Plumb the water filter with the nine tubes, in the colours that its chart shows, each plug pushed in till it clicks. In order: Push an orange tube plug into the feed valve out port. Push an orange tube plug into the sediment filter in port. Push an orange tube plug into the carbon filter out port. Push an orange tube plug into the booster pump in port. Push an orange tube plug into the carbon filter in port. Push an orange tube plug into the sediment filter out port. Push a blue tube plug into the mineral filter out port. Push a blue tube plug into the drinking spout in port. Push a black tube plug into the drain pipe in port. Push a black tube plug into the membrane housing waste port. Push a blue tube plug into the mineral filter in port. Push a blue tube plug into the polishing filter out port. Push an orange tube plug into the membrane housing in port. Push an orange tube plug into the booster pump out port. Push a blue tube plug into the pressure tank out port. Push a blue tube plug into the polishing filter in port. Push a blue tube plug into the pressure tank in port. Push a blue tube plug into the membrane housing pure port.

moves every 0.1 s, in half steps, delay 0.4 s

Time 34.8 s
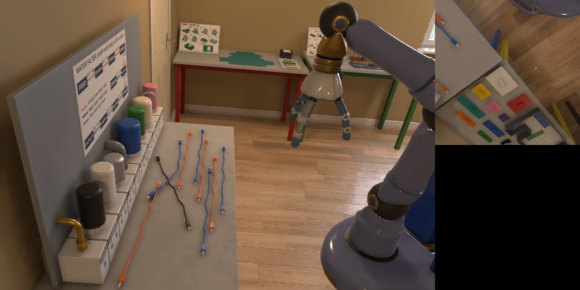C529 R565585437500600500535500406142t500418647i571541647m429541647e634564427

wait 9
R500498500
R500492500t500506500i495497500m505497500
R500486500t500512500i490494500m510494500e499494520
R501490502t500511500i490494500m510494500e501496519
Rt500509499i491495499m509495499
Rt500506500i491495500m509495500
Rt500505500i490495500m510495500
Rt500506500i490494500m510494500
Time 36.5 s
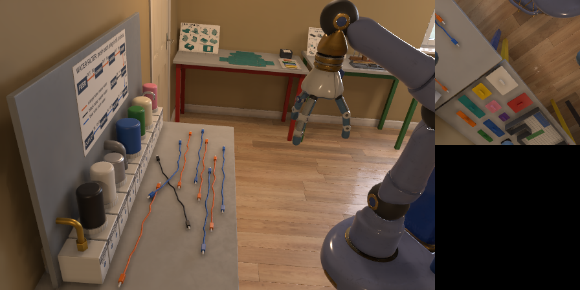C529 R565584436500600500535500406140t500422647i568539647m433539647e634563429

Rt500507500i490494500m510494500
Rt500508500i490494500m510494500 B503498495
Rt500508500i490494500m510494500 B510493485
Rt500508500i490494500m510494500 B519486472
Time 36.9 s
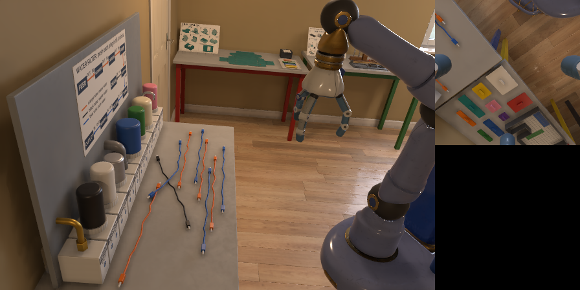C529 R565583437500600500535500406110t500435647i553531647m447531647e634563430

Rt500508500i490494500m510494500 B527480460
Rt500508500i489494500m511494500 B532476451
Rt500511500i489494500m511494500 B536473445
Rt500512500i489494500m511494500 B538471442
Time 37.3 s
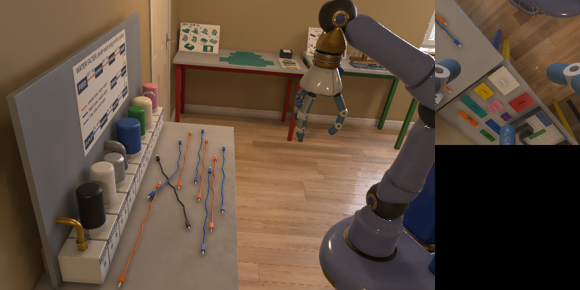C529 R563583439500600500533500406085t500444647i541524647m459524647e631563430

Rt500512500i489494500m511494500 B538471443
Rt500512500i495497500m505497500 B536474447
Rt500513500i495497500m505497500 B530478455
Rt500512500 B522483466
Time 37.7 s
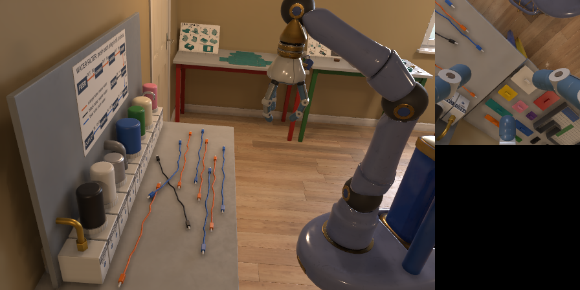C529 R545583457500600500519500402059t500455647i529517647m471517647e612563439

Rt500505498i491495497m509495497 B515489478
Rt500502500i499499500m501499500
Rt500502500
hold
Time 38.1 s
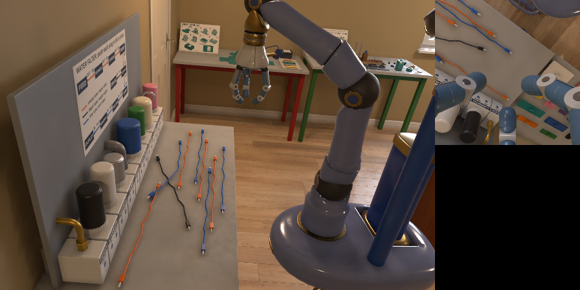C529 R527583480500600499504499400035t500471647i520512647m480512647e591563451

Ri502501500m498501500
R497500502
hold
hold
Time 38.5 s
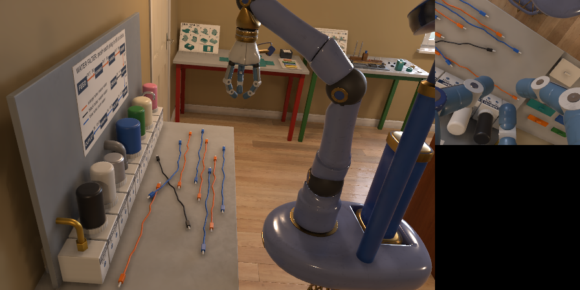C529 R524583486500600499500499400024t500477646i515509646m485509646e587563455

hold
hold
hold
R499504506503504501500
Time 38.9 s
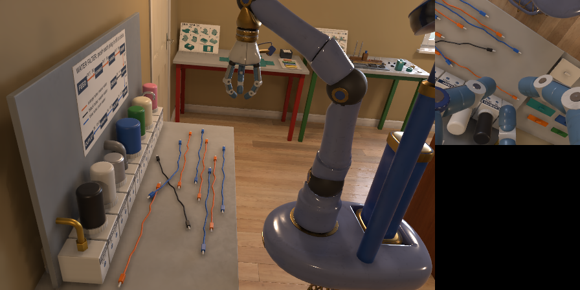C529 R524583486500600500500500400026t500479646i518510647m482510647e587563455

R496512515504510499500e506498505
R494520523509516499500e512496514
R491528533513520501500e512496514
R487536541517524500500e513496515
R481544547521528502500e514494520
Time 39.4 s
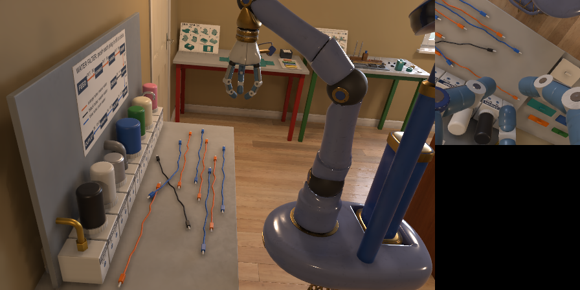C529 R524583487500600500499500400026t500479646i518510647m482510647e587563455

R476554553525530505500e513496523
R470562555531528506500e511496526
R459570553536524510500e508496529
R444578546537518516500e502496530
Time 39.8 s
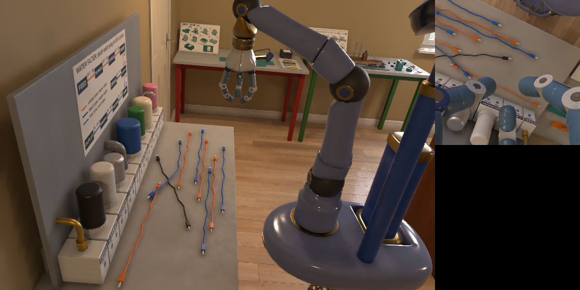C529 R523589492501600507486507401026t500479646i518510647m482510647e589562458

R431582530539510522500e496498529
R419588509536500528500e490500528
R408596478531486535500
R399608441523474537500
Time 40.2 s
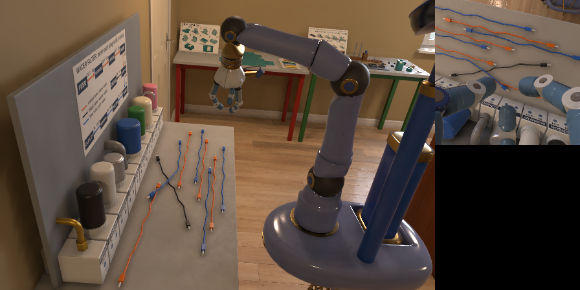C529 R516604506502595530463529412026t500479646i518510647m482510647e591561465

R401618398510462539500e464506518
R413632359491454540500e458508507
R437642334467458537500e453510503
R469640345442476528500e451512502
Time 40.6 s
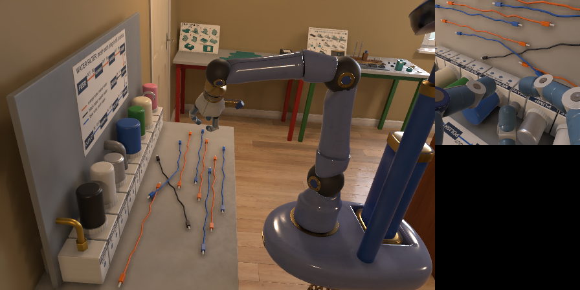C529 R497624509485583554456543421026t500479646i518510647m482510647e588561473

R491630370422496517500e453514503
R501610402411514508500e456516506
R507590429407530498500e455516509
R510572452407540488500e456518511
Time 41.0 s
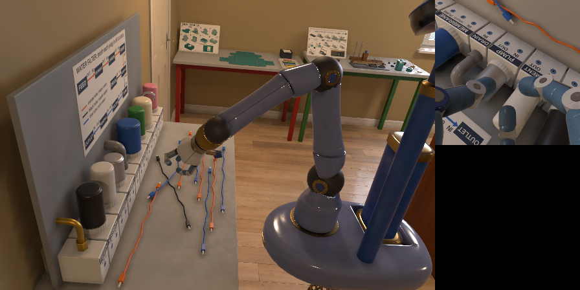C529 R478652480449576541469528409026t500479646i518510647m482510647e577563477

R511556466412544481500e459520511
R510544476416546477500e461520510
R511532485425544476500e462520509
R514524488431540474500e467520508
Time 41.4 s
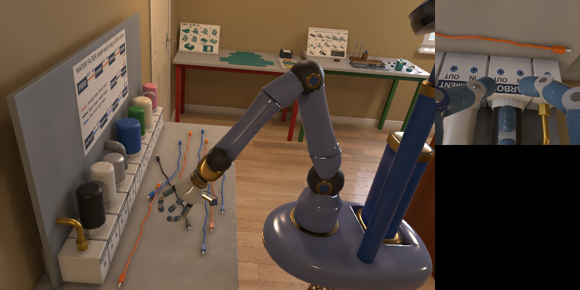C529 R477675458443582501462475411026t500479646i518510647m482510647e566567478

R514516493438536473500e470518506
R514510495447530473500e473516504
R513506498457526476500e478514503
R512504499464522479500e480514502
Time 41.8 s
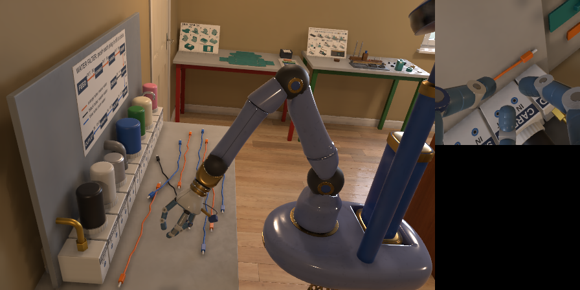C529 R480687449450579464429439465026t500479646i518510647m482510647e557571479

R509502499470516484500e484512501
R507502500479510488500e488508501
R506500501487506492500
hold
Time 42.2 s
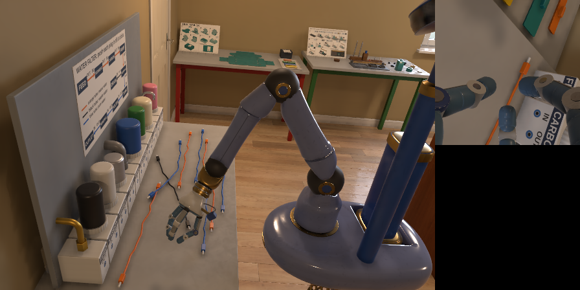C529 R483690447454570445414450509026t500479646i518510647m482510647e552574480

hold
R474504498
R449510496
R423514494500502500500
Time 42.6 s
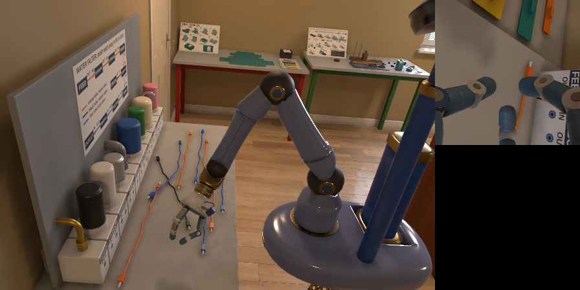C529 R485690446455565438411462524026t500479646i518510647m482510647e549576480

R408516493
R405520492
R411524493
R432530496
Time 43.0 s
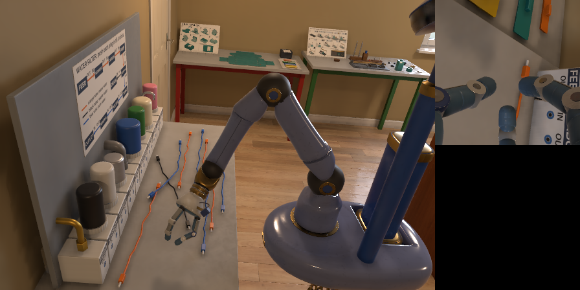C529 R481691446455564438411462525026t500479646i518510647m482510647e546578481

R457532498
R481520501
R494506502
hold
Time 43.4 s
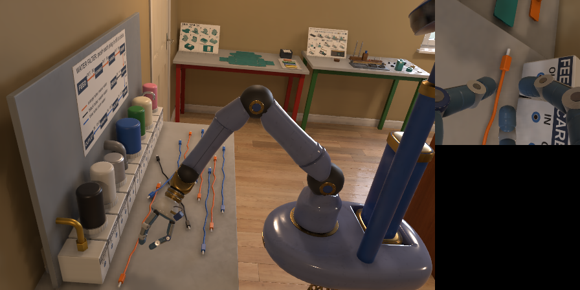C529 R459696445456565438411462525026t500479646i518510647m482510647e535589480

hold
R488518503
R475536505500502500500
R468546507
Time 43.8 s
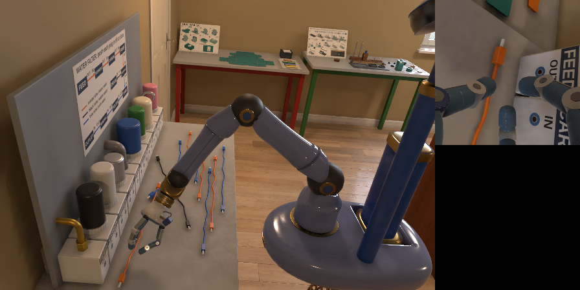C529 R454701444455564438411462525026t500479646i518510647m482510647e530594480

R471548508
R482540505
R494532502
R510520500
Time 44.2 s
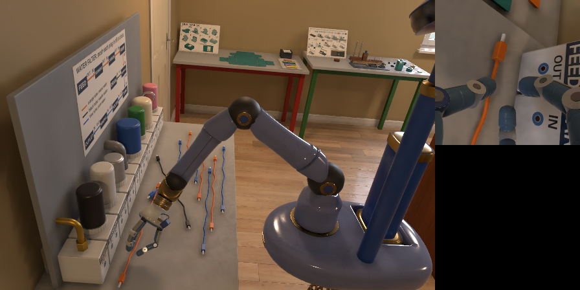C529 R451705445455565438411462526026t500479646i518510647m482510647e527598480

R524510500500498500500
R539504500500486500500
R549500500500476500500t500498501
R543488499500470500500
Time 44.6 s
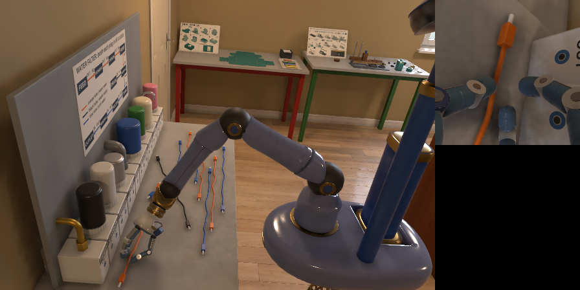C529 R447714446455565439411462526026t500479646i518510647m482510647e523607481

R533476499500466500500
R514470495502462499500
R496470491504462499500
R490478485506462498500
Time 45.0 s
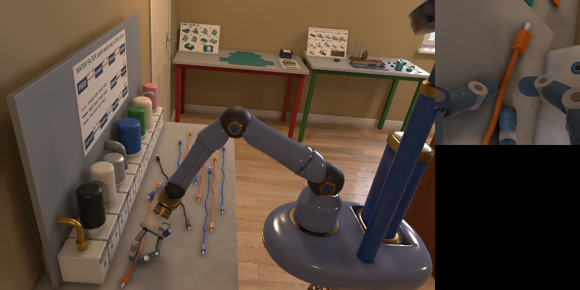C529 R453715446459564436410462520025t500481646i518510647m482511646e523605483

R489484484506462498500
R488488482506462498500
R486490480506462501500
R487490477506464501500
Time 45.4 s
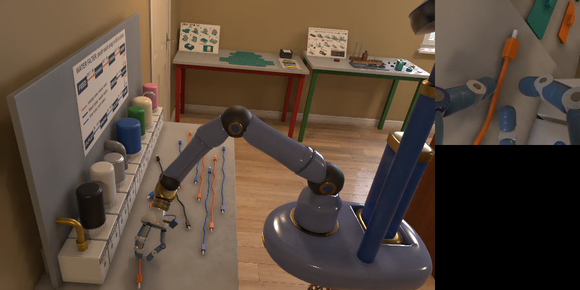C529 R458709445479565427408461492026t500479647i518510647m482510646e523605481

R488490482506466498500
R493494490504480499500
R498498497500494500500
hold
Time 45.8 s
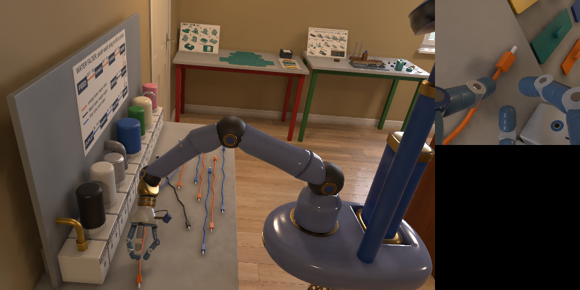C529 R456706441501569428414463464026t500479647i518510647m482510646e519612476

R500500500
R502502496
R506512481
R512522465500502500500
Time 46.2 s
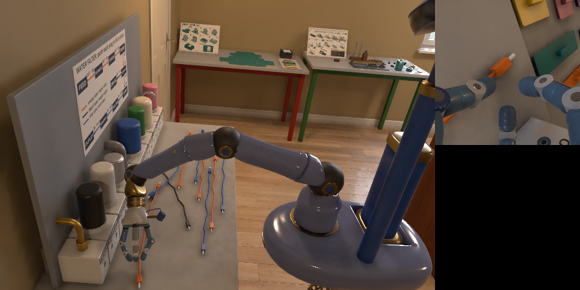C529 R455705438513571431421465449026t500479647i518510647m482510646e517619473

R514530461
R513532467501502502500
R509532477
R503526491500502500500t500503500i498499500m502499500
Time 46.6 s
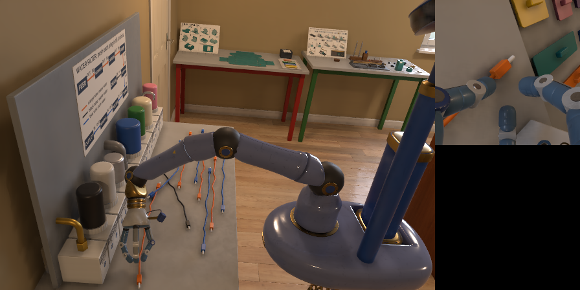C529 R456706437513571430421465450026t500479647i518510647m482510646e517619473

R501516497t500505500i496498500m504498500
R500508500t500505500i496498500
R500508500t500504500i496498500m504498500
R500508500t500503501i496497500m504497500
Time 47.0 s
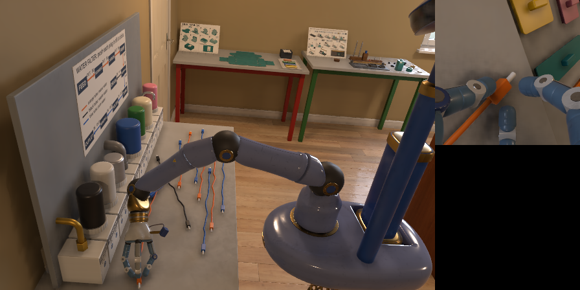C529 R458713429512571431421465450026t500479647i518510647m482510646e517620469

Rt500498501i496497500m499499500
R499508498i495497500
Ri495498500
Ri495498500
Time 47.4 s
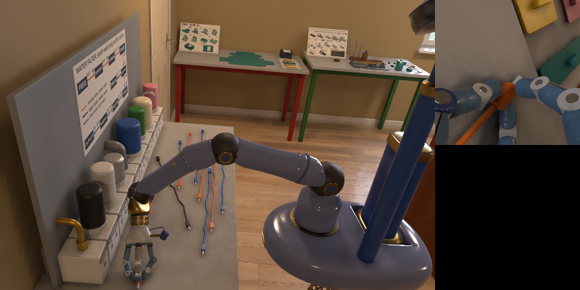C529 R459715429512571430420465451016t500486646i514508647m486509647e516621469

Rt500499501i498499499m500498500
Rt500502499i494497496m505495497
R500500500t500504498i492496495m507495496
R500492500m507494496
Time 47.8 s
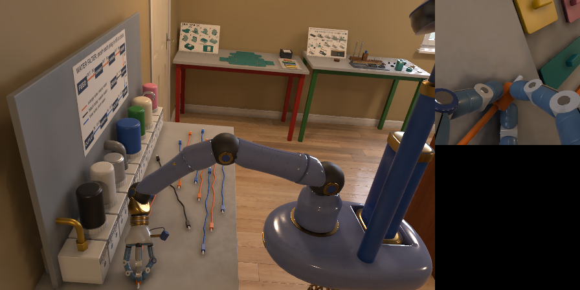C529 R459715429512571430420465451012t500487645i510506647m486510646e516622469

R500480500t500505498i492496495m507494496
R500468500i497498498m506495497
R500460500i499499500
R500460500
R500474500m506494497
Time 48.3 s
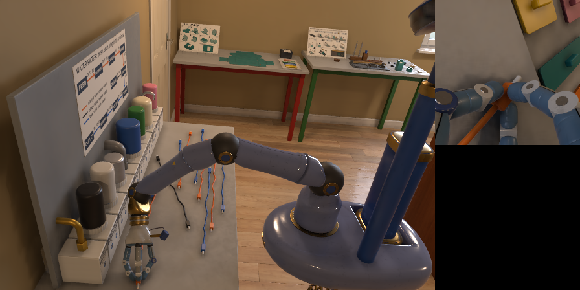C529 R459715429512571430420465451009t500487645i507504645m487509646e516621469

hold
R500498500
hold
Ri500499500
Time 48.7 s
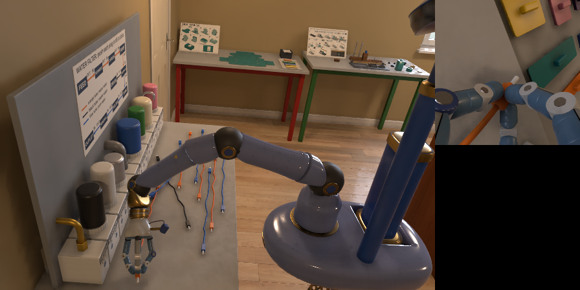C529 R458708429511571430420465451008t500487646i505503644m487509646e518616468

hold
R500496500496506501500t500508496i497497498m509491494
R499488503488520503500t500509495m510490493
R501482504483530504500i496497498
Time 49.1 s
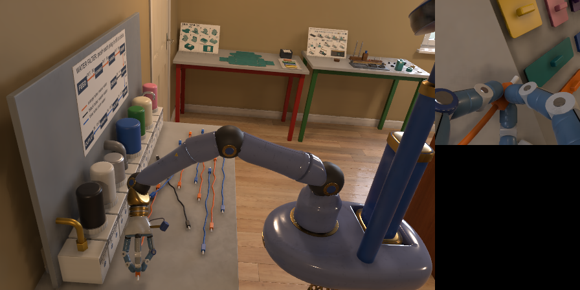C529 R458706429511571430420465451008t500487646i505503645m487509646e518615468

R501482504482532502500e516464538
R499482503482532502500t499509495i497498498e514470539
R498482504481532504500t499510495i497497498m511490493e517472535
R499484503483532504500i498498498m510490493e515476526
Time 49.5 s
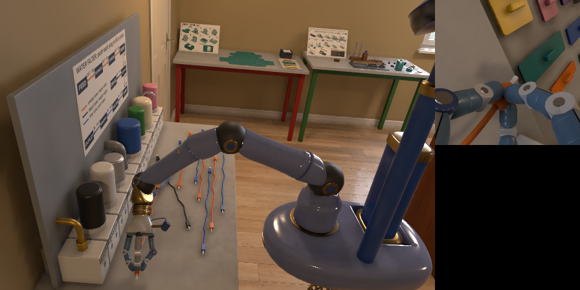C529 R458705429506568427418462458007t500487645i505502645m487508646e519612470

R499486503485534503500t499510495i497497498m511489493
R498486501488536503500i498498499m510489493
R498488501491536504500t499510495
R500492500492536506500t499510495
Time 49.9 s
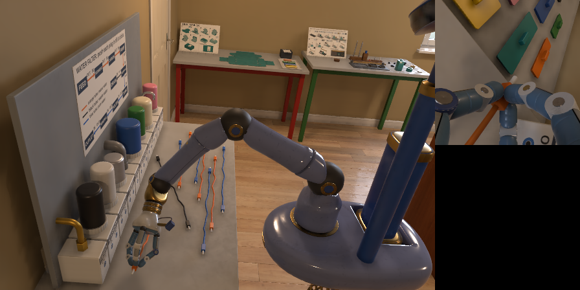C529 R457701429485557419411456485007t500487645i505502645m487508646e523605478

R500494500492536506500
R500494500493536505500
R500496500497536502500
R499500498498536501500t499511494m511488492
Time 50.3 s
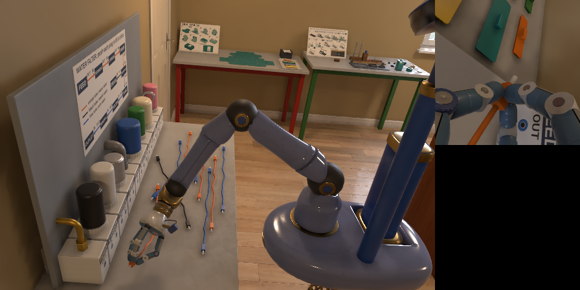C529 R456697429459548423414453517007t500487645i505502645m487508646e527599482

R498504497497538499500t499512494i497497498m512487491
R496506498497538499500t499514493i495496497m514486490
R496506498500538500500t499514492m515485489
R499508498501538497500t499514492
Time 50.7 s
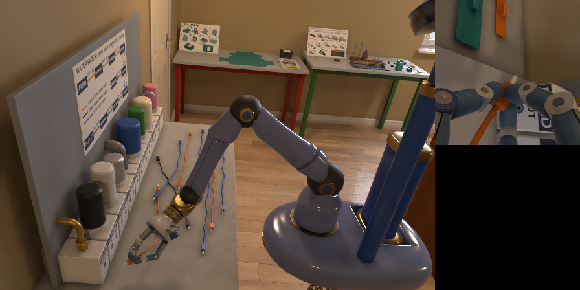C529 R455696430438544435423452542007t500487645i505502645m487508646e529596481

R498506497499538496500t499514492
R495502496500538493500t499513493
R493502497502538489500
R495500496501536487500
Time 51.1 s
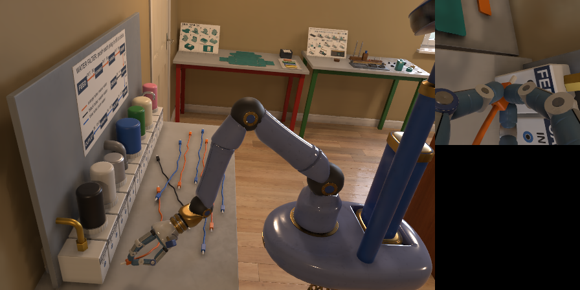C529 R454698430422544455437452562006t500487645i505502645m488508646e530594473

R495500496500536486500
R491502497500536486500t499514492m515484488
R485506496501532487500t499514492e516502438
R476514497500524490500t499513493i496497498
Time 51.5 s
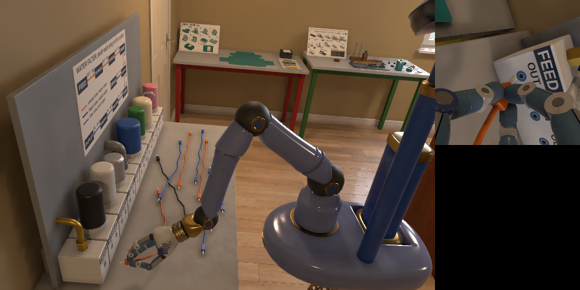C529 R453699431416550478453456576006t500487645i505502645m488508646e532592462

R466522497t499513493m514484489
R468522500t499514493
R483510500t499514492m515484488
Rt499511494i498499499m512485490
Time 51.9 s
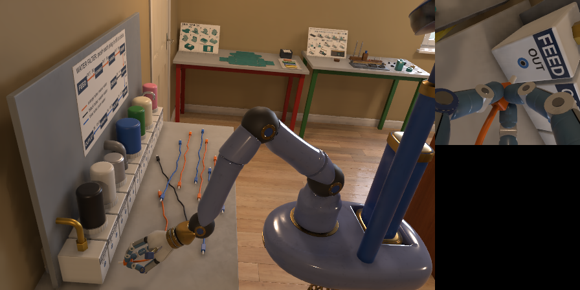C529 R451701431419558498468459586006t500487645i505502645m488508646e536591450

Rt499509495i499500499m510488492
Rt499510495
Rt499511494i499499499
Rt499511494
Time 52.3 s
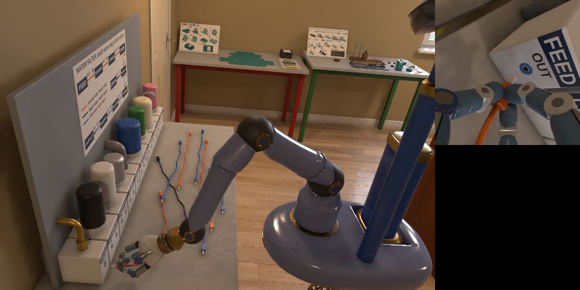C529 R446705431419559500471460587006t500487645i505502645m488508646e533596447

R492500503500506507500
R482500505501510512500
R481500504500506507500
R484500501499502503500
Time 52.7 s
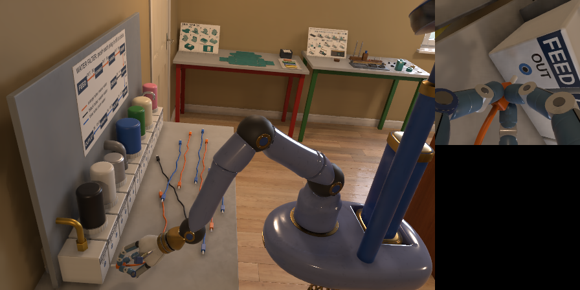C529 R446704431419559500471460587007t500487645i505502645m487508646e533596447

R487498502
R486500500
R483500500
R481500501
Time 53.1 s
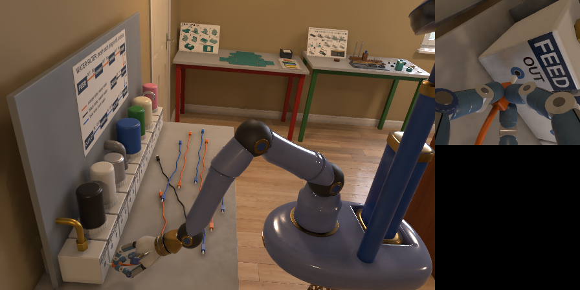C529 R443704432416555504477458588007t500487645i505502645m487508646e532598445

Rt499512494i497498499m512486491
Rt499513493i496498498m513485489
Rt499514492i494496497m515484488
Rt499513493
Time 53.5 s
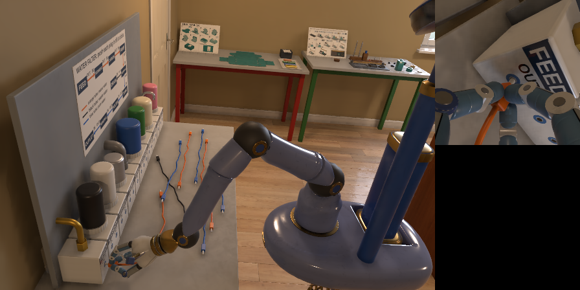C529 R440704432416555504477458588007t500487645i505502644m487508646e531600445

Rt499510495i496498498m512490492
Rt500503499i499499500m504496498
Rt500499500i501500500m499500500
Rt500499500i502501500m499500500
Rt500498500m499501500
Ri503502500m498501499
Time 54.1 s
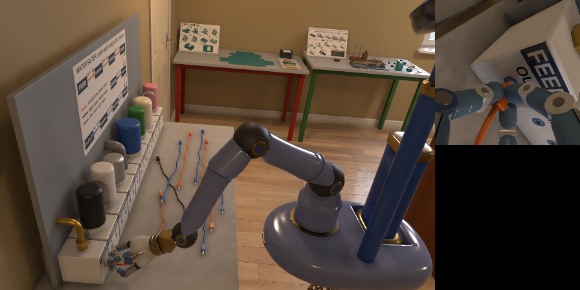C529 R439704432416555504477458588006t500487645i505502645m487508645e531600445

Rt500498499
Rm498501500
Rm500500501
R510504500501498504500t500499501i503502501m501499501
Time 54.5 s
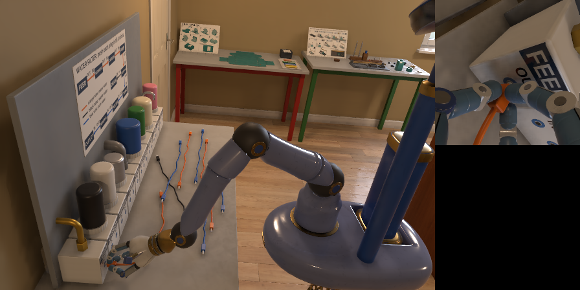C529 R438704432416555504477458588010t500485645i507502645m486509646e531600445

R520510501501496509500i507505501m500499500
R526512502501496509500i507505501m499500500
R523510501500496507500t500499501i505504501
R514506500499498506500i503502501m499500501
hold
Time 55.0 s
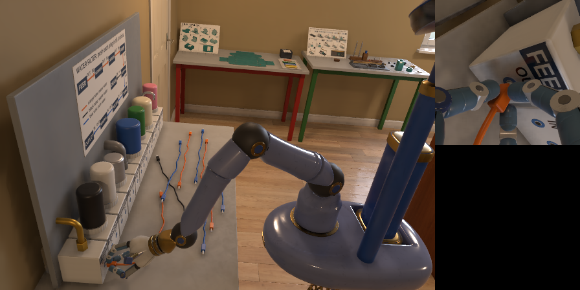C529 R439705432416553504477458588015t500483645i509504645m484510646e530601446

hold
Rt500502500i498499500m502499500
Rt500505500i496498500m505497500
hold
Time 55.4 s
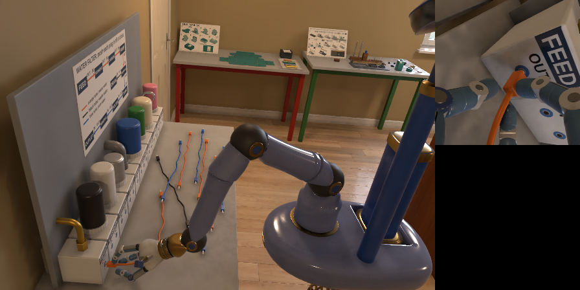C529 R443707432413549501477456587021t500481646i516509646m484510646e529602446

Rt500505500i499499500m505497500
Rt500504500i501501500m505497500
Rt500504500m505497500
Rt500505500m505497500
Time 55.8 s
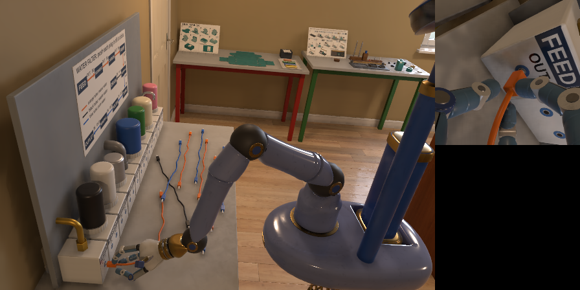C529 R444707432412548501477456587017t500484646i515508647m486508647e529602446

Rt500505500m505497499
Rt500505500m506497499
Rt500506499m502498499
R498500501t500504498i497498499m506496497
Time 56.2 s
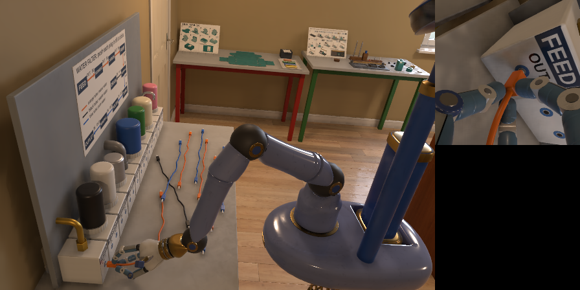C529 R444707432412548501477456587010t500489647i515509647m491505647e529602446

Rt500509495i490494496m512492493
Rt500513493i485491493m518489489
Rt500511494i489494494m515490491
Rt500508496i495497497m511493494
R496498501
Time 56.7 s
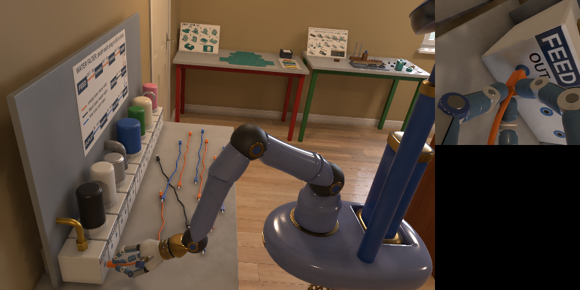C529 R444707432412548501477456587008t500492648i514508646m492506648e529602446

R491496501
R484496501
R475496503
R470498502
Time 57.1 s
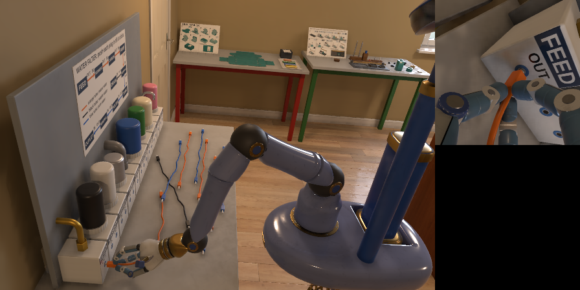C529 R444707432412548501477456587006t500492648i512507646m492506648e529602446

R467500501
hold
hold
R482500502
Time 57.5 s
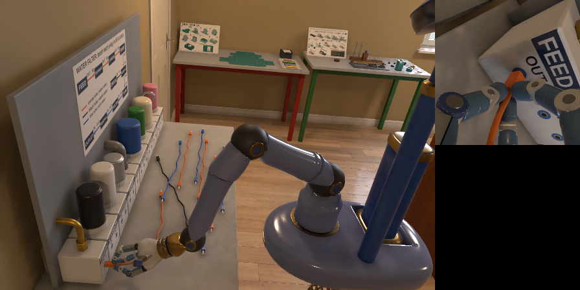C529 R443706432413549501477456587005t500491647i511506645m491505648e529602446

R492498503
R499498503
R504498502
hold
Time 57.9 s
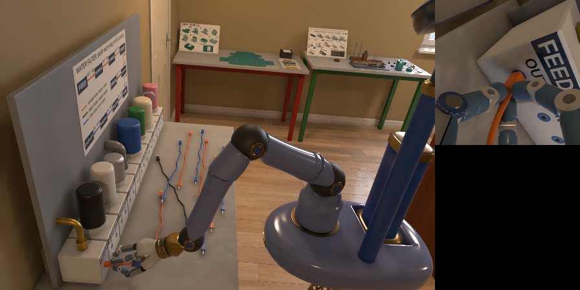C529 R442706432413549501477456587005t500491647i511506645m491505648e529602446

R501498502
hold
hold
R498500501t500508496
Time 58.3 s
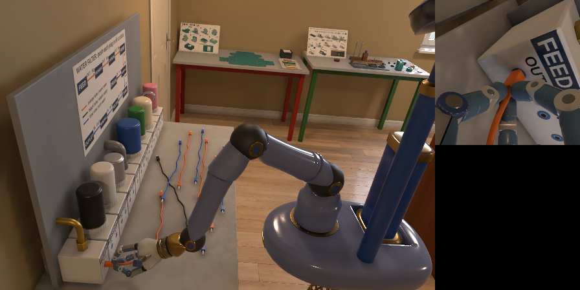C529 R442706432413549501477456587005t500491648i511506645m492505648e529602446

Rt500503497i499500500m506496496
R501498502t500495499i504503502m497501498
R503492501t500489499i507505502m491505499
R513478501t500489499i508505502m490506499
R527462501i505503501m492505500
R541454511500502500500t500497500
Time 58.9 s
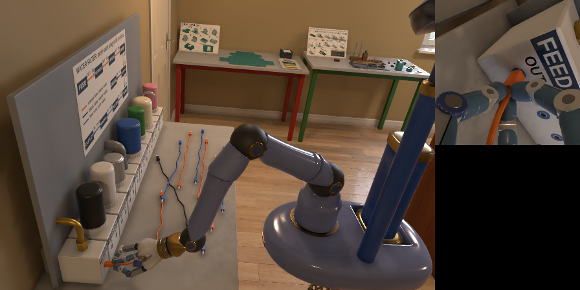C529 R442706432412548501477456587005t500490647i511506645m492505648e529602446

R549458522499508498500m499501500
R537474543498520497500t500501500
R517490561495530493500
R508500572494536492500
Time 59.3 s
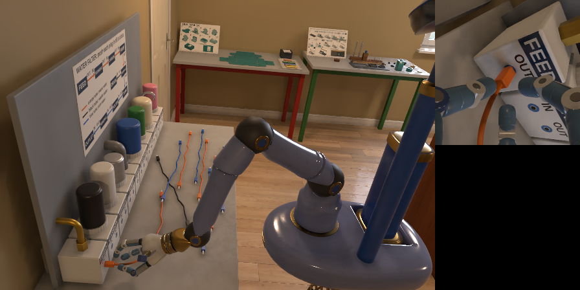C529 R447700432412548502477456587026t500478646i518511647m482510646e532597447

R508502575495538493500
R507500578495538493500
R505500579495536493500
R505500579495536493500
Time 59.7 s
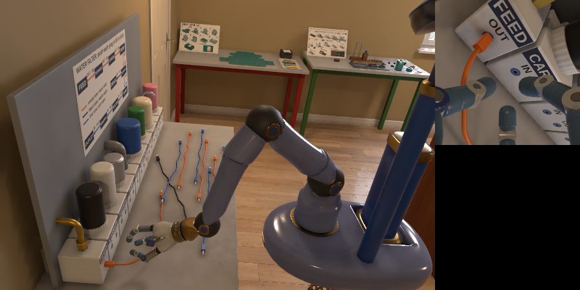C529 R453695444415551514491459591026t500479646i518511647m482511646e538589449

R505500579495538493500
R504500577495538493500
R505502579495536493500
R504502577495536493500
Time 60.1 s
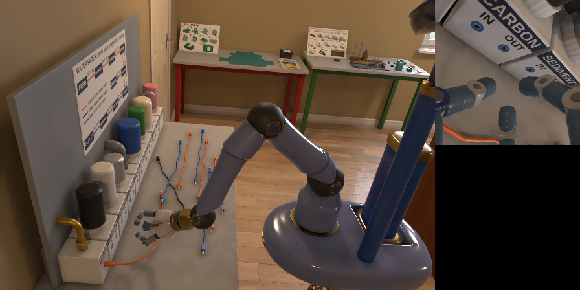C529 R455695461425556535515463592026t500479646i518511647m482511646e539588450

R504502580495536493500
R505504579495536493500
R505504579495536493500
R504502580494536495500
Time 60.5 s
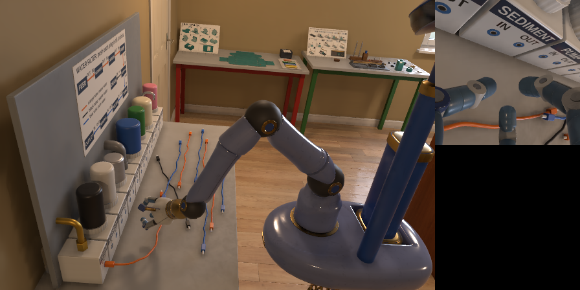C529 R457696479440561552538465586026t500479646i518511647m482511646e538588453

R504502580494536495500
R504502580495536493500
R504502577495534493500
R504510573495532493500
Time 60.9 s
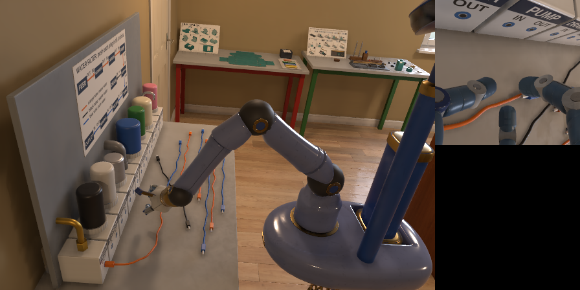C529 R458697495456565562556465575026t500479646i518511647m482511646e534590459

R501518562497526495500
R499532544499514498500
R498538526
R500526510
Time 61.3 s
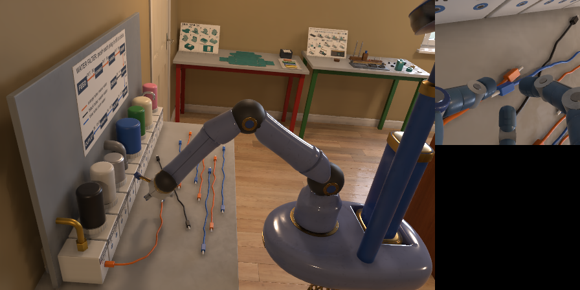C529 R460698515480570569575465557026t500479646i518511647m482511646e530594469

hold
R500500500
hold
hold
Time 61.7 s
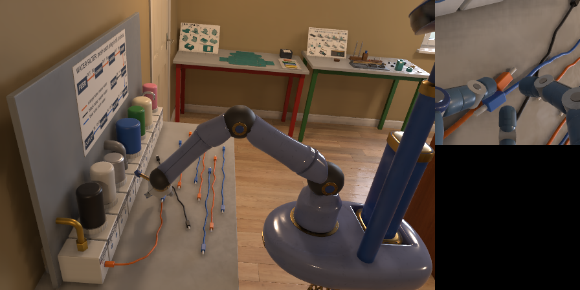C529 R460705523488571570579464550026t500479646i518511647m482511646e525601474

hold
R513510505500514500500
R527520511500526500500
R520526511500520500500
R512526504
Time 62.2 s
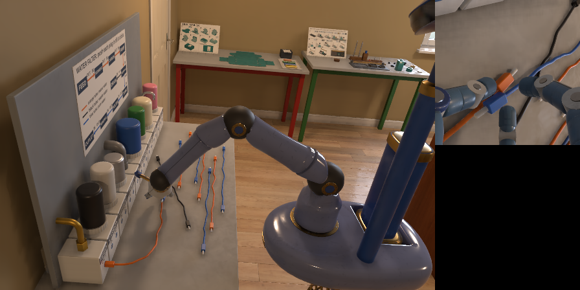C529 R460705523487570570579465550026t500479646i518511647m482511646e525602474

R519518499500502500500
R530508498
R538502498
R540500499
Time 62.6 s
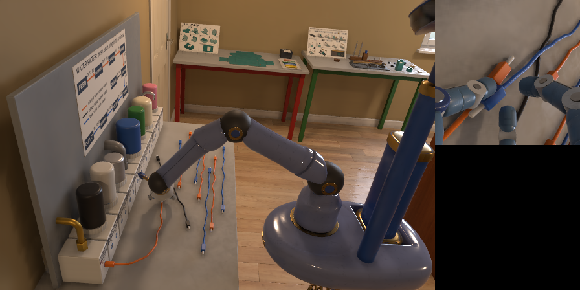C529 R464709525496570571585465540026t500479646i518511647m482511646e523605475

R539502500
R533500499
R515484497
R492464496499498498500
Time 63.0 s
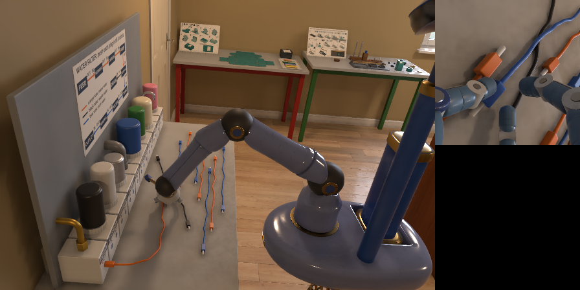C529 R471711525496570571585465539026t500479646i518511647m482511646e523604474

R468466493499492498500
R449478489500488500500
R443486488500486500500e493512493
R450490488500486500500
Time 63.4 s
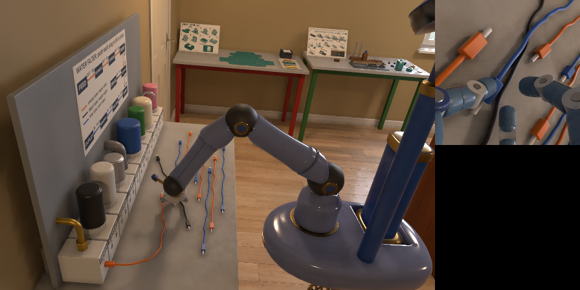C529 R476709524496570571585465540026t500479646i518511647m482511646e526599473

R473494492
R492498498
hold
hold
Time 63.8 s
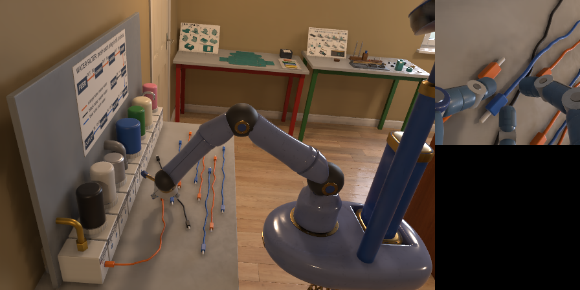C529 R465704522491571570581464547026t500479646i518511647m482511646e526599473

R500518514
R500536529500498500500
R500540529
R499532520
R488518508
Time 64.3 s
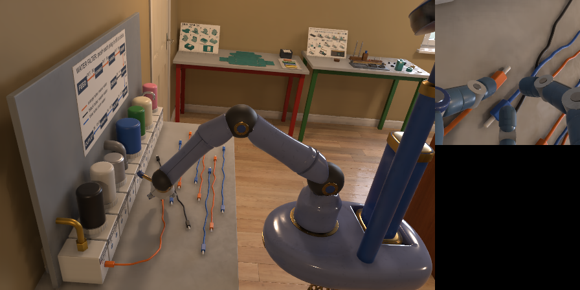C529 R463704521489571570580465549026t500479646i518511647m482511646e526600473

R477508499
R481512496
R491518497t500502500i498498500m499497501
R498514497t500504500i496497500m500496501
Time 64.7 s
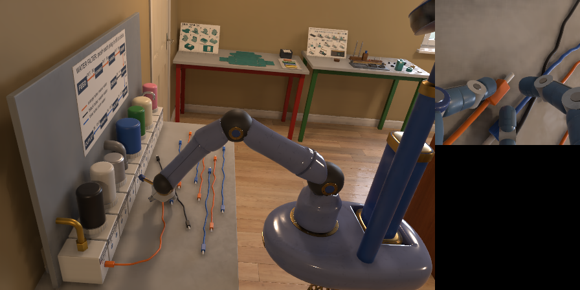C529 R463712527489571570579464549026t500479646i518511647m482511646e523605475

R502510499i496497500m499497502
R501508502t500503501i495498500m503498500
R501508502t500498501i495498500m499500500
R501508502i495497500m499500500
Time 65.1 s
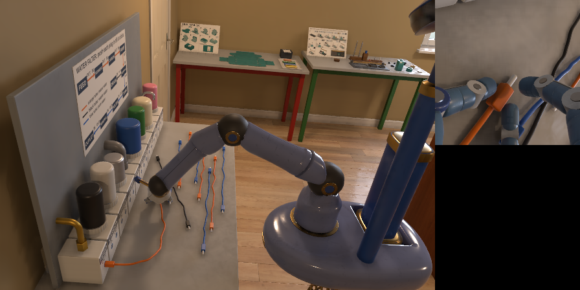C529 R459713526489571570579464549024t500479646i518511647m486511645e521609475

R501508502500500500500i495497500
R503508501i495497499
Rt500497501i498499499m499498500
Rt500501500i495497496m503496498
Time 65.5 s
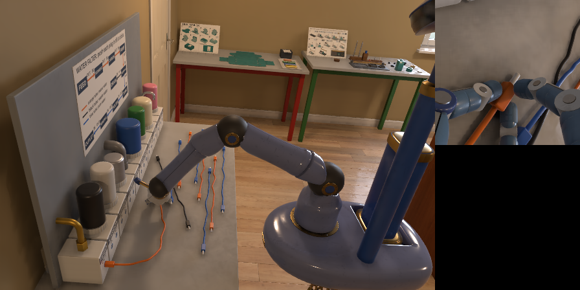C529 R459715526488571570579465550015t500485646i513508647m487509647e521610475

Rt500504499i491495494m507494496
R503500501t500506498i489493493m510493495
R504490502m509493495
R501478502m508494496
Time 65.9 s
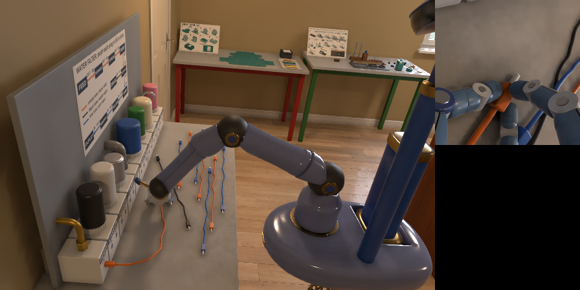C529 R459715526487571570580465549013t500485645i510506647m487510646e521610475

R500470500t500504498i498499499m503496498
R500462500t500505498i502501501m502495498
R500460500i503502502m502494498
R500474500t500504498i498499499m502494498
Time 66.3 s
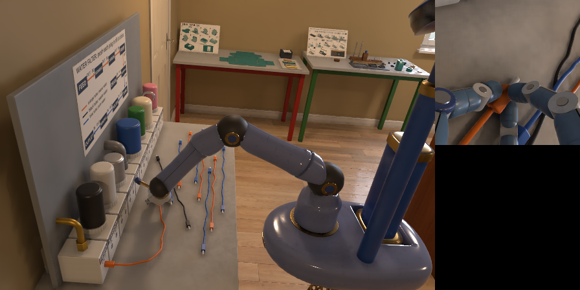C529 R459714526488571570580465550008t500485645i506503645m489508645e521609475

Rt500502499i499500500m499495500
R500498500
hold
hold
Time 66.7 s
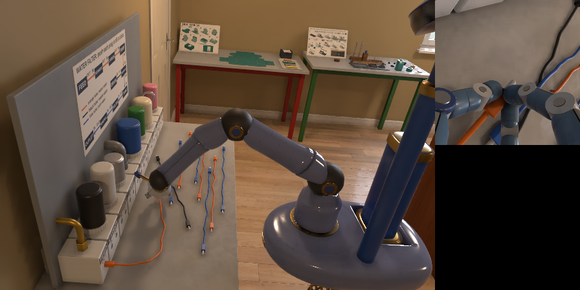C529 R459707526488571570579465550007t500485645i505502644m489509645e524604476

hold
R500510483513500501500
R500520468524500503500
R498526472519500504500m503497498
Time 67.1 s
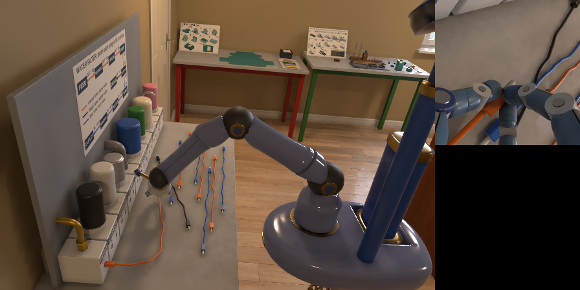C529 R459705526488571570579465549008t500485646i504502644m487508646e524603476

R498530487m502497498
R501532497
R501530497t500502499m501498499
R501518497t500501500m501499500
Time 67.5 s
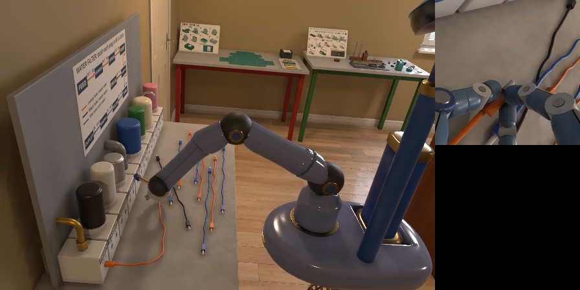C529 R459707524487566574580462547008t500485646i504502644m487508646e522607470

Rt500499500m499500500
R501502502t500498500i501501500m499500500
Rt500497500i502501500m498501500
Rt500497500i503502500m497501500
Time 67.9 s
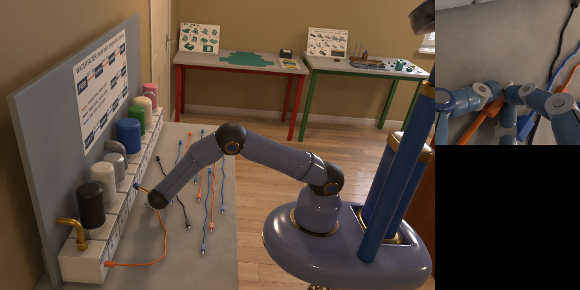C529 R459714521487561578580461545008t500485645i504502644m487508646e519612467

Rt500495500i504503500m496502500
R500500500t500494500i504502500m495502500
Rt500494501i502501500
Rm495502501
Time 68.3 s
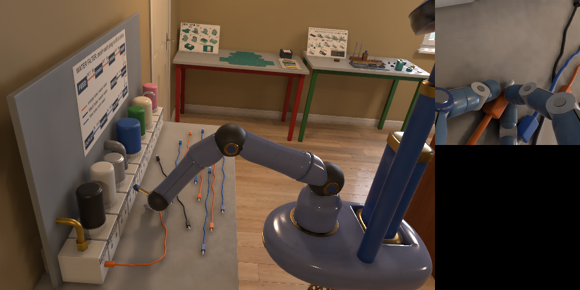C529 R459715521486562578580461545010t500484645i505503644m486509646e519613467

Rt500496502m496501501
Rt500496502
R500500500
R499488496t500495502
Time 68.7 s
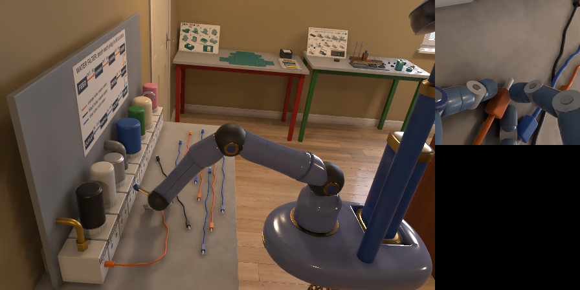C529 R459714521486562578580461545018t500480644i509505644m483511645e519613467

R500474490m497500501
R504466481494500499500t500500501i504502501m501499501
R507466471486500497500t500504500i507504502m502499500
R506468467483500497500i508504502
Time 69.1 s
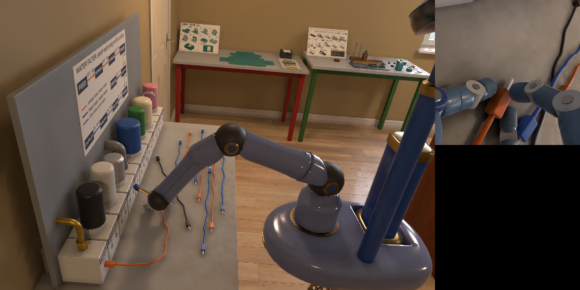C529 R459714521486562578580461545019t500479645i509505644m482511646e519613467

R506474469486500497500
R504486481492502498500i503502501
hold
hold
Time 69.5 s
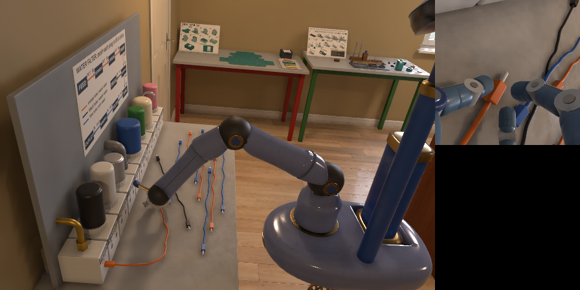C529 R459709518487564576580462546024t500476647i511506645m480511647e523606468

R500500500
R502500499500496500500
R504498499500484500500
R511496498500472500500
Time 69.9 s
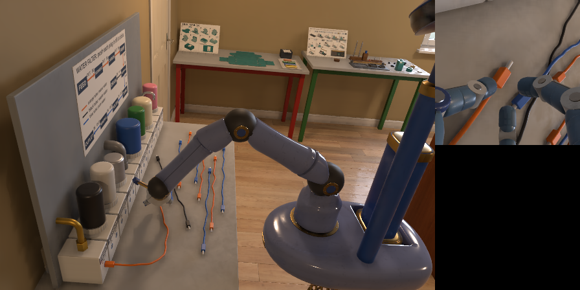C529 R460705512488570570580465549026t500479646i517510647m482511646e525601469

R515498494500472500500
R519502492500478500500
R513504494500486500500e510486486
R504500499e503496491
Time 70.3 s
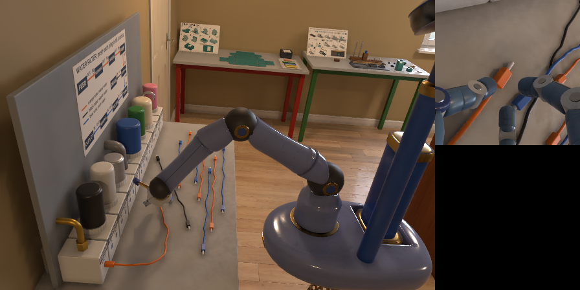C529 R461705512484570569577465553026t500479646i517510647m482511646e526600469

hold
hold
R494510519500504500500
R487522538
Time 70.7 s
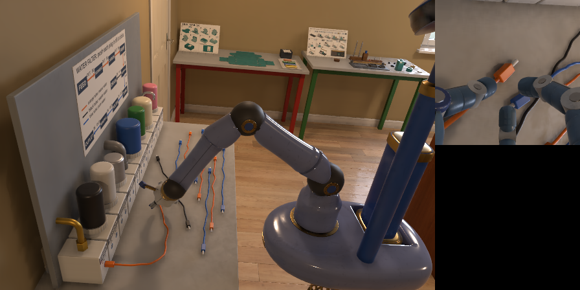C529 R463705511473570566567465565026t500479646i517510647m482511646e529595467

R485530542500504500500
R488530535500504500500
R492530520
R497528509t500502500i498499500m502499500
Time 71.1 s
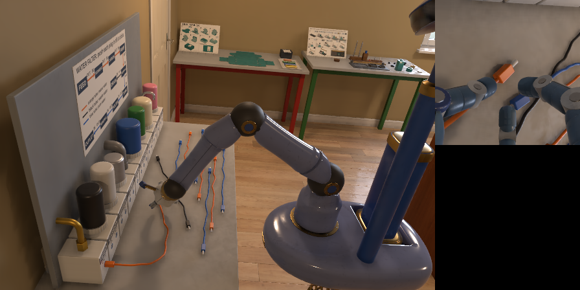C529 R463706512474570566567465565026t500479646i517510647m482511646e529596467

R499516503t500505500i496497500m504498500
R500506500i496497500m504498500
R501506502t500504500i495497500m504497500
R501506502t500504500i495498500m504497500
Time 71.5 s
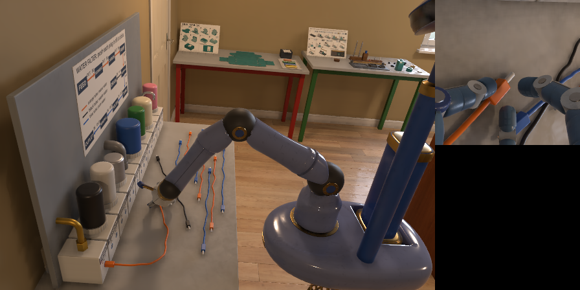C529 R460712520476571567569464563026t500479646i517510647m482511646e524603470

R500506500t500498501i495498500m499500500
R501508502i495497500
Ri495497500
Rt500502500i496498498m504495499
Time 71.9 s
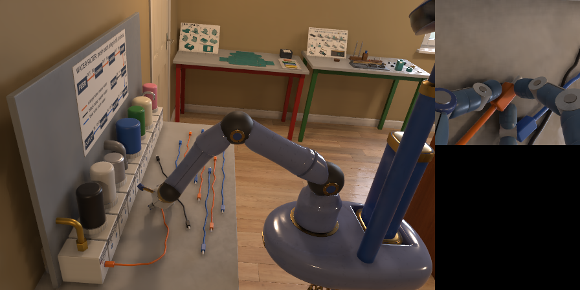C529 R460715520475570567569465563016t500485646i514507647m486509646e523604470

Rt500505499i492496495m508493497
R501506502t500505498
R501500502t500505498i492495495m507494496
R501490502t500506497i491495494m508493495
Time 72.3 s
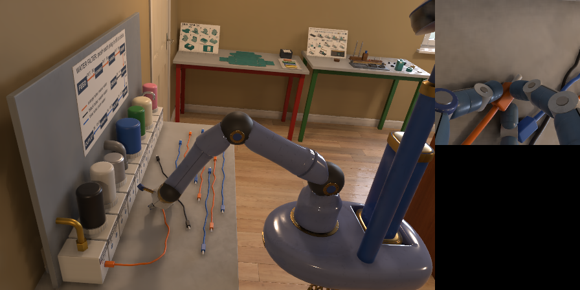C529 R460715520475570567569465563013t500486646i510505648m486510646e523604470

R501478502t500507497m509493495
R500470500t500506498i498499499m507494496
R500462500t500506497i500500501
R500460500m507493496
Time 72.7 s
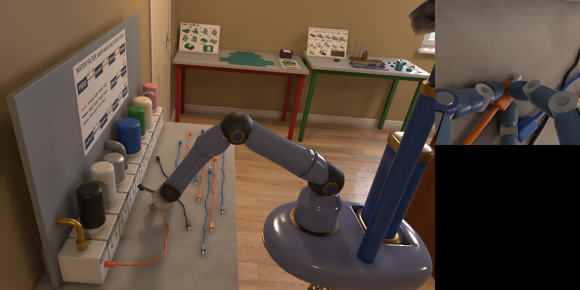C529 R460715520475570567569465563011t500487646i510505647m487509647e523604470

R500472500
hold
hold
hold
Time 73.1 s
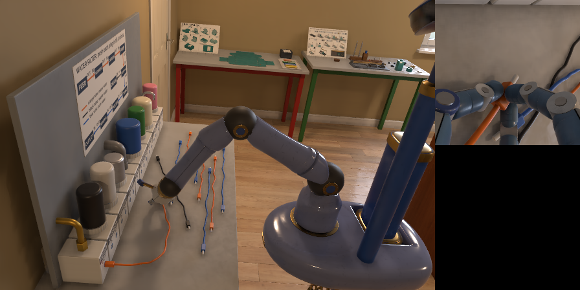C529 R460709520475570566569465563008t500487646i506503645m488509647e526600471

R499488484501488502500t500507496i498499499m509491494
R496476466502474503500t500509495i496497497m511489492
R498472458502468503500t500510495m512489492
R497474456502466503500
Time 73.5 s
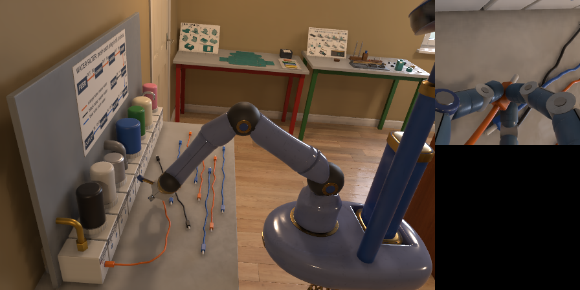C529 R460705520475570566569464563008t500487646i506503645m488509647e527598472

R496476459503466505500m511489492
R495480457503468505500i497498498
R495484457502468503500i497498499
R496490459504466502500
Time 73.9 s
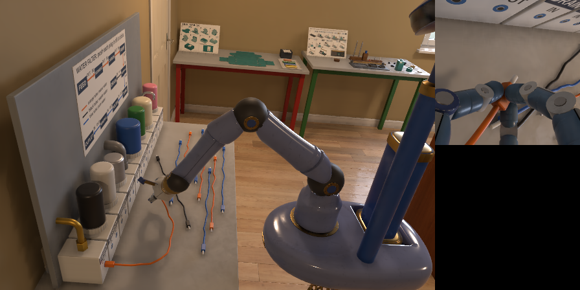C529 R459700513461569561556465575007t500487646i506503645m488509646e531592468

R496494459504466502500t499511494i496498498m512488491
R496500459502466503500t499510495i497498498m511488492
R494506460503466505500t499512494i496497498m512487491
R493508458503464505500t499513493i495497497m514486490
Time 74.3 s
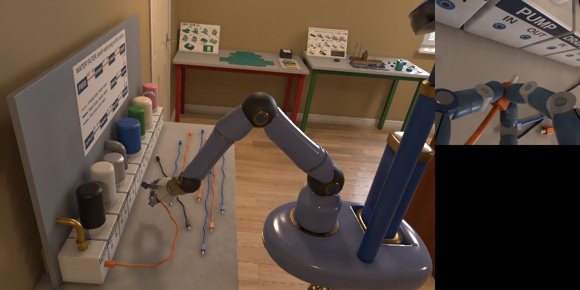C529 R458696503445566551536464586007t500487646i506503645m488509646e536587465

R494510456501464504500t499515492i493496496m516485488
R493510458501466504500t499515492
R493508461503466505500t499515492i494496496
R493506461503466505500t499514492m516484488
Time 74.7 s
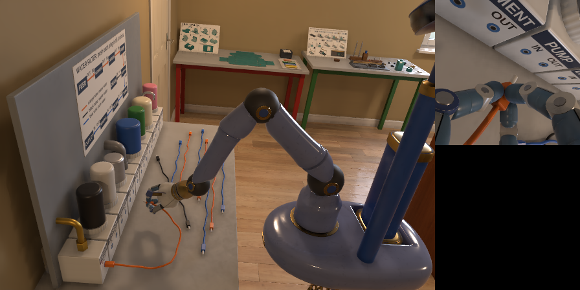C529 R456697493432563537514462592007t500487646i506503645m488508646e538585468

R486508466502470503500
R479516473501476502500
R471524486501486502500
R468524495
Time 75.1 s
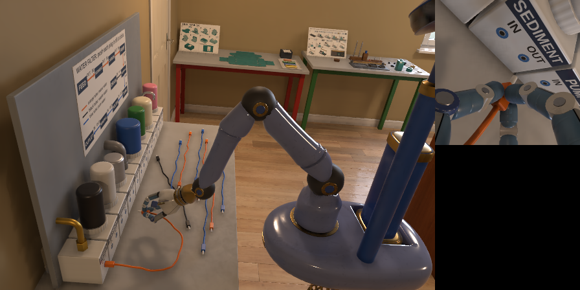C529 R454699483423561519491460591006t500487646i505503645m488508646e537586474

R478514500498498501500t499513493i496497498m514485489
R493504500t499514492i495496497m516484487
Rt499512493i497498498m514485489
Rt499510495i498499499m511487492
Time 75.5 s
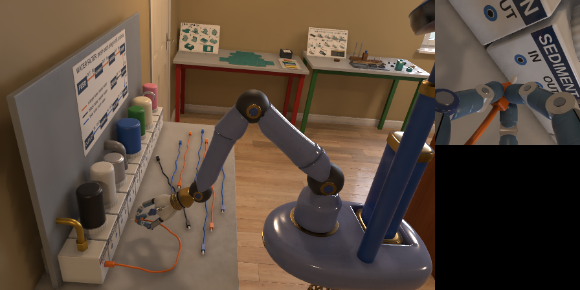C529 R449703478420559508479459589006t500487645i505503645m488508646e533590478

Rt499510495
R492502503500498507500t499512494
R483504504500496514500t499512494
R482504502501496512500
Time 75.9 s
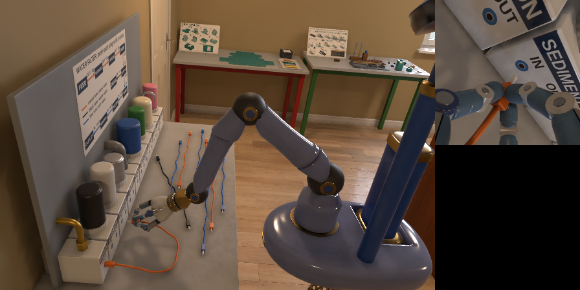C529 R447704478420559507478460589007t500487645i506502645m488508646e531592478

R486502500
R487500499
R486500500
R484500501
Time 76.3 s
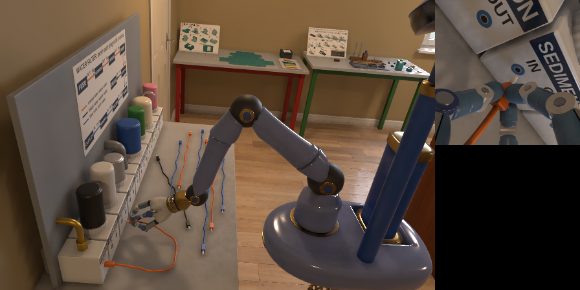C529 R445705479416554506479458589007t500487646i506503645m488508646e530595480

R482500502
R485500503t499513493i497498499m513486490
Rt499514492i496497498m515485488
Rt499515492i495496497m517484487
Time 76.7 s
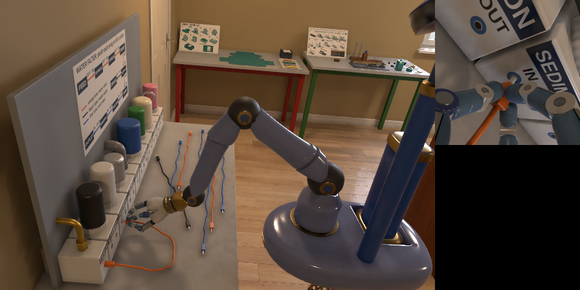C529 R442705478415553505479458588007t500487646i506503645m488508646e528597480

Rt499515492
Rt499511494i496497498m513489491
Rt500504498i499499499m504496497
Rt500499500i501500500m499500500
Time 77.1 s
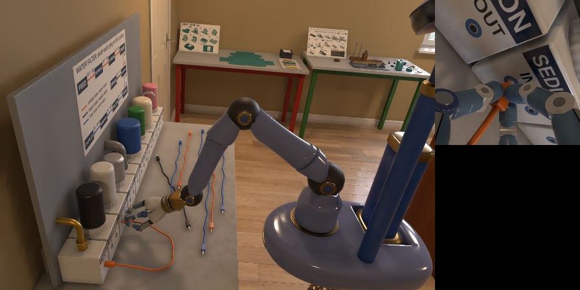C529 R440705478415553505479458588007t500487645i506502645m488508646e528597480

Rt500499500i501501500m499501500
R496502501t500499500i503502501m499501500
Rt500498500m498501500
Rt500497500i504502501m497501500
Ri503502500
Ri502501500m499500500
Ri505504500
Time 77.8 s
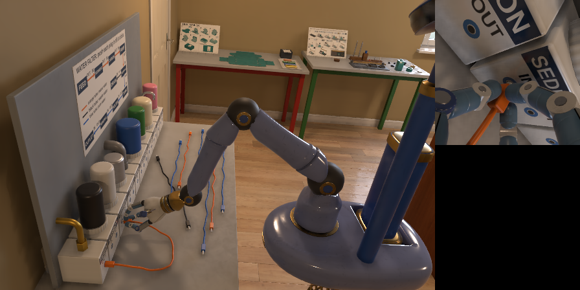C529 R440705479415553505479458588010t500484646i507503645m486509646e528598480

R503500501i506504501
R512504499499498503500i505504501
R522508500502496506500
R526510502503496508500t500499501m499500501
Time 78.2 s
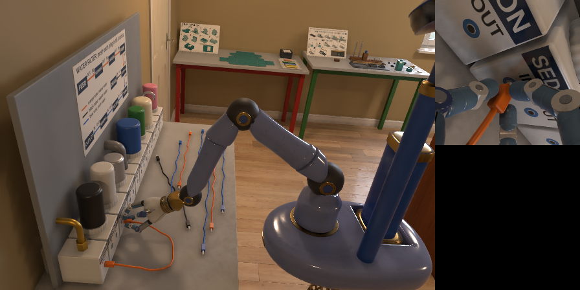C529 R440705479415553505479458588017t500482646i510505645m484510646e528598480

R523508501500496507500
R514506500
hold
hold
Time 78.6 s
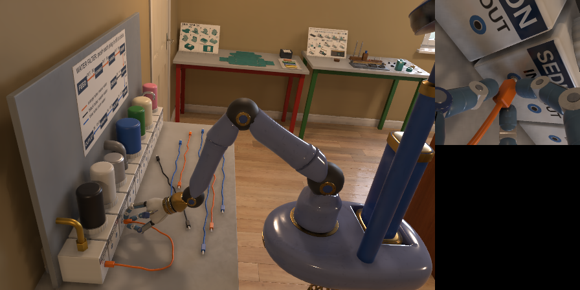C529 R441706478415552505479458588021t500481646i515509646m484510646e527598481

Rt500504500i498499501m503498500
Rt500506500i497498501m505497500
Rt500506500i496498500
Rt500506500i500500499m505497500
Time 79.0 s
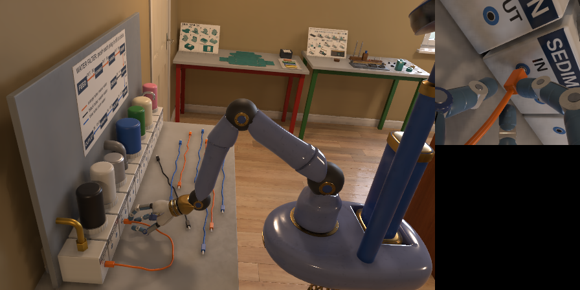C529 R445707479413549503479456587023t500480647i516509646m483510647e527599483

R500500500t500506499m505497499
Rt500506500m505497500
Rt500505500m505497500
Rt500506500m505497500
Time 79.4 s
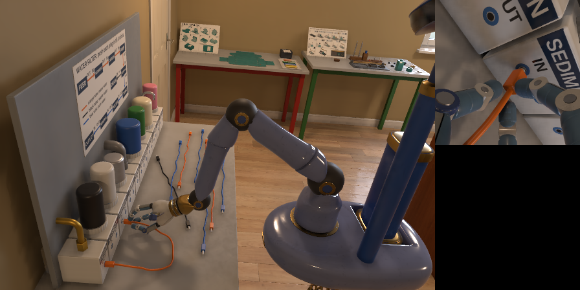C529 R445707479413549503479456587014t500486647i514508647m487508647e527599483

Rt500507499m506496499
Rt500505497i498499499m505497497
Rt500510494i491495496m511492493
Rt500515492i486492493m517489489
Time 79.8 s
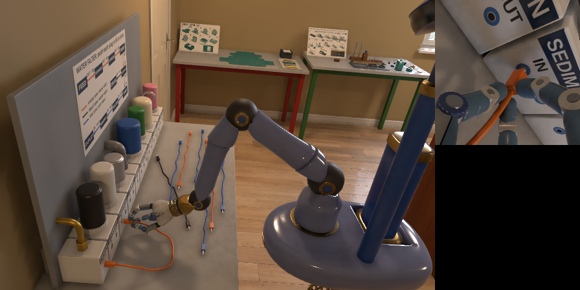C529 R446707478413549503478456587009t500491648i515509646m491505648e527599483

Rt500513494i489493495m515490491
R496498501t500509496i495497498m510493495
R491496501
R484496501
R474496501
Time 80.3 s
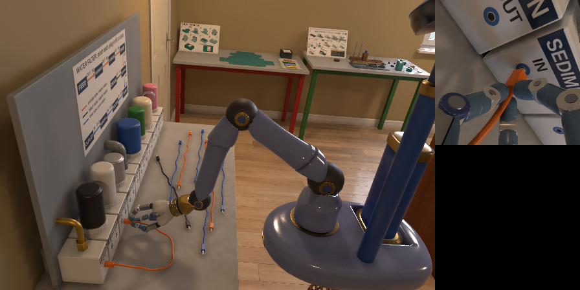C529 R446707478413549503479456587005t500493648i513507645m492505648e527599483

R470498502
R467500501
R472500502
R475500503
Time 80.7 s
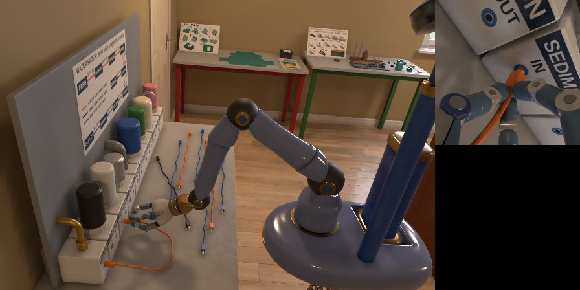C529 R445706479413549503478457587005t500493648i512507645m492506648e527599483

R482500502
R492500503
R499498503
R504498502
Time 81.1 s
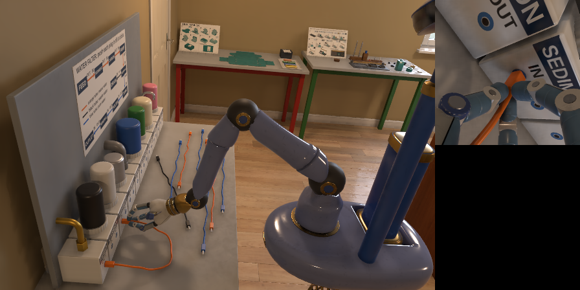C529 R443706478413549503478457587005t500492648i511507645m492505648e527600483

R503498501501500502500
hold
hold
R498500501t500508496i497498499m509495495
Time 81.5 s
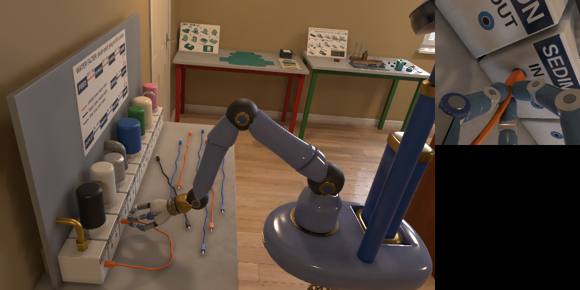C529 R444706478413549503478457587005t500492648i512507645m492505648e527599483

Rt500499498i501501501m501499497
R498498501t500490498i506503501m493504498
R501492502t500488499i507504502m490506499
R513478501t500489499i507504502m489506500
R528464498t500495500m494503500
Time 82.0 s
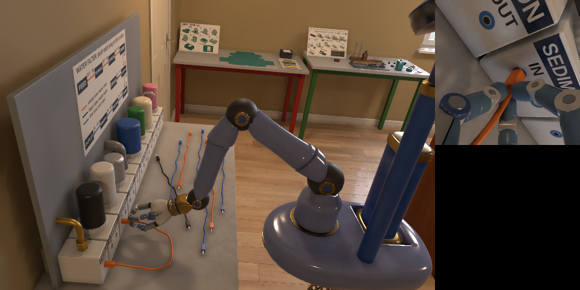C529 R444706478413548503478456587004t500492648i511506645m492505648e527599483

R548450499i501501500m498501500
R562444499
R559450498
R548462499
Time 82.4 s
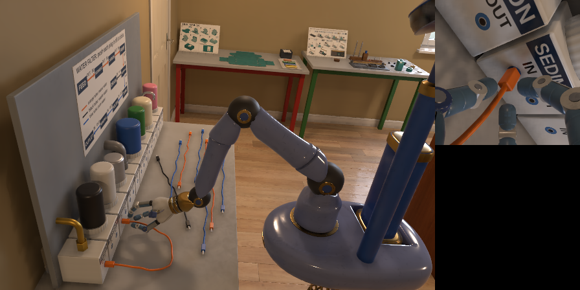C529 R446703479412548503479456587025t500479646i518510647m482510646e528597483

R524480500
R507492500
hold
hold
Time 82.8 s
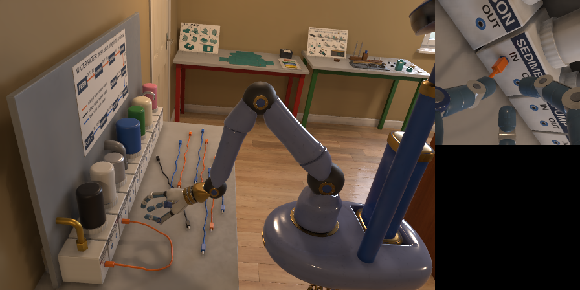C529 R458692478412548503479456587026t500479647i518511646m482510646e538585482

B500498500
B499491500
B499481500
B498472500
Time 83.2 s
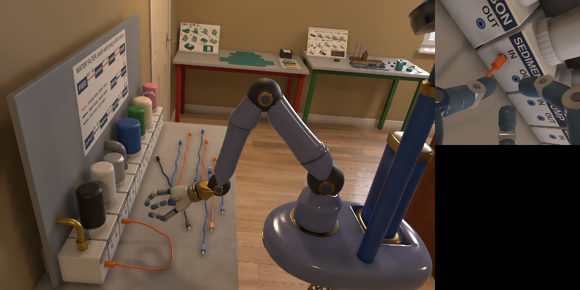C529 R460690478413548503479456587026t500479647i518511646m482510646e541582482

B497464499
B496458499
B496453500
B496451500
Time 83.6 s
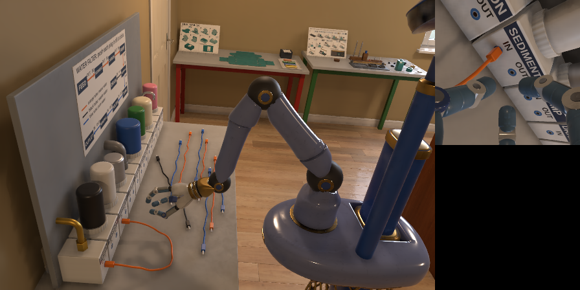C529 R461690484413548503479456587026t500479647i518511646m482510646e541582486

B496450499
B496451499
B496455500
B497461500
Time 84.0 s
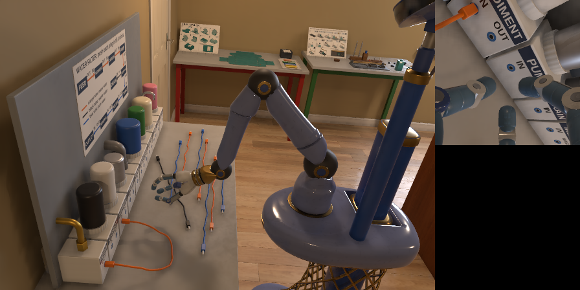C529 R462690503413548503479456587026t500479647i518511646m482510646e543582504

B497469499
B498478499
B499488500
hold
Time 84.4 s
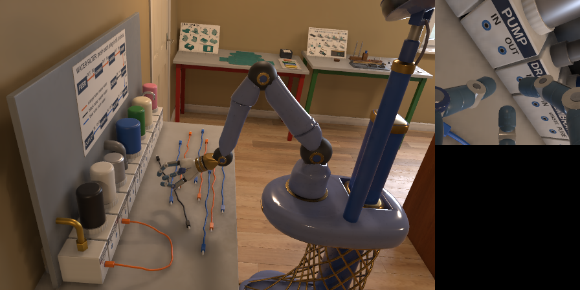C529 R464690524413548503479456587026t500479647i518511646m482510646e545582525

hold
hold
hold
hold
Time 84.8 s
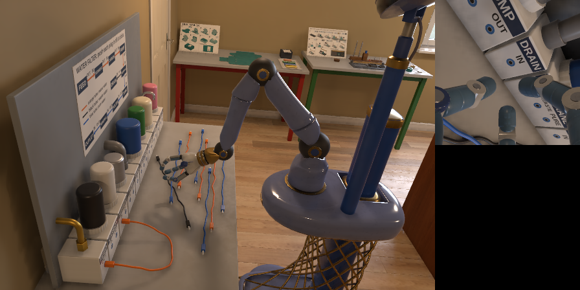C529 R465690533413548503479456587026t500479647i518511646m482510646e545582536

hold
R512502507502486499500
R522504511505470497500
R526502516505464494500
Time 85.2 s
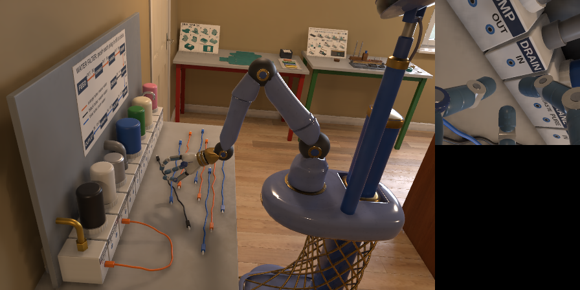C529 R465690533413548503479456587026t500479647i518511646m482510646e545582536

R526504514505464494500
R526506514504464495500
R527504515504464495500
R527504515505464494500
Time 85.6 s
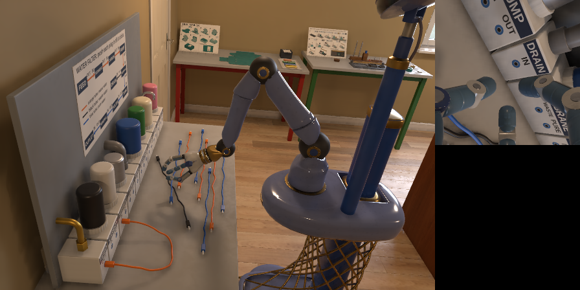C529 R468691534414550492466455582026t500479647i518511646m482510646e547582540

R525504515505464494500
R525506515504464495500
R526506516504464495500
R526506514505464494500
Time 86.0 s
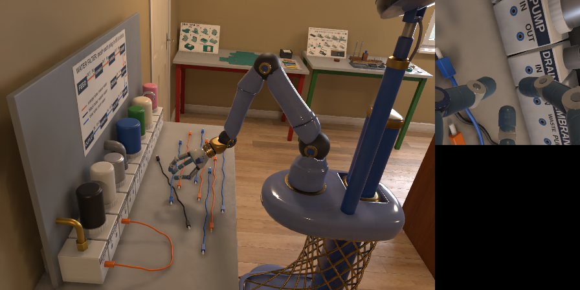C529 R474692536421554472444454569026t500479647i518511646m482510646e551581550

R526506514505464494500
R525506515505464494500
R525504512505464494500
R525504512505464494500
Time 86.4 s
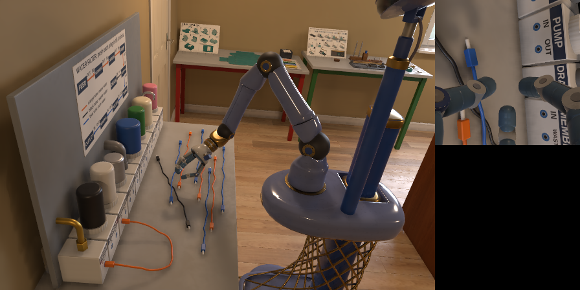C529 R480693538433558454426454550026t500479647i518511646m482510646e555582558

R525506512504464495500
R524506510504464495500
R522506511505466494500
R524504510505466494500
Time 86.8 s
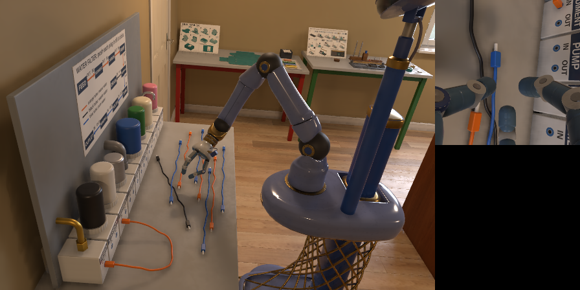C529 R486694540449563441414456526026t500479647i518511646m482510646e555584561

R524504510505464494500
R523506509505464494500
R520508508504466495500
R521514505504470495500
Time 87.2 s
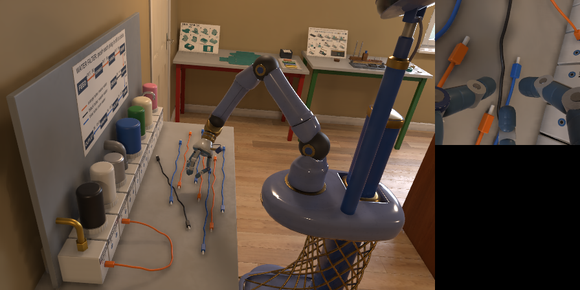C529 R492696543469567432409459501026t500479647i518511646m482510646e552586562

R518522502504474495500
R510534493
R501540487500496500500
R500526490
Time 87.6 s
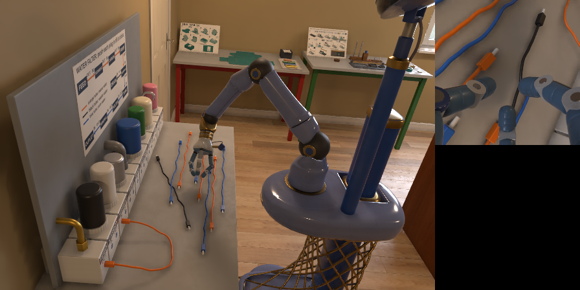C529 R497697544488569429410462479026t500479647i518511646m482510646e548590561

hold
R502500499
hold
R501502497
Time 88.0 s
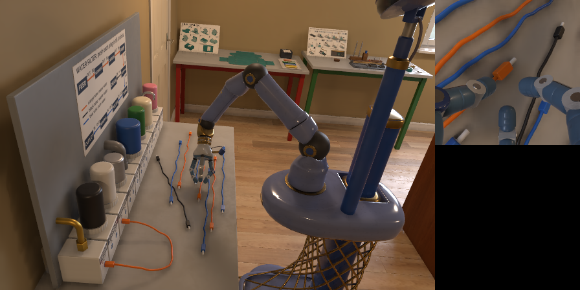C529 R500704543498570429413464467026t500479647i518511646m482510646e544595562

R499512481
R498522465e492506496
R497530461502502499500e491510497
R498532465
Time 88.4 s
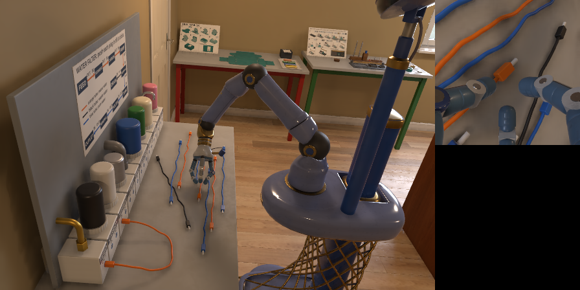C529 R500705543498570429412464467026t500479647i518511646m482510646e543595562

R499530477
R500526490t500503500i498499500m502499500
R501516497t500505500i496497500m504498500
R500508500
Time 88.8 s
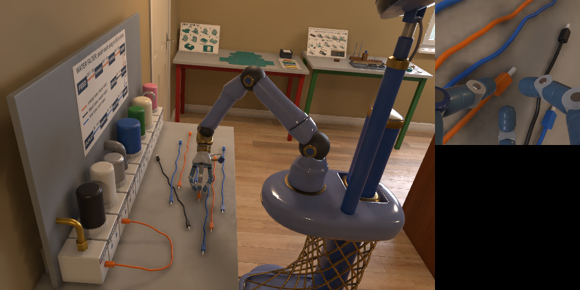C529 R500710536498571429412465468026t500479647i518511646m482510646e542597561

R499508498t500503501i496497500m504498500
Ri496498500m501499500
R497508499t500497501i496498500m499499500
R497508499i496498500
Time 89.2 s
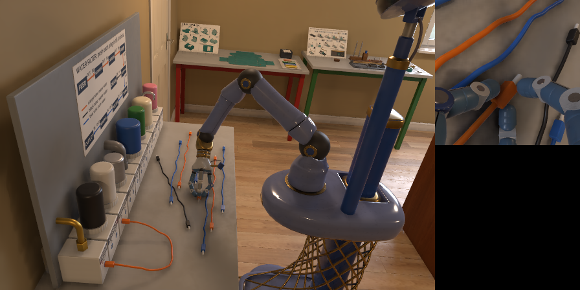C529 R500715533498571429412465468019t500484646i516509647m484509646e539600561

Ri495497500m498499500
hold
Rt500498501i497498498m501498499
Rt500502500i493496496m505495498
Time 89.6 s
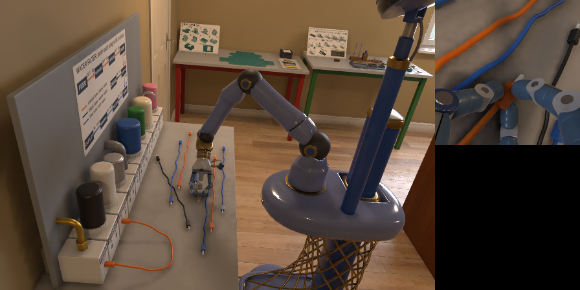C529 R500715533498571429412465468013t500487645i511507647m486510646e539600561

R500500500t500503499i493496495m506495497
R498492501
R500480500i493496496m506495497
R500468500t500505498i496498498m507494496
R500460500i499500501m506495497
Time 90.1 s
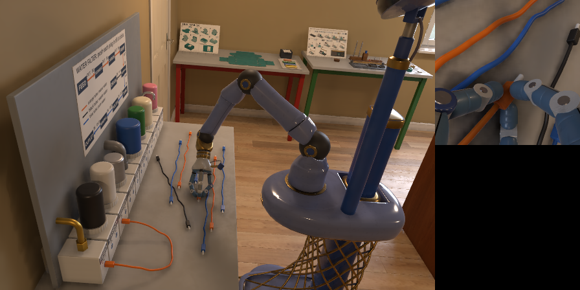C529 R500715533498571429412465468012t500487645i510506647m486510646e539600561

R502460499i500500501
R502474499m506494497
hold
hold
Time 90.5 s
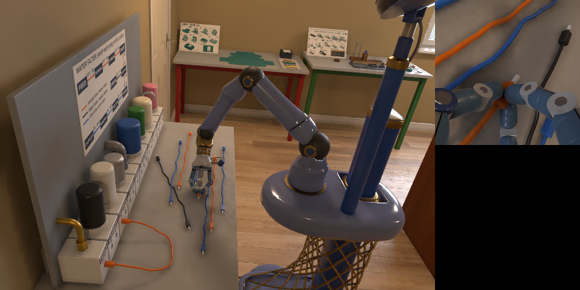C529 R499710533497571430412465468008t500486645i506503644m487509646e541597560

hold
R489492481497512502500t500506497i499499499m507492495
R477484463493524505500t500508496i496498498m509491494
R472480452492530503500t500509495i495497497m511490493e516480499
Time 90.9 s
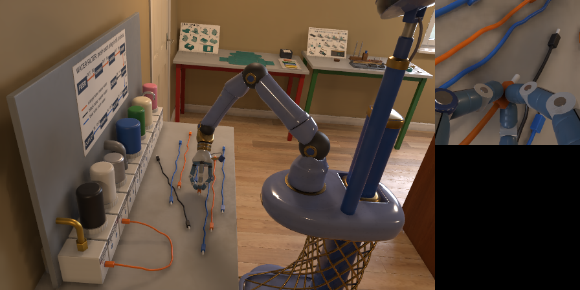C529 R500705533497571430412465468008t500486645i506503645m487509646e543593558

R470478445491534504500t499511494i494496496m512489491
R470478445491536504500t499512493i493495495m514488490
R467480445492534506500t499513493
R466482443492536506500t499512493m514487490
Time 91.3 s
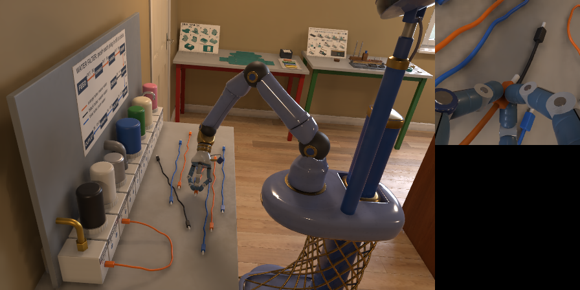C529 R497704529490569429410463477008t500486645i506503645m487508646e544592557

R468484442493536505500t499512493i493496496
R469486441496536505500i494496497
R469488441496536505500
R468492442495538503500
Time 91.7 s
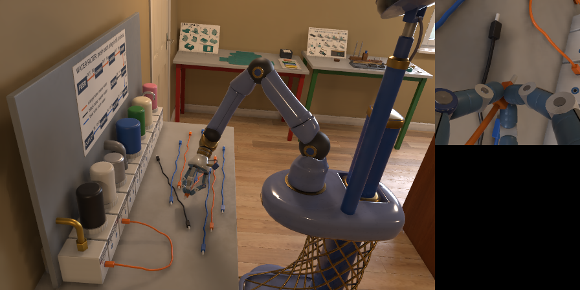C529 R488699515467564430409459506006t500487645i505502644m488508645e547587556

R468496442495536503500t499513493m514486489
R468500439497536502500
R465502439498538501500t499513493i495497497m514485489
R465504439499538503500
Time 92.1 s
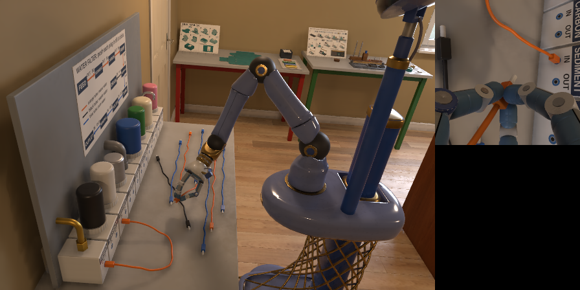C529 R480696503447560440415457531006t500487645i505502644m488508645e548585552

R465506439499538503500t499513493i496497498
R465506439498538501500
R465506439498538501500t499513493i497498499
R465506439500538500500t499513493m514485489
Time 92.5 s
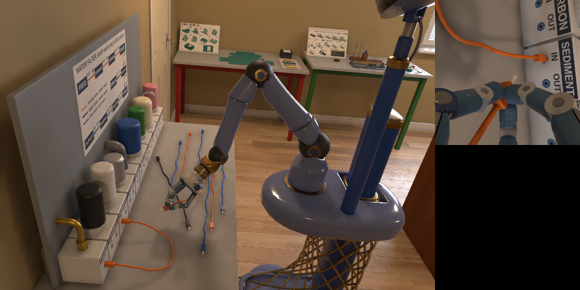C529 R473696492434559453425458552006t500487645i505502644m488508645e543585538

R464504437501538497500t499513492i497498498
R465502439501538497500t499514492m514484488
R465502439499538498500t499514492
R463508446499532498500t499513493m514484489
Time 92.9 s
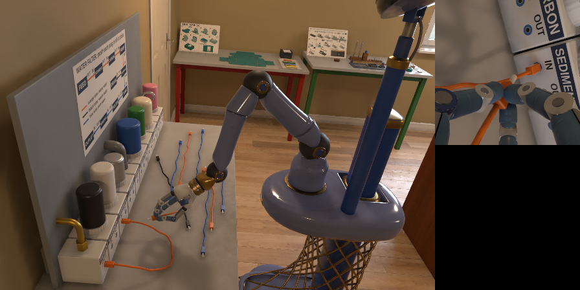C529 R464698478422558474445458572006t500487645i505502645m488508645e540587517

R462514458499526498500t499513493
R460520477499516498500t499513493
R464524490t499513493
R477516499t499513493
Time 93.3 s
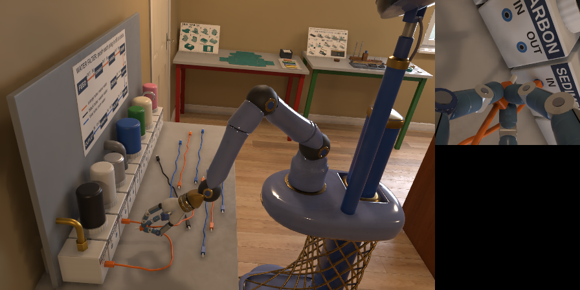C529 R457699467420559493463459584006t500487645i505502644m488508645e542592496

R491504501
Rt499511495i498499500m511486491
Rt499508496i499500500m509488493
Rt499510495
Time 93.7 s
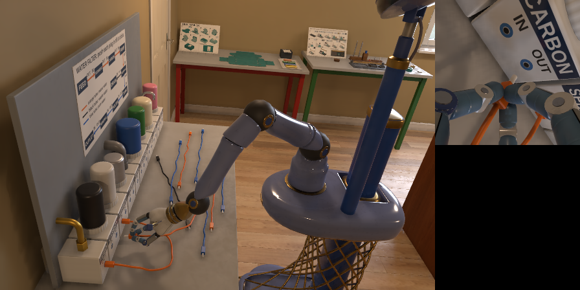C529 R449704461420560503473460588006t500487645i505502644m488508645e540601487

Rt499510495
R494500502501500504500t499510495
R483500507502500513500
R478500507500500514500
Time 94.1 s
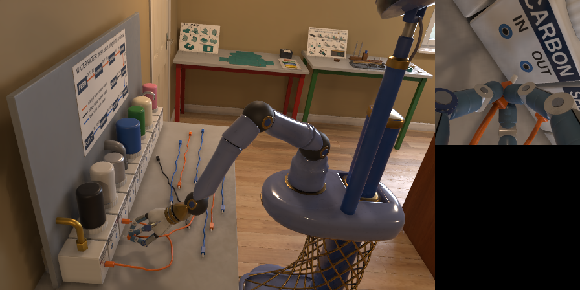C529 R447704461420560503473460588006t500486645i505502645m487508645e540602487

R482500502
R486500500
R486498500
R484500501
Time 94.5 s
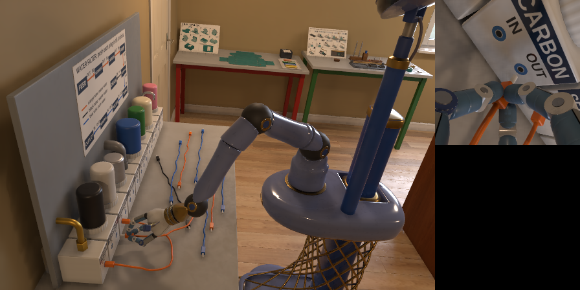C529 R445704462417555503475458587007t500487645i505502645m487508645e539604487

R482500502
R484500501t499511494m511488492
Rt499512494i499499499m512487491
Rt499513493i497498498m514486489
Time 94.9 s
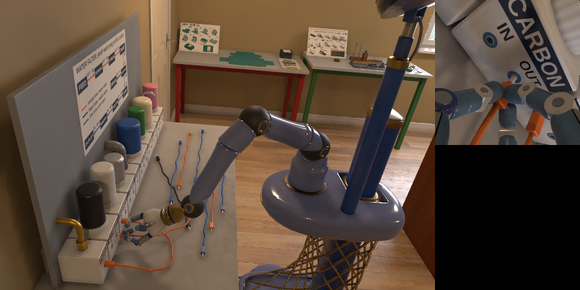C529 R441704462416554503476458588006t500487645i505502645m487508645e537606487

Rt499514492i496497497
Rt499513493i497497498m515485489
Rt499513493m514486489
Rt499507497i499499499m507492495
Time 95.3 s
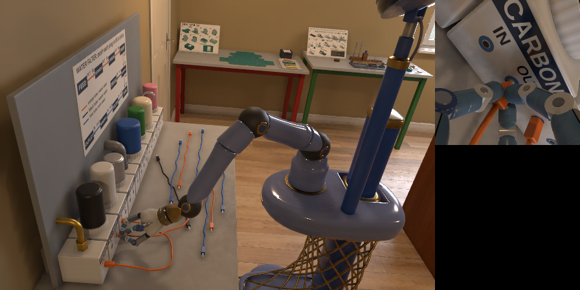C529 R440704462416554503476458588007t500487645i505502645m487507645e537607487

Rt500501500i500501500m501500500
Rt500499500i501501500m499500500
Rt500498500i502501501m499500500
Rt500498499i503501500m498500499
Rt500498499i503501500
Ri502501500m498501500
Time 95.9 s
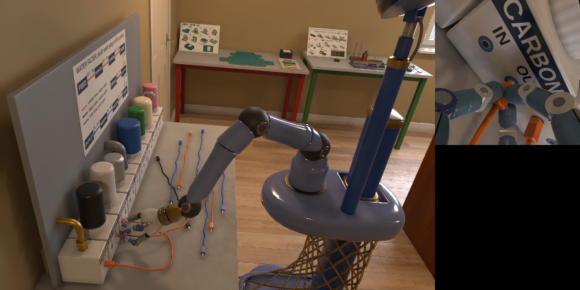C529 R440704462416554503476458588007t500486645i505502644m487508645e537607487

R500500500t500499500
R506502501501500502500t500500501i504503501
R514508500502498506500t500499502i507505502m500500501
R522510500500498507500i507505501
R522512500500500507500i505503501
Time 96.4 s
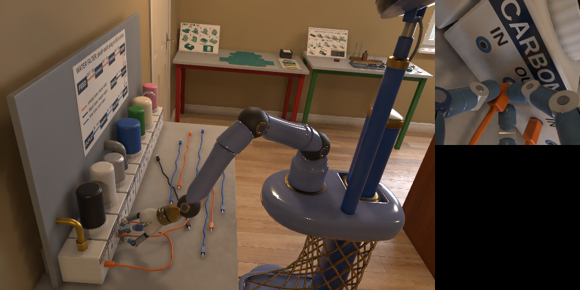C529 R439704462416554503476458588013t500483645i508503644m485509645e536607487

R517508500500500507500t500499500
hold
Ri501501500
hold
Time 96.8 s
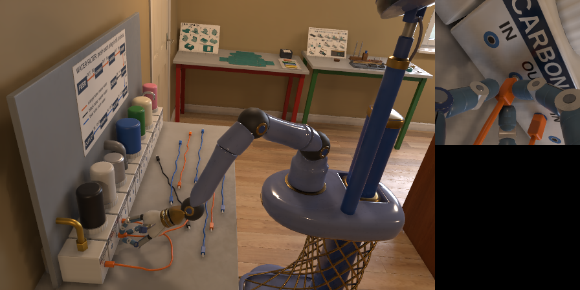C529 R442706462414551502477457587019t500482646i514507646m484509646e537608487

Rt500504500i496498500m504498500
Ri497498500
Rt500504500i496498500
Rt500504500i500501500m504498500
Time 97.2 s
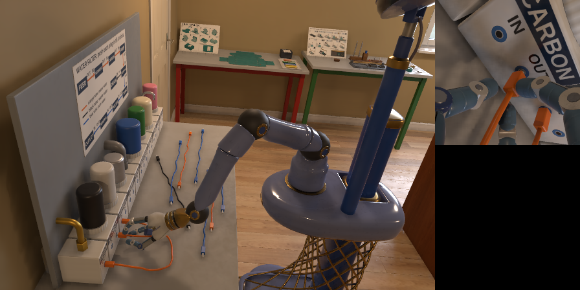C529 R444707462412548502478456587021t500481646i516509646m484509646e537608486

Rt500504500i501501500m504498500
Rt500504500m504498500
Rt500504500m504498500
Rt500504500m504498500
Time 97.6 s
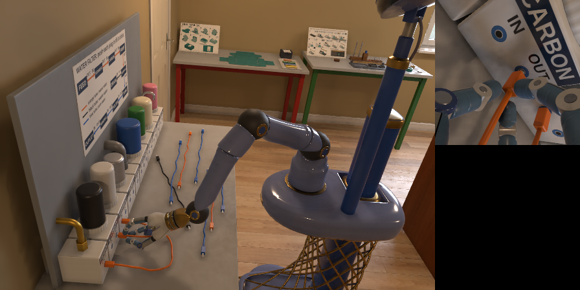C529 R444707462412548502478456587014t500485646i514508647m487507646e537608486

R500500500t500505500m504497500
Rt500506500m505497500
Rt500507499m501499499
Rt500505498i496498499m506496497
Rt500510494i490494495m513491492
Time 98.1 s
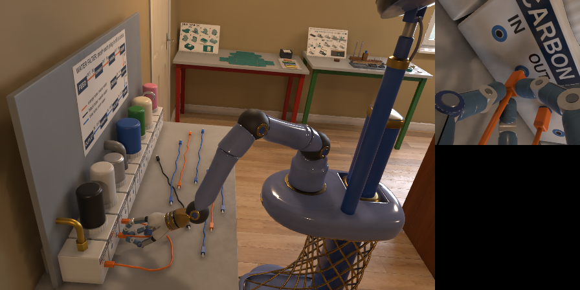C529 R444707462412548502478456587010t500490647i515509647m491506647e537608486

Rt500513492i485491492m518488489
R497500502t500510495i491495496m513490493
R494498502t500508496i495497498m511492494
R487496502
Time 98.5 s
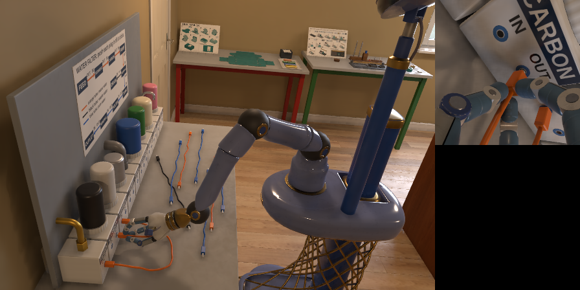C529 R444707462413548502478456587009t500492648i515509647m491507648e537608486

R478496503
R472498502
R468500503
R472500502
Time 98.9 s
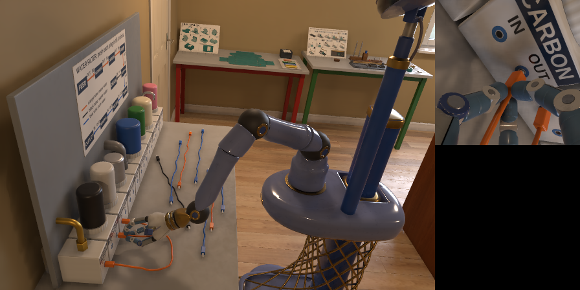C529 R444706462412548502478456587005t500492648i511506645m491506648e537608486

hold
R478500503
R487500502
R495500503
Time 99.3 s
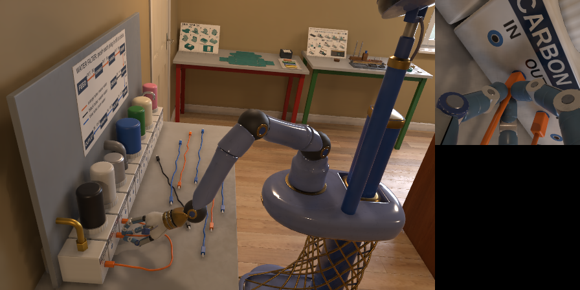C529 R442706462413549502477456587005t500491648i511506645m491506648e536609486

R502500503
R504500502
hold
hold
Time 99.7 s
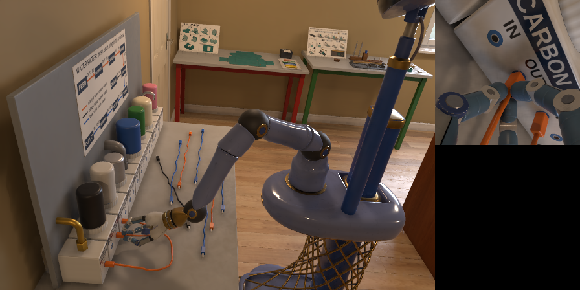C529 R442706462413549502477456587005t500491648i511506645m491506648e536609486

Rm511493494
R498500501t500504497i498500499m506496496
R498498501t500495498i503503500m497501498
R501492502t500489499i507504502m491505499
R513476501t500489499i507505502m490506499
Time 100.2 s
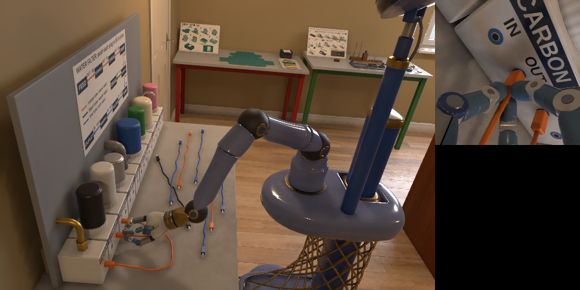C529 R443706462412548502478456587005t500491648i511506645m491506648e536608486

R529460500
R549454505499504498500t500497500i502501500m497502500
R563456510499508498500
R563470517498520497500
R554484526497532495500
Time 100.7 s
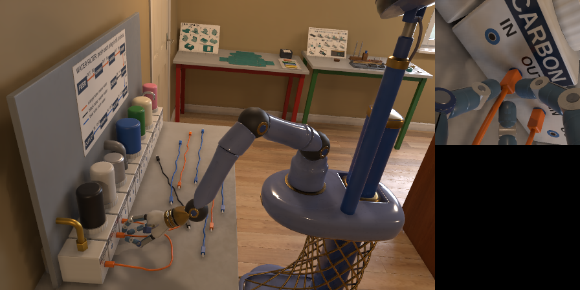C529 R443705462412548502478456587017t500483647i515509646m487508646e538606487

R550492531495538493500
R551494535495540493500
R551496535495538493500
R551496535495540493500
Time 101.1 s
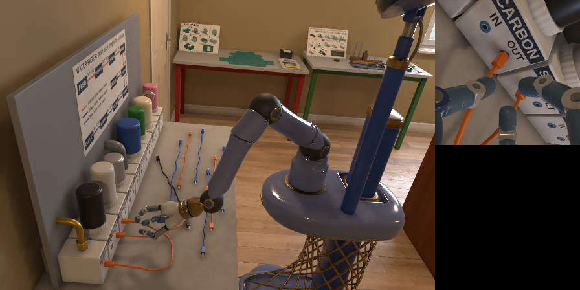C529 R456695465413549508484458589026t500478646i518510646m482511646e545595487

R552494537495540493500
R552496537497540495500
R552496537497540495500
R552494537495538493500
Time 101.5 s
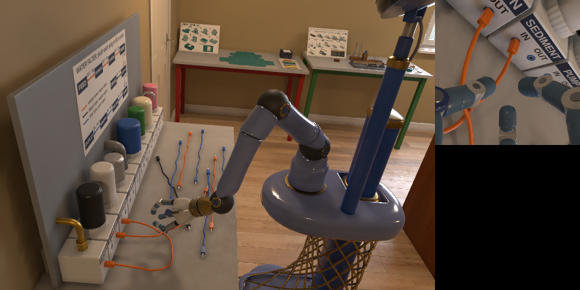C529 R467693473421554528507462592026t500479646i518510646m482511646e550591486

R552494537494538495500
R550494538494540495500
R549494537495540493500
R549496537495540493500
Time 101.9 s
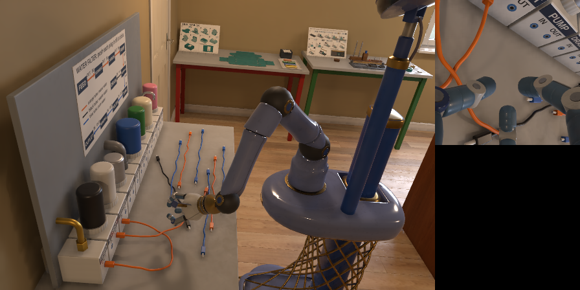C529 R477692480432557546529464589026t500479646i518510646m482511646e552589486

R550496538495540493500
R550494538494538492500
R549494539494538492500
R552494540495540493500
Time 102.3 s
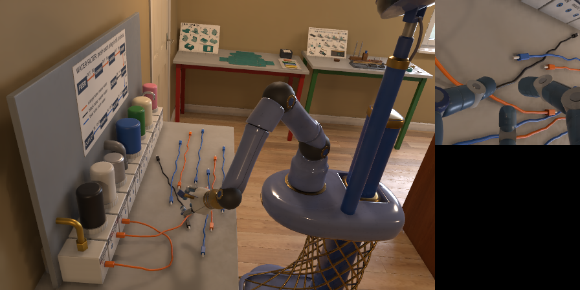C529 R491691490451562561554467577026t500479646i518510646m482511646e553586489

R550494538495540493500
R548496538495538493500
R543504538495536493500
R537514536497530495500
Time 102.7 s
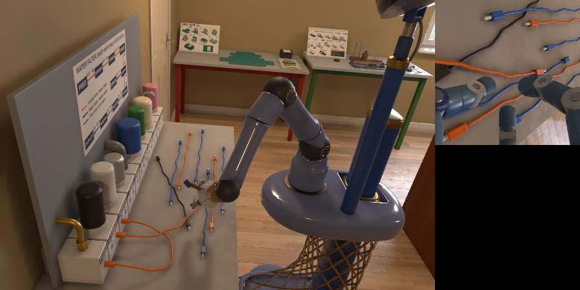C529 R502690499473567569572467561026t500479646i518510646m482511646e553584493

R522528529498518497500
R509538520
R502528511
hold
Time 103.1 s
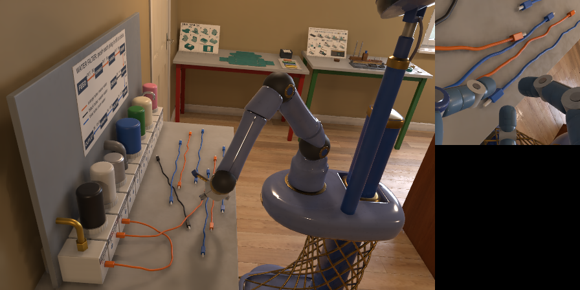C529 R512689506492570571584466542026t500479646i518510646m482511646e553581498

hold
hold
R481500518500510500500
R464502539500520500500
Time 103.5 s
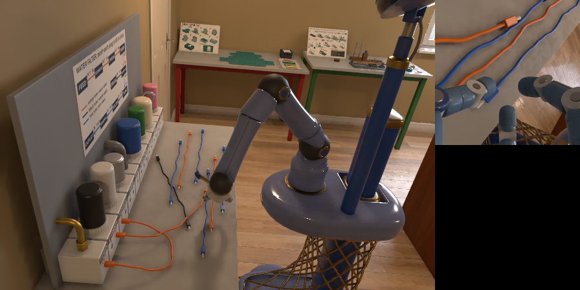C529 R517696512502570571587464533026t500479646i518510646m482511646e550584498

R452504554500528500500
R448506558500532500500
R454514556500530500500
R463522549498524501500
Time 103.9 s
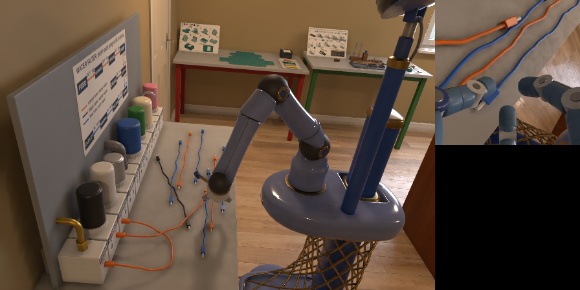C529 R516696512502571571588464532026t500479646i518510646m482511646e549585499

R482532537
R498538521501502502500
R503526508
hold
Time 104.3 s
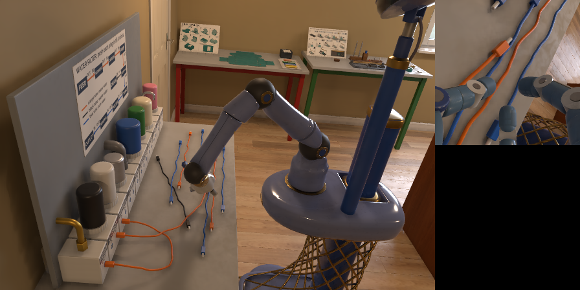C529 R505698525520570568593464510026t500479646i518510646m482511646e540591505

hold
hold
R506508520500492500500e506494498
R511516541500484500500e507490503
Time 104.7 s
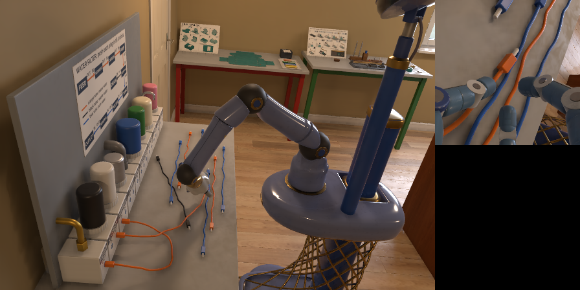C529 R503705531524570567593464504026t500479646i518510646m482511646e535596507

R512520550500482500500e505492507
R511522548500482500500
R504522534
R492518517
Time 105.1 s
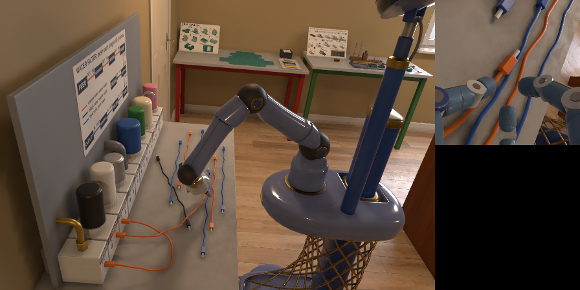C529 R504706532522571567593465507026t500479646i518510646m482511646e536595507

R482510510
R476504507
R481508501
R492514498t500503500i498499500
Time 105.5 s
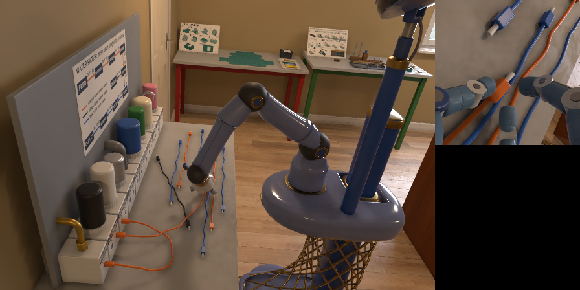C529 R505710541514570569592464517026t500479646i518510646m482511646e536595508

R496510498t500505500i496498500
R499506498
Rt500505500i496498500
R500504500t500504500i496498500
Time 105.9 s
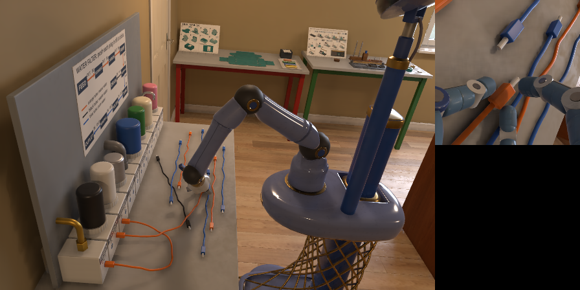C529 R501712543514571569592464517026t500479646i518510646m482511646e533598509

R501506502t500504500i496498500
Rt500504500i496497500
R501504502t500504501i496497500m498499501
Rt500499500i496497500
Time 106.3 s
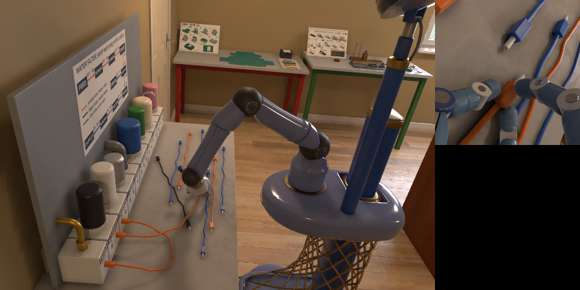C529 R501714543514570569592464517020t500484646i514508647m483511646e533599508

Rt500501499i498499499m498498500
R501502502t500505498i494497497m503495499
R499496503t500507497i492496495m506494497
R499488503t500507497i491495495
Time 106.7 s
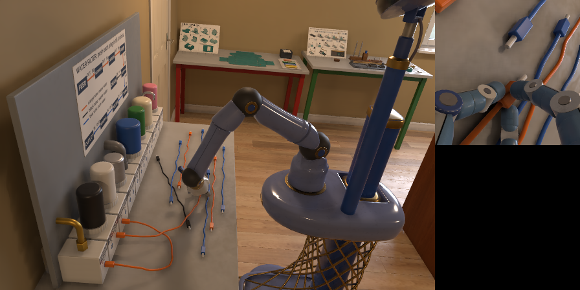C529 R501714543514571569592464517012t500489647i510506647m484512646e532600508

R501478502t500507497m507494497
R502468499t500506497m506494497
R500462500
R500460500
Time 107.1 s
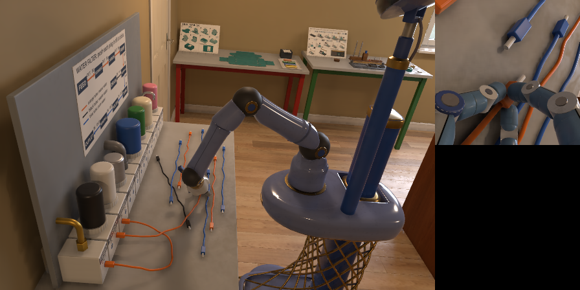C529 R501714543514571569592464517009t500490646i507504645m484511646e533599509

R500474500
R500490500500500500500
hold
hold
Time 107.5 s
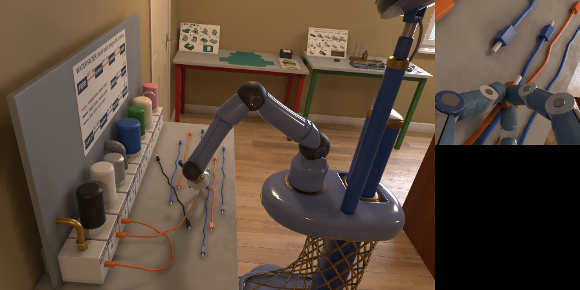C529 R501707543514571569592465518007t500490646i504503644m484511646e536595510

hold
R488494489501486502500t500509496i493496496m510493495
R475486478504470502500t500510495i492495495m511492494
R474482472504464502500
R472482473502464503500
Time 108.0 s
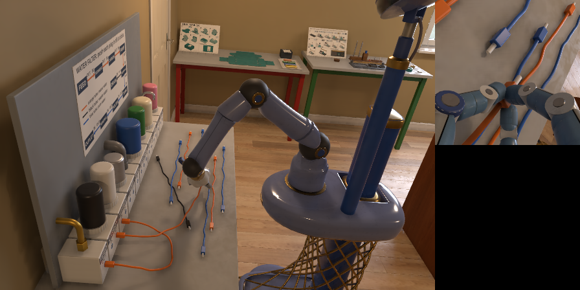C529 R501704543514571569592465518007t500490646i504503644m484511646e537592510

R471482476502464503500
R470484474502464503500i494496496
R471486476504464502500
R470486474504464502500
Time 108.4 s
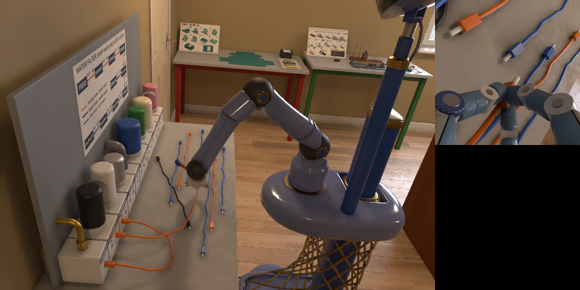C529 R495701538498569572587465536005t500491646i503502644m485511646e540590507

R470488474502464503500
R471490476502464503500
R471492476502464503500t500510494i493496495m512491493
R471494476503464505500t500510495i494497496m511491494
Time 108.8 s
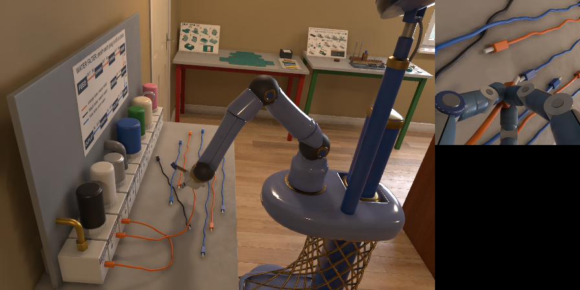C529 R488698533477568570574465558005t500491646i503502644m485511646e544587504

R471498476503464505500t500511494i492496495m512490493
R470500474502464503500t500512493i491495494m514489492
R470502477502464503500t500514492i489494492m516488490
R470504477504464502500i489494493
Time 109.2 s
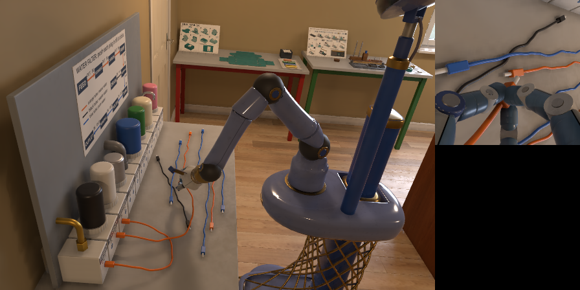C529 R481696527457566562556465575005t500491646i503502644m485511646e547585503

R470506477504464502500i490494493
R470506477502464503500
R470506477502464503500
R470506477502464503500
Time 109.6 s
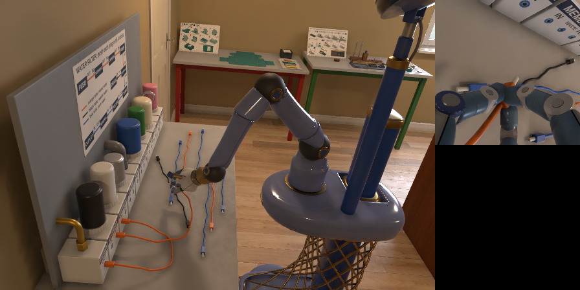C529 R473696521440563550534464587005t500491646i503502643m485511646e548584502

R468504478502464503500
R468504478502464503500
R468504478502462503500
R469504480502464503500
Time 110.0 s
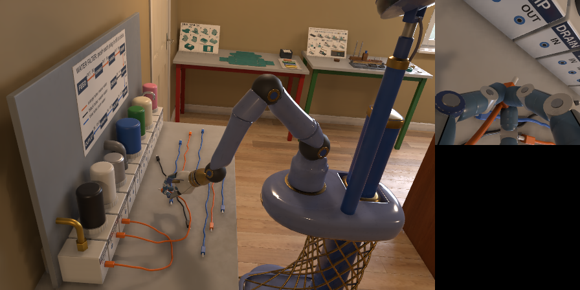C529 R467698516429561535514462592004t500491646i502501643m485511646e546586503

R466508482502468503500
R462512487499476503500
R459520494499486503500
R462524497i491495494m515487491
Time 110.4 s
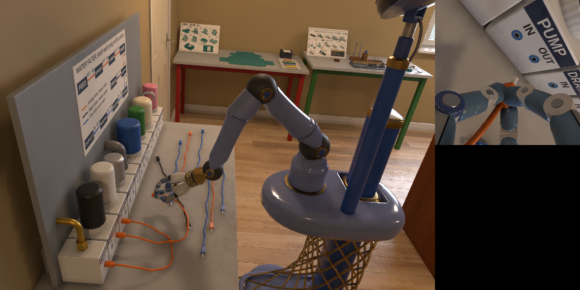C529 R459699510421559514486460590004t500491646i502501643m485511646e542587508

R477516501
hold
Rt499512494i493496496m512488493
Rt499510495i496498498m510490494
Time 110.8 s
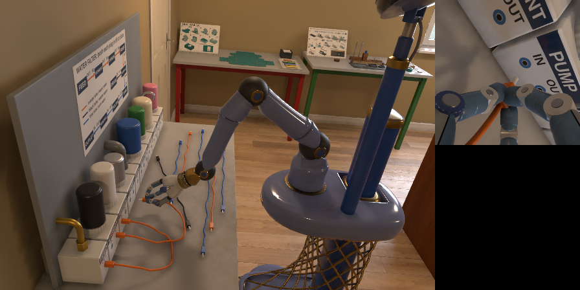C529 R451703507419558502473459587004t500491646i502501643m485511646e537592513

R497500499t499510495
R490498500500498510500t499510495
R486496500499498520500t499510494
R486498500501498516500t499511494i495497497m511489493
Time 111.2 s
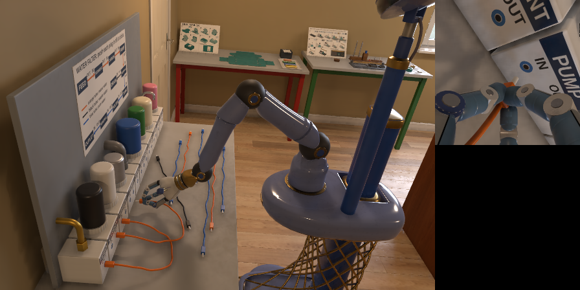C529 R449704507418558502473459587005t500491646i502501644m485510646e535595513

R486500500t499512493i493496496m513488492
R486500500t499510495i496498498m510490494
R486500500t499510495
R484500501t499510495
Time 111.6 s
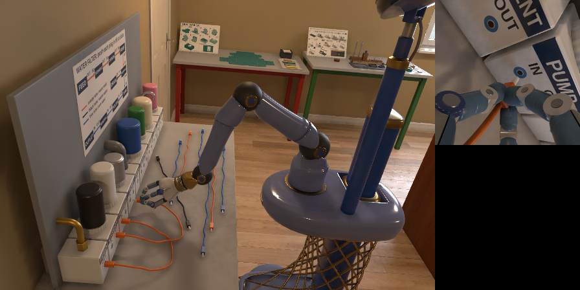C529 R447704507414551501476457587005t500491646i503502644m485510646e533597514

R482498502t499511494
R487500502t499512493i495497496m512490492
Rt499513492i493496495m514489491
R496500501t499514492i492495495m516488490
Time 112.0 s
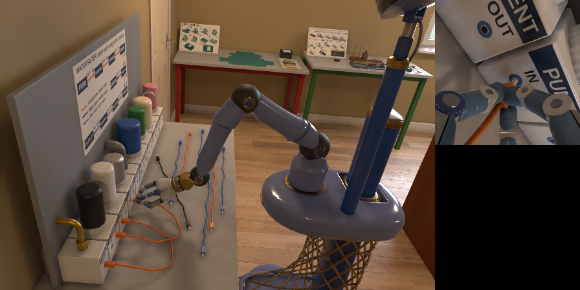C529 R444704506413549501476456587005t500491646i502501644m484510646e532599514

Rt499514492i492495495
Rt499511494i494496496m512491493
Rt500504498i498499499m504497498
Rt500499500i501500500m499500500
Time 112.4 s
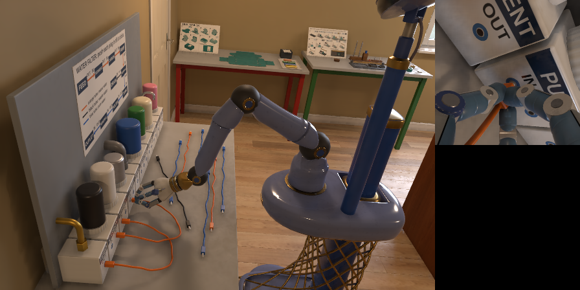C529 R442704507413549501476456587004t500491646i502501643m484510646e531599514

Rt500499500i502501500m499500500
Rt500498500i503502500m499501500
Rt500498500m498501500
Rt500493500i507504501m496502500
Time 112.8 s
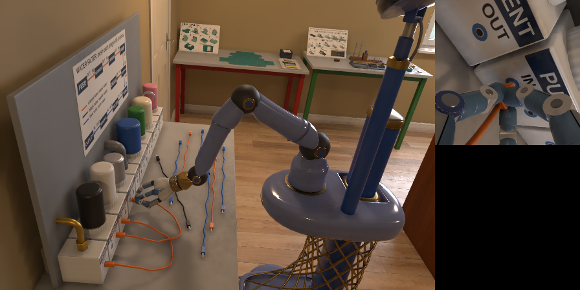C529 R442704507413549501476456587005t500490646i502501643m483510646e531599514

R500500500t500493500i510506502m495502500
Ri510506503m497501500
Rm500500501
Ri504502501m502499500
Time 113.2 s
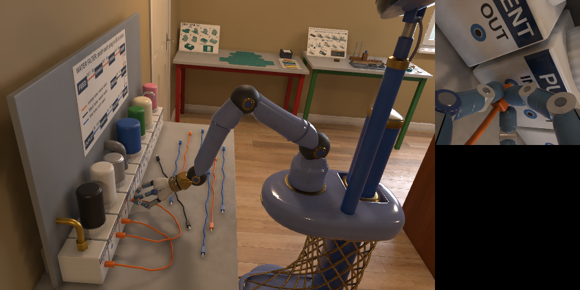C529 R441704507413549501476456587011t500487646i505503643m481511646e531600514

R508506502498502501500i502501501m504498500e500502493
R515510504m504498500
R517510503m504498500
R517510503501502502500i501500500
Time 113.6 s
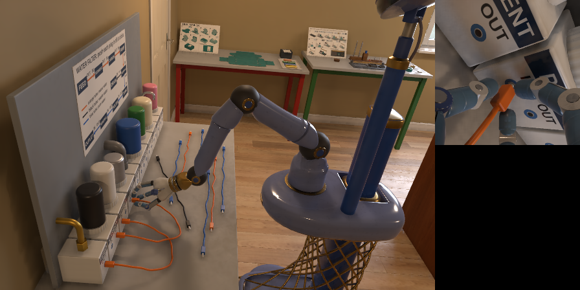C529 R441704507413549501476456587025t500481646i515509646m478513647e531600514

R511506502
hold
hold
R500500500t500504500i496498500m504498500
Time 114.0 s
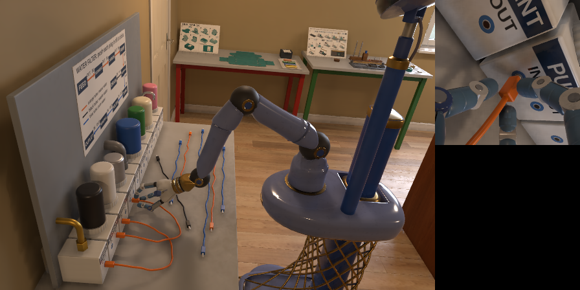C529 R445706507413549502477456587023t500481646i516510647m482510646e531600513

hold
Rt500504500i496498500m504497500
Rt500504500i496498500m504497500
Rt500504500i499500500m504497500
Rt500504500m504498500
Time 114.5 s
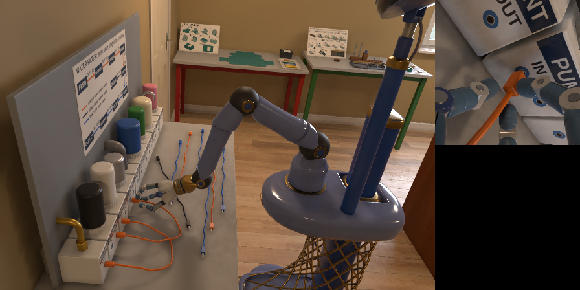C529 R445707508412548502478456587019t500483646i515509647m485509646e531601513

Rt500504500i500500499m504498500
Rt500504500m505497500
Rt500505500
Rt500506500m502499499
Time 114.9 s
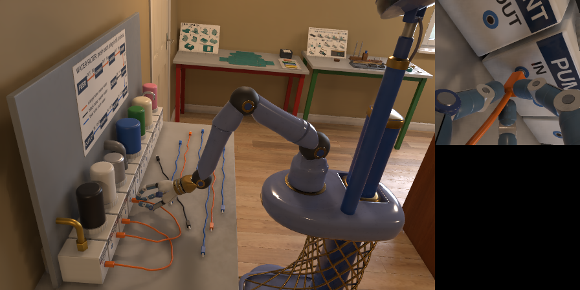C529 R445707507412548502478456587010t500488646i513508647m489506647e531601513

Rt500503499m503498498
Rt500507496i494496497m510493495
Rt500511494i488493494m516489491
Rt500509495i491495496m513491493
R496500501t500508496i494497497m511492494
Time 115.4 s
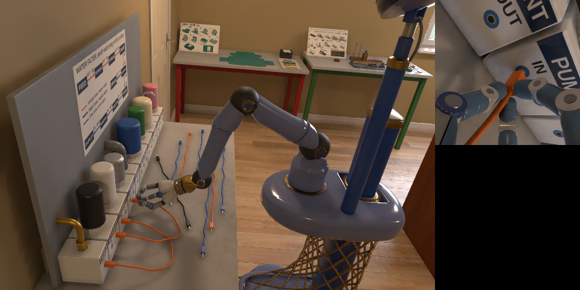C529 R446707507412548502478456587008t500491648i513508646m491506648e531601513

R493498500i495497498
R487496502
R480496502
R472498502
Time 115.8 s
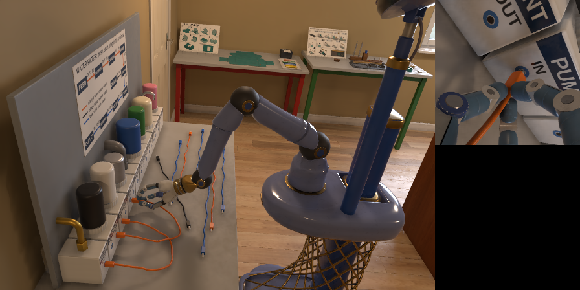C529 R446706507412548502478456587006t500491648i511506645m491506648e531600513

R468500503
R474502501
R474502501
R480502502
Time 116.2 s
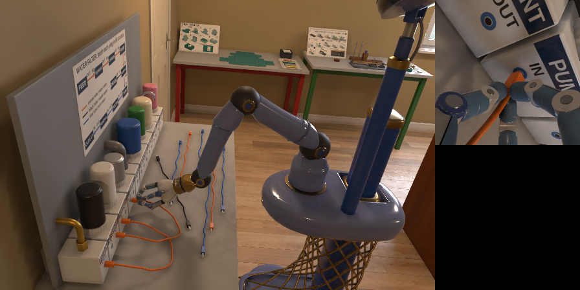C529 R445706507413549502478456587005t500491648i510505645m491506648e531600513

R488500501
R496500501498500501500
R503500501
R506500501
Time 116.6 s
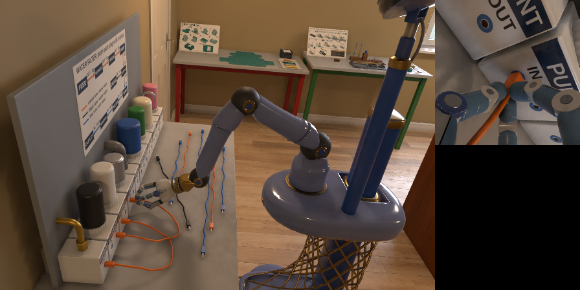C529 R443706508413549502478456587005t500490647i510505645m491506648e531601513

hold
hold
Rm511493494
hold
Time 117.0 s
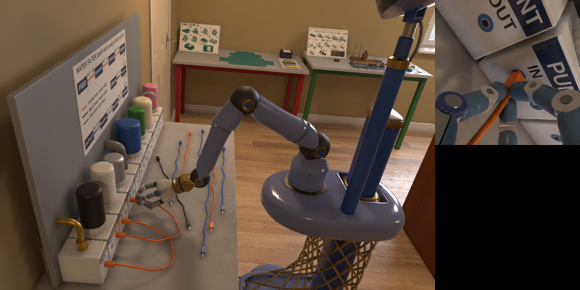C529 R444706508413549502478456587005t500490647i510505645m491506648e531600513

hold
R501500502
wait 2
Rt500507496i497499498m509494495
R498500501t500499498i501501500m502498497
R501498502t500491499i506504501m494503498
R504492502t500489499i508505502m491505499
R514476500t500490500i508505502m490506500
R526464499t500496500i504503501m494503501
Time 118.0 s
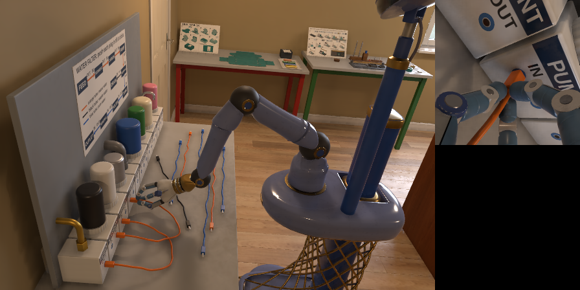C529 R444706508413548502478456587006t500490648i510505645m491506648e531600513

R543456507502496499500m498501500
R553458517502490499500
R542472529503480498500
R526488538505470497500
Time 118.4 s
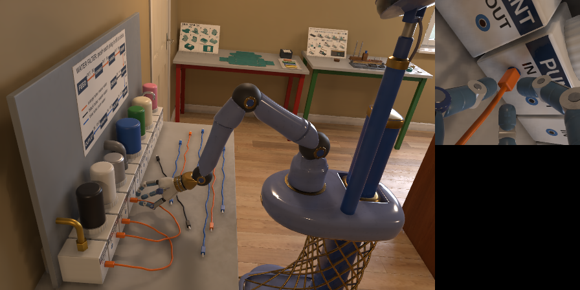C529 R447702508413548502478456587025t500479646i518510647m482510646e532598514

R518498544505464494500
R516500548505462494500
R518502551504462495500
R519502552504460495500e514500577
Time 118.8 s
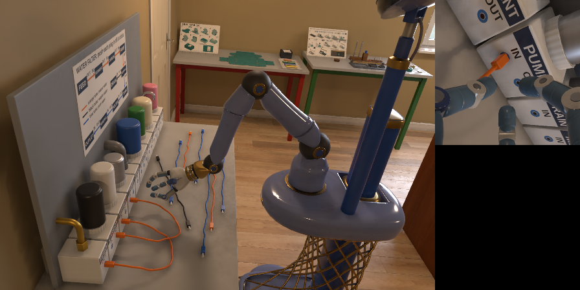C529 R456695512413550494468455583026t500479647i518511647m482510646e539588519

R518500551505462494500e517502571
R516498552505462494500e515504567
R516498552505462494500
R516502552505462494500
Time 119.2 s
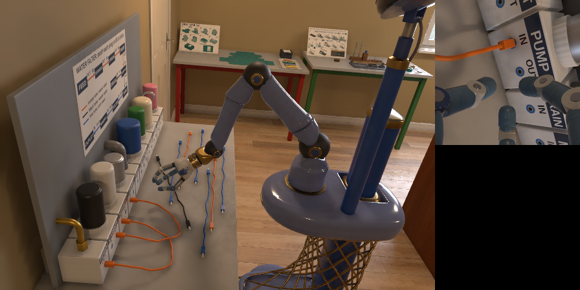C529 R460695522420553472445454569026t500479646i518511647m482510646e542586536

R515502550505462494500
R517502549505462494500
R517504549505462494500
R517504549505462494500
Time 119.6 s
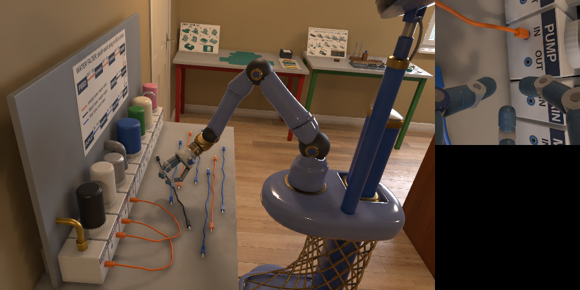C529 R464695532433558454426454549026t500479646i518511647m482510646e545587550

R515504550505462494500
R514504549505464494500
R516504548505464494500
R517504546504462495500
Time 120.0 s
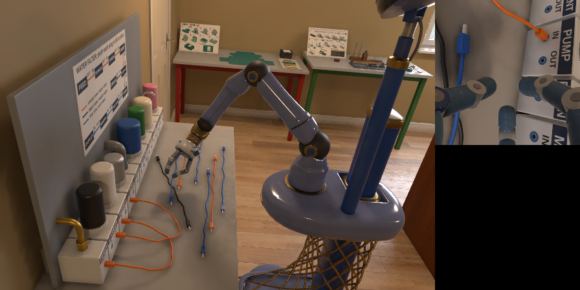C529 R469696542451563439413456524026t500479646i518511647m482510646e544591556

R517504546504462495500
R514504546505464494500
R513510537505466494500
R511518526504472495500
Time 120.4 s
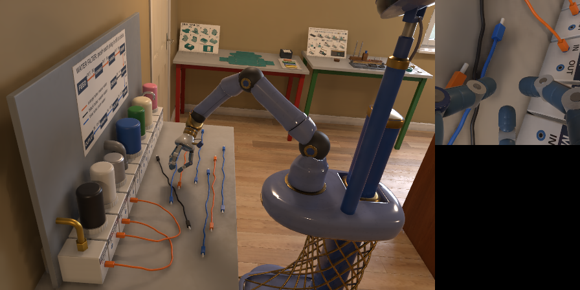C529 R472696551470567432409459500026t500479646i518511647m482510646e540598560

R506532508502484499500
R503542493
R500528490
hold
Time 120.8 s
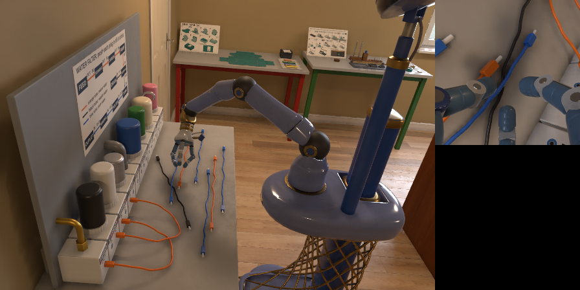C529 R477698562495570429411464471026t500479646i518511647m482510646e536608564

hold
hold
hold
hold
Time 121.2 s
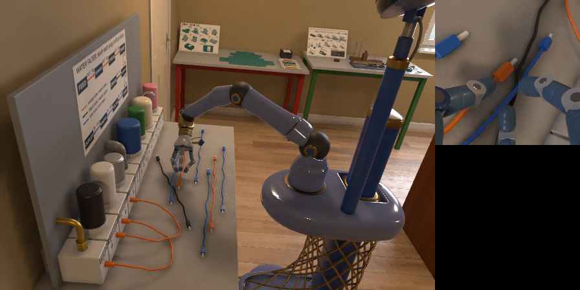C529 R478705561498570429413464467026t500479646i518511647m482510646e533615565

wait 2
R498510480
R497524461
R497530461
R499532467
R500532478e497510499
R499528488t500503500i497498500m502499500
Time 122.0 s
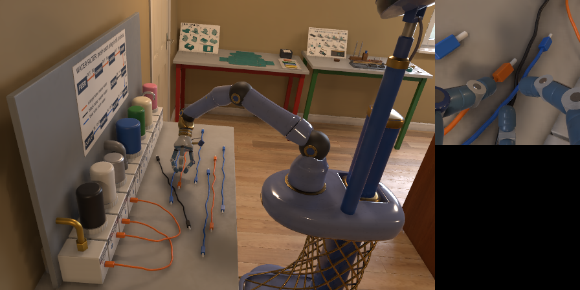C529 R478706560498570429413464467026t500479646i518511647m482510646e533614564

R501518497t500505500i495497500m504498500
R499506498
R499506498t500504500i495497499m504497500
R501506497t500504500i495497499m504497500
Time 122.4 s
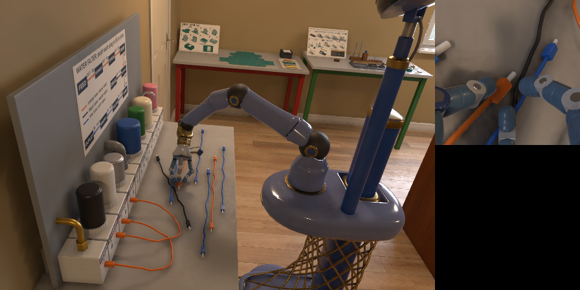C529 R477713552498571429413464467026t500479646i518511647m482510646e531616562

R501506497t500498501i495497500m500499500
R501506497
Ri496497500
R499506498t500498501i499499500m500498500
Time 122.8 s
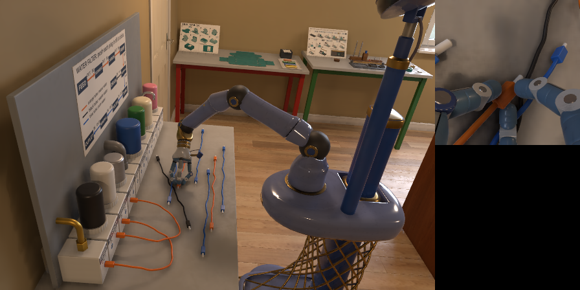C529 R477715552498571429413464467016t500485646i513508647m485510647e530617563

Rt500502500i495497497m504495498
Rt500504498i492496495m507494496
R501498497t500504498m507494496
R501490497t500505498i491495495m508493496
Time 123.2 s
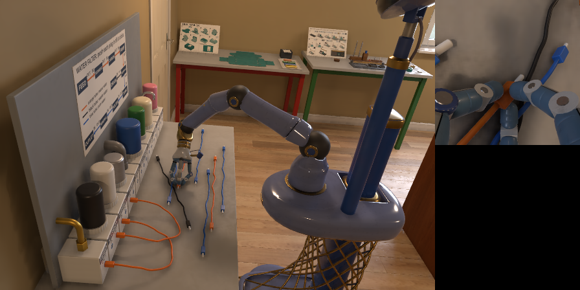C529 R477715552498571429413464467012t500486646i509505647m486510647e531617563

R502478499i491495495m509493495
R500468500t500505498i495497497m507494496
R500462500
R500460500
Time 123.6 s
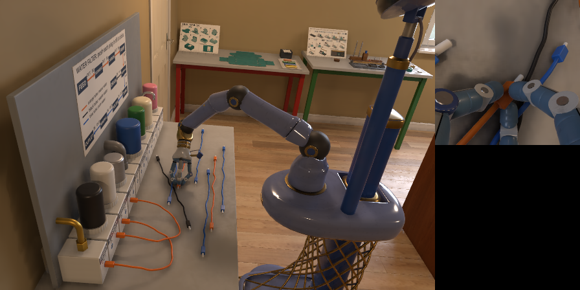C529 R477715552498571429413464467010t500487645i508505646m487509646e531617562

R501474502
hold
R500500500
hold
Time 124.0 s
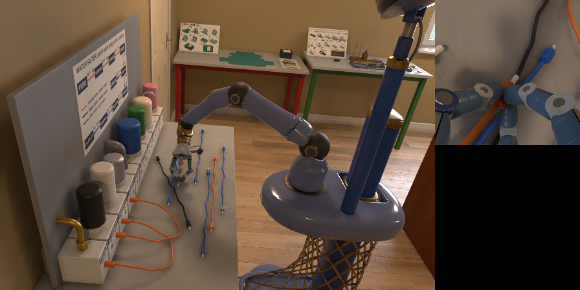C529 R477709552498571429413464467007t500486646i504502644m487509646e532613561

R499498496500502500500t500506497i495497497m508494495
R496494476496510501500t500509496i493496496m511492494
R492486452491520501500
R489480437489528505500
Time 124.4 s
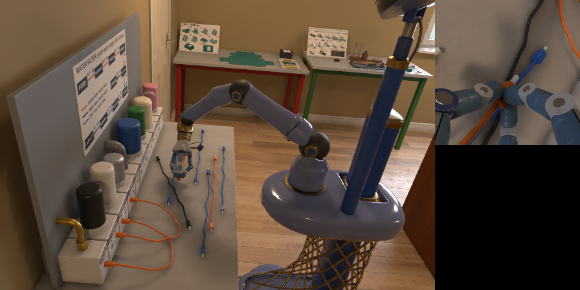C529 R477705552498571429413464467007t500486646i504502644m487509646e532611561

R486480430486532507500e522456493
R485480425485532506500t500510495i492495494m513491492e523460494
R485480425485532506500t500511494i490494493m515490491
R486482423487534506500t500513494i489494492m516489490
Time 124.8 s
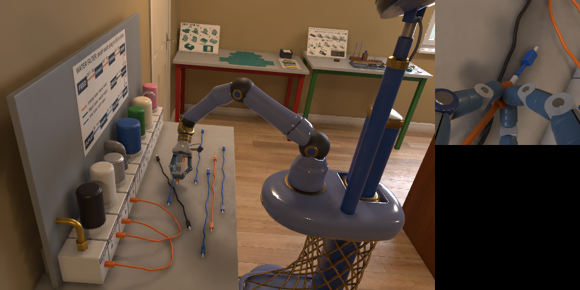C529 R476704546492568427410463475006t500487646i503502644m488509646e533607559

R486484420490534507500
R485486418492536506500
R484488416493536505500t500512493i490494493
R484490416495536506500
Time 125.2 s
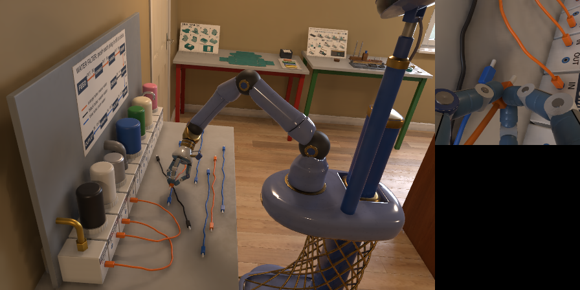C529 R472700530470559425410457502005t500487646i503502643m488509646e538599557

R484494414495536506500
R484498414495536503500m515487490
R484502414497536502500
R483506412498538501500e484496395
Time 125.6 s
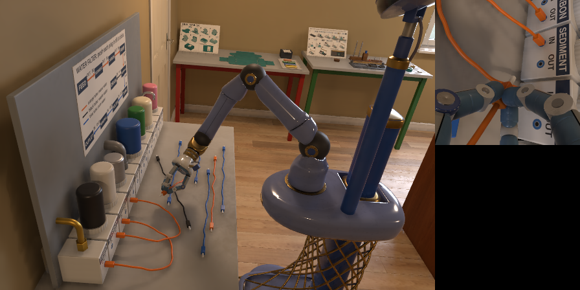C529 R468696512449553433415455528004t500487646i502501643m488509646e541592552

R482506410500538500500e486502381
R481506411500538500500i491495494m515487489e495506382
R481506411499538498500
R483506415499538496500
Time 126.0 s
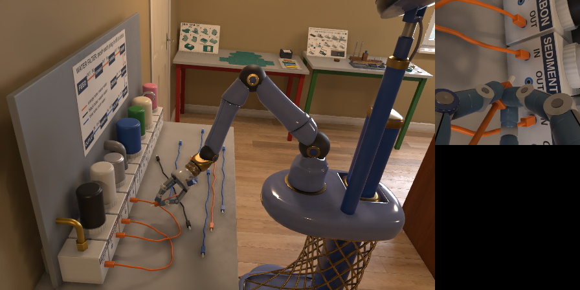C529 R464696494431550447427454551004t500487646i502501643m488509646e538591540

R482502413500538493500
R482502413500538493500
R482502413500536493500
R477504421499534491500
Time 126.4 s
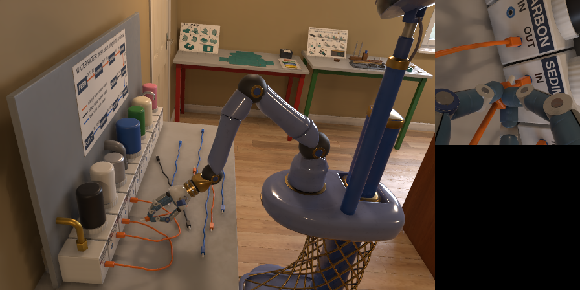C529 R460698478421550465441455567004t500487646i502501643m488509646e537592516

R472510434500528493500
R467520462499516496500
R465524488i492496495m515486489
R476514500
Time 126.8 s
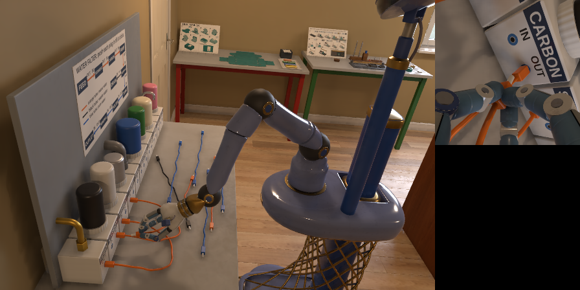C529 R455699458417555490462458582004t500487646i502501643m488509646e541596493

R490504500
Rt500510495i494498497m512487491
Rt500508496i497499499m509488493
R500500500501500502500
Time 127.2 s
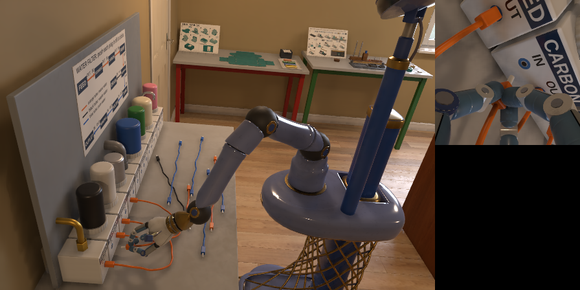C529 R448703449419558500471460587004t500487646i502501643m488509646e541605482

R496502501501504509500
R491502501500508517500
R488502501501508519500
R487502502501506519500t500510495i496499498m511488492
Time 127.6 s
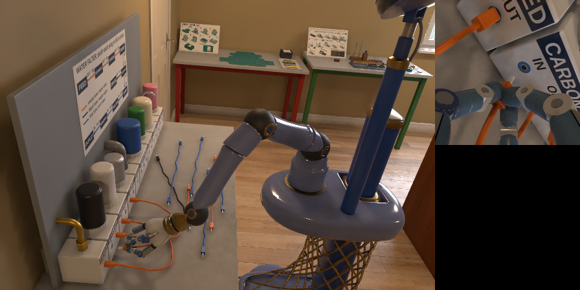C529 R447704449419558500471460587004t500487646i502501643m488509646e541606482

R487502502501504512500i497499498m510488492
R487500502501502504500
R487498502
R486500500
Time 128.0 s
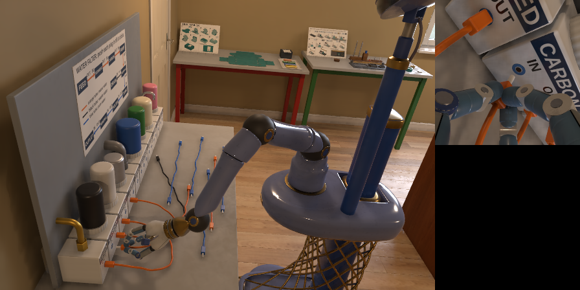C529 R445704449413550504479457588004t500486646i502501643m488508646e540610479

R481500501m511488492
R475502503t499511494i495498498m513487491
Rt499513493i495497497m514487490
R492500503i494496496m515486489
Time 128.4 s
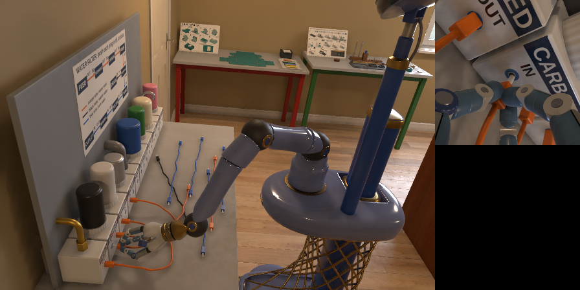C529 R442704450411545506483455588004t500487646i502501643m488508646e539613478

hold
hold
Rt500507497i497498498m508492495
Rt500501500i500500501m500500501
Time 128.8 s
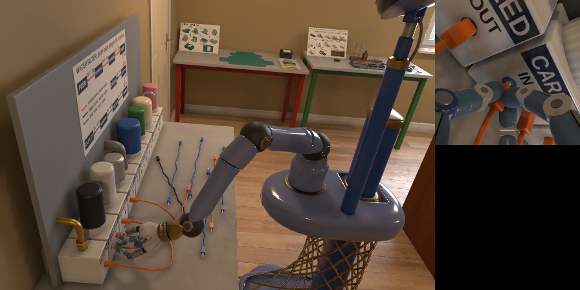C529 R439704449411545506483455588004t500487645i501501643m488508645e539615479

Rt500499500i501501500m499500500
Rt500498500i502501500m499500500
Rt500498499i503501500m498500499
Rt500498499i503502500m497501499
Rt500498500i503502501m497501500
Rt500498500i502501500m499501500
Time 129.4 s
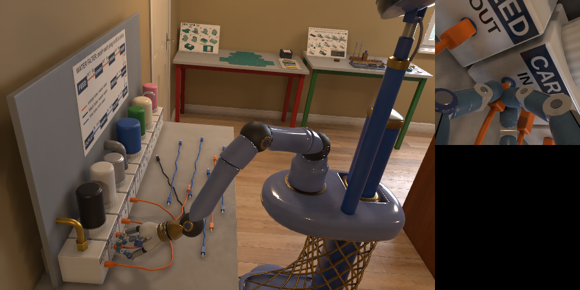C529 R439704449411545506483455588006t500486646i501501643m487509646e538615479

R506502501m501499500
R514506500501496497500i502501500
R523508499499494496500t500501501i507504502m500500501
R524508500498496494500i507504502
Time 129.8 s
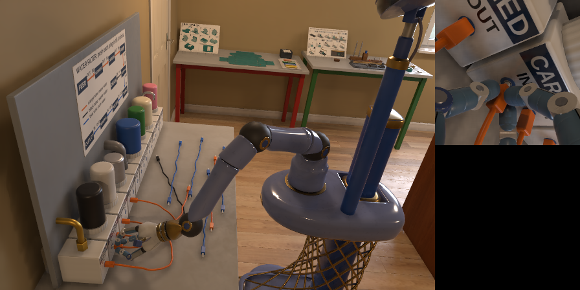C529 R439704450411545506483455588011t500483645i504503642m485509645e538615479

R517508500499496496500i507504501
R507504500501498497500i503502501
hold
Ri499499500
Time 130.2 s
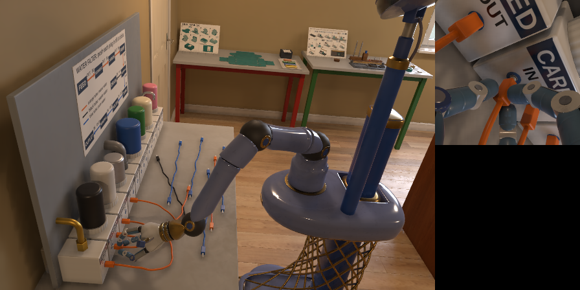C529 R441705450411546504481455587014t500481645i507504643m485509645e539614479

Rt500504500i499499501m504497500
Ri498499501
Rt500504500i500500501m504497500
Rt500504500i502501500m504497500
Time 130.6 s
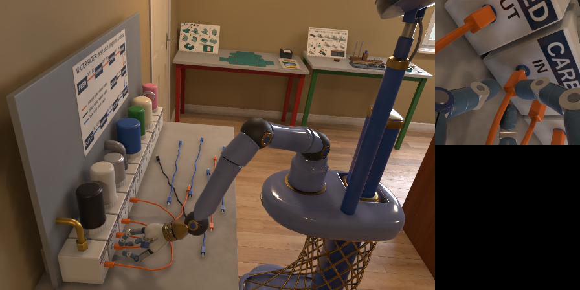C529 R444707450413548502478456587019t500483646i514509645m484510646e539612479

Rt500504500m504498500
Rt500504500i502501500m504498500
Rt500504500m505498500
Rt500505500m505497500
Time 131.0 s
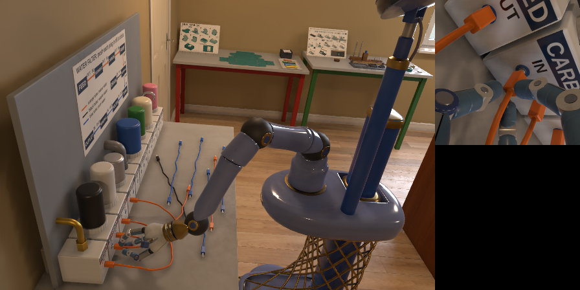C529 R444707449413548502478456587014t500486646i514508646m487507647e539612479

Rt500505500m506497500
Rt500506499m502499498
Rt500505497i497498499m507496496
Rt500510495i491494496m513492492
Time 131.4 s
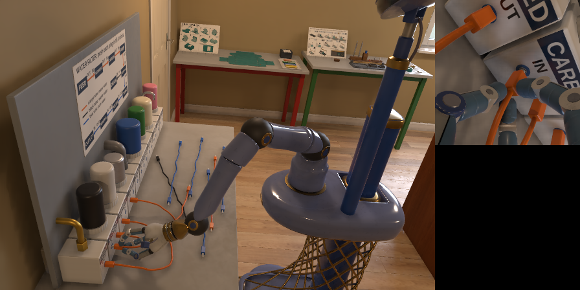C529 R444707449413549502478456587010t500491647i516509646m491506648e539612479

Rt500513493i486492493m518487489
Rt500511494i489494495m516489491
R497498499t500507496i496498498m511492494
R494496502
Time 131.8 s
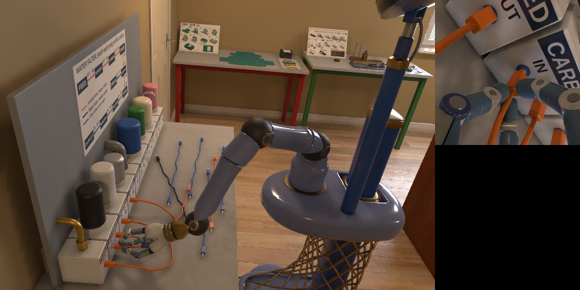C529 R444707449413549502478456587008t500493647i515509646m491507648e539612479

R488496501
R480496502
R472498502
R468498503
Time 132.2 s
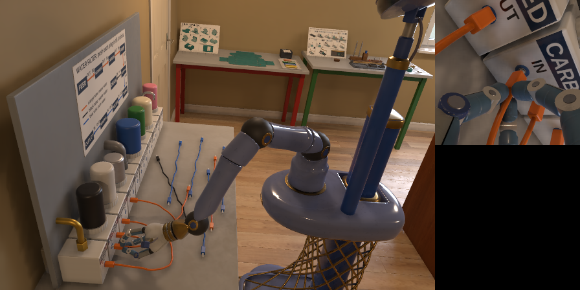C529 R444706449413549502478456587005t500492647i512507645m491506648e539612479

R472500502
hold
R480500502
R489498502
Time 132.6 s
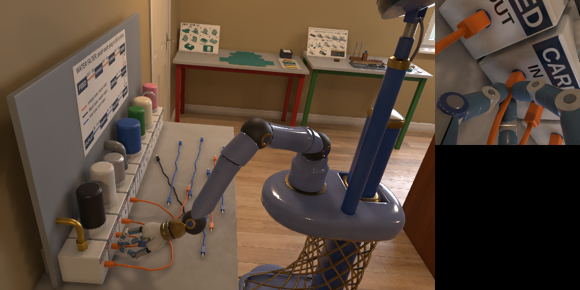C529 R442706449413549502478457587005t500492647i511506644m491506648e539613480

R497498502
R502498503
R504498502
hold
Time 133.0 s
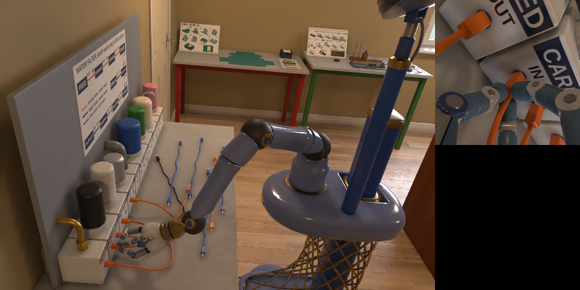C529 R442706449413549502478457587005t500492647i511506644m491505648e538613480

R501498502
hold
hold
Rt500507497i498499500m509494495
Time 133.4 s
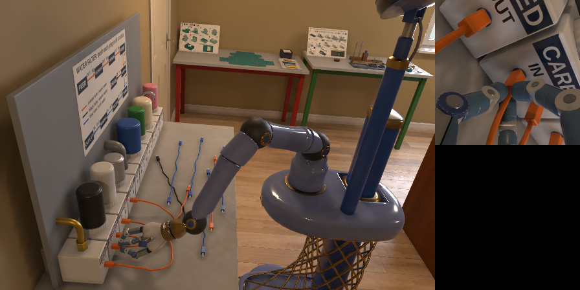C529 R442706449413549502478456587005t500492647i511506644m491505648e539612480

R500498500t500499498i502501501m502499497
R500496500t500491499i506504502m494503498
R503492501t500488499i507504502m491505499
R514478500t500489500i506504502m490506500
R527462501t500495500m494504500
R547456512500504500500
R557460526499510498500
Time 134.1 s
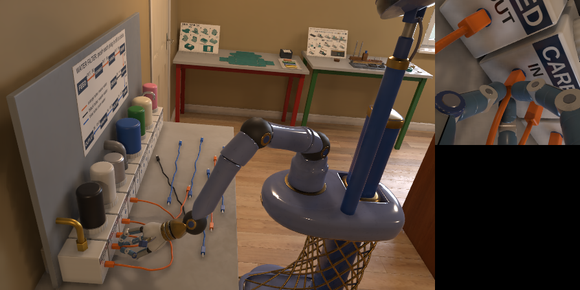C529 R442706450413548502478456587009t500488647i512507645m490505647e539612480

R549476547498520497500
R536496567497532495500
R530508579495538493500
R530508586495540493500
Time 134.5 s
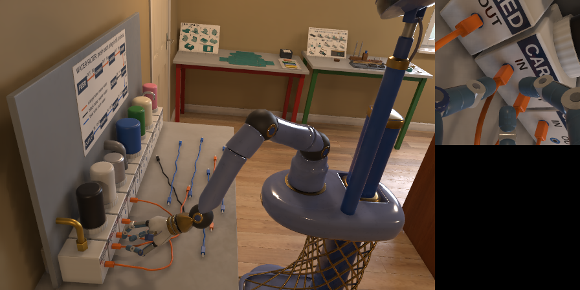C529 R449699451412548503479457588027t500479646i518511647m482511646e543604481

R531506588495540493500
R528502587495538493500
R528498587494538495500
R529498589494540495500
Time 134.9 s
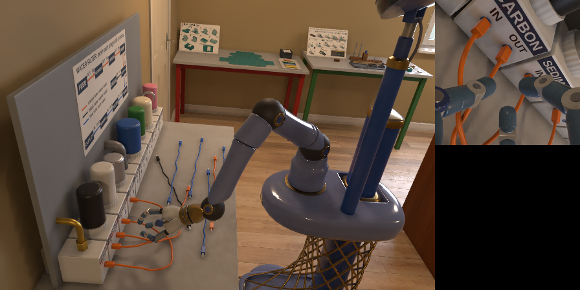C529 R458696464416551519496460591027t500479646i518511647m481511646e546597483

R528496587495540493500
R528496587495540493500
R528498587495538493500
R528502590495538493500
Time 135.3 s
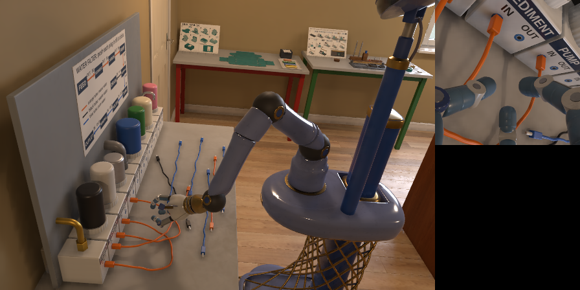C529 R464697484426555539520464591027t500479646i518511647m481511646e547593488

R527504588495540493500
R527506586495538493500
R528510587494538495500
R527512588494538495500
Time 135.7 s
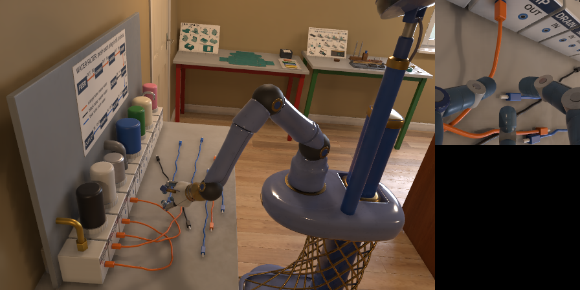C529 R471696504442560555544466583027t500479646i518511647m481511646e546590494

R525516590495538493500
R526518587495538493500
R527520588495538496500
R527522588495538496500
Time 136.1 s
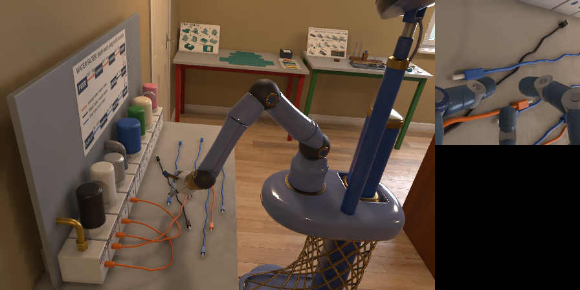C529 R477697521460564565562466571027t500479646i518511647m481511646e543589501

R526526587495538493500
R523528579495534493500
R515530553496520498500
R506532530
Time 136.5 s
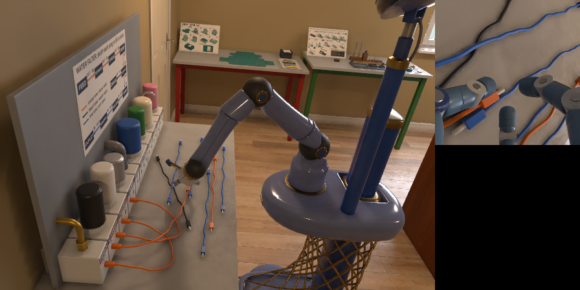C529 R485701543485568572580466549027t500479646i518511647m481511646e539591510

R503534515
R505534511
R518520505
R534506501
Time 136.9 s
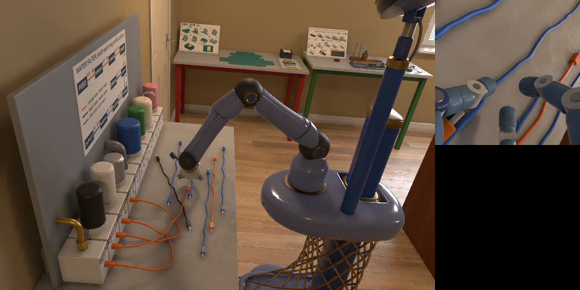C529 R490708559504571571589465530027t500479646i518511647m481511646e533596518

R543502499t500499501m500499501
R542500498
R530484498
R515468497t500498501e521474495
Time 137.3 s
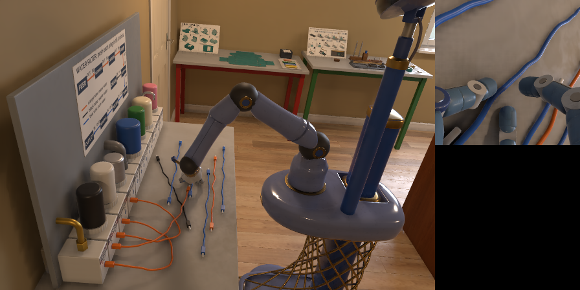C529 R492714562504571571589465530026t500480646i518511647m482511646e531599519

R498464482t500499500
R483468465
R474480452502502499500t500501500
R474492445
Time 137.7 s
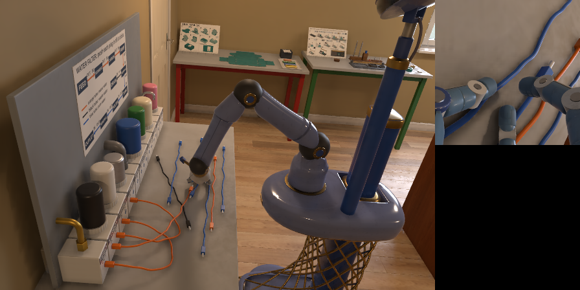C529 R500713562503571571589465530026t500479647i518511647m482510647e534595517

R473496443499502498500
R472496442
R473496443500502500500
R473496443
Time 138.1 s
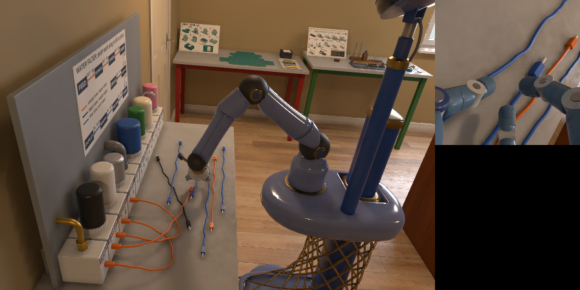C529 R497706555504571571589465530027t500478647i518511647m482510647e537592515

R475496447
R479496456
R489498474500502500500
hold
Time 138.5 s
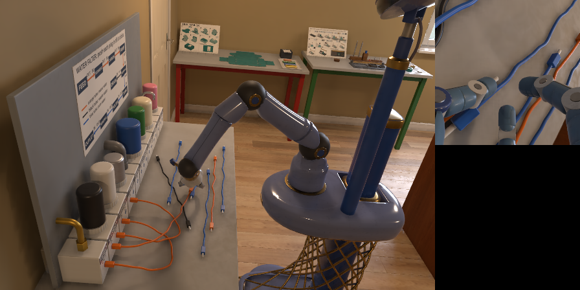C529 R491705542505571570589465529026t500479647i518511647m482510647e535595511

hold
hold
R506506520500506500500
R510512539500512500500
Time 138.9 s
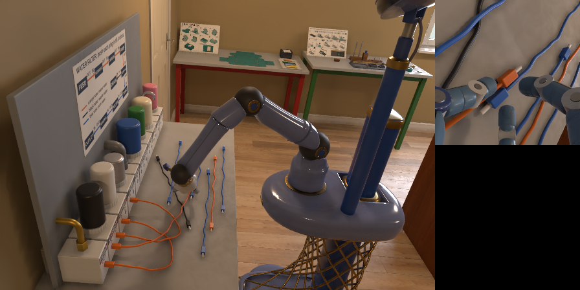C529 R487705533506571571589465528026t500479647i518511647m482510647e534599507

R514516549500514500500
R513518547500514500500
R507520532
R499520516
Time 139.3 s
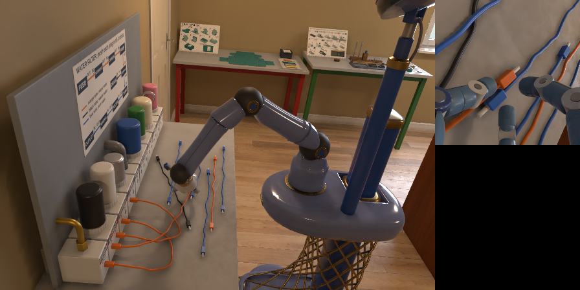C529 R488706536508571570590465525026t500479647i518511647m482510647e533599508

R485512506500496500500
R473502504500492500500
R471500503500490500500
R470502502498492501500
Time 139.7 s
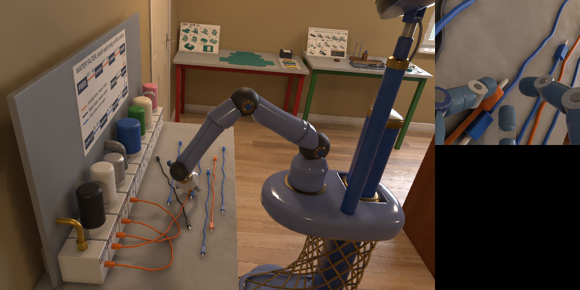C529 R490709543514571569592464518026t500479647i518511647m482510647e531601512

R473506499500492500500
R476508500501492502500
R484506499m499499500
Rm498498500
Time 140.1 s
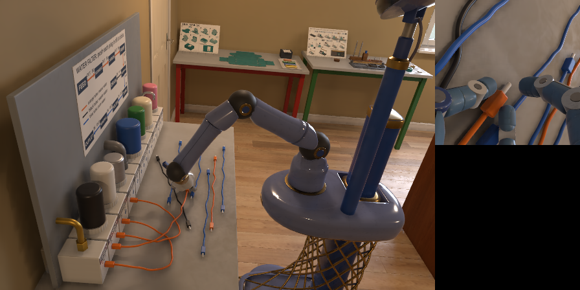C529 R484711545510571570591464523026t500479647i518511647m482510647e529604512

Rm497497500
hold
R500502500500498500500m496496500
R504504495500492500500
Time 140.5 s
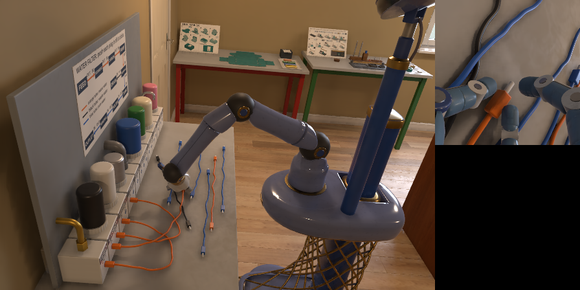C529 R480712544507571571590464526026t500479647i518511647m484513647e528606512

R509508492500488500500
R510510490500486500500m496496501
R510510493498486501500t500504500i497498500m501500501
R508508494498492501500t500506500i495497500m505500501
Rt500505500m504500501
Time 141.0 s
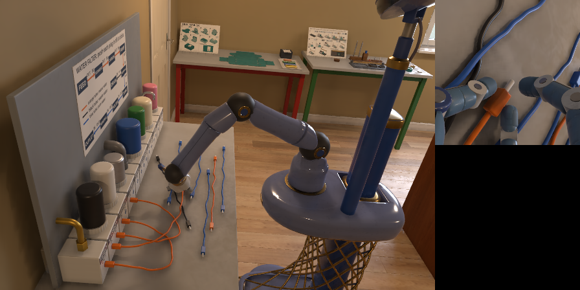C529 R480712544505571571589464529025t500479647i518511647m483512646e528606512

R500506500t500505500i495497499m504499500
R501506502t500499500i495497500m499500500
R502508503
Ri496497500
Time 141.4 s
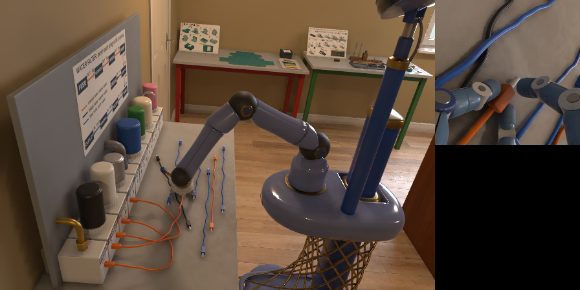C529 R482714542499571571586465537020t500484647i516510647m484508646e530604510

R501508502i495497500
Rt500501500i497498498m502497499
Rt500504499i493496495m506494497
R503506501t500507497i489494493m510492495
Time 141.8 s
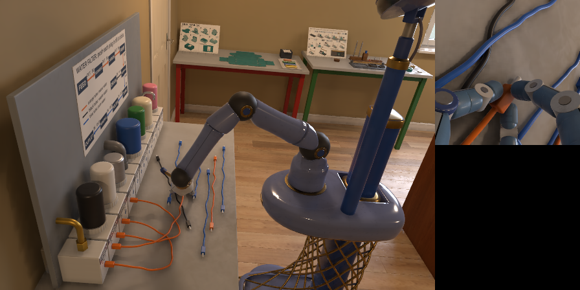C529 R482715542498571571586465537013t500486646i510506647m486510646e529604510

R503498501i490495494
R503490501
R501478502t500505497i492496495m507494496
R501468502t500504498i494497496m505495497
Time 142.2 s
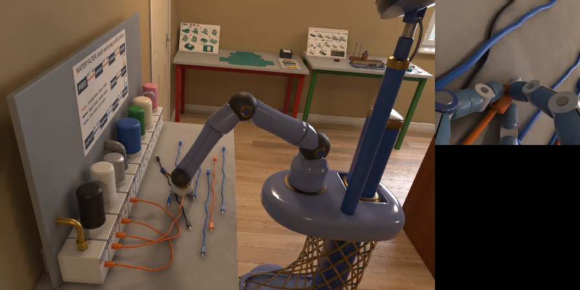C529 R482715542499571571586465537010t500487645i509505646m487509646e529604510

R501462502i494497497e515474497
R500460500502500499500i495497497
R500474500
R500492500500500500500
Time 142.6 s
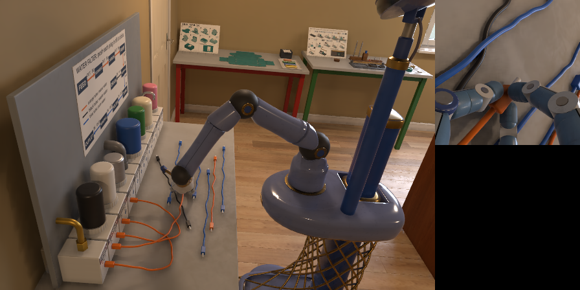C529 R482711542499571570586465537010t500487645i508505646m487509646e530602511

hold
hold
R491490484500486500500t500506497i493496496m507494496
R482480466500472500500t500508496i491495494m510493494
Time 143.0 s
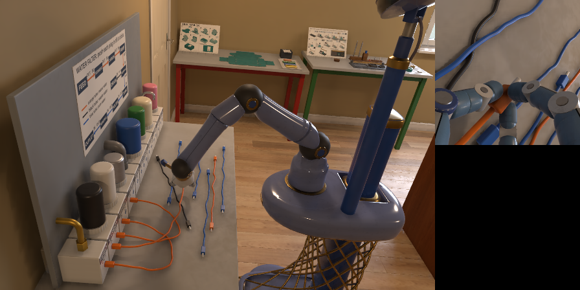C529 R482705542499571571586465537010t500486646i508505646m487508646e533598510

R482476459500466500500t500509496
R478478457500462500500
R478480457501462502500
R479480456501464502500i491494494m510492494
R479482456500462500500
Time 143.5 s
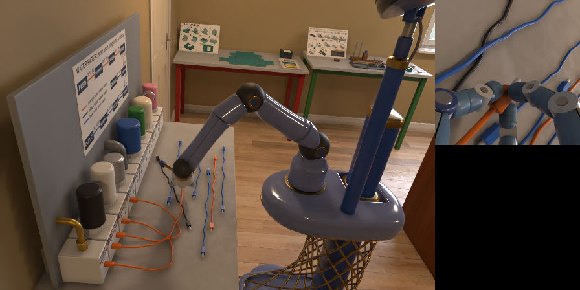C529 R480703539492571570582465546010t500487645i508504646m487508646e535595509

R479486459500462500500
R476488458500464500500t500509496i490494494
R478492457500464500500i491494495m509492495
R477496460498462501500
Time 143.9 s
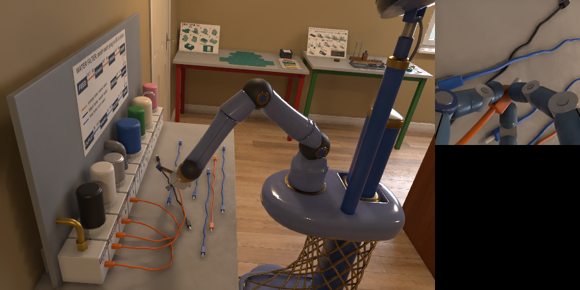C529 R474698529472570565566465566009t500487645i508505646m487508645e540590506

R477498460498462501500
R478502457500462500500t500510495i489493493m511491493
R478506457500462500500t500511494i488492492m513490492
R477508460498464501500t500513493i486491490m515489490
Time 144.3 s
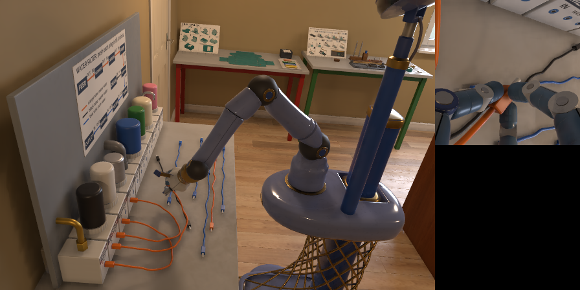C529 R469696519455571555544464582009t500487645i508505646m487508645e543587505

R477508460498464501500m514489491
R477506460500462500500
R476504461500462500500
R476504461498462501500
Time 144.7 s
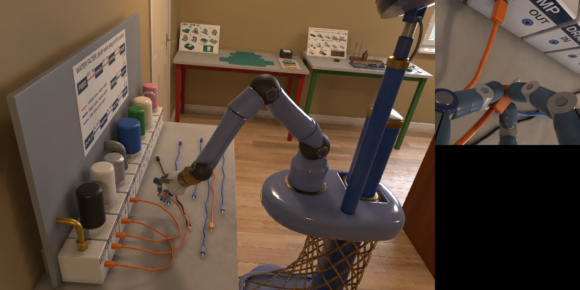C529 R463697509442571540519464591009t500487645i508504646m487508645e544586504

R474504459498464501500
R471508464498468501500
R467512474498472501500
R464520486
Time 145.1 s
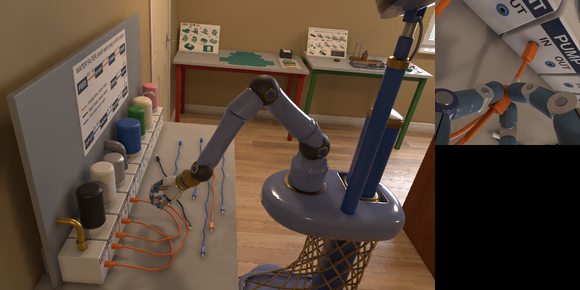C529 R458698500433571522492464593008t500487645i507504646m487508645e544587505

R461524496498496501500
R474518498
hold
Rt499510495i489493493m511490493
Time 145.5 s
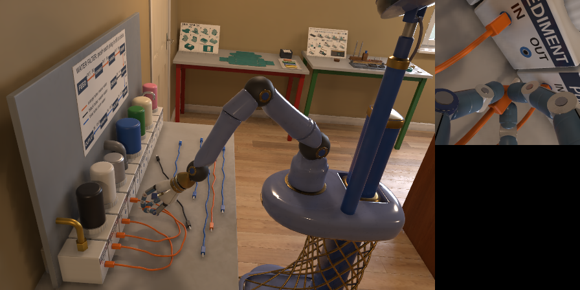C529 R452701491430571505470464588008t500487645i507504646m487508645e540590508

Rt499508496i492494495m509491495
R497500502t499509496
R491502504502498506500t499509496
R482502505501498512500t499509496
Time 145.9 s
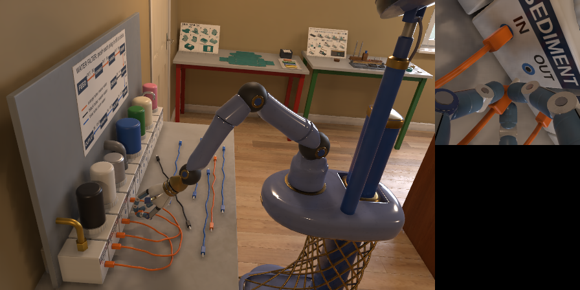C529 R446704491430571503468465588008t500487645i507504646m487508645e536595508

R481502501498498508500
R484500501
R487500499
R486500500
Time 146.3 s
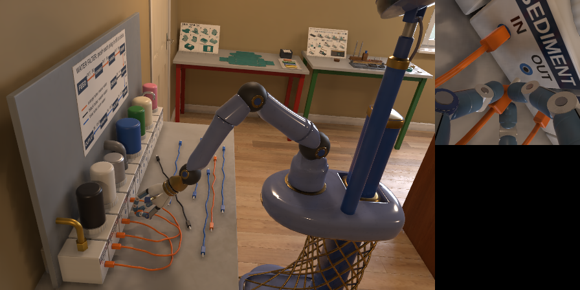C529 R445704491428569503468464588009t500487646i508504646m487508646e535595509

R483500500
R481498501
Rt499511494m511490493
Rt499511494i499499499
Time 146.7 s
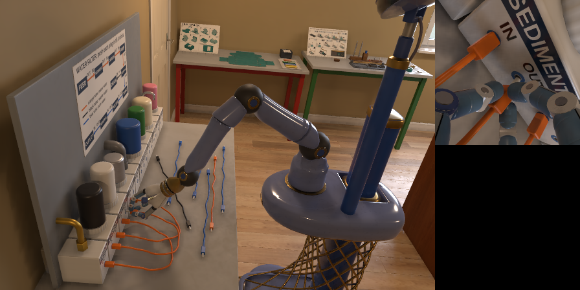C529 R441705491426567502469463588009t500487646i508504646m487508646e533598510

Rt499512494i498499499m512489492
Rt499513493i497498498m514487491
R498502501t499514493i496497498m514487490
R511502502t499514492
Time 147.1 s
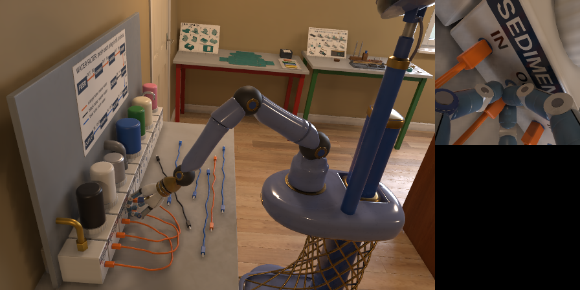C529 R439705491426567502469463588005t500487646i503501643m487508646e533599509

R527502501t499514492i497498498m515486489
R536500500t499514492
R532498497t499509495i502501501m509488493
R519502499t499509495
R506500501t499510494
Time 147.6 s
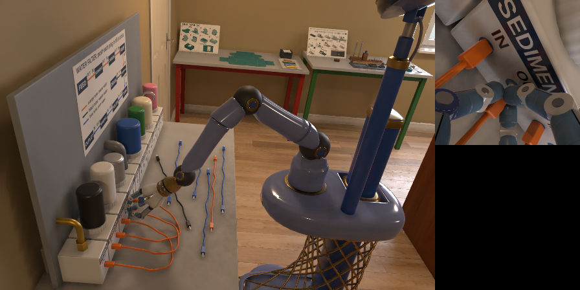C529 R439705491426567502469463588005t500487645i503502644m487508646e533598510

Rt499511495m510487493
hold
hold
R491498501501500497500
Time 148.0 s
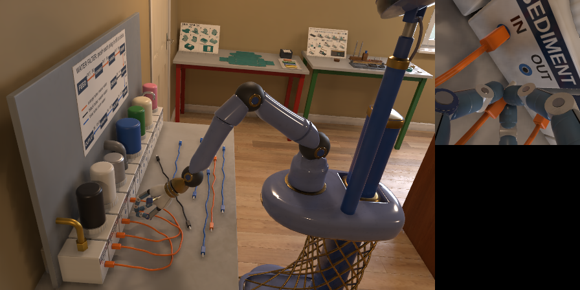C529 R446705491426567502469463588006t500487645i504502644m487508646e534596511

R484498501
R484498501499500496500
R484496501501500494500
R486496500
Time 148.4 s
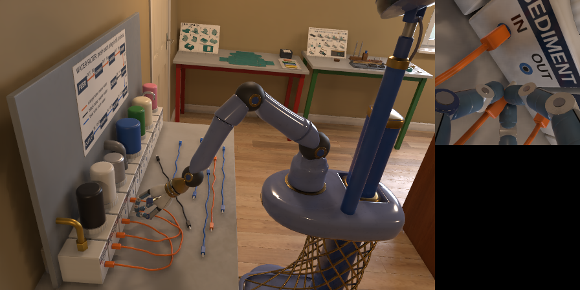C529 R446705491426567502469463588006t500487646i504502644m487508646e534596511

R486498500499500498500
R486500500
R486500500
R483500500
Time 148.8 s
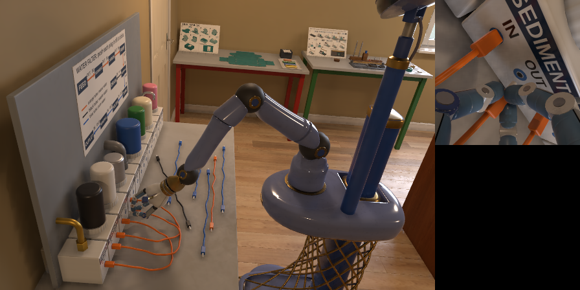C529 R442704492428569502468464587006t500487646i505502644m487508646e535596509

R478500503t499511494i499499500m513488491
R482502502t499512493i489494492m516488489
Rt499513493i491495494m517487489
Rt499514493i494497496
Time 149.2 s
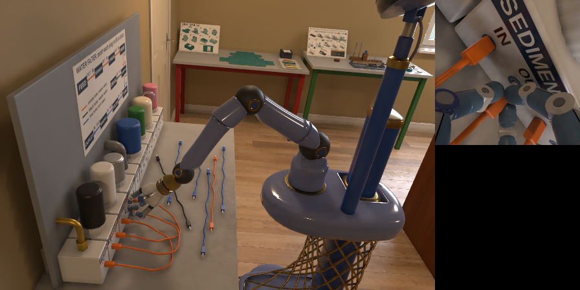C529 R440704491429570502467464588007t500487646i505502644m486507646e534598507

Rt499513493i495497496m515488490
R497502502t499513493
R509502503t499513493
R524502503t499513493m516488489
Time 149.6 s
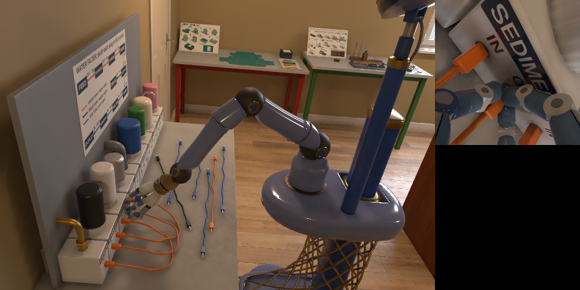C529 R438704491428570502467464588004t500487645i502501643m486507646e534599506

R534500501500500500500t499513493m516486489
R537498501t499513493i494496496
R522502500t499509495i499499499m511489492
Rt499509496m511489493
R500500500t499509495
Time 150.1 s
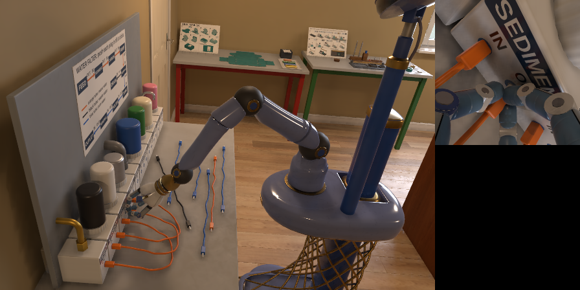C529 R439705491428570502467464588005t500487645i503501643m487508646e534598508

Rt499509495
R498498501
R491498501500496500500
R484498501500494500500
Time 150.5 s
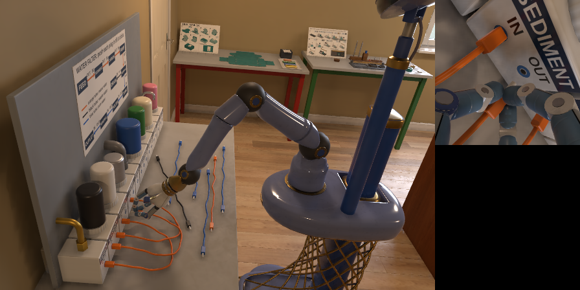C529 R444705491428569502467464587005t500487645i503502643m487508646e535596509

R481498501
R484498499
R487500499
R487500502
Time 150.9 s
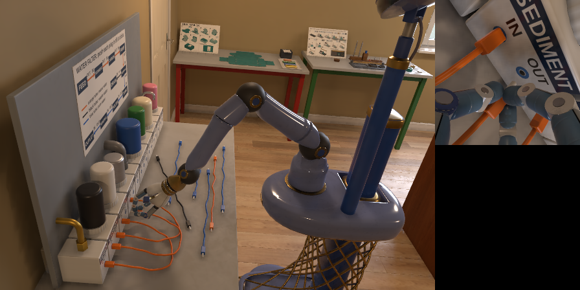C529 R444704491428570501467464587006t500487645i503502643m487508646e535596510

R482500502
R481498501
Rt499510495i499498500m512489492
Rt499512494i497497498m514488490
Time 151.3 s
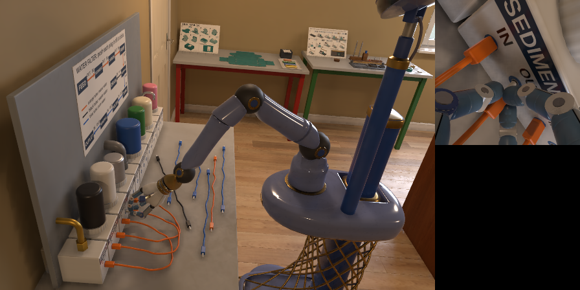C529 R440704491428570500465464587006t500487645i503502643m487508646e534597509

R493502500t499513493i496496497m516488489
Rt499514493i495496497m516487489
R496502501t499514493i496496497
R508502502t499513493
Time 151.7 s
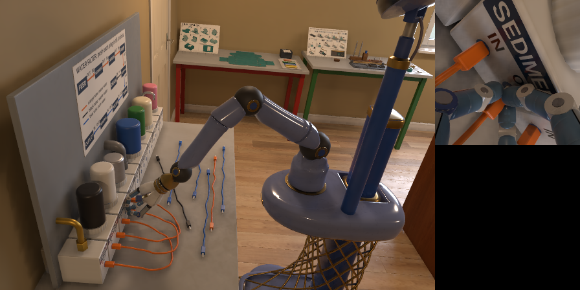C529 R438704491428570500465464587005t500487645i503501643m486507646e533598508

R524502500t499513494
R536500500t499513493
R536498500t499514493
R520500498t499509495i500499500m510490493
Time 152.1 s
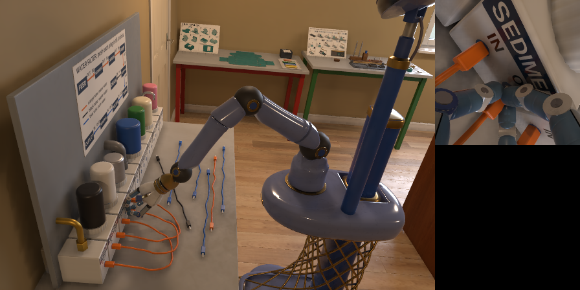C529 R438704491428569500465464587004t500487645i502500643m487507645e533599509

Rt499509496
Rt499510495
Rt499510495
hold
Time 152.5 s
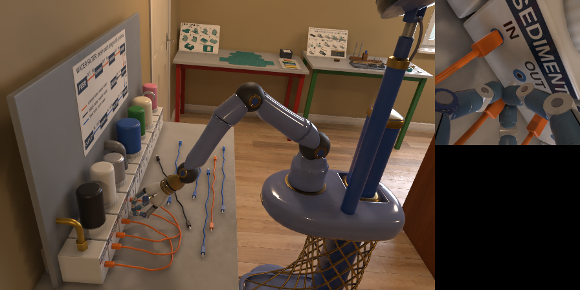C529 R444704491428569500465464587005t500487645i503501643m488508645e535596511

R494500502501498504500
R487500502501498509500
R484500501500500507500
R486500500
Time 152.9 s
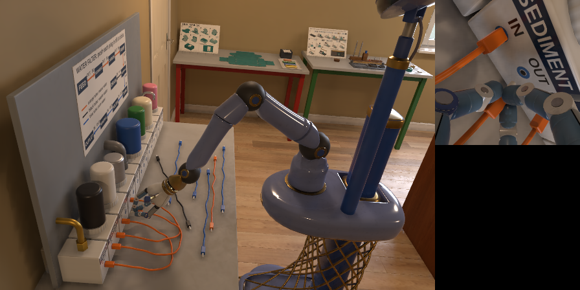C529 R444704491428569500465464587005t500487646i503501643m488508645e535595511

R486500500
R484500501
R483500500
R483498500t499511494m509489493
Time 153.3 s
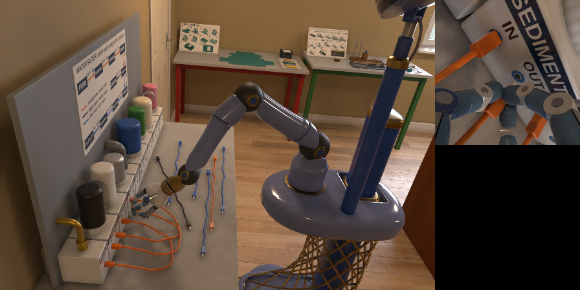C529 R442704491425566500466462586005t500487646i503501643m488508645e533597512

R487498502t499512494i499499499m511488492
Rt499513493i497498498m513487491
Rt499514492i495496496m515486489
Rt499514492i496497497
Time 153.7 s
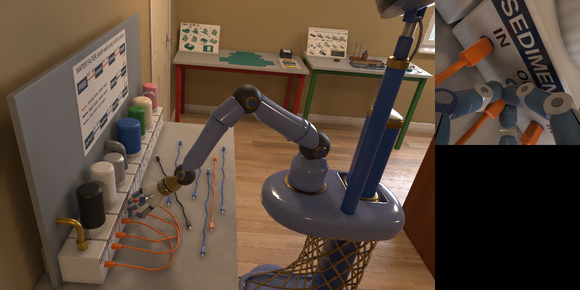C529 R439704491425566500466462586005t500487646i503500643m487508645e532599511

R498502501t499513493
R511502502t499513493
R527500501
R539500500t499512494i497498498m512487491
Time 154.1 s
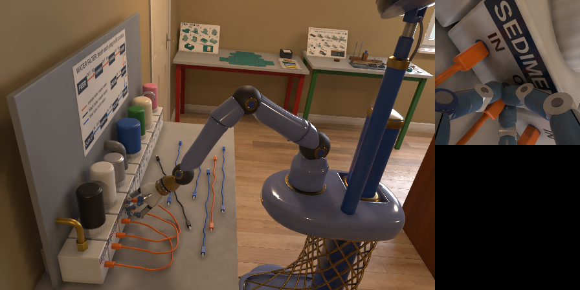C529 R438704491425566500466462586005t500487645i503500643m487508645e532599511

R539498500t499513493i495497497m513486490
R519500499t499512494i498498499m511487492
R504500499500500500500t499510495i501500501m508489494
Rt499510495
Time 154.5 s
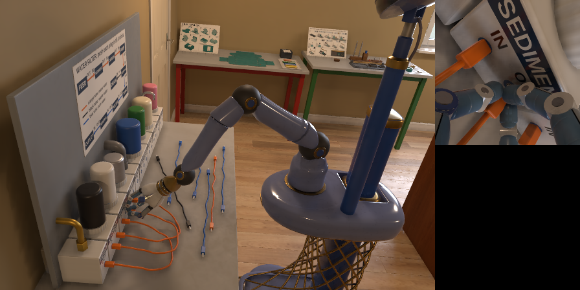C529 R439705491425566500466462586005t500487645i504500643m488508645e533598512

Rt499511494
R498500501t499511494
R491500501501502497500
R483498500499504496500
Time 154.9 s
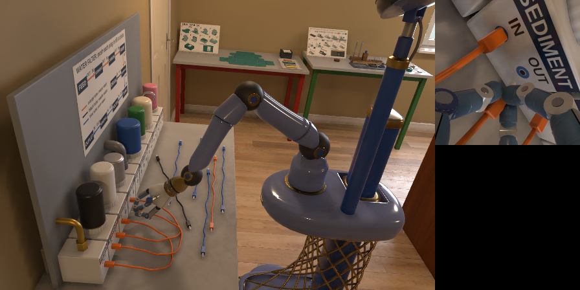C529 R445704491425566499466462586005t500487645i504501643m488508645e534596513

R482496498499504498500
R486498500
R486500500
R486500500
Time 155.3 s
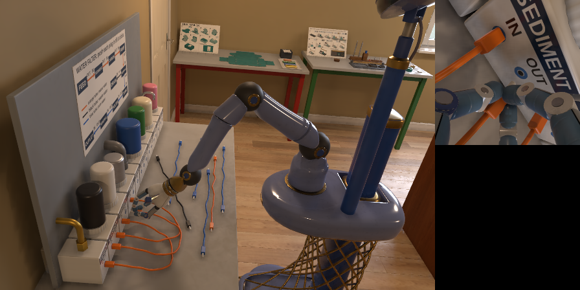C529 R443704491426567500467463586005t500487645i504501644m488508645e534596512

R483500500
R483500500
R487498502t499511494i499499499m510488492
Rt499512493i497498498m512487491
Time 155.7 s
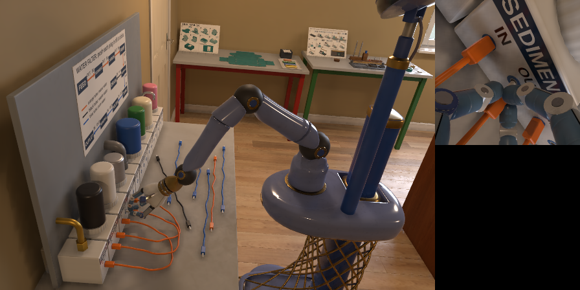C529 R440704491426567501468463587005t500487645i504501644m488508645e533598510

Rt499514493i496497497m514486490
Rt499514492
Rt499511495i497498499m511490493
Rt500504498i499500499m504496498
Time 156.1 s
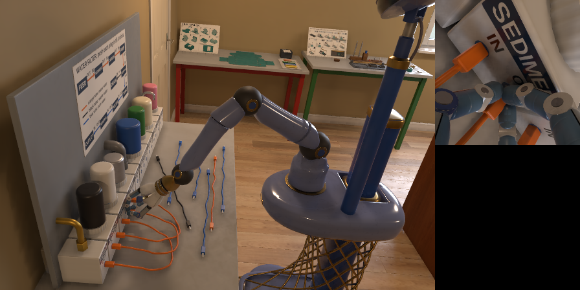C529 R438704491426567501467463587005t500487645i503500643m487508645e533599509

Rt500499500i501500500m499500500
Rt500499500i502501500m499501500
Rt500498500m499501500
Rt500498500i504503501m498501500
Ri505503501
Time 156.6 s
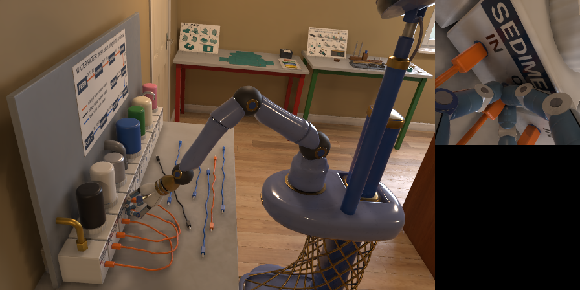C529 R437704491426567501468463587005t500487645i503500643m487508645e533599509

hold
Ri506504502m501500500
Rt500501500i506504502m502499500
R498500501i507505502
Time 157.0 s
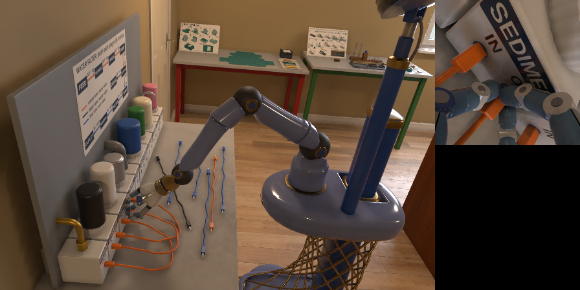C529 R437704491426567501468463587008t500484646i502499642m485509646e533599509

R508504502500500507500i507505503
R518508502501502516500i508505503
R523510501501502519500i505503502
R526510499499500520500t500501499i499499500
R526510499499502520500i497498499
R526510499501502519500i496498499
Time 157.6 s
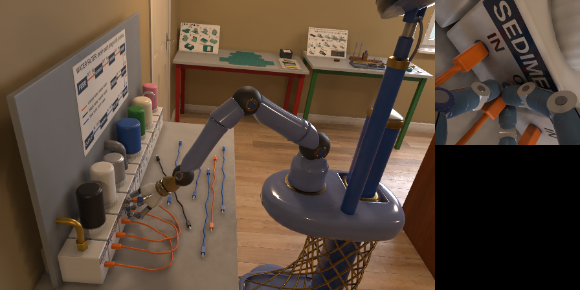C529 R438705491424565501469462587011t500484646i506502642m485509646e532599511

R516508499501500512500i496497498
Ri495497498
Ri494496497
Rt500499502i501502501m501499501
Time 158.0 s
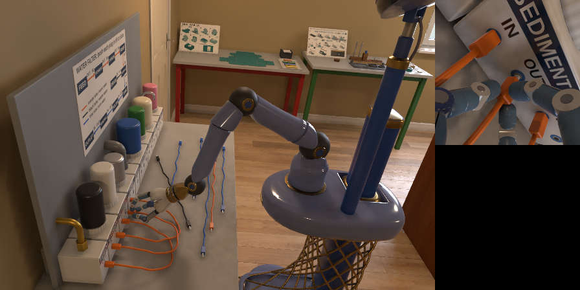C529 R443706491415553502476458587014t500484645i510504645m485509646e530602513

Rt500502502i502503502m503498501
hold
Rt500505500i501502501m505497500
Rt500506500m505497500
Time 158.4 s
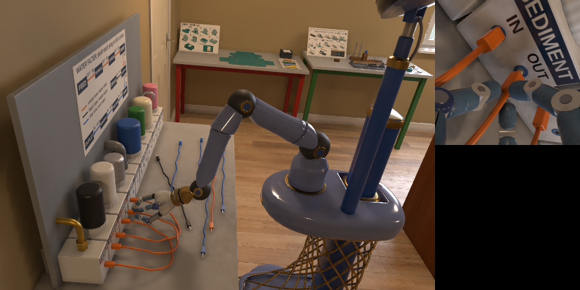C529 R445707491412548502478456587013t500484645i510504645m485508646e529603513

R500500500t500506500m505497500
Rt500505500m505497500
Rt500507499m506496499
R498500501t500508499m503498499
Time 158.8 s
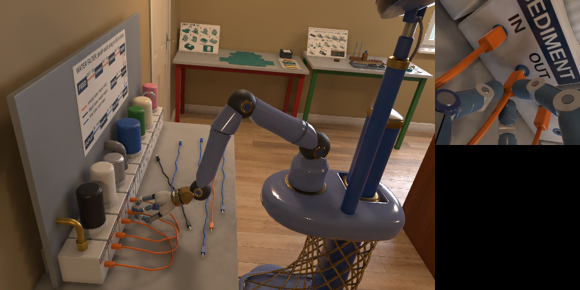C529 R445707491413548502478456587011t500488647i513507647m489506647e529604513

Rt500507497i494497498m508495496
Rt500510495i490494496m512492493
R494496502
R491494501
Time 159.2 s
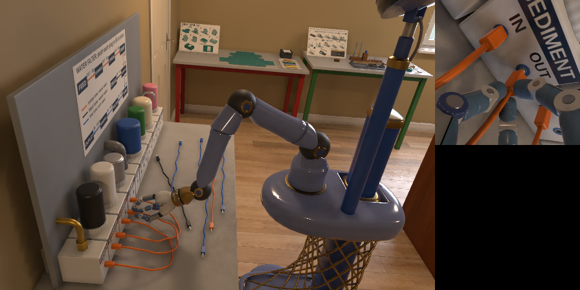C529 R446707491413549502478456587008t500490649i513508647m491506649e529603513

R482496502
R475498503
R469500504
R466500504
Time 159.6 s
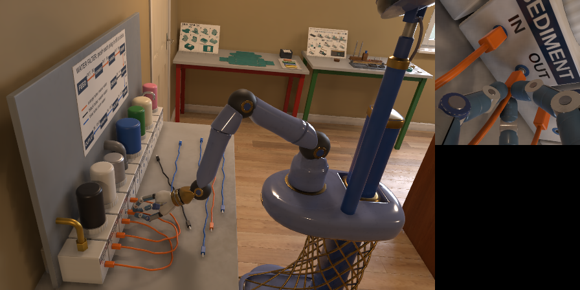C529 R445706491413549502478456587006t500491649i510506647m491507649e529603513

R473502504
hold
R483502504
R492502503e497504509
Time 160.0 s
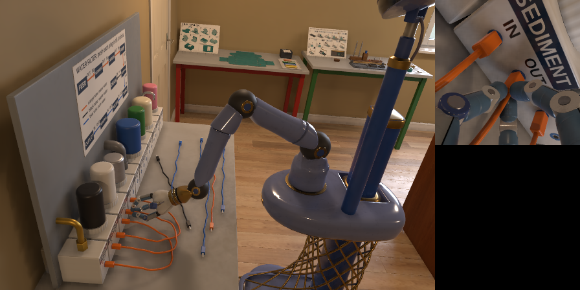C529 R443706491413549502477456587005t500491648i510506646m491506648e529604513

R499502503
R505500504
hold
hold
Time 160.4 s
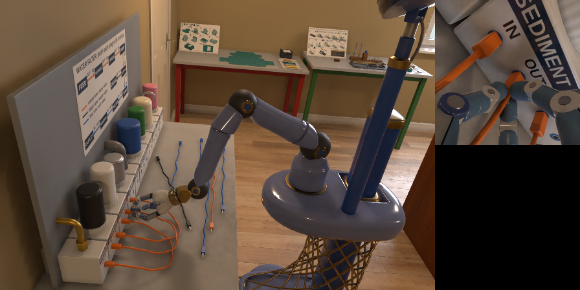C529 R443706491413549502477456587005t500491648i510506646m491507648e529604513

hold
Rt500508496i495497497m510493494
Rt500500497i500500498m503497496
Rt500491498i506504500m494502498
R503494501t500489499i508505501m491504499
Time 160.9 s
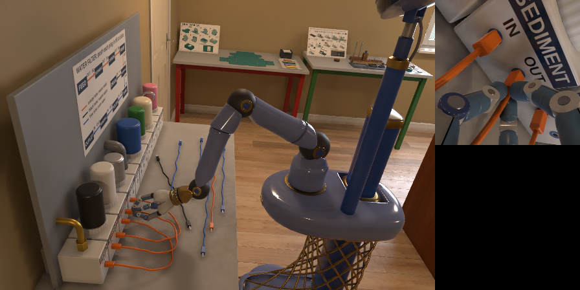C529 R444706491413548502478456587005t500491648i510505646m491507649e529603514

R514478500t500489499i508505501m490505499
R526462499t500495500m494503500
R545448498i502501500
R561442497
R559450498
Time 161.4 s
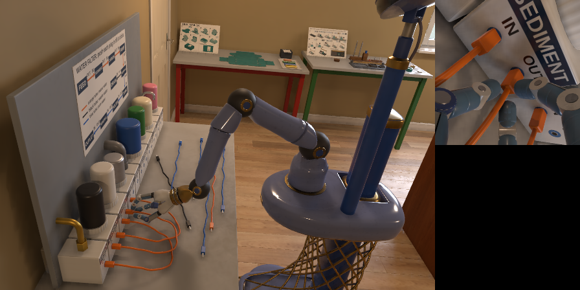C529 R445705491413549502478456587019t500482647i515509646m485508647e529603514

R548464499
R526480499
hold
hold
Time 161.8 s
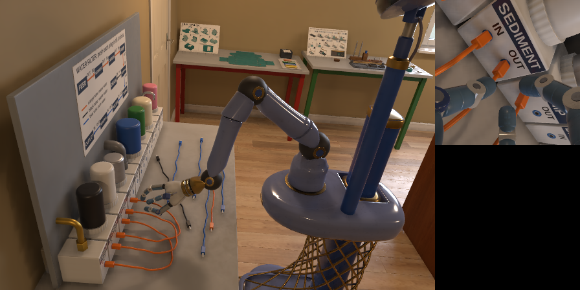C529 R455694491413548502478456587027t500479647i519511646m482510646e537592515

hold
B500499500
B500495500
B500487500
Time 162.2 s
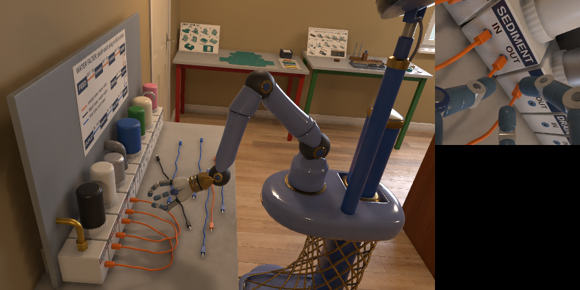C529 R460690491413549502478456587027t500479647i519511646m482510646e542586515

B499478500
B499470500
B500463500
B499456500
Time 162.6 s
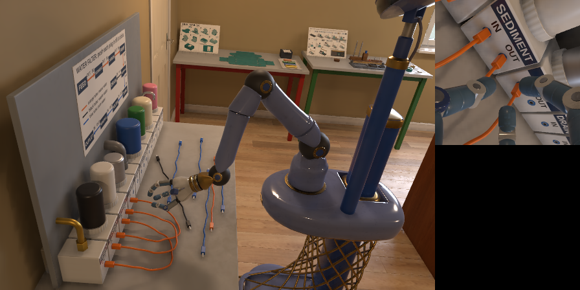C529 R460690492413549502478456587027t500479647i519511646m482510646e542587516

B499450500
B499446500
B499444501
B499443501
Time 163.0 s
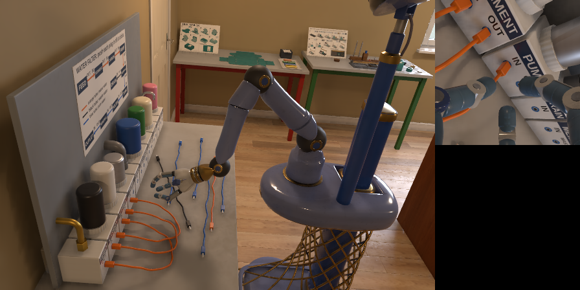C529 R460690507413549502478456587027t500479647i519511646m482510646e542587528

B499443500
B499446500
B499450500
B499455500
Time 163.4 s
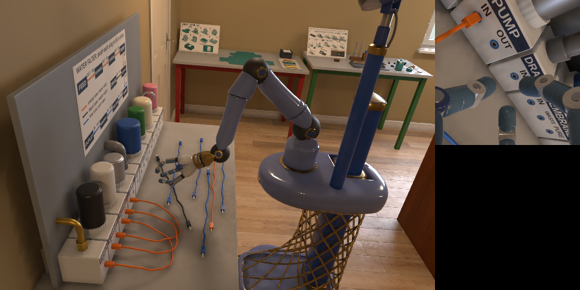C529 R461690527413549502478456587027t500479647i519511646m482510646e542587551

B499461500
B499469500
B500477500
B500485500
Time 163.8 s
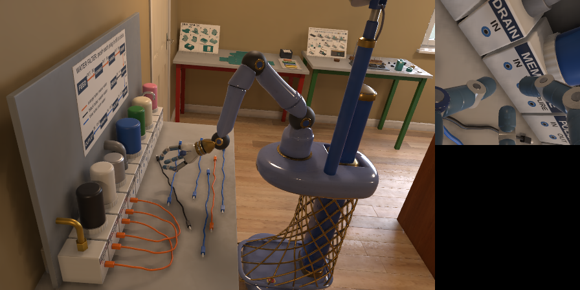C529 R461690554413549502478456587027t500479647i519511646m481510646e543587575

hold
hold
hold
hold
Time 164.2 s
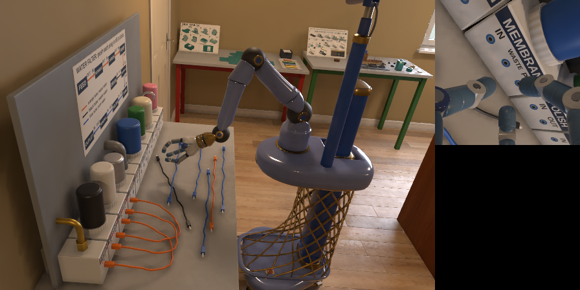C529 R462690566413549502478456587027t500479647i519511646m481510646e543587590

hold
hold
hold
hold
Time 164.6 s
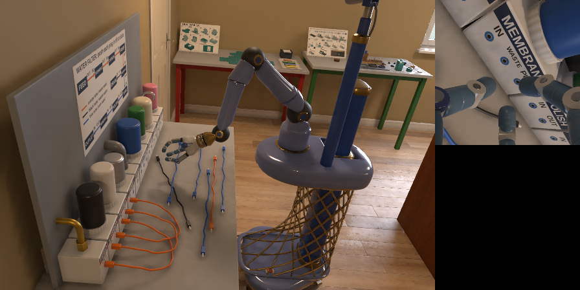C529 R462690567413549502478456587027t500479647i519511646m481510646e543587591

R504502519499514498500
R504504538495530496500
R506504544494536495500
R506506547495536493500
R507506549495538493500
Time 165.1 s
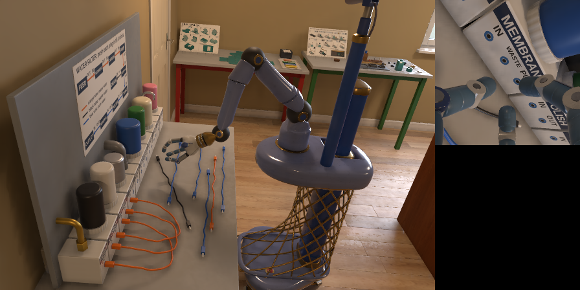C529 R462690567413549502478456587027t500479647i519511646m481510646e543587591

R507506549494538495500
R506504547494538495500
R505504550495538493500
R505504550495538493500
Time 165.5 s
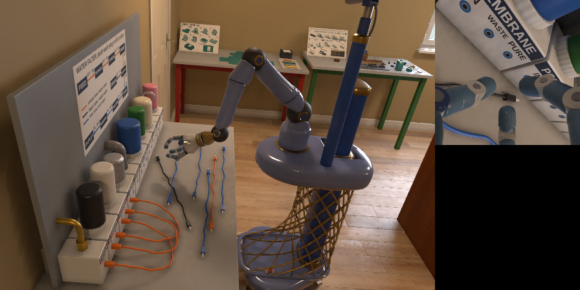C529 R463691577417552521498460592027t500479647i519511646m481510646e543586589

R504504548494538495500
R504506548494538495500
R505506550495538493500
R505504550495538493500
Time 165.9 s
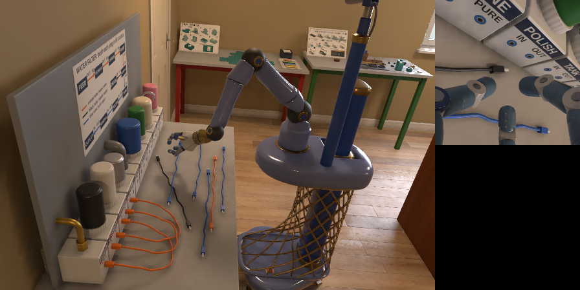C529 R465693589429557541523463590027t500479647i519511646m481510646e543587589

R503504551497538495500
R503504551497536495500
R502506549494536495500
R503504551494538495500
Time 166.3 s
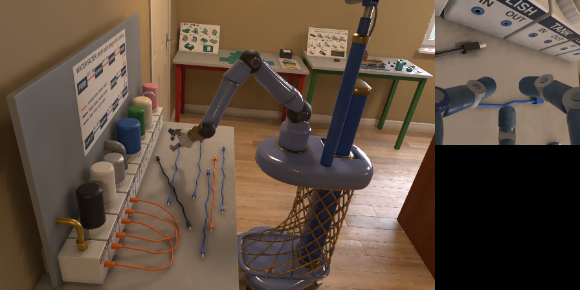C529 R466694600446561557547466581027t500479647i519511646m481510646e541589590

R503506551494538495500
R503504551494536495500
R503506551497536495500
R503512547497532495500
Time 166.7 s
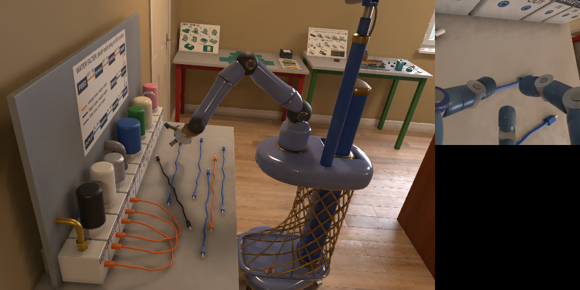C529 R468695611466566567567466567027t500479647i519511646m481510646e537593594

R502522542497526495500
R501534533499516498500
R501540523
R501526512
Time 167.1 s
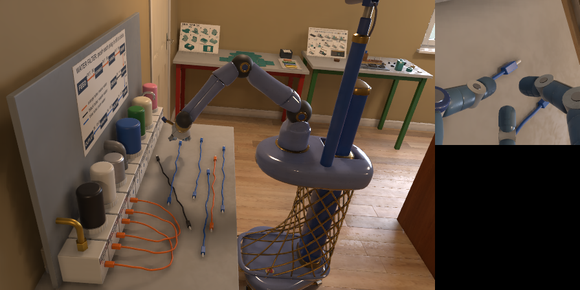C529 R469697623489569571582466546027t500479647i519511646m481510646e533598599

hold
R500500500
hold
hold
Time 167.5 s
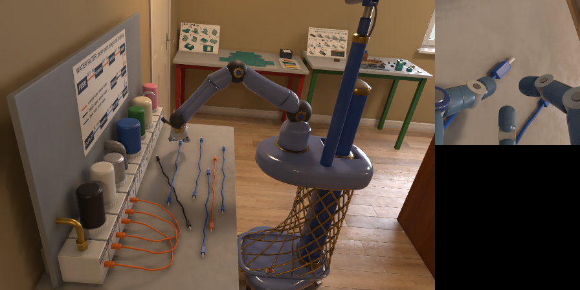C529 R470704630500571571586464536027t500479647i519511646m481510646e529605603

hold
R499510520
R497522538
R497530541500502500500
R498530533
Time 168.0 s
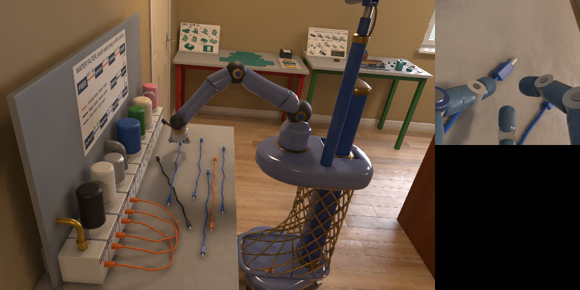C529 R470705631499570571586465536027t500479647i519511646m481510646e528605603

R500530522
R501526512t500503500i498499500m502499500
R501516504t500505500i496498500m504498500
R500508500t500505500i496498500
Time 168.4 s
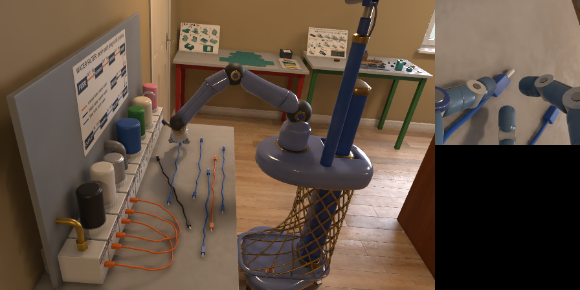C529 R469710638500570571587464535027t500479647i519511646m481510646e527608605

R500506500t500504500i496498500m504498500
R500506500t500504500i496498500m504498500
Rt500499500i496498500m499500500
R501506502i496497500
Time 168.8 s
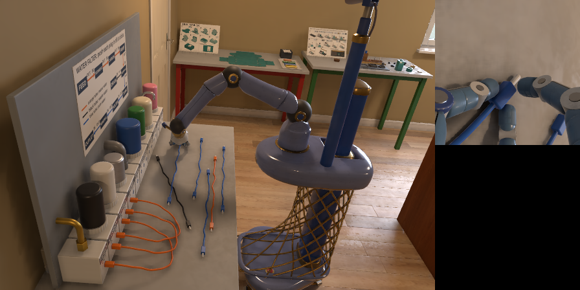C529 R469714640500570571587464535021t500483646i516509647m484509646e525612607

R501506502499500498500i496497500
Ri496497500
Rt500497502i495498500
R503504501t500500501i496498497m502497499
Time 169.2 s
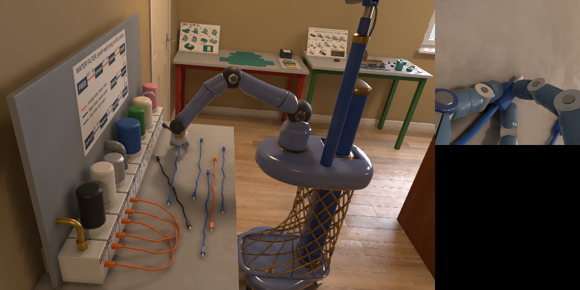C529 R469715640500570571587465535014t500486646i512507647m486510646e525612606

R503498501t500503499i492496495m506495497
R501490502
R500478500t500505498m506495497
R500470500i498499499
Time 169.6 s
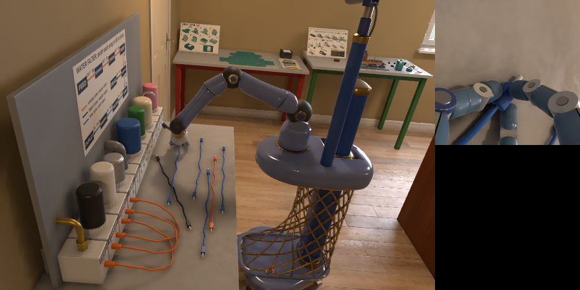C529 R469715640500570571587464535013t500486646i510505648m485510646e525612607

R500462500t500506497i500499500m506495497
R500458500
R503474501
R500492500
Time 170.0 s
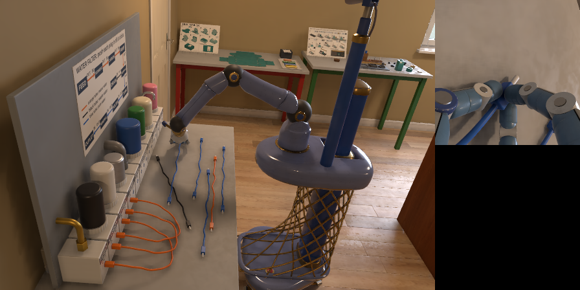C529 R469712640500571571586464535008t500486646i505503644m487508646e526610607

hold
Rm505493497
hold
hold
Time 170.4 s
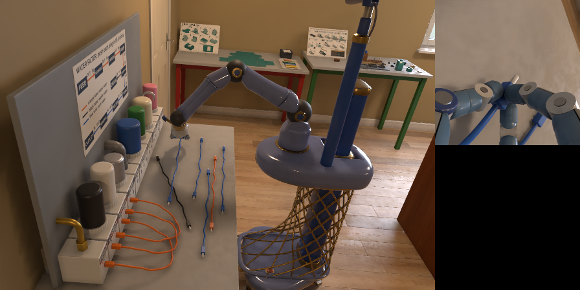C529 R470705640500571571587464535008t500486646i505503644m487509646e528605607

R499492513509488503500t500508496i497497499m509491494
R498486526519476506500t500509495i497497498m510491493
R498482528523472506500
R496482529523472506500t500510495i496497498m510490493
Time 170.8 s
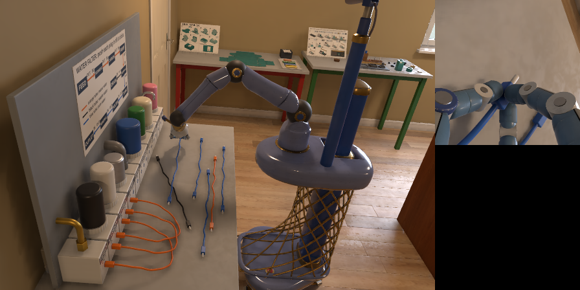C529 R469705640500571571587464535008t500486646i505503644m487508646e528606607

R494484531525470507500i497497498
R497486531525470507500
R497486534519470506500t499512494i496496497m512489492
R496486537515468507500t499511495i498497499m510489493e510486510
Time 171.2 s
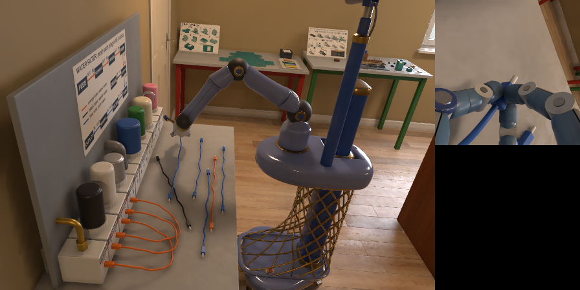C529 R468702645485560578581462545007t500486645i505502644m488508645e530603605

R496486539513466508500t499511495e509486520
R496488539510464508500t499511495
R494492541509464506500t499512494i496497498m512488492
R495496542509462506500t499513492i495496496m513487490
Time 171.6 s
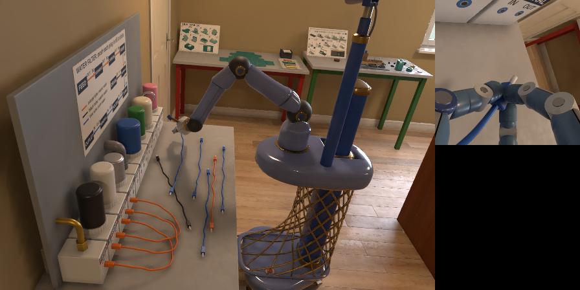C529 R466698653463546581571458556006t500486645i505502644m488508645e532600602

R493500543505462504500t499514492i494495496m514486490
R493500546500462500500t499514492
R493504546499460498500t499514493i495496497
R494506545501460497500
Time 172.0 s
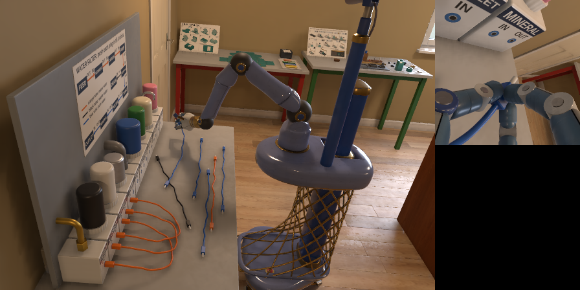C529 R464696661441538571556456570006t500486646i505502645m488508645e533597607

R492506544498462494500
R492504544497462492500
R493502543497464488500
R491500540496466481500t499514492i496496497m514486489
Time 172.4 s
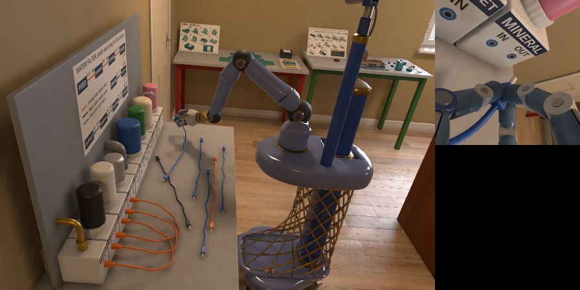C529 R462697669425538554537456582006t500487645i504501644m488507645e536597620

R490498538498466480500
R490498538496468481500
R486502536496470481500
R481508532499476484500
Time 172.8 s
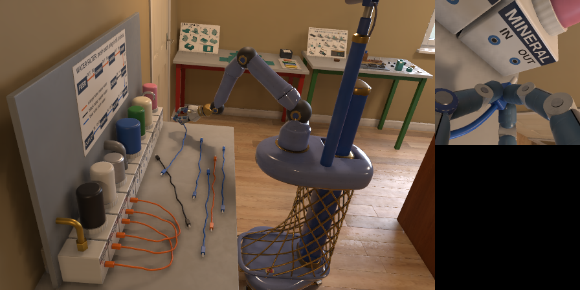C529 R460699678416546528506456590006t500486646i504501644m488507645e541597635

R471516525499486491500
R465524512t499514492i497497498m514485489
R476516504t499514492
R493504500t499515492
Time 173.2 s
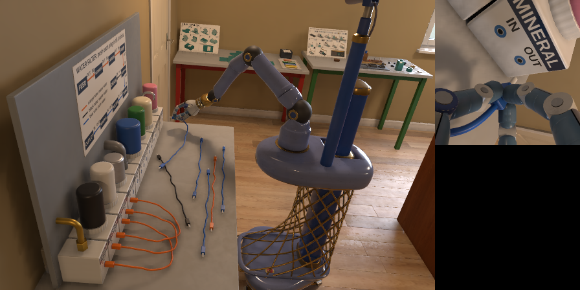C529 R458700685419559508480459589006t500486646i504501644m487507645e549599648

Rt499512493i498499499m512487491
Rt499510495i499500500m509489494
Rt499510495m510489493
R494500499501494504500t499512494
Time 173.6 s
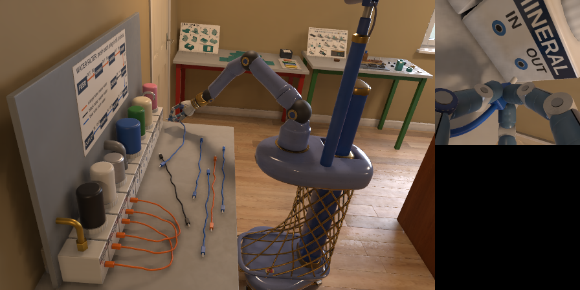C529 R452704687421561505475461588006t500486646i504501644m487507645e548606653

R490500500501490509500t499512494i499499499
R490502500500488510500
R492502498500490510500
R490502500502494506500
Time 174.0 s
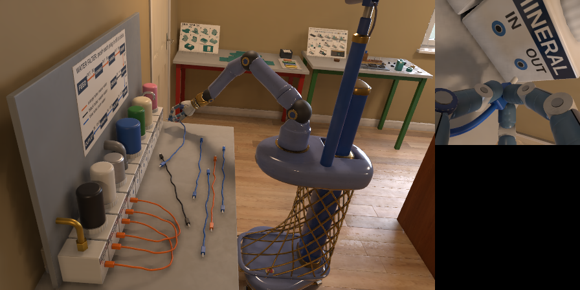C529 R452704687420560504475460588006t500486646i505501645m487507645e548606653

R487500499
R486498500
R486500500
R483500500
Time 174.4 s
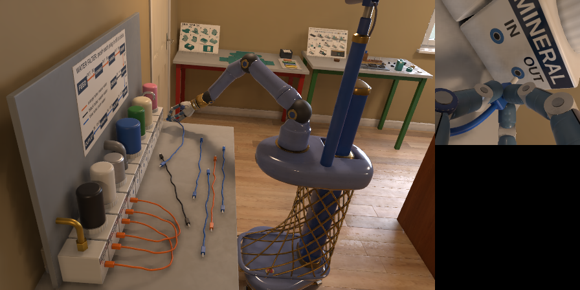C529 R450705686416555498471459586007t500486646i505502645m487507645e548609656

R478500500t499513493i498499499m512489492
R480502499i489495493m515490491
Rt499514493i488494492m516488490
R498498501t499512494i495498497m512488492
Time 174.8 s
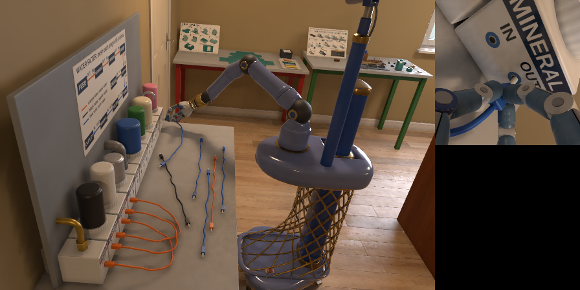C529 R448704686416555498470458586006t500486646i505501644m487506645e547611656

Rt499514492i495497496m514487490
Rt499513493i497499498m513488491
Rt499514493i495497497m514488491
Rt499514493i494497496m515487490
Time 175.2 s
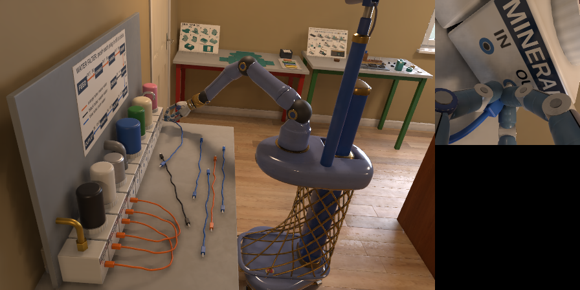C529 R445704686416555498470458586004t500486645i502500643m487507645e546613656

R510500500t499514493
R527500501t499514493i495496496
R534500501t499510495i499499500m511490493
R534500501t499509495i501499500m510490493
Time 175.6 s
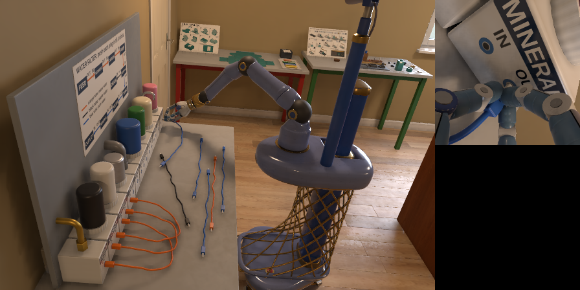C529 R445704686416555498470458586004t500486645i502500643m487507645e546613656

R523500499t499511494
Rt499511494
hold
hold
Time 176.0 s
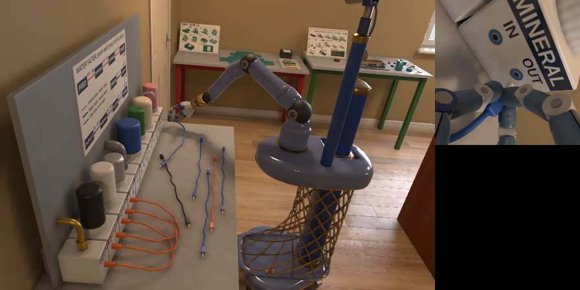C529 R450705686416554498471458586004t500486646i502500643m487507645e548610656

hold
R505492482499514503500
R511484463498530504500
R515480455498536504500t499511494i498497499m511490493
R514482457501538504500t499512494i496496498m512489492
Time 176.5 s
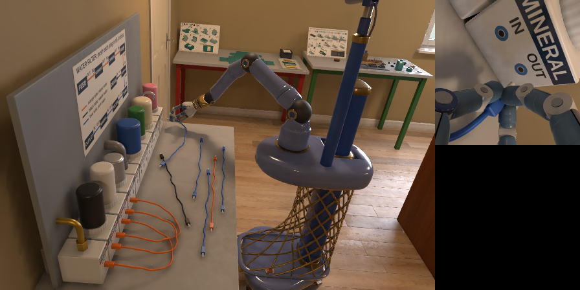C529 R452704686416555498470458586005t500486645i503500643m487507645e549609657

R512484458501538504500t499514492i495495496m514487490
R513484459499538503500t499514492i494495495
R513484459498540501500t499514492
R512488458500540500500t499514492i495497496m515487489
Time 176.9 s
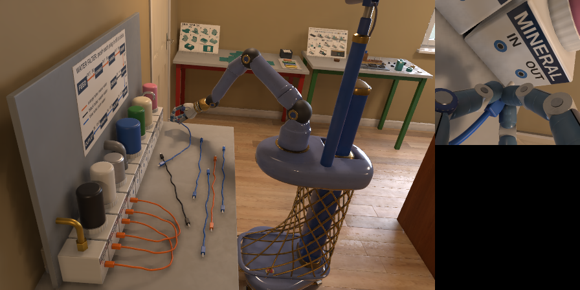C529 R455701680416552515491458590005t500487645i503500643m487508645e548602649

R511490456500540500500
R509492457500540500500
R511496456499540498500
R511498456499540498500
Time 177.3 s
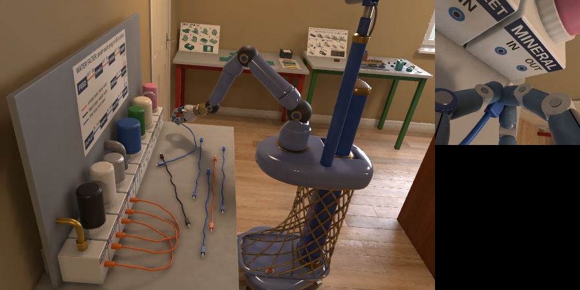C529 R458698672423551538517459589005t500487645i502498642m487508645e541595631

R511502459498540497500
R511506459498540497500
R509508457498540497500t499514493i495498497m514485489
R509512457498540497500
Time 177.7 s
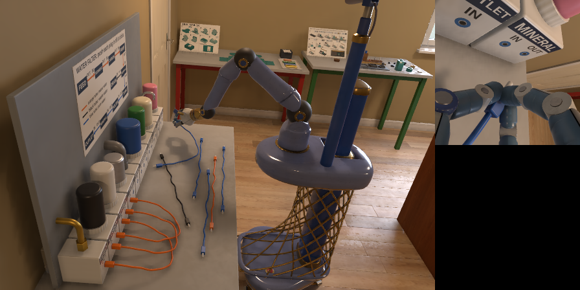C529 R461696663437551558542459581004t500487645i502499642m488508645e537593611

R509516457495540496500
R509520460495540496500t499513493i495498498
R509524460493538497500
R510526462492538496500
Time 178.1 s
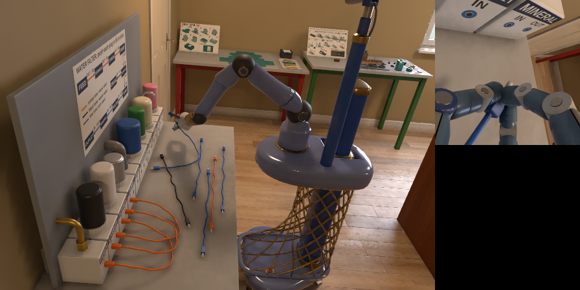C529 R464697655457553573563460566004t500487645i502499642m488508645e535596595

R509526467492538496500
R507530471491536497500
R506532477493524497500t499511494i499500500m512487491
R504532485t499509495i501501501m510489493
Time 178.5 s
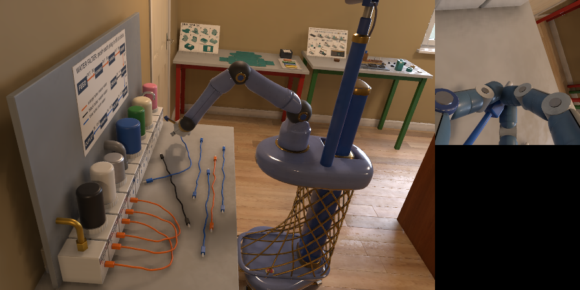C529 R467702646481557580579460547004t500487645i502499643m488508645e531602592

R501532494500502500500t499510495
R500532500t499508496i500501500m508492495
R501520502t500503499i499500500m503497499
R500506500t500499500i499499499m499500500
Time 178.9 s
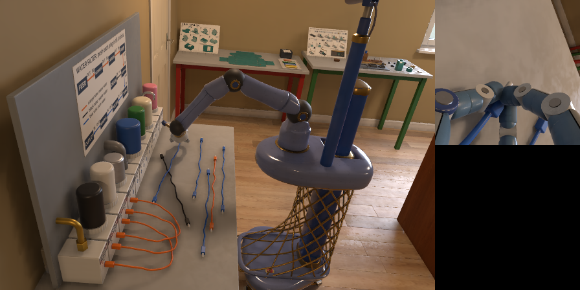C529 R469708641499562579586460532004t500487645i502499643m487508645e526611593

Ri499499499
Rt500498500i500500499m498500500
Rt500498500i501500500m497500500
Rt500494500i506503500m495502500
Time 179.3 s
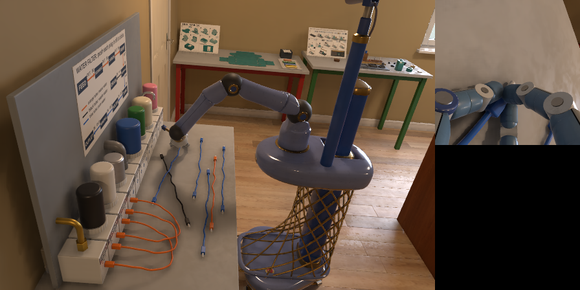C529 R469714640500561579587460531006t500487645i504500644m488509646e525615592

Rt500494500i512508501m494502500
Rt500494501i514510502
Rt500493502i508507502m494502501
Rt500493503i503503502m494502502
Rt500497502i500501501m497500501
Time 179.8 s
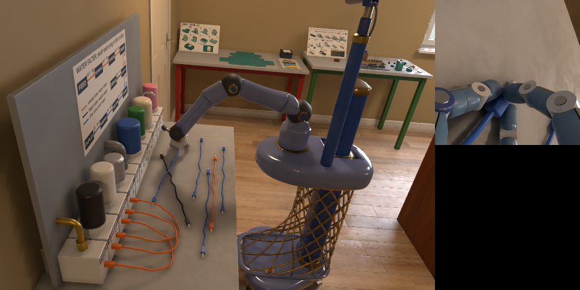C529 R469714640500561579586460531012t500484645i507502644m485510646e524616592

R500500500t500503499i493496497m505495498
R501488497t500509497i486492493m512491494
R499474491498500501500t500511495i485491491m515490492
R501464480493500500500t500506498i493496497m508495497
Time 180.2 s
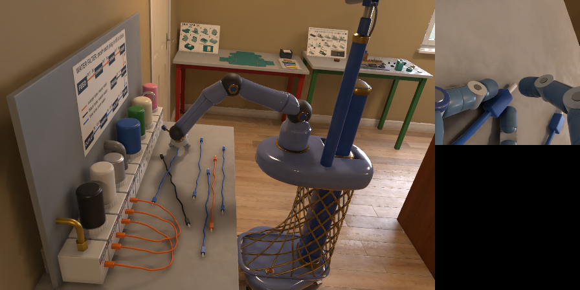C529 R469714640500561579587460531025t500481645i518510646m482512645e524615592

R501466470487500499500t500499501i506503504m497499502
R499470467486500500500t500498501i510506506m495499502
R497474468486500500500t500498501
R498484480490500500500t500500501i503502502
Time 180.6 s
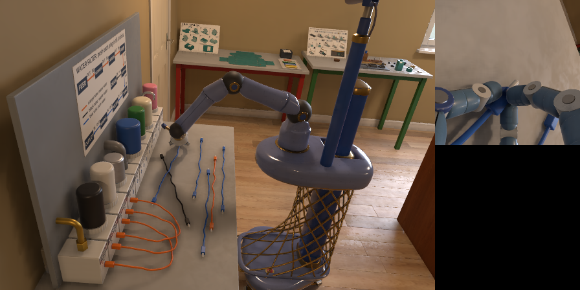C529 R469711638500563578587461531007t500486644i505503639m489509643e525613592

Rt500498501i503502501m499501501
Rt500498501
Ri502501501
Rt500497500i503502501m498502501
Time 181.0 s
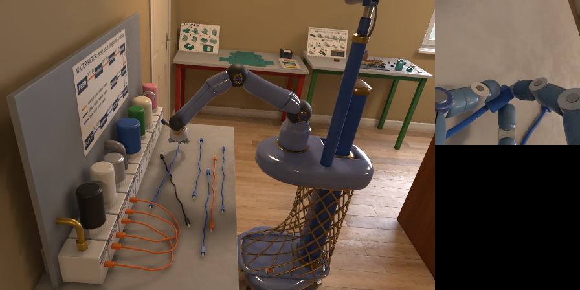C529 R469705631500570571587465535017t500483645i514508645m485508645e529606594

R501498497500504500500
R500496486500516500500
R497496471500524500500
R496500459500520500500
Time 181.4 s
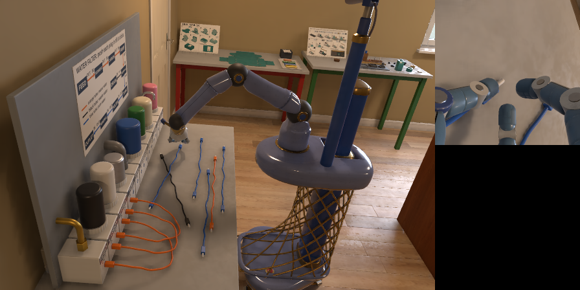C529 R469705631500571571586465536021t500481646i516509646m484509646e529605594

R498504458500510500500
R501504473
hold
hold
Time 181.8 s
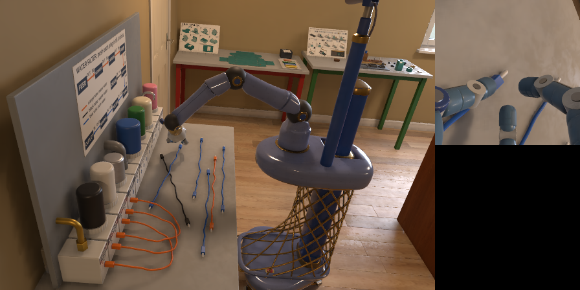C529 R469704626508571570590465525026t500479646i518511646m482511646e527608593

hold
R502510520e498502501
R504522538500498500500
R504528538
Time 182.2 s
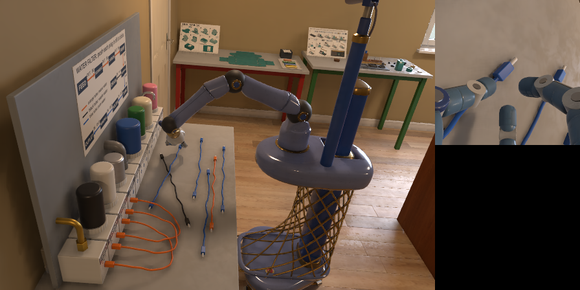C529 R469705622510571570591465522026t500479646i518511646m482511646e527611590

R504530534
R503530522
R501528509500498500500t500502500i498499500m502498500
R499516503t500504500i497498500m504497500
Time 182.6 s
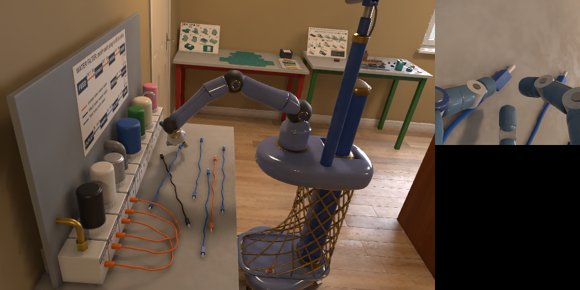C529 R469708627510571570591465523026t500479646i518511646m482511646e526612591

R500506500i496498500
R501506502t500503501i496498500m504498500
R501506502t500503501i496498500m504498500
R501506502t500497501i496498500m499500500
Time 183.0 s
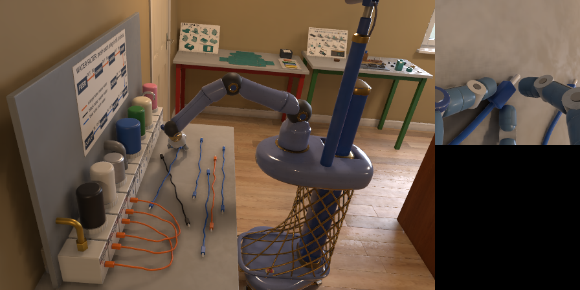C529 R470714631510571570590464523025t500479646i518511646m483510647e524615593

R503508501i496497501
Ri496497500
Ri496497500m499499500
hold
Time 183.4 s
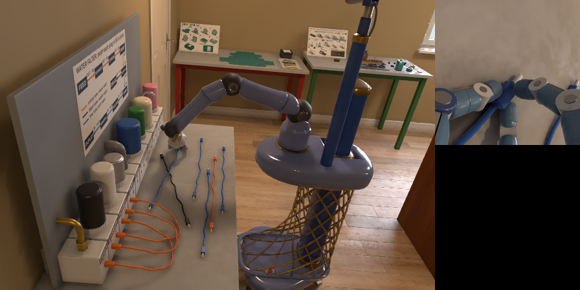C529 R470715631509571570591465524014t500486646i513508646m487509647e524615593

R501506502t500500501i495497497m503497498
R501500502t500503499i492496495m506495497
R501490502
R500478500m506496497
R500468500t500505498i497498499m506496497
R502462499i500499500m506495497
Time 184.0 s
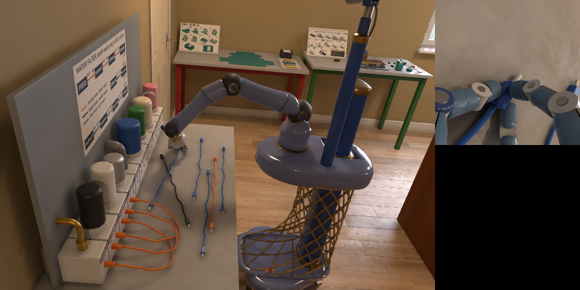C529 R470715631509570570591465524013t500484645i510505648m486509646e524616593

R502460499
R500474500
hold
hold
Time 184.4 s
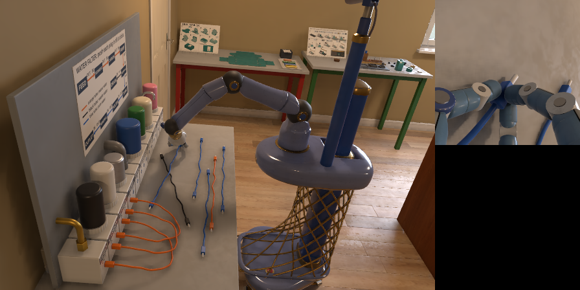C529 R470711631509571570590465524008t500484645i505503644m488508646e525612594

Rm505494497
R503498505t500506497i499499500m506492496
R515496521500496500500t500509496i496497498m509491494
R528494541500490500500m509491494
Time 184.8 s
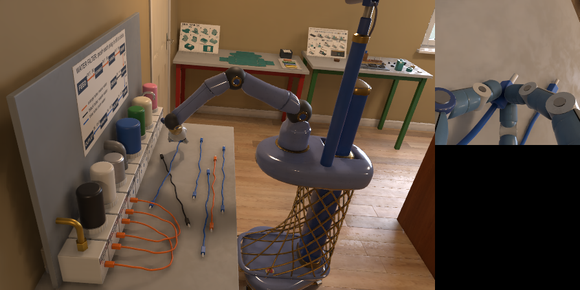C529 R470705631509571570590465524008t500485646i505503645m488508646e527609594

R544490564501484502500
R554486579501482502500i497497498m509490493
R557486587501480502500t500509495
R554488589503478501500t499510495i496497498m511489492e536452517
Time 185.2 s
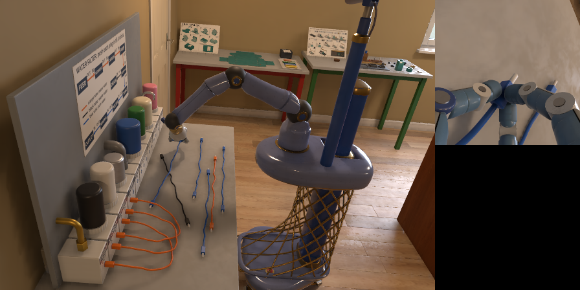C529 R471705633508571570590465525007t500485645i505503645m488507646e528607595

R546488585503476501500t499509495i498498499m509490493
R537490579502472503500t499511494i497497498m510489492
R528492573502468503500t499510495i499498499m509490493
R521494566504466502500t499511494i497497498m510488492
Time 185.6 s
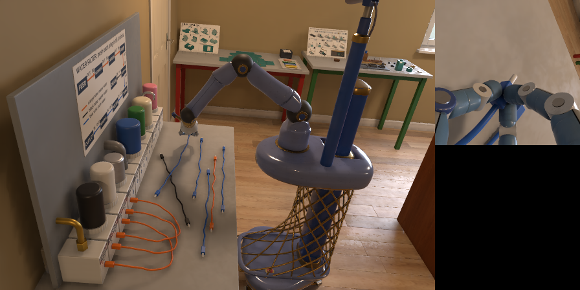C529 R482702650498570571586465537007t500485645i504502644m488507645e535595601

R514496563503464501500t499512494i496496497m512487491
R510496561503464501500t499514493i494495496m513486490
R505496553504464502500t499514493
R499494544505464504500t499514492i495496497
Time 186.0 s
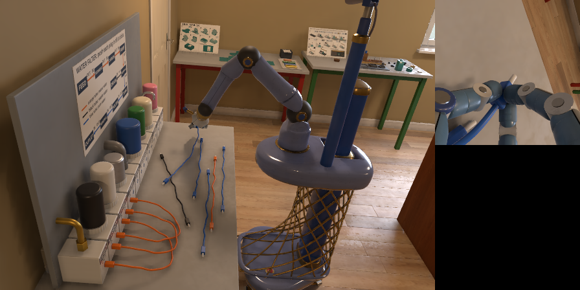C529 R489701665484569571579466551006t500485645i504502645m488507645e540588603

R489494537511466509500t499514493i496496498
R480494531517470518500
R472494516519474521500t499514493i497497498m514486489
R468492507519474521500
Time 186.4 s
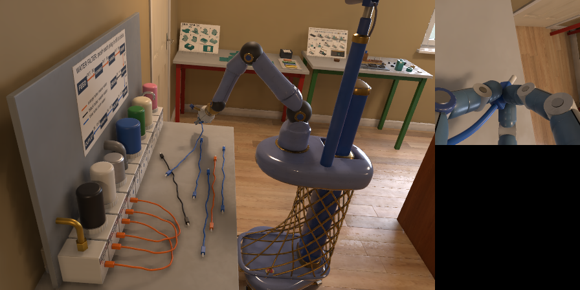C529 R492700679466568565563465569006t500485645i504502644m488507645e544586613

R461490503517470518500
R456488503513466515500
R455486504511466512500
R455490504508464509500
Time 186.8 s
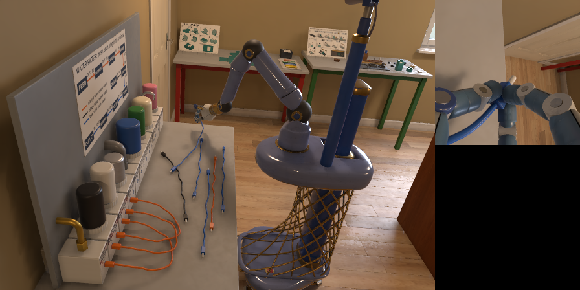C529 R489699686446558561548462579006t500485645i504501645m488507645e546588627

R450496505503462505500t499514492m514485489
R450502505500462500500
R453504506501464494500
R455504504499466488500
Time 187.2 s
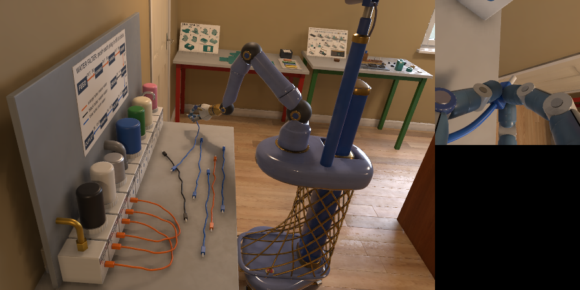C529 R480697686428546552534458584006t500485645i504501644m488507645e546592635

R456500503497468485500
R458500507496470481500
R458504507498476480500
R458508507499482484500
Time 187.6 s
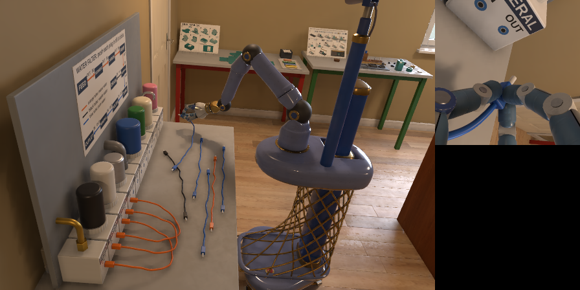C529 R469698686416546529507457590006t500485645i504501644m488506645e548596644

R457516505500488493500
R461522503
R476516500
R493504497500500500500
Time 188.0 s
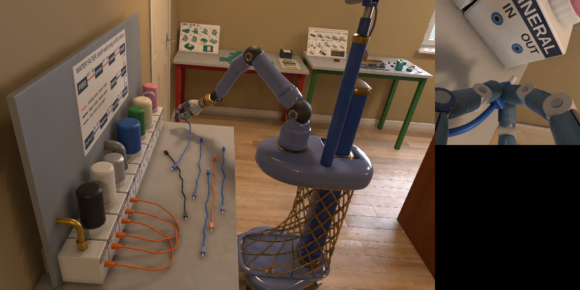C529 R460700687419558510482460590006t500485645i504501644m488506645e551599650

Rt499511494i499499499m511487491
Rt499509496m509489493
Rt499510495
R494500499501496504500t499511495
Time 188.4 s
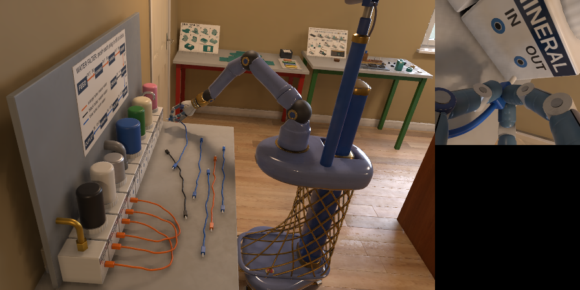C529 R453704687421561506476460589006t500485645i504501644m488506645e548605653

R490500500500490510500t499511494
R490500500501488512500t499511494
R490500500501490512500t499511494
R487500499500494507500t499511494
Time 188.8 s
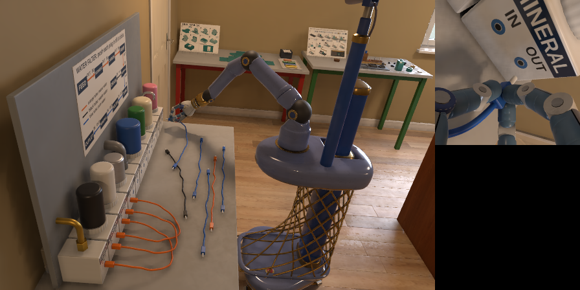C529 R453704687421561506476460589006t500485646i504501644m488506645e548605653

R487502499t499511495
R486500500t499511495
R484498501t499511495
R483500500t499511494
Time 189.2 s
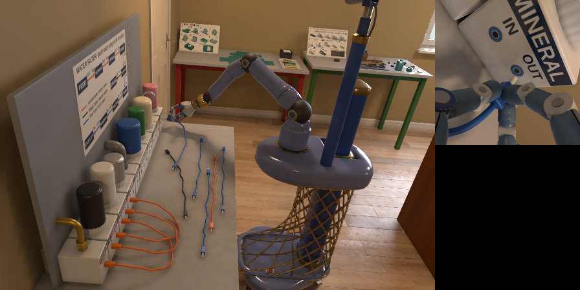C529 R450704687416554500473458587006t500485645i504501644m488506645e548609656

R477500499t499512494m511489492
R483502500t499513493i490495493m514490491
R493500500t499513493i488495492m516488490
Rt499512494i496499497m512489492
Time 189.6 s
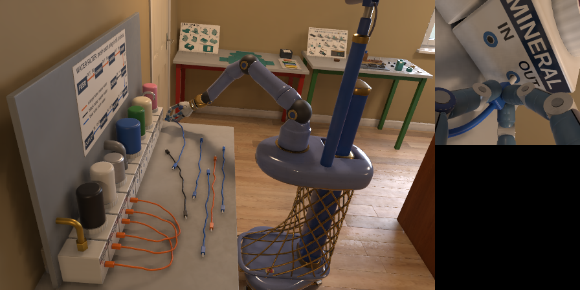C529 R448704687416554499472458586006t500485646i504501644m488506645e547611656

Rt499513493i496498497m514488491
Rt499510495i501500500m510490493
Rt499510495i499500500
Rt499515492i492495495m517486488
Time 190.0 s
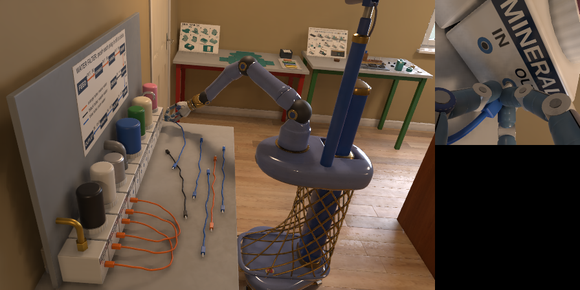C529 R445704686416554499472458586004t500485645i501500642m488506645e546613656

Rt499517490i490494492m519485486
R497500502t499517490
R493500500t499517490
R493500500t499519489i489493491m521484484
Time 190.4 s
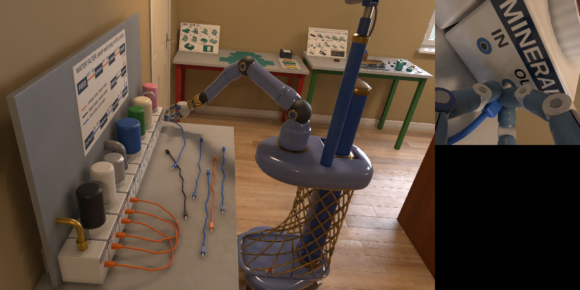C529 R444704686416554499472458586004t500485645i501500642m488506645e546613656

Rt499521487i486491489m524483481
Rt499523485i484490486m527481478
Rt499523485
Rt499523485
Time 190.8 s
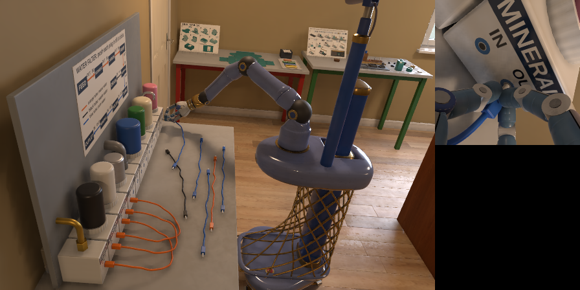C529 R444704687416554499472458586003t500486645i500499641m488506645e546613655

Rt499522487i485490487m526482479
R507502500t499519489i488492490m522483482
R522502500t499517491i491493493m520485485
R533502499t499514492i495495496m516486488
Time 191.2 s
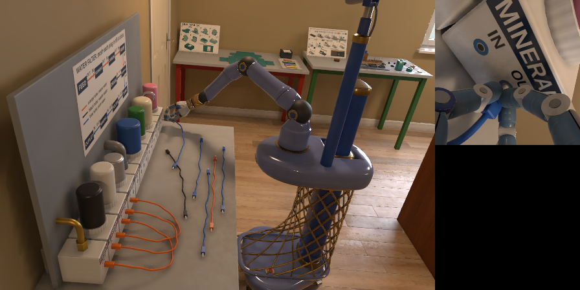C529 R444704687416554499472458586003t500486644i500499641m488506645e545613655

R536500500t499510495i500498500m512489492
R526500499t499509496i501499501m511490493
Rt499509496
Rt499511495i501499501m510490493
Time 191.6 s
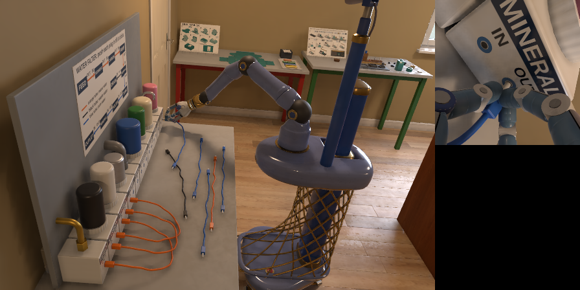C529 R446704687416554499472458586003t500486645i500499641m488507645e546612656

Rt499511494i501499500
Rt499511495
Rt499510495
R503494486499510503500t499510495
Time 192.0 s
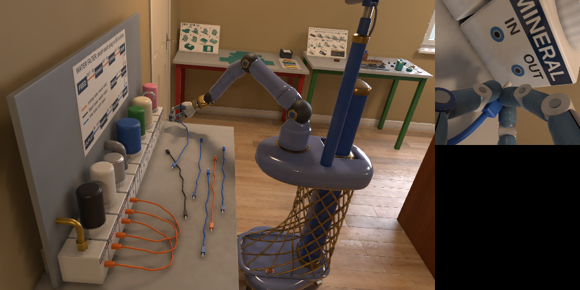C529 R451704687416553499473458586004t500485645i501499642m488507645e549609656

R509488467499524503500t499510495
R513484455499532503500
R513484452499536503500t499511494i499498499
R513486455499538503500t499512493i496497497m512488491
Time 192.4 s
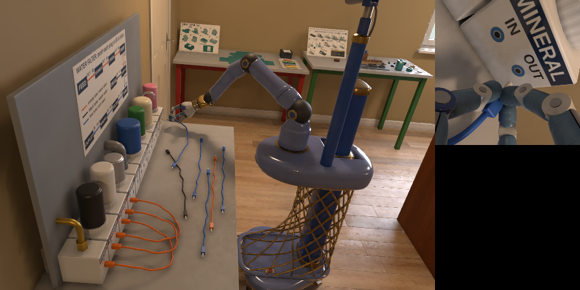C529 R451704687416554499472458586005t500485645i502499643m488507645e549609656

R513486455499538503500t499514493i494496496m514487490
R514486454499540503500t499513493
R514486454498540501500t499513493
R512488453500540500500t499513493
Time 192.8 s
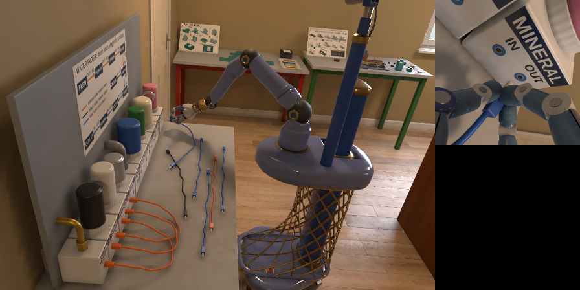C529 R453701679416551517493458591005t500485645i502499643m488507645e545600645

R512492453499540498500t499513493
R512494453499540498500
R512496453500540500500
R510498452499540498500
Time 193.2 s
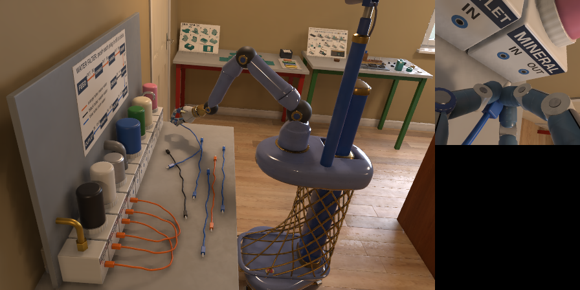C529 R456698671422550537517459590004t500486645i502498642m488507645e539595626

R512500453498540497500
R512504453498538497500
R509508453498538497500t499513493i495498497m514486490
R508510456498540497500
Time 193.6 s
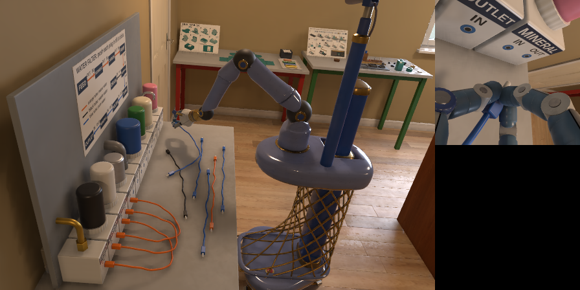C529 R460696661438550560544459580004t500486645i502498642m488507645e536594606

R511512456498540497500
R511516456495538496500
R509520457493538497500
R508522458493538497500
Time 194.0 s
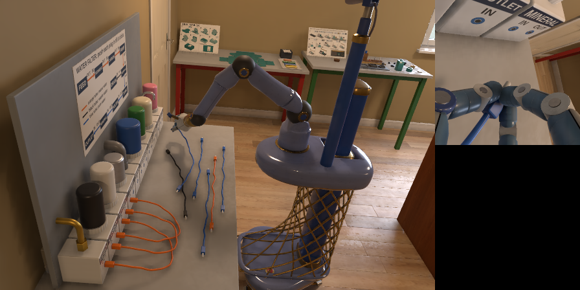C529 R463697651458552574564460565004t500486645i502498642m488507646e534597592

R511522459492536498500
R510524462492536498500
R508526466492536496500t499511494i499501500m511487491
R506530474493526497500t499510495i500501500m510488492
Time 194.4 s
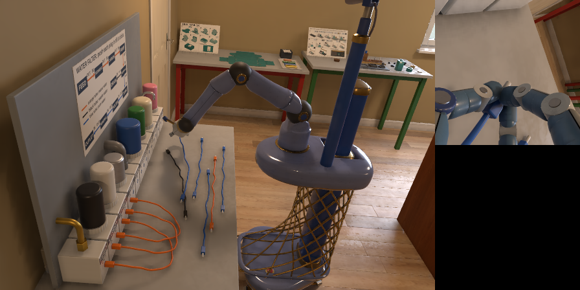C529 R466700642482556581580460545004t500486645i502498642m488507646e531603589

R504532485497512499500t499509495i501502501m509488493
R504532492
R501534497500502500500t499508496m509491494
R500524500t500504498i500499500m504495497
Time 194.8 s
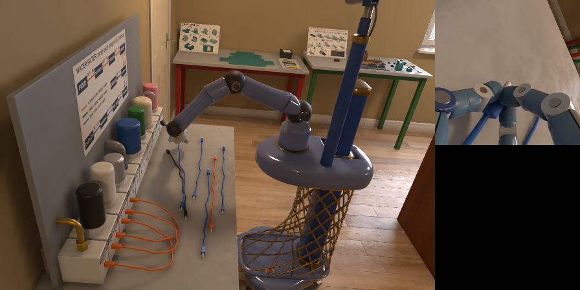C529 R469706633506561579589460524004t500486645i502499642m488507646e526613589

Rt500499500m499500500
Ri500499499
Rt500498500i501500499m498500500
Rt500498500i502500499m498500500
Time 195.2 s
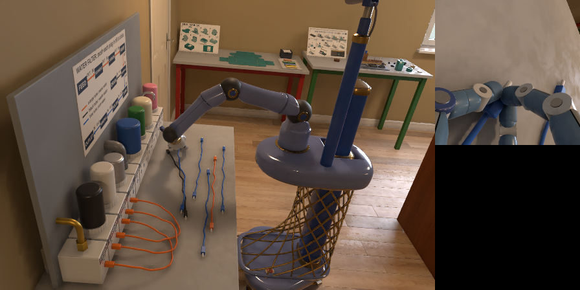C529 R470713631511561578590460519005t500486645i503500643m488508646e523620589

Rt500496500i503501500m496501500
Rm496501500
Ri502501500m498501500
Ri501500500
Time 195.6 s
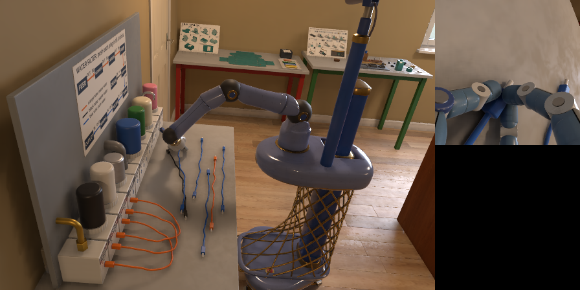C529 R470714631511561578590460519008t500484645i504501643m487509646e523621589

Rt500498501m498500500
hold
hold
R499490498t500497501m498500501
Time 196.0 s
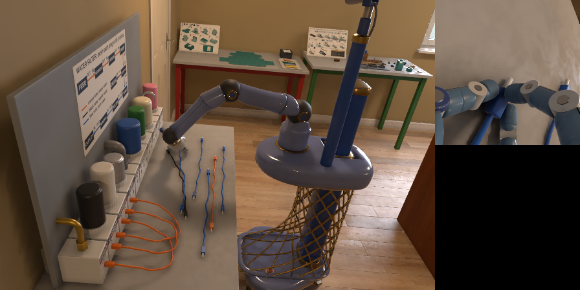C529 R470714631511561578590460519013t500482644i507502643m485510646e523621589

R498476494
R498468482496500501500t500499501i505504502
R497466471488500501500t500501501i509507503
R497468468484500501500t500501501i509507503
R496472469485500503500t500500501
R496482476489500502500i503503501
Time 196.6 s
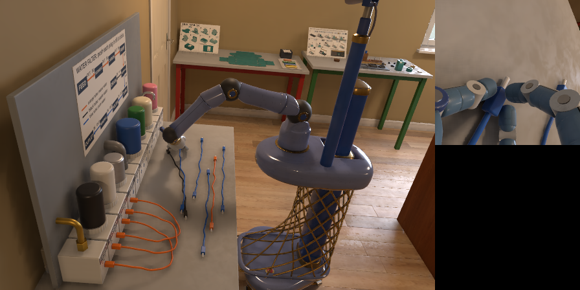C529 R470712630511561578590460519016t500479645i507502643m483510646e524619589

R498492489
Ri501501501
hold
hold
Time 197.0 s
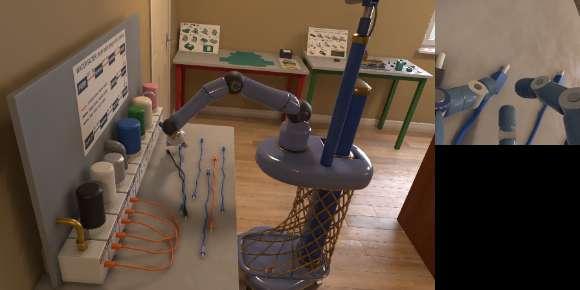C529 R469706624510568572590463523023t500480646i515508646m482510646e526612590

R505506507504494499500
R507516514513484498500
R509520516519478499500
R510520518520478501500
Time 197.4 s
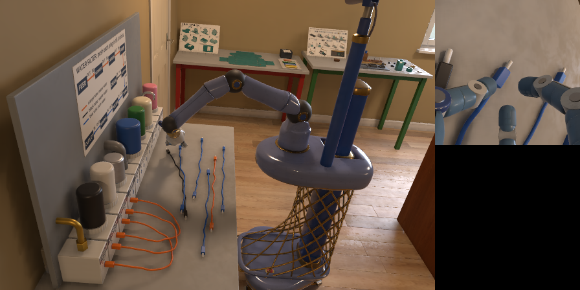C529 R469705622509571570591465524025t500479647i518510647m482510646e527611590

R509522516517482500500
R505524514510488500500e498514480
R501524509504494499500
R502522506t500502500i498499500
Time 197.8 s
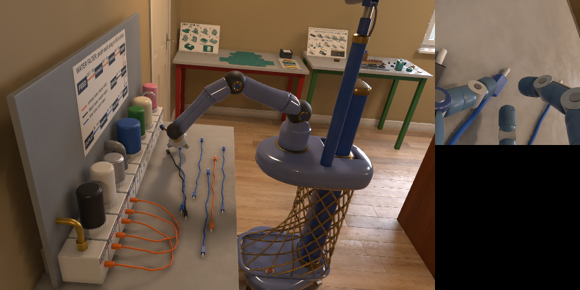C529 R470708625501563578587461531025t500479647i518510647m482510646e527611588

R501518504t500505500i495497500m504498501
Rt500505500
R500506500t500505500i495497499m504497500
R500506500t500505500i495497499m505496499
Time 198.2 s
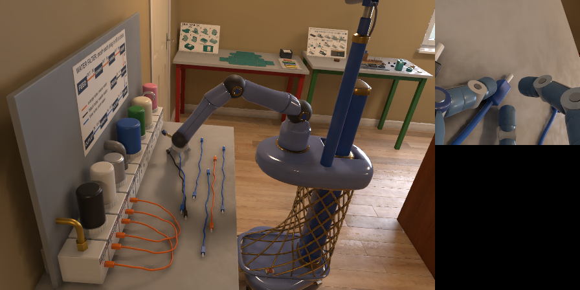C529 R470713628495557582584459534025t500479647i518510647m482510646e527614583

R500506500t500499500i495497499m500498499
R503506501i496497500
R503506501i496498500
Ri496498500m499498500
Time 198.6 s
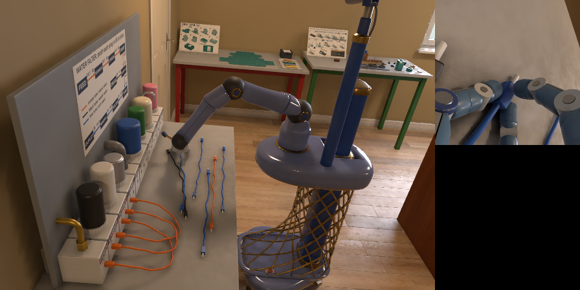C529 R470715628494557582584459535014t500486646i512507647m487510647e526616583

Ri496498500
Rt500501500i497498498m502496499
R500500500t500504498i494496495m506494496
R500494500t500507497i490494493m510492494
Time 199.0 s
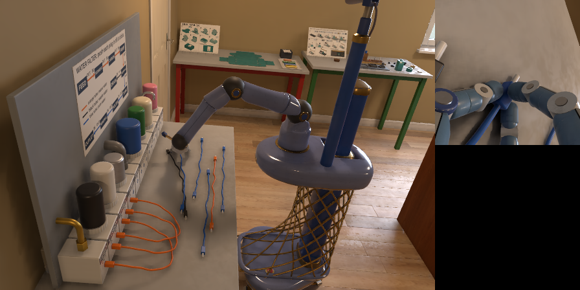C529 R470715628494557582585459534011t500486646i508505647m487510646e526616583

R502482499
R502470499t500505498i495498498m507495497
R500462500i498499499m506495497
R501458502
R500470500
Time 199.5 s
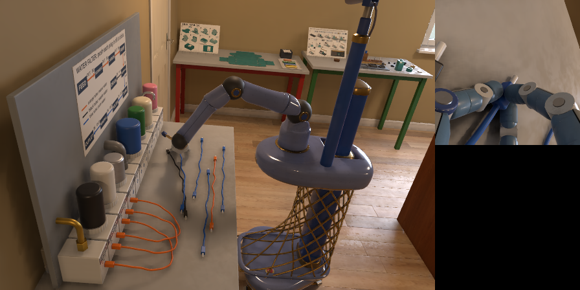C529 R470714628494557582584459535007t500486646i505502645m488509646e526616583

R500488500i498499499
hold
hold
R513496523500496500500
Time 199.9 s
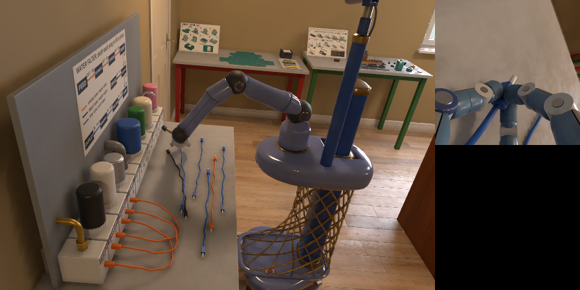C529 R470707628494557582584459535007t500486646i504502645m488509646e528610584

R527494547501492502500t500509496i495497497m509492494
R539490568501488502500t500509495m510491493
R548488581500484500500
R553488588500482500500i495496497m510491494
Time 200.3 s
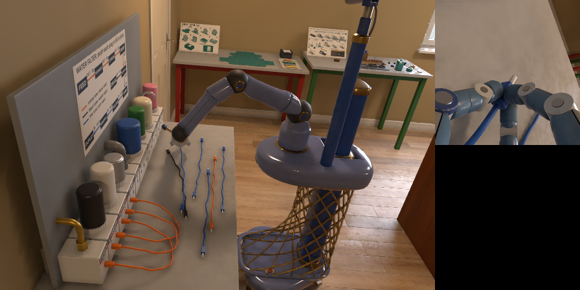C529 R471705629494557582584459535007t500486646i505502645m488509646e529609585

R552488590501482502500
R547488589501482502500t499509496i495497497
R539490589500478500500
R531492583503472501500t499510495m510490493
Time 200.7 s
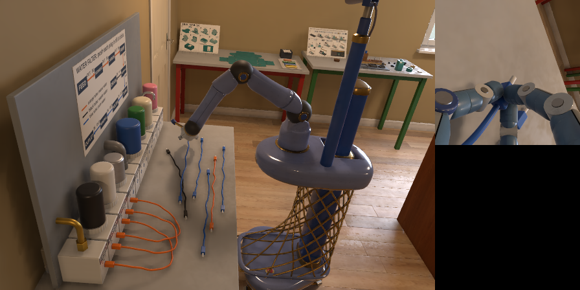C529 R480703644485557581580459543006t500487645i504502645m488509646e533600589

R523492576503466501500t499510495
R516494569501464502500t499510495
R509496566501464502500t499512494i493495496m512489492
R502496559501462502500t499513493i492495495m514488491
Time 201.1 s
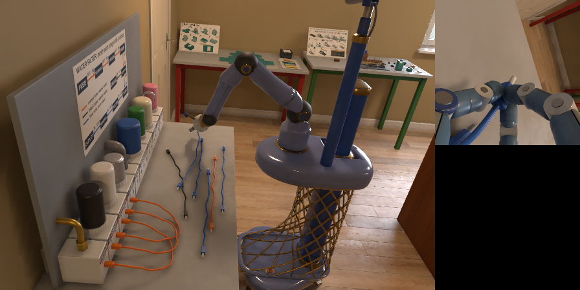C529 R488701662474557578574460554006t500486646i504502645m488508646e537593594

R493492551501462502500t499514492i491494494m515488490
R478490539502462503500t499514492
R462488526502462503500t499514492m514487490
R451486514501462502500
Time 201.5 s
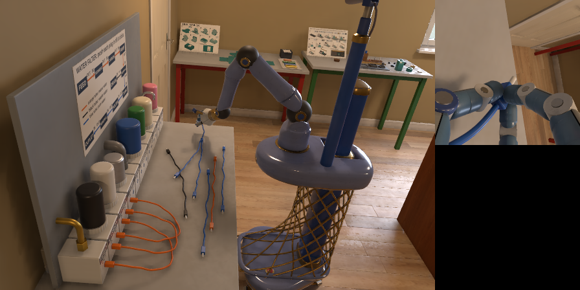C529 R492700677455556570558459570006t500487646i504502645m488508646e539590608

R447484507501462504500
R446484506502462503500t499514493i493495495
R444488507502462503500
R443498505502462503500
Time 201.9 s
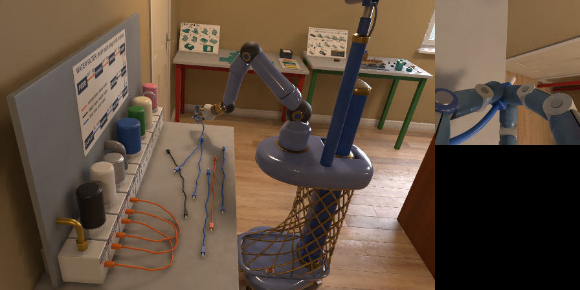C529 R486699686435555553534459584005t500487645i504502645m488508646e544589624

R445506504502460503500t499514492
R445508504501460504500
R446506506499464503500e501538548
R446508506501468502500
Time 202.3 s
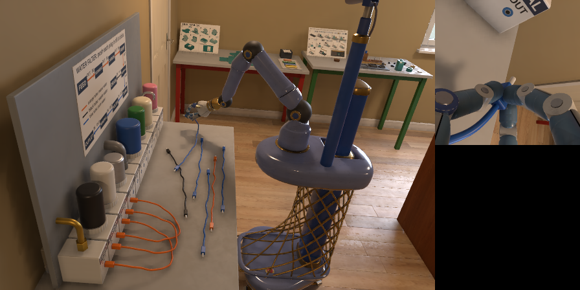C529 R474697686423554534511458590005t500487646i504502645m488508646e547590635

R446512503502474503500t499514492i494495496
R451518502501484504500t499514492m515487489
R457522501t499514492i495495496
R473514499t499514492
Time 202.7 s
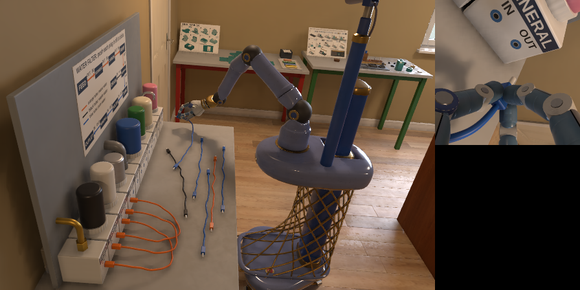C529 R463699687416553512486458590005t500487645i504502644m488508646e548597645

R489504498t499514492
Rt499512493i498497498m512488491
Rt499509495i499498499m510489493
Rt499510495
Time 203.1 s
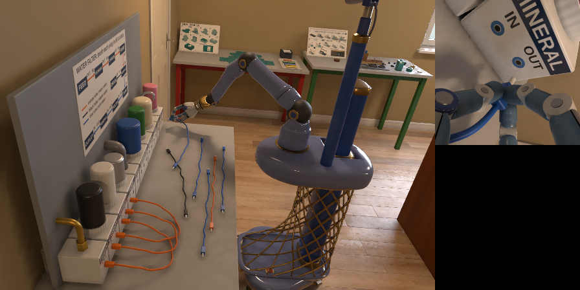C529 R454704687415553504478458588005t500487645i504502645m488508645e545606650

Rt499511494
R493498500499496503500t499511494
R484500499500492507500
R483502500500490507500
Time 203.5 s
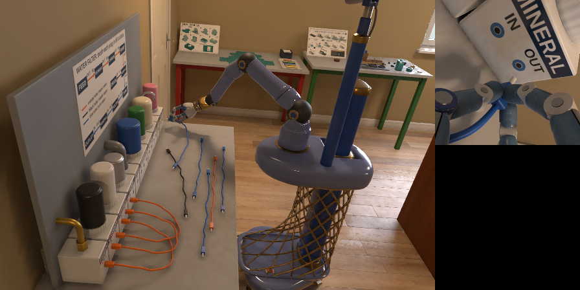C529 R453704687415552504478457588006t500486645i505501645m488508645e544607650

R484502501
R486500500
R487500499
R490500500
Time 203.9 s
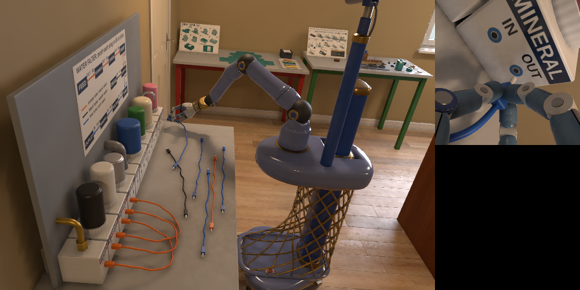C529 R451705686413549501476457587006t500486645i505501645m488508645e544609651

hold
hold
hold
Rt499513493i497498498m511487491
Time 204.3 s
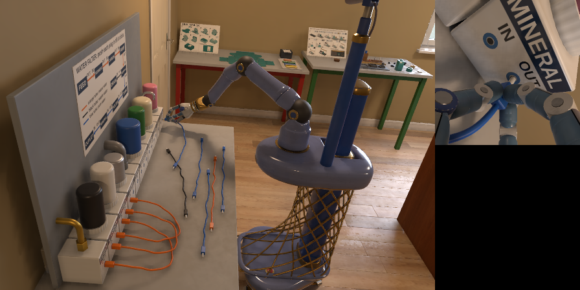C529 R448705686413549499475457587006t500486645i505501645m488508645e543612652

Rt499516492i493495496m514485489
R494500502t499516491
R491500501t499516491m515485489
R490500500t499518489i491494494m518484486
R487500499t499520488i489493492m520483484
R490502500t499522487i486492491m522481482
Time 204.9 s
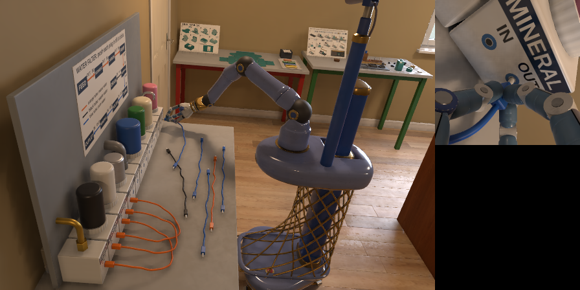C529 R447705686413549499475457587006t500486645i504501644m488508645e543612652

Rt499522487i487492491
Rt499521487
Rt499521487
Rt499516491i491494493m518486487
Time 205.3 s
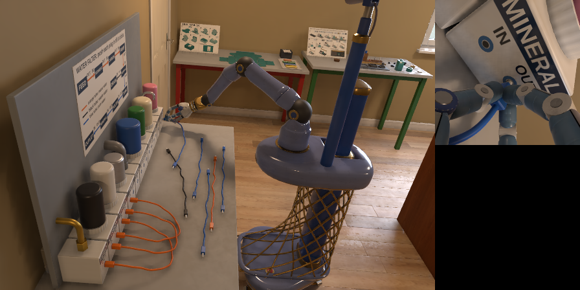C529 R446704687413549499475457587005t500487645i504501644m488507645e542613652

Rt500506497i497498498m506495496
R496502501t500499500i501500500m499500500
Rt500499500i501501500m499500500
Rt500499500i502501500m499501500
Rt500499500i503502501m499501500
Rt500498500i503502501m498501500
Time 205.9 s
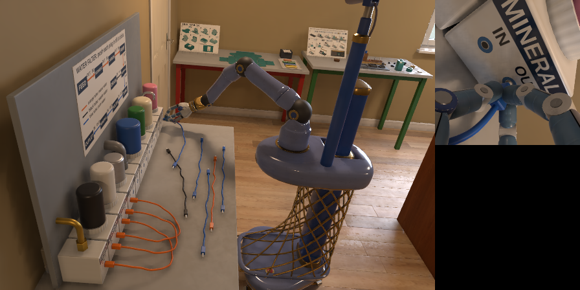C529 R446704686413548499475457587006t500486645i503501644m487508645e542613652

Rt500498499
Rt500498499m499500500
Rt500499500m501499500
R503500501
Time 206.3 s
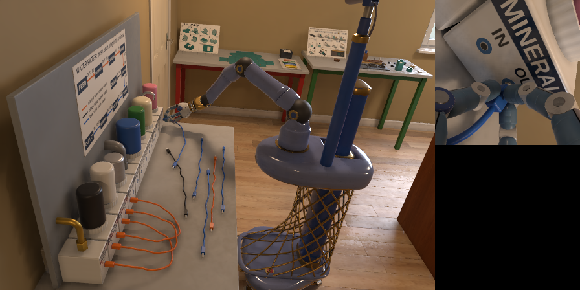C529 R445705686413548499475457587010t500483646i506502644m486509646e542613652

R510504500500502500500i507504501m500500501
R519508499500504500500t500500501i509506501
R523510499500504500500
R520510498
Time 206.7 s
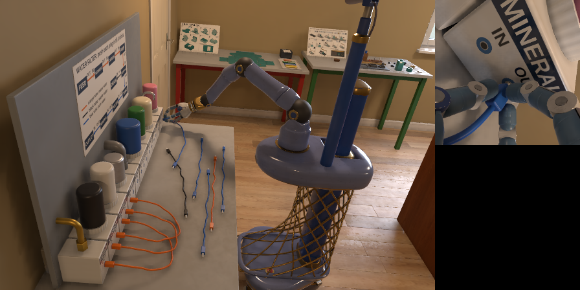C529 R445705687413549499475457587014t500481645i507503645m485509646e542613652

R512506499500502500500m499500500
hold
Rm499501500
Rt500502500i498499500m503499500
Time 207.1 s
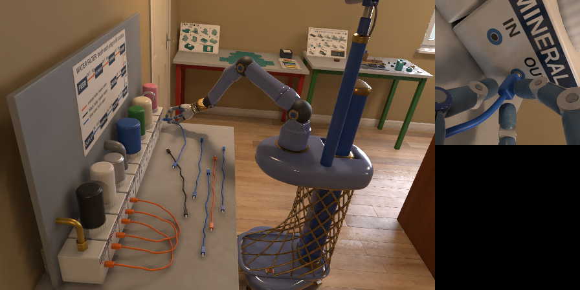C529 R449706687413549501477457587020t500481646i514508646m484509647e543612652

Rt500504500i497498500m504498500
Rt500504500i497498500m504497500
Rt500504500i496498500m504497500
Rt500504500i496498500m504497500
Rt500504500i501501500m505498500
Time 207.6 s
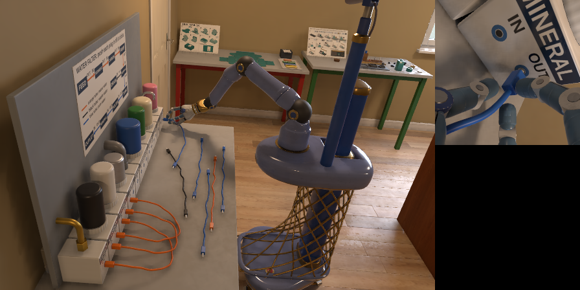C529 R450707687413548502478457587019t500482646i515508646m485509647e543612652

Rt500505500i501501500m505498500
Rt500505500m505497500
Rt500506500m505497500
Rt500501499m506496499
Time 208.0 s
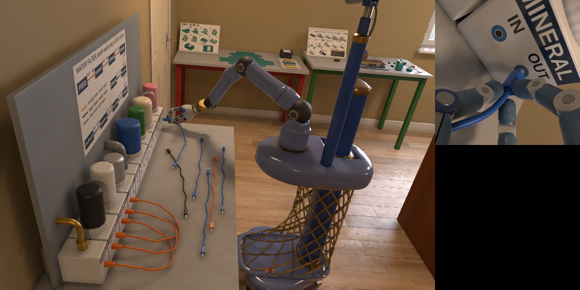C529 R450707686413548502478457587010t500487647i513507647m490506647e543612652

Rt500506497i495497498m506496496
Rt500511494i489494495m512492492
Rt500516492i485491491m517490488
Rt500511495i492495496m512493493
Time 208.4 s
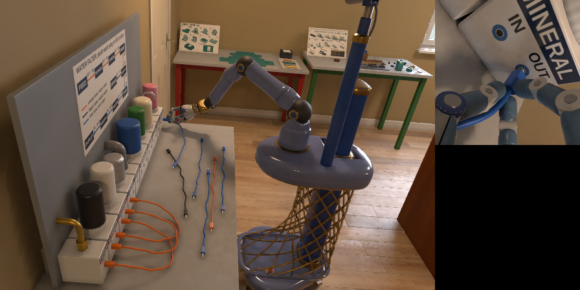C529 R450707687413549502478457587008t500489648i514508647m492505648e543612652

Rt500509496i495496497m510494494
R494498499
R490496500
R483496500
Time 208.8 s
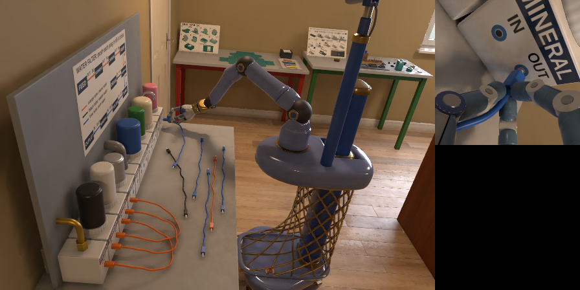C529 R450707687413548502478457587005t500490647i510506645m493505648e543612652

R476498500
R470498499
R467500498
R474500498
Rm510494495
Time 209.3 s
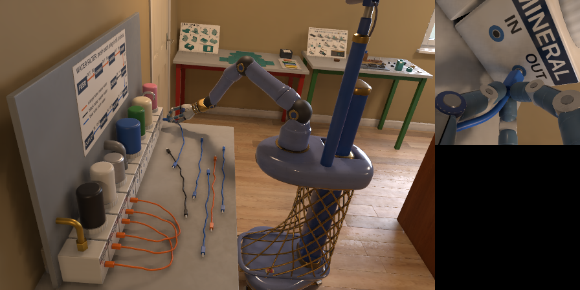C529 R450706687413549502478457587005t500490647i510506645m492505648e543612652

R483500497
R493500497
R501500497
R503498498
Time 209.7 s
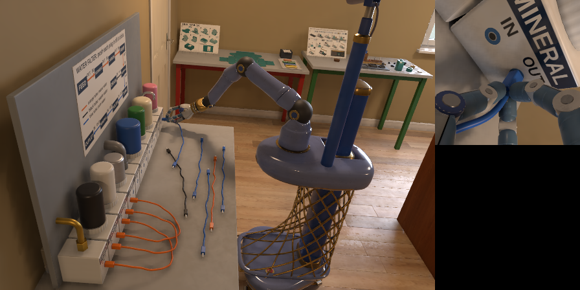C529 R448706687413549502478457587005t500489647i510505645m492505647e543613652

R502498499
hold
hold
Rt500507497i497498499m508494495
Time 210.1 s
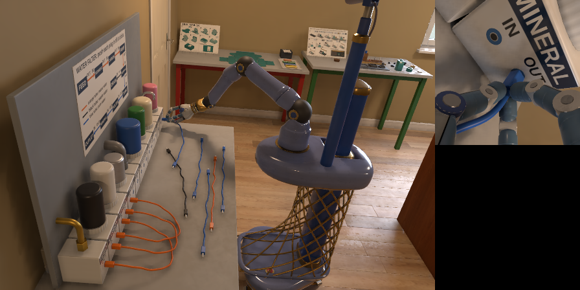C529 R449706687413549502478457587005t500490647i510506645m492505648e543612652

Rt500500498i501501500m501499497
Rt500492499i506504502m492504499
R502492499t500490499i508505502m490505499
R514476500t500490500i508505502m490505500
R528464498t500495500i504502500m494503500
R543456488502496499500t500499500
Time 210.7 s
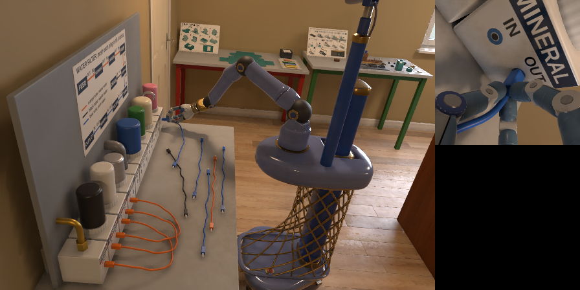C529 R449706686413549502478457587005t500489647i510506645m492505648e543612652

R549458476502490499500
R539474461502480499500
R521492446501468497500
R511502434501462497500e498498494
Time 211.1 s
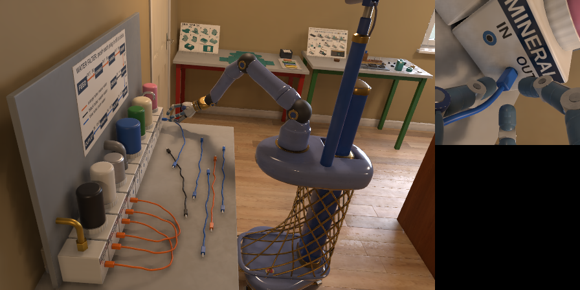C529 R452702686412548502478457587026t500478647i518511647m482510647e545607651

R510504430501462497500
R511502427502462496500
R511500427502460496500
R509500428501460497500
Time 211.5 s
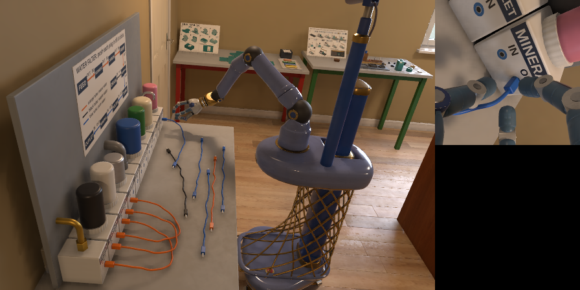C529 R460695679413549494469455584026t500479647i518510646m481511646e550599650

R508500427501462497500
R509500428502462496500
R508502427502462496500
R508506427502462499500
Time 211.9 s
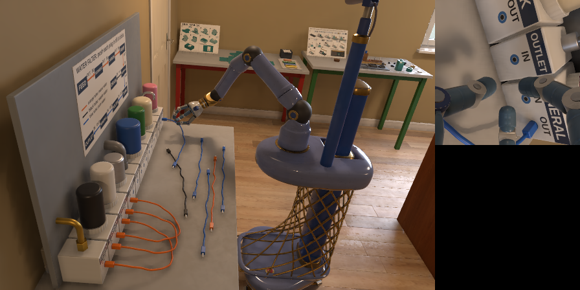C529 R462696663419551471446455571026t500479647i518510646m481511646e549599648

R508508427502462499500
R509508428501462497500
R508508427502462496500
R506508428502462496500
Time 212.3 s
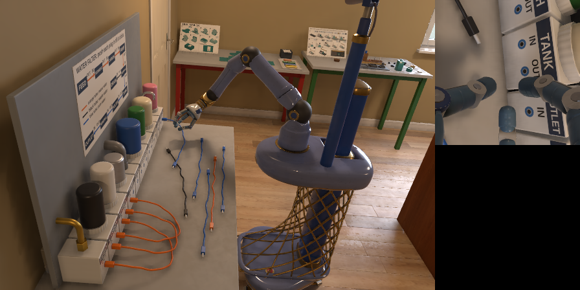C529 R465696645433553448425456550026t500479647i518510646m481511646e546599644

R506506428501462497500
R507506429501464497500
R508506427502464499500
R506510431502466499500
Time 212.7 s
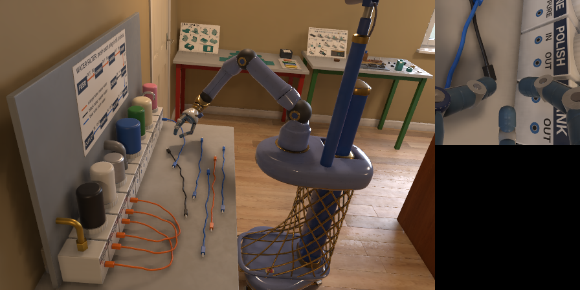C529 R467698628452555432414457526026t500479647i518510646m481511646e542601640

R504518442502472499500
R501530458502484499500
R498538472
R498526487
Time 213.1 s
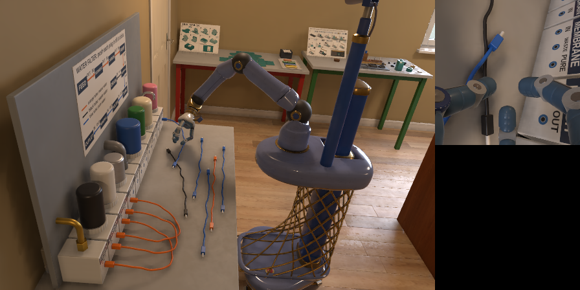C529 R469699612473557422409458501026t500479647i518510646m481511646e536604634

Re501504509
hold
hold
R495504479
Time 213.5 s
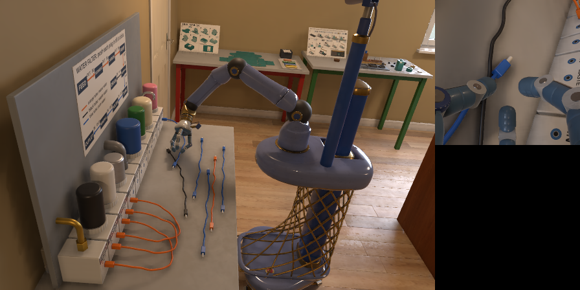C529 R470705602485558420410459488026t500479647i518510646m481511646e531610630

R492508460
R492510450
R492512450500498500500
R493518466
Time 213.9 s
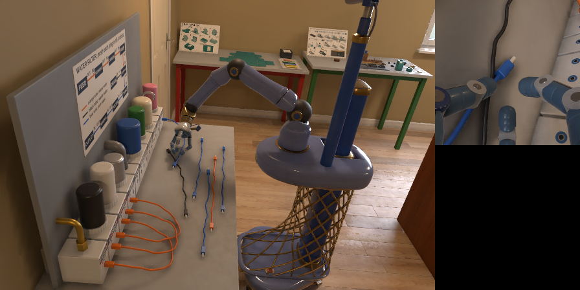C529 R470706602484558420410459488026t500479647i518510646m481511646e531610631

R493522483
R486512497500504500500
R477504506500508500500
R472502509500510500500
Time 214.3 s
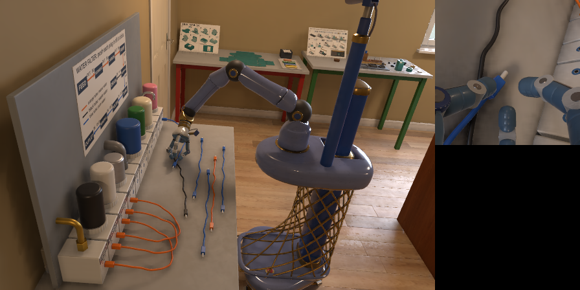C529 R468709591485557419410459487026t500479647i518510646m481511646e529611627

R472502509500510500500
R475504513500510500500
R479506512500508500500
R487504506
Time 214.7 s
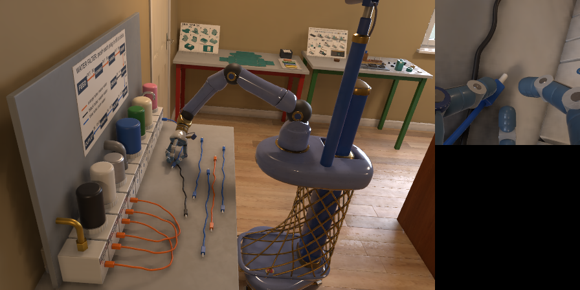C529 R465712590483557420409459490026t500479647i518510646m481511646e528615626

R497500502
hold
hold
hold
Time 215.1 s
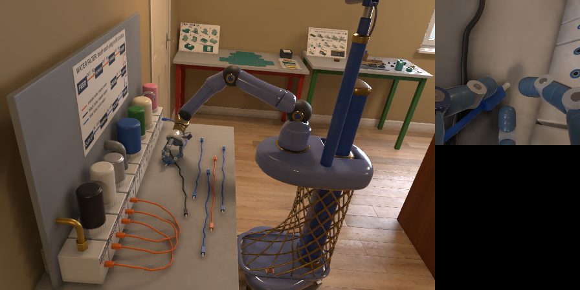C529 R460713592479558421409460495026t500479646i518510646m481511646e527617626

hold
hold
R502502503500512500500
R506506508500522500500
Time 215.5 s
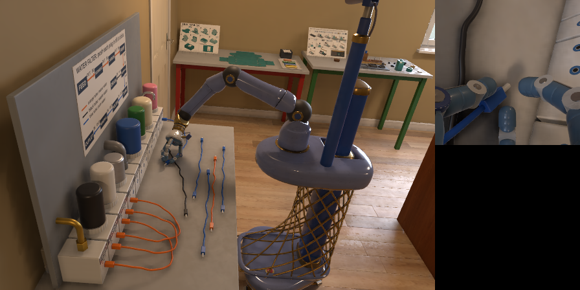C529 R459713593478558421409459496026t500479647i518510646m481511646e527617626

R508506509500524500500
R508506509500520500500t500503500i498499500m502499500
R506506505500512500500t500505500i496498500m504498500
Rt500505500
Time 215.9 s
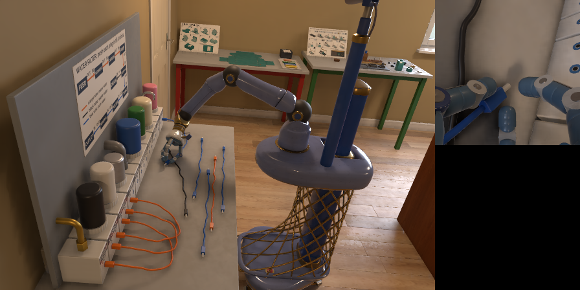C529 R459713593475558422409459499026t500479647i518510646m481511646e527616627

R500502500500502500500t500505500i496498500m504498500
R500504500t500505500i496498500m504498500
R500504500t500500499i496498500m500499500
Rt500499500i496497500m499499500
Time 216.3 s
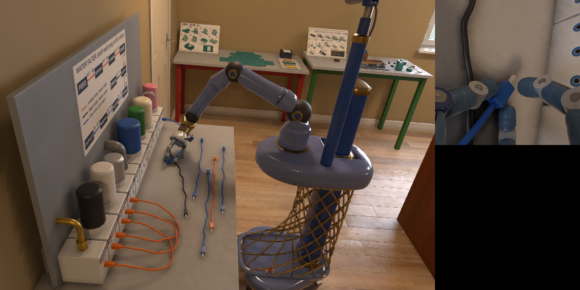C529 R460715595464557426410459512022t500482647i517510646m483510647e529613629

Ri496497500
Ri496497500
Ri496498500
Ri496498500
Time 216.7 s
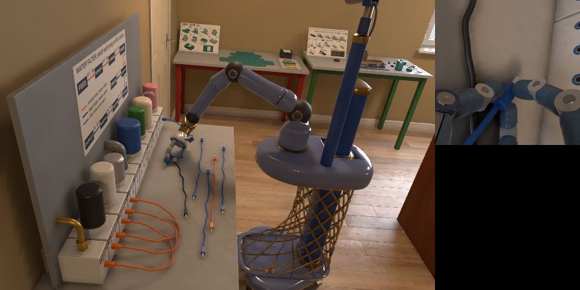C529 R460715595463557427410459513014t500486647i512507646m486510647e529613629

R500496500i499500500m500499500
R500486500t500504499i495497497m505496498
R501476497t500508496i492495494m510494495
R502470499t500507497m509495496
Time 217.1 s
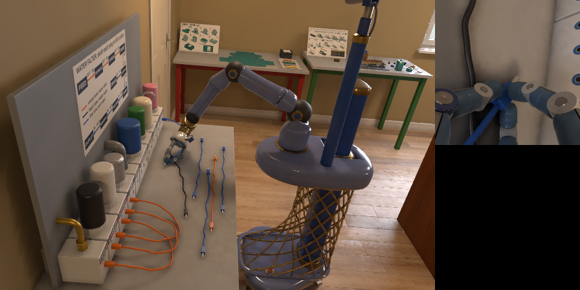C529 R460715595463557427410459513012t500486646i508505647m486510647e529613629

R500462500i494497496m508495496
R500460500
R500476500i496497498e509484503
R500492500m507494496
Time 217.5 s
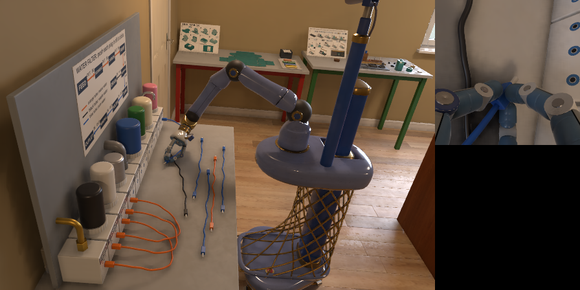C529 R460712595463557427410459513008t500486646i505503646m486509647e530611628

hold
hold
R500490522498510501500t500507497i494497497m509493495
R501480543498522501500t500509496i492496495m511492494
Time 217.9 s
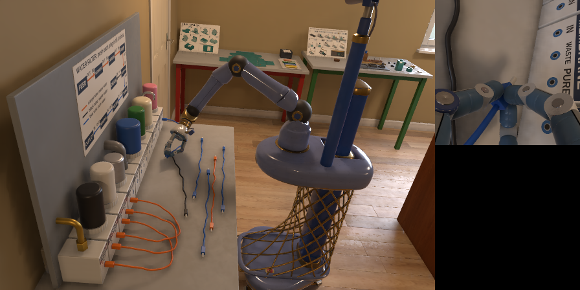C529 R460705595463557427410459513007t500486646i504502645m487509647e533605628

R502474557499528503500t500510495i491495494m512492493
R502474559499532503500
R503476564498534501500
R501478565498534501500
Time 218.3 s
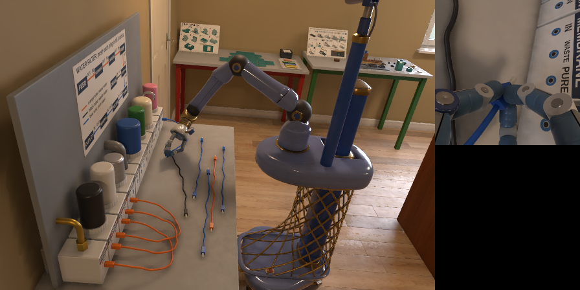C529 R460705595463557427410459514007t500486646i504502645m487509646e534604629

R500484563499534503500
R500488563498536504500
R501494565498536504500
R501498565498534501500m512491492
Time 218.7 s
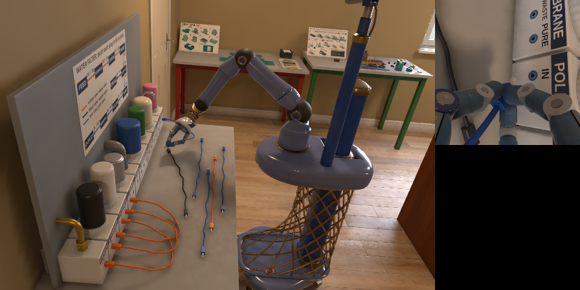C529 R460699610444556439417458538006t500487646i503502645m487508646e540597633

R500504563498534501500i492495495m511491493
R499508562499534503500
R500510560499534503500t500511495i490495494m513490493
R501508562499536503500t500512494i489494493m514489491
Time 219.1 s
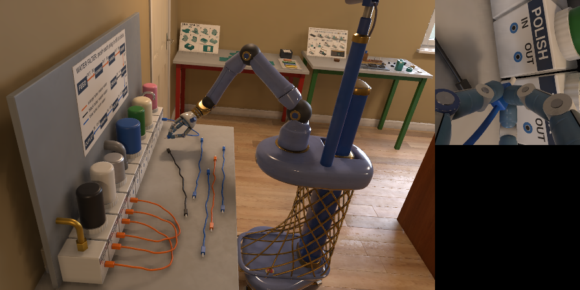C529 R459696625428553455432457559006t500487646i503502645m487508646e545594636

R500506563499536503500t500513493i487493491m516488489
R496506561499534503500
R490510553499530503500i488493491
R482514541498524501500
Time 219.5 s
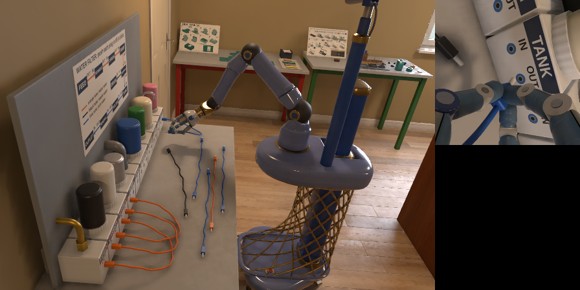C529 R459698639418552475449457575006t500487646i503502645m487508646e546593638

R471522522498514501500
R468524507
R480516502
Rt500511494i491494494m514490492
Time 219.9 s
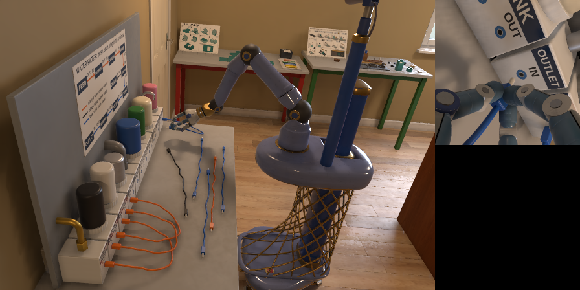C529 R458699652414551494468457584005t500487646i503502644m487508646e545595639

R499498498t500510495i493495495m512491493
Rt500509495i494496496m511491493
hold
hold
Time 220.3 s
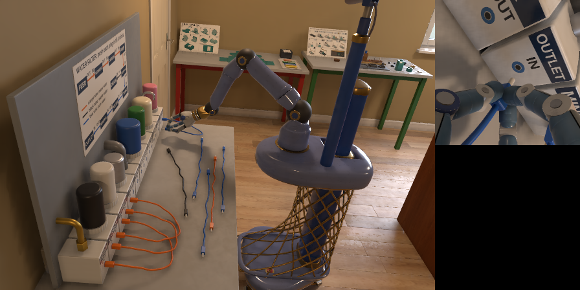C529 R452704657413550501476457587005t500487646i503502644m487508646e541600639

R490502500502500506500
R480504499501498512500
R483504500
R488500501
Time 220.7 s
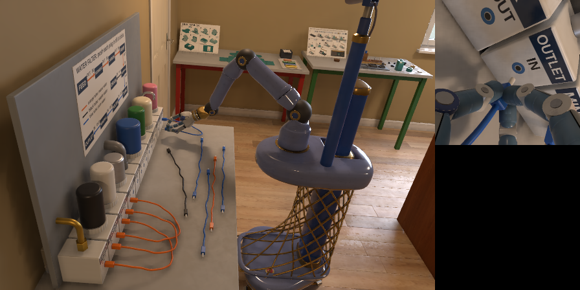C529 R452704656413550501476457587006t500487646i503502644m487508646e541600639

R487500499
R487502499
R493500500
R498498501
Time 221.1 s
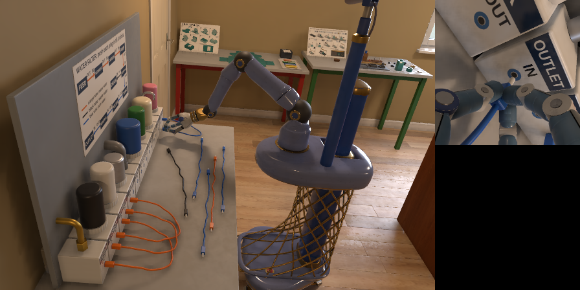C529 R449704656411545500477456587006t500487646i503502644m487508646e539603640

hold
hold
Rt500514493i489494493m516488490
R498500501t500515492i488493491m517487488
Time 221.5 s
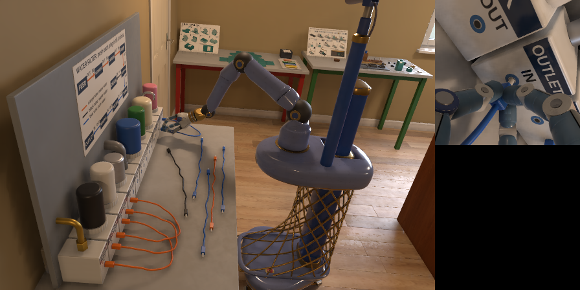C529 R447705656411546500477456587006t500487646i503501644m487508646e539605639

R494500502
R491500501
R490500500t499517491i486492490m519486487
R488500501t499519489i484491488m522485484
Rt499521488i482490486m524484482
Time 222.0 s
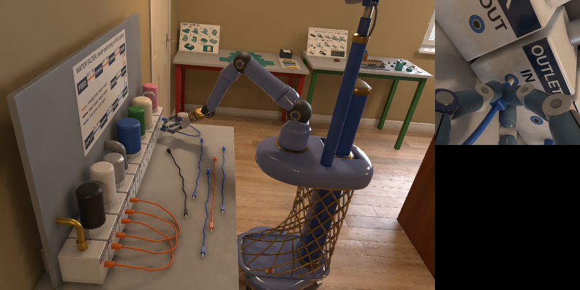C529 R446704656411545500477455587005t500487646i503501644m487508646e539605639

R496502501
hold
Rt499520488m524483482
Rt500516491i486492490m519487487
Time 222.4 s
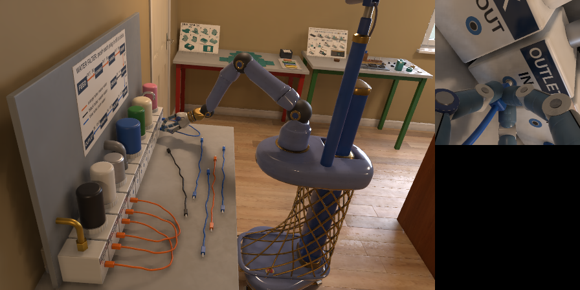C529 R445704656411546500477456587004t500487646i503501644m487507646e538605639

Rt500505498i495497497m507495497
Rt500499500i501500500m499500500
Rt500499500i501501500m499501500
Rt500499499i502501500m499501499
R497500499t500498499i503502500m498501499
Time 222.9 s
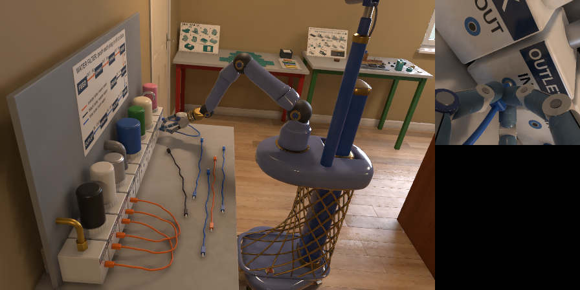C529 R445704656411545500477456587004t500487646i502501644m487508646e538605639

Rt500496500i504503501m496502500
Rt500496500i503502500
Rt500498501i505503501m499500501
Ri508505501
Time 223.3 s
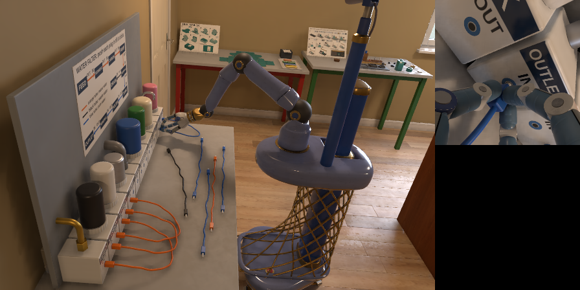C529 R445705656411545500477456587008t500485646i504502644m486509646e538605639

R503500501i508505502m501499500
R510504500i506504502
R519508499501502497500i504502501
R522510500501504494500
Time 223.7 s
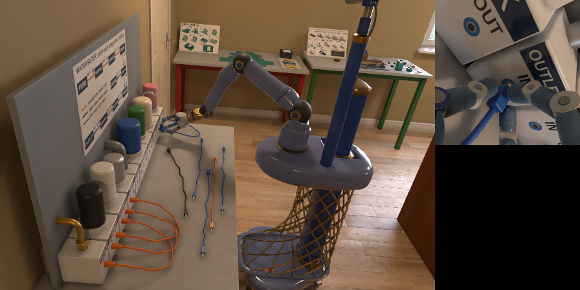C529 R444705656411546500477455587017t500481646i508505644m482510646e538605639

R522510500499504496500
R513506501
R504502499499500498500
hold
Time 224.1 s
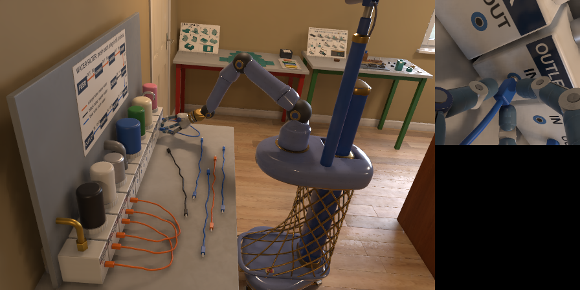C529 R447706656412547501478456587022t500481647i516509646m483510646e538605639

Rt500505500i496498500m504498500
hold
Rt500505500m504498500
Rt500505500i496498500m504497500
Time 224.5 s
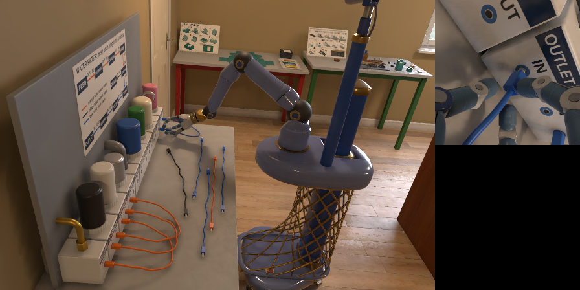C529 R449707656412548502478456587023t500481647i516510646m483510646e539604639

Rt500505500i501500500m504497500
Rt500505500i501500500m504497500
Rt500505500m504498500
Rt500506500m504498500
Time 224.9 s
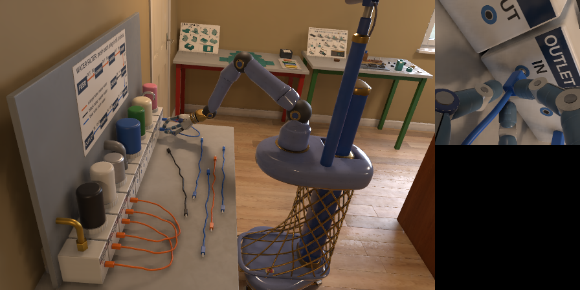C529 R449707656412548502478457587014t500486647i514508647m487508646e539604639

Rt500507499m505497500
Rt500502499m504497499
Rt500508496i493496497m508494495
Rt500513493i487493494m514491491
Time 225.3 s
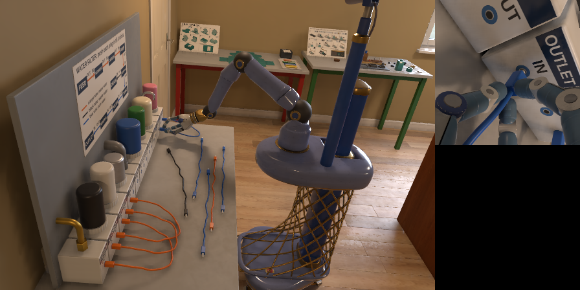C529 R450707656413548502478457587009t500491648i514508647m490506647e539604639

Rt500516492i485492492m517490489
Rt500511495i492496497m511492494
R496500501t500509496i495497498m510493495
R494498502
R487496502i495497497
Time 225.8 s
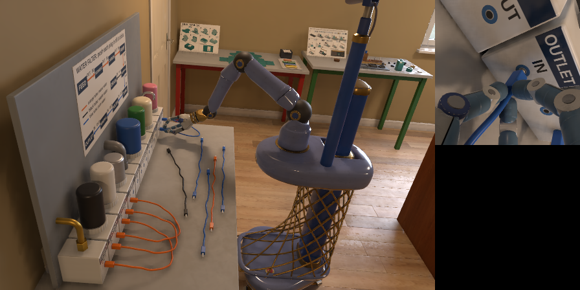C529 R450707656413548502478457587007t500491648i512507646m491506648e539604639

R478496500
R471498500
R467500501
R471502500
R474502501
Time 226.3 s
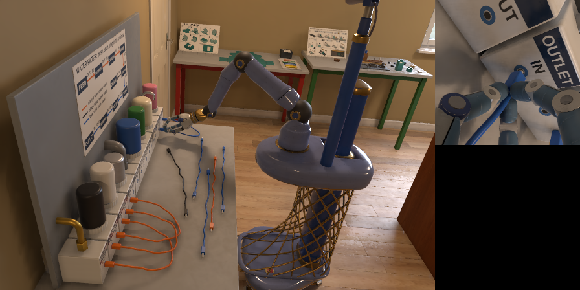C529 R449706656413549502478457587005t500492648i510506645m491506648e539604639

R478502500
R488500501
R496500501
R503500501
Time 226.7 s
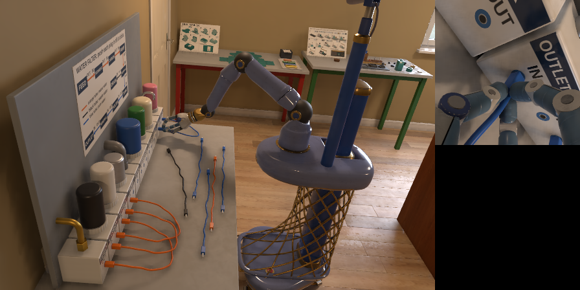C529 R447706656413549502477457587005t500492648i510506645m491506648e538605639

R503500501
R501500502
hold
hold
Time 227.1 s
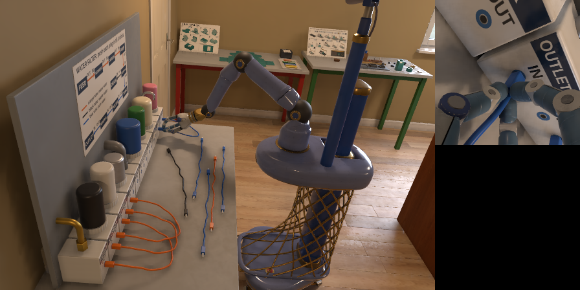C529 R448706656413549502478457587005t500492648i510506645m491506648e539604639

R498500501
Rt500504497i498499500m505496496
R498498501t500494498i504503501m497501498
R501492502t500488498i508505501m492504498e499494491
R513478501t500488499i508505502m491505500
R528462495m493504500
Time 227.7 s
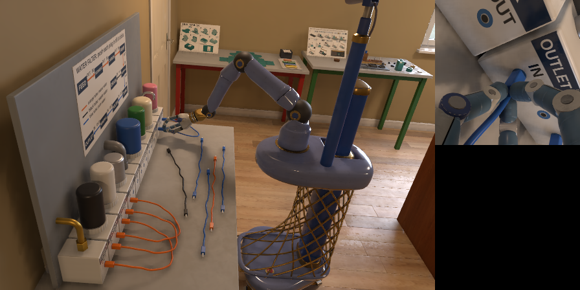C529 R448706656412548502478457587005t500492648i510506645m491506648e539604639

R543454485500496500500t500497500
R553458471500490500500m499501500
R544474443501480502500
R529492419502468503500
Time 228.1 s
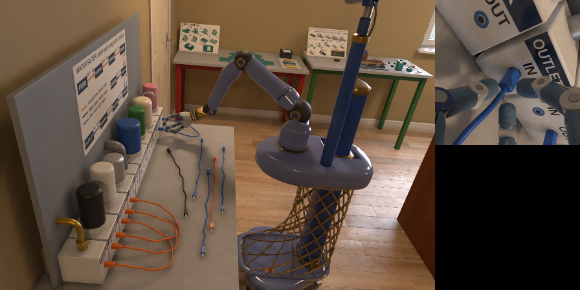C529 R450703656412548502478456587023t500480647i517510646m484509646e540602638

R520502406501462504500
R518502403501460504500
R520502399501460504500
R520502399499460503500
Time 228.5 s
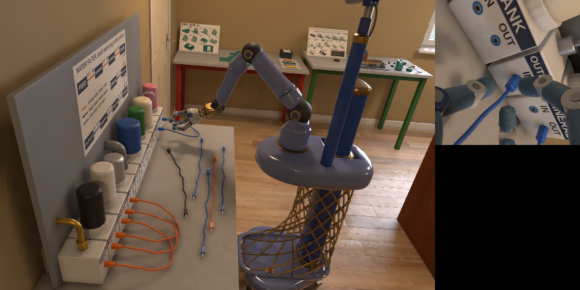C529 R460695647412547493469456584027t500478646i518510647m482511646e546592636

R520502402498460501500
R519500400500460500500e489500481
R519498400502462499500
R519498397502460499500
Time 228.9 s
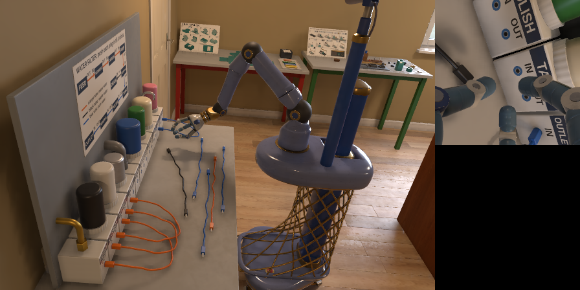C529 R465696625416545469448454572027t500478646i518510647m482511647e546592636

R519498400500460500500
R517500401500462500500
R517504401502462499500
R519506400502462496500
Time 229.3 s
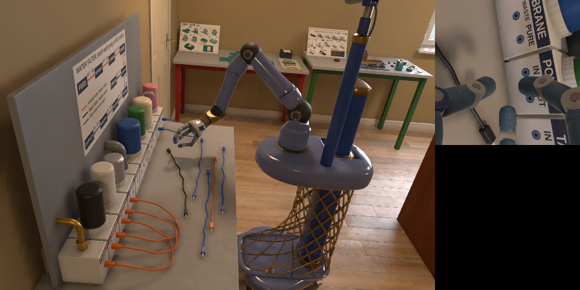C529 R469696602429545447430453554027t500478646i518510647m482511647e544591632

R518508403503462498500
R519508400503462498500
R517506401505462497500
R519504400505462497500
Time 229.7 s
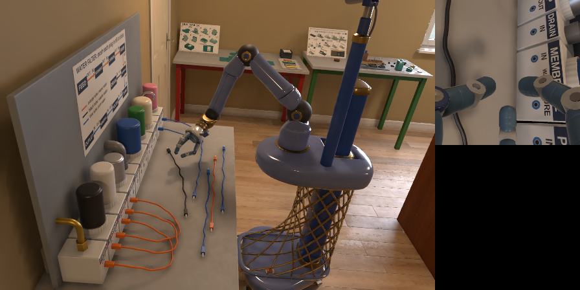C529 R474696580447546429417453531027t500478646i518510647m482511647e541592626

R517504401505464497500
R517502401508464497500
R518502403508464497500
R518502403508464497500
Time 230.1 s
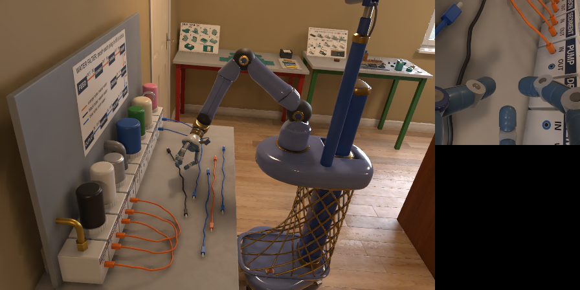C529 R479698558471550418411455504027t500478646i518510647m482511647e537595618

R514508411506468498500
R513518420506474498500
R510530444504484499500
R505536468
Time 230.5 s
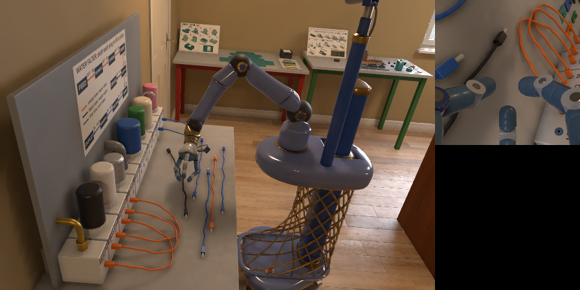C529 R483699536495554416412457477027t500478646i518510647m482511647e533598605

R501524487
R501508497
hold
hold
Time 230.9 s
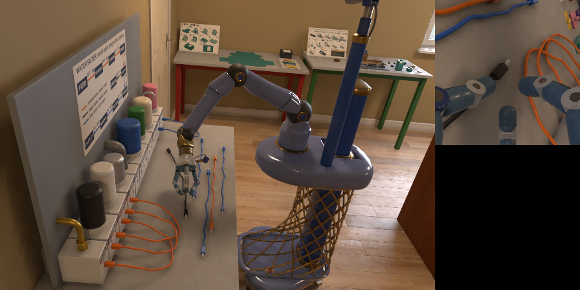C529 R486704521510558419417460461027t500478646i518510647m482511647e529605593

R501508480
R502518457
R503524452
R503528459
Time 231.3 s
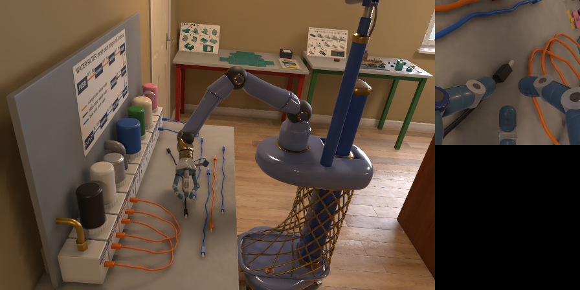C529 R486707520510558419417459461027t500478646i518510647m482511647e528607592

R502530474
R501526487t500502500i497498500m502499500
R499516496t500505500i495497500m504497500
R500508500
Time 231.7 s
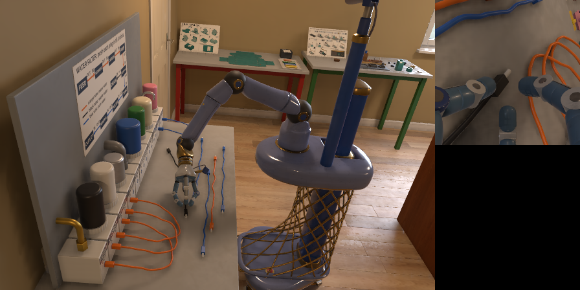C529 R487711511510558419417459461027t500478646i518510647m482511647e527611587

R498508501t500504501i495497500m504497500
R498508501t500503501i495497500m504497500
R498508501500500500500t500498501i495497500m499499500
R498508501i494497500
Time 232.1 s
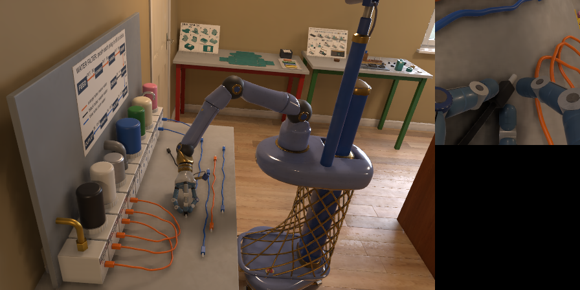C529 R487715509510557419417459461019t500483646i515509647m484510646e526616585

Ri494497499
R498508501t500498501i496498499m500498500
Rt500502500i496497497m504496498
R498506501t500505498i492495494m508493496
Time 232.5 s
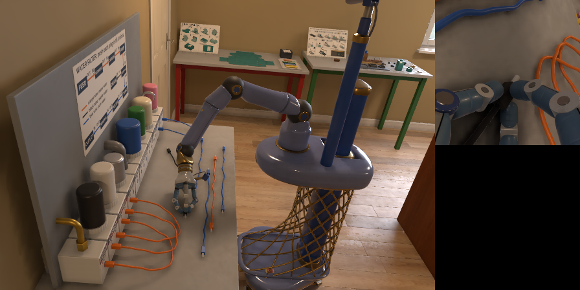C529 R487716509510557418417459461012t500486646i510505647m487510647e525616585

R498500501t500507497i489494492m510491494
R498490501i490494493
R500480500i491495495
R501470502t500505498i498499499m507494496
R501462502
R500460500
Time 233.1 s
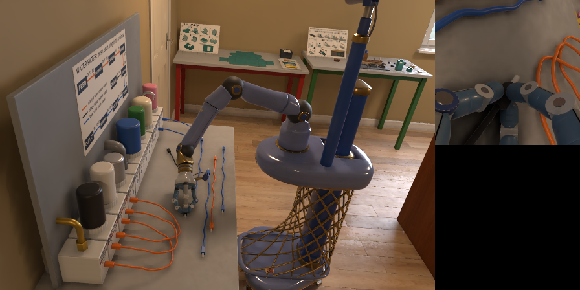C529 R487716509510557419417459461008t500487646i506503646m488509646e525616585

R500472500i498499499
hold
hold
hold
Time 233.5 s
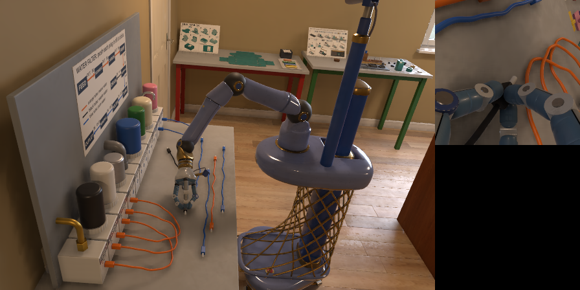C529 R487710509510557419417459461007t500486646i505502645m487509646e527611585

R491490508496514501500t500509496i495497498m510491494e501488523
R485482517494528502500t500510495i495497497m511490493e506476540
R481478522494534502500
R480476521494534502500
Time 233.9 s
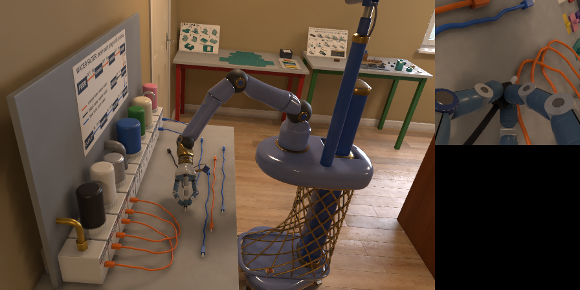C529 R487706509510557419417459461007t500486646i505502645m487509646e529609585

R480480521494534502500
R483482521491536501500t499509495m511490493
R483482521494536502500t499509495i496497498
R482486520497534502500
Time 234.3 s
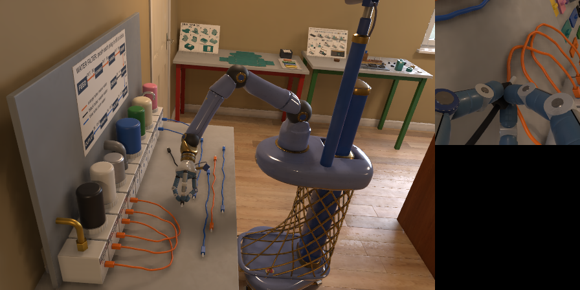C529 R483703512495554416412457478006t500487646i504502645m487509646e530605592

R481488518497534502500
R479490519496536501500t499510494i495497497m511489492
R479492519497536502500t499512494i494496496m513488491
R482496520498536501500t499513493i492495495m515487489
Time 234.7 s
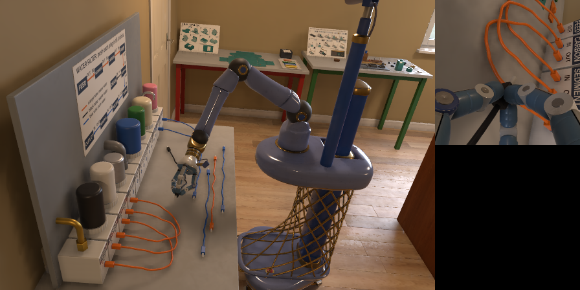C529 R478699516472550418410456504006t500487646i504502645m488509646e532600598

R481498518498536501500t499514493m515486489
R478498517498536501500t499514493
R480502516498536501500t499514492
R480504516500538500500
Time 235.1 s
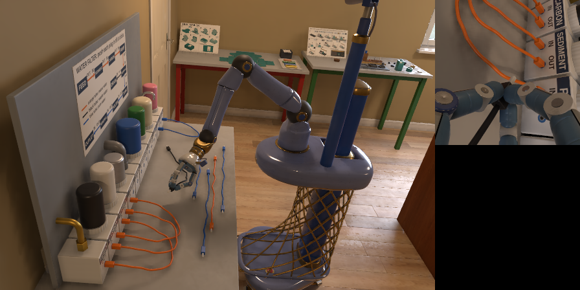C529 R473696521451548427415455528006t500487645i504502645m488508646e535596595

R480506516500538500500
R478506517500538500500
R478506517500536500500t499513492i493496496m516485488
R479504515499536498500t499513492
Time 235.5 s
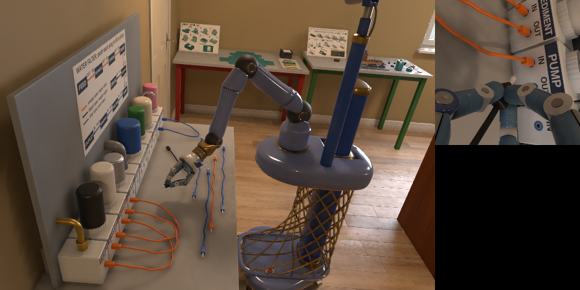C529 R468697526433547443426455550005t500487645i504502645m488508646e538594587

R479504515501538497500t499514492
R479504515501538497500t499514493i494496497
R479504515499536496500t499514492
R476504514499536496500t499514492
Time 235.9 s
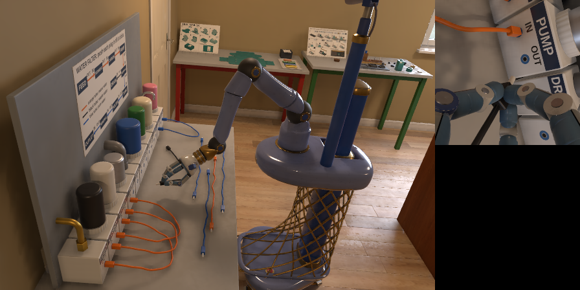C529 R463698530420547463442455568005t500487645i504502645m488508646e540595577

R474506511499530496500t499514492
R470512509501524497500t499514492i495497497
R465520505500514500500t499514492
R465524502t499514492
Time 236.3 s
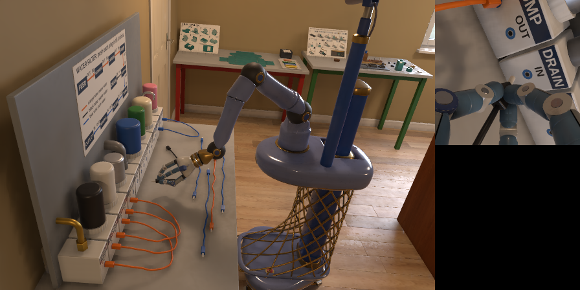C529 R458699535414550486461457581005t500487645i504502645m488508646e543596569

R477516501t499514492m516484487
R493504500500500500500t499514492
Rt499512494i496498498m514486490
R500498500t499509496i498499499m510488492
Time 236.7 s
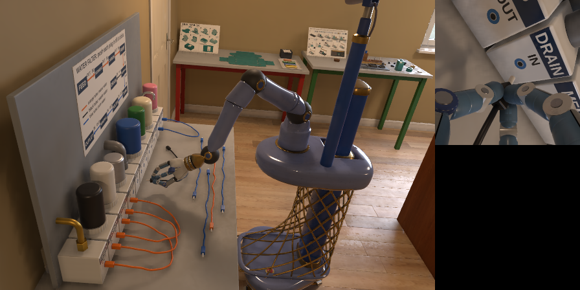C529 R452703538414552501475457587005t500487645i504502645m488508646e542602563

Rt499510495m511487492
Rt499511495
Rt499511495
hold
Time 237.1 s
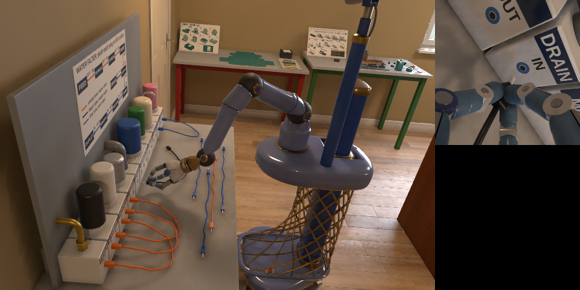C529 R449705538414552501475457587006t500487645i504502645m488508646e540604563

hold
R491498501499502506500
R482498502500504510500
R480498502500504507500
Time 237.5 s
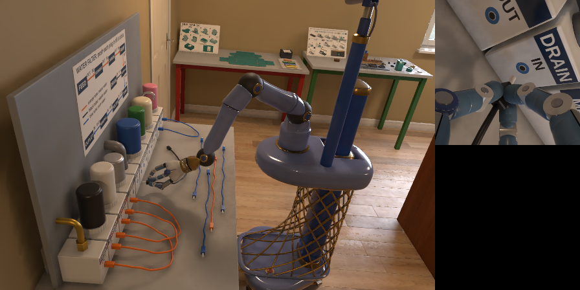C529 R449705538414552501475457587006t500487646i504502645m487508646e540604563

R484500501
R487500502
R489498502
R493498500
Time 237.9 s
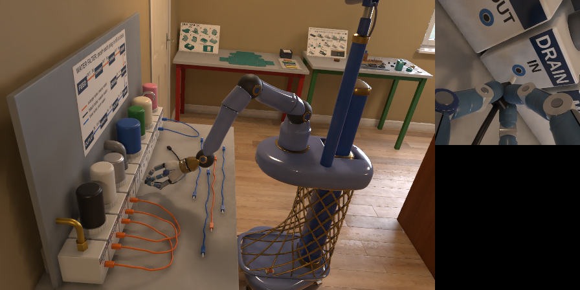C529 R447704538413548502478457587006t500487646i504502645m487508646e539606563

hold
hold
hold
hold
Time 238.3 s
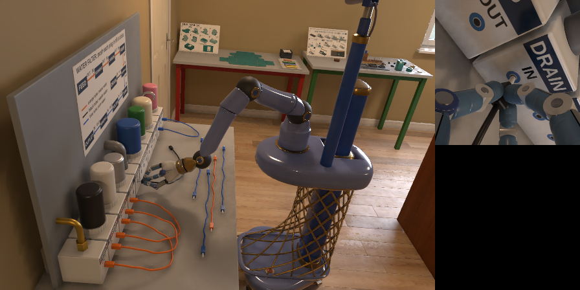C529 R444704538412547503479456587006t500487646i504502645m487508646e539608562

Rt499512493i496498498m513486490
R498500501t499515491i493496495m516484487
R494500502t499516491i492495495m517484487
R491500501t499515492
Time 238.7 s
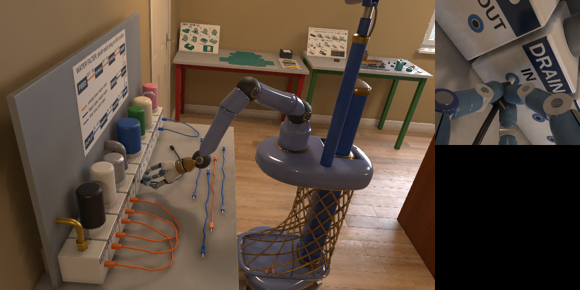C529 R443704538412547503479456587006t500487646i504502645m487508646e538608562

R488500501t499516491i492495495m518483486
R488500501t499518489i489494493m521482483
R491502501t499520488i487492492m523480481
Rt499521487i486492491m524480480
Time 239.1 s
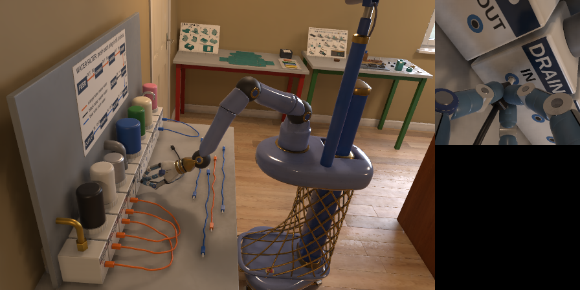C529 R443704538412547503479456587005t500487645i504502645m488508646e538608562

Rt499521487i487492491
Rt499521487m524480479
Rt499521487
Rt499521487
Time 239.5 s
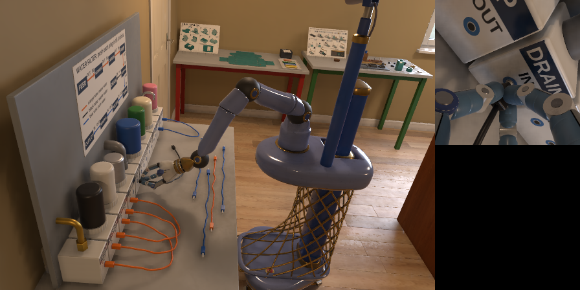C529 R441704538412547503479456588005t500488645i504502645m488508646e538609562

Rt499519489i489493493m523483482
Rt499509495i495497497m511491493
Rt500499500i501500500m500500501
Rt500499500i501501500m499500500
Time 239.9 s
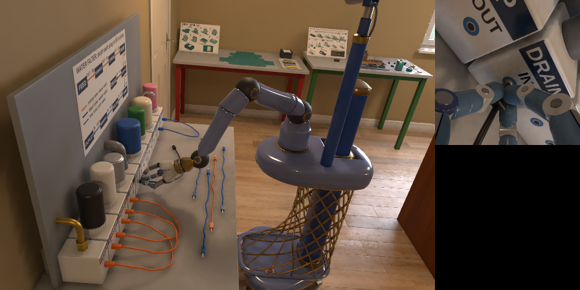C529 R441704538412547503479456588005t500488645i504501645m488508646e538609563

Rt500499500i502501500m499500500
Rt500499499i502502500m498500499
R498500501t500497499i504502500m497501499
hold
Rt500497500i502501500
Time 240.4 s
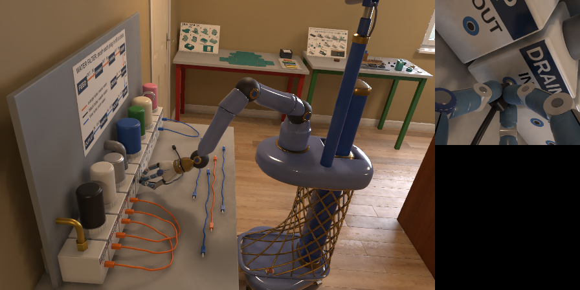C529 R441704538412547503479456588008t500485645i504502645m486509646e538609563

R507502500t500499501i504502501m500500501
R517506500i508505502
R522508500501498497500t500500502
R523510499
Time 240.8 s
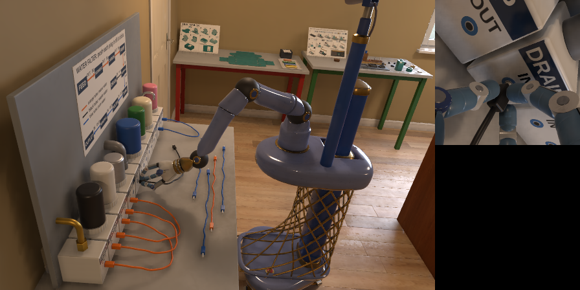C529 R441704538412547503479456588014t500482645i508504644m484510645e538609563

R517508500i503502500
Rt500499500m499500500
Ri501501500
Rt500502500i500500501m500499500
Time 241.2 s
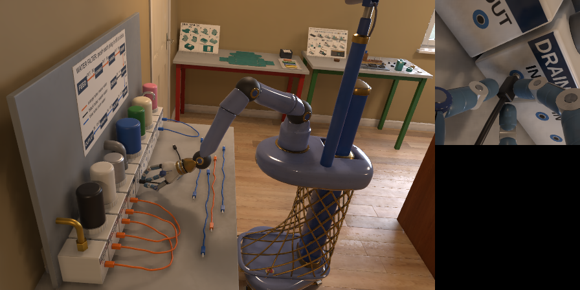C529 R444706538412548502478456587020t500482646i514507646m484510646e538608563

Rt500505500i496498500m504498500
Rt500505500i496498500
Rt500505500i495498500m504498500
Rt500505500i496498500m504497500
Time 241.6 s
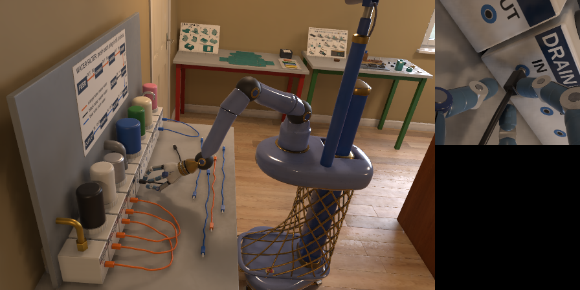C529 R446707538413548502478456587022t500481647i517509646m483510646e538608562

Rt500505500i500500499m504497500
Rt500505500i501500499m504497500
Rt500505500m505498500
Rt500506499m505497499
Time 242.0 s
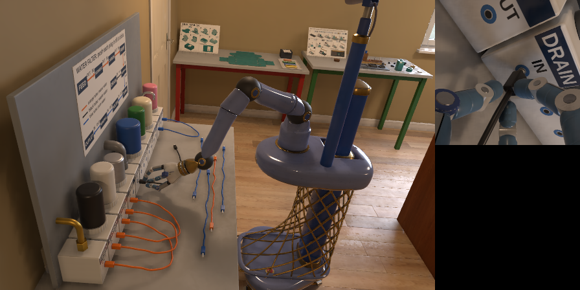C529 R446707538413548502478456587014t500486647i514508647m487508647e538608562

Rt500507499m506496499
Rt500506497i496498499m506496497
Rt500511494i490495495m512492492
Rt500515491i484491492m518488488
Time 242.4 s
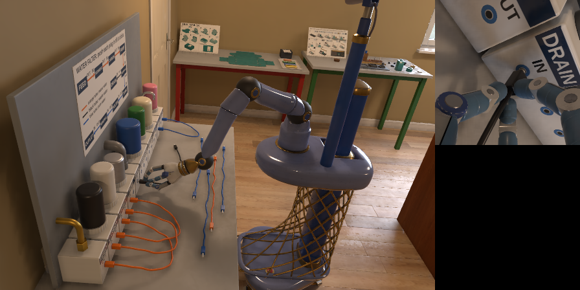C529 R446707538413549502478456587009t500491648i514508646m490506648e539608562

R496498501t500512494i491495496m514491492
R493496500t500509496i495497498m510493495
R487496502
R478498503
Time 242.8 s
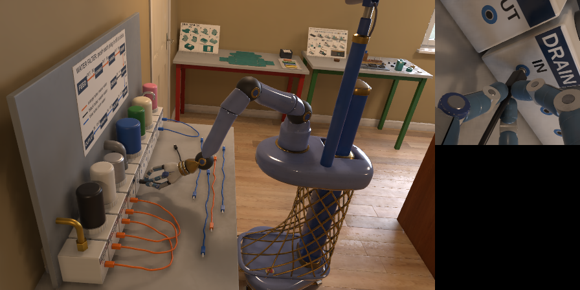C529 R446706538413548502478456587006t500492648i511506645m490507648e539608562

R471500503
R466500504
R473502504
hold
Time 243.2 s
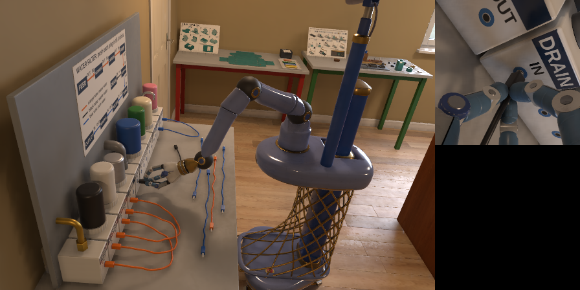C529 R445706538413549502478456587005t500492648i509506645m490507648e539608562

R481502504
R491502504
R498500504
R503500505
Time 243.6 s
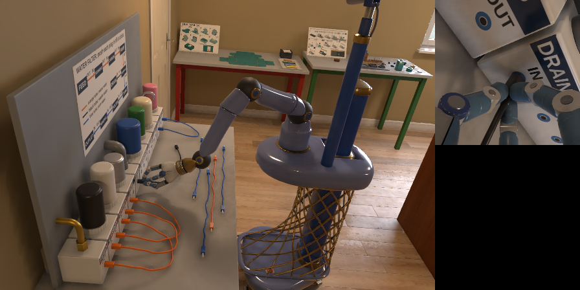C529 R444706538413549502477456587005t500492648i509506645m490507648e538609562

R502500503
R499500503
R499500503
hold
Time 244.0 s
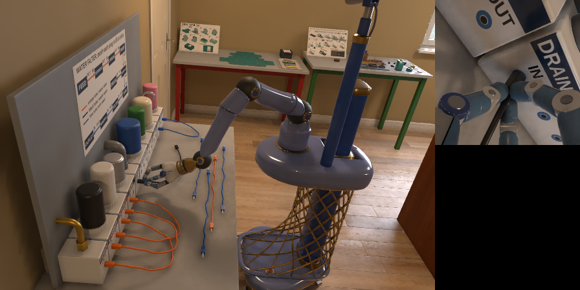C529 R444706538413549502478456587005t500492648i510505645m490507648e538608563

hold
Rt500506496i497499498m508494495
R497500502t500497498i503502500m500499497
R498498501t500489498i507504501m493503498
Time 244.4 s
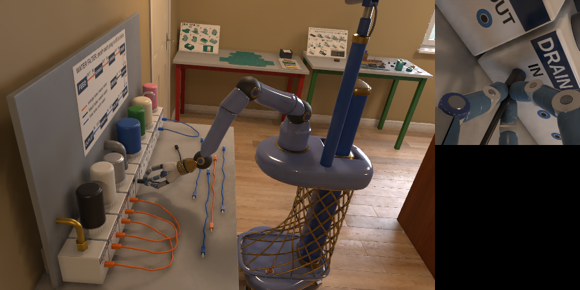C529 R445706538413548502478456587005t500492648i510505645m490507648e538608563

R501496502t500488499i508505502m491504499
R510484500t500490500i507504502m492505501
R522468500t500496500i503502501m496502501
R538458506
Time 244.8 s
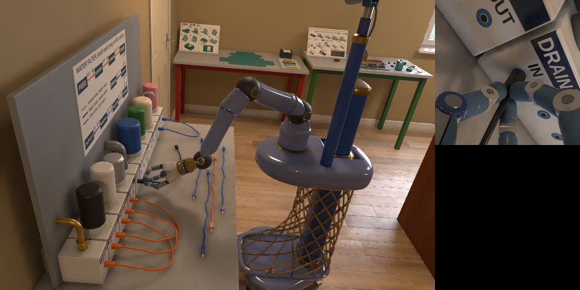C529 R445706538413548502478456587006t500491647i510505645m490506647e538608563

R551454514500504500500
R546466532499514498500
R531488549498526497500
R520500564498534497500
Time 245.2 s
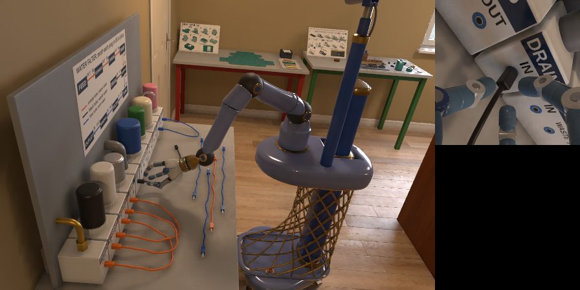C529 R448701538413548502478456587026t500479646i518510647m482510647e540604563

R515504572499536496500
R516502576501536497500
R517502578499538498500
R515500579498538497500
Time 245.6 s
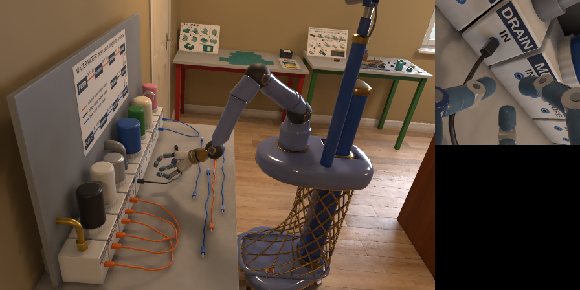C529 R456695545414549510486458590026t500479646i518510647m482510647e546595565

R514500577499536496500
R516502576499536496500
R514504577498538497500
R513508576498536497500
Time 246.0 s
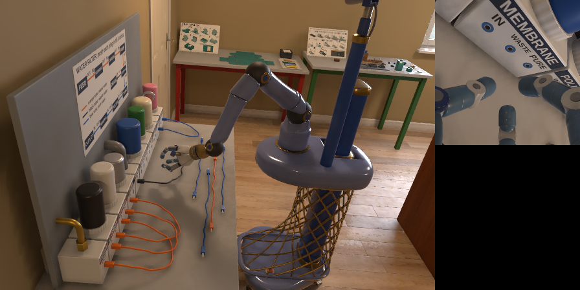C529 R460696562420551532510459591026t500479646i518510647m482510647e546594566

R514510577499536496500
R514510577499536496500
R514508577498536497500
R515508579499536498500
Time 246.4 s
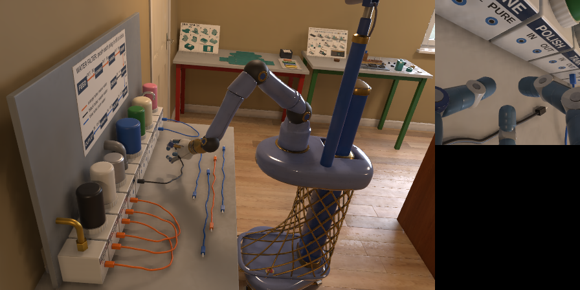C529 R464696582435554553536460584026t500479646i518510647m482510647e545594569

R514506577499536498500
R510510571498532497500
R507518563498526497500
R504528548499518498500
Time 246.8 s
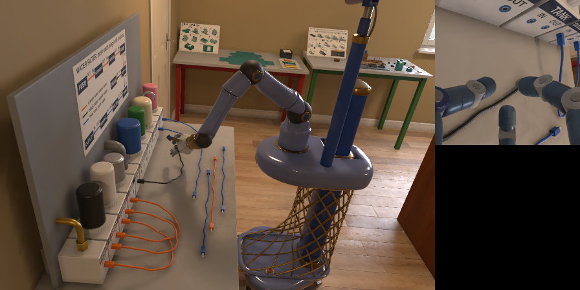C529 R468698600453556568556460572026t500479646i518510647m482510647e541595574

R499536530
R497530514
R498512504
hold
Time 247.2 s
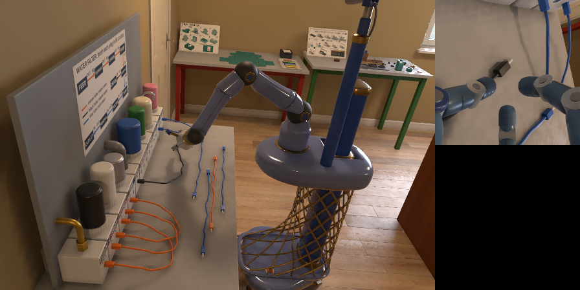C529 R471702615470558576570459559026t500479646i518510647m482510647e536598580

hold
R490506521
R482512541
R481518547500502500500
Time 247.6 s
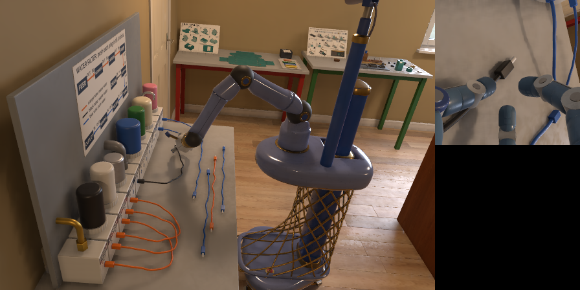C529 R470707618471558576571459558026t500479646i518510647m482510647e533603581

R486524539
R490526524
R493526512t500502500i497499500m503499500
R498516504t500504500i495498500m505497500
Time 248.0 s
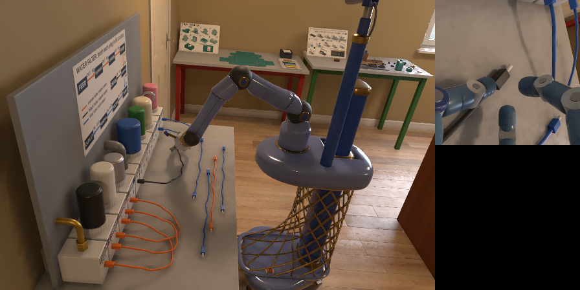C529 R468708624471558577571459557026t500479646i518510647m482510647e532604583

R501508502i495497500
R503504501t500504501i495497500m505497500
R501506502t500503501i495497500m505497500
Rt500498501i495497500m500499500
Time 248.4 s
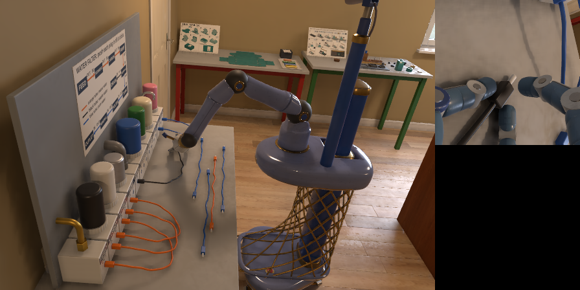C529 R466713628472558577571459557025t500479646i518510647m482510647e529609585

R501506502i495497500
Ri495497500
Ri495497499
Rt500501500i497498498m504496498
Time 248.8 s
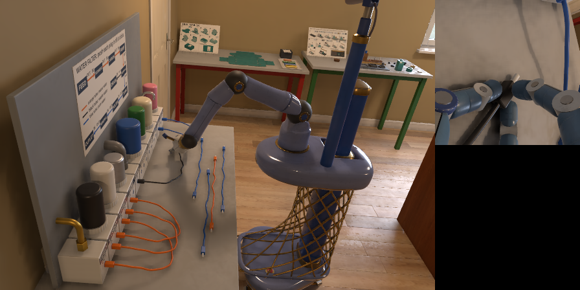C529 R466715628471557577571460557013t500485646i511507647m488509648e528610585

Rt500504499i493496495m508493496
R501498502t500508497i490494493m512491493
R501490502t500507497
R501478502t500508496i492496495m510492494
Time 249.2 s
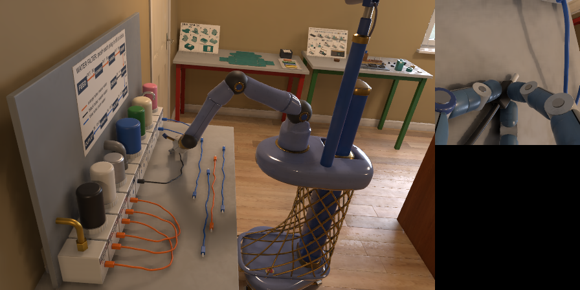C529 R466715628471557577572460557010t500485646i507504648m487509647e528610585

R503468501t500506497i497499498m506494496
R500460500
R500460500
R500474500
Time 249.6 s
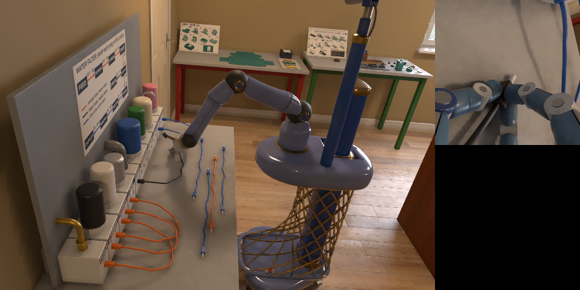C529 R466713628471558577571459557007t500485646i505502645m489508646e529609585

hold
hold
Ri498498499m506493496
R501498497500498500500t500507497i496497498m508492495
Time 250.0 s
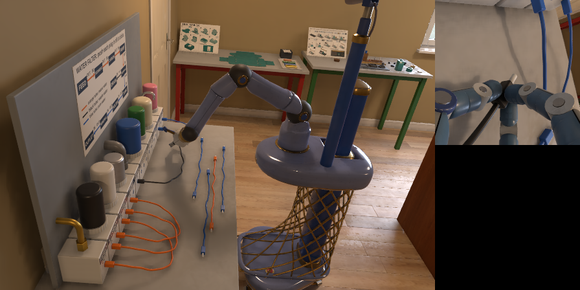C529 R466706628471558577571459557007t500485646i505503645m489508647e531603586

R498490480500488500500t500509495i494496496m511490493e509490482
R496482459501478502500t500510495i493496496e519478475
R496476445503470501500m511490493e525472476
R493474440501466502500
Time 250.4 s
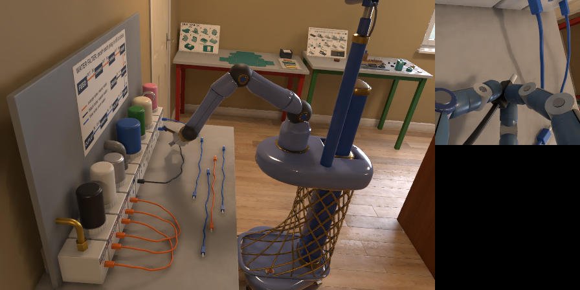C529 R466705628471558577571459557007t500485646i505503645m489508647e532603586

R493476440501464502500i494496497m511489493
R493480437501464502500
R493484437501466502500
R491488438501466502500
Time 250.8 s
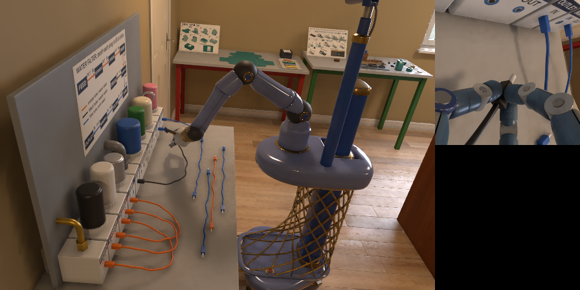C529 R464701619458557571560459569006t500485646i505503645m489508646e536598582

R493494440500464500500
R493498440501464502500
R491504438501464502500
R490508439501464502500t499511494i493496496m512487491
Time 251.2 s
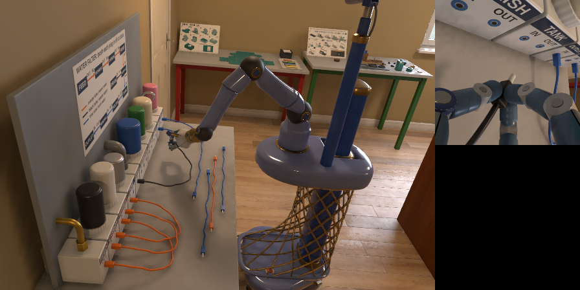C529 R462697606441556559542459581006t500485646i505502645m489508647e541592578

R491510441499464503500i494497497m511488492
R491510441498464501500t499512494i493496495m513487490
R490506439500464500500t499514493i491495494m514486489
R489506442501464502500i491494493m515485488
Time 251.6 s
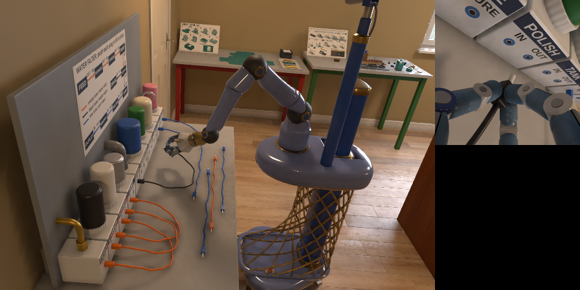C529 R460697592427555542519458589006t500485646i505502645m489508647e544591576

R485510450499468503500t499514492i491494494
R477514460499474503500t499514492
R468520478500484500500
R465526495500494500500t499514493i492495495
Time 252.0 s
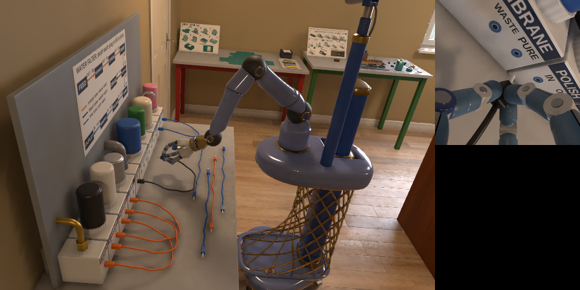C529 R457699576418554518492458590006t500485645i504502645m489507646e543591576

R477518501
hold
R500498500t499513493i496497497m513486490
Rt499511495i498499499m510488492
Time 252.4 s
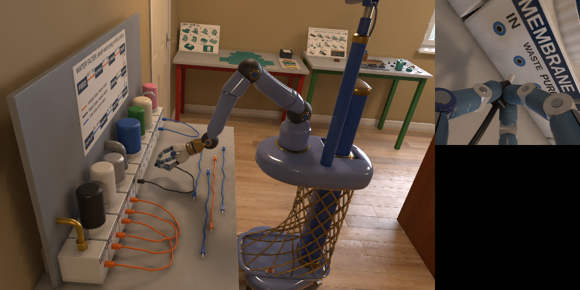C529 R452703568416554505478457588005t500485645i504502645m489507646e539595578

Rt499511494m510487492
R489498502500502507500t499512494
R481498504500504514500t499512494
R481500504
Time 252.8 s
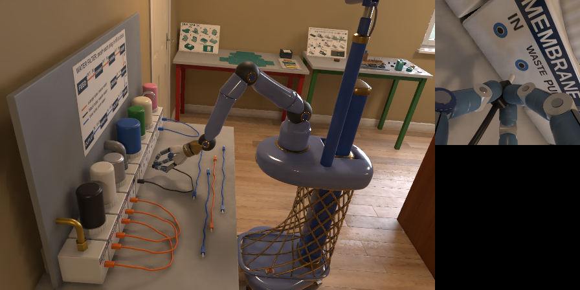C529 R450704568416553505478458588006t500485645i504502645m489507646e537598578

R487500502
R488498501
R488500501
R491500501
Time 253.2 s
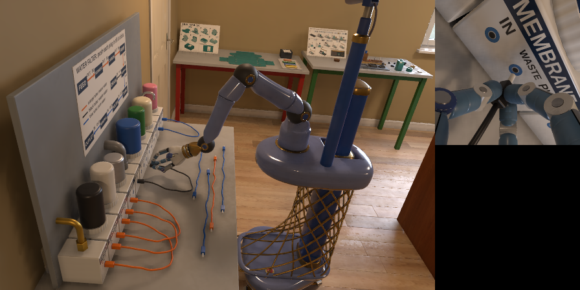C529 R447704568413548506482456588006t500485645i505502645m489507646e536600577

hold
hold
hold
Rt499515492i493495496m515484488
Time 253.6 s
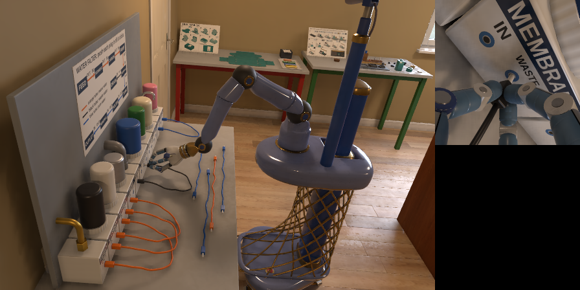C529 R444704569412548506482456588006t500485645i505502645m489507646e535601577

R497500499t499516491i492495495m516483487
R494500499t499516491
R491500501t499516491
R489500502t499518490i490494494m519482484
R488500501t499520488i488493492m521480482
Rt499522487i486491490m523479479
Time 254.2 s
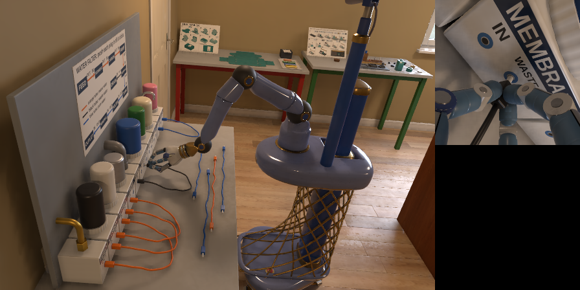C529 R444704569412548506482456588005t500485645i504502645m489507646e535602577

Rt499522486
Rt499522486
Rt499521488i487492491
Rt499516491i490494493m518484485
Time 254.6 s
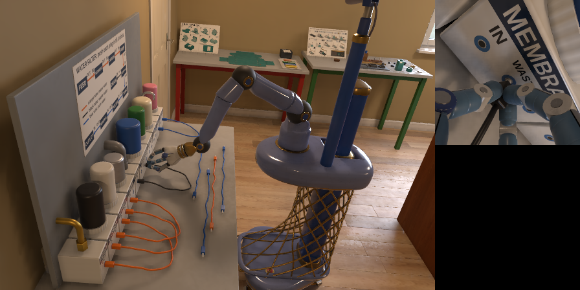C529 R442704569412548506482456588005t500486645i504502645m489507646e535602577

Rt500506497i497498498m507494496
Rt500499500i501500500m499500500
Rt500499500i501501500m499500500
Rt500499500i502501500m499500500
Rt500498499i503502500m499501499
Rt500497499i503502500m498501499
Rt500497500
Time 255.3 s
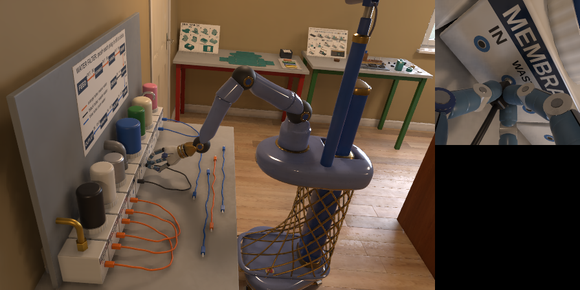C529 R442704569412548506482456588007t500485645i504502645m488508646e534602577

R503502501t500499500i502501500m498501500
R510504500500498500500t500500501i508505501
R516508499500494500500i508505502m498500501
R520510498500494500500t500500502i507504502
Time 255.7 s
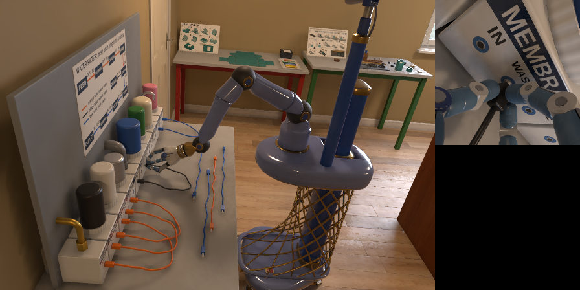C529 R442704569412548506482456588012t500482645i506503644m486509646e534602577

R520510498499494498500t500500501i504502501
R512506499
Ri501501500
R500500500
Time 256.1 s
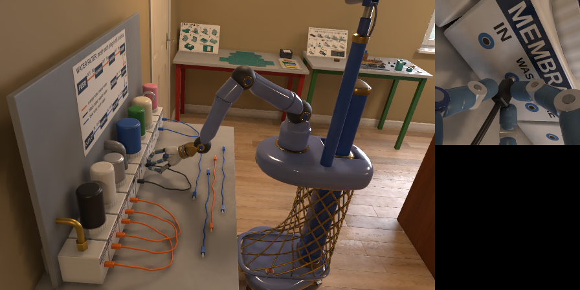C529 R444705569412548504481456588019t500481645i513507645m485510646e534602578

Rt500502500i498499500m503498500
Rt500504500i496498500m505497500
Rt500504500
Rt500504500i496498500m505497499
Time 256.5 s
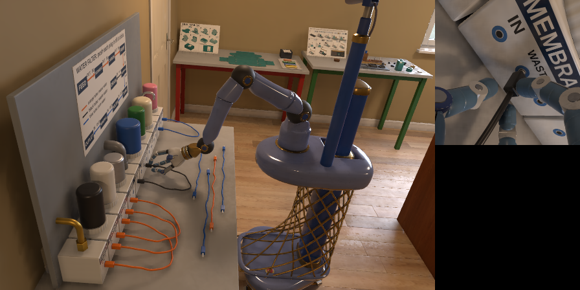C529 R447707568413549502478457587022t500481646i516509646m483509647e534602579

Rt500504500i501500500m505497500
Rt500504500i501501500m505498500
Rt500504500i501501500m505498500
Rt500504500m505497499
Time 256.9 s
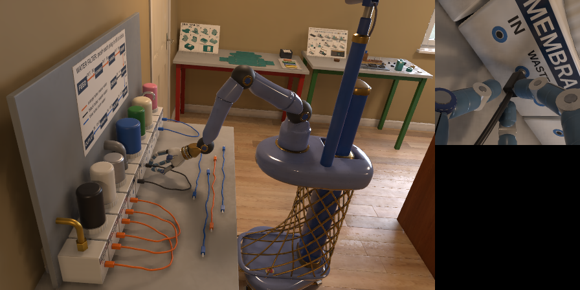C529 R447707568413549502478457587014t500485646i514508647m488507647e534602579

Rt500505500m506497499
Rt500505500m502499499
Rt500503499m503498498
Rt500507497i493496497m510494495
Rt500510494i487492494m515490491
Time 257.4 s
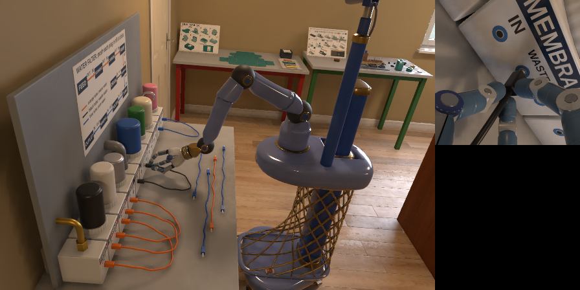C529 R447707568413549502478457587009t500489647i515508647m491505648e534602579

Rt500512493i486492492m517489489
Rt500508496i493496497m512492494
R496498501t500507496i495497497m511493494
R491496501
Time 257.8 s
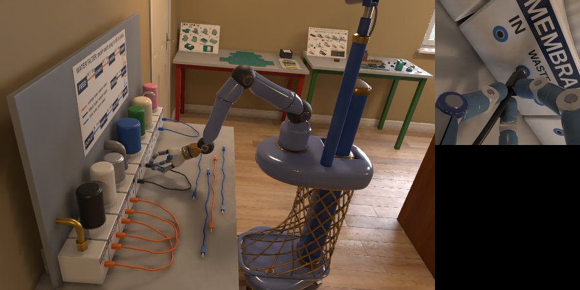C529 R447707568413549502478457587008t500491647i514508646m491506648e534602579

R484496501
R477496501
R472498502t500508497
R470500502501500502500
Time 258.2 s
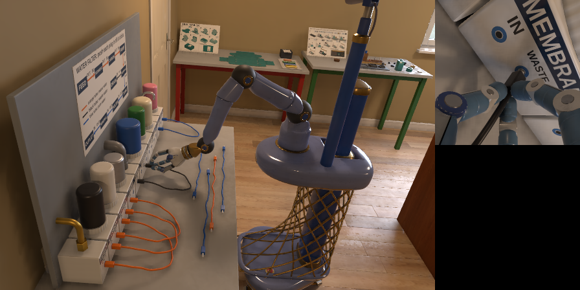C529 R447706568413549502478457587006t500491647i511506645m492505648e534602579

R474500501
R477500501
R484500501
R493500500
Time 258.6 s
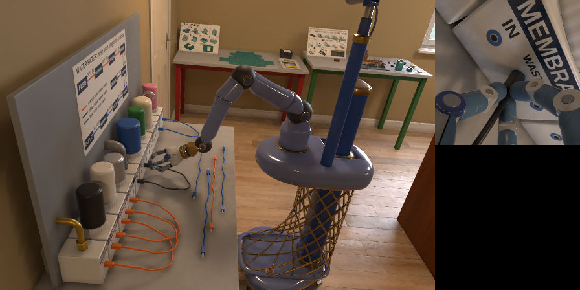C529 R445706568413549502478457587005t500490647i511506645m491505648e534602579

R500498500
R506498501
hold
hold
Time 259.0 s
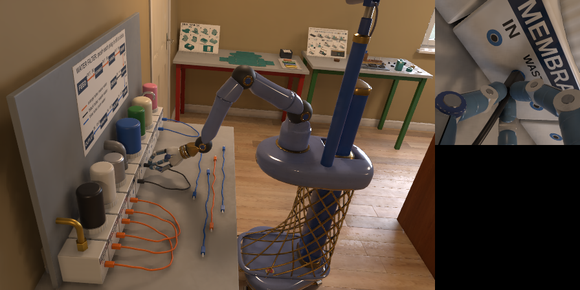C529 R445706568413549502478456587005t500490647i511506645m491505648e534602579

Rt500507496i496498499
Rt500503497i499500500m506496496
R500498500t500495499i504503501m497501498
R503492501t500490499i508505502m491505499
R514478500t500490499i509506502m490506499
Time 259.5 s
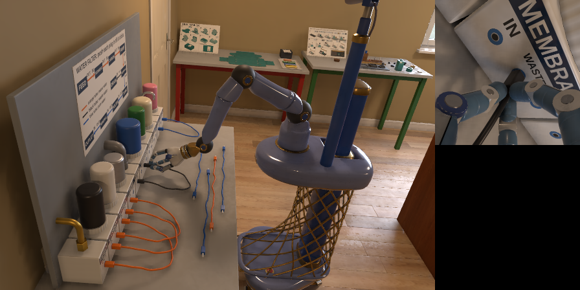C529 R446706568412548502478456587005t500491648i510505644m491505648e534602579

R527464501t500493500i506503501m492505500
R543456507500502500500m497503500
R556458515499506498500m499501500
R551472528499518498500
R540490541499532498500
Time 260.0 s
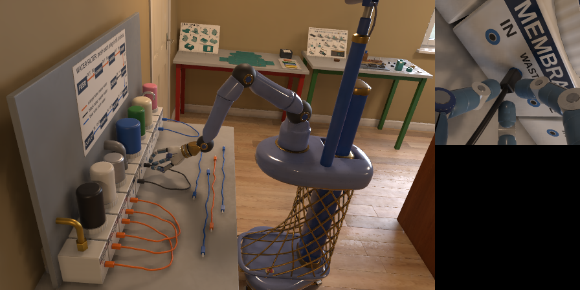C529 R447704568412548502478456587020t500482646i516509646m485508646e535600579

R534502547499536498500
R533504552498538497500i499500500
R533504555498538497500
R535502554501538497500
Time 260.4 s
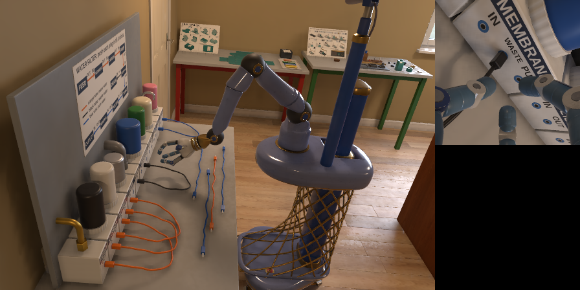C529 R457695572413549507483457589027t500479646i519510646m482511646e543590580

R535500554501538497500
R533500555498538497500
R531502556498538497500
R532502558499538498500
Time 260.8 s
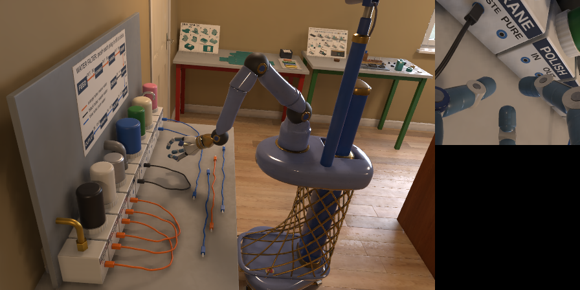C529 R465695584419551529507459591027t500479647i518510646m482511646e545588577

R533502555499538498500
R533504555498538497500
R531506556499538496500
R531508556499538496500
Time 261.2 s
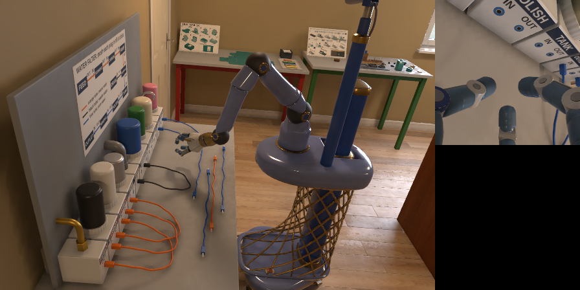C529 R473696597431552550531460586026t500479647i518510646m482511646e547587577

R531510556498538497500
R531508556499538498500
R531506556499536498500
R531506556498536497500
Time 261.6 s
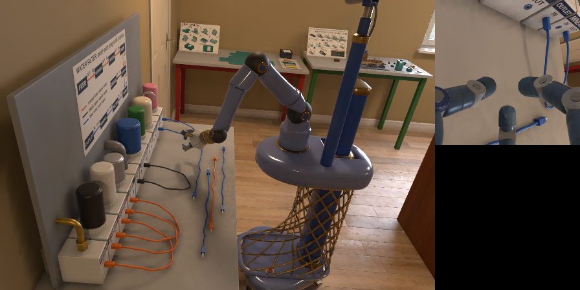C529 R481696609448554566553460575026t500479647i518510646m482511646e545588578

R532506558498536497500
R531506556499536498500
R526510552499532498500
R520518547499526498500
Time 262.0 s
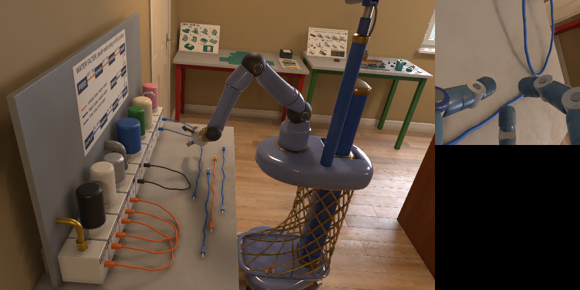C529 R488698622469556577571460558026t500479647i518510646m482511646e543589582

R512532535499516498500
R504538524
R502524513
hold
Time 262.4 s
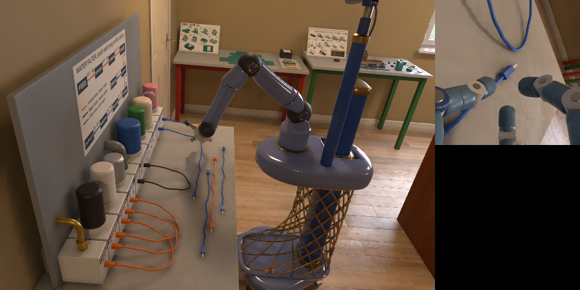C529 R496700634491557582583459538026t500479647i518510646m482511646e539592587

R500500500
hold
hold
hold
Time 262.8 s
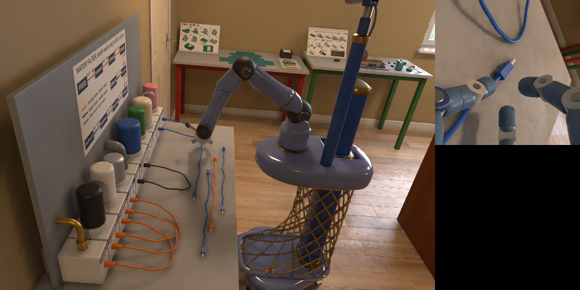C529 R497706640497557582585459532026t500479647i518510646m482511646e535597589

R500506522500502500500
R498512543
R498518547500502500500
R497522538
R498526526
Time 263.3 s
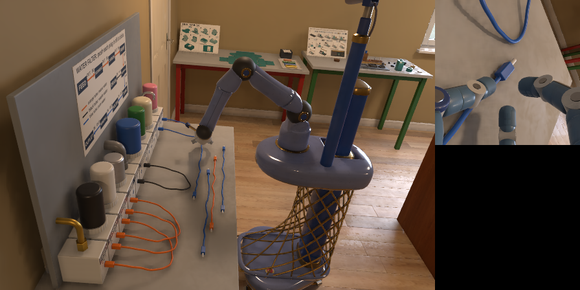C529 R497706640497557582585459532026t500479647i518510646m482511646e535597590

R501526512t500503500i498499500m502499500
R501516504t500505500i496498500m504498500
R500506500
R500504500t500504500i496498500m504497500
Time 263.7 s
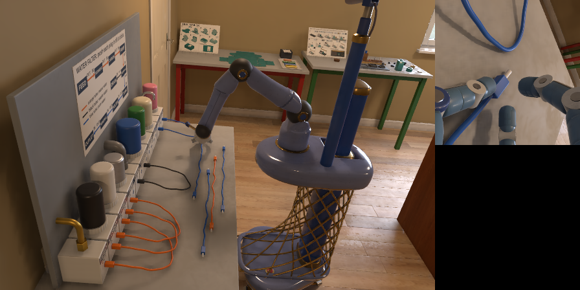C529 R497710649498557582586459530026t500479647i518510646m482511646e532600593

R500506500t500504500i496498500m504497500
R500506500t500499500i496498500m499499500
R501506502i496497500
Ri496497500
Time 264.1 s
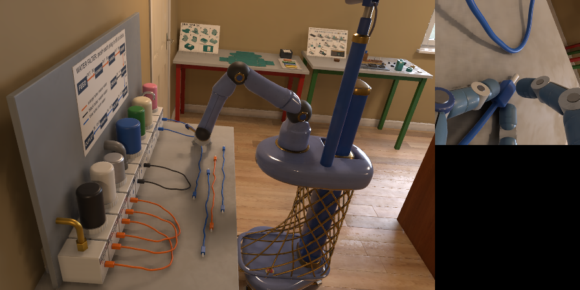C529 R497714651498557582586459531020t500483646i516509646m484510646e530603594

Ri496497500
Ri496498500
Ri495498500
R502498499t500499501i497499499m500498500
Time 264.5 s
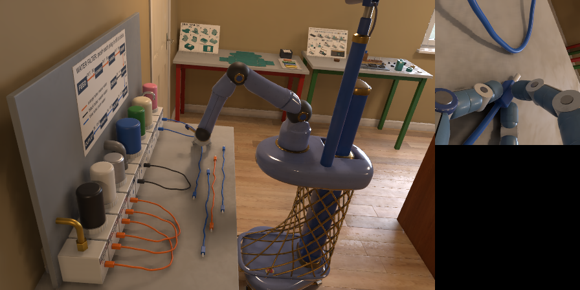C529 R497715651498557582586459531013t500486645i511506647m487510646e530603593

R502488499t500502499i494496495m505495497
R500478500t500507497i491495493m509493495
R501468502t500506498i496498497m507496497
R501462502t500505498i499499500
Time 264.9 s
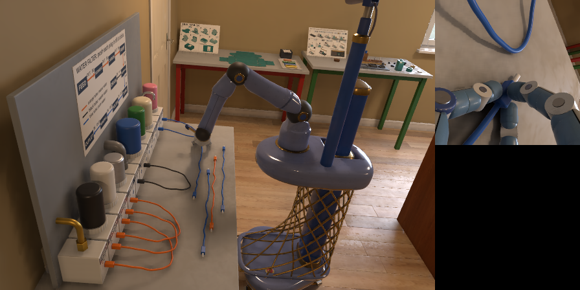C529 R497714651498557582586459531011t500485645i507504648m487510646e530603593

R500460500
R500474500m505495497
R500492500
hold
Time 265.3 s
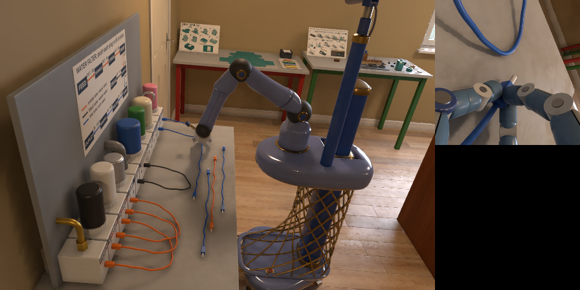C529 R497709651498557582586459531007t500486646i504502644m488508646e532600594

hold
R488490508501486502500t500506497i498498499m506494496
R475480517501470502500t500508496i496496497m509492494
R473478521501464502500t500510495i495496496m510491493
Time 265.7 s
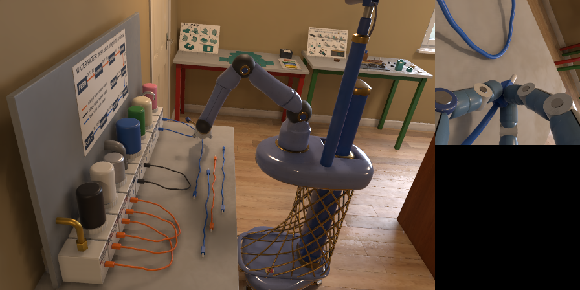C529 R497705651498557582586459531007t500485646i504502645m488508646e535596595

R473478521501464502500t499511494i493495495m512490492
R473480521501464502500t499510495i495497497m510491494
R471482522502462503500t499511494i494496496m511490493
R471484522502462503500t499512493i493495495m513489491
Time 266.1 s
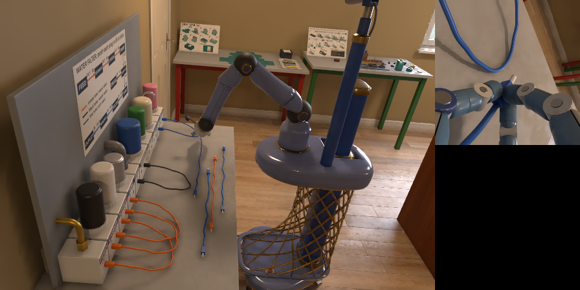C529 R493702653486557581581459543006t500486646i504502645m488508645e536593595

R470486520501462502500t499513493i492494494
R471490522501462502500i492494495m514488491
R471492522501462502500t499512493i493494495
R470494523502462503500
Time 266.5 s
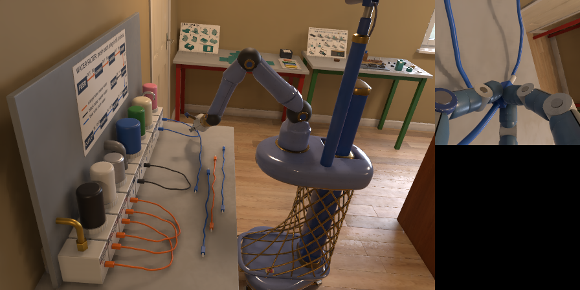C529 R486698658463556575566460563005t500486645i504502644m488508645e540589596

R470498523502462503500
R470504523501462502500
R470506523501462502500
R470506523501462504500
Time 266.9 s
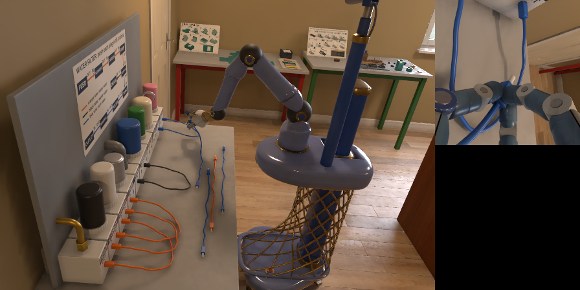C529 R480696662446555564549459577005t500486645i503501644m488508645e542587604

R468504524501460504500t499513493i494495496m513487490
R469504526501460502500
R469504526501462502500
R468502524501462502500
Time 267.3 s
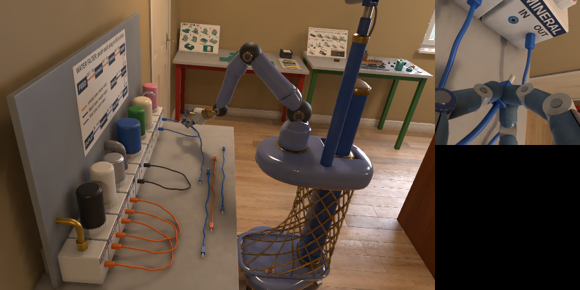C529 R472697666428554545523458588005t500486645i503501644m488508645e543588618

R468502524499462503500
R467506523499466503500t499513493i495496497
R465512519499472503500
R461520510501484502500t499514493
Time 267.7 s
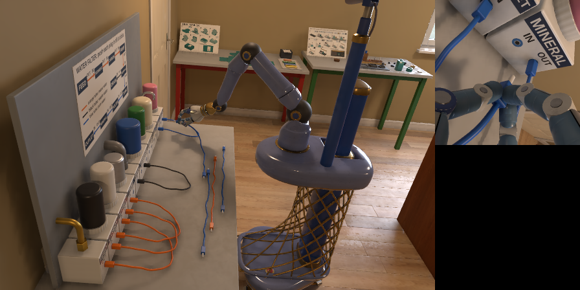C529 R465699671418553523498457590005t500486645i503501644m488507645e545592633

R463524506t499514493i496496498e477538509
R476516500t499514493e483524500
Rt499514492m514487489e493510500
Rt499512494i498497498m511488491
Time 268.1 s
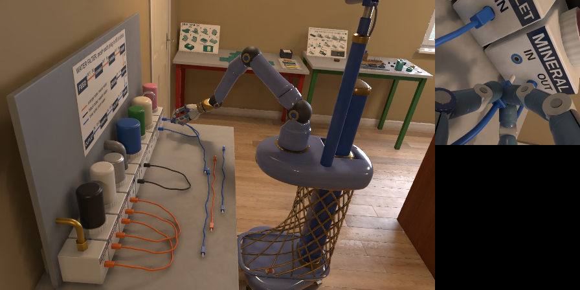C529 R457701674415552504478457588005t500486645i503501644m488507645e547599646

Rt499509495i499499499m509489493
R498500501t499510495
Rt499510495
Rt499510495m509489493
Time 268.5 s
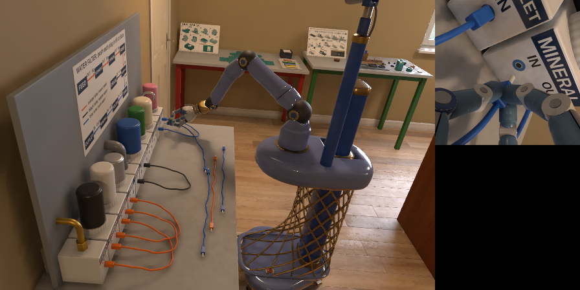C529 R453704674414552503477457587005t500486645i504501645m488507645e544604647

hold
R494502499499498506500
R484502499500496510500
R483502500500496507500
R483500500
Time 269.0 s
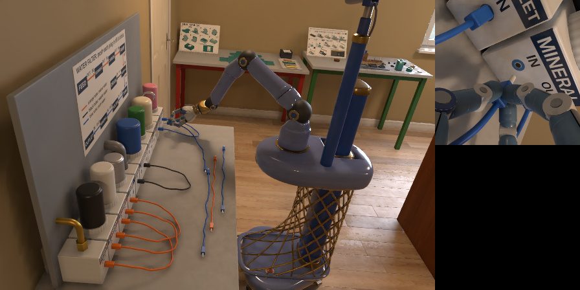C529 R453704674414552503478457587006t500486645i504501645m488507645e544604647

R487500499
R487500499
R491500501
hold
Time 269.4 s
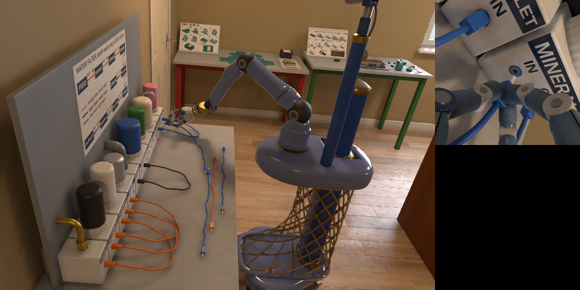C529 R450704674412547501478456587006t500486645i504501645m488507645e543606648

hold
hold
R497500499t499514493i495496497m513486490
R493500500t499515492i494495496m514485489
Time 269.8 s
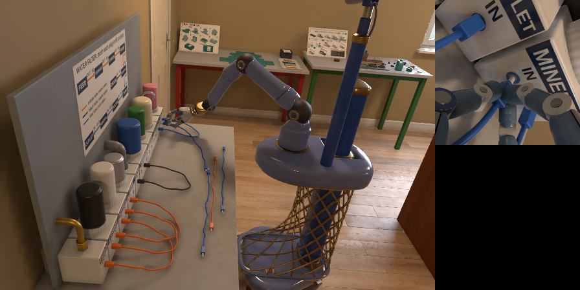C529 R448705674412547501477456587006t500486645i504501645m488507645e542608648

R491500501t499515492
R490500500t499517490i492494494m517484486
R488500501t499519488i490493492m519483484
Rt499521487i488491491m522482482
Rt499521487
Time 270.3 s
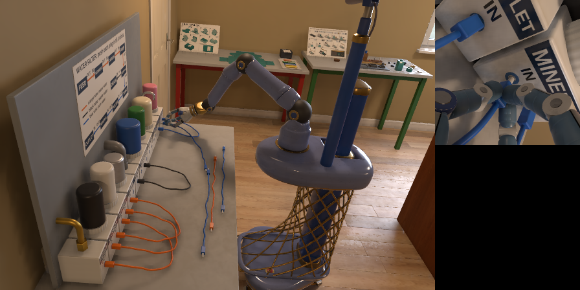C529 R447705674412547501478456587005t500486645i503501644m488507645e542608648

R497502499t499520488i489492492
Rt499520488
Rt499515491i492494494m517487487
Rt500505497i497498498m506495496
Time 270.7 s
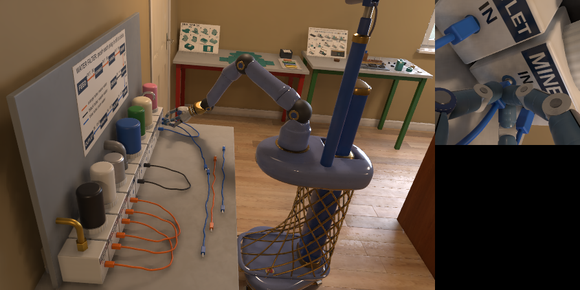C529 R446704674412547501477456587004t500486645i503501644m488507645e542609648

Rt500499500i501500500m499500500
Rt500499500i501501500m499500500
Rt500499500i502501500m499501500
Rt500499500i503502501m498501500
Rt500498500
Ri502501500
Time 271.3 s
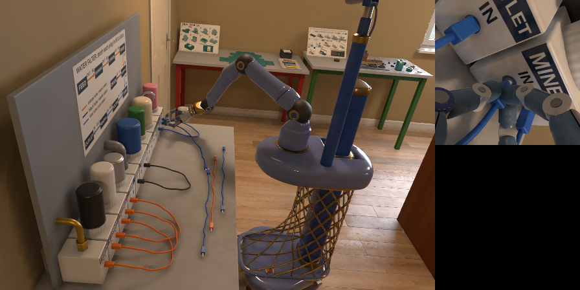C529 R446704674412547501478456587007t500484645i503501644m487508645e542609648

Rm500499500
R507504500i503502500
R516510499499502498500t500500501i509506502m500500501
R522512500501502497500i509506502m499501501
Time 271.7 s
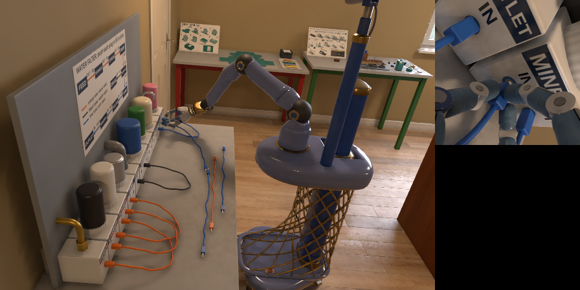C529 R445705674412547501478456587012t500482645i506502644m485509645e542609648

R519510499t500499501
R512506499i504503501
hold
Rm499501500
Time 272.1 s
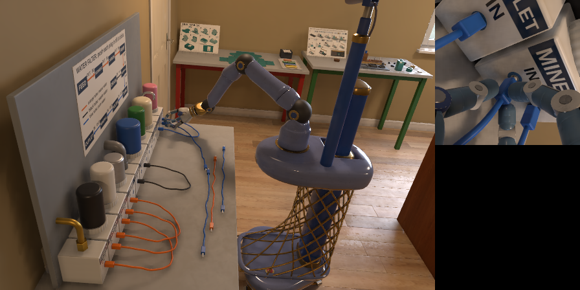C529 R448706674412548502478456587016t500482646i511506645m485508646e542609648

Rt500502500i498499500m502499500
Rt500504500i496498500m504498500
hold
Rt500504500i496498500m504498500
Rt500504500i501500500m504498500
Rt500504500m504498500
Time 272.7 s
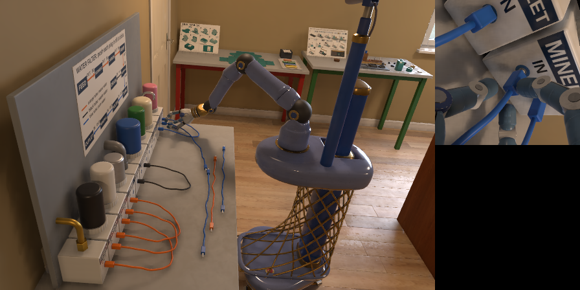C529 R450707674412548502478456587021t500481646i516509646m484509646e542608648

Rt500504500m504498500
Rt500504500m504498500
Rt500504500m504497500
Rt500505500i499500500m505497500
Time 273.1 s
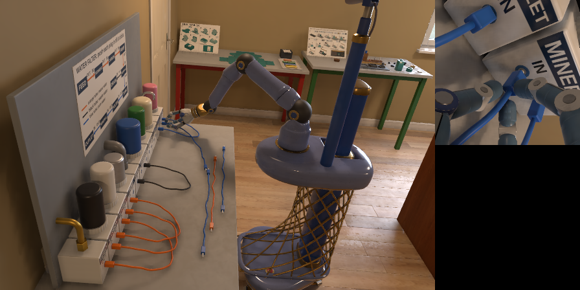C529 R450707674412548502478456587013t500486646i514508647m488507646e542608648

Rt500506500
Rt500506497i493497497m507495496
Rt500512494i487493494m514491491
R496500501t500514492i485491492m518489488
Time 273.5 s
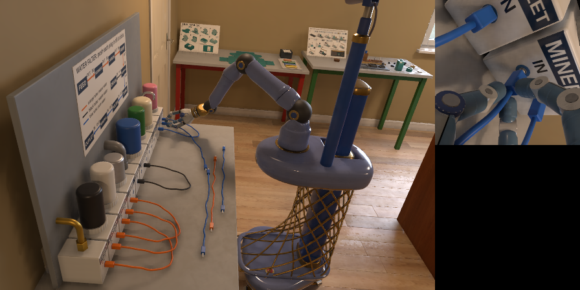C529 R450707674413548502478456587009t500490647i515508647m492505648e542608648

Rt500510495i492495496m512492493
R494498499t500509496i494496497m511493494
R490496500
R483496500
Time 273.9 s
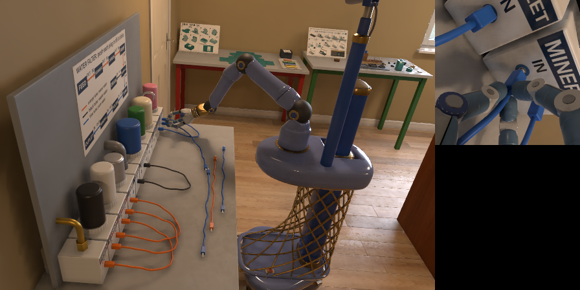C529 R450707674412548502478456587005t500491648i511507645m492506648e542608648

R476498500
R470500499i495497498m511493494
R466502499t500509496
R473502499
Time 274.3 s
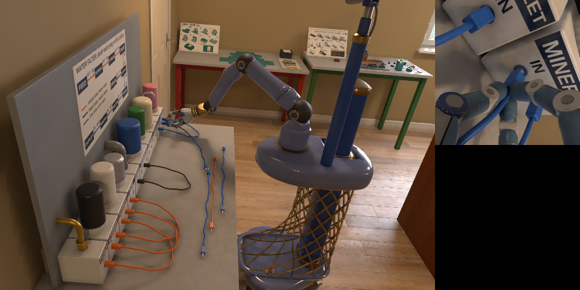C529 R450706674413548502478456587005t500491648i510506645m492505648e542608648

R476502500
R483502500
R492502498
R499500498
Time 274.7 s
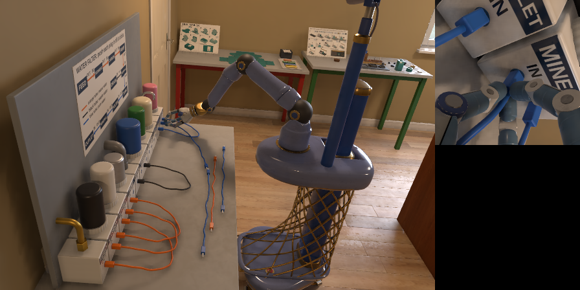C529 R448706674413549502478456587005t500490648i510505645m492505648e542609648

R503500498
R502500499
R500500500
hold
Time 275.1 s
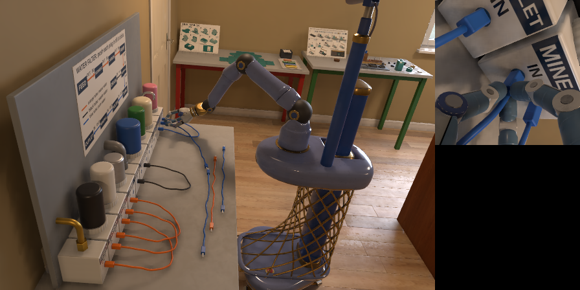C529 R448706674413549502478456587005t500490648i510506645m492505648e542609648

hold
Rt500507496i496498498m509494495
R497500499t500499498i501500500m501498497
R498498501t500491499i506504501m493503499
R503494501t500489499i508505501m490505499
R514478500t500490499i508505501m490506499
R527464496t500495500i504502501m494504500
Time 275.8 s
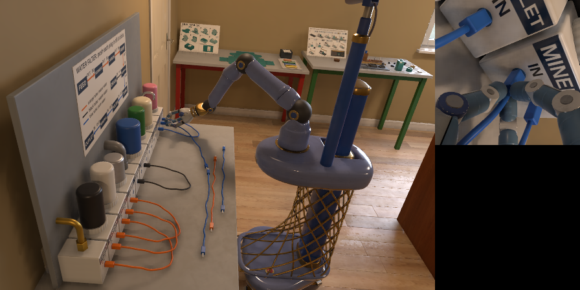C529 R449706674412548502478456587005t500490648i510506645m492505648e542608648

R542456491500498500500t500499500e525450487
R555458484500494500500e533448487
R549472476502480499500e532464500
R535488469502468499500
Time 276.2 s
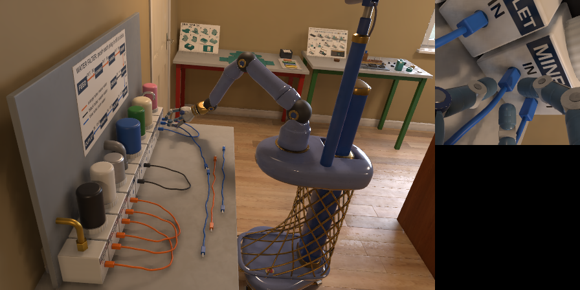C529 R451703674412548502478456587025t500479646i518510646m483510646e543606648

R528500464501464497500
R529504458501462497500
R530502455502462499500
R528502456502462499500
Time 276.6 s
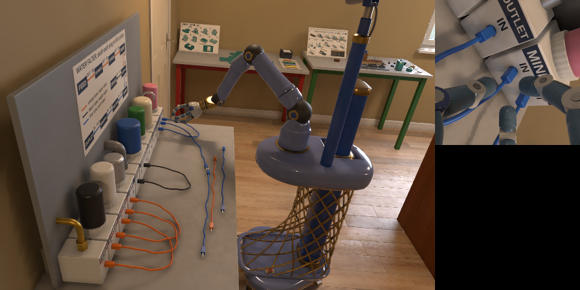C529 R461696670413549494470455584027t500479647i519511647m482511647e550596646

R528500456501462497500
R527500455502460496500
R527500455503462498500
R527500455502462499500
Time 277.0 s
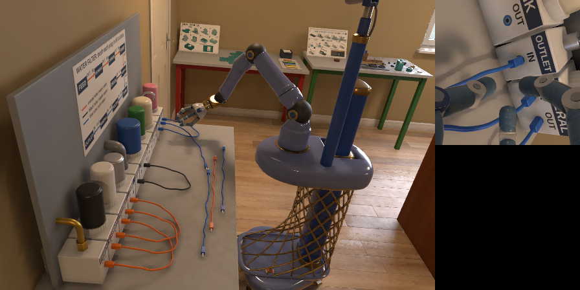C529 R468696660418550472448455572027t500479647i519510647m482511647e552596649

R527498455501462497500
R528500456501462497500
R527502455502462499500
R525504456502462499500
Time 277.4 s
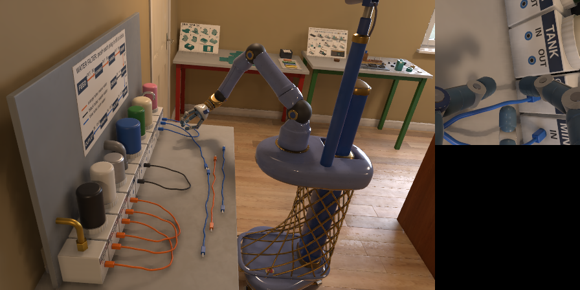C529 R474696649430552451429454554027t500479647i519510647m482511647e552596649

R527506455502462496500
R526506453502462496500
R526508453502462499500
R527508455502462499500
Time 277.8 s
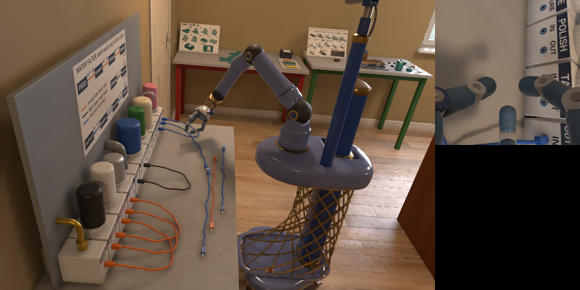C529 R481696639446553434417455532027t500479647i519510647m482511647e550596647

R527506455501464497500
R526506453501464497500
R526506453503462498500
R526504453503462498500
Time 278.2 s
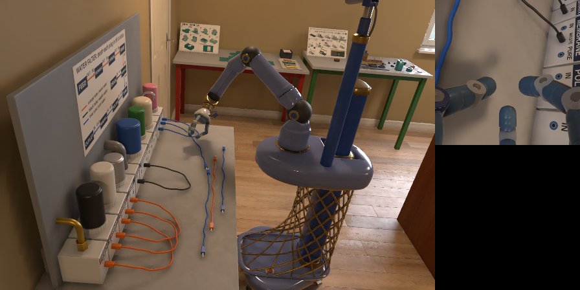C529 R487697628468555423410456506027t500479647i519510647m482511647e547598645

R526502453502464499500e485504481
R526504453502464499500
R523510455502468499500
R519518460501474497500
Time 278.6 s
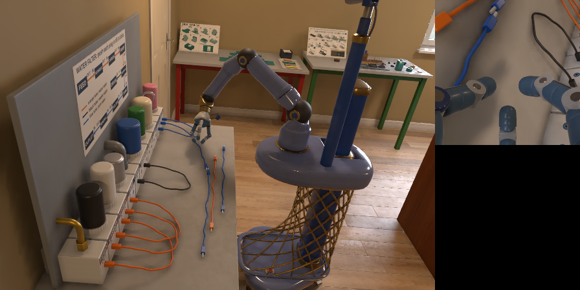C529 R494699618491556418412457480027t500479647i519510647m482511647e543600641

R515530468501484497500
R507538475
R503526486
hold
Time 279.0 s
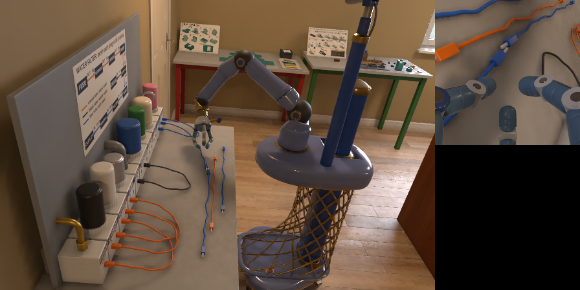C529 R500700609510557419418458460027t500479647i519510647m482511647e539601636

hold
hold
R504506478500502500500
R508512456
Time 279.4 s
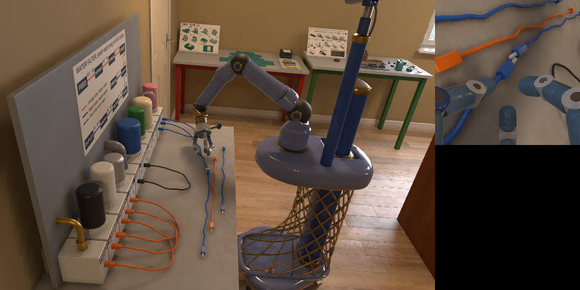C529 R502707604517557420421459454027t500479647i519510647m482511647e535605634

R509518450501502502500
R508522456e495502493
R507526471500502500500
R503528486t500503500i497498500m502498500
R499518496t500505500i495497500m504497500
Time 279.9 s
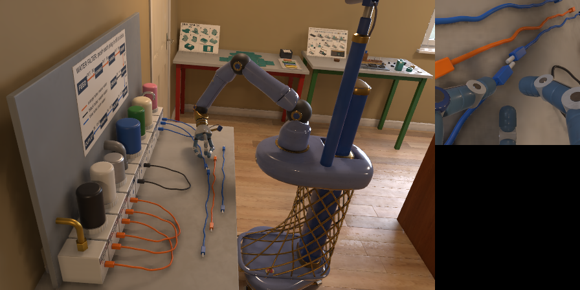C529 R503708599516557419420459455027t500479647i519510647m482511647e535604632

R500508500t500505500i495497500
R500504500t500505500i495497500m504498500
R500504500t500504500i495497499m504498500
R500504500t500499500i495497499m500499500
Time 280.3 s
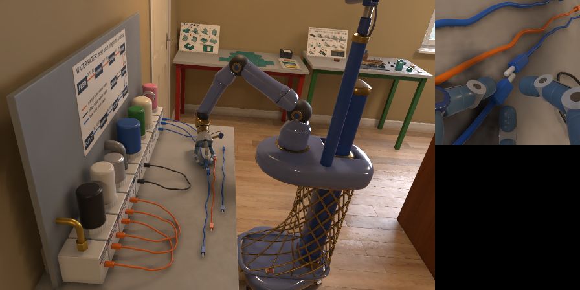C529 R504714592515557419420459456026t500479647i518510647m482511647e533607631

R500504500i495497500m499499500
Ri496498500
Ri496498500
Rt500499501i499499500m501498500
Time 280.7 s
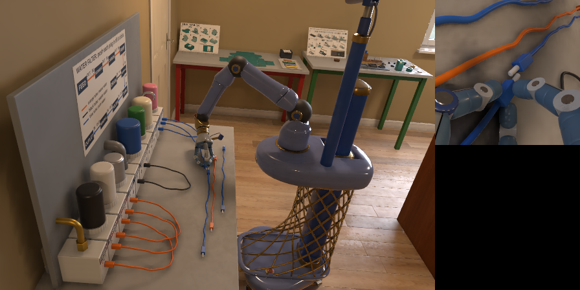C529 R504715592515557419420459456014t500486646i512507647m486509647e533607631

Rt500502499i495497497m505495497
R498496501t500505498i491495494m509493495
R498488501t500507497i489494493m511492494
R500476500t500506497i494497496m509494495
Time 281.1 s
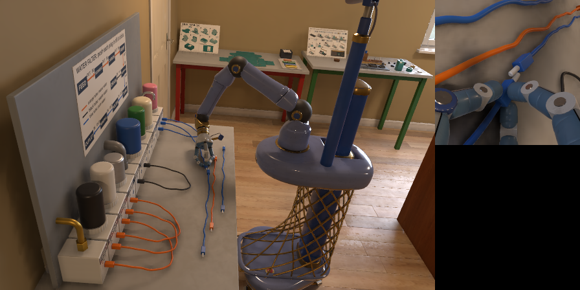C529 R504715592515557419420459456011t500486646i508504647m486510647e533608631

R502468499t500505498i498499499m506495497
R502462499
R500460500
R500474500t500506497i498499499
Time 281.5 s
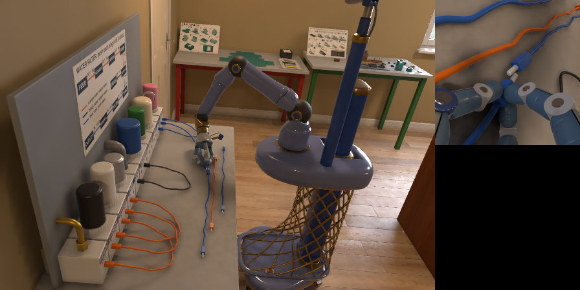C529 R504714592515557419420459456007t500486646i505502645m487508646e533607631

hold
hold
hold
R487492506500516500500t500507497i497498498m508493495
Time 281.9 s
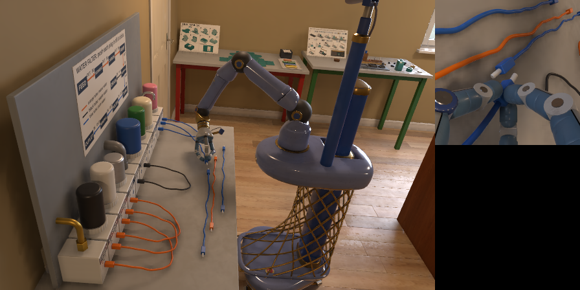C529 R504706592515558420420459456007t500486646i504502645m487508646e536600629

R476484511498530501500t500509496i495496497m510491494
R473480514498536501500m511491493
R470480513498538501500t500509495
R470482513498536501500m510491493
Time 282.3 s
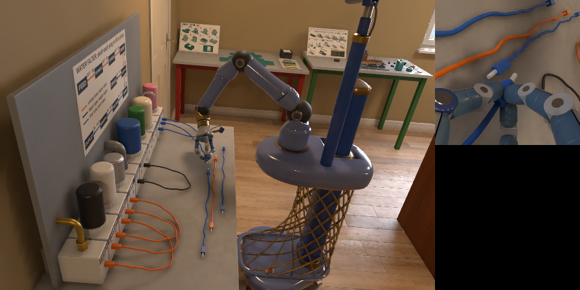C529 R504705592515557419420459456007t500486646i504502645m487509646e536600629

R473482514498536501500m510490493e526480514
R472484512498538501500
R472486512498538501500
R470488513498538501500
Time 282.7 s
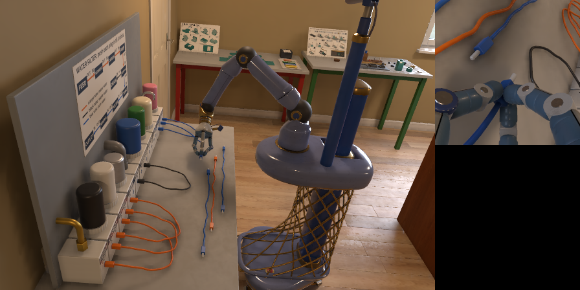C529 R497701595493557418412458478006t500486646i504502645m488508646e541595631

R471490510498536501500t499510495i496497497
R471492510498538501500i495496497m510490493
R471494510499538503500t499512494i494495496m512489492
R471496510499538503500t499513493i492494495m514488490
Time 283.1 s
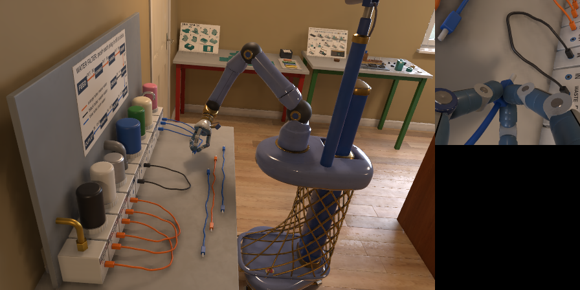C529 R491698597473556422409458501006t500486645i504502645m488508646e546591633

R471498510498538501500t499514492i491494494m515487489
R471502510498536501500t499514493m514487490
R470504509498536501500t499514493i492494495
R470506509498538501500
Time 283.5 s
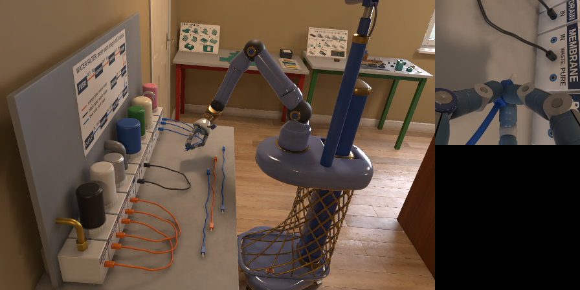C529 R483696600449555434415457530006t500486645i504502645m488508646e549588633

R470506509499538503500
R470506509499538503500
R470506509498538501500
R468506507500538500500
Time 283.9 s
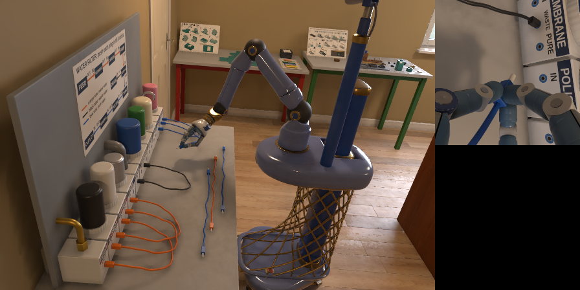C529 R475697603433554450427457553005t500487645i504501645m488508646e549587632

R467504508501538502500t499514492i493495495m514486489
R467502508499538503500
R467502505498538501500
R465506505498534501500t499514492i494495495
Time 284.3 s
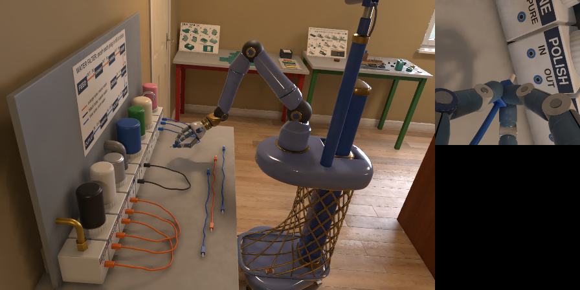C529 R468698606421553470445457572005t500487645i504501645m488508646e545588626

R462512504501528502500
R459520504501516502500
R462524502t499514492i495495496
R477516501
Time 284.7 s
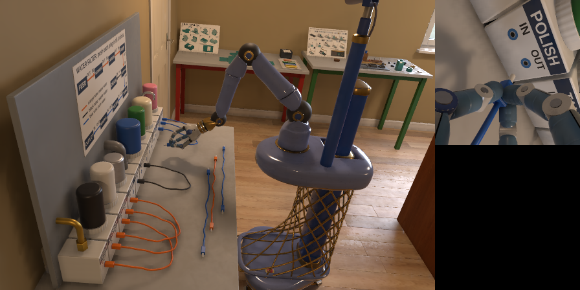C529 R461699609415553493467458584005t500487645i504501645m488508646e541589617

hold
R499500498t499512494i497497499m512487491
Rt499509495i499498499m510488493
Rt499510495
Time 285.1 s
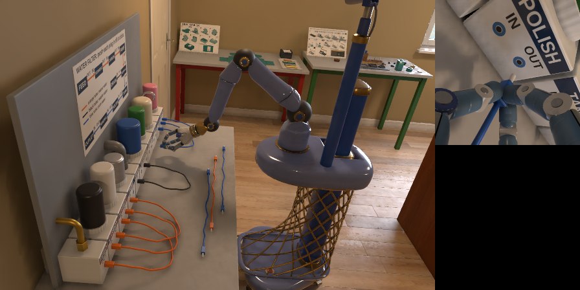C529 R453704610415552504478458588005t500487645i504501644m488508646e536595612

R490500500500502507500t499511494
R483500500501504512500t499512494i498498499
R482500498501502509500
R486500500
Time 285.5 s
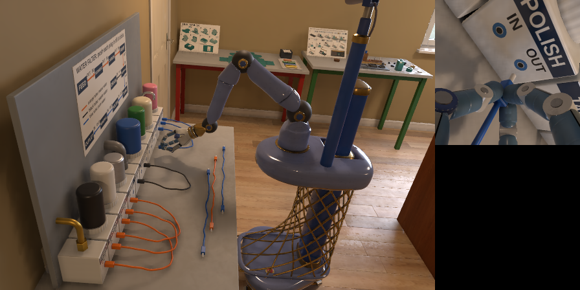C529 R451704610415552504478457588006t500486645i504501645m488508646e535596611

R487498502
R488500501
R494500499
hold
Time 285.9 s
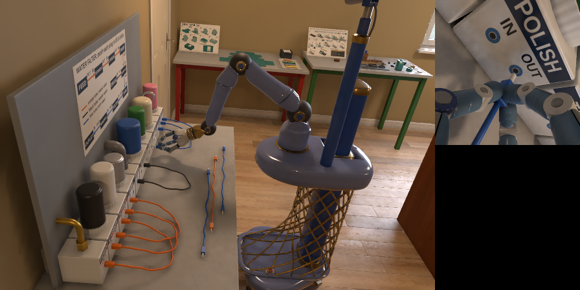C529 R448704610412547506482456588006t500486645i504502645m488508646e533599611

hold
hold
R498500501t499515492i494495496m514485489
R497500499t499516491i493495495m515484488
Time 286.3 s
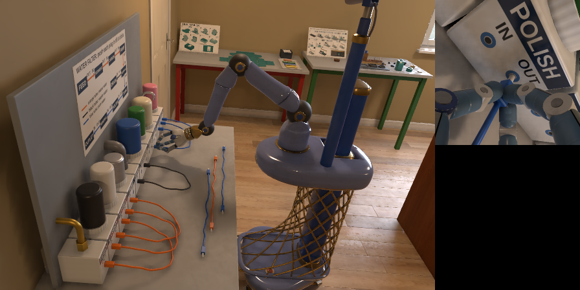C529 R446704610412547506482456588006t500486645i504502645m488508646e532599611

R493500500t499516491
R490500500t499516491m516484488
R488500501t499518490i491494494m518483485
R488500501t499520488i489492492m521482483
Rt499522487i487491491m523480481
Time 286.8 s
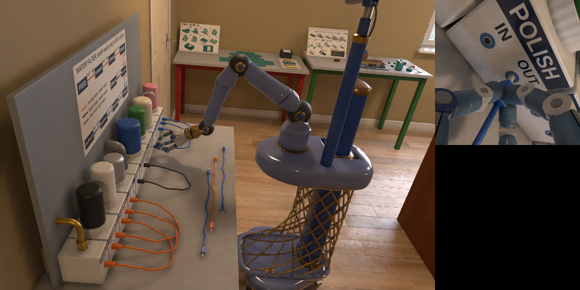C529 R446704610412547506482456588005t500487645i504501644m488507646e532599611

R496500501t499522487
Rt499521487
Rt499520488
Rt499516491i491494494m519486487
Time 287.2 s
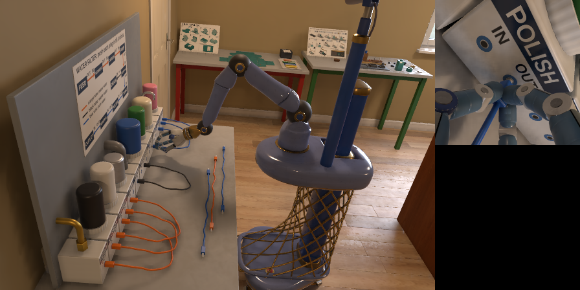C529 R444704610412547506482456588005t500487645i503501644m488507646e532600611

Rt500506497i497498498m506494496
Rt500499500i501500500m499500500
Rt500499500i501501500m499500500
Rt500498500i502501500m499501500
Ri503502500m499501499
Rt500497499i503502500m498501499
Rt500498500m498501500
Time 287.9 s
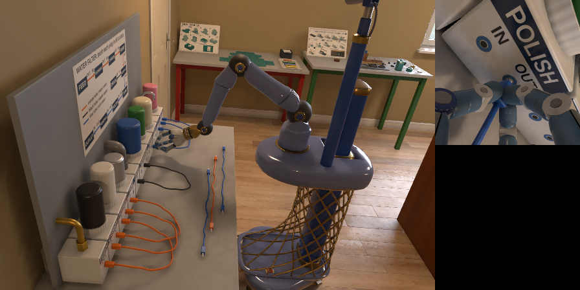C529 R444704610412547506482456588006t500486645i503501644m487508646e532600611

Rt500499500
Rt500500501i507504502m500500501
Rt500500501i509506502m500500501
R507504500499498498500t500499501
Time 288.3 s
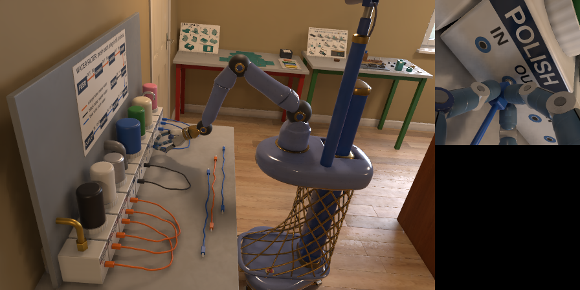C529 R444704610412547506482456588011t500483645i506503644m485509645e532600611

R516508501499496498500i505503501
R518510502501494497500m499500500
R517510500i501501500
R509506499
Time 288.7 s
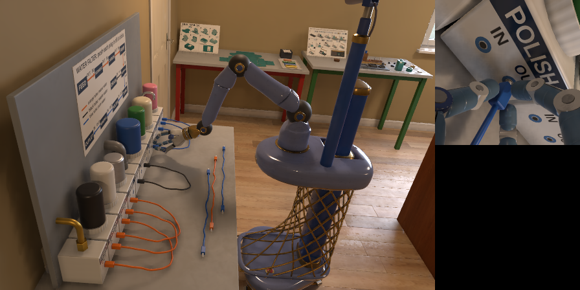C529 R444704610412547506482456588017t500482646i512506646m484510646e532600611

R504502499500498500500
hold
R500500500t500502500i498499500m502498500
Rt500504500i497498500m504497500
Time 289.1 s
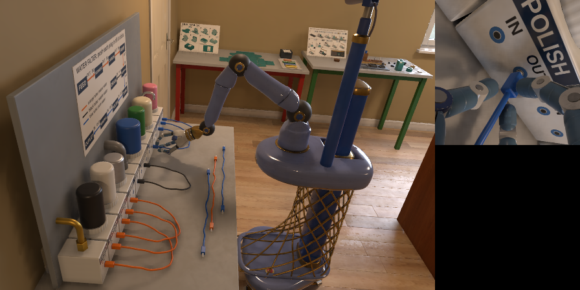C529 R448707610412548503479456587022t500481646i516509646m483510647e532600612

Ri497498500
Rt500504500i496498500m505498500
Rt500504500i501500500m505498500
Rt500504500i501500500m505498500
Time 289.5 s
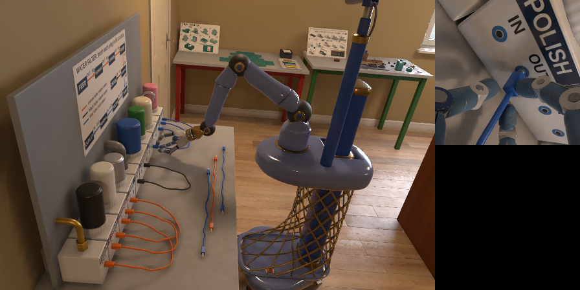C529 R448707610412548502478456587020t500482646i516509646m484509647e532600613

Rt500504501m505497500
Rt500504500m505497500
Rt500505500m505497499
Rt500506500m502498499
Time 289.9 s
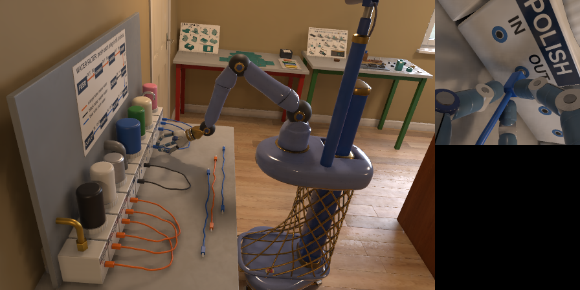C529 R448707610412548502478456587012t500488646i514508647m489507647e532600613

Rt500507499
Rt500505497i496498498m507495496
Rt500507495i491495496m512491493
R494496502t500507496m511491494
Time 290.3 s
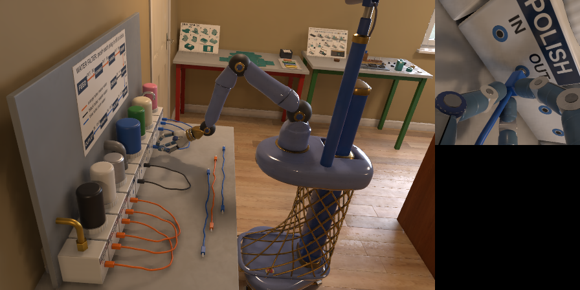C529 R448707610412548502478456587009t500490648i515508647m491506648e532600613

R491494501
R484494501
R476496500
R471498500
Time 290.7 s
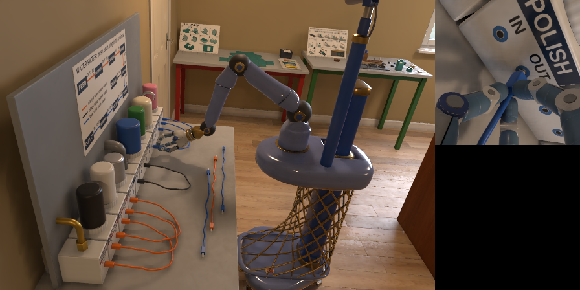C529 R448707610412548502478456587007t500492647i513507646m491507648e532600613

R468500500i495498498
R472500502
R475500503
R484500501
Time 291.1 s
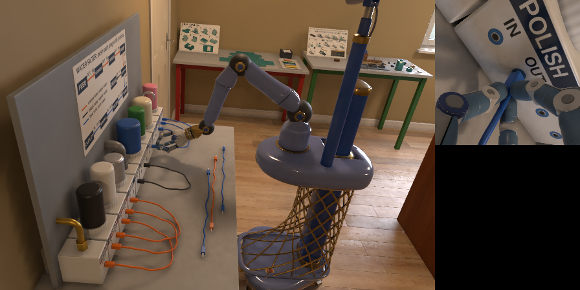C529 R446706610413549502478456587005t500491648i511506645m491506648e532600613

R491500501
R498498501
R503498501
R503498501
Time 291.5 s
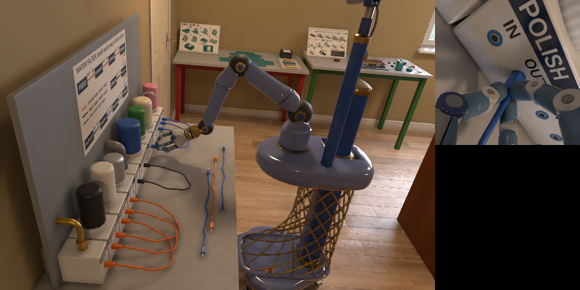C529 R446706610413549502477456587005t500491648i511505645m491506648e532600613

hold
hold
Rt500507496i497499498m510494494
R498500501t500499498i501501500m502498497
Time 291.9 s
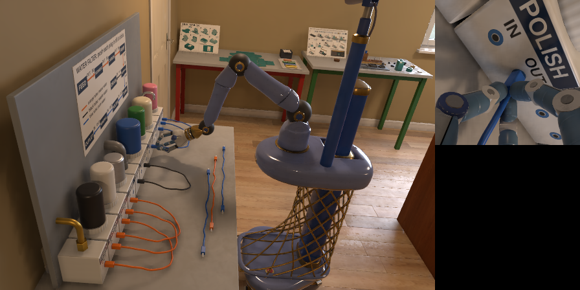C529 R447706610413548502478456587005t500491648i510505645m491506648e532600613

R500498500t500491498i506504501m493503498
R503492501t500489499i508505502m491505499
R514476500t500490500i508505502m490506499
R529464500t500495500i504502501m494503500
R548456496500502500500m498501500
R562458491499508498500
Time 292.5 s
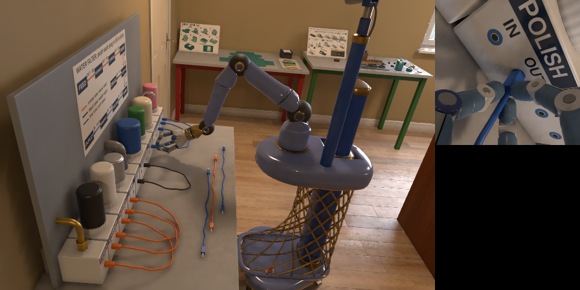C529 R447706610412548502478456587012t500486646i513507645m489506646e532600613

R558474489499520498500
R546492486499532498500
R542502483498538497500
R546504483498538497500
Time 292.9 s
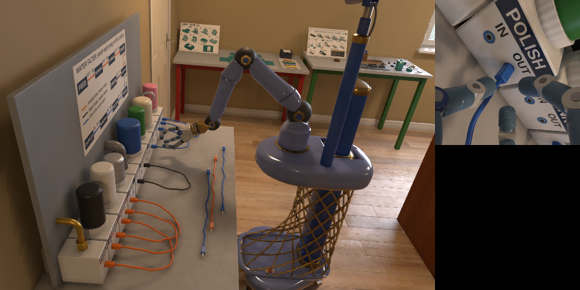C529 R455698609413548503479456588027t500479646i518510647m482510646e538592612

R548502482499538498500
R547502480499540498500
R548502482498540497500
R549500483498540497500
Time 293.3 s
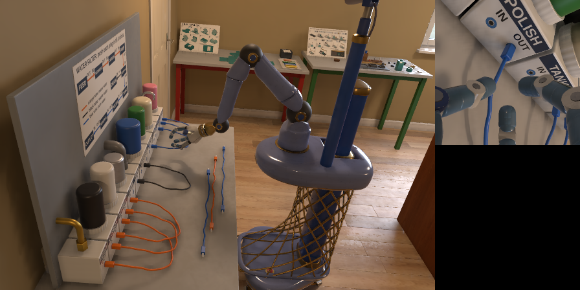C529 R464695607415550519496458591026t500479646i518510647m482510646e542587603

R546500483498540497500
R546500483501540497500
R546502483499540498500
R546506483498540497500
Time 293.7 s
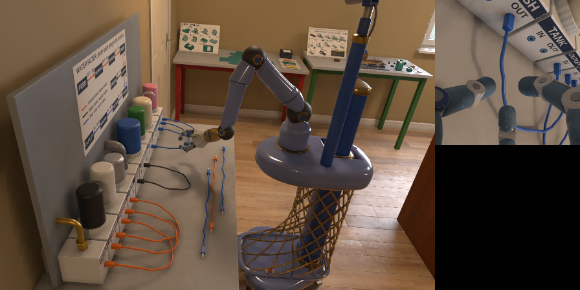C529 R477696604426551544524459588026t500479646i518510647m482510646e544586592

R546508483498540497500
R545510481498538497500
R545510484498538497500
R545510484498540497500
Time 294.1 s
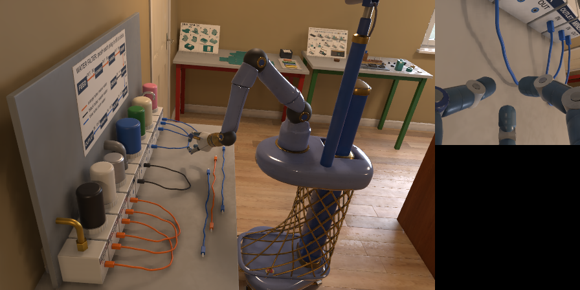C529 R486695601440553560545460580026t500479646i518510647m482510646e545586585

R545508484498540497500
R546506483498538497500
R548506484498540497500
R544506487498540497500
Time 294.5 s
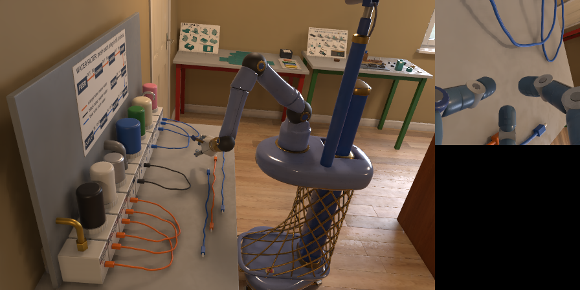C529 R498697598463555575568460562026t500479646i518510647m482510646e544589580

R539512490498536497500
R533520495498530497500
R521532505499518498500
R509540516
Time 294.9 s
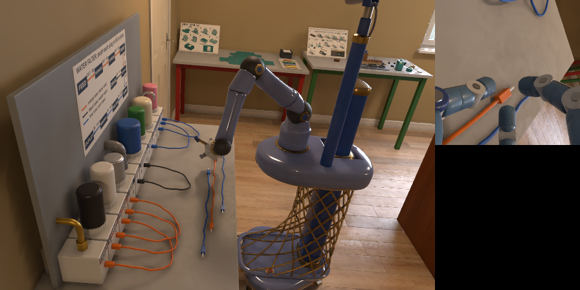C529 R509699594487557581582460541026t500479646i518510647m482510646e542592578

R503528512
R501508504500502500500
hold
hold
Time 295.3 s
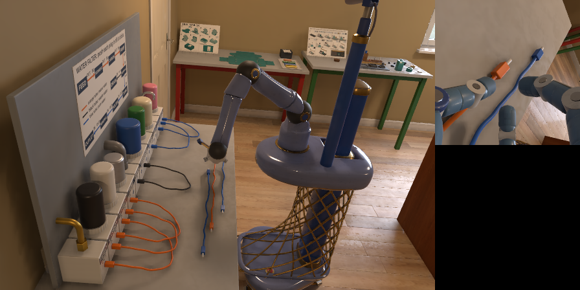C529 R515704594502557582588459526026t500479646i518510647m482510646e538597577

R500506522
R499512542500502500500
R499516544
R499522537
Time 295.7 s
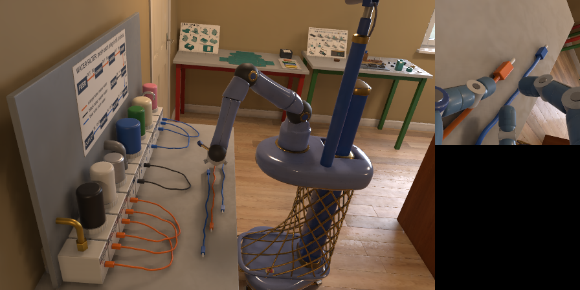C529 R515706595503557582588459525026t500479646i518510647m482510646e537599577

R500524524
R501524512t500502500i498499500m502499500
R499516503t500504500i496498500m504498500
R500508500i496498500
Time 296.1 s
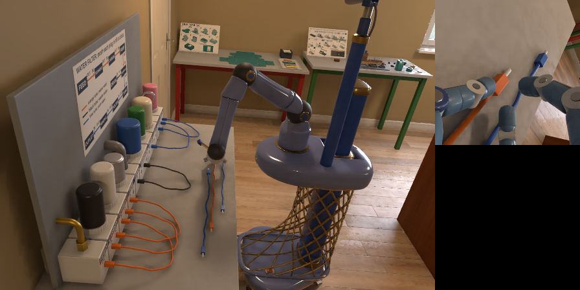C529 R515709602504557582588459524026t500479646i518510647m482510646e535600580

R500504500t500504500i496498500m504498500
R500504500t500504500i495498500m504498500
R501504502t500504501i496498500m504498500
R501504502t500498501i495497500m499500500
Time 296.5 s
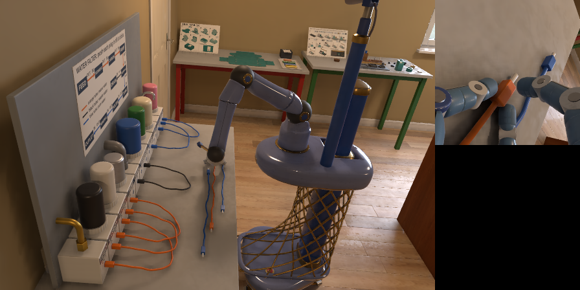C529 R515714606504557582588459525021t500481646i516509647m484509646e533603580

Ri495497500
Ri495497500
Ri495497500
Rt500500501i498499498m501497499
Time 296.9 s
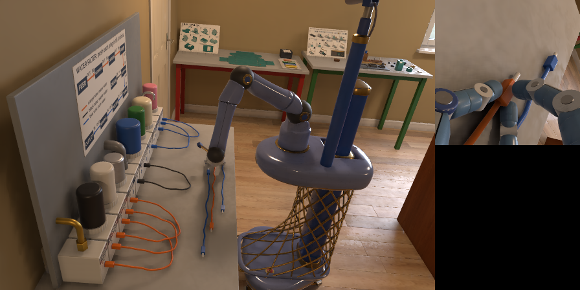C529 R515714606503557582588459525013t500486646i511507647m487509647e533603580

R500496500t500503499i495497496m505495497
R500486500t500507497i491495494m509493495
R501476502i493496496
R503468501t500505498i497498499m507495497
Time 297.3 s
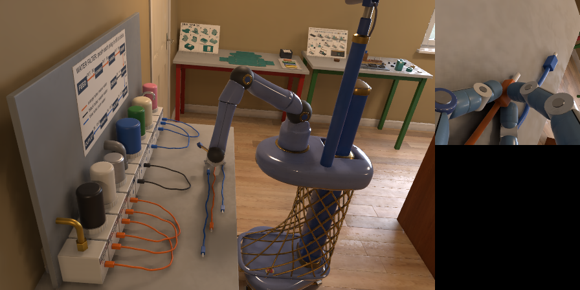C529 R515714606503557582588459525010t500485646i507504648m487510647e533603580

R500462500i498499499
R500460500
R500474500t500506497
hold
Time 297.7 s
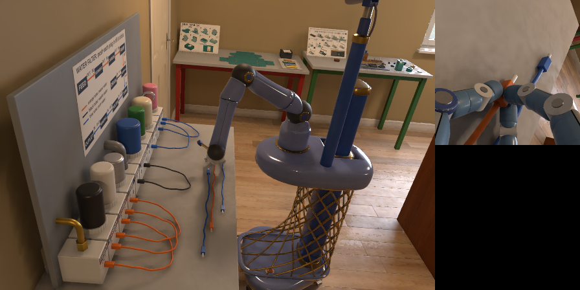C529 R515711606504557582588459525007t500486646i504502645m488508646e534601581

hold
hold
R496514505494502499500i498498499m506494496
R493528507490500500500
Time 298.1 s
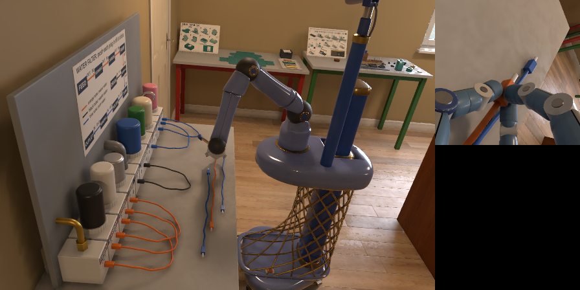C529 R515704606503558582588459525007t500486646i505502645m488509646e538595582

R493532505493500500500
R498530501
R500528500498500501500
R500524500t500504498i499499499m504495497
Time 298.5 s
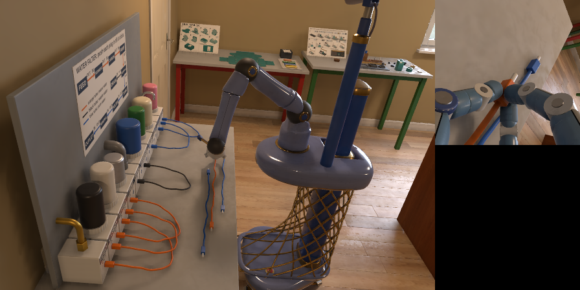C529 R515707606504559580588460525007t500486646i505502645m488509646e537596583

R500516500t500501499i499500500m501498499
Rt500499500i501500500m500501500
Rt500499500i501500500m499501500
Rt500498500i501501500
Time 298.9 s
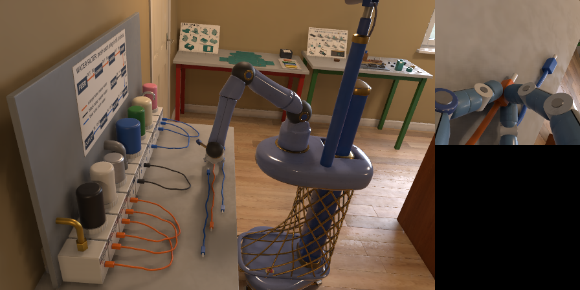C529 R514713607504561579588460526007t500486646i505502645m488509646e534600583

Rt500497500i502501500m498501500
Rt500493501i507504500m495502500
Rt500491501i513507500m494502500
Rt500490502i511506501m493502500
Rt500490502i506504501m493501501
Rt500490503
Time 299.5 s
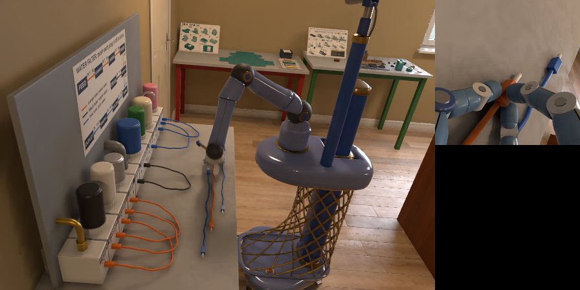C529 R514714607504561579588461526011t500485645i507504646m486510646e534601582

Rt500495502i499500500m498499501
R499500498t500501501i495497498m503496499
R499488496t500504499i491495496m507494497
R499474488t500506498i490494495m509494496
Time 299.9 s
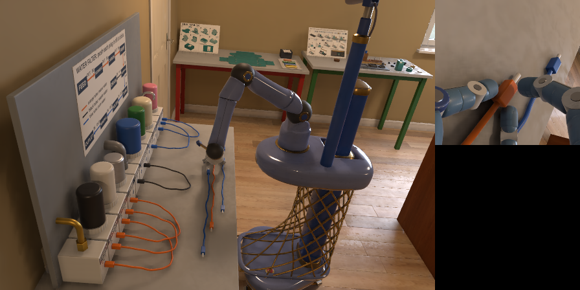C529 R514714607504561579588461526025t500481644i518510646m483512645e534601583

R499470474503500501500t500506498i493496497m507496497
R499474460506500498500t500495503i508504504m494504504
R497480453506500498500m492505504
R499486460507500500500
R500492476
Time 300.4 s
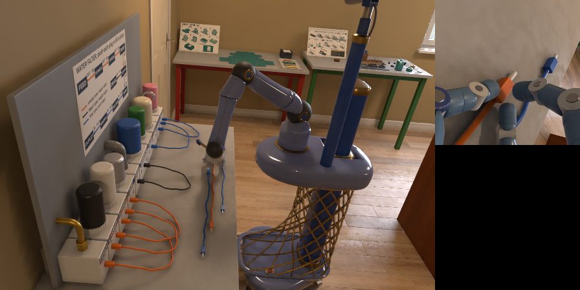C529 R514711606504562579588461526013t500484644i511506643m488507643e535599583

hold
hold
hold
R500504517
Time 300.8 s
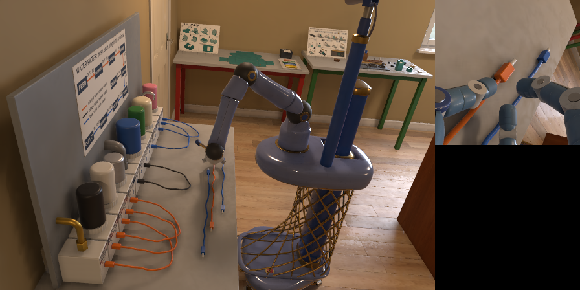C529 R513707596504558581588459525024t500479647i517510646m483510646e536599578

R502510535500498500500
R503512544
R503514544500498500500
R502518535500498500500
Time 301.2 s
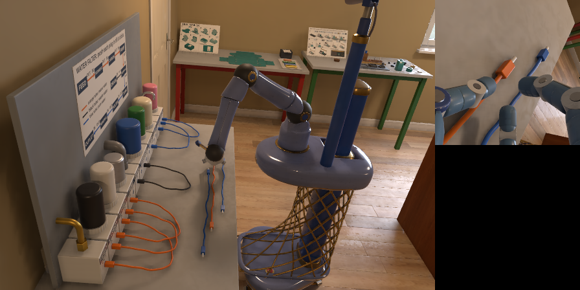C529 R513706595504557582588459524026t500479647i518510647m482511646e536600577

R501522523
R501522512
R500520507t500504500i497499500m502499500
R499514503t500506500i495498500m504497500
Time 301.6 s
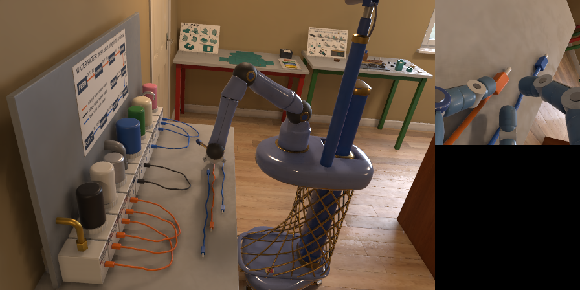C529 R514709604503557582588459525026t500479647i518510647m482511646e535600580

R500508500t500505500i495497500
Rt500504501i495497500m503497501
R500506500t500499501i495497500m498499501
R501508502i495497500m498499500
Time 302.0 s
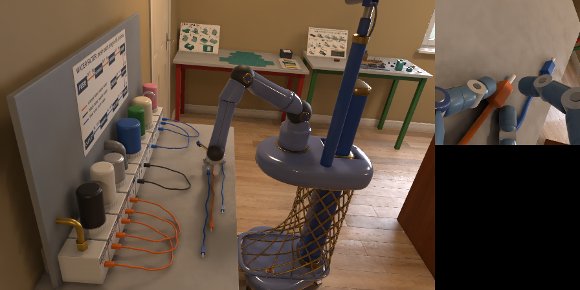C529 R514714608503557582587459526025t500480646i518510647m482511646e533603580

R503508501t500497500i495497499
R503508501i495497500
Ri495497500
Rt500499501i498499499m500497500
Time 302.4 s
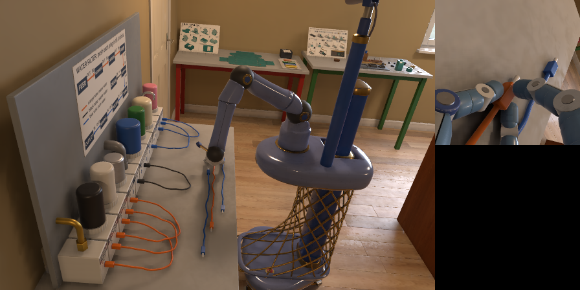C529 R514714607503557582588459526013t500487646i512507647m487511647e533603580

R503506501t500503499i494497495m504495497
R503500501t500506498i490495493m508492496
R503490501t500506497i489494493m509492495
R500478500t500507497i490495494
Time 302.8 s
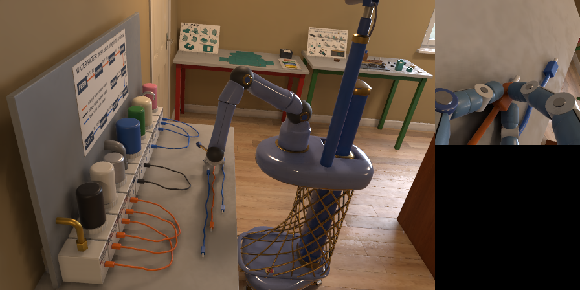C529 R514715608502557582588459526010t500487645i508504648m487511646e533603580

R500470500t500505498i498498499m505496497
R500464500i499499499
R500460500m505495497
R501472502
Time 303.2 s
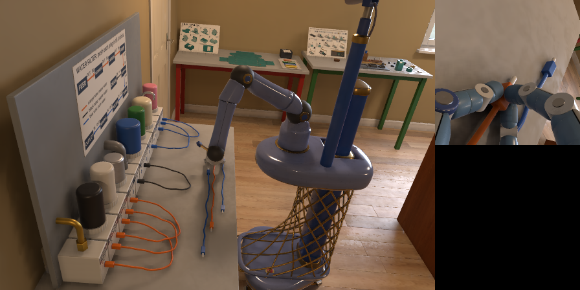C529 R514713608503557582587459526007t500487646i504502645m487509646e533603580

hold
hold
hold
R484492484500488500500t500507497i497497499m507494496
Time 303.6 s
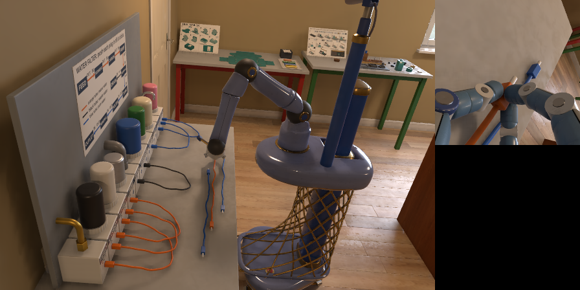C529 R514706608502558582588459526007t500487646i505503645m487509646e537596582

R470484470501474502500t500509495i495496497m509492494
R464480462501468502500m510492494
R460480459501466502500m510491494
R457480459501464502500
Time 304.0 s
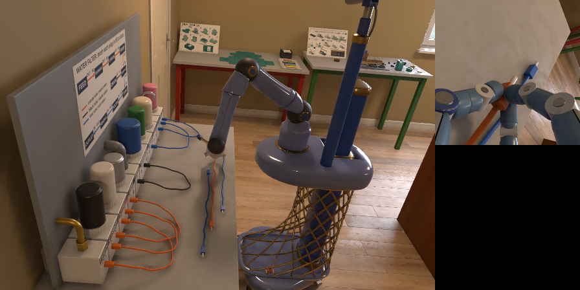C529 R514705607502557582587459527007t500487646i505503645m487509646e537596582

R458480461501464502500
R458482461501464502500t499511495i494495496m511490493
R456484460501464502500t499512494i492494495m512489492
R457488462501464502500t499513493i491493494m514488491
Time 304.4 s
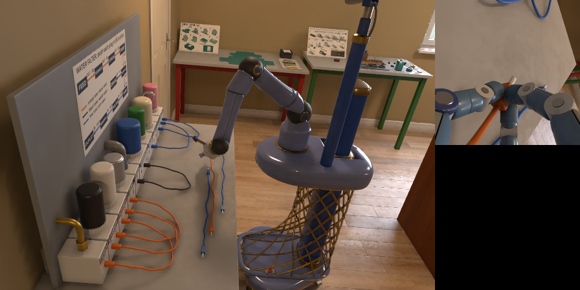C529 R504701599481557580578459547006t500487645i504502645m488509646e540593579

R458492461501464502500t499513493
R458494461501464502500i492494494
R457496462500464500500t499513492
R458500463500464500500
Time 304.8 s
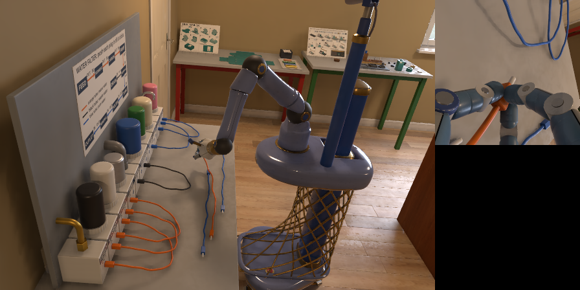C529 R494697590460556573563459566006t500487645i504502645m488509645e544591576

R458502463499464503500
R457504462499462503500
R457508462501462502500e490506507
R457508462501464502500
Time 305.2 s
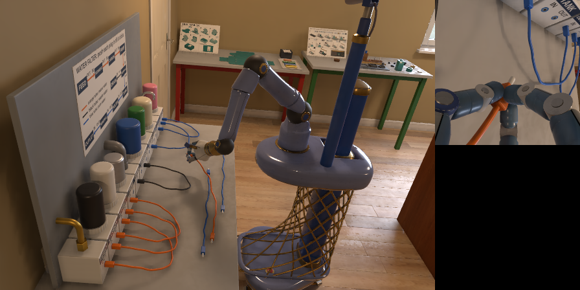C529 R484696580442555560543459580005t500487645i504502644m488509645e545590575

R457508462498464501500t499513493i493494495m514487490
R457504462498464501500
R455504463501462502500
R453504464501462502500t499514493i493495496
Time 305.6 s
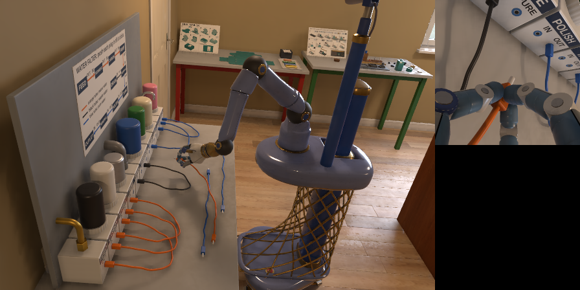C529 R474697571427554542520458589005t500487645i504502644m488509645e544591575

R455504466500464500500
R455508470500470500500t499514493i494495496
R455514477498476501500t499514492
R456522489498484501500t499514492
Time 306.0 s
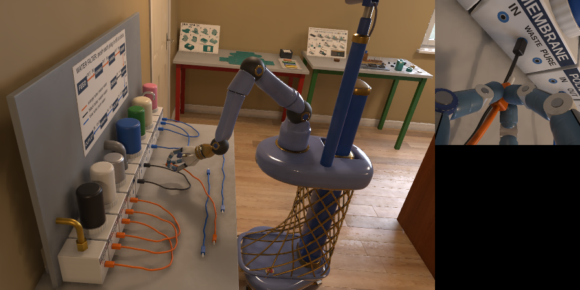C529 R464698562418554522496457590005t500487645i504501644m488508645e542593577

R463524499t499514492
R478516503t499514492
R492506503t499514492i495495496
Rt499510495i499498499m509489493
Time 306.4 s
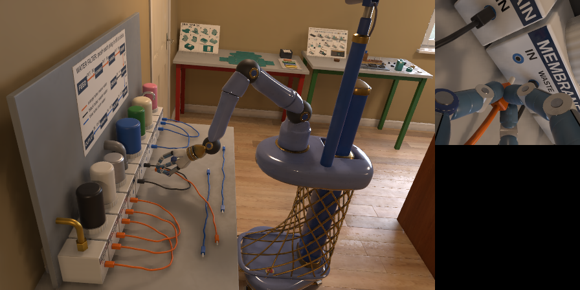C529 R453701555416554505478457588005t500487645i504502645m488509645e538596579

Rt499510495
R498500501t499510495
R489502502500500510500t499510495
R480506506500500517500
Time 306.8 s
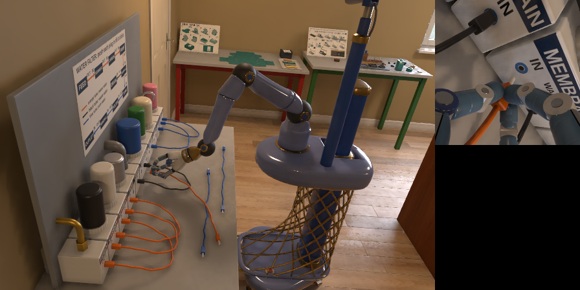C529 R449704555416553503477457587005t500487645i504502645m488509645e535600580

R479504505501500512500t499511494m510489493
R484500501t499511494m509489493
R488500501t499511494
R488500501t499511494
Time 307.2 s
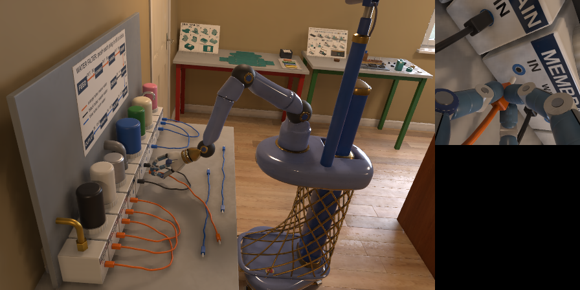C529 R448704555413549503478457587006t500487646i505502645m488508645e534602580

hold
Rt499512493i498497498m511488492
Rt499513493i496496498m513487491
Rt499515492i494495497m514487490
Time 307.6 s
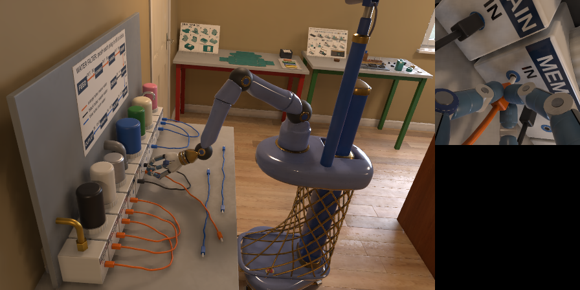C529 R444705556412547503480456587006t500487645i505502645m488508645e532605580

Rt499517490i491493494m517485487
R494500502t499520487i487491490m521483483
R493500500t499521487i486490490m522482483
R490502500t499521487i487491490
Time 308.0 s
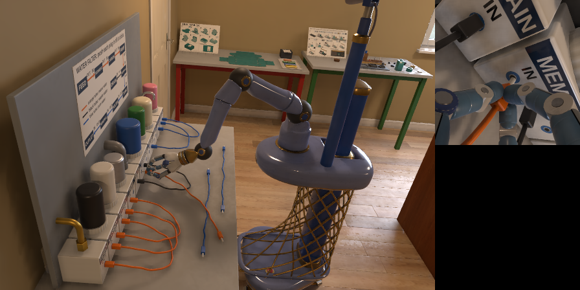C529 R444705556412547503480456587006t500487645i504501645m488508645e532605580

R487502502t499521488
R482502502t498520488i488491491
R482502502t498520488m522483483
R482502502t500518490i480489484m523487485
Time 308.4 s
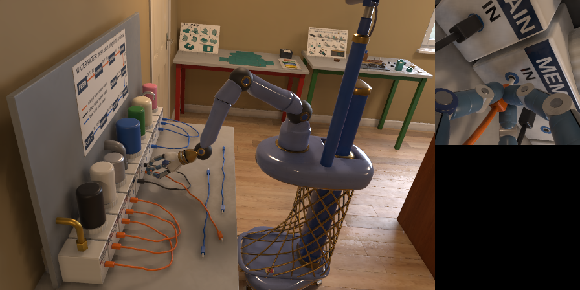C529 R444704556412546503480456587004t500487645i503501644m488508645e532605580

hold
hold
R493502500498500501500i486492488
Rt500516491
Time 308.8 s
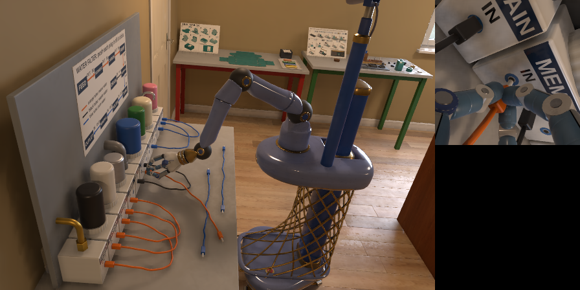C529 R443704556412547503480456587004t500487645i502501643m487507645e532605580

R503500501t500497503i508504507m493498504
Rt500500503i507504507m496496504
R500500500i507504506
Rt500504499i507504503
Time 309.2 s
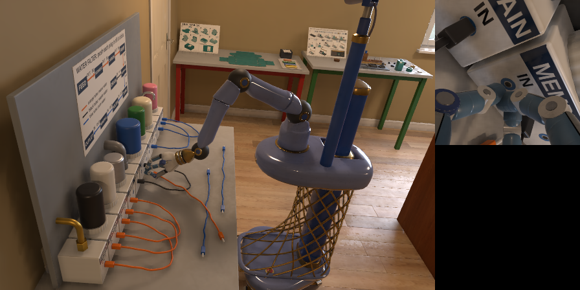C529 R441705556411546503480456588001t500490644i496498640m495509643e531606580

R513498498499506496500t500496499i514508502m496500499
R532494497498514489500t500491499i516509501m493503499
R545492498497520485500
R550494502496524483500m495503500
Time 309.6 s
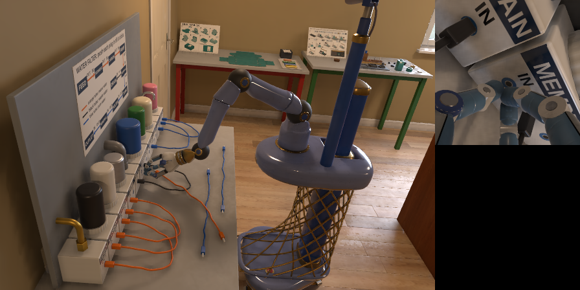C529 R441705556411546503480456588003t500488648i501501645m489508648e531606580

R550498502495528482500
R548502503496530481500
R547506504495528479500
R546508507495528479500
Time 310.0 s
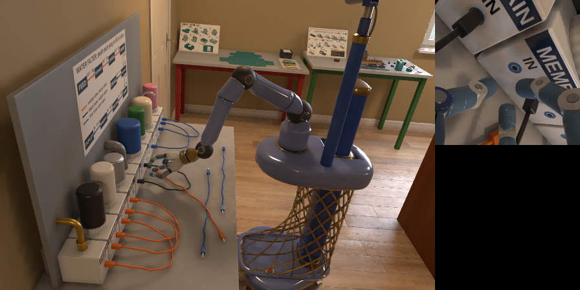C529 R449704556416553512487459590023t500480647i516510647m483509646e534602578

R536512507496524483500
R523518506498518487500
R511524505499512491500
R502526503
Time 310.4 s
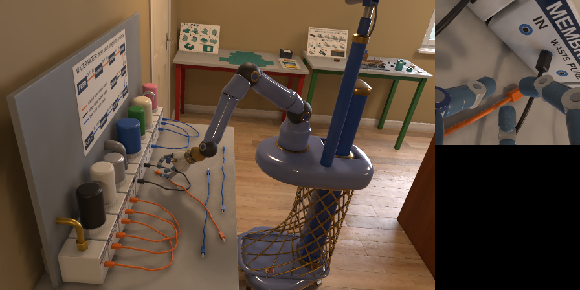C529 R458705557427563524499463593026t500479647i518511647m482510647e538598575

R498528504
R495528503t500501500i499499500
R497520502t500505500i496497500m504498500
R500510500
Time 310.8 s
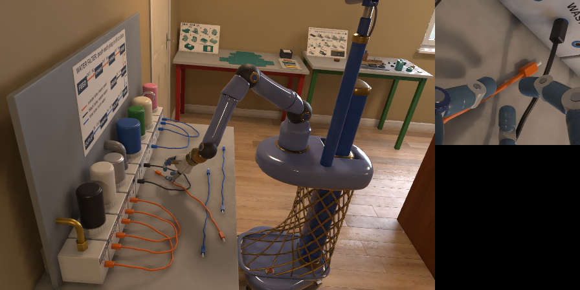C529 R464709559437570532508465593026t500479647i518511647m482510647e538599574

R502504499t500505500i495497500m504498500
R502504499t500505500i495497500m504497500
R502504499t500504500i495497500m504497500
Rt500504500i495497499m504497500
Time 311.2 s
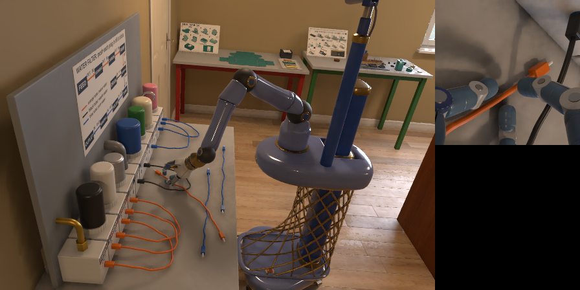C529 R463714559437571533509464593021t500482646i516509647m483510647e536603573

R503502501t500504500i495497499m504497500
Rt500504501i495497500m504497500
R507500495t500504500m505496499
R518500488t500506500i496498500m505496499
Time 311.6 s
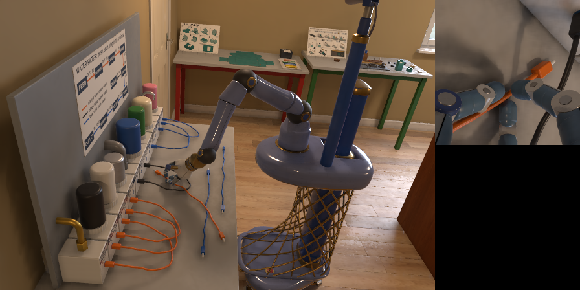C529 R464715559437571533509465593010t500488646i511506647m488507647e535604573

R528500481t500507499i495497499m506495498
R531498479t500502499i494496499m502497498
R530498477t500505497i495497497m506494496
R529498478t500510495i491495494m511491493
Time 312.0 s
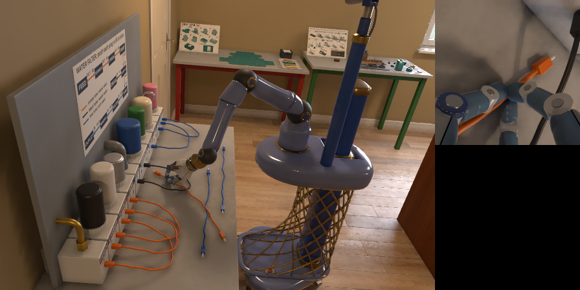C529 R465715559437571533509465593003t500491648i507504647m490507648e536604572

R529496478t500510496i492496495m511492495
R527496479t500508496i493496496m509493495
R518496488t500505497i496497497m507494496
R505494497t500497498i504501498m500498497
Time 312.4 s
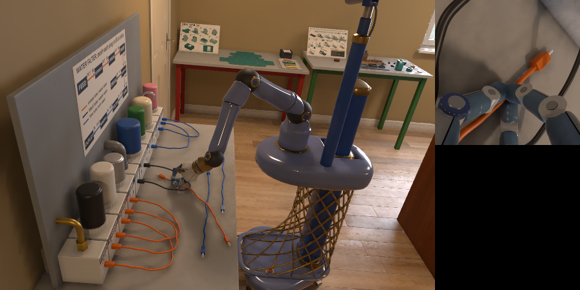C529 R472715553437571532508465593001t500492648i504503648m491507648e538602570

R498492501t500489499i512506499m493502498
R498492501t500488499i513508500m491504499
R498486501t500489500m491504500
R498474501t500495500m495503500
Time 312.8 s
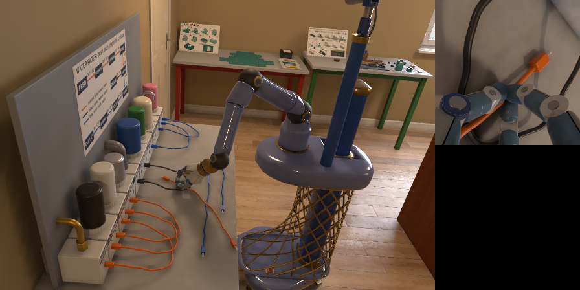C529 R476714550437571533509465593000t500492648i504503647m491507648e540601567

R495472503502506503500m498501500
R488480508506516508500
R485486510508524512500i501500500
R484488511509526513500
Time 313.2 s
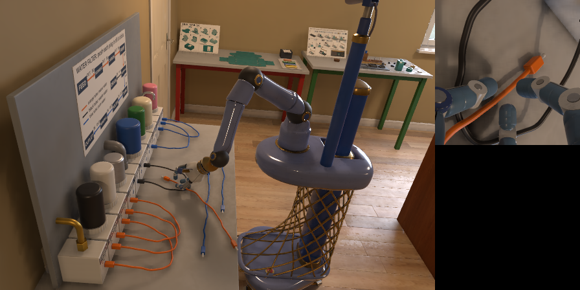C529 R476711550437571533508465593025t500479647i517510647m482510647e540600568

R488492508507518510500
R497498502503508505500
hold
hold
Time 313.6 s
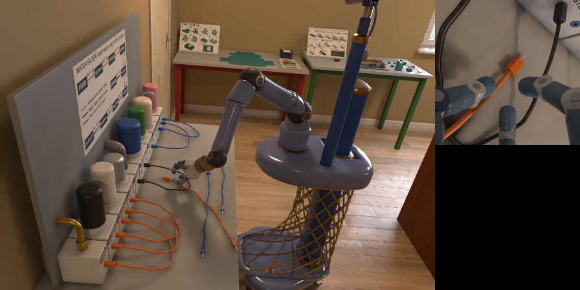C529 R473707552438565544523462589027t500478647i518511647m482511647e541600566

R481506515501494502500
R466514528502490503500
R463522530502490503500
R468524524502490503500
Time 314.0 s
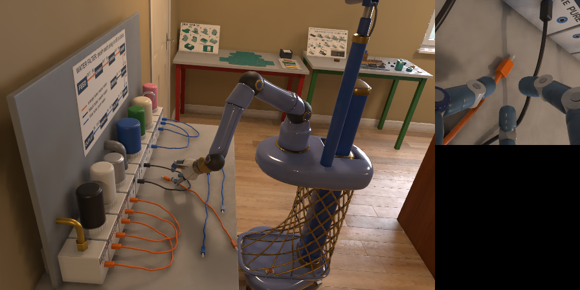C529 R472706553438562549530461587027t500478647i518510647m482511647e541603564

R480526516
R491526508t500503500i497499500m503498500
R495518503t500506500i495497500m504497500
R498508501m505497500
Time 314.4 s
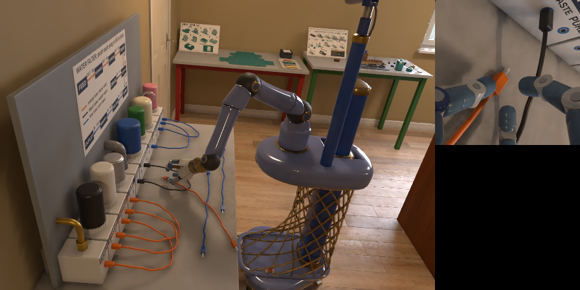C529 R465709558434559546525459588027t500478647i518510647m482511647e538605565

Rt500506500i495497500m505497500
R502502499t500506500i495497500m505497500
R502504499t500500499i495497500m500500499
R500504500t500499499i495497500
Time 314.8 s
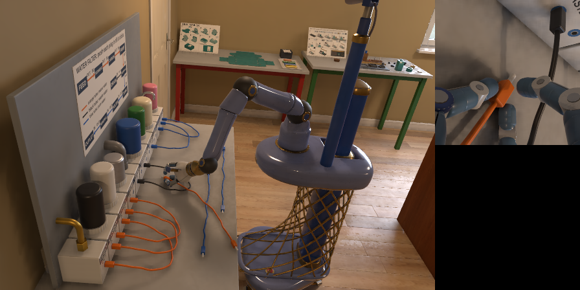C529 R463714560433559545524459588020t500482647i515509647m484509647e536609565

Ri495497499
Ri495497499m500499500
Rt500502500i497498498m502497499
R500500500t500505498i494497496m507495497
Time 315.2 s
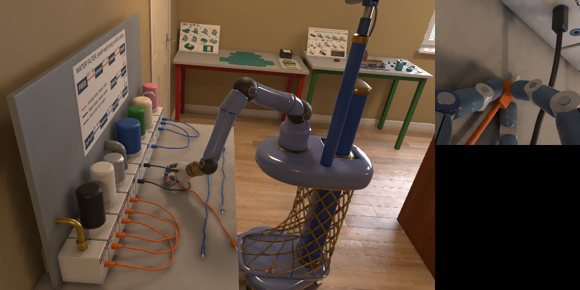C529 R463715560433559545524459588013t500486647i511506647m487509648e536610565

R500494500t500508496i490494493m511492494
R500486500t500508496i491495494
R501476502t500505497i496498498m507495496
R501468502t500505498i497499499
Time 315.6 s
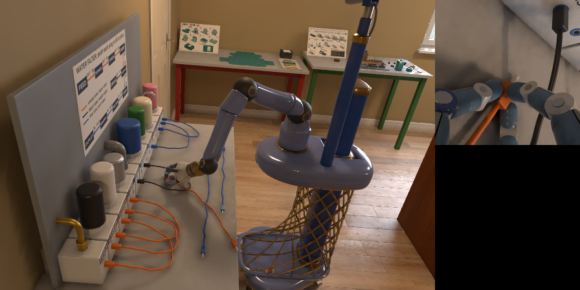C529 R463715560433559545524459588010t500485646i507504647m486509647e536610565

R500462500i498499499m506494496
R500460500
R500474500
hold
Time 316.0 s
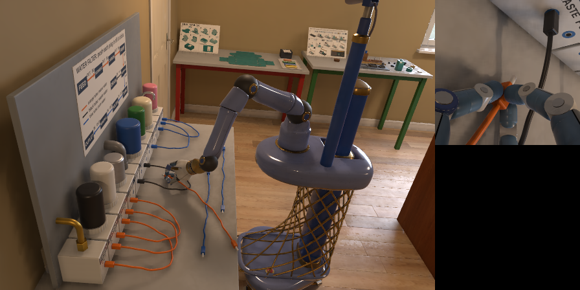C529 R463711560433559545524460588007t500486646i505503645m487508646e537607566

hold
hold
R496480498501488502500t500507496i496498498m508493495
R489462495501476504500t500510495i494496496m510491493
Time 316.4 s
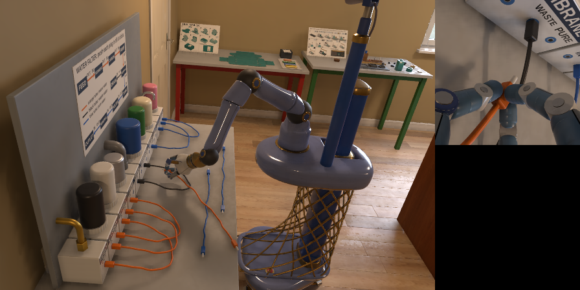C529 R463705560433559545524460588008t500486646i505503645m487508646e539602568

R488460496502470506500m511491493
R487468495502466506500
R485484493501466504500
R485498496501466504500
R485510496502466506500t499511495i493496496m512490493
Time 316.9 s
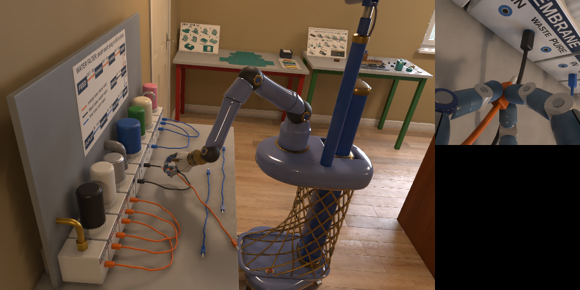C529 R462702559430558541519459589007t500486646i505503645m487508646e541598569

R485516496502468506500t499512494i491495495m514489491
R479518495501470504500t499514493i490494494m515488490
R473522496501476502500
R468526500501486502500t499514493
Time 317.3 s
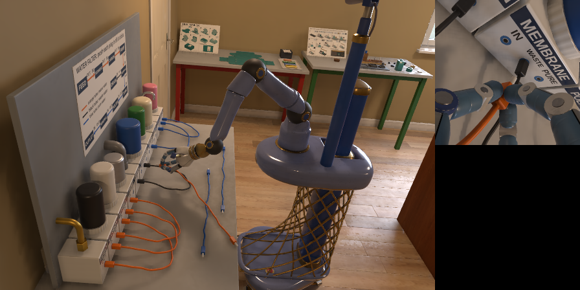C529 R459696557420555523498459591007t500486646i505502645m488508646e543593574

R467526501t499513493m515487490
R478516500
hold
Rt499512494i494496496m513488491
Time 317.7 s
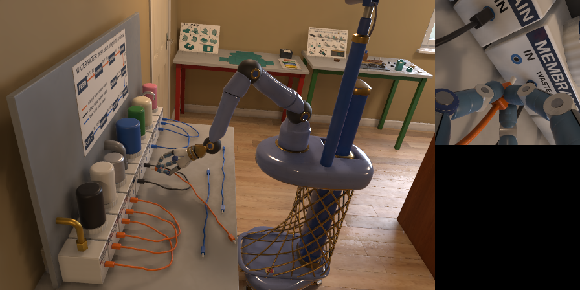C529 R454701556415552503477457587006t500487646i504502645m488508646e538596578

Rt499510495i497497498m511490493
R498500501t499510495
R489500502499498506500t499510495
R481502501499498513500t499510494
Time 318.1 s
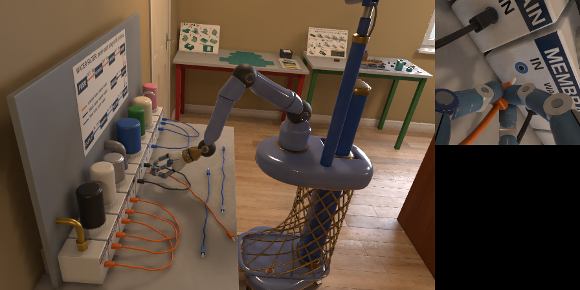C529 R449704556414552501475457587006t500487646i504502645m488508646e535600578

R481502501
R486500500t499511494m512489492
R488498501t499511495i497498499m511489493
R488500501t499511495
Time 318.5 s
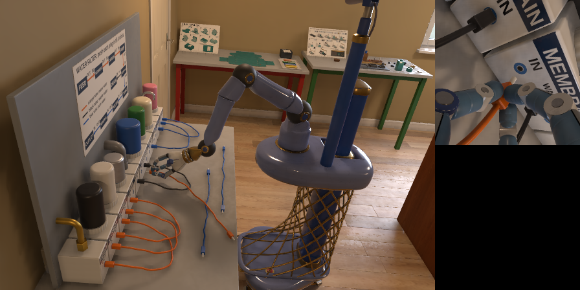C529 R448704556413550500475456587006t500487646i505502645m488508646e535601579

Rt499511494i497498498
hold
hold
hold
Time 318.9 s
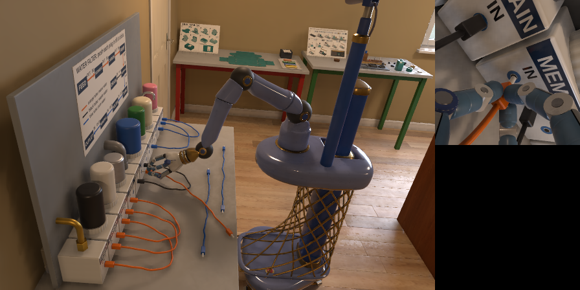C529 R445704556412547500477456587006t500486646i505502645m488508646e533604579

Rt499514492i492495495m515486488
R497500499t499515492i491494495m516485488
R493500500t499515492m517485488
R491500501t499516491
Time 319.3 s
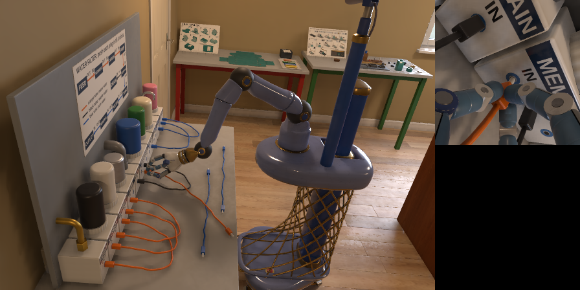C529 R444705556412547500477456587006t500487645i505502645m488508646e533604579

R489500502t499518490i489493493m519484486
R488500501t499520488i487492491m521483483
Rt499521487i485491489m524482481
Rt499521487
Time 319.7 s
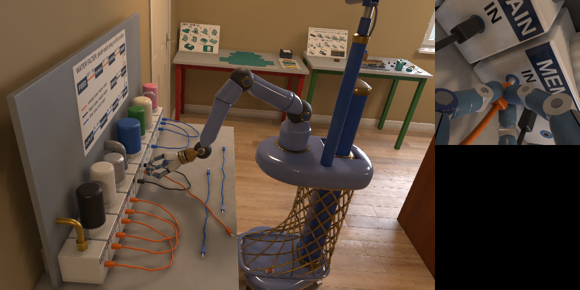C529 R443704556412547500477456587006t500487646i504502645m488507646e533604579

Rt499521487
Rt499521487i486491490
Rt499516491i489493493m519486487
Rt500506497i496498497m507495496
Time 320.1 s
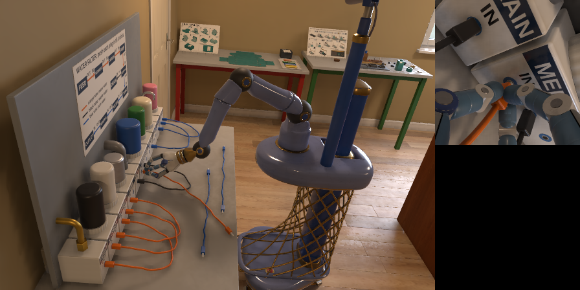C529 R442704556412547500477456587005t500487645i504502645m488507645e533605579

Rt500499500i501500500m499500500
Rt500499500i501501500m499500500
Rt500499500i502501500m499500500
Rt500498499i503502500m499501499
R498500501t500497499i504502500m497501499
Rm497501500
Ri501501500m499501500
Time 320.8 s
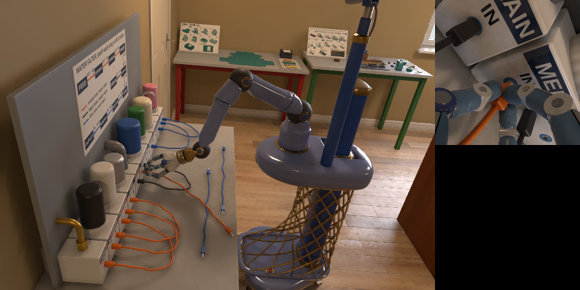C529 R442705556412547500477456587008t500485646i504502645m486508646e532605579

R510504500500502500500t500500501i507504501m500500501
R519508499501502497500i508505502
R522508500501502497500t500500502
R520508501501504497500t500499501
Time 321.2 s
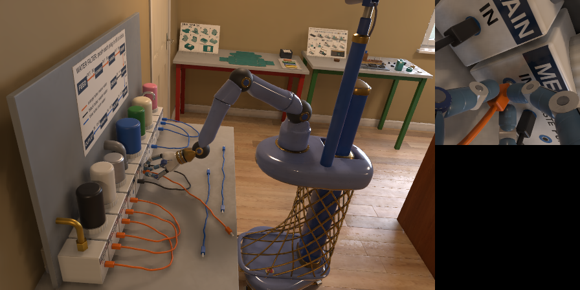C529 R442705556412547500477456587014t500482645i508504645m484509645e532605579

R512506499
Ri501501500
hold
Rt500503500i498499500m501499500
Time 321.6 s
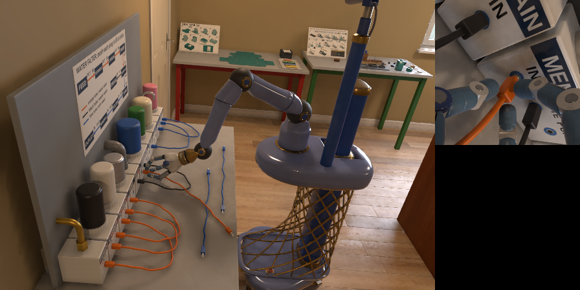C529 R445706556412548501477456587020t500482646i515508646m484510646e533605578

Rt500505500i496498500m503498500
Rt500505500
Rt500505500i496497500m504498500
Rt500505500i500500499m504498500
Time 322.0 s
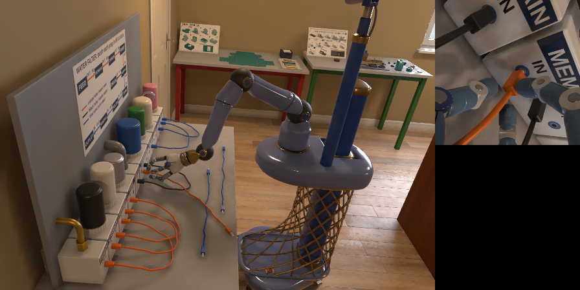C529 R446707556413548502478456587022t500481647i516509646m484509646e533605577

Rt500505500i501500500
Rt500505500m504498500
Rt500506500m504498500
Rt500506500m504498501
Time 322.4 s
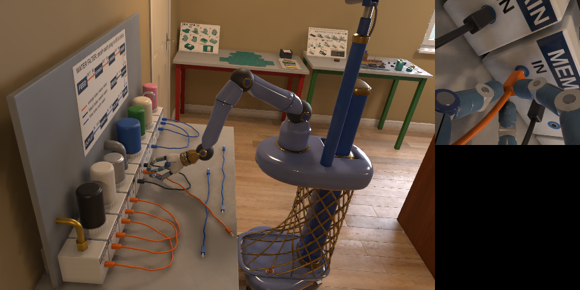C529 R446707556412548503478456587013t500487647i513508647m487507646e533605577

Rm504497500
Rt500501498
Rt500509496i493496497m508494496
Rt500514493i487493493m513491491
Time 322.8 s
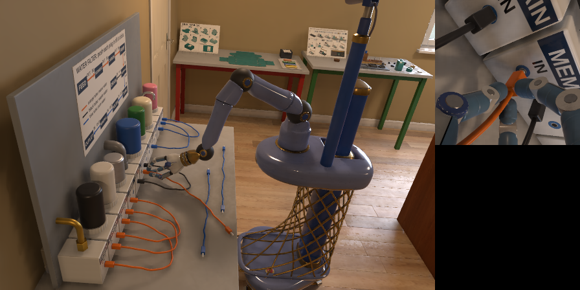C529 R447707556413548502478456587009t500492648i514508647m490506647e533605577

Rt500516492i486492492m515491490
Rt500510495i493496497m510493494
R494498502m509493495
R491496501
R482496502i495497498
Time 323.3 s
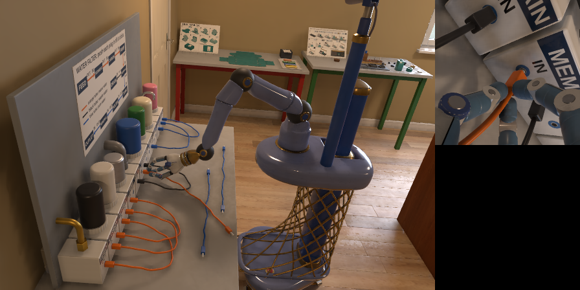C529 R447707556413548502478456587007t500492648i513507646m491506648e533604577

R475498503
R471500503
R468502503
R473500504498500501500
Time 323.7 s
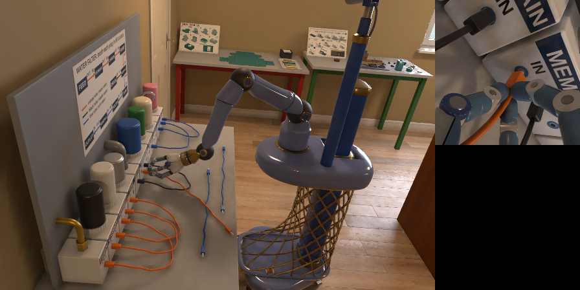C529 R447706556412548502478456587005t500493648i511506645m491507648e533604577

R476500504
R483500504
R492500503
R499500503
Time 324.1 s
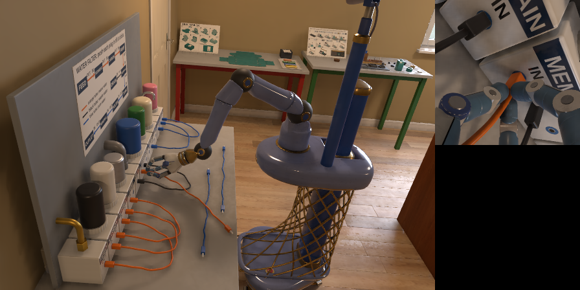C529 R444706555413549502478456587005t500493648i510506645m491507647e533605577

R504498502
R504498502
hold
hold
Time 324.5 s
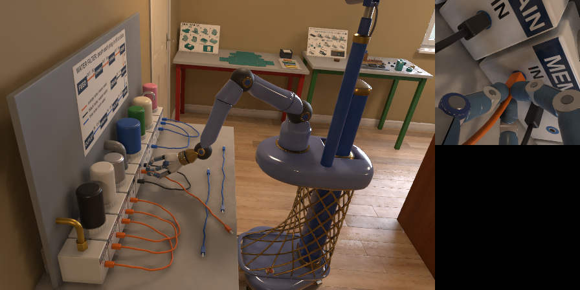C529 R445706555413549502478457587005t500492648i511506645m491507647e533605578

R499500503t500508496i496498498m508494495
Rt500499497i501501499m501498497
R499498503t500490499i506504501m494503499
R503492501t500488499i507505501m491505499
R514476500t500489499i507505501m491505500
R528462498t500494500i504502501
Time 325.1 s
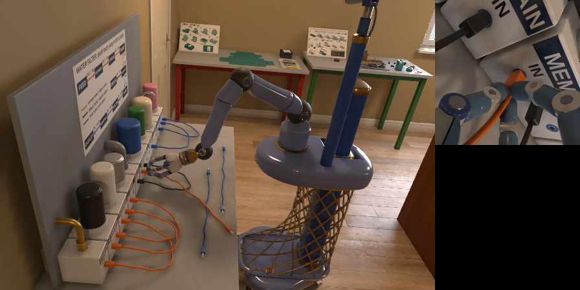C529 R445706556412548502478456587005t500492648i510506646m491506648e533604578

R546456493500498500500t500498500m498501500
R561458487501492502500
R552472484500482507500t500501500
R538490481501470512500
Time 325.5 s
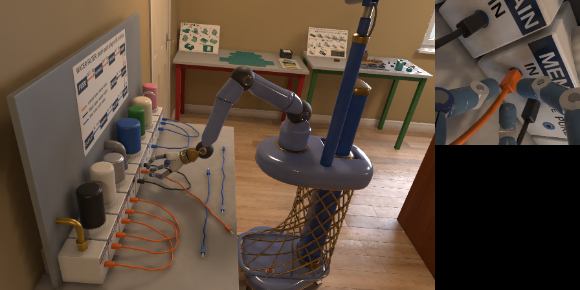C529 R446705556413548502478457587020t500482647i516509646m485509646e534602578

R531502479499466513500
R534504475499464513500
R537504472499462513500
R535504473498464511500
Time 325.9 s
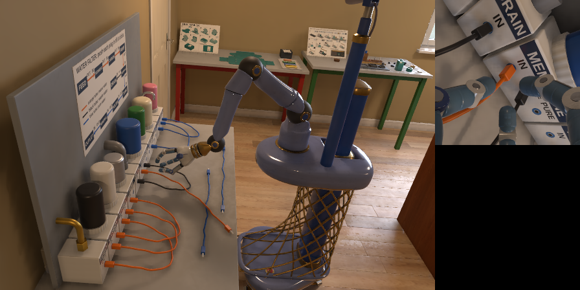C529 R457696554412547498474456586027t500478647i519511647m482511646e540593580

R534504472498464511500
R534502472498462511500
R537502472498462508500
R535500473501462504500
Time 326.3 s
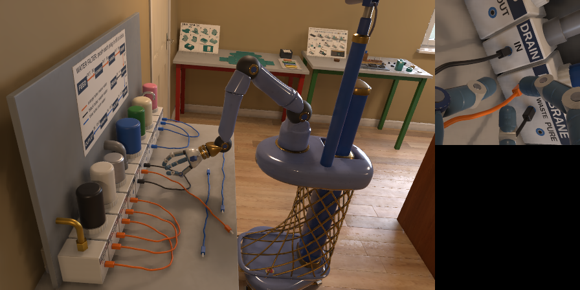C529 R465695547412538472456453576027t500479646i519511647m482511646e538594584

R536500471499460503500
R536500471498460501500
R533500470498460501500
R533500470501460502500
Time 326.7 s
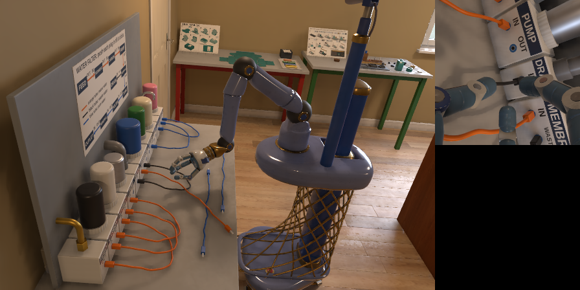C529 R472696541419532452442450564027t500479646i519511647m482511646e535596588

R534502472501460502500
R534502472502462499500
R533502470503460498500
R533504470504460499500
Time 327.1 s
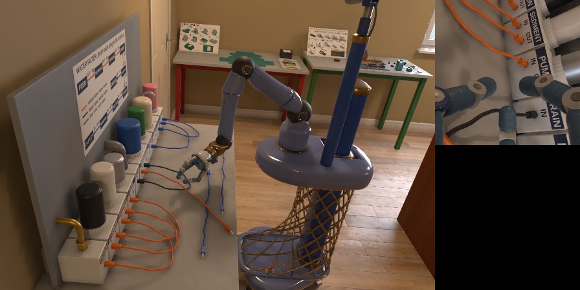C529 R481695533437530428425449543027t500479646i519511647m482511646e534597592

R533506470506462498500
R533506470506462498500
R532504469506462498500
R532504469506462498500
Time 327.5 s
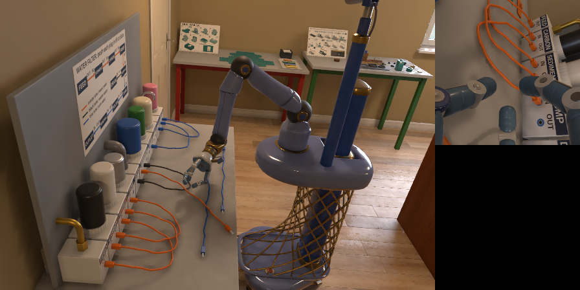C529 R490696526461532414416449519027t500479646i519511647m482511646e534597594

R532504469509462499500
R532504469509464499500
R533502470512466499500
R533502470514464503500
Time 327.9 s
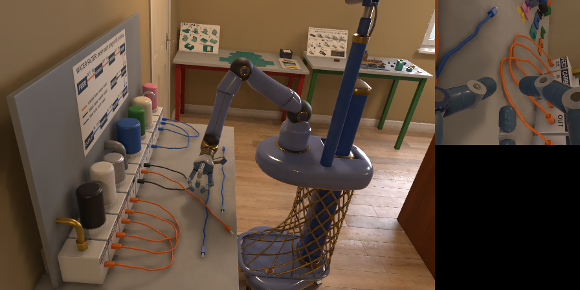C529 R498697519487536408414450493027t500479646i519511647m482511646e533599593

R530500470515464504500
R531500467515466504500
R532500469514466503500
R532502469514466503500
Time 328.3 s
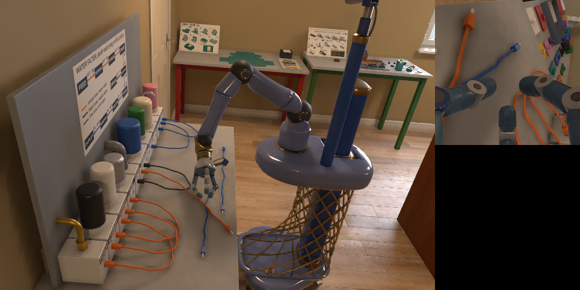C529 R506698512513542410419452466027t500479646i519511647m482511646e533600587

R528508471514470503500
R527516472511476502500
R522530475506486501500
R514538481
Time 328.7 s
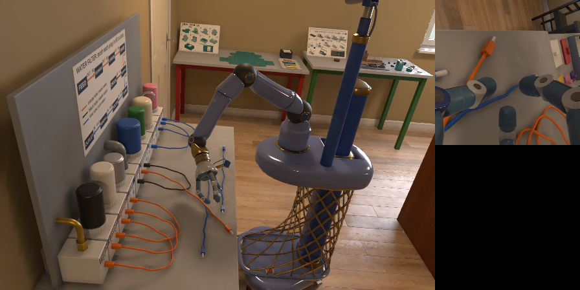C529 R514699506534552422433455441027t500479646i519511647m482511646e536600578

R508526490
hold
hold
hold
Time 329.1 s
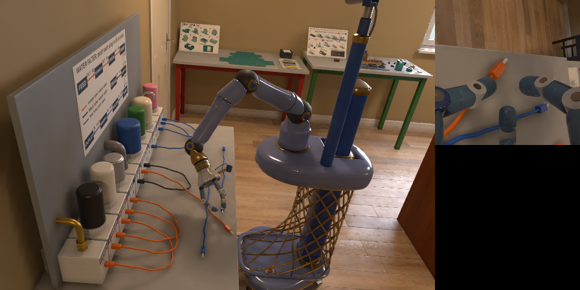C529 R519702501546558433445459427027t500479646i519511647m482511646e537604569

R512508482
R522516465
R523522463500498500500
R518526470
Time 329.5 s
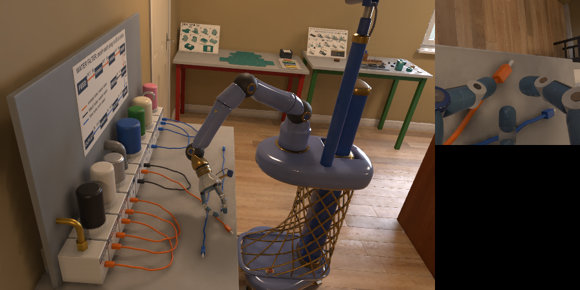C529 R521706499547558434446459426027t500479646i519511647m482511646e536607568

R514528481
R508524490t500502500i497498499m502499500
R503516498t500505500i495497499m504498500
R500508500i495497500
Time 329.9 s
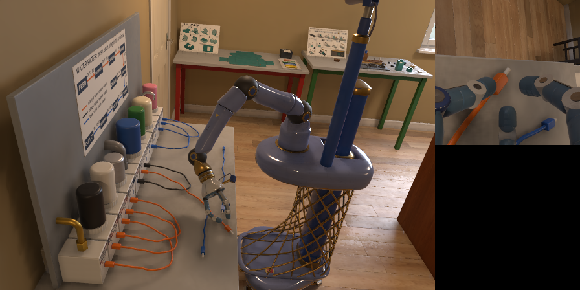C529 R524709493547558434447459426027t500479646i519511647m482511646e536609565

R500504500t500505500i496498500m504498500
R500504500t500504500i496498500m504498500
R500504500t500500501i496498500m501499500
R500504500t500498500i496498500m499500500
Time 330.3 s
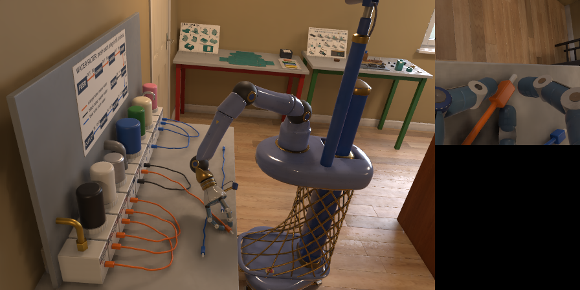C529 R526715490547558434447459426023t500481646i517509646m483510646e536613563

Ri496498500
R500504500i496497500m499499500
Ri496497500
Ri495497500
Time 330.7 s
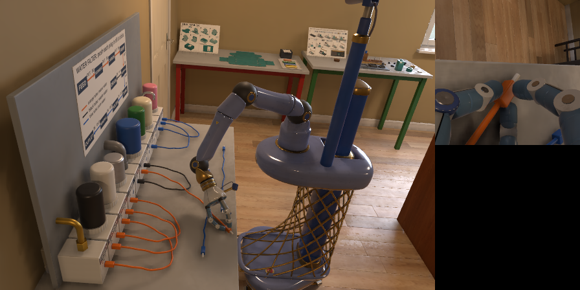C529 R526715490547558434447459426014t500486647i512507647m486509647e535613562

R500496500t500500501i498499498m502497499
R500488500t500504499i494497496m506495497
R501478502t500507497i492496494m510494495
R501468502t500506497i497498498m507496497
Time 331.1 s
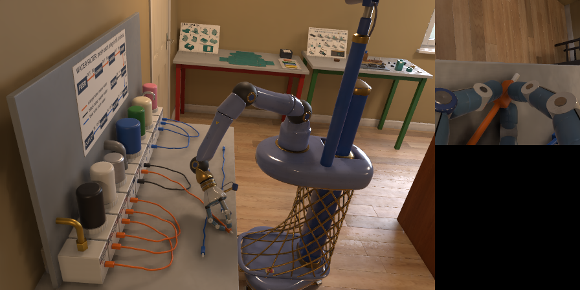C529 R526715490547558434447459426011t500486646i508504647m486510647e535614562

R500460500t500506497i497498499m507495497
R500460500
R501474502
Rt500506497
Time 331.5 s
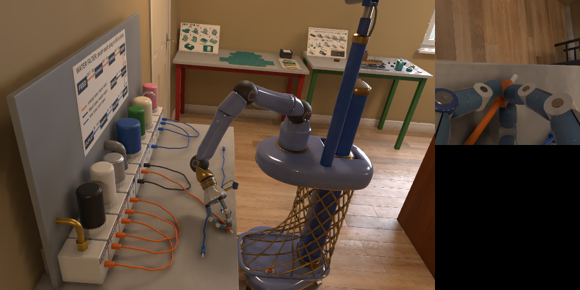C529 R526713490547558434447459426007t500486646i504502645m487508646e536611563

hold
hold
Ri498498498m506494496
R491496504497508499500t500509496i495496496m510491494
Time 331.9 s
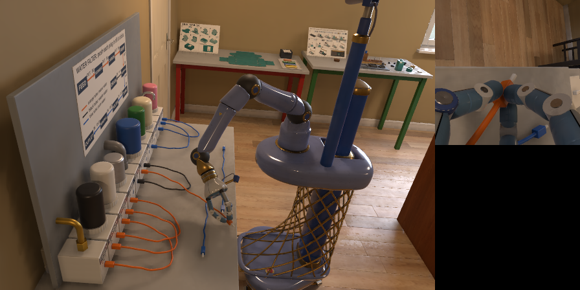C529 R526706490547559434447459426007t500486646i504502645m487509646e539606564

R476490511494522499500t500510495i494495496m511491493
R466486518492532498500
R465484519491536497500
R463484520489536498500
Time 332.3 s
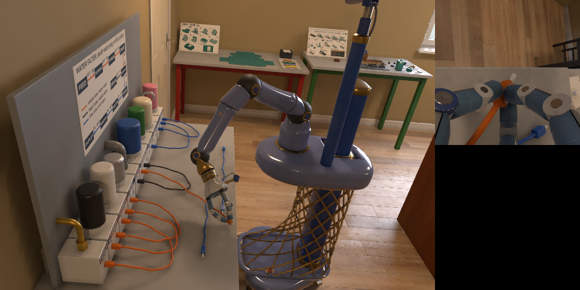C529 R526705490547558433446459426007t500486646i504502645m487508646e539606564

R462484519489536498500m510491494
R465486519489536498500i495496497
R465486519489536498500
R462488519492536498500
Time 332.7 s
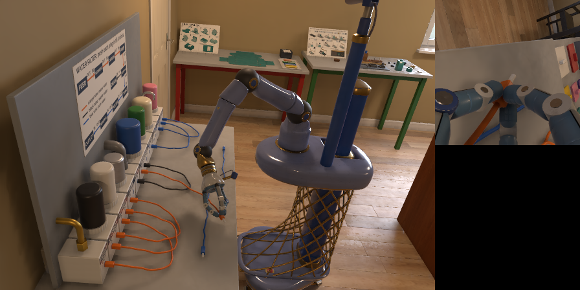C529 R518702494530553421429456444006t500486646i504502645m488508646e537602570

R462488516493538500500
R464490518494538502500t499511495i496496497m510490493
R464490518497538502500t499512494i494495496m512489492
R462492516497538502500t499513493i492494495m514488491
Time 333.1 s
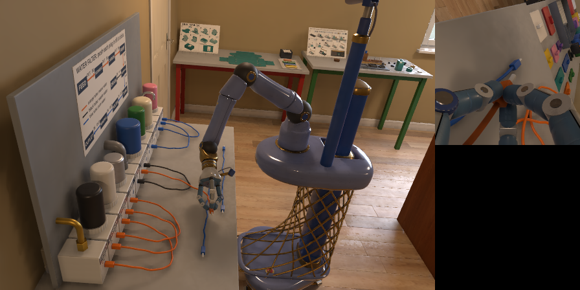C529 R509699497507546411417454469006t500486646i504502645m488508646e536599578

R462494516496538501500t499515492i491493494m515487489
R462496516496538501500t499515492
R464498518497538502500t499515492
R464498515497540502500t499515492
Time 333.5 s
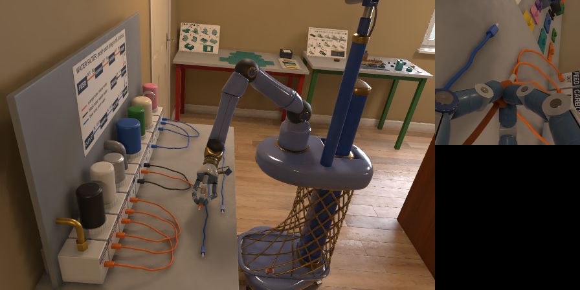C529 R500697501481543412412452496006t500486646i504501645m488508646e537596582

R461500514498540501500
R463502513500538500500
R463504513500538500500
R461504514500540500500t499515492i493494495m515487490
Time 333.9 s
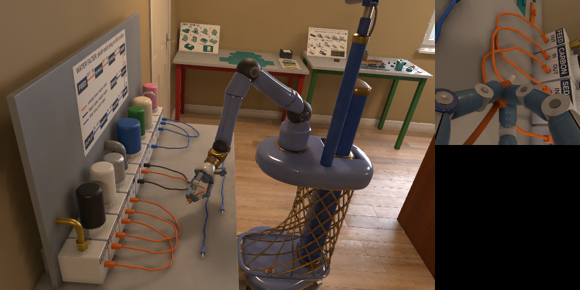C529 R491696505456540420415452522005t500487646i503501645m488507646e538595580

R460504513500540500500
R462504512499540498500
R462504512499540498500
R460502513499538498500
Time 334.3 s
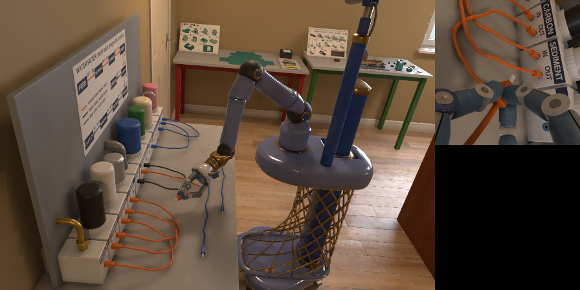C529 R482697509435540436425452546005t500487646i503501645m488507646e541595574

R460502513499538496500t499515491i494494495m515486489
R461502510500538493500
R461500510502538492500
R459500511502540492500t499515492i495495496
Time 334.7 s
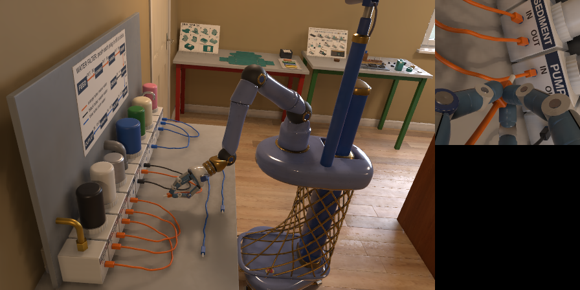C529 R474698512421541454439453564005t500487646i503501645m488507646e543597567

R461500510500538493500
R460502508500536493500
R460506508500530493500
R457514505499522496500
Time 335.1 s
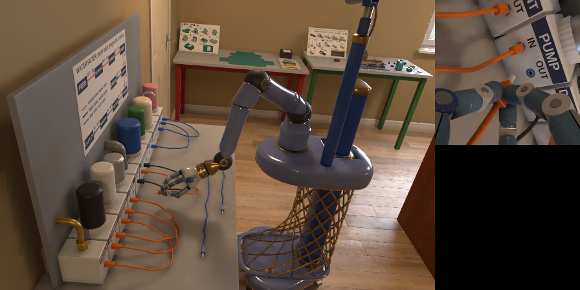C529 R464699517413546482460455580005t500487645i503501645m488507646e545599561

R456522503
R467520501t499515492i495495497
R484510501t499515492
Rt499513493i497497498m512487491
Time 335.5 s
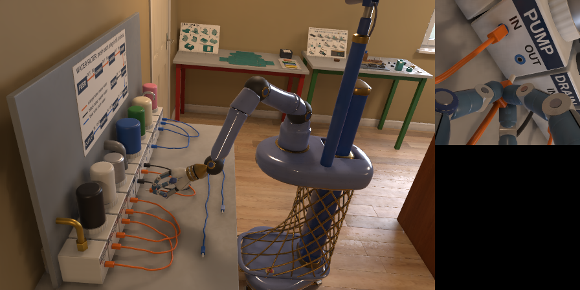C529 R455701520414550503478457587005t500487645i504501645m488508646e546605555

Rt499510495i498498499m510488493
Rt499510495
R496498501499498503500t499512494
R484498501499496506500t499512493
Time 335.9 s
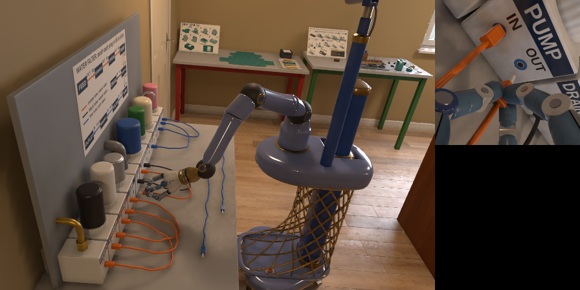C529 R449704520414551506480457588005t500487646i504501645m488508646e542611554

R480500502499496506500
R484500501
R487498502501498502500
R487498502
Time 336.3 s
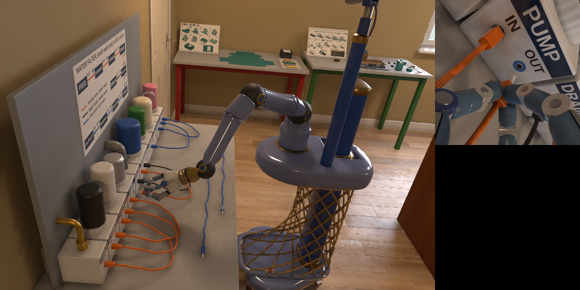C529 R449704520413550505480457588006t500486646i504501645m487507646e542611554

R491500501
R496500501
hold
hold
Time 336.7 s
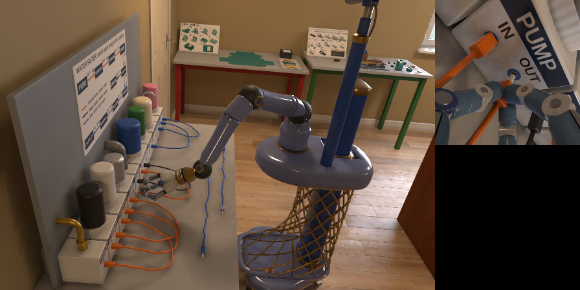C529 R444704520412547503479456587006t500486645i504501645m487507646e541613555

hold
Rt499515492i493494495m515485488
R498500501t499516491i492494494m516485487
R496500501t499517491m516484487
R491500501t499517491i493494495
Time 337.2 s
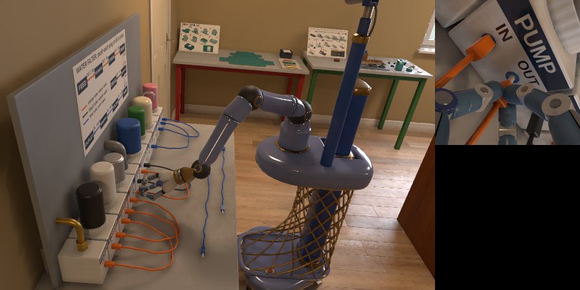C529 R443704520412547503479456587006t500486645i504501645m487507646e540614555

R488500501
R488500501t499519490i491493494m519484486
Rt499521488i489492492m521483484
Rt499523486i486490490m523481481
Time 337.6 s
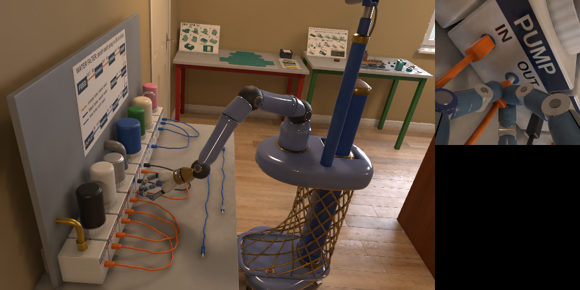C529 R443704520412547503479456587005t500486645i503501645m487507646e540614555

Rt499523486i487490490
Rt499522487
Rt499517491i490493493m519486487
Rt500506497i497498498m507495496
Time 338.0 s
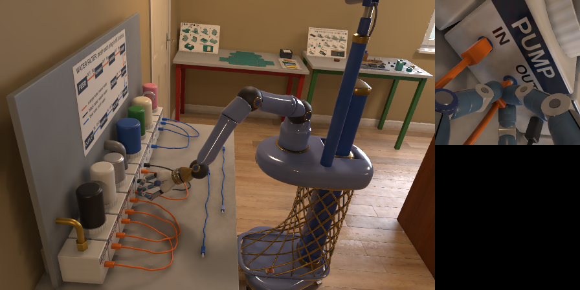C529 R442704520412547503480456587005t500487646i503501645m488507646e540615555

Rt500499500i501500500m499500500
Rt500499500i501501500m499500500
Rt500499500i502501500m499500500
Rt500498499i503501500m499501499
Rt500496499i504502500m497502499
hold
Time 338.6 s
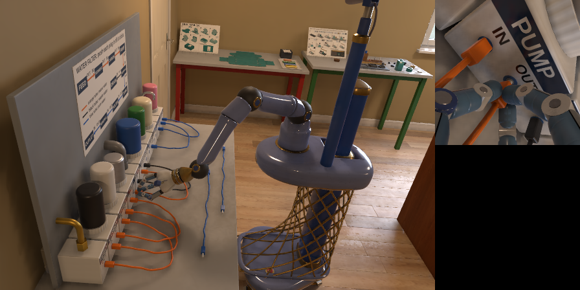C529 R441704520412547503479456587007t500485646i503501645m486508646e540615555

Rt500498500i503502500m498501500
Rt500500501i508505501m500500501
R503500501i508506502
R509504499i507505502
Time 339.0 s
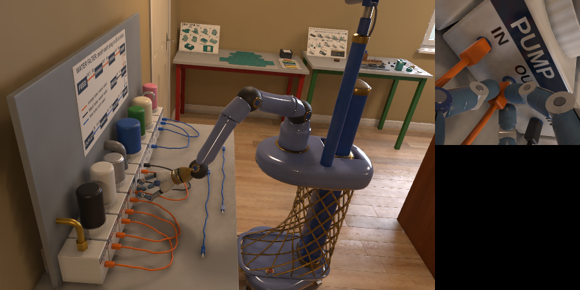C529 R441704520412547503479456587013t500482645i506502644m484509645e540615555

R514508500499500498500
R520512501501498497500
R517510500i501501500
R510506500
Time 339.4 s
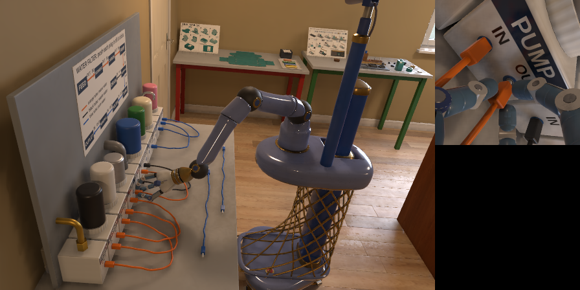C529 R442704520412547503479456587020t500481646i514507646m483510646e540615555

hold
hold
R500498500t500502500i498499500m502499500
Rt500504500i496498500m503498500
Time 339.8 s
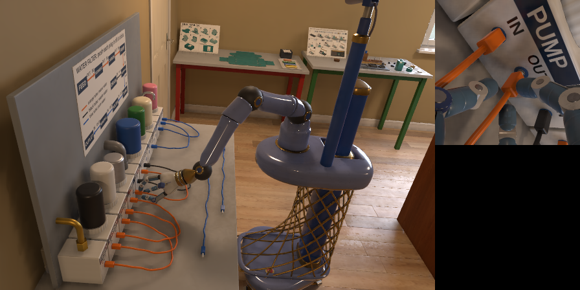C529 R445707520412548502478456587022t500481646i516509646m484510646e540614555

Rm504498500
Rt500504500i496498500m504498500
Rt500504500i496497500m504498500
Rt500504500i500499500m504498500
Rt500504500i501500499m504498500
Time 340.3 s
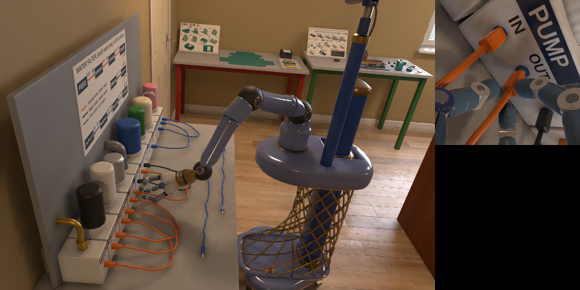C529 R445707520413548502478456587017t500484646i514508647m485508646e540614554

Rt500504500i501501499m504498500
Rt500504500m504497500
Rt500505500m505497500
Rt500506499m505496499
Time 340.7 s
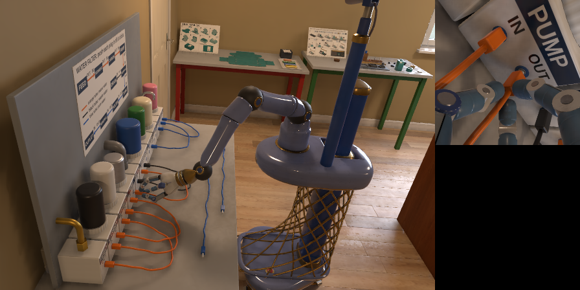C529 R445706520412548502478456587010t500488646i513507647m490506646e540614554

Rt500506497i495497498m507495496
Rt500511494i488493495m513491492
Rt500515492i484491492m518488488
Rt500511495i491495496m513491492
R496500501t500508496i496497498m510493495
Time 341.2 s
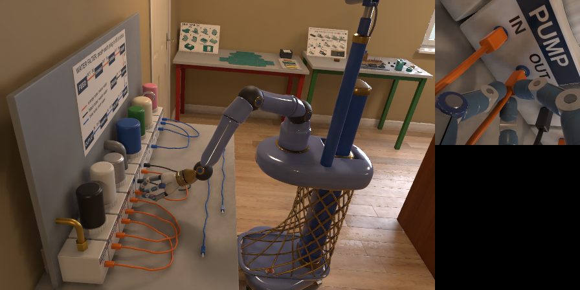C529 R446706520413548502478456587008t500490648i513508646m491506648e541614554

R491498501
R482496502
R475498503i496498498m510493494
R471500503
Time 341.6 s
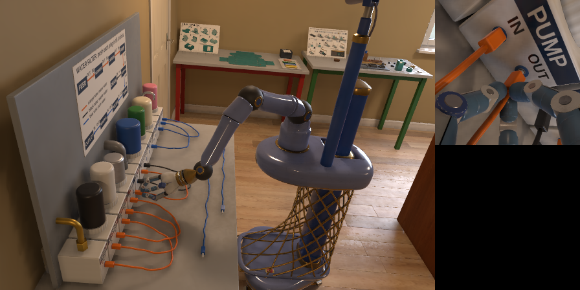C529 R446706520412548502478456587005t500490648i509505645m492506648e541614554

R468502503
R475502503
hold
R485502503
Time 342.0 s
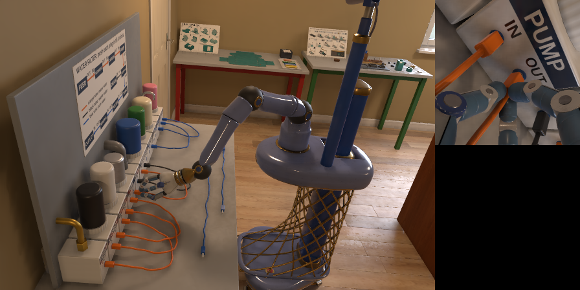C529 R444706520413549502478456587005t500490648i509505645m491506648e540615555

R494502502e505498497
R501500502e505496494
R506500501e505496497
R504500502
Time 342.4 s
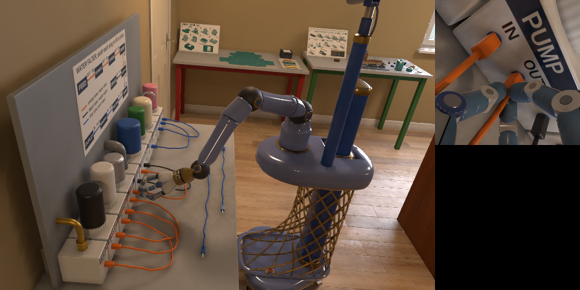C529 R443706520413549502478456587005t500490647i509505645m491506648e540615555

hold
hold
Rt500507496i497498498m508494495
R500500500t500500498i502501500m501498497
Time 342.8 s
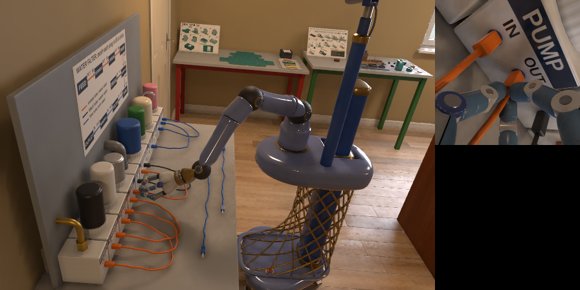C529 R444706520412548502478456587005t500490647i509505645m491506648e541614554

R500498500t500492499i507504501m493503499
R503494501t500490499i509505502m491505499
R514478500t500490500i508505502m491505500
R529464500t500495500m495503500
R547456504
R560456510499506498500
R555470516499520498500
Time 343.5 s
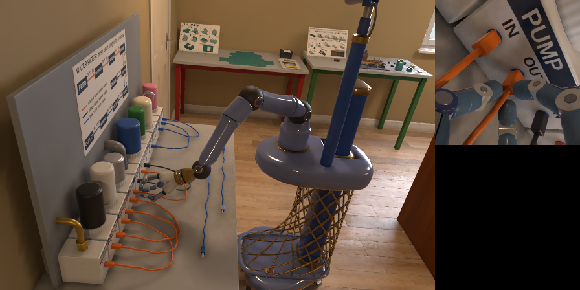C529 R444705521412548502478456587016t500483646i514508646m487508646e541614554

R545490523499532498500
R543502527499536496500
R544504533499538496500
R544502533498538497500
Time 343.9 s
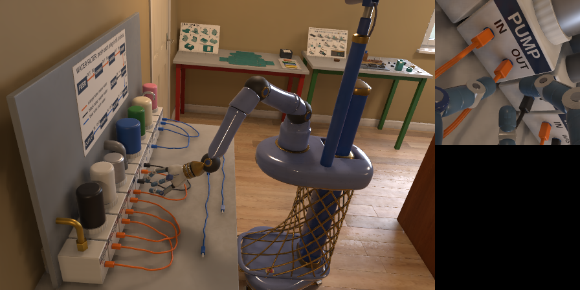C529 R454696521413549503479457588027t500479646i519511647m482510646e547603556

R544502533498538497500
R544502533498538497500
R543500534501538497500
R543500534501538497500
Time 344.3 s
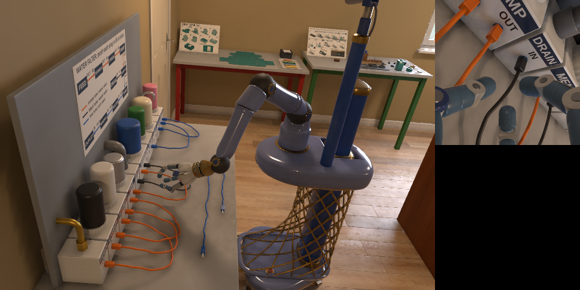C529 R464695528417550523500458591027t500479646i519511647m482510646e550601553

R545502534498538497500
R543502534498538497500
R541504535499540496500
R543508534499538496500
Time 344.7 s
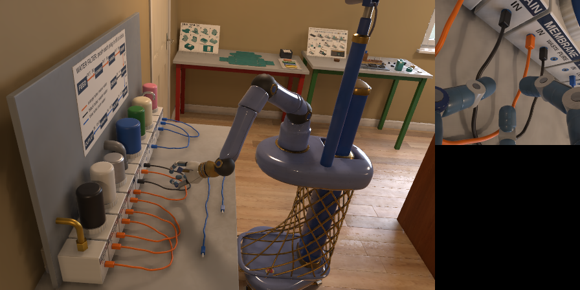C529 R474695536427552544524460588027t500479646i519511647m482510646e551601552

R544508535498538497500
R543508534498538497500
R543508534498538497500
R541506535498538497500
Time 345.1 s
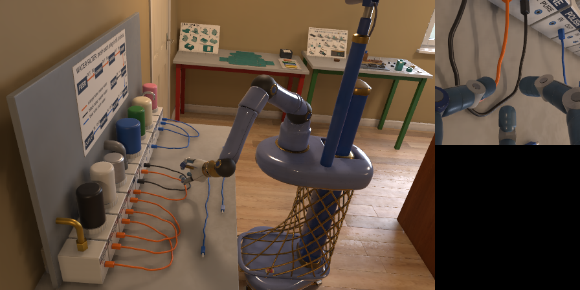C529 R484696543443554561547460579027t500479646i519511647m482510646e551602551

R542506537499538496500
R542506537499538496500
R542506537498538497500
R537512536498534497500
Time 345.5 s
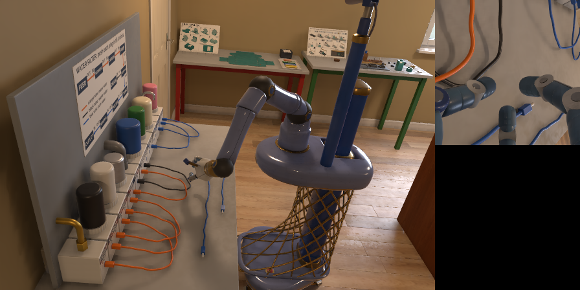C529 R494698551462557573566461564027t500479646i519511647m482510646e549603552

R527520532499528498500
R516532528499516498500
R506538523
R502524513500502500500
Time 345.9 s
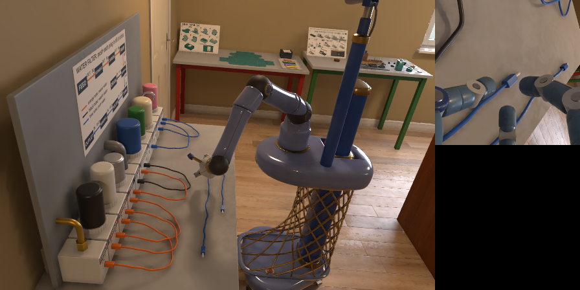C529 R503699558482558579579460547027t500479646i519511647m482510646e547603555

R501508504
R500500500
hold
R499500503
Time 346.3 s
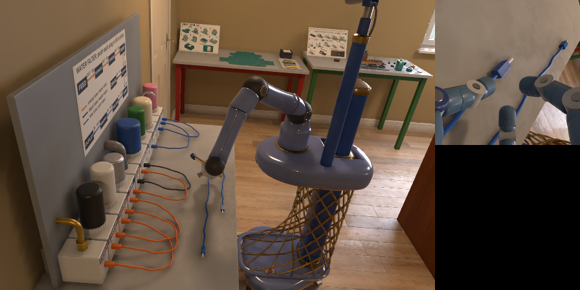C529 R508705565496559581585460534027t500479646i519511647m482510646e544606557

R498506521
R494512541500502500500
R493520546
R497524541
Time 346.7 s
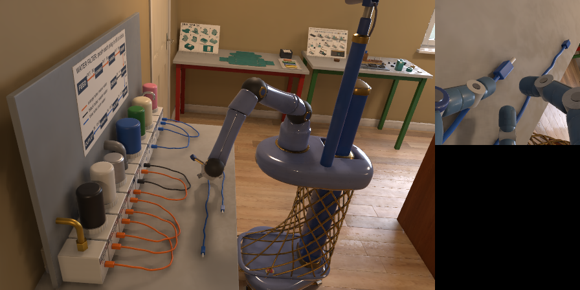C529 R508706566496559581585460534027t500479646i519511647m482510646e543606557

R498526526
R499526513t500502500i497498500m502499500
R498516504500502500500t500504500i495497500m504498500
R500508500t500504500
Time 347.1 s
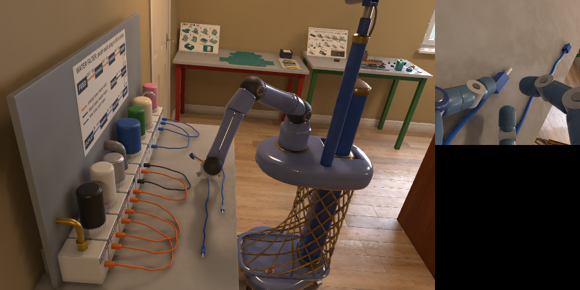C529 R507708572497559581585460533027t500479646i519511647m482510646e542606559

Rt500504500i495497499m504498500
R501504502t500503501i495497500m504498501
R501506502t500503501m504497500
Rt500498501i496498500m499499500
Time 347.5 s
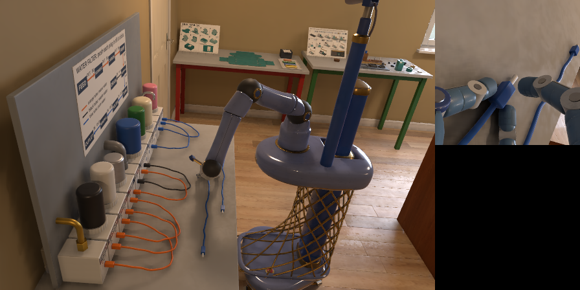C529 R507714577497559581586460532023t500481646i517510647m483510646e540609560

Ri495497500
Ri495497500
Ri495497500
Rt500501500i498499498m502496499
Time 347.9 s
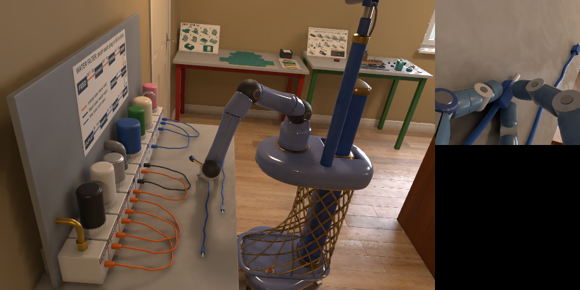C529 R507714577497559581586460532013t500486646i511506647m487510647e539610559

R500498500t500504498i494497495m507494496
R500488500t500507497i490494493m511492494
R501476502i493496495m509493495
R501468502t500506498i497498499m507495497
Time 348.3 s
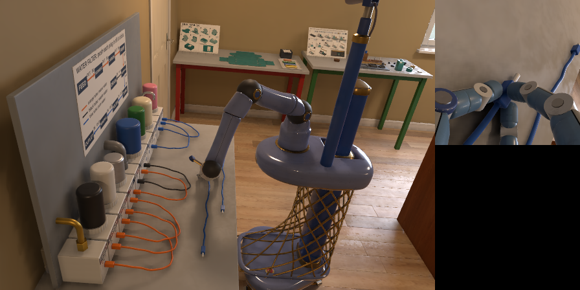C529 R507714577497559581586460532010t500486646i507504648m487510647e539610559

R500462500i498499499
R500460500m507494496
R500474500
hold
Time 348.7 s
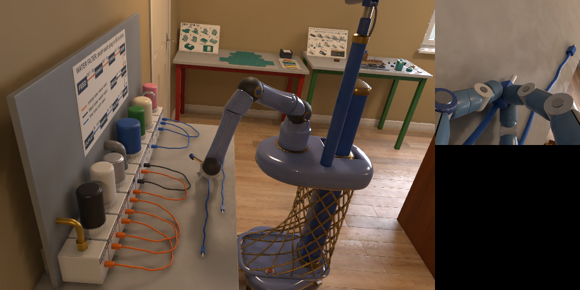C529 R507712577497559581586460532007t500486646i504502645m488508646e540608560

hold
hold
R488492518500486500500t500507496i497497498m508492495e510484500
R474484537501474502500t500509495i495496497m510490493
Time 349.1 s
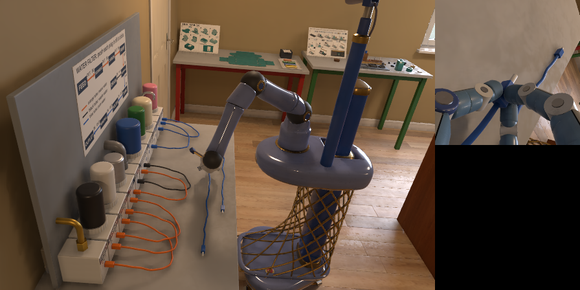C529 R507705577497559581586460532007t500486646i504503645m488509647e542602562

R468478549501468502500t500510494i494495496m511490492
R461478553501464502500t500512494i492495495m513489491
R460480554501462502500t499513493i491494494m515488490
R461480553502462503500t499514493i490494494m515487490
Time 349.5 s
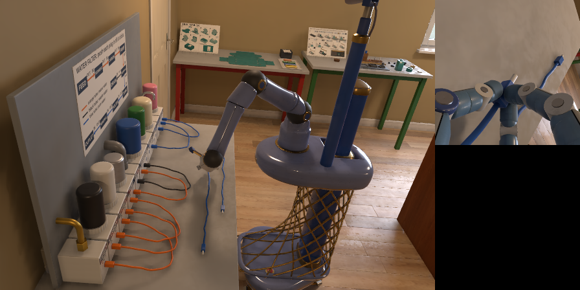C529 R505704579492559581583459538007t500486646i504502645m488508647e543601562

R462482555502464503500
R461486556501462502500t499514493i491494494
R461488556501462502500t499514493m515487489
R461490556501462502500
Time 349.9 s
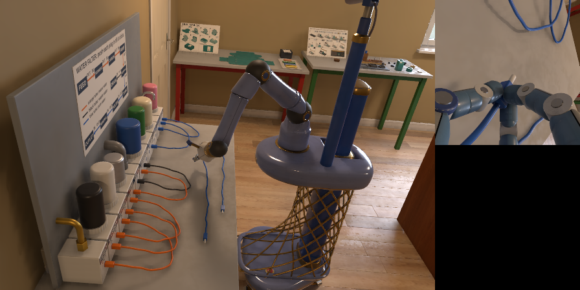C529 R496699591470558576570460558005t500486646i504502645m488508646e546593567

R461494556501462502500
R461498556501462502500
R461502556499464503500
R460506559501464504500
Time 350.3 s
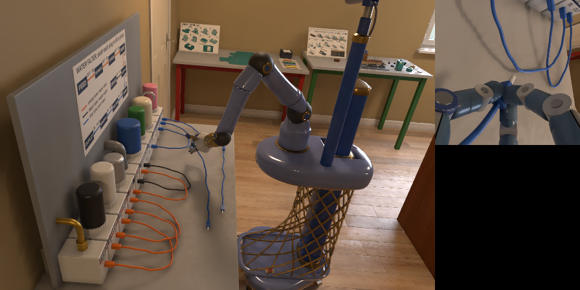C529 R486696603450557565552459575005t500487646i503502645m488508646e549587574

R460508559502462503500t499514492i492494494m515486489
R459506557501462502500
R459504557501462502500t499514492i493494495
R458504558499462503500
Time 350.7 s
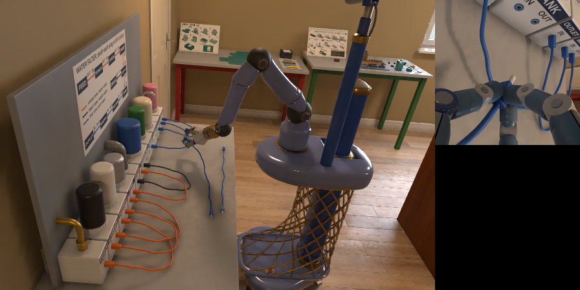C529 R477696614433556549530459586005t500487646i503502645m488508646e548584582

R458502558499460503500
R459502557499462503500
R457506551499466503500t499514493i494495496m515486489
R455512541501472502500t499514492
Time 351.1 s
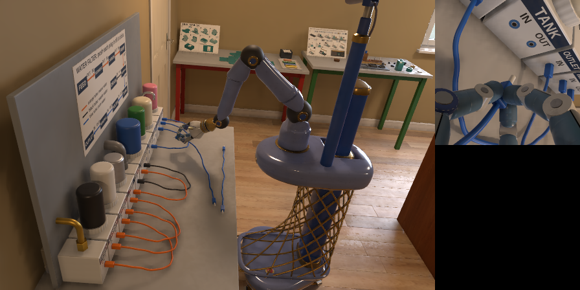C529 R468698626422555530505458591005t500487646i503502645m488508646e543586597

R457520525501484502500
R461526510498494501500
R475516503
Rt499514492i495495496m515485488
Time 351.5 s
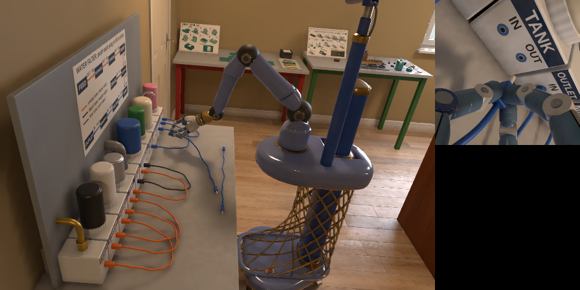C529 R459700637416554509482458589005t500486646i504502645m488508646e540590616

R500498500t499512493i498496498m513487490
R500500500t499510495i499498499m510488492
R497500499t499510495
R490502500501498509500t499512494
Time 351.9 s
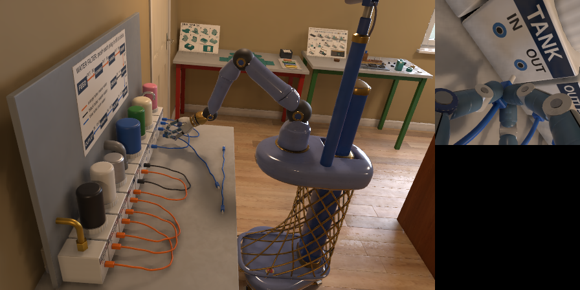C529 R452704639416554504477458588005t500487645i504502645m488508646e537596622

R483504500501496516500t499512494
R481504501t499513494m511487492
R484500501t499512494m510488492
R487500499499500503500t499512494
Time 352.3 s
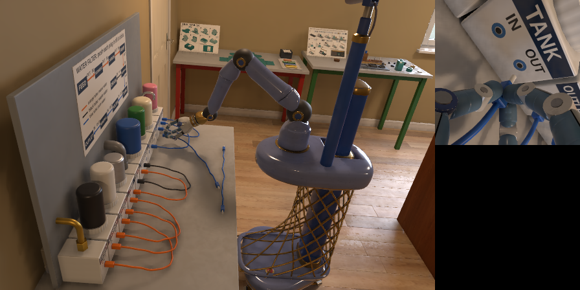C529 R452704639416554504478458588006t500486646i504502645m488507646e537596622

R490500500t499512494
R493498500
hold
hold
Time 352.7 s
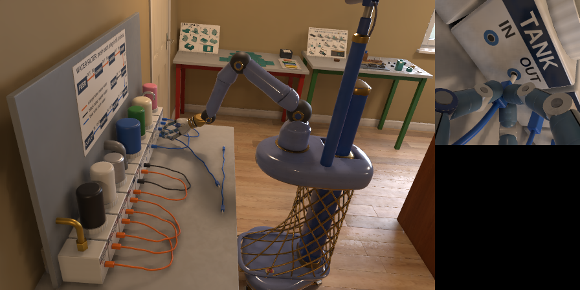C529 R448704639412547503479456587006t500486646i504502645m488507646e534600623

hold
R498500501t499515491i494495496m514485489
Rt499516491i493495496m515484488
R496500501t499516491m516484488
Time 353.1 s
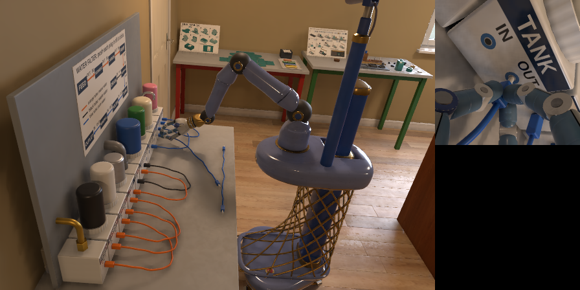C529 R447704639412547503480456587006t500486646i504502645m488507646e534601623

R490500500t499516491
R488500501t499518489i491494494m518482485
R488502501t499520488i489492492m521481483
Rt499522486i487491490m523480480
R496500501t499522486
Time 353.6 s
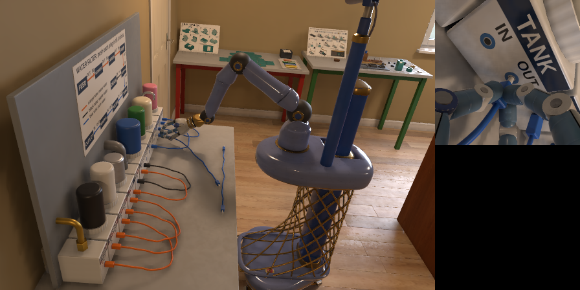C529 R446704639412547503480456587005t500486645i504501645m488507646e534601623

Rt499521487
Rt499521487i488491491
Rt499516491i491493493m519486486
Rt500506497i497498498m507494496
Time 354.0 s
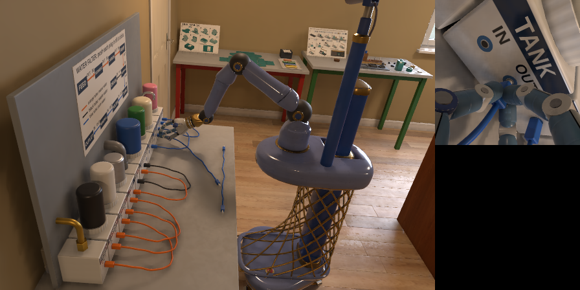C529 R445704639412547503480456587005t500487645i503501645m488507646e533602623

Rt500499500i501500500m499500500
Rt500499500i501501500m499500500
Rt500499500i502501500m499501500
Rt500499499i503502500m498501499
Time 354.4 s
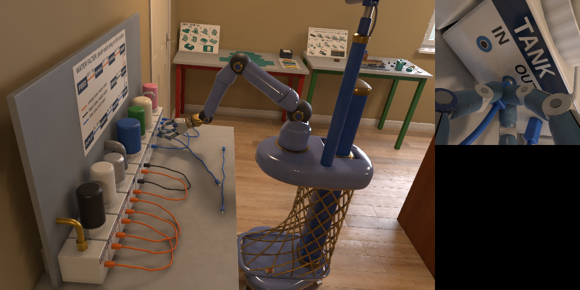C529 R445704639412547503480456587005t500487645i503501644m488507646e533602623

Rt500497499i504502500m497501499
Rm497501500
R502500499t500498500i501501500m499500500
R509504499499500498500t500499501i505503501m500500501
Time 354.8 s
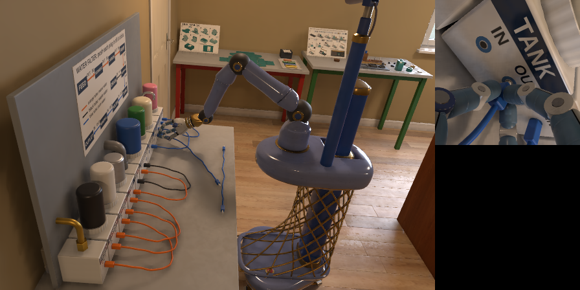C529 R444704639412547503480456587009t500484646i505502644m486509646e533602623

R516508499t500500502i508505502m500500501
R520510501501498497500i508505502
R519510499
R512506499
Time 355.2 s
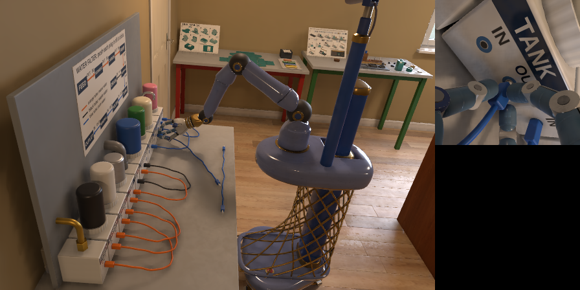C529 R445705639412547503480456587015t500481645i508504644m484510646e533602623

Ri501501500
Rt500499500m499500500
Rt500503500i498499500m502499500
Rt500505500i496498500m504497500
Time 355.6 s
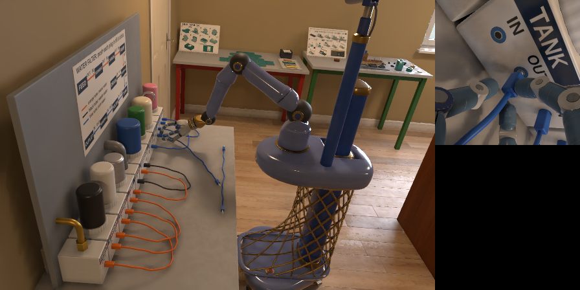C529 R449707639412548502478456587021t500481647i516509646m484510646e534602624

Rt500505500
Rt500505500i496498500m504497500
Rt500505500i500501500m504498500
Rt500505500m504498500
Rt500505500i501501500m505498500
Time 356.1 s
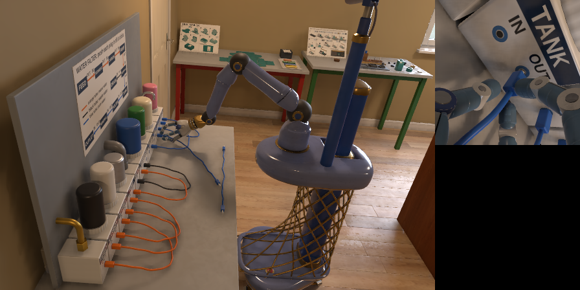C529 R449707639412548502478456587016t500485647i514508647m486508647e534602624

Rt500506500m505497500
R500500500t500506500m505497500
Rt500503498i498499499m503498498
Rt500509495i492495496m510494494
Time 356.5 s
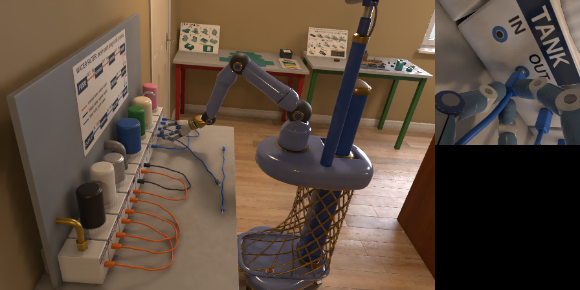C529 R449707639412548502478456587010t500490647i514508647m490506647e534602624

Rt500513492i486491493m515490490
Rt500513494i488493494
R496498501t500509496i493496497m511493495
R491496501
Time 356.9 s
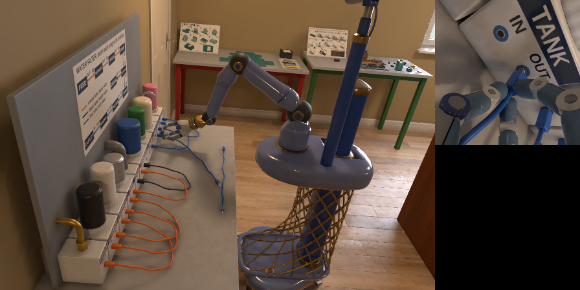C529 R449707639412548502478456587008t500491649i514509647m491506648e534601624

R484496501
R476498500
R471500500500500500500
R467500501
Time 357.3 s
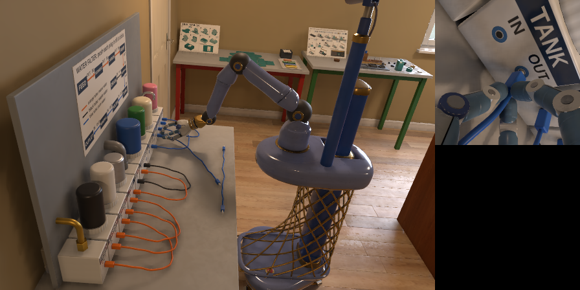C529 R449706639412548502478456587005t500492648i511506645m491506648e534601624

R474500501
hold
R484502501
R493500500
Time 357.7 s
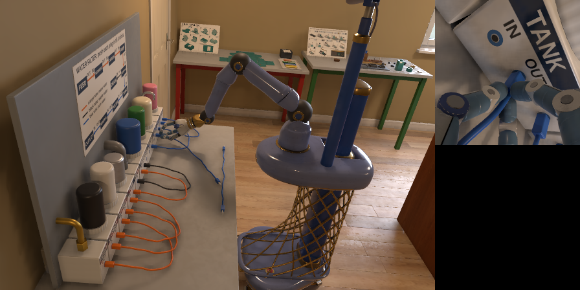C529 R447706639413549502478456587005t500491648i510506645m491506648e533602624

R500500500
R506500501
hold
hold
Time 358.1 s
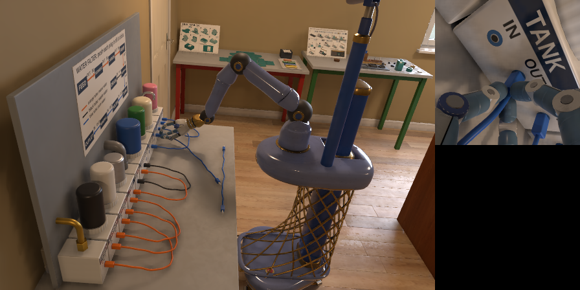C529 R447706639413549502478456587005t500491648i510506645m491506648e534602624

Ri495497498m510494494
R498500501t500505497i498499499m506496496
R500498500t500495498i504502501m497501498
R503494501t500489498i508505501m492504498
R514478500t500488499i509505502m491505499
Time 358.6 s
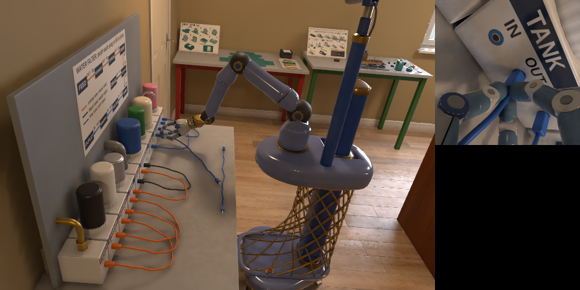C529 R448706639413548502478456587005t500491648i510506645m491506648e534601624

R528460498t500492500i506504501m492505500
R546454493500496500500t500497500i502501500m496502500e534452493
R557460485502490499500m499501500e537452494
R553474478502478499500e533466509
R538490474502468499500
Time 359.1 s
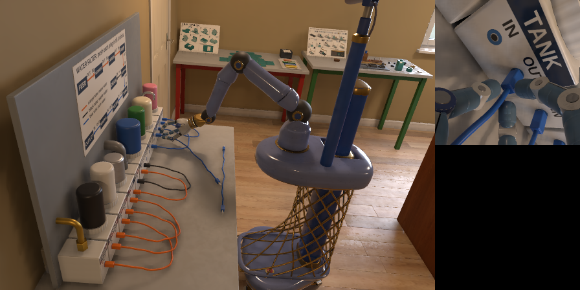C529 R449704639413548502478456587020t500482646i516509646m485508646e535599624

R533500470502462499500
R534502465502460499500
R533502463501460497500
R533502463502460496500
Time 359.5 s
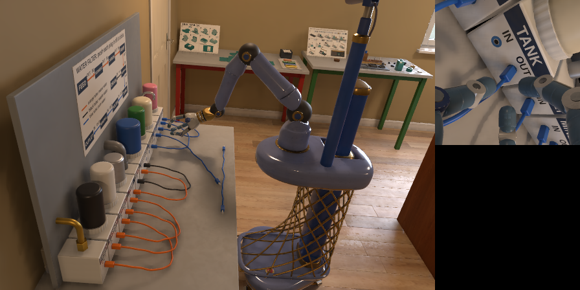C529 R460695635413549496471456585026t500479646i518510646m482511646e543590623

R533502463503460498500
R533500463502460499500
R533500463502460499500
R533500463502460499500
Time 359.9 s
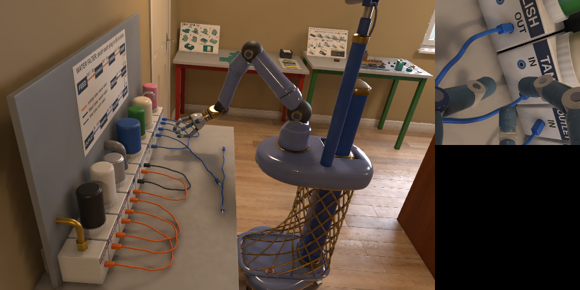C529 R467695629417550475451455575026t500479646i518510646m482511646e546589629

R533500463502460496500
R533500463502460496500
R532502461502460499500
R530502462502460499500
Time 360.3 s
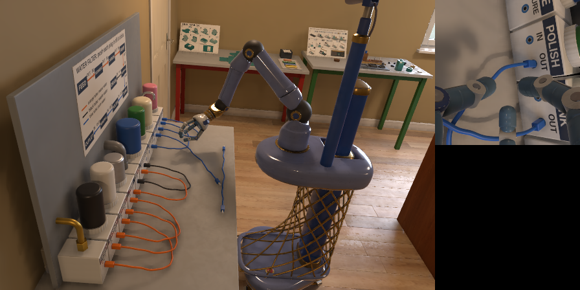C529 R475695619430551451429454554026t500479646i518510646m482511646e547588631

R532504461502460496500
R532504461503460498500
R532506461502460499500
R530506462502462499500
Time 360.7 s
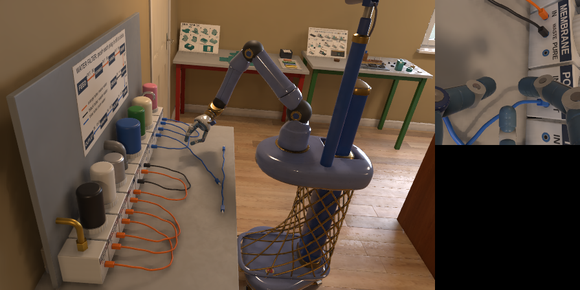C529 R483695610447553434416454530026t500479646i518510646m482511646e546589631

R529506461503462498500
R531506460502462496500
R531506460501462497500
R532504461502462499500
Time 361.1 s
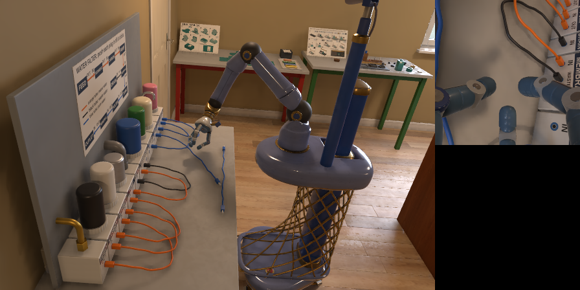C529 R490696602467555423411455506026t500479646i518510646m482511646e544591628

R532504461502460499500
R532504459503462498500
R531502460503462498500
R531502460502462499500
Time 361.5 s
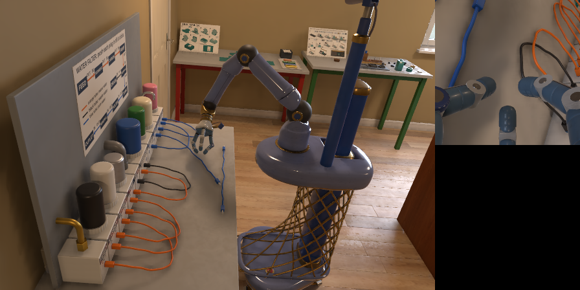C529 R498698592494557418413457477026t500479646i518510646m482511646e540593624

R527510462502466499500
R526518463502472499500
R518530470502484499500
R512538479
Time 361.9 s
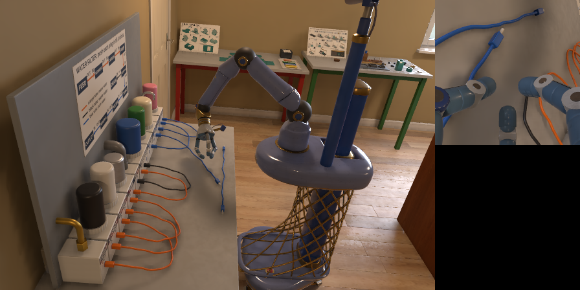C529 R506699584519558421423458452026t500479646i518510646m482511646e537594618

R507526488
R502508496500500500500
hold
hold
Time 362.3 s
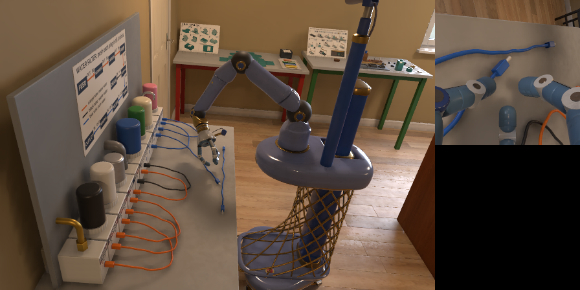C529 R512703576535559427434459437026t500479646i518510646m482511646e534597612

R508506480
R515514458
R517520454500502500500
R516524460
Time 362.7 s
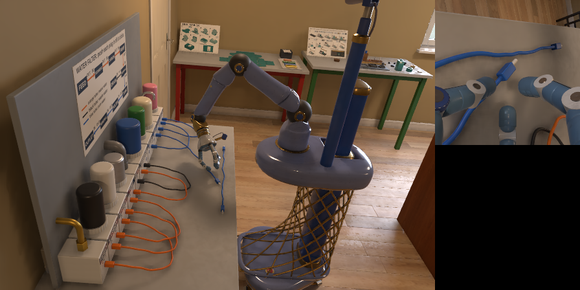C529 R513706575535559427434460436026t500479646i518510646m482511646e532599612

R512526475
R505526487t500502500i498499500m501499500
R502518496t500505500i496498500m503498500
R500508500
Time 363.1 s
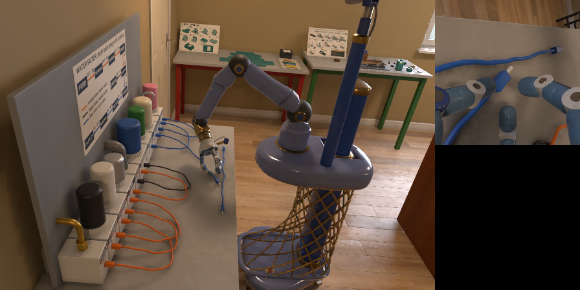C529 R515709567535558427434460437026t500479646i518510646m482511646e532600609

R500504500t500504500i496498500m503498500
R500504500t500504500i496498500m503498500
R500504500i496498500m503498500
R500504500t500498500i496498500m498500500
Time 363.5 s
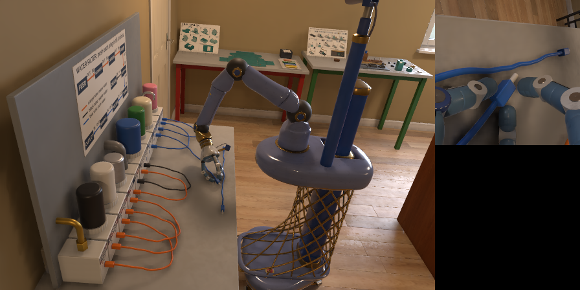C529 R517714564535558427434460437023t500481646i517509646m483510646e530603607

R499504498t500497501i496497500
Rt500497501i496497500m498499500
Ri496497500
Ri495498500m498499501
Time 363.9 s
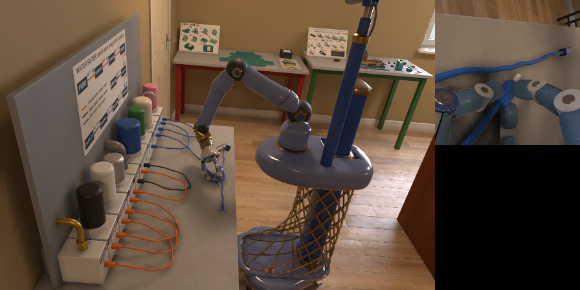C529 R517715564534558427434460437014t500486646i513507647m486510646e529604608

R500496500t500500501i498499499m500498500
R500488500t500503499i494497496m504496498
R502478499t500507497i491495493m509494495
R500468500t500505497i495497496m507496496
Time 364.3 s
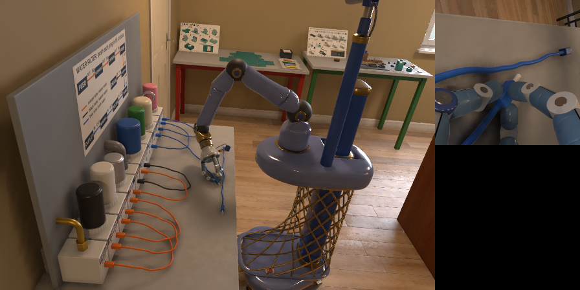C529 R517715564534558427434460437011t500486646i508504647m486510646e529604607

R500462500i497498498m506496497
R500460500i498499499
R500474500
R500492500m505496497
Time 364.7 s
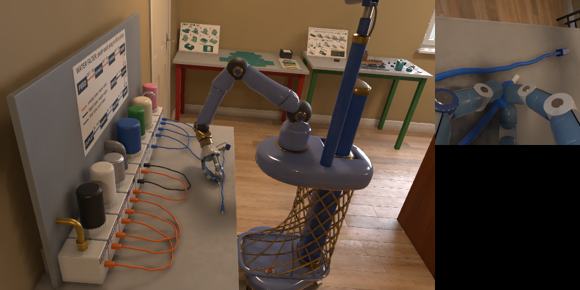C529 R517712564534559427434460437007t500486646i504502645m486509646e531602607

hold
hold
R488492511500514500500t500506497i497498498m506494496
R472486519498530501500t500508496i494497497m509493495e513484530
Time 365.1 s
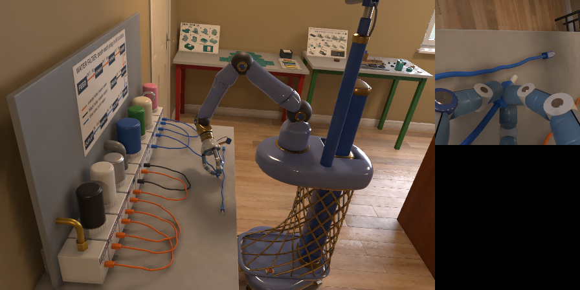C529 R517705564534559427434460437007t500486646i504502644m487509645e534596606

R467482523498536501500e518482534
R467482523498536501500m509493495
R468482520498534501500t500508496
R468484520498536501500m509492495
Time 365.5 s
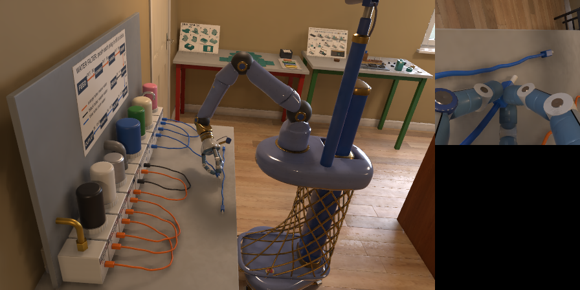C529 R516705564531559425431460440007t500486646i504502644m487509645e535596607

R468486520497536502500i495497497
R469488521498536501500
R466488521498536501500
R466488521498536501500
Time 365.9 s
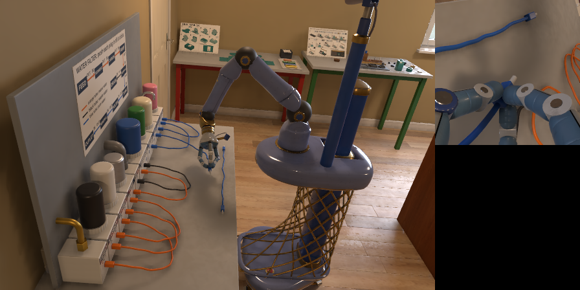C529 R507701569509558419418459461006t500487645i503502644m487508645e539592613

R466490521498536501500t500509496m510492494
R468492520498536501500m509492494
R468494520498536501500m510492494
R468496520499536503500i496497497m509492494
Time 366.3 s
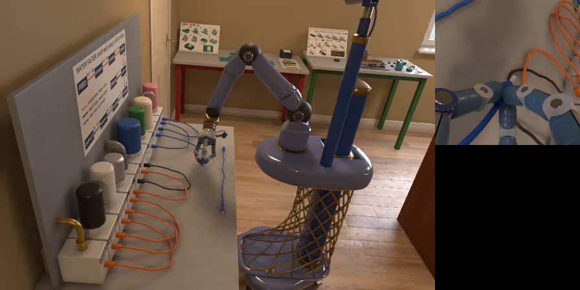C529 R499698573486557419411457485006t500486645i503501644m487508645e542588617

R466498518499536503500t500510495i494496496m511491493
R466500518498536501500t500511494i493495495m512490492
R466500518497536502500t500513493i491494494m514489491
R466502518497538502500
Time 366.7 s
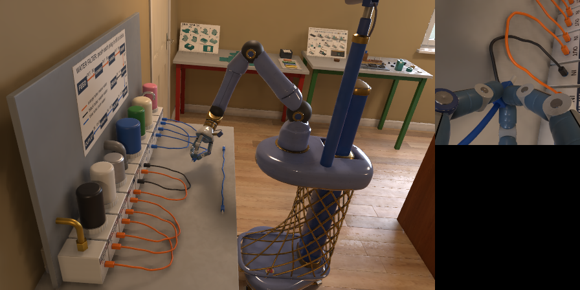C529 R491696578464556425410457511006t500487646i503501644m487508645e545586618

R466506518498538501500
R466508518498536501500
R465506517498536501500
R465504517498536501500
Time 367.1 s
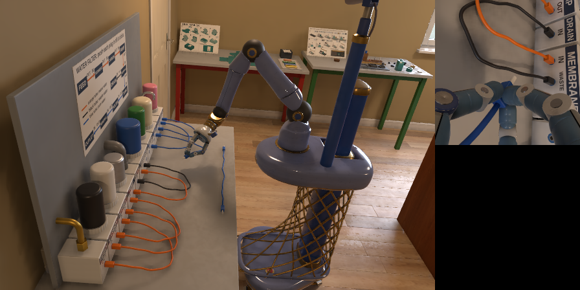C529 R483696583445554437417456535005t500487645i503501644m487508645e546585618

R465502517498538501500
R465502517499538503500i492495495
R464502515499536503500
R464502515498536501500
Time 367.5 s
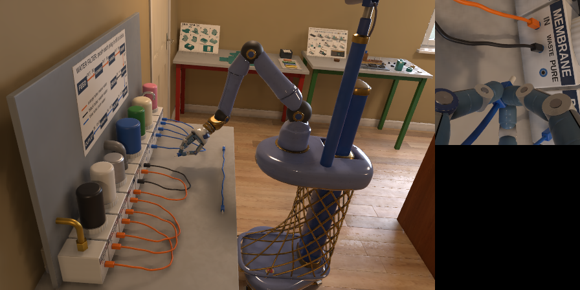C529 R475698587429553454430457557005t500487645i503501644m487508645e544586616

R464502515498538501500
R464502515498536501500
R462506512500532500500
R461514510501526502500i493495495m513488490
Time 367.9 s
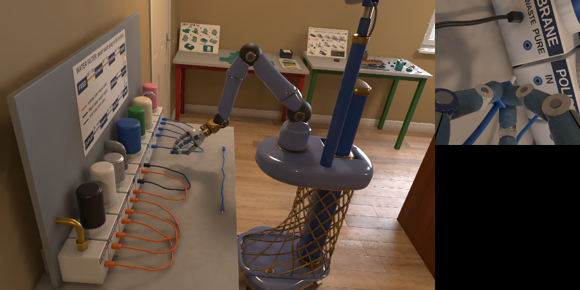C529 R467698592419552474449457574005t500487645i503501644m487508645e542587609

R460520506501514502500
R462524502
R476516500
hold
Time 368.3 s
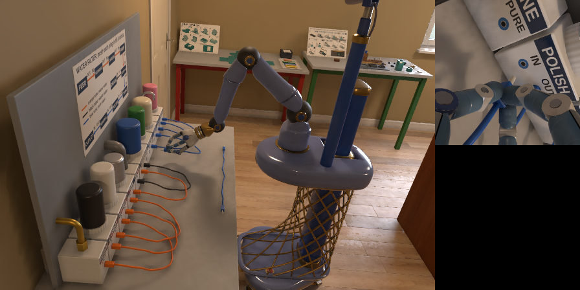C529 R458700596415552496470458585005t500487645i503501644m487508645e539590602

Rt499511494i496497498m511489493
Rt499509495i499499499m509491494
R498500501499500503500
R491500501498498508500
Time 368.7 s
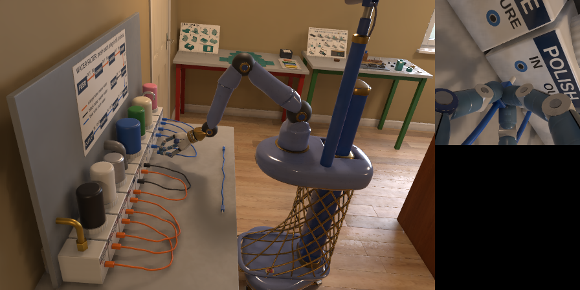C529 R451704597414552501475457587005t500487645i503501644m487508645e535595599

R484500501499498513500i498498499
R483498500501498509500
R486500497501498504500
R487500499
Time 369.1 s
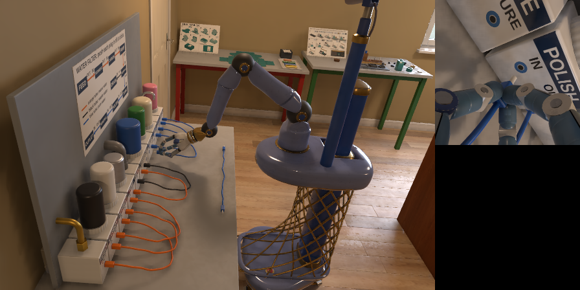C529 R451704597414551501476457587006t500487645i503501644m487508645e534596599

R488500501
R493500500
Rt499511494i497498498m511490493
Rt499513493i495497497m512489491
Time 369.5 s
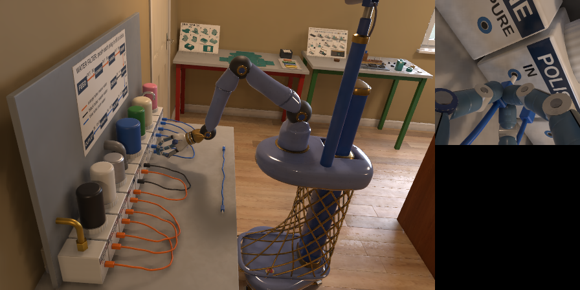C529 R447704597411545500477455587006t500487645i503501644m487508645e532599600

Rt499514493i494496496m514488491
Rt499516491i490494493m516486488
R496500501t499519489i486491490m521484485
R494500502t499520488i485491489m521483483
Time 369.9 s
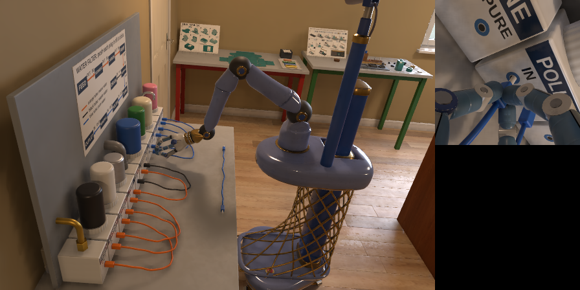C529 R446704597411545500477456587005t500487645i503501644m487507645e532599600

R491500501t499520488
R488502501t499520488i486491490
R490500500t499515492i494496496m515487489
R490500500t499517491i492495495m517486488
R491502501t499519489i490493493m519485485
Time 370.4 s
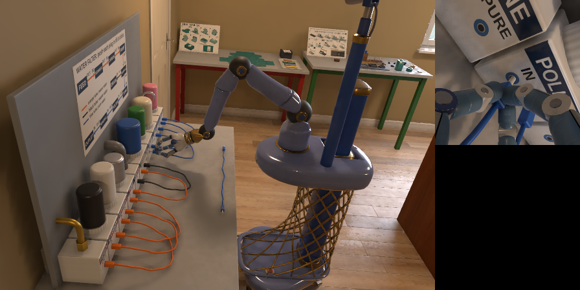C529 R446704597411545499477456587004t500487645i502500644m487507645e532599600

Rt499521487i487492490m522483483
Rt499521487
Rt499521487i487492491
Rt499516491i490494493m517487488
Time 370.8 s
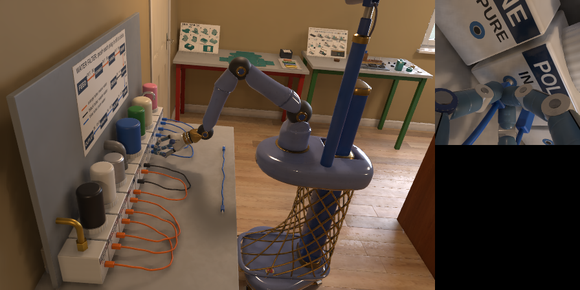C529 R444704597411545500477455587004t500487645i502500644m487507645e532600600

Rt500505498i497498498m506495497
Rt500499500i501500500m499500500
Rt500499500i501501500m499500500
Rt500499500i502501500m499501500
Rt500498499i503502500m499501499
Rm498501499
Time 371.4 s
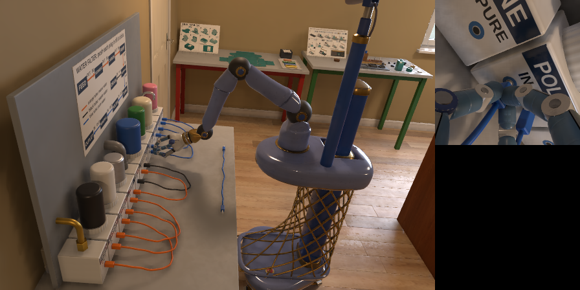C529 R444704597411545499477456587005t500486645i502500644m486507645e531600600

Rt500498499
R502500499t500499500m499500500
R507504500501502497500t500499501i507505502m500500501
R514508500499504496500i510506503m500500502
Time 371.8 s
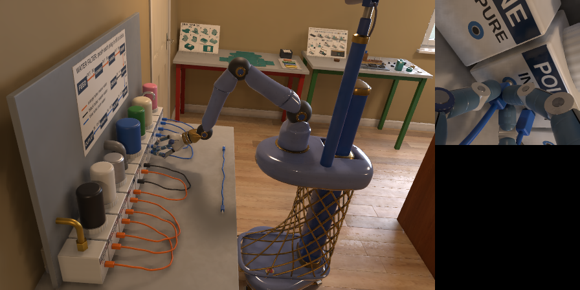C529 R444704597411545500477456587010t500484645i504502644m485509645e531600600

R519512499499504496500t500499501i509506502
R517512500501502494500t500499501i506504501
R510506500501502497500
hold
hold
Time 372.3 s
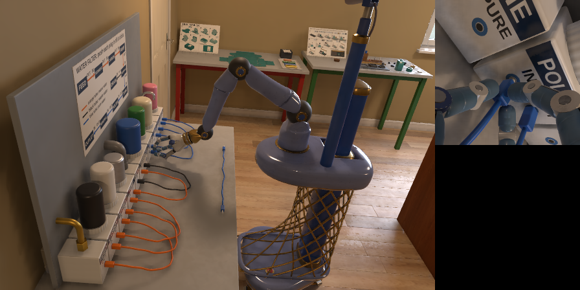C529 R445705597411547501478456587017t500482645i510506645m483509645e532600600

Rt500502500i498499500m502499500
Rt500505500i496498500m504498500
hold
Rt500505500i496498500m504498500
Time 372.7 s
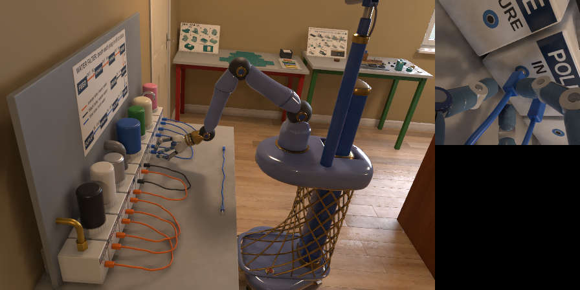C529 R448707597412548502478456587022t500481646i516509646m483509646e532600599

Rt500505500i496498500m504498500
Rt500505500i501500500m504498500
Rt500505500m504498500
Rt500505500m504498500
Rt500506500m505497500
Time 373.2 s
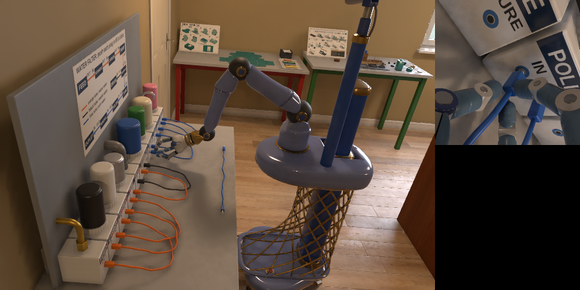C529 R448707597412548502478456587014t500486646i513508647m487507646e532600599

Rt500506499m505496499
R498500501t500505497i496498498m505496497
Rt500510494i489494495m512492493
Rt500515492i485491492m517489489
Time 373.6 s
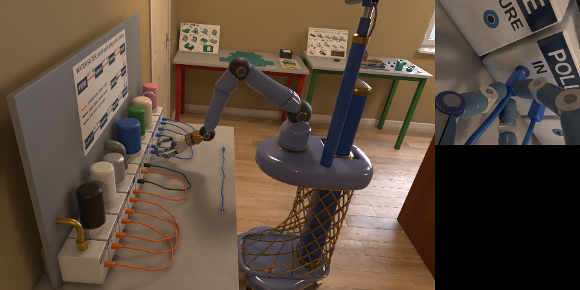C529 R448707597412548502478456587009t500490647i514508647m490506647e532600599

Rt500512494i490495495m514491492
Rt500509496i495497498m510493495
R496500501
R491496501
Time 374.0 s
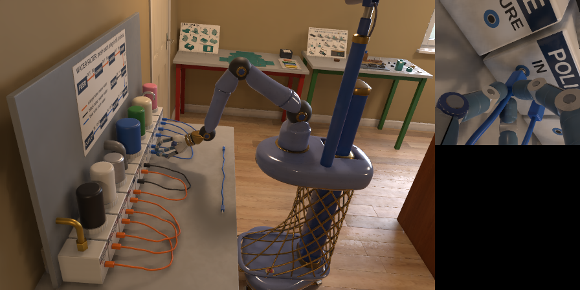C529 R448707597412548502478456587006t500491648i511506645m491506648e532600599

R482496502
R475498503
R471500500
R467502501
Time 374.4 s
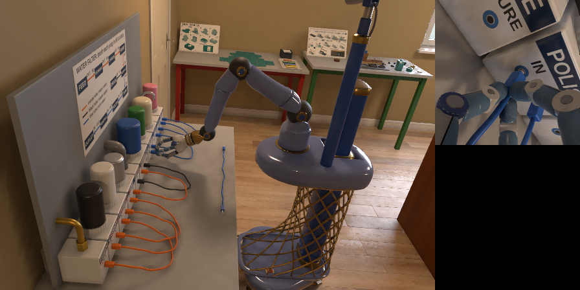C529 R448706597412548502478456587005t500491648i510505645m491506648e532600599

hold
hold
R484500501
R492500503
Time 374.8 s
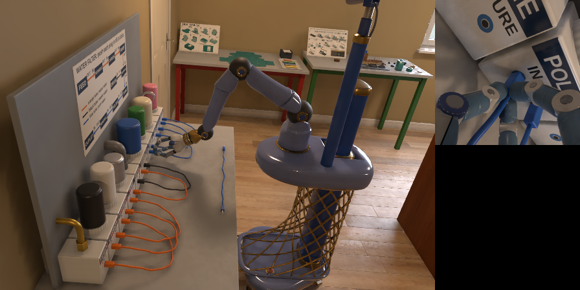C529 R446706597413549502478456587005t500491648i510505645m491506648e532600599

R499500503
R504500502
R503500501
hold
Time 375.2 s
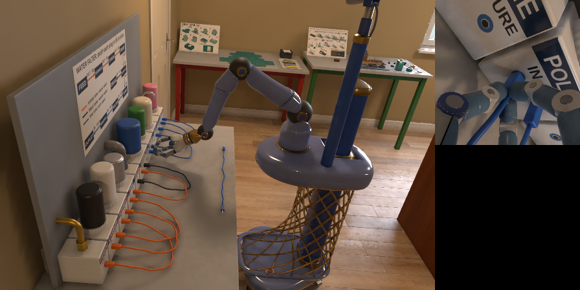C529 R446706597413549502478456587005t500491648i510505645m491506648e532600599

hold
Rt500507496i496498498m508494495
R498500501t500500498i501501500m502498497
R498498501t500491498i507504501m494503498
R503494501t500489499i508505502m491505499
R514478500t500489500i508505502m491505500
R529462500t500495500i504503501m495503501e526460492
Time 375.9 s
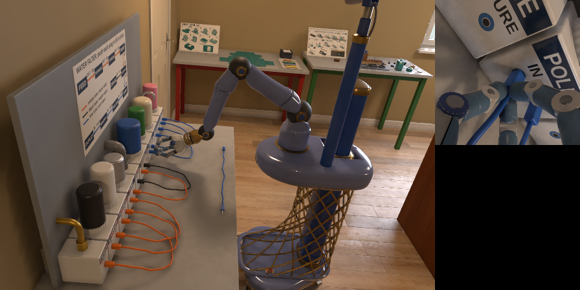C529 R447706597412548502478456587005t500491648i510505645m491506648e532600599

R549456500500502500500
R564458505499508498500
R563474507499520498500
R554490509499530498500
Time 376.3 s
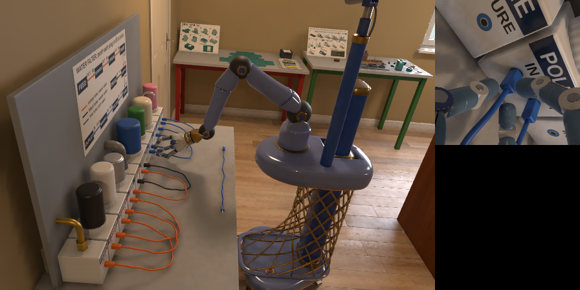C529 R448704597412548502478456587023t500480647i517509647m484510646e533597599

R551500511498536497500
R555504513498540497500
R558504514498540497500
R558502514498538497500
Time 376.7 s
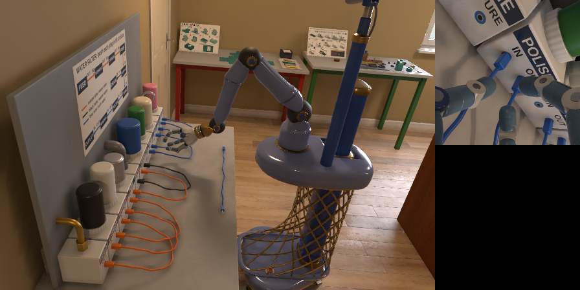C529 R460695599413549508484457589027t500479646i518511647m482511647e541587596

R556500515498538497500
R556502515499540496500
R556500515499540496500
R555500513499540498500
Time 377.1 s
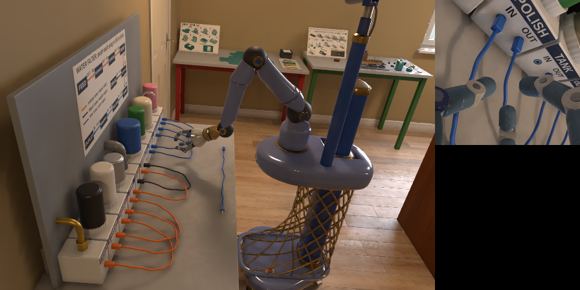C529 R472696602419551530508459591027t500479646i518511647m482511647e545585589

R556502515499540498500
R556506515498538497500
R555508516498538497500
R555508516498540497500
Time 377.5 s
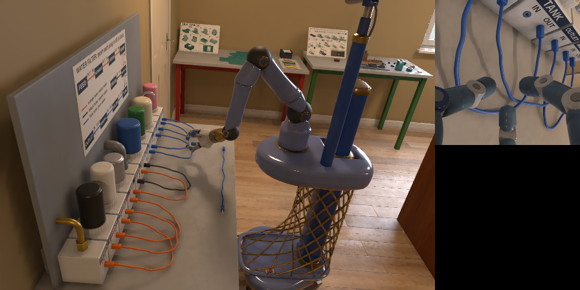C529 R483696606430553548530460587027t500479646i518511647m482511647e548583583

R553508514498540497500
R555510516497540495500
R556508518497540495500
R553506517498538497500
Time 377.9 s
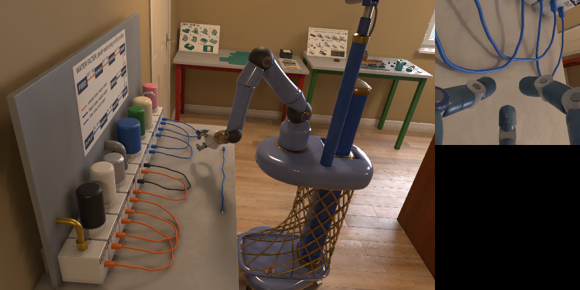C529 R498696610449555567555461574027t500479646i518511647m482511647e549583580

R552506515498538497500
R553506517498538497500
R547512519498536497500
R540520519498530497500
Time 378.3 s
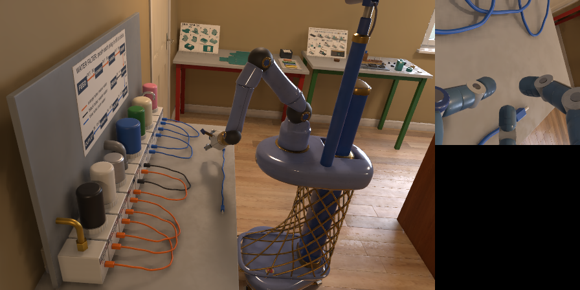C529 R511698614472557577573461556027t500479646i518511647m482511647e549584580

R525532522501518497500
R509538520
R502526511499502498500
hold
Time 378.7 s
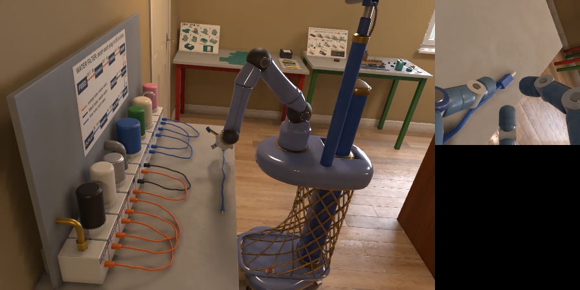C529 R522699618494559581585460535027t500479646i518511647m482511647e547585582

hold
R500500500
R499502503
R500506522
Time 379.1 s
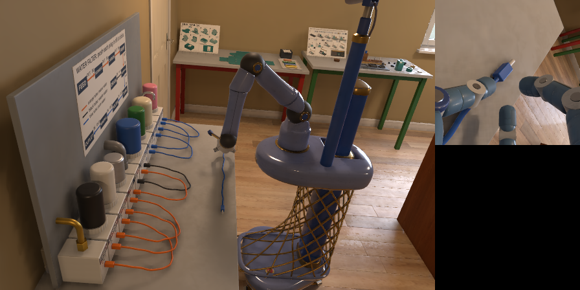C529 R526706622501558581587459528027t500479646i518511647m482511647e542590582

R498512540500502500500
R499518544
R500524539
R501524523
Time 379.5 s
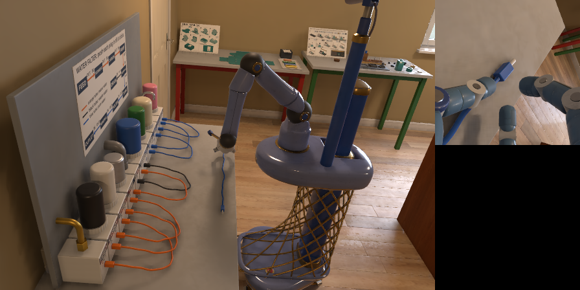C529 R526706622502559581587459528027t500479646i518511647m482511647e542590582

R501524512t500502501i497498500m503498500
R499516503t500505501i495497500m505497500
R500508500t500505500m505497500
R500506500t500505500i495497500m505497500
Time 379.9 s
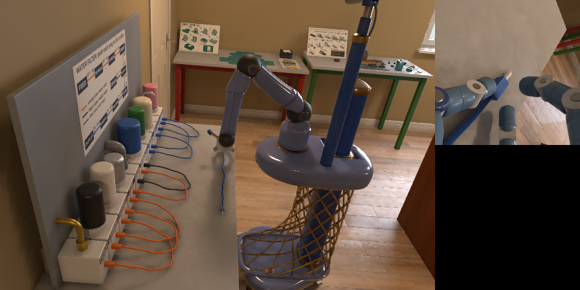C529 R526710631503559581587459527027t500479646i518511647m482511647e538593585

Ri495497500
R502506499500502500500t500499500i495497499m500499499
Ri495497499
Ri495497499
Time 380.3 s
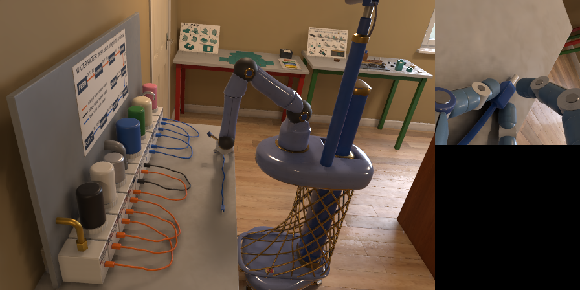C529 R526714632502559581587459527019t500483647i515509647m485509647e536596585

hold
Ri496498500
Rt500501500i498498498m503496498
R502496499t500504498i494496495m507494496
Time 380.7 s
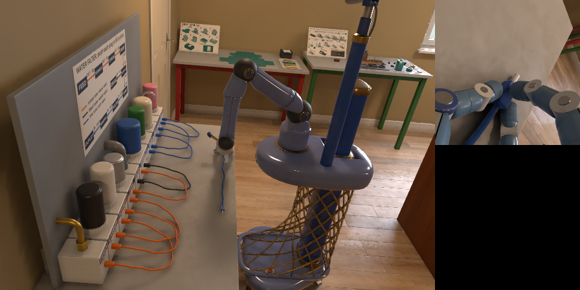C529 R526714632503558581588460526012t500486646i509506647m487510647e536597585

R502488499t500507497i490494493m511492494
R501478502t500506497i493497496m509494495
R500470500t500505498i498499499m506495497
R500462500
R500458500
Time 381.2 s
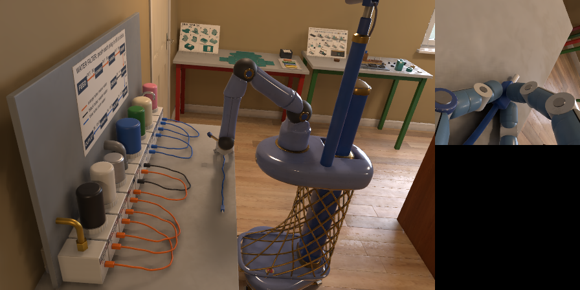C529 R526714632503558581588459526010t500486646i507504646m487509646e536596585

R501474502500500500500
hold
hold
hold
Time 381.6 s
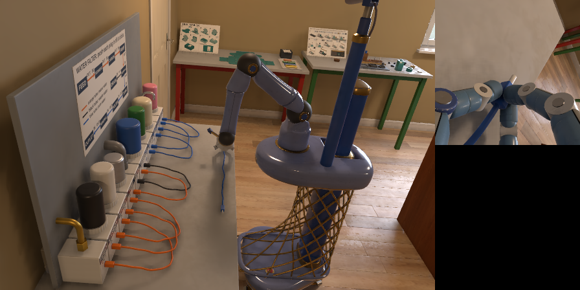C529 R526708632503559581587459527007t500486646i504502644m488509646e540591586

R479490498501486502500t500507497i497498499m507493496
R458482495501472502500t500509496i495497498m510491494
R451480495501464502500t500510495i494496497m511490493
R449480496501462502500t500511494i492495495m513489491
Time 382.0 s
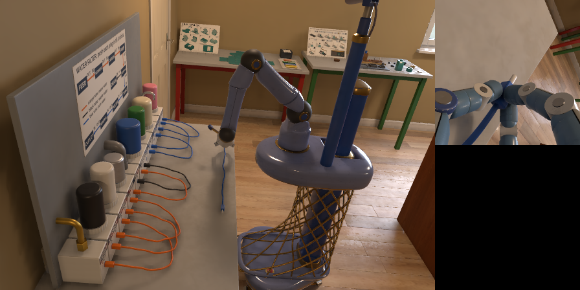C529 R526704632503559581587459527007t500486646i504502644m488509646e542588587

R446480496501462502500t500513493i491495494m514488490
R446482496501462502500i491494494m515488490
R446484496502460503500
R444486497502460503500m515487490
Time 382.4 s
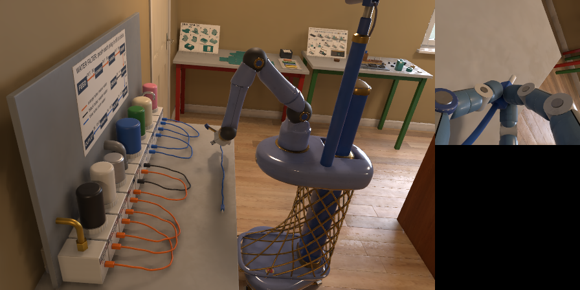C529 R520702632491558581583460538006t500486646i504502645m488508646e545586586

R444490497501462502500
R444492497501460502500
R446494496501460502500
R444498497502462503500
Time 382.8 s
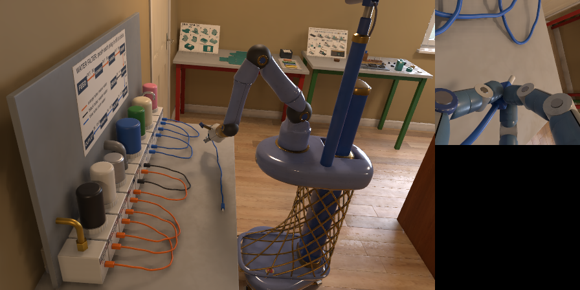C529 R505698631465557574567460563005t500486645i503502644m488508646e548583587

R443502498501462504500t499514493i492495495m514487490
R443506498499460503500
R446508499501460502500
R444508500501460502500
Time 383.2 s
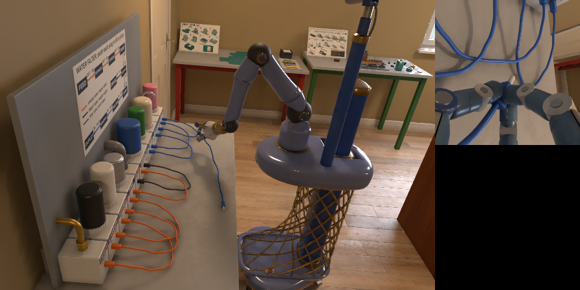C529 R494696630447556563549459577005t500486646i503501644m489508646e548582590

R444506500501460502500
R444504500501460502500
R444502500499460503500
R442502501499462503500t499514492i493495495m514486489
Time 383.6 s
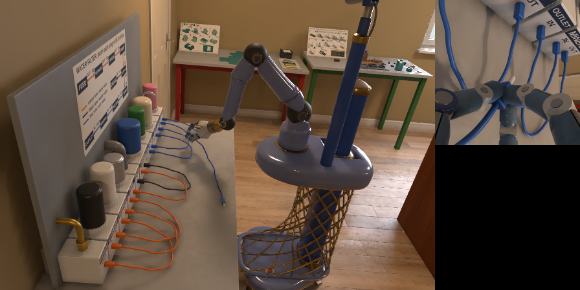C529 R479697628429555544522459588005t500486646i503502644m488508646e545584596

R444508500501466502500
R447514500500472500500
R451522502498482501500
R459526504t499514492i494495496
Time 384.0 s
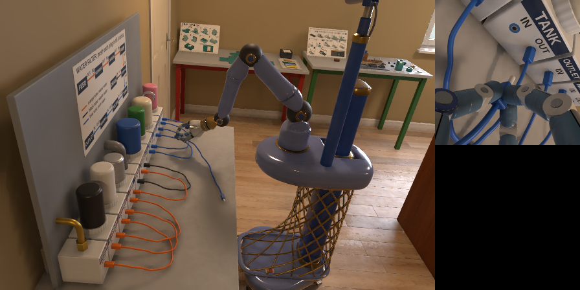C529 R466698627419554522496458591005t500486646i503502644m488508646e542587606

R477518501
hold
Rt499512494i498498499m512487491
Rt499509495i499499500m510488493
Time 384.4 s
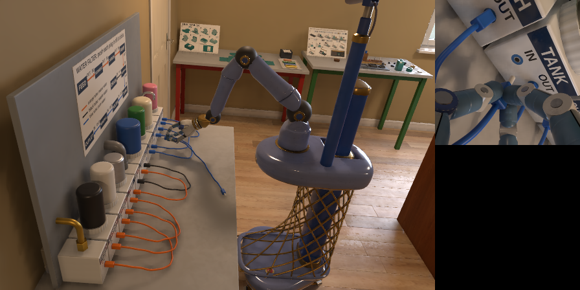C529 R454702626416553505479457588005t500487645i503502644m488508646e538593615

R497500499t499510495
R490500500501498509500t499511494
R483502500501496516500t499511494
R481502501501498512500
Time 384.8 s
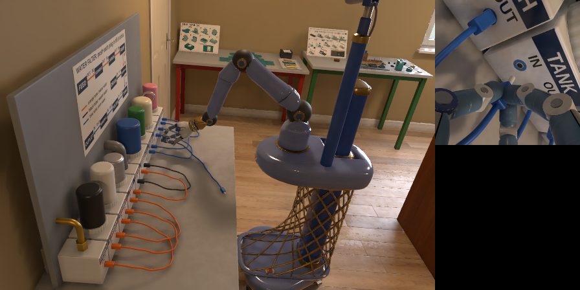C529 R452704626415553505478458588005t500486645i504502645m488508646e536595615

R486500500t499512494i498498499m511488492
R487500499t499511494m510488492
R488500501t499511494
Rt499511494i499499499
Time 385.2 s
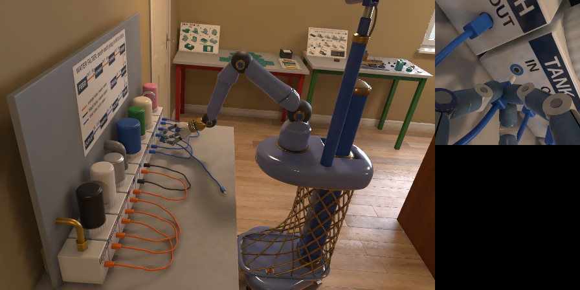C529 R450704626413549504479456588006t500486646i504502645m488508646e534598616

R498498501
hold
hold
Rt499515492i494496496m514485489
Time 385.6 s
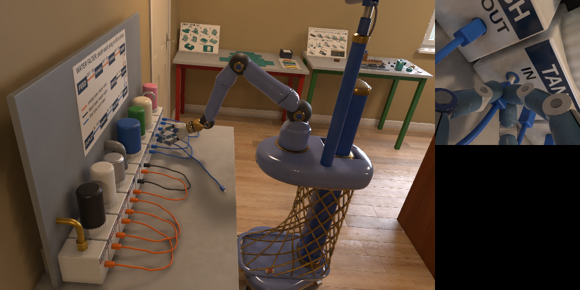C529 R446704626411546504480456587006t500486645i504502645m488508646e533600616

R497500499t499516491i493495495m515484488
R493500500t499516491
R490500500t499516491i494496496
R490500500t499518490i491494495m518483486
R488500501t499520488i489493493m520482483
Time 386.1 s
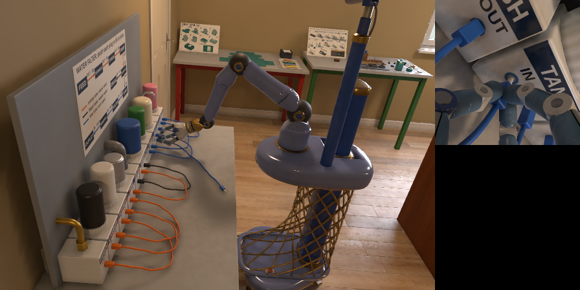C529 R446704626411546504480456587005t500486645i504501644m488507646e533600616

Rt499522487i487492491m522481481
Rt499522487
Rt499522486i488492491
Rt499521487
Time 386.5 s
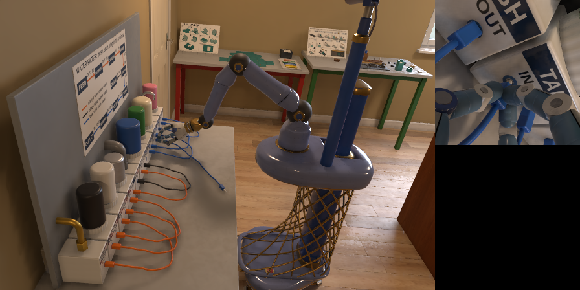C529 R444704626411546504480456587005t500486645i503501644m488507646e532600616

Rt499516491i491494494m518486487
Rt500506497i497498498m506494496
Rt500499500i501500500m499500500
Rt500499500i501501500m499500500
Rt500499500i502501500m499501500
Rt500498500i503502501m499501500
Rt500497500i504502501m498501500
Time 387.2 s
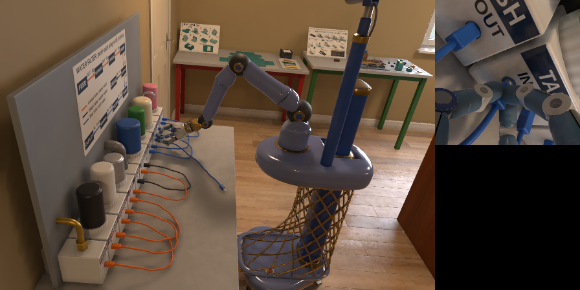C529 R444704626411546504480456587006t500486645i503501644m488508646e532601616

Ri503501500
Ri504502500
Ri508505501
R502500499t500500501i508506502
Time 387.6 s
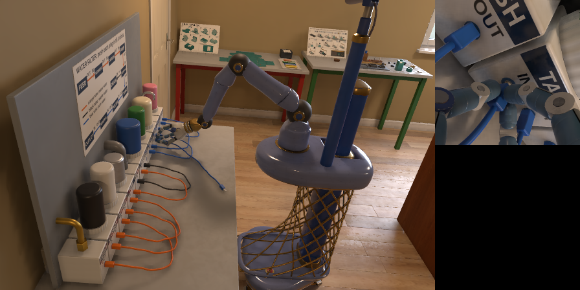C529 R444704626411546504480456587010t500484646i505502644m486509646e532601616

R510504500m499500501
R517508500499498498500t500500501i504503501
R520510501499498496500m499500500
R520510501499498496500
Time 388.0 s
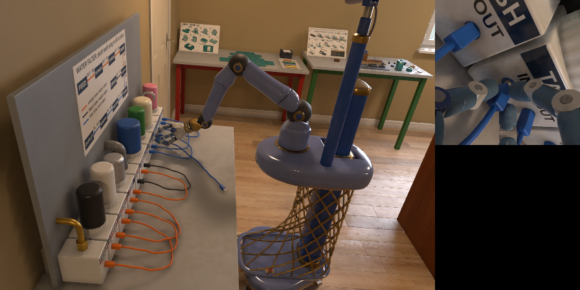C529 R444704626411546504480456587017t500481646i511506645m484510646e532601616

R512506499
hold
hold
Rt500503500i498499500m502499500
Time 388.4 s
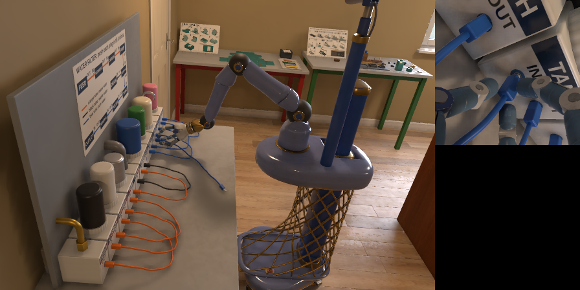C529 R447706626412548503479456587022t500481647i516510646m484510647e533600617

Rt500505500i496498500m504498500
Rt500505500
Rt500505500i496497500m504498500
Rt500505500i495497500m504498500
Rt500505500i500500499m504498500
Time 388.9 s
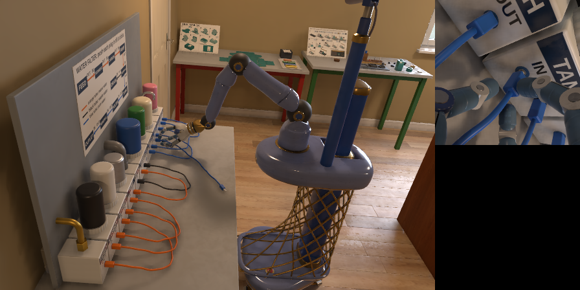C529 R448707626413548502478457587020t500483647i516509647m484509646e533600617

Rt500505500i500500499m504497500
Rt500506499m504497500
Rt500507499m504497500
Rt500504499m505496500
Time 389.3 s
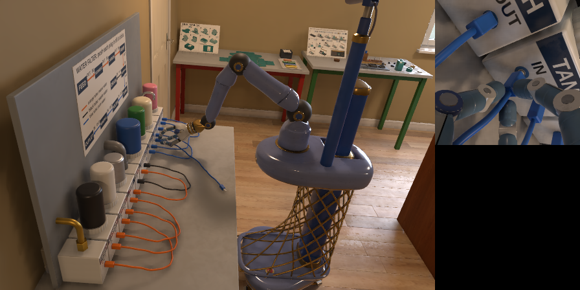C529 R448707626413548502478457587011t500488647i513507647m488507647e533600617

Rt500506497i495497498m506496497
Rt500511494i490494495m511492493
Rm511493493
R496498501t500510495i493496497m509494495
R491496501
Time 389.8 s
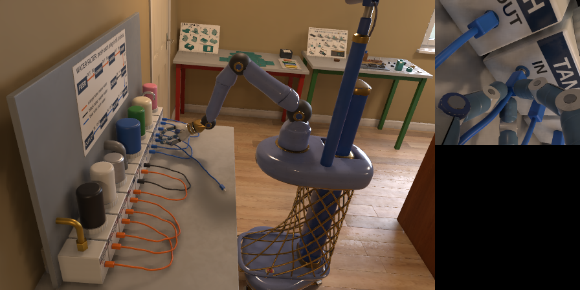C529 R449707626413549502478457587008t500491649i513508647m491506648e533600617

R484496501
R477496501
R470498502
R467500501
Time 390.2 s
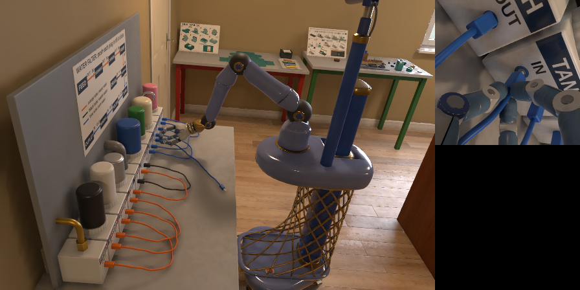C529 R448706626413549502478457587006t500491648i511506646m491506648e533600617

R474500501
hold
R484500501
R493500500
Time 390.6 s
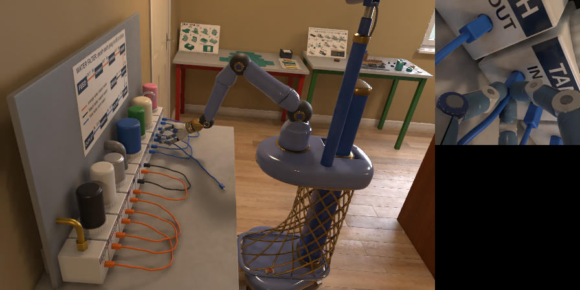C529 R446706626413549502478457587005t500491648i510506645m491506647e533600617

R500500500
R506500501
hold
hold
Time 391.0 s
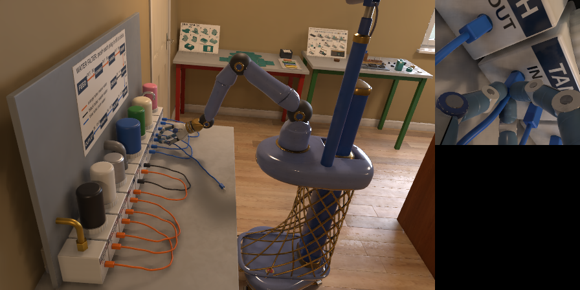C529 R447706626413549502478457587005t500491648i510506645m491506647e533600617

hold
hold
hold
R503500501
hold
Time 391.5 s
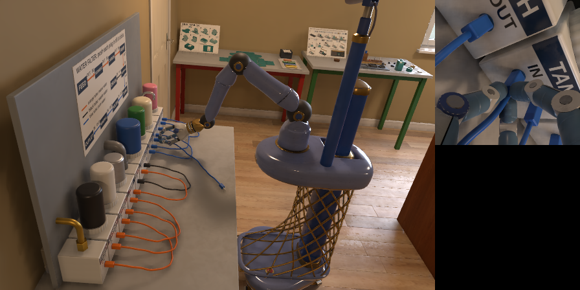C529 R447706626412548502478457587005t500491648i510506645m491506647e533600618

hold
R501500502i495497498
Rt500504497i498499499m505496497
R501498502t500495498i504502500m497501498
R503494501t500489499i508505501m492504499
R514478500t500489499i508505501m491505499
R528462498
R545454491502496499500t500497500
R557458485502492499500
R552472481502480499500
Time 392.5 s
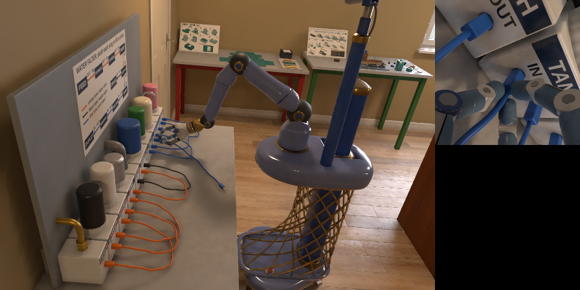C529 R448706627413548502478457587012t500486647i513507646m489507646e533600618

R537490480502468499500
R531500474502464499500e513496525
R532502469502462499500
R533502467502462499500
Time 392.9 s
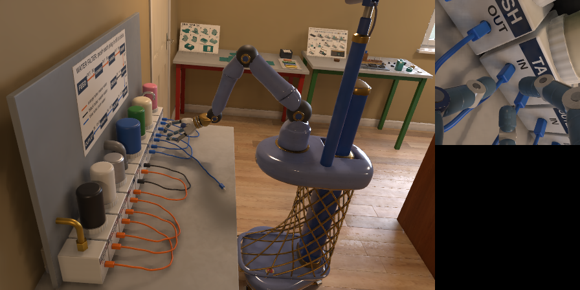C529 R457697625413549500475456586027t500478647i518510646m482510646e541590617

R533502467502462499500
R533502467502460499500
R532500469502460499500
R532500469502462499500
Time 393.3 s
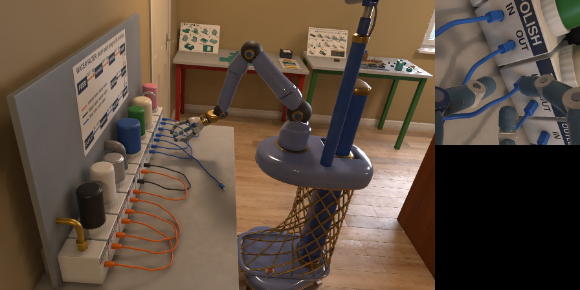C529 R465695618416550479454455577027t500479647i519510646m482511646e544587622

R532500466501462497500
R532500466501460497500
R533500467503460498500
R533500467503462498500
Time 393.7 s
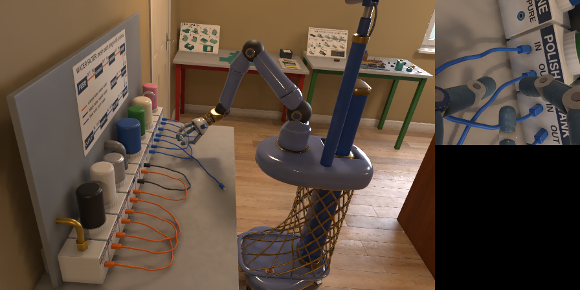C529 R473696611425551457435454560027t500479647i519510646m482511646e546587627

R532500466502462499500
R529502465502462499500
R529504465501462497500
R532504466503460498500
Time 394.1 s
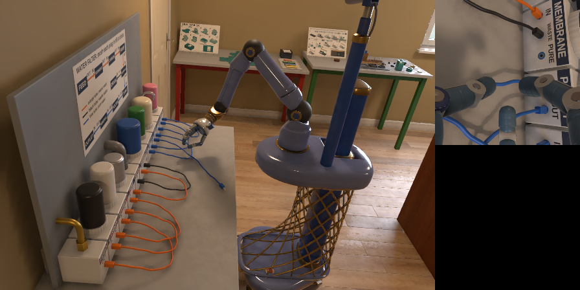C529 R481696603441553439420454538027t500479647i519510646m482511646e547587628

R532504466503462498500
R531506464502462499500
R531506464502462499500
R531506464502462499500
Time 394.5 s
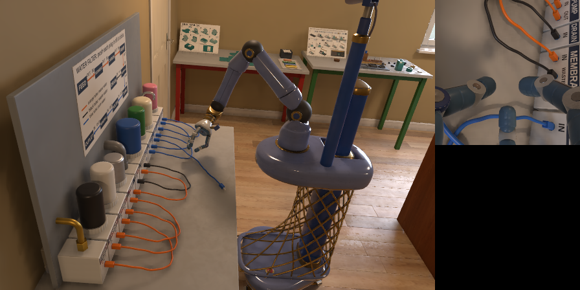C529 R488696595460554426412455514027t500479647i519510646m482511646e545588627

R531506464503462498500
R531504464502464496500
R531504464501464497500
R531504464502462499500
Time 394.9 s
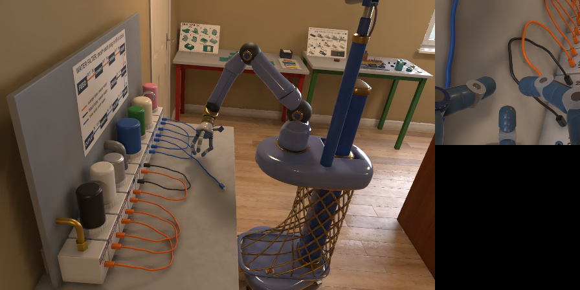C529 R496697587484556419411455487027t500479647i519510646m482511646e543590624

R531502464502462499500
R531502464503464498500
R531504464503464498500
R528508464502466499500
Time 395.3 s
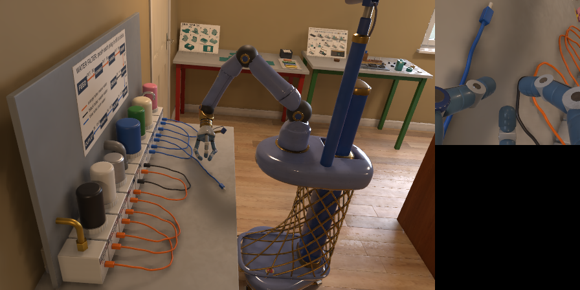C529 R503698580505557418417457465027t500479647i519510646m482511646e539592619

R525516466502474499500
R518530473502486499500
R514538481500494500500
R508526490
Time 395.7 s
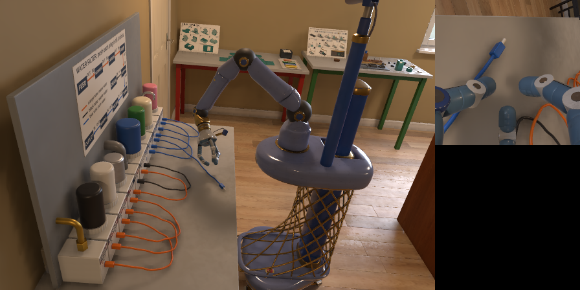C529 R511699571531558425431459440027t500479647i519510646m482511646e536594612

hold
hold
hold
hold
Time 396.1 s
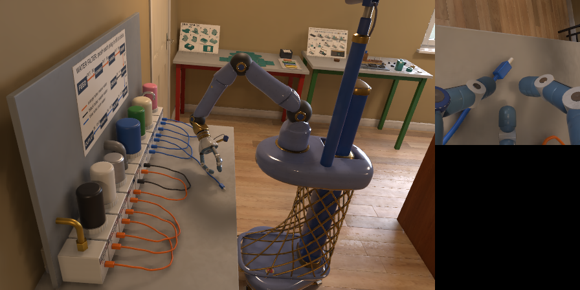C529 R516704566541559430439460431027t500479647i519510646m482511646e533598608

R500500500
hold
R497500499
hold
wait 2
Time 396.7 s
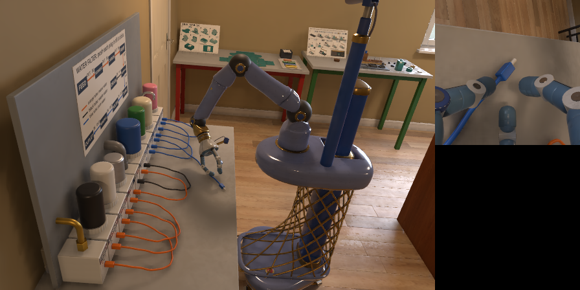C529 R517706565541559430440460431027t500479647i519510646m482511646e532599607

R512506479
R523514460
R524520454
R522524461
R515528475
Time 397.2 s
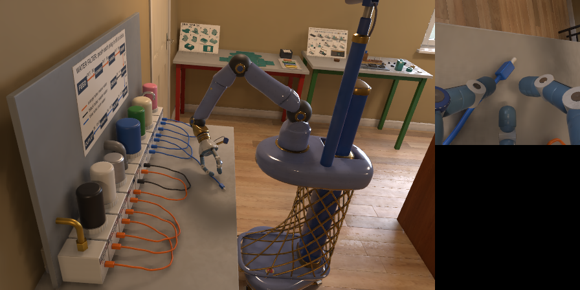C529 R516706565541559430440460431027t500479647i519510646m482511646e532599607

R507526488t500503500i498499500m501499500
R502516496t500505500i496498500m503498500
R500508500t500505500
Rt500505500i496498500m503498500
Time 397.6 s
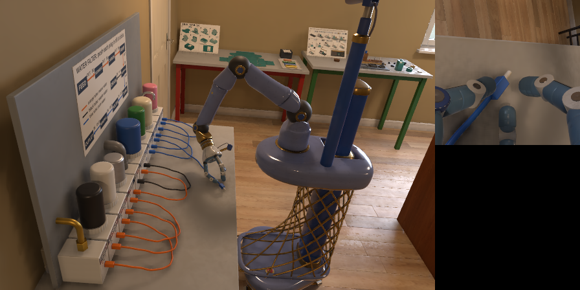C529 R521711556541559430440460431027t500479647i519510646m482511646e531600604

R499504498t500504500i496498500m503498500
R499506498t500500501i496498500m501499500
R500506500t500498500i496498500m498500500
Ri496497500
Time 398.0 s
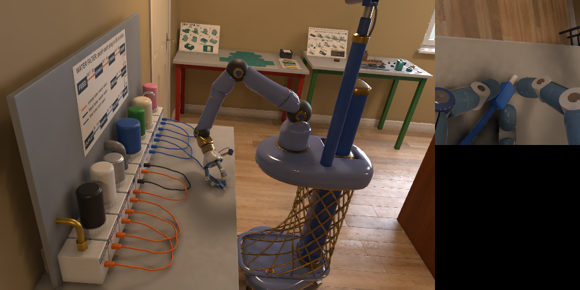C529 R522714554541558430440460431021t500483646i516509646m483510646e530603603

Ri496497500
Ri496497500
R498502501i495498500m497499501
R498496501t500498501i498499499m498499501
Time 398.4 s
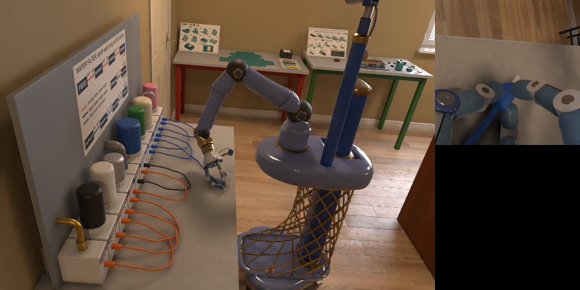C529 R522715554541558430440460431013t500487646i511507647m486510646e529603603

R498488501t500502499i495497496m503496498
R500478500t500506497i491495493m508494496
R500468500t500506498i494497496m507495497
R502462499i496498498
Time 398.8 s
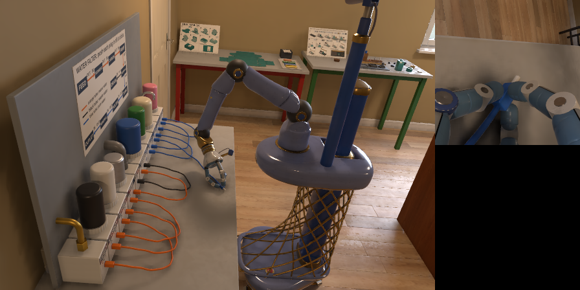C529 R522715554541558430440459431011t500487645i508504647m486511646e529603603

R500460500500498500500i498499499
R500474500e512482507
Re503496508
hold
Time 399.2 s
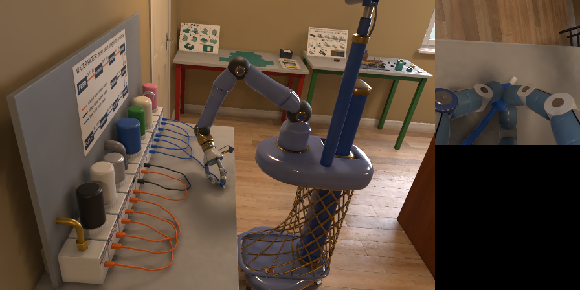C529 R522711554540559430440460431007t500487645i503502644m486509645e532600603

hold
R486492507500516500500t500506497i497498499m507495496
R470486516498530501500t500508496i494496497m510493495
R465482519498536501500m510492494
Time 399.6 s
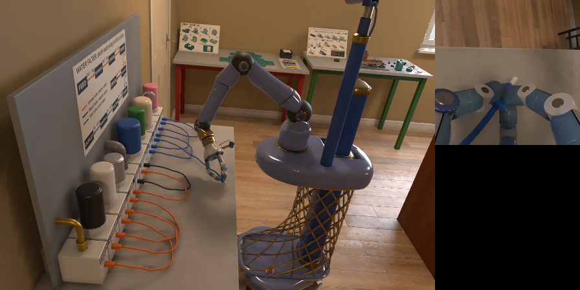C529 R522705554541559430440460431007t500487646i504502644m486509646e534596603

R462482516497538499500
R462484516498538501500t500509495
R464484518500538500500
R464484518500538500500
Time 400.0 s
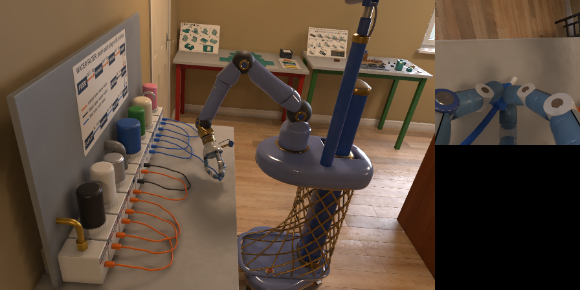C529 R518704556533559426433459438006t500487646i503502644m486509646e535594606

R462486516498536501500
R462488516498536501500
R464490518498538501500
R464490518498538501500t500510495i494496496m511491493
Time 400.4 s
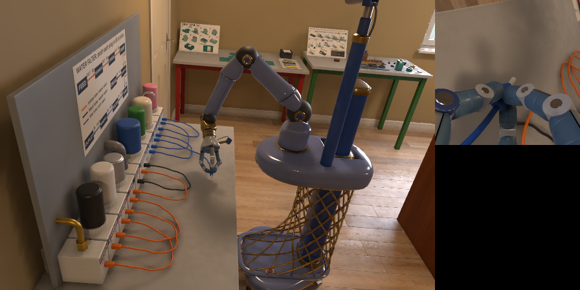C529 R510700559513558420420459457006t500487646i503502644m486509646e539590610

R464492515498538501500t500511494i492495494m513490491
R463494513498538501500t500513493i490494493m515489490
R464494515498538501500i491494494m514489491
R464498515500538500500
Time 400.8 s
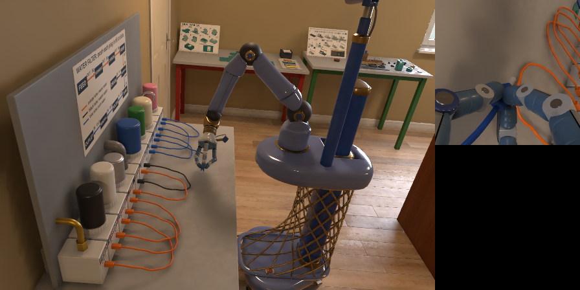C529 R500697563487558419410458485005t500487645i503502644m486509646e543587613

R463500513500538500500
R463502513498536501500
R461502514499538503500
R463504513499538503500
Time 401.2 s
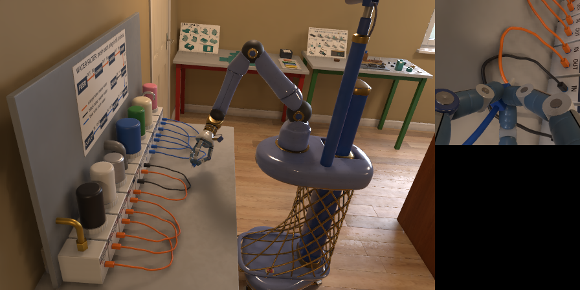C529 R492696566467557425410458508005t500488645i503501644m487508645e545585614

R464506510498538501500
R462506512498540501500
R462504512500538500500
R462504512500538500500
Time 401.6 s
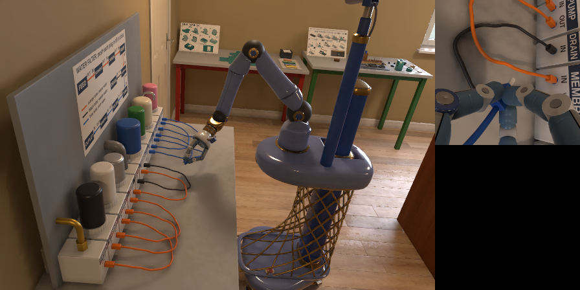C529 R482697570444556439417458537005t500488645i502501644m487508645e545584613

R462502512499538503500i492495495
R459502511499538503500
R461502510498538501500
R461502510500538500500
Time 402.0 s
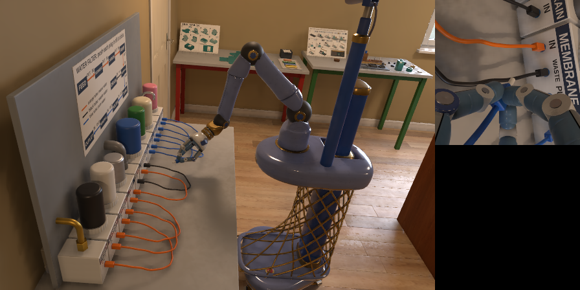C529 R473698573429556457431458559005t500488645i502501644m487508645e543585607

R461502510500538500500
R458504507501534502500
R458512507501528502500
R457520505500516500500i493495495m514488491
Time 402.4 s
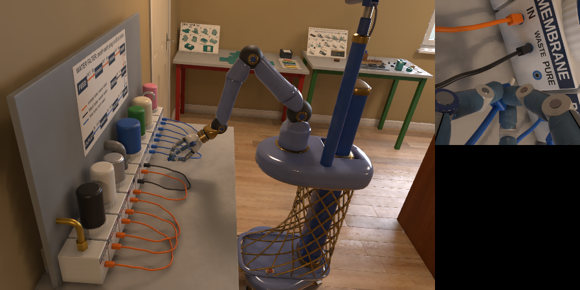C529 R464699577419555478450458576005t500488645i502501644m487508645e541587598

R461524503500506500500
R476516500
R492504498
Rt499511493i496496497m511489492
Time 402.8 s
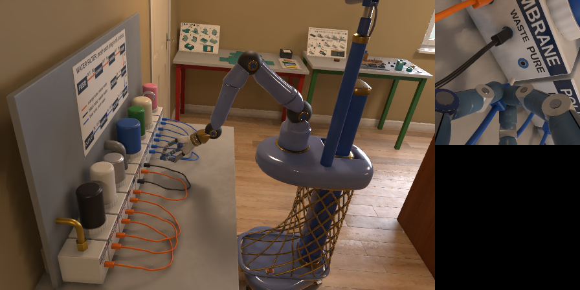C529 R455701580416555498471458586005t500488645i502501644m487508645e539591589

Rt499510495i498498499m509491494
R499500498499500503500t499510495
R494500499500500507500t499510495i498498499
R491500501501500512500t499510495
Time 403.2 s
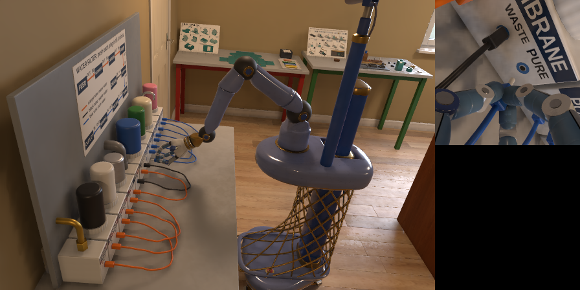C529 R450704580416555501473458587005t500488645i502501644m487508645e536595588

R488500501502500513500
R490500500502500513500
R490498500
R488500501499500503500
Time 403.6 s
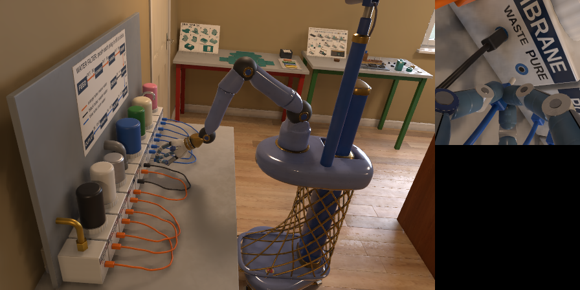C529 R449704580415553501474458587005t500487645i503501645m486508645e535596587

R487500502
R488500501
R493498500
hold
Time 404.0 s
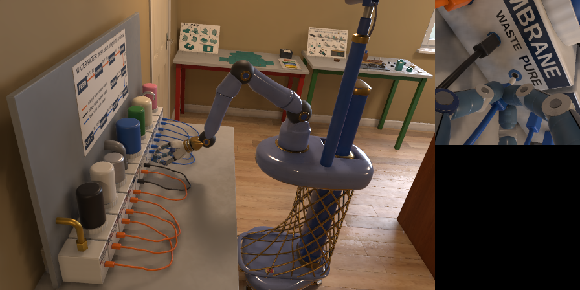C529 R447704580411546501478455586005t500487645i503501645m486508645e533600587

hold
R500500500
Rt499512493i496497497m511489492
Rt499515492i492495495m514487490
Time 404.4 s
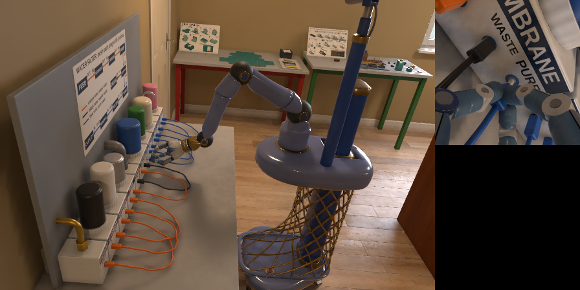C529 R445704580411545501478455587005t500487645i503501645m486508645e533601587

R498500501t499515491m515486489
R494500502t499515492
R491500501t499515492i493495495
R488500501t499516491i492494494m516486488
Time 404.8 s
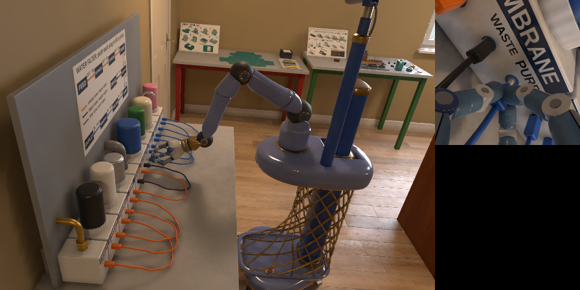C529 R444704580411545501478455587005t500487645i503501644m486508645e533601587

R488500501t499518489i489493492m519485486
Rt499520488i487492491m521484484
Rt499521487i486491490m522483483
Rt499521487
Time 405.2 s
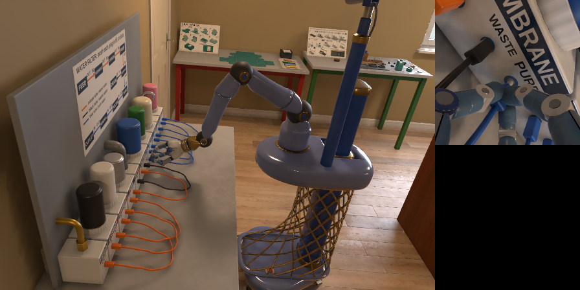C529 R444704580411545501478455587004t500488645i502501644m486508645e532601587

Rt499521487i487491490
Rt499516491i490493493m517487488
Rt500506498i496498498m506495497
Rt500499500i501500500m499500500
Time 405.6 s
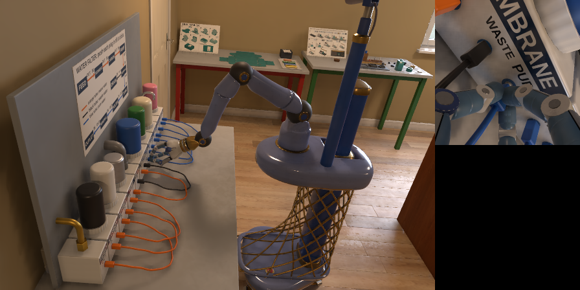C529 R443704580411545501478455587004t500488645i502500644m487507645e532601587

R496502501t500499500i501501500m499500500
Rt500498499i502501500m499501500
Rt500498499i503502500m499501499
Rt500497499i504502500m498501499
Rt500498500m498501500
R503500501i504503501
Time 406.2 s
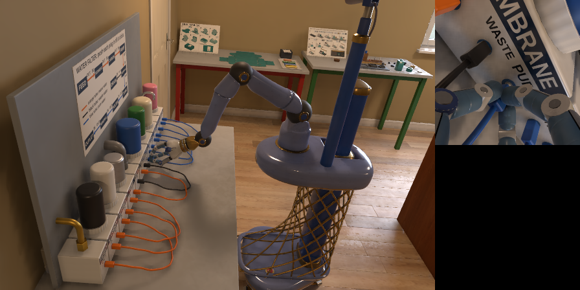C529 R442704580411545501478455587007t500486646i502501644m485509646e532601587

R510504500499500498500t500499501i509506502m499500501
R517508500499502496500t500499501i509506502m500500501
R520512501499502496500t500499501i507504502m501499501
R520510501499502496500t500499501i504502501m501500501
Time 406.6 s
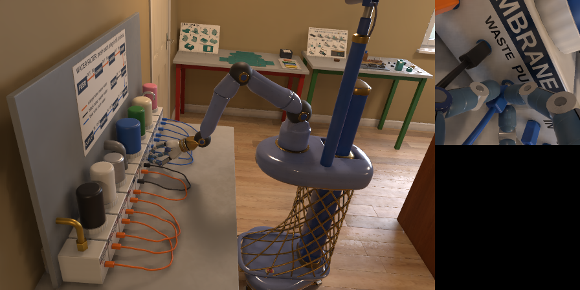C529 R442704580411545501478455587013t500483645i506503644m483510645e532601587

R513506501i502501501
R504502499
hold
Rt500505500i496498500m504497500
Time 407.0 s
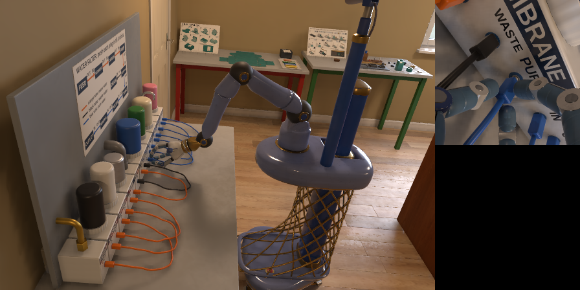C529 R445706581412547501478456587021t500482646i514508646m482510646e532601587

hold
Rt500505500i495497500m505497500
Rt500505500i499500500m505498500
Rt500505500m505498500
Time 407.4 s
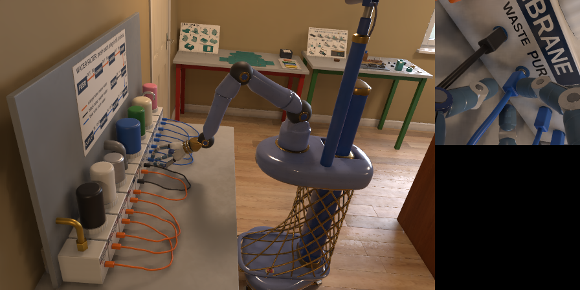C529 R447707581413549502478456587022t500481646i516509647m483510647e533601587

Rt500505500i500500499m505497500
Rt500505500m505497500
Rt500506500m505497500
Rt500507499m506496499
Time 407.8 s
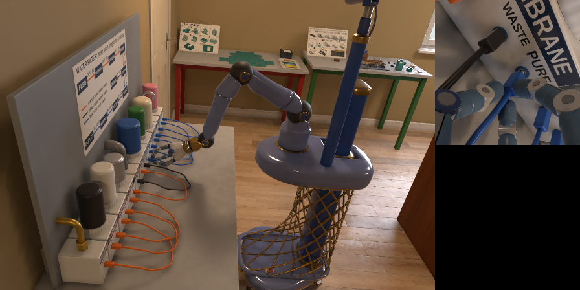C529 R447707581413548502478456587011t500488647i513508647m489507647e533601587

Rt500506497i495497498m507495496
Rt500509495i491494496m511492493
hold
R496498501i492495497
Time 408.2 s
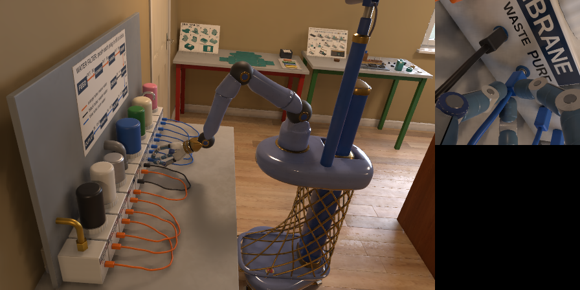C529 R447707581413549502478456587008t500491648i514508647m491506649e533601587

R493496500
R487496502
R480496502
R472498502
R468500500
R474502501
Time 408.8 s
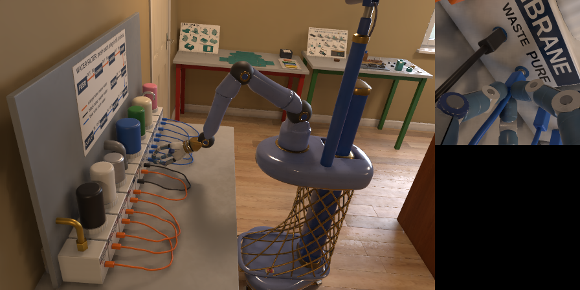C529 R447706580413549502478456587006t500491648i510506646m491506648e533600587

R474502501
R480502502
R488502501
R496500501
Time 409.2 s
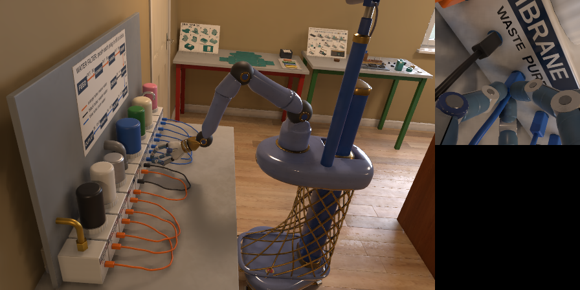C529 R445706581413549502477456587005t500491648i510506646m491506648e533601587

R503500501
R506500501
hold
hold
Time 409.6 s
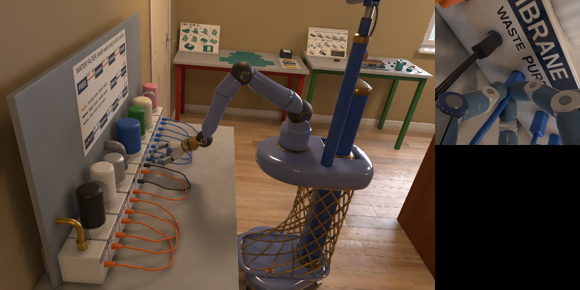C529 R445706581413549502477456587005t500491648i510506646m491506648e533601587

R498500501m511493494
Rt500504497i497499498m506496496
R500498500t500495499i504502500m498501498
R503494501t500489499i508505501m492504499e506494491
R512480499t500489499i508505501m491505499e514480493
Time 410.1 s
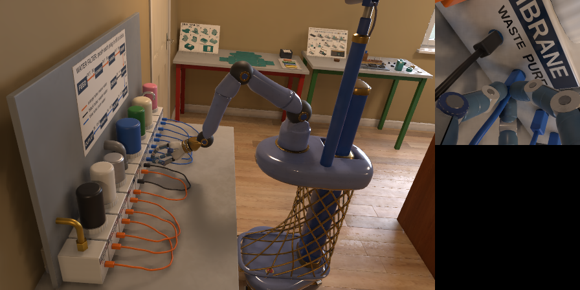C529 R446706581413548502478456587005t500491648i510506646m491506648e533600587

R523466499
R539454500
R550446499t500498500i502501500m497501500
R548440499t500493500i506503500m494504500
R542434498t500488500i510506500m489506500
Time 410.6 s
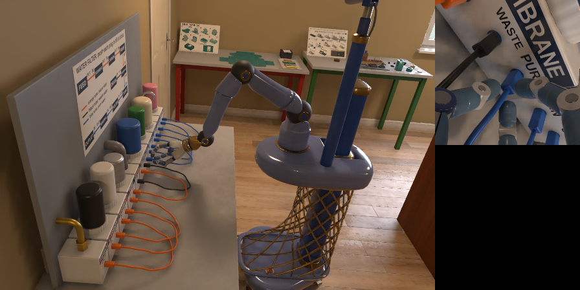C529 R447704580413548502478456587020t500482647i516509647m485509647e534599586

R538432498t500484500i514508500m486508500
R536432500t500483500i516509500m484509500
R533432499t500486500i514508500m487508500
R532434500
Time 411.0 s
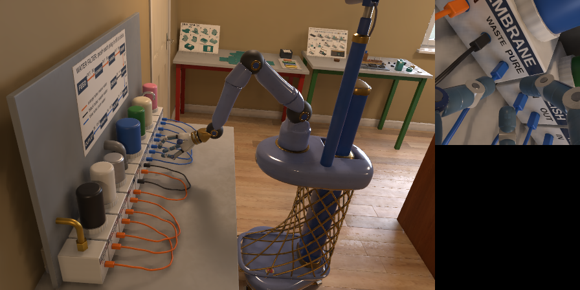C529 R457692580412548502478457587030t500477646i520511647m480511646e543587587

R529440500
R523452499m498501500
R512474499
hold
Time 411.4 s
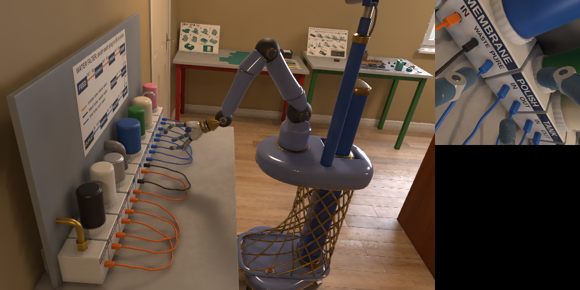C529 R465677580413548502478457587069t500457647i537521647m464521647e557575589

hold
hold
hold
hold
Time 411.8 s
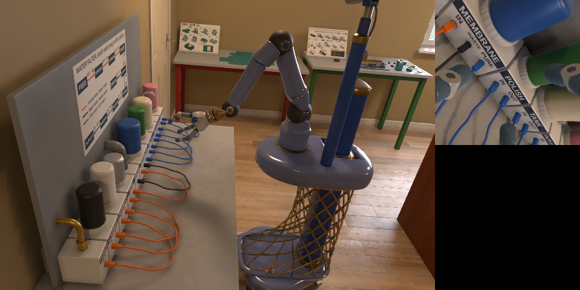C529 R470667580413548502478457587078t500453647i541523647m460523647e568569591

hold
hold
hold
hold
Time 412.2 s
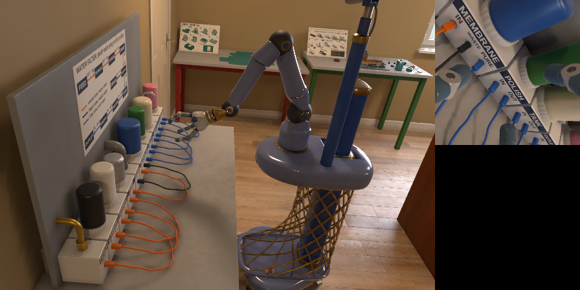C529 R470667580413549502478457587078t500453647i541523647m460523647e568569591

hold
hold
hold
hold
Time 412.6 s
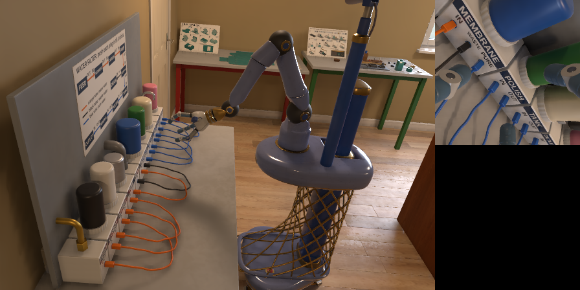C529 R469667580413549502478457587078t500453647i541523647m460523647e568569591

done
